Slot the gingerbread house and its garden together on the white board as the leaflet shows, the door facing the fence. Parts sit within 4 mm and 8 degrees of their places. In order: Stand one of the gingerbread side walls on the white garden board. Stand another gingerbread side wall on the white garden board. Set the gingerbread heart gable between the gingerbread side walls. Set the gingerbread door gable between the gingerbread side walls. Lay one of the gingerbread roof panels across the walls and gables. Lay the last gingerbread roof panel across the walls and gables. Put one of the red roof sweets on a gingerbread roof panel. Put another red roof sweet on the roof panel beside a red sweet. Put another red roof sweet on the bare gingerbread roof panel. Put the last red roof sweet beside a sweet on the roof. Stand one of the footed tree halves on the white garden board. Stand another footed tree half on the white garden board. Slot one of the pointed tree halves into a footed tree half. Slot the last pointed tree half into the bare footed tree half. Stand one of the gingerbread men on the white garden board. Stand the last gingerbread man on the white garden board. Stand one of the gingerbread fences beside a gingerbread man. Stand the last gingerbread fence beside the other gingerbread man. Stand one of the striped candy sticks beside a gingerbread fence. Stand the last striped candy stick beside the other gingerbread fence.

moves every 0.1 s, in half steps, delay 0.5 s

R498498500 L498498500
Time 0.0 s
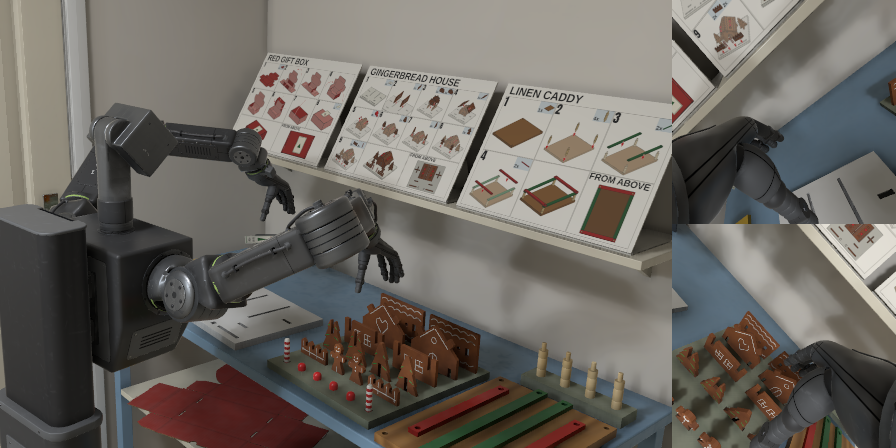C516 R525640646500600500566500576080t513490603i518589604m503590605r489590602l476588586e502586553 L469628732500600500435500424081t513510603i518411604m503410605r489410602l476412586e377584717

hold
Ri501500500r500491501l500498501
Rm501500500r500464495l502480506
Ri502500500m502500500r502446473l505455497
Rr502455456l506448474
Rl504465460
Rr501496480
Rl500499487
Rr500500498l501500498 L496500499
Rr500501496l500501498 L471486504502502502500
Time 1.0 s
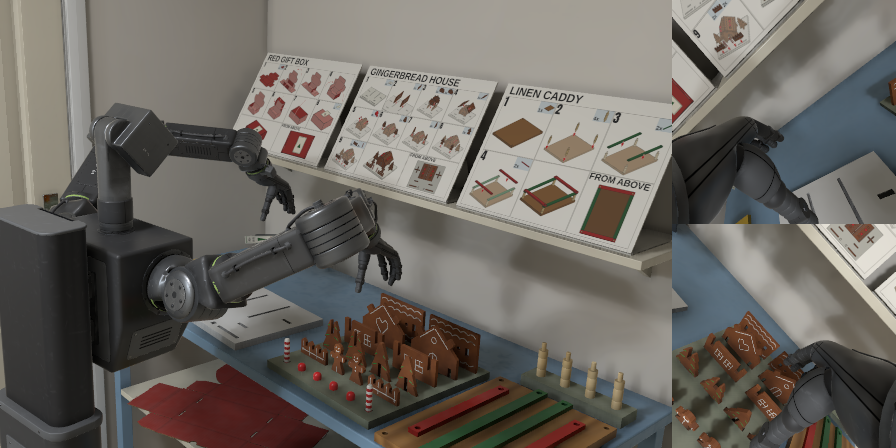C516 R525640646500600500566500576080t513490603i519589604m505590605r490544589l479556590e502586554 L469628732500600500435500424081t513510603i518411604m503410605r489410602l476412586e377584717

Rr500500498l501500498 L436464512505506507500
Rr500500498 L403444519509508511500e420474491
Rr500500499l500500499 L384432523510510515500e408464481
L376430524512510516500e403458471
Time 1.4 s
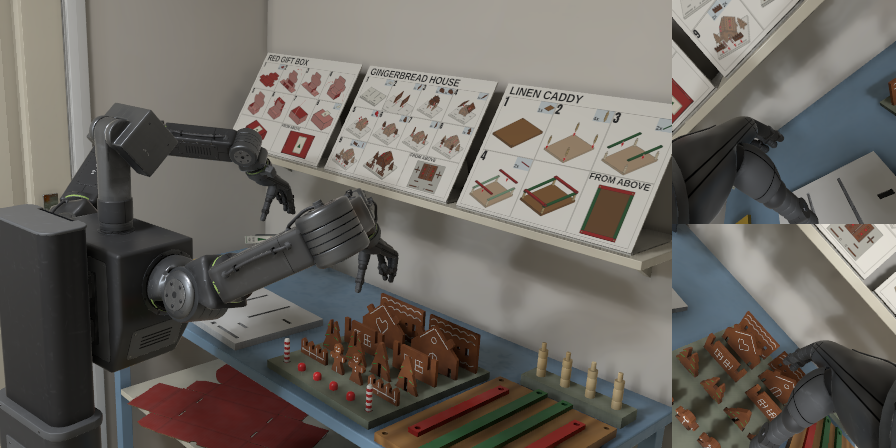C516 R525640646500600500566500576080t513489603i520589604m505590605r492533559l482532553e502586554 L469628732500600500434500424081t513510603i518411604m503410605r489410602l476412586e377584717

L375428526512512518500e405472473
L375430526510512517500e408486478
L375430526510512517500e412496478
L399444519508508515500e432496481
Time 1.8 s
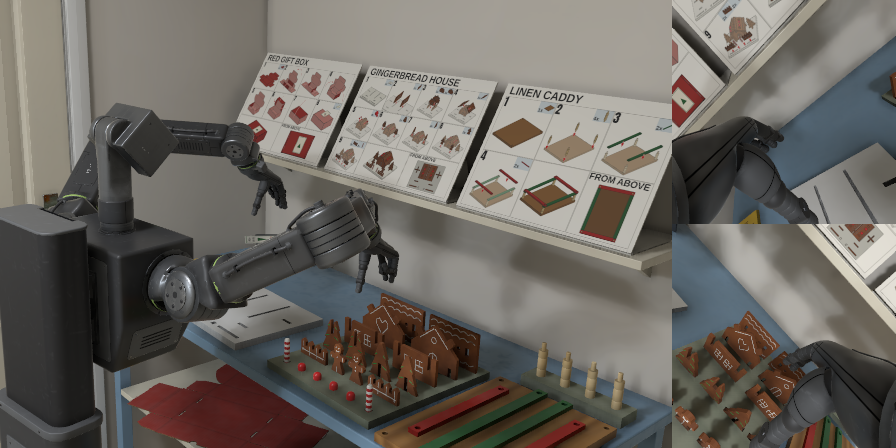C516 R525640646500600500565500576080t513489603i520589604m505590605r492533557l483532551e502586553 L459622734496600503432500426081t513510603i518411604m503410605r489410602l476412586e366581716

L436464512e461498487
Le487496492
hold
hold
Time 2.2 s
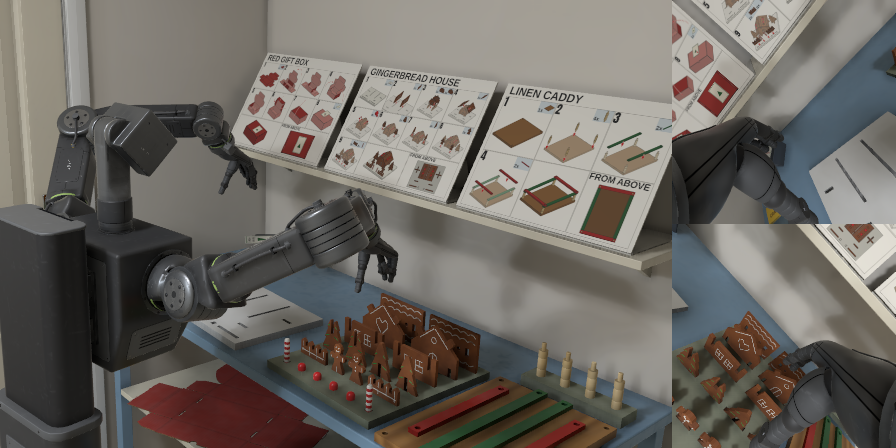C516 R525640646500600500565500576080t513489603i520589604m505590605r492534556l482533550e502586554 L439611738488599510428498431081t513510603i518411604m503410605r489410602l476412586e350577712

hold
R496498497
hold
L496498497
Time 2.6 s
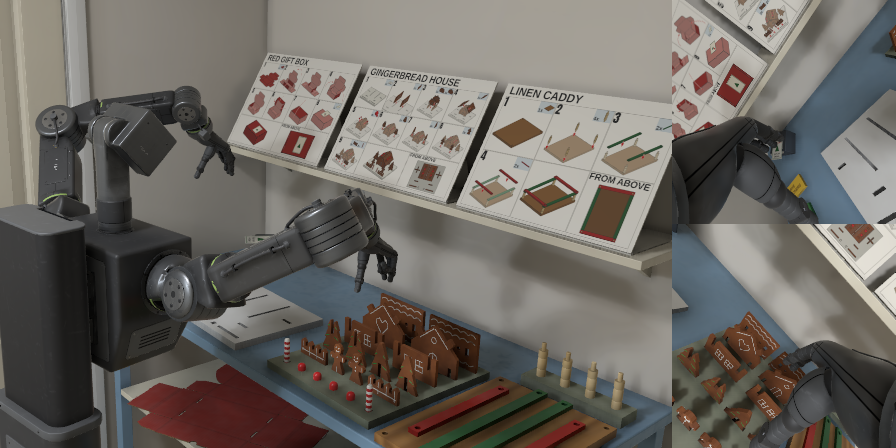C516 R525640646500600500566500576080t513489603i520589604m505590605r492534556l482533550e502586554 L428605741483598513426496433081t513510603i518411604m503410605r489410602l476412586e345577710

L496498497
hold
L496498497
hold
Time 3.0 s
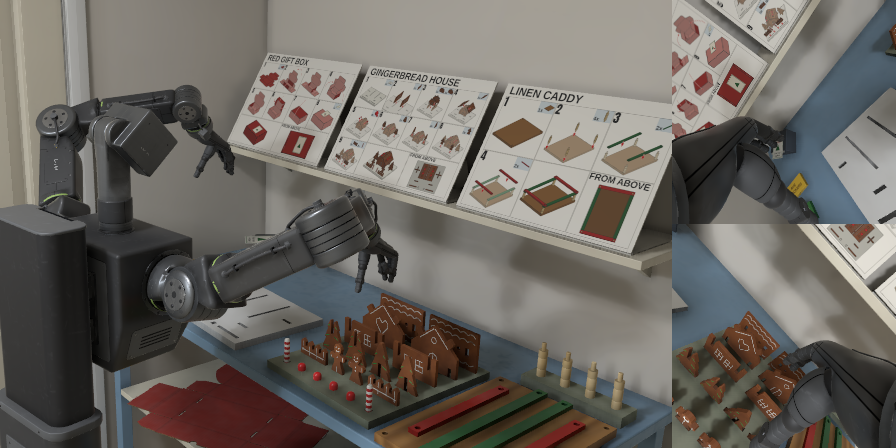C516 R525640646500600500566500576080t513489603i520589604m505590605r492534556l482533550e502586554 L428605741483598513426496433081t513510603i518411604m503410605r489410602l476412586e345577710

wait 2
B501504499
B504514496
B507527492
B510540488
B513550485
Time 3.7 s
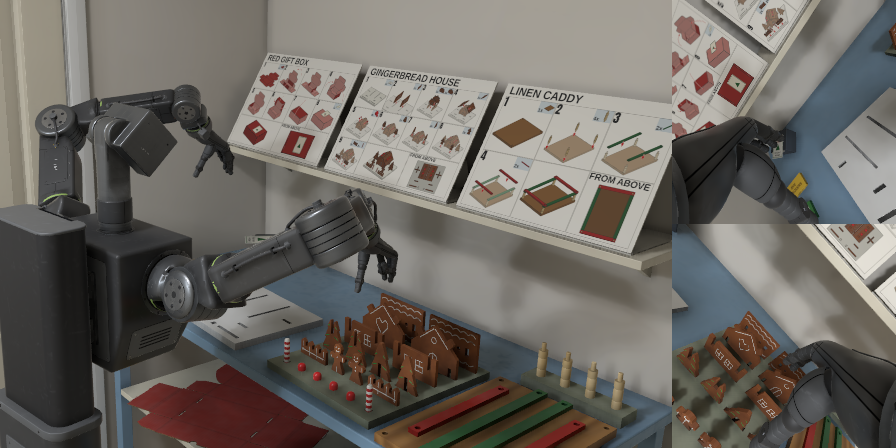C516 R525640646500600500566500576080t513489603i520589604m505590605r492534556l482533550e502586554 L428605741483598513426496433081t513510603i518411604m503410605r489410602l476412586e345577710

B515556483
B516558483
B515557483
B514552484
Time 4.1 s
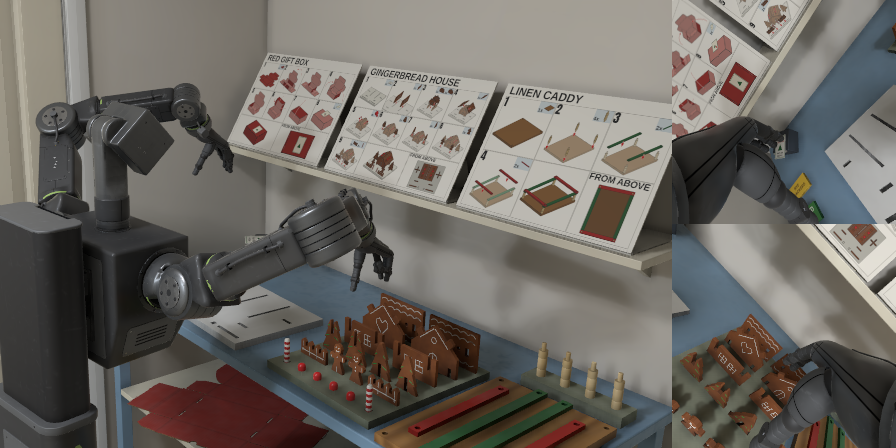C516 R520640652499600500567500574080t513489603i520589604m505590605r492534556l482533550e494585561 L426605748483597514425496434081t513510603i518411604m503410605r489410602l476412586e340577721

B512545486
B509535490
B505522494
hold
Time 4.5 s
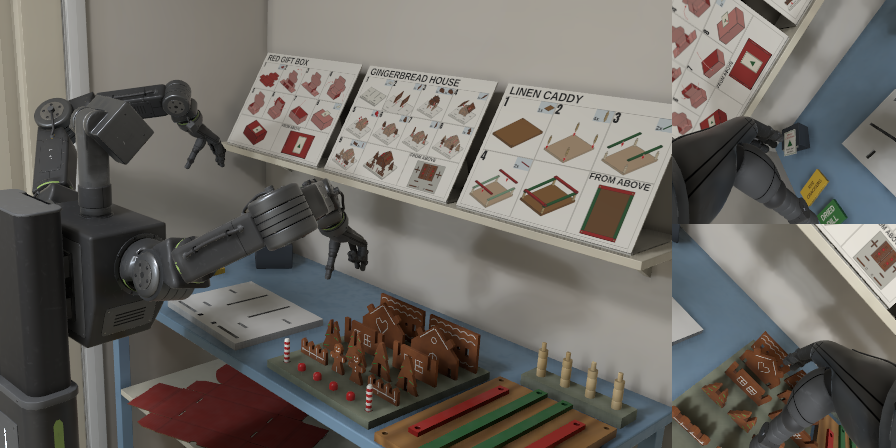C516 R507640668500600500571500570080t513489603i520589604m505590605r492534556l482533550e478586577 L418605769484598514421496438081t513510603i518411604m503410605r489410602l476412586e333577744

hold
hold
hold
hold
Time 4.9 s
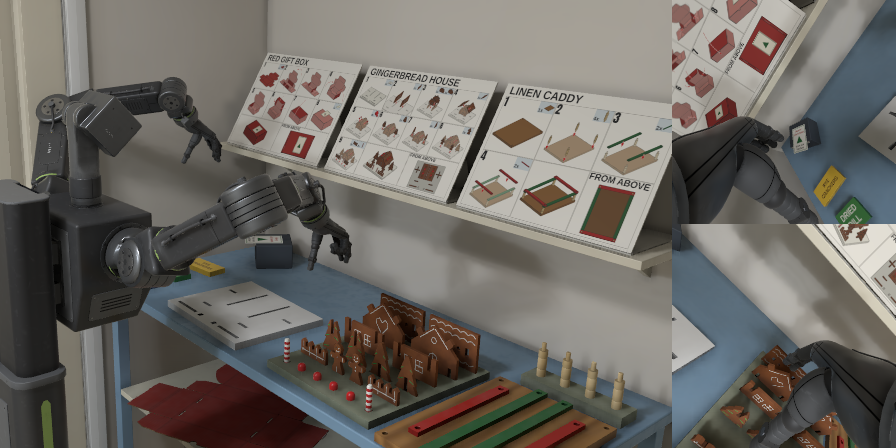C516 R500640678500600499573500568080t513489603i520589604m505590605r492534556l482533550e467586587 L413605782484598515419496441081t513510603i518411604m503410605r489410602l476412586e328577760

hold
hold
hold
hold
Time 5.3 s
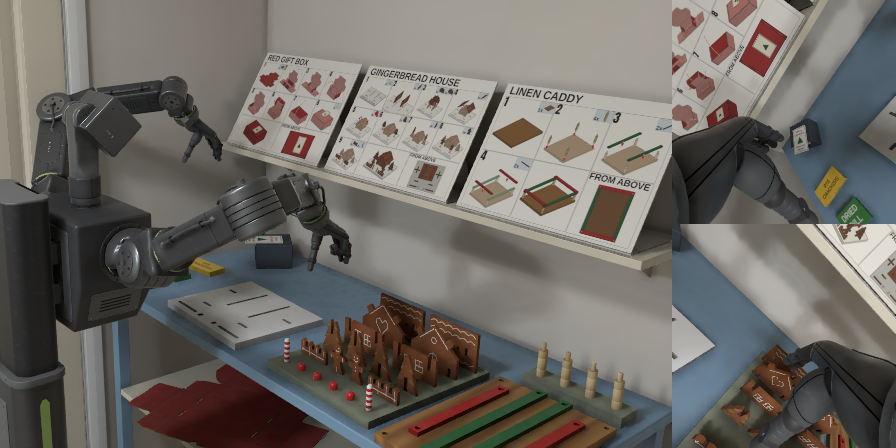C516 R501640676500600500573500568080t513489603i520589604m505590605r492534556l482533550e467586587 L415605780484598515419496441081t513510603i518411604m503410605r489410602l476412586e328577760

hold
hold
R498498500 L498498500
R498488500e500488502 L498488500e502490500
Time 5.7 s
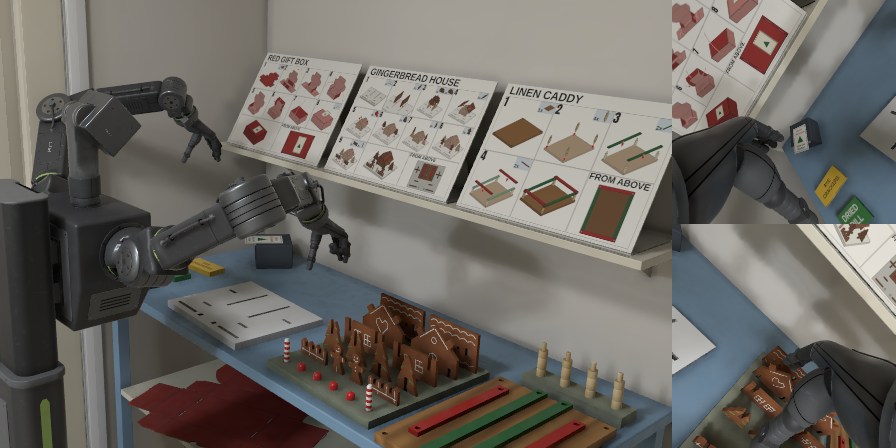C516 R500640677500600500573500568080t513489603i520589604m505590605r492534556l482533550e467586587 L414605781484598515419496441081t513510603i518411604m503410605r489410602l476412586e328577760

R498472498e500472502 L498472498e502474500
R498454498e500456502 L496454497e502458500
R496438497e500446502 L496438497e502446498
R496434499e500442502 L496434499e504442499
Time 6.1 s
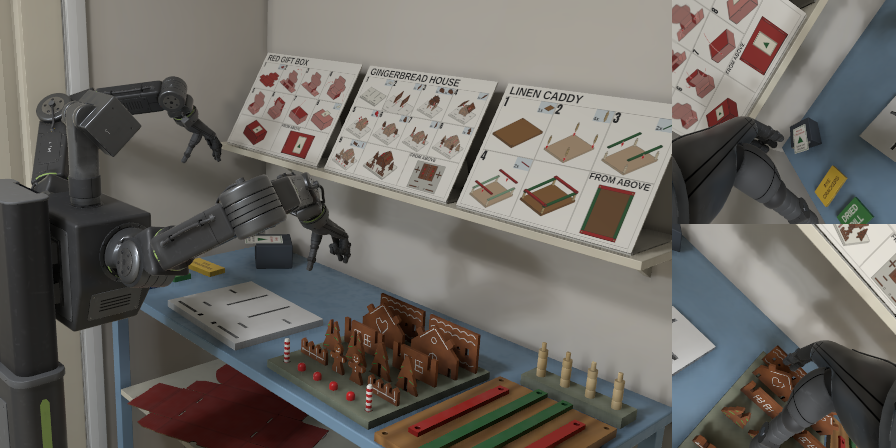C516 R500640677500600500573500568080t513489603i520589604m505590605r492534556l482533550e467586587 L414605781484598515419496441081t513510603i518411604m503410605r489410602l476412586e328577760

R498436500e500442502 L498436500e504442499
R498442500e502444502 L498444500e502446500
R500444498e502444502 L498446498e502446500
R498448498e502446502 L498450498e502446502
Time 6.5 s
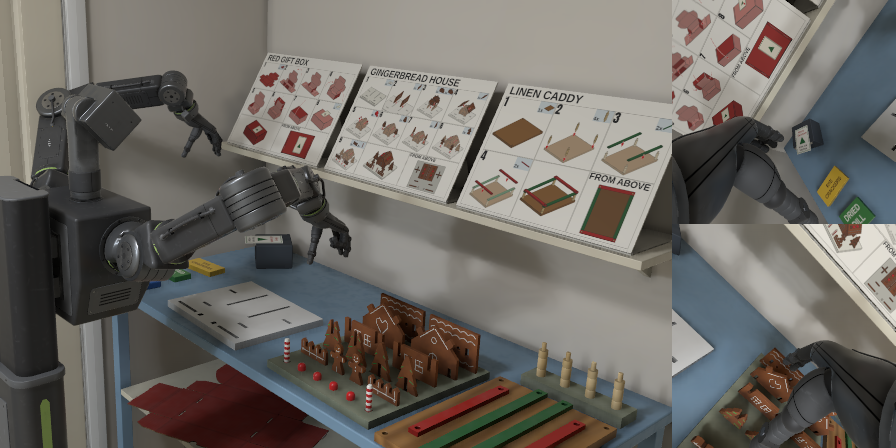C516 R500634677500600500573500568080t513489603i520589604m505590605r492534556l482533550e467580587 L414599781484598515419496441081t513510603i518411604m503410605r489410602l476412586e328571760

R498458498e504450503 L498458498e499450504
hold
hold
hold
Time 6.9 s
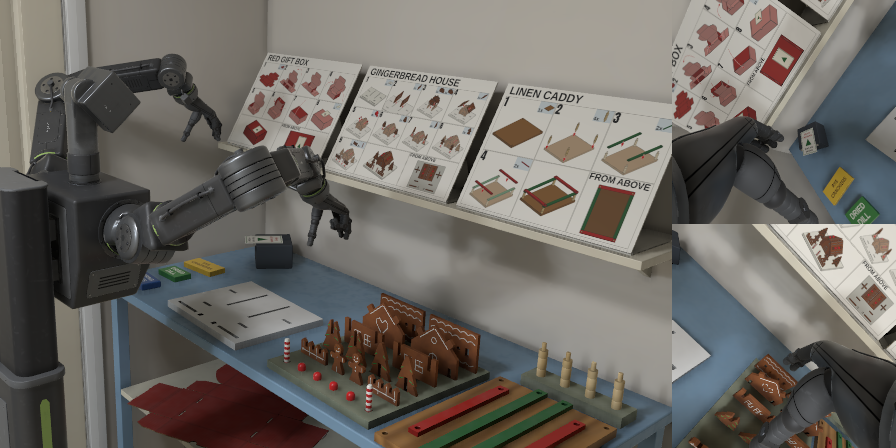C516 R500624677500600500573500568080t513489603i520589604m505590605r492534556l482533550e467571587 L414589781484598515419496441081t513510603i518411604m503410605r489410602l476412586e328562759

hold
hold
hold
R498498498
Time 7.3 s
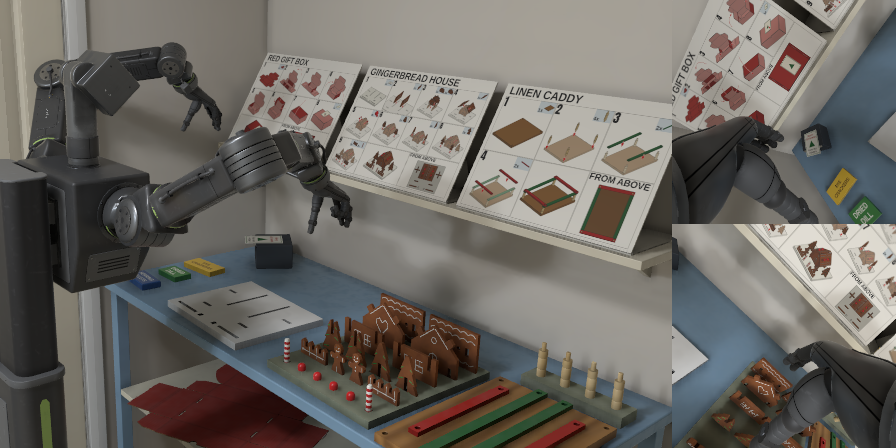C516 R500619677500600500573500568080t513489603i520589604m505590605r492534556l482533550e467565587 L414584781484598515419496441081t513510603i518411604m503410605r489410602l476412586e328556760

R503496492500502500500
R515496482502506498500e493502489
R527494467504510499500e489506478
R539492451504514497500e484512468
R547492438506518497500e481518459
R555494425508522497500e480526453
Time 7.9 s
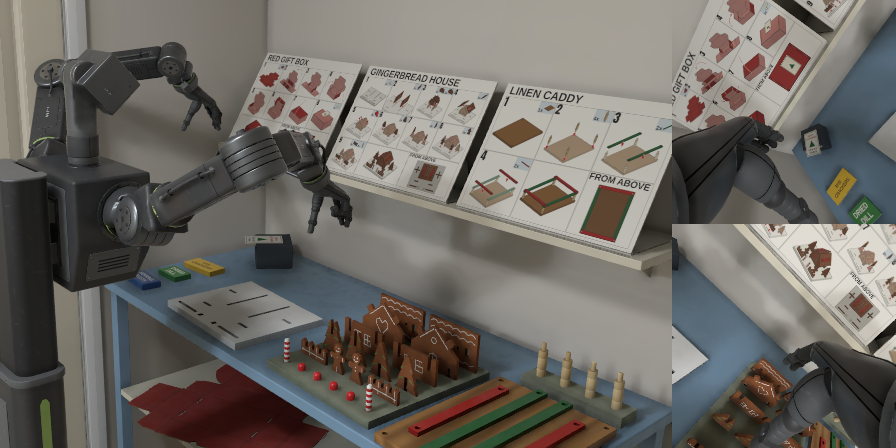C516 R500618677500600500573500568080t513489603i520589604m505590605r492534556l482533550e467565587 L414584781484598515419496441081t513510603i518411604m503410605r489410602l476412586e328556760

R558500417510524499500e479536447
R558510411510526501500e479546445
R557522409512524504500e481556447
R552534414511522506500e486568452
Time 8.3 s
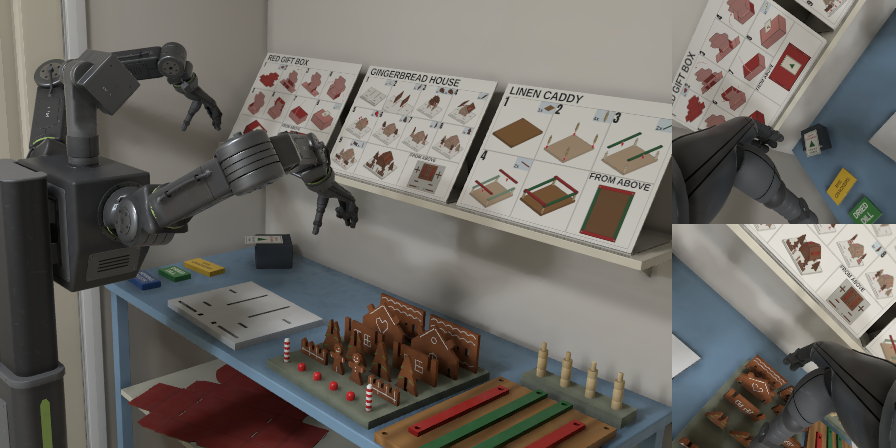C516 R505618671501600502577498564080t513489603i520589604m505590605r492534556l482533550e465567582 L414584781484598515419496441081t513510603i518411604m503410605r489410602l476412586e328556760

R544546425513520508500e491574458
R538558441513516510500e498582467
R531568462511510512500e509588479
R524576485509504511500e519590492
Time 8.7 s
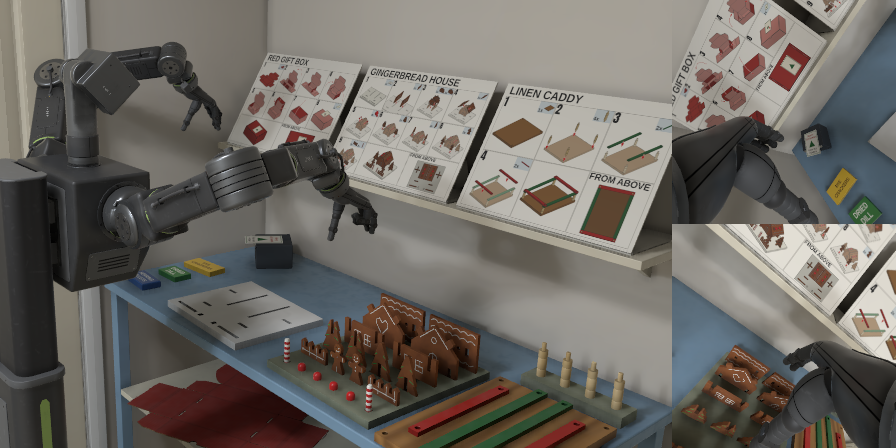C516 R515618658501600508585494553080t513489603i520589604m505590605r492534556l482533550e461574572 L414584781484598515419496441081t513510603i518411604m503410605r489410602l476412586e328556760

R517576508507496511500e529582508
R512572530503492508500e536574519
R508564545499488506500e542562532
R504556557498484502500
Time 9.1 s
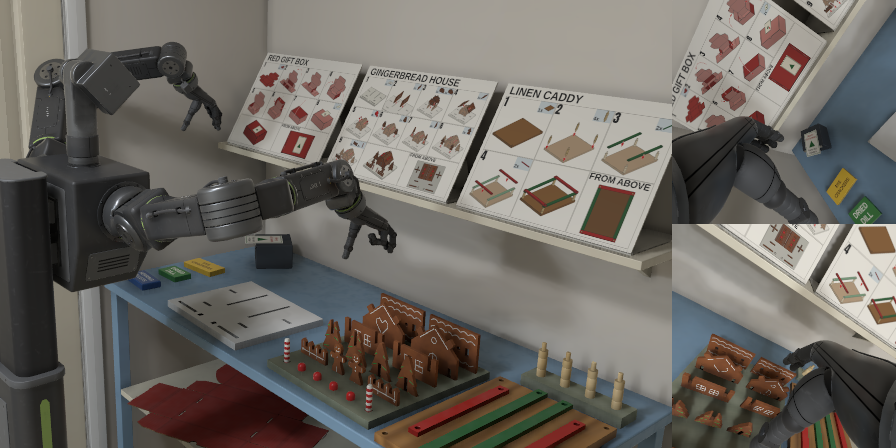C516 R523626646498599517590495543080t513489603i520589604m505590605r492534556l482533550e460587566 L414584781484598515419496441081t513510603i518411604m503410605r489410602l476412586e328556760

R504544561494482499500e542538544
R504534561491480495500e544530546
R504524557487480492500e540506548 Le500494500
R505514551487482490500e536492547 Le500498498
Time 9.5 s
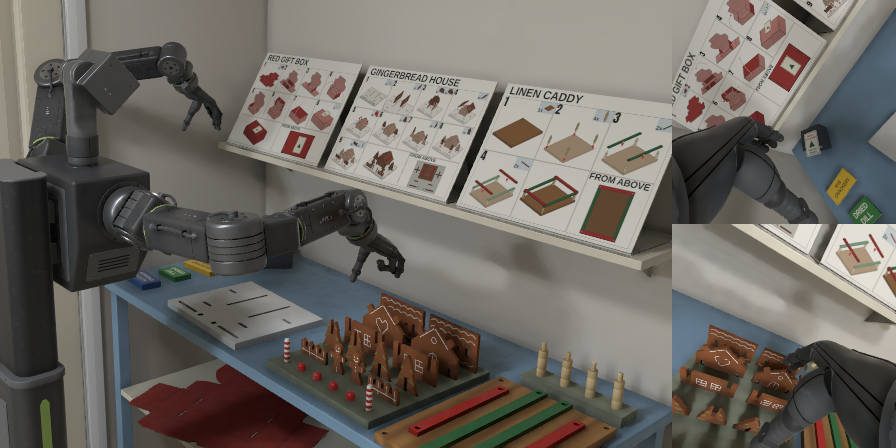C516 R526638648491598520590499544080t513489603i520589604m505590605r492534556l482533550e465600568 L414584781484598515419496441081t513510603i518411604m503410605r489410602l476412586e328556760

R508504543485484488500e530482544
R513494536484484486500e531474542 Le504500499
R515492526484488486500e523474537
R512490518485490488500e516476528
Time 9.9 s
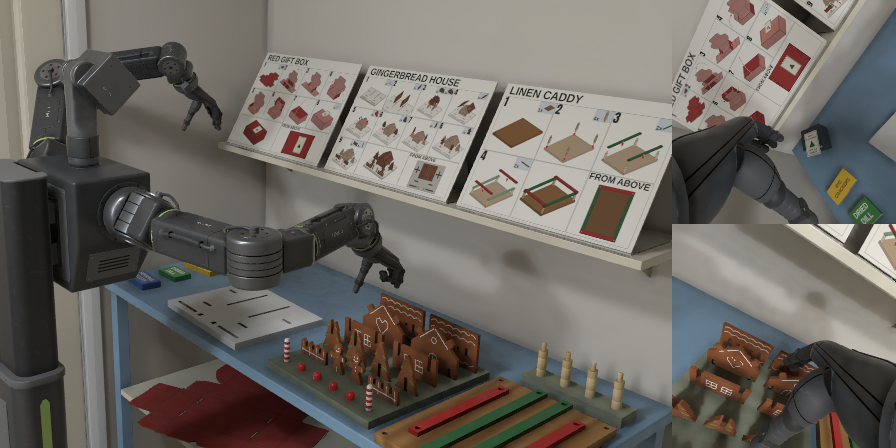C516 R527646657489598516585501553080t513489603i520589604m505590605r492534556l482533550e472605575 L414584781484598515419496441081t513510603i518411604m503410605r489410602l476412586e328555760

R509490511489494490500e513478524
R505492507491496493500
R504494503
hold
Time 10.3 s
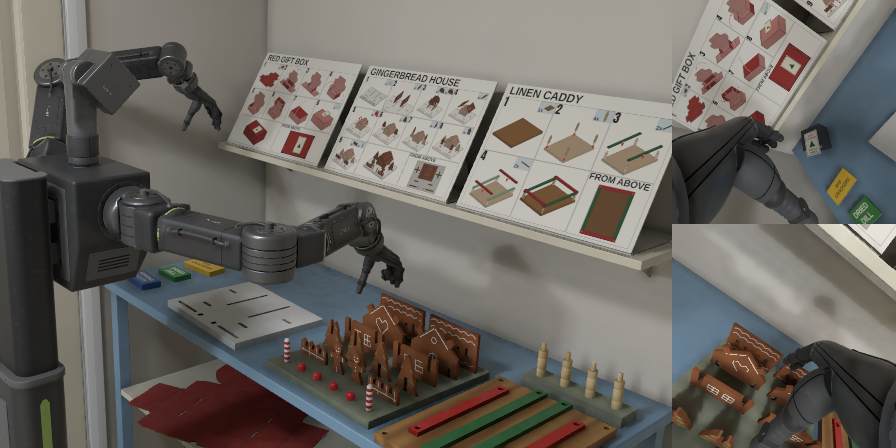C516 R529647664494600507579500561080t513489603i520589604m505590605r492534556l482533550e477602581 L414584781484598515419496441081t513510603i518411604m503410605r489410602l476412586e328555759

hold
hold
hold
hold
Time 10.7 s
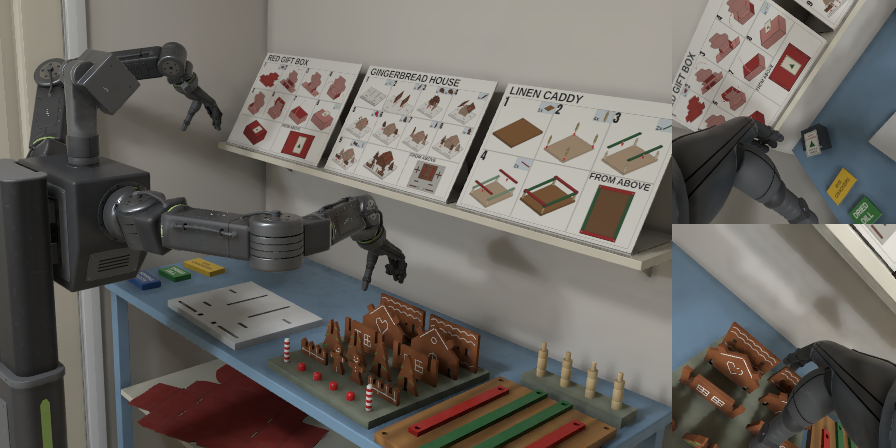C516 R531646666499600501577500564080t513489603i520589604m505590605r492534556l482533550e478599584 L414584781484598515419496441081t513510603i518411604m503410605r489410602l476412586e328555759

R496498499
R494496497
hold
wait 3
R496486503t500504501i500493501m500496500
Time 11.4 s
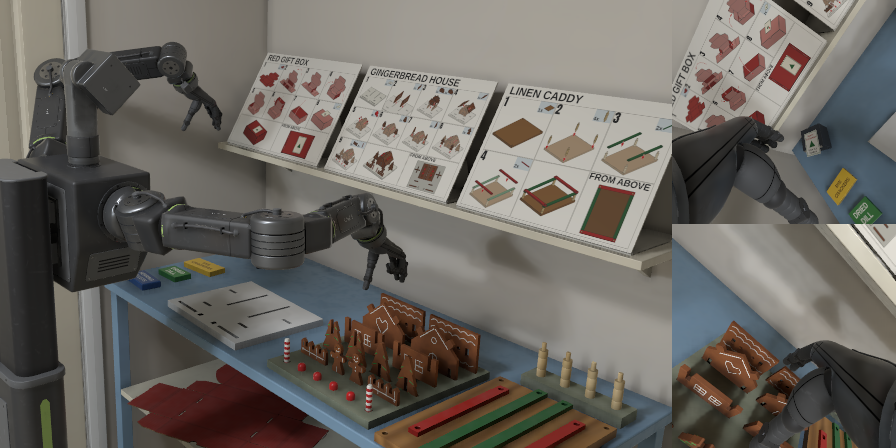C516 R531646666500600500577500564080t513489603i520589604m505590605r492534556l482533550e478599584 L414584781484598515419496441081t513510603i518411604m503410605r489410602l476412586e328555759

R493480507t500510501i500487501m500490500
R485502520500498498500t500511501i500486501m500488500
R475536535t500513500i500489500m500488500
R467572548t500512500i500489500m500488500
R464590554t500512500i500489500m500488500
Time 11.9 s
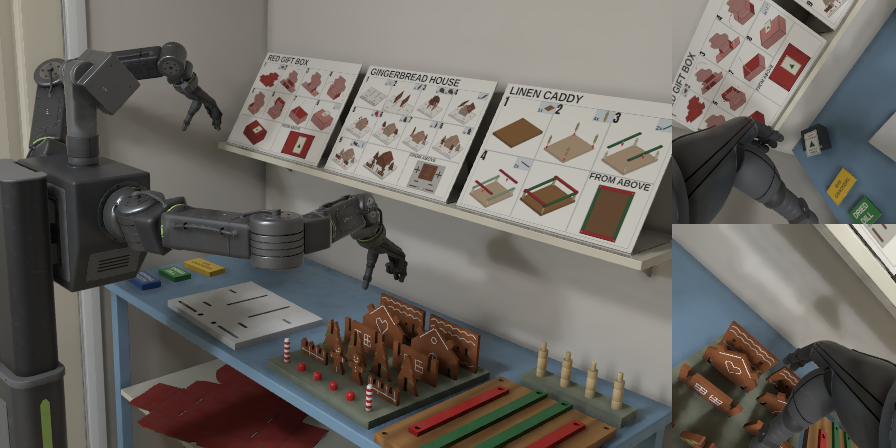C516 R531646666500600500577500564080t513490603i520587605m505589605r492534556l482533550e478599584 L414584781484598515419496441081t513510603i518411604m503410605r489410602l476412586e328555759

R467596550t500513500i500489500m500488500
R470592540t500512500i500488500m500488500e520512543
R481564524t500510500i500494500m500488500e514504532
R488534511t500508500i500494500m500495500e508502517
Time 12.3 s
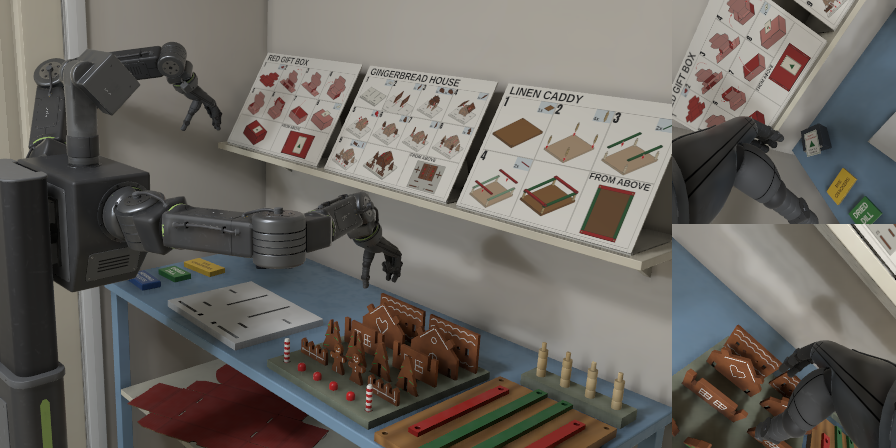C516 R528649671500600500577500564055t513505604i520571606m505574605r492534556l482533550e480599587 L414584781484598515419496441081t513510603i518411604m503410605r489410602l476412586e328555759

Rt500503500m500495500
Rt500503500
Rt500503499i500497499m500496499r500500499
Rt500501500i500499500m500499500r500500499
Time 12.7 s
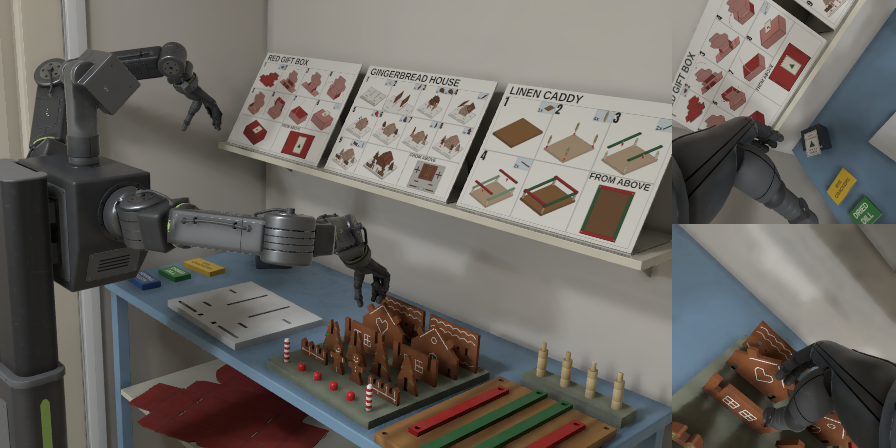C516 R524664678500600500577500564027t513519605i520558606m505560605r492534556l482533550e483601593 L414584781484598515419496441081t513510603i518411604m503410605r489410602l476412586e328555759

R496508499t500501500r500501500
R494524497i500501500r500500501
R494538497
R496546497
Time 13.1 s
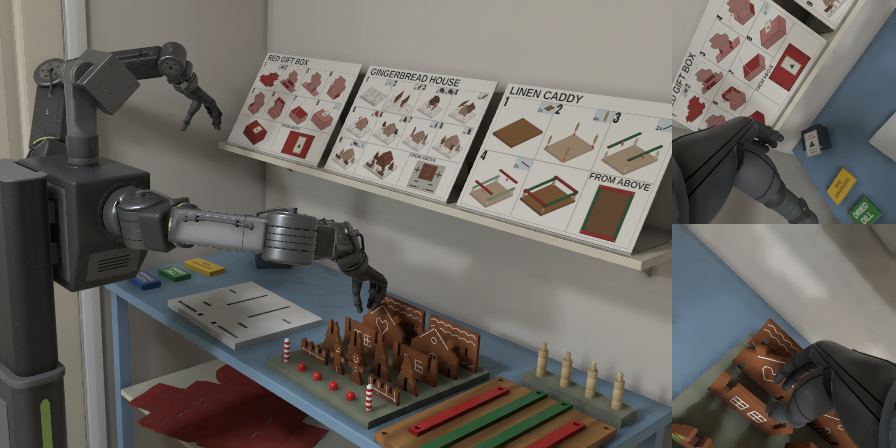C516 R524666678500600500576500564019t513523605i520555605m505555605r492534556l482533550e483601594 L414584781484598515419496441081t513510603i518411604m503410605r489410602l476412586e328555759

R496550499
R498552500
R498546500t500505500i500496500m500495500r500500499
R498534498
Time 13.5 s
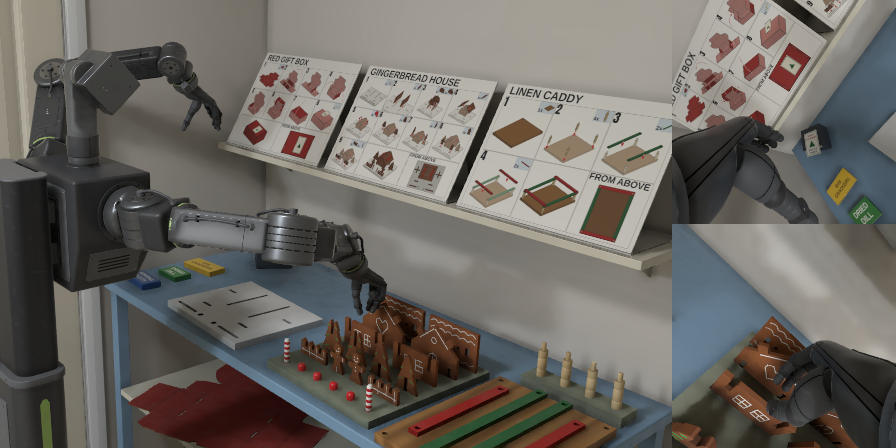C516 R523669678500600500577500564018t513524604i520554605m505554605r492534556l482533550e483602594 L414584781484598515419496441081t513510603i518411604m503410605r489410602l476412586e328555759

R496520499t500505500i500495500m500494500
Rt500505500i500495500m500494500
R498504500t500505500i500495500m500494500
Rt500501500i500495500m500498500
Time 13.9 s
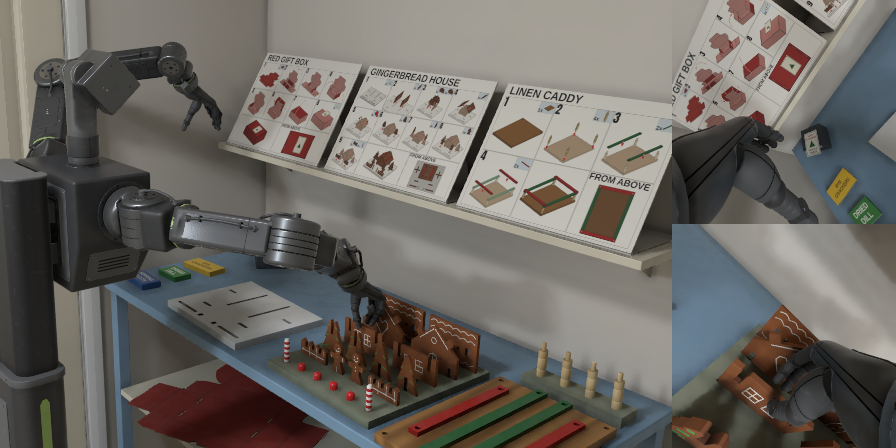C516 R523678678500600500577500564016t513525605i520554605m505554606r492534556l482533550e484605596 L414584781484598515419496441081t513510603i518411604m503410605r489410602l476412586e328555759

R498500500500502500500t500500499i500495500m500500499
Rt500507498i499498499m500496498
R498494498t501514495i499497498m500493497r500500498l500500498
R498482498t502519493i498495497m499491496l501500498
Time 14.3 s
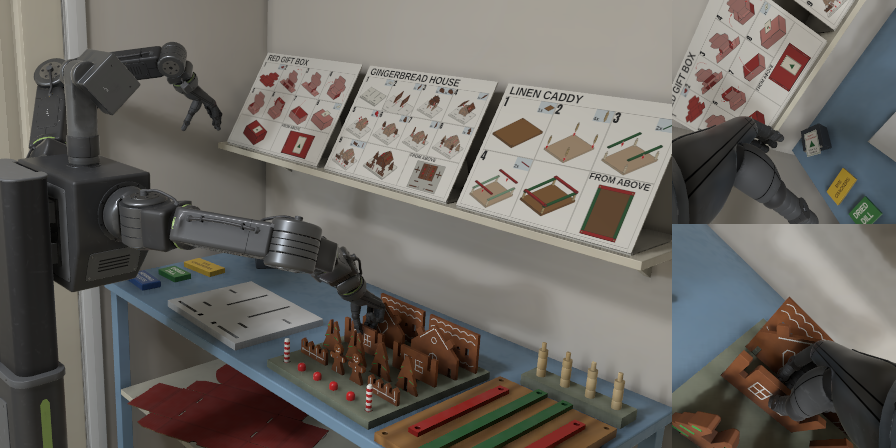C516 R523680678500600500576500564005t513530605i520548605m505547606r492534555l482533550e484606597 L414584781484598515419496441081t513510603i518411604m503410605r489410602l476412586e328555759

R498464498500498500500t502517494i499494497r500500497
R498444500500494500500i499493497l501501498
R498422500500486500500r500500498l501500498e492472483 Le500500500
R498398500500474498500r500500498
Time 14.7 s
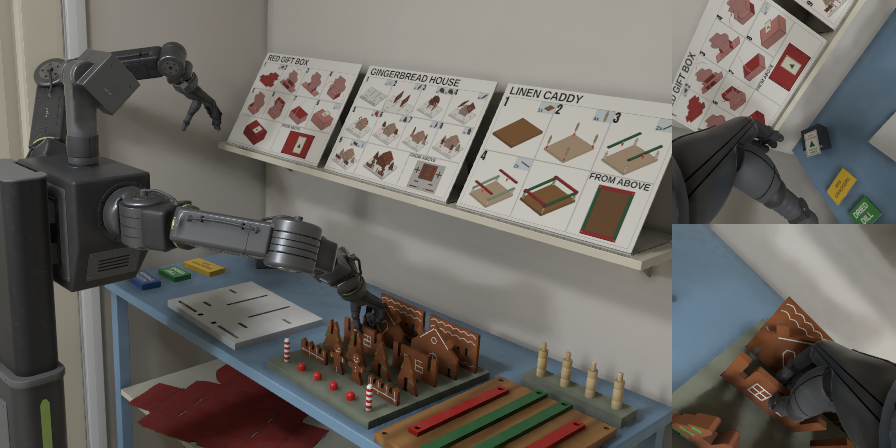C516 R523680678500600500577500564004t513530605i520547605m506547606r492534555l482533550e484606597 L414584781484598515419496441081t513510603i518411604m503410605r489410602l476412586e328555759

R493382505500464498500r500500498l500500498
R484372512500456498500
R466384530500454498500r500500498l500500498
R440410554500452498500
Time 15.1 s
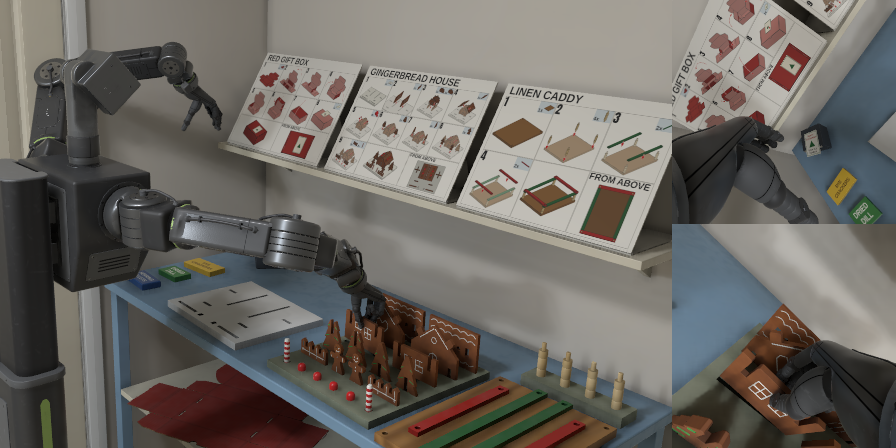C516 R523673678500600500575500566003t513531604i520547605m505546606r492534552l483533547e484603595 L414584781484598515419496441081t513510603i518411604m503410605r489410602l476412586e328555759

R417442576500450500500e515474540
R403472590500450500500r500501498l500501499e519476553
R397494593500452500500e521478565
R394508595500452498500
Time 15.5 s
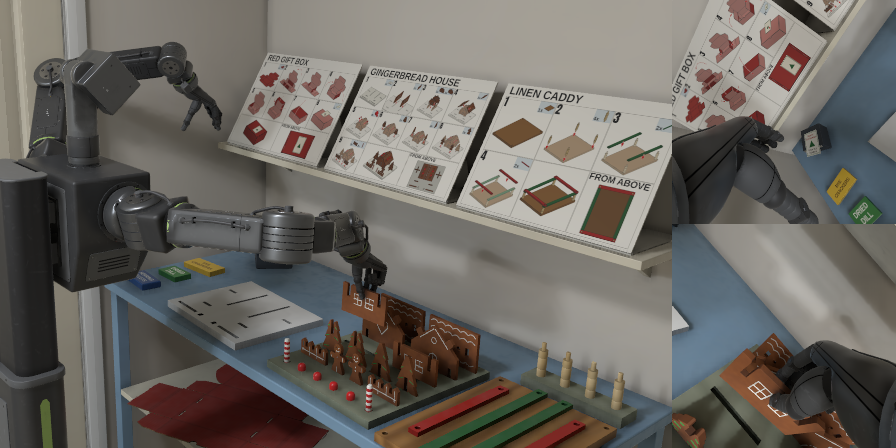C516 R521654680502600500559499581003t513531604i520547605m505546606r492533550l482533545e482599591 L414584781484598515419496441081t513510603i518411604m503410605r489410602l476412586e328555759

R394516595500452498500
R396524595500452498500
R397530593500452500500m500491495r499501499l500501499e517502599
R397532593500452500500e512504603
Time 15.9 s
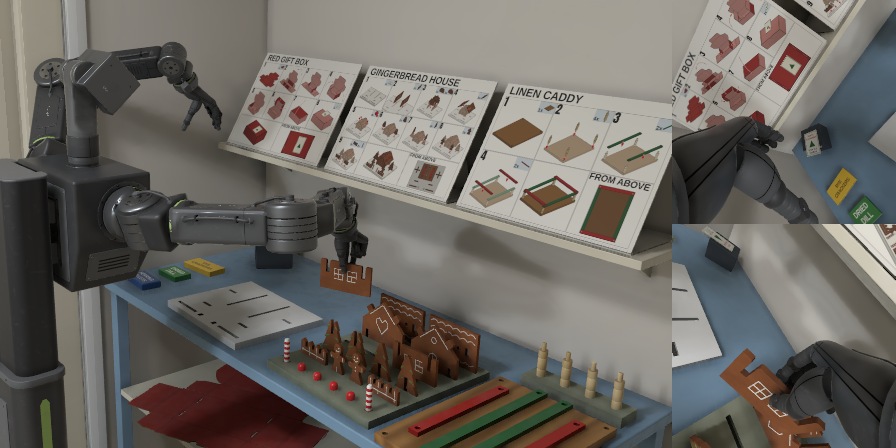C516 R507647693502600500534499594003t513531604i520547605m505546606r492534548l482534544e484595598 L414584781484598515419496441081t513510603i518411604m503410605r489410602l476412586e328555759

R399534593502450498500e507508610
R397536593502450498500e501512611
R397536593502452498500
R397538593502452500500
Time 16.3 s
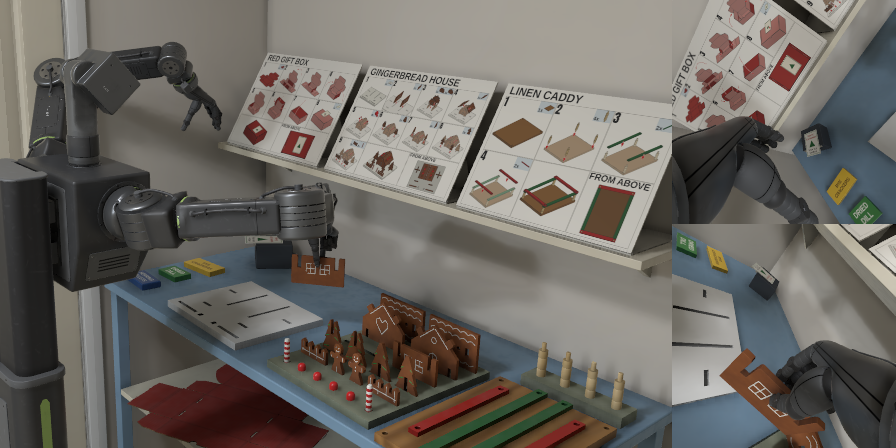C516 R491650709503600500508499600003t513531604i520547605m505546606r492534548l482534543e488594612 L414584781484598515419496441081t513510603i518411604m503410605r489410602l476412586e328555759

R399538591500452500500
R399538591502452498500
R401542590502452498500e464542620
R403546588502452498500
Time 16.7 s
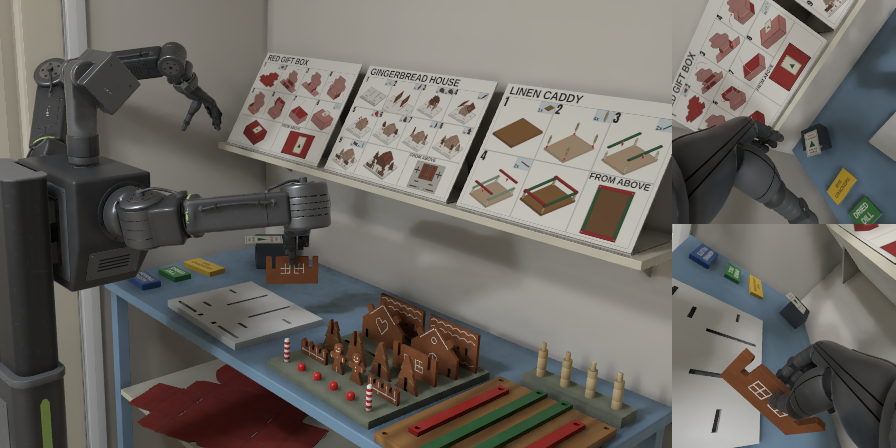C516 R475656725504600501480499598003t513531604i520547605m505546605r491535547l482535543e489595630 L414584781484598515419496441081t513510603i518411604m503410605r489410602l476412586e328555759

R420554572502460498500
R445562547502472500500
R473558523502484500500
R491538507
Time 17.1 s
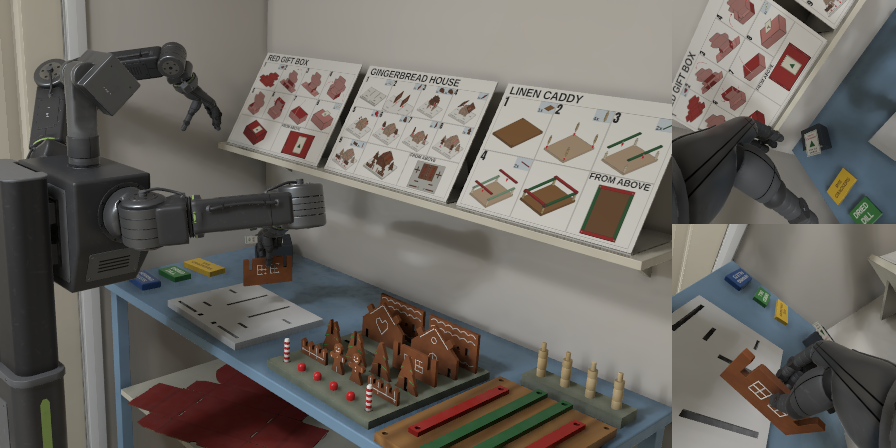C516 R459663740504600502454500589003t513531604i520547605m505546605r491535547l482535543e485601649 L414584781484598515419496441081t513510603i518411604m503410605r489410602l476412586e328556759

R498518498
hold
hold
hold
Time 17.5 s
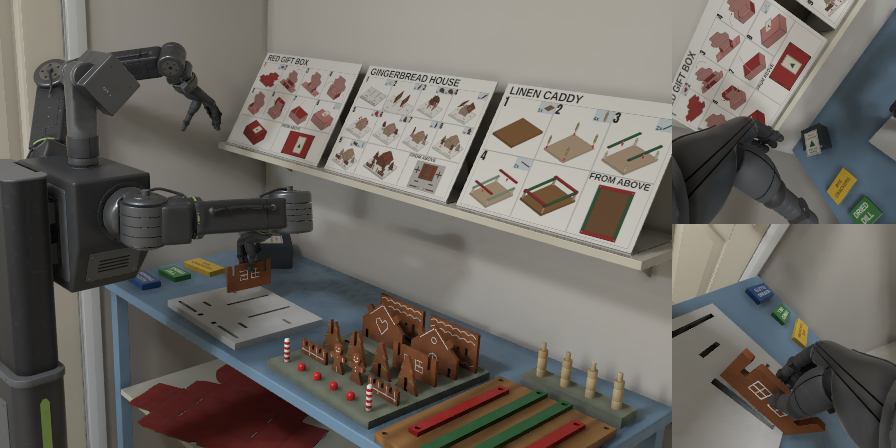C516 R448672750504600503438500578003t513531604i520547605m505546605r491535547l482535543e479609662 L414584781484598515419496441081t513510603i518411604m503410605r489410602l476412586e328556759

hold
hold
hold
R503498496
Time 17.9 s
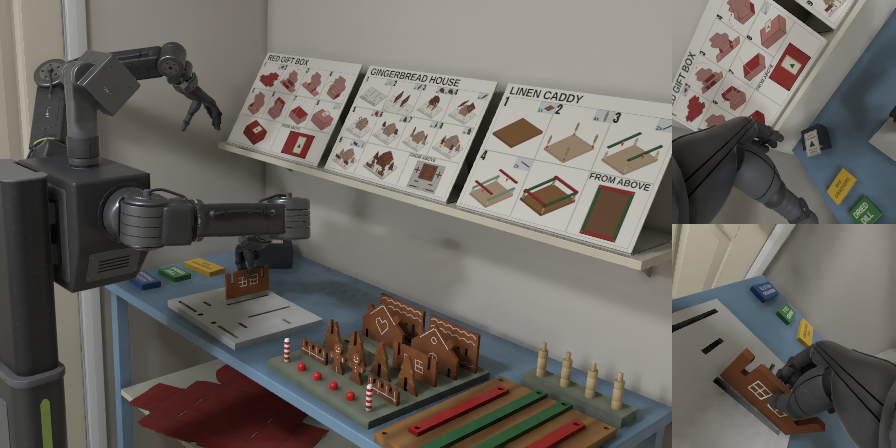C516 R448674750504600504437500578003t513531604i520547605m505546605r491535547l482535543e479611662 L414584781484598515419496441081t513510603i518411604m503410605r489410602l476412586e328556759

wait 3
R499502494503494496500
R499508494505490495500t501515495r500501500
R499510494
R499512494
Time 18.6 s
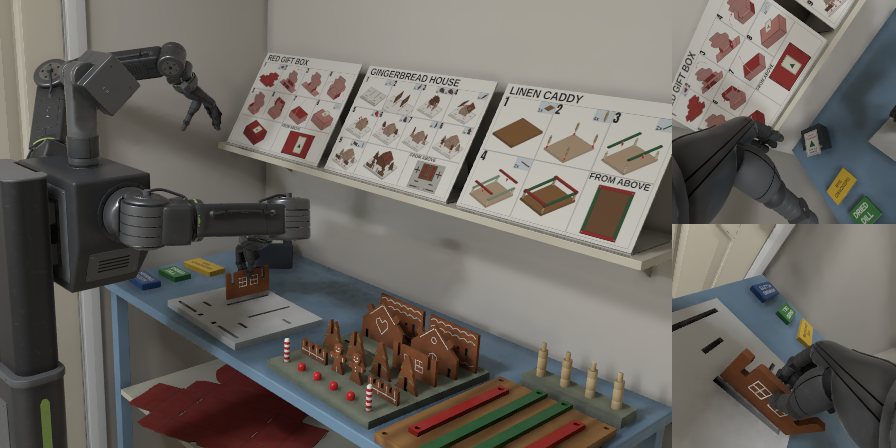C516 R448674750504600504437500578003t513531604i520547605m505546605r491535547l482535543e479611662 L414584781484598515419496441081t513510603i518411604m503410605r489410602l476412586e328556759

R499512496
R497514496
R495512493
R493506493502500498500
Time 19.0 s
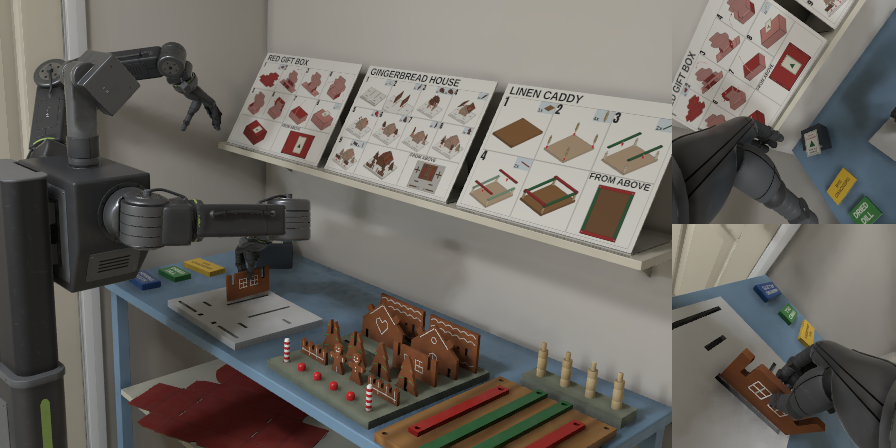C516 R448675750506600505434500575003t513531605i520547605m505546605r491536547l482535543e479612662 L414584781484598515419496441081t513510603i518411604m503410605r489410602l476412586e328556759

R495504493
R499502496500500500500
R502506498497500504500
R504510501495500507500
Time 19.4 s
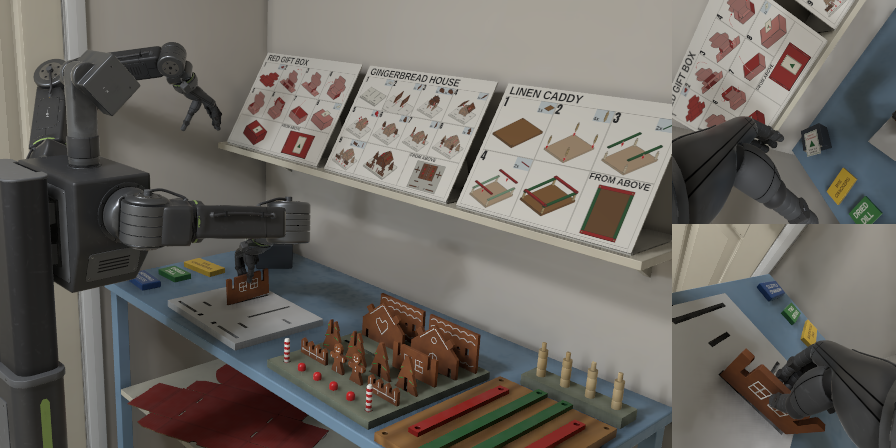C516 R448678750506600506434500575003t513531605i520547605m505546605r491536547l482535543e479614662 L414584781484598515419496441081t513510603i518411604m503410605r489410602l476412586e328556759

R504510503495500507500
R504510503495500507500
R502506500
hold
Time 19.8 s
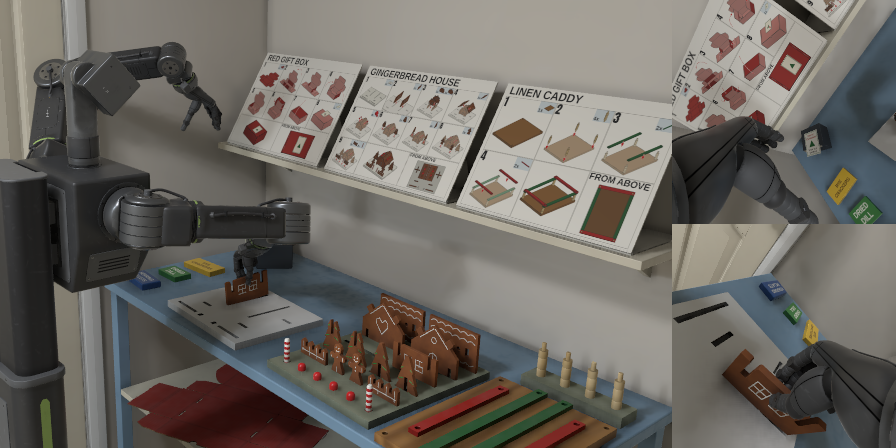C516 R448679749506600506434500575003t513531605i520547605m505546605r491536547l482535543e479614661 L414584781484598515419496441081t513510603i518411604m503410605r489410602l476412586e328556759

hold
hold
hold
Rt500508498i499497499m500495498
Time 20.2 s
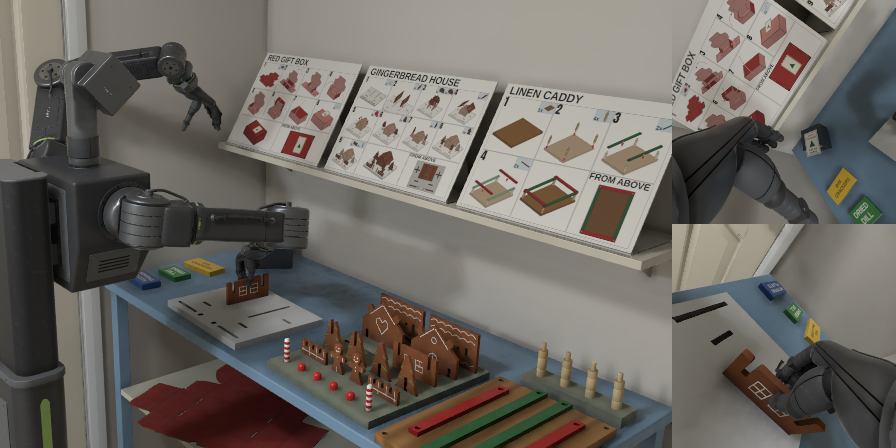C516 R449681750502600503434499575003t513531605i520547605m505546605r491536547l482535543e478617662 L414584781484598515419496441081t513510603i518411604m503410605r489410602l476412586e328556759

R500498498t499500500i500500501m500499500
Rt500499500i500501500m500501500
Rt500499500i500502500m500502500
R498498498t500498499i500502499m500502499
R499494496t500498500i500503500m500503500
R499474496t500496500i500505500m500505500r500500502l500500502e502482502
R501450494500502500500t500498500i500503500m500504500r500499503l500499503e506468499
R508424487500512500500t500497500i500504500m500504500r500498506l501498505e517446482
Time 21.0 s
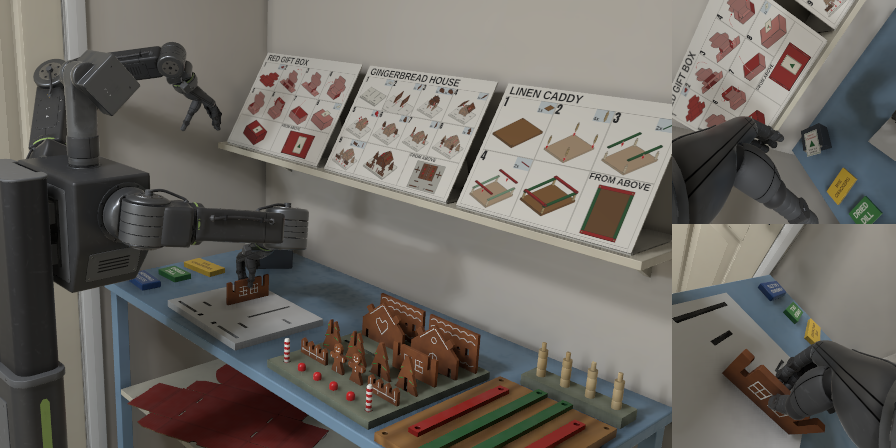C516 R449680750502600503433499575006t513529605i520548605m506547606r491536547l482535543e478617662 L414584781484598515419496441081t513510603i518411604m503410605r489410602l476412586e328556759

R520412474500522500500e525434467
R547424448500534500500r500500503l500500503
R573446423500540502500r500500502l500500501
R592470403500544502500r500500502l500500501
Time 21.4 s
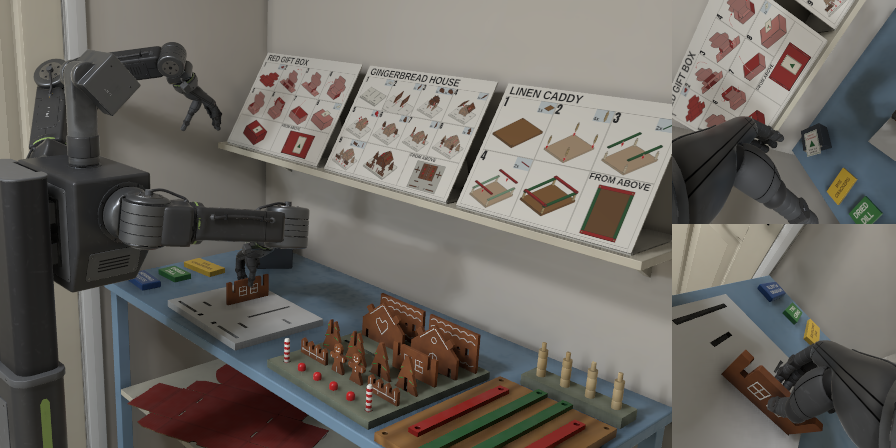C516 R449677750502600503434499575014t513526605i520552605m506552605r491535549l482535544e478614662 L414584781484598515419496441081t513510603i518411604m503410605r489410602l476412586e328555759

R601484397500546502500l500500501e534468382
R603494393498546502500
R603498393498546502500r500500501l500500501
R601500393498546502500
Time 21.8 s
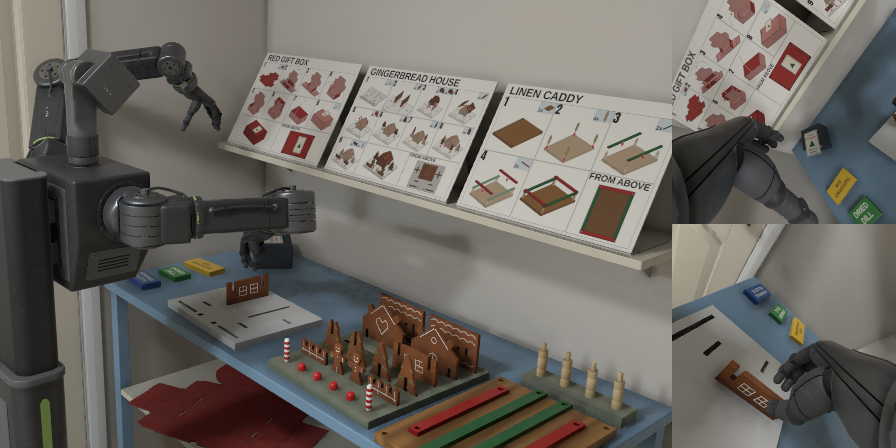C516 R455665743503600503447499585017t513524605i520555605m506554605r492534553l482533548e484604653 L414584781484598515419496441081t513510603i518411604m503410605r489410602l476412586e328555759

R603502393500546502500e503498385
R604504391500546500500e495498386
R604504391498546500500e490498396
R601506393498544500500e485502403
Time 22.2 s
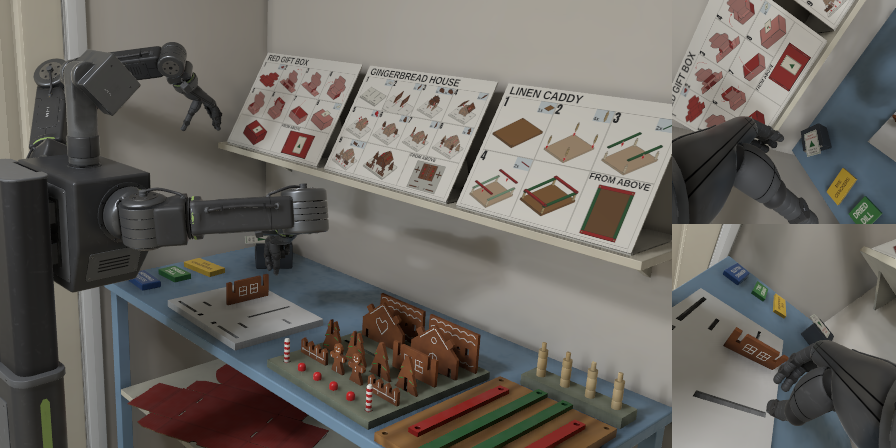C516 R472663726502600502470499595018t513524605i520555605m506554605r492534555l482533549e489600633 L414584781484598515419496441081t513510603i518411604m503410605r489410602l476412586e328556759

R603504395498546502500
R603506393498546502500
R603506393498546500500
R603506393498546500500
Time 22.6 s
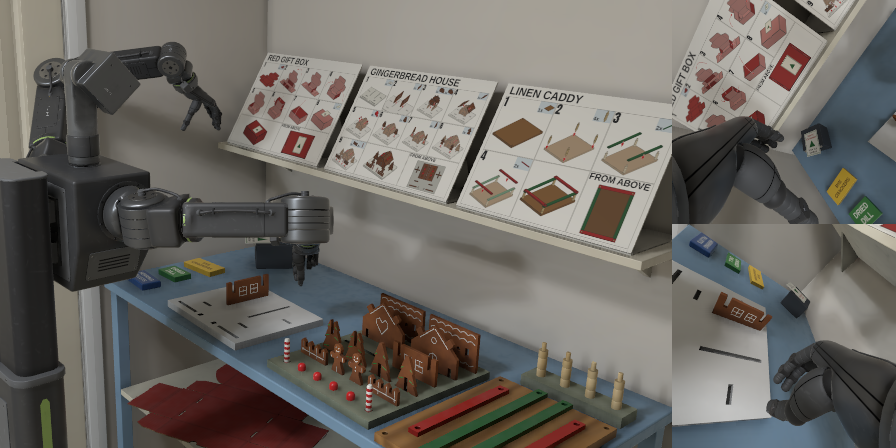C516 R489664709502600502496498600018t513524605i520555605m506554605r492534555l482533550e488599613 L414584781484598515419496441081t513510603i518411604m503410605r489410602l476412586e328556759

R601506395500546500500
R601506395500546500500
R601506395498546500500e478506457
R601508393498546500500e482504467
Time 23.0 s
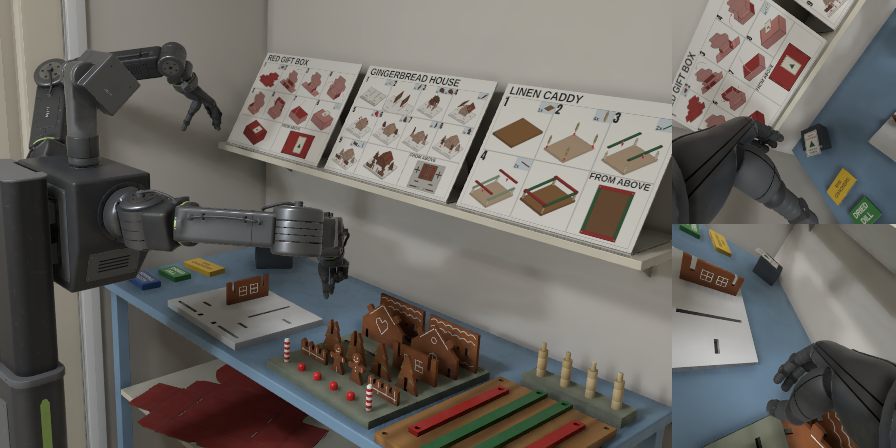C516 R506665691501600501522499598018t513524605i520555605m506554605r492534555l482533550e485601598 L414584781484598515419496441081t513510603i518411604m503410605r489410602l476412586e328555759

R603508395498546500500e485502474
R603506395498546500500e489502480
R601508397498544500500
R589516407498538500500
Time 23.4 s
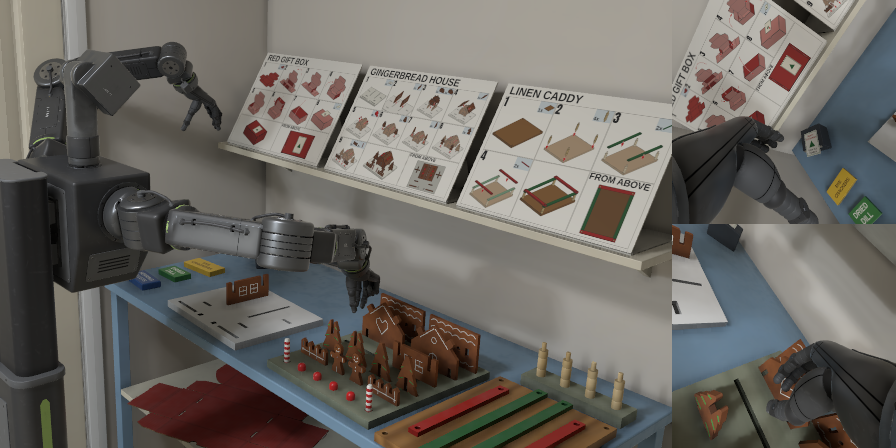C516 R523666674500600501547499588018t513524605i520555605m506554605r492534555l482533550e480603588 L414584781484598515419496441081t513510603i518411604m503410605r489410602l476412586e328555759

R573524423500530500500
R547522450
hold
hold
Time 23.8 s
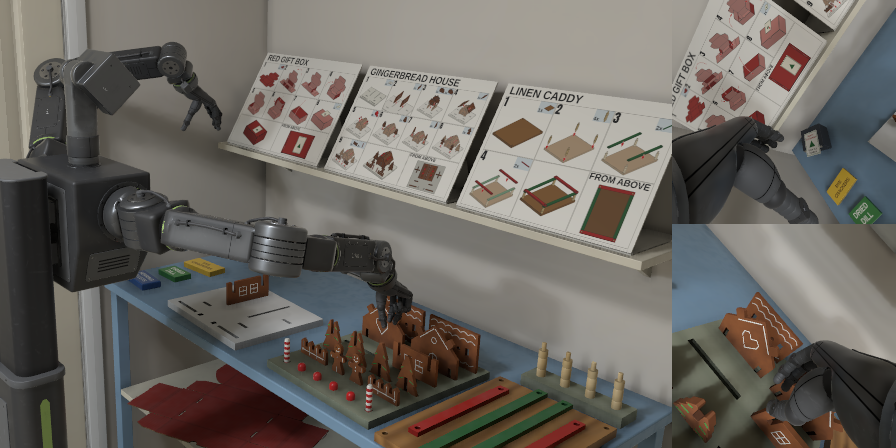C516 R540667657500600500568500574018t513524605i520555605m506554605r492534555l482533550e478603584 L414584781484598515419496441081t513510603i518411604m503410605r489410602l476412586e328555759

R500498498
hold
hold
R498514502498500498500
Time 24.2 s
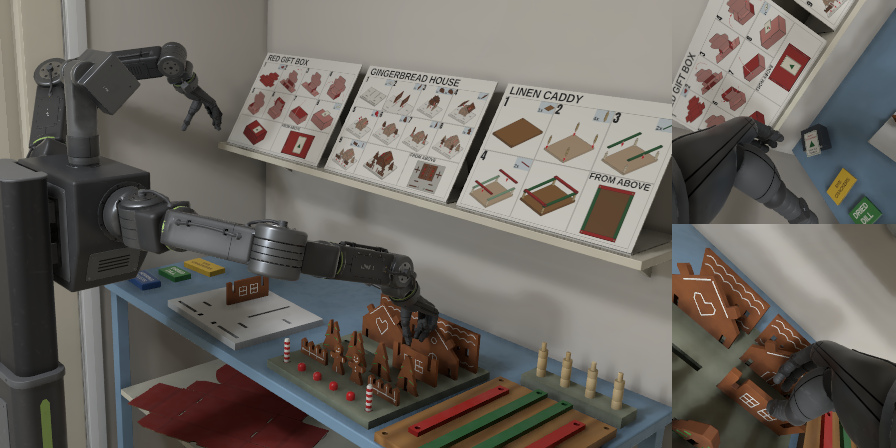C516 R549671647499600500577500564018t513524605i520555605m506554605r492534555l482533550e478604584 L415584781484598515419496441081t513510603i518411604m503410605r489410602l476412586e328555759

R496530503
R496542501
R496544501500500498500t500504500i500498500m500497500
R498536500t500506500i500495500m500495500
R498526500t500506500m500495500
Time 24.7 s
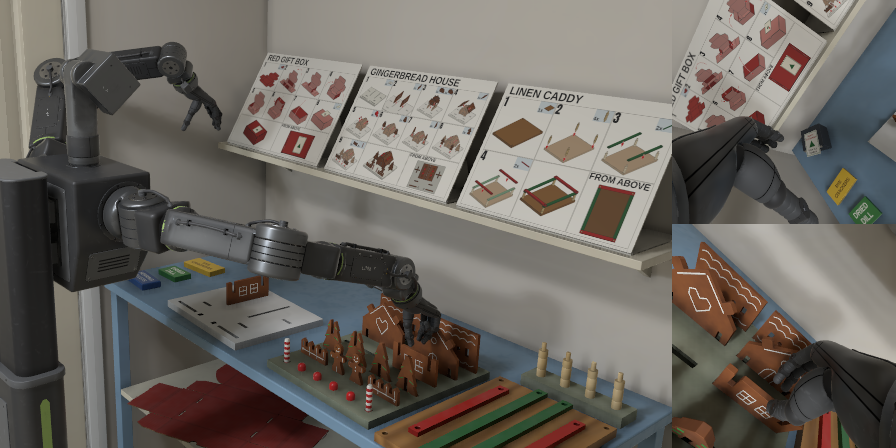C516 R550672646500600500577500564018t513524605i520555605m506554605r492534555l482533550e479605585 L414584781484598515419496441081t513510603i518411604m503410605r489410602l476412586e328555759

Rt500506500i500495500m500494500
Rt500506500i500495500m500494500
R496500499t500503500i500495500m500496500
Rt500501499i499495500m499500499
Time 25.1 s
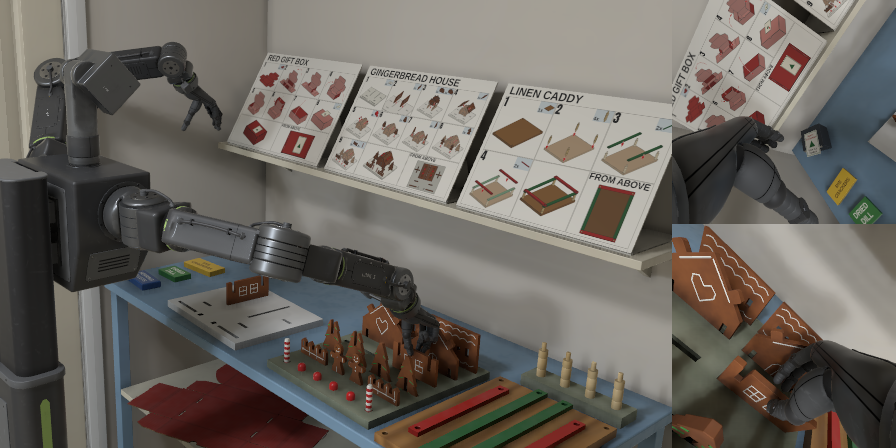C516 R550679647501600500577500564013t513527605i520553605m506552605r492534555l482533550e480606586 L414584781484598515419496441081t513510603i518411604m503410605r489410602l476412586e328555759

Rt501508497i499498499m499496498
R498498500t501514495i499497498m499494497r500500498l501500499
R498488500t502519493i499495497m500491496l501500498
R498472500i498493497r500500497
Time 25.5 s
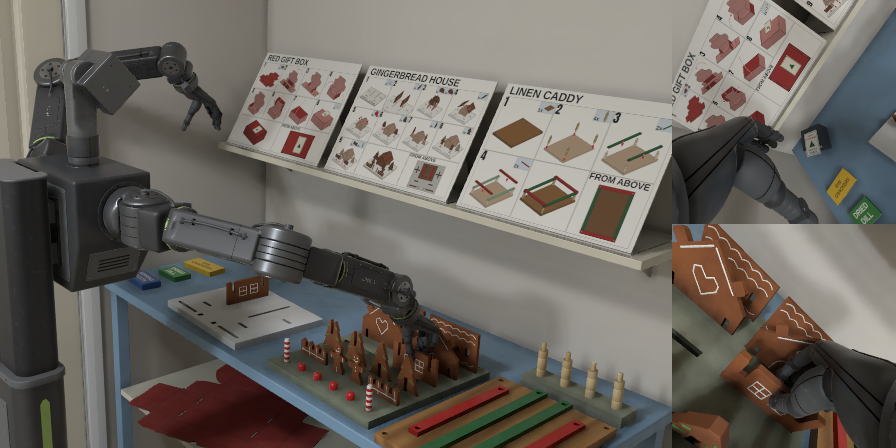C516 R550680647501600500577499564005t512530606i521548606m506547606r492534555l482533550e480607587 L414584781484598515419496441081t513510603i518411604m503410605r489410602l476412586e328555759

R498450500500498500500m499491496l501500498
R496430499500492500500r500500498l500500498
R496406501500482500500r500500498
R491386507500470498500
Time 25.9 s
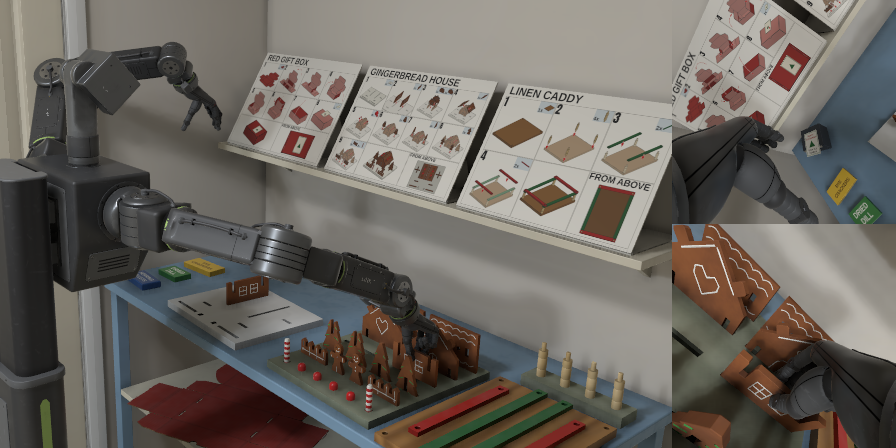C516 R550680647501600500577500564003t512531605i520548605m505547606r492534554l482533549e480607587 L414584781484598515419496441081t513510603i518411604m503410605r489410602l476412586e328555759

R470386526500462498500r500500498l500500498
R445400551500458498500
R419424574500456498500e498482502
R405446590500454500500t501517494r500501498l500501498e505482511
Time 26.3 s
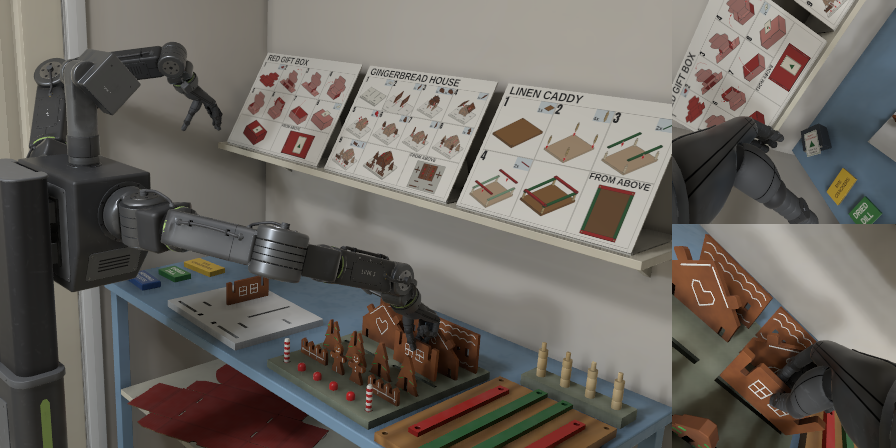C516 R550671646501600500574500567003t513532605i519548605m505547606r492534552l482533547e478605584 L414584781484598515419496441081t513510603i518411604m503410605r489410602l476412586e328555759

R396466597500454500500
R394480601500454500500
R392488600500456500500
R392494600500456500500i499492497r500501499l500501499
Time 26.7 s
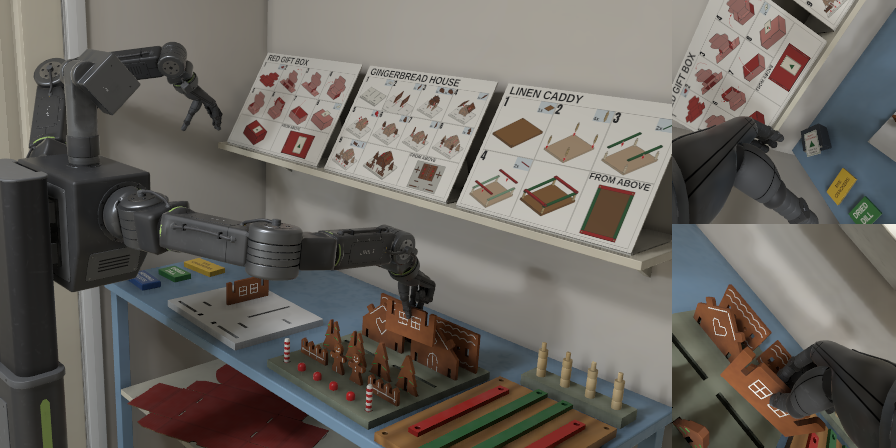C516 R543654653502600500558499582003t513532605i519548605m505547606r492534550l482533545e477602582 L414584781484598515419496441081t513510603i518411604m503410605r489410602l476412586e328555759

R389498602500456498500
R389500602500456498500e527486556
R389502602500454500500e528480564
R392504600500454500500
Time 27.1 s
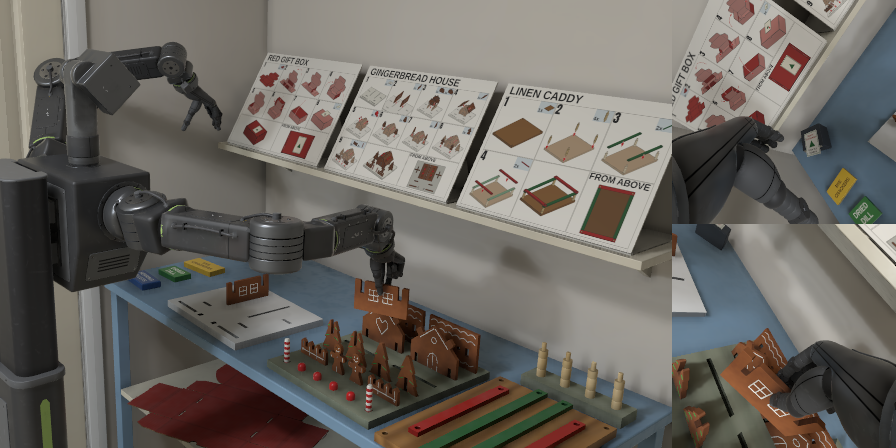C516 R527650669503600500535499594003t512532605i519548605m505547606r492535548l482534543e478600585 L414584781484598515419496441081t513510603i518411604m503410605r489410602l476412586e328555759

R392506600500456500500
R392508600500456500500
R390510600502456500500
R392512598502456498500e519492601
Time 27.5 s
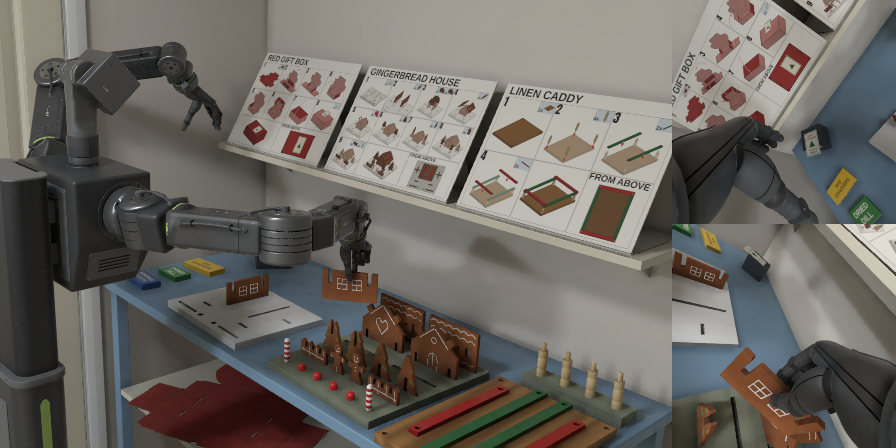C516 R509650686504600501511499599003t512532605i520548605m505547606r492535547l481535542e483598593 L414584781484598515419496441081t513510603i518411604m503410605r489410602l476412586e328555759

R392516598502456498500t500516494r499501499
R394518599500456498500
R394528597500456500500
R399540593500456500500e496524621
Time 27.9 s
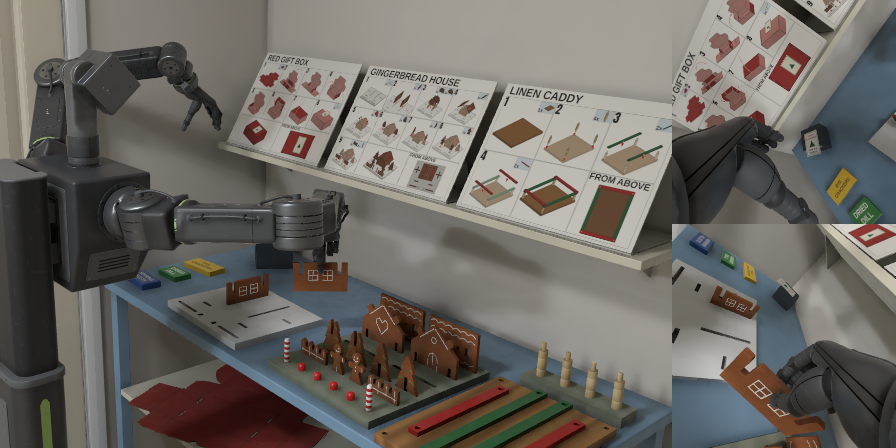C516 R492651703504600501486499599003t512532605i520548605m505547606r492535547l481535542e487597607 L414584781484598515419496441081t513510603i518411604m503410605r489410602l476412586e328555759

R417566574502456500500e492542604
R440588553502458498500e489556583
R466598528502468498500
R485590510502480498500
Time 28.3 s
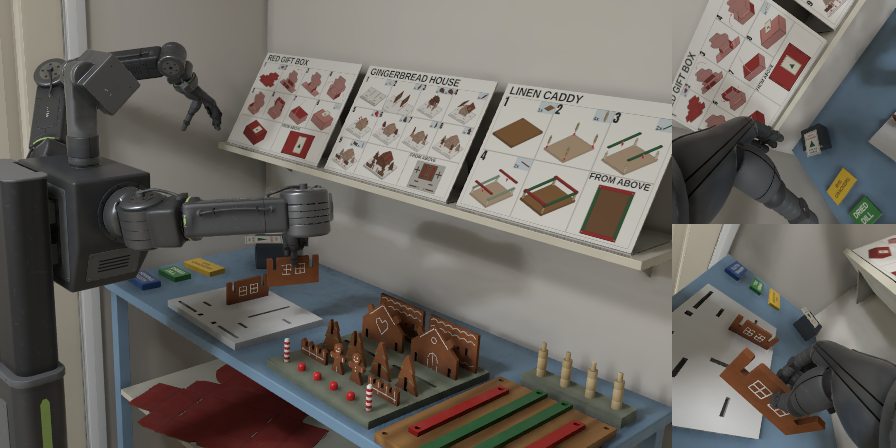C516 R475654719505600502461500592003t512532605i520548605m505547606r491536547l481535542e489597625 L414584781484598515419496441081t513510603i518411604m503410605r489410602l476412586e328555759

R494562501
hold
hold
hold
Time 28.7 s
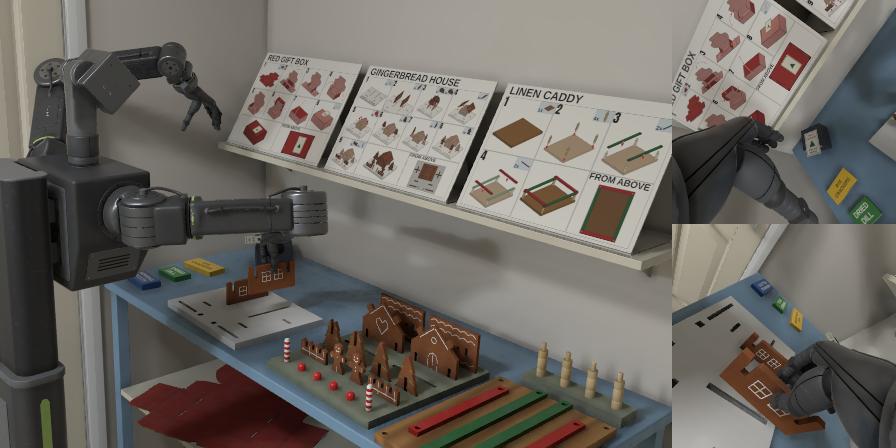C516 R464667730505600503441500581003t512532605i520548605m505547606r491536547l481535542e488604640 L414584781484598515419496441081t513510603i518411604m503410605r489410602l476412586e328555759

hold
R503502496504494501500
R505506495508490501500
R505510495508490501500
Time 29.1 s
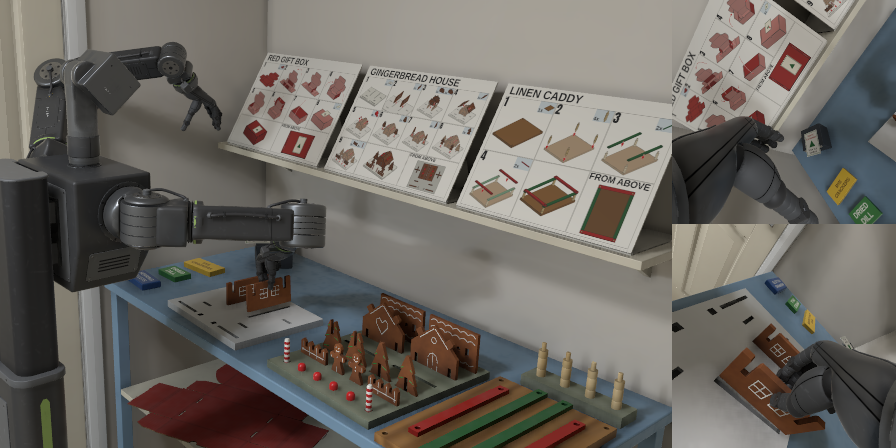C516 R464675730505600504438500578003t512532605i520548605m505547606r491536547l481535542e487609642 L414584781484598515419496441081t513510603i518411604m503410605r489410602l476412586e328555759

R503512496
R499512496
R497514496
R495510495
R493506493
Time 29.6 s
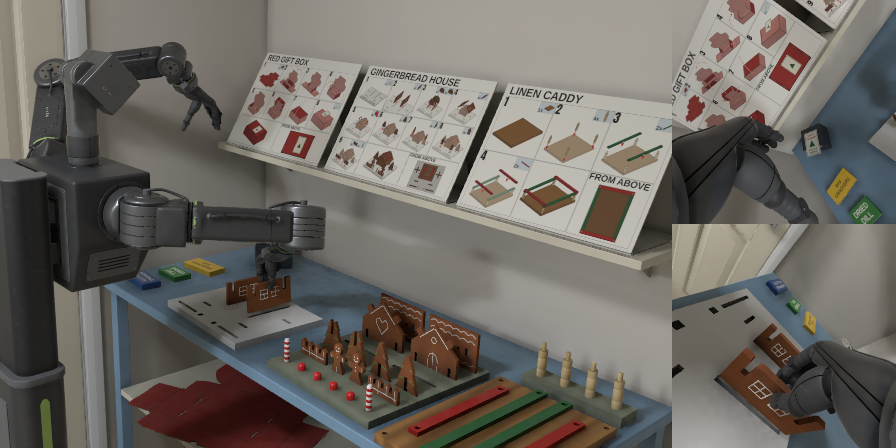C516 R464675730504600506435498576003t512532605i520548605m505547606r491536547l481535542e487611640 L414584781484598515419496441081t513510603i518411604m503410605r489410602l476412586e328555759

R495504495
R497504496
R500508500497500504500
R502510502497500506500
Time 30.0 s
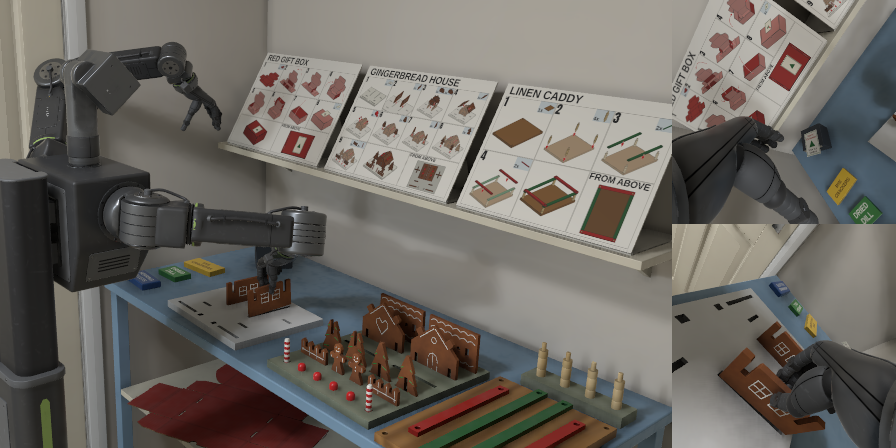C516 R464678730504600508434497575003t512532605i520548605m505547606r491536547l481535542e487613640 L414584781484598515419496441081t513510603i518411604m503410605r489410602l476412586e328555759

R504512503495500507500
R504510503495500505500
hold
hold
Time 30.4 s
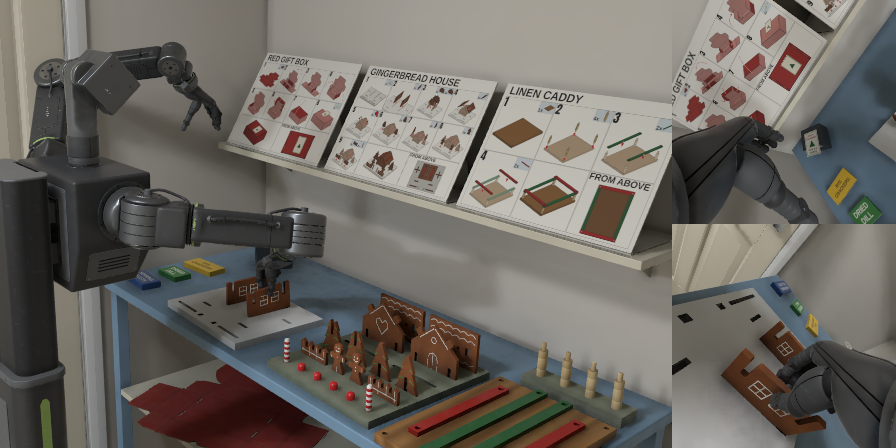C516 R464679730504600508434497575003t512532605i520548605m505547606r491536547l481535542e487613640 L414584781484598515419496441081t513510603i518411604m503410605r489410602l476412586e328555759

hold
hold
hold
R500500498t500508498i499496499m500495498
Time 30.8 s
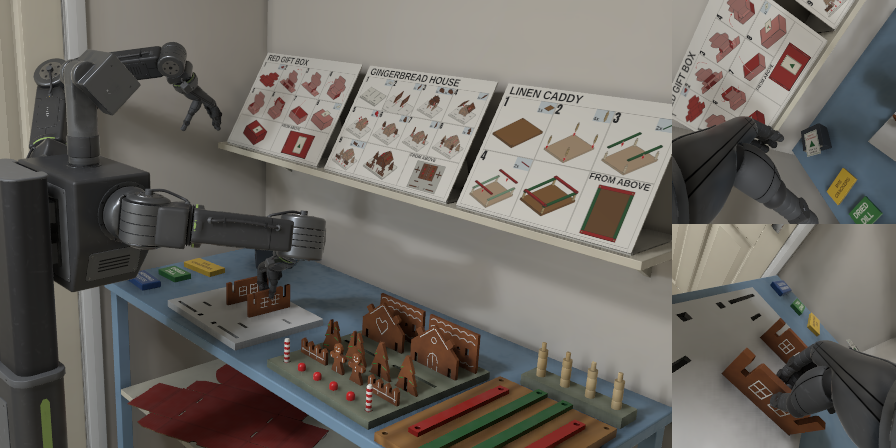C516 R464681730500600505434496575003t512532605i520548605m505547606r491536547l481535542e486615642 L414584781484598515419496441081t513510603i518411604m503410605r489410602l476412586e328555759

R500498498t499500500i500499500m500499500
Rt500499500i500501500m500501500
Rt500499500i500502500m500502500
Rt500499500i500503500m500503500
R498494498t500498500i500503500m500503500
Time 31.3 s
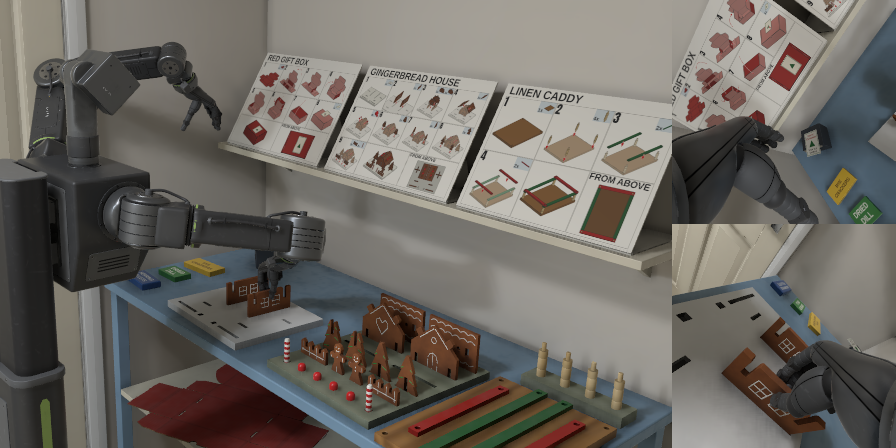C516 R464681730500600505434496575003t512532605i520548605m505547606r491536547l481535542e486616642 L414584781484598515419496441081t513510603i518411604m503410605r489410602l476412586e328555759

R498476498t500495500i500505500m500505500r500499503l500499503e502484500
R499454496500502500500t501499499i500501500m500501499e504470497
R501432496500512500500t501496499i500504500m500504499r500498506l501498505e508454489
R503420494500526502500i500501500r500500504l501499502e509446477
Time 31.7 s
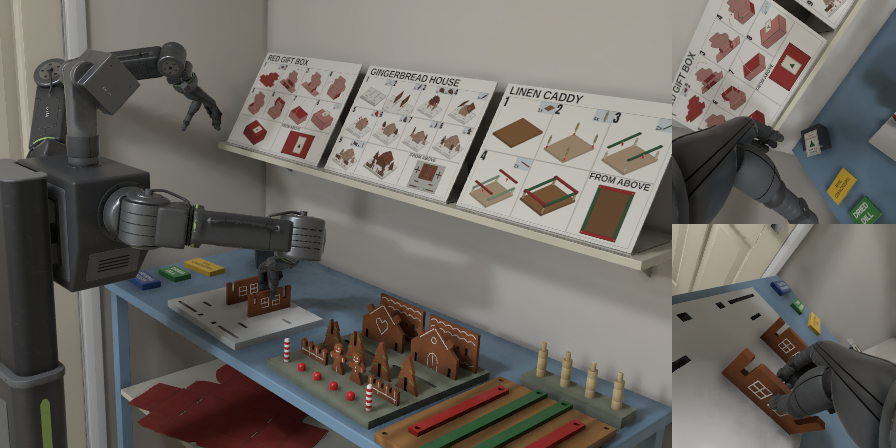C516 R465681730500600505434496575007t512529605i520550605m505549606r491536547l481535542e486616642 L414584781484598515419496441081t513510603i518411604m503410605r489410602l476412586e328555759

R522424483500538502500l501498503e511444463
R542436471500544502500m500501500r500500502e511450451
R562454460500546502500e508458441 Le504504503
R573466453498548502500l500500501
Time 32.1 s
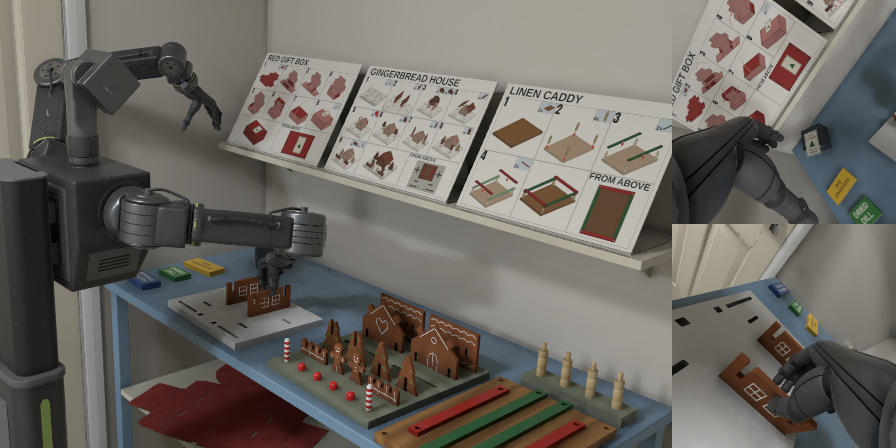C516 R465675730500600505435496576013t512527605i520553605m505552605r491535550l481534545e487611641 L414584781484598515419496441081t513510603i518411604m503410605r489410602l476412586e328555759

R577478452498548502500r500500501
R577482452498548502500r500500501
R577486450498548502500l500501501
R579488450500548500500
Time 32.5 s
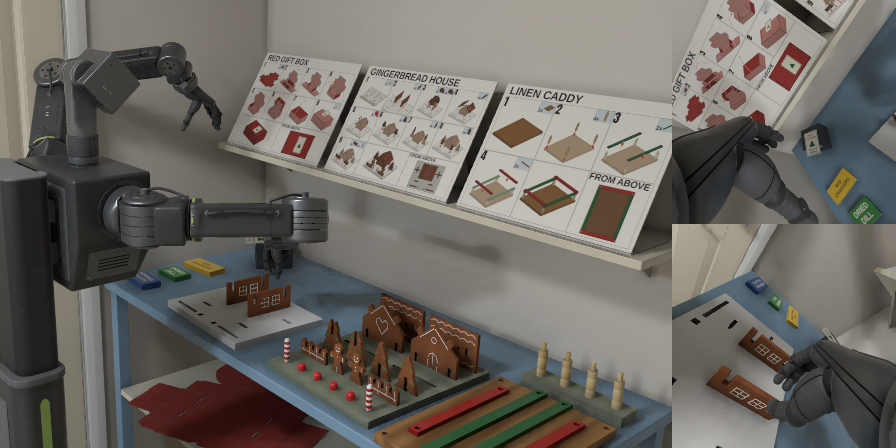C516 R470664727501600505454496589018t513524604i520554605m505555605r491535554l482532548e489602633 L414584781484598515419496441081t513510603i518411604m503410605r489410602l476412586e328555759

R579490450498550500500r500499501e497484451
R579492450498550500500e496486457
R579492450498548500500e495490461
R579494450498548500500e495494463
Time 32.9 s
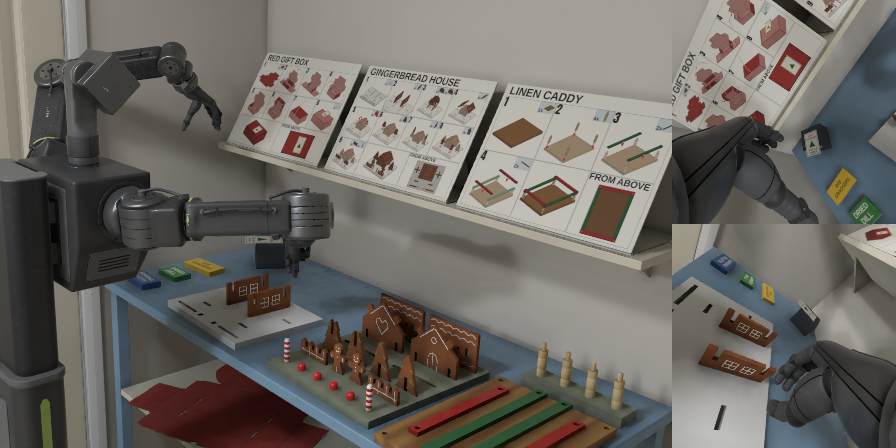C516 R483661719500600504480497598018t513524604i520554605m505555605r491534555l482532549e489599623 L414584781484598515419496441081t513510603i518411604m503410605r489410602l476412586e328556760

R579494450498548500500e494494467
R579494452500550500500
R581494450500550500500
R579494450498548500500
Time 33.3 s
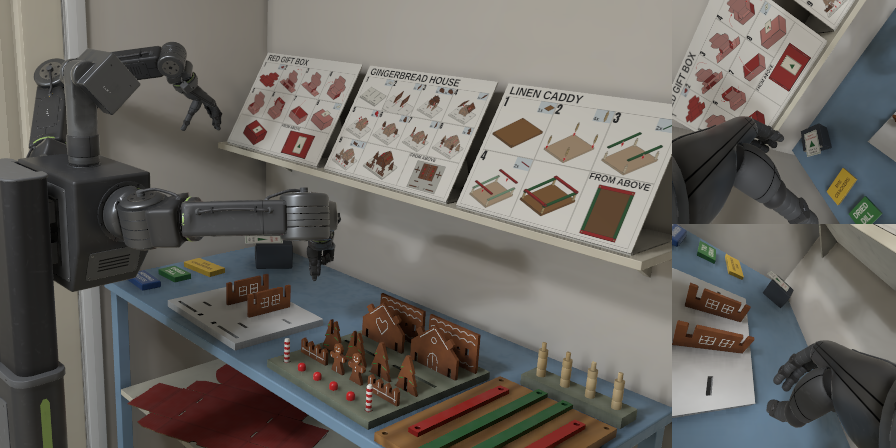C516 R497659711501600503509497600018t513524604i520554605m505555605r491534555l482533550e488597614 L414584781484598515419496441081t513510603i518411604m503410605r489410602l476412586e328555760

R579494450498548500500
R579494452498548502500
R579494452500550500500
R579498452498548500500e499498496
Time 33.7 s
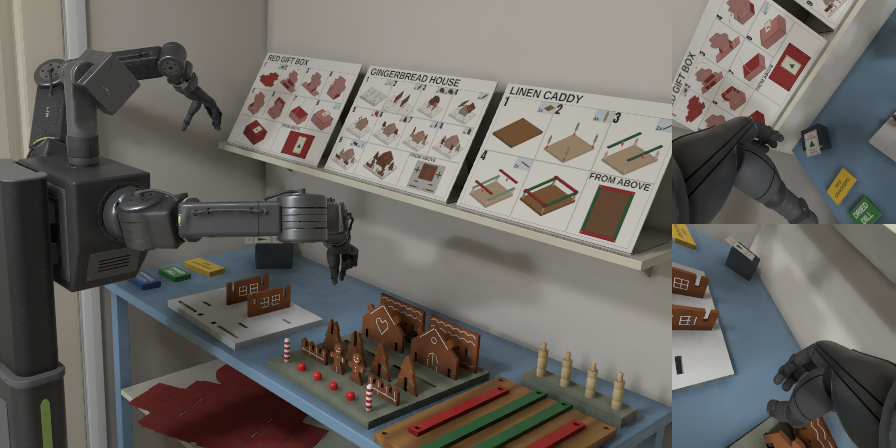C516 R510659703501600502536498593018t513524604i520554605m505555605r491534556l482533550e487596609 L414584781484598515419496441081t513510603i518411604m503410605r489410602l476412586e328556760

R571508455498544500500e500496502
R560516462498536500500
R540516475
R520510487500512498500
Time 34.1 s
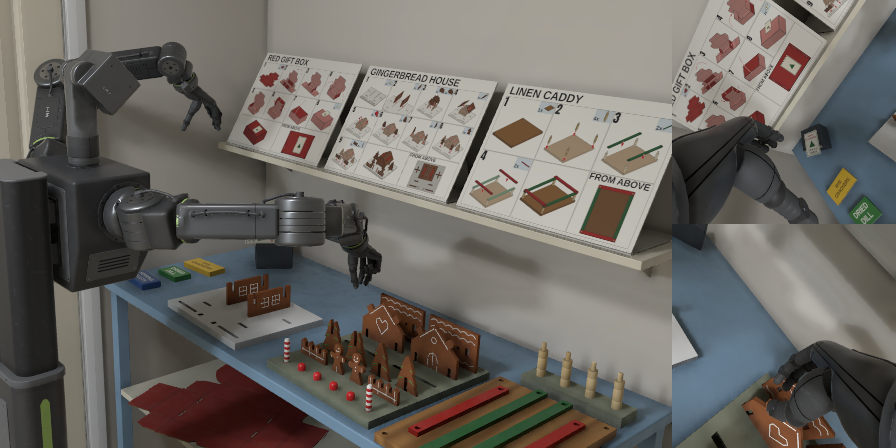C516 R523658695500600501560499580018t513524604i520554605m505555605r491534555l482533550e487597605 L414584781484598515419496441081t513510603i518411604m503410605r489410602l476412586e328556760

hold
hold
hold
hold
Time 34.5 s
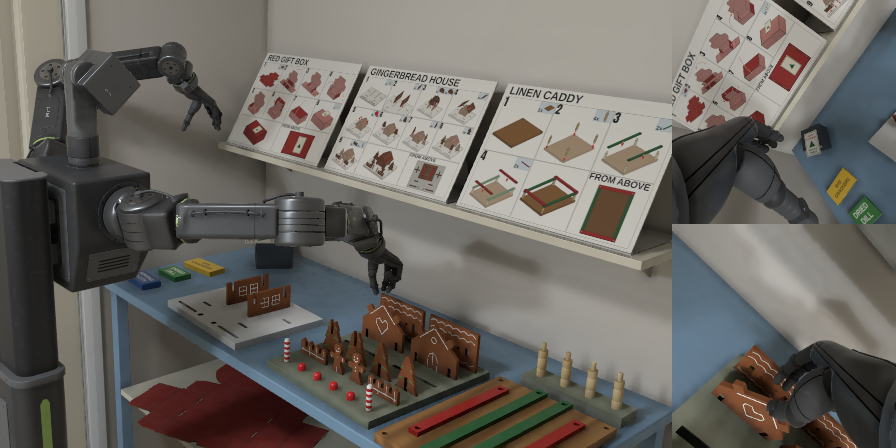C516 R534660688500600500576500565018t513524604i520554605m505555605r491534556l482533550e487597606 L414584781484598515419496441081t513510603i518411604m503410605r489410602l476412586e328556760

hold
hold
R496498501
hold
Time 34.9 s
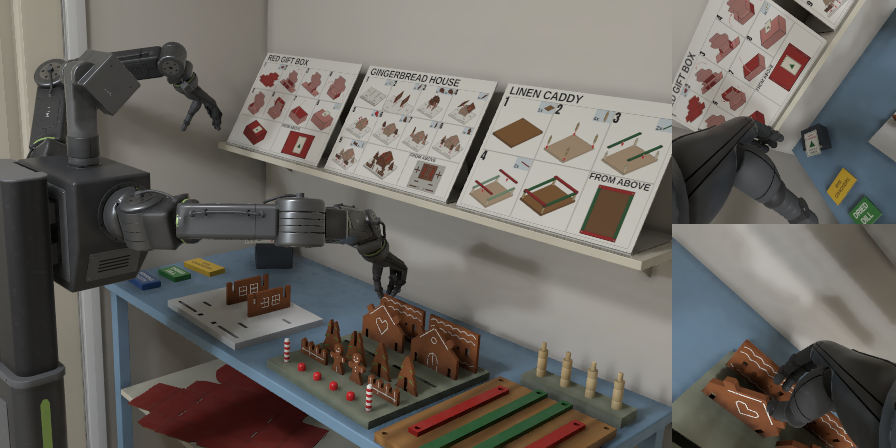C516 R535661687500600501577499564018t513524604i520554605m505555605r491534555l482533550e487597606 L414584781484598515419496441081t513510603i518411604m503410605r489410602l476412586e328556760

R496498501
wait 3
R496514499498500502500
R494530499
R496542499
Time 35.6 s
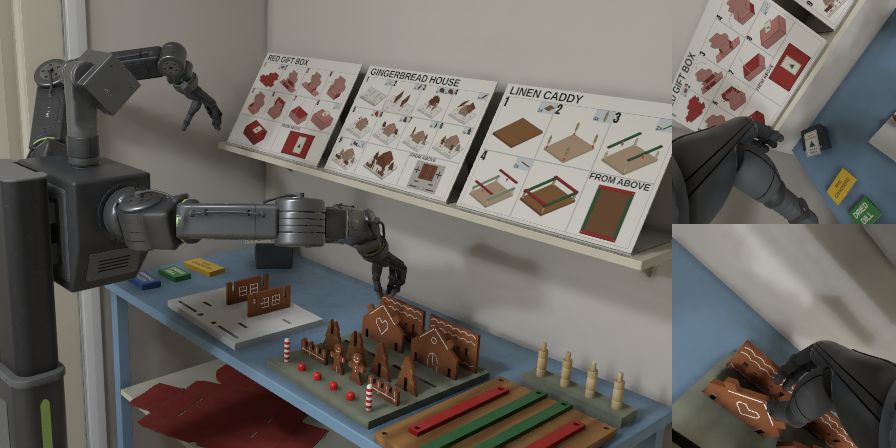C516 R535661688500600501577499564018t513524604i520554605m505555605r491534556l482533550e487597606 L414584781484598515419496441081t513510603i518411604m503410605r489410602l476412586e328556760

R496544497t500502500i500497500m500498500
R498538498t500504500i500495500m500495500
R496526497i500495500
R498514500t500504500i500494500m500495500
R498506500t500504500i500494500m500495500
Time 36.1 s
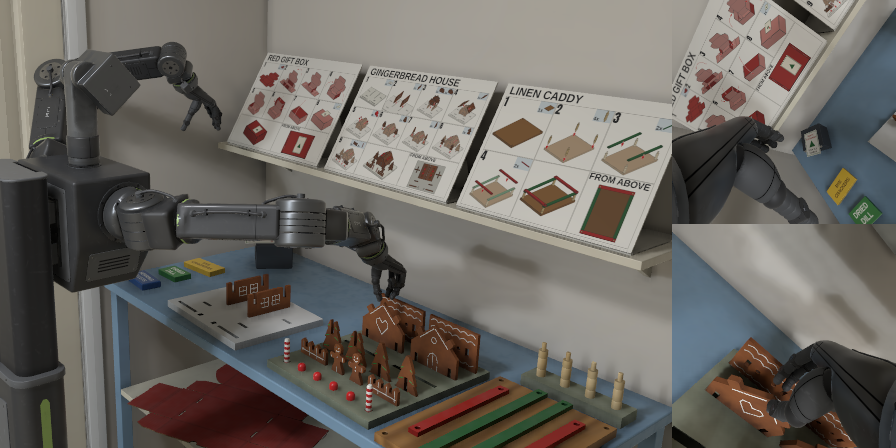C516 R535664688500600500577501564018t513524604i520554605m505555605r491533555l482533550e487598607 L414584781484598515419496441081t513510603i518411604m503410605r489410602l476412586e328556760

Ri500494500m500495500
Rt500499500i500497500m500495500
Ri500500499m500495500
R498498498t500506498i499496498m500499499
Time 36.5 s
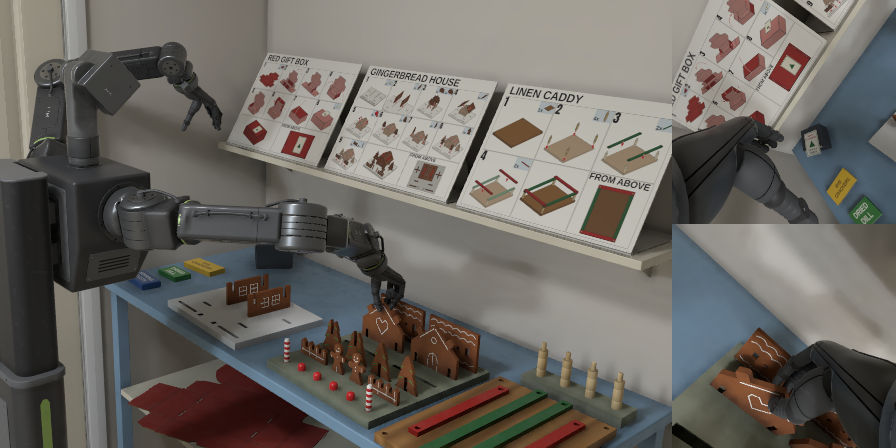C516 R535670688500600499577501564009t513528604i520549606m505550605r491533555l482533550e488600608 L414584781484598515419496441081t513510603i518411604m503410605r489410602l476412586e328556760

R498488498t501513496i499494498m500498498r500501498l501500499
R498472500t502518494i498491497m500496497r500500497l501500498
R498450500m500494497
R496430499r500500498l501500498
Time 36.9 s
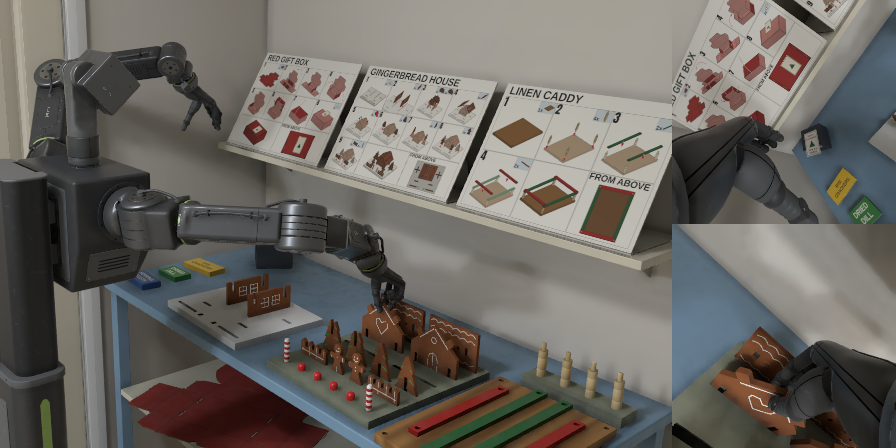C516 R535670688500600500577501564006t513527605i520545606m505545606r491533555l482533550e488601608 L414584781484598515419496441081t513510603i518411604m503410605r489410602l476412586e328556760

R496404499r500500498l501500498e494464487
R494384501m499493496r500500498e493456491
R482374512
R464378527t502514495i498491496r500500498l500500498
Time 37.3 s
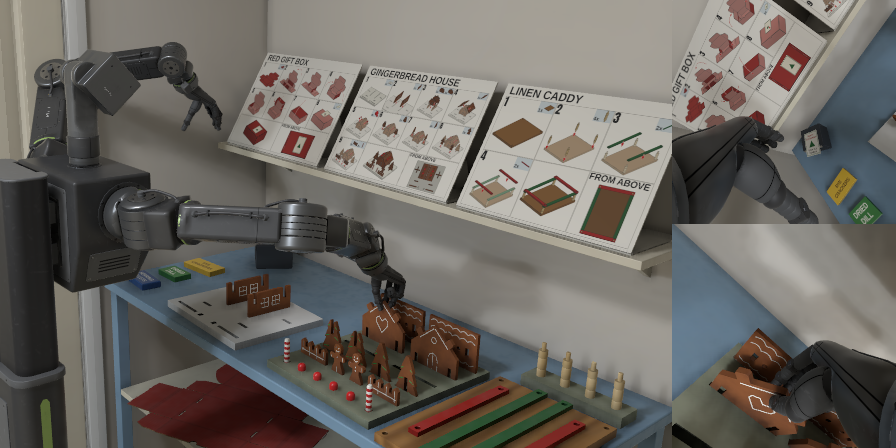C516 R535667688500600499577501564003t513529604i520545606m505546605r491534553l482533548e487600607 L414584781484598515419496441081t513510603i518411604m503410605r489410602l476412586e328556760

R436412552
R412450571
R396484585t502515495r500501498l500501498e506474561
R389502590500502500500e506476573
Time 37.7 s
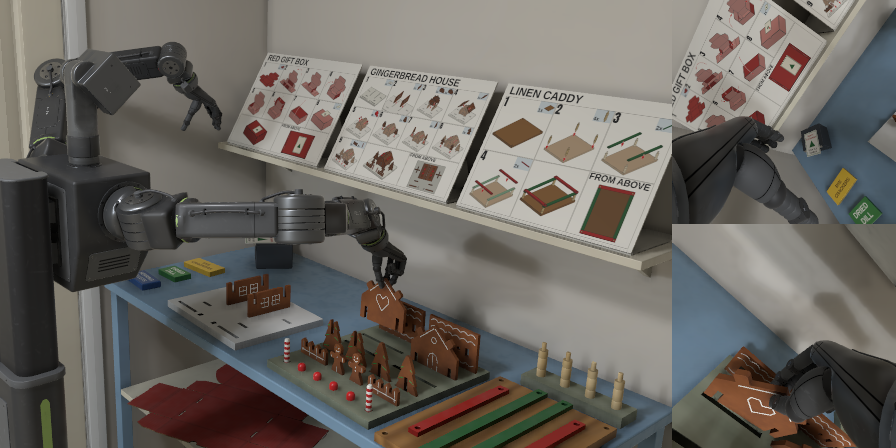C516 R534650688500600500577500564003t513530604i520545606m505546605r492534551l483533546e486593605 L414584781484598515419496441081t513510603i518411604m503410605r489410602l476412586e328556760

R389510592e505480583
R387512592e502482591
R387512592t503515495m499494497r500501499l500501499e497484596
R387514592e492486604
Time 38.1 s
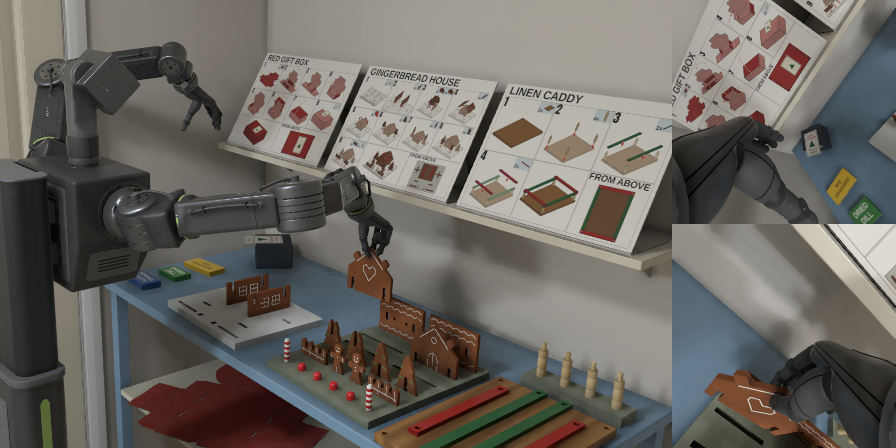C516 R522639698500600499577500564003t512529604i521544605m505546605r492534549l482533544e486588610 L414584781484598515419496441081t513510603i518411604m503410605r489410602l476412586e328556760

R389514590e488492607
R389514590e481494612
R389512590e472496615
R387512592e464496616
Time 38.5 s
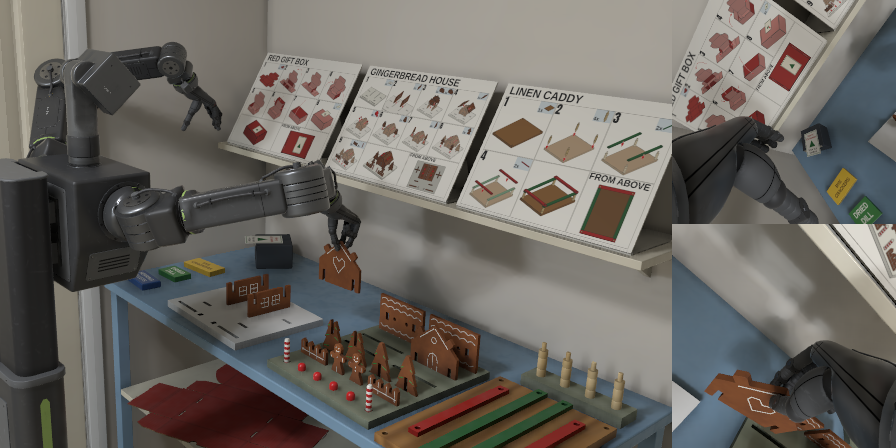C516 R504641714500600499578500563003t512529604i521544605m505546605r492534548l482534543e487585624 L414584781484598515419496441081t513510603i518411604m503410605r489410602l476412586e328556760

R389514590e456500617
R394516585e444486614
R414524567e449492594
R439532546
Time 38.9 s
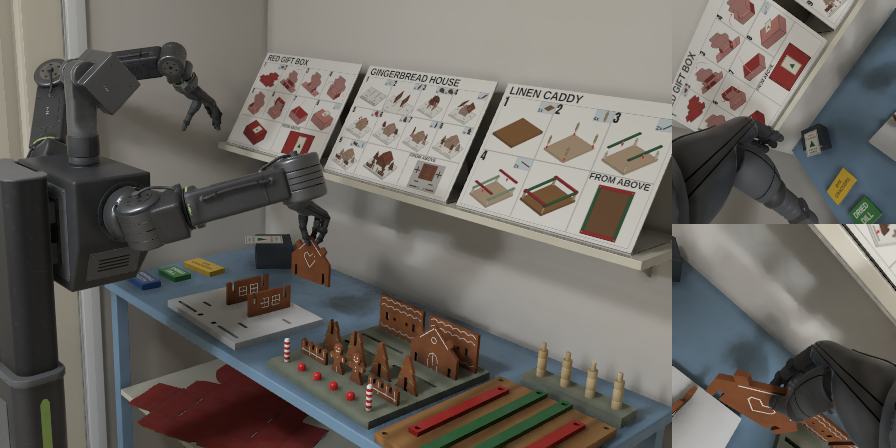C516 R486643730500600499578501563003t512529604i521544605m504546605r492535547l482535542e484583642 L414584781484598515419496441081t513510603i518411604m503410605r489410602l476412586e328555760

R467526524i497491496r500501499
hold
R496504499
hold
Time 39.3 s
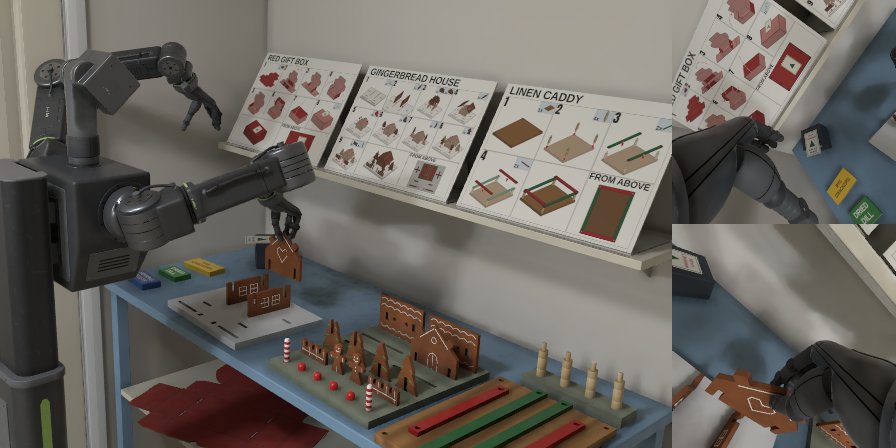C516 R469647744500600499578501563003t512529604i521544605m504546605r492535547l482535542e476582660 L414584781484598515419496441081t513510603i518411604m503410605r489410602l476412586e328556760

hold
hold
hold
hold
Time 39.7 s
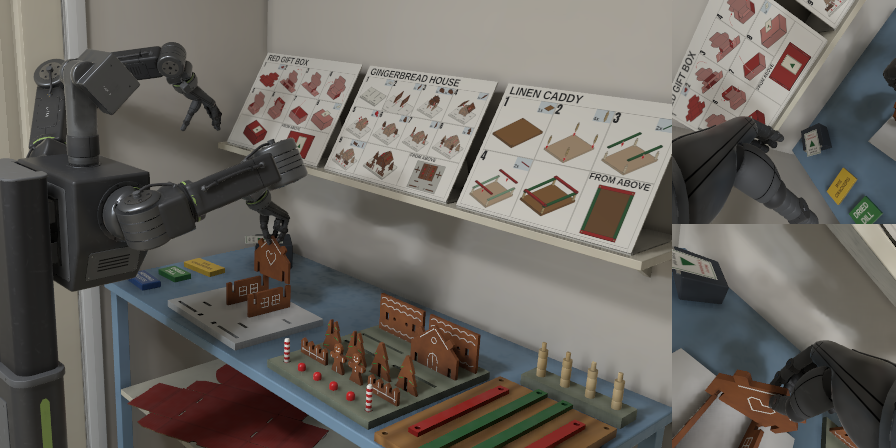C516 R465650747500600499578501563003t512529604i521544605m504546605r492536547l482535542e474583665 L414584781484598515419496441081t513510603i518411604m503410605r489410602l476412586e328555760

R503498494
hold
hold
hold
Rt504515495i496490496
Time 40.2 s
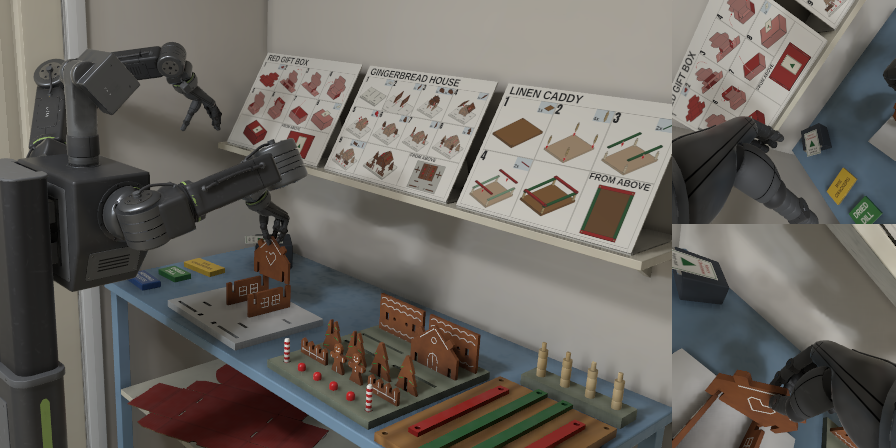C516 R465650748500600499578501563003t512529604i521544605m504546605r492536547l482535542e474583665 L414584781484598515419496441081t513510603i518411604m503410605r489410602l476412586e328556760

hold
hold
R502500498502512500500
R504502501502520500500
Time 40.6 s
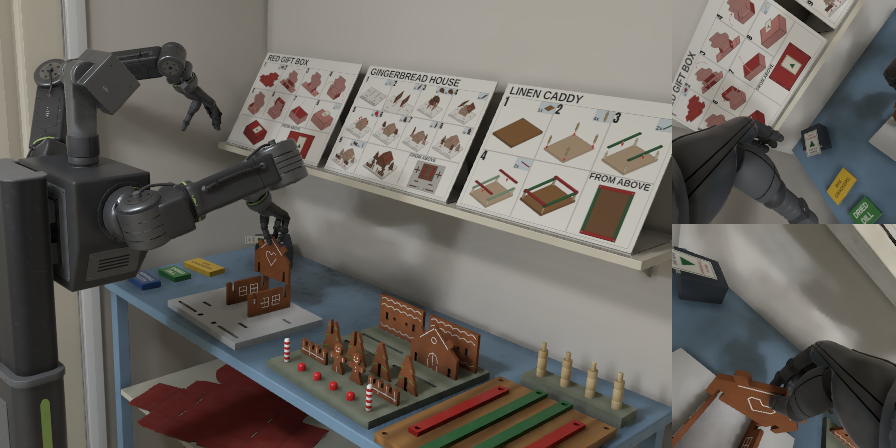C516 R465650747500600499578501563003t512529604i521544605m504546605r492536547l482535542e474583665 L414584781484598515419496441081t513510603i518411604m503410605r489410602l476412586e328556760

R504504503502520500500
R502506500
R500506498
R498508498
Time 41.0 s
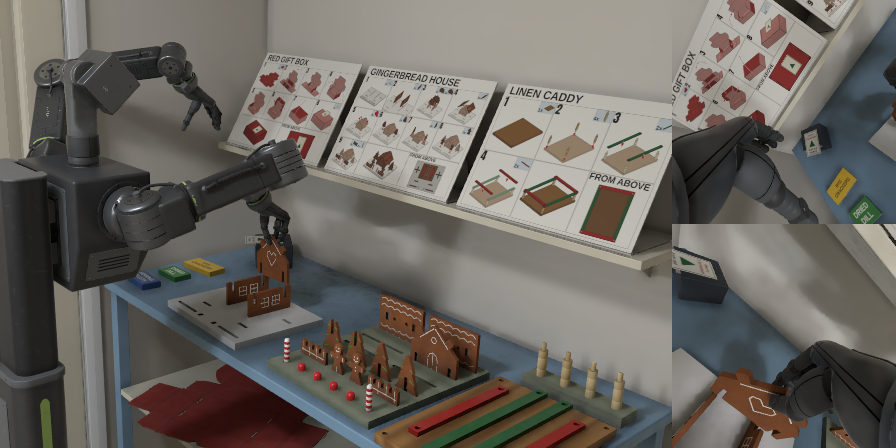C516 R465650747500600500579500562003t513529604i519545606m504545605r492536547l482535542e474583665 L414584781484598515419496441081t513510603i518411604m503410605r489410602l476412586e328556760

R498512498
R500520498
R501532496
R501542496t502515495m501495498
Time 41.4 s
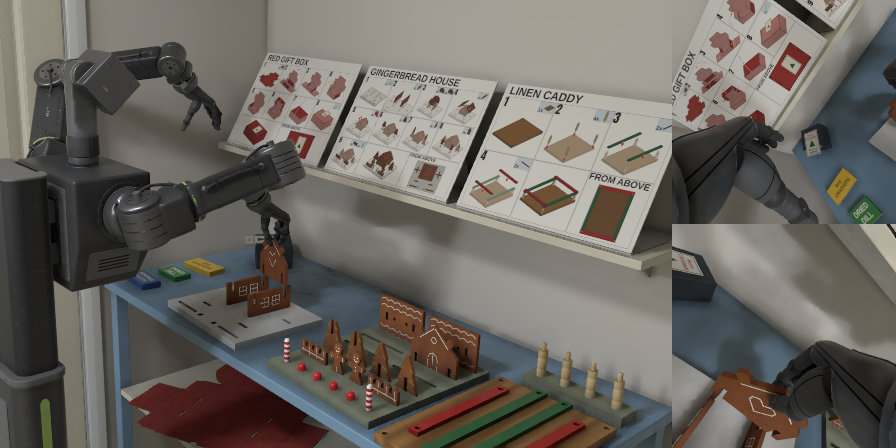C516 R466651748499600500584500555003t513529604i519545606m504545605r492536547l482535542e473584667 L414584781484598515419496441081t513510603i518411604m503410605r489410602l476412586e328556760

R499538496
hold
hold
hold
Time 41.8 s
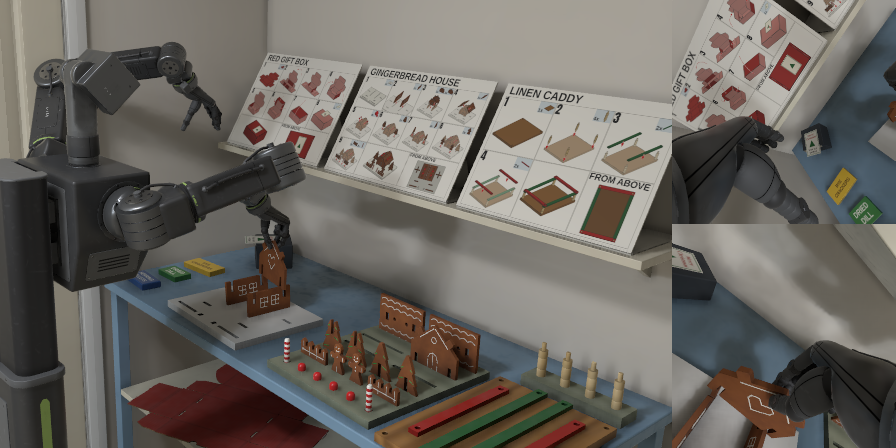C516 R466654748500600501584500555003t513529604i519545606m504545605r492536547l482535542e473586667 L414584781484598515419496441081t513510603i518411604m503410605r489410602l476412586e328556760

hold
hold
hold
hold
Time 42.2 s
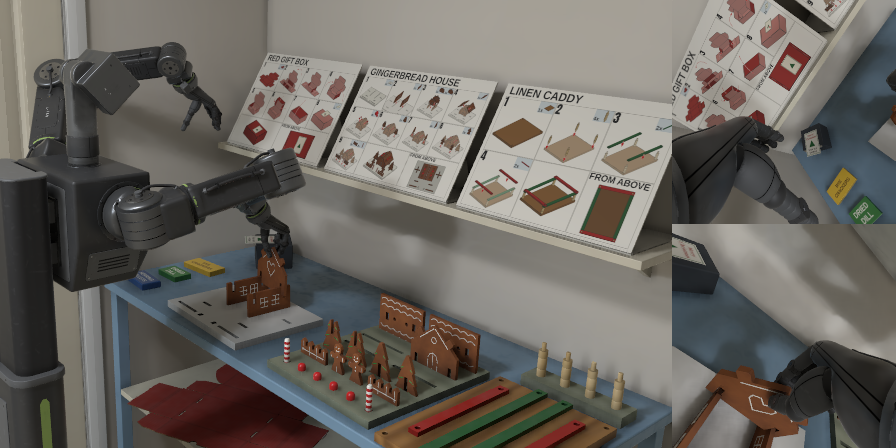C516 R466659748499600500584500555003t513529604i518544606m506545605r492536547l482535542e473589668 L414584782484598515419496441081t513510603i518411604m503410605r489410602l476412586e328556760

R500506498501492496500
R500510498501486492500e500500500
R500512498
R500510498503492496500t500515495i499490496m499496498
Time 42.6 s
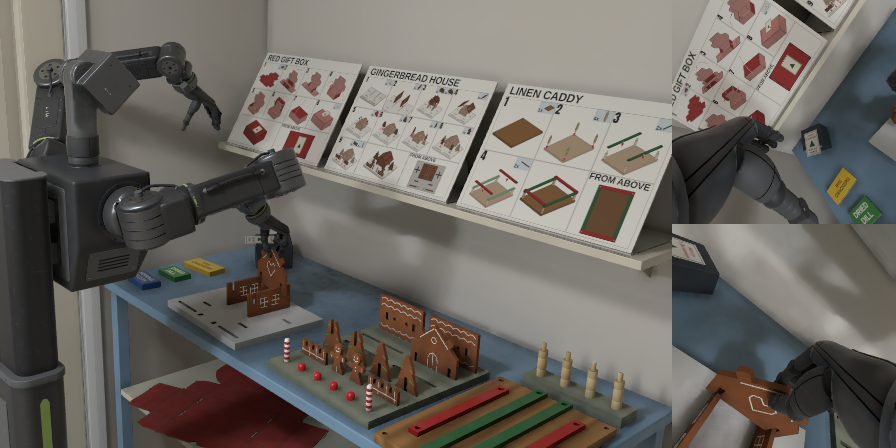C516 R466659748500600500584500555003t513529604i518544606m506545605r492536547l482535542e474588668 L414584781484598515419496441081t513510603i518411604m503410605r489410602l476412586e328556760

R500510498
R501508496
hold
hold
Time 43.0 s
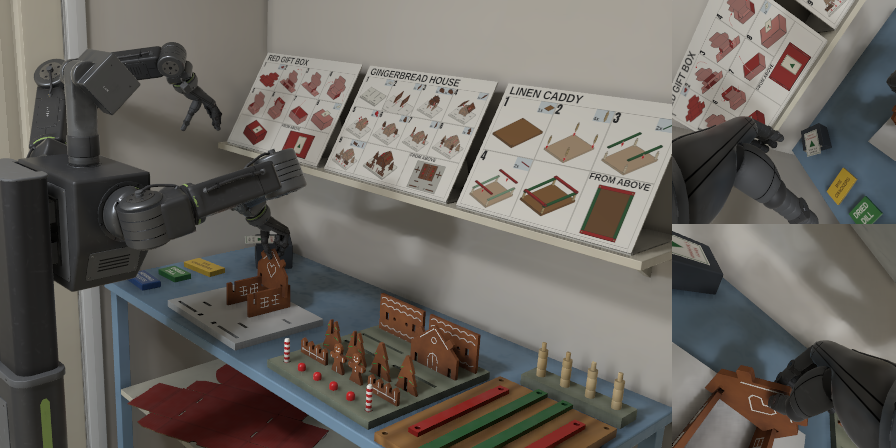C516 R466660748503600501581498559003t513529604i518544606m506545605r492536547l482535542e474588668 L414584781484598515419496441081t513510603i518411604m503410605r489410602l476412586e328555760

hold
hold
R500498498498502498500
R498494498497502496500
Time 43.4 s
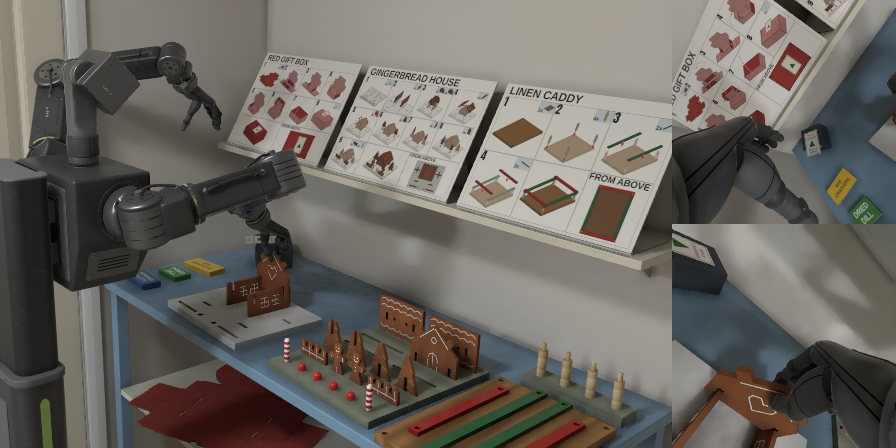C516 R466662748503600501580497560003t513529604i520544606m505546605r492536547l482535542e474589668 L414584781484598515419496441081t513510603i518411604m503410605r489410602l476412586e328555760

R498490498
R498488498498502498500
R498488498
L499498496
hold
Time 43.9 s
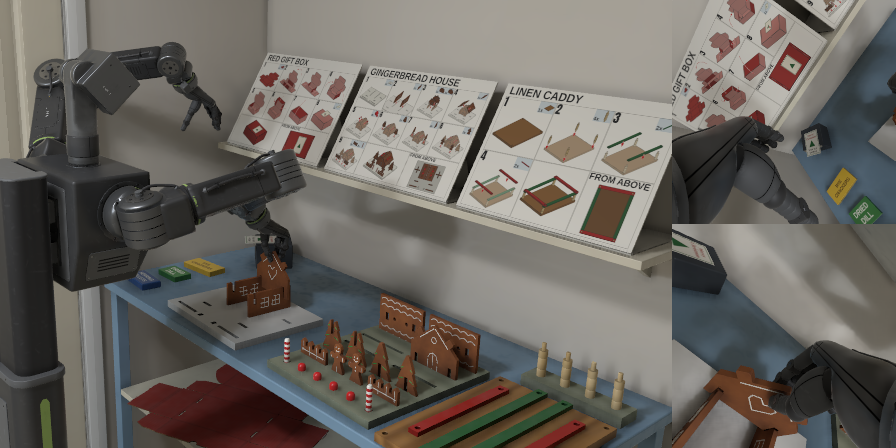C516 R466662748504600501580496560003t513529604i520544606m505546605r492536547l482535542e473589668 L414584781484598515419496441081t513510603i518411604m503410605r489410602l476412586e328556760

hold
hold
R498502498499502496500
R498504498495504493500
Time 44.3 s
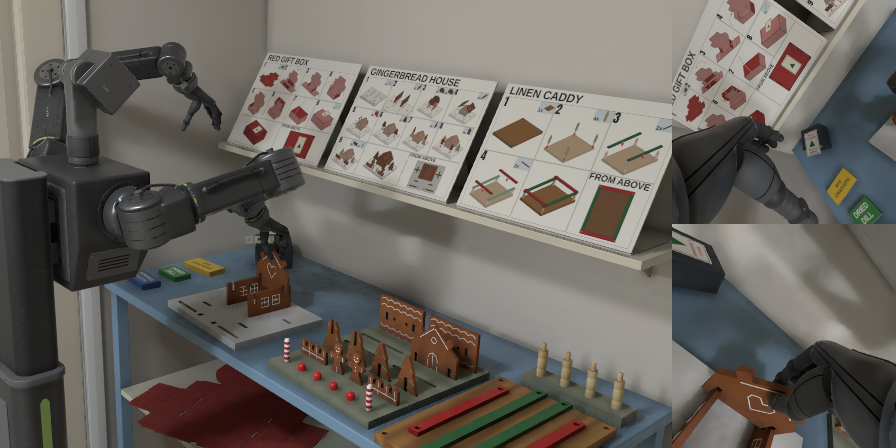C516 R466660748505600500581496559003t513529604i520544606m505546605r492536547l482535542e473588669 L414584781484598515419496441081t513510603i518411604m503410605r489410602l476412586e328556760

R498506498
R500506498
R501508496
R501506496
R501504496
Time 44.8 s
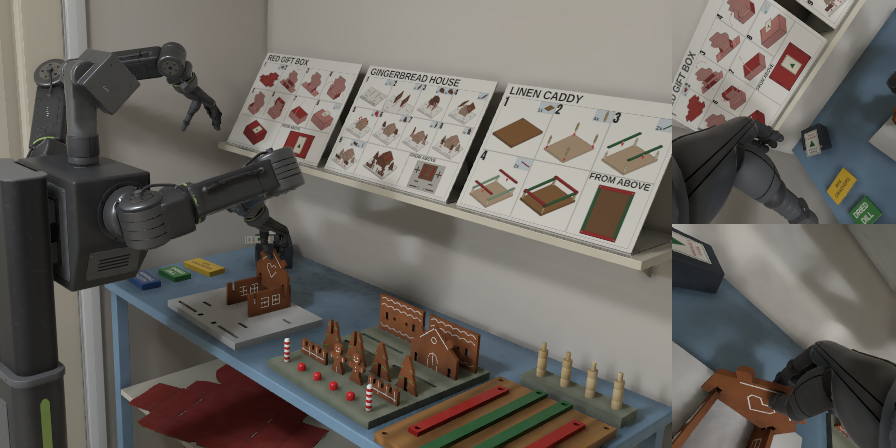C516 R466660748506600499581496558003t513529604i520544606m505546605r492536547l482535542e472588670 L414584781484598515419496441081t513510603i518411604m503410605r489410602l476412586e328556760

hold
hold
hold
R498508498500502500500
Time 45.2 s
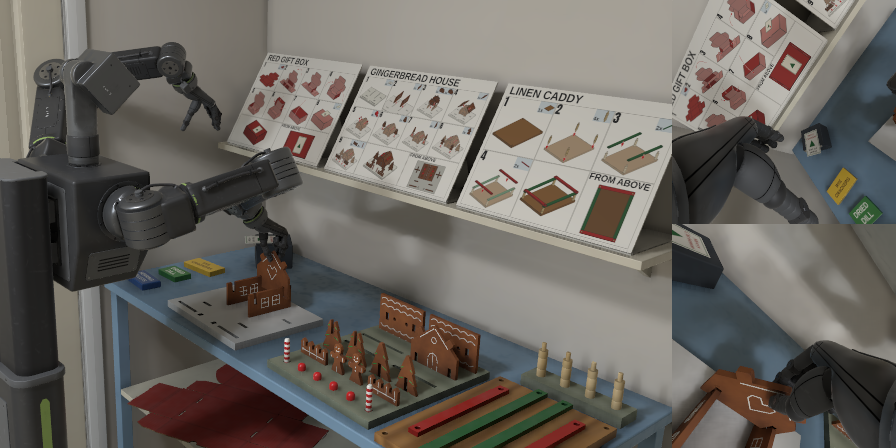C516 R466662748508600497582495558003t513529604i520544606m506546605r492536547l482535542e472589671 L414584781484598515419496441081t513510603i518411604m503410605r489410602l476412586e328556760

R498520498500504498500
R500528498e492514513
R501530496
R501526496
R499520496
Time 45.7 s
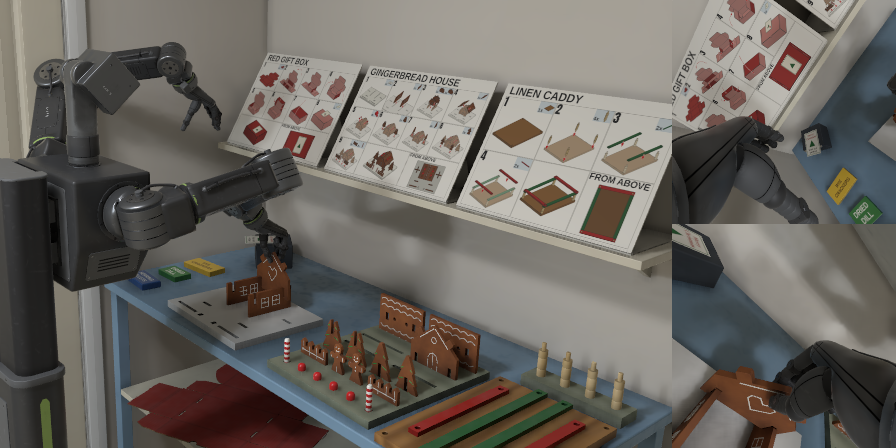C516 R466662748508600497582495558003t513529604i520544606m506546605r492536547l482535542e472589671 L414584781484598515419496441081t513510603i518411604m503410605r489410602l476412586e328556760

R499512496
hold
R500502498
hold
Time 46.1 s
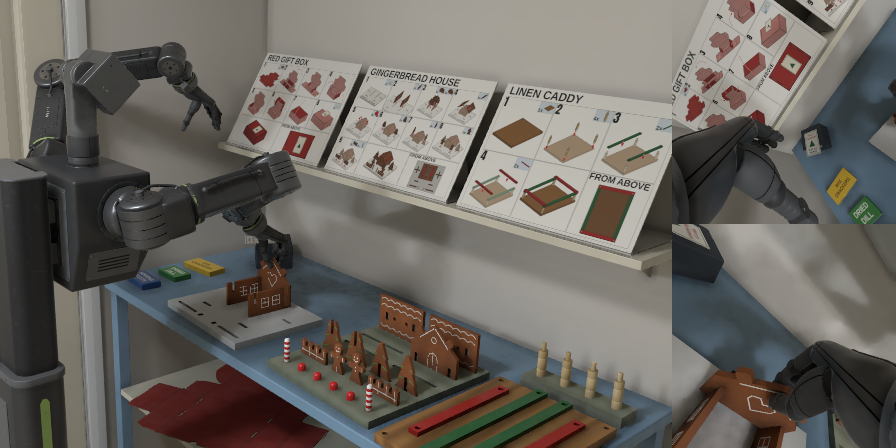C516 R466667748509600497582495556003t513529604i520544606m506546605r492536547l482535542e471592673 L414584781484598515419496441081t513510603i518411604m503410605r489410602l476412586e328556760

hold
hold
R500500498t501508498i499495498m500497499
R500498498t501500500i500499500m500499500
Rt500499500i500501500m500501500
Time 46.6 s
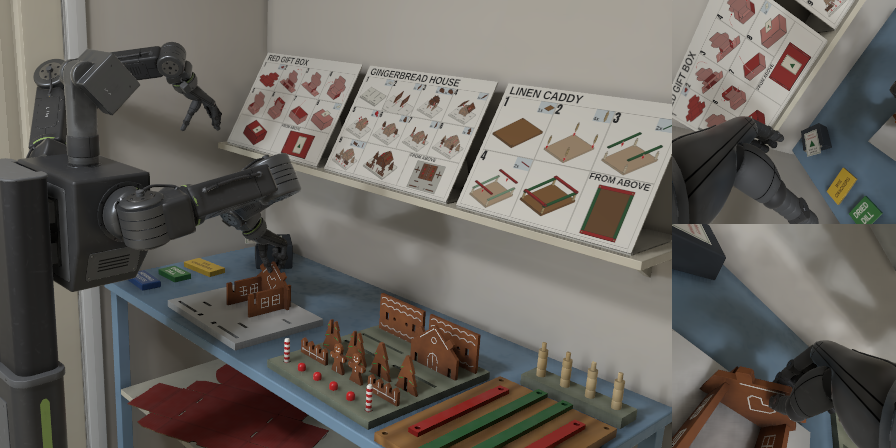C516 R466669748509600497582495556003t512529604i520544606m506546605r492536547l482535542e471593673 L414584781484598515419496441081t513510603i518411604m503410605r489410602l476412586e328556760

Rt500499500i500502500m500502500
Rt500498500i500503500m500503500
R499494496t500498500i500503500m500503500
R496474497t500496500i500507500m500505500r500499503l500498502
R501456494t500499500i500504500m500502500l500498504
R522452475t500497500i500506500m500505500r500498506l500499503
R549460448502500502500t500500499r500499503l501500505e536468442
R575472423503498504500l501500504e552472412
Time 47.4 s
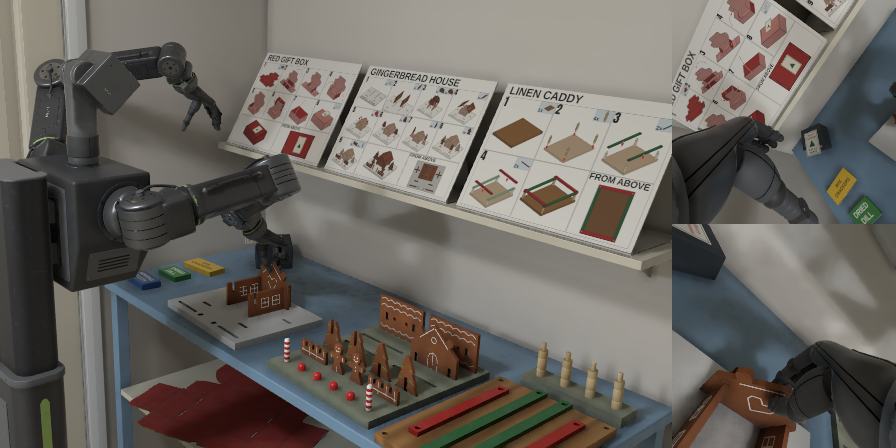C516 R466669748509600497582495556008t513526605i520547606m506548605r492536547l482535542e471593673 L414584781484598515419496441081t513510603i518411604m503410605r489410602l476412586e328556760

R593482408505498505500t500501500r500500502e559480391
R600490401505498507500e556488380
R602492399505496507500l500500501
R603494397505496507500r500500502
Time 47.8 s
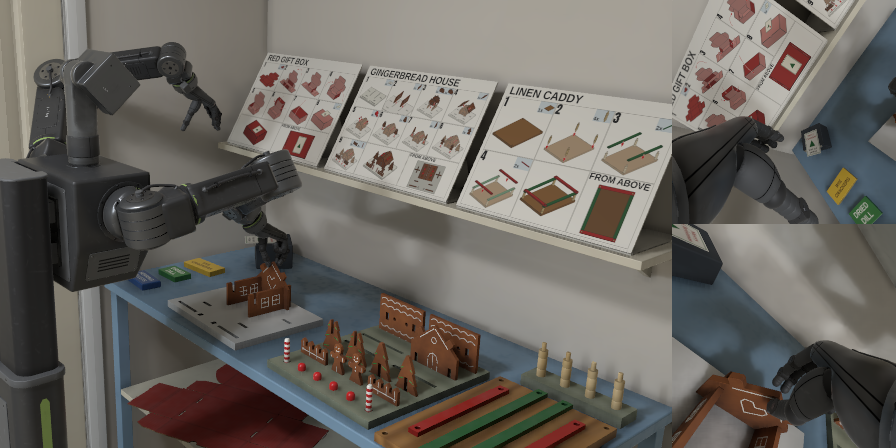C516 R468663746509600497582494556016t512524605i520552606m506553605r492534551l482533546e473588668 L414584781484598515419496441081t513510603i518411604m503410605r489410602l476412586e328556760

R603494397505496507500
R603496397505496509500
R602494399505496509500e517530371
R605496397505498507500e508530378
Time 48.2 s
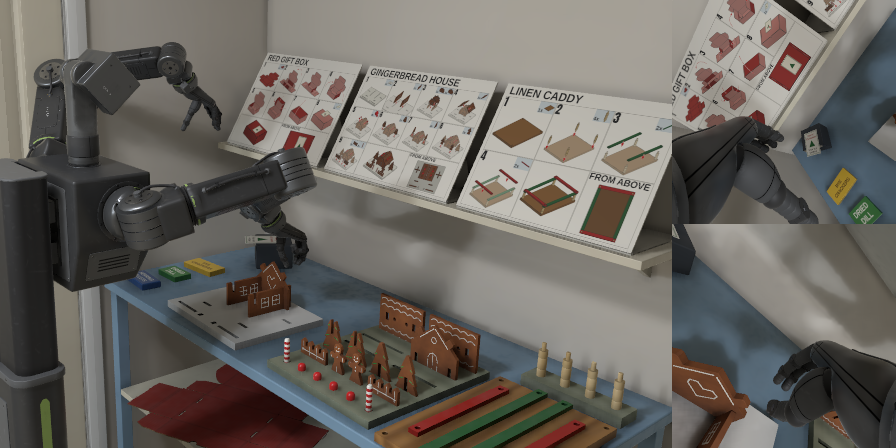C516 R482660732506600500582495557018t512524605i520554606m506555605r492534553l482533549e483585649 L414584781484598515419496441081t513510603i518411604m503410605r489410602l476412586e328556760

R605496397507498507500
R602496399507496507500e492530392
R602496399507496507500e489532406
R602496399505496507500
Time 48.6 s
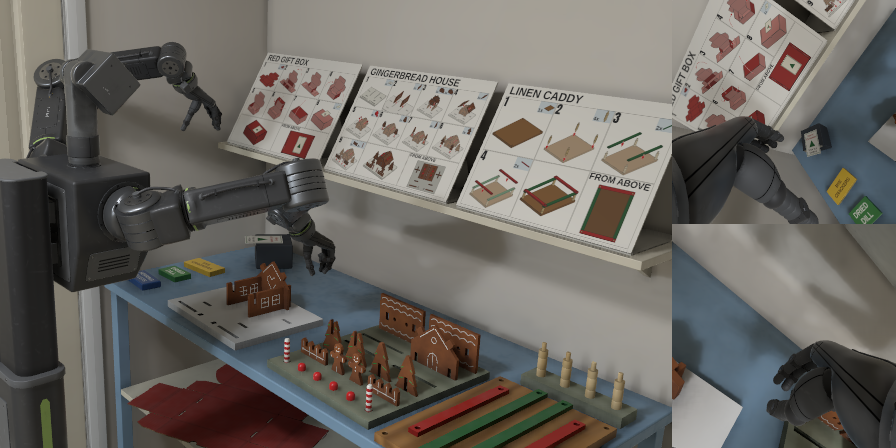C516 R499659716501600503580497559018t512524605i520554606m506555605r492534555l482533550e488588627 L414584781484598515419496441081t513510603i518411604m503410605r489410602l476412586e328556760

R605496397505498505500
R602496399505498505500
R602494399507496507500
R602494399507496507500
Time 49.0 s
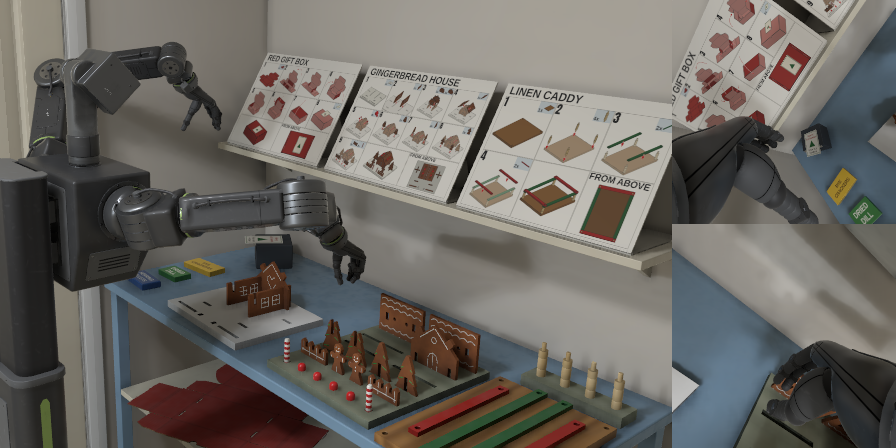C516 R516659699496600507579498561018t512524605i520554606m506555605r492534555l482533550e487593608 L414584781484598515419496441081t513510603i518411604m503410605r489410602l476412586e328556760

R602494399507496505500
R602496399
R600498401e506516513
R588508413e513516526
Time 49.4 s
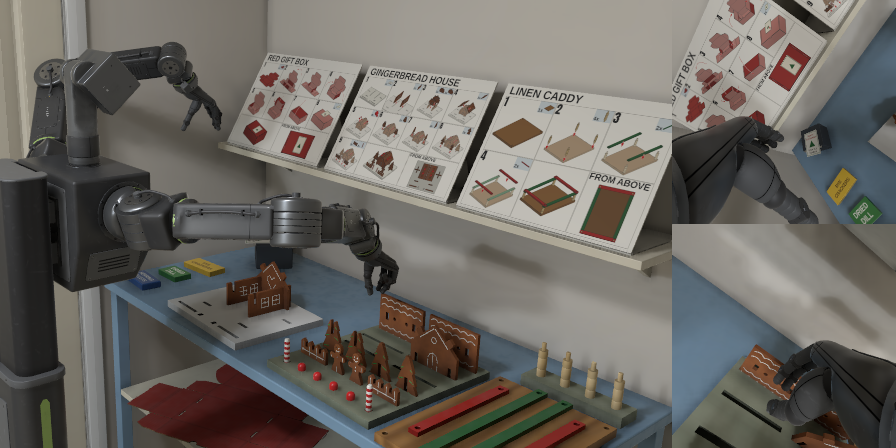C516 R533658683492599510578500562018t512524605i520554606m506555605r492534555l482533550e484597597 L414584781484598515419496441081t513510603i518411604m503410605r489410602l476412586e328556760

R570516429
R544516456
hold
hold
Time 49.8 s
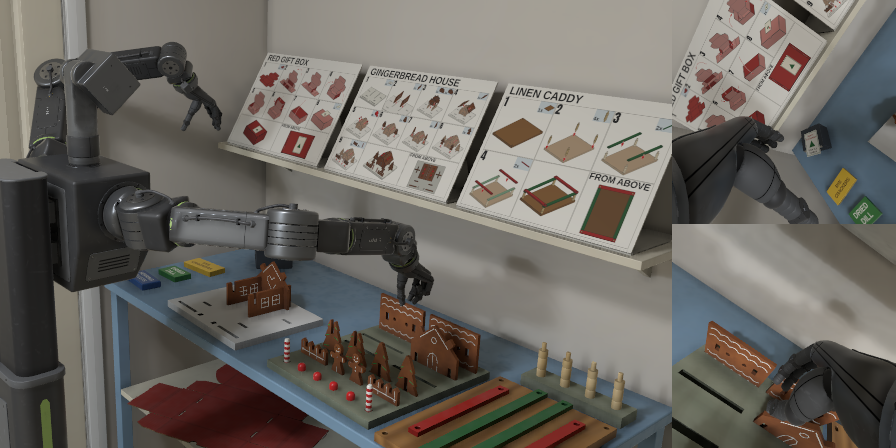C516 R550658666488598514577500564018t512524605i520554606m506555605r492534555l482533550e484601596 L414584781484598515419496441081t513510603i518411604m503410605r489410602l476412586e328556760

hold
hold
hold
hold
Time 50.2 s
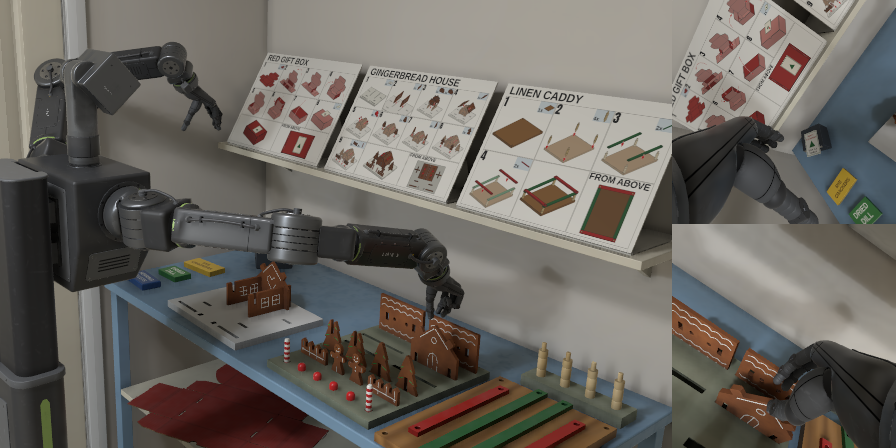C516 R562660655488598514577500564018t512524605i520554606m506555605r492534555l482533550e485603599 L414584781484598515419496441081t513510603i518411604m503410605r489410602l476412586e328556760

hold
R496496501
hold
R494498501
R496498501
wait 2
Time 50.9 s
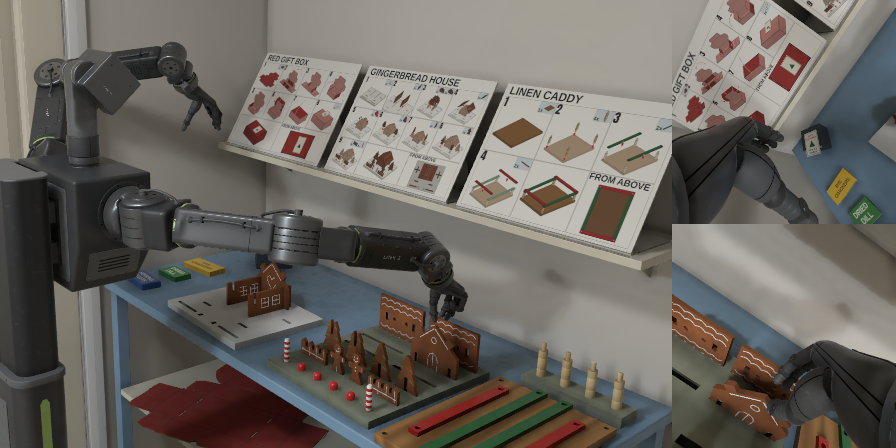C516 R562661655489598514577500564018t512524605i520554606m506555605r492534555l482533550e485603599 L414584781484598515419496441081t513510603i518411604m503410605r489410602l476412586e328556760

R496514501
R494530503
R491542505
R491544507t500504500i500496500m500497500
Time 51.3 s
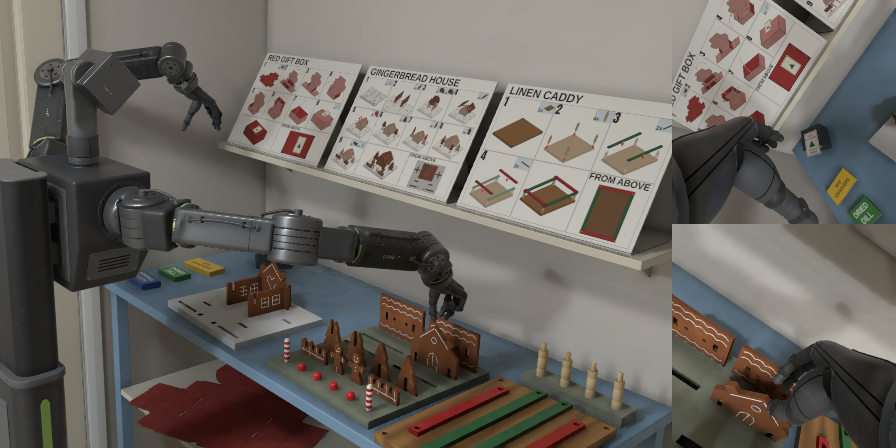C516 R562660655489598514577500564018t512524605i520554606m506555605r492534555l482533550e485603599 L414584781484598515419496441081t513510603i518411604m503410605r489410602l476412586e328556760

R491536505t500506500i500494500m500495500
R494526503i500494500m500495500
Rt500506500i500493500m500494500
Rt500505500i500493500m500494500
R498500500t500501500i500498500m500494500
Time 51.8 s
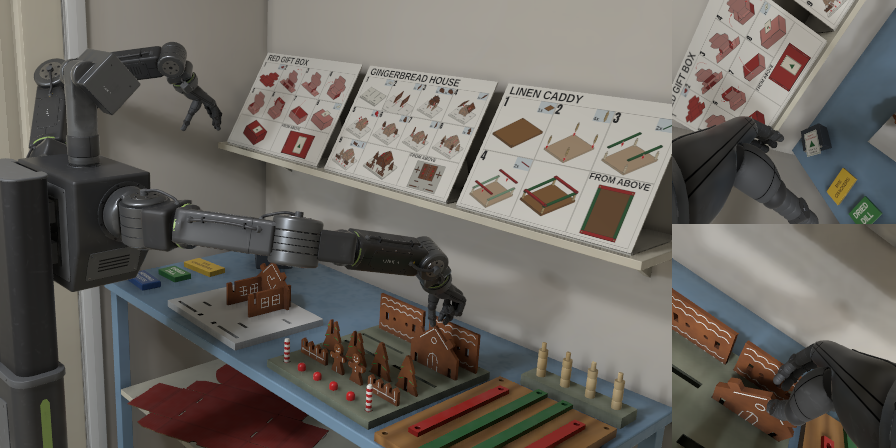C516 R562665656489598514577500564018t512524605i520554606m506555605r492534555l482533550e485605600 L414584781484598515419496441081t513510603i518411604m503410605r489410602l476412586e328556760

Rt500504498i499496498m499498499
Rt501511496i498493497m499497498r500500499l500500499
Rt502518494i498493497m499496497r500500497l500500498
R498488500t502520493i499494497m500495497
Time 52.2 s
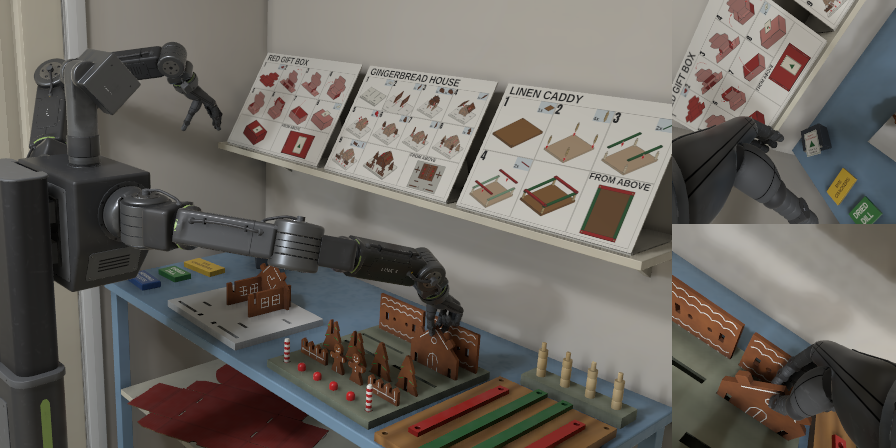C516 R561670656489598514577500564006t513530605i520548606m506549606r492534555l482533550e486607600 L414584781484598515419496441081t513510603i518411604m503410605r489410602l476412586e328556760

R496474499i499494497l501500498
R496454499t502518494i499493497r500500498l501500498
R496434501i498493497r500500498
R489412505e495462489
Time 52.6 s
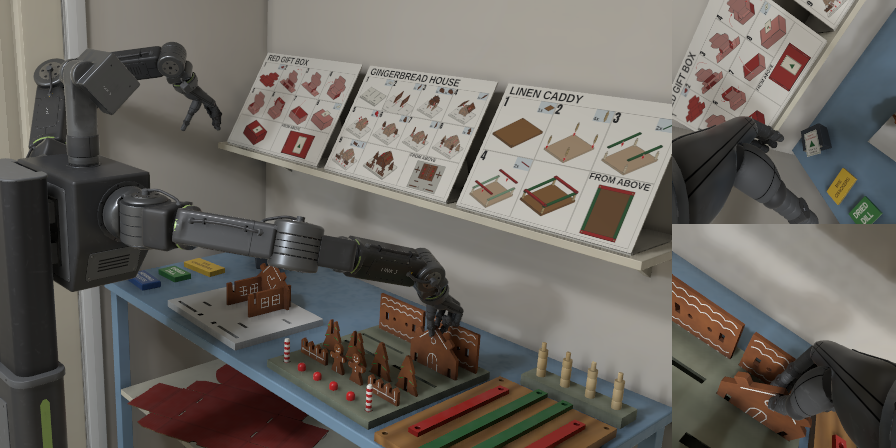C516 R561670656489598514577500564004t512529605i520544606m505546605r492534555l482533549e486607601 L414584781484598515419496441081t513510603i518411604m503410605r489410602l476412586e328556760

R478398513t504518493i498495497r500500498l500500498
R449404532
R421422550
R398444565t505518493i499495497m499494497r499501498l500501498
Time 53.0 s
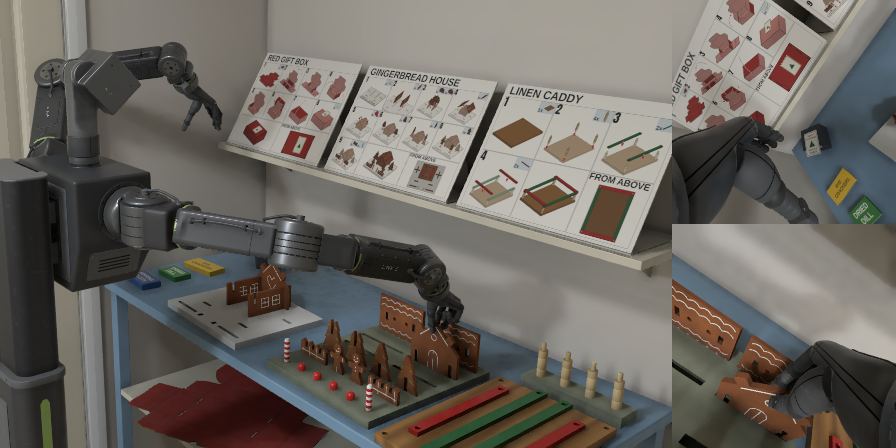C516 R561666656489598514577500564003t511529605i520544606m506547605r492534552l483533547e485605599 L415584781484598515419496441081t513510603i518411604m503410605r489410602l476412586e328556760

R387458574
R383468577500500502500
R380474579e496480497
R378478578
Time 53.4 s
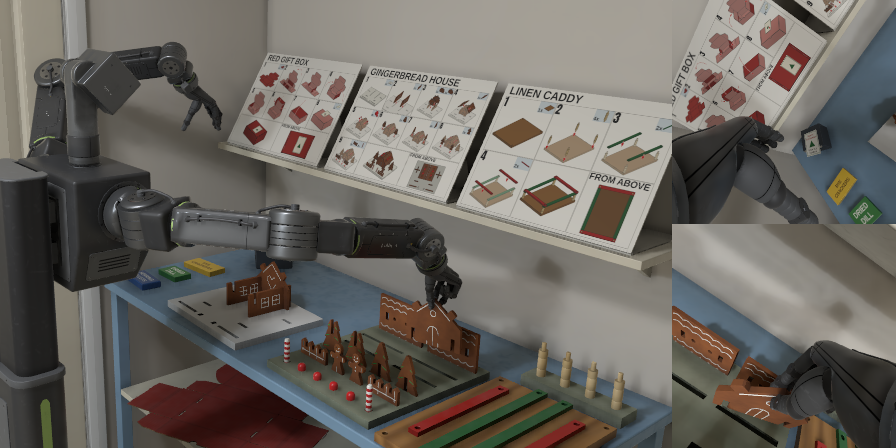C516 R557651659489598514577499564003t510530605i519543606m506547605r492534549l482533545e483598594 L414584781484598515419496441081t513510603i518411604m503410605r489410602l476412586e328555760

R378482578t506518493i499495497r500501499l500501499
R378484578
R378484578
R378486578e514472546
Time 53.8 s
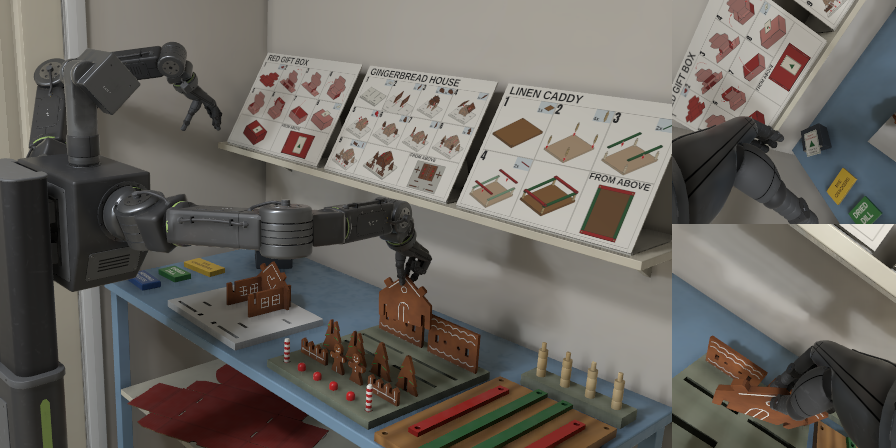C516 R539644671489599513577500563003t511530605i520543606m505547605r491535548l482534543e481596590 L414584781484598515419496441081t513510603i518411604m503410605r489410602l476412586e328555760

R380488579
R380490579
R380490579
R381490577500500500500e515466587
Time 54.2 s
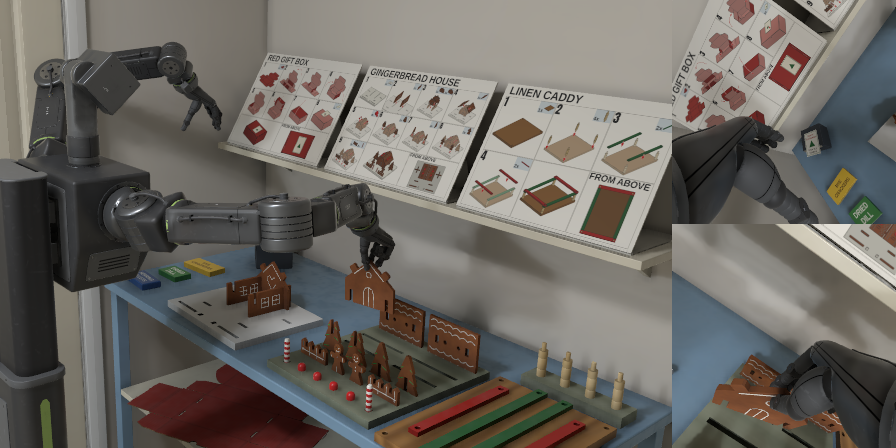C516 R520641684489599513577500563003t511529605i520543606m505547605r492535547l482535543e482593593 L414584781484598515419496441081t513510603i518411604m503410605r489410602l476412586e328556760

R381490577e509460596
R381492577
R381494577
R381496577
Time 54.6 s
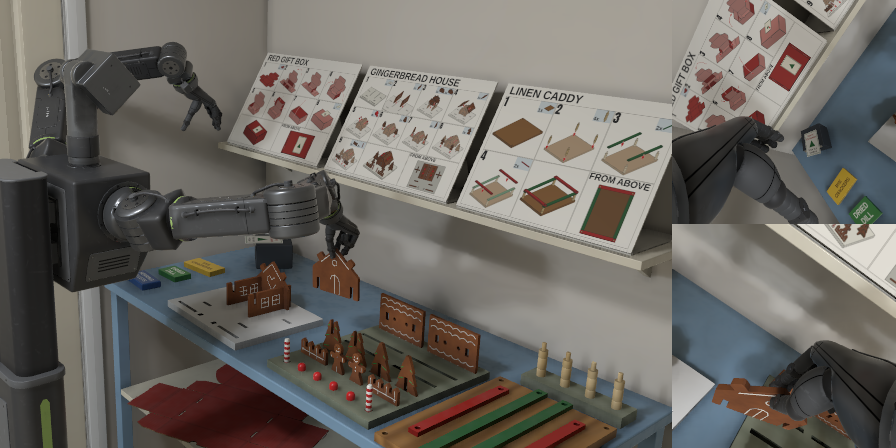C516 R501639698489599513577500563003t511529605i520543606m505547605r492535547l482535542e485588603 L414584781484598515419496441081t513510603i518411604m503410605r489410602l476412586e328556760

R381496577e483470627
R381498577502500500500e474472630
R381504575e466480631
R392522568e463492622
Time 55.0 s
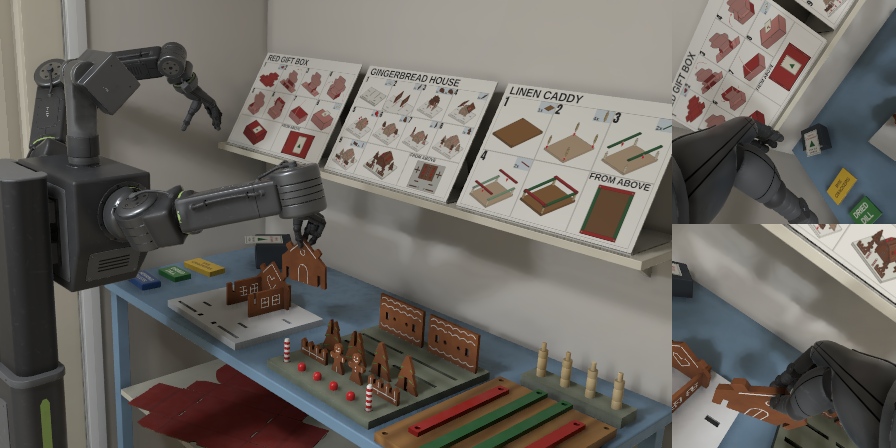C516 R482638711489599513578500563003t511529605i520543606m505547605r492535547l482535542e486582619 L414584781484598515419496441081t513510603i518411604m503410605r489410602l476412586e328556760

R407540558t506519493i498495497r500501500e457492611
R438560538e466502584
R467566518e483516554
R488550502
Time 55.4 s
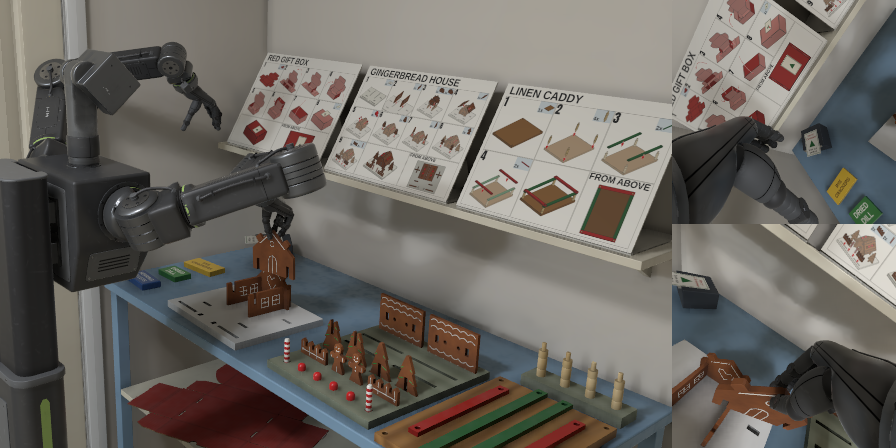C516 R463638724490599513578500563003t511529605i520543606m505547605r492535547l482535542e483577640 L414584781484598515419496441081t513510603i518411604m503410605r489410602l476412586e328556760

hold
R501508496
hold
hold
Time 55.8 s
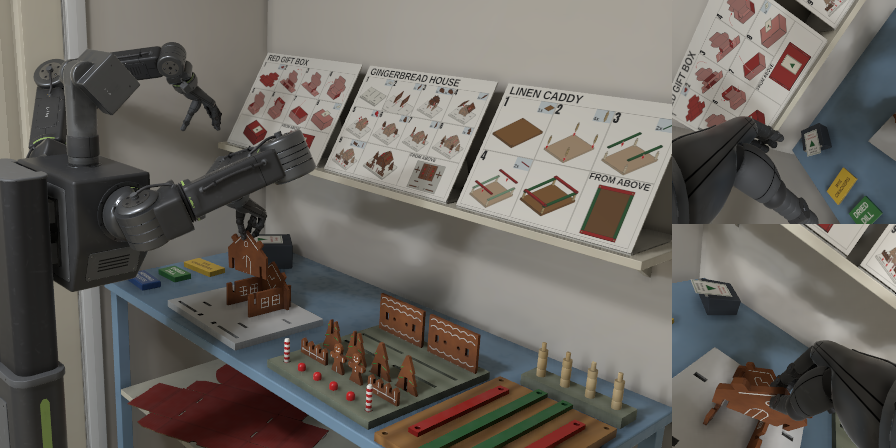C516 R449645734490599513578500563003t512529605i520543606m505547605r492536547l482535542e477577656 L414584781484598515419496441081t513510603i518411604m503410605r489410602l476412586e328556760

hold
hold
hold
R501500494
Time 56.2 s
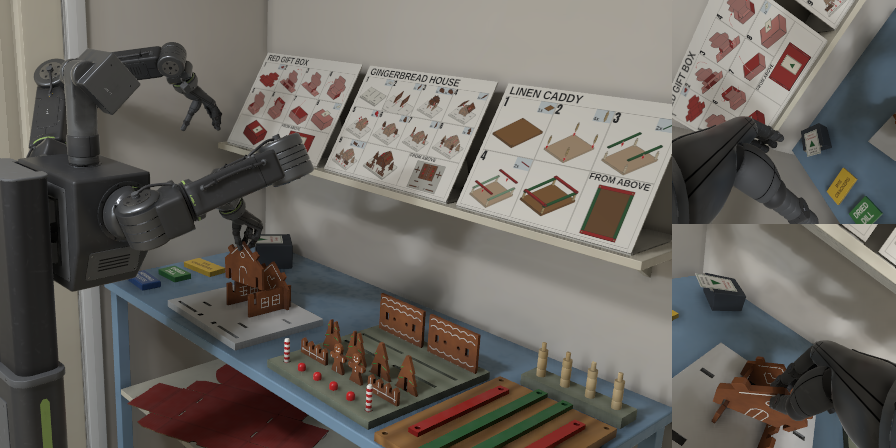C516 R448650734489599513578500563003t512529605i520544606m505547605r492536547l482535542e477579657 L414584781484598515419496441081t513510603i518411604m503410605r489410602l476412586e328555760

hold
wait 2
R502498498500510502500
R502498498497520504500
R502498498497526506500e485488518
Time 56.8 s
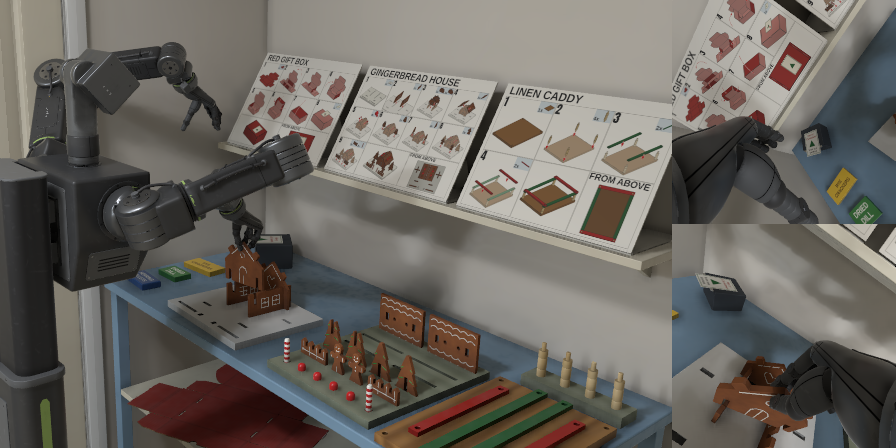C516 R448650734489599513578500563003t512530605i520544606m505547605r492536547l482535542e477579657 L414584781484598515419496441081t513510603i518411604m503410605r489410602l476412586e328556760

R502500498497528506500e477476521
hold
R500502498
R500504498500504500500
R500508498
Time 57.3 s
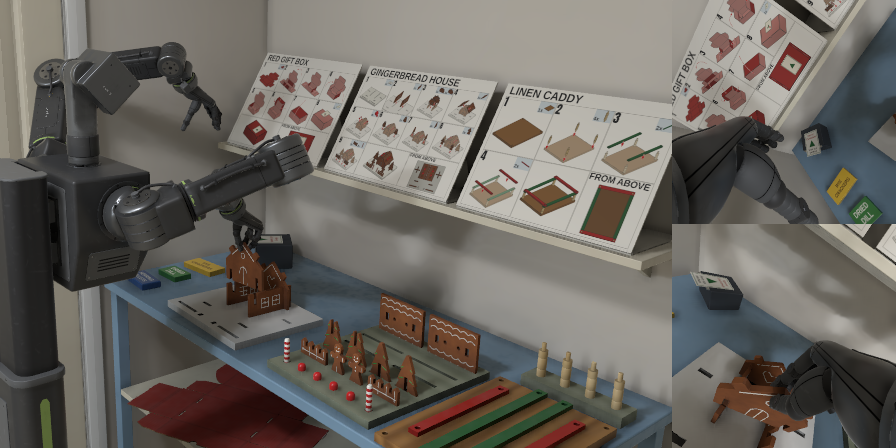C516 R448650733489598513582501558003t512530605i520544606m505547605r492536547l482535542e477579658 L414584781484598515419496441081t513510603i518411604m503410605r489410602l476412586e328555760

R500512498
R500520498
R500532498
R499542496
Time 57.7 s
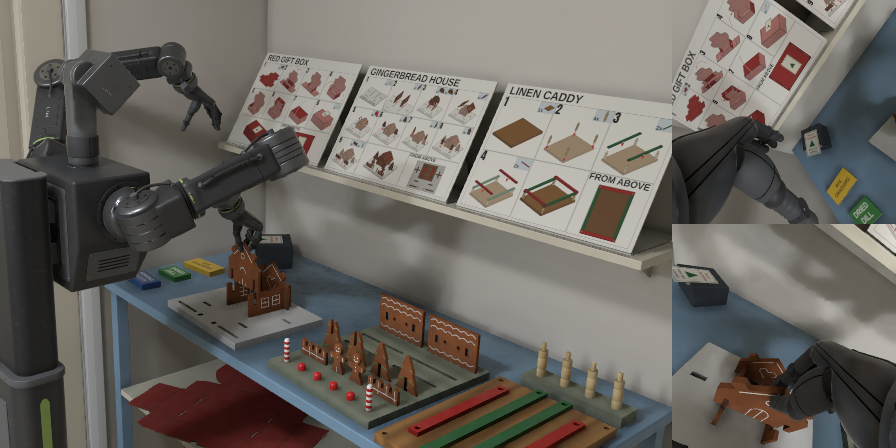C516 R449651734488598514587504549003t512530605i520544606m505547605r492536547l482535542e474576660 L414584781484598515419496441081t513510603i518411604m503410605r489410602l476412586e328556760

R499534496e500518512
Rt507519493i499494497
hold
hold
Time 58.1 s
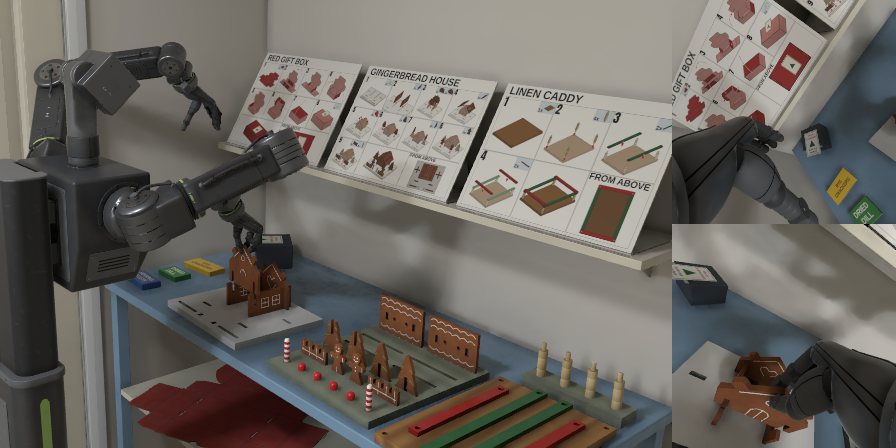C516 R449653734488598514587504549003t512530605i520544606m505547605r492536547l482535542e475578661 L414584781484598515419496441081t513510603i518411604m503410605r489410602l476412586e328556760

hold
hold
R500500498500496500500
R500504498500494500500
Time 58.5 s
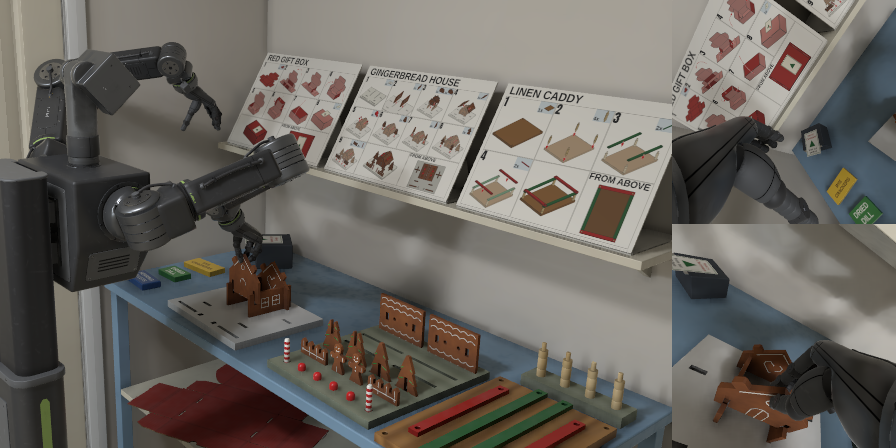C516 R449659734488598514587504549003t512530605i520544606m505547605r492536547l482535542e475580663 L414584781484598515419496441081t513510603i518411604m503410605r489410602l476412586e328556760

R501506496
R501508496
R501508496
R500506498
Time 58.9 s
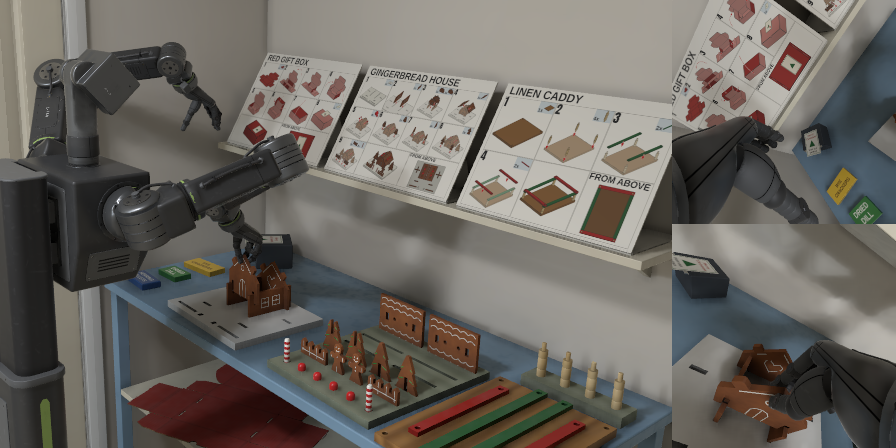C516 R449659734488598514587504549003t513530605i520544606m505547605r492536547l482535542e475580663 L414584781484598515419496441081t513510603i518411604m503410605r489410602l476412586e328556760

R500504498
hold
R498500498
Rt505519493i498494497m499495498
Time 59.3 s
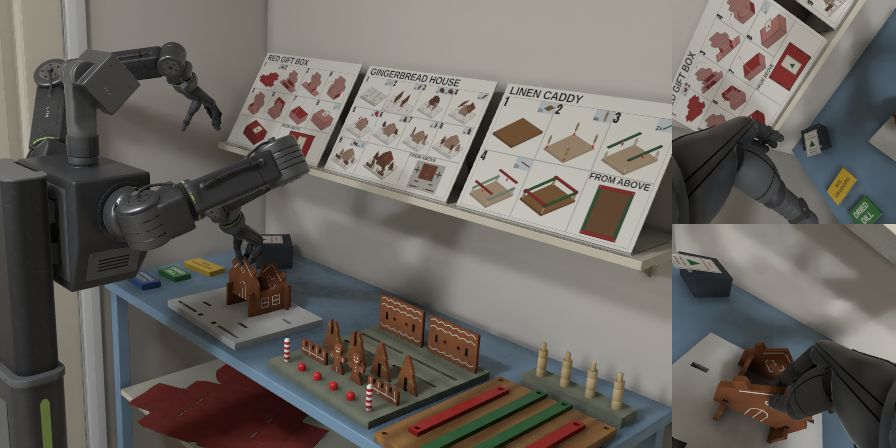C516 R449660734488598513586504551003t513530605i520544606m505547605r492536547l482535542e475581662 L414584781484598515419496441081t513510603i518411604m503410605r489410602l476412586e328556760

hold
hold
R498508498502500498500
R499518496
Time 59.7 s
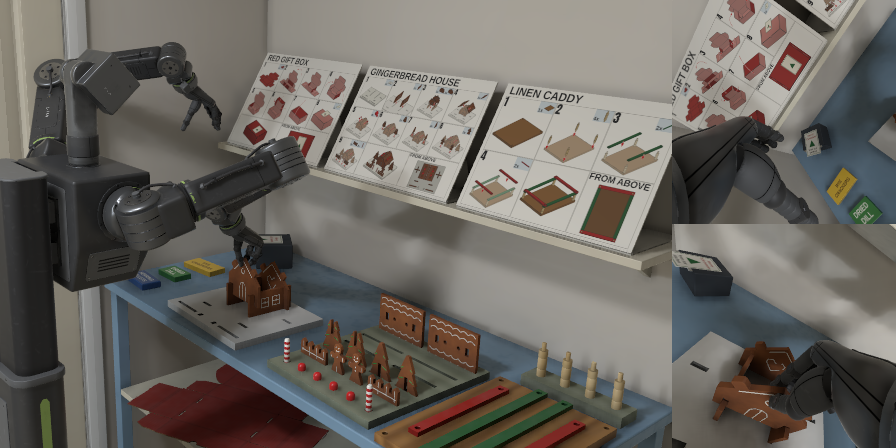C516 R449661734488598513586504551003t513530605i520544606m505547605r492536547l482535542e475582663 L414584781484598515419496441081t513510603i518411604m503410605r489410602l476412586e328556760

R499528496
R499530496500500498500
R498528498
R498522498
hold
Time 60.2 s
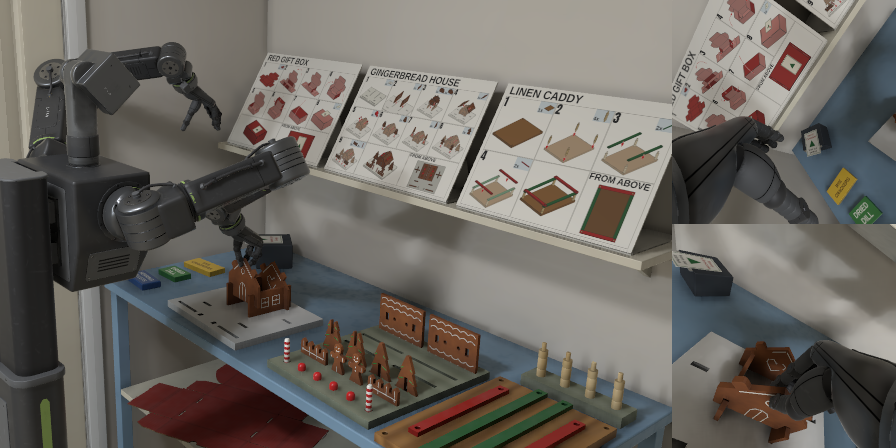C516 R449662734488598514586503551003t512530605i520544606m505547605r492536547l482535542e475583663 L414584781484598515419496441081t513510603i518411604m503410605r489410602l476412586e328556760

hold
hold
Rt504515495i500498499m500497498
R500498498t501505499m500499500
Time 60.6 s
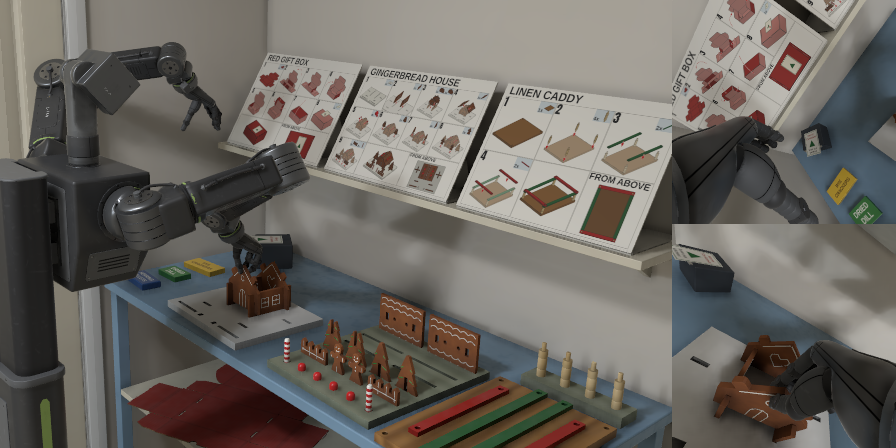C516 R449666734489598514586502551003t512530605i520544606m505547605r492536547l482535542e475586665 L414584781484598515419496441081t513510603i518411604m503410605r489410602l476412586e328556760

Rt500499500i500501500m500501500
Rt500499500m500501500
R501498496t500499500i500503501m500502500e500494498
R501494496t501499499i500506501m500503500e498492500
R503478494t501496499i500508500m500506500r500499501l500499501e499484494
R507460491t501499499i499506499m500501500e502472482
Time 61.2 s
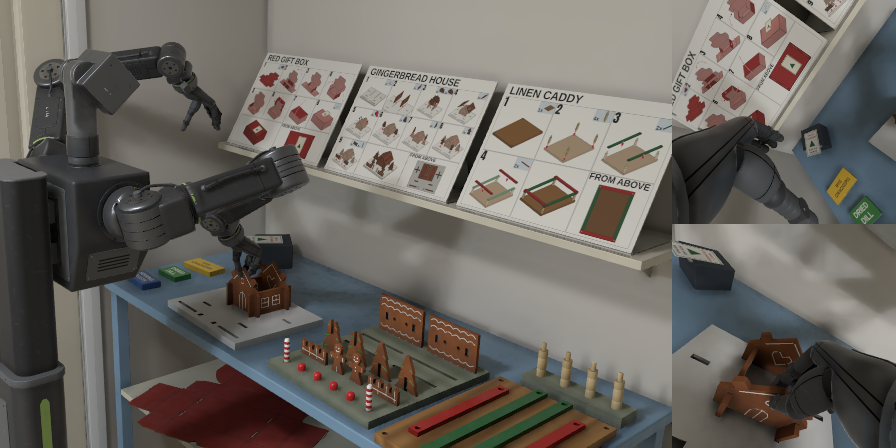C516 R448667734489598514586502551005t511527605i520544606m505547605r492536547l482535542e475586665 L414584781484598515419496441081t513510603i518411604m503410605r489410602l476412586e328556760

R531454482500498500500t500495500i499508499m500505500r500497503l500498504e513468461
R558460474t500499500i500506499m500503500r500499505e524472441
R590474464498496498500r500499504e532482426
R611486456497494496500m501501500l501500504e536490414
R621494454495494493500i501500500r500500502e536500410
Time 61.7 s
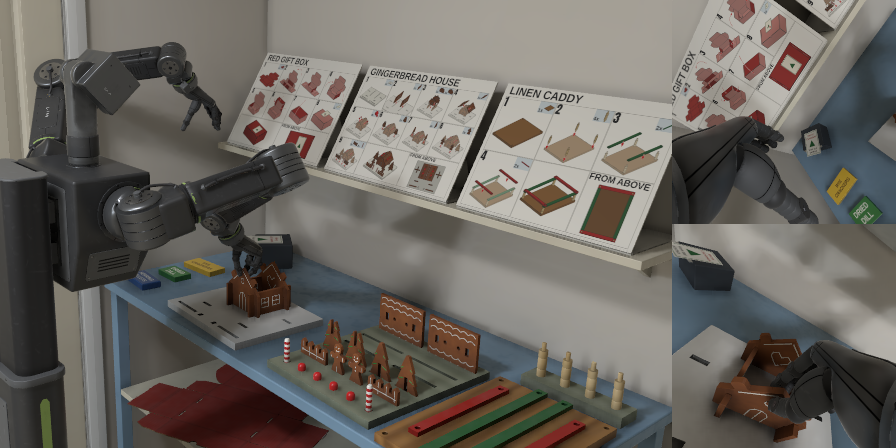C516 R449666733489598514586502551012t512525604i519548607m505552605r492536547l482535543e475584664 L414584781484598515419496441081t513510603i518411604m503410605r489410602l476412586e328556760

R625496452495494493500e537520408
R625498452493494493500r500500502e535528408
R627500453493494493500r500500502l500500501e532542410
R627500453493494495500e523534418
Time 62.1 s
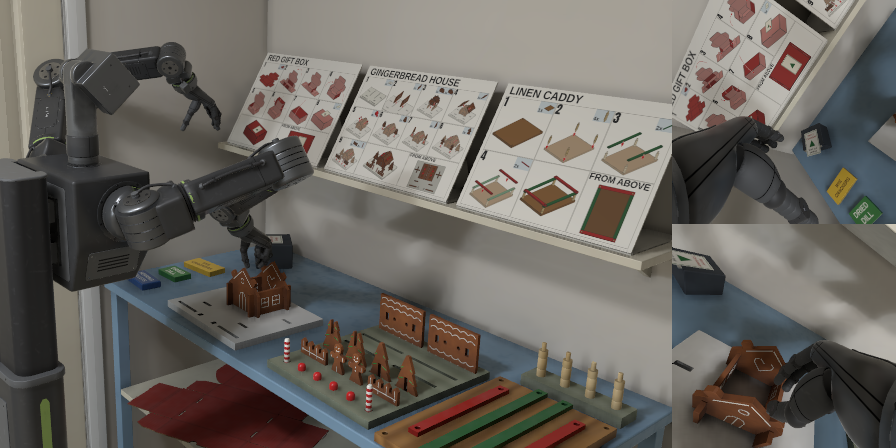C516 R459660729490599513585502553019t512523604i519555605m505555605r492534552l482533546e480580652 L414584781484598515419496441081t513510603i518411604m503410605r489410602l476412586e328556760

R627500453495494495500e518538424
R625500452495492493500e513534433
R626502450495492493500e508526443
R625500452495492493500
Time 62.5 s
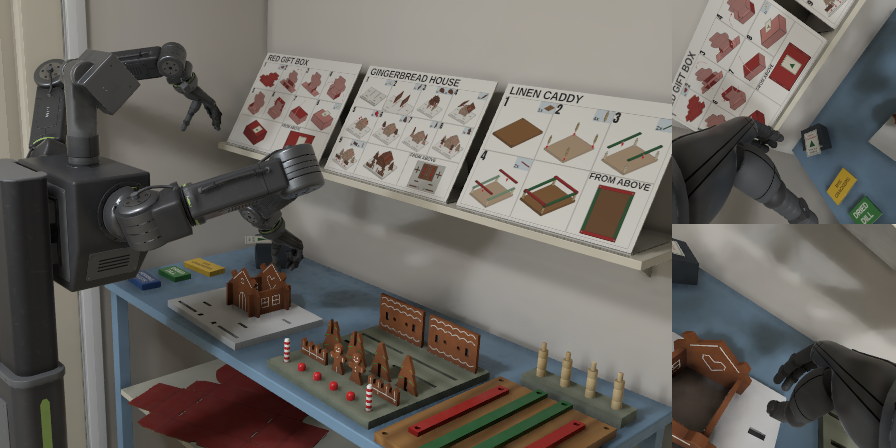C516 R479659722492599509583501556018t512523604i520555605m506555605r492534554l482533549e485584637 L414584781484598515419496441081t513510603i518411604m503410605r489410602l476412586e328556760

R625500452495494493500
R625500454495494493500
R625502452495494493500e504528482
R625502452495496493500
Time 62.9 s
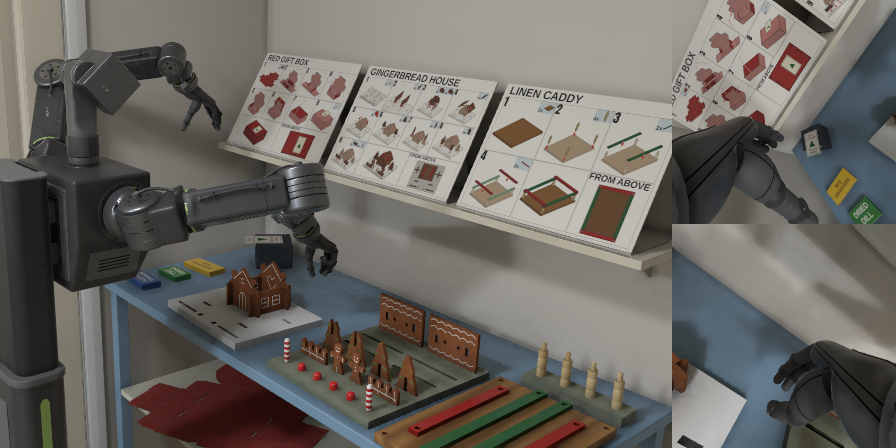C516 R501660714495600506581501559018t512523604i520555605m506555605r492534555l482533550e488589625 L414584781484598515419496441081t513510603i518411604m503410605r489410602l476412586e328556760

R624502452
R609512458499498496500
R589522466
R557520479
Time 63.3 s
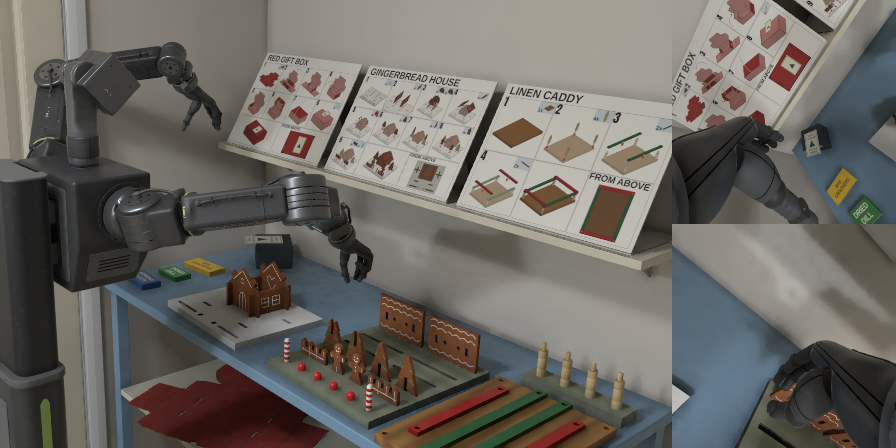C516 R522660707497600502578501563018t512523604i520555605m506555605r492534555l482533550e488592620 L414584781484598515419496441081t513510603i518411604m503410605r489410602l476412586e328556760

R528510490
hold
hold
hold
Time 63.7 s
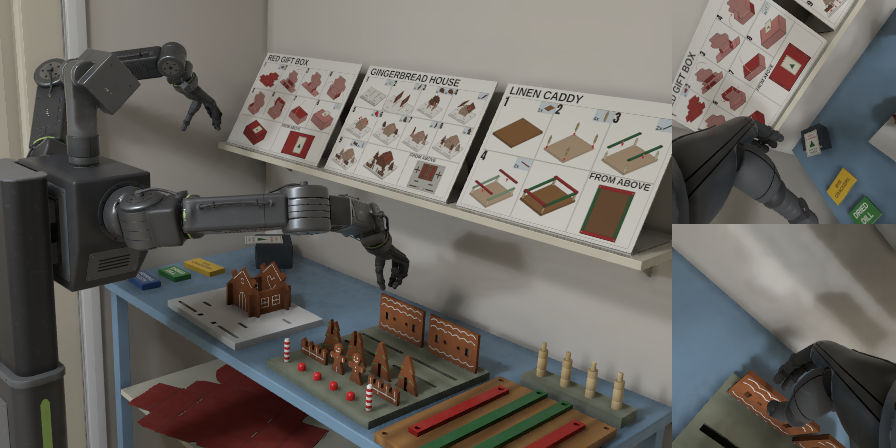C516 R541661699499600500577501564018t512523604i520555605m506555605r492534555l482533550e489597620 L414584781484598515419496441081t513510603i518411604m503410605r489410602l476412586e328556760

hold
hold
hold
R496500501
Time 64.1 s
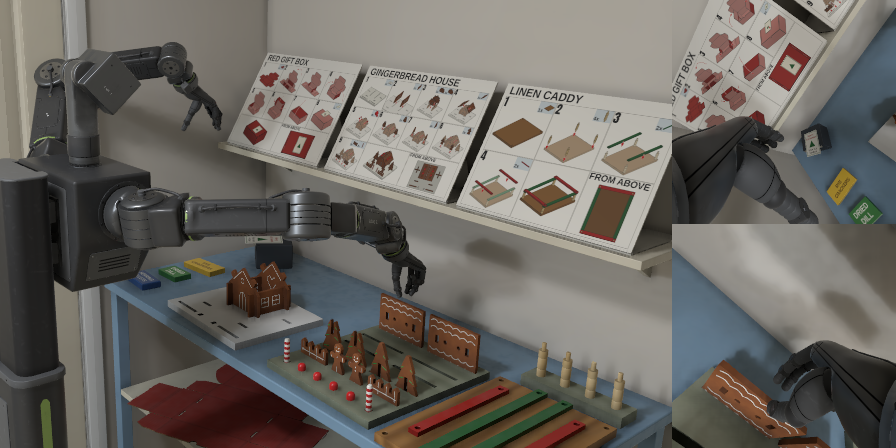C516 R547663697500600500577500564018t512523604i520555605m506555605r492534555l482533550e489598621 L414584781484598515419496441081t513510603i518411604m503410605r489410602l476412586e328555760

hold
hold
R496498499
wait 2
R496514497
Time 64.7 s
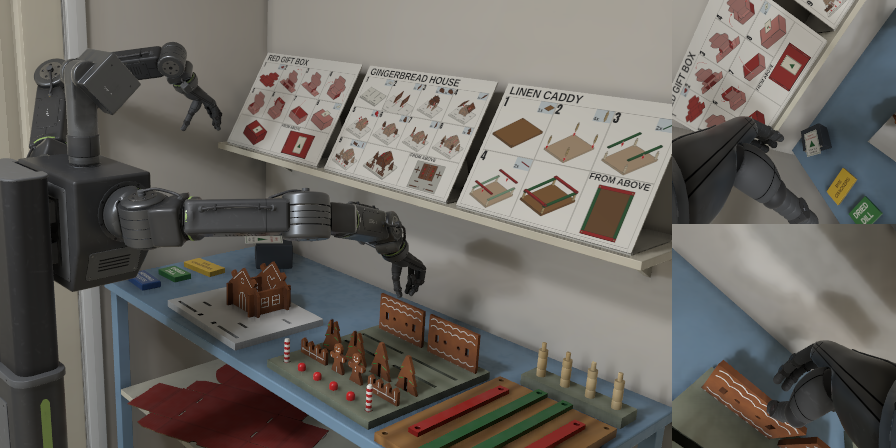C516 R547664697500600500577500564018t512523604i520555605m506555605r492534555l482533550e489599622 L414584781484598515419496441081t513510603i518411604m503410605r489410602l476412586e328555760

R494530497
R494544499
R496546499t500502500i500497500m500497500
R496540499t500505500i500494500m500495500
R496528499
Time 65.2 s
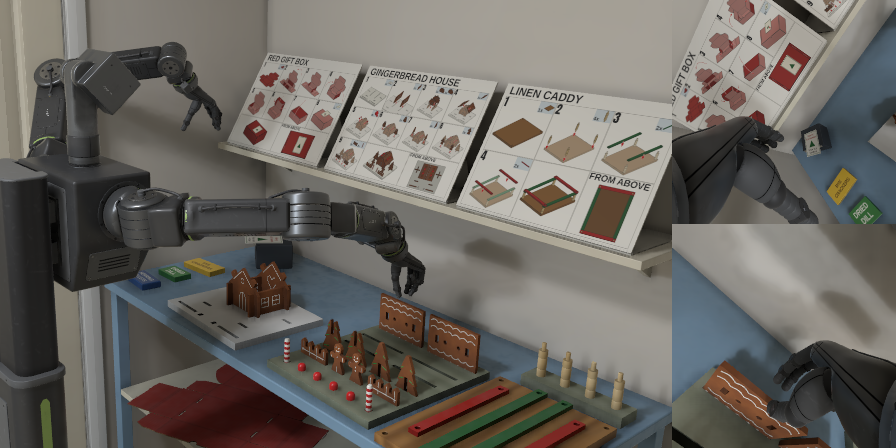C516 R546664697500600500577500564018t512523604i520555605m506555605r492534555l482533550e489599622 L414584781484598515419496441081t513510603i518411604m503410605r489410602l476412586e328555760

Rt500504500i500494500m500495500
Rt500504500i500494500m500495500
R498500498t500504500i500494500m500495500
Rt500499500i500497500m500495500
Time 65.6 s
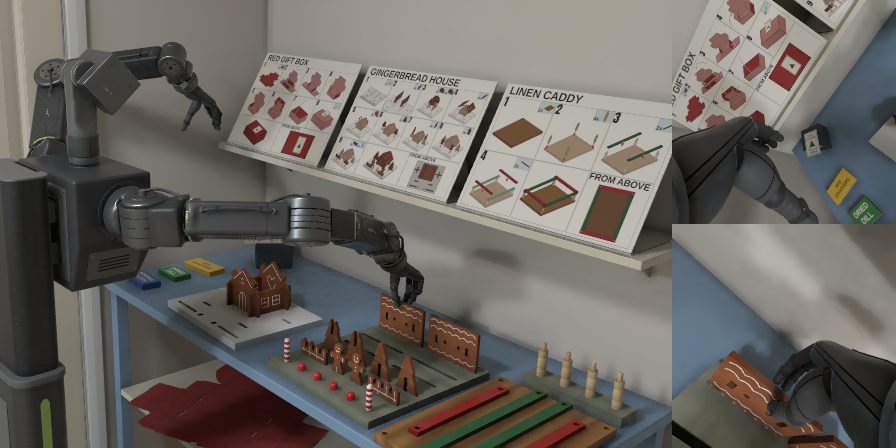C516 R546671697500600500577500564015t512525604i520552606m506553605r492534555l482533550e489602623 L414584781484598515419496441081t513510603i518411604m503410605r489410602l476412586e328555760

Rt501504499i499496499m500498499
Rt501512496i498494497m499496497r500500499l500500499
R498488500t502520493i498491496m499494496r500500497l500500498e499490506
R498472500t502521492i497490496m499493496l501500498
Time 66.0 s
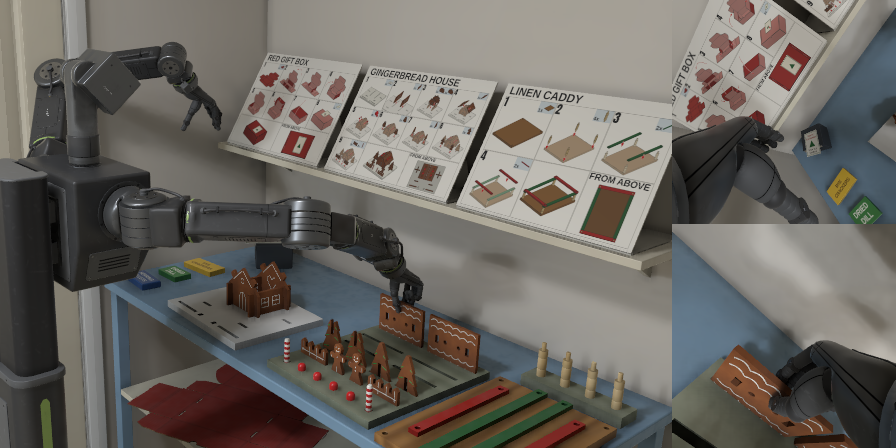C516 R546673697500600500577500564005t512529605i521546606m506547606r492534555l482533550e489603623 L414584781484598515419496441081t513510603i518411604m503410605r489410602l476412586e328555760

R498450500500504500500m499492496l501500498
R498430498501508504500i497489496r500500498l501500498
R498404498501518510500r500500498
R496384499502528518500i498489495r500500498l500500498
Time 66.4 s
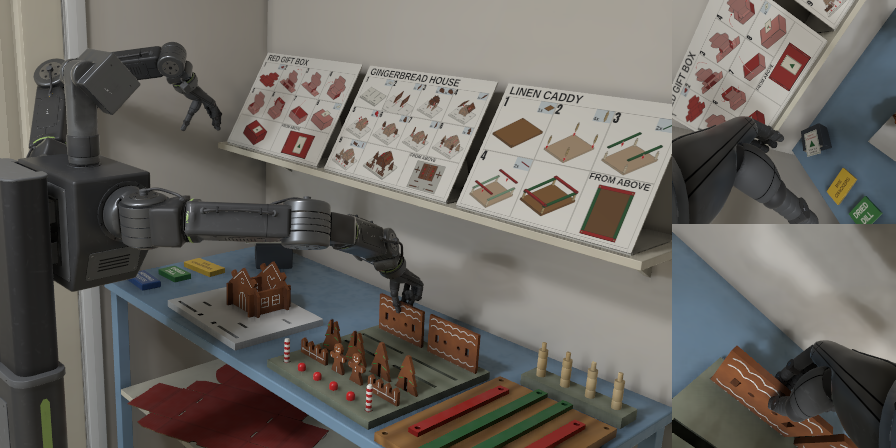C516 R546673697500600500577500564003t512529604i520545606m505546605r492534554l482533549e489603623 L414584781484598515419496441081t513510603i518411604m503410605r489410602l476412586e328556760

R483374508501536524500e492444513
R465378518502540527500r500500498l500500498e491440521
R435404534502542529500
R407434546502542529500
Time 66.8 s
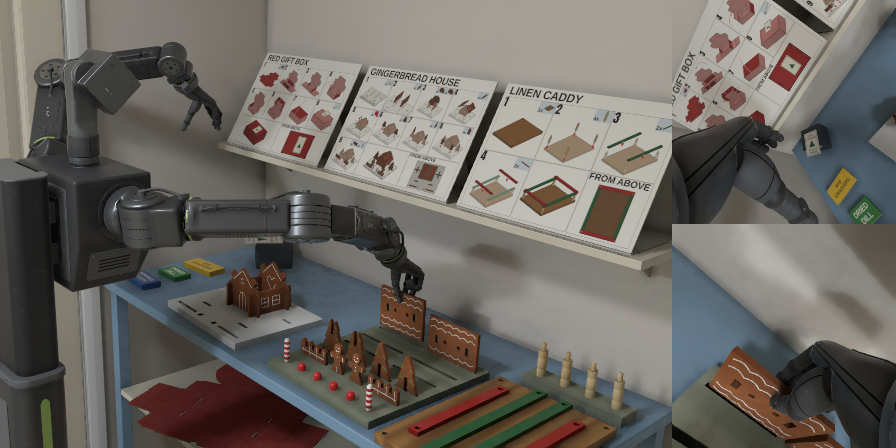C516 R546663697498600501579501561003t512530604i520545606m505546605r492534551l483533547e489598622 L414584781484598515419496441081t513510603i518411604m503410605r489410602l476412586e328556760

R390462556502542529500i497490496r500501499l500501498
R379482560502542529500e491470539
R377492562500542528500e490474547
R375496562500542528500e489476551
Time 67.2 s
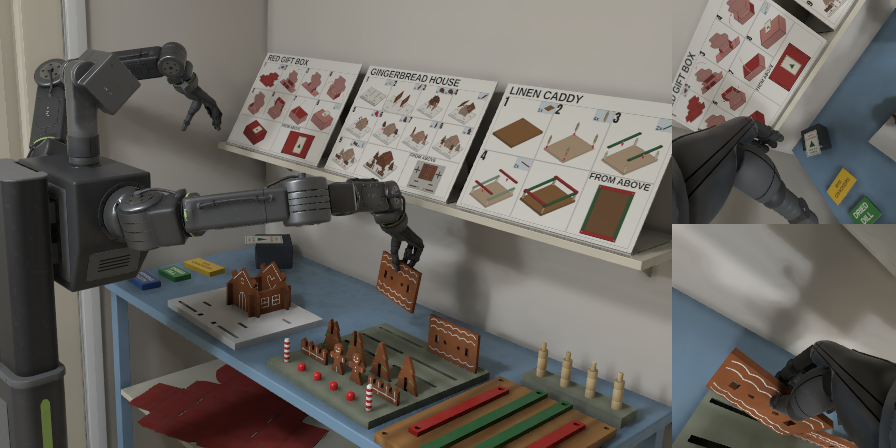C516 R541645700484599504590512543002t512530604i520545606m504546605r492534549l482533545e488589623 L414584781484598515419496441081t513510603i518411604m503410605r489410602l476412586e328556760

R375498562500542528500r499501499l500501500e487478555
R375498562502542529500
R375500562502542529500
R375498562502542529500
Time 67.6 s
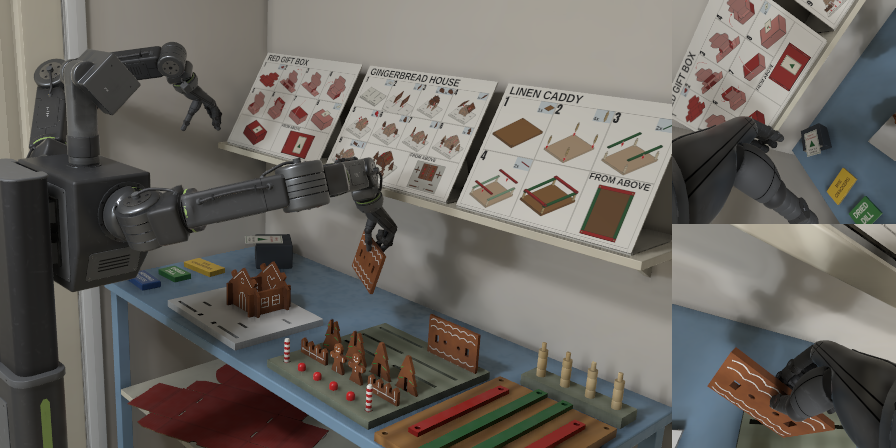C516 R523640710471595512594526521003t512530604i520545606m504546605r492534548l482534543e487584628 L414584781484598515419496441081t513510603i518411604m503410605r489410602l476412586e328556760

R375500560502542529500e482490562
R375498560502542529500e473476565
R375498560502542529500e469474566
R375498560502540527500e467480566
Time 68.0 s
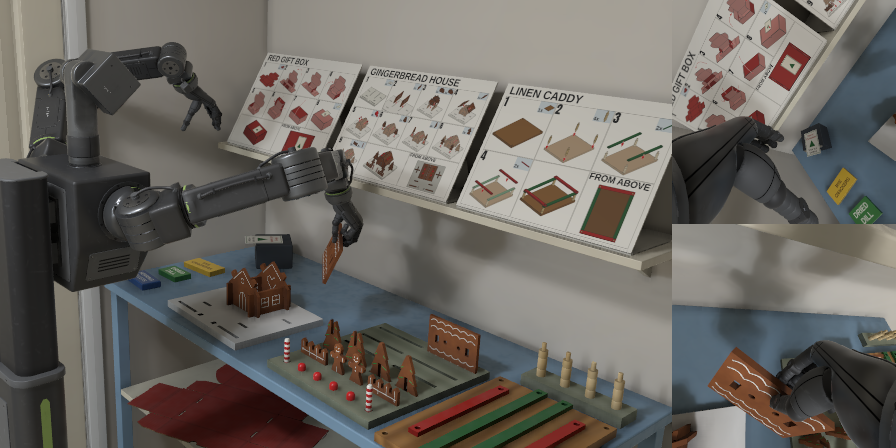C516 R502640721460589521591541499003t512530604i520545606m504546605r491535548l482535543e485580637 L414584781484598515419496441081t513510603i518411604m503410605r489410602l476412586e328556760

R375498560504540527500e469490566
R375502558504542529500e469498564
R379516556502542529500
R388536551502542529500
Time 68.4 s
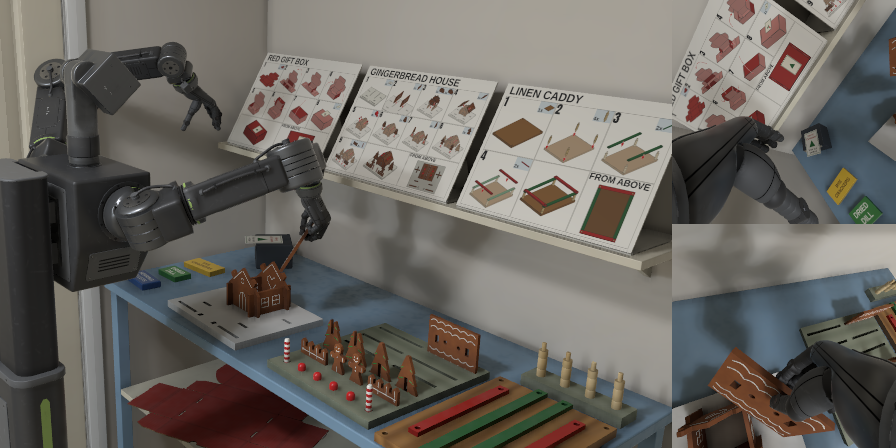C516 R482639732453582532581554479003t512530604i520545606m504546605r491535548l482535543e481577647 L414584781484598515419496441081t513510603i518411604m503410605r489410602l476412586e328555760

R416570537502540529500
R449596519504538527500
R480604501503530521500
R497592490502520514500e511548506
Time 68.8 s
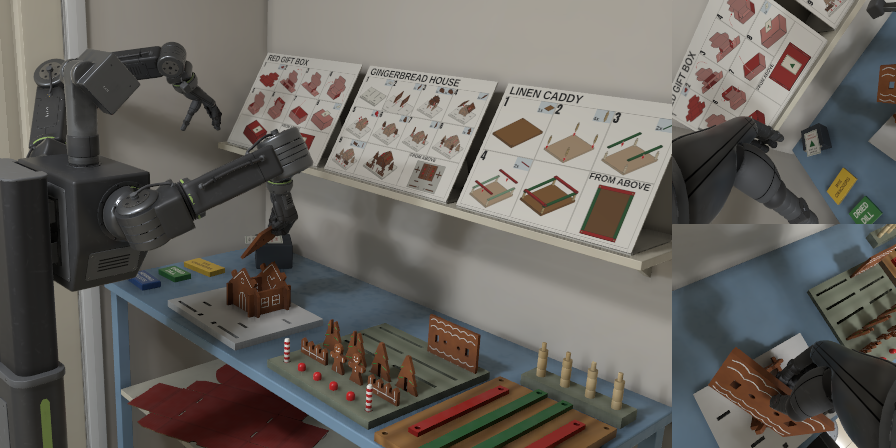C516 R462640743451574545565566462003t512530604i520545606m504546605r491535548l482535543e476576658 L414584781484598515419496441081t513510603i518411604m503410605r489410602l476412586e328556760

R504562488
hold
R501510494502502500500
R501502496
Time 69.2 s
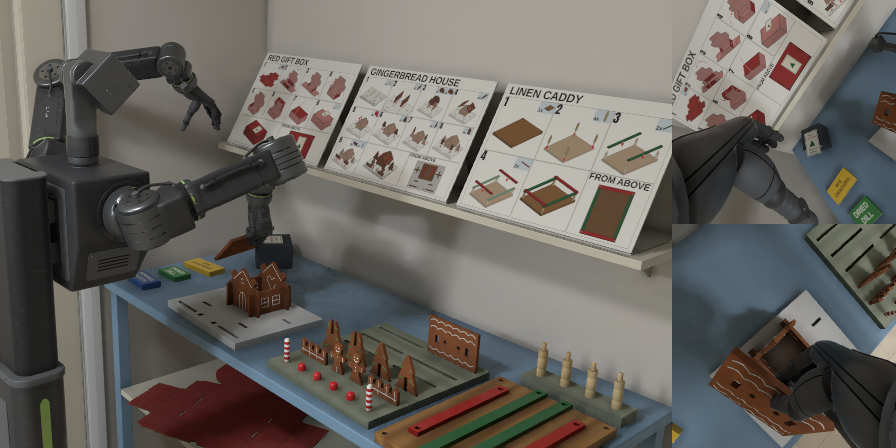C516 R451653748452567557545575451003t512530604i520545606m504546605r491535548l482535543e475583664 L414584781484598515419496441081t513510603i518411604m503410605r489410602l476412586e328556760

hold
hold
R505504493502504502500
R510510487501508504500
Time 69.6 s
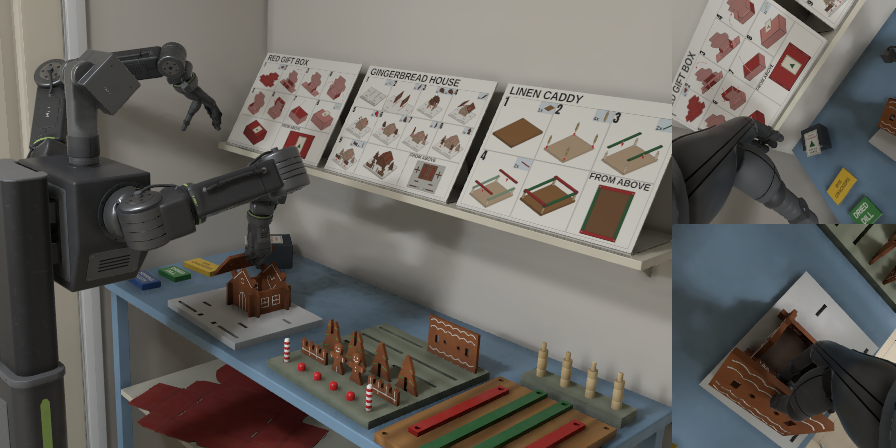C516 R451661747452565559540576449003t512530604i520545606m504546605r491535548l482535543e476587664 L414584781484598515419496441081t513510603i518411604m503410605r489410602l476412586e328556760

R512512483
R510512485499504504500
R508512487500502502500
R505510491
R505508491
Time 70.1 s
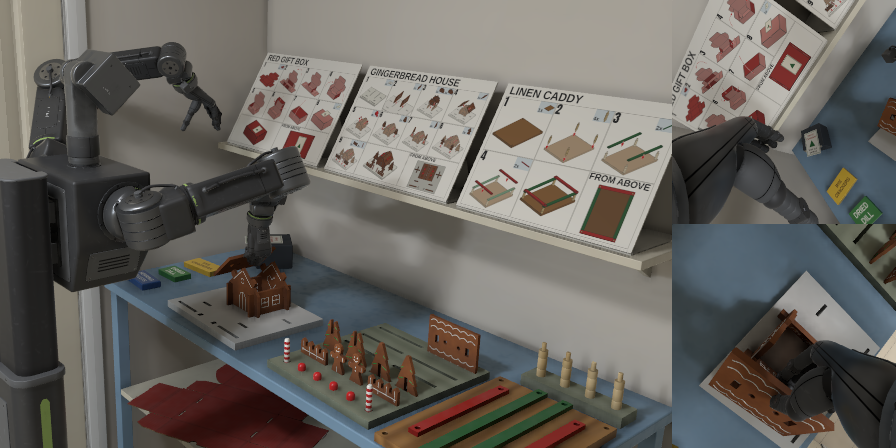C516 R452661747453564560539577449003t512530604i520545606m504546605r491535548l482535543e476587663 L414584781484598515419496441081t513510603i518411604m503410605r489410602l476412586e328556760

R503506492
hold
hold
hold
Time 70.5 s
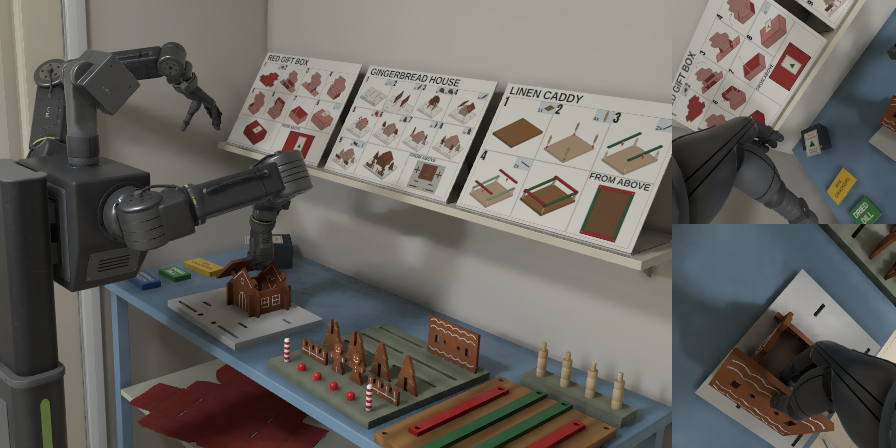C516 R454663745453563562537577448003t512530604i520545606m504546605r491535548l482535543e478589662 L414584781484598515419496441081t513510603i518411604m503410605r489410602l476412586e328556760

hold
hold
R501498496
R501498494
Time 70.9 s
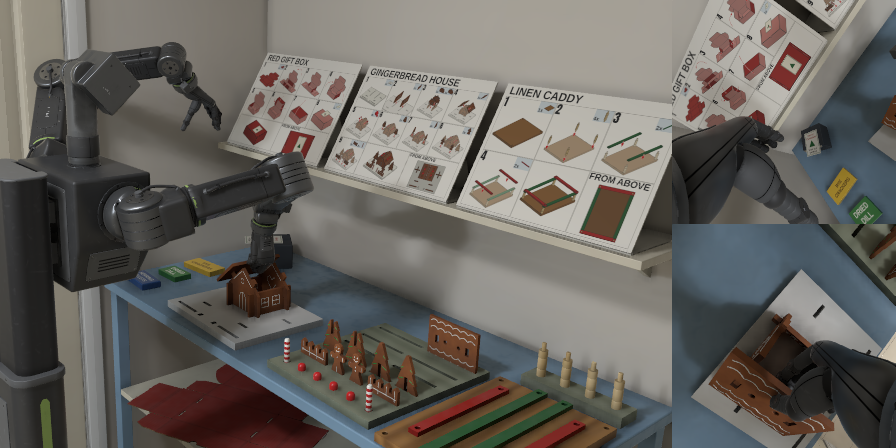C516 R454665744453563562536577448003t512530604i520545606m504546605r491535548l482535543e478589661 L414584781484598515419496441081t513510603i518411604m503410605r489410602l476412586e328556760

hold
R501498496t502519492i498489495r500501499
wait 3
R499504494500502502500
R499508492499504504500
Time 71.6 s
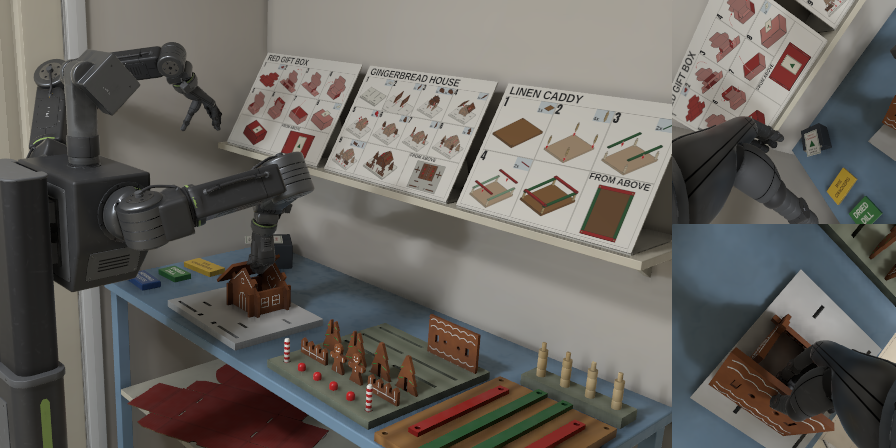C516 R454665744453563562537577448003t512530604i520545606m504546605r491535548l482535543e478589661 L414584781484598515419496441081t513510603i518411604m503410605r489410602l476412586e328556760

R501510490
R503508490
R503506492
hold
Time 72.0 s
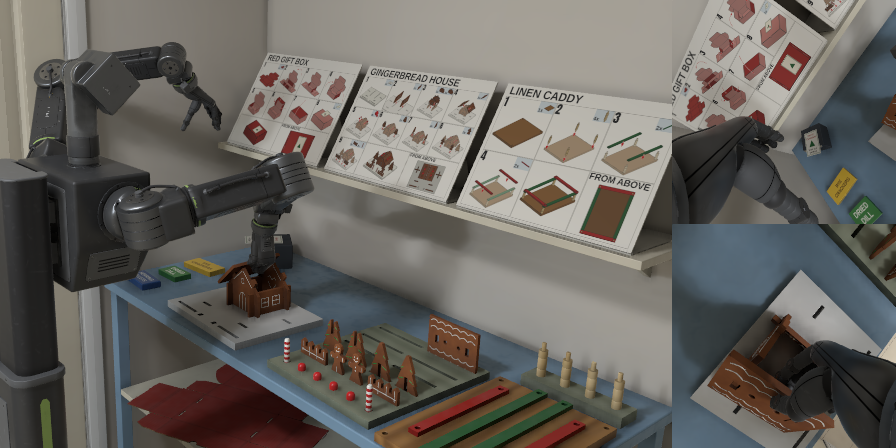C516 R454665744453563562536577448002t511530604i521544605m504546605r491536547l482535543e478589661 L414584781484598515419496441081t513510603i518411604m503410605r489410602l476412586e328556760

hold
hold
R501498496t502515495i497492497m500494498
R503498496t501505498i499497499m500498499
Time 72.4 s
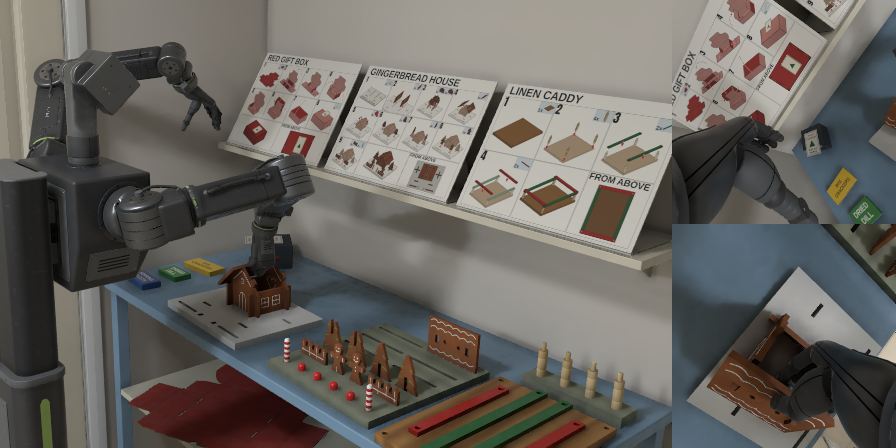C516 R455666743453563562534578447002t511530604i521544605m504546605r491536547l482535543e479590660 L414584781484598515419496441081t513510603i518411604m503410605r489410602l476412586e328556760

Rt500499500i500501500m500501500
Rt500499500i501501500m500501500
R501498496t500499500i500502500m500502500
R501494492t500498500i500503500m500503500
R508480483t500496500i500506500m500505500r500499501l500500501
R518466474500498500500t501499500i500505500m500503500l500499502
R528452470497490496500t501497500i500507500m500505500r500497503l500498503
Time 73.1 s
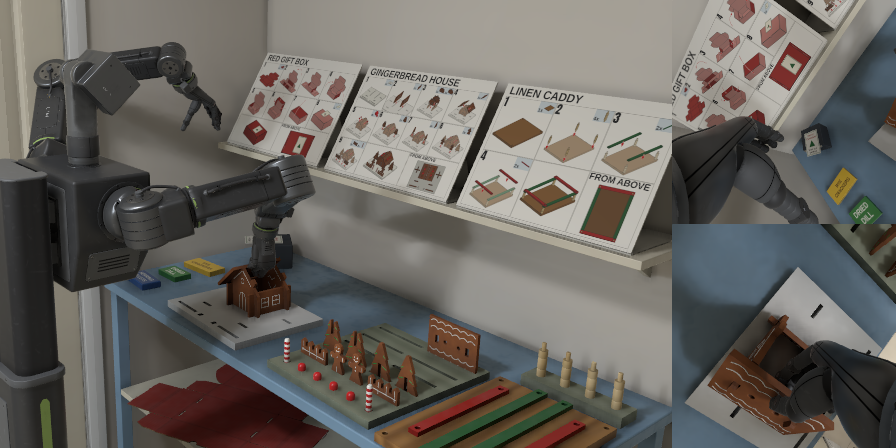C516 R455667743453563562534578447006t511527605i521546606m505547605r491536547l482535543e479590660 L414584781484598515419496441081t513510603i518411604m503410605r489410602l476412586e328556760

R540448469491480491500t501499500i499504500r500499505l500499502
R553456467484470486500r500499504l501498503
R565472466482464481500m501501500e499484494
R572486463481460479500r500500502l501499502e498488500
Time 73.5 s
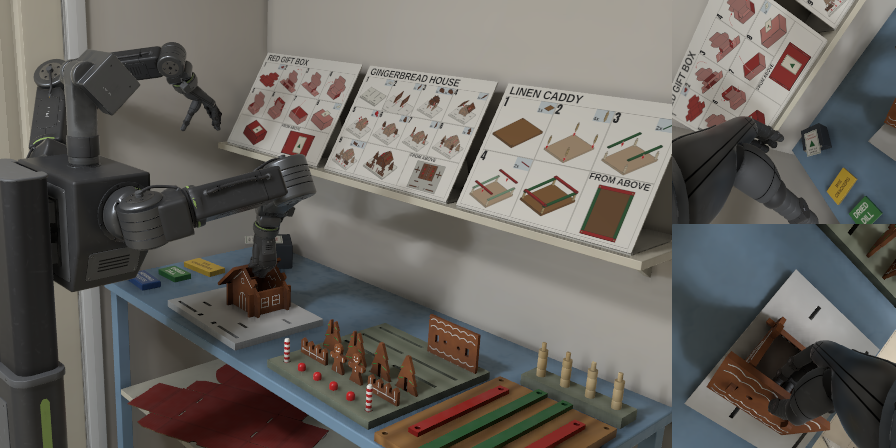C516 R456664741453563562534578447013t511524605i521550605m505551605r491535548l482535544e480589658 L414584781484598515419496441081t513510603i518411604m503410605r489410602l476412586e328556760

R576492462481458479500
R578496462479458479500t500501500r500500502l500500501
R578498462479458479500r500500502l500500501
R576500462479460479500l500500501
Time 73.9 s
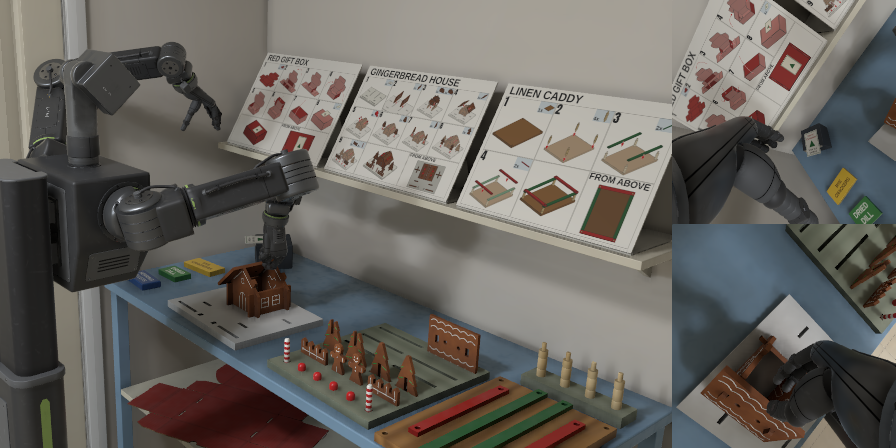C516 R464658735450570551547572448018t512523605i520554605m505554605r491534552l482532547e481585654 L414584781484598515419496441081t513510603i518411604m503410605r489410602l476412586e328556760

R576502462479460479500e491488509
R576502460479460479500l500501501e488482513
R576502462481458479500e490486511
R576502462481458479500e495494507
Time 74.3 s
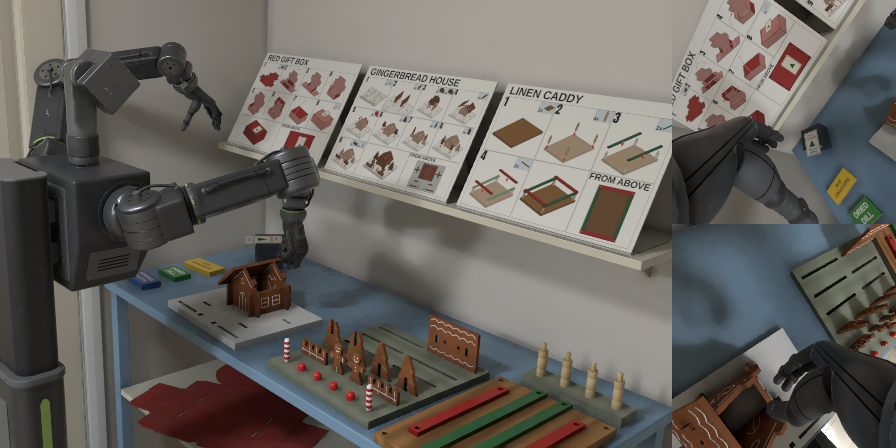C516 R477657729449580530566560454017t512524605i520554605m506554605r492534554l482532549e481584653 L414584781484598515419496441081t513510603i518411604m503410605r489410602l476412586e328555760

R576502460481458479500e497498506
R574502460479458477500e499502504
R574504462479460477500e500504500
R572504461481460477500e502504500
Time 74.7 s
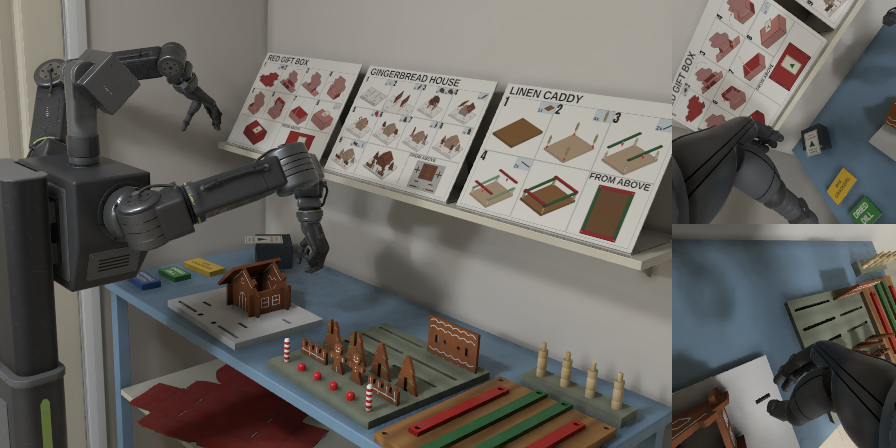C516 R490658722453588509581547465017t512524605i520554605m506554605r492534555l482533550e480582654 L414584781484598515419496441081t513510603i518411604m503410605r489410602l476412586e328556760

R572506461481460479500e504508497
R574504462481458479500e507510493
R574506460481458479500e510512489
R572506459481458479500
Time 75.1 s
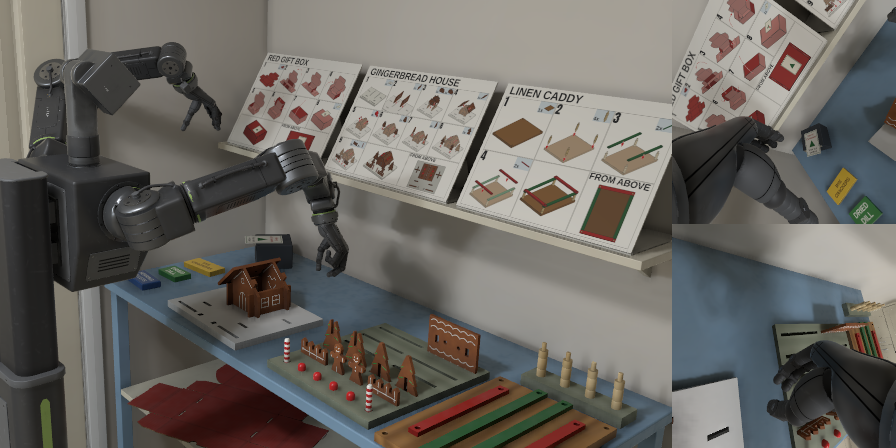C516 R503658715464593489592533482017t512524605i520554605m506554605r492534555l482533550e480582654 L414584781484598515419496441081t513510603i518411604m503410605r489410602l476412586e328556760

R572506459481460479500
R572506459481460477500
R572506459481458477500e516520474
R570506459481458479500e521532462
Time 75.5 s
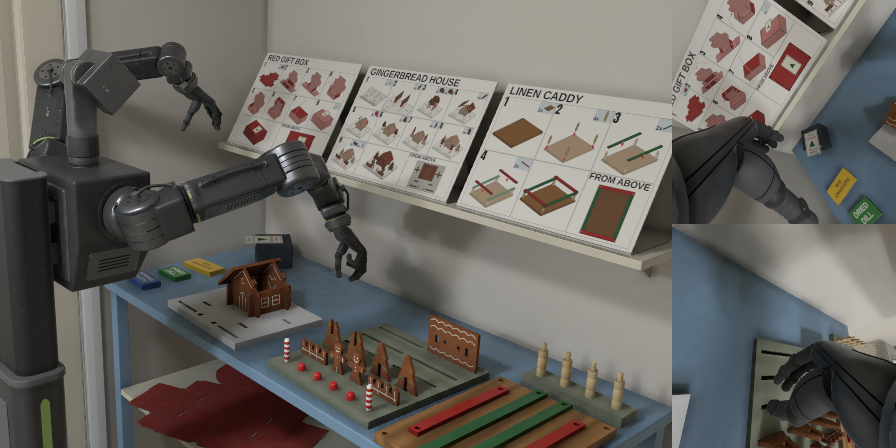C516 R515659708480594471598522501017t512524605i520554605m506554605r492534555l482533550e481583653 L414584781484598515419496441081t513510603i518411604m503410605r489410602l476412586e328556760

R570508459481458479500e524540457
R570508457481460479500e524546455
R572508457481460477500e520542454
R572508457481458477500e519544450
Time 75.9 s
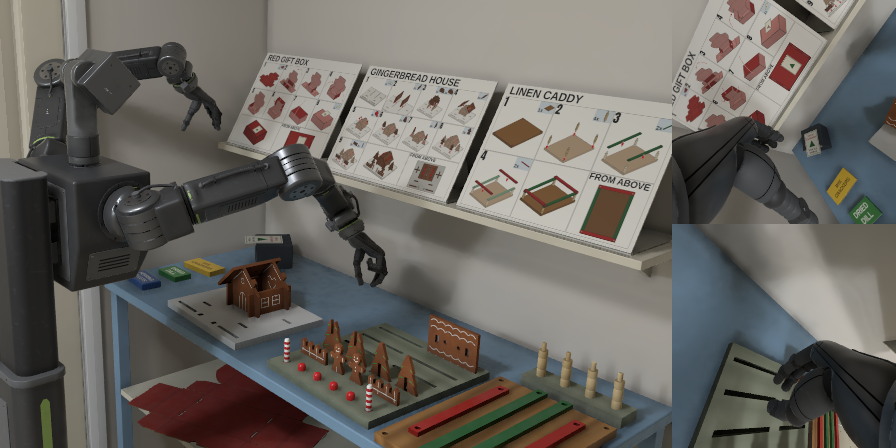C516 R528660701499591458597511522017t512524605i520554605m506554605r492534555l482533550e482584649 L414584781484598515419496441081t513510603i518411604m503410605r489410602l476412586e328556760

R570510457481460479500e517550448
R568516457484464482500e515556448
R562522458488472484500e510548457
R543520467491482489500
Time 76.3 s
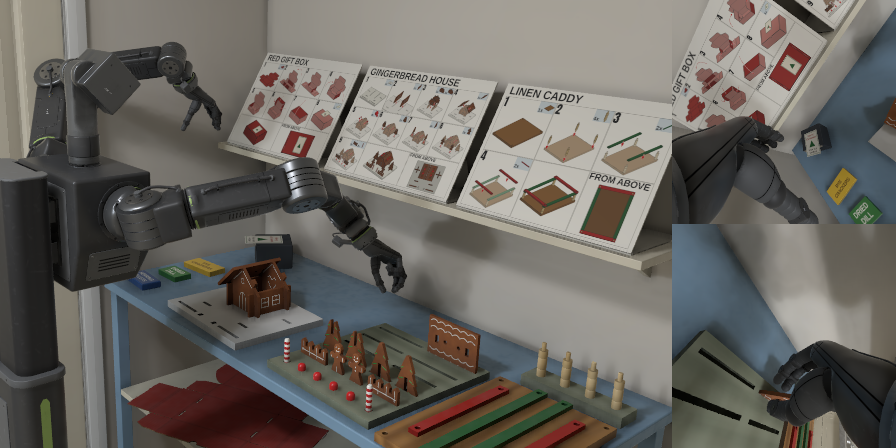C516 R541662695519585450590505543017t512524605i520554605m506554605r492534555l482533550e486590642 L414584781484598515419496441081t513510603i518411604m503410605r489410602l476412586e328556760

R523512481
hold
hold
hold
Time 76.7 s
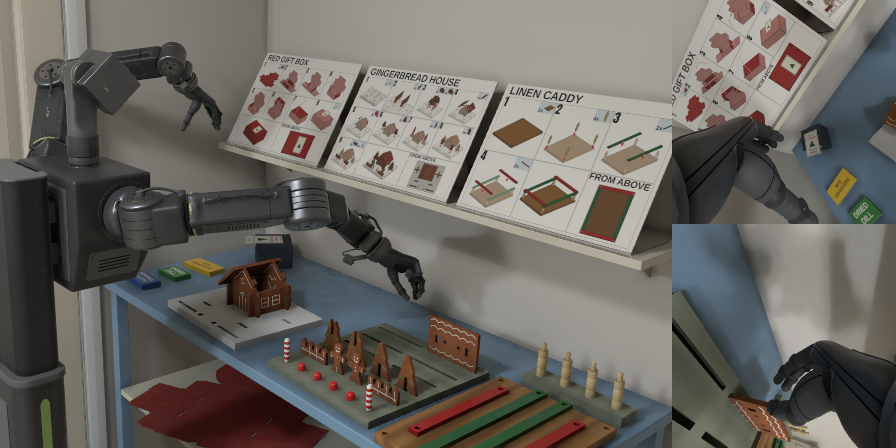C516 R553664688538577448580501560017t512524605i520554605m506554605r492534555l482533550e489598633 L414584781484598515419496441081t513510603i518411604m503410605r489410602l476412586e328556760

hold
hold
R506516489502498500500
R513534478
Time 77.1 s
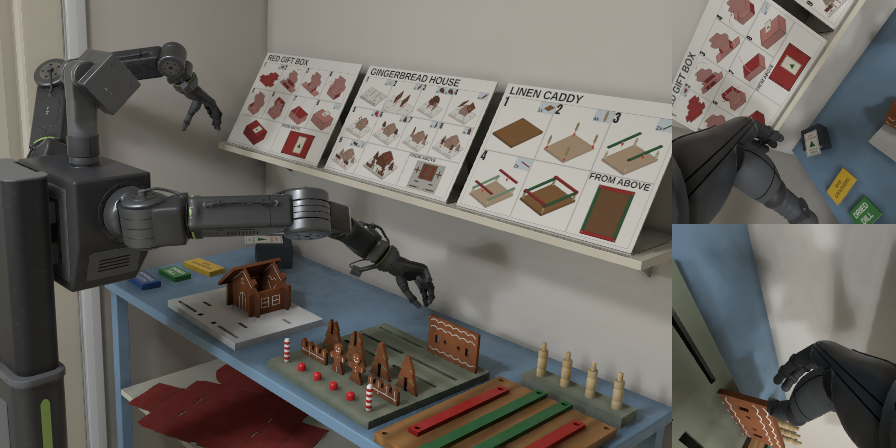C516 R556665686542574448577500564017t512524605i520554605m506554605r492534555l482533550e489600631 L414584781484598515419496441081t513510603i518411604m503410605r489410602l476412586e328556760

R520546468e502540486 Le502500500
R525548465t500503500i500497500m500498500
R520538470t500505500i500494500m500495500
R513524480500498498500t500505500
R506512489t500505500i500494500m500495500
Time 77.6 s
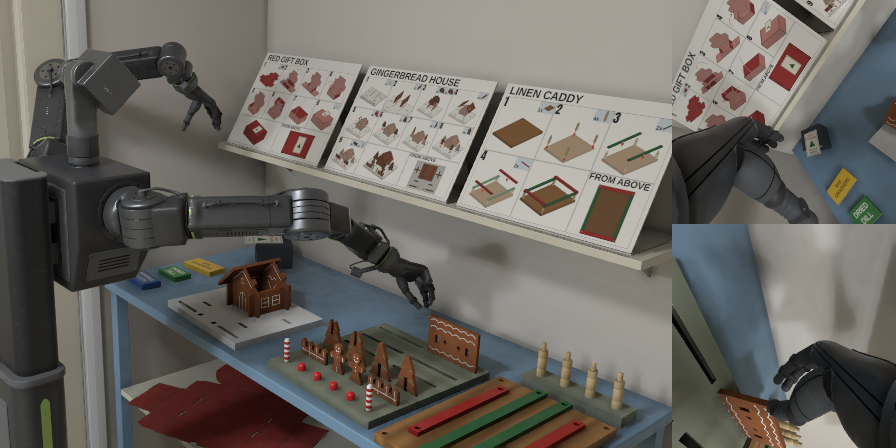C516 R557668684543575449577500564017t512524605i520554605m506554605r492534555l482533550e489601631 L414584781484598515419496441081t513510603i518411604m503410605r489410602l476412586e328556760

Rt500505500i500494500m500495500
Rt500505500m500495500
Rt500502499i500497499m500499500
Rt501510497i499495498m499497498r500500499
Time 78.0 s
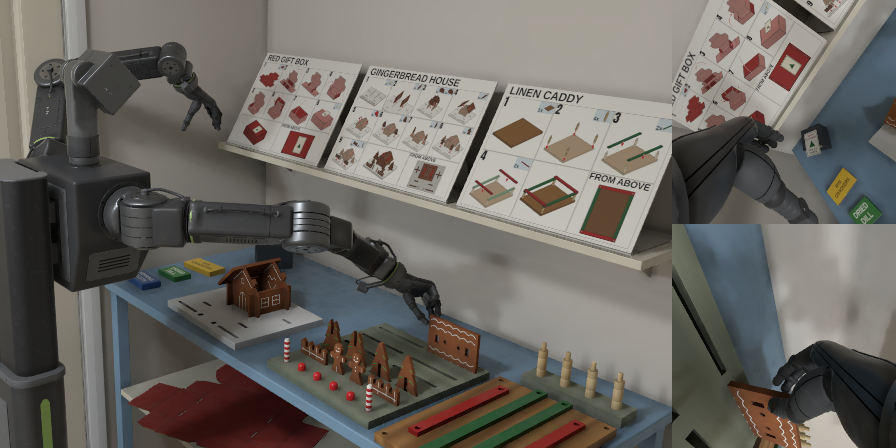C516 R561675680543575449577500564009t512528605i520550606m506550605r492534555l482533550e489607629 L414584781484598515419496441081t513510603i518411604m503410605r489410602l476412586e328556760

R500498498t502517493i498492496m499494496r500500498l501500498
R500488498t503521491i497490495m499492495
R498472498r500500497
R498450498i497489496m499491496l501500498
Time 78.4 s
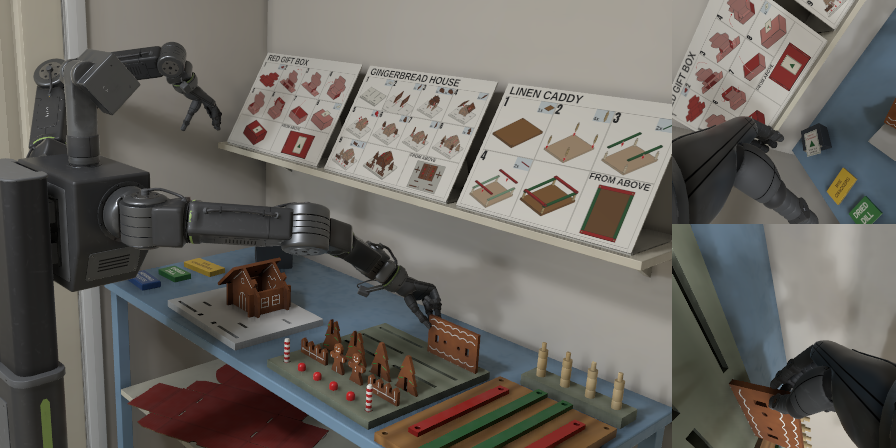C516 R561675679544574449576499565005t512529605i521546606m506547606r492534555l482533550e489607629 L414584781484598515419496441081t513510603i518411604m503410605r489410602l476412586e328555760

R494434499r500500498
R481422506494492499500r500500498l500500498
R466418512486482500500
R439432520478470499500r500500498l500500498e497454475
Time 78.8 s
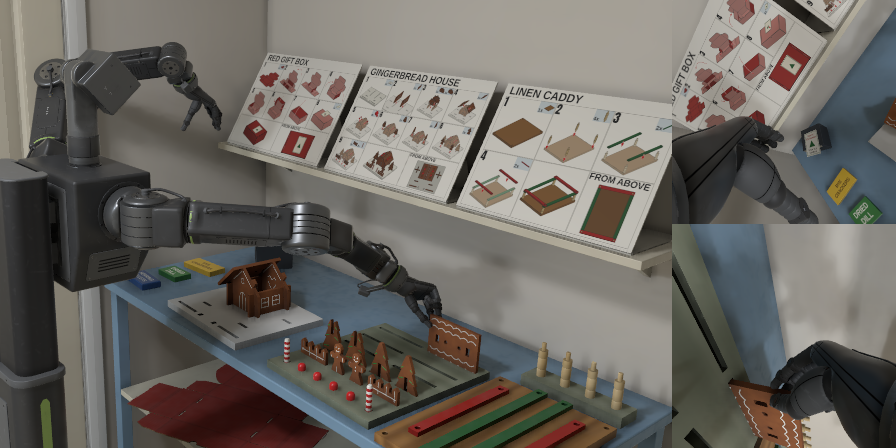C516 R562674679544574449576500565003t512531604i520547605m505547605r492534553l482533548e489606628 L414584781484598515419496441081t513510603i518411604m503410605r489410602l476412586e328556760

R413450529474464499500
R396468534472460498500i498488495r500501498l500501498
R390478536472460500500
R388482537470460500500
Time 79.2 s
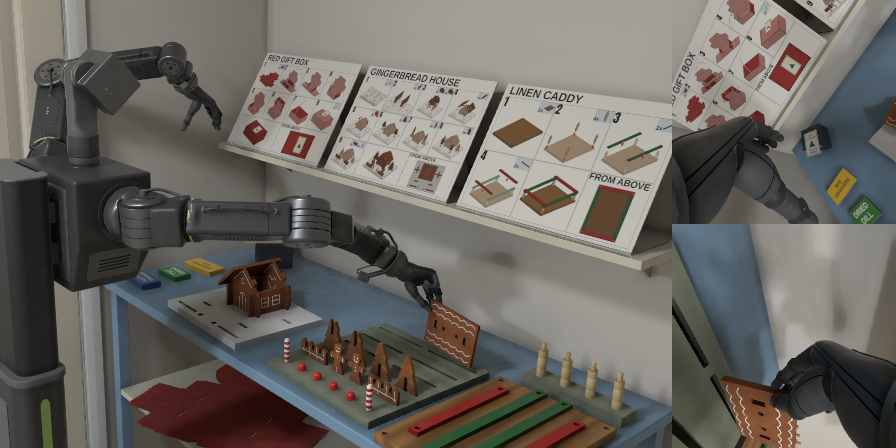C516 R559662680546573449573501568002t512532604i519547606m504547605r492534551l482533546e489601624 L414584781484598515419496441081t513510603i518411604m503410605r489410602l476412586e328555760

R386484537470460500500e496472512
R384486537470460500500t502519493m500490495r500501499l500501499e497474522
R384486535470460500500e496474528
R384488535470460500500e496474532
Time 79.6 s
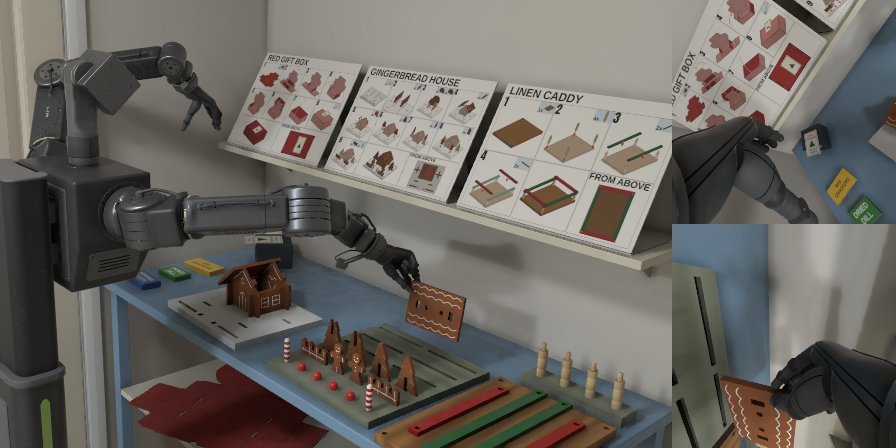C516 R545656685557565450557511581002t512532604i520546606m504547606r492534549l482534544e489595620 L414584781484598515419496441081t513510603i518411604m503410605r489410602l476412586e328556759

R386488537472458498500e493470537
R386490535472458498500t503520492i498490496r500501499e492472543
R386488537472458500500
R386490535470460500500
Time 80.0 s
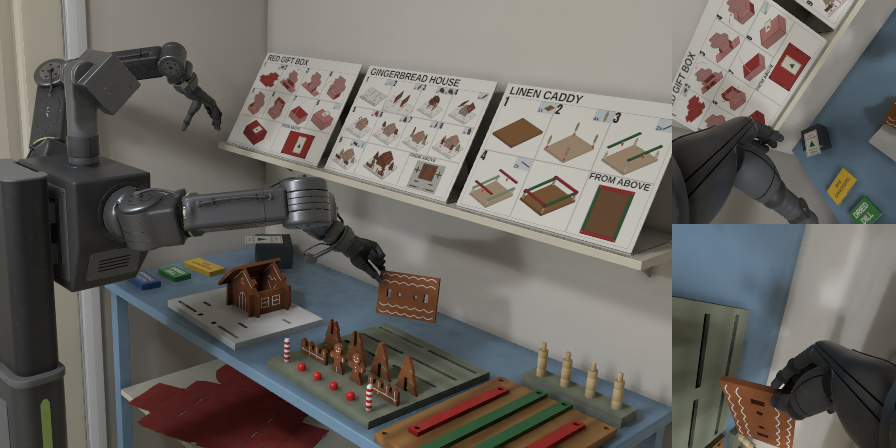C516 R527653692568557454538526589003t511531604i520546606m504547605r492535548l482535543e488591622 L414584781484598515419496441081t513510603i518411604m503410605r489410602l476412586e328555760

R386490537470460500500e480458570
R386490535470460498500e474450575
R386490535472458498500e463438582
R387492533472460500500e454438585
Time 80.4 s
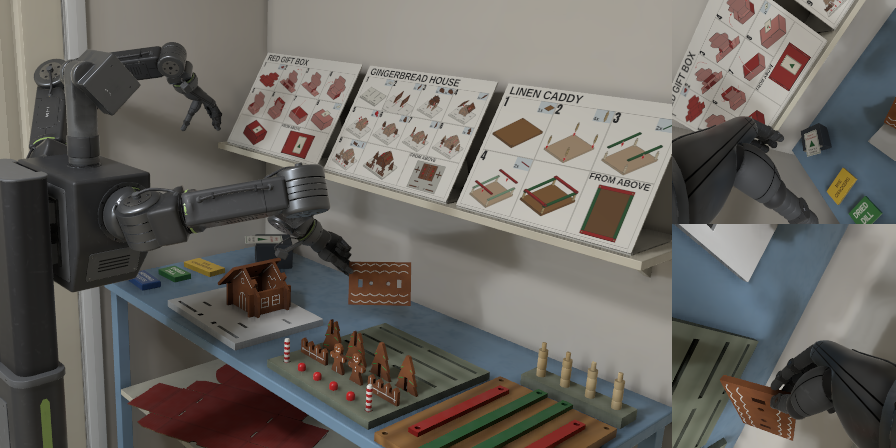C516 R509651698579550463517540590003t511531605i520545605m504547605r492536547l482535543e487586628 L414584781484598515419496441081t513510603i518411604m503410605r489410602l476412586e328556759

R387492533470460500500e450444584
R389494533470460500500e440442587
R389496533470458498500e438452584
R389500533472460498500e438464583
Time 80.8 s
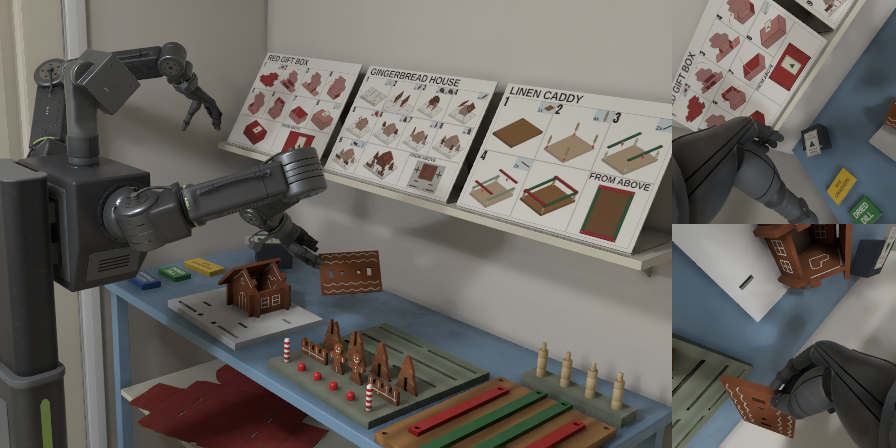C516 R491649705586544475497554584003t511531605i520545605m504547605r492536547l482535543e484579639 L414584781484598515419496441081t513510603i518411604m503410605r489410602l476412586e328556759

R391504534472460500500
R399518531472460500500
R412536526474460500500
R437556520478468499500e482542558
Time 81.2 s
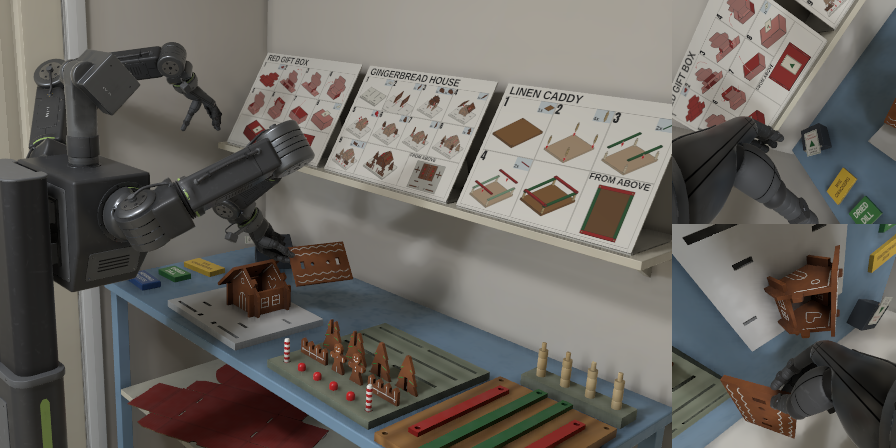C516 R473648712591541489479567571003t511531605i520545605m504547605r492536547l482535543e475569653 L414584781484598515419496441081t513510603i518411604m503410605r489410602l476412586e328555759

R462564515486478500500
R483550508492488501500
hold
hold
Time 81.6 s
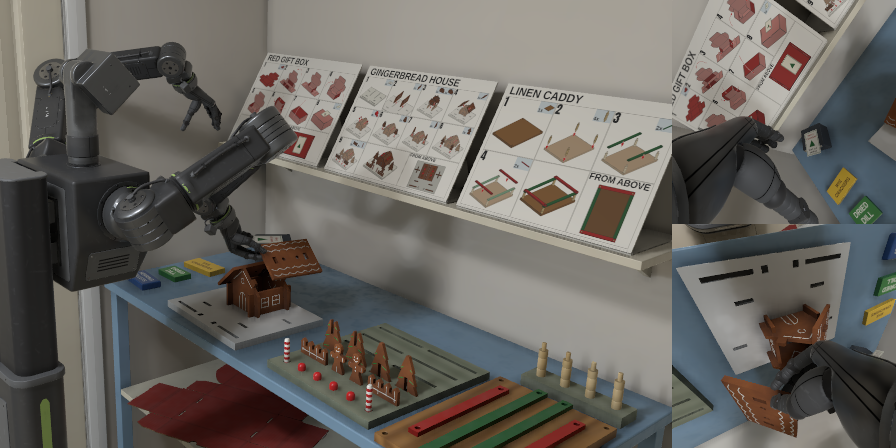C516 R456650718592539503465578552003t511531605i520545605m504547605r492536547l482535543e466568665 L414584781484598515419496441081t513510603i518411604m503410605r489410602l476412586e328555760

hold
hold
hold
R494506499514506502500
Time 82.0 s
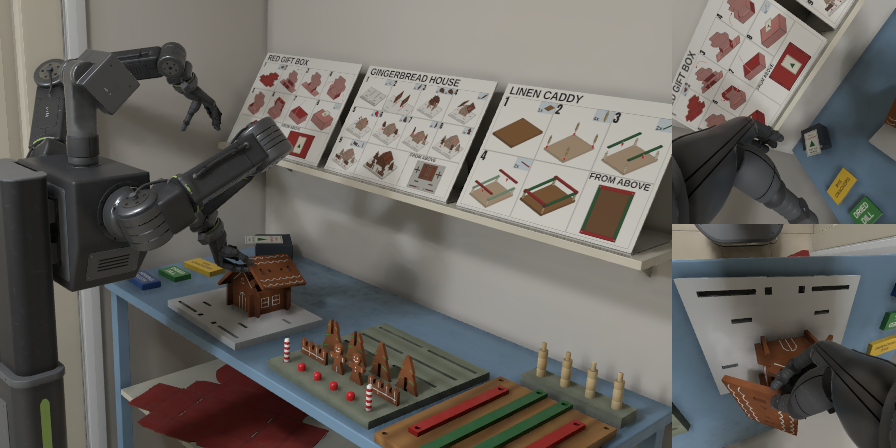C516 R452659720591540509460581543003t511531605i520545605m504547605r492536547l482535543e465574672 L414584781484598515419496441081t513510603i518411604m503410605r489410602l476412586e328555760

R490512503524510503500
R490510501524510503500
Rt504520492m501490494
R496502497
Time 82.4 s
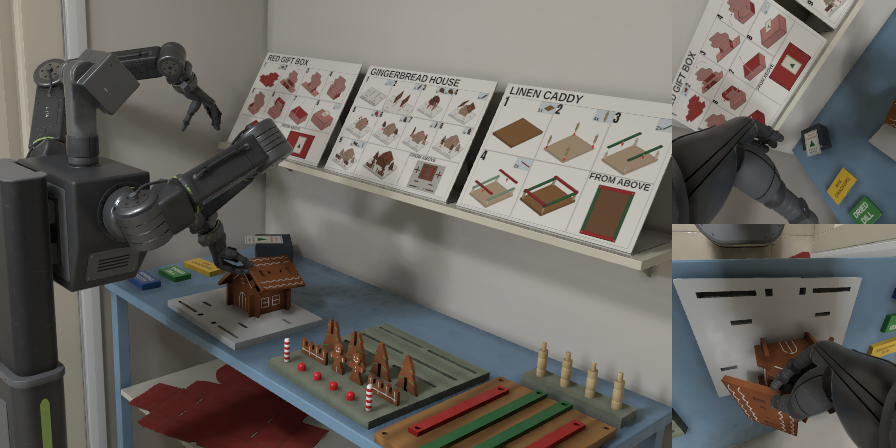C516 R451659720591540509460581543003t511531605i520545605m504547605r492536547l482535543e465575672 L414584781484598515419496441081t513510603i518411604m503410605r489410602l476412586e328556760

R498500498
hold
hold
R504504499504506497500
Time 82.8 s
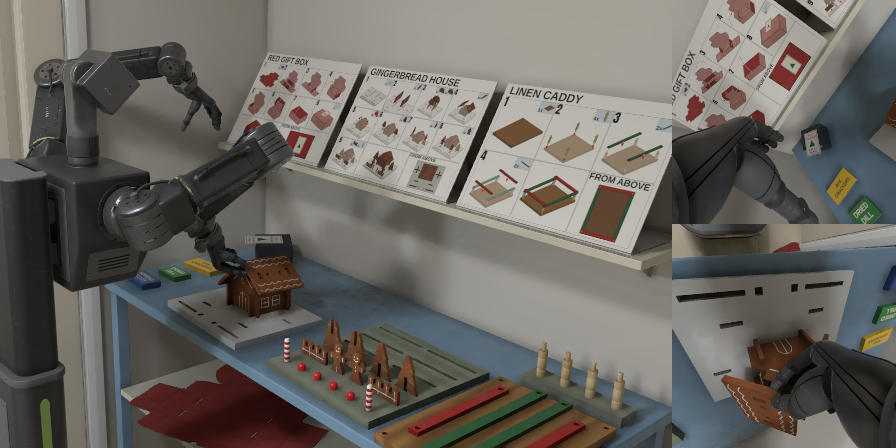C516 R450661721591541509461575553003t511531605i520545605m505547605r492536547l482535543e466577672 L414584781484598515419496441081t513510603i518411604m503410605r489410602l476412586e328556760

R508510499507512495500
R508512499507512495500
R504508499t505521491i498492497
R500504500
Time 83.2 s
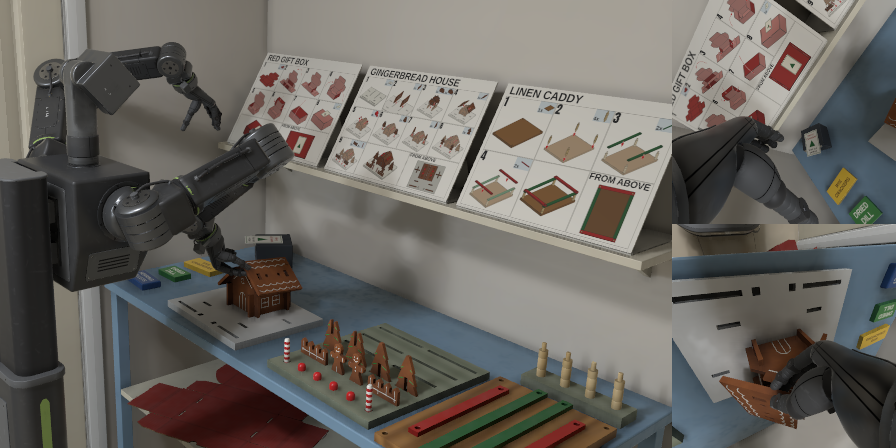C516 R450661721591541509461575554002t511530605i520545605m507547605r492536547l482535543e466577673 L414584781484598515419496441081t513510603i518411604m503410605r489410602l476412586e328556760

R498504500
R496506501
R494508503
R494506501
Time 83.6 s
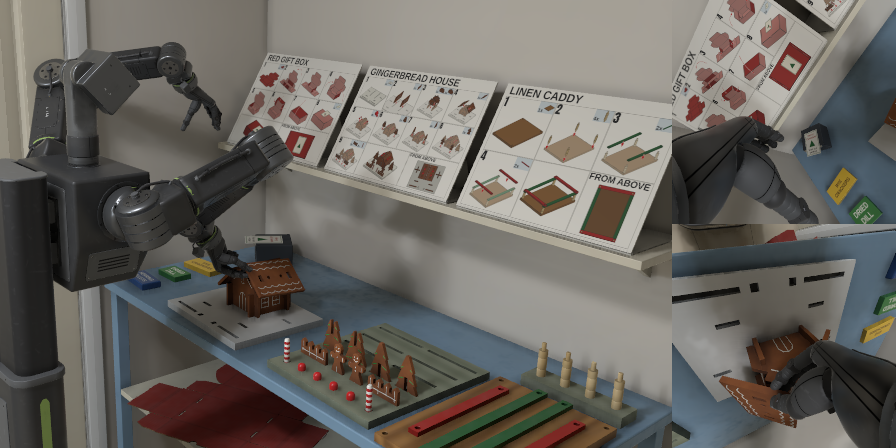C516 R451663721592538505466574558002t511530605i520545605m507547605r492536547l482535543e465579674 L414584781484598515419496441081t513510603i518411604m503410605r489410602l476412586e328556760

R492504499
R494506499500502500500
R494508503
R493512507500502498500
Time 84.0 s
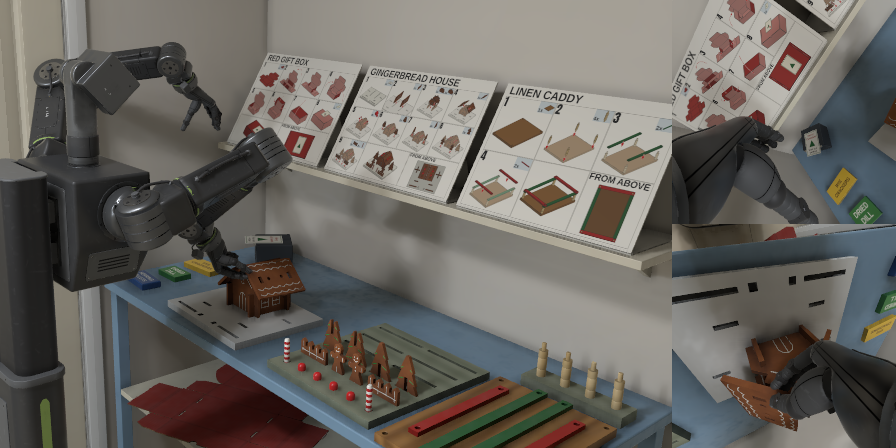C516 R451664722592538505466574559003t512531605i520545605m507547605r492536547l482535543e465580675 L414584781484598515419496441081t513510603i518411604m503410605r489410602l476412586e328555759

R493512507502502498500
R494510503
hold
hold
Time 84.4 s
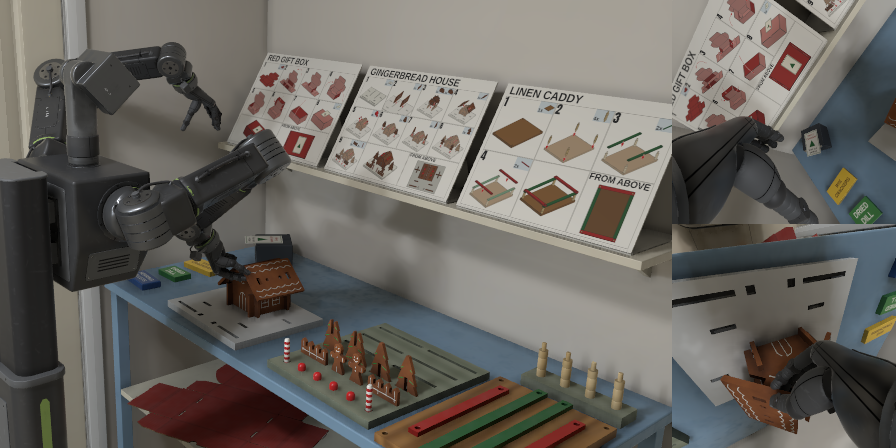C516 R450665722592538504467574559003t512531605i520545606m507547605r492536547l482535543e464582677 L414584781484598515419496441081t513510603i518411604m503410605r489410602l476412586e328555759

R500504502
hold
hold
R500498498
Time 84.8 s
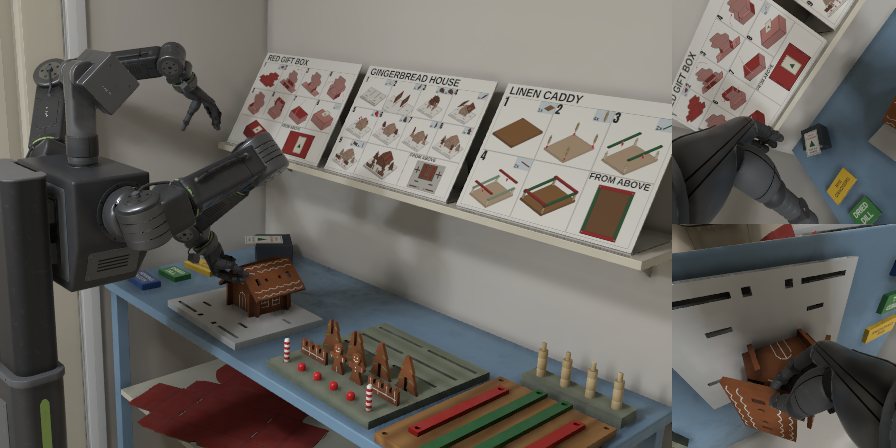C516 R449666723593538504468573560002t512531605i520545606m507547605r492535545l482535543e463583678 L414584781484598515419496441081t513510603i518411604m503410605r489410602l476412586e328555760

R503494494
R506482489493494505500
R508468485490488513500
R509458481487482520500
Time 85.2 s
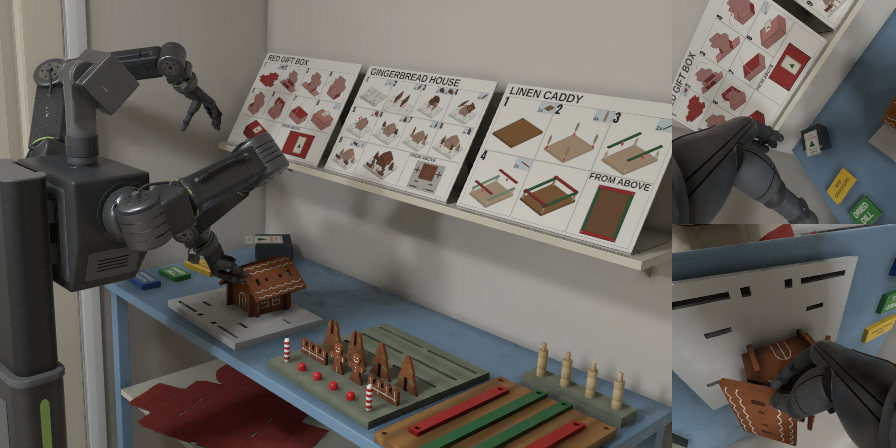C516 R449666723592538504467573560002t512531605i520545606m507547605r492535545l482535543e463583678 L414584781484598515419496441081t513510603i518411604m503410605r489410602l476412586e328556760

R511456481489482523500e535458438
R508468485494486517500
hold
hold
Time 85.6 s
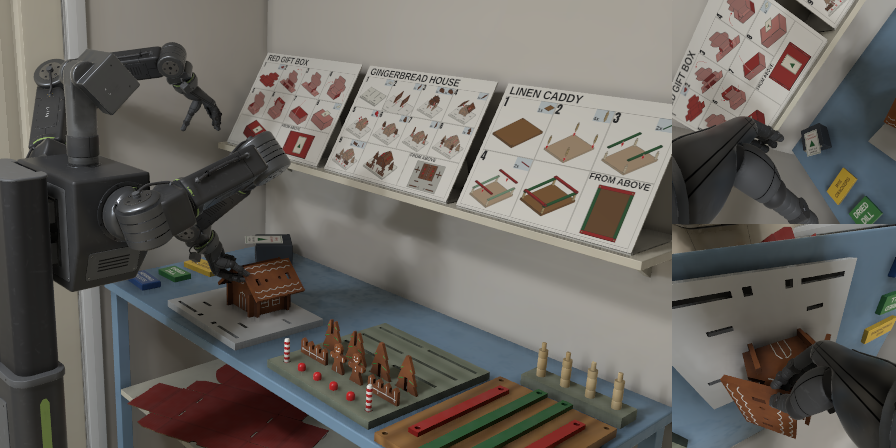C516 R449665722591541506464574557002t512531605i520546606m507547605r492536546l482535543e465581675 L414584782484598515419496441081t513510603i518411604m503410605r489410602l476412586e328556760

hold
hold
R498498498
R496502499501504494500
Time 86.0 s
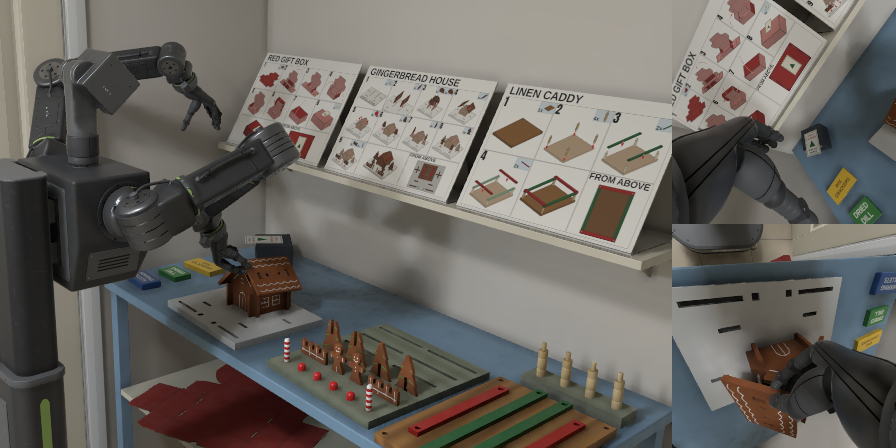C516 R451659720586550511451572550002t512531605i520546606m507547605r492536547l482535543e470575667 L414584781484598515419496441081t513510603i518411604m503410605r489410602l476412586e328555760

R492508503502508484500
R491510505503510480500
R491508505502506484500
hold
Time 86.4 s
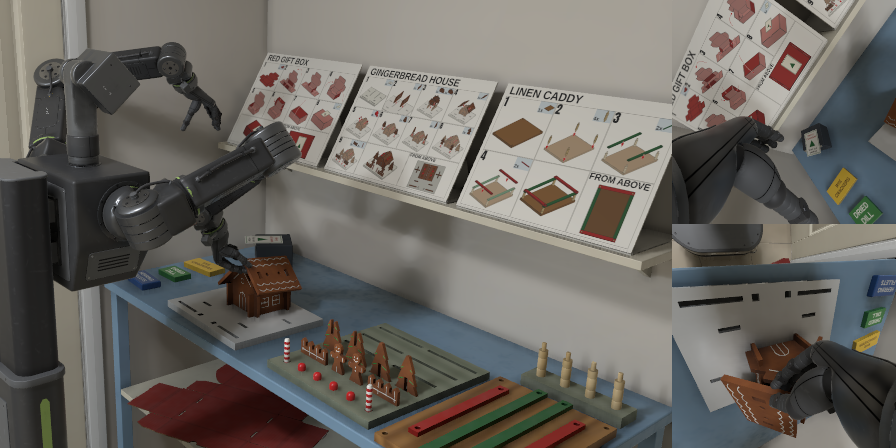C516 R451659720585551511451572550002t512531605i520546606m507547605r492536547l482535543e470575666 L414584781484598515419496441081t513510603i518411604m503410605r489410602l476412586e328555760

hold
Rt505521491m497489494
hold
hold
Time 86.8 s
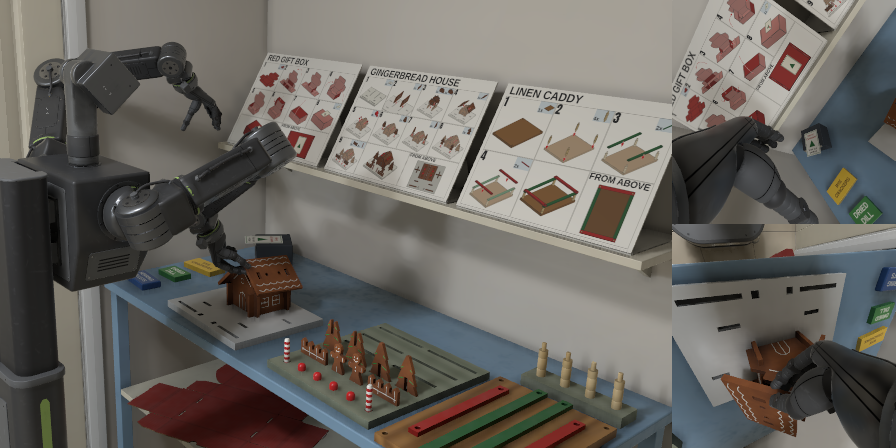C516 R450660721590543508459575552002t512531605i520546606m507547605r492536547l482535543e466577672 L414584781484598515419496441081t513510603i518411604m503410605r489410602l476412586e328555760

R498502500m500491495
R498506502
R496510501
R496510503
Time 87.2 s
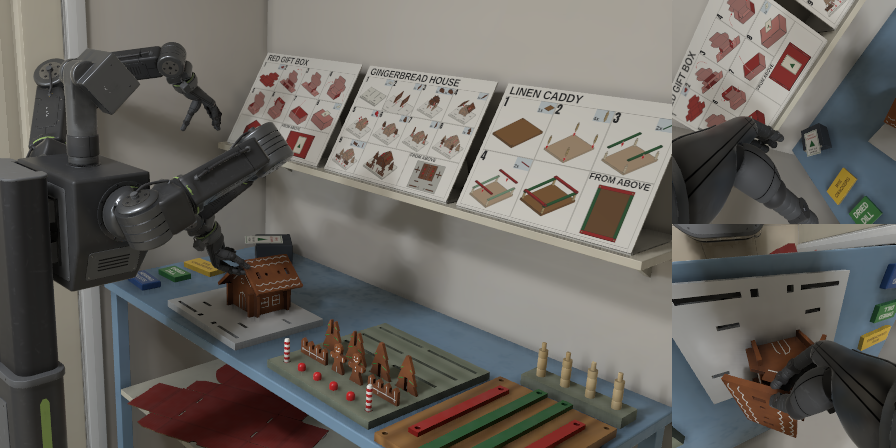C516 R450661721590542508460575552003t513531605i520546606m505547605r492536547l482535543e465577673 L414584781484598515419496441081t513510603i518411604m503410605r489410602l476412586e328555760

R494508501
R492506499
R492506501
R494508503
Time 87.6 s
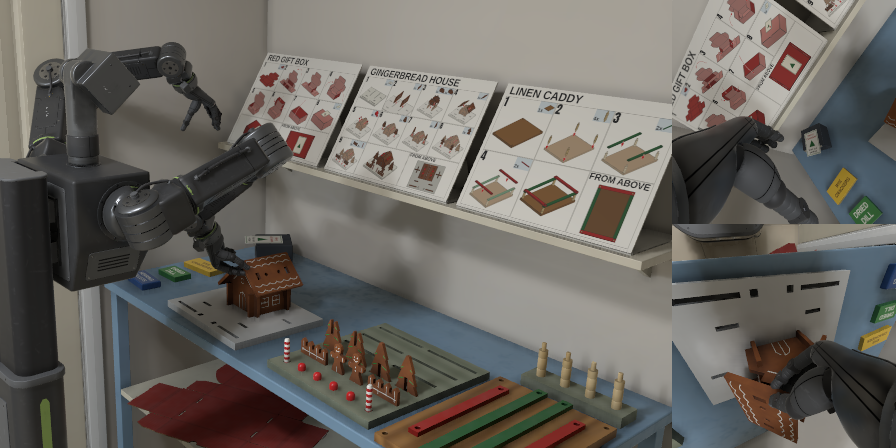C516 R449662722590542508460575552003t513531605i520546606m506546605r492536547l482535543e465578673 L414584781484598515419496441081t513510603i518411604m503410605r489410602l476412586e328555760

R495512507502502498500
R493512507t503521491
R494508503502502498500
R496504501
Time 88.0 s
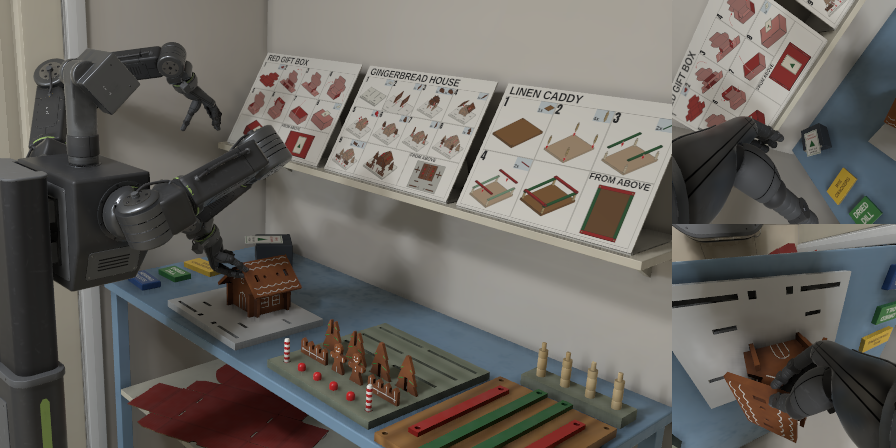C516 R448663723590542508460575552003t513531605i520546606m506546605r492536547l482535543e464579675 L414584781484598515419496441081t513510603i518411604m503410605r489410602l476412586e328555760

hold
hold
hold
hold
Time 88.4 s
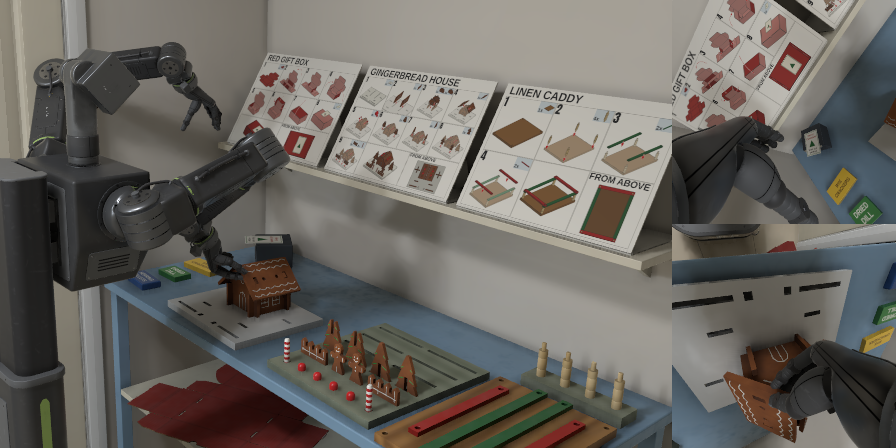C516 R447665724591541507462575553003t513531605i520546606m506546605r492536547l482535543e463581677 L414584781484598515419496441081t513510603i518411604m503410605r489410602l476412586e328555760

R496504499497500494500
R494510503493502491500e485520520
R491512505493502489500e489530521
R491510505497504492500e496532516
R496506501
hold
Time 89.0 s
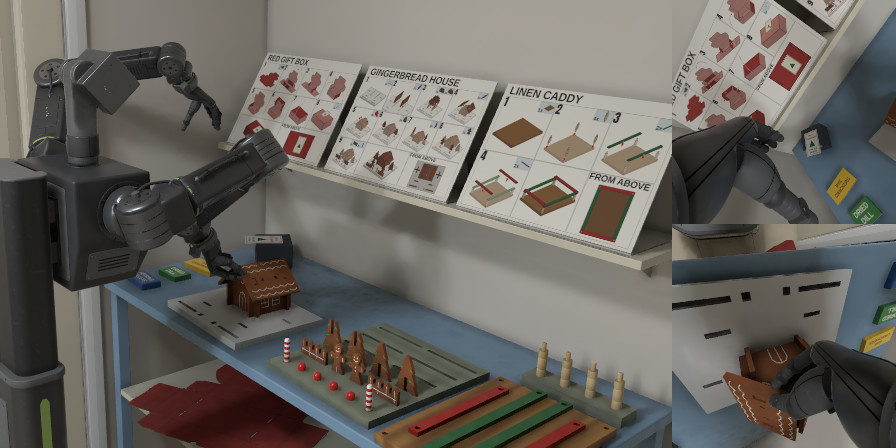C516 R447665724591541507462575554003t513531605i520546606m506547605r492536547l482535543e463581678 L414584781484598515419496441081t513510603i518411604m503410605r489410602l476412586e328555760

hold
hold
R498500498t502516494i499493498m499493497
Rt501505498i500498499m500498499
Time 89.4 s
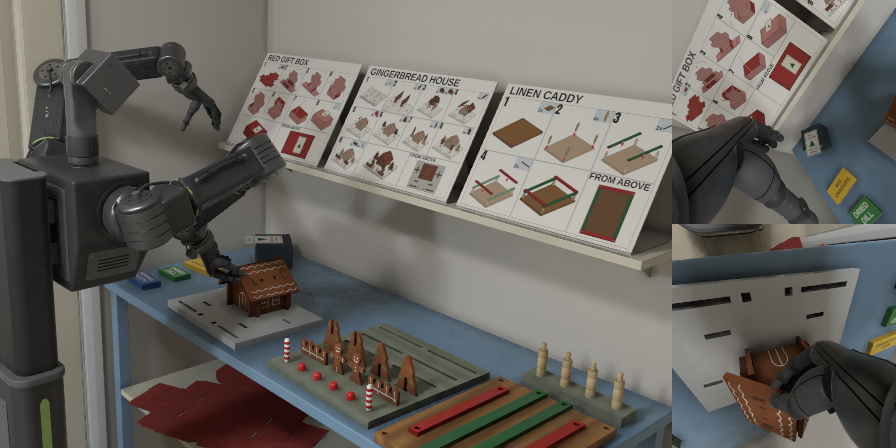C516 R446667725593537504467579552003t513531605i520546606m506546605r492536546l482535543e461586680 L414584781484598515419496441081t513510603i518411604m503410605r489410602l476412586e328555760

Rt500499500i500501500m500501500
R498498498t500499500
Rt500499500i500502500m500502500
R494496497t500498500i500502500m500502500
R478490495t500495500i499507500m500505500r500499501l500499501e497506504
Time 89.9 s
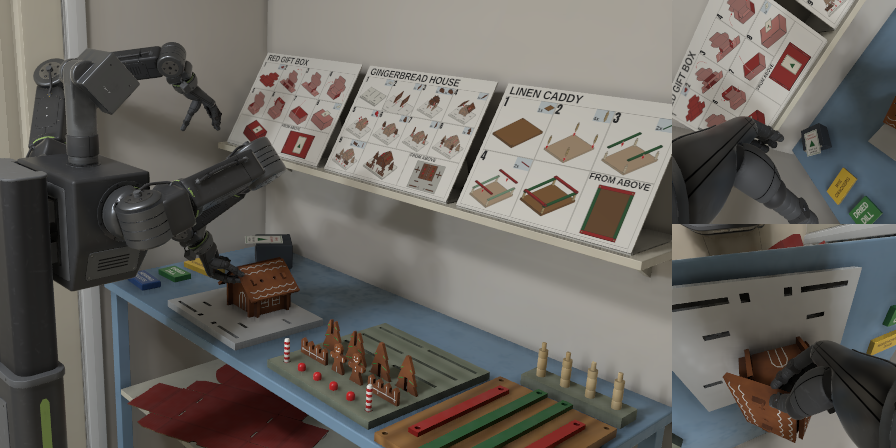C516 R446667725593536504467579552003t513530605i520546606m506547605r492536546l482535543e461586681 L414584781484598515419496441081t513510603i518411604m503410605r489410602l476412586e328555760

R463482493t500497500e487498510
R462472483503502506500i500504499r500498505l500498504e492484501
R476466469504506513500m499501500l500499503e504464484
R505470448507510523500l501499505e524442457
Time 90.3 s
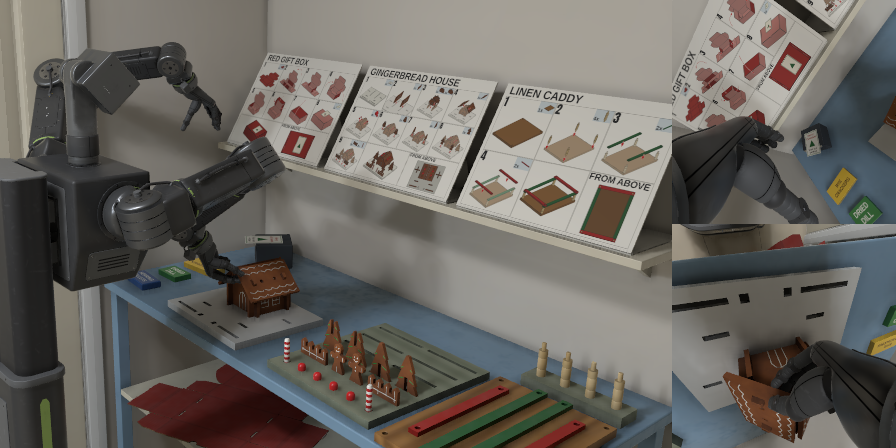C516 R445667726593536504467579552008t513528605i520549606m506549605r492536547l482535543e461586681 L414584781484598515419496441081t513510603i518411604m503410605r489410602l476412586e328555760

R531478434508516533500t500498500i500502500m500502500r500500505e550444426
R549486424509518540500t500496500i500504500m500505500l501500503e574460399
R555490421511520542500e589482379
R557490419511520542500m500503500e591496361
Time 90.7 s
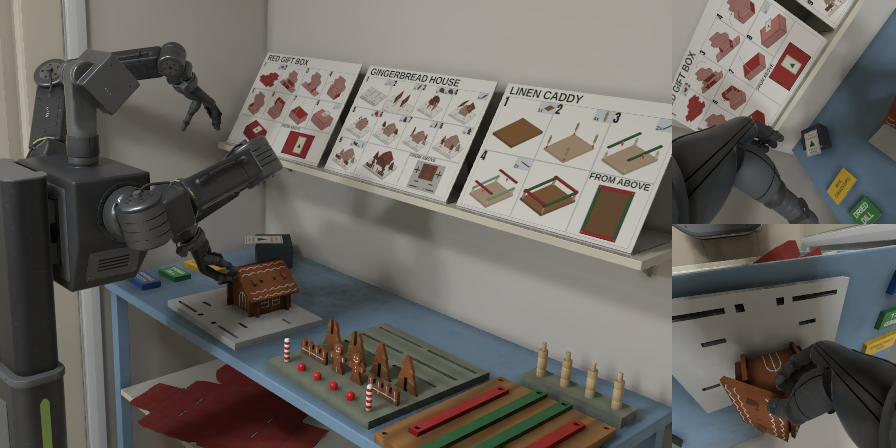C516 R440664724592539503466577553015t512525605i520554605m506553605r492534550l481533546e460584681 L414584781484598515419496441081t513510603i518411604m503410605r489410602l476412586e328555759

R558492417511520542500e585506348
R557492419511520542500e573512336
R557494419511520542500
R557494419510520544500e547544313
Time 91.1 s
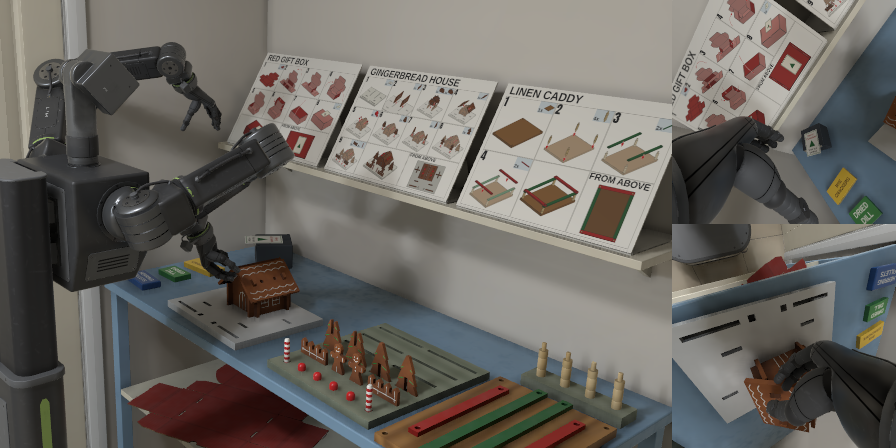C516 R446661712583556498456567561022t512522605i520557605m505557605r492534555l482533550e470576667 L414584781484598515419496441081t513510603i518411604m503410605r489410602l476412586e328556759

R557494419510520544500e532568305
R557496419511520542500e515578300
R560496417511522542500e489576313
R557498419512522542500e469574324
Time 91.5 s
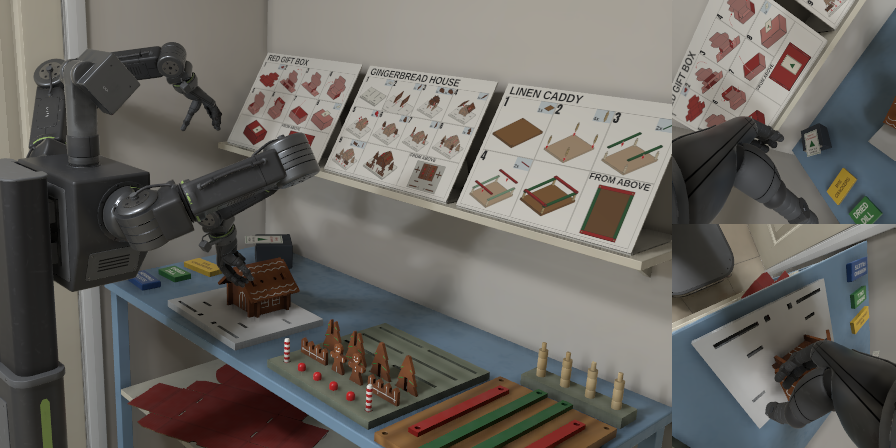C516 R455661699567574494449551569024t512521605i520558605m505558605r492534555l482533550e483578640 L414584781484598515419496441081t513510603i518411604m503410605r489410602l476412586e328556760

R557498419512520542500e453570340
R557500419511520542500e446562364
R559500419511520540500
R559504419511520542500
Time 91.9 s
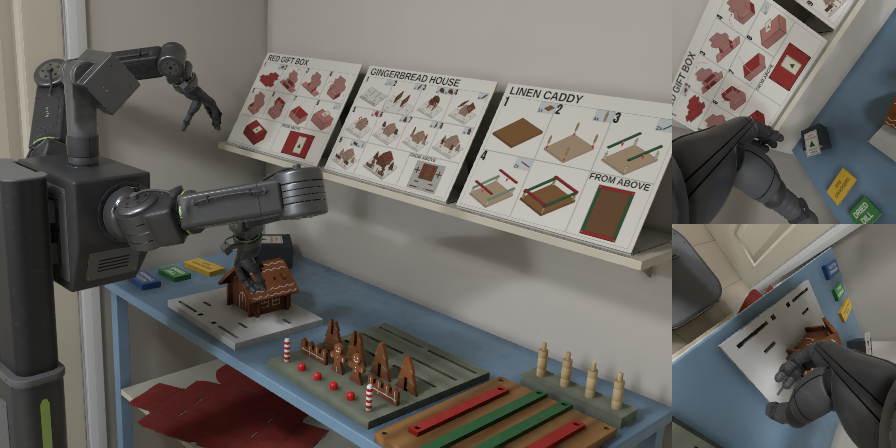C516 R464660686545589493447533578024t512521605i520558605m505558605r492534555l482533550e486589608 L414584781484598515419496441081t513510603i518411604m503410605r489410602l476412586e328556760

R560508417511518540500
R562514412508514531500
R565522408505510521500
R558546413502506512500
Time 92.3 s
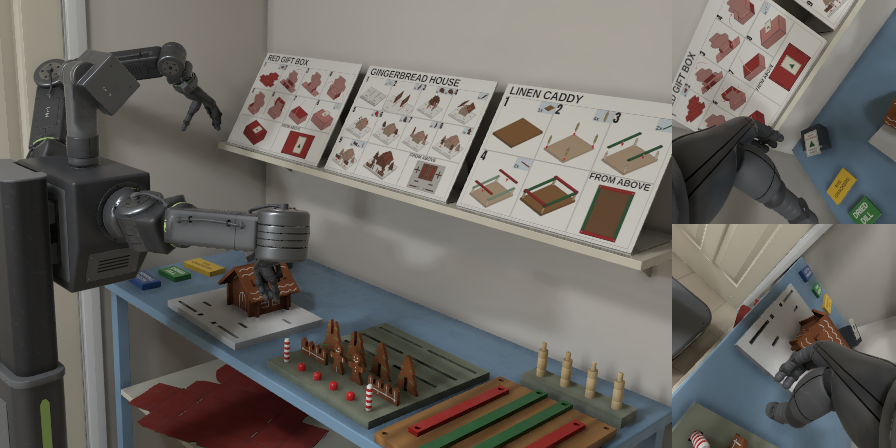C516 R473661673522597495450515586024t512521605i520558605m505558605r492534555l482533550e478600583 L414584781484598515419496441081t513510603i518411604m503410605r489410602l476412586e328555760

R548572426
R529596451
R515600476
R503576490
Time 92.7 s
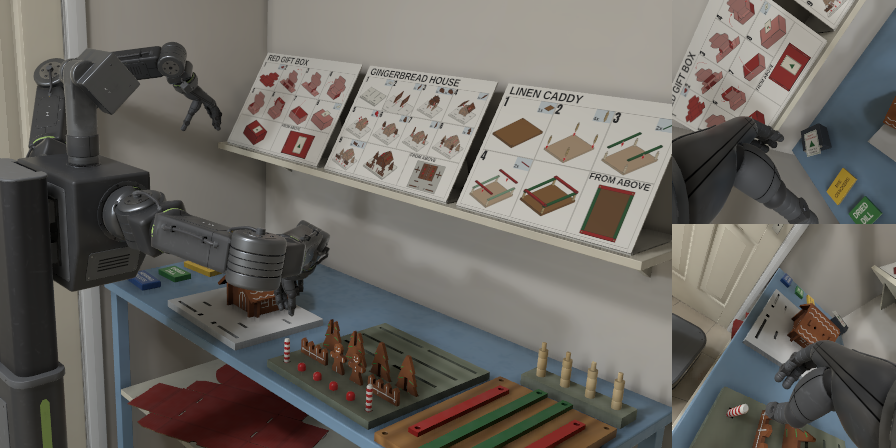C516 R482663659502600500457501590024t512521605i520558605m505558605r492534555l482533550e468606571 L414584781484598515419496441081t513510603i518411604m503410605r489410602l476412586e328555760

hold
hold
hold
hold
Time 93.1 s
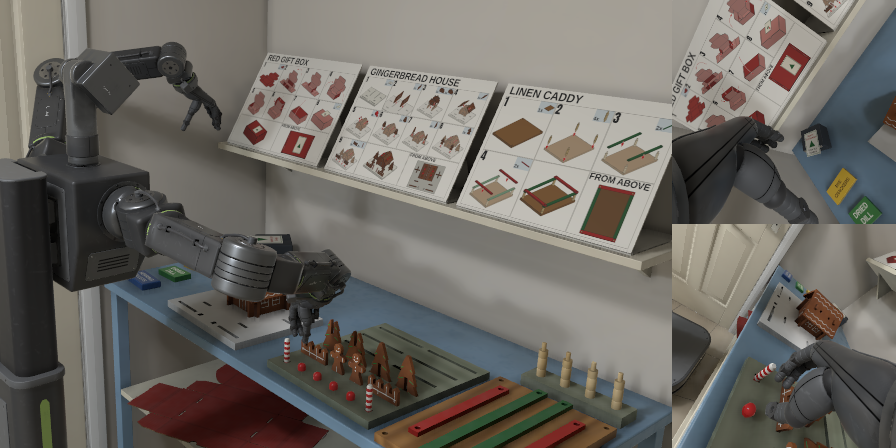C516 R489677649499600501458499591024t512521605i520558605m505558605r492534555l482533550e467607569 L414584781484598515419496441081t513510603i518411604m503410605r489410602l476412586e328555760

hold
hold
hold
R498498502
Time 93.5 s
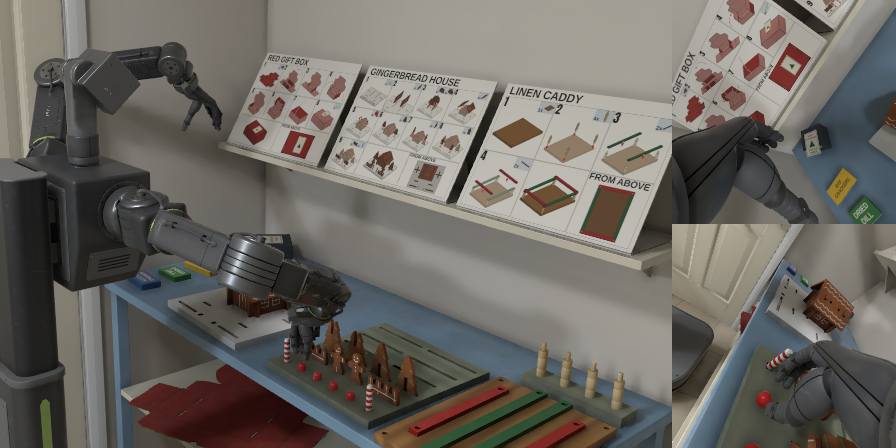C516 R489682649500600500458500591024t512521605i520558605m505558605r492534555l482533550e468607571 L414584781484598515419496441081t513510603i518411604m503410605r489410602l476412586e328555760

R497498504
hold
hold
hold
hold
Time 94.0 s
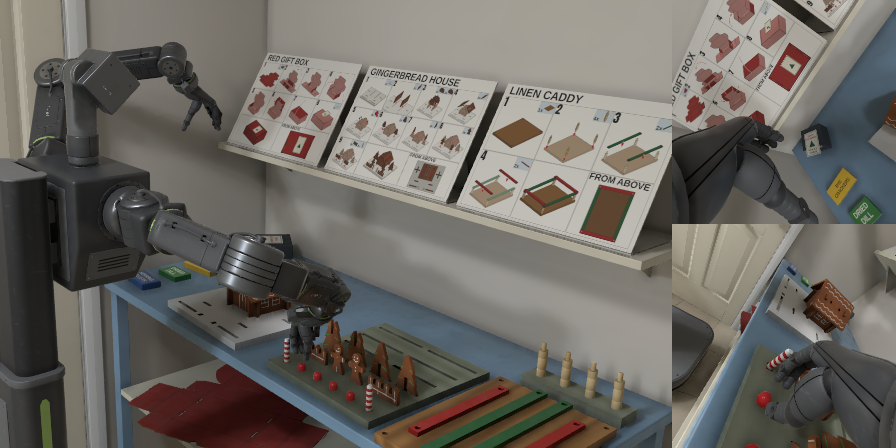C516 R489682649500600500458500591024t512521605i520558605m505558605r492534555l482533550e468607571 L414584781484598515419496441081t513510603i518411604m503410605r489410602l476412586e328555760

R497522496
R495542493500500498500t500504500i500498500m500498500
R495544493t500507500i500496500m500495500
R496532497
R498516500t500506500i500496500m500495500
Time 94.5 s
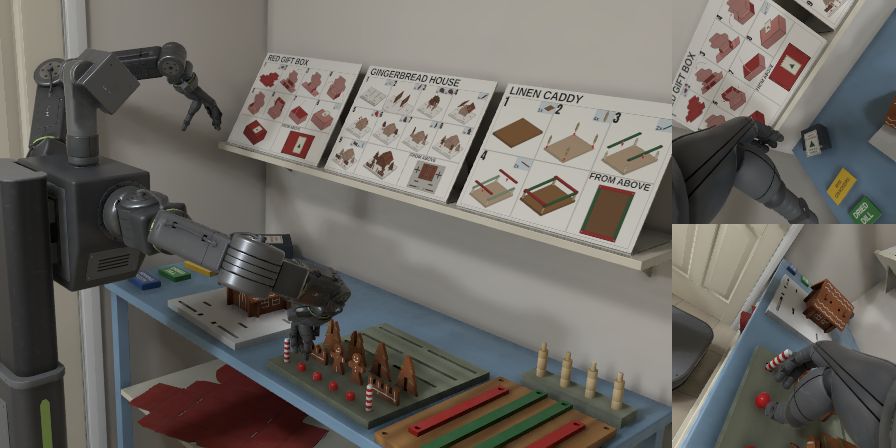C516 R489682649500600500458500591024t512521605i520558605m505558605r492534555l482533550e468607571 L414584781484598515419496441081t513510603i518411604m503410605r489410602l476412586e328555760

Rt500505500i500496500m500495500
Rt500500499i500496500m500501500
Rt500500499i500495500m500501500
R498500500t501508498i500499500m500497499
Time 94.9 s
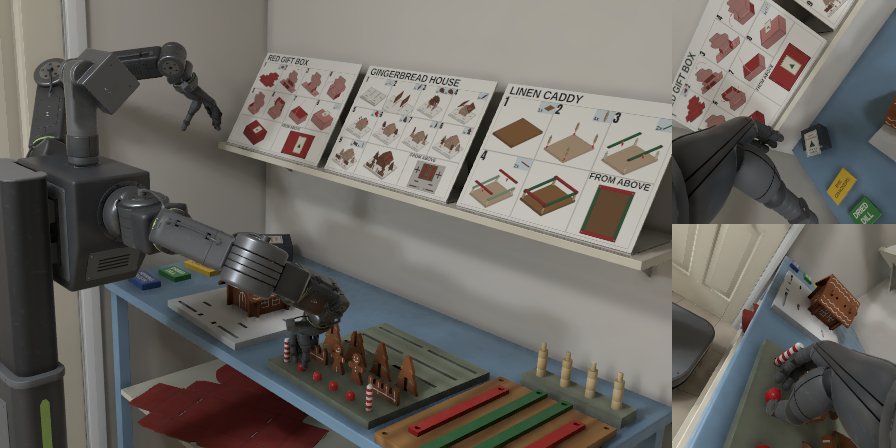C516 R489688649500600500458500591015t512526605i520555605m505554605r492534555l482533550e470607573 L414584781484598515419496441081t513510603i518411604m503410605r489410602l476412586e328555760

Rt501514496i499497498m500494498r500500498l500500499
Rt501513497i499498499l500500498
R498498500t501512496i499496498m499494498r500500497
R496486499t502512497i499495499l501500498
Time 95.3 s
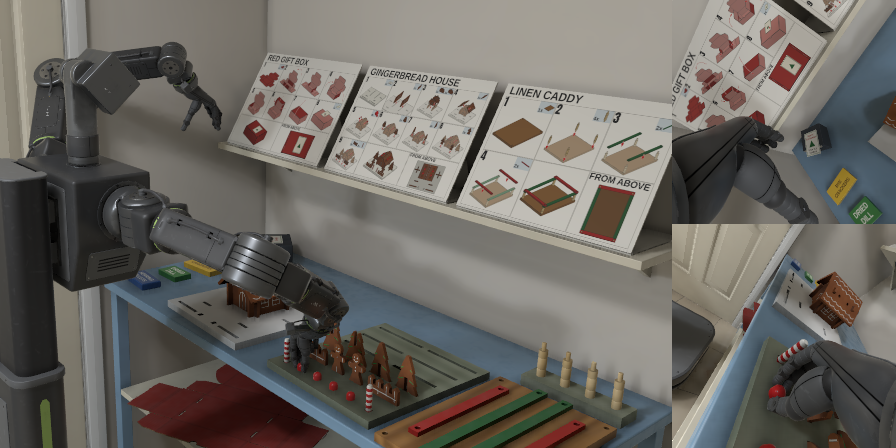C516 R489689649501600500458500591013t512526605i520551606m505553605r492534555l482533550e470607573 L414584781484598515419496441081t513510603i518411604m503410605r489410602l476412586e328555760

R496472499r499500498l501500498
R498452500498502498500t501512496i499495498r499500498
R496432501496502497500i499494498r500500498l500500498
R495408509493500493500
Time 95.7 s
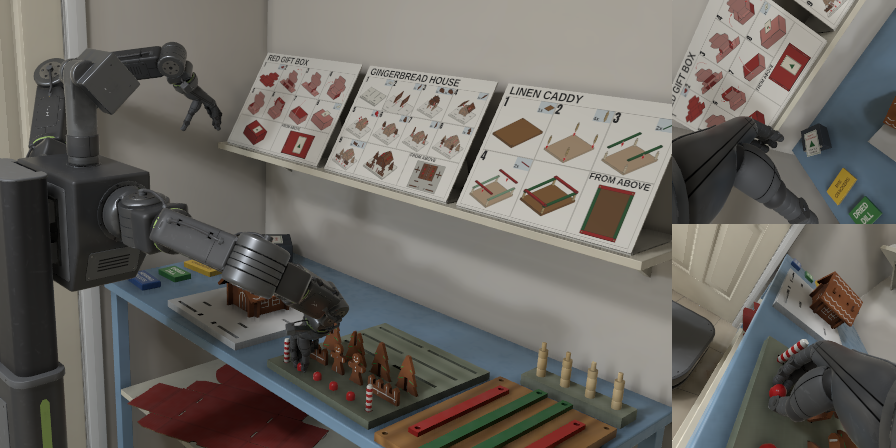C516 R489689649501600500458500591011t512529605i520552605m506552605r492534553l482533548e470607573 L414584781484598515419496441081t513510603i518411604m503410605r489410602l476412586e328555760

R489392521489500490500t501513496m500493497r500500498l500500498
R479396552485500488500t501514496i499493498r500500498
R466414584483500488500t501515495i499492498m500492497l500501498
R456442613483500488500t501516494m500492496r500501498
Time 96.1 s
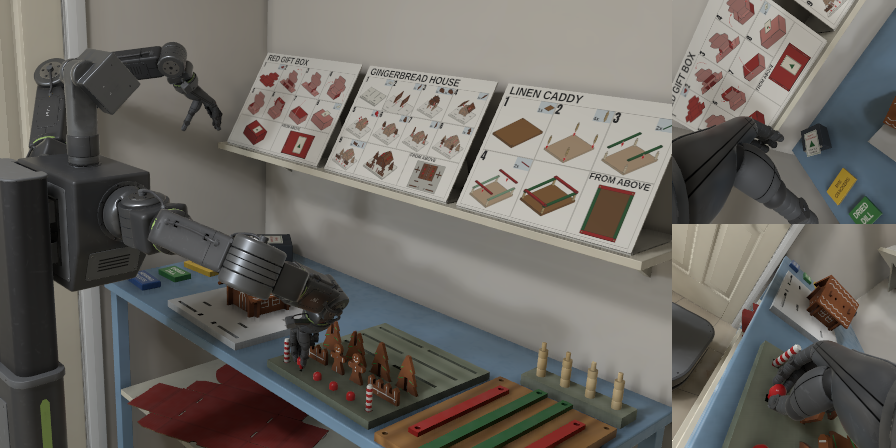C516 R488683649501600499458501591010t513529605i520552605m505552606r492534551l483533546e468607570 L414584781484598515419496441081t513510603i518411604m503410605r489410602l476412586e328555760

R448462628483500488500
R446474634484502486500l500501499
R443478636486502486500
R443480636486500486500
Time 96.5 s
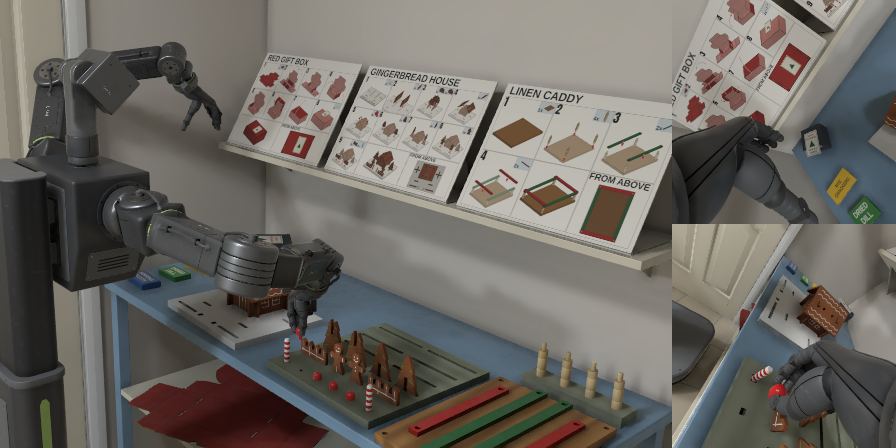C516 R486666655507599492459510590010t513529605i520552605m505552606r492534549l482533544e469605572 L414584781484598515419496441081t513510603i518411604m503410605r489410602l476412586e328555760

R443482638486500486500t501515495i498492497r499501500e547460676
R443482638486500486500e527456685
R443482638486500486500
R443482638486500486500
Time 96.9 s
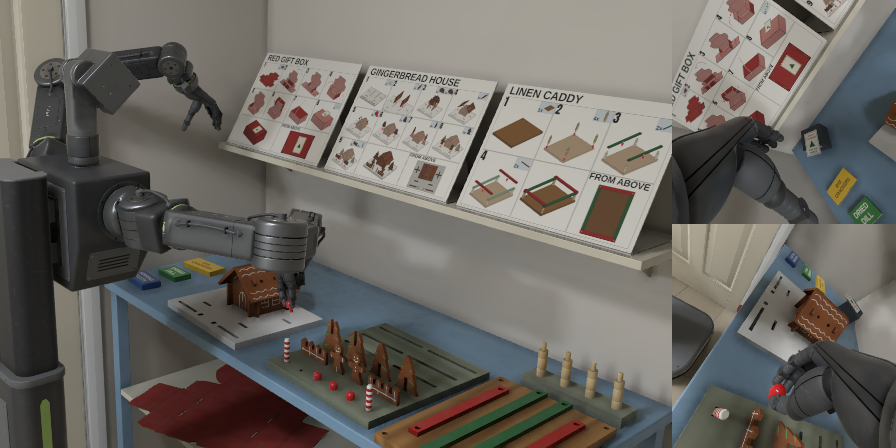C516 R479661677515597482460523589010t513529605i520552606m505552605r492535547l482535543e482600592 L414584781484598515419496441081t513510603i518411604m503410605r489410602l476412586e328555760

R445482636486500486500
R445482636486500486500e459476672
R445482636486500486500e441480672
R445482636486500486500e425484664
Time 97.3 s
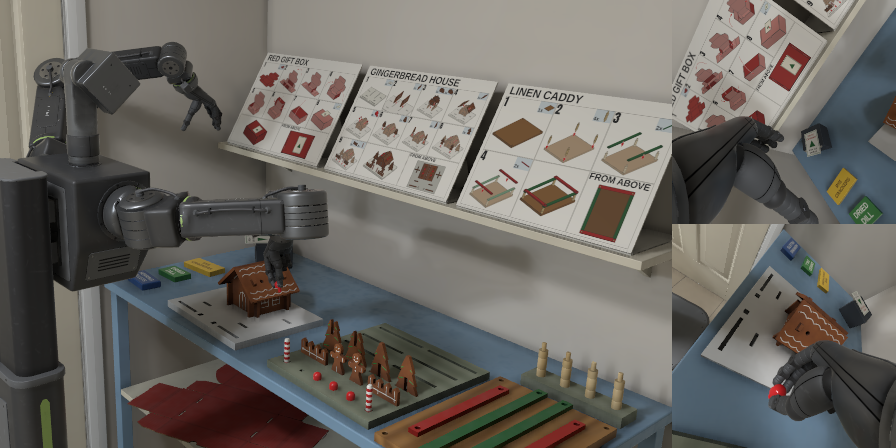C516 R470658699522594473462534586010t513529605i520552605m505552605r491535547l482535543e489593621 L414584781484598515419496441081t513510603i518411604m503410605r489410602l476412586e328556760

R445484636486500486500e406482659
R445484636486500486500e389490652
R448490634488500486500e380516643
R451514621488500486500e382558625
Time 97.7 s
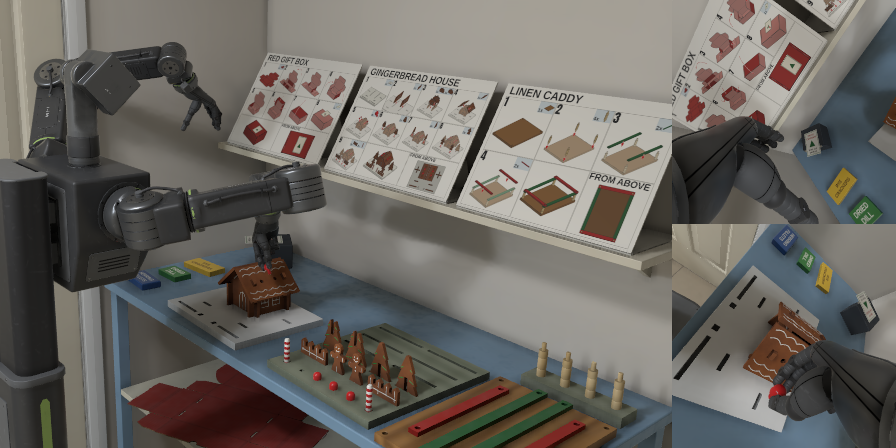C516 R462655721529589464466545583010t513529605i520552605m505552605r491535547l482535543e483589650 L414584781484598515419496441081t513510603i518411604m503410605r489410602l476412586e328555759

R461544598488500486500e387586606
R478568556489500488500
R493574519
R502554498
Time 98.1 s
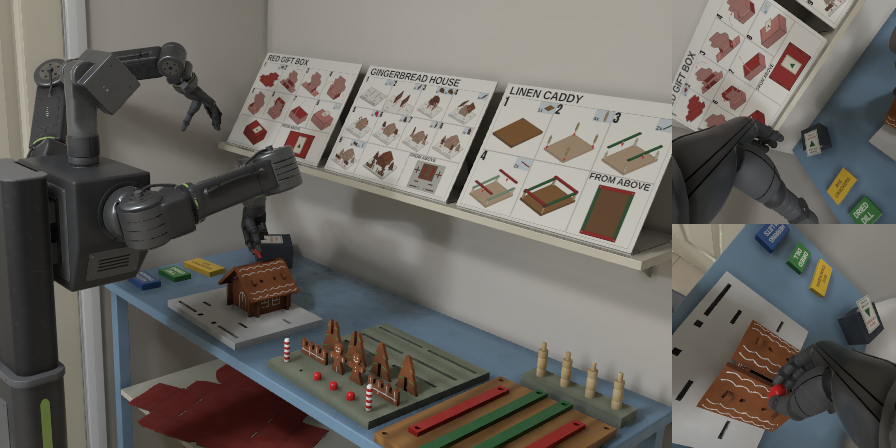C516 R454653744535582456470555578010t513529605i520552605m505552605r491535547l482535543e467588676 L414584781484598515419496441081t513510603i518411604m503410605r489410602l476412586e328556759

R505530493
hold
hold
hold
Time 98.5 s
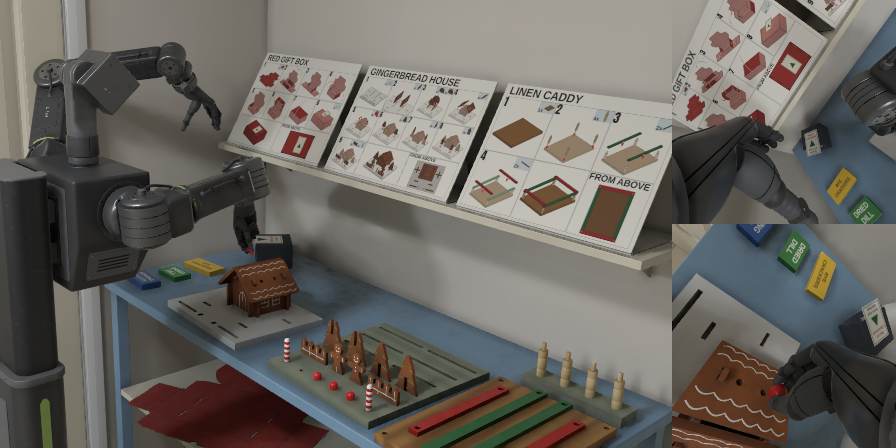C516 R449661757540577450474562574010t512529605i520552605m505552605r491535547l482535543e452600690 L414584782484598515419496441081t513510603i518411604m503410605r489410602l476412586e328555759

Rt500516494m500493497r500501499
hold
hold
R503498494
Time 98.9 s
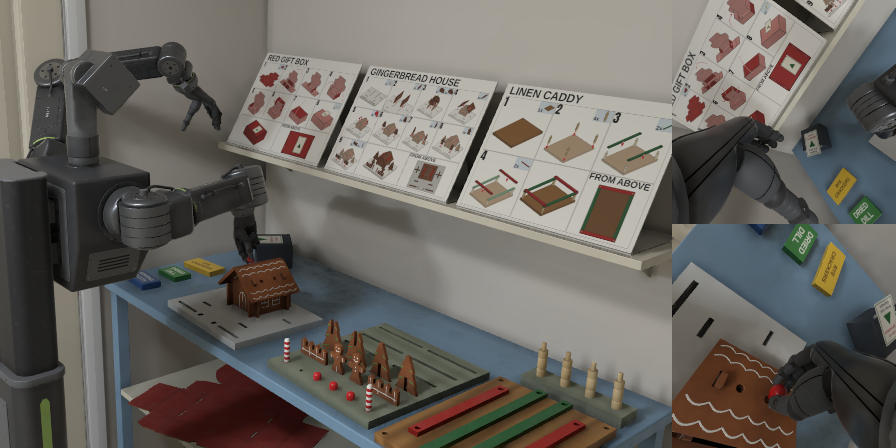C516 R450665756541577450474562574010t512529605i520552605m505552605r491535547l482535543e453602690 L414584781484598515419496441081t513510603i518411604m503410605r489410602l476412586e328555759

R503498492
hold
hold
hold
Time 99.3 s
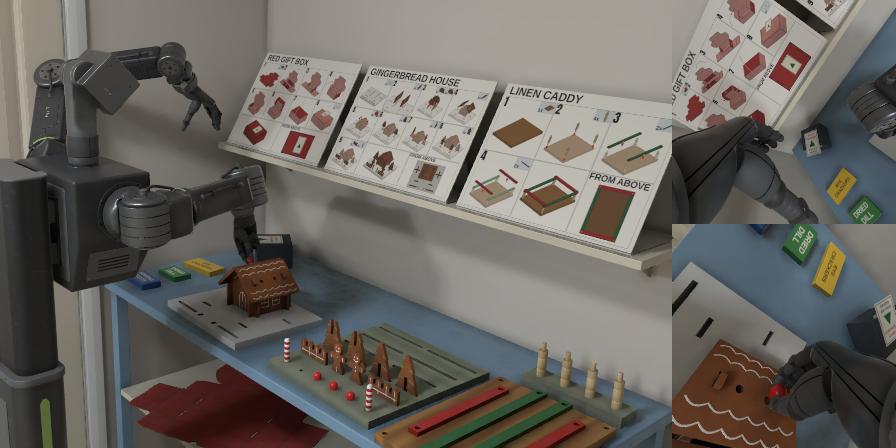C516 R450665756541577450474562574010t511529605i520551605m505552605r491536547l482535543e453602690 L414584781484598515419496441081t513510603i518411604m503410605r489410602l476412586e328555759

hold
R503502494501502506500
R507504493503506510500
R507508491
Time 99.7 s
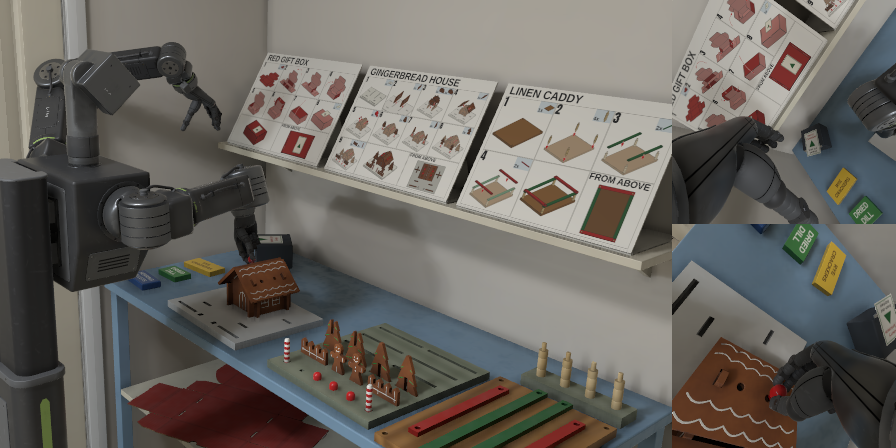C516 R450665756541577450474562574010t511529605i520551605m505552605r491536547l482535543e453602689 L414584781484598515419496441081t513510603i518411604m503410605r489410602l476412586e328556759

R507510491t502515495m500492497
R508512489
R506512489
R506510489e509518493 Le504498501
R506508489e509518491
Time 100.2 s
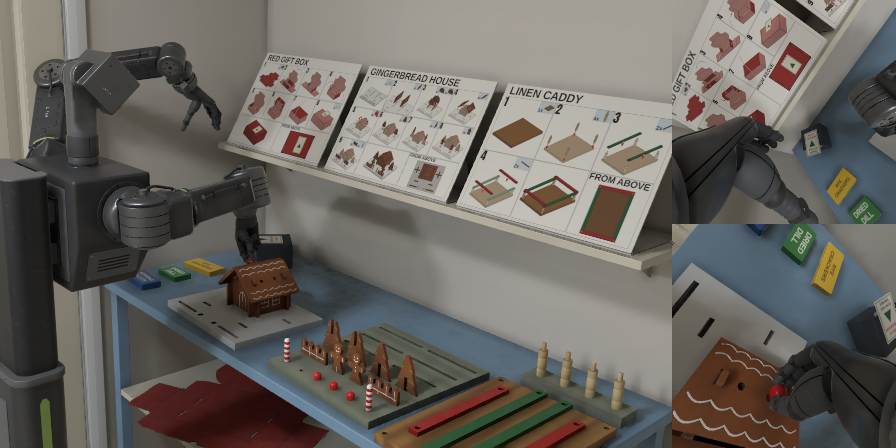C516 R451666755537579450473560575010t511529605i520551605m505552605r491536547l482535543e455603688 L414584781484598515419496441081t513510603i518411604m503410605r489410602l476412586e328556759

R503506490
hold
hold
hold
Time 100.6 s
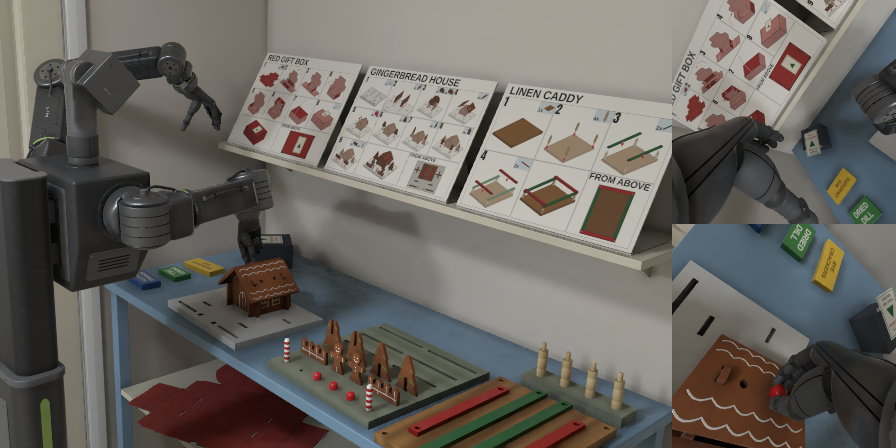C516 R452668754536579450473560575010t512529605i520551605m506552605r491536547l482535543e457604687 L414584781484598515419496441081t513510603i518411604m503410605r489410602l476412586e328555759

hold
R501500496t502512497i499494498m499494498
R500498498t501504499i500498499m500498499
Rt500499500i500501500m500501500
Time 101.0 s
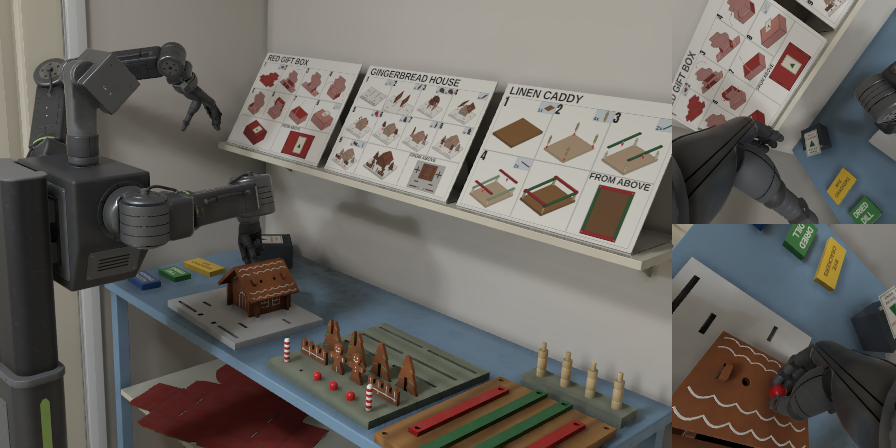C516 R452669753536579450473560575010t511529605i520551605m506552605r491536547l482535543e457606686 L414584781484598515419496441081t513510603i518411604m503410605r489410602l476412586e328555759

Rt500499500i500501500
Rt500498500i500502500m500502500
R498494498t500498500i500502500m500502500
R496476501t500496500i500504500m500504500
R493454505502500502500i500502500m500502500
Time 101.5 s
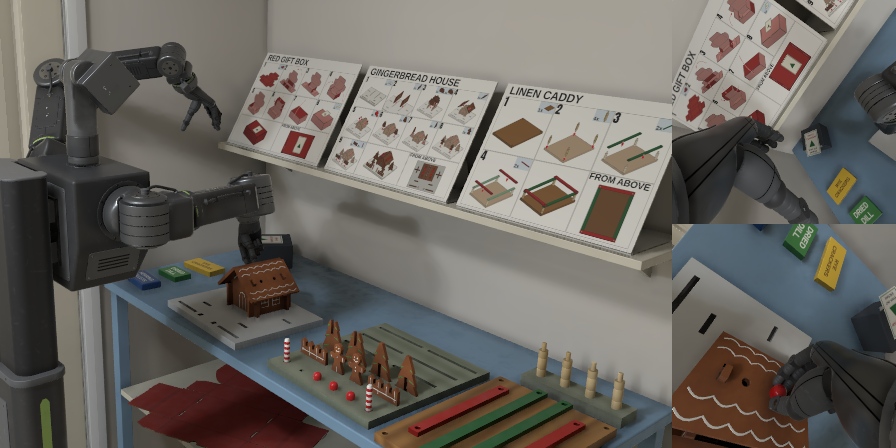C516 R452669753536579450473560575012t512528605i520552605m506553605r491536547l482535543e457606686 L414584781484598515419496441081t513510603i518411604m503410605r489410602l476412586e328555759

R496424497507500505500t501495500i500504500m500503500r500500501l500499501
R504406482513498510500i500501500m500501500r500498505l500498504
R524420445518498513500i500501500r500499504l500499503e578436428
R539450404520498515500r500498506l501499505e599426392
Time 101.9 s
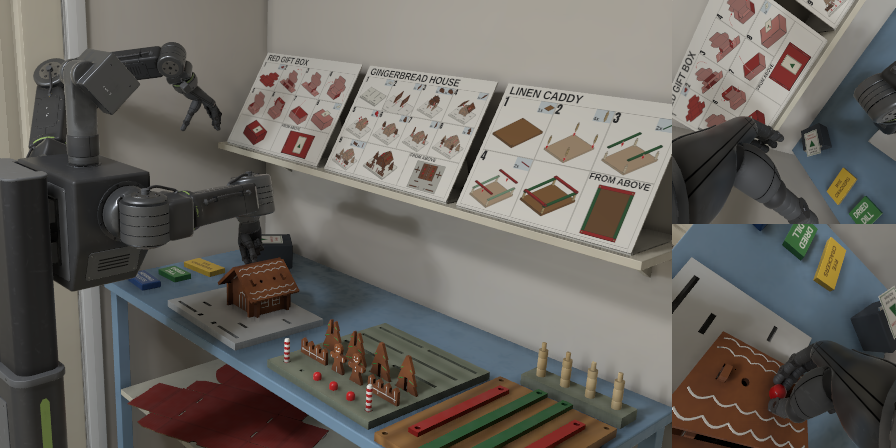C516 R452668754536579450473560575017t511526605i520555605m506556605r491536547l482535543e457605687 L414584781484598515419496441081t513510603i518411604m503410605r489410602l476412586e328555759

R551482374520500517500e610444361
R553502360520500519500r500499504l501500503e603474348
R552514358520500519500e593502337
R551522360520500519500l500500502e577526335
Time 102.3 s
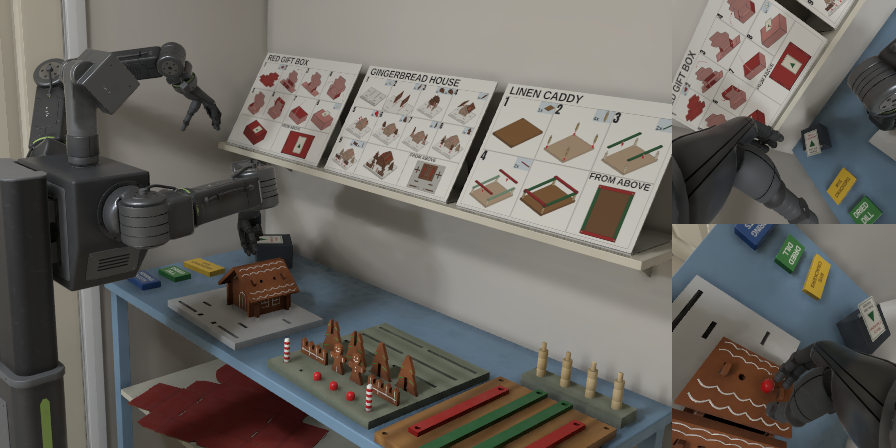C516 R452655752533583456470554579024t512521605i520557605m506558605r491535550l482533545e463598682 L414584781484598515419496441081t513510603i518411604m503410605r489410602l476412586e328555759

R551526360518500519500e561540329
R553530360518500519500e544546324
R553532360520500517500e524542322
R553534362520498517500
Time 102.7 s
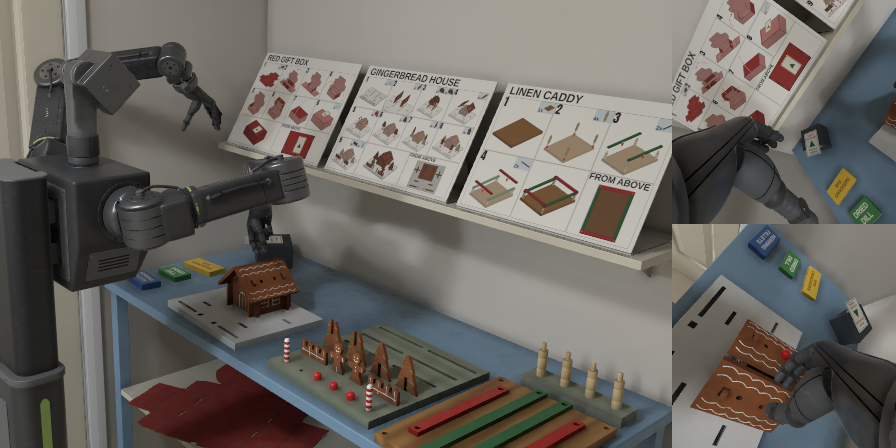C516 R461654732526591467465541584024t512521605i520557605m506558605r491533555l482533549e480591658 L414584781484598515419496441081t513510603i518411604m503410605r489410602l476412586e328555759

R553536362520498517500
R553536364520498517500
R553538364518500517500e459530343
R553538364518500517500
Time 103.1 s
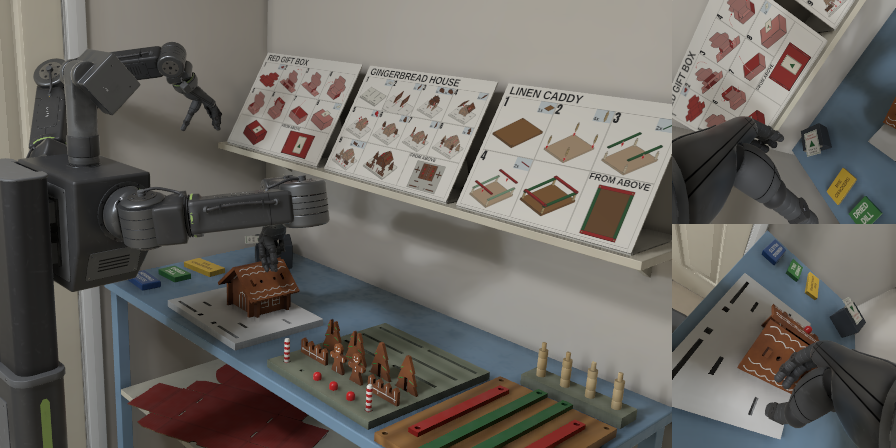C516 R469659710517596478462527588024t512521605i520557605m506558605r491533555l482533550e489597629 L414584781484598515419496441081t513510603i518411604m503410605r489410602l476412586e328556759

R553538364518500515500
R553538364517500512500
R552536366511500510500
R552536368
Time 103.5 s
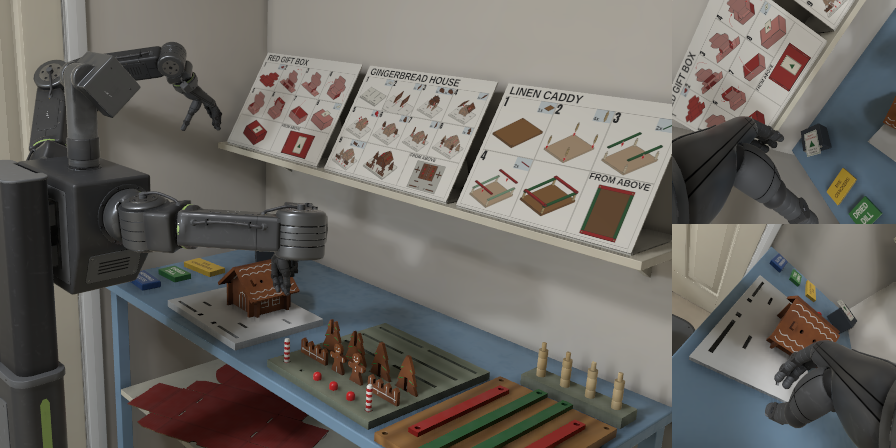C516 R478664688508599490459512590024t512521605i520557605m506558605r491533555l482533550e486604600 L414584781484598515419496441081t513510603i518411604m503410605r489410602l476412586e328556759

R552538370
R549538373
R544544387
R535546404
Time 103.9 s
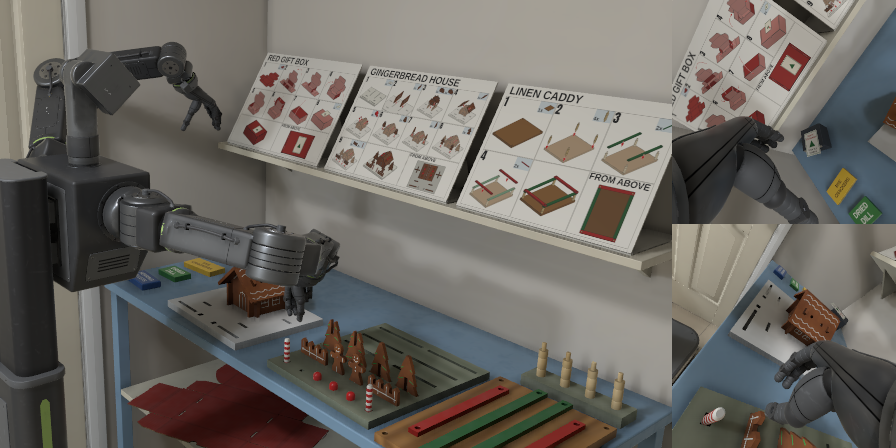C516 R486671666500600500458500591024t512521605i520557605m506558605r491533555l482533550e475607579 L414584781484598515419496441081t513510603i518411604m503410605r489410602l476412586e328555759

R522536438
R510520467
hold
hold
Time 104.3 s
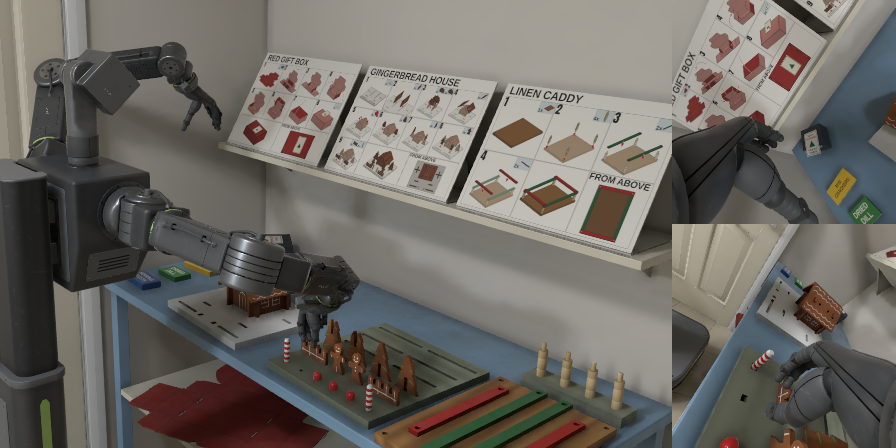C516 R495677646499600501458499591024t512521605i520557605m506558605r491533555l482533550e467606570 L414584781484598515419496441081t513510603i518411604m503410605r489410602l476412586e328555759

hold
hold
hold
hold
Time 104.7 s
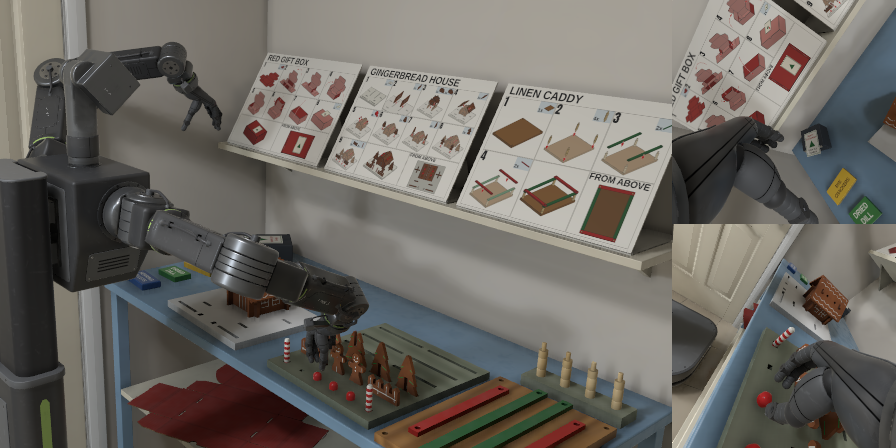C516 R498682638499600500458499591024t512521605i520557605m506558605r491533555l482533550e466606569 L414584781484598515419496441081t513510603i518411604m503410605r489410602l476412586e328555759

R496498503
R495498505
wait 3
R498520500500500498500
R496540499t500504500i500498500m500497500
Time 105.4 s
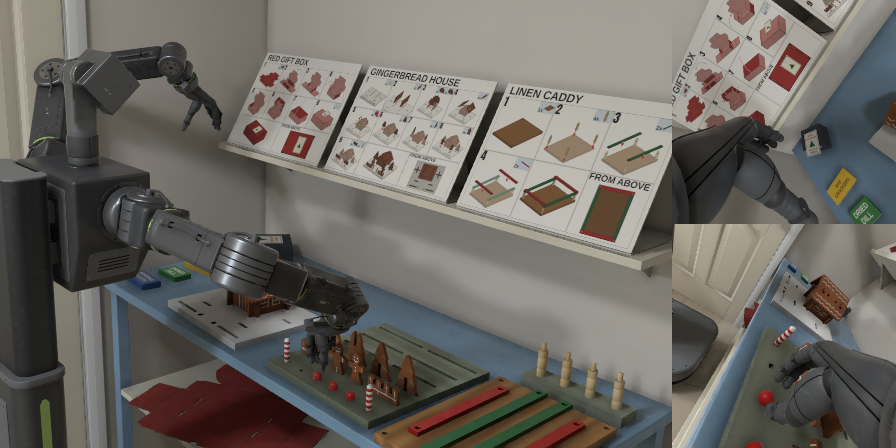C516 R498682638499600500458500591024t512521605i520557605m506558605r491533555l482533550e466606569 L414584781484598515419496441081t513510603i518411604m503410605r489410602l476412586e328555759

R496544499t500507500i500495500m500495500
R496532499m500495500
Rt500507500i500495500m500494500
R498506500t500506500i500495500m500494500
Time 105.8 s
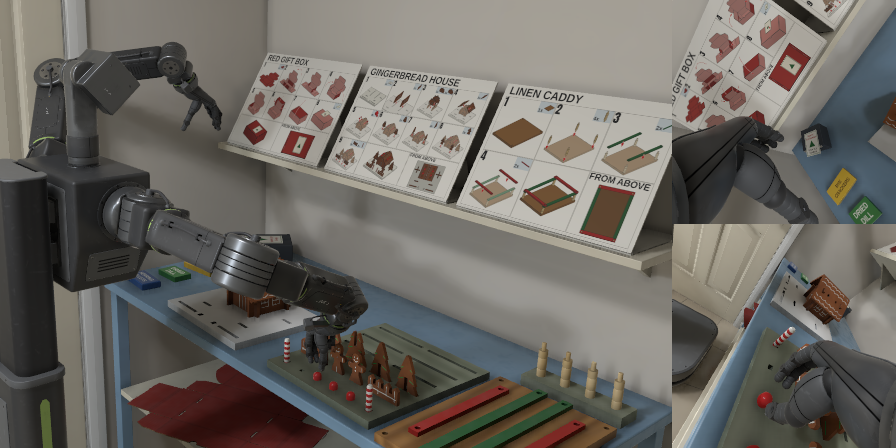C516 R497683638499600500458500591024t512521605i520557605m506558605r491533555l482533550e466606569 L414584781484598515419496441081t513510603i518411604m503410605r489410602l476412586e328555759

Rt500501499i500495500m500499499
Rt500503499i500498500m500498499
Rt501511497i499498499m499496498l500500499
Rt502517495i499496498m499493498r500500498l500500498
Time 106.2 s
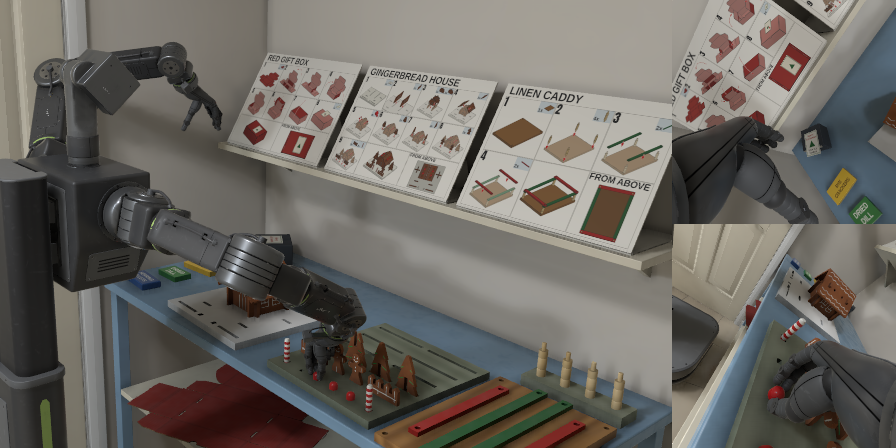C516 R497689638500600500458500591014t512527605i520553605m506553606r491533555l482533550e468607571 L414584781484598515419496441081t513510603i518411604m503410605r489410602l476412586e328555759

Rl501500498
R498498500t502516495i499494498m500493497r500500497l501500498
R498488500t502517494i499493498m500492497l501500498
R498474502t502518494r500500498
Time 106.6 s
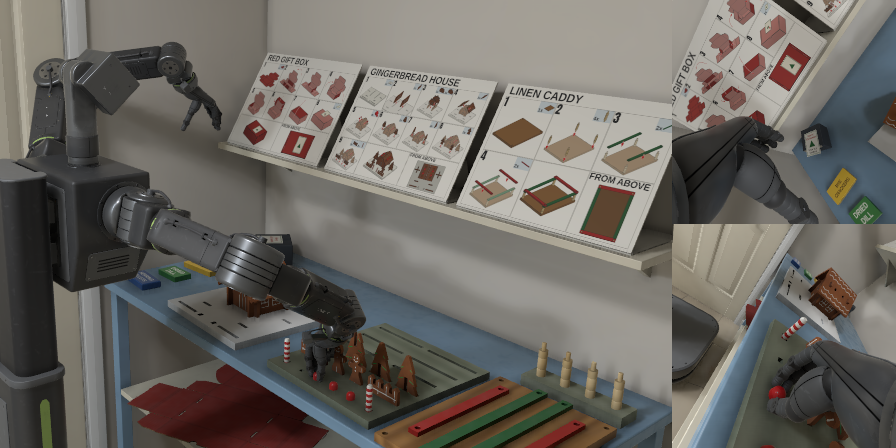C516 R497689638500600500458500591012t512526605i520550606m506552605r491533555l482533550e468607571 L414584781484598515419496441081t513510603i518411604m503410605r489410602l476412586e328555759

R498456502498500498500t501513496i499495498m500494497r500500498l500500498
R493442509497500496500m500493497r500500498l500500498
R477438535491500493500r500500498
R462440570487500490500r500500498l500501498
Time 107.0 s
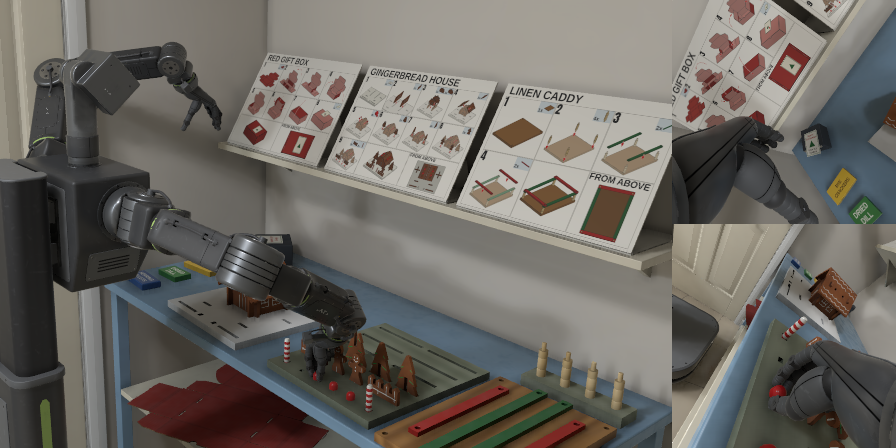C516 R497689638500600500458500591010t513528605i520551605m505552606r492533553l482533548e468607571 L414584781484598515419496441081t513510603i518411604m503410605r489410602l476412586e328555759

R448446598484500486500
R442450613482500483500
R438452619482502483500i499494498r500501499l500501499
R435454620482502483500e567498588
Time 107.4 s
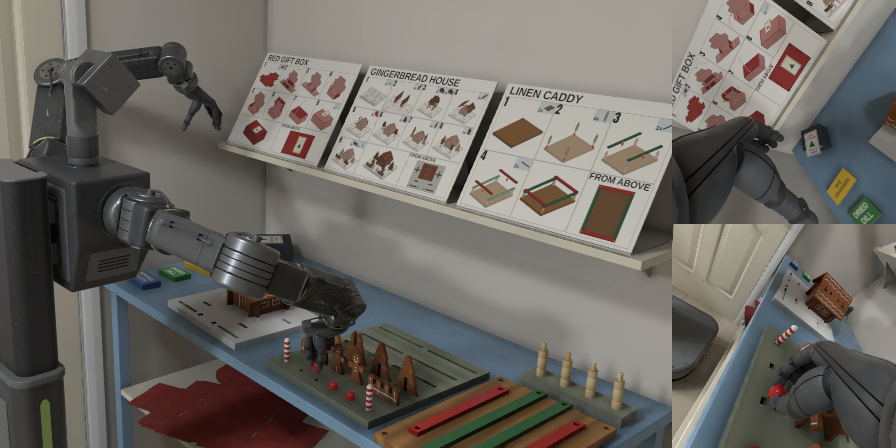C516 R496681640502600498458503591010t513528605i520551605m506552606r492533550l482533545e466606568 L414584781484598515419496441081t513510603i518411604m503410605r489410602l476412586e328555759

R435456620482502483500e572490611
R435458620482500483500
R435460622480500483500r500501499l500501499
R433460622480502483500
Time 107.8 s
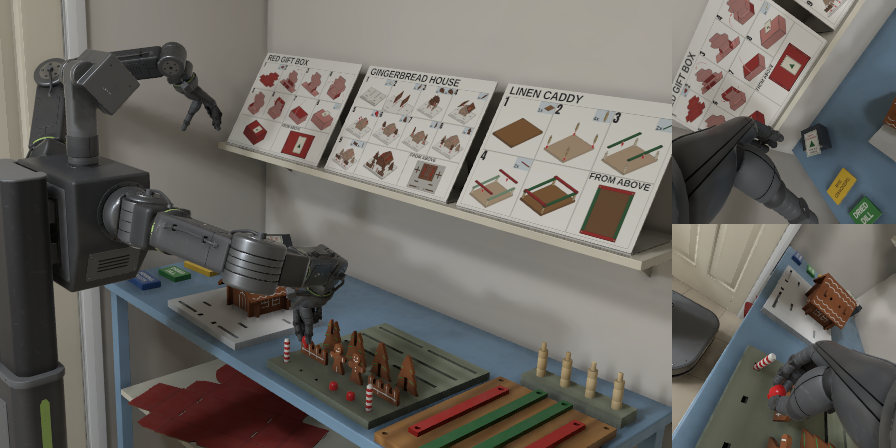C516 R488673657510599488459516590010t513528605i520551605m506552606r492533549l482534544e472607575 L414584781484598515419496441081t513510603i518411604m503410605r489410602l476412586e328555759

R433462622482502483500
R433462622482502483500e524458679
R433464622482500483500r500501499e503430688
R433464622482500483500t501514495i498494498e478408693
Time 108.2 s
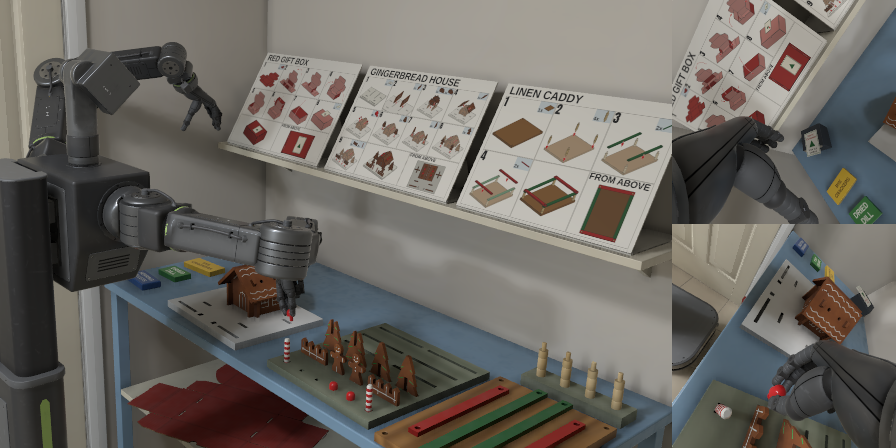C516 R479666677519595477461529587010t513528605i521551605m506552606r492534548l482535543e484605595 L414584781484598515419496441081t513510603i518411604m503410605r489410602l476412586e328555759

R433464620482500481500t501516495i498493498m499492497e452398689
R435464620482500481500t501517494m499491496e431406680
R435466620482500481500i499492497e412422672
R435470620482500483500e402448660
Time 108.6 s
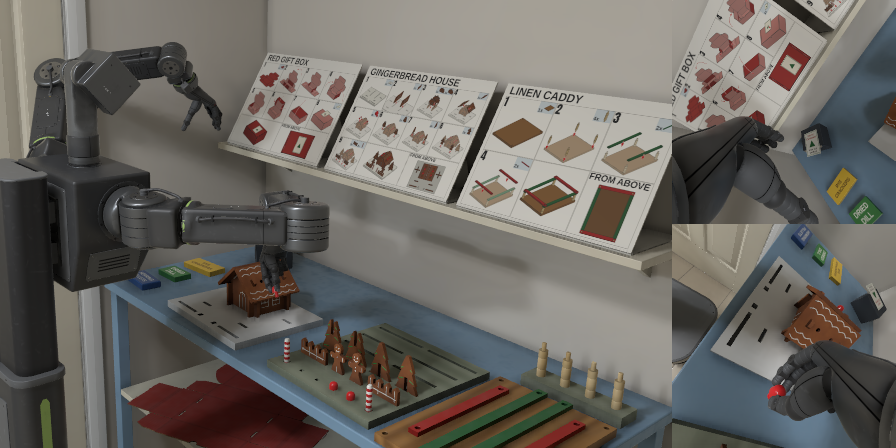C516 R468660697527590466465542583010t513528605i521551605m506552606r492535547l481536543e489599624 L414584781484598515419496441081t513510603i518411604m503410605r489410602l476412586e328555759

R435474620487500488500e400478644
R435476622493500491500e398494626
R435484622e404524612
R438496617e416558600
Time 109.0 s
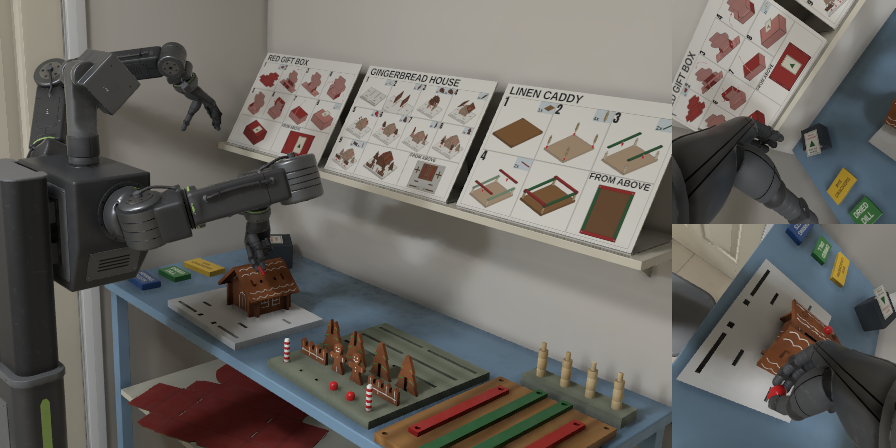C516 R458654717536582455470555578010t513529605i520551605m505552606r492536547l481536543e480583654 L414584781484598515419496441081t513510603i518411604m503410605r489410602l476412586e328555759

R449530594e439594581
R465564564e458602557
R484584528
R499582504
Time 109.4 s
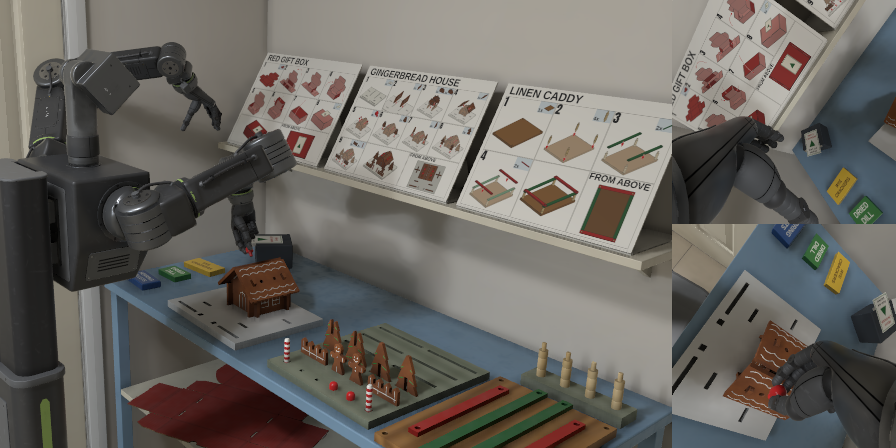C516 R448650738540576450474562574010t512529605i521550605m505552605r492536547l481536543e464580676 L414584781484598515419496441081t513510603i518411604m503410605r489410602l476412586e328555759

R505558493e508552501
Re506530501
Rt500512496i498495498m500493497
hold
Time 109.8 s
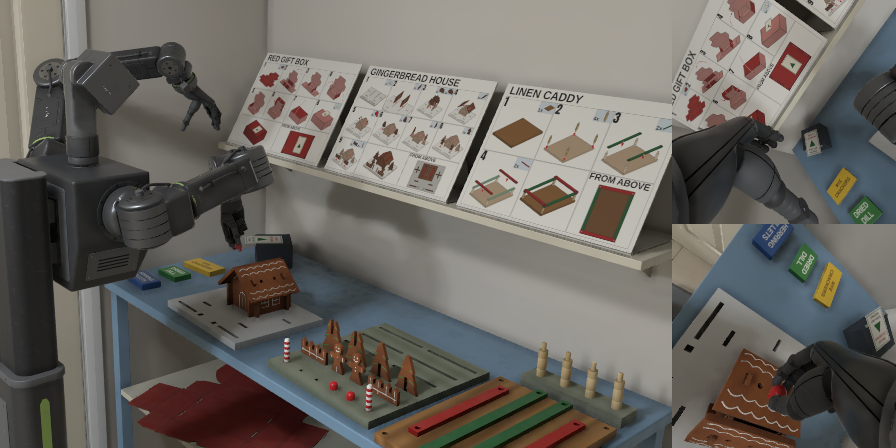C516 R441657751540576450474562574010t512529605i521550605m505552605r492536547l481536543e455594687 L414584781484598515419496441081t513510603i518411604m503410605r489410602l476412586e328555759

hold
Rt501513496m500493498
hold
hold
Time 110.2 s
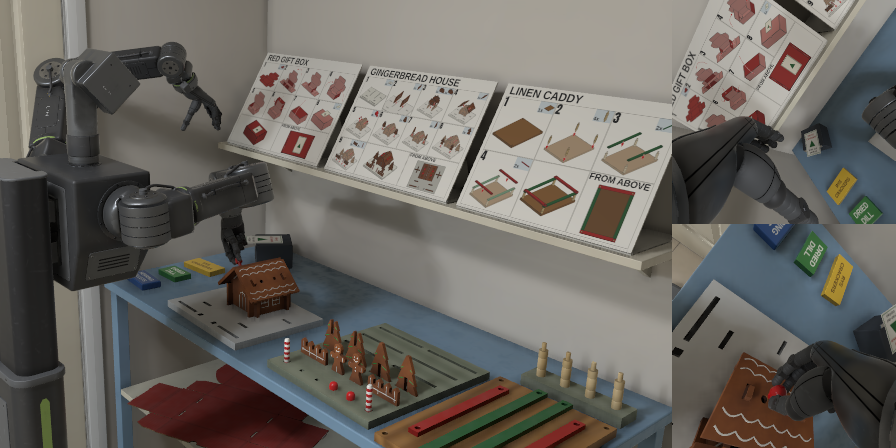C516 R442664750541577450474562574010t512529605i521550605m505552605r492536547l481536543e456600687 L414584781484598515419496441081t513510603i518411604m503410605r489410602l476412586e328555759

R501500494
R501500492
hold
hold
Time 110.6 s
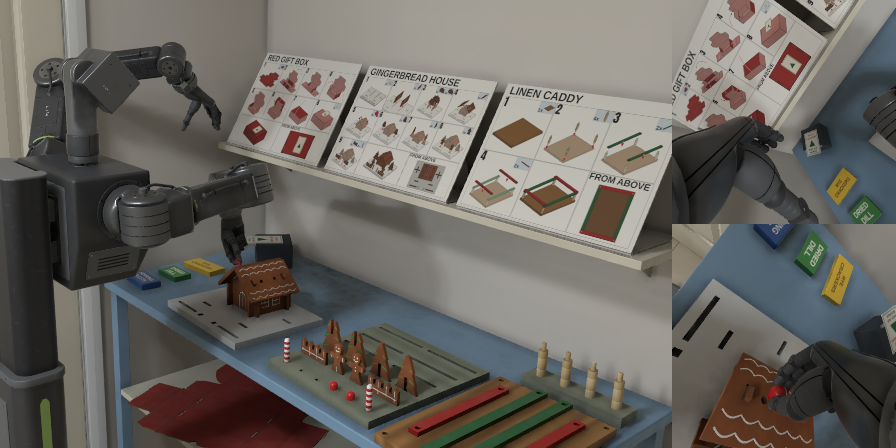C516 R442665750541577450474562574010t512528605i520551605m506552606r492536547l481536543e456600687 L414584781484598515419496441081t513510603i518411604m503410605r489410602l476412586e328555759

hold
R501502492503496496500e504508499
R501504490505492493500e511512491
R504508488507492491500e516516488
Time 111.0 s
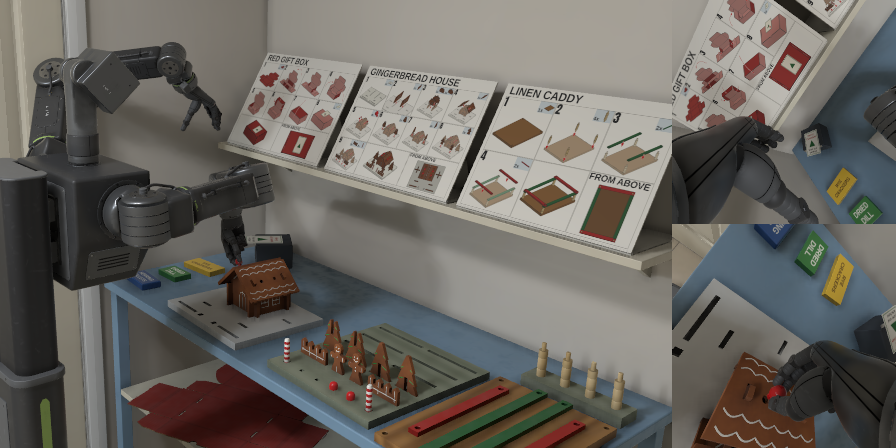C516 R442665750541577450474562574010t512528605i520551605m506552606r492536547l481536543e457600687 L414584781484598515419496441081t513510603i518411604m503410605r489410602l476412586e328555759

R506510489505494495500
R506510489
R508510489
R506510489
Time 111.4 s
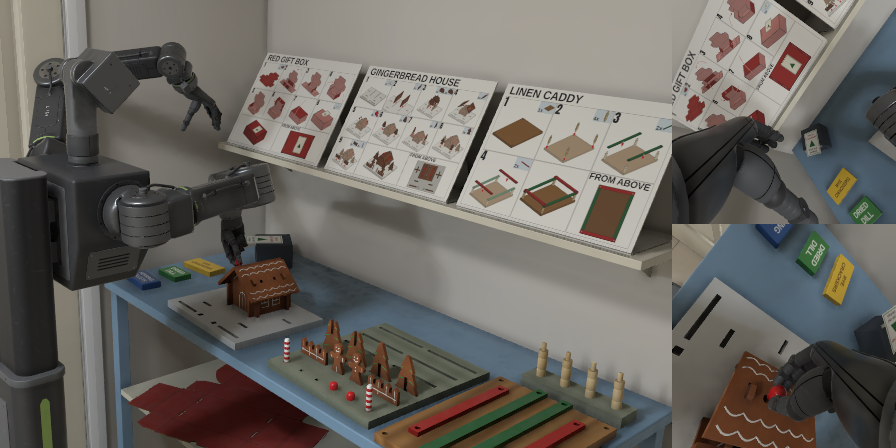C516 R442665749543577452473561574010t512528605i520551605m506552606r492536547l481536543e458601686 L414584781484598515419496441081t513510603i518411604m503410605r489410602l476412586e328555759

R506510489
hold
hold
hold
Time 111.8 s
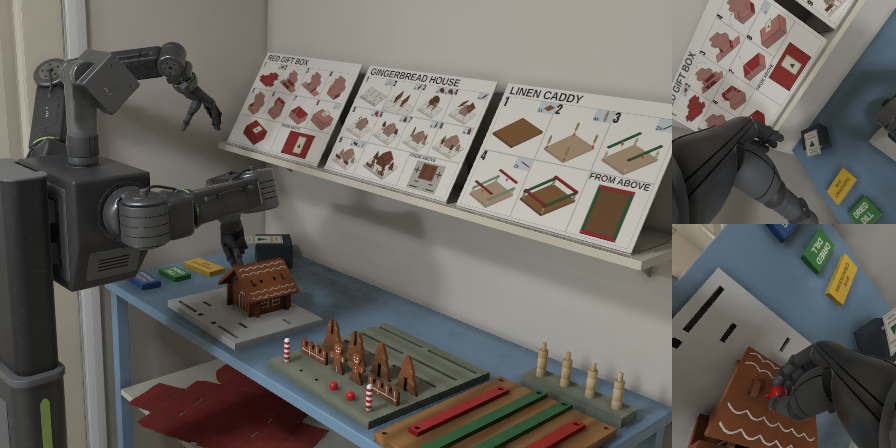C516 R443667748546576455473561575010t512528605i520551605m506552606r492536547l481536543e460602685 L414584781484598515419496441081t513510603i518411604m503410605r489410602l476412586e328555759

R501500496
hold
hold
R500498498t501506498i500497499m500496498
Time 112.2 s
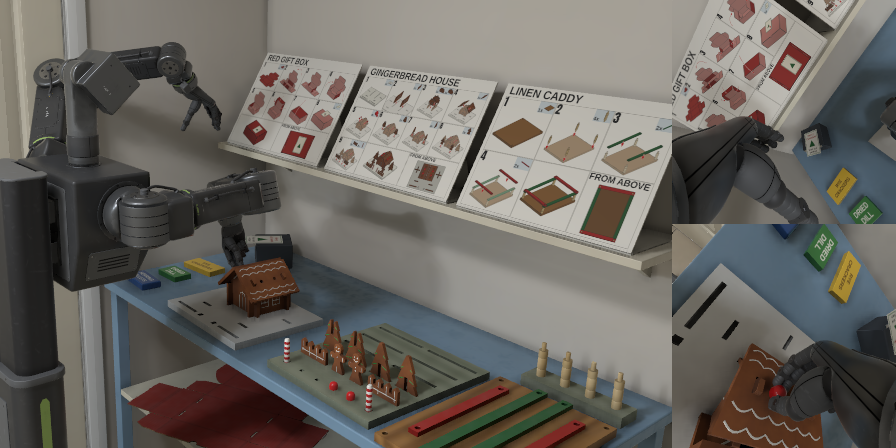C516 R444668747546576455473561575010t512528605i520551605m506552606r492536547l481536543e461603684 L414584781484598515419496441081t513510603i518411604m503410605r489410602l476412586e328555759

R498496498t500499500i500499500m500499500
Ri500501500m500501500
Rt500499500i500502500m500502500
Rt500499500i500503500m500503500
R498494498t500498500i500503500m500503500
R494476503t500495499i500505500m500504499r500500502l501498502
R492456503502500502500t500498499i500503500m500500499r500499503l500499502
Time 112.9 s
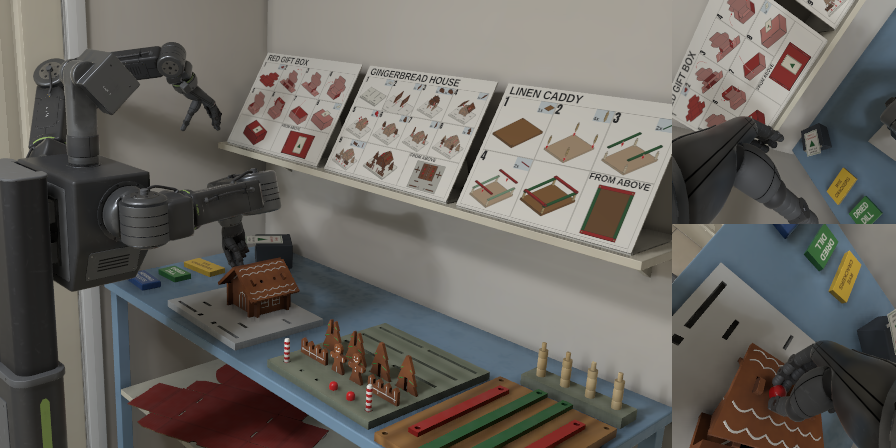C516 R444668747546576455473561575012t512527605i520551605m506552606r492536547l481536543e461603684 L414584781484598515419496441081t513510603i518411604m503410605r489410602l476412586e328555759

R500432488505500505500t500496499i500504500m499502499r500498506l500499504e519458480
R511420461509500509500i500501500l500499502e542432455
R529426423513500512500l501498503e565408422
R543440393514502514500r500500502l501499503e577402391
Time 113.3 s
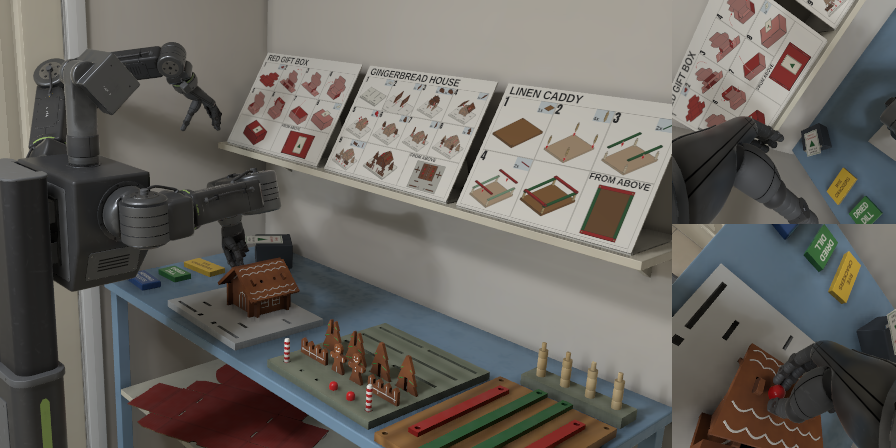C516 R444668747546576455473561575017t512525605i520554605m506556606r492536547l482536543e460603684 L414584781484598515419496441081t513510603i518411604m503410605r489410602l476412586e328555759

R552456372514502516500r500500502l500499504e582420368
R555466362514502518500l500500502e583450352
R553472360514502518500r500500502l500500501e578478339
R555474360514502518500e567496329
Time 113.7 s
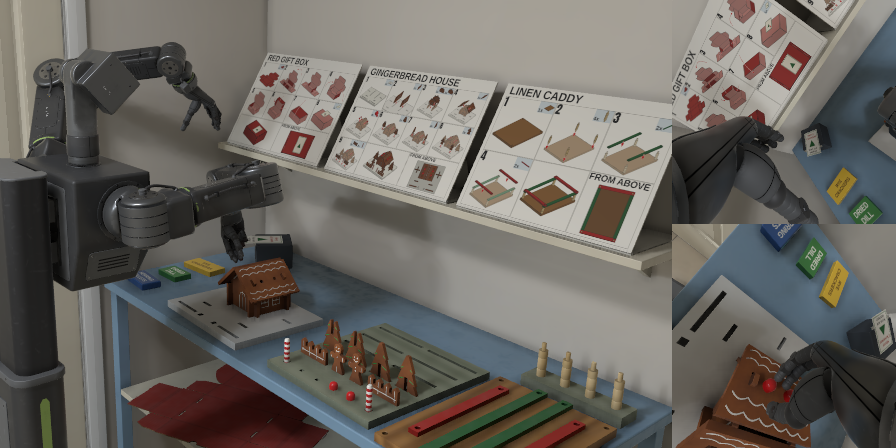C516 R444658745544579458471557577024t512521604i520558605m505558605r492534552l482534546e466593678 L414584782484598515419496441081t513510603i518411604m503410605r489410602l476412586e328555759

R553476360514500518500e555510320
R555478358514500518500
R553480358514500518500
R555482358514502516500
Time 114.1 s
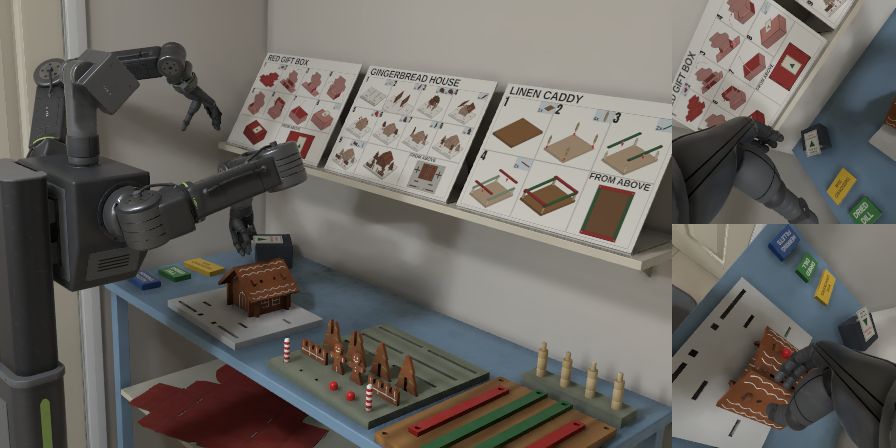C516 R452651725537586465467547582025t512521604i520558605m505558605r492534554l482533550e480582655 L414584781484598515419496441081t513510603i518411604m503410605r489410602l476412586e328555759

R555484360514502516500
R555486360514500516500
R555486360512500516500
R555488360512500516500
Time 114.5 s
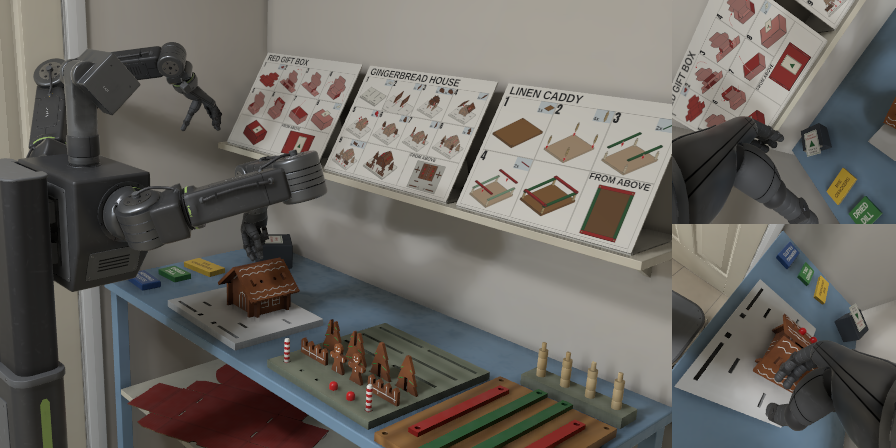C516 R461647703528592473463536585025t512521604i520558605m505558605r492534555l482533550e487585624 L414584781484598515419496441081t513510603i518411604m503410605r489410602l476412586e328555759

R555490360514500516500
R557494362514500516500
R559498363514500516500
R561502363514500516500
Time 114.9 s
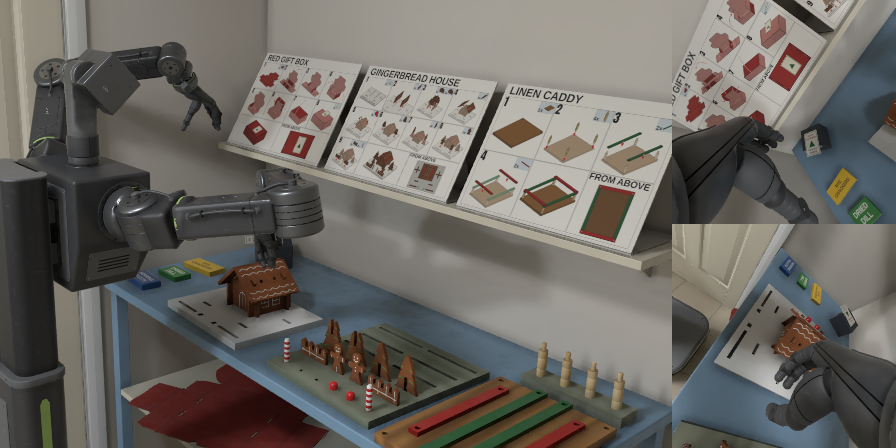C516 R470644681520596482460525588025t512521604i520558605m505558605r492534556l482533550e482594592 L414584781484598515419496441081t513510603i518411604m503410605r489410602l476412586e328555759

R563510363514500516500
R565518365512500516500
R566534372509502511500e449496463
R566550384e469480478
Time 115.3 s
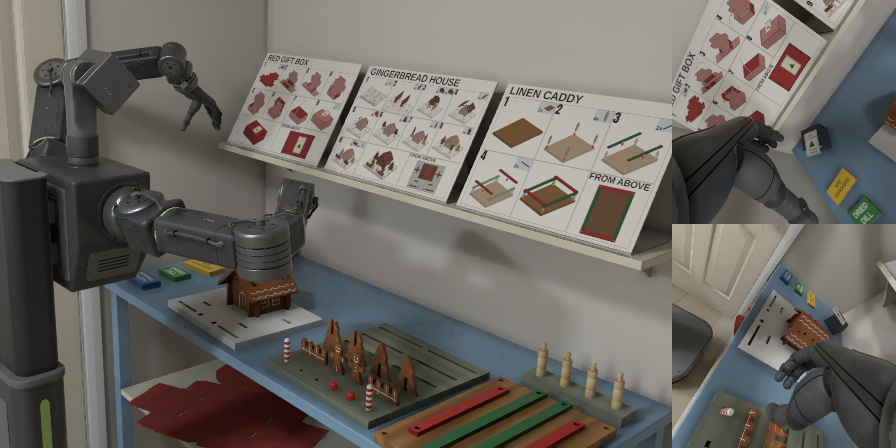C516 R479643659511599490458513590025t512521604i520558605m505558605r492534556l482533550e467604570 L414584781484598515419496441081t513510603i518411604m503410605r489410602l476412586e328555759

R562576416e495466493
R557602449498500500500e519472511
R549622484
R541632508
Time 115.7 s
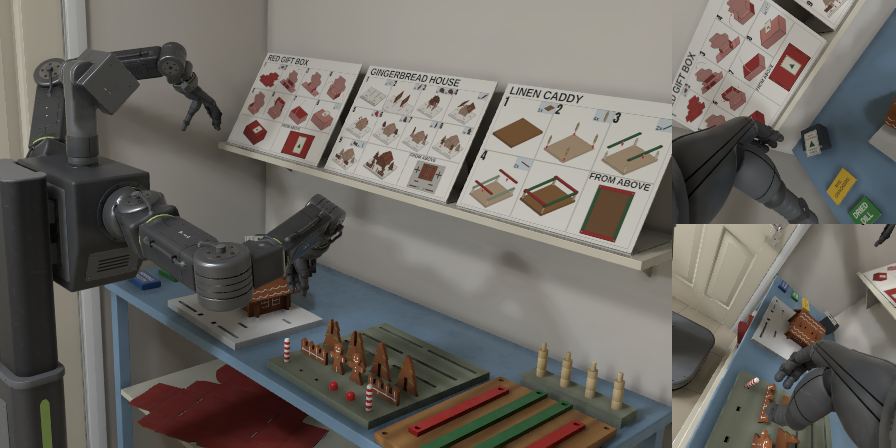C516 R489645637502600499458502591025t512521604i520558605m505558605r492534556l482533550e454609560 L414584781484598515419496441081t513510603i518411604m503410605r489410602l476412586e328555759

R534632519
R528620520
R517584512
R507546505
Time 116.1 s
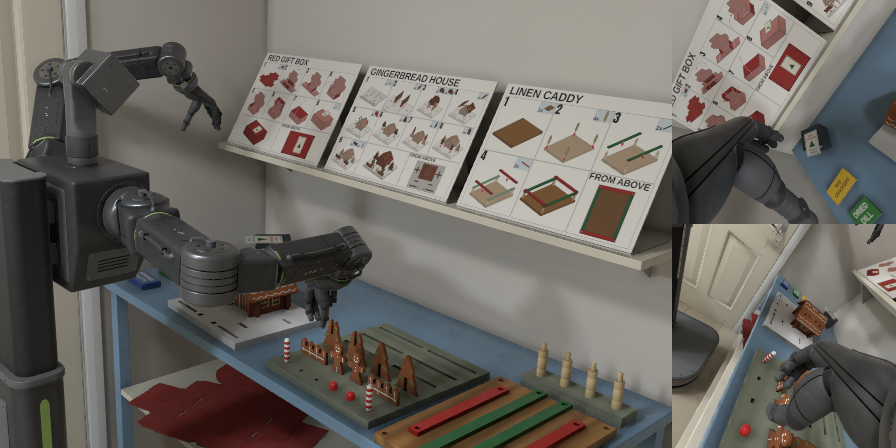C516 R499657624499600501458499591025t512521604i520558605m505558605r492534556l482533550e456605560 L414584781484598515419496441081t513510603i518411604m503410605r489410602l476412586e328555759

hold
hold
hold
hold
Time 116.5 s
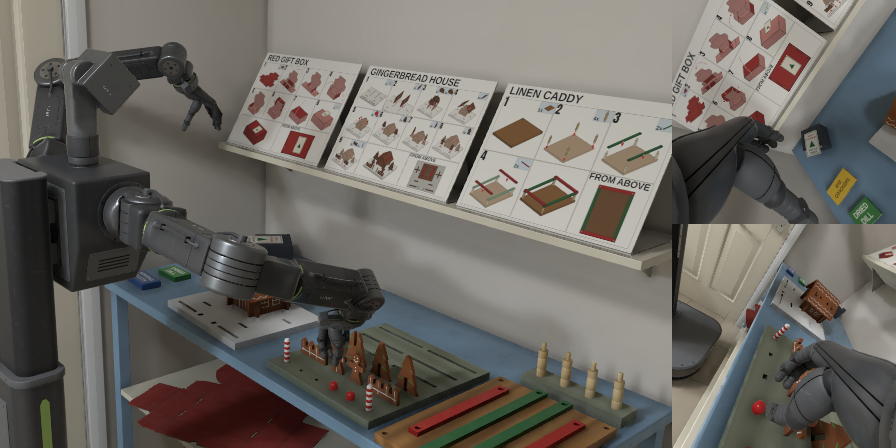C516 R505678627499600500458499591025t512521604i520558605m505558605r492534556l482533550e465606567 L414584781484598515419496441081t513510603i518411604m503410605r489410602l476412586e328555759

hold
hold
R496498503
hold
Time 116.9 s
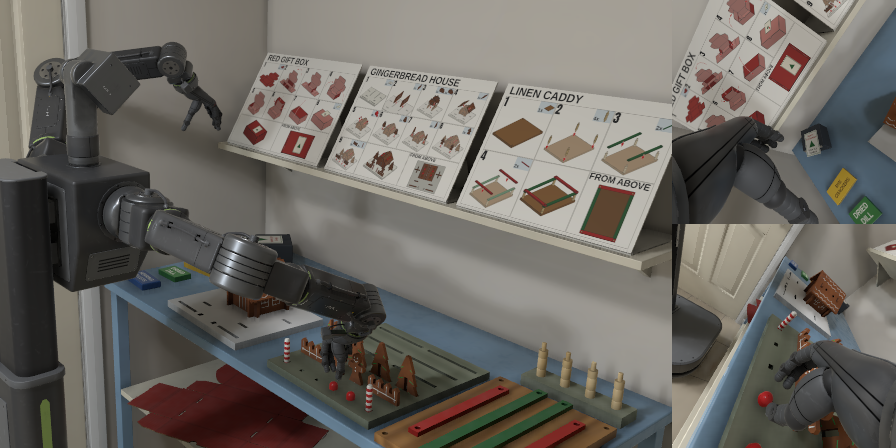C516 R506682628500600500458500591025t512521604i520558605m505558605r492534556l482533550e465606568 L414584781484598515419496441081t513510603i518411604m503410605r489410602l476412586e328555759

hold
hold
hold
R498522500
R496540499t501502500i500499500m500498500
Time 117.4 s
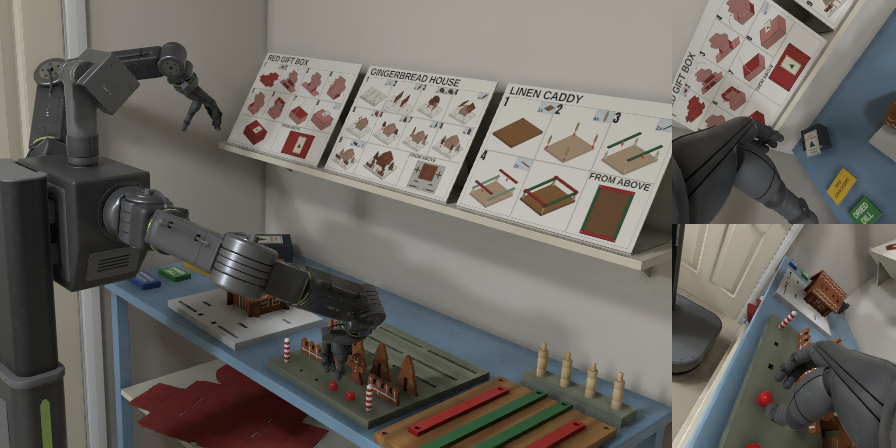C516 R506682628500600500458500591025t512521604i520558605m505558605r492534556l482533550e465606568 L414584781484598515419496441081t513510603i518411604m503410605r489410602l476412586e328555759

R496544499t501504500i500496500m500496500
R498532500m500496500
R498516500t500503500i500496500m500496500
Rt500503500i500496500m500495500
Ri500496500
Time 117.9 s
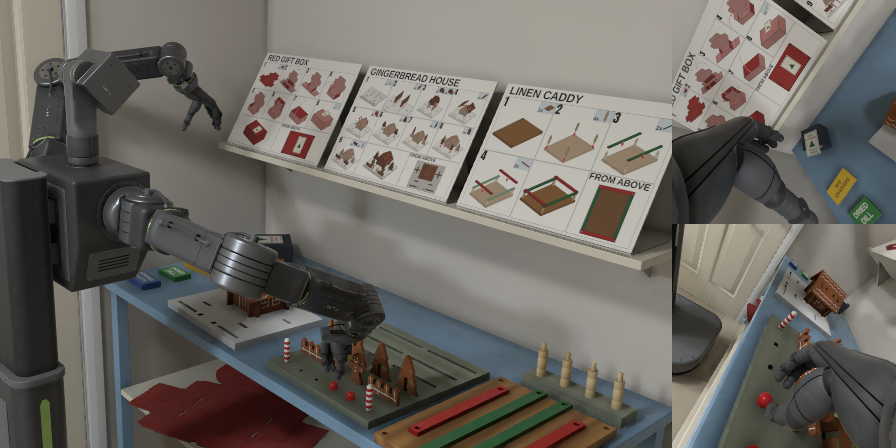C516 R506684628500600500458500591025t512521604i520558605m505558605r492534556l482533550e466606569 L414584781484598515419496441081t513510603i518411604m503410605r489410602l476412586e328555759

Rt500503500i500496500m500495500
Rt500498500i500496500m500501500
R498500500i500496500m500501500
Rt500503499i499500500m500498499
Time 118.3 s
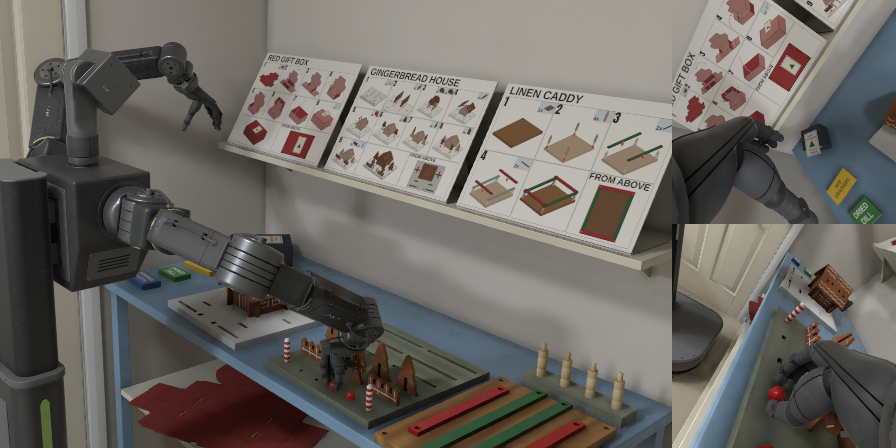C516 R506689628500600500458500591016t513525604i520554605m505554605r492534556l482533550e468607570 L414584781484598515419496441081t513510603i518411604m503410605r489410602l476412586e328555759

R498498500t501509498i499498499m500495498r500500499l500500499
R498486500t501510498m500494498r500500497l501500498
R498472500502500500500t500507499i499497499m500496499
R498452500504500501500t500508498i499496498m500495498l501500498
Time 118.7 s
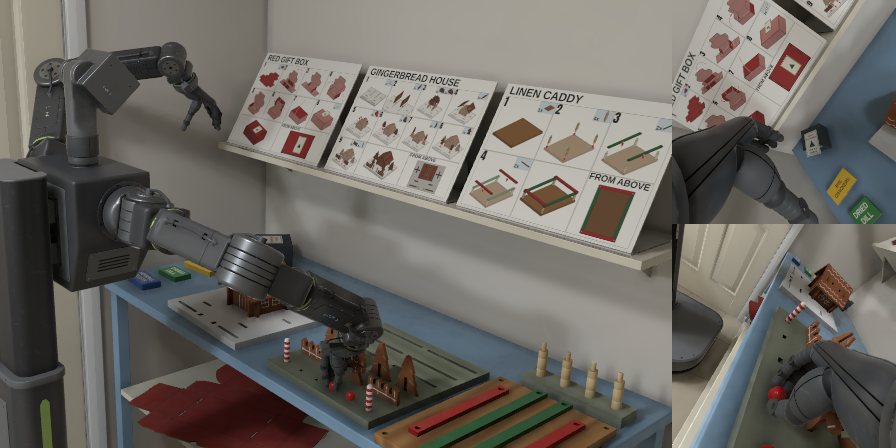C516 R506689628500600500458500591013t513524604i520550605m505551605r492534556l482533550e468607570 L414584781484598515419496441081t513510603i518411604m503410605r489410602l476412586e328555759

R496436503506500503500t500509498i499495498m500494498r500500498l500500498
R488424529509500507500r500500498l500500498
R478424558513500512500t501511497r500500498l500500498
R468436590516500514500t501513496i499495498m499494497r500500498l500500498
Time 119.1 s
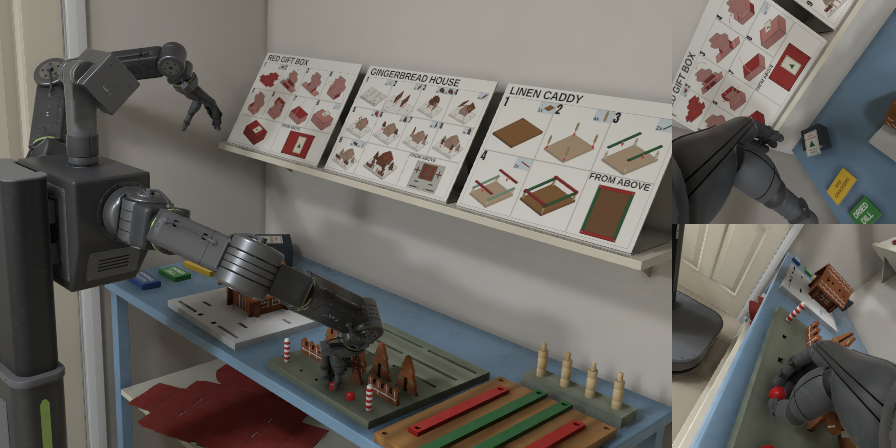C516 R506688628500600500458500591011t513526604i520550605m505550605r492534554l482533548e467607570 L414584781484598515419496441081t513510603i518411604m503410605r489410602l476412586e328555759

R461450612520500517500t501514495i499494498m499493496r500500498
R457464625520502517500r500500498l500501498
R452472631520502517500m500493497
R450478634522500517500r499501498
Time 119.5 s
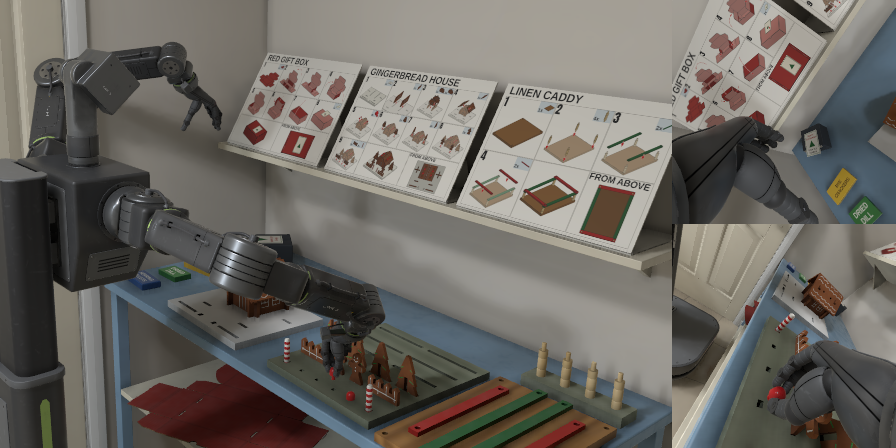C516 R505678630498600504458496591011t513526604i520549605m505550605r492534551l482533546e465606568 L414584781484598515419496441081t513510603i518411604m503410605r489410602l476412586e328555759

R450482634522500517500
R452484635522500517500
R452486635522502517500e548510575
R452486635522502517500e546514581
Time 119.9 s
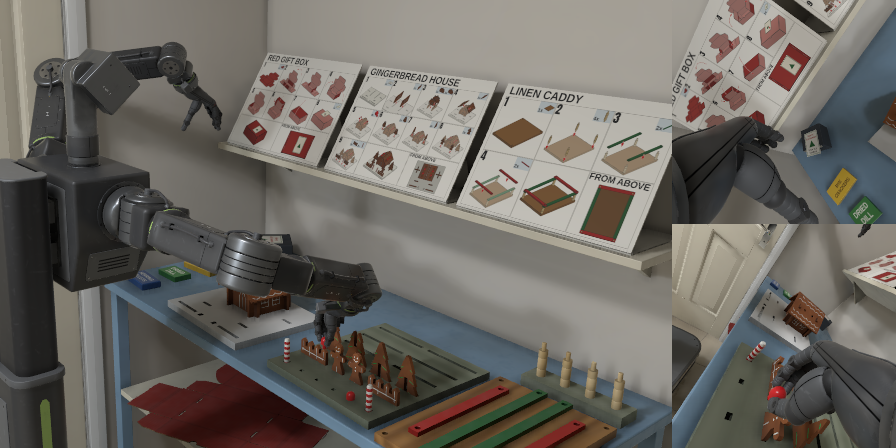C516 R499670649489598513459483590010t513527604i520549605m504550605r492533549l482533544e470606573 L414584781484598515419496441081t513510603i518411604m503410605r489410602l476412586e328555759

R452488635520502515500e541526584
R452488635520502515500e533546583
R452490635522502515500t500512496r500501499l500501500e527560586
R449490636522502517500e518574589
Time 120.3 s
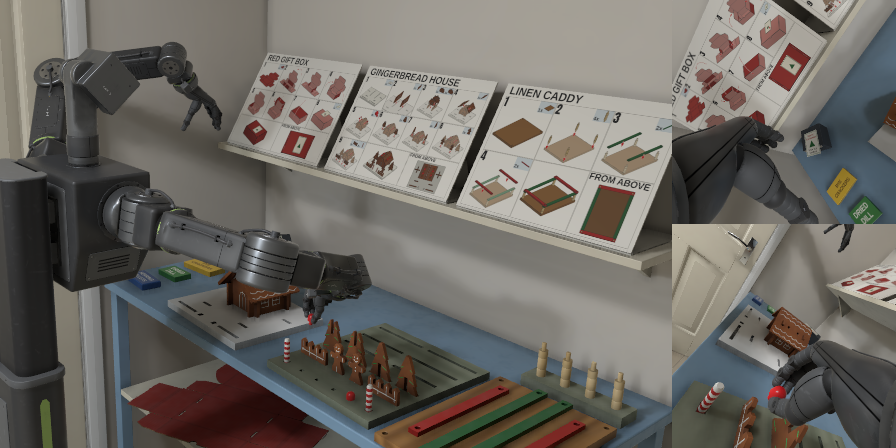C516 R491667671480595525462469587010t513527604i520549605m505550605r491534548l482534543e477608583 L414584781484598515419496441081t513510603i518411604m503410605r489410602l476412586e328555759

R449490636522502517500e510582592
R452490635522502517500e501588597
R454492629520502515500e491590596
R459504608517502512500e484582587
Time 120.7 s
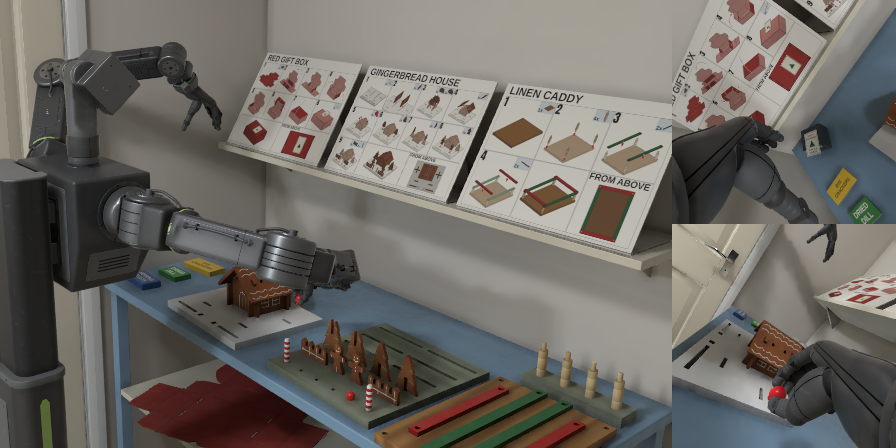C516 R484665694472589535465457583010t513527604i520549605m505550605r491534548l482534543e484614597 L414584781484598515419496441081t513510603i518411604m503410605r489410602l476412586e328555759

R465514582513504510500e480570570
R475516549e482548542
hold
hold
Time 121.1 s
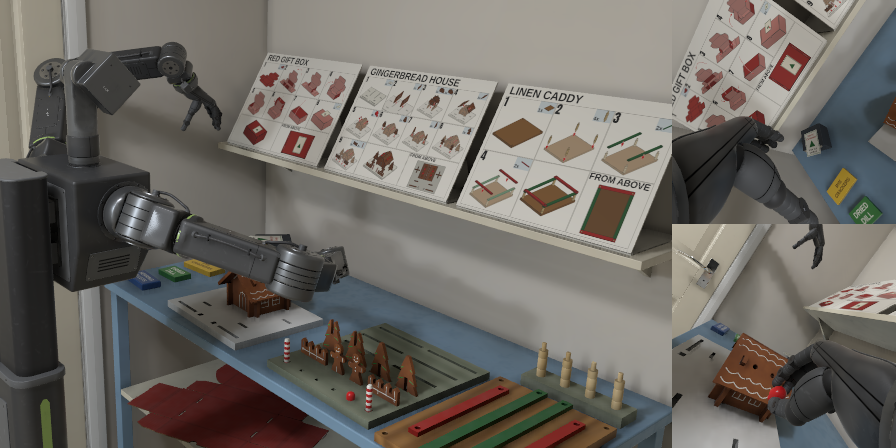C516 R476663717463582544470444577010t513527604i520549605m505550605r491535547l482535543e485627612 L414584781484598515419496441081t513510603i518411604m503410605r489410602l476412586e328555759

hold
hold
hold
hold
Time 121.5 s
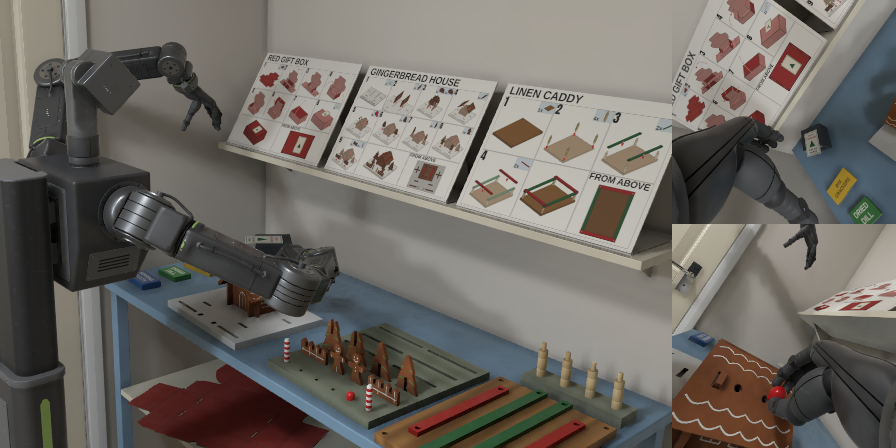C516 R471665730459577550474438574010t513527604i520549605m505550605r491535547l482535543e482635620 L414584781484598515419496441081t513510603i518411604m503410605r489410602l476412586e328555759

R500500498
hold
hold
hold
R496504499502500500500
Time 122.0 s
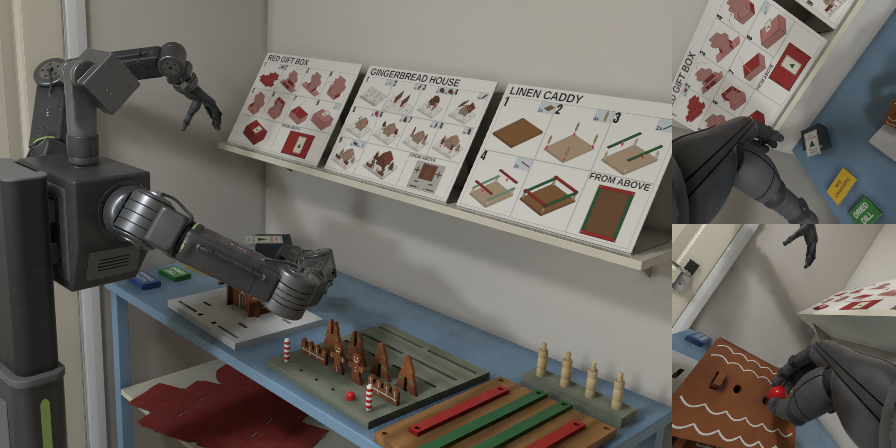C516 R471665731460576551474438574010t513527604i520549605m505550605r491535547l482535543e482636621 L414584781484598515419496441081t513510603i518411604m503410605r489410602l476412586e328555759

R494508499
R494510503
R493510505502500500500
R491510507t499513496m500492496r500501500
R491512507
R491510505
R493510505
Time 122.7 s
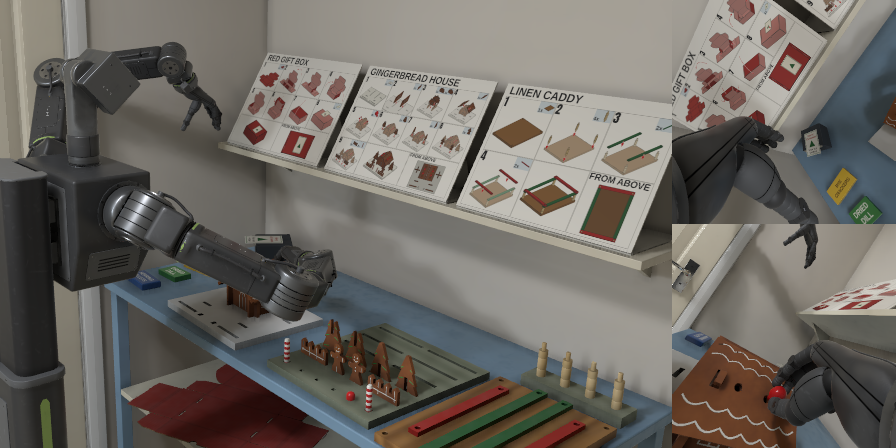C516 R470666731460576551474437573010t513527604i520549605m505550605r491535547l482535543e482637621 L414584781484598515419496441081t513510603i518411604m503410605r489410602l476412586e328555759

Ri499495498l500500499
hold
hold
hold
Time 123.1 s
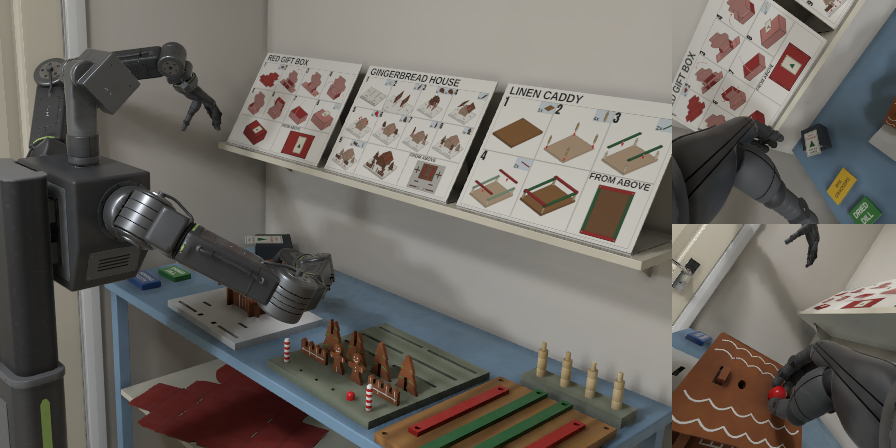C516 R469668732459575552475437573010t512526604i520549605m505550605r492536547l482535543e481639622 L414584781484598515419496441081t513510603i518411604m503410605r489410602l476412586e328555759

R498498498t500507498i500498499m500496498
Rt500499500i500499500m500499500
R500496498i500501500m500501500
Rt500498500i500502500m500501500
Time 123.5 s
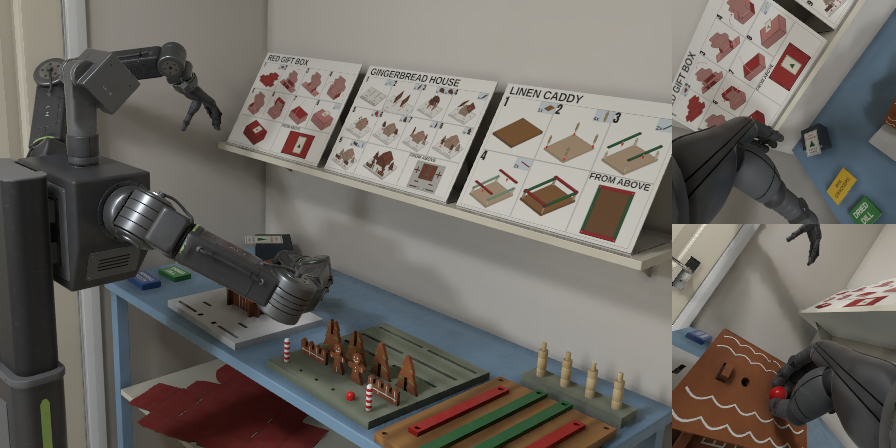C516 R469669733459576552475437573010t511526604i520549605m505550605r492536547l482535542e481639623 L414584781484598515419496441081t513510603i518411604m503410605r489410602l476412586e328555759

Rt500498500i500503500m500502500
R501494494t500498500i500503500m500503500
R506482485
R514470470498502500500t501498500i500503500m500504500r500498502l500499503
R524472441492506497500i500504500m500504500r500498503
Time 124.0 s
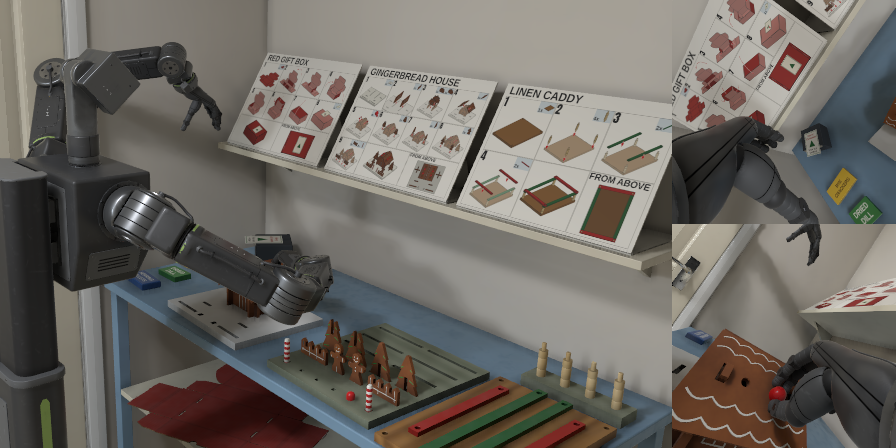C516 R469669733459576552474437573014t511524604i520550605m505552605r492536547l482535542e481639623 L414584781484598515419496441081t513510603i518411604m503410605r489410602l476412586e328555759

R536482410487510494500r500498505l501499505
R544492385483512492500i500503501l501499503e508442398
R548496371481514491500l500500501
R548498365479514491500r500500502l500500501
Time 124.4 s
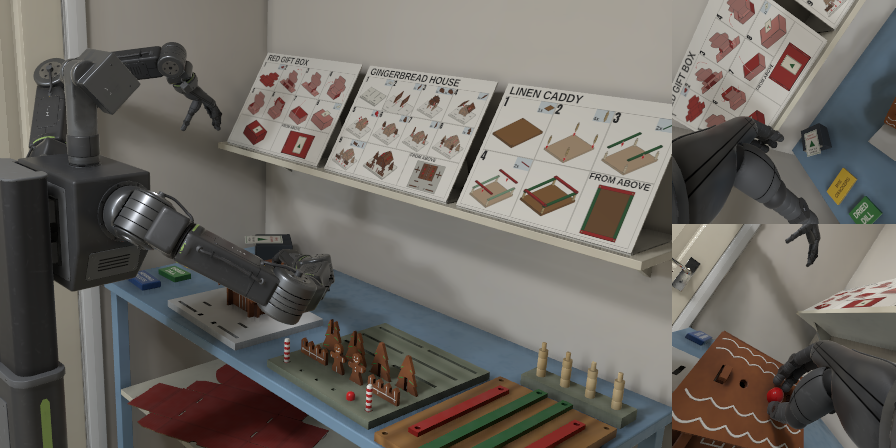C516 R470667731460576551475437573019t511522604i520553605m505555605r492536547l481534543e481638620 L414584781484598515419496441081t513510603i518411604m503410605r489410602l476412586e328555759

R551498364477516491500l500500501
R551500364477516491500r500500502
R551502364477516491500r500500502l500500501
R551502364477514491500l500500501
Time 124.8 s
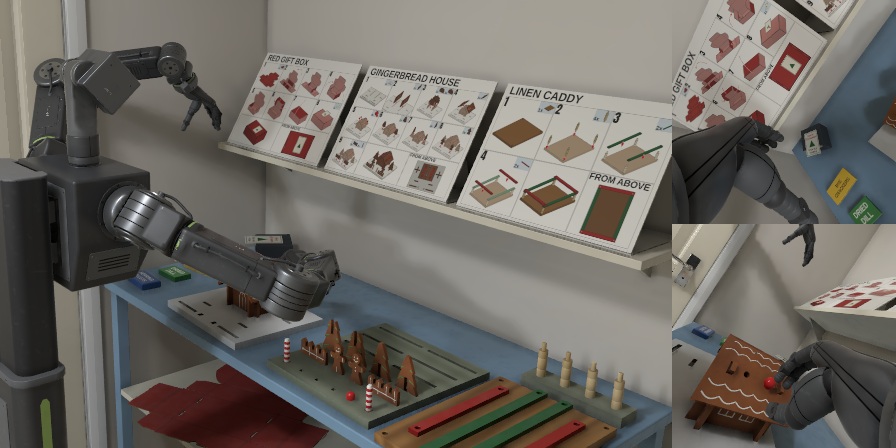C516 R477665714466581547477444580023t512521604i520557605m505558605r492534552l482533547e482629605 L414584781484598515419496441081t513510603i518411604m503410605r489410602l476412586e328555759

R551502364477514491500l500500501
R551504364477514491500l501500501
R551504364477516491500
R551504364475516491500
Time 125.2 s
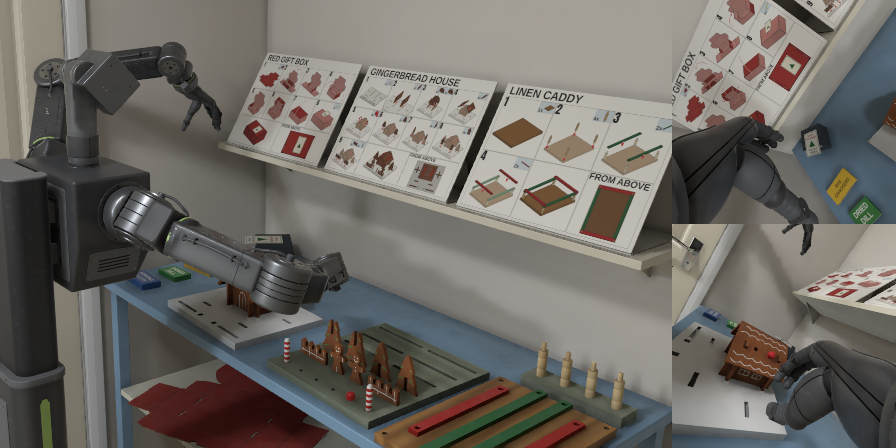C516 R485665692475588540483455588024t512521604i520558606m505558605r492534554l482533548e478619587 L414584781484598515419496441081t513510603i518411604m503410605r489410602l476412586e328555759

R551504364475516489500l500500501
R551506364477514489500
R553508364477514491500e459458462
R550510366477516491500e462466469
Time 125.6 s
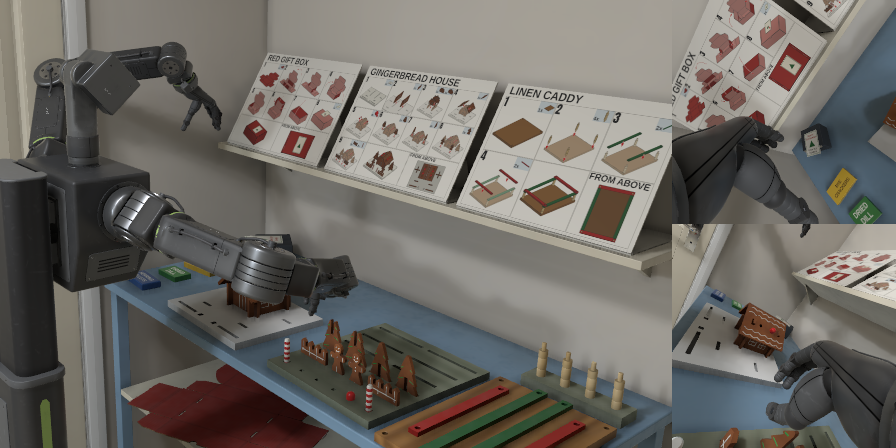C516 R494666669483594530489468594024t512521604i520558606m505558605r492534555l482533549e471609574 L414584781484598515419496441081t513510603i518411604m503410605r489410602l476412586e328555759

R552514366477516491500
R550522368475516491500
R547534375477516491500
R533560408479514491500
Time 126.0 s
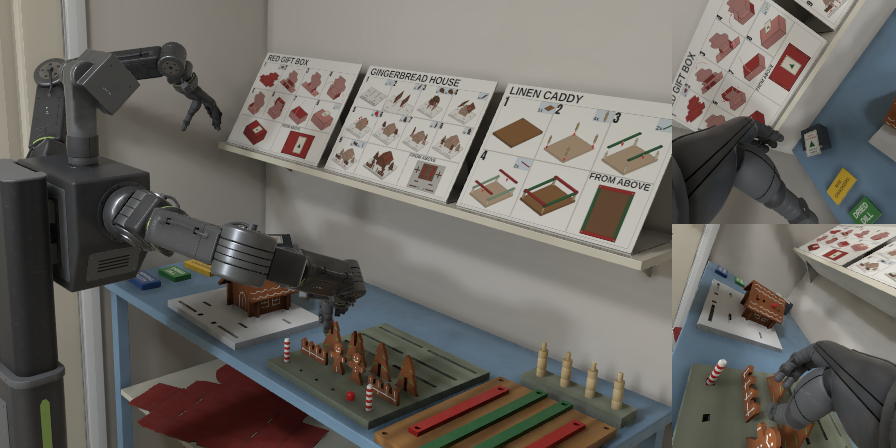C516 R503667647490598519496480598024t512521604i520558606m505558605r492534555l482533550e464600567 L414584781484598515419496441081t513510603i518411604m503410605r489410602l476412586e328555759

R520580444483510492500
R508570473489506494500
hold
hold
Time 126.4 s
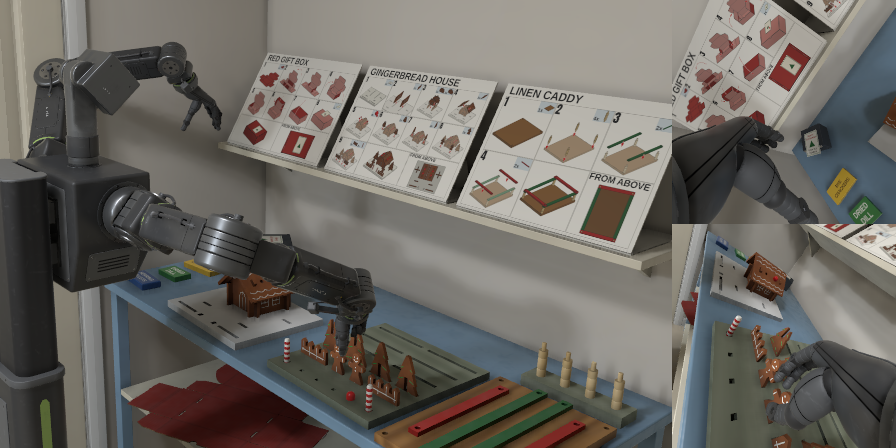C516 R512670625496600508504493600024t512521604i520558606m505558605r492534555l482533550e459596563 L414584781484598515419496441081t513510603i518411604m503410605r489410602l476412586e328555759

hold
hold
hold
hold
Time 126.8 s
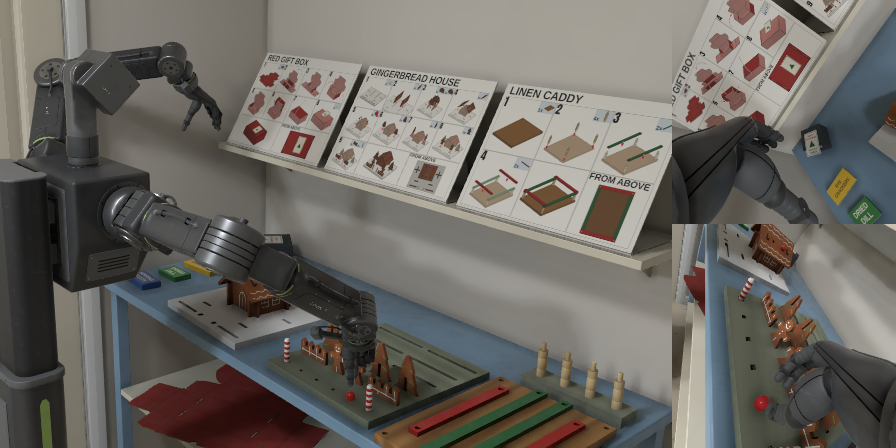C516 R515681618500600501509499600024t512521604i520558606m505558605r492534555l482533550e461598564 L415584781484598515419496441081t513510603i518411604m503410605r489410602l476412586e328555759

hold
R496498501
R496498503
hold
hold
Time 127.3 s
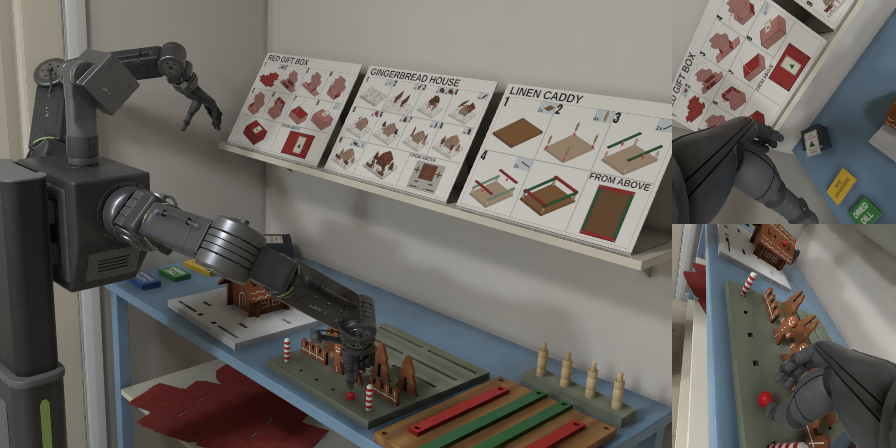C516 R515682617500600500509500600024t512521604i520558606m505558605r492534555l482533550e461598564 L414584781484598515419496441081t513510603i518411604m503410605r489410602l476412586e328555759

R498498500
hold
hold
R498520500
R500540498t500502501i500496500m500497500
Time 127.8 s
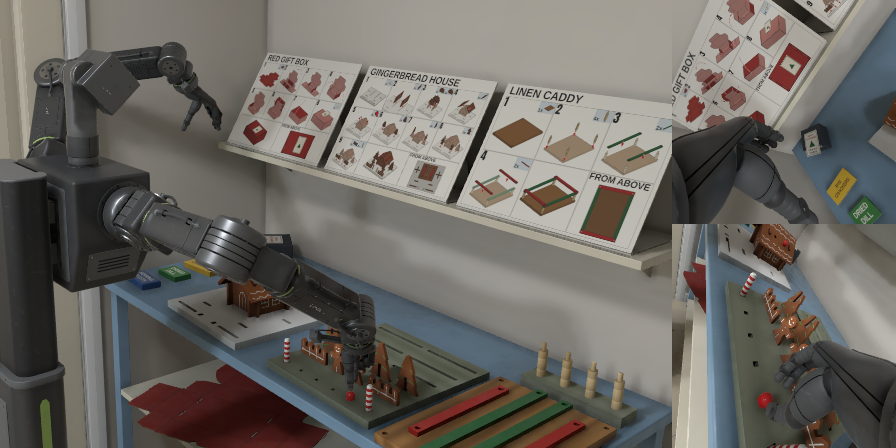C516 R514682618500600500509500600024t512521604i520558606m505558605r492534555l482533550e461598564 L414584781484598515419496441081t513510603i518411604m503410605r489410602l476412586e328555759

R500544500t500504501i500494500m500495500
R500532500i500493500m500495500
R498516500t500506500i500493500m500495500
R496506499500500500500t500507500i500493500m500495500
Rt500503500i500496500m500495500
Rt501504498i499496498m500499499
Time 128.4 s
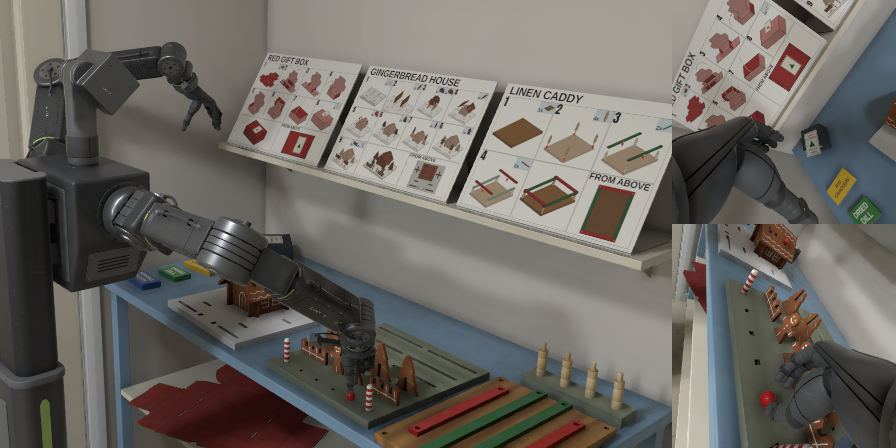C516 R515686618500600500509500600022t512522605i520556606m505557605r492534555l482533550e462600566 L414584781484598515419496441081t513510603i518411604m503410605r489410602l476412586e328555759

Rt502511496i498494497m500497498r500500499l500500499
Rt502517494i498492497m500495497r500500497l500500498
Rt502518494m500493497l501500498
R498496500i498491497l501500498
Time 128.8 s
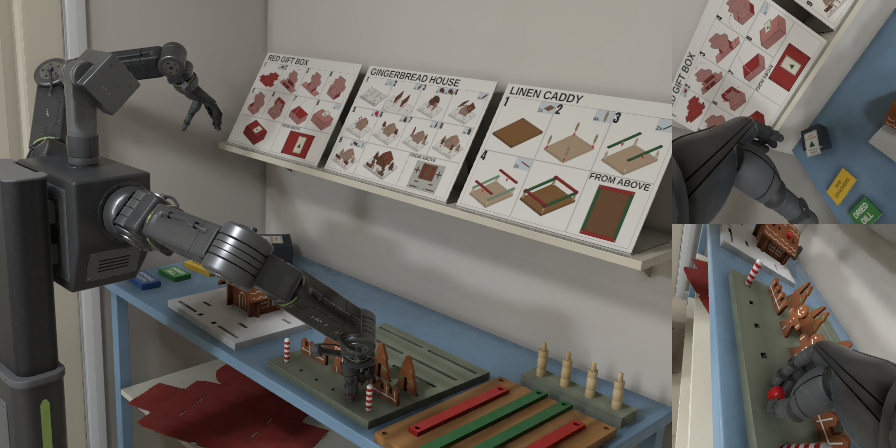C516 R515689618500600500509500600012t512526606i521550607m505551606r492534555l482533550e463601566 L414584781484598515419496441081t513510603i518411604m503410605r489410602l476412586e328555759

R498486500t502516495r500500498l501501498
R498472500m499493497r500500498
R498454500502500500500
R496438503506498503500r500500498l500500498
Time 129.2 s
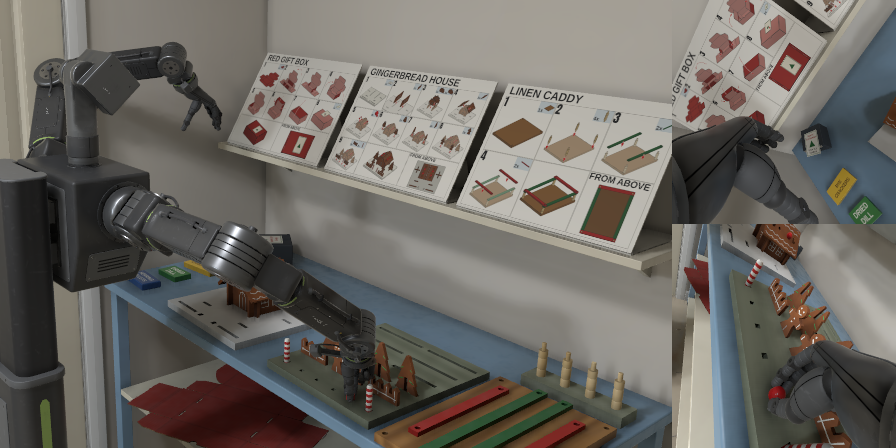C516 R515689618500600500509500600010t512527604i520549606m505551605r492534554l482533549e463601566 L414584781484598515419496441081t513510603i518411604m503410605r489410602l476412586e328555759

R485426524509496505500
R473424551515496508500
R459436581517494510500t503516495r500501498l500500498
R448450604518492513500
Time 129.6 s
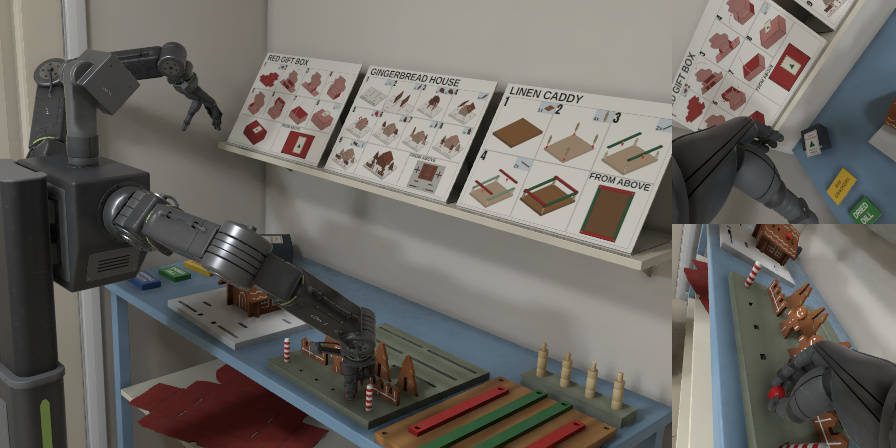C516 R515687618500600500509500600010t512527604i520549606m505551605r492534551l483534547e462599565 L414584781484598515419496441081t513510603i518411604m503410605r489410602l476412586e328555759

R442464617520492513500
R439472623520492513500
R437478625520492513500r500501499l500501499
R435480626520492513500
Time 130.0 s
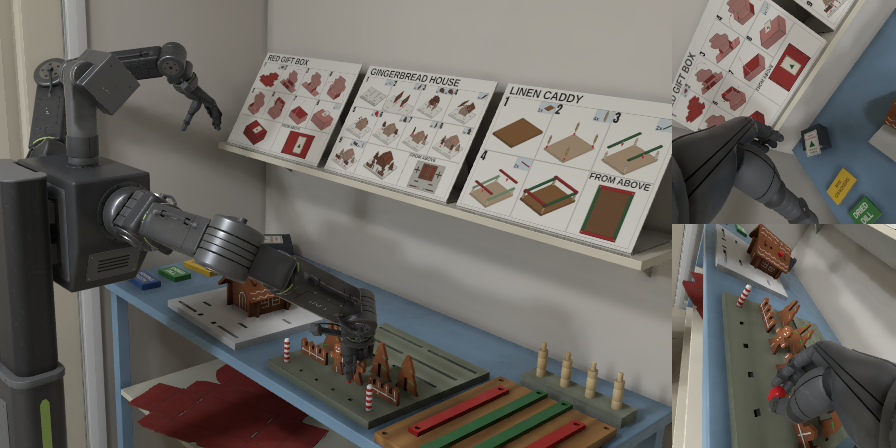C516 R512675623497600506508494600010t512527604i520549606m505551605r492534550l482534545e460596564 L414584781484598515419496441081t513510603i518411604m503410605r489410602l476412586e328555759

R435484626522492513500
R435484626522492513500
R435486626522492513500
R436486627520492513500
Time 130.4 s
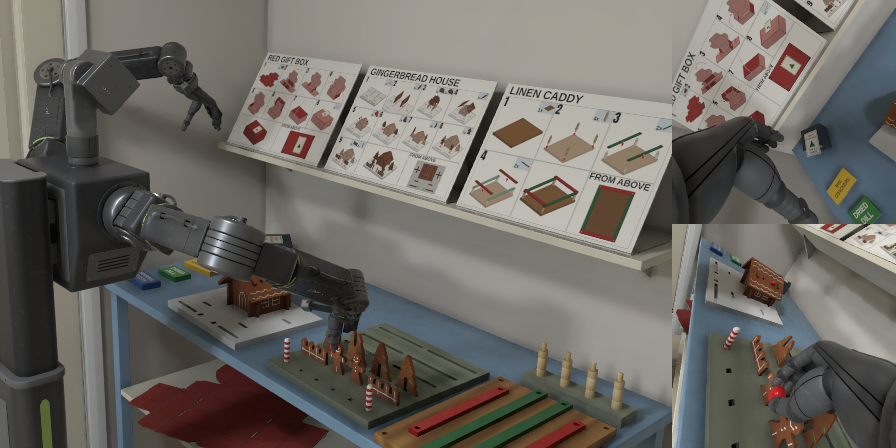C516 R503669642489598516504484599010t512527605i520549606m505551605r492535548l482534543e463599566 L414584781484598515419496441081t513510603i518411604m503410605r489410602l476412586e328555759

R436488627520492513500
R436488627521494511500
R435488626523494511500
R436488627523494511500e539556582
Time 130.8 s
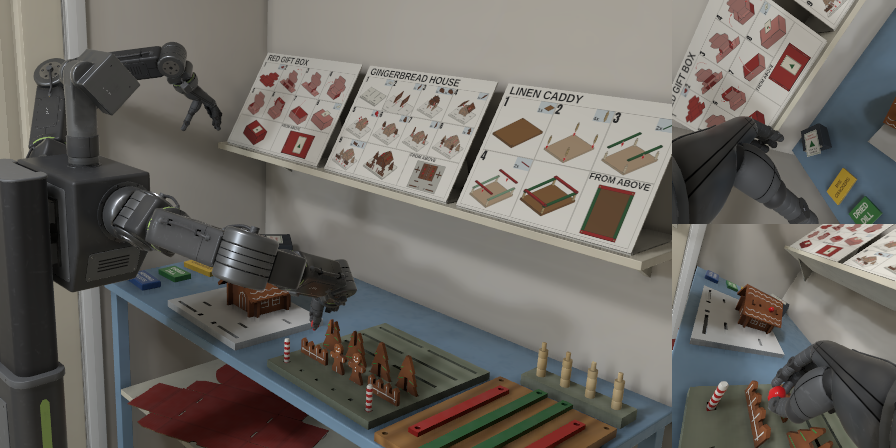C516 R493667663481595526501473596010t512527605i520549606m505551605r492535547l482535543e469606571 L414584781484598515419496441081t513510603i518411604m503410605r489410602l476412586e328555759

R436488627522492513500e538554590
R436490627520492513500
R436490627521492511500
R439494621519494511500
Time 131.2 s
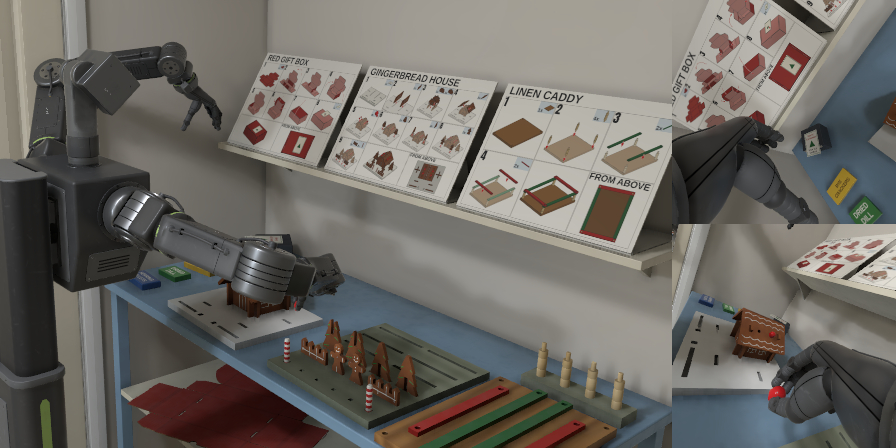C516 R483665684473590535499463593010t512527605i520549606m505551605r492535547l482535543e476615581 L414584781484598515419496441081t513510603i518411604m503410605r489410602l476412586e328555759

R446504602515496508500
R455514577511498506500
R472514547
hold
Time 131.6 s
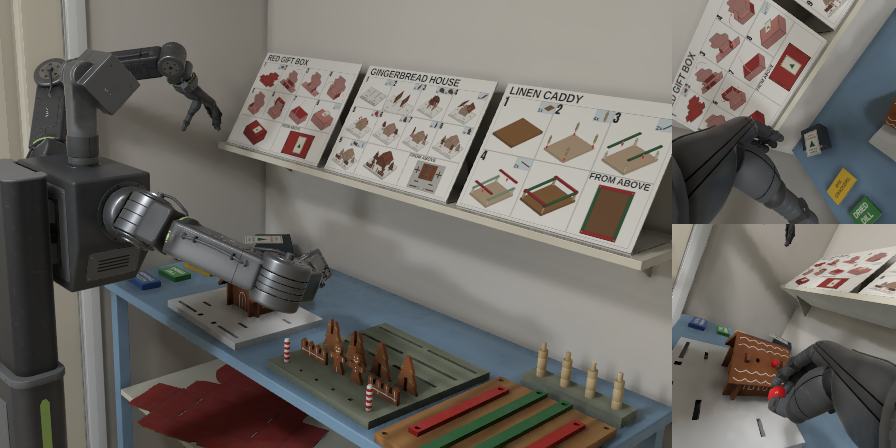C516 R472663705465583544498452588010t512527605i520549606m505551605r492535547l482535543e481624596 L414584781484598515419496441081t513510603i518411604m503410605r489410602l476412586e328555759

R495504507
hold
hold
hold
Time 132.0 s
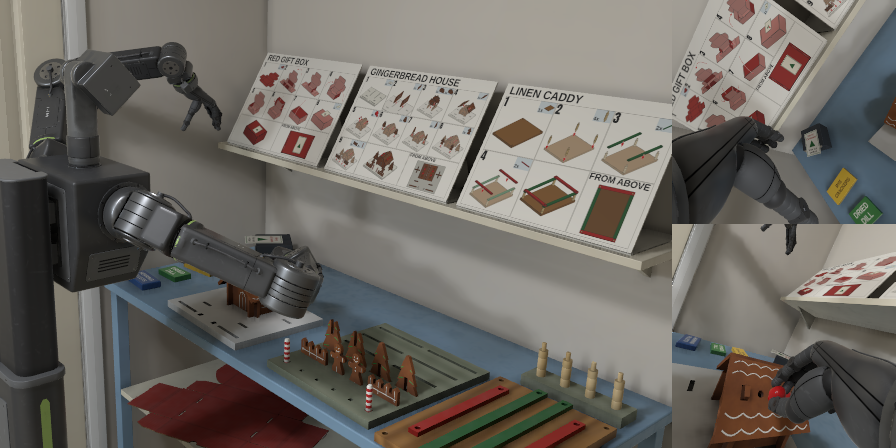C516 R464664722460577550498445584010t512527605i520549606m505551605r492535547l482535543e483631609 L414584781484598515419496441081t513510603i518411604m503410605r489410602l476412586e328555759

hold
hold
hold
R499500496
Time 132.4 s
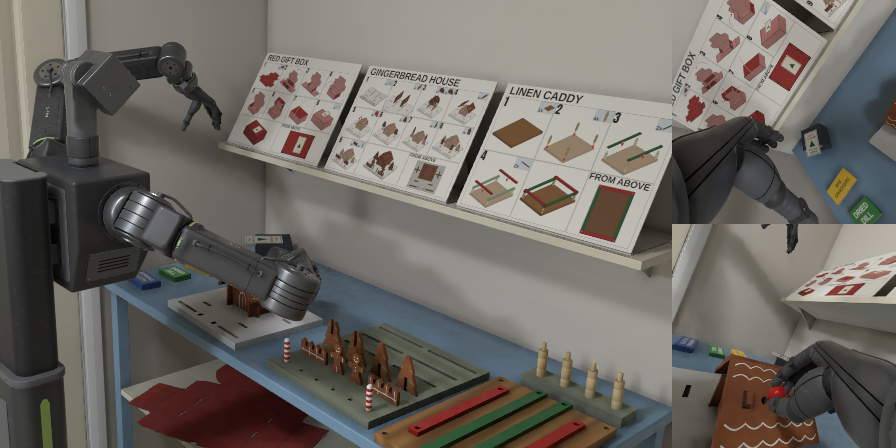C516 R463664724460577550498444583010t512527605i520549606m505551605r492535547l482535543e483632610 L414584781484598515419496441081t513510603i518411604m503410605r489410602l476412586e328555759

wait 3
R496502501501498504500
R494508503503496508500
R491510505
R491510505503498504500
R493510507
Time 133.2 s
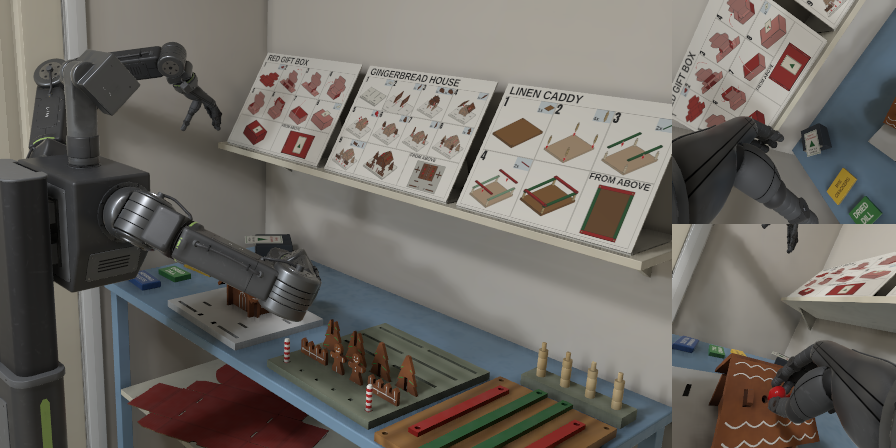C516 R463665724460577550498444583010t512527605i520549606m505551605r492535547l482535543e483632610 L414584781484598515419496441081t513510603i518411604m503410605r489410602l476412586e328555759

R491512507
R491512507
R493510505
R496506503
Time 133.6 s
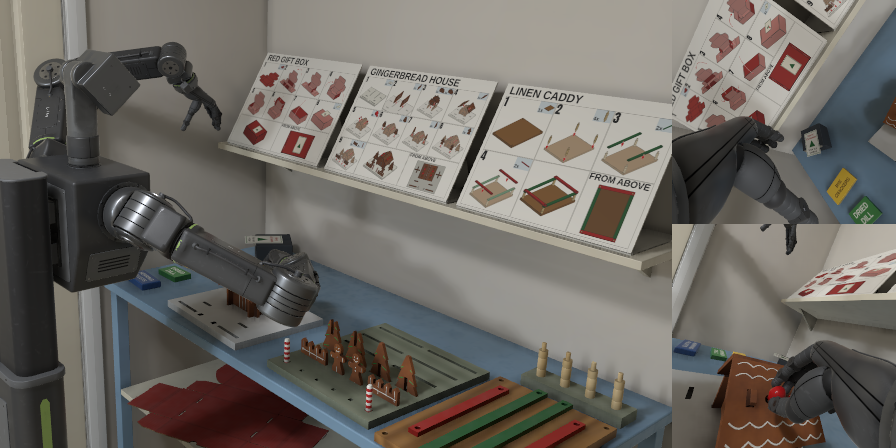C516 R462666724456574551499443582010t512527605i520549606m505551605r492535547l482535543e481636610 L414584781484598515419496441081t513510603i518411604m503410605r489410602l476412586e328555759

hold
hold
hold
R498498498t501512496i499492497m500495498
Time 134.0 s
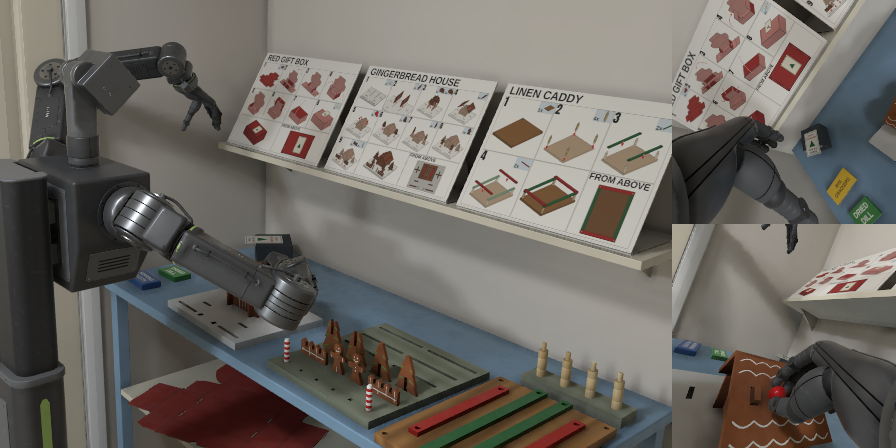C516 R461668726456574551499443582010t512527605i520549606m505551605r492535547l482535543e480638612 L414584781484598515419496441081t513510603i518411604m503410605r489410602l476412586e328555759

Rt500504499i500497499m500498499
R500496498t500499500i500501500m500501500
Rt500499500i499502500m500501500
Rt501498500i499502500m500502500
R501494496i499503500m500503500
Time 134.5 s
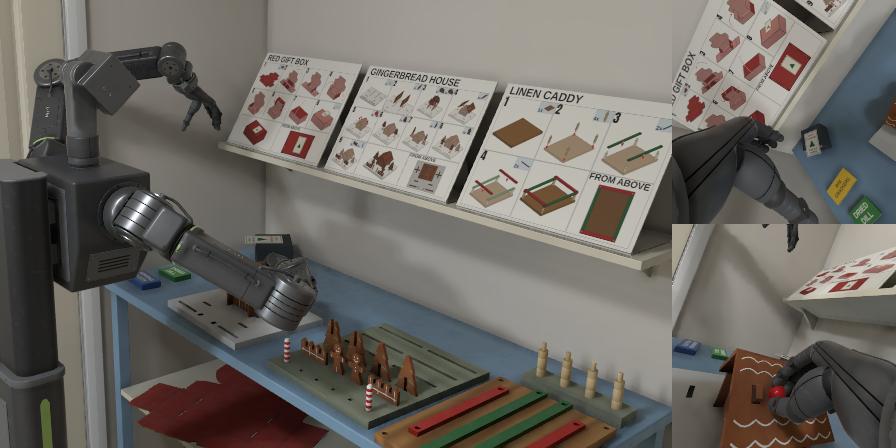C516 R461669726456574551499443582010t512527605i520549606m505551605r492535547l482535543e480638612 L414584781484598515419496441081t513510603i518411604m503410605r489410602l476412586e328555759

R503478490498502500500t501496500i500506500m500505500r500500501l500500501
R508464487m500504500r500498503l501498502
R506466487t500498500m500501500r500499505l500498504
Rl500499503e501494494
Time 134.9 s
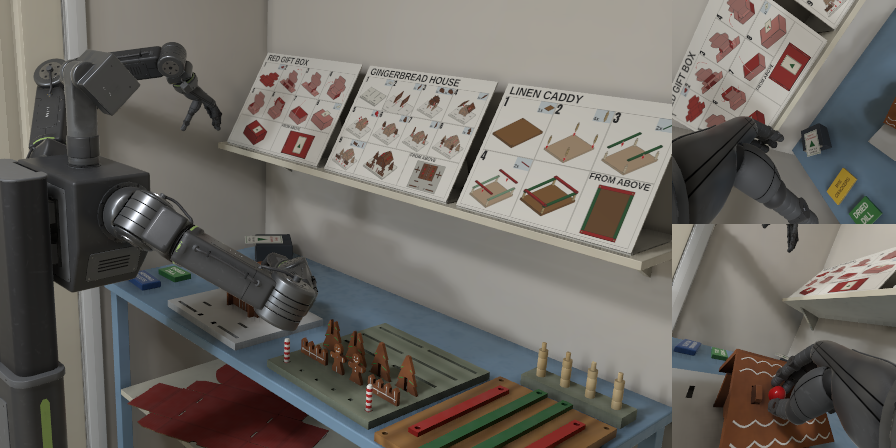C516 R461668726456574551499443582013t512525605i520551606m505552605r492535547l482535543e480638612 L414584781484598515419496441081t513510603i518411604m503410605r489410602l476412586e328555759

R505486493496504497500t500502500i500498500m500498500r500500502l500500502
R515480482487514494500i500498499r500500502l500501503e518444486
R525472467479526491500e531388478
R534472454475530491500e530368474
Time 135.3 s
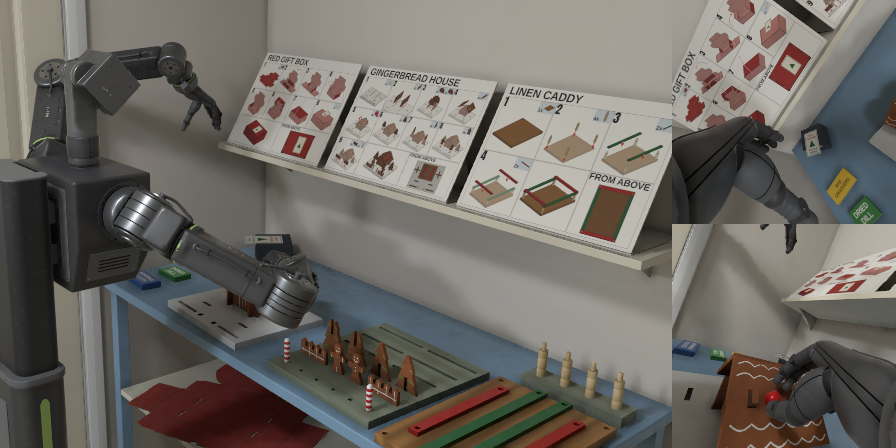C516 R462665725457574551499443582022t512522605i520556606m505557605r492534549l482534544e482635610 L414584781484598515419496441081t513510603i518411604m503410605r489410602l476412586e328555759

R539476447477532491500r500500502l500500501e515394466
R544484443477532493500r500500502l501499501e498442455
R548490442475534491500e489476450
R552492442471536488500
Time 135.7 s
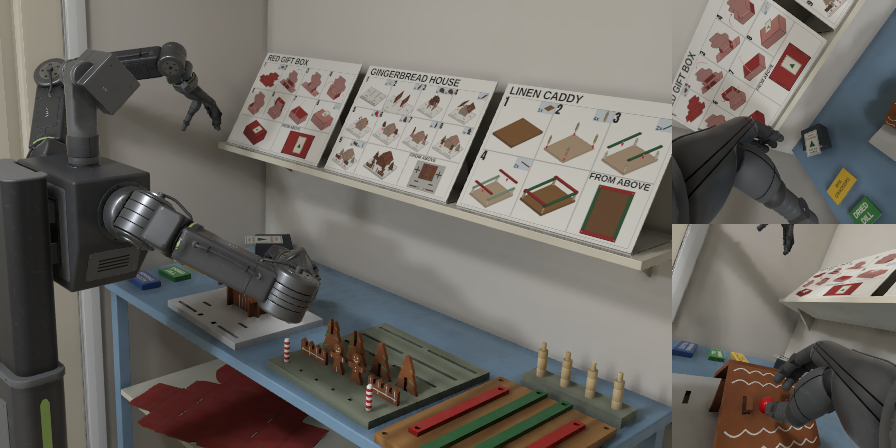C516 R464662723460577549502447585019t512523605i520555605m505555605r492534553l482533548e484627608 L414584781484598515419496441081t513510603i518411604m503410605r489410602l476412586e328555759

R554494441471538488500
R554494441471538488500
R552498440471538488500
R550498440469538488500
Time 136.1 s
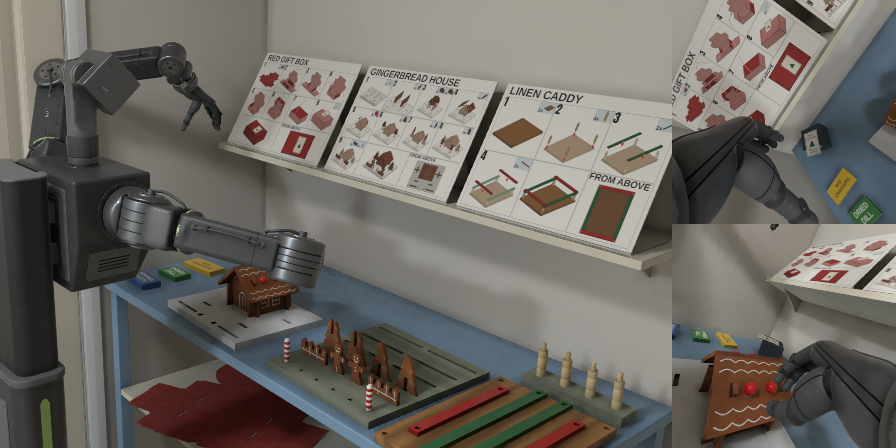C516 R471659714473586544515459590019t513523605i520555605m505555605r492534555l482533550e485614601 L414584781484598515419496441081t513510603i518411604m503410605r489410602l476412586e328555759

R550500440469538488500
R552500440469536488500
R552502440469536488500
R552502440469536488500
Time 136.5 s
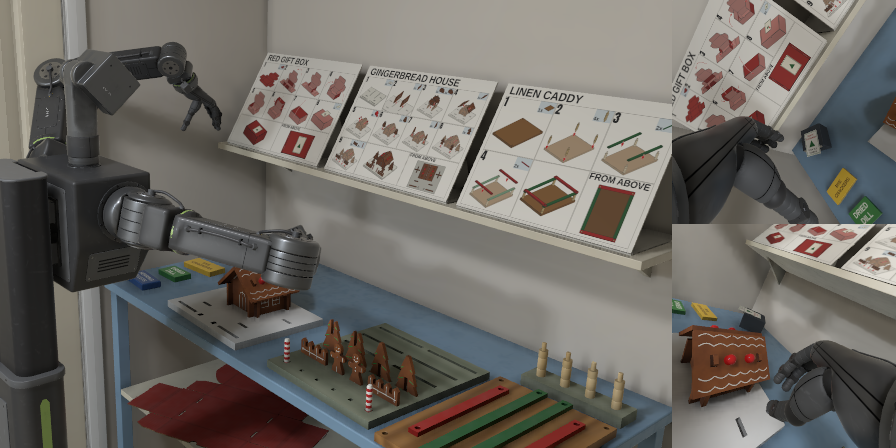C516 R480659704487593534532472590019t513523605i520555605m505555605r492534555l482533550e483612594 L414584781484598515419496441081t513510603i518411604m503410605r489410602l476412586e328555759

R552504440469536488500
R552508440469536490500
R550514442469536490500
R540532455471534490500
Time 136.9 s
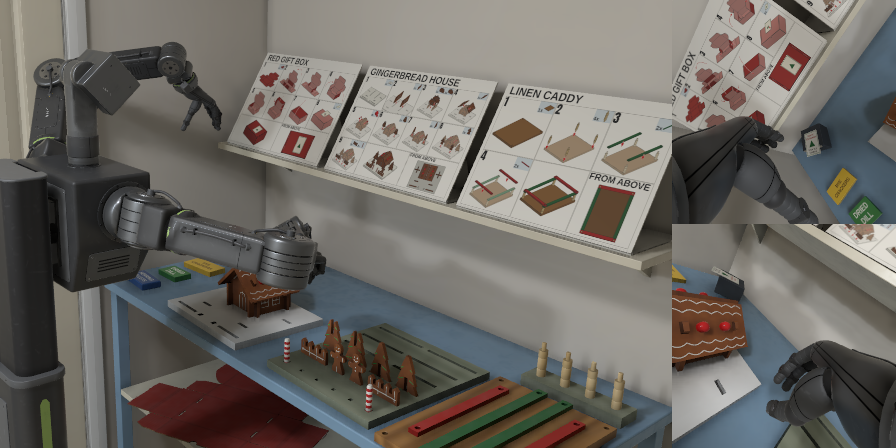C516 R489659694499598519549484585019t513523605i520555605m505555605r492534555l482533550e481610590 L414584781484598515419496441081t513510603i518411604m503410605r489410602l476412586e328555759

R526548469475530491500
R514546484483520494500
Re508504517
hold
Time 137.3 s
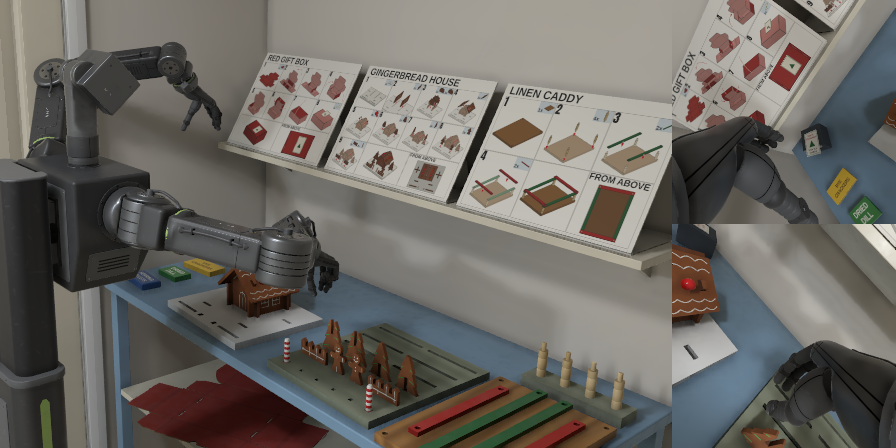C516 R499660684507600502566494575019t513523605i520555605m505555605r492534555l482533550e481609589 L414584781484598515419496441081t513510603i518411604m503410605r489410602l476412586e328555759

R496502497
hold
hold
R503504492509500507500
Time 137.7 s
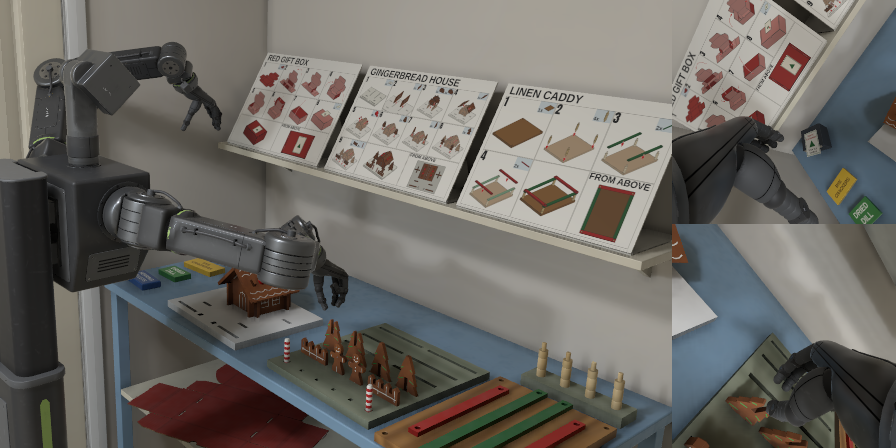C516 R504667678510599488576500565019t513523605i520555605m505555605r492534555l482533550e482611593 L414584781484598515419496441081t513510603i518411604m503410605r489410602l476412586e328555759

R510510487518500515500
R513512482525500522500
R515514480529500524500
R513514480531500524500
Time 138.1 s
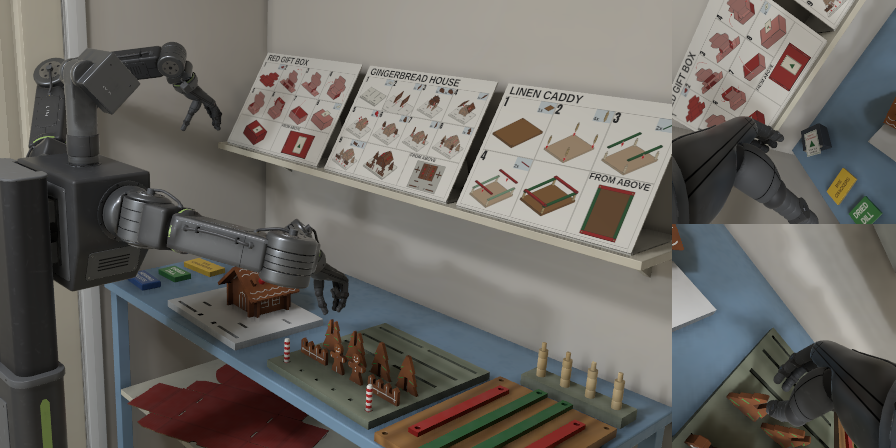C516 R504668678511599487577500564019t513523605i520555605m505555605r492534555l482533550e483611593 L414584781484598515419496441081t513510603i518411604m503410605r489410602l476412586e328555759

R513516480531500524500
R506528489522500517500
R501544496
R496556503
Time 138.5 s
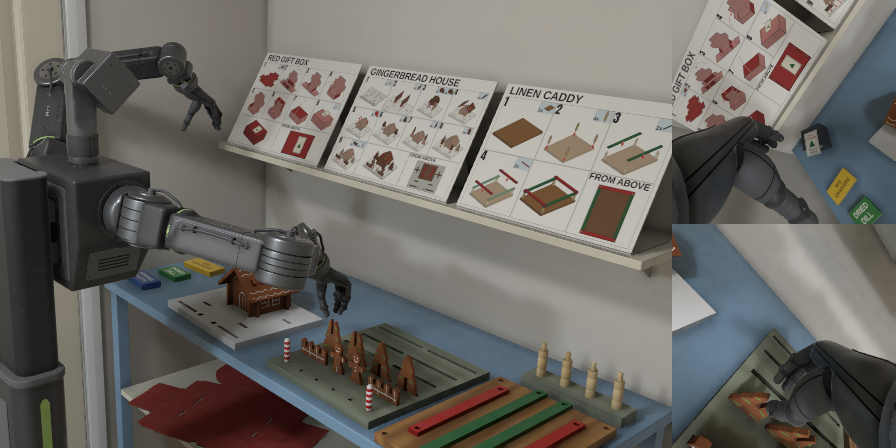C516 R505669676502600497577500564019t512523605i520555605m505555605r492534555l482533550e480610587 L414584781484598515419496441081t513510603i518411604m503410605r489410602l476412586e328555759

R493558507502500500500t500504500i500498500m500497500
R493546507t500506500i500496500m500495500
R494532503t500506500m500495500
Rt500506500i500496500m500495500
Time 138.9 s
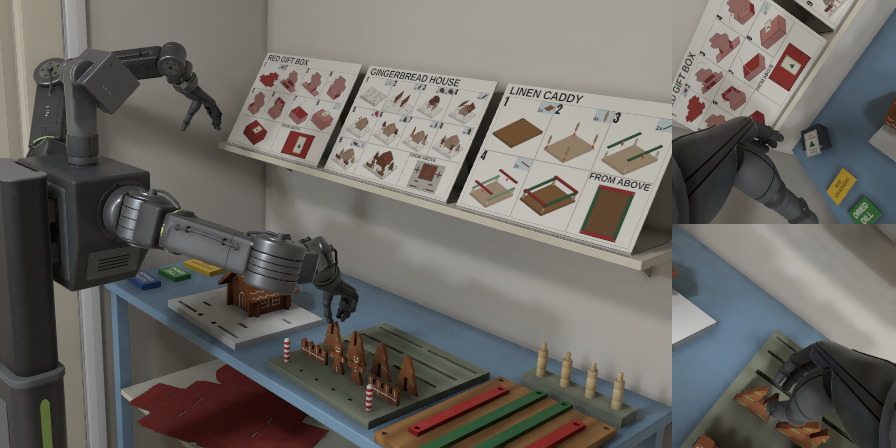C516 R506673674490599512577500564019t512523605i520555605m505555605r492534555l482533550e477610583 L414584781484598515419496441081t513510603i518411604m503410605r489410602l476412586e328555759

Rt500506500i500496500m500495500
Rt500506500i500496500m500495500
R498500500t500500499i500496500m500500499
Rt500505499i500499500m500498499
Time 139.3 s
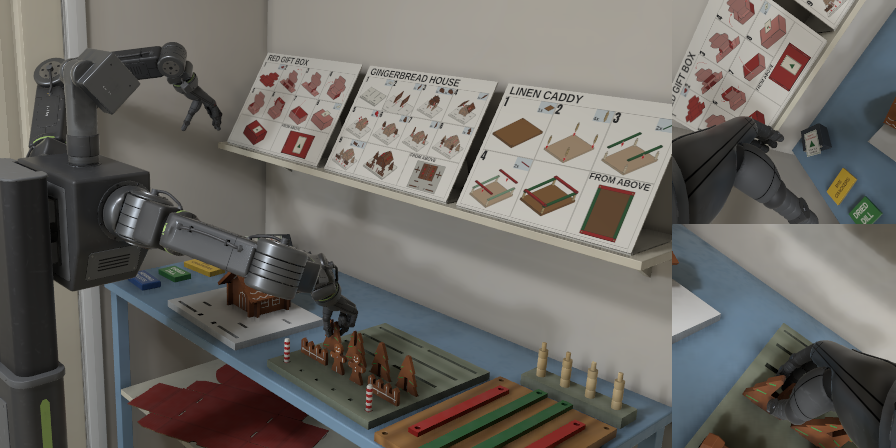C516 R506682675489599513577500564012t513527605i520552605m505551605r492534555l482533550e478613585 L414584781484598515419496441081t513510603i518411604m503410605r489410602l476412586e328555759

R498500500t501511496i499497499m500495498r500500499l500500499
R496488499t502517494i498495498m500492497r500500497l500500498
R494474497t502518493i498493497m499491496
R491454493l500500498
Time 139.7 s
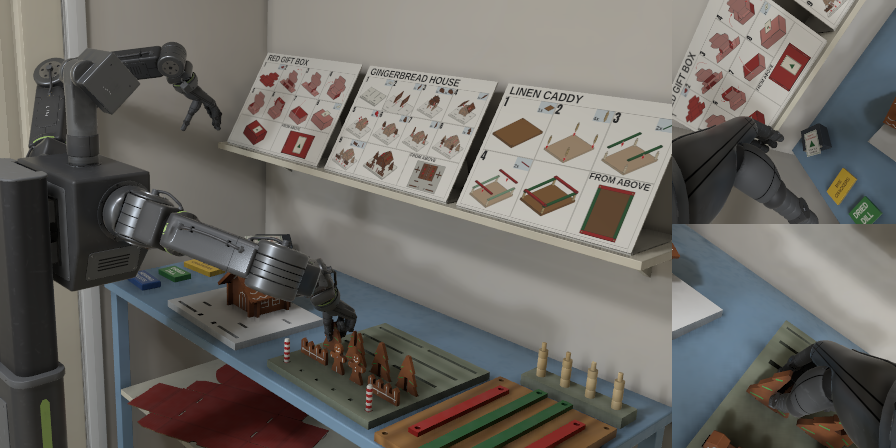C516 R506683675490599513577500564005t512531606i520549605m505548606r492534555l482533550e478613585 L414584781484598515419496441081t513510603i518411604m503410605r489410602l476412586e328555759

R483436488r500500498l501500498
R476412481r500500498
R467394475
R461378473498500500500t501516494i499492497r499500498l500500498
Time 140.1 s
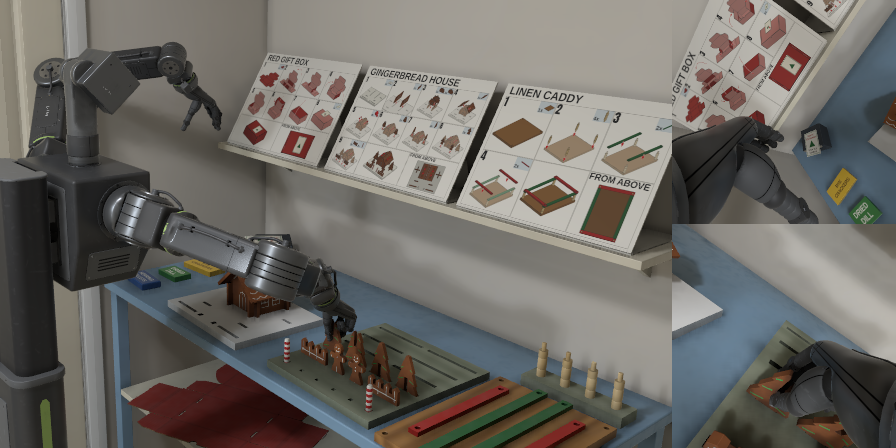C516 R505683675490599513577500564003t513532605i520549606m506548606r492534553l482533549e478613585 L414584781484598515419496441081t513510603i518411604m503410605r489410602l476412586e328555759

R455374476
R445374493496500497500
R435384517r500501498l500501498
R426408553496500497500
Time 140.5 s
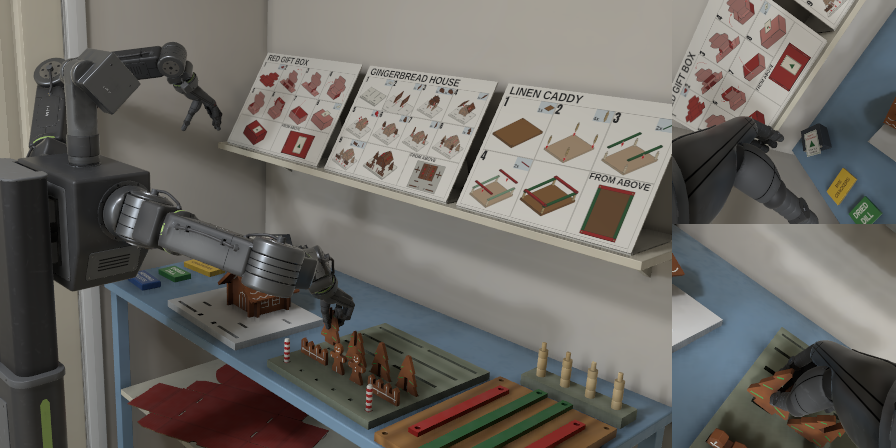C516 R503672673490599513577499564003t513533605i519549605m504548606r492534551l483533546e475609579 L414584781484598515419496441081t513510603i518411604m503410605r489410602l476412586e328555759

R424436583496500497500e562498591
R423460605496500497500e574496625
R424474617496500497500e571480647 Le504502501
R423482621496500497500r500501499l500501499e559462657
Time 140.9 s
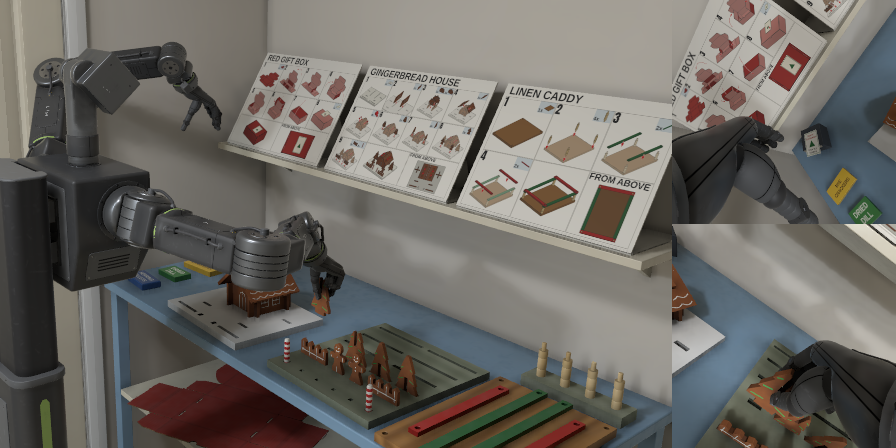C516 R496651671491599512577499564003t513533605i520549605m504548606r491534549l482533545e472605575 L414584781484598515419496441081t513510603i518411604m503410605r489410602l476412586e328555759

R423484621496500497500e542438667
R423484619496500497500e524424665
R425484619497500496500e504410666
R425486619e482402663
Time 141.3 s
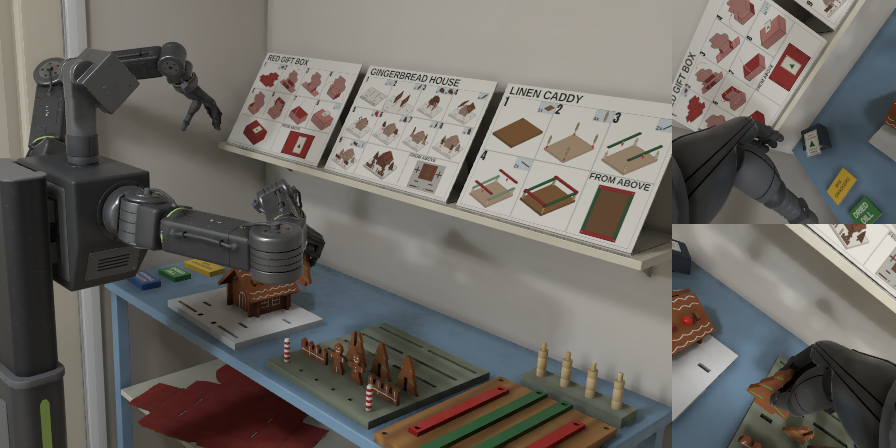C516 R484641684492599510577500564003t513533605i520549605m504548606r492535548l482534543e483604593 L414584781484598515419496441081t513510603i518411604m503410605r489410602l476412586e328555759

R425486619497500496500e462398660
R425486619e441398655
R425484619498500498500e424402647
R427484619498500498500e409412639
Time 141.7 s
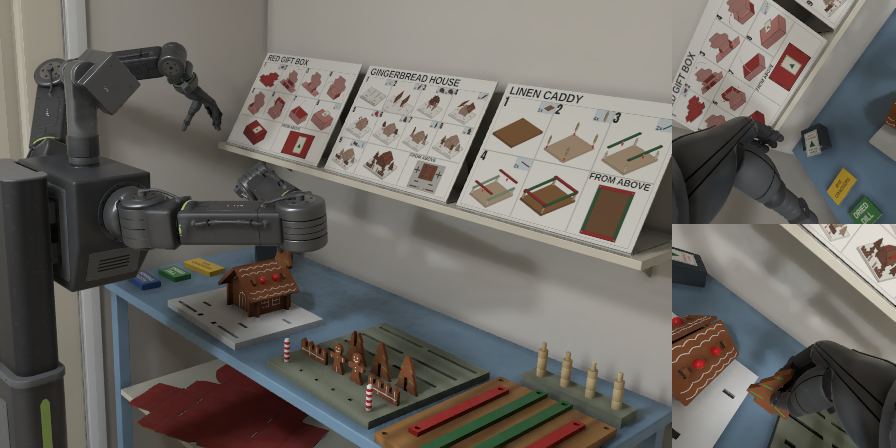C516 R472639704493599508577501564003t513533605i520549605m504548606r492535547l482535542e488593620 L414584781484598515419496441081t513510603i518411604m503410605r489410602l476412586e328555759

R427484619499502496500e408442631
R427484621e410476625
R425488621498500498500e415504618
R428502617e418528612
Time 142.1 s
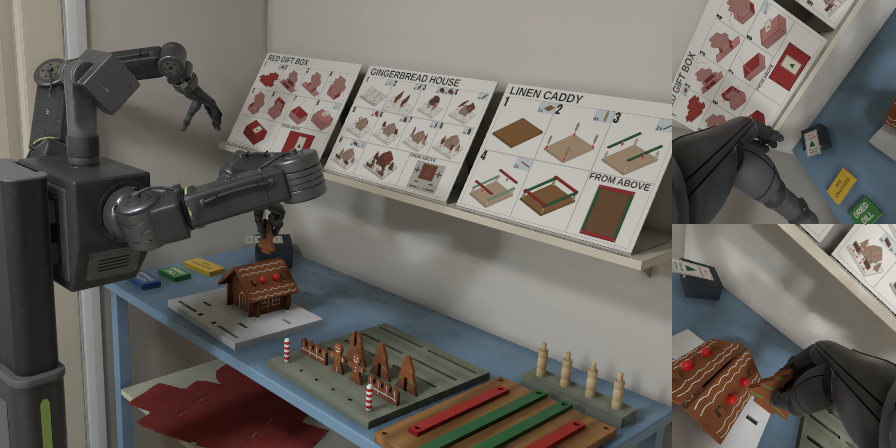C516 R460637724495600505577501563003t513533605i520549605m504548606r492535547l482535542e481576646 L414584781484598515419496441081t513510603i518411604m503410605r489410602l476412586e328555759

R431524610498498498500e431564606
R444560589e453600593
R459596563500500498500e476630573
R477622535t500516494r500501500e495644550
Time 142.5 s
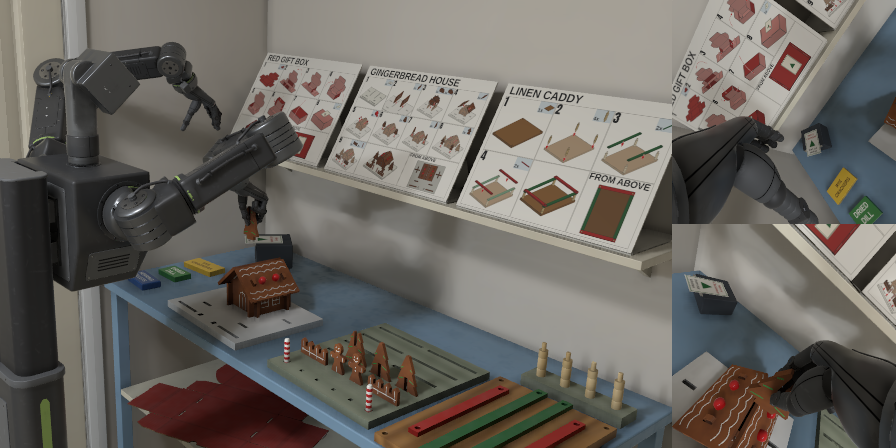C516 R449635745498600503578500562003t513533605i520549605m504548606r492535547l482535542e466569667 L414584781484598515419496441081t513510603i518411604m503410605r489410602l476412586e328555759

R488636515e504644529
R496640503e504644515 Le502502502
R498636498e501642504
R501620496e496624499
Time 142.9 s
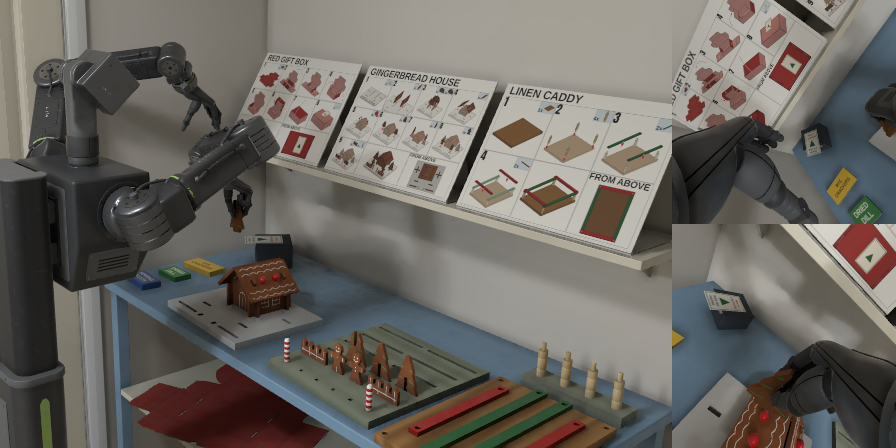C516 R438640762499600501578500563003t513533605i520549605m504548606r492535547l482535542e457582683 L414584781484598515419496441081t513510603i518411604m503410605r489410602l476412586e328555759

R501600494e493606495
R501566494e493574495
hold
hold
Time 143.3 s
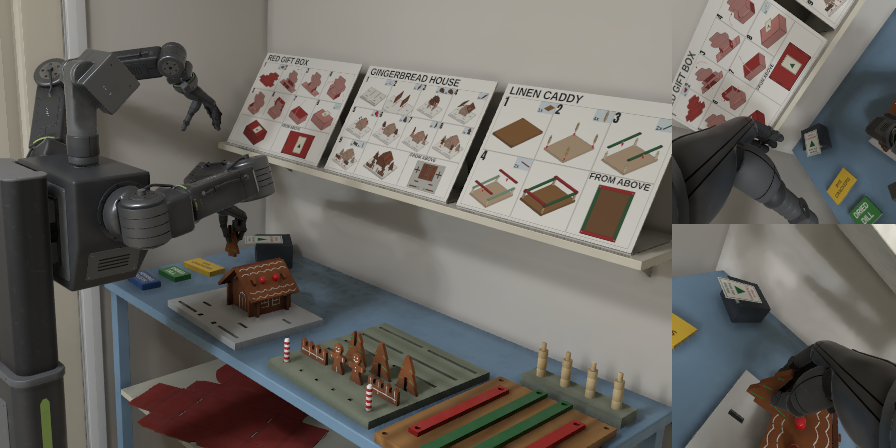C516 R436661766499600501578500563003t512532605i520548605m504548606r492536547l482535542e457604687 L414584781484598515419496441081t513510603i518411604m503410605r489410602l476412586e328555759

hold
R501500496
R501500496500500500500
hold
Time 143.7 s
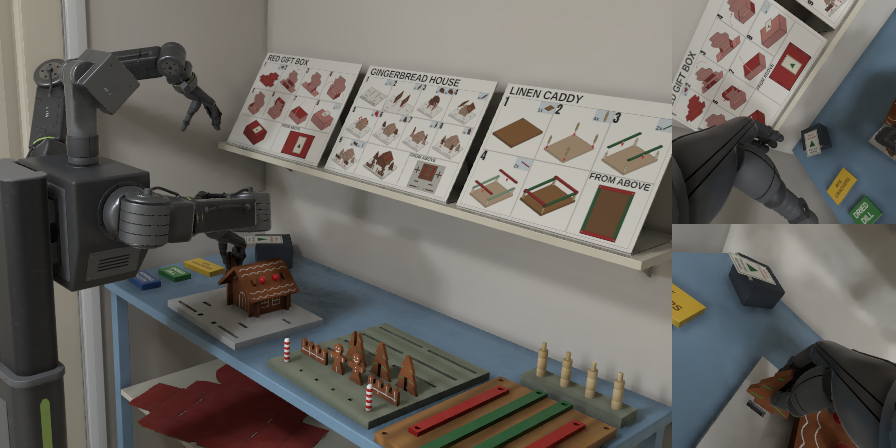C516 R436676766499600501578500563003t512532605i520548605m504548606r492536547l482535542e456617686 L414584781484598515419496441081t513510603i518411604m503410605r489410602l476412586e328555759

hold
R503498496
hold
hold
R501498496
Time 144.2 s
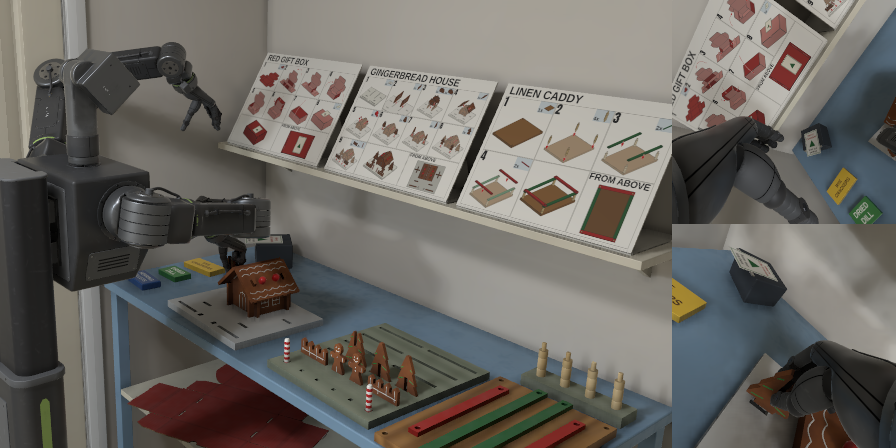C516 R436678766499600501578500563003t512532605i520548605m504548606r492536547l482535542e456618686 L414584781484598515419496441081t513510603i518411604m503410605r489410602l476412586e328555759

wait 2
R498506498501498496500
R496514497501496492500e492518501
R494518497501496492500e490526501
R494518497501496494500e490526501
R496512501501498496500e487518504
R496508503e487510506
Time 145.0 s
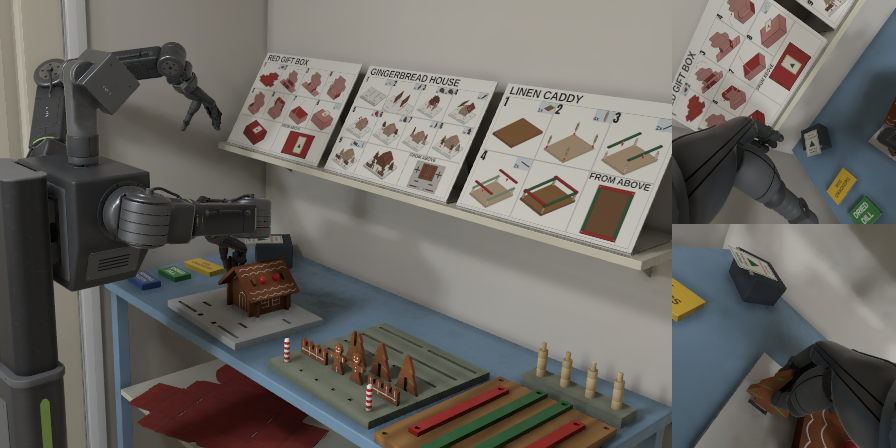C516 R436678766499600501578500563003t512532605i520548605m504548606r492536547l482535542e456618685 L414584781484598515419496441081t513510603i518411604m503410605r489410602l476412586e328555760

R496504501e489508507
R498504500502500500500
R503504494509500505500
R506508489515500512500
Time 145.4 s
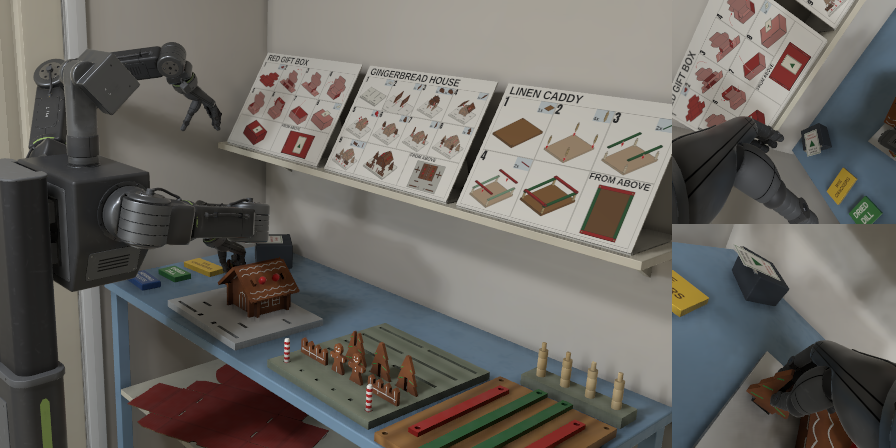C516 R436680766503600501576497564003t512532605i520548605m504548606r492536547l482535542e455622686 L414584781484598515419496441081t513510603i518411604m503410605r489410602l476412586e328555759

R510508485520500517500
R510508483520500517500e539508467
R508506487515500512500e527500477
hold
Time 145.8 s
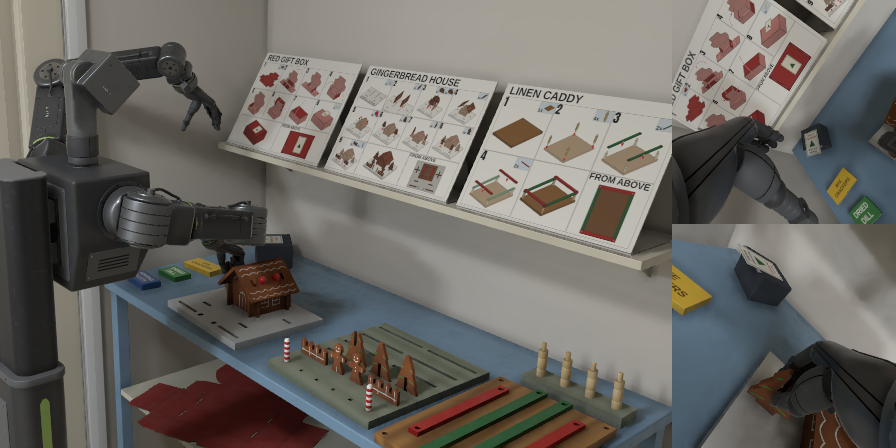C516 R435682766504600502576496564003t512532605i520548605m504548606r492536547l482535542e454623685 L414584781484598515419496441081t513510603i518411604m503410605r489410602l476412586e328555759

hold
hold
hold
Rt502515495
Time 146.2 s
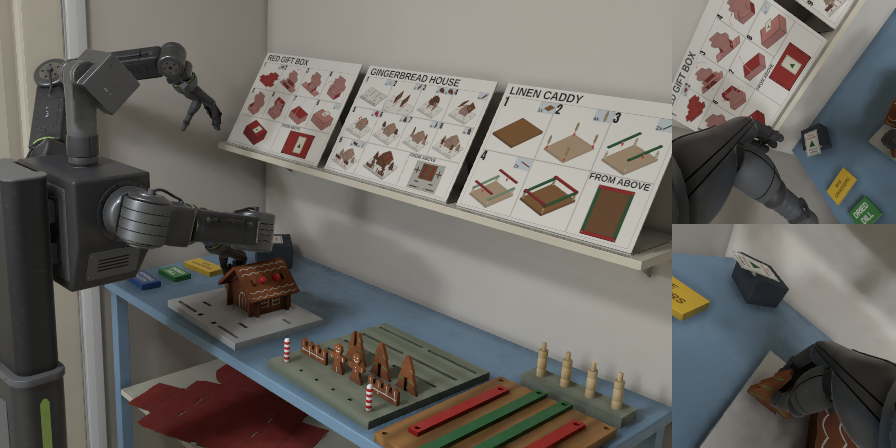C516 R437683765496599512577496564003t512532605i520548605m504548606r492536547l482535542e460625680 L414584781484598515419496441081t513510603i518411604m503410605r489410602l476412586e328555760

Rt501508498i499496499m500495498
R500498498t500501500i500500501m500499500
R500496498t500499500i500501500m500501500
Rt500499500i500502500m500502500
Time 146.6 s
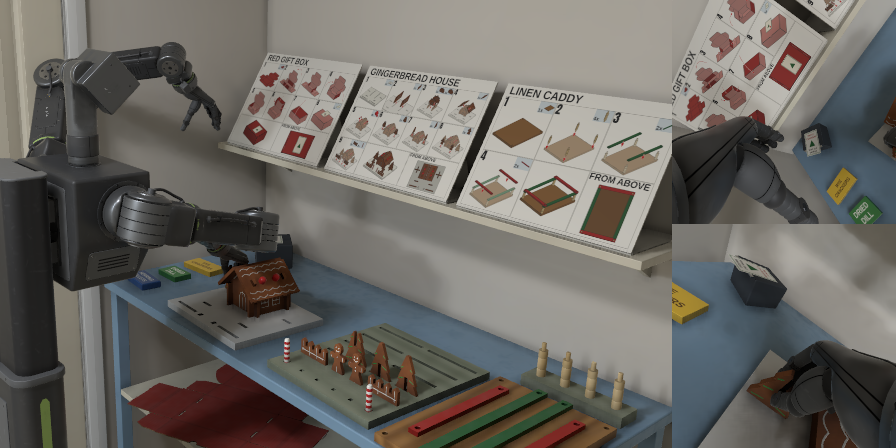C516 R437683765494599514577496564003t512532605i520548605m504548606r492536547l482535542e461624680 L414584781484598515419496441081t513510603i518411604m503410605r489410602l476412586e328555760

Rt500498499i500502499m500502499
Rt500498499i500503499m500503499
R501484494t500495500i500505500m500504500r500498502l500499503
R501464492t500496500i500503500m500503500r500498503e510476499
R503434490i500501501m501501500r500498505l500498505e518444500
R501406490t501499500l500499503e520404505
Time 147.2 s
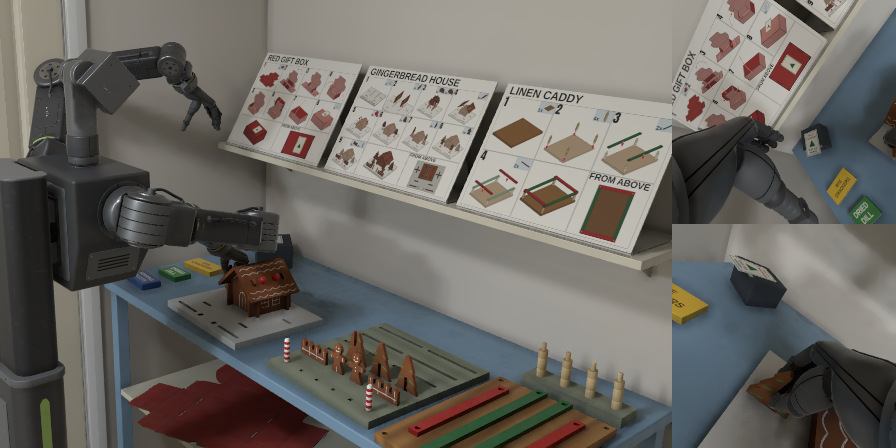C516 R437683765494599514577496564007t512530605i520550605m504550606r492536547l482535542e461624680 L414584781484598515419496441081t513510603i518411604m503410605r489410602l476412586e328555760

R506386487t501498500i500501500m501501500e520372503
R511374479502500502500r500500502l500500501e524378489
R527384461503500504500l501500501e539402463
R549412434503500506500r500500502
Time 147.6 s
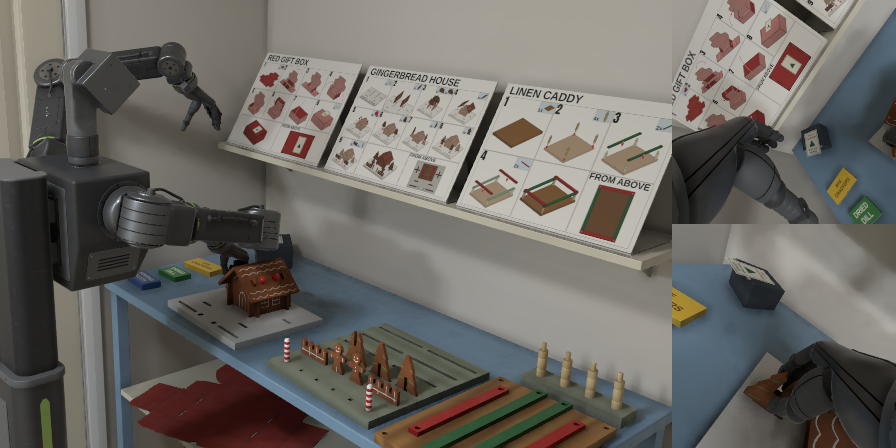C516 R437678764494599514577496564015t512526605i520554605m505553605r492534550l482534546e463621680 L414584781484598515419496441081t513510603i518411604m503410605r489410602l476412586e328555760

R571448409503500506500l500500501
R583478394503500506500r500500502l500500502
R588498389503500506500e575496377
R588508387e566502372
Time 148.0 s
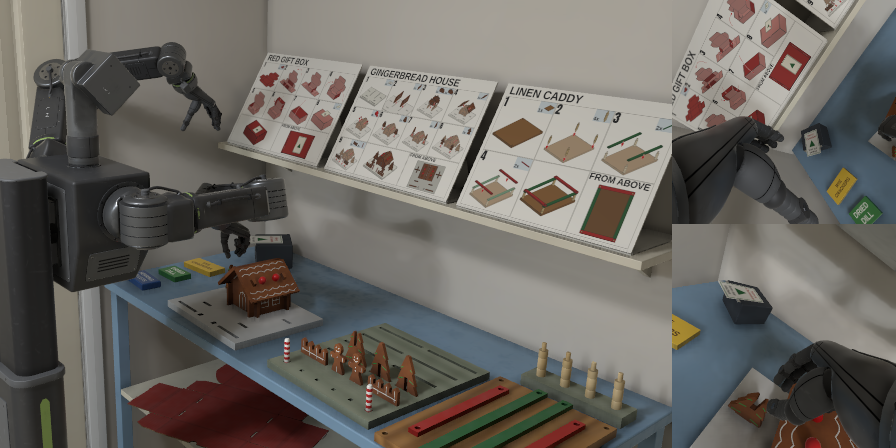C516 R439660761493599515577495564017t513524605i520555605m506554605r492534553l482533548e467602678 L414584781484598515419496441081t513510603i518411604m503410605r489410602l476412586e328556759

R588512385503500504500e557504362
R588514385503500506500e548508353
R588514383503500506500e537510348
R590514383503500506500e523512346
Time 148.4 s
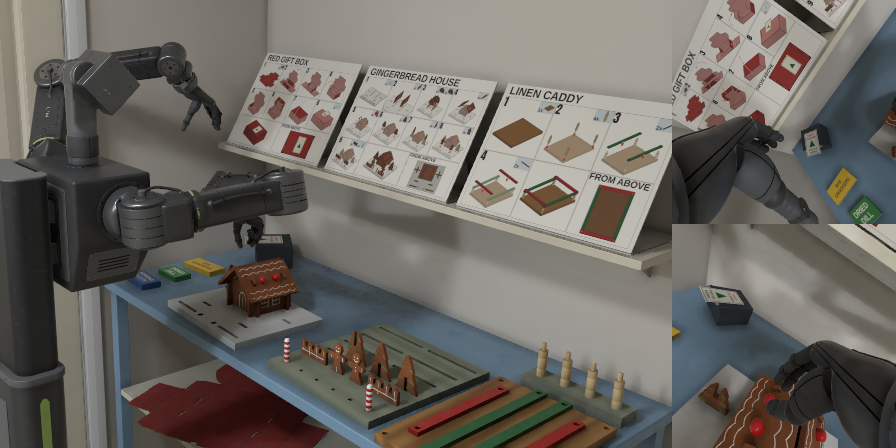C516 R451654746490598518577496564018t513524605i520555605m506554605r492534555l482533550e480598661 L414584781484598515419496441081t513510603i518411604m503410605r489410602l476412586e328556759

R588514385e510512350
R588516387503500506500e498510348
R588514387
R588514387503500506500
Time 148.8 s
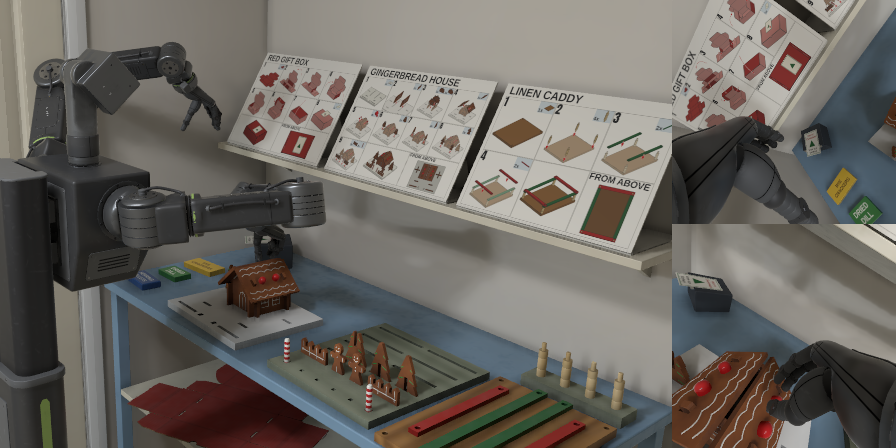C516 R465655728487597520577497564018t513524605i520555605m506554605r492534555l482533550e488599638 L414584781484598515419496441081t513510603i518411604m503410605r489410602l476412586e328555760

R586514386503500504500
R588514387503500504500
R588514387503500504500
R588512387503500504500
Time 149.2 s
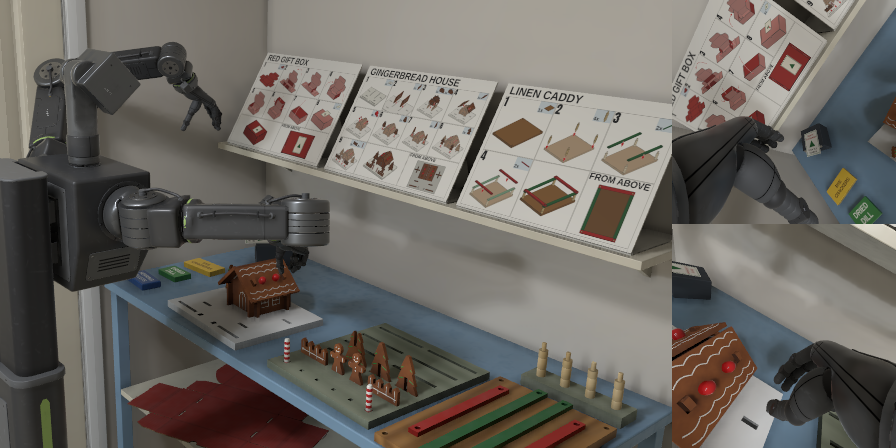C516 R480658709484596522577498564018t513524605i520555605m506554605r492534555l482533550e488601612 L414584781484598515419496441081t513510603i518411604m503410605r489410602l476412586e328555760

R588512389503500504500
R588512389503500504500
R588512389504500503500
R588512389
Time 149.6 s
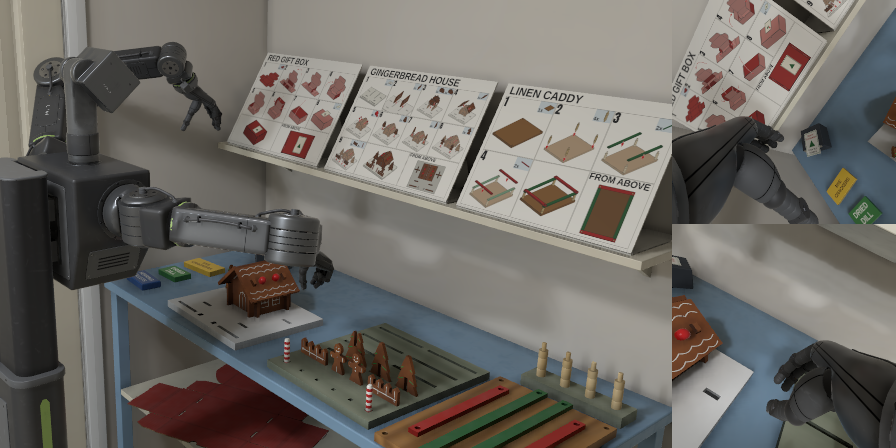C516 R495660691481595524577499564018t513524605i520555605m506554605r492534555l482533550e482603591 L414584781484598515419496441081t513510603i518411604m503410605r489410602l476412586e328555760

R580518398
R566528412
R547528436
R525520463
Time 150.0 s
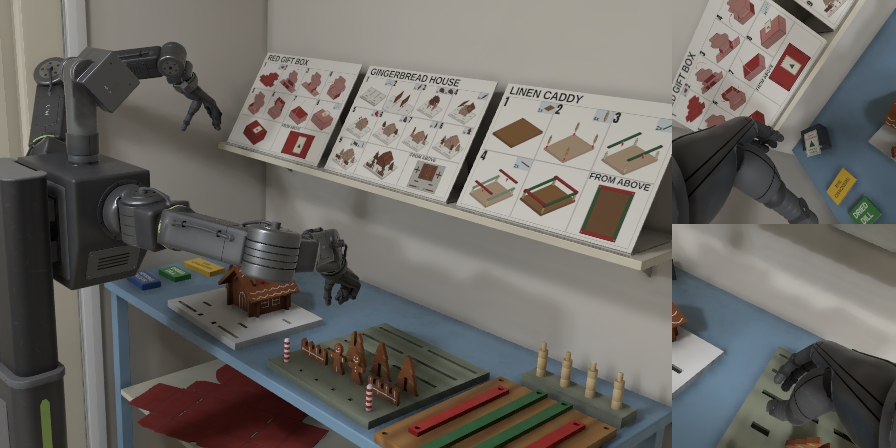C516 R509663673478594526577500564018t513524605i520555605m506554605r492534555l482533550e474604578 L414584781484598515419496441081t513510603i518411604m503410605r489410602l476412586e328555760

R510508483
hold
hold
hold
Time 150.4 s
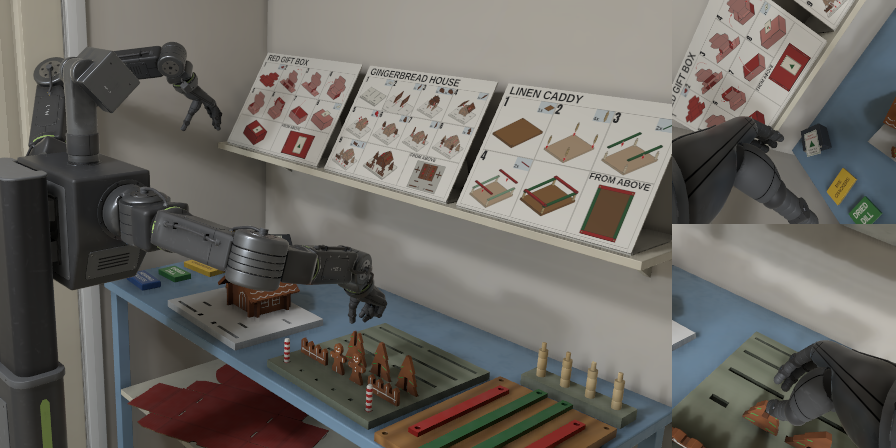C516 R521667658478594527577500564018t513524605i520555605m506554605r492534555l482533550e470605573 L414584781484598515419496441081t513510603i518411604m503410605r489410602l476412586e328555760

hold
hold
R496498501
R495498505
hold
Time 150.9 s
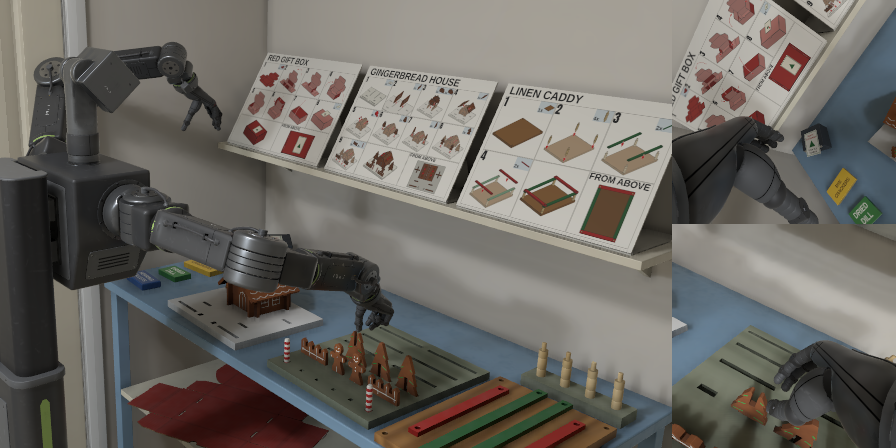C516 R522668655478594527577500564018t513524605i520555605m506554605r492534555l482533550e470605573 L414584781484598515419496441081t513510603i518411604m503410605r489410602l476412586e328555760

R496498503
hold
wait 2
R494516503
R489534507
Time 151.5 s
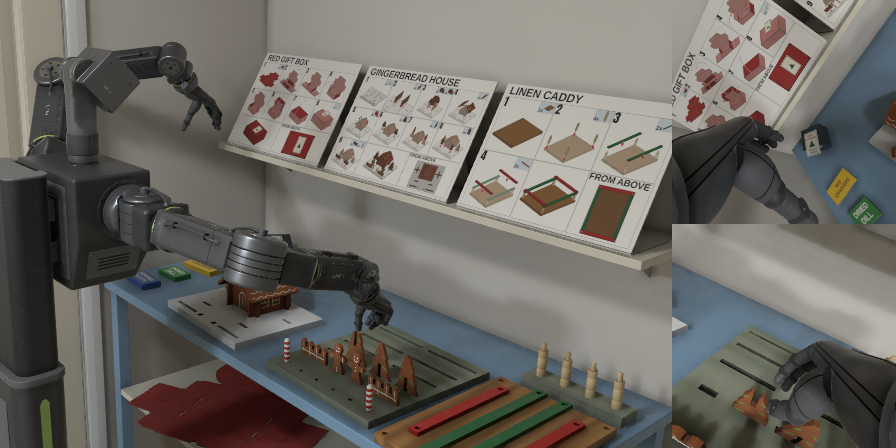C516 R522668656478594527577500564018t513524605i520555605m506554605r492534555l482533550e470605573 L414584781484598515419496441081t513510603i518411604m503410605r489410602l476412586e328555760

R487548510
R486552512
R484554514
R484552514t500504500i500498500m500497500
R486542512t500506500i500496500m500495500
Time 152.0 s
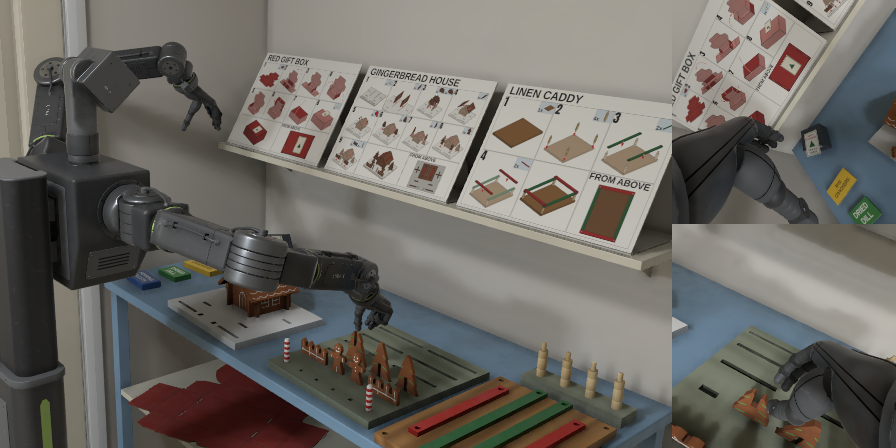C516 R522669656478594526577500564018t513524605i520555605m506554605r492534555l482533550e471605574 L414584781484598515419496441081t513510603i518411604m503410605r489410602l476412586e328555760

R491528509i500496500m500494500
Rt500506500i500495500m500494500
R496506501t500506500i500495500m500494500
Rt500501500i500495500m500498500
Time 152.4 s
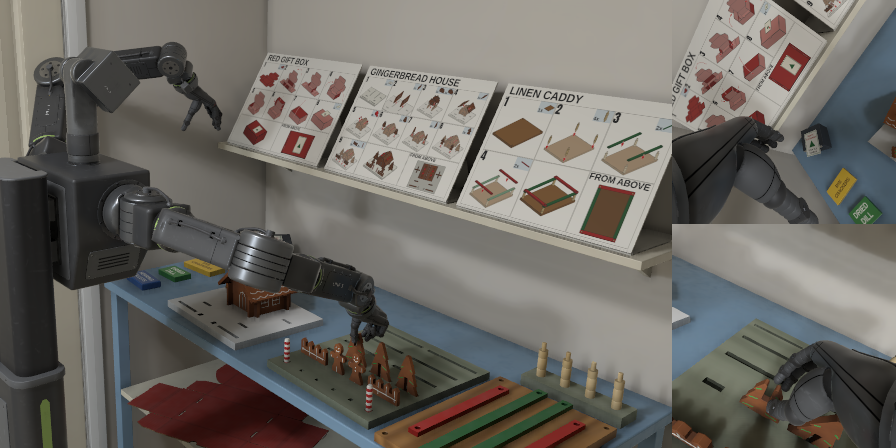C516 R520678659478594526577500564018t513524605i520555605m506554605r492534555l482533550e473607576 L414584781484598515419496441081t513510603i518411604m503410605r489410602l476412586e328555760

Ri500495500m499500499
Rt500507498i500499499m499496498
R498498500t501514496i499497499m499494498r500500498l500500499
R498488500t501519493i499495497m500491496l500500498
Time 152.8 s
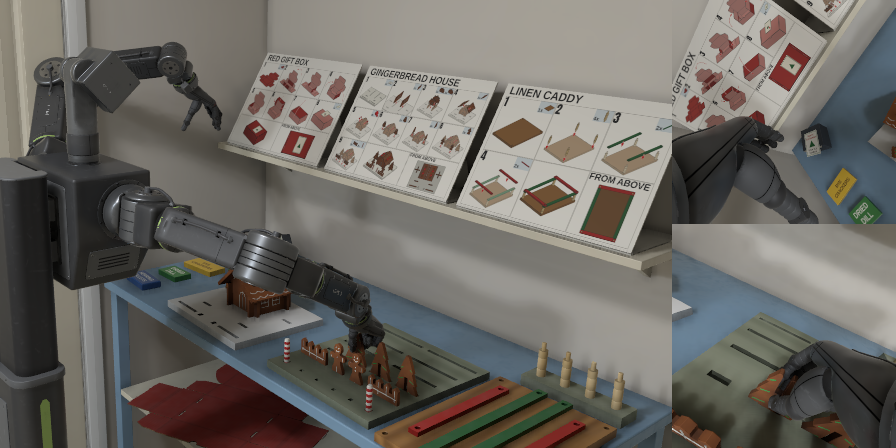C516 R519683660478594527577500564006t513530605i520550605m506548606r492534555l482533550e474607578 L414584781484598515419496441081t513510603i518411604m503410605r489410602l476412586e328555760

R498472500t501518493i498493497r500500497l501500498
R498450500i498492497l501500498
R496428499m498490496r500500498l501500498
R496400499498502498500r500500498
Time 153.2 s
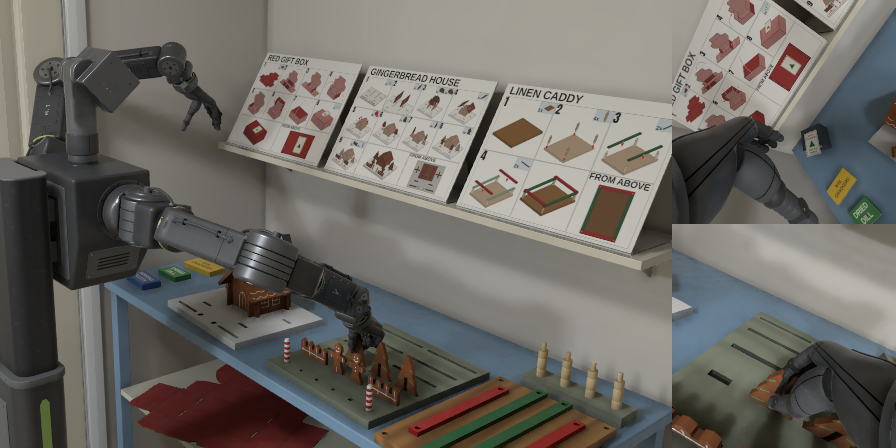C516 R519683660478594527577500564005t513530605i520547606m505547605r492534555l482533550e474607578 L414584781484598515419496441081t513510603i518411604m503410605r489410602l476412586e328555760

R491382505496502497500
R475380521494502497500t501516494r500500498l500500498
R452396540495500495500
R427442561493500495500r500500498l500500498
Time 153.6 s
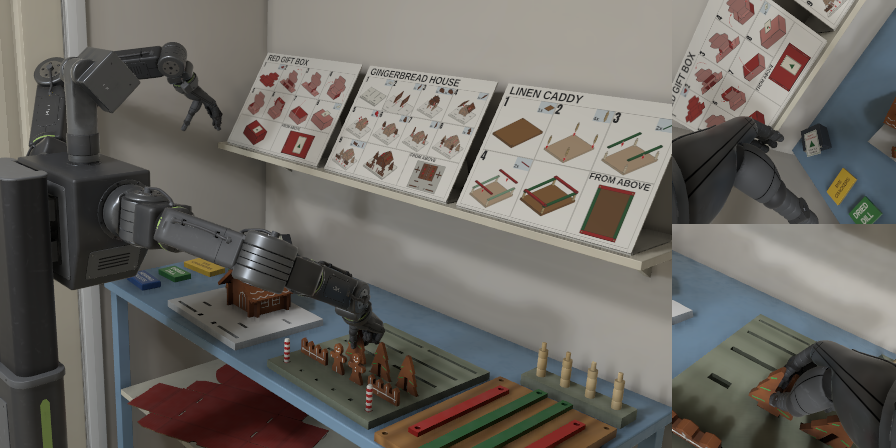C516 R519678660478594527577500564003t513532605i520548605m506547606r492534553l483533548e472606576 L414584781484598515419496441081t513510603i518411604m503410605r489410602l476412586e328555760

R407488576493500495500
R395522587495500495500
R391536592497500496500t500516494r499501499l500501499e548502563
R389540592497500496500e554502582
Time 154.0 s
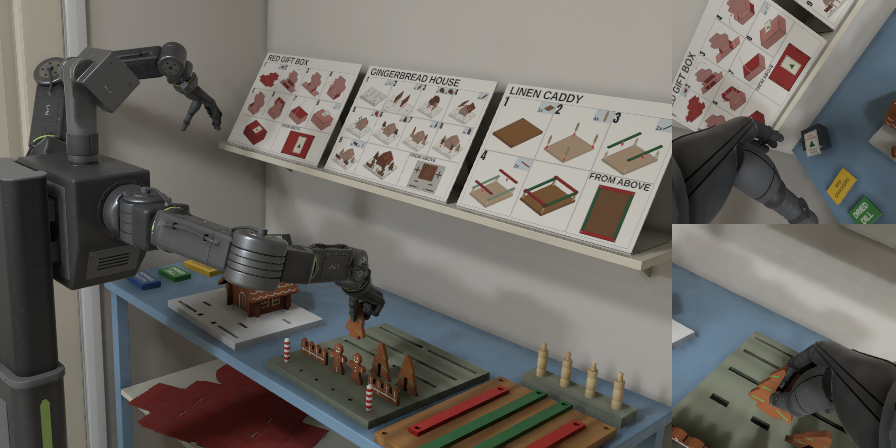C516 R517660662480595525577500563003t513532605i519548606m504547606r492534550l483533546e470604573 L414584781484598515419496441081t513510603i518411604m503410605r489410602l476412586e328555760

R389540592497500496500
R389542592495500495500
R389542592495500495500t500516494r500501499l500501499
R389542592495502495500
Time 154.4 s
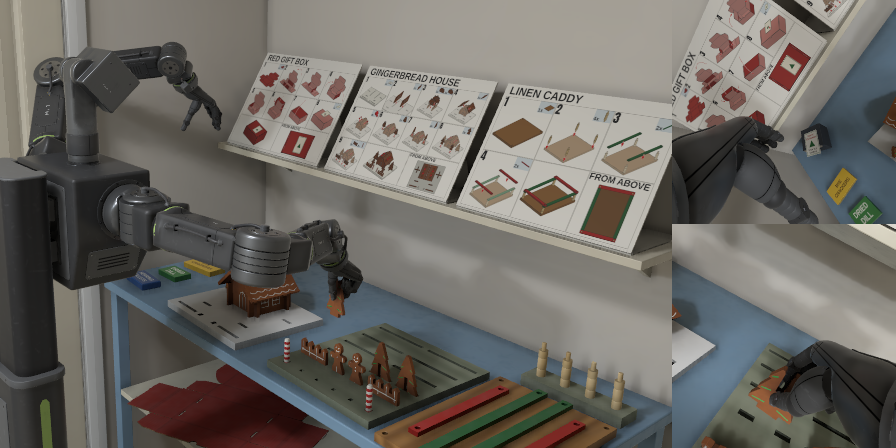C516 R502658674483596521578500563003t513532605i519548606m504547606r492534549l482533544e475604579 L414584781484598515419496441081t513510603i518411604m503410605r489410602l476412586e328555760

R397540593497502496500e534530652
R432538600
R476534604498500498500
R514532589
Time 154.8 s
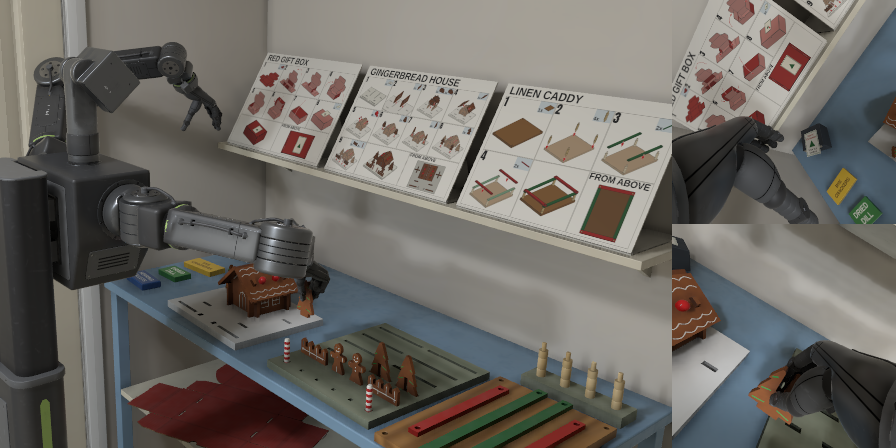C516 R485666689485597517578500563003t513532605i519548606m504547606r491534548l482534544e484606596 L414584781484598515419496441081t513510603i518411604m503410605r489410602l476412586e328555760

R535530567
R533522539
hold
Rt499516494m501491495r500501499
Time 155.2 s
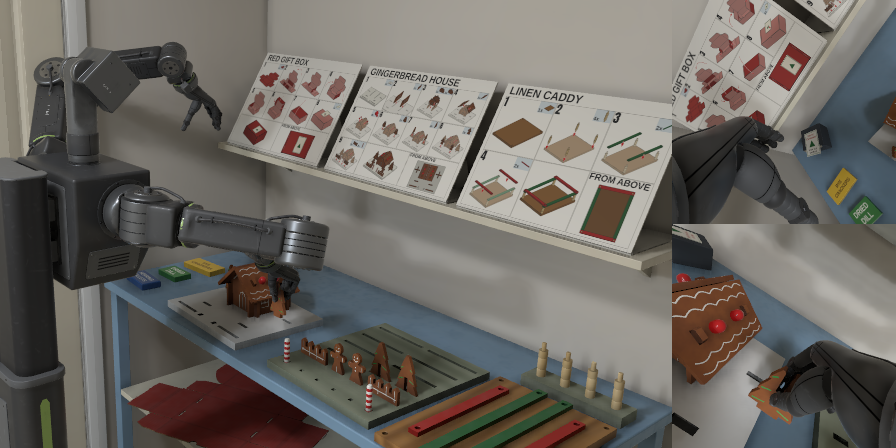C516 R471672705488598515578500562003t513532605i519548606m504547606r492535547l482535543e489611619 L414584781484598515419496441081t513510603i518411604m503410605r489410602l476412586e328555760

hold
hold
hold
hold
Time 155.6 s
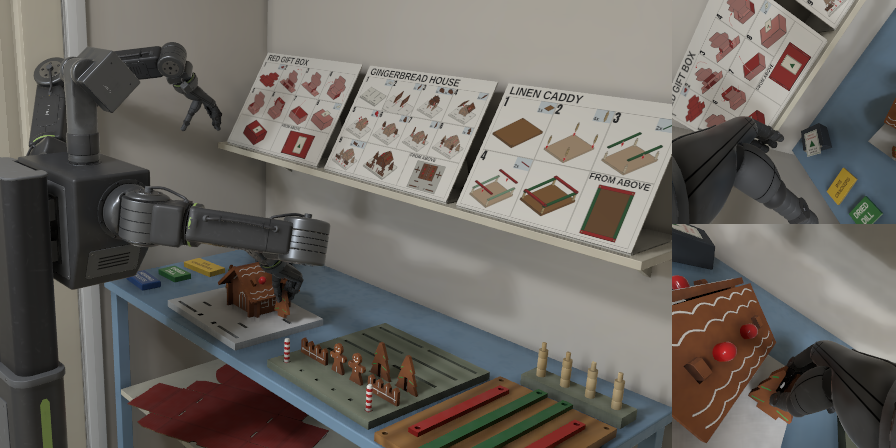C516 R475677716488598514578501562003t513532605i519548606m504547606r492535547l482535543e489613627 L414584781484598515419496441081t513510603i518411604m503410605r489410602l476412586e328555760

hold
R501500496
hold
hold
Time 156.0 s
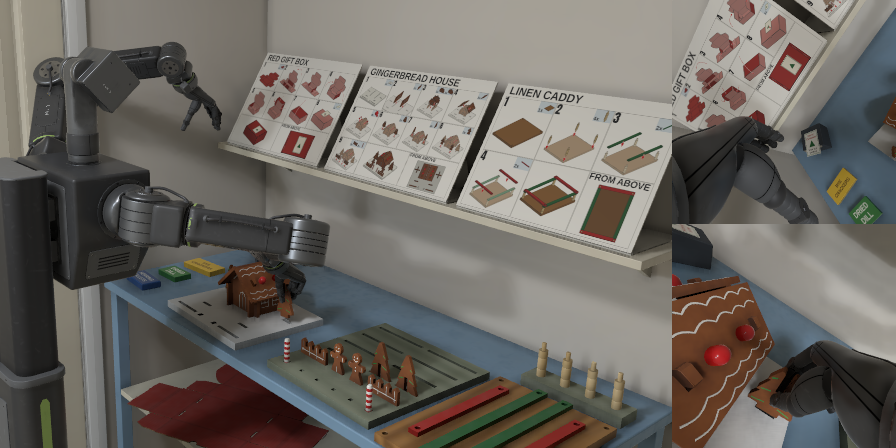C516 R476677717488598515578500562003t512532605i519548605m507547606r492536547l482535543e489613627 L414584781484598515419496441081t513510603i518411604m503410605r489410602l476412586e328555760

hold
R500500498501500494500
R500502498502500488500
R498506498502500488500
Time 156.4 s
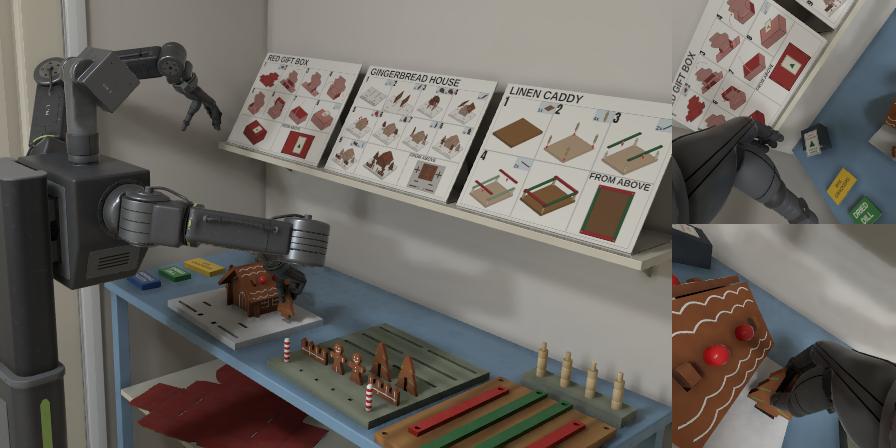C516 R476678717488598515578500562003t512532605i519548605m507547606r492536547l482535543e489613627 L414584781484598515419496441081t513510603i518411604m503410605r489410602l476412586e328555760

R498510498
R496512499
R496514501
R496510503
R493506505498500498500
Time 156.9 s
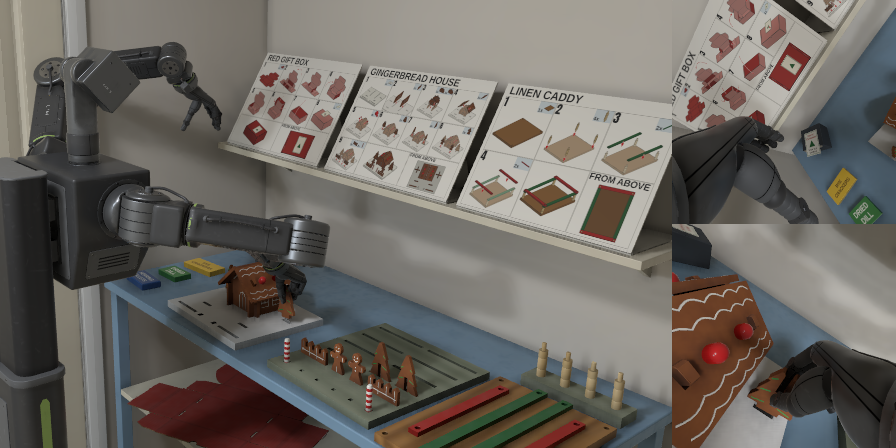C516 R476678716491598515578497562003t512532605i519548605m507547606r492536547l482535543e488614627 L414584781484598515419496441081t513510603i518411604m503410605r489410602l476412586e328555760

R496504503
R498504500502500500500
R503506494509500507500e500502486
R506508489515500512500t501516494m498490495
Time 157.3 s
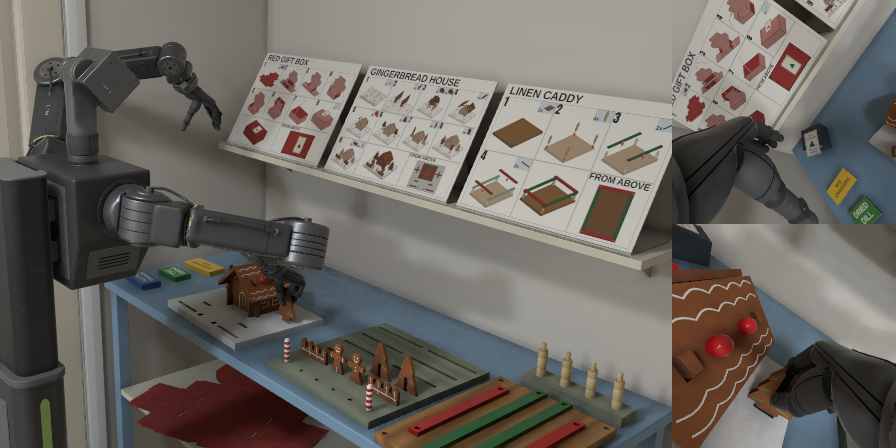C516 R476680717494599515578495562003t512532605i519548605m507547606r492536547l482535543e488616628 L414584781484598515419496441081t513510603i518411604m503410605r489410602l476412586e328555760

R508510485518500517500
R508510485520500517500
R508506489
hold
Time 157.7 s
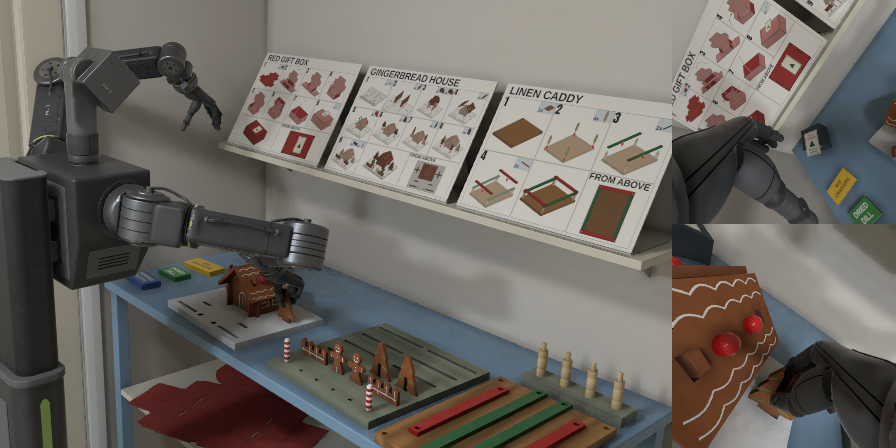C516 R476681717494599515578495562003t512532605i519548605m507547606r492536547l482535543e488616628 L414584781484598515419496441081t513510603i518411604m503410605r489410602l476412586e328555760

R501500496504500503500
hold
hold
hold
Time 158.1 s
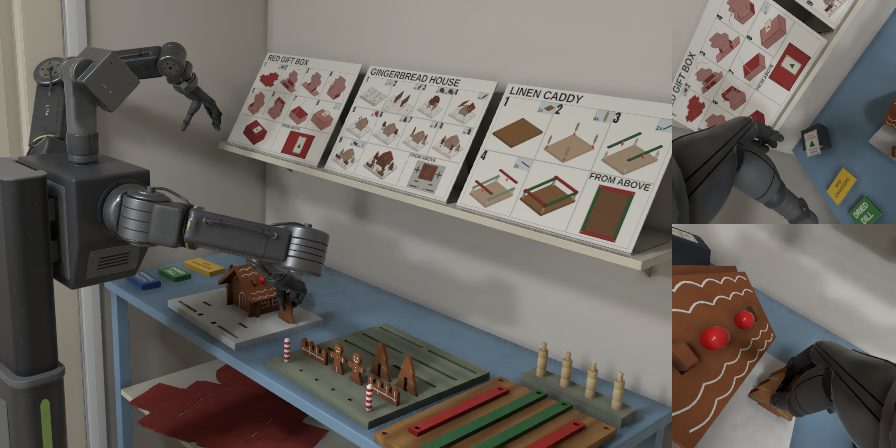C516 R477683716486596525578496562003t512532605i519548605m506547606r492536547l482535543e488618621 L414584781484598515419496441081t513510603i518411604m503410605r489410602l476412586e328555760

Rt500508498i500496499m499495498
R500498498t499500500i500499500m500499500
R500496498t500499500i500501500m500501500
Rt500499500i499502500m500502500
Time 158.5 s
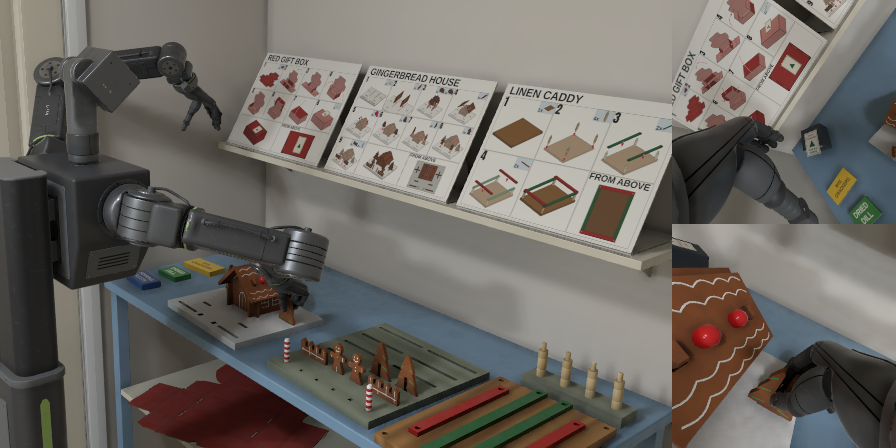C516 R477683715484595527578496562003t512532605i519548605m506547606r492536547l482535543e488618620 L414584781484598515419496441081t513510603i518411604m503410605r489410602l476412586e328555760

Rt500499499i500503499m500502499
R498494498t500498500i500503500m500503500
R501478492t500495499i500505500m500505499r500499503l500499503
R506456489i500503500
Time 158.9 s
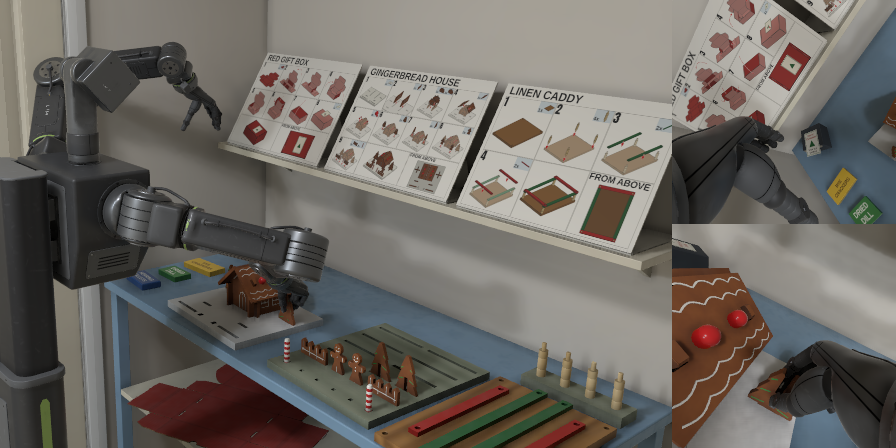C516 R477683715484595527579496562005t512530605i520548606m505548607r492536547l482535543e488618620 L414584781484598515419496441081t513510603i518411604m503410605r489410602l476412586e328555760

R508426483t500497499m500502499r500498506l500498505
R513408476498500498500t500498500i501501500m500501500e504446468
R530414454495500495500m500501500r500500503l500500502e501440446
R552434430489500492500r500500503l501500501
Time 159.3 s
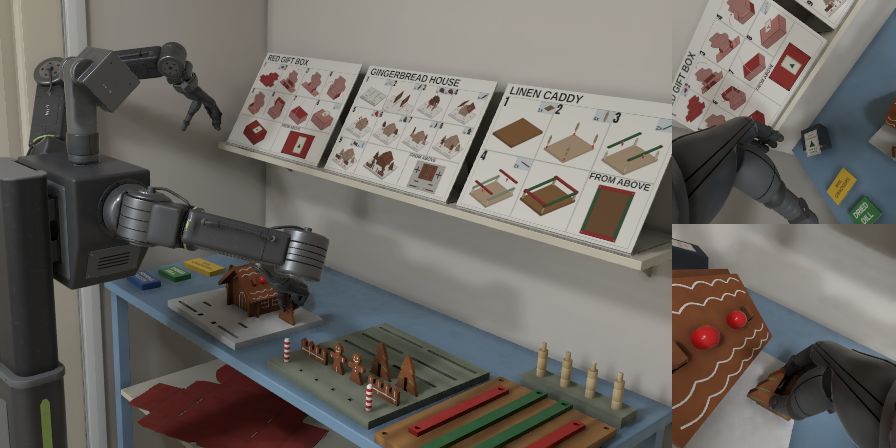C516 R477682715484595527579496562011t512528605i519552605m505551606r492536547l482535543e488617620 L414584781484598515419496441081t513510603i518411604m503410605r489410602l476412586e328555760

R569458410487500492500r500500502l501500501
R578474400485498492500l501499502
R581486394485498492500r500500501
R581492392485498492500l500500501
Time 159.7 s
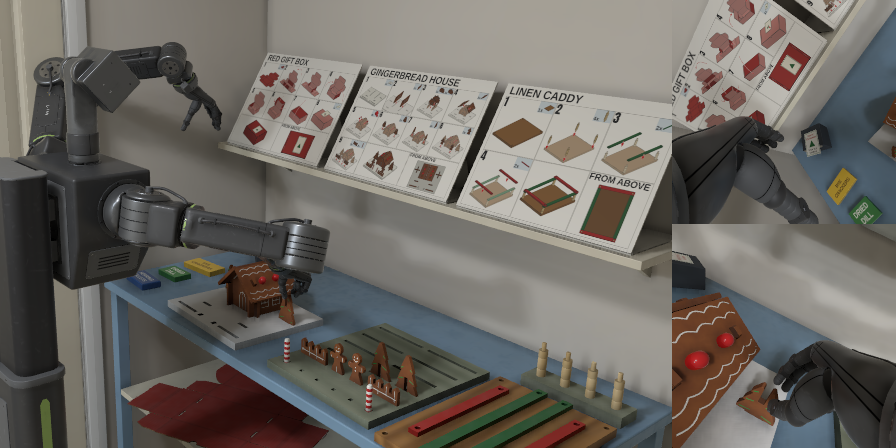C516 R480669711485595526578495562017t512524604i520554605m505554605r492534553l482533548e488610614 L414584781484598515419496441081t513510603i518411604m503410605r489410602l476412586e328555760

R581496392485500492500
R583496392485500492500e464492424
R583498392485500492500e463494430
R583498392485498490500e464496439
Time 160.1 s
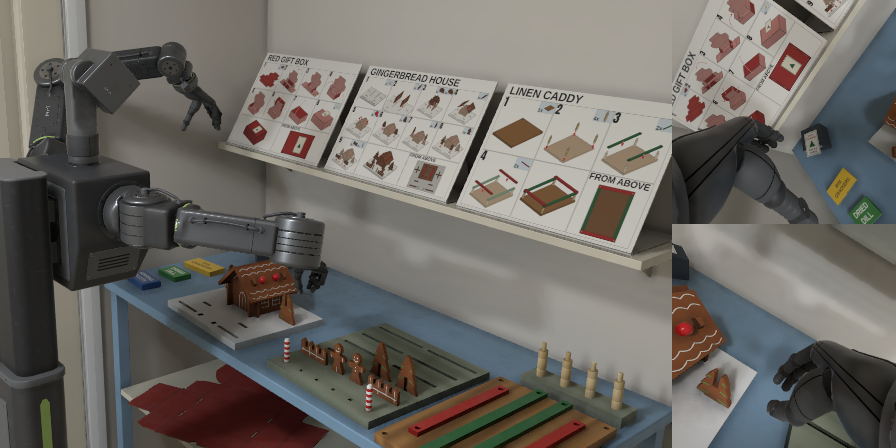C516 R492664696489598519578496563018t512524605i520554605m505555605r492534555l482532550e485605598 L414584781484598515419496441081t513510603i518411604m503410605r489410602l476412586e328555760

R581498392485498490500
R581498392485500490500
R581498392487500492500
R581502396491500495500
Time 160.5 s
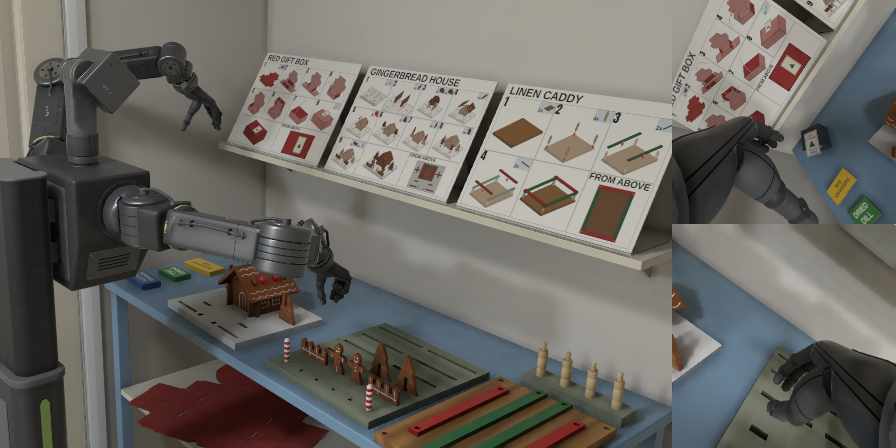C516 R506663678493599511578498563018t512524605i520554605m505555605r492534555l482533550e479604585 L414584781484598515419496441081t513510603i518411604m503410605r489410602l476412586e328555760

R573512407
R559520421496500497500
R537518449
R518508472
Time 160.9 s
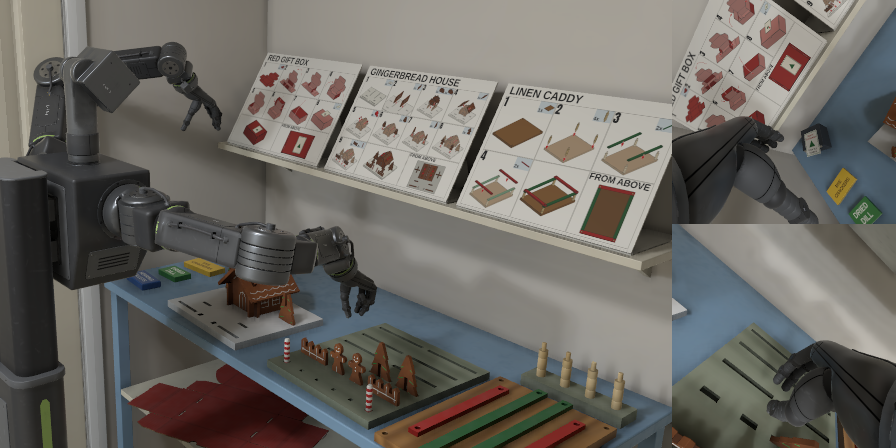C516 R520663660498600503577499564018t512524605i520554605m505555605r492534555l482533550e472604576 L414584781484598515419496441081t513510603i518411604m503410605r489410602l476412586e328555760

R505502491
hold
hold
hold
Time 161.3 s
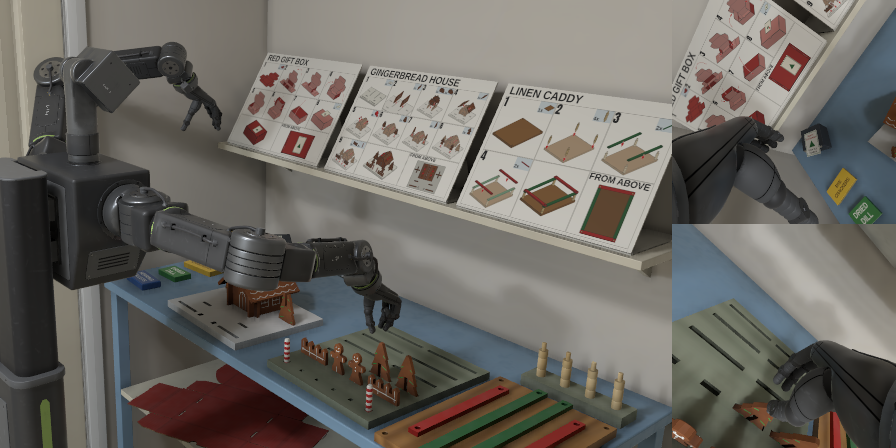C516 R531666646499600501577500564018t512524605i520554605m505555605r492534555l482533550e469604572 L414584781484598515419496441081t513510603i518411604m503410605r489410602l476412586e328555760

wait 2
R496498501
hold
R496498501
hold
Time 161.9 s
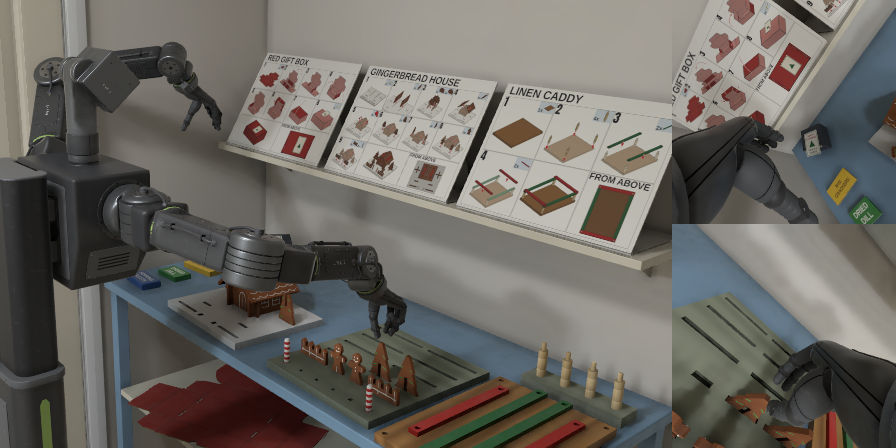C516 R532667645500600500577500564018t512524605i520554605m505555605r492534555l482533550e469605572 L414584781484598515419496441081t513510603i518411604m503410605r489410602l476412586e328555760

hold
R498510500
R498524500
R496534499
R496536501t500503500i500497500m500497500
R496532501t500505500i500495500m500495500
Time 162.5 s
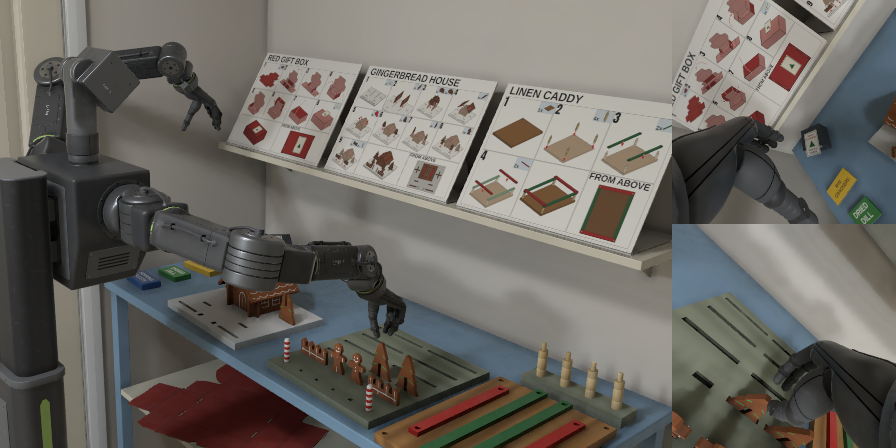C516 R531667645500600500577500564018t512524605i520554605m505555605r492534555l482533550e469605572 L414584781484598515419496441081t513510603i518411604m503410605r489410602l476412586e328555760

R498522500t500505500m500495500
R498514500t500505500i500495500m500495500
Rt500505500i500495500m500495500
Rt500505500i500495500m500495500
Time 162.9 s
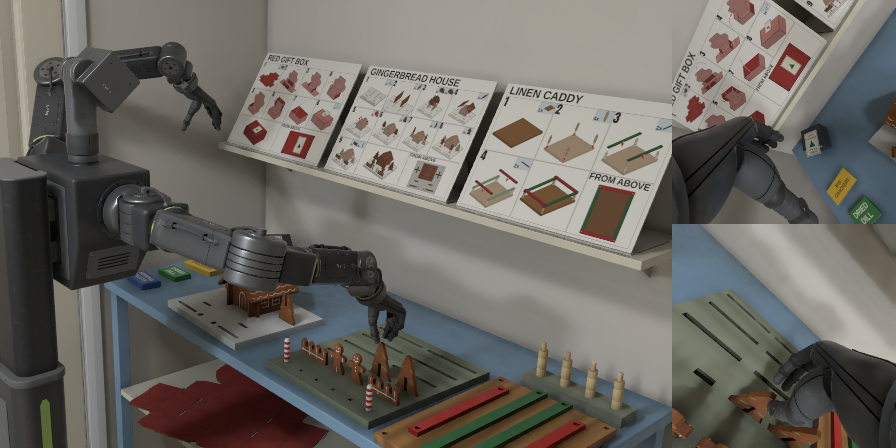C516 R531671645500600500577500564017t512524605i520554605m505554605r492534555l482533550e470605573 L414584781484598515419496441081t513510603i518411604m503410605r489410602l476412586e328555760

Rt501502499i499499499m500499499
Rt501508497i499497498m500497498r500500499
R498498500t502514495i498495498m499495497r500500497l500500498
R498486500t502516494i498493498m499493497l501500498
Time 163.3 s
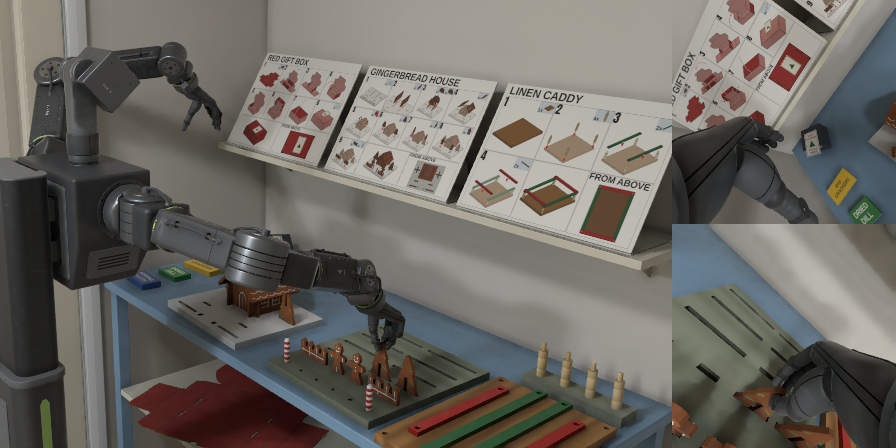C516 R531675645500600500577500564006t512529605i520548606m505548606r492534555l482533550e471605574 L414584781484598515419496441081t513510603i518411604m503410605r489410602l476412586e328555760

R498472500
R498452500500496498500i499492497r500500498l501500498
R494436503500492500500r500500498
R479424521500482500500r500500498l500500498
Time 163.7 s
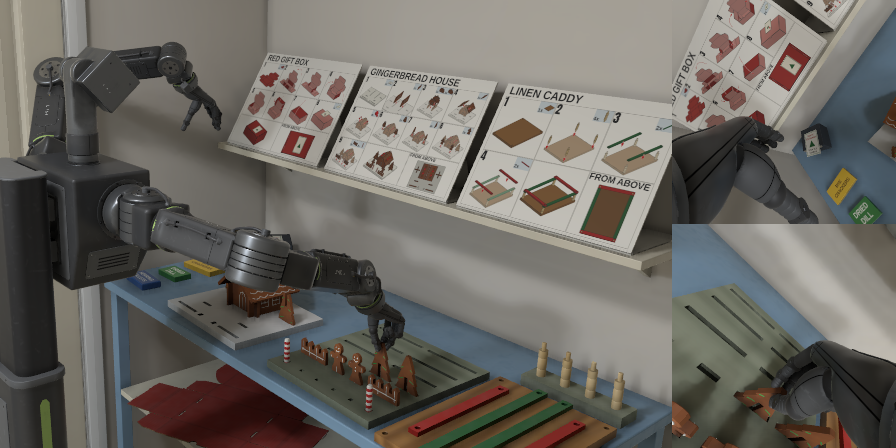C516 R531675645500600500577500564004t512531604i520547605m506547605r492534554l482533550e471605574 L414584781484598515419496441081t513510603i518411604m503410605r489410602l476412586e328555760

R459420547500474500500
R440428573500466500500t501514495m500492496r500500498l500500498
R425440591500464500500
R415452604500462500500
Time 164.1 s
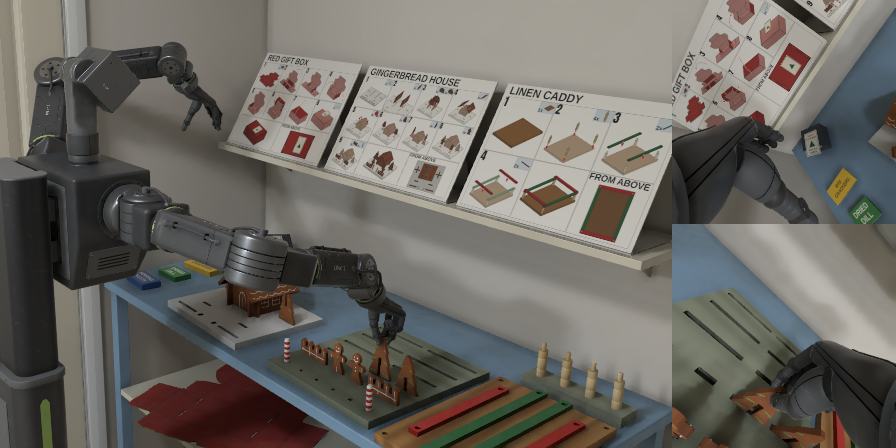C516 R531669645500600500576500565003t512531604i520547606m505547605r492534552l483533547e470605572 L414584781484598515419496441081t513510603i518411604m503410605r489410602l476412586e328555760

R411458607500462500500r500501498l500501499
R411462609500462500500e539482554 Le504500501
R411466609500462500500
R411466609500462500500
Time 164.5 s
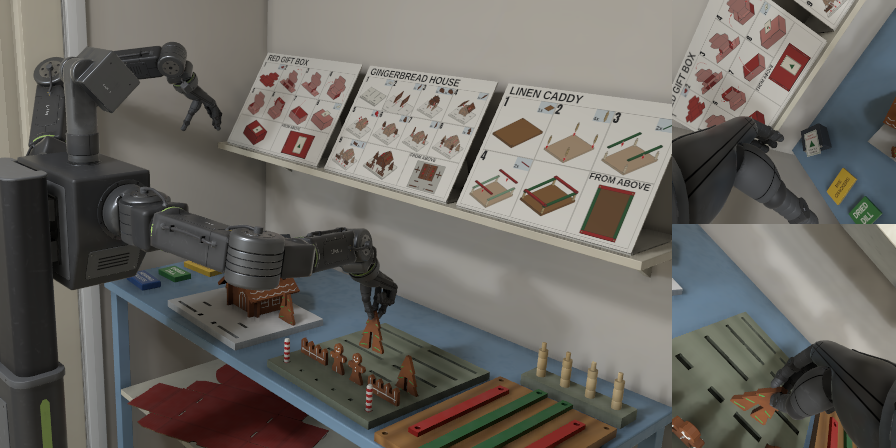C516 R523657655500600500564500577003t512531604i520547605m506547605r492534550l482533545e470604573 L414584781484598515419496441081t513510603i518411604m503410605r489410602l476412586e328555760

R409468609500462500500
R408470611502462502500r499501499l500501499
R408470611502462502500e539478596
R408472611502462500500e535474600
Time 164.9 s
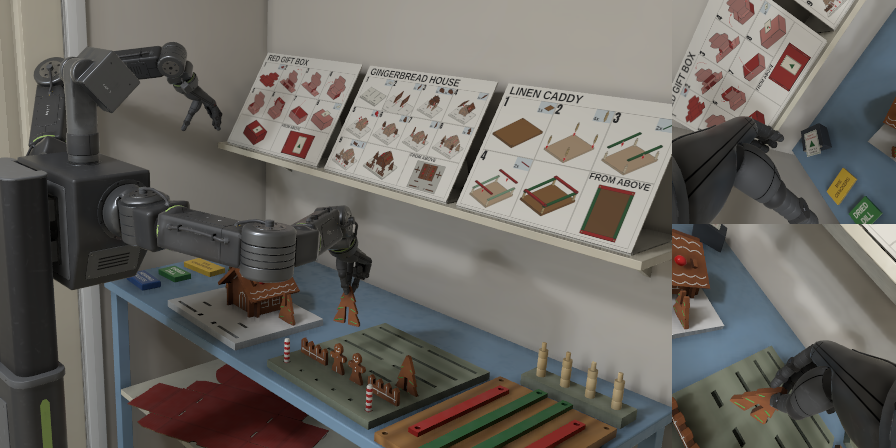C516 R509651673501600500546500589003t512531604i520547605m506547605r492535548l482534544e476602581 L414584781484598515419496441081t513510603i518411604m503410605r489410602l476412586e328555760

R409472609502462500500e530474609
R409472609500462500500e525478614
R408472611500462500500e518478620
R408474611502462500500e510478622
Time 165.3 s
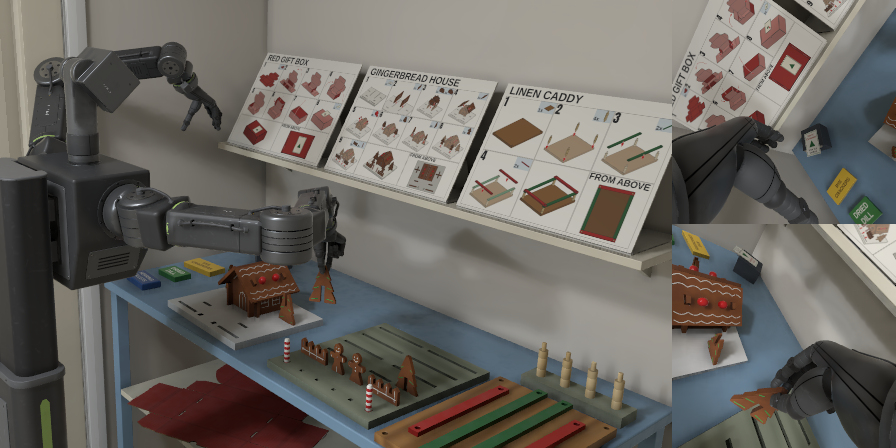C516 R495646692500600500526500597003t512531604i520547605m506547605r491535547l482535543e483598595 L414584781484598515419496441081t513510603i518411604m503410605r489410602l476412586e328555760

R408474611502462500500
R409474609502462500500
R409476609502462500500
R408478611502462500500
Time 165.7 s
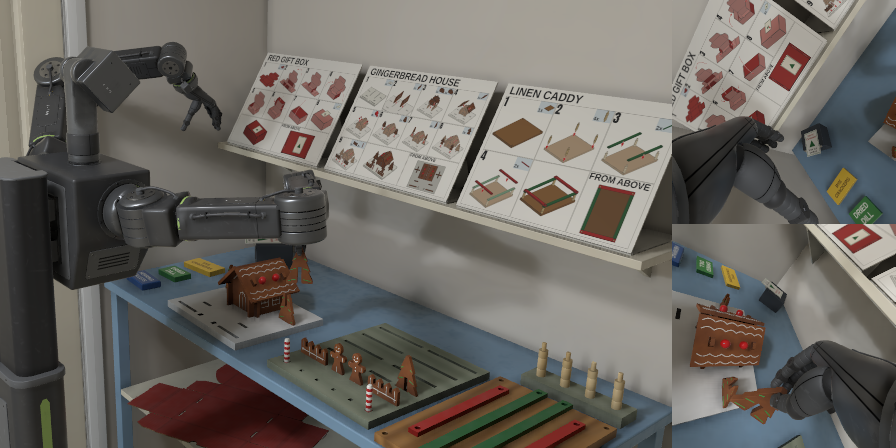C516 R481641710500600499505501600003t512531604i520547605m506547605r491535547l482535543e488594613 L414584781484598515419496441081t513510603i518411604m503410605r489410602l476412586e328555760

R410482611502462500500e468500629
R410484611502462500500e459502628
R410488611502464500500e449510626
R408492611502464500500e436514629
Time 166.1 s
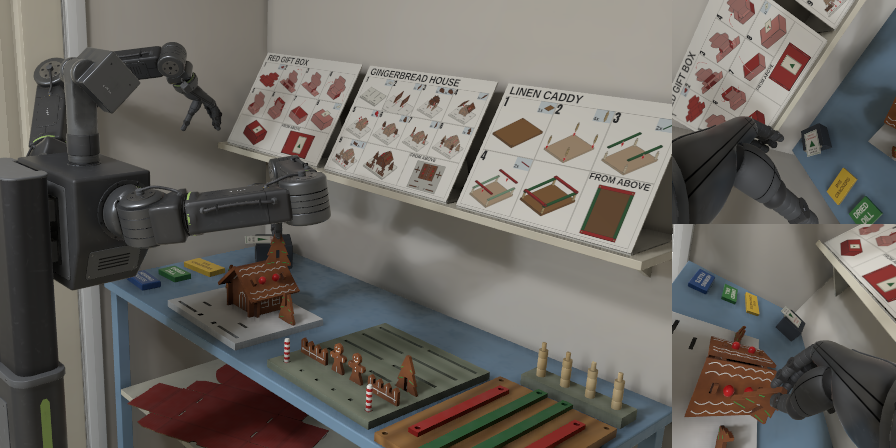C516 R466637729501600499483501599003t512531604i520547605m506547605r491535547l482535543e488591634 L414584781484598515419496441081t513510603i518411604m503410605r489410602l476412586e328555760

R411506607502464500500e429528622
R428536587504462501500e436544600
R447570562504464501500e447560576
R471586534504474501500
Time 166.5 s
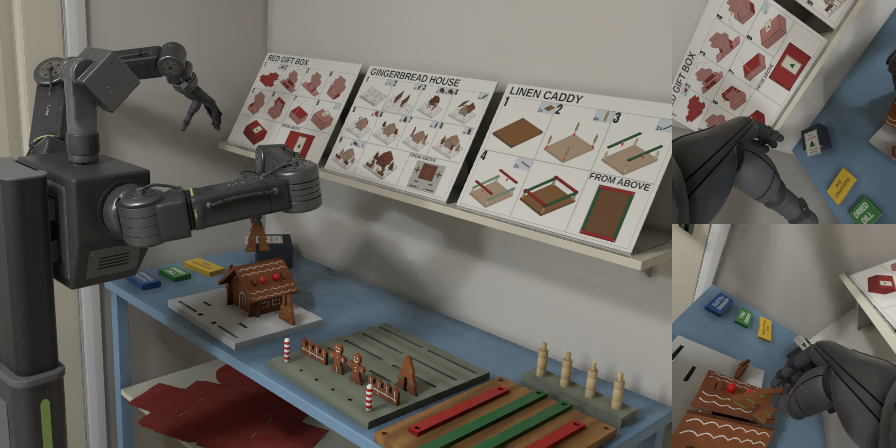C516 R451635748500600499462501592003t512531604i520547605m506547605r491535547l482535543e482591655 L414584781484598515419496441081t513510603i518411604m503410605r489410602l476412586e328555760

R488586515502484500500
R498560502
hold
hold
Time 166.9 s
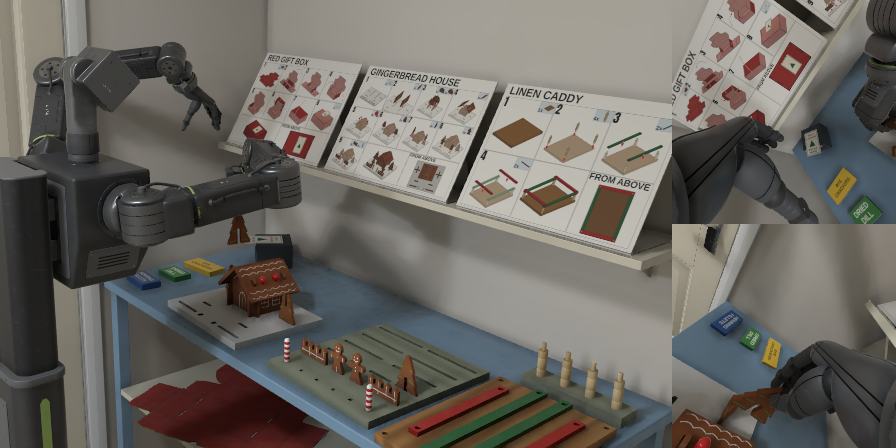C516 R439639763500600499443501582003t512531604i520547605m506547605r491535547l482535543e471597673 L414584781484598515419496441081t513510603i518411604m503410605r489410602l476412586e328554760

hold
hold
hold
hold
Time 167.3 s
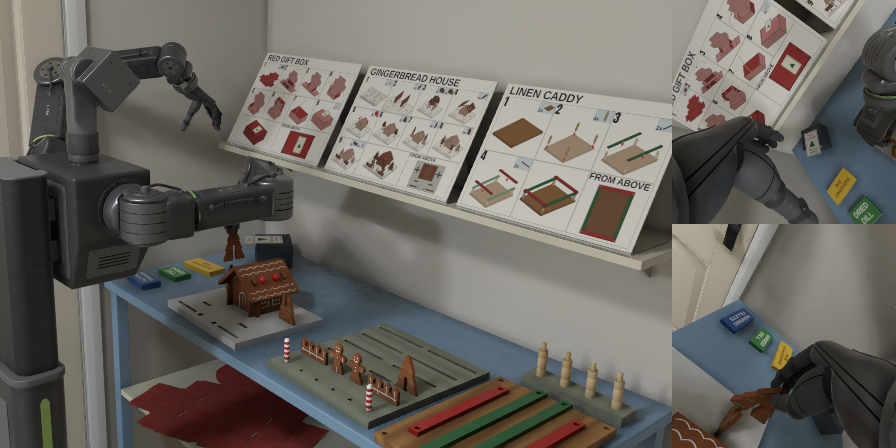C516 R437651765500600500437500578003t512531604i520547605m506547605r491535547l482535543e469604676 L414584781484598515419496441081t513510603i518411604m503410605r489410602l476412586e328555760

hold
R503498494t503514495r500501500
hold
R503498494
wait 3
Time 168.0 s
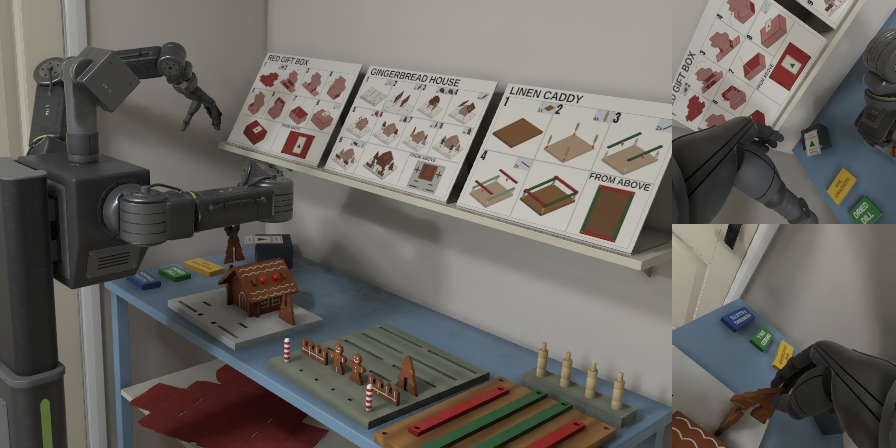C516 R437651765500600500437500578003t512531604i520547605m506547605r491535547l482535543e469604676 L414584781484598515419496441081t513510603i518411604m503410605r489410602l476412586e328555760

R497502494504502503500
R495506493507504507500
R495510493
R497510494
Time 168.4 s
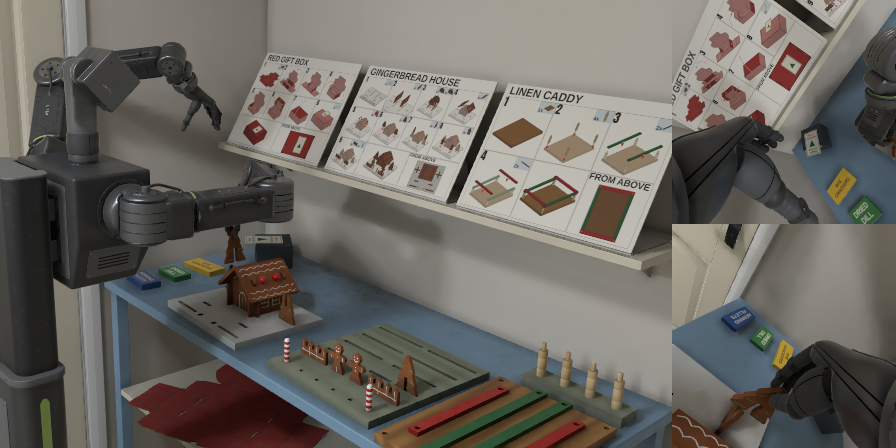C516 R438651765500600500437500578003t513531604i520547605m506547605r491536547l482535543e469604676 L414584781484598515419496441081t513510603i518411604m503410605r489410602l476412586e328555760

R499514496502500502500
R501522496
R500538498
R501548496
R499540496
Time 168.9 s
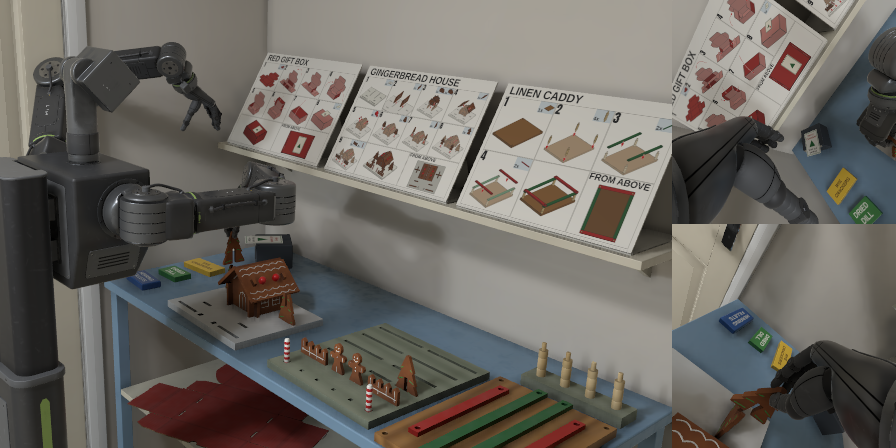C516 R437652765497600503439496579003t513531604i520547605m506547605r491536547l482535543e471606674 L414584781484598515419496441081t513510603i518411604m503410605r489410602l476412586e328555760

hold
hold
hold
hold
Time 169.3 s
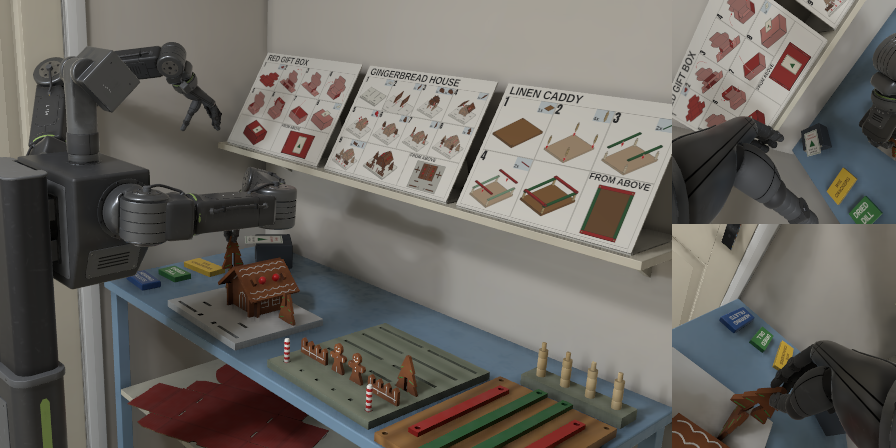C516 R437657765497600503439495579003t513531604i520547605m506547605r491536547l482535543e470610674 L414584781484598515419496441081t513510603i518411604m503410605r489410602l476412586e328555760

hold
R500502498
R500506500
R500510500t501514495
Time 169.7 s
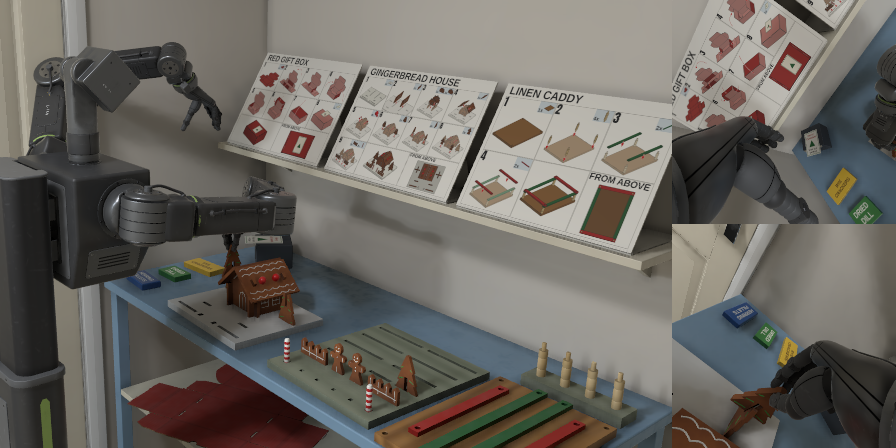C516 R437661765497600503439495579003t513531604i520547605m506547605r491536547l482535543e470611674 L414584781484598515419496441081t513510603i518411604m503410605r489410602l476412586e328555760

R500514498
R501516496e497504504
R501516496
R501512496
hold
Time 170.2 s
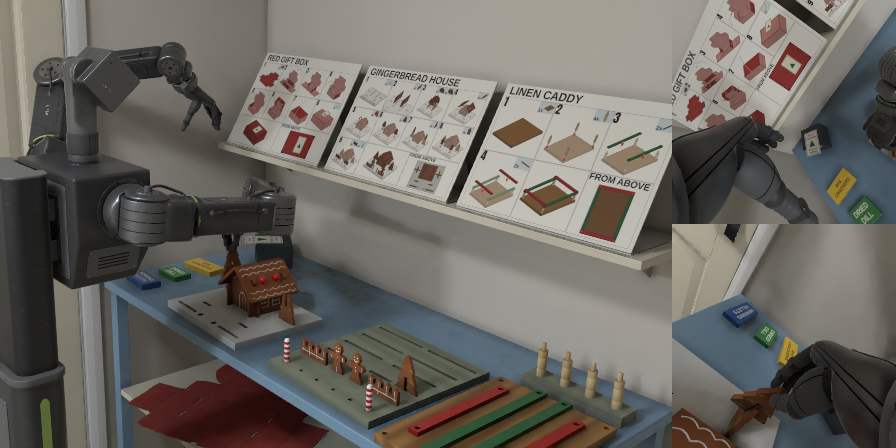C516 R437662765497600503439495579003t513531604i520547605m506547605r491536547l482535543e470612674 L414584781484598515419496441081t513510603i518411604m503410605r489410602l476412586e328555760

hold
hold
hold
R498508498
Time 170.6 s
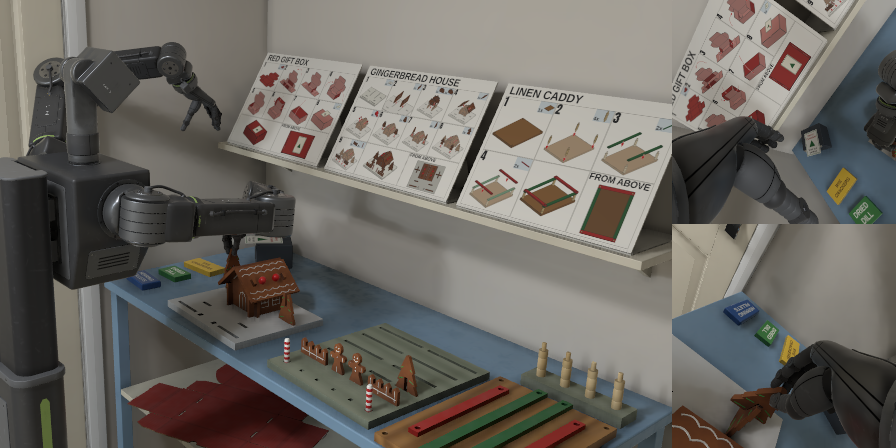C516 R437664765497600503439495579003t512531604i520547605m506547605r491536547l482535543e470613674 L414584781484598515419496441081t513510603i518411604m503410605r489410602l476412586e328555760

R499520496500502500500
R499530496
R499532496
R499526496
R499518496
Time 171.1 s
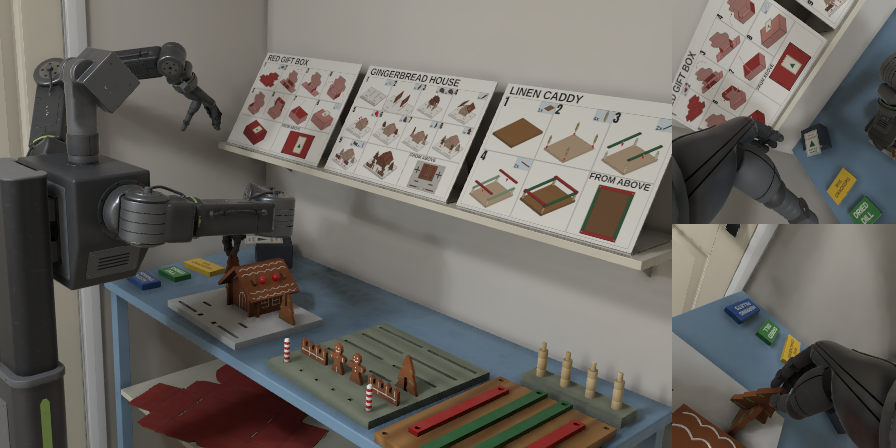C516 R437665765497600503439495579003t512531604i520547605m506547605r491536547l482535543e470613674 L414584781484598515419496441081t513510603i518411604m503410605r489410602l476412586e328555760

R500510498
hold
hold
hold
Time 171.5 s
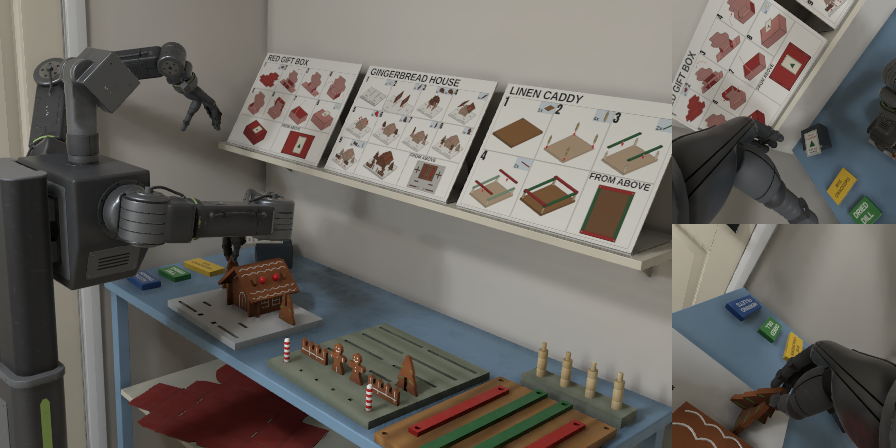C516 R437670765497600503439495579003t512531604i520547605m506547605r491536547l482535543e469616674 L414584781484598515419496441081t513510603i518411604m503410605r489410602l476412586e328555760

R500500498t501511496i499495498m499495497
R501498496t500504499i500498499m500498499
Rt500499500i500501500m500501500
Rt500499500i500501500m500501500
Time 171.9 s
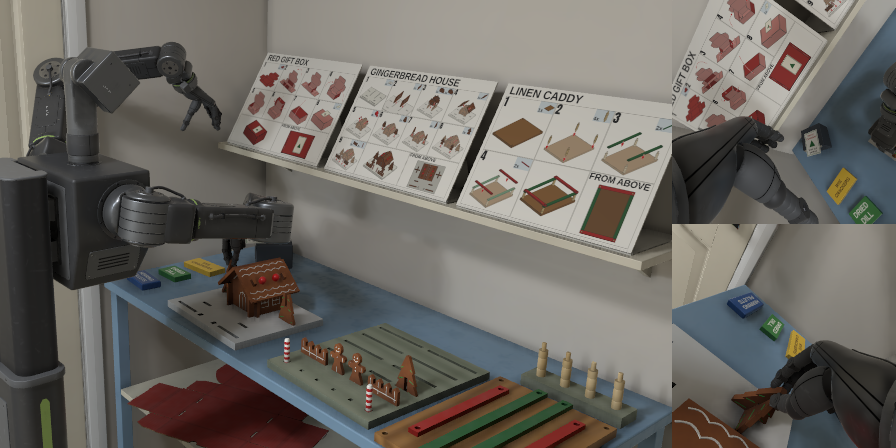C516 R437671765497600503439495579003t512531604i520547605m506547605r491536547l482535543e469617675 L414584781484598515419496441081t513510603i518411604m503410605r489410602l476412586e328555760

R500498498t500498500i500502500m500502500
R500494498t500498500i500503500m500503500
R501476496t500496500i500504500m500505500
R501452494500502500500t500497500i500502500m500502500
R506426487500510500500t500496500i500504500m500504500r500498502l500499501
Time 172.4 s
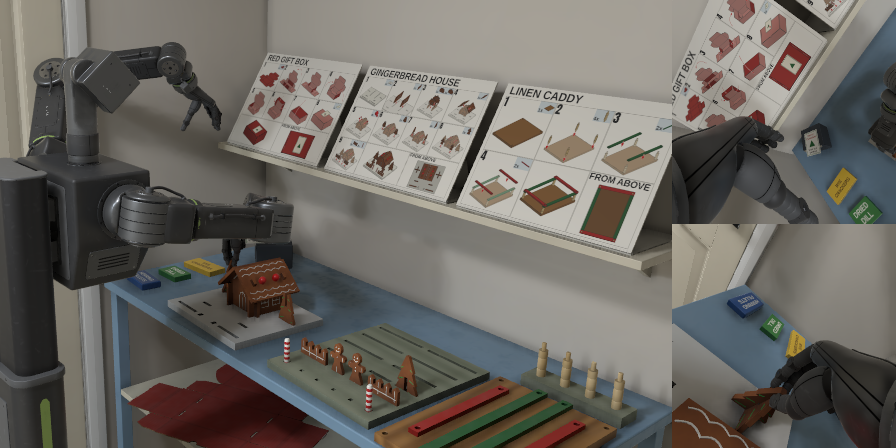C516 R437671765497600503439495579005t512530605i521548605m506548605r491536547l482535543e469617674 L414584781484598515419496441081t513510603i518411604m503410605r489410602l476412586e328555760

R515410476500518500500i499503500r500499502l500498505e530436476
R537420449500526500500r500498506l500499503e547436448
R561444421500532500500e562442417
R578472400498534500500r500500503l501500501e564458398
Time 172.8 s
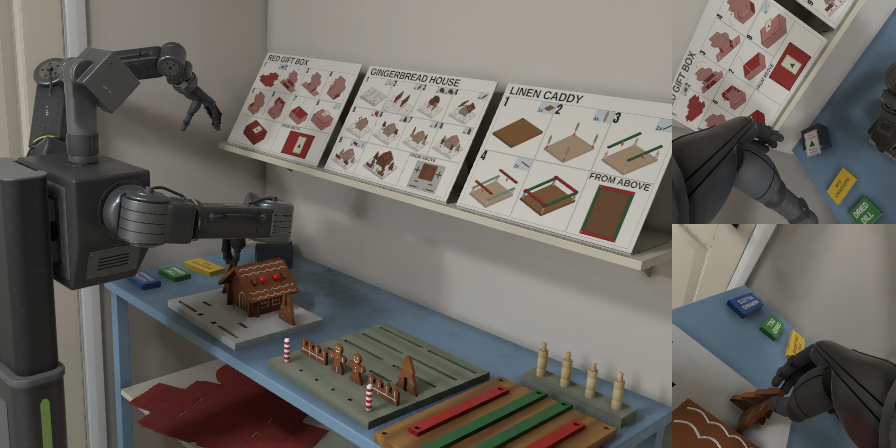C516 R437670765497600503440495580012t512527605i521551605m506552605r491536547l482535543e470615674 L414584781484598515419496441081t513510603i518411604m503410605r489410602l476412586e328555760

R585490390498534502500r500500502e560470387
R586500386498534502500r500500502
R586506386498536502500l500500501
R586508384498536502500r500500502l500500501
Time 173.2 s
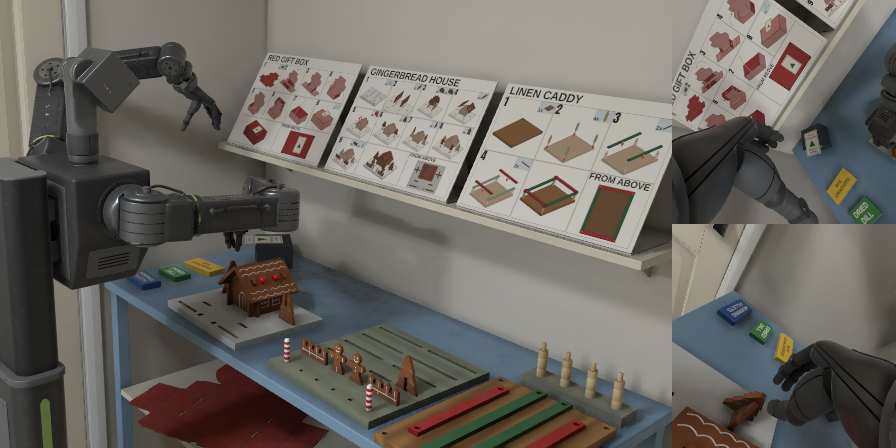C516 R441657760498600504448496585018t512524605i520554605m506555605r491534551l481533546e477605666 L414584781484598515419496441081t513510603i518411604m503410605r489410602l476412586e328554760

R588508387498536500500l500500501
R588508387496534499500l500500501e517498375
R588510387496534499500l500500501e508498382
R588508387496534499500l500500501e500500383
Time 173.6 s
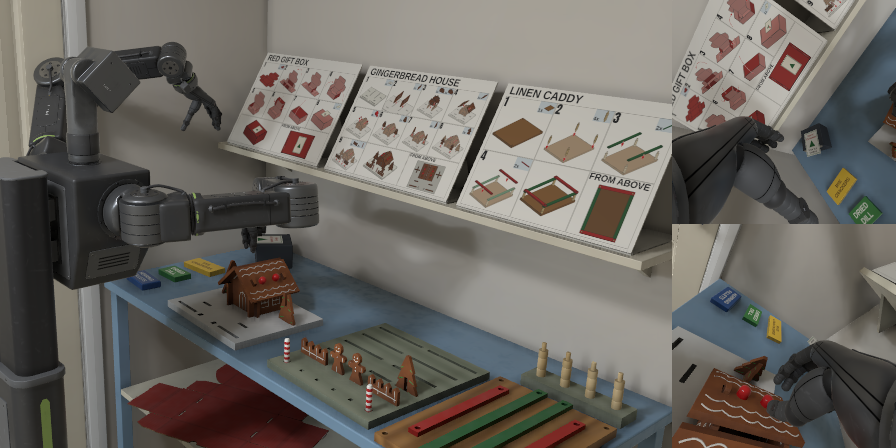C516 R454655743498600504466496594018t512524605i520554605m506555605r492534554l482533547e486601646 L414584781484598515419496441081t513510603i518411604m503410605r489410602l476412586e328555760

R588510387498536500500e492502380
R588510387498536500500l500500501e485508387
R588508387498536500500e479508390
R588508387498534500500e472506395
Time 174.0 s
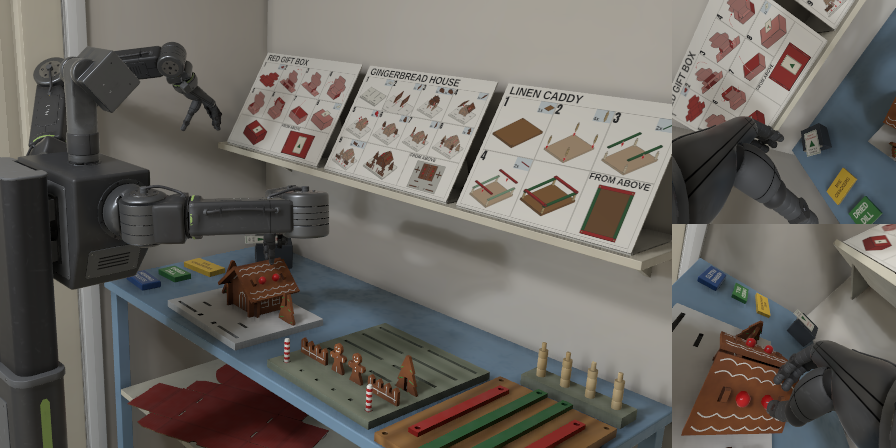C516 R469656725499600504486496599018t512524605i520554605m506555605r492534556l482533549e489600626 L414584781484598515419496441081t513510603i518411604m503410605r489410602l476412586e328555760

R586508386498534500500
R588508387498534500500l501500500
R588508389496536499500
R588508389496536499500
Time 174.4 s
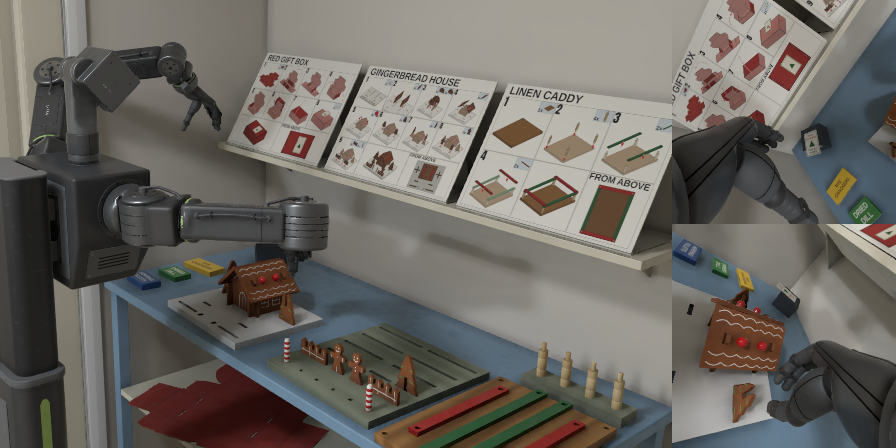C516 R483658706499600503506497600018t512524605i520554605m506555605r492534556l482533550e487601606 L414584781484598515419496441081t513510603i518411604m503410605r489410602l476412586e328555760

R586508388498536500500
R586508388498536500500
R586508388498536500500
R586506388498534500500
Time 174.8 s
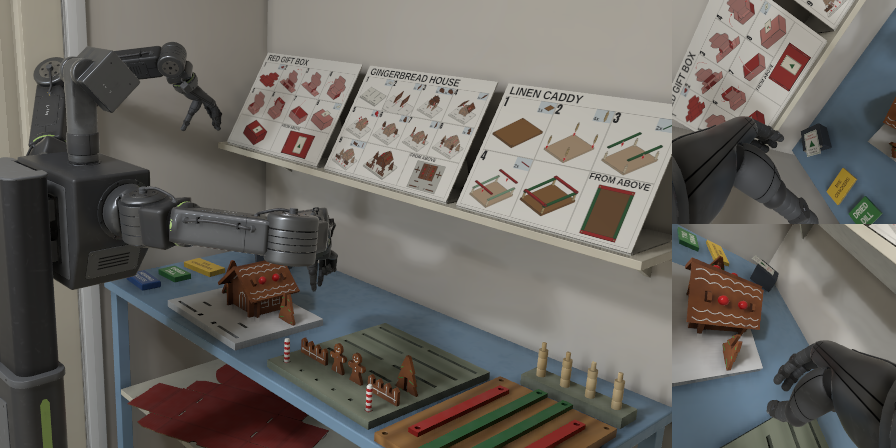C516 R498659688500600503525497597018t512524605i520554605m506555605r492534556l482533550e481602590 L414584781484598515419496441081t513510603i518411604m503410605r489410602l476412586e328555760

R586506388498534500500
R586506388496534499500
R585508390496536499500
R585506390498536500500
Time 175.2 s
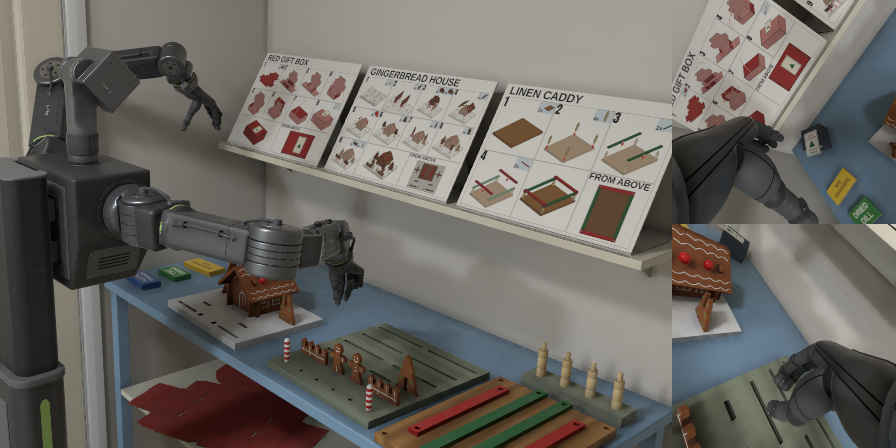C516 R512660670500600502544498590018t512524605i520554605m506555605r492534556l482533550e474604578 L414584781484598515419496441081t513510603i518411604m503410605r489410602l476412586e328555760

R585508392498534498500
R576518403498528498500
R561526419498520498500
R539522449498512498500
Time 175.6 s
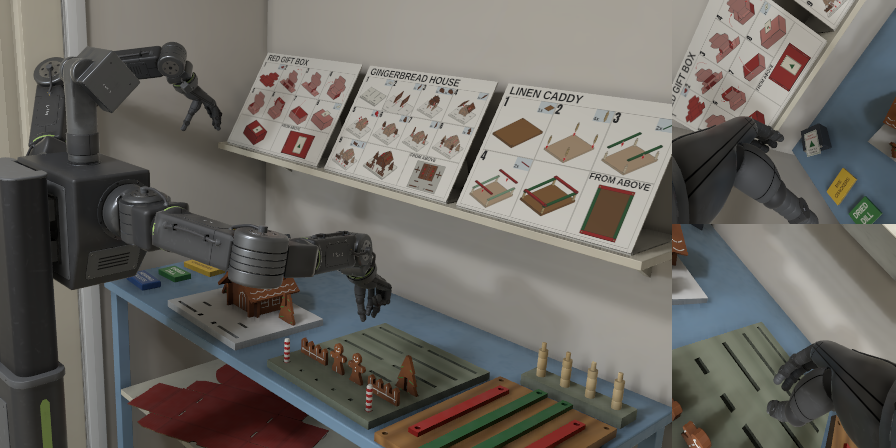C516 R527662651499600501561500579018t512524605i520554605m506555605r492534556l482533550e470604572 L414584781484598515419496441081t513510603i518411604m503410605r489410602l476412586e328555760

R520514474
R505504491
hold
hold
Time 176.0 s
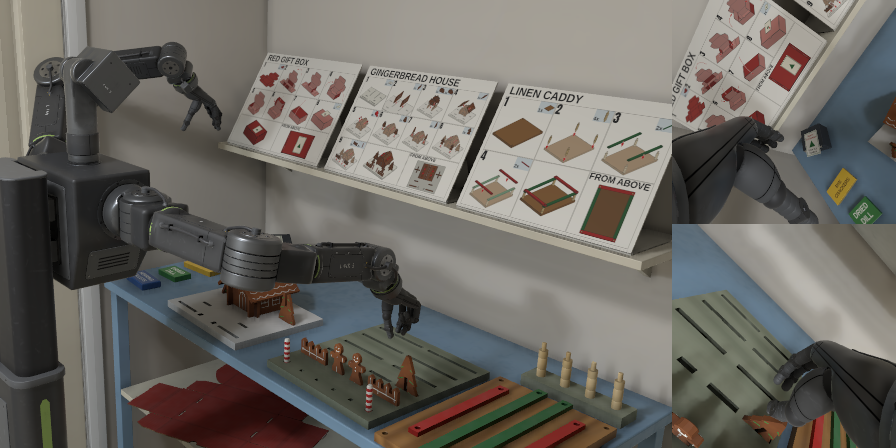C516 R540664634500600501574500567018t512524605i520554605m506555605r492534556l482533550e468604571 L414584781484598515419496441081t513510603i518411604m503410605r489410602l476412586e328555760

hold
hold
hold
R496498503
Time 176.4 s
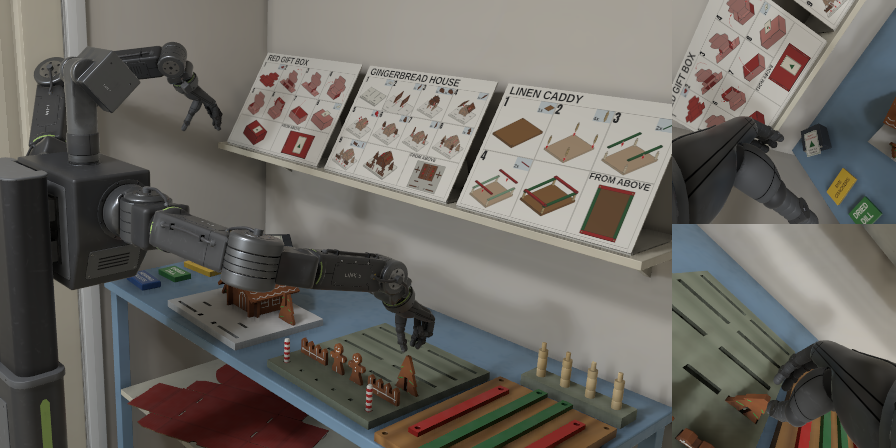C516 R544667629500600500577500564018t512524605i520554605m506555605r492534556l482533550e469604571 L414584781484598515419496441081t513510603i518411604m503410605r489410602l476412586e328555760

R493498505
hold
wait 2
R498522498
R500544498500502502500t501503500i500497500m500498500
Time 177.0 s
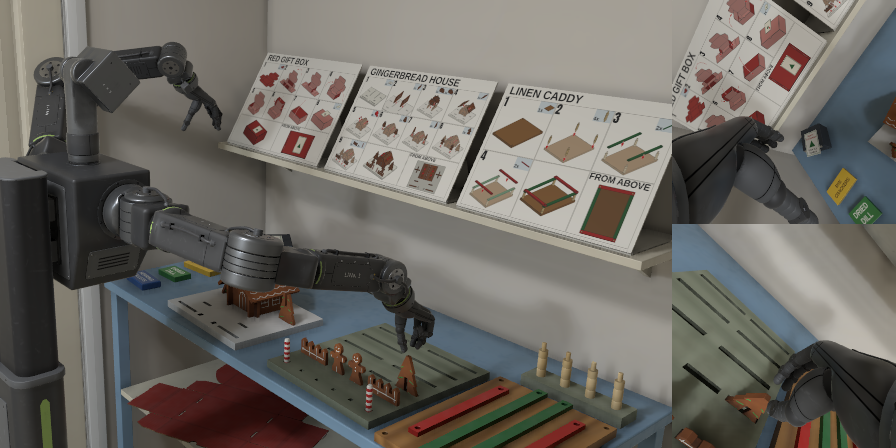C516 R544667630500600500577500564018t512524605i520554605m506555605r492534556l482533550e469604571 L414584781484598515419496441081t513510603i518411604m503410605r489410602l476412586e328555760

R500548498t501505500i500495500m500496500
R498534500t500505500i500495500m500496500
R496518499t500505500i500495500m500496500
Rt500505500i500495500m500495500
Rt500505500i500495500
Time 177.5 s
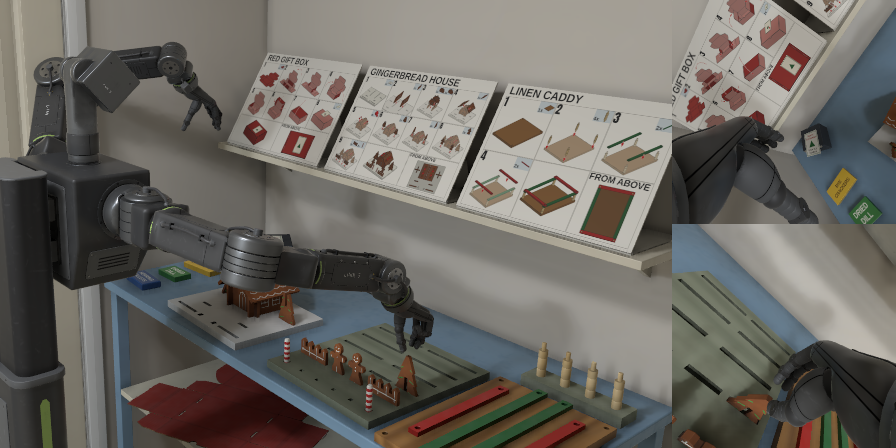C516 R544669630500600500577500564018t512524605i520554605m506555605r492534556l482533550e469605572 L414584781484598515419496441081t513510603i518411604m503410605r489410602l476412586e328555760

Rt500500499i500499500m500495501
R498500500t500504499i500497499m499499500
R498498500t501510496i499495498m499497498r500500498l500500499
R498486500t502517494i498493497m499496496l500500498
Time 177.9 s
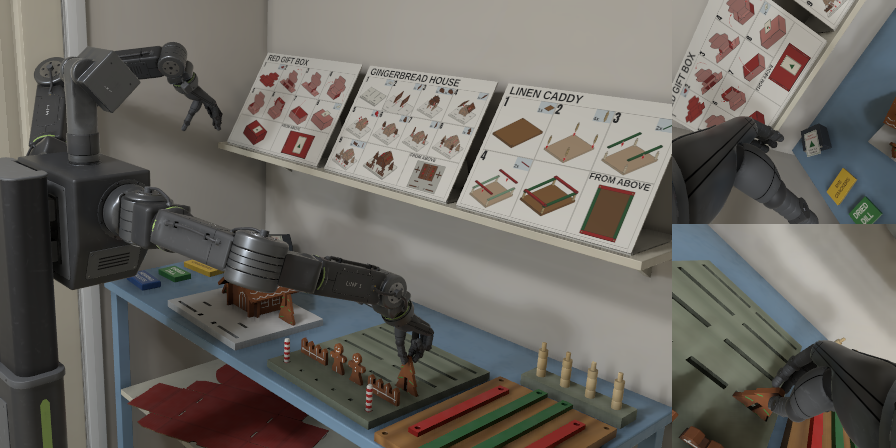C516 R544674630499600500577501564007t513529605i520549606m506550605r492534556l482533550e470605573 L414584781484598515419496441081t513510603i518411604m503410605r489410602l476412586e328555760

R498472500500498498500t502517494i498492497m500494497r500500497
R498450500500494498500m500494497l501500498
R496432503500486500500r500500498l501500498
R479422523500474500500r500500498
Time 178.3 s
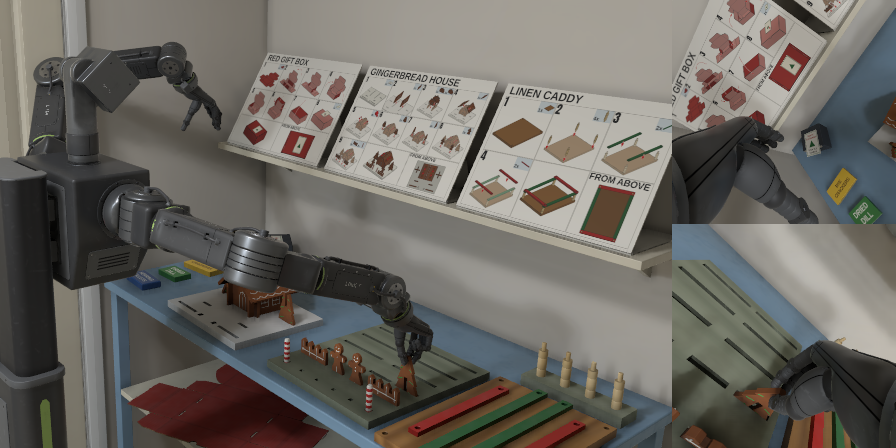C516 R544675630499600500577501564005t512529605i520547606m505547606r492534556l482533550e470605573 L414584781484598515419496441081t513510603i518411604m503410605r489410602l476412586e328555760

R459422547500462500500t502514495r500500498l500500498
R440432573500454500500
R425446591500450500500r500500498l500500498
R416458602502450500500
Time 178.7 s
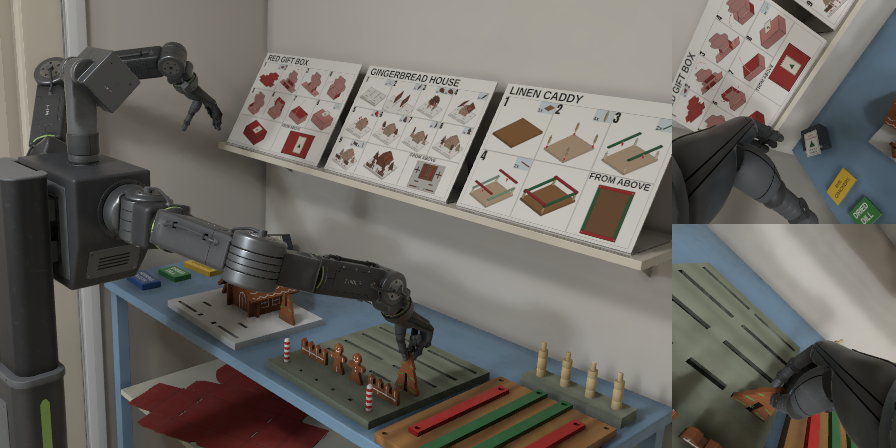C516 R544670630500600500576500565003t512532604i520547606m506548605r492534553l483533547e469605572 L414584781484598515419496441081t513510603i518411604m503410605r489410602l476412586e328555760

R413466605502448502500
R411472605500448502500r500501498l500501499
R411476607500448502500
R411478607500448500500
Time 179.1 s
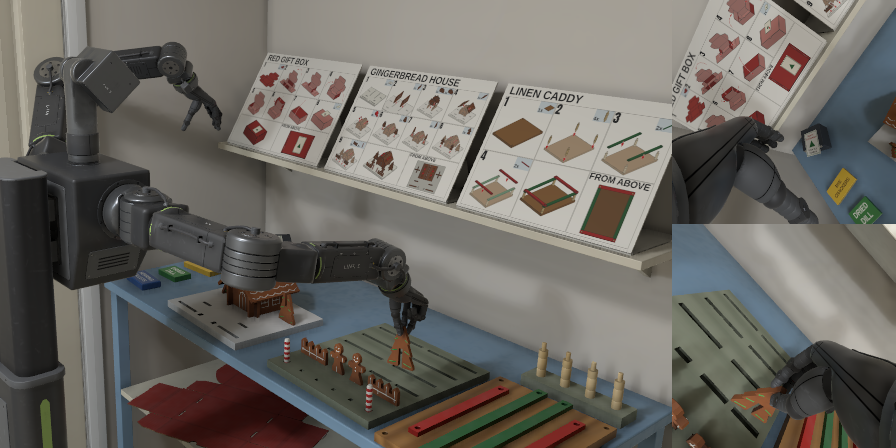C516 R538658638500600500561500579003t512531604i520547606m506548605r492534551l482533545e469604571 L414584781484598515419496441081t513510603i518411604m503410605r489410602l476412586e328555760

R411478607502448500500e537494553 Le500500500
R411480607502448500500e540492560
R411480607502448502500m499493497r500501499l500501499e541490568
R411482605500448502500
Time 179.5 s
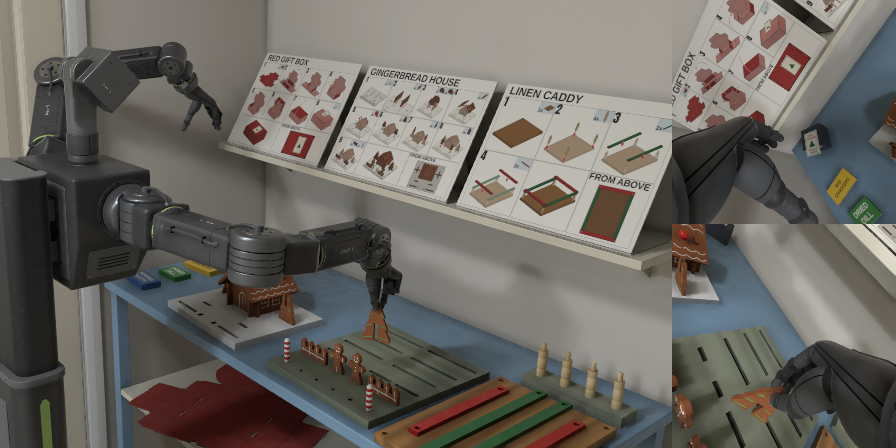C516 R525653655500600500536500593003t512531604i520547606m506548605r492534549l482534544e472603575 L414584781484598515419496441081t513510603i518411604m503410605r489410602l476412586e328555760

R411482605500448500500
R411482605500448500500
R411484605502448500500
R411484605502450502500e532494609
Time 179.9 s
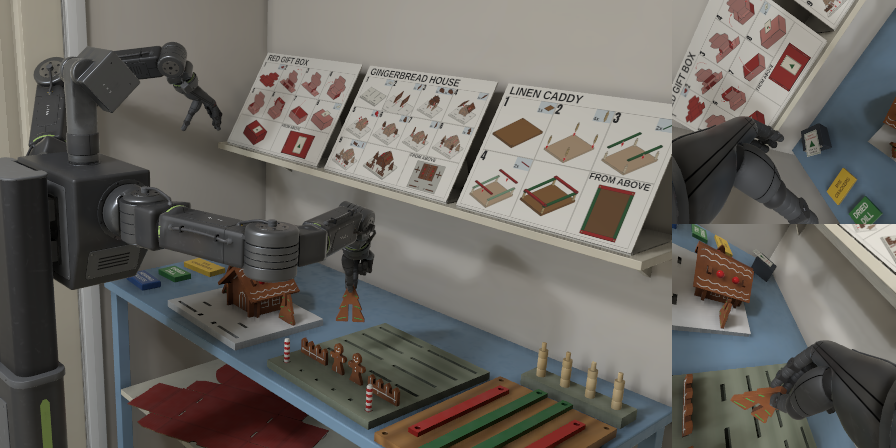C516 R511649672500600500507500600003t512531604i520547606m506548605r492535548l482534544e478602584 L414584781484598515419496441081t513510603i518411604m503410605r489410602l476412586e328555760

R411486605502450500500e527490617
R411490605502450500500
R416498600500452500500
R436520574500460500500
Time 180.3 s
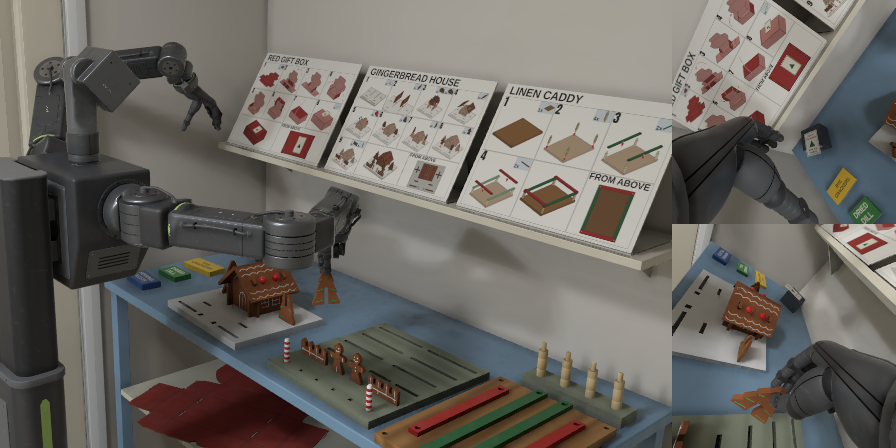C516 R497647690500600499478501597003t512531604i520547606m505548605r492535547l482535543e485602599 L414584781484598515419496441081t513510603i518411604m503410605r489410602l476412586e328554760

R460542545502472500500
R479540519
R491524505502494500500
hold
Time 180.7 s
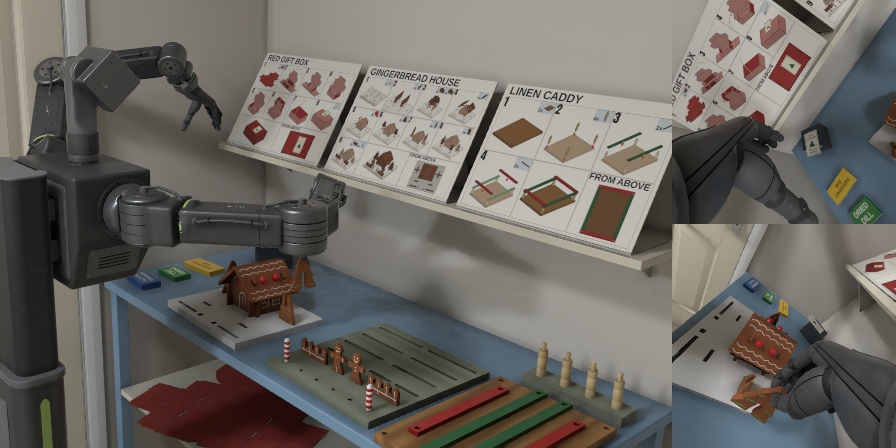C516 R483645708500600499451500587003t512531604i520547606m505548605r492535547l482535543e489601618 L414584781484598515419496441081t513510603i518411604m503410605r489410602l476412586e328555760

hold
hold
hold
hold
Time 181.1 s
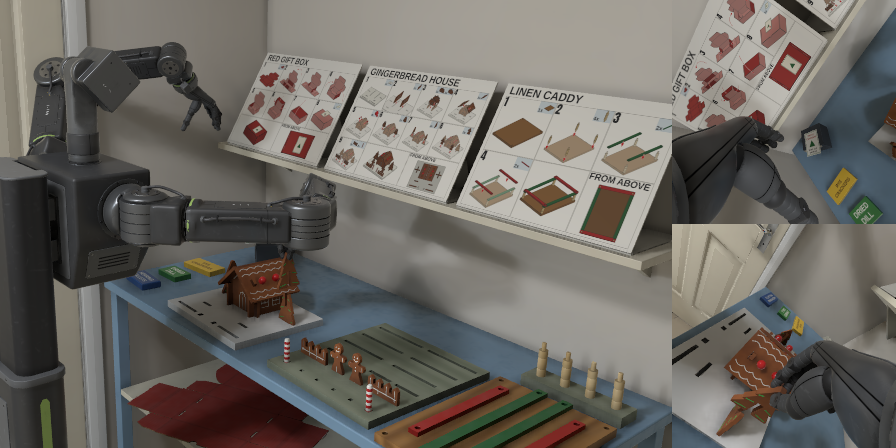C516 R476650716500600500438500578003t512531604i520547606m505548605r492535547l482535543e489604625 L414584781484598515419496441081t513510603i518411604m503410605r489410602l476412586e328555760

hold
R501498494
hold
hold
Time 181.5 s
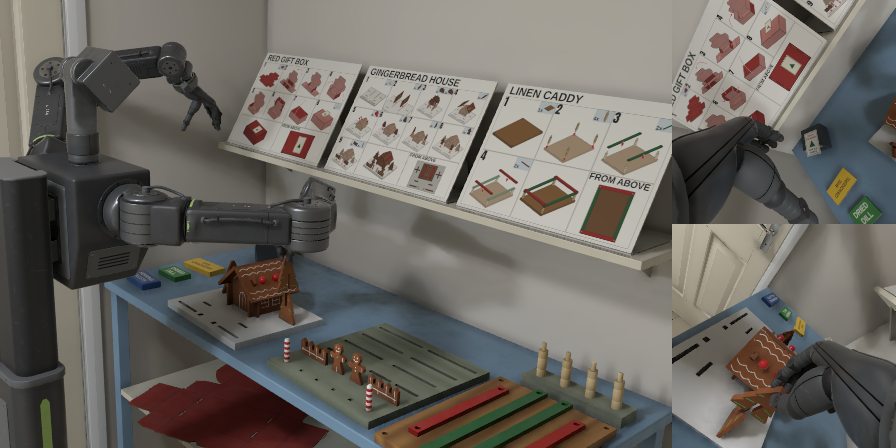C516 R476651716500600500438500578003t512531604i520547606m505548605r492535547l482535543e489604625 L414584781484598515419496441081t513510603i518411604m503410605r489410602l476412586e328555760

Ri498491496m500493496r499501499
hold
hold
R502502498503506504500
R504506499505510509500
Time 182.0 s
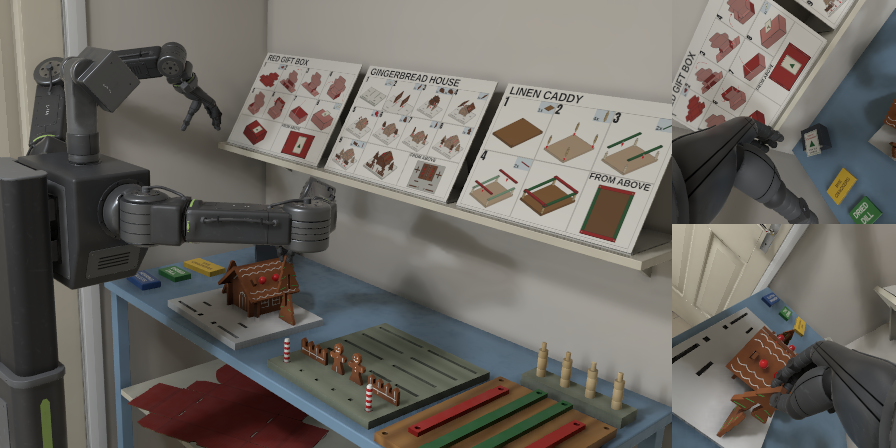C516 R476651715500600500438500578003t512531604i520547606m505548605r492535547l482535543e489604625 L414584781484598515419496441081t513510603i518411604m503410605r489410602l476412586e328555760

R504510499505510509500
R502512498
R500516500
R498522500
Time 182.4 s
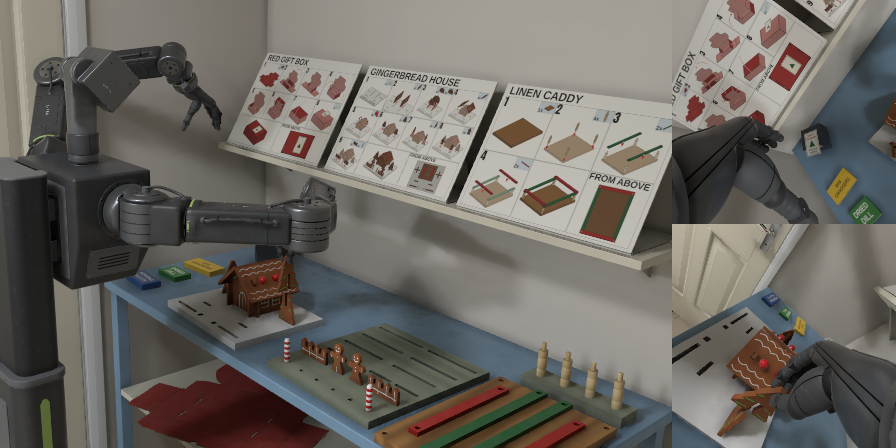C516 R476651715500600500438500578003t512531604i520546605m505547605r491536547l482535543e489604625 L414584781484598515419496441081t513510603i518411604m503410605r489410602l476412586e328555760

R496538499
R498548498e499514506
R498540498
hold
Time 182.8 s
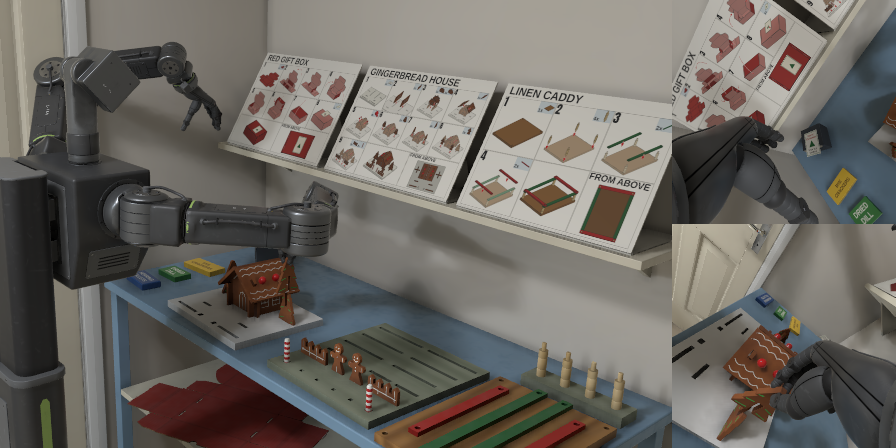C516 R477653715495600502442496581003t512531604i520546605m505547605r491536547l482535543e489606623 L414584781484598515419496441081t513510603i518411604m503410605r489410602l476412586e328555760

hold
hold
hold
R496502497499500496500
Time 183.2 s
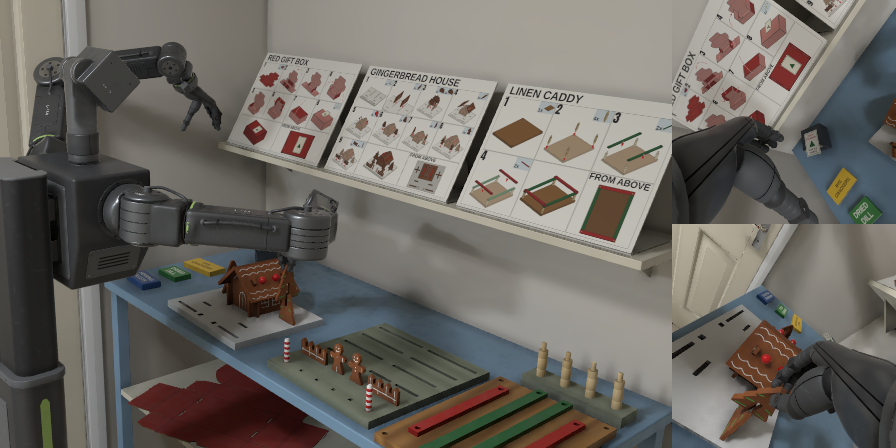C516 R477659716495600502442496581003t512531604i520546605m505547605r491536547l482535543e489608624 L414584781484598515419496441081t513510603i518411604m503410605r489410602l476412586e328555760

R496506499497502494500
R496510499
R498514500
R498516498
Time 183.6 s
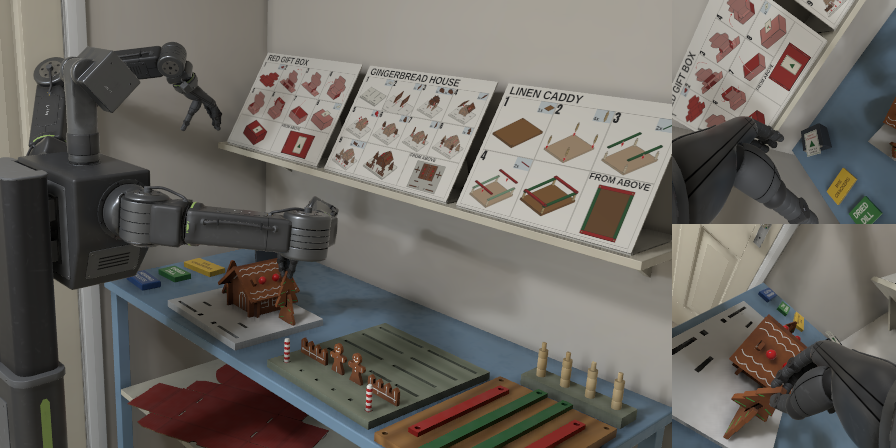C516 R477661716495600502442496581003t512531604i520546605m505547605r491536547l482535543e489609624 L414584781484598515419496441081t513510603i518411604m503410605r489410602l476412586e328555760

R498518498
hold
hold
hold
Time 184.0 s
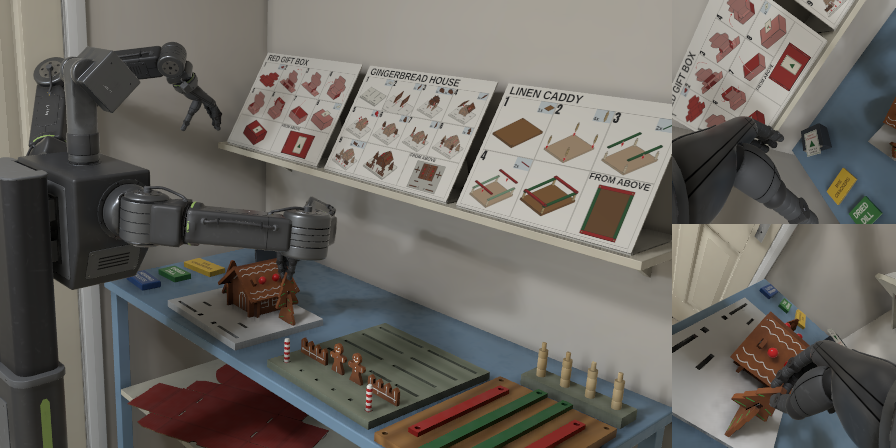C516 R476662716498600501442498582003t512531604i520546605m505547605r491536547l482535543e489608624 L414584781484598515419496441081t513510603i518411604m503410605r489410602l476412586e328555760

hold
R498510500
R498522500498500500500
R498530500
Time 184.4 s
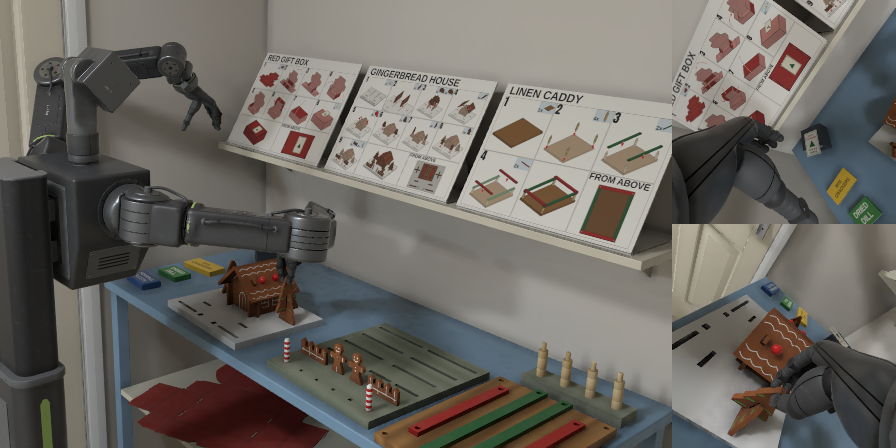C516 R476665716498600501442498582003t512531604i520546605m505547605r491536547l482535543e489609625 L414584781484598515419496441081t513510603i518411604m503410605r489410602l476412586e328555760

R498532498
R498528498
R498520498
hold
hold
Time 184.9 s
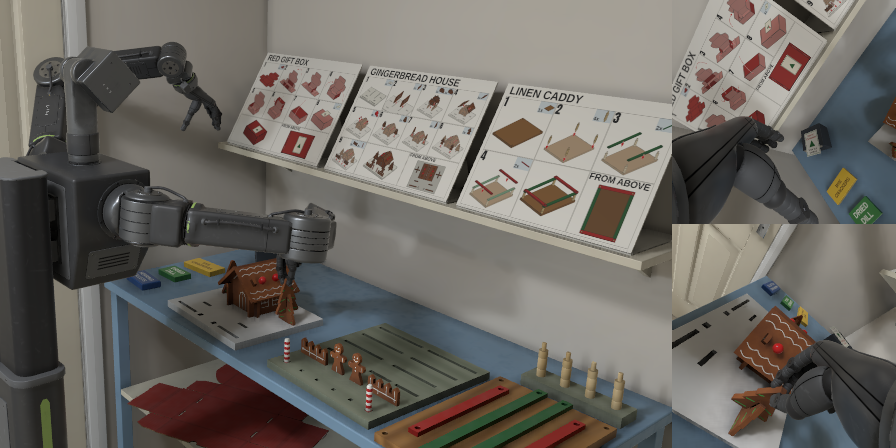C516 R476667716498600500442499582003t512531604i520546605m505547605r491536547l482535543e489611625 L414584781484598515419496441081t513510603i518411604m503410605r489410602l476412586e328555760

hold
hold
Rt502511497i499494498m499495498
R500500498t501504499i500498499m500498499
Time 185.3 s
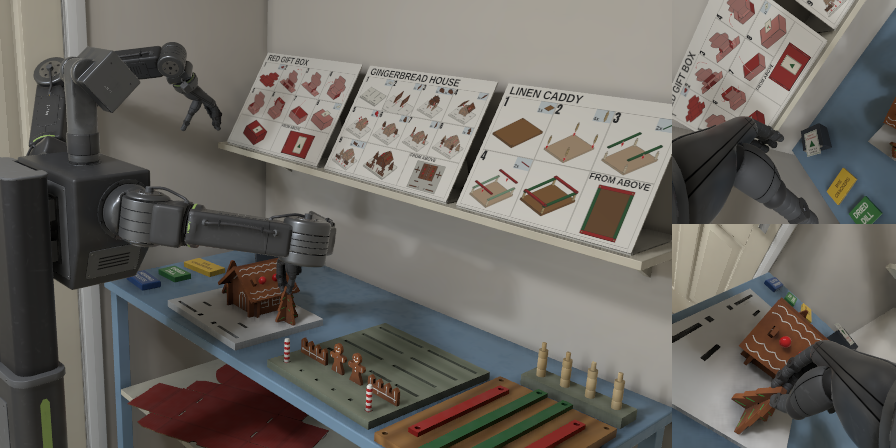C516 R476671716498600500442499582003t512531604i520546605m505547604r491536547l482535543e489613626 L414584781484598515419496441081t513510603i518411604m503410605r489410602l476412586e328555760

Rt500499500i500501500m500501500
Rt500499500i500501500m500502500
R498498498t500498500i499502500m500502500
R498494500t500498500i500502500m500503500
R498476500t500496500i500504500m500504501
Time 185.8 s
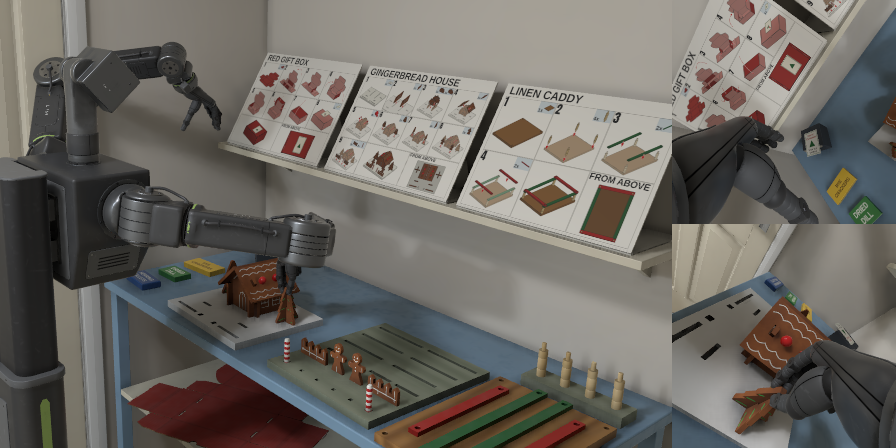C516 R476671716498600500442499582003t512531605i520547605m505547604r491536547l482535543e489613626 L414584781484598515419496441081t513510603i518411604m503410605r489410602l476412586e328555760

R500454498500504500500t500497500i500502500m500502500
R501434496501518496500t500496500i500505500m500503501r500499504l500499503
R505424491499532492500r500499503e503450474
R521436477499542490500i500503500r500498506l501498505e503446462
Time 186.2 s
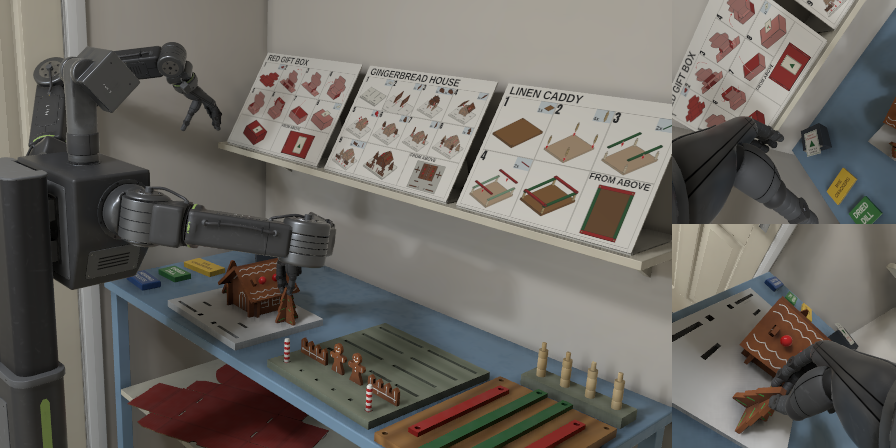C516 R476671716498600500442499582007t512529605i520549605m505549604r491536547l482535543e489613626 L414584781484598515419496441081t513510603i518411604m503410605r489410602l476412586e328555760

R537454463497546490500m500502500r500500503l500500503e501458450
R553476451498548488500m500501500r500501503e496470441
R560486446498548488500r500500502l500500501
R564496444498550488500r500500502l500500501
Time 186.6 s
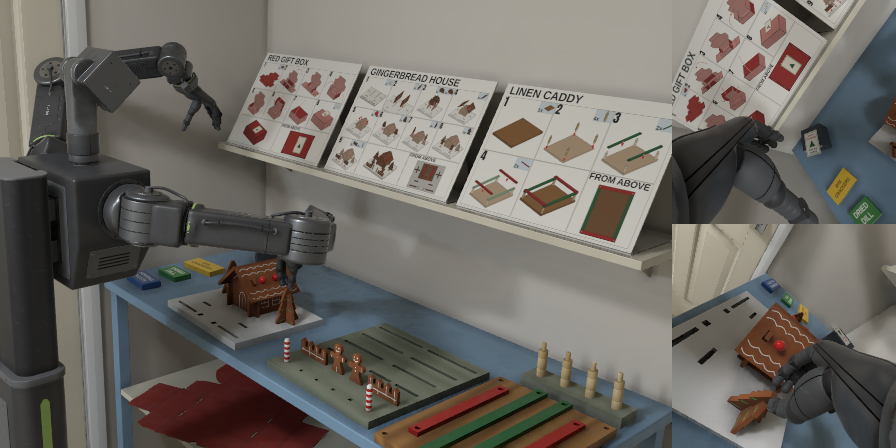C516 R477664716499600500447500585015t512525605i520553605m505552605r491535548l482535544e489608623 L414584781484598515419496441081t513510603i518411604m503410605r489410602l476412586e328555760

R562500444498550488500
R562506444498550488500r500500501l500500501
R562506444498548486500r500499501
R564508444498548486500
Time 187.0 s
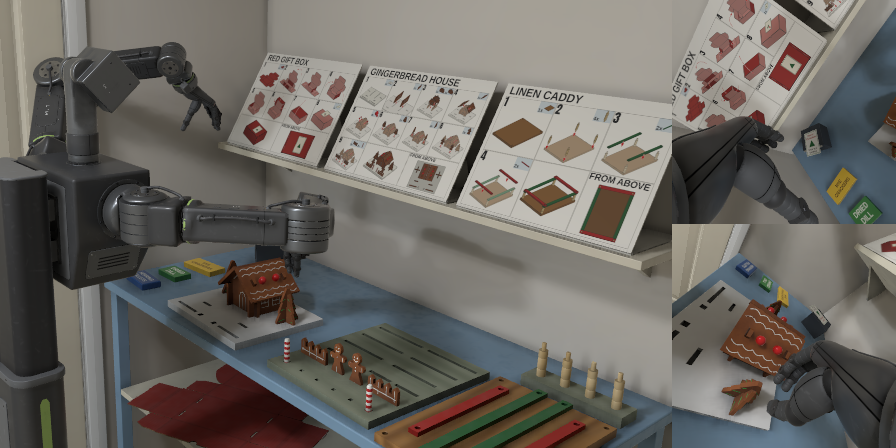C516 R483657710506600498471504596018t512524605i520555605m505554605r491535553l481534548e489602614 L414584781484598515419496441081t513510603i518411604m503410605r489410602l476412586e328555760

R564510444498548486500
R562512446498548488500
R562512446496550487500
R562512444496550487500e493500479
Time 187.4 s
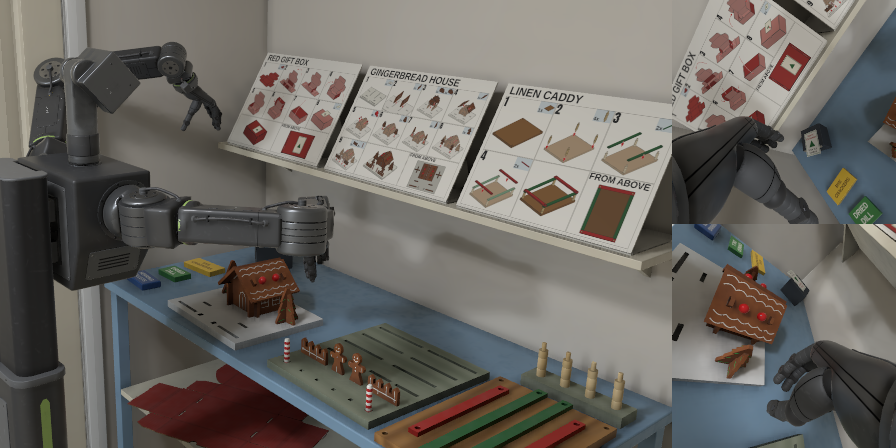C516 R494657700511599494499506600018t512524605i520555605m505554605r491535554l481534549e487601605 L414584781484598515419496441081t513510603i518411604m503410605r489410602l476412586e328555760

R564512444496550485500
R564512444498548486500
R564512446498548486500
R562512446498548486500
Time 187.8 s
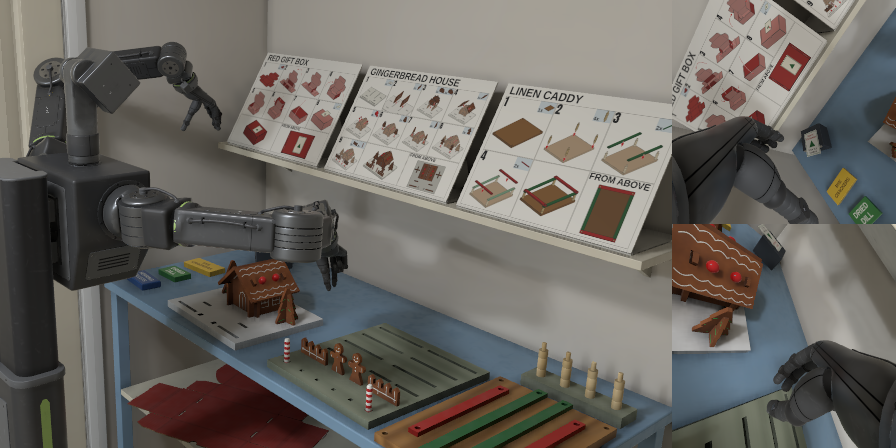C516 R505659691516598489527506596018t512524605i520555605m505554605r491534555l481534549e485602599 L414584781484598515419496441081t513510603i518411604m503410605r489410602l476412586e328555760

R562514446496550485500
R564518446496546487500
R559522449497540490500
R541516463497528492500
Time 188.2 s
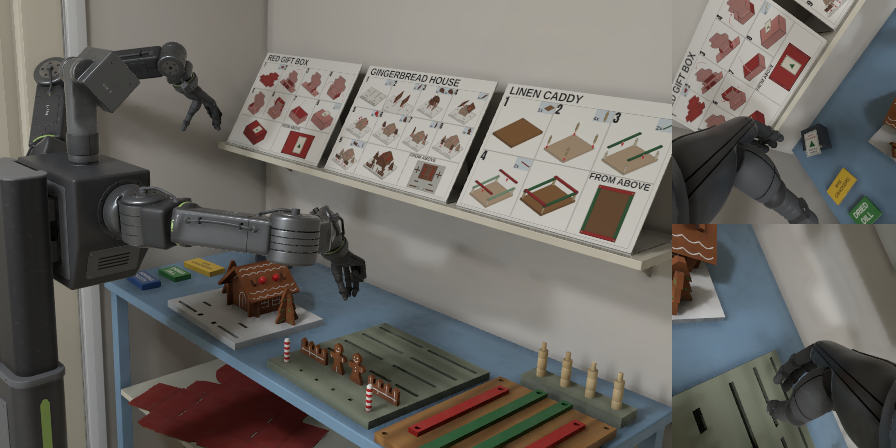C516 R516661682519597483553505585018t512524605i520555605m505554605r491534555l481534549e484603596 L414584781484598515419496441081t513510603i518411604m503410605r489410602l476412586e328555760

R521510479
hold
hold
hold
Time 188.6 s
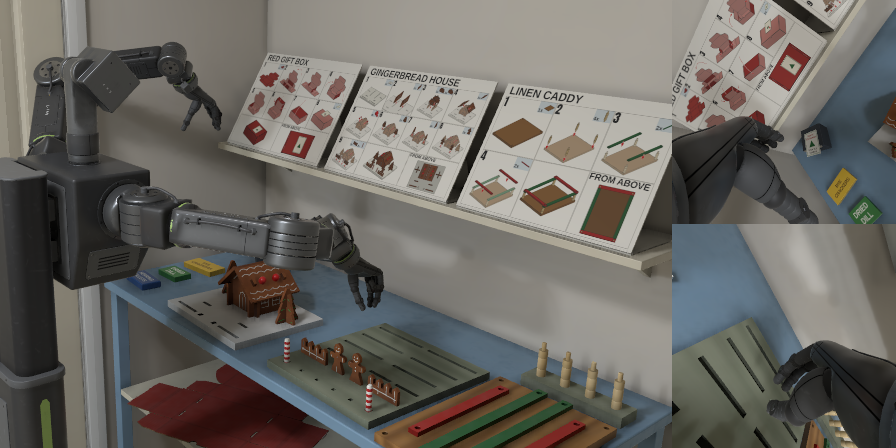C516 R527664673520595476574502567018t512524605i520555605m505554605r491534555l481534549e484604595 L414584781484598515419496441081t513510603i518411604m503410605r489410602l476412586e328555760

hold
hold
hold
hold
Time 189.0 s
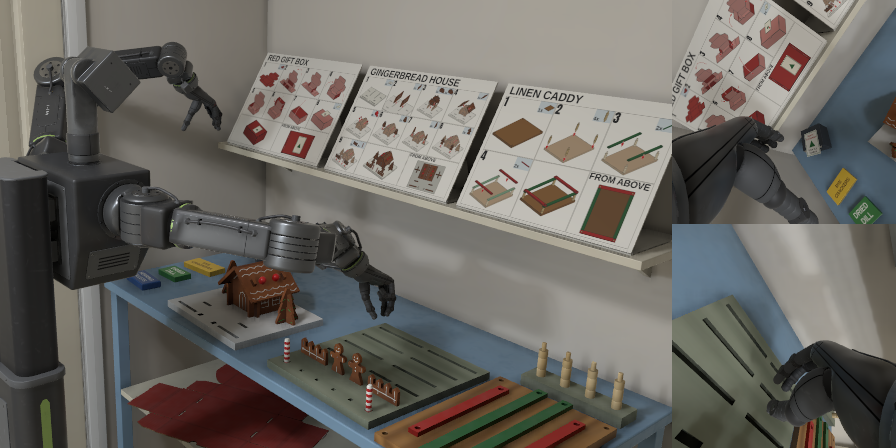C516 R531666669520594473580500560018t512524605i520555605m505554605r491534555l481534549e484605596 L414584781484598515419496441081t513510603i518411604m503410605r489410602l476412586e328555760

hold
B496500501
B485499503
B469498505
R491492493 B456497507
B449497509
B448496509
R501502504 B453497508
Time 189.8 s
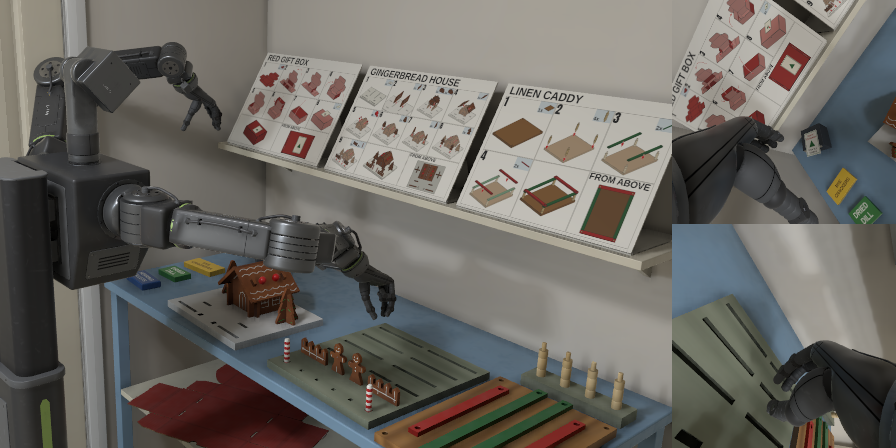C516 R530666669520594472580500560018t512524605i520555605m505554605r491534555l481534549e482605594 L414584781484598515419496441081t513510603i518411604m503410605r489410602l476412586e325555758

B464498506
B479499503
hold
hold
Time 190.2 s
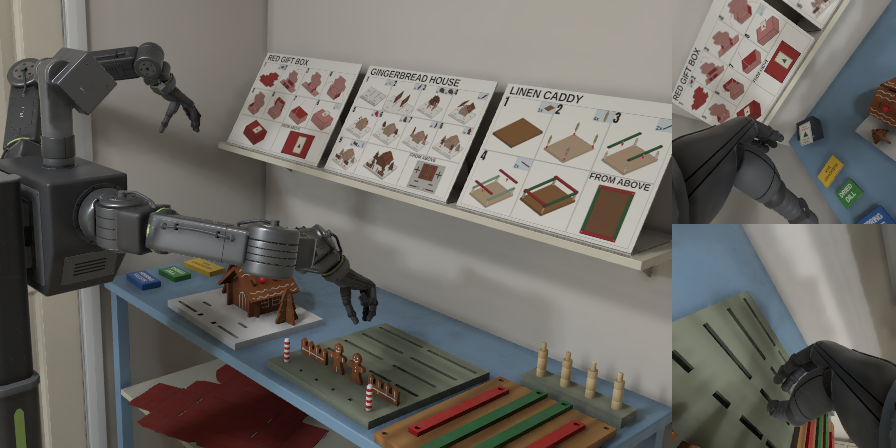C516 R515665657522594473578500562018t512524605i520555605m505554605r491534555l481534549e469605581 L396583766484598515421497439081t513510603i518411604m503410605r489410602l476412586e308555741

hold
hold
hold
R492478497 L493496493
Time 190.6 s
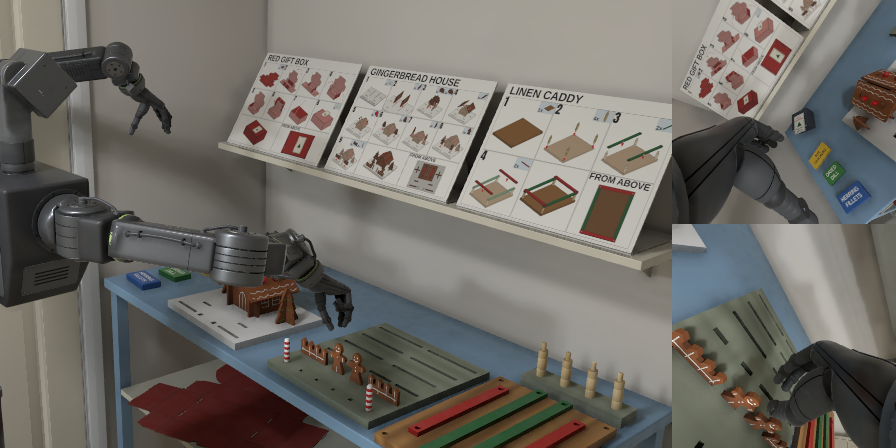C516 R506665650522594474577500563018t512524605i520555605m505554605r491534555l481534549e463605576 L385583757484598515422496438081t513510603i518411604m503410605r489410602l476412586e301555733

R496468501504500503500
R500468500513500510500
R505476491522500519500
R507484481529500524500
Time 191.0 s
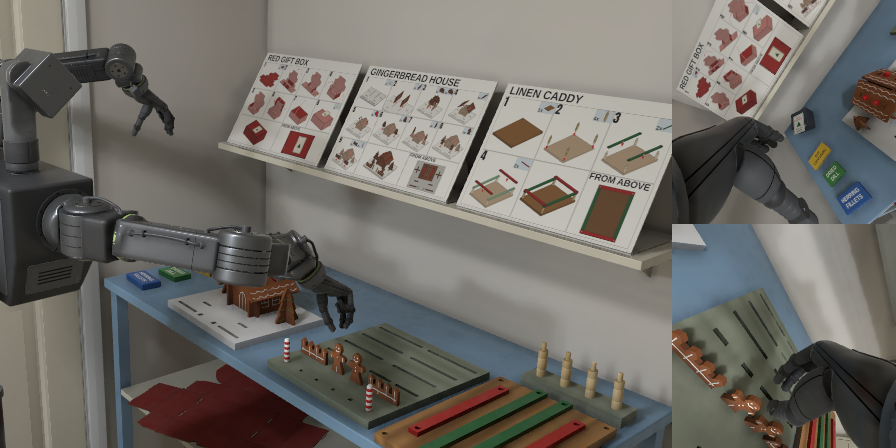C516 R507666651521594473577500563018t512524605i520555605m505554605r491534555l481534549e463605576 L387584758483598514422496438081t513510603i518411604m503410605r489410602l476412586e300555733

R509490475531500524500
R509504479531500524500
R506516487527500522500
R505516493520500515500 L498500502
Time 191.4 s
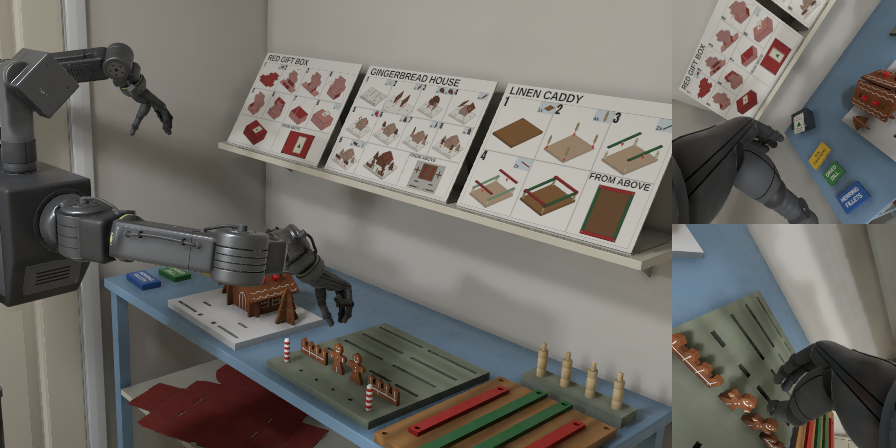C516 R507662651519595477577500563018t512524605i520555605m505554605r491534555l481534549e462604573 L386584758483598514422496438081t513510603i518411604m503410605r489410602l476412586e301555733

R501510496
hold
hold
hold
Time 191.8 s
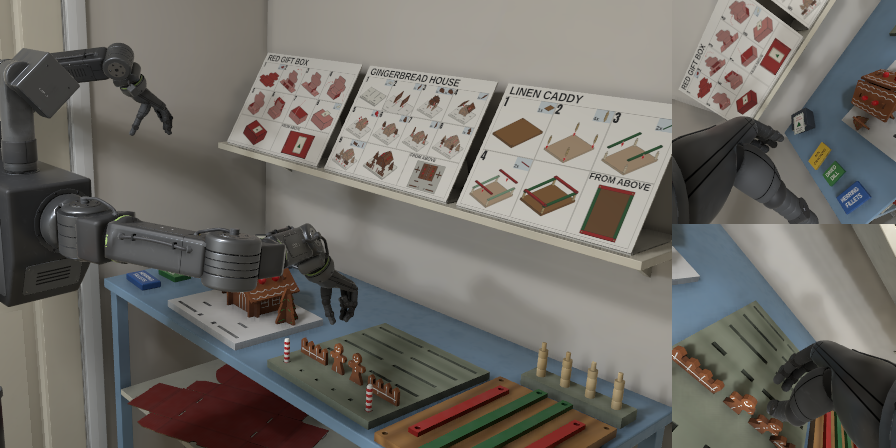C516 R508662649505600494577500563018t512524605i520555605m505554605r491534555l481534549e459604567 L386584758484598515422496438081t513510603i518411604m503410605r489410602l476412586e301555733

hold
R497524504
R499548506498498500500
R499566506
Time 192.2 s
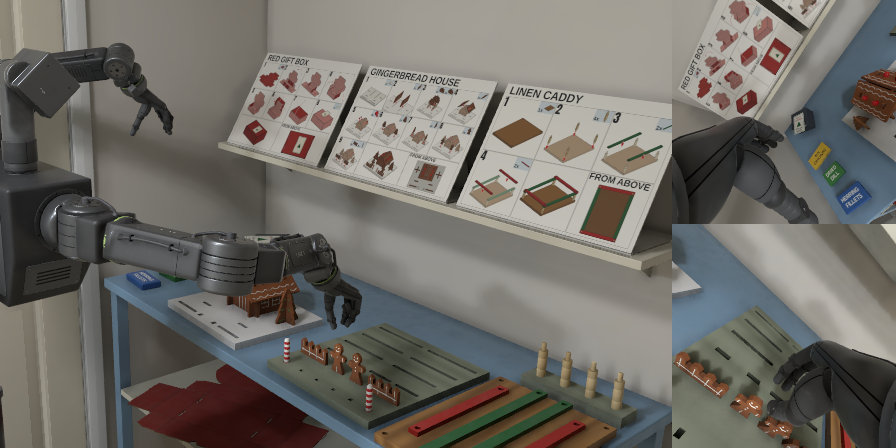C516 R508664648500600500577500563018t512524605i520555605m505554605r491534555l481534549e459605566 L386584758483598514422496438081t513510603i518411604m503410605r489410602l476412586e301555733

R498568502t500504500i500497500m500497500l501499501
R498554500t500506500i500495500m500495500
R498534500i500494500m500495500
R498516498t500505500i500494500m500495500
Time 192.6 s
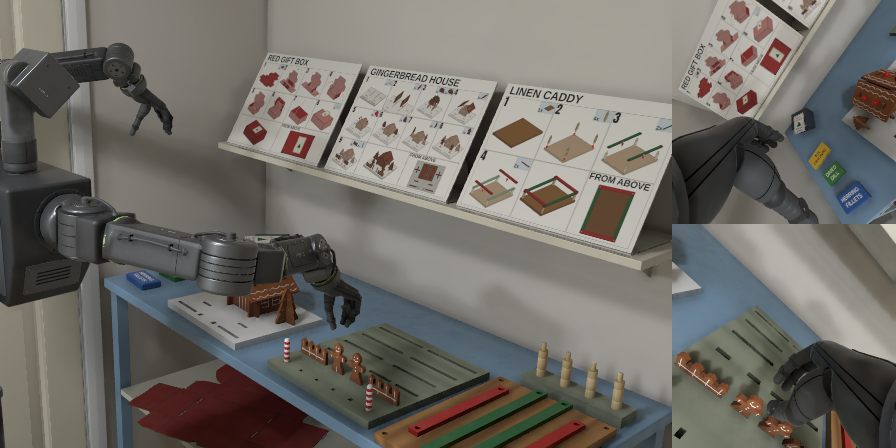C516 R508666648500600500577500563018t512524605i520555605m505554605r491534555l481534549e459606567 L386584758484598515422496438081t513510603i518411604m503410605r489410602l476412586e301555733

Rt500505500i500494500m500495500
R496502499t500505500i500494500m500494500
Rt501503499i499498499m500499499
R498502500t501510497i499496498m500497498r500500499l500500499
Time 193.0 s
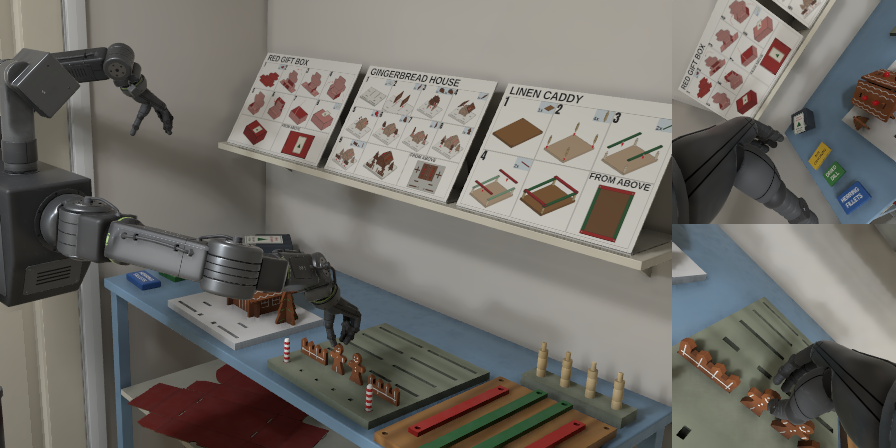C516 R508676649500600499577500564011t512528605i520551606m505551605r491534555l482533550e460608569 L386584758483598515422496438081t513510603i518411604m503410605r489410602l476412586e301555733

R498500500t502516494i498494497m499495497r500500497l500500498
R498490500t502517494i498493497m499493497l501500498
R498474500t502517494i498491497m499492497l501501498
R498454498t502516494m500492496r500500498l501501498
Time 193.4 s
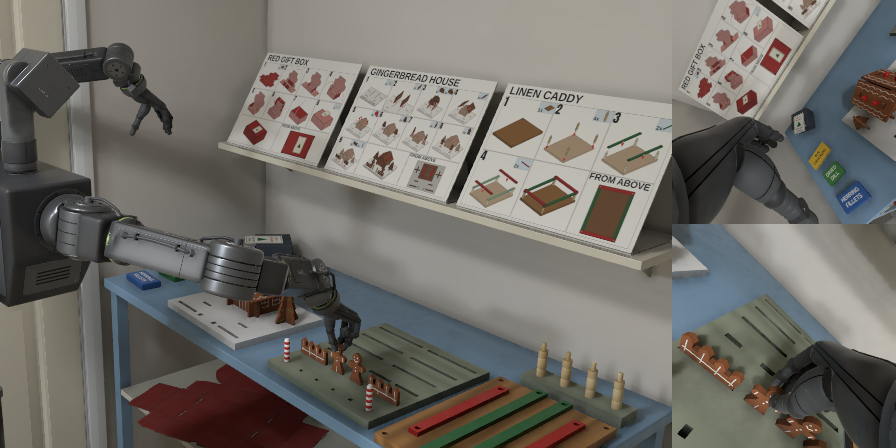C516 R508677649500600500577500564005t512529606i521547606m506547606r491534555l482533550e460608569 L386584758484598515422496438081t513510603i518411604m503410605r489410602l476412586e301555733

R496434499r500500498
R489414509r500500498l500500498
R477402523e502474498
R453408548r500500498l500500498e510474515
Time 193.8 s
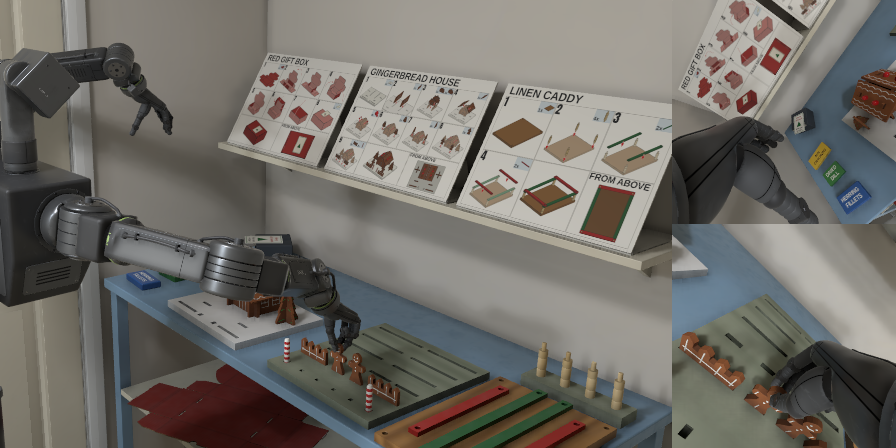C516 R508677649500600499577500564003t512531605i520547606m505547606r491534553l482533548e460608569 L386584758483598514422496438081t513510603i518411604m503410605r489410602l476412586e301555733

R432424572498500498500e517478539
R413444589496500497500e524484558
R406456596496500497500r500501498l500501499e527486572
R402464600496500497500e528488589
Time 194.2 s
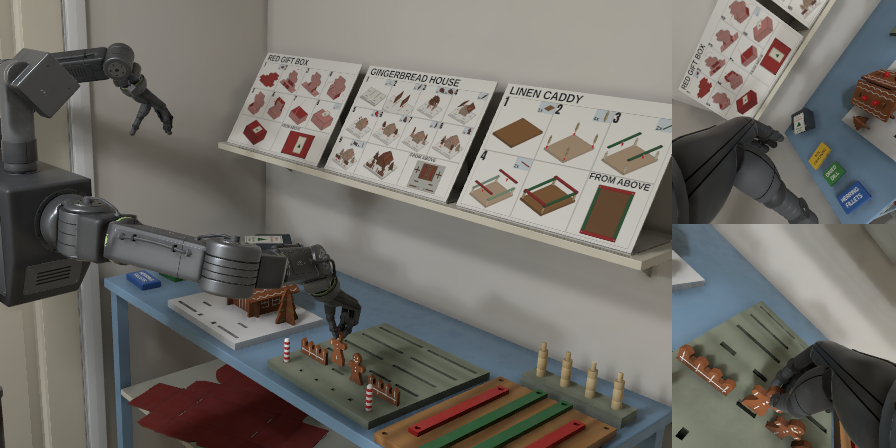C516 R508666650500600500577500564003t512531605i520547606m506547605r492534551l482534546e460605567 L386584758483598515422496438081t513510603i518411604m503410605r489410602l476412586e301555733

R402470600496500497500e525486596
R402474602496500497500e522482606
R400478601496500497500e516476619
R399478603496500497500e507454628
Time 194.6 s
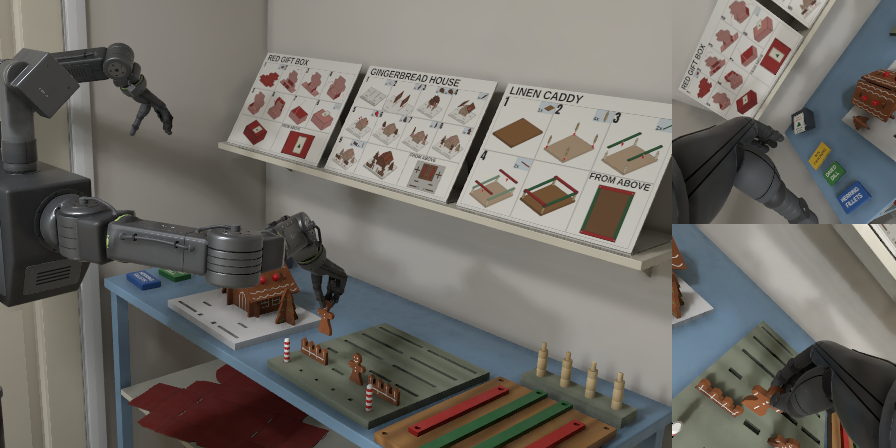C516 R497654661501600498577500564003t512531605i520547606m506547605r492534549l482534544e463602575 L386584758483598515422496438081t513510603i518411604m503410605r489410602l476412586e301555733

R399480603496500497500e496436633
R400482601e481420639
R400482599499500496500e465412641
R400484599497500496500e448410642
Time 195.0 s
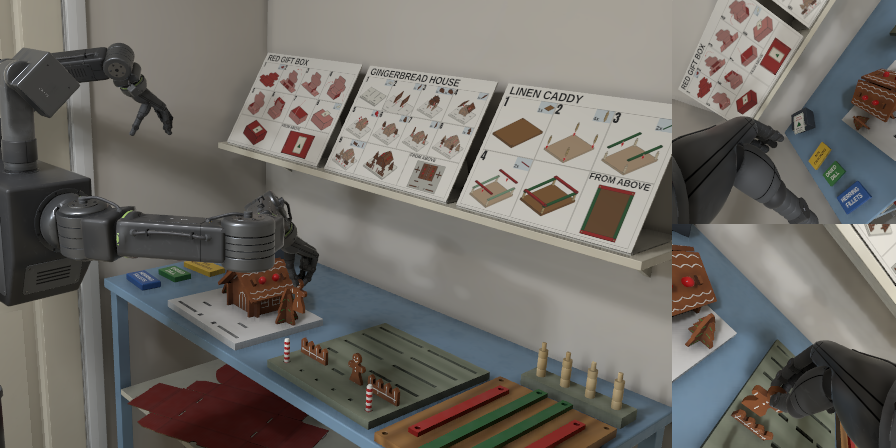C516 R481650678503600496577500564003t512531605i520547606m506547605r492535548l482535544e467599591 L386584758483598515422496438081t513510603i518411604m503410605r489410602l476412586e301555733

R402486600e430414644
R404488600496502497500e421432639
R402490600498502498500e412448631
R402494602499502496500e406470627
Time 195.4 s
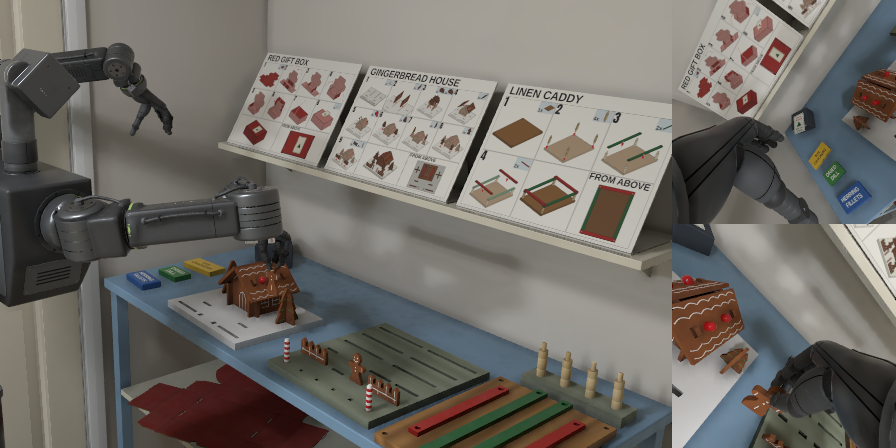C516 R465647696504600494577501564003t512531605i520547606m506547605r492535548l482535544e465587613 L386584758483598515422496438081t513510603i518411604m503410605r489410602l476412586e300555733

R400500601499500496500e405492618
R402508602
R402518598498500498500e422556602
R411540589e437592592
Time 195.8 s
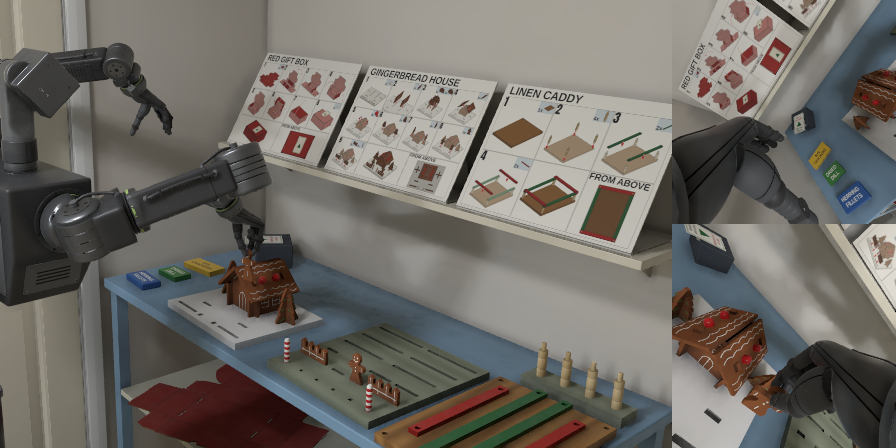C516 R449645713506599492578501563003t512531605i520546606m506547605r492535548l482535544e453575636 L386584758484598515422496438081t513510603i518411604m503410605r489410602l476412586e300555733

R423568574e449620578
R449598548500500500500e468634554
R475616523e488640529
R493614505e499626508
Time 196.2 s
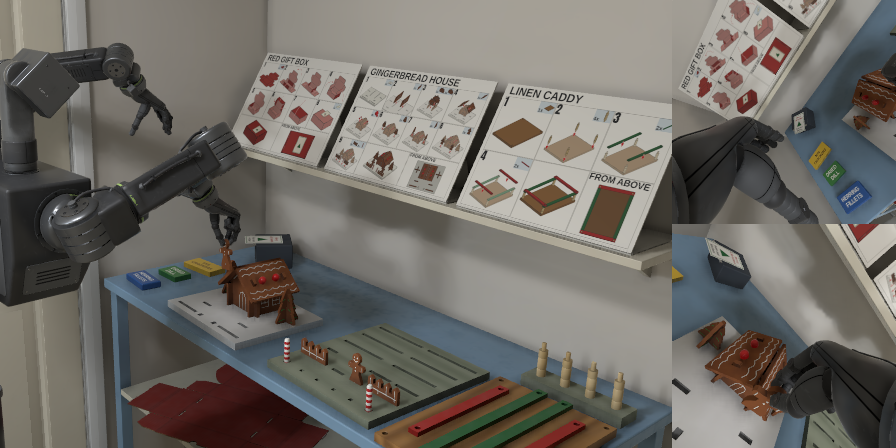C516 R434645730508599490578500563003t512531605i520546606m506547605r492535548l482535544e438576655 L386584758484598514422496438081t513510603i518411604m503410605r489410602l476412586e301555733

R501598496e500608502
R503564494e501570496
R503534494t503516494r500501499l500501499
hold
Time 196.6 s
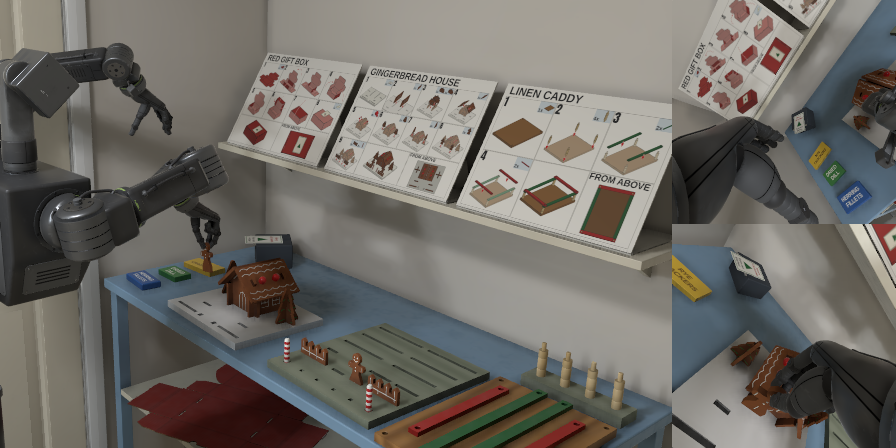C516 R422656742508599488578501563003t512531605i520546606m506547605r492535548l482535544e432596666 L386584759484598514422496438081t513510603i518411604m503410605r489410602l476412586e301555733

R501504496
hold
hold
hold
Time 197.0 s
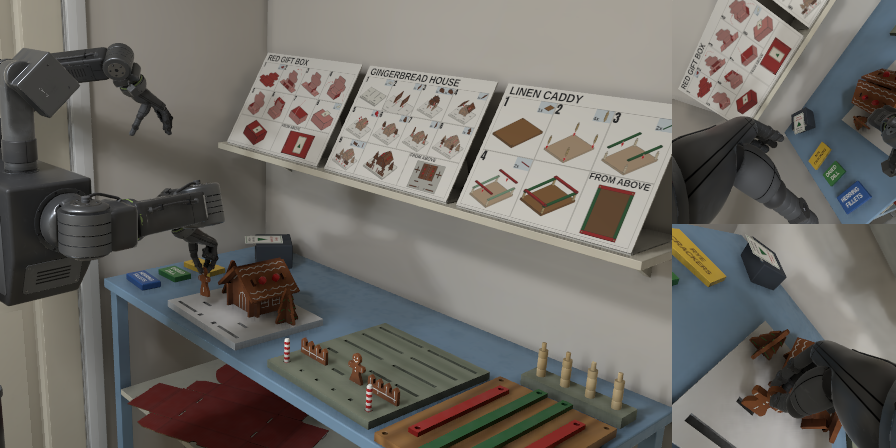C516 R421671743508599488578501563003t512531605i520546606m506547605r492535548l482535544e432609666 L386584758484598514422496438081t513510603i518411604m503410605r489410602l476412586e300555733

R501498496
R503498494
hold
hold
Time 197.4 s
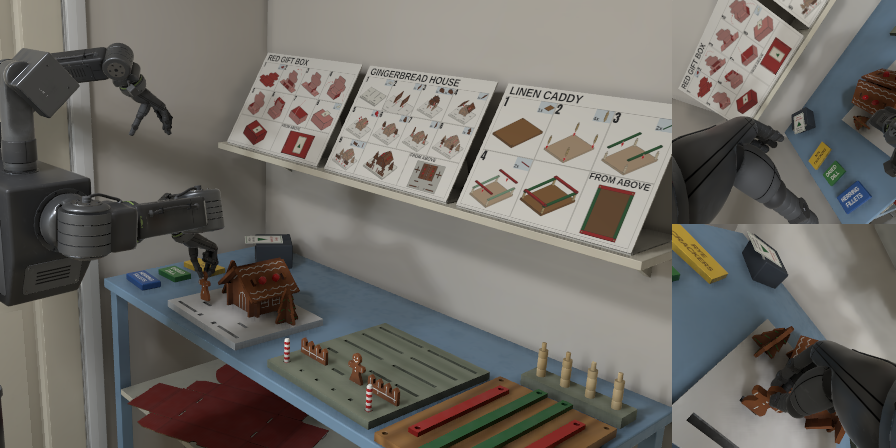C516 R421672743508599489578501563003t512531605i520547606m506547605r492535547l481536543e432610665 L386584758484598514422496438081t513510603i518411604m503410605r489410602l476412586e301555733

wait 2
R503500496504504497500
R506504497507506495500
R504508497
R502510498502504498500
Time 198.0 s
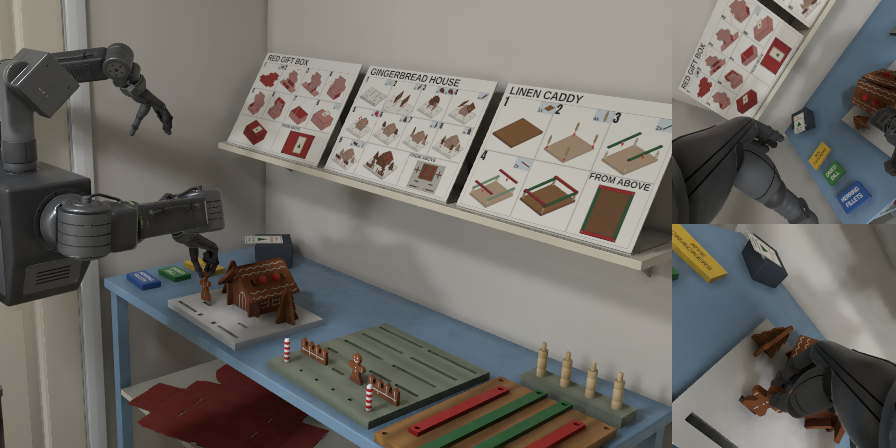C516 R422672742508599489578501563003t512531605i520547606m506547605r492535547l481536543e432610665 L386584758484598514422496438081t513510603i518411604m503410605r489410602l476412586e301555733

R500512498
R498514500
R496510501500500498500
R494506503498500498500
R496504501500500498500
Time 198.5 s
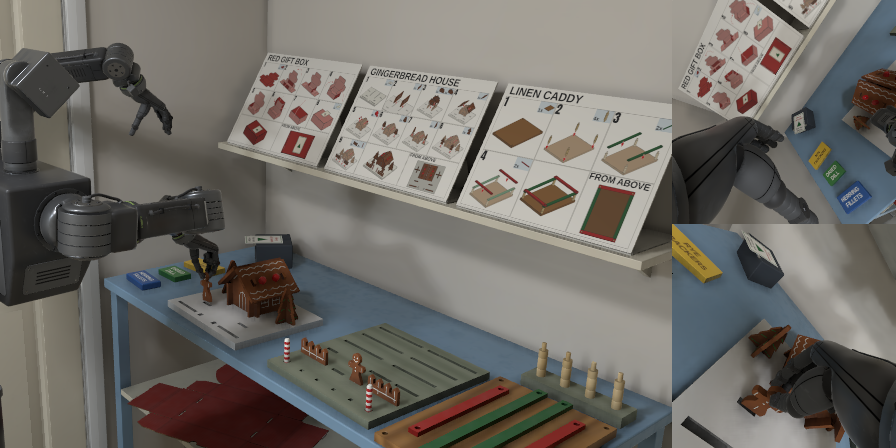C516 R422673742510599491579497561003t512531605i520547606m506547605r492535547l481536543e432610665 L386584758484598514422496438081t513510603i518411604m503410605r489410602l476412586e301555733

R498504498502500500500
R505506493509500505500
R510506487513500510500
R512508483518500515500e540502473
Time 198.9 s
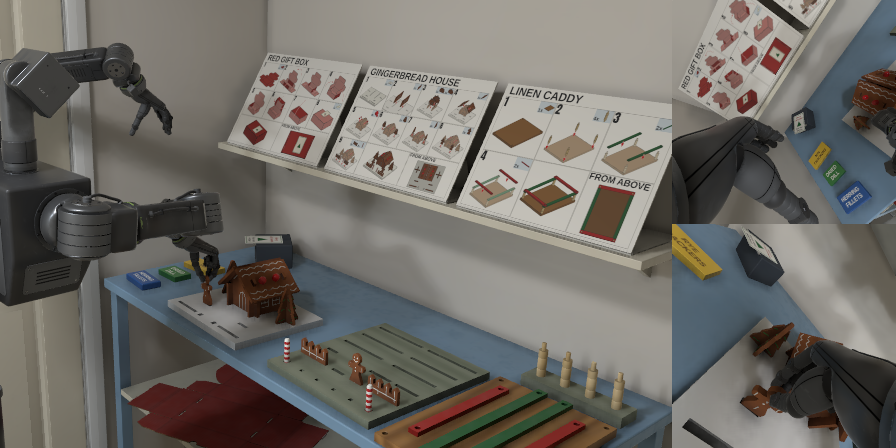C516 R422675743511599491580497560003t512531605i520547606m506547605r492535547l481536543e431612666 L386584758484598514422496438081t513510603i518411604m503410605r489410602l476412586e301555733

R513508482518500515500e540496473
R508504485513500512500
hold
R501502496
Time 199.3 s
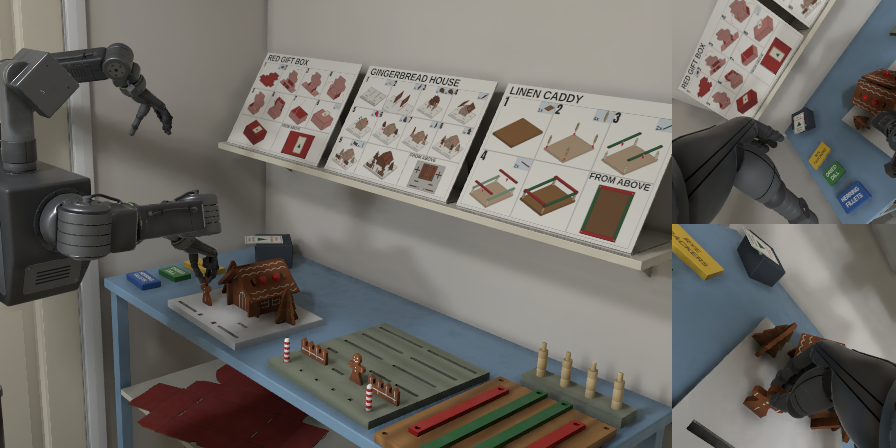C516 R422676743510599493580497560003t512531605i520547606m506547605r492535547l481536543e433613665 L386584759484598514422496438081t513510603i518411604m503410605r489410602l476412586e301555733

hold
hold
hold
R501500496t502508497i499496498m499496498
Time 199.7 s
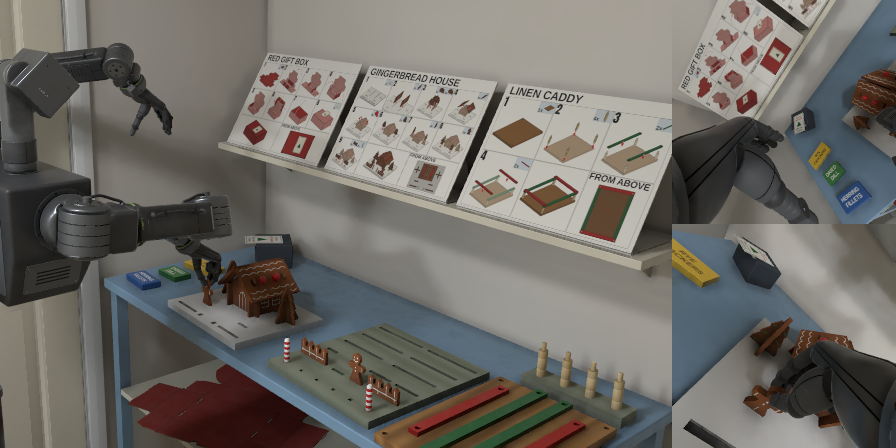C516 R424677741503600502580497560003t512531605i520547606m506547605r492535547l481536543e438612661 L386584758484598514422496438081t513510603i518411604m503410605r489410602l476412586e301555733

R499498496t499500500i500499500m500499500
Rt500499500i500501500m500501500
R499498496t500499500i500502500m500502500e498490502
R499498496t500499500i500503500m500503500
R497494496t500498500i500503500m500503500
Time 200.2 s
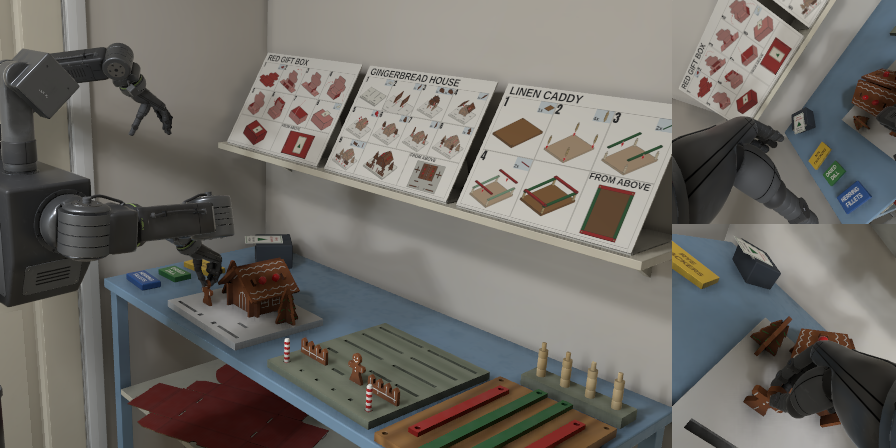C516 R424677741502600502580497560003t512531605i520547606m506547605r492535547l481536543e438612661 L386584758484598514422496438081t513510603i518411604m503410605r489410602l476412586e301555733

R499476496t500495500i500505500m500505500r500500502l501498502e499476504
R499452496t500499500i500502500m500501500r500499503l500499502e499450506
R501422496t501497500i500504500m500503500r500498507l500499504e500418502
R505398493r500499505l500499502e501392494
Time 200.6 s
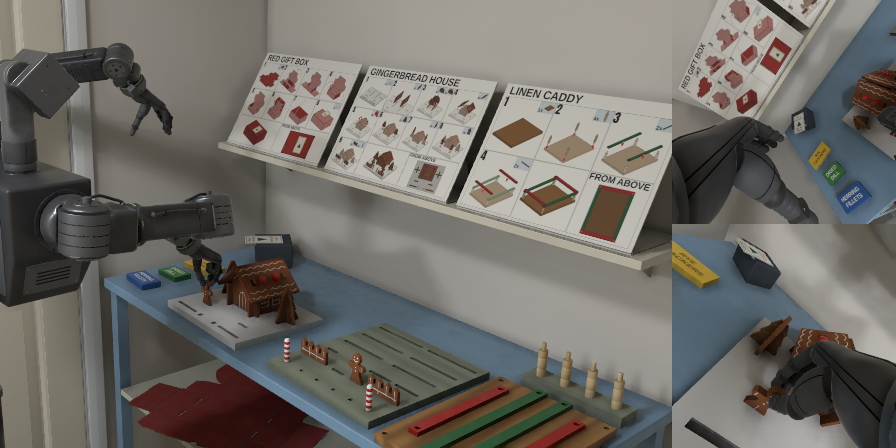C516 R423677741502600502580498560007t512529605i520549606m506549605r492535547l481536543e438611661 L386584758484598514422496438081t513510603i518411604m503410605r489410602l476412586e301555733

R524398469502500502500m499502500l501498503e522392471
R550410444505500505500r500500502l501499503e550410440
R573442419507498507500r500500502l500499503e577442411
R588470403507498509500l500500502e587468393
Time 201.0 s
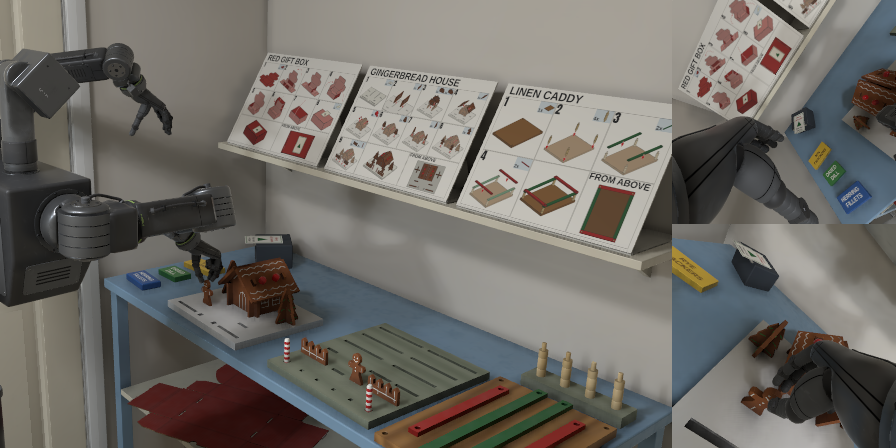C516 R423671741502600502580497560013t512526605i520552606m506552606r492534550l482534545e438604661 L386584759484598514422496438081t513510603i518411604m503410605r489410602l476412586e301555733

R595494394507498509500e586488383
R597506392507498509500e581506376
R595512392507498507500l500500501e574518369
R595512392507498507500e563520365
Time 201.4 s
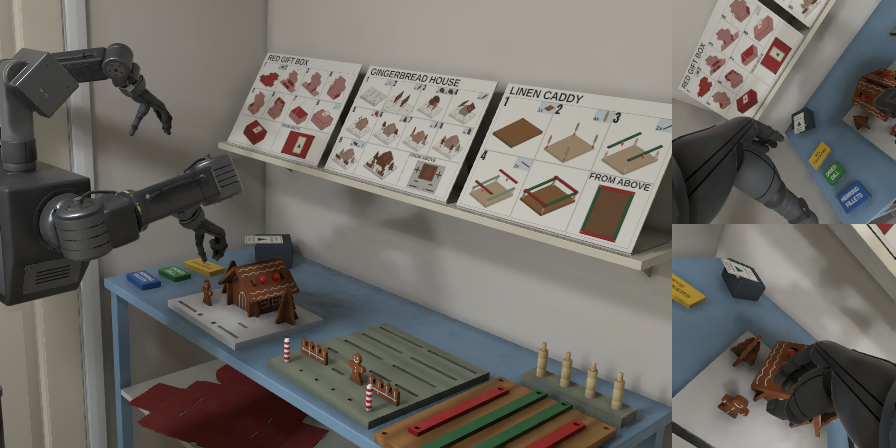C516 R429657734500600505580497560017t513524605i520555606m505554606r492534554l482533549e445588654 L386584759484598514422496438081t513510603i518411604m503410605r489410602l476412586e301555733

R595514392507498509500e551520362
R597514392507498509500e539522358
R597514392507498509500e527522358
R595514392507500507500e514518363
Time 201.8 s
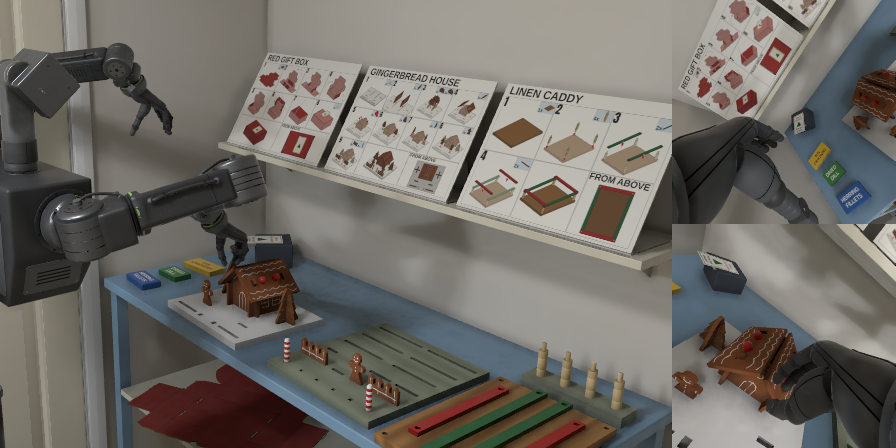C516 R445656717495599510579498561017t513524605i520555606m505554606r492534555l482533550e459587633 L386584758484598514422496438081t513510603i518411604m503410605r489410602l476412586e300555733

R595512394507500507500
R595512394507498507500
R595512394507498507500
R595512394509498507500
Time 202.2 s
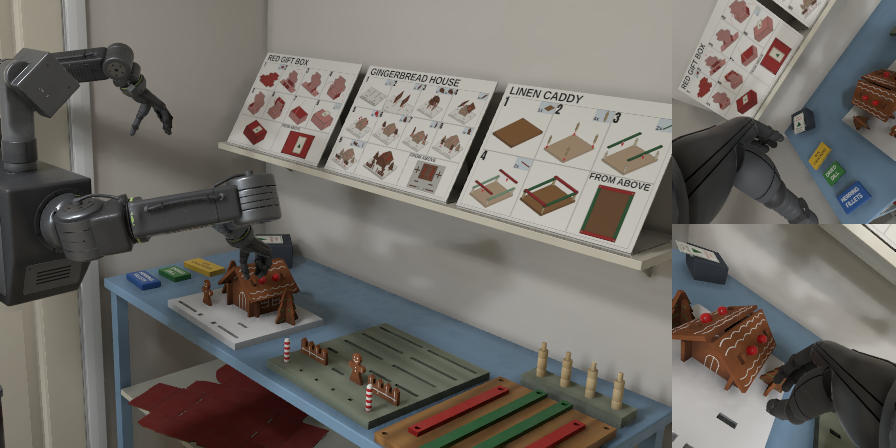C516 R461659700491599514579499562017t513524605i520555606m505554606r492534555l482533550e466591610 L386584758484598514422496438081t513510603i518411604m503410605r489410602l476412586e300555733

R595512394509498507500
R595512394509500507500
R595514394507500507500
R597512396507500507500
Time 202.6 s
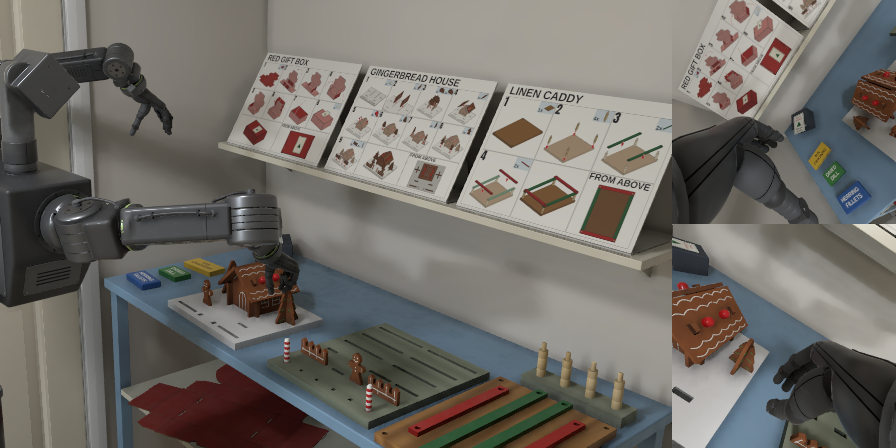C516 R476661683486597518578500563017t513524605i520555606m505554606r492534555l482533550e466594588 L386584758484598514422496438081t513510603i518411604m503410605r489410602l476412586e301555733

R597512396507498507500
R595512396507498505500
R595512396
R593514397
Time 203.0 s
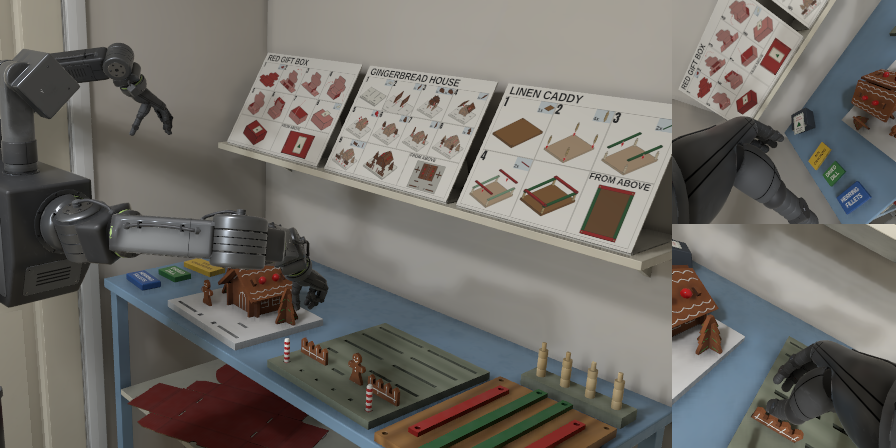C516 R492663665481596523578500563017t513524605i520555606m505554606r492534555l482533550e461599572 L386584758484598514422496438081t513510603i518411604m503410605r489410602l476412586e301555733

R580520412
R564528430
R538524455
hold
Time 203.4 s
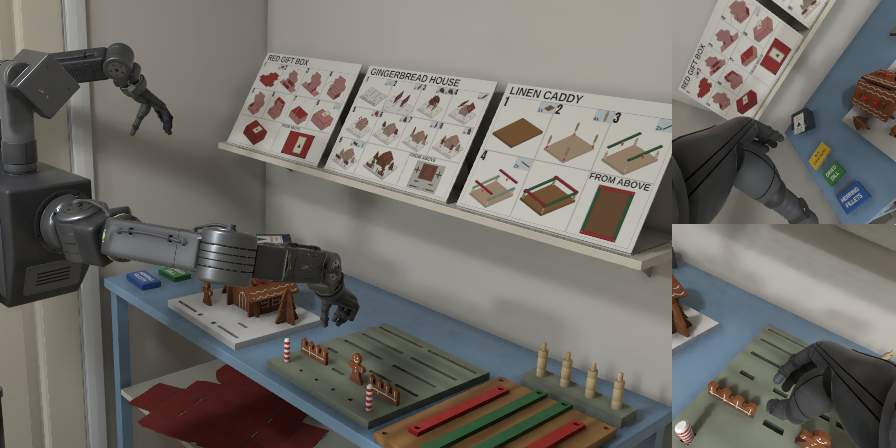C516 R508666648477594526577501564017t513524605i520555606m505554606r492534555l482533550e458602564 L386584758484598514422496438081t513510603i518411604m503410605r489410602l476412586e301555733

hold
hold
R498498500
hold
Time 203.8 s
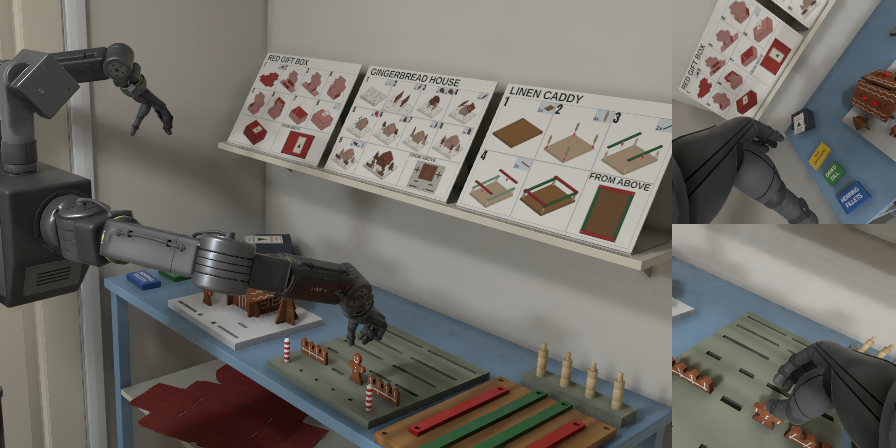C516 R520670636477594527577500564017t513524605i520555606m505554606r492534555l482533550e458604564 L386584758484598515422496438081t513510603i518411604m503410605r489410602l476412586e301555733

hold
R491520509
R484540516t500505500i500495500m500497500
R482544516t500507500i500493500m500494500e510504517
R487532510i500493499
R493516505t500507499i500492499m500494499
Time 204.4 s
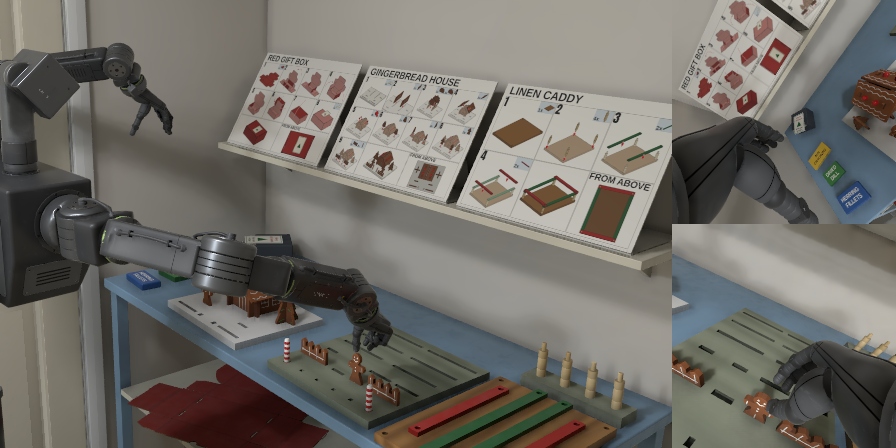C516 R521670635478594526577500564017t513524605i520555606m505554606r492534555l482533550e458605564 L386584758484598515422496438081t513510603i518411604m503410605r489410602l476412586e301555733

Ri500493499m500494499
Rt500502499i499499499m500498499
R496500499t501509497i498497498m500498499l501500499
Rt501515495i498496498m500496498r500500498l501500498
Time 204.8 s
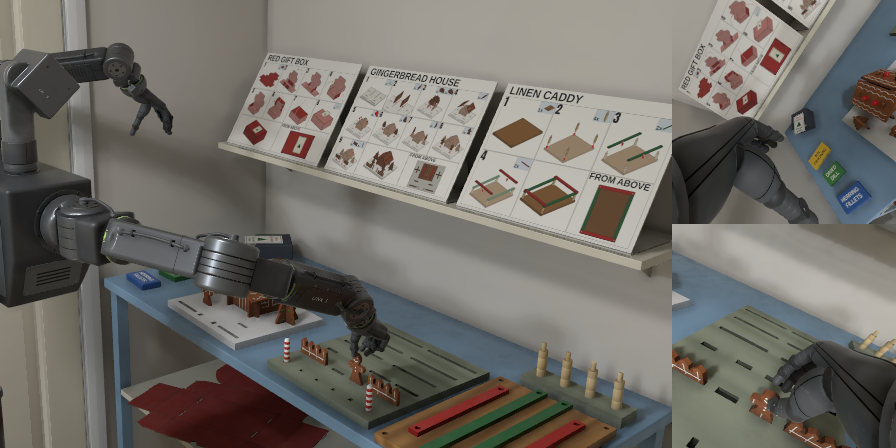C516 R519676637478594526577500564009t513529605i520550606m505551606r492534555l482533550e459605566 L386584758483598515422496438081t513510603i518411604m503410605r489410602l476412586e301555733

Rt502518493i498493497m500494497
R498488500i499492497r500500497l501500498
R498474500t501515494m499493496l501500498
R498452500r500500498
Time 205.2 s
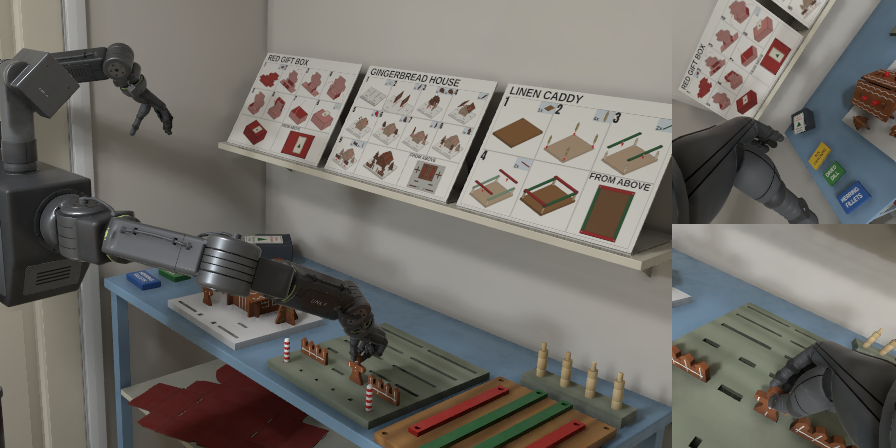C516 R519677637478594526577500564005t513529605i520547606m505547605r492534555l482533550e459605567 L386584758484598515422496438081t513510603i518411604m503410605r489410602l476412586e301555733

R496434501r500500498l500500498
R487416510498500498500
R472406525m500493497r500500498l500500498
R449420550496500497500
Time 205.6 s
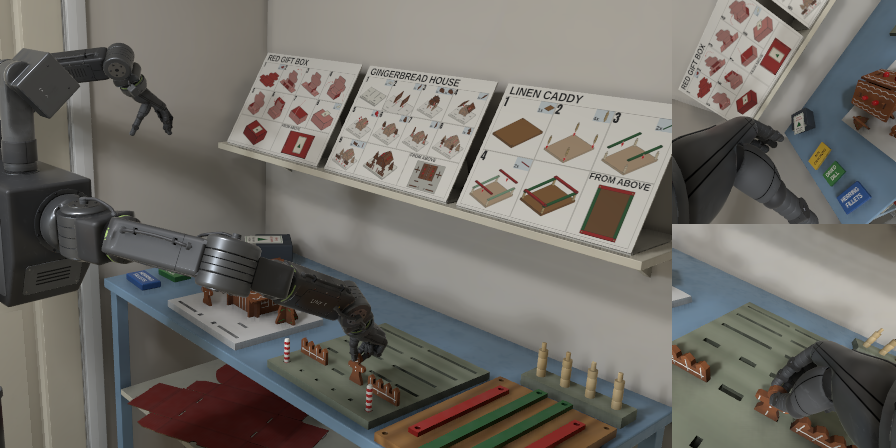C516 R518677637478594526577500564003t513532604i520548605m506548605r492534553l483533548e459605566 L386584758483598515422496438081t513510603i518411604m503410605r489410602l476412586e301555733

R425446575494500497500r500500498l500501498
R407472592495500495500
R400490599497500496500e516482532
R398500601497502496500t502515495r500501499l500501499e521478541
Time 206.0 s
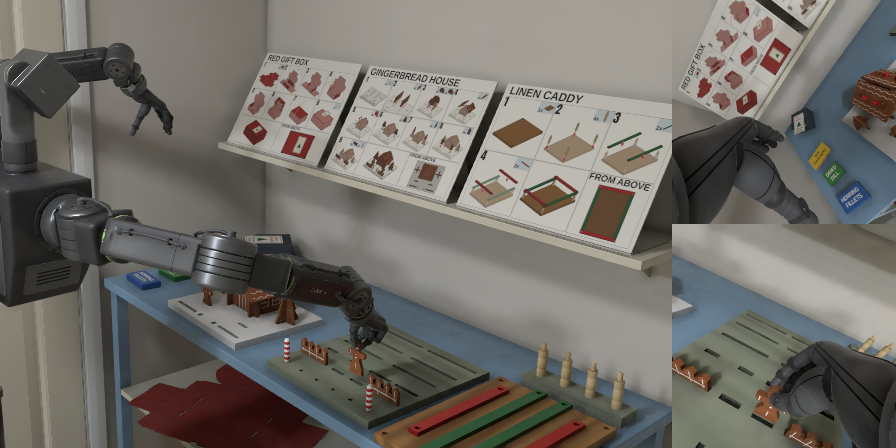C516 R518666638478594526577500564003t513532604i521547605m505548605r492534551l483533546e457602562 L386584758483598515422496438081t513510603i518411604m503410605r489410602l476412586e301555733

R398506601e526476558
R398512601496500497500e531482573
R398516601496500497500e531486583
R398518601497500496500t502515494i498491497r499501499l500501499e530488591
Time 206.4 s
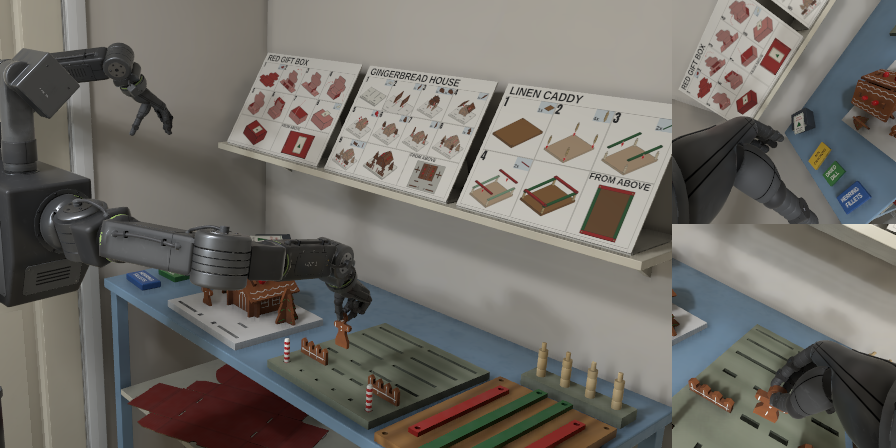C516 R506658650481595523577500564003t513532604i521547605m505548605r492534549l482533544e458600564 L386584758483598515422496438081t513510603i518411604m503410605r489410602l476412586e301555733

R398518601497502496500
R398518601497502496500
R396518601497500496500
R396520601497500496500e511504629
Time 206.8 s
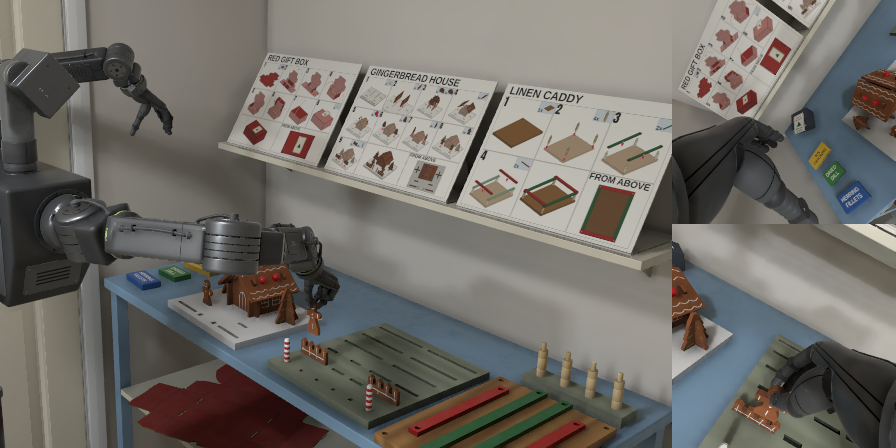C516 R490659667483596521578500563003t513532605i521547605m505548605r492534548l482534543e462597574 L386584758483598515422496438081t513510603i518411604m503410605r489410602l476412586e301555733

R398520599e502506632
R400520598498500498500e492506636
R405522592
R421528574
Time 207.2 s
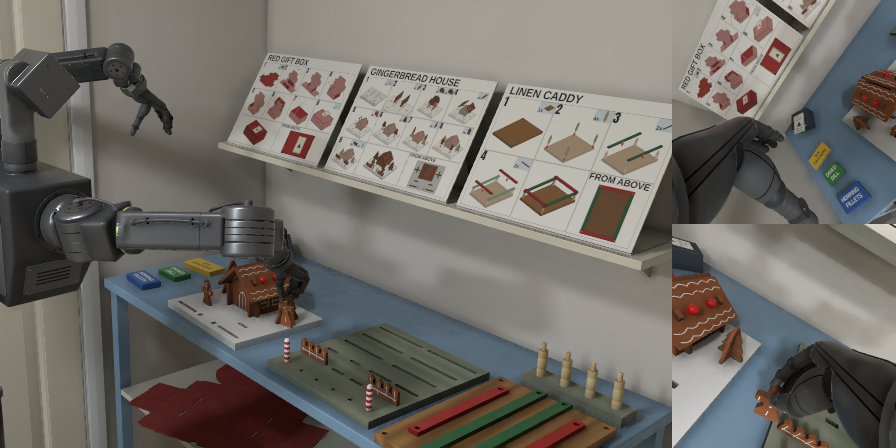C516 R474663684485597518578500563003t513532605i521547606m505548605r491535547l482535542e467596591 L386584758483598515422496438081t513510603i518411604m503410605r489410602l476412586e301555733

R445532551
R470528526
R487516510
hold
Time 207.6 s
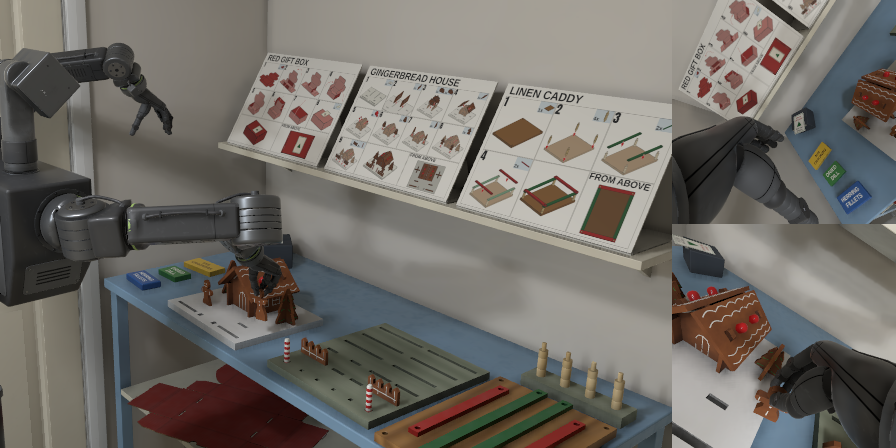C516 R458666700487598516578500563003t513532605i521547606m505548605r491535547l482535542e466597613 L386584758484598515422496438081t513510603i518411604m503410605r489410602l476412586e301555733

hold
hold
hold
hold
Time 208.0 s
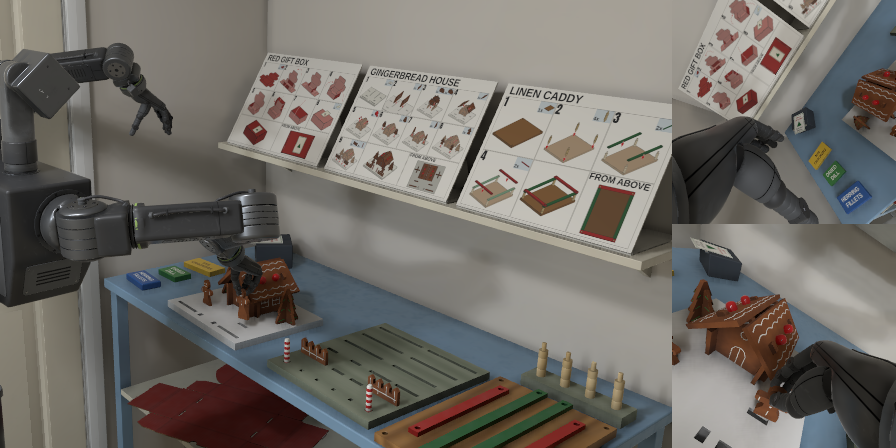C516 R449671709487598516578500563003t513532605i521547606m505548605r491535547l482535542e464601622 L386584758484598514422496438081t513510603i518411604m503410605r489410602l476412586e301555733

R501502496502510498500
R501508494504516497500
R501510494504516497500
R501512496
R498514498
R498514500
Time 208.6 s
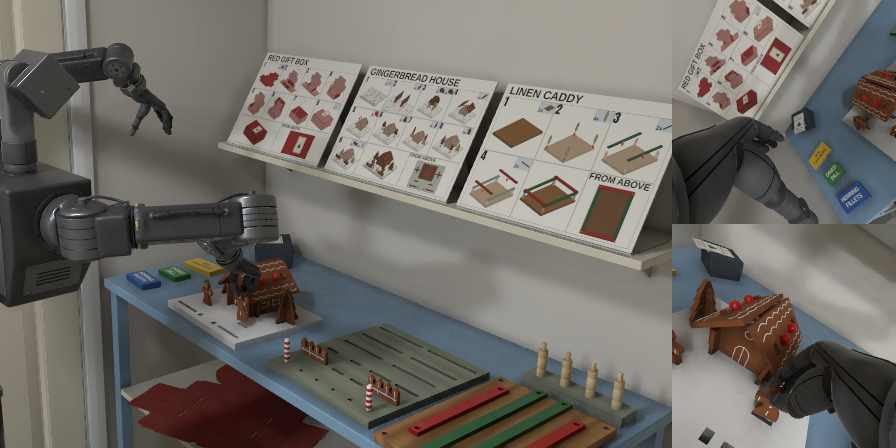C516 R449672709487598516578500563003t513532605i521547606m505548605r491535547l482535542e464601622 L386584758484598514422496438081t513510603i518411604m503410605r489410602l476412586e301555733

R496512501498500500500
R493506505
R496504503
R498504500502500500500
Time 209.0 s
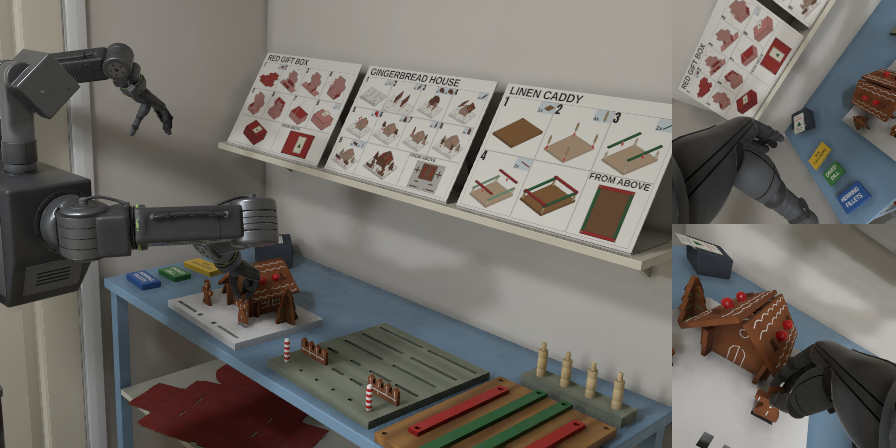C516 R449674709490598519583497556003t513532605i521547606m505548605r491535547l482535542e464604623 L386584758484598514422496438081t513510603i518411604m503410605r489410602l476412586e301555733

R503506492507500505500
R508508487513500510500t503515495i497491496r500501500e508508473
R510510483516500514500
R510510483518500515500
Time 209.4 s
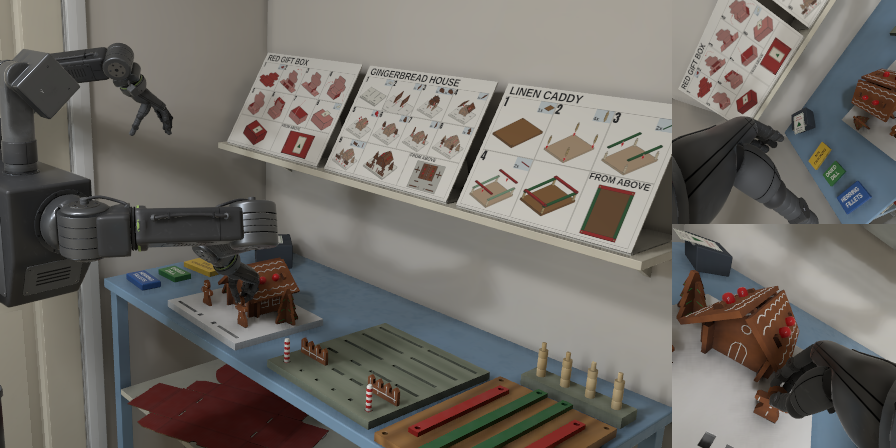C516 R449676710490598518583498556003t513532605i521547606m505548605r491535547l482535542e464605625 L386584758484598514422496438081t513510603i518411604m503410605r489410602l476412586e301555733

R508506487
hold
R501504496504500503500
hold
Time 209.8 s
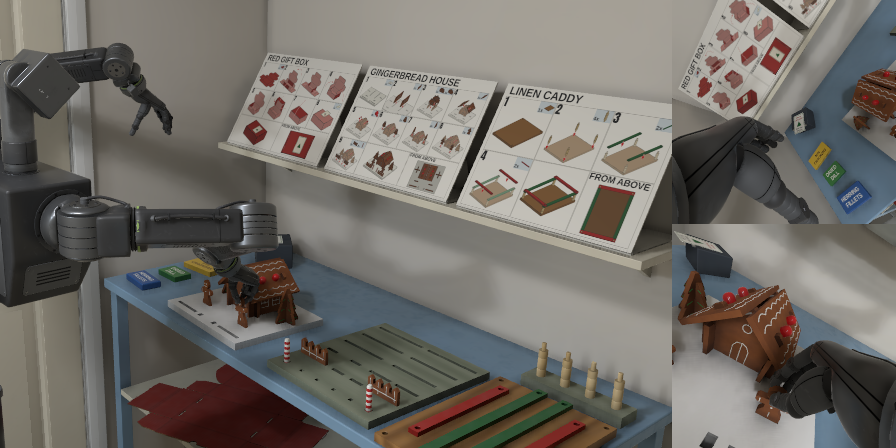C516 R449677709487597522583498556003t513531605i520547605m505548605r491536547l482535542e465606621 L386584758484598514422496438081t513510603i518411604m503410605r489410602l476412586e300555733

hold
hold
R498500498t502508498i499496499m500497499
Rt500499500i500499500m500499500
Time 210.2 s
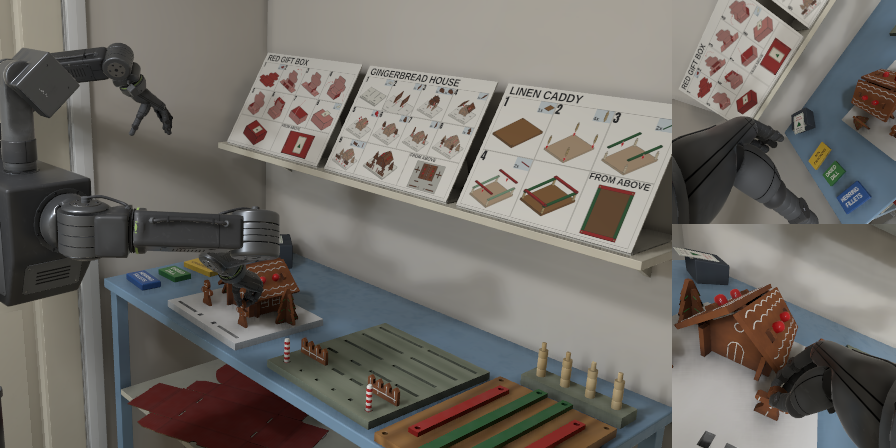C516 R451677707482594529583499556003t513531605i520547605m505548605r491536547l482535542e466608617 L386584758484598515422496438081t513510603i518411604m503410605r489410602l476412586e300555733

R500498498i500501500m500501500
Rt500498500i500502500m500502500
Rt500499500i500503500m500503500
R501494496t500498500i500503500m500503500
R501478492t500496500i500504500m500504500r500498502l500499503
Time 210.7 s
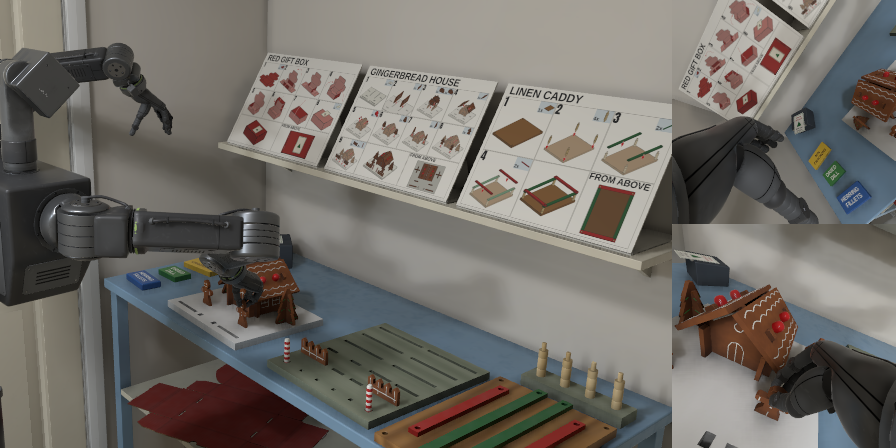C516 R450677707482594530583499556005t513530605i520547606m505548605r491536547l482535542e466608616 L386584758484598514422496438081t513510603i518411604m503410605r489410602l476412586e301555733

R508462485t500498500i500501500m500501500r500498503
R533464464496498497500t500496499i500504500m500503500r500498505l501498505
R558476441494496497500r500500504l500499502e511472435
R581490422491494495500r500500503e505474418
R593496412491494495500t500499500l500500501e504474412
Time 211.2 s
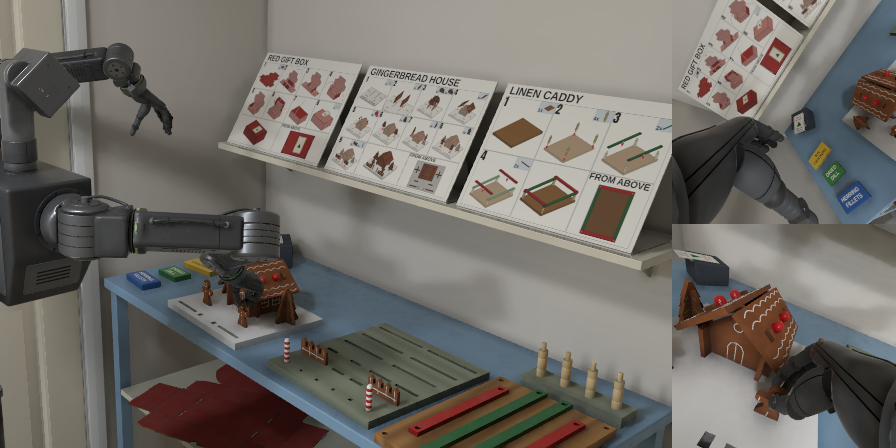C516 R451677707482594529583499556010t512528605i520550605m505551605r491536547l482535542e466607616 L386584758484598514422496438081t513510603i518411604m503410605r489410602l476412586e300555733

R597500406489494492500r500500502e500478411 Le504498501
R599502406489492492500e495480415
R599504406489492492500r500500502l500500501e492486422
R599504406489492492500l500500501e488496422
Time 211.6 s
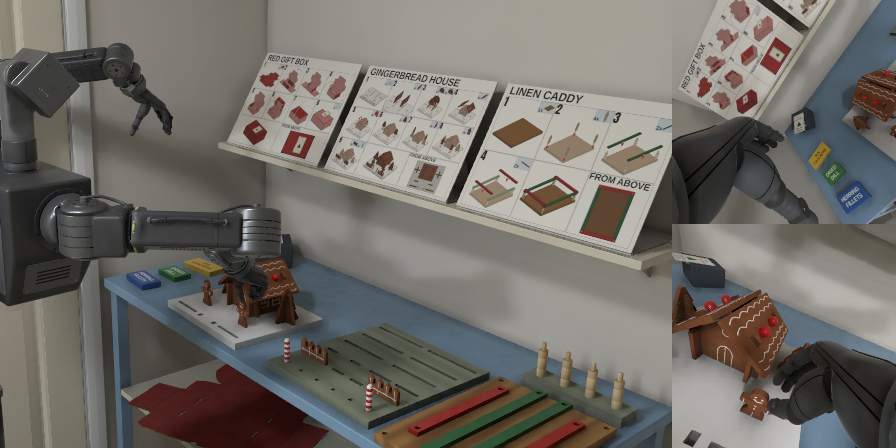C516 R457672701482595527582499557017t512524604i520554605m505554605r492534552l482533547e467603606 L386584758484598514422496438081t513510603i518411604m503410605r489410602l476412586e300555733

R600506404489494492500l500500501e486504423
R597508406489494492500l500500501e485510431
R586516419e487516446
R570524433l501500501e491518464
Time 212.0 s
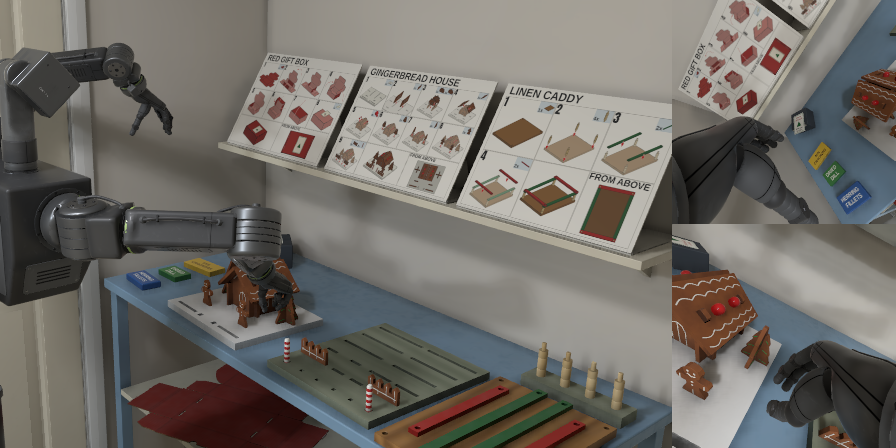C516 R473672686485597521580499560018t512524604i520555605m505555605r492534554l482533548e467600591 L386584758484598514422496438081t513510603i518411604m503410605r489410602l476412586e300554733

R544522456e495516479
hold
hold
hold
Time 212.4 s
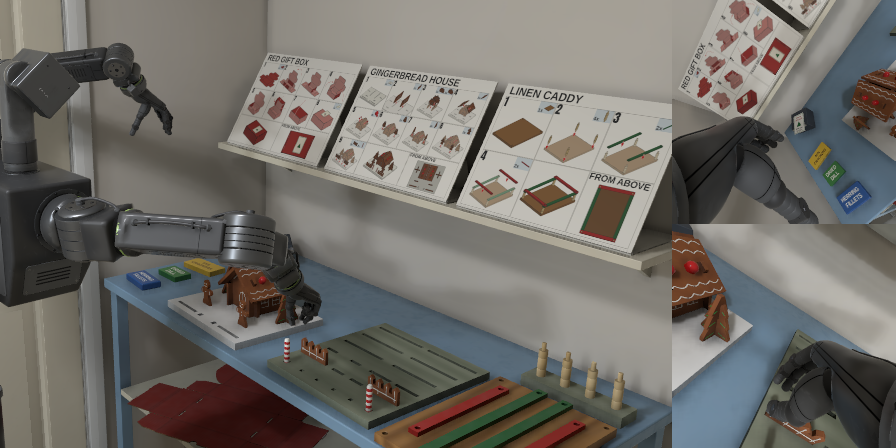C516 R489674670488598515577500564018t512524604i520555605m505555605r492534555l482533549e464601580 L386584758484598514422496438081t513510603i518411604m503410605r489410602l476412586e300554733

hold
hold
hold
R496498501
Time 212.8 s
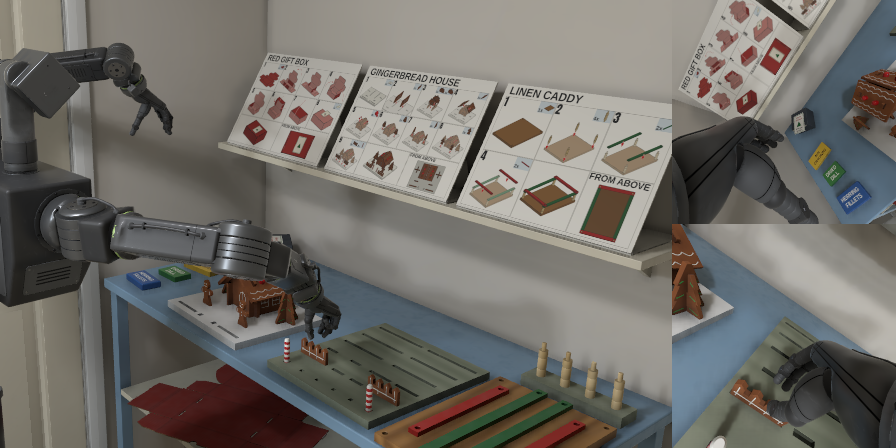C516 R497677663489598513577500564018t512524604i520555605m505555605r492534555l482533550e463603577 L386584758484598514422496438081t513510603i518411604m503410605r489410602l476412586e301555733

hold
R496498501
hold
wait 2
R494516501
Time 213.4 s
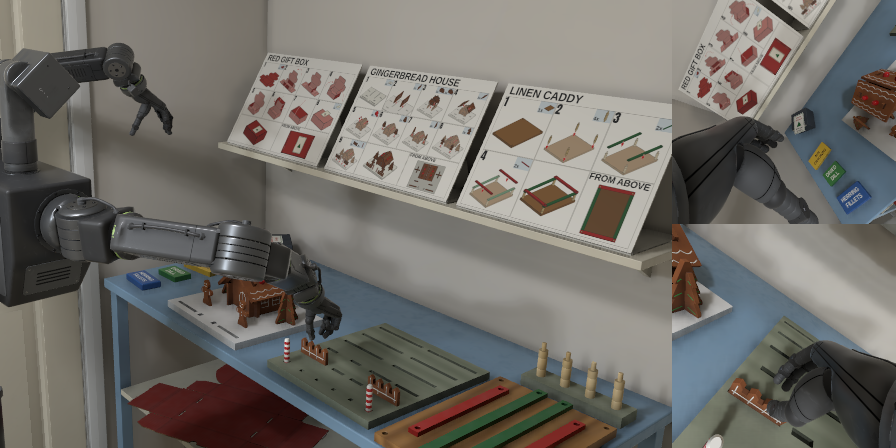C516 R497677663489598513577500564018t512524604i520555605m505555605r492534555l482533550e463603577 L386584758484598515422496438081t513510603i518411604m503410605r489410602l476412586e301555733

R492534503
R489548505
R491552505t500503500i500497500m500497500
R494542503t500505500i500494500m500495500
R494528501m500495500
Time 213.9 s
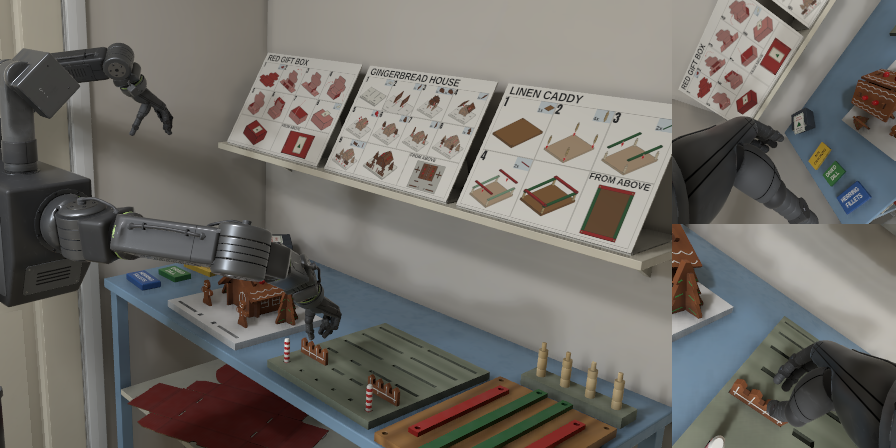C516 R497678664489598513577500564018t512524604i520555605m505555605r492534555l482533550e464603577 L386584758484598515422496438081t513510603i518411604m503410605r489410602l476412586e301555733

R496514499t500505500i500494500m500495500
Rt500504500i500494500m500495500
Rt500504500i500494500m500495500
R498500500t500501500i500498500m500498500
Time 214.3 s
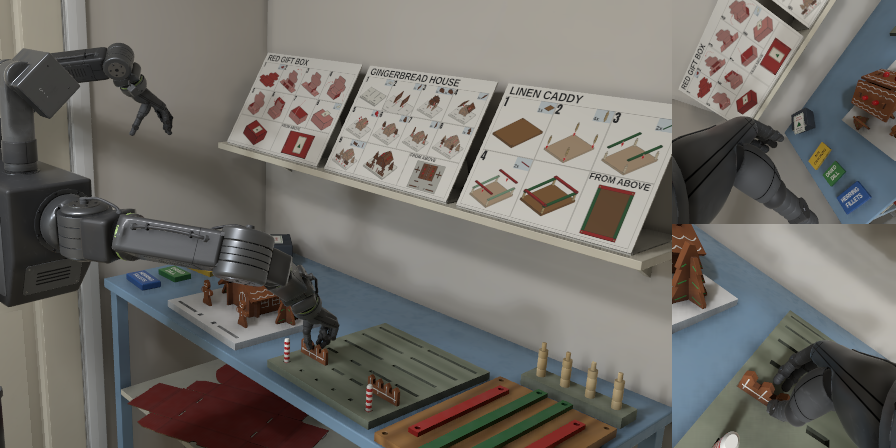C516 R495686665489598513577500564014t512526604i520552606m505552605r492534555l482533550e464606580 L386584758484598514422496438081t513510603i518411604m503410605r489410602l476412586e301555733

Rt501507497i499497498m500498498
R498500500t502513495i498494497m500496497r500500497l500500498
R498488500t502517493i498492496m500494496
R498474500t502515495
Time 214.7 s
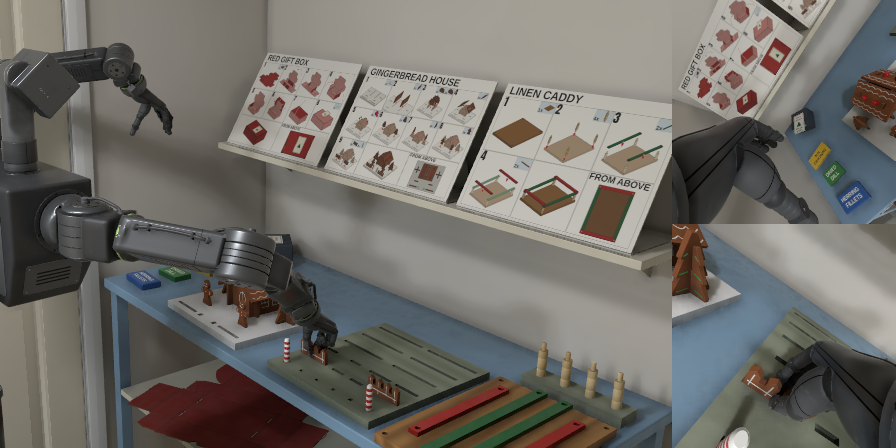C516 R495687665489598513577500564005t512529605i520547606m505547606r492534555l482533550e464607580 L386584758484598515422496438081t513510603i518411604m503410605r489410602l476412586e301555733

R492458503r500500498l501500498
R478452511r500500498
R447456531r500500498l500500498e503486508
R419466550498500500500e508488529
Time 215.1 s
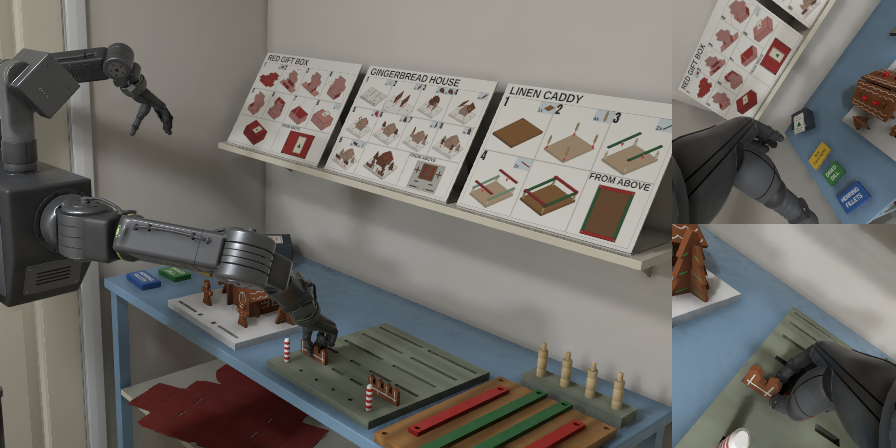C516 R495687665489598513577500564003t513531604i520547606m506547605r492534553l482533548e464607580 L386584758484598514422496438081t513510603i518411604m503410605r489410602l476412586e301555733

R396474565r500500498l500500498e512494548
R385478573498500498500e514496564
R379478574498502498500
R377480576498502498500r500501498l500501499
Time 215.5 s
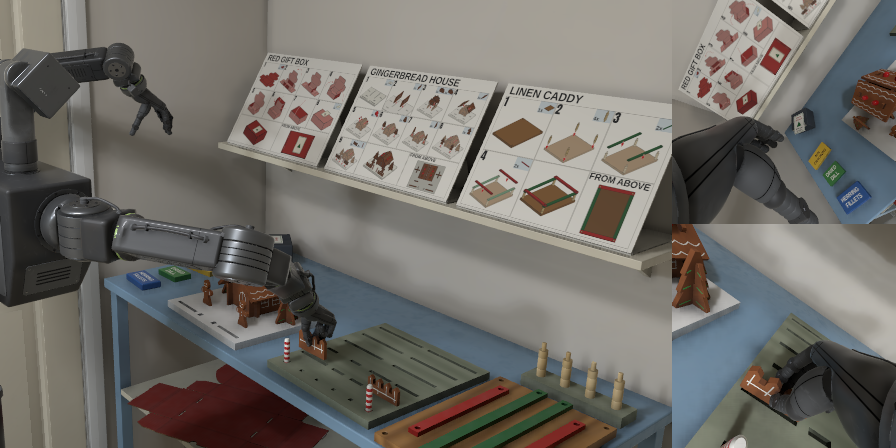C516 R492681667489598513577500564003t513531604i520546605m506547605r492534551l483533546e464605579 L386584758484598515422496438081t513510603i518411604m503410605r489410602l476412586e301555733

R377482574498500498500
R377482576498500498500e503502611
R379482576498500498500
R379482574
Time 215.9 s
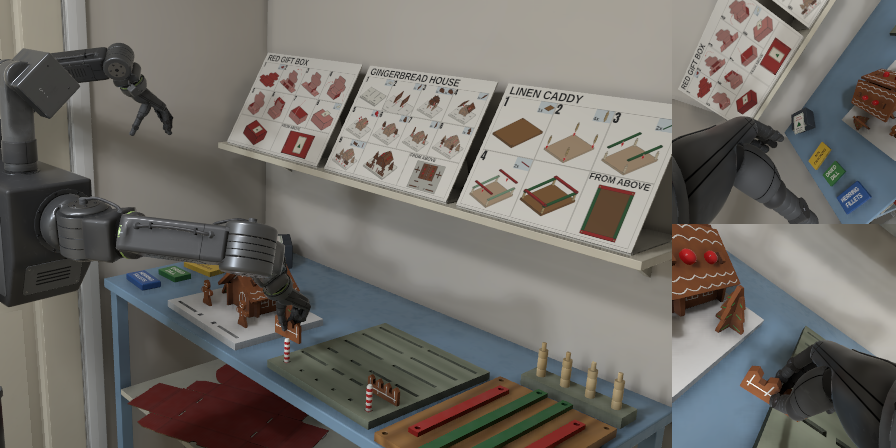C516 R475677678490599512577500564003t513531604i520546605m506547605r492534549l482533544e466604588 L386584758483598514422496438081t513510603i518411604m503410605r489410602l476412586e301555733

R377482574498500500500
R377482576496500499500e467490639
R376484578e452462649 Le502502500
R378486578498500498500e432438656
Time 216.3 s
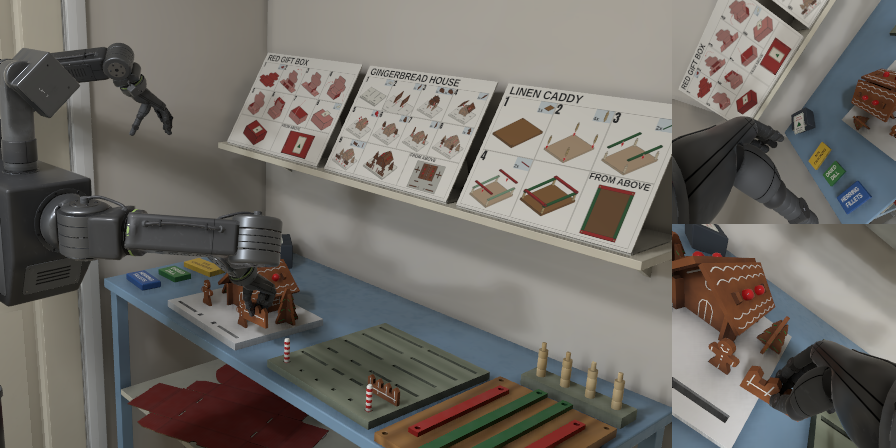C516 R455674691491599511578500563003t513531604i520546605m506547605r492535548l482534544e467605605 L386584758483598515422496438081t513510603i518411604m503410605r489410602l476412586e301554733

R382486579498500498500e415428652
R386488581499500496500e405438638
R390492586e401470624
R397502589498500498500e403500606
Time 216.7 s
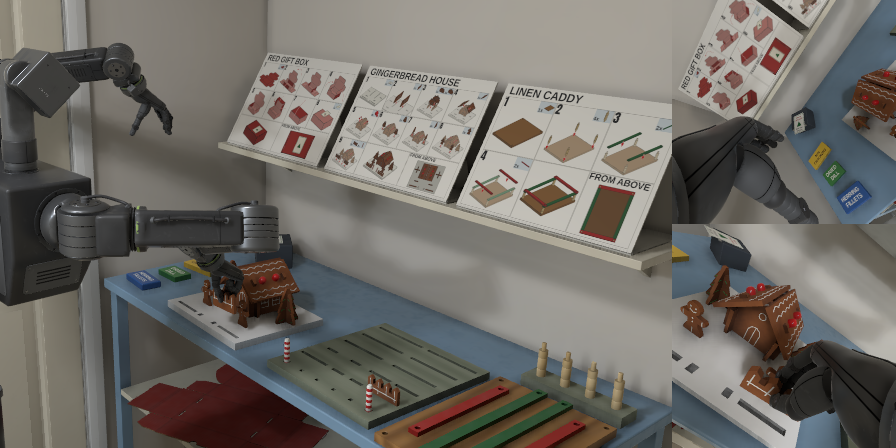C516 R435672704492599509578501563003t513531604i520546605m506547605r492535548l482534544e463603627 L386584758483598515422496438081t513510603i518411604m503410605r489410602l476412586e300554733

R431522590e420534582
R472544585e449572552 Le502498500
R507558568e474592525
R526562546
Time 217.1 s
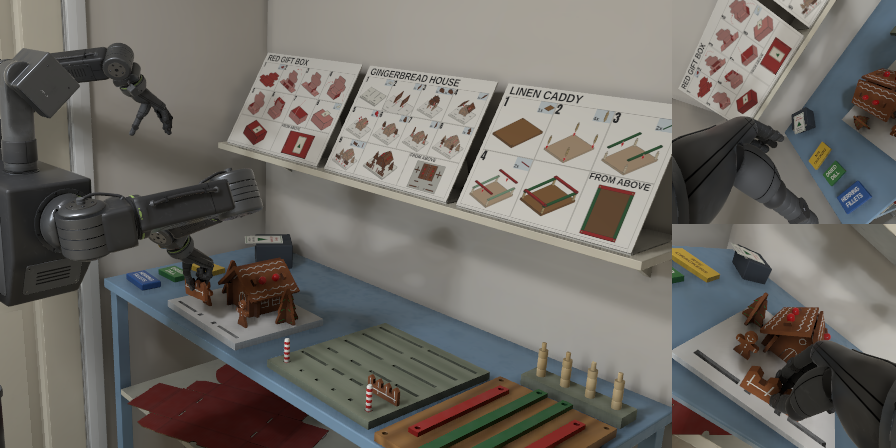C516 R416670718494600508578500563003t513531604i520546605m506547605r492535548l482534544e449594650 L386584758484598514422496438081t513510603i518411604m503410605r489410602l476412586e301555733

R525546524
hold
hold
hold
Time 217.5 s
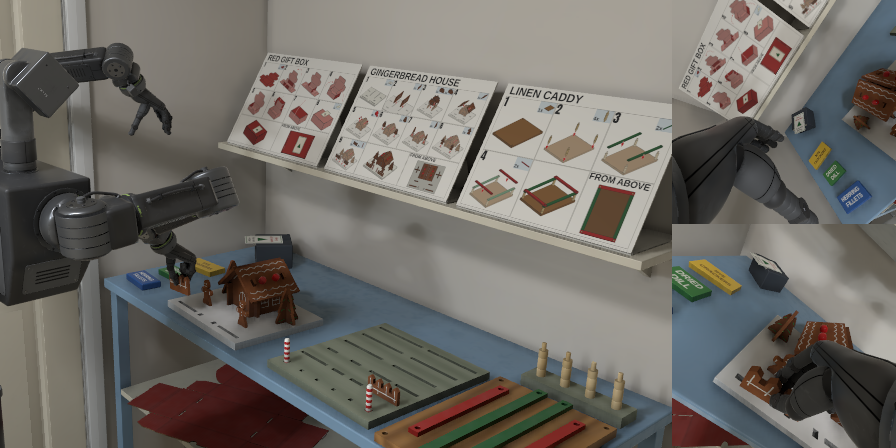C516 R408676732494600506578501563003t513531604i520546605m506547605r492535548l482534544e438602661 L386584759484598514422496438081t513510603i518411604m503410605r489410602l476412586e301554733

hold
hold
hold
hold
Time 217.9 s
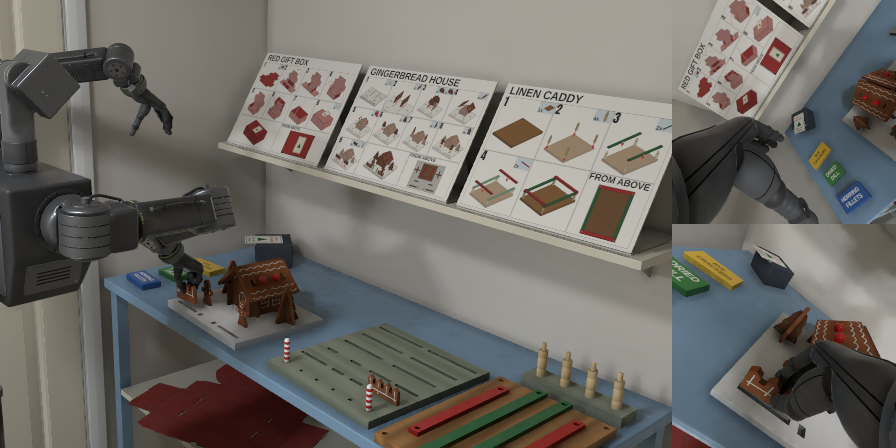C516 R411681736494600507578500563003t513531604i520546605m506547605r492535548l482534544e438608661 L386584758484598514422496438081t513510603i518411604m503410605r489410602l476412586e300555733

R503498494
hold
hold
R503498496
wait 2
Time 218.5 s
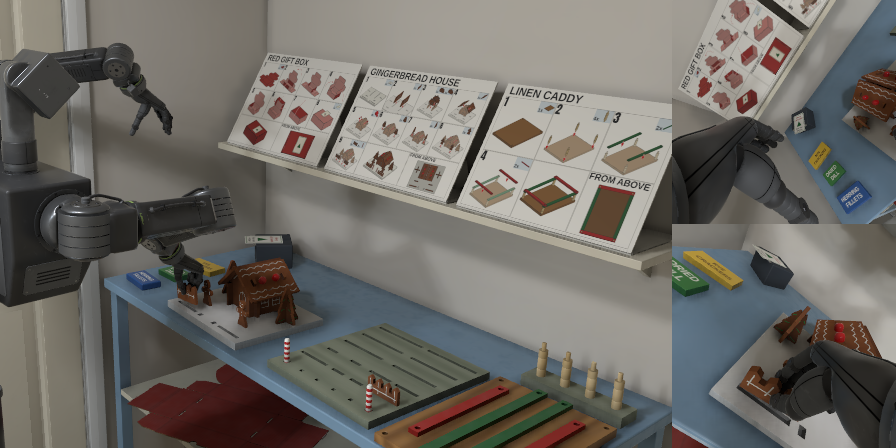C516 R412682736494600507578500563003t513531604i520546605m506547605r492535548l482534544e438608661 L386584758484598514422496438081t513510603i518411604m503410605r489410602l476412586e301555733

R500502498500506500500
R498506498500510500500e491520505
R498510498e494530501
R498512498e496528499
R500514498e498524498
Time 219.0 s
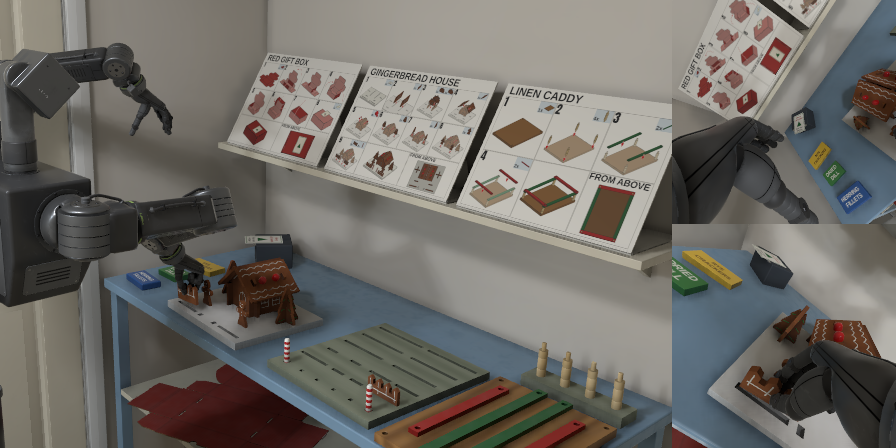C516 R412682735494600507578500563003t513531604i520546605m506547605r492535548l482534544e439608661 L386584758484598514422496438081t513510603i518411604m503410605r489410602l476412586e301555733

R500514498
R496510499
R494506503e492520503
R496504503e494526499
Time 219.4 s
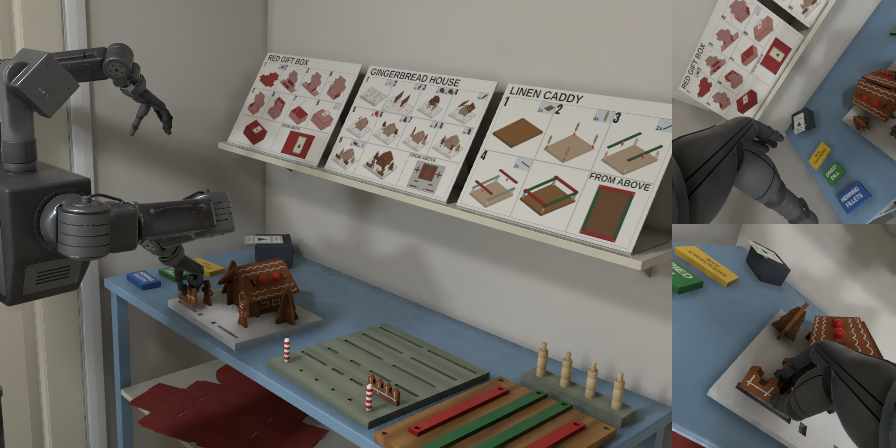C516 R412683736494600507580500559003t513531604i520546605m506547605r492535548l482534544e438612661 L386584758484598514422496438081t513510603i518411604m503410605r489410602l476412586e300554733

R498504500e499524496
R503508496506500503500t503515494i498493497m499493497r500501499l500501499e507514491
R503510494509500507500e512508489
R503512492511500510500e516504486
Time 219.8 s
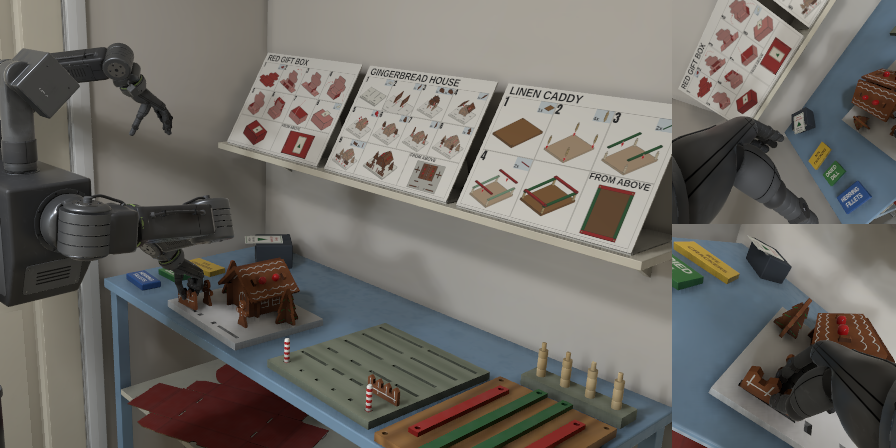C516 R411685736494600507581500559003t513531604i520546605m506547605r492535548l482534544e437614661 L386584758484598514422496438081t513510603i518411604m503410605r489410602l476412586e300554733

R503510492509500507500e514508486
R503506494505500505500e509504491
Re505504495
R501500496
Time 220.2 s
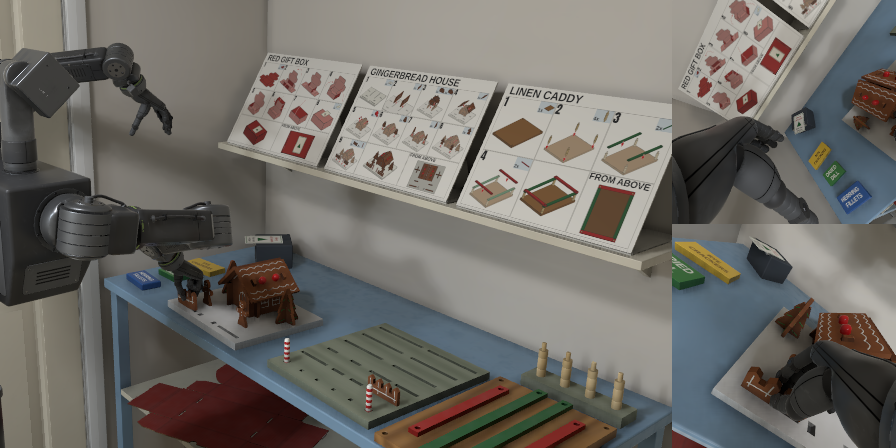C516 R412686736493599509581500559003t512531604i520546605m506547605r492535547l482535543e438617660 L386584758484598514422496438081t513510603i518411604m503410605r489410602l476412586e300554733

hold
hold
hold
Rt501507498i500496499m499496499
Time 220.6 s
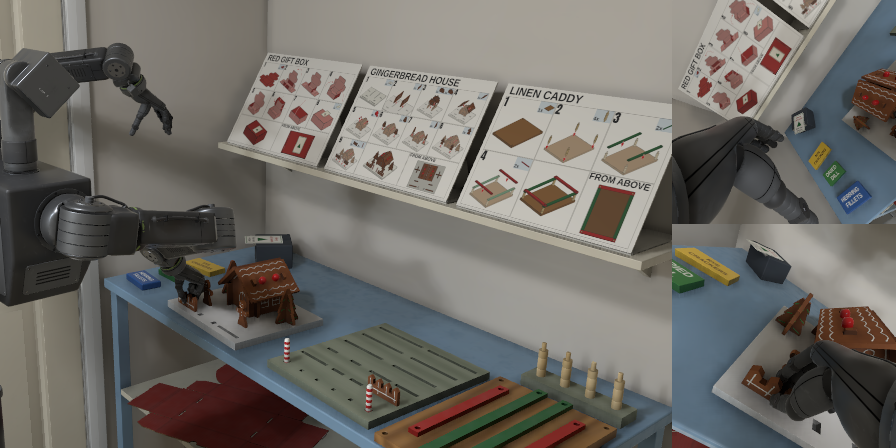C516 R412688736490599513581501559003t513531604i520547605m506547605r492536547l482535543e440618658 L386584758484598514422496438081t513510603i518411604m503410605r489410602l476412586e300554733

R500498498t499500500i500499500m500499500
Rt500499500i500501500m500501500
R500498498t500499500i499502500m500502500
R500496498t500499500i500503500m500503500
R501492496t500498500i500503500m500503500
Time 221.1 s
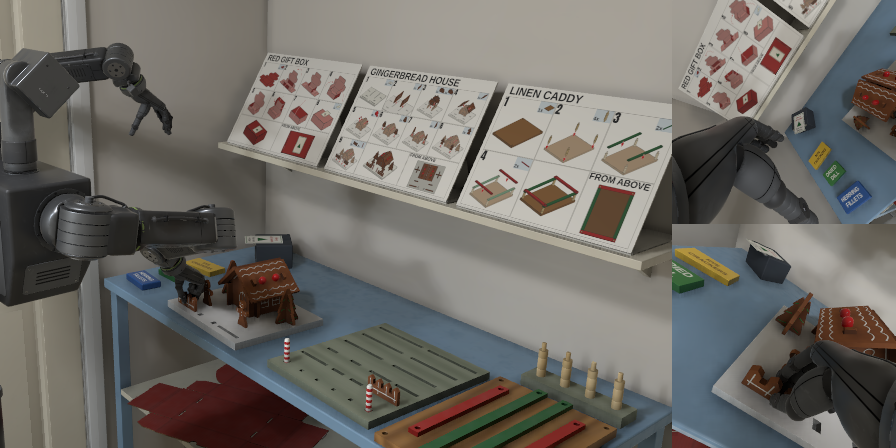C516 R412688736490599513581501559003t513531604i520547605m506547605r492536547l482535543e440618658 L386584758484598514422496438081t513510603i518411604m503410605r489410602l476412586e300554733

R503474494t500497500i500503500m500503500
R505450493t500498500r500500502l500499503
R508418489t500497500i500504500m500503500r500499503e521448491
R517398482r500497504l501498505e528414486
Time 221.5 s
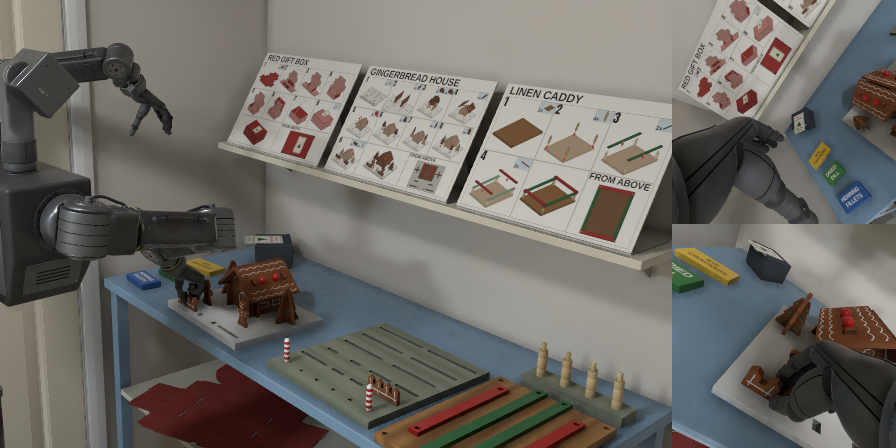C516 R412688736490599513581501559007t512529604i520549606m506549606r492536547l482535543e440618658 L386584758484598514422496438081t513510603i518411604m503410605r489410602l476412586e300554733

R542408457r500499505l500499503e548414462
R570432431l500500502e568436432
R591464409t500499500l500500501e582470402
R602484399500498500500r500500502l500500501e582488384
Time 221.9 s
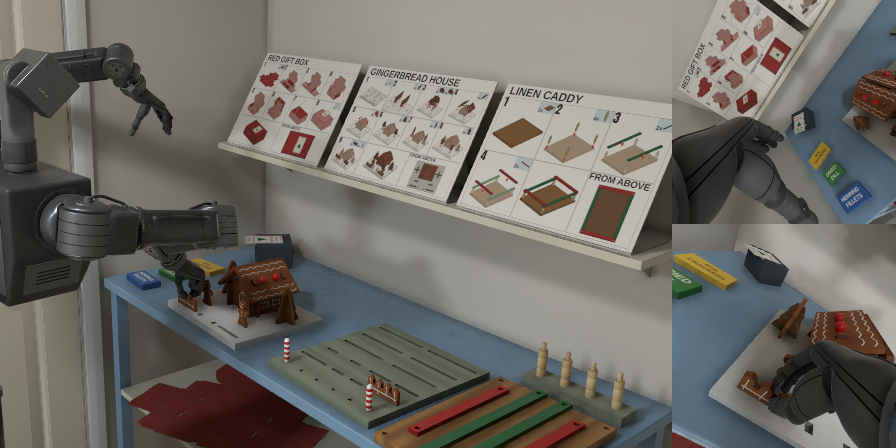C516 R413681735490599513581501559013t512526604i520552606m506553605r492535549l482534545e442614657 L386584758484598514422496438081t513510603i518411604m503410605r489410602l476412586e300554733

R607496395l500500501e575492377
R607502393r500500502l500500501e566488370
R607504393l501499502e554488370
R607506393500498502500e542492366
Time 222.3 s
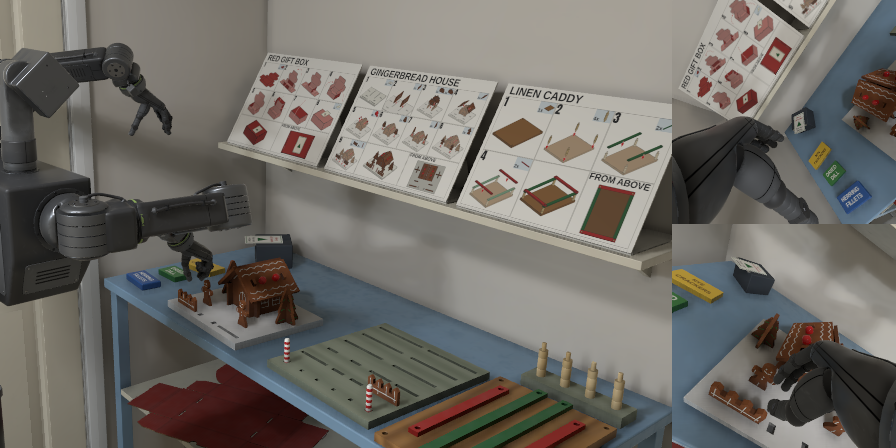C516 R422669726490599514581500559017t512525604i520555606m506554605r492534553l482534548e451603648 L386584759484598514422496438081t513510603i518411604m503410605r489410602l476412586e300554733

R607504395e532492365
R607506395
R607504395498498500500
R605506395
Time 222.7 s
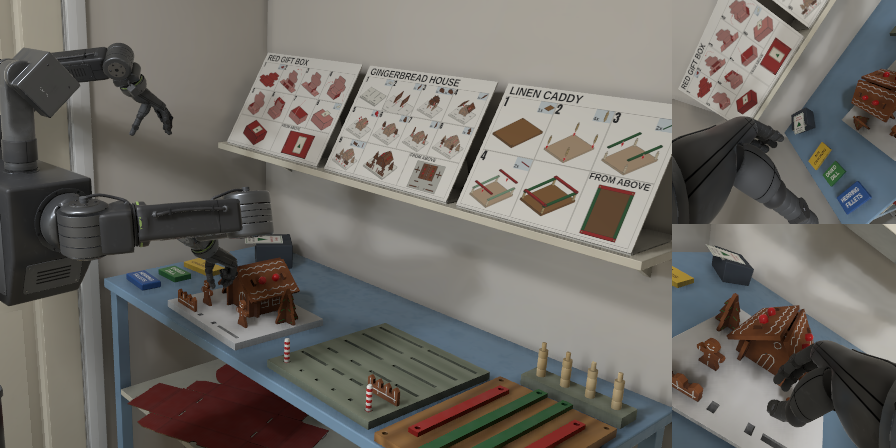C516 R439669709490598514580500560017t512524604i520555606m506554605r492534555l482533549e463601627 L386584758484598514422496438081t513510603i518411604m503410605r489410602l476412586e300554733

R605506397e494498378
R605506397500498500500 Le504502503
R607504397
R607506395e473500398
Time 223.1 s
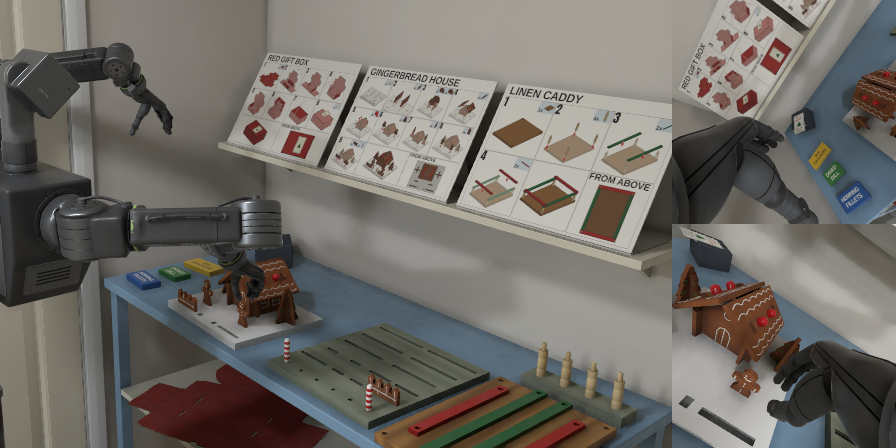C516 R457669692489598514579501561017t512524604i520555606m506554605r492534556l482532550e467600604 L386584758484598514422496438081t513510603i518411604m503410605r489410602l476412586e300554733

R607504397e474500412
R605504397500498498500
R605504397
R605504397
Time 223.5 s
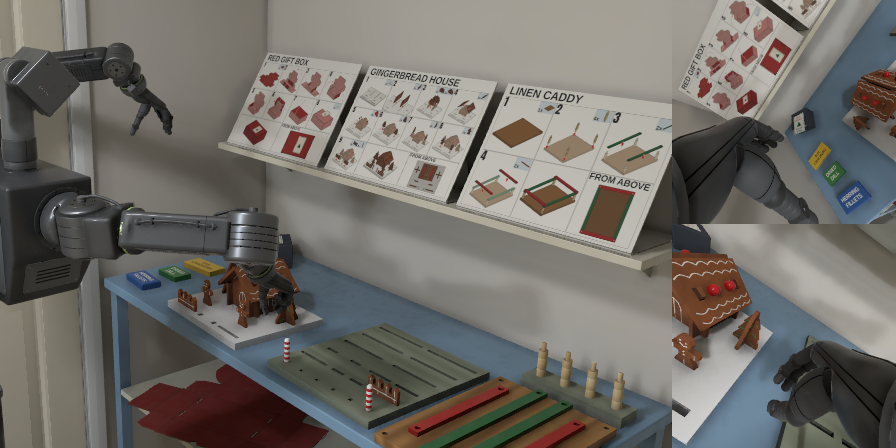C516 R474671676488598513578501562017t512524604i520555606m506554605r492534556l482532550e465601584 L386584758484598514422496438081t513510603i518411604m503410605r489410602l476412586e300554733

R605504397
R605504397500498498500
R607504397
R607504397
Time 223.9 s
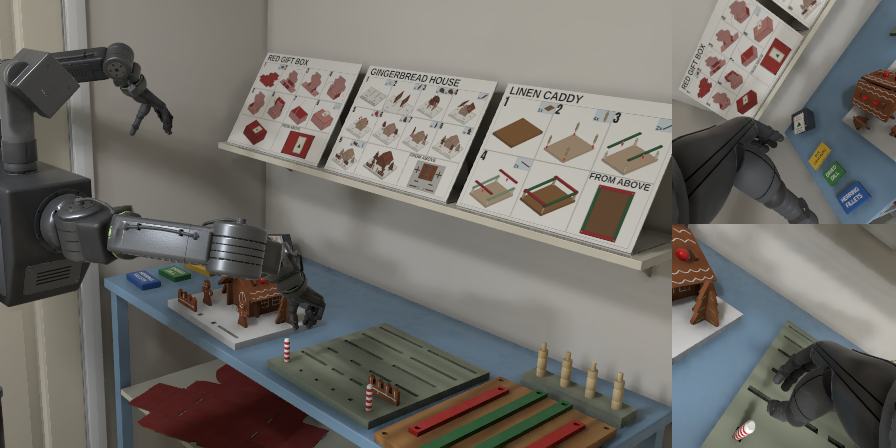C516 R492671659488598514578501563017t512524604i520555606m506554605r492534556l482532550e461601570 L386584758484598514422496438081t513510603i518411604m503410605r489410602l476412586e301555733

R607502397
R602504401
R591514411
R574524427
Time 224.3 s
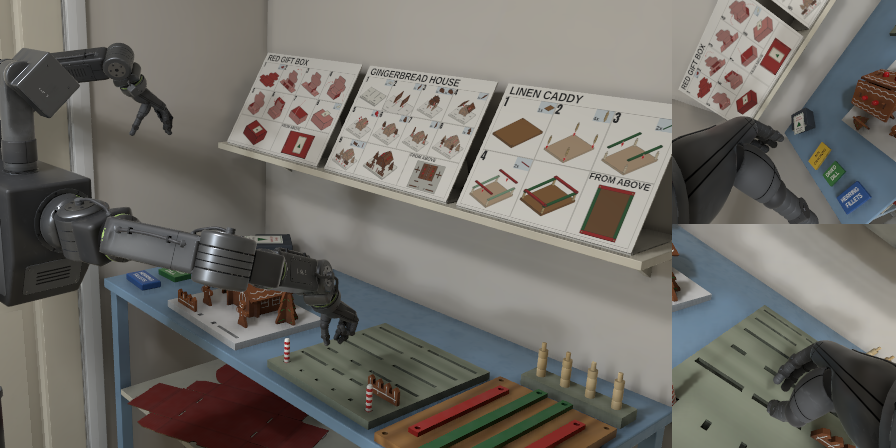C516 R510673642488598514577501563017t512524604i520555606m506554605r492534556l482532550e457603563 L386584758484598514422496438081t513510603i518411604m503410605r489410602l476412586e301555733

R547522454
R523512477
hold
hold
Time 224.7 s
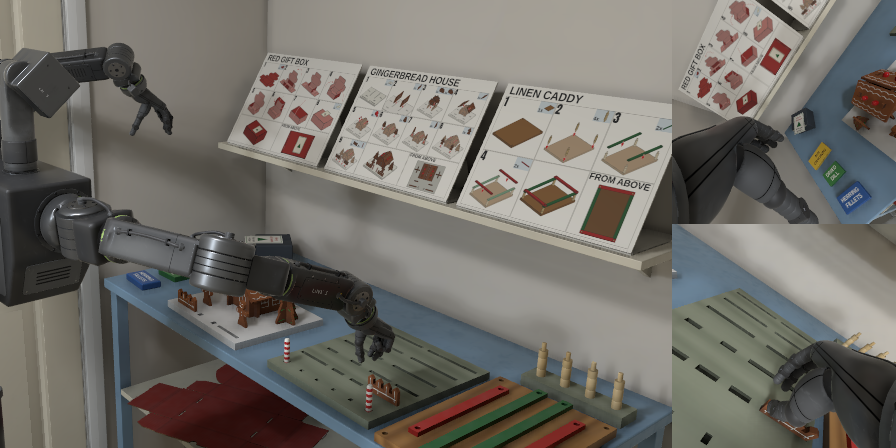C516 R527674625488598514577500564017t512524604i520555606m506554605r492534556l482532550e458605564 L386584758484598515422496438081t513510603i518411604m503410605r489410602l476412586e301555733

hold
R496498499500500500500
hold
hold
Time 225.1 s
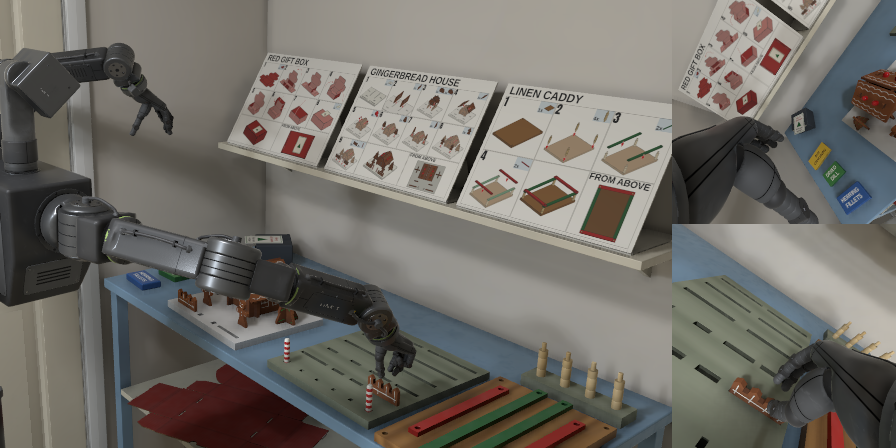C516 R533677619489598514577500564017t512524604i520555606m506554605r492534556l482532550e459607567 L386584758483598515422496438081t513510603i518411604m503410605r489410602l476412586e301555733

R493516505
R491532509
R490546511e513512524
R491550509t500502500i500496500m499497500
R493540507t500504500i500494500m499494500
R494528503i500494500
R494514503t500504500i500494499m500494499
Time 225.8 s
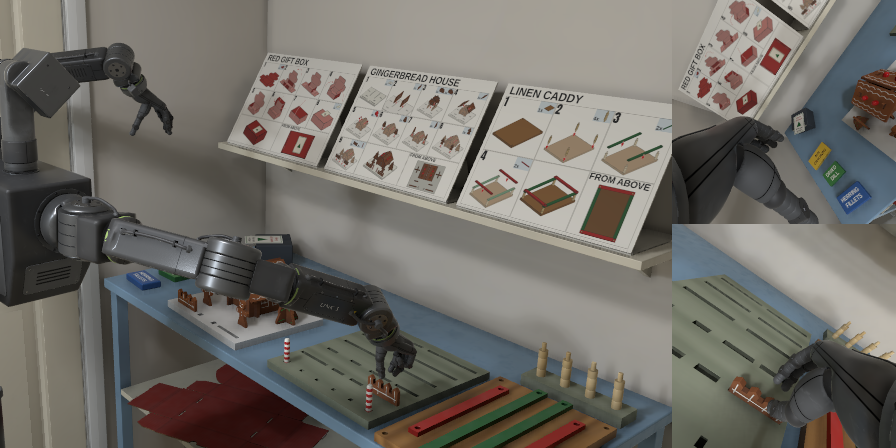C516 R533678620489598514577500564017t512524604i520555606m506554605r492534556l482532550e459607567 L386584758483598515422496438081t513510603i518411604m503410605r489410602l476412586e301555733

Rt500504500i500494499m500494499
Rt500504500i500494500m500495500
R498500500t501501500i499500500m501500500
Rt501507498i499498499m500498499r500500499l500500499
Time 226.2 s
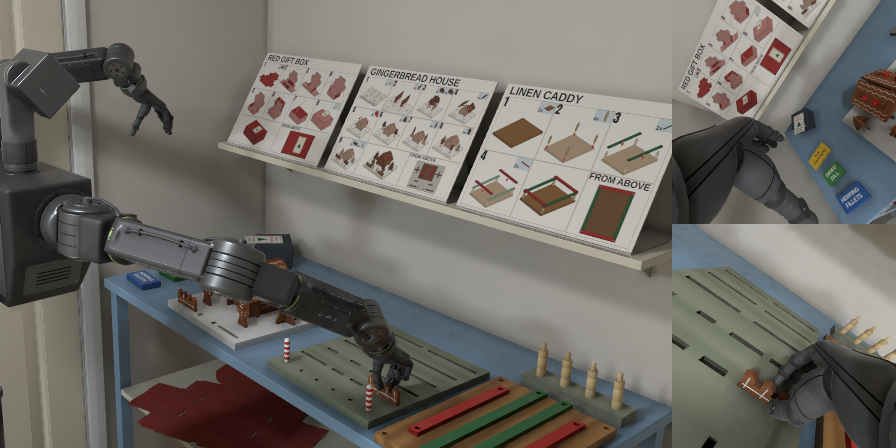C516 R532686621488598514577500564011t512526604i520551606m505551606r492534556l482532550e461609570 L386584758483598515422496438081t513510603i518411604m503410605r489410602l476412586e301555733

R498498500t502513495i498496497m500496497r500500497l500500498
R498488500t502515494i499494497m499494496
R498472500i499493497l501500498
R496452499i499492497m499492496r500500498l501500498
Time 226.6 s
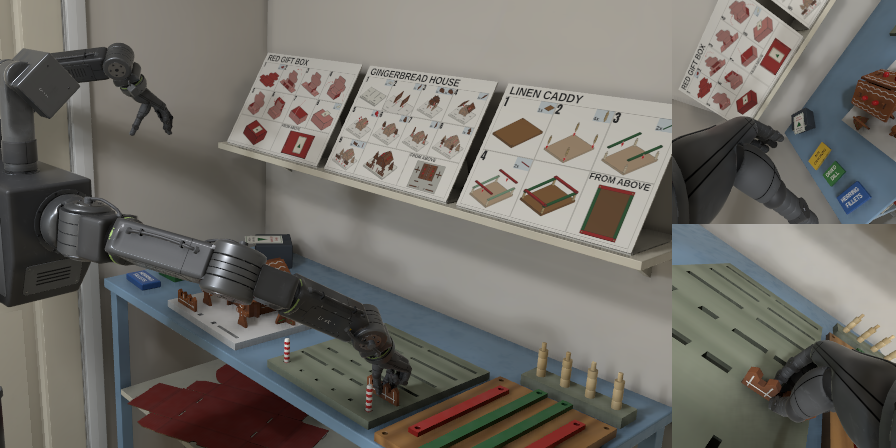C516 R531687621489598514577500564005t512528605i521546606m505546606r492534556l482532550e461610570 L386584758484598515422496438081t513510603i518411604m503410605r489410602l476412586e301555733

R494432501t501513496r500500498
R487410506r500500498l500500498
R478398517498500500500
R450410540t501514495m500493497r499500498l500500498
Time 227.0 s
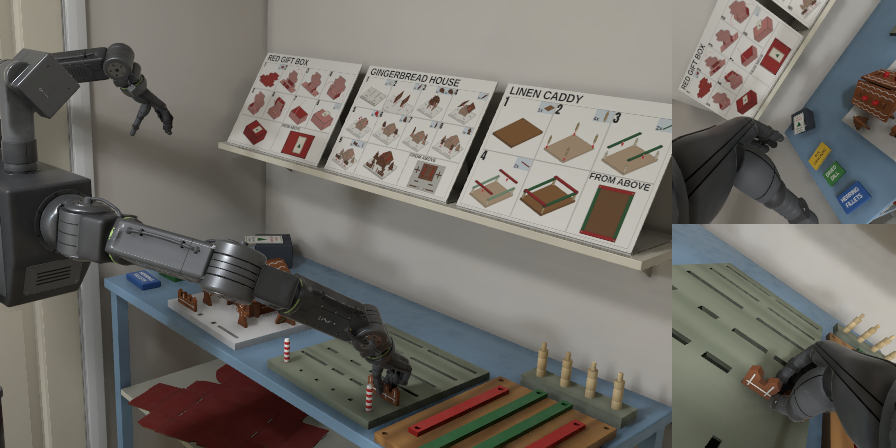C516 R532687621489598514577500564003t513531604i520547605m505547605r492534553l482532548e461609570 L386584758483598515422496438081t513510603i518411604m503410605r489410602l476412586e301555733

R423432564
R400456581498500498500
R391472590498500498500r500501498l500501499
R387482592498500498500
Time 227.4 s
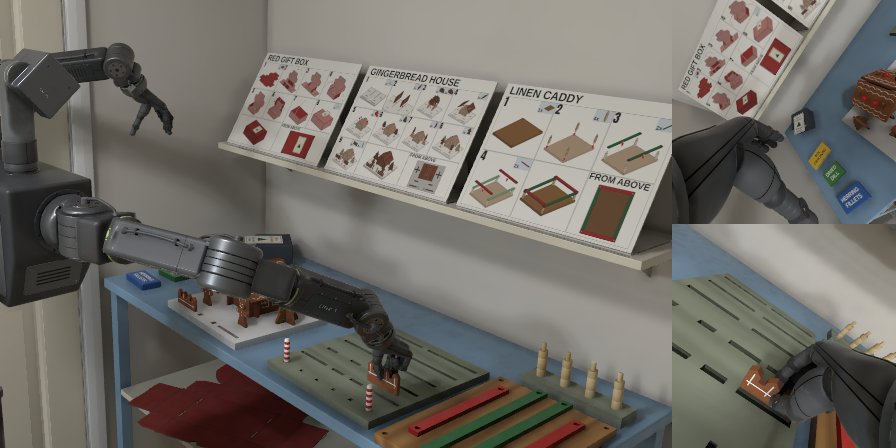C516 R531676622489598514577500564003t512530604i520546605m505546605r492534551l483533546e458604565 L386584758483598515422496438081t513510603i518411604m503410605r489410602l476412586e301555733

R386490594e506490513
R386494594498500500500e513484526
R386498594498500500500r500501499l500501499e521480537
R387500592
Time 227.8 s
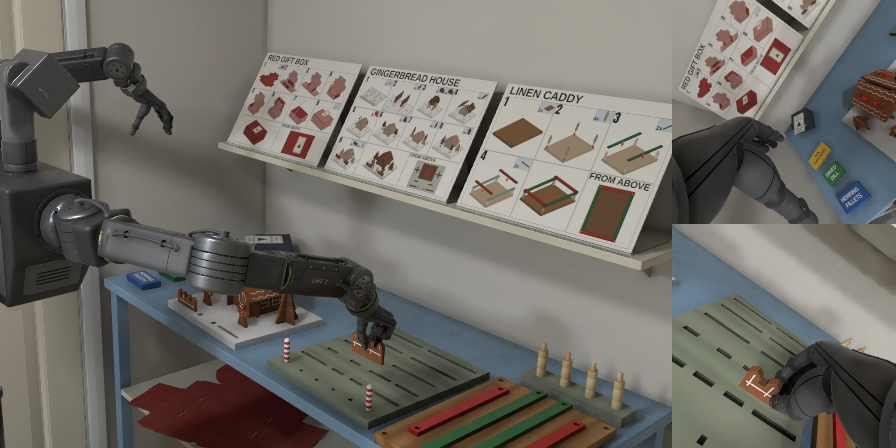C516 R519665632490599512577500563003t512530604i520546605m506546605r491534550l482533545e455603560 L386584758483598515422496438081t513510603i518411604m503410605r489410602l476412586e301555733

R387502592498502498500
R387504592
R387504592
R386504594500500498500e533488601
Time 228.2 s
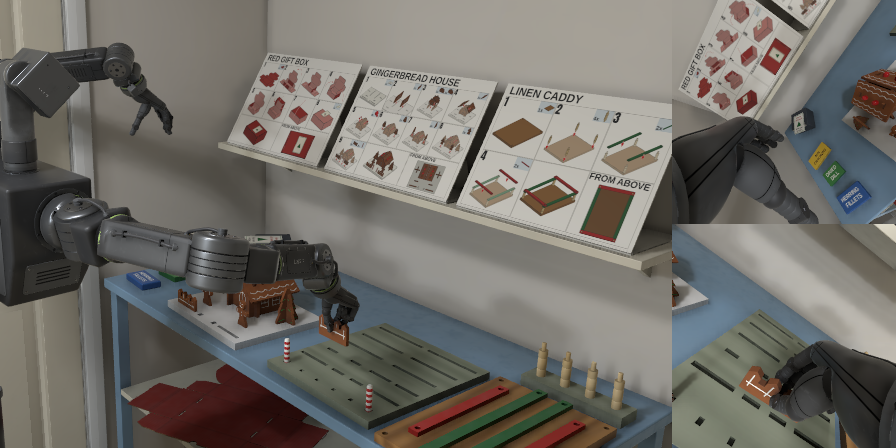C516 R501664648491599510577501563003t512530604i520546605m506546605r492535548l482534544e457601563 L386584758483598515422496438081t513510603i518411604m503410605r489410602l476412586e301554733

R387506592498500500500e529488613
R387508592e526490625
R387510592498500500500e519496632
R387514592e510504639
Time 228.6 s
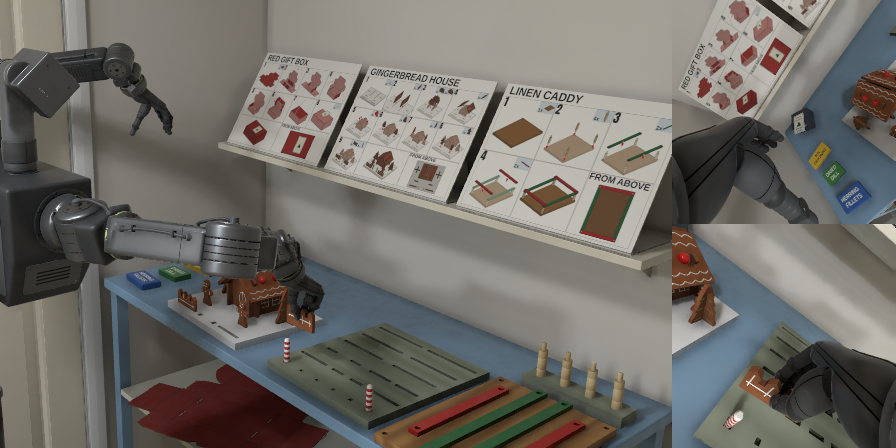C516 R483664663492599509578500563003t512530604i520546605m506546605r492535547l482534543e462599573 L386584758483598515422496438081t513510603i518411604m503410605r489410602l476412586e301555733

R389522588500500498500e499512641
R398536581e490524634
R412552569
R442566545
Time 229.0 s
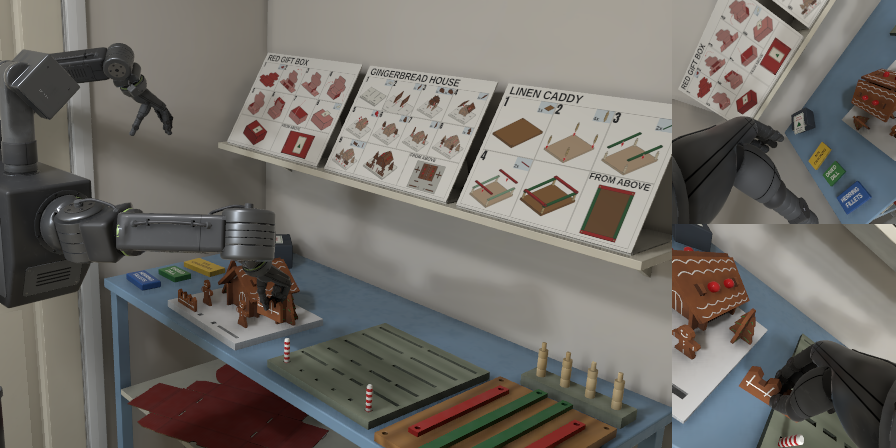C516 R465666678493599508578501562003t512530604i520546605m506546605r492535547l482534543e467597593 L386584758484598515422496438081t513510603i518411604m503410605r489410602l476412586e301554733

R469572522
R487554504t502514495m499492496r500501499l500501500
R496530497
hold
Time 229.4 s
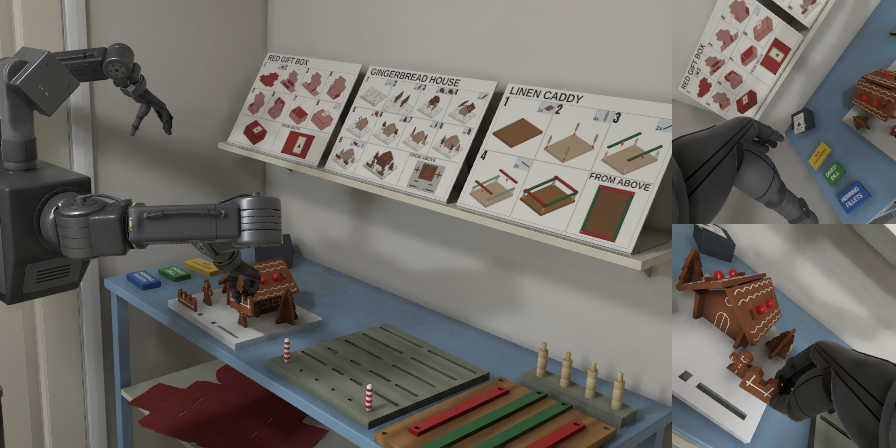C516 R448670693494600507578500562003t512530604i520546605m506546605r492535547l482534543e466600615 L386584758484598514422496438081t513510603i518411604m503410605r489410602l476412586e300554733

hold
hold
hold
R502504498496504497500 Le506508499
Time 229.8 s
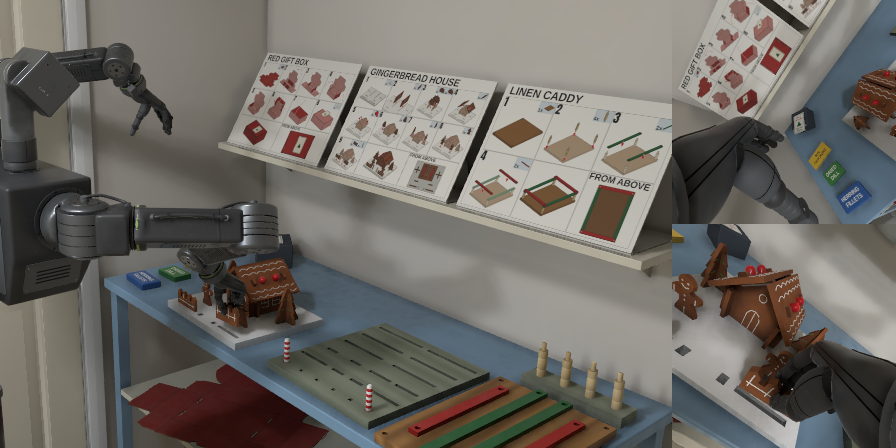C516 R442681698494600507578500562003t512530604i520546605m506546605r492536547l482535543e465607621 L386584758484598514422496438081t513510603i518411604m503410605r489410602l476412586e300554733

R504508501495506495500
R504510501
R502510500
R500514500
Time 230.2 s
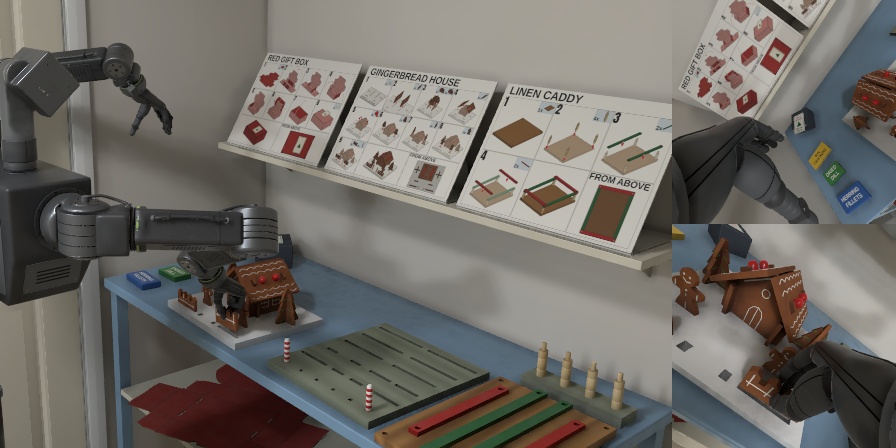C516 R442681697494599508578500562003t513530604i520546605m506546605r492536547l482535543e465607621 L386584758484598514422496438081t513510603i518411604m503410605r489410602l476412586e300554733

R498514500
R496512501500500498500
R494506503
R496504501
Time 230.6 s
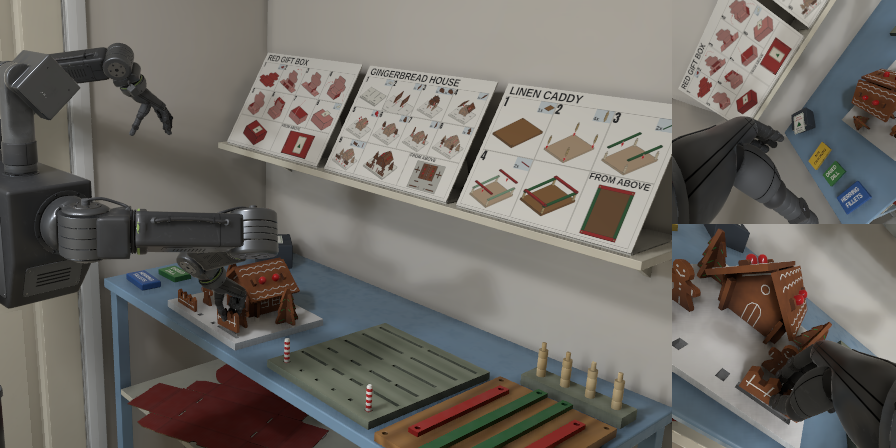C516 R443683698496600506580500560003t513530604i520546605m506546605r492536547l482535543e464608622 L386584758484598514422496438081t513510603i518411604m503410605r489410602l476412586e301555733

R498504500502500500500
R500508498505500505500
R503510494509500507500
R503512492509500509500
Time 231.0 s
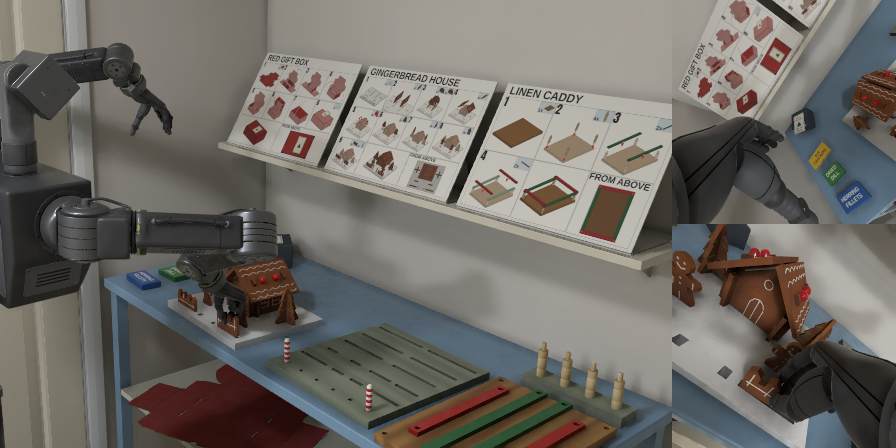C516 R443685698496600505580500560003t513530604i520546605m506546605r492536547l482535543e464610624 L386584758484598514422496438081t513510603i518411604m503410605r489410602l476412586e301555733

R503510492509500507500
hold
R501502496504500503500
hold
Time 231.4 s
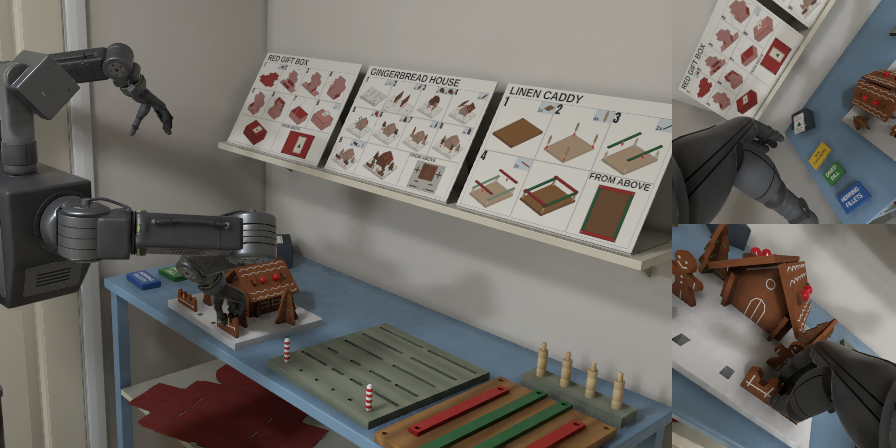C516 R443686698495600508580500560003t512530604i520546605m506546605r492536547l482535543e464611622 L386584758484598514422496438081t513510603i518411604m503410605r489410602l476412586e301555733

hold
hold
Rt501507498i499497499m499496498
R500498498t499500500i500500501m500499500
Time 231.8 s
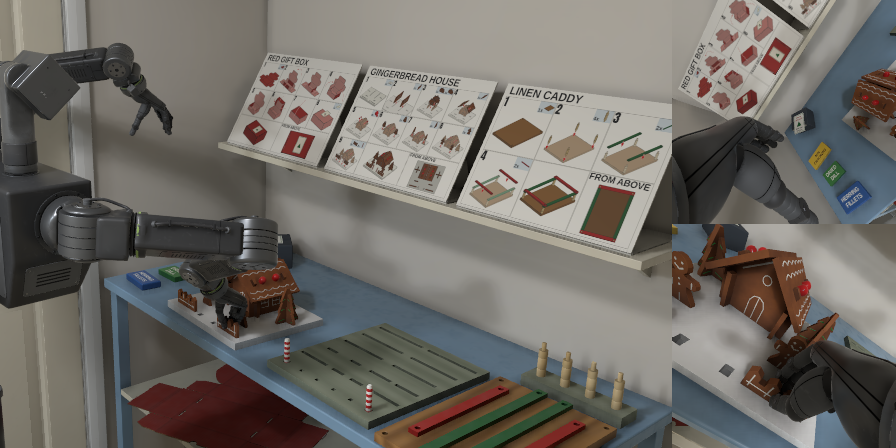C516 R443688698491599511580500560003t513530604i520546605m506546605r492536547l482535543e465613620 L386584758484598514422496438081t513510603i518411604m503410605r489410602l476412586e301555733

Rt500499500i500501500m500501500
Rt500499500i500502500m500502500
Rt500498499i500502499m500502499
R498494498t500498500i500503500m500503500
R501478496t500497500i500503500m500503500
R503458494i500504500m500504500r500499502l500499502e505472491
R510436487500494498500t500495500i500507500m500507500r500499503e509452477
R521424477498486498500t500497500r500498506l501498505e512444457
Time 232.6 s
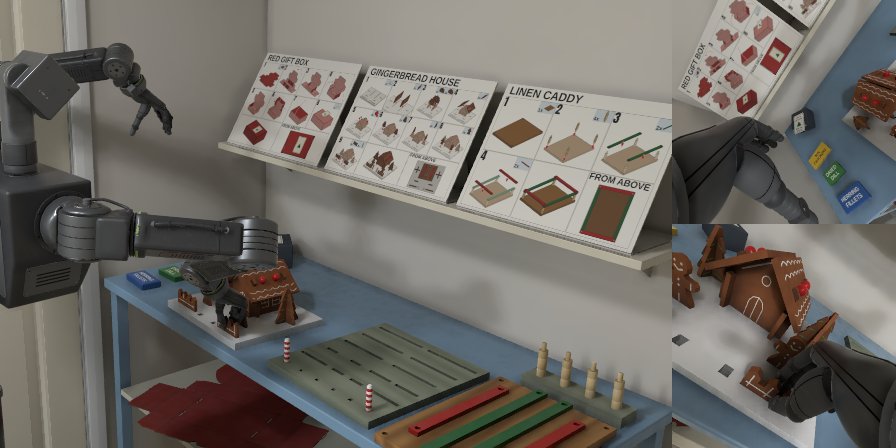C516 R443688698491599512580500560007t512528605i520547605m506548605r492536547l482535543e465613619 L386584758484598514422496438081t513510603i518411604m503410605r489410602l476412586e301555733

R543432453497476496500l500499502e513448421
R566448432495468493500r500500503e510458392
R582466416495464493500r500500502l500500501e505464370
R589478409493462493500r500500502e495474370
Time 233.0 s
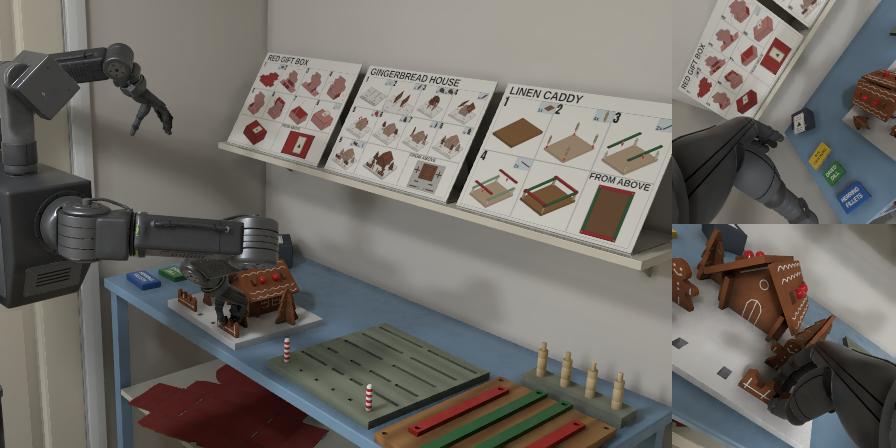C516 R443684697491599512580500560013t512525604i520551605m506551605r492536548l481535544e465609618 L386584758484598514422496438081t513510603i518411604m503410605r489410602l476412586e301556733

R589484407495462493500e487480371
R589486407495462491500l500500501e479500372
R589488407495462491500r500500501l500500501e473512383
R589492409495464491500l500500501e470516395
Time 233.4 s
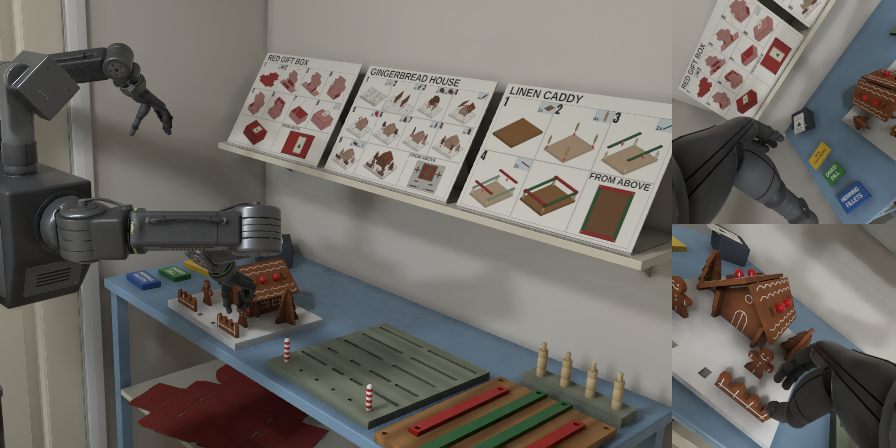C516 R451673689493599508571499571021t512522604i520556605m506557605r492534553l481534547e467601602 L386584758484598514422496438081t513510603i518411604m503410605r489410602l476412586e301555733

R580502418495466491500l501499502
R566514432495472493500
R542514457497482496500
R521508479
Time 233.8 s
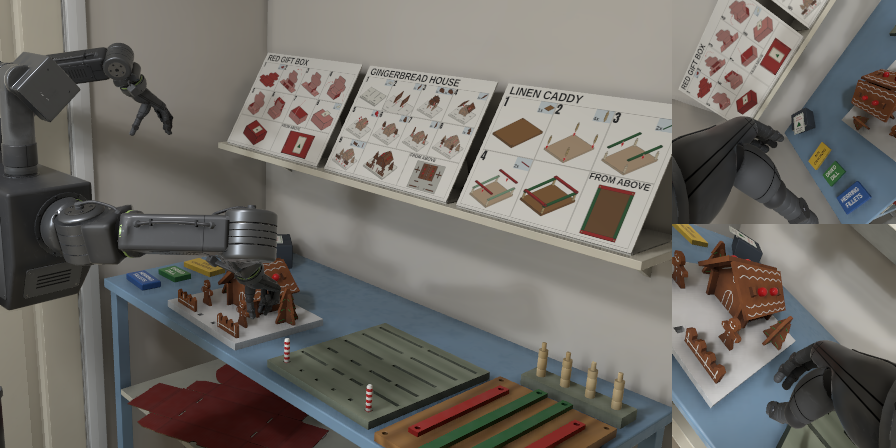C516 R466671674495600504554499584021t512522604i520556605m506557605r492534555l482533548e464600580 L386584758484598514422496438081t513510603i518411604m503410605r489410602l476412586e301556733

hold
hold
hold
hold
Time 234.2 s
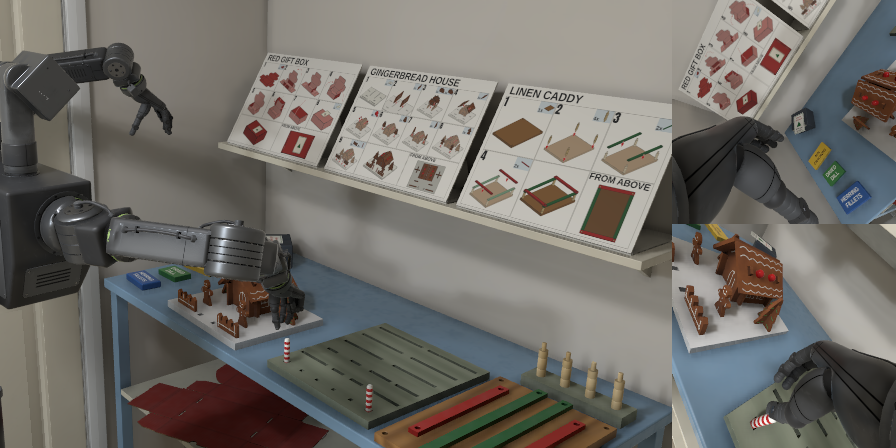C516 R479672661499600501538500593021t512522604i520556605m506557605r492534555l482532550e461602569 L386584758484598515422496438081t513510603i518411604m503410605r489410602l476412586e301556733

hold
hold
R496500501
hold
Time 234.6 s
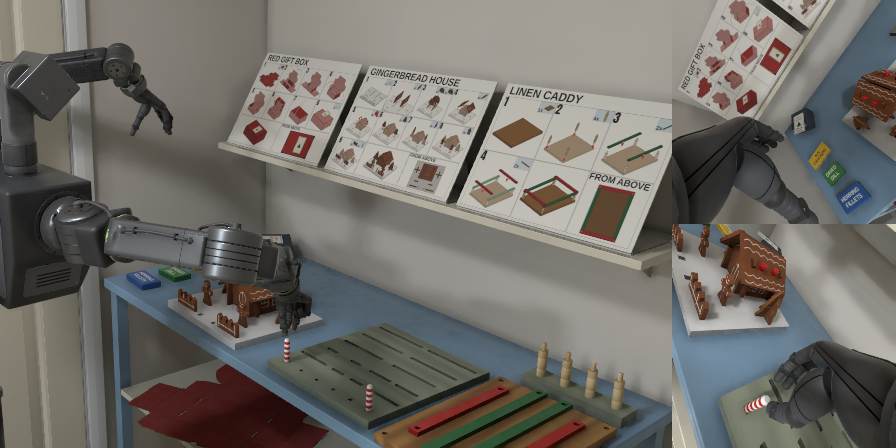C516 R481672660499600500535500594021t512522604i520556605m506557605r492534555l482532550e460602569 L386584758484598515422496438081t513510603i518411604m503410605r489410602l476412586e301555733

hold
R496498499
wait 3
R496512497500498498500
R497526496e504514503
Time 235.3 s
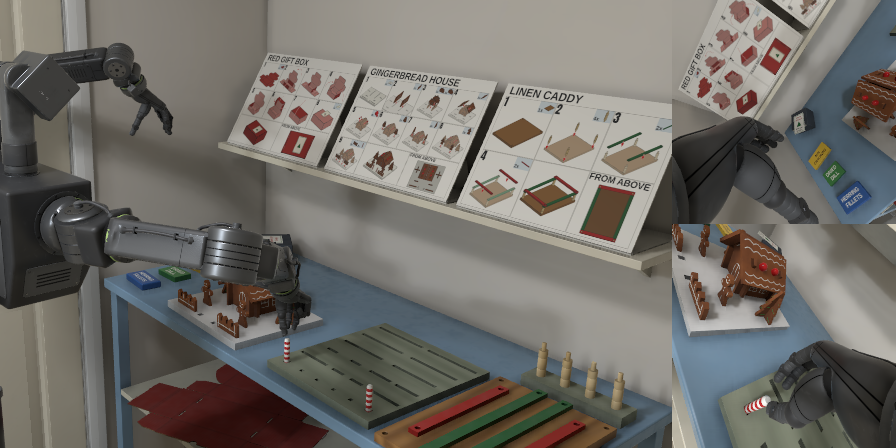C516 R480673660500600500535500594021t512522604i520556605m506557605r492534555l482532550e460602569 L386584758484598515422496438081t513510603i518411604m503410605r489410602l476412586e301555733

R497536496e505516507
R498538498t500502500i499498500m500497500e504514513
R498532500t500505500i499495500m500495500e503510510
R498524498
Rt500504500i500495500m500495500
Rt500504500i500495500m500495500
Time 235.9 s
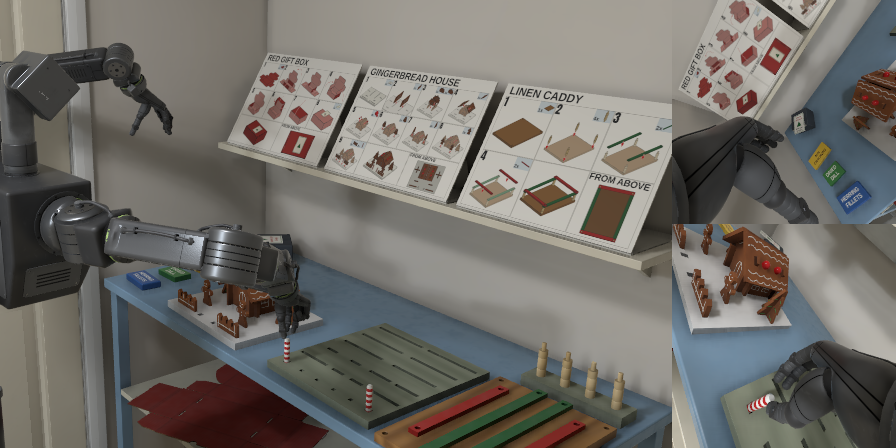C516 R480676659500600500535500594021t512522604i520556605m506557605r492534555l482532550e461603569 L386584758484598514422496438081t513510603i518411604m503410605r489410602l476412586e301556733

Rt500504500i500495500m500495500
R498500500t500504500i500495500m500495500
Rt500499500i500495500m500499500
Rt500504499i500498499m499498499
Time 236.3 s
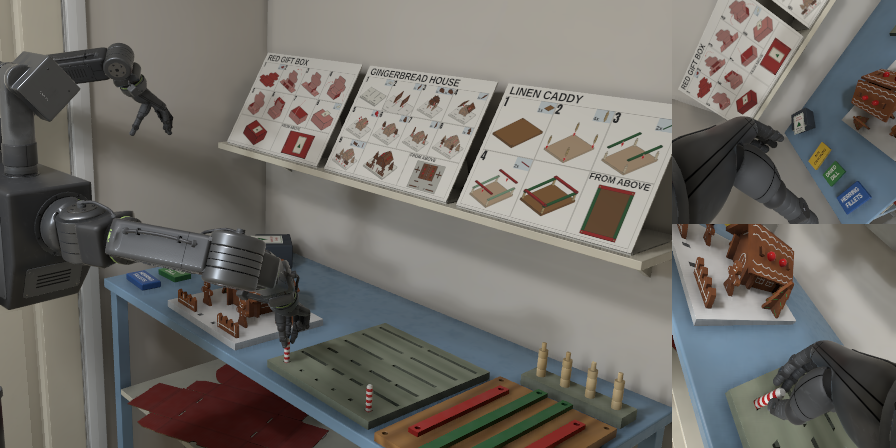C516 R480680659500600500534500594012t512527604i520551605m506552605r492534555l482532550e461605570 L386584758484598515422496438081t513510603i518411604m503410605r489410602l476412586e301556733

Rt501510496i499497498m499496497r500500499l500501499
R498498500t502517494i499496497m499494497r500500497l500500498
R498488500t502512496i499496498m500496498
R496474499t501509497l501500498
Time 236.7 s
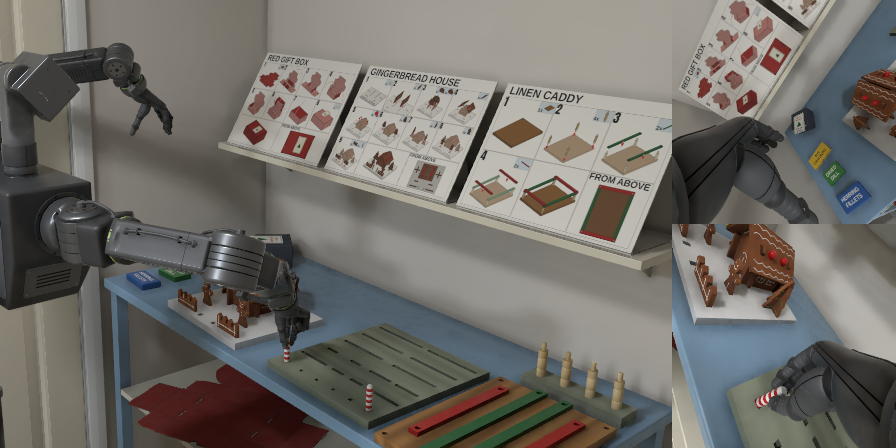C516 R480681659500600500534500594006t512528605i520547606m506548606r492534555l482532550e461605570 L386584758484598515422496438081t513510603i518411604m503410605r489410602l476412586e301556733

R496456499m500495498r500500498l501500498
R491444505r500500498
R472442529
R446450555r500500498l500500498
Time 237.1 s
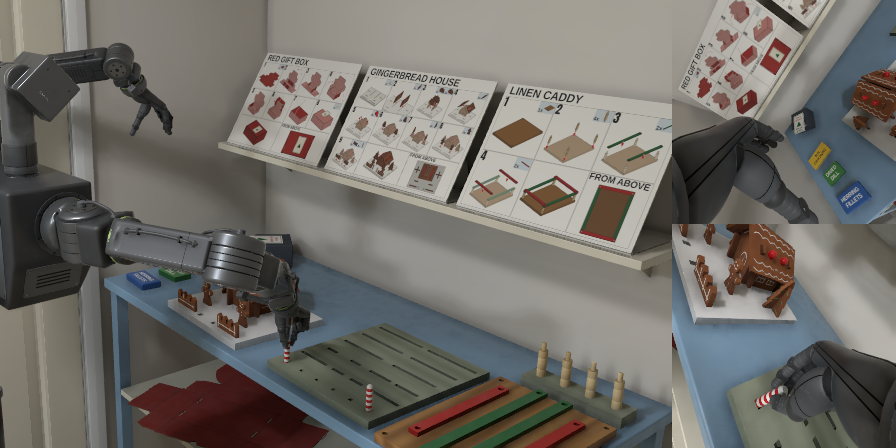C516 R480680659500600500534500594004t513531604i520547605m505547605r492534553l482533549e461605570 L386584758484598514422496438081t513510603i518411604m503410605r489410602l476412586e301556733

R425462579
R413470593t501510497i499494498r500500498l500500498
R406476598t501512496i498493498m500494497r499500498l500501498e528484605
R404480600500502500500t501513496m500493497
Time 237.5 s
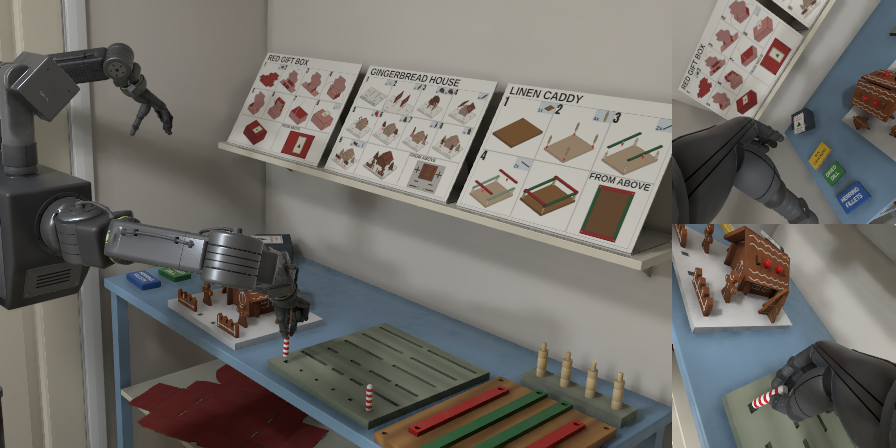C516 R479673661500600500535500594004t513530604i520547605m505547605r492534551l483533547e460603569 L386584758484598515422496438081t513510603i518411604m503410605r489410602l476412586e301556733

R404482600t501513495r500501499
R404484600i499493497r500501499l500501499
R404484600e503494630
R404486600e495492630
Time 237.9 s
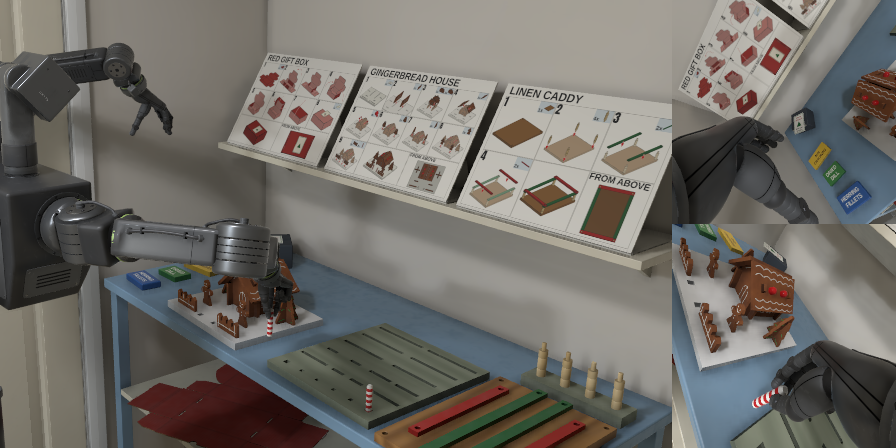C516 R466667675500600500535500594004t513531604i520547605m505547605r492534549l482533544e465601581 L386584758483598515422496438081t513510603i518411604m503410605r489410602l476412586e301556733

R404488600e484496633
R404490600r500501499l500501500e474500634
R404494600e464504632
R406500598502502500500e457508625
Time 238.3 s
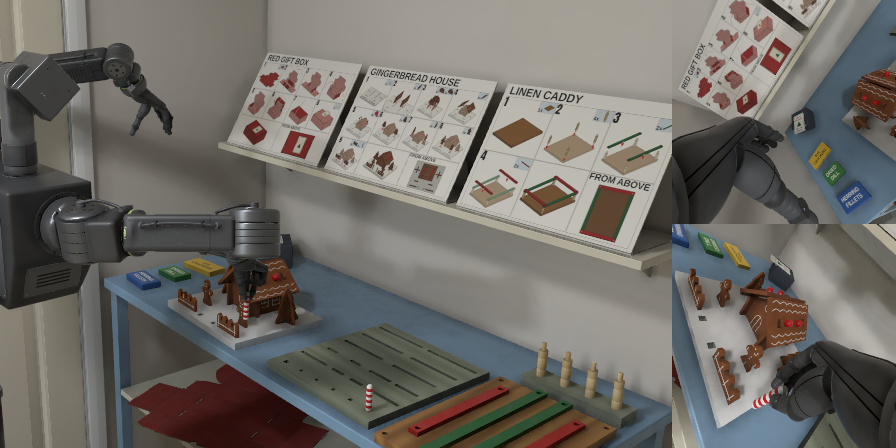C516 R451665692500600499535500594003t513531604i520547605m506547605r492535548l482534543e467600601 L386584758484598515422496438081t513510603i518411604m503410605r489410602l476412586e301556733

R414522587
R428542571
R453560546
R477568521
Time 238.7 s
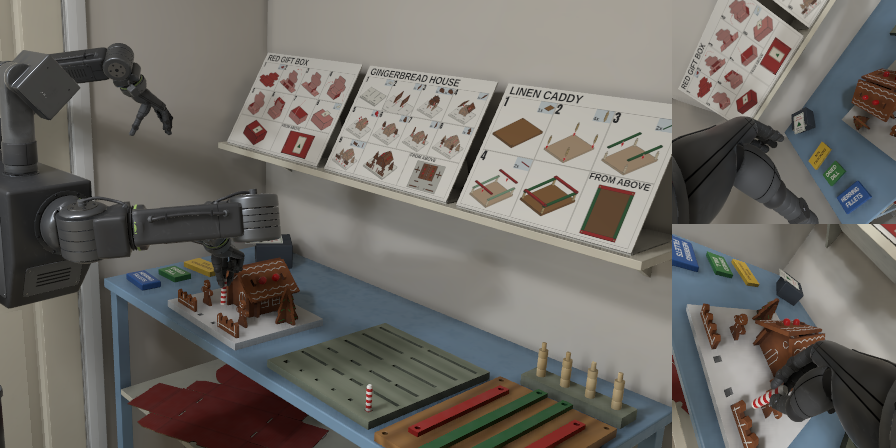C516 R435663709500600499535501594003t513531604i520546605m506547605r492536547l482535543e464599623 L386584758484598515422496438081t513510603i518411604m503410605r489410602l476412586e301555733

R493552505
hold
Rt500508497i498495498m499495497
hold
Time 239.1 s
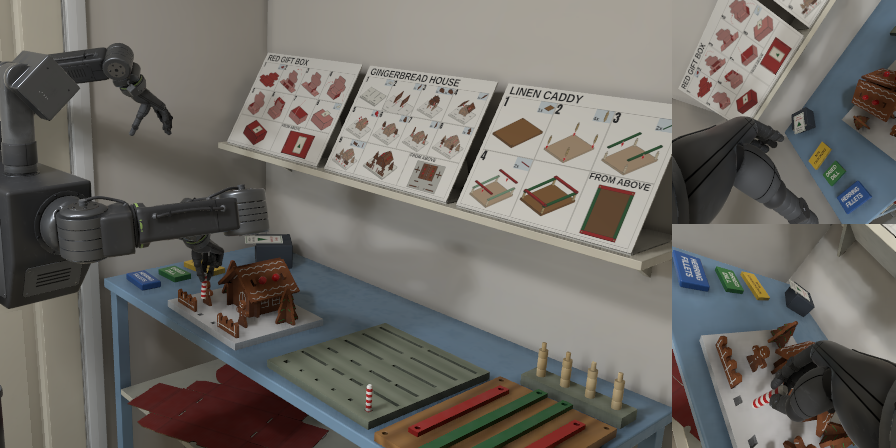C516 R423669722500600499536501593003t513531604i520546605m506547605r492536547l482535543e457604640 L386584759484598514422496438081t513510603i518411604m503410605r489410602l476412586e301555733

hold
Rt501510497i499496498m500496498
hold
hold
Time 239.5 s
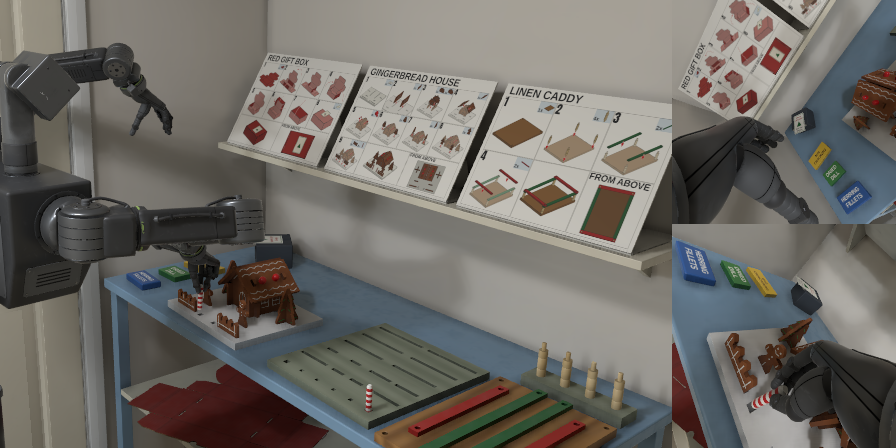C516 R422675723500600500536500593004t513530604i520546605m505547605r492536547l482535543e456608642 L386584758484598514422496438081t513510603i518411604m503410605r489410602l476412586e301555733

R503500494
hold
hold
hold
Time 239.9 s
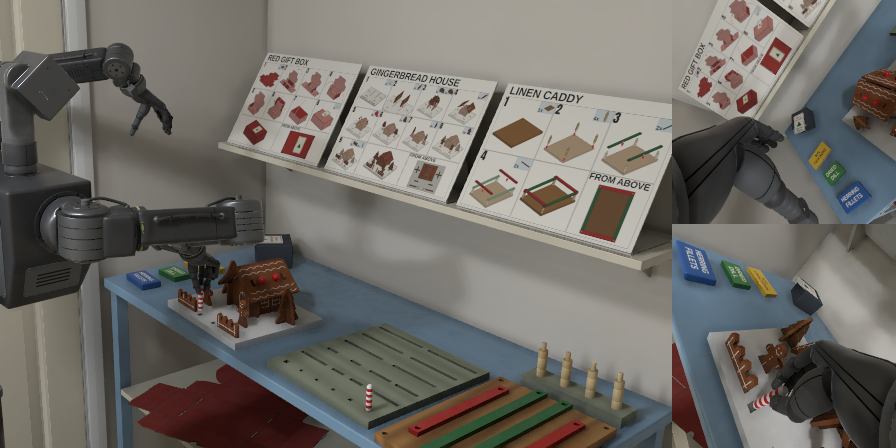C516 R422675723500600500536500593004t512530604i520547605m505547605r492536547l482535543e456608642 L386584758484598514422496438081t513510603i518411604m503410605r489410602l476412586e301555733

hold
R497506496503500494500
R493512493505500491500
R493516493e495506507
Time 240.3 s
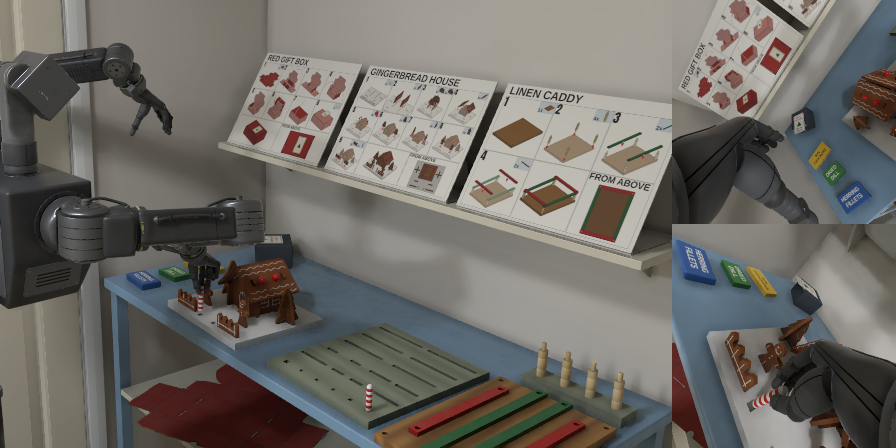C516 R423676723500600500536500593004t512530604i520547605m505548605r492536547l482535543e456609641 L386584758484598514422496438081t513510603i518411604m503410605r489410602l476412586e301555733

R497516496505500495500
R498516498
R498514498
R498512498
R500510498
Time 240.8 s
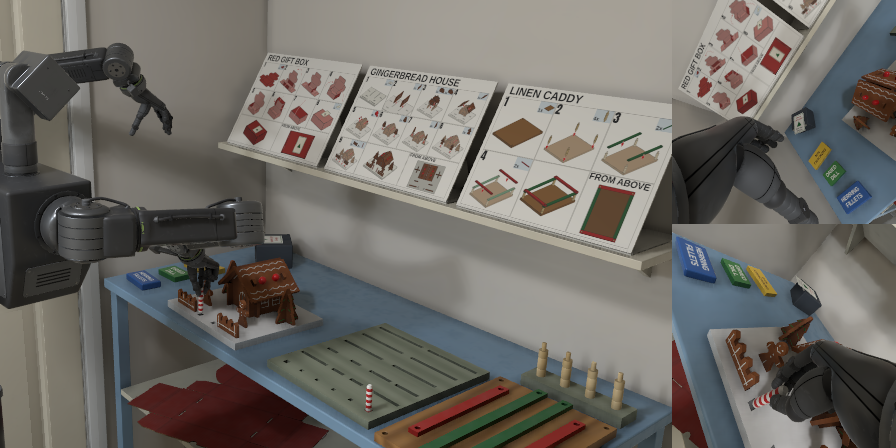C516 R422677722504600502536497593004t512530604i520547605m505548605r492536547l482535543e456610642 L386584758484598514422496438081t513510603i518411604m503410605r489410602l476412586e301556733

hold
hold
hold
hold
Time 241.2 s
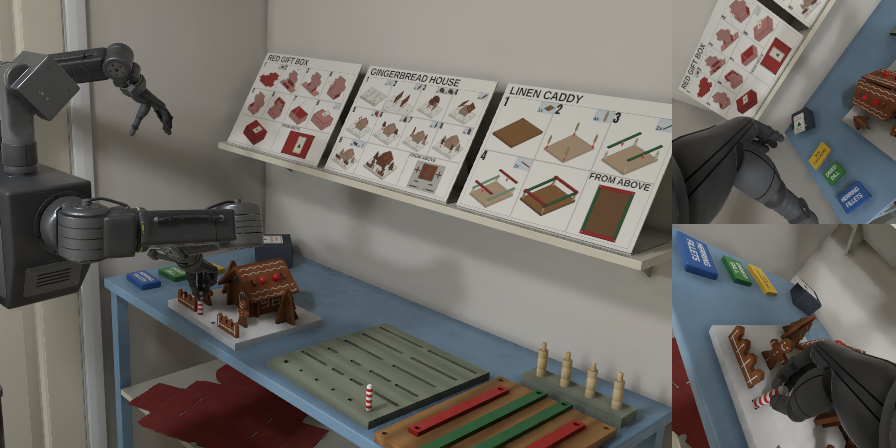C516 R422680722505600503536496593004t512530604i520547605m505548605r492536547l482535543e455611642 L386584758484598514422496438081t513510603i518411604m503410605r489410602l476412586e301556733

Rt500504499i499497499m500498499
R499496496t501500500i500499500m500499500
Rt500499500i500501500m500501500
Rt500499500i500502500m500502500
R500496498t500498500i500503500m500503500
R500492498t500497500i500503500m500503500
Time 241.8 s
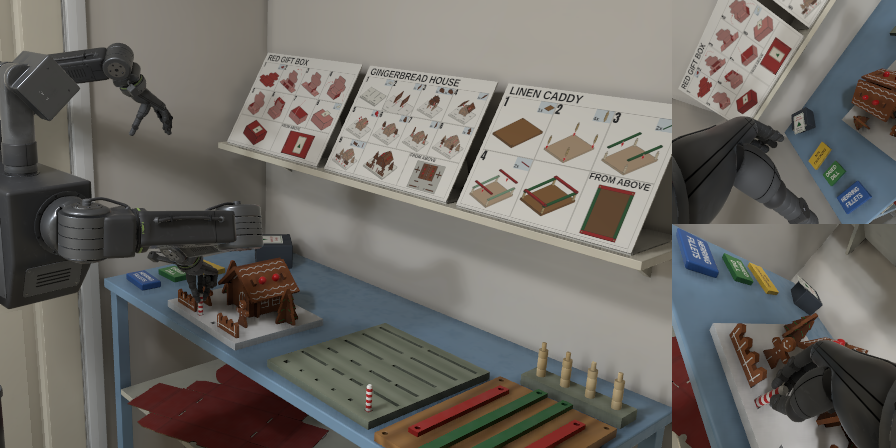C516 R422681722505600503536496593004t512530604i520547605m505548605r492536547l482535543e455612642 L386584758484598514422496438081t513510603i518411604m503410605r489410602l476412586e301556733

R500476498t500496500i500504500m500504500
R501456494t500498500r500498502l500500502
R515442478t500496500i500505500m500505500r500499505l500498504
R534436458r500499504l501497504e531454452
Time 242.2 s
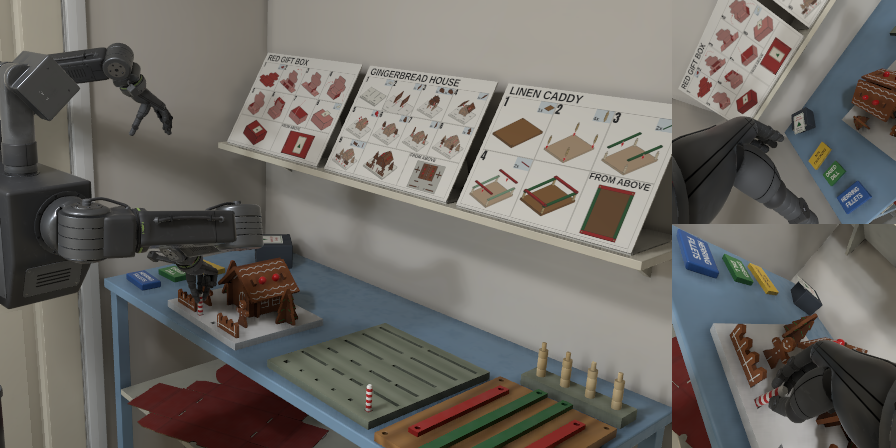C516 R422681722505600503536496593008t512528604i520549605m505549605r492536547l482535543e455611642 L386584758484598514422496438081t513510603i518411604m503410605r489410602l476412586e301556733

R558450431500500502500l501498504e541458421
R577468411r500500502l500500502e546466397
R588486399l500500502
R593494393498500502500r500500502
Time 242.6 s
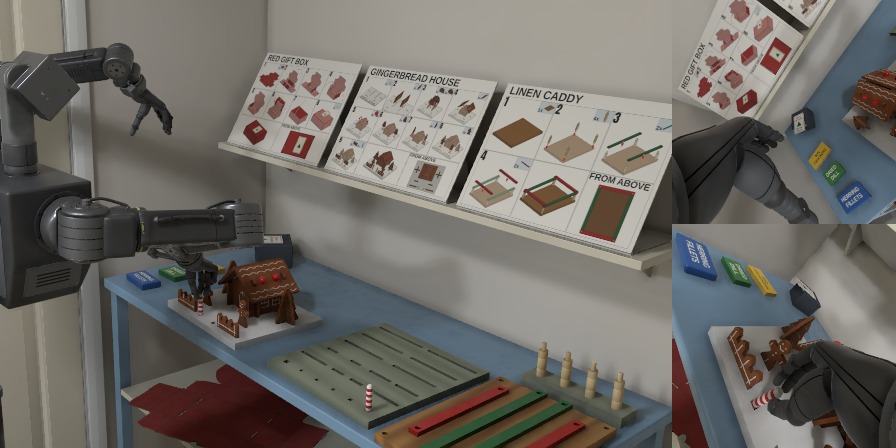C516 R422676722505600503536495593015t512525604i520553605m505553605r492535548l482535544e456608641 L386584758484598514422496438081t513510603i518411604m503410605r489410602l476412586e301556733

R593500392r500500502
R593500392498498502500i500501500l500500501
R593500392498498502500r500500502e509486360
R593500392
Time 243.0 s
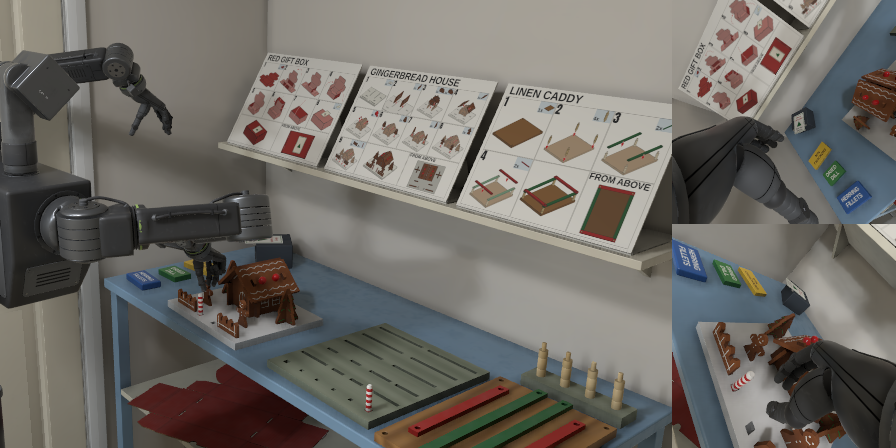C516 R431669711504600503536495593021t512522604i520556605m505557605r492534552l482533548e463602625 L386584758484598514422496438081t513510603i518411604m503410605r489410602l476412586e301555733

R593498392498500502500
R593500393
R593500393498500502500
R593500393
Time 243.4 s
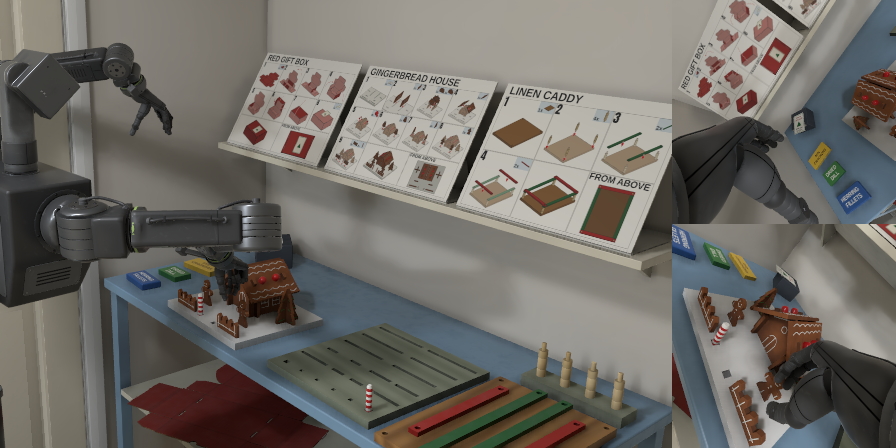C516 R447669694504600503536496593021t512522604i520556605m505557605r492534554l482533549e467601602 L386584758484598514422496438081t513510603i518411604m503410605r489410602l476412586e301555733

R593498393498500502500
R593498395
R591500395
R591500395
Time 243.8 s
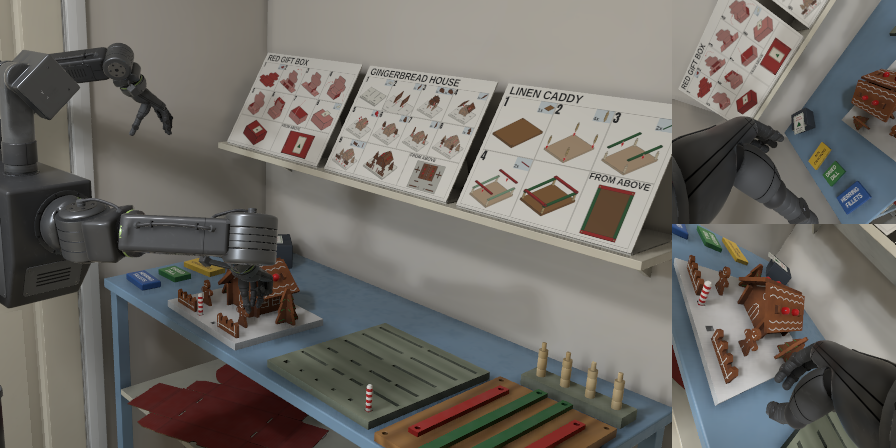C516 R462669676503600502535497594022t512522604i520557605m505557605r492534555l482533550e465601580 L386584758484598514422496438081t513510603i518411604m503410605r489410602l476412586e301555733

R591500393498500502500
R593498393
R593498393
R593498393
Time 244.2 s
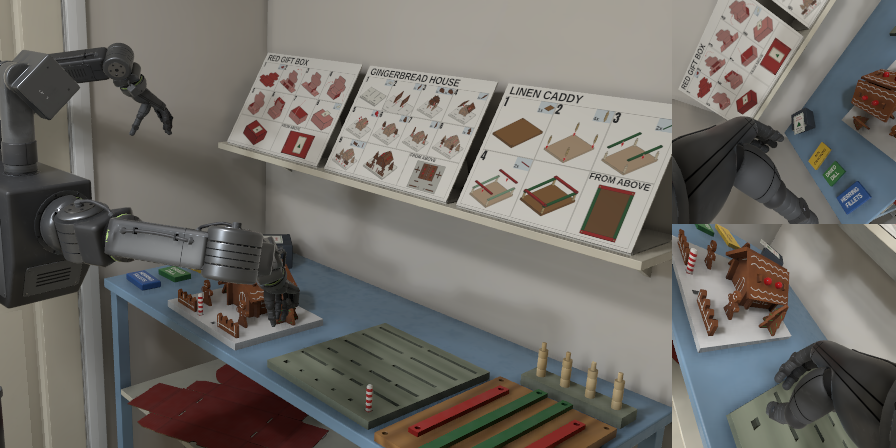C516 R478669659501600501535498594022t512522604i520557605m505557605r492534555l482533550e458602564 L386584758484598514422496438081t513510603i518411604m503410605r489410602l476412586e301555733

R593498395498498500500
R591498395
R591498395
R589500397500500500500
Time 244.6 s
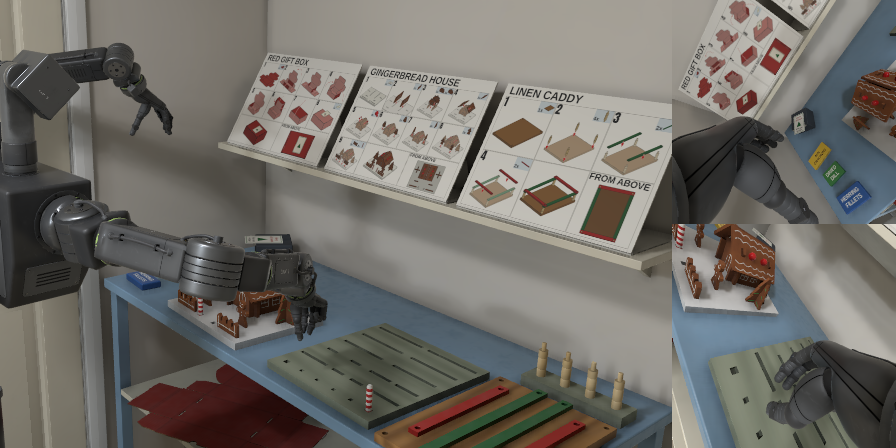C516 R493669641500600501535499594022t512522604i520557605m505557605r492534555l482533550e452605555 L386584758484598514422496438081t513510603i518411604m503410605r489410602l476412586e301555733

R581510408
R567520424
R543518451
hold
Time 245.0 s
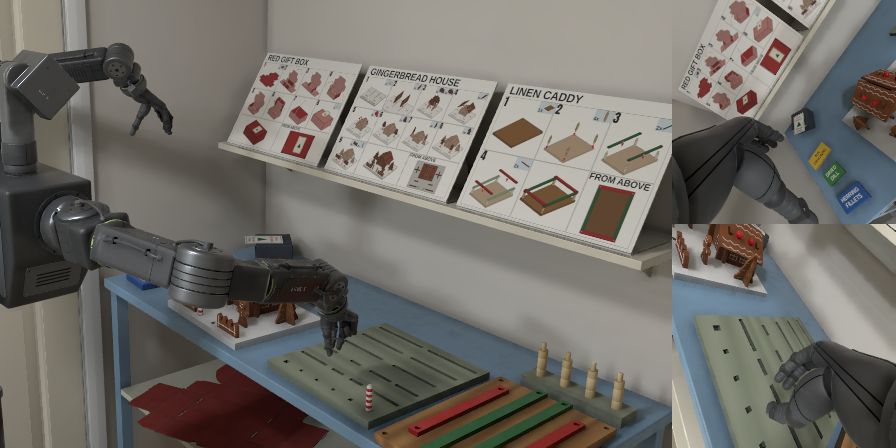C516 R509669624499600500535500594022t512522604i520557605m505557605r492534555l482533550e450605553 L386584758484598515422496438081t513510603i518411604m503410605r489410602l476412586e301555733

hold
R498500498
hold
hold
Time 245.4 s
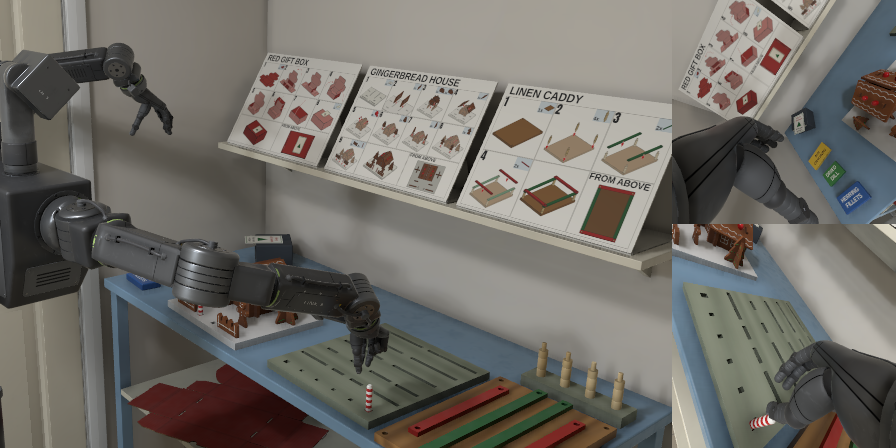C516 R522671609499600501535500594022t512522604i520557605m505557605r492534555l482533550e453605556 L386584758484598515422496438081t513510603i518411604m503410605r489410602l476412586e301555733

R498512502500500498500
R496526501
R496538501
R496540501500500498500t500502500i500499500m500498500
R498534502t500504500i500496500m500496500
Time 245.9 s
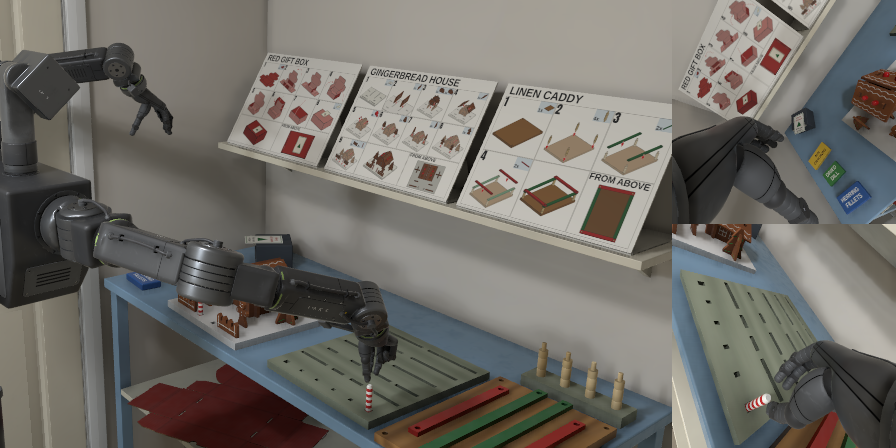C516 R523672607499600500535500594022t512522604i520557605m505557605r492534555l482533550e453606557 L386584758484598515422496438081t513510603i518411604m503410605r489410602l476412586e301555733

R498524502m500496500
Rt500504500i500496500m500496500
R496506499t500504500i500496500m500495500
Ri500496500
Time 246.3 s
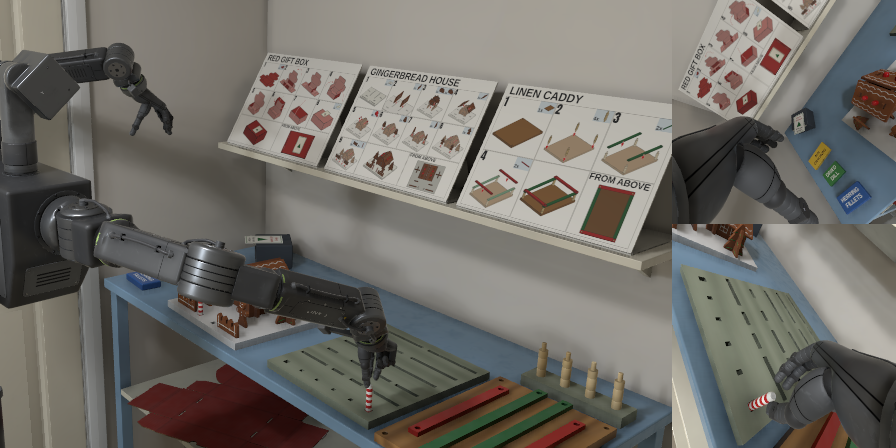C516 R523677607500600500535500594022t512522604i520557605m505557605r492534555l482533550e454606558 L386584758484598515422496438081t513510603i518411604m503410605r489410602l476412586e301555733

Rt500504500i500496500m500495500
Rt500504500i500496500m500495500
Rt500499500i500496500m501500500
Ri500496500m500501500
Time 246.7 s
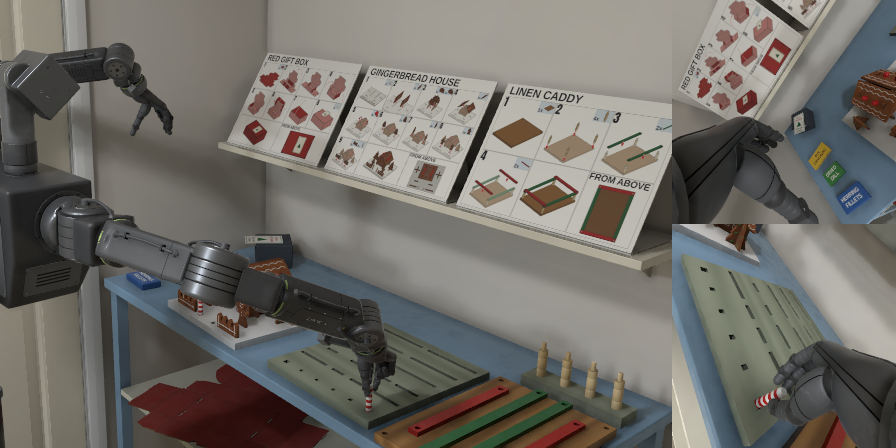C516 R523681608500600500535499594013t512526604i520553605m505552605r492534555l482533550e455607559 L386584758483598515422496438081t513510603i518411604m503410605r489410602l476412586e301555733

R498496500t500503499i499500500m500498499
R496484497t501510497i499499499m499495498
R495470495t502514496i499497498m499493497r500500497l501500498
R489450492
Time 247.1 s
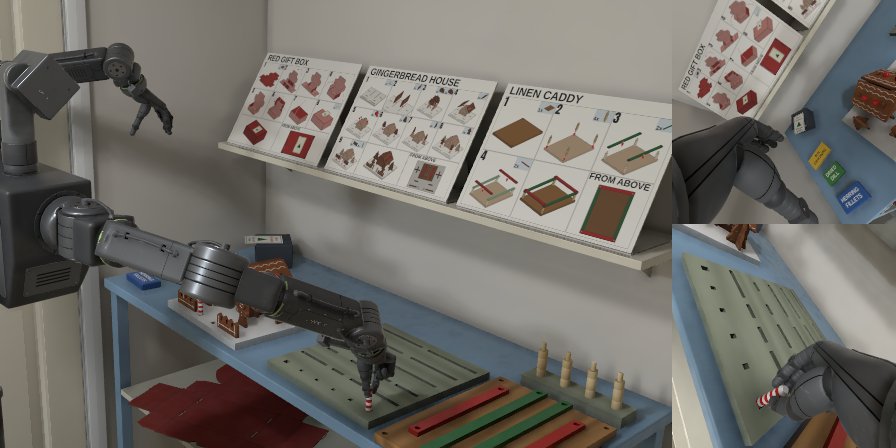C516 R523681608501600500535499594006t512529605i520548605m505548606r492534555l482533550e455607559 L386584758484598515422496438081t513510603i518411604m503410605r489410602l476412586e301555733

R482430487t501510497i499495498
R472406480i499494498r500500498l501500498
R465384475t500510497r500500498
R455370474t500512496m500494497r500500498l500500498e451506447
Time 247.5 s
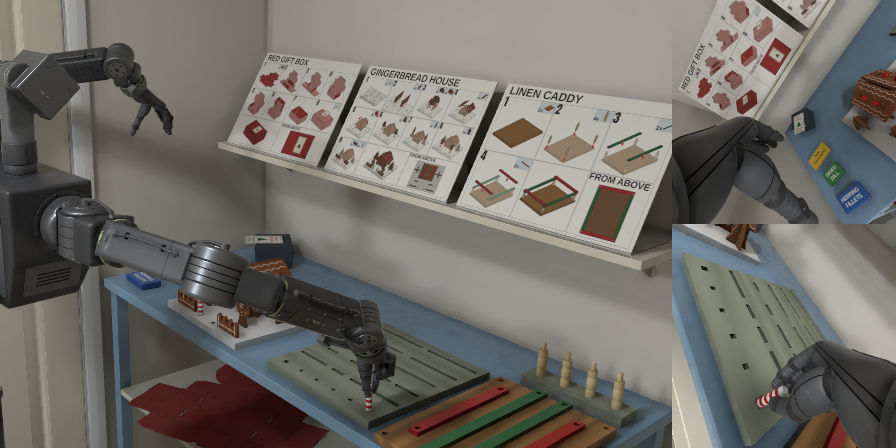C516 R523680607501600500535499594005t513529604i520548605m505547605r492534555l482533550e454607558 L386584758483598515422496438081t513510603i518411604m503410605r489410602l476412586e301555733

R448366479t500513495i499493497m500493497r500500498l500500498e452512453
R435374501t500514495r500500498e459516460
R423390530r500500498l500500498
R413420563r500501498
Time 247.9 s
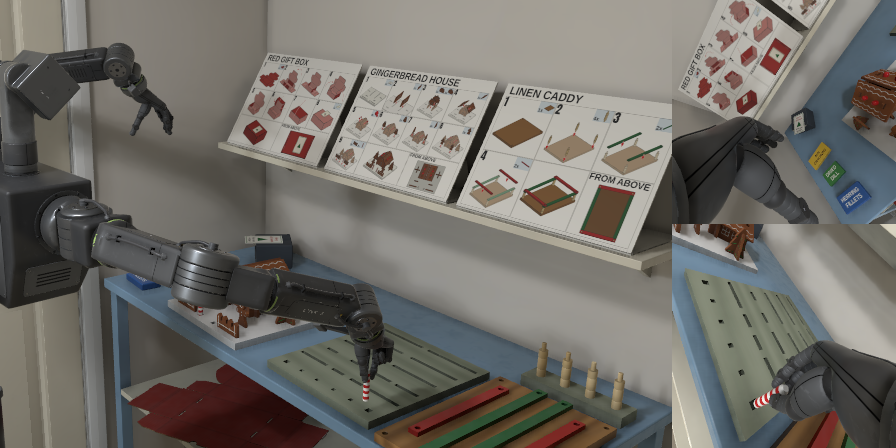C516 R520668605501600501535499594004t513531604i520548605m504547605r492534552l483533547e449605551 L386584758483598515422496438081t513510603i518411604m503410605r489410602l476412586e301555733

R409446591
R407468608500500502500
R408480617500500502500
R407484621i498493498r499501499l500501500
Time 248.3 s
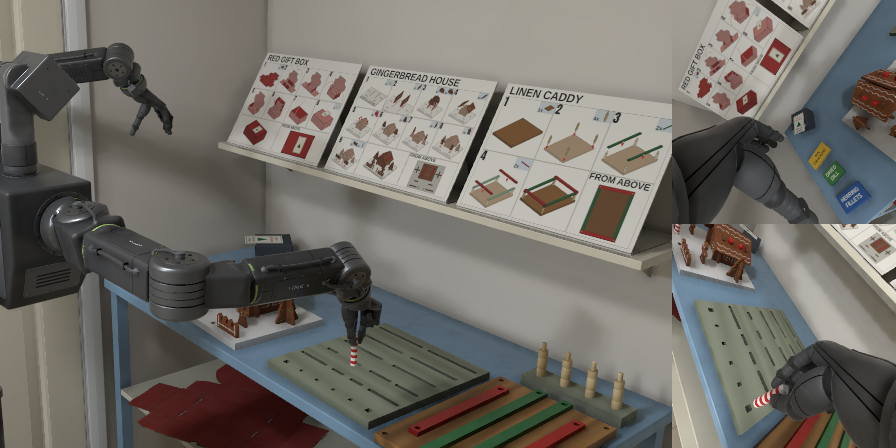C516 R512648603501600501535499594003t513531604i520547605m505547605r492534550l482533545e441607543 L386584758483598515422496438081t513510603i518411604m503410605r489410602l476412586e301556733

R407488621
R409488623
R409488621
R409488621l500501499
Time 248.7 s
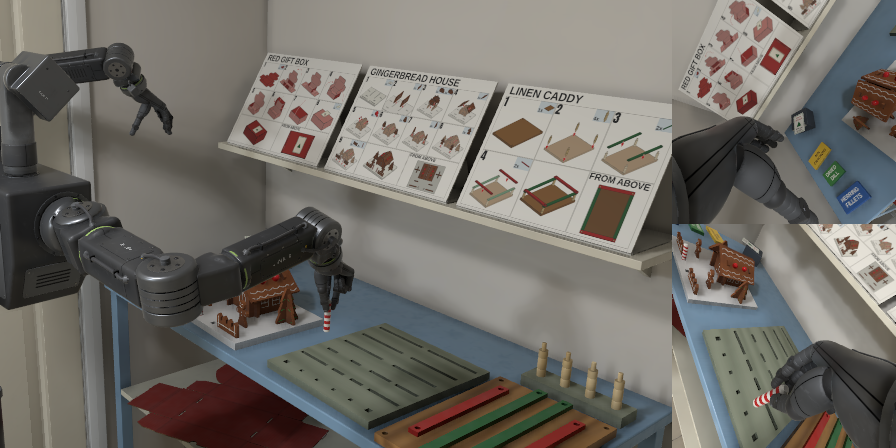C516 R498639618501600500535500594003t513531604i521547605m505547605r492535548l482533544e441607543 L386584758483598515422496438081t513510603i518411604m503410605r489410602l476412586e301556733

R409488621502500500500e556468580
R409490619e558462593
R409488619
R409488619
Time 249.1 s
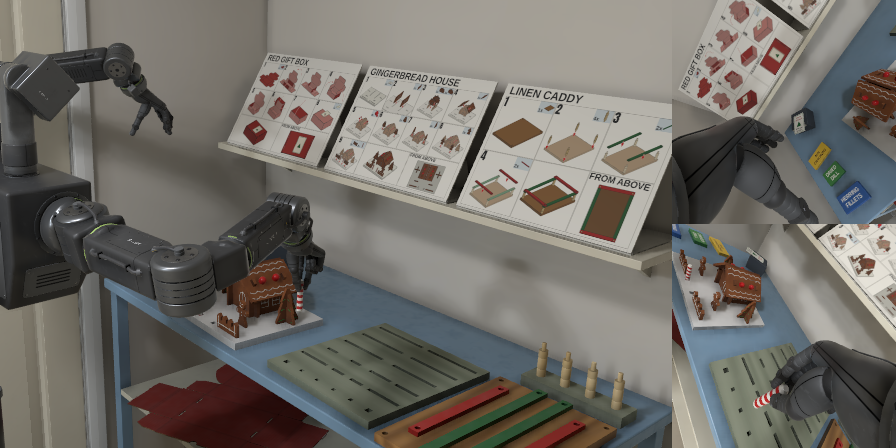C516 R484637638501600499535500594003t512531604i520547605m505547605r491536547l482534544e448604550 L386584758483598515422496438081t513510603i518411604m503410605r489410602l476412586e301556733

R409488619
R409488619e538458636
R409488619e527456645
R409488619502502500500
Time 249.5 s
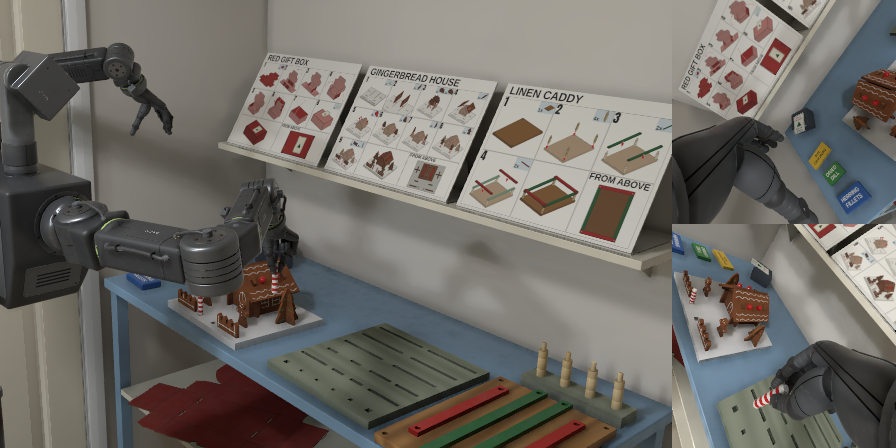C516 R470635658501600499535500593003t512531604i520547605m505547605r491536547l482535543e458598564 L386584758483598515422496438081t513510603i518411604m503410605r489410602l476412586e301555733

R410490617
R412500615
R414518612e484486645
R427554595
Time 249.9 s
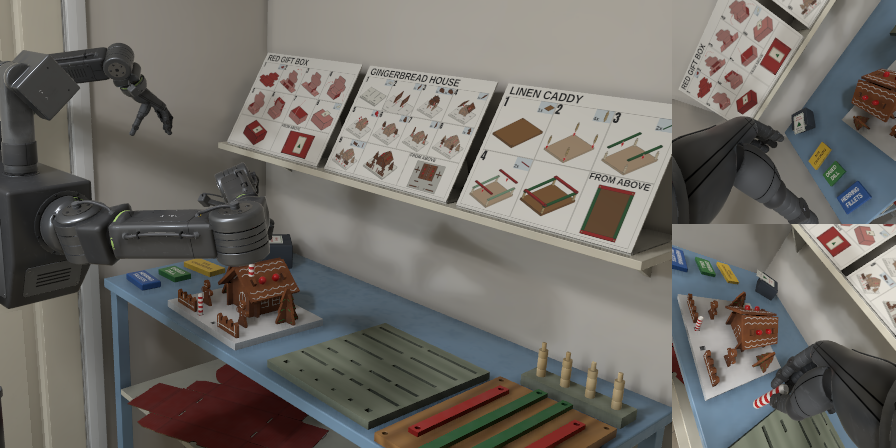C516 R455634678501600499535500594003t512531604i520547605m505547605r491536547l482535543e465591585 L386584758483598515422496438081t513510603i518411604m503410605r489410602l476412586e301556733

R443588575
R463618548
R481636524
R493644507e500578528
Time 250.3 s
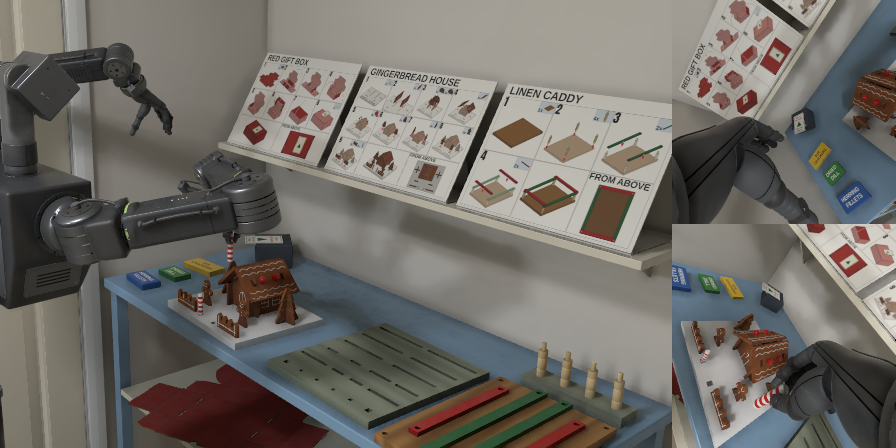C516 R441633697501600499536501593003t512531604i520547605m505547605r491536547l482535543e465587610 L386584758484598515422496438081t513510603i518411604m503410605r489410602l476412586e301556733

R498642500t500512495i498492496m500492496e499578522
R501626496e496572516
R501604494500500500500e497560510
R501568494
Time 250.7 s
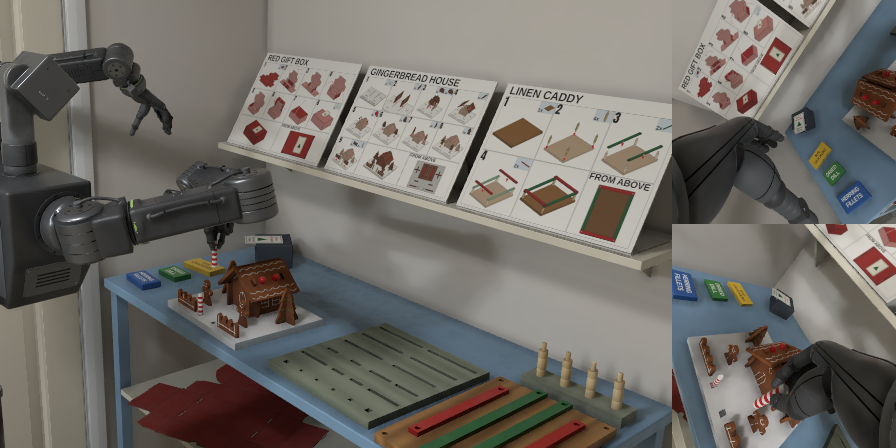C516 R432647710501600499536501593003t513531604i520547605m505547605r491536547l482535543e463594624 L386584759484598514422496438081t513510603i518411604m503410605r489410602l476412586e301556733

hold
R501512496
hold
hold
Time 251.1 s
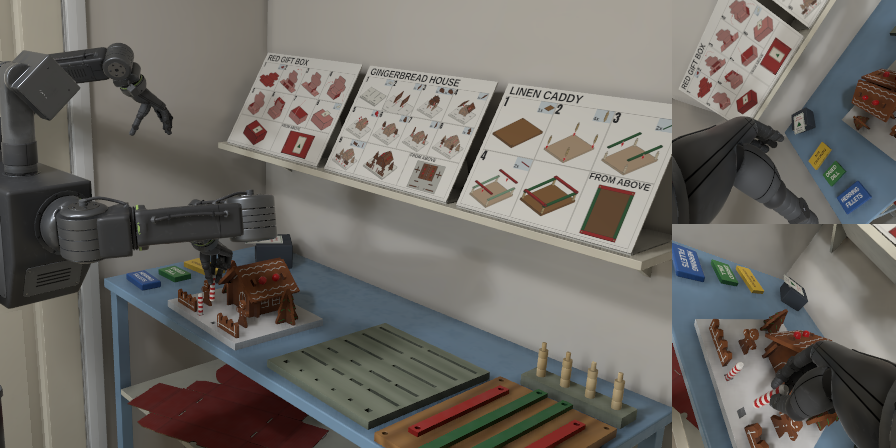C516 R432669711500600500536500593003t512530604i520546604m505546605r491536547l482535543e463605628 L386584758484598514422496438081t513510603i518411604m503410605r489410602l476412586e301555733

hold
R501506494505500495500
R501510492508500489500
R501512492508500489500
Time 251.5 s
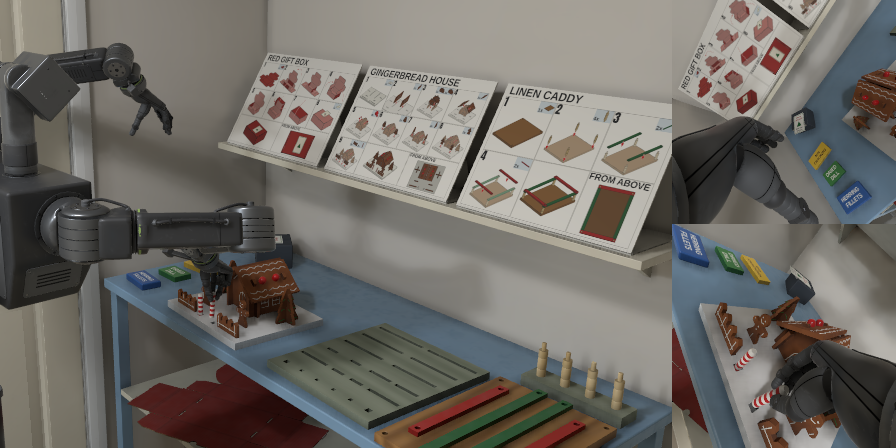C516 R432676710501600499536500593003t512530604i520546604m505546605r491536547l482535543e463608628 L386584758484598514422496438081t513510603i518411604m503410605r489410602l476412586e301556733

R501512496
R500514498
R498516498
R498516498
R498514498
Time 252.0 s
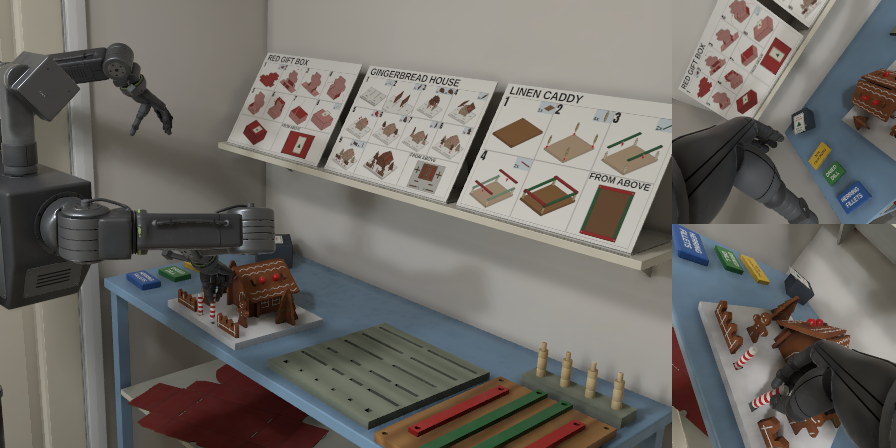C516 R432677710504600502536497593003t512530604i520546604m505546605r491536547l482535543e463610627 L386584758484598514422496438081t513510603i518411604m503410605r489410602l476412586e301556733

R500512498
R500508498
R500506498
hold
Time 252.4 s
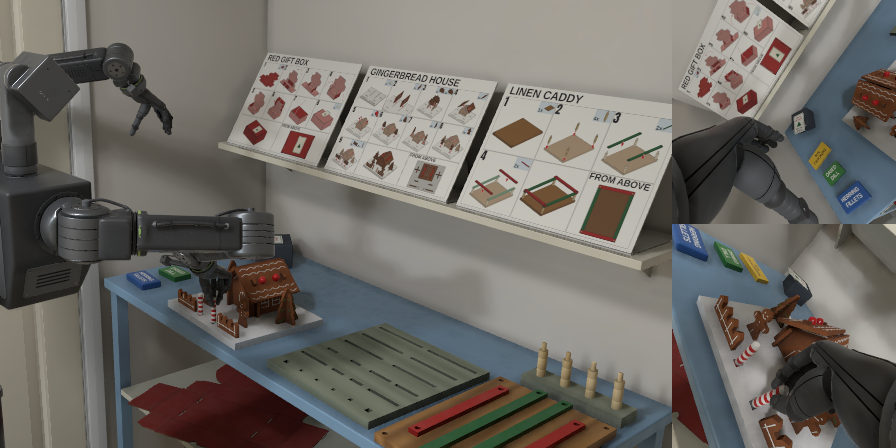C516 R432679710506600503536495593003t512530604i520546604m505546605r491536547l482535543e462612628 L386584758484598514422496438081t513510603i518411604m503410605r489410602l476412586e301556733

hold
R499498496t500510497i499495498m500495497
Rt500503499i499498499m500498499
Rt500499500i500501500m500501500
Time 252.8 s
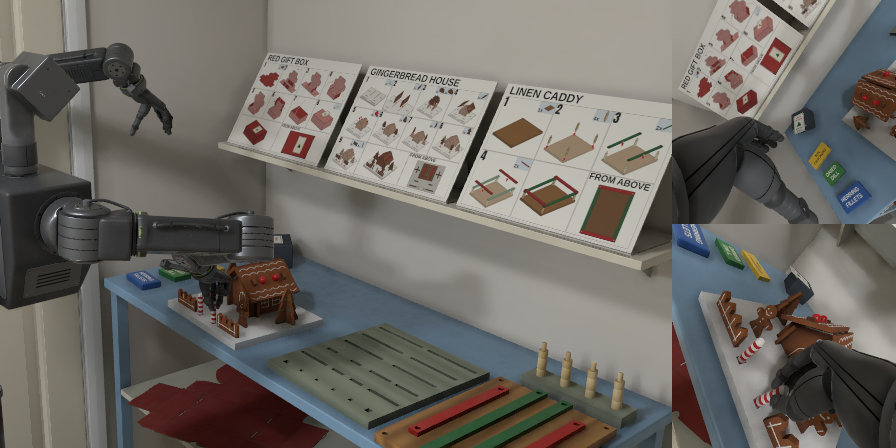C516 R432681710506600503536495593003t512530604i520546604m505546605r491536547l482535543e462613628 L386584758484598514422496438081t513510603i518411604m503410605r489410602l476412586e301556733

R500496498t500499500i500501500m500501500
Rt500498500i500502500m500502500
R498494498t500498500i500502500m500502500
R498478498t500495500i500505500m500507500r500499501l500500501
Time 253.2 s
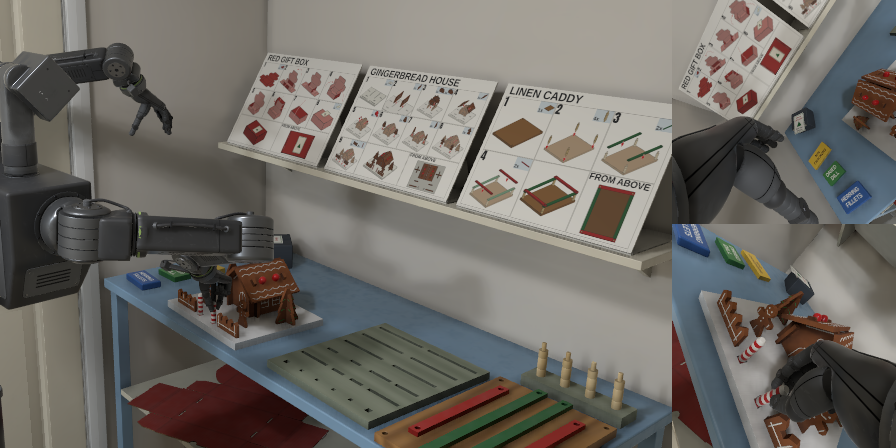C516 R432681710506600503536495593004t512530604i520547604m505546605r491536547l482535543e462613628 L386584758484598514422496438081t513510603i518411604m503410605r489410602l476412586e301556733

R499458496t500498500i500504500m500505500r500498502l500499502
R504434484t500493500i500509501m500509500r500499505l501498504e511458479
R509418467t501488500i500513501m500512500r500499505l500499503e515446464
R520414440t501483500i500517501m500516500r500500503e521442434 Le502496500
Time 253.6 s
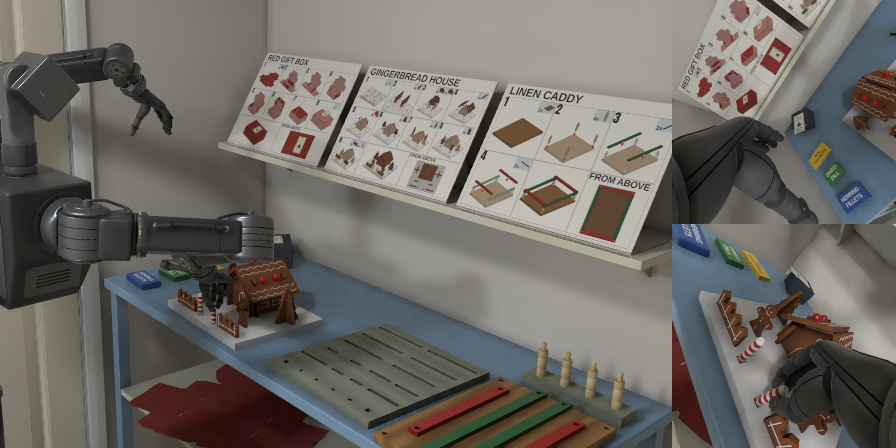C516 R432681710506600503536495593008t512527604i520549604m505549605r491536547l482535543e462613627 L386584758484598514422496438081t513510603i518411604m503410605r489410602l476412586e301556733

R528420415r500500502l500500501e523448406
R536426398r500500502l501500501e519454386
R539430390m500503500e513460371
R539434390r500500502l500500501e504466365
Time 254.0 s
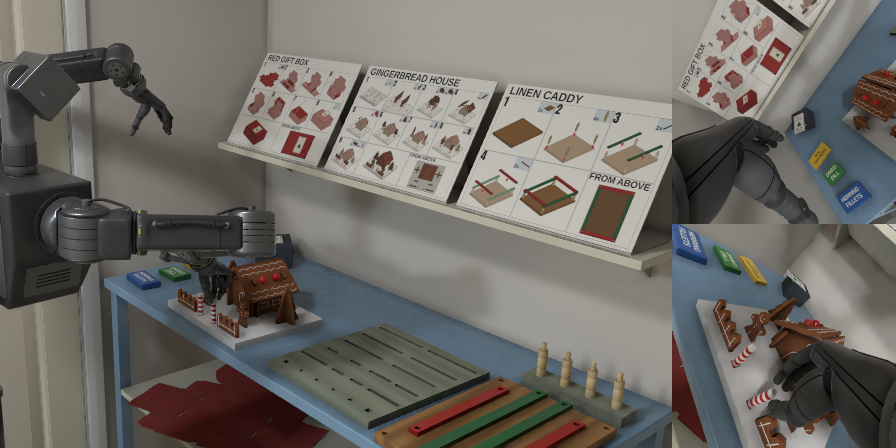C516 R433672708506600503536495593024t512521604i520558605m505558605r491534551l482533546e464607625 L386584758484598514422496438081t513510603i518411604m503410605r489410602l476412586e301555733

R534442400l500500501e497474370
R522460428l500500501
Rr500500501l500500501
Rl500500501
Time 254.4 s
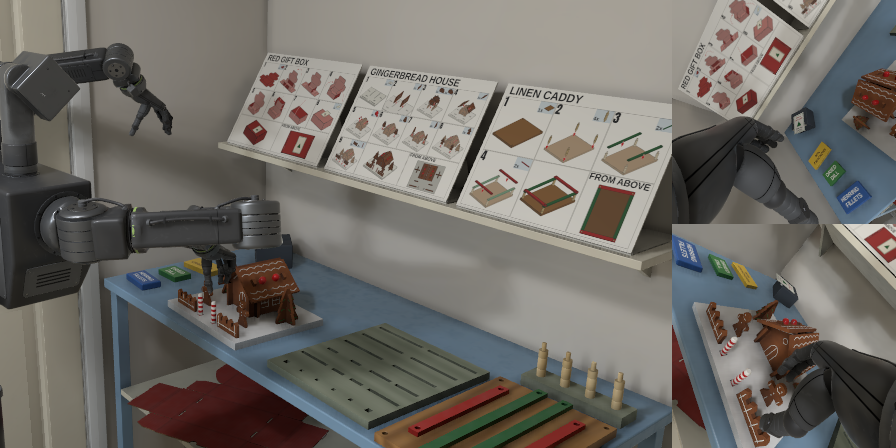C516 R438659693506600504536494593050t513508604i520570606m505570605r491534554l482533547e467599607 L386584758484598514422496438081t513510603i518411604m503410605r489410602l476412586e301555733

R501498496
Rl501500501
hold
hold
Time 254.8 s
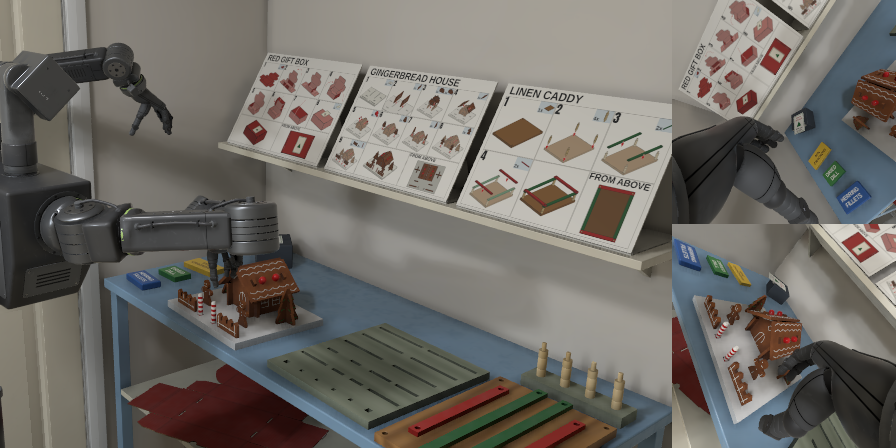C516 R442652680506600504536494593050t513507604i520570606m505571605r491534555l482533548e466596591 L386584758484598515422496438081t513510603i518411604m503410605r489410602l476412586e301555733

hold
R498498498
hold
hold
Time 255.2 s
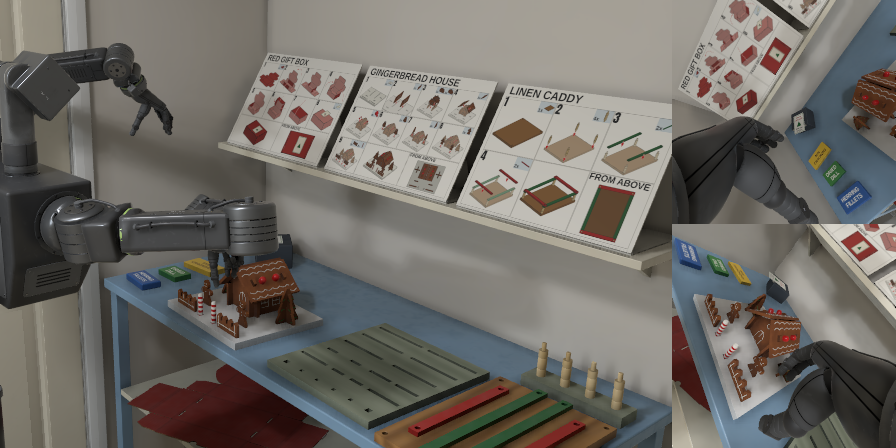C516 R443652680506600503536495593050t513507604i520570606m505571605r491534556l482533550e466596590 L386584758484598514422496438081t513510603i518411604m503410605r489410602l476412586e301555733

hold
hold
hold
hold
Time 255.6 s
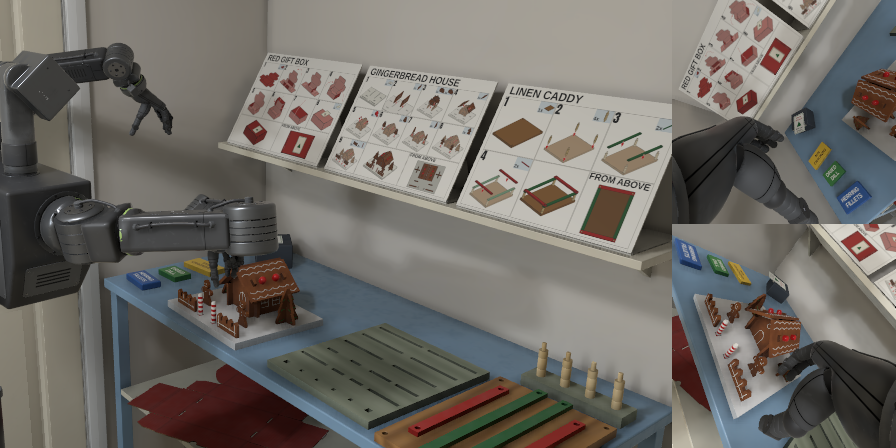C516 R443652680506600503536495593050t513507604i520570606m505571605r491534556l482533550e466596590 L386584758484598514422496438081t513510603i518411604m503410605r489410602l476412586e301555733

hold
hold
hold
hold
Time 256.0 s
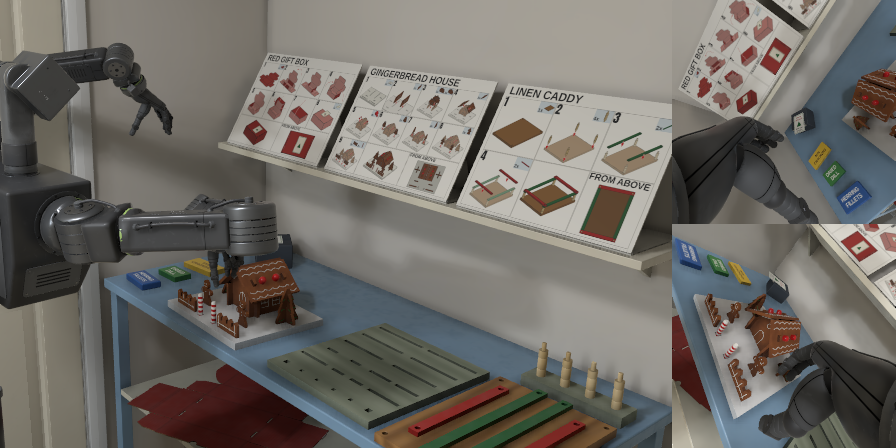C516 R443652680506600503536495593050t513507604i520570606m505571605r491534556l482533550e466596590 L386584758484598514422496438081t513510603i518411604m503410605r489410602l476412586e301555733

done
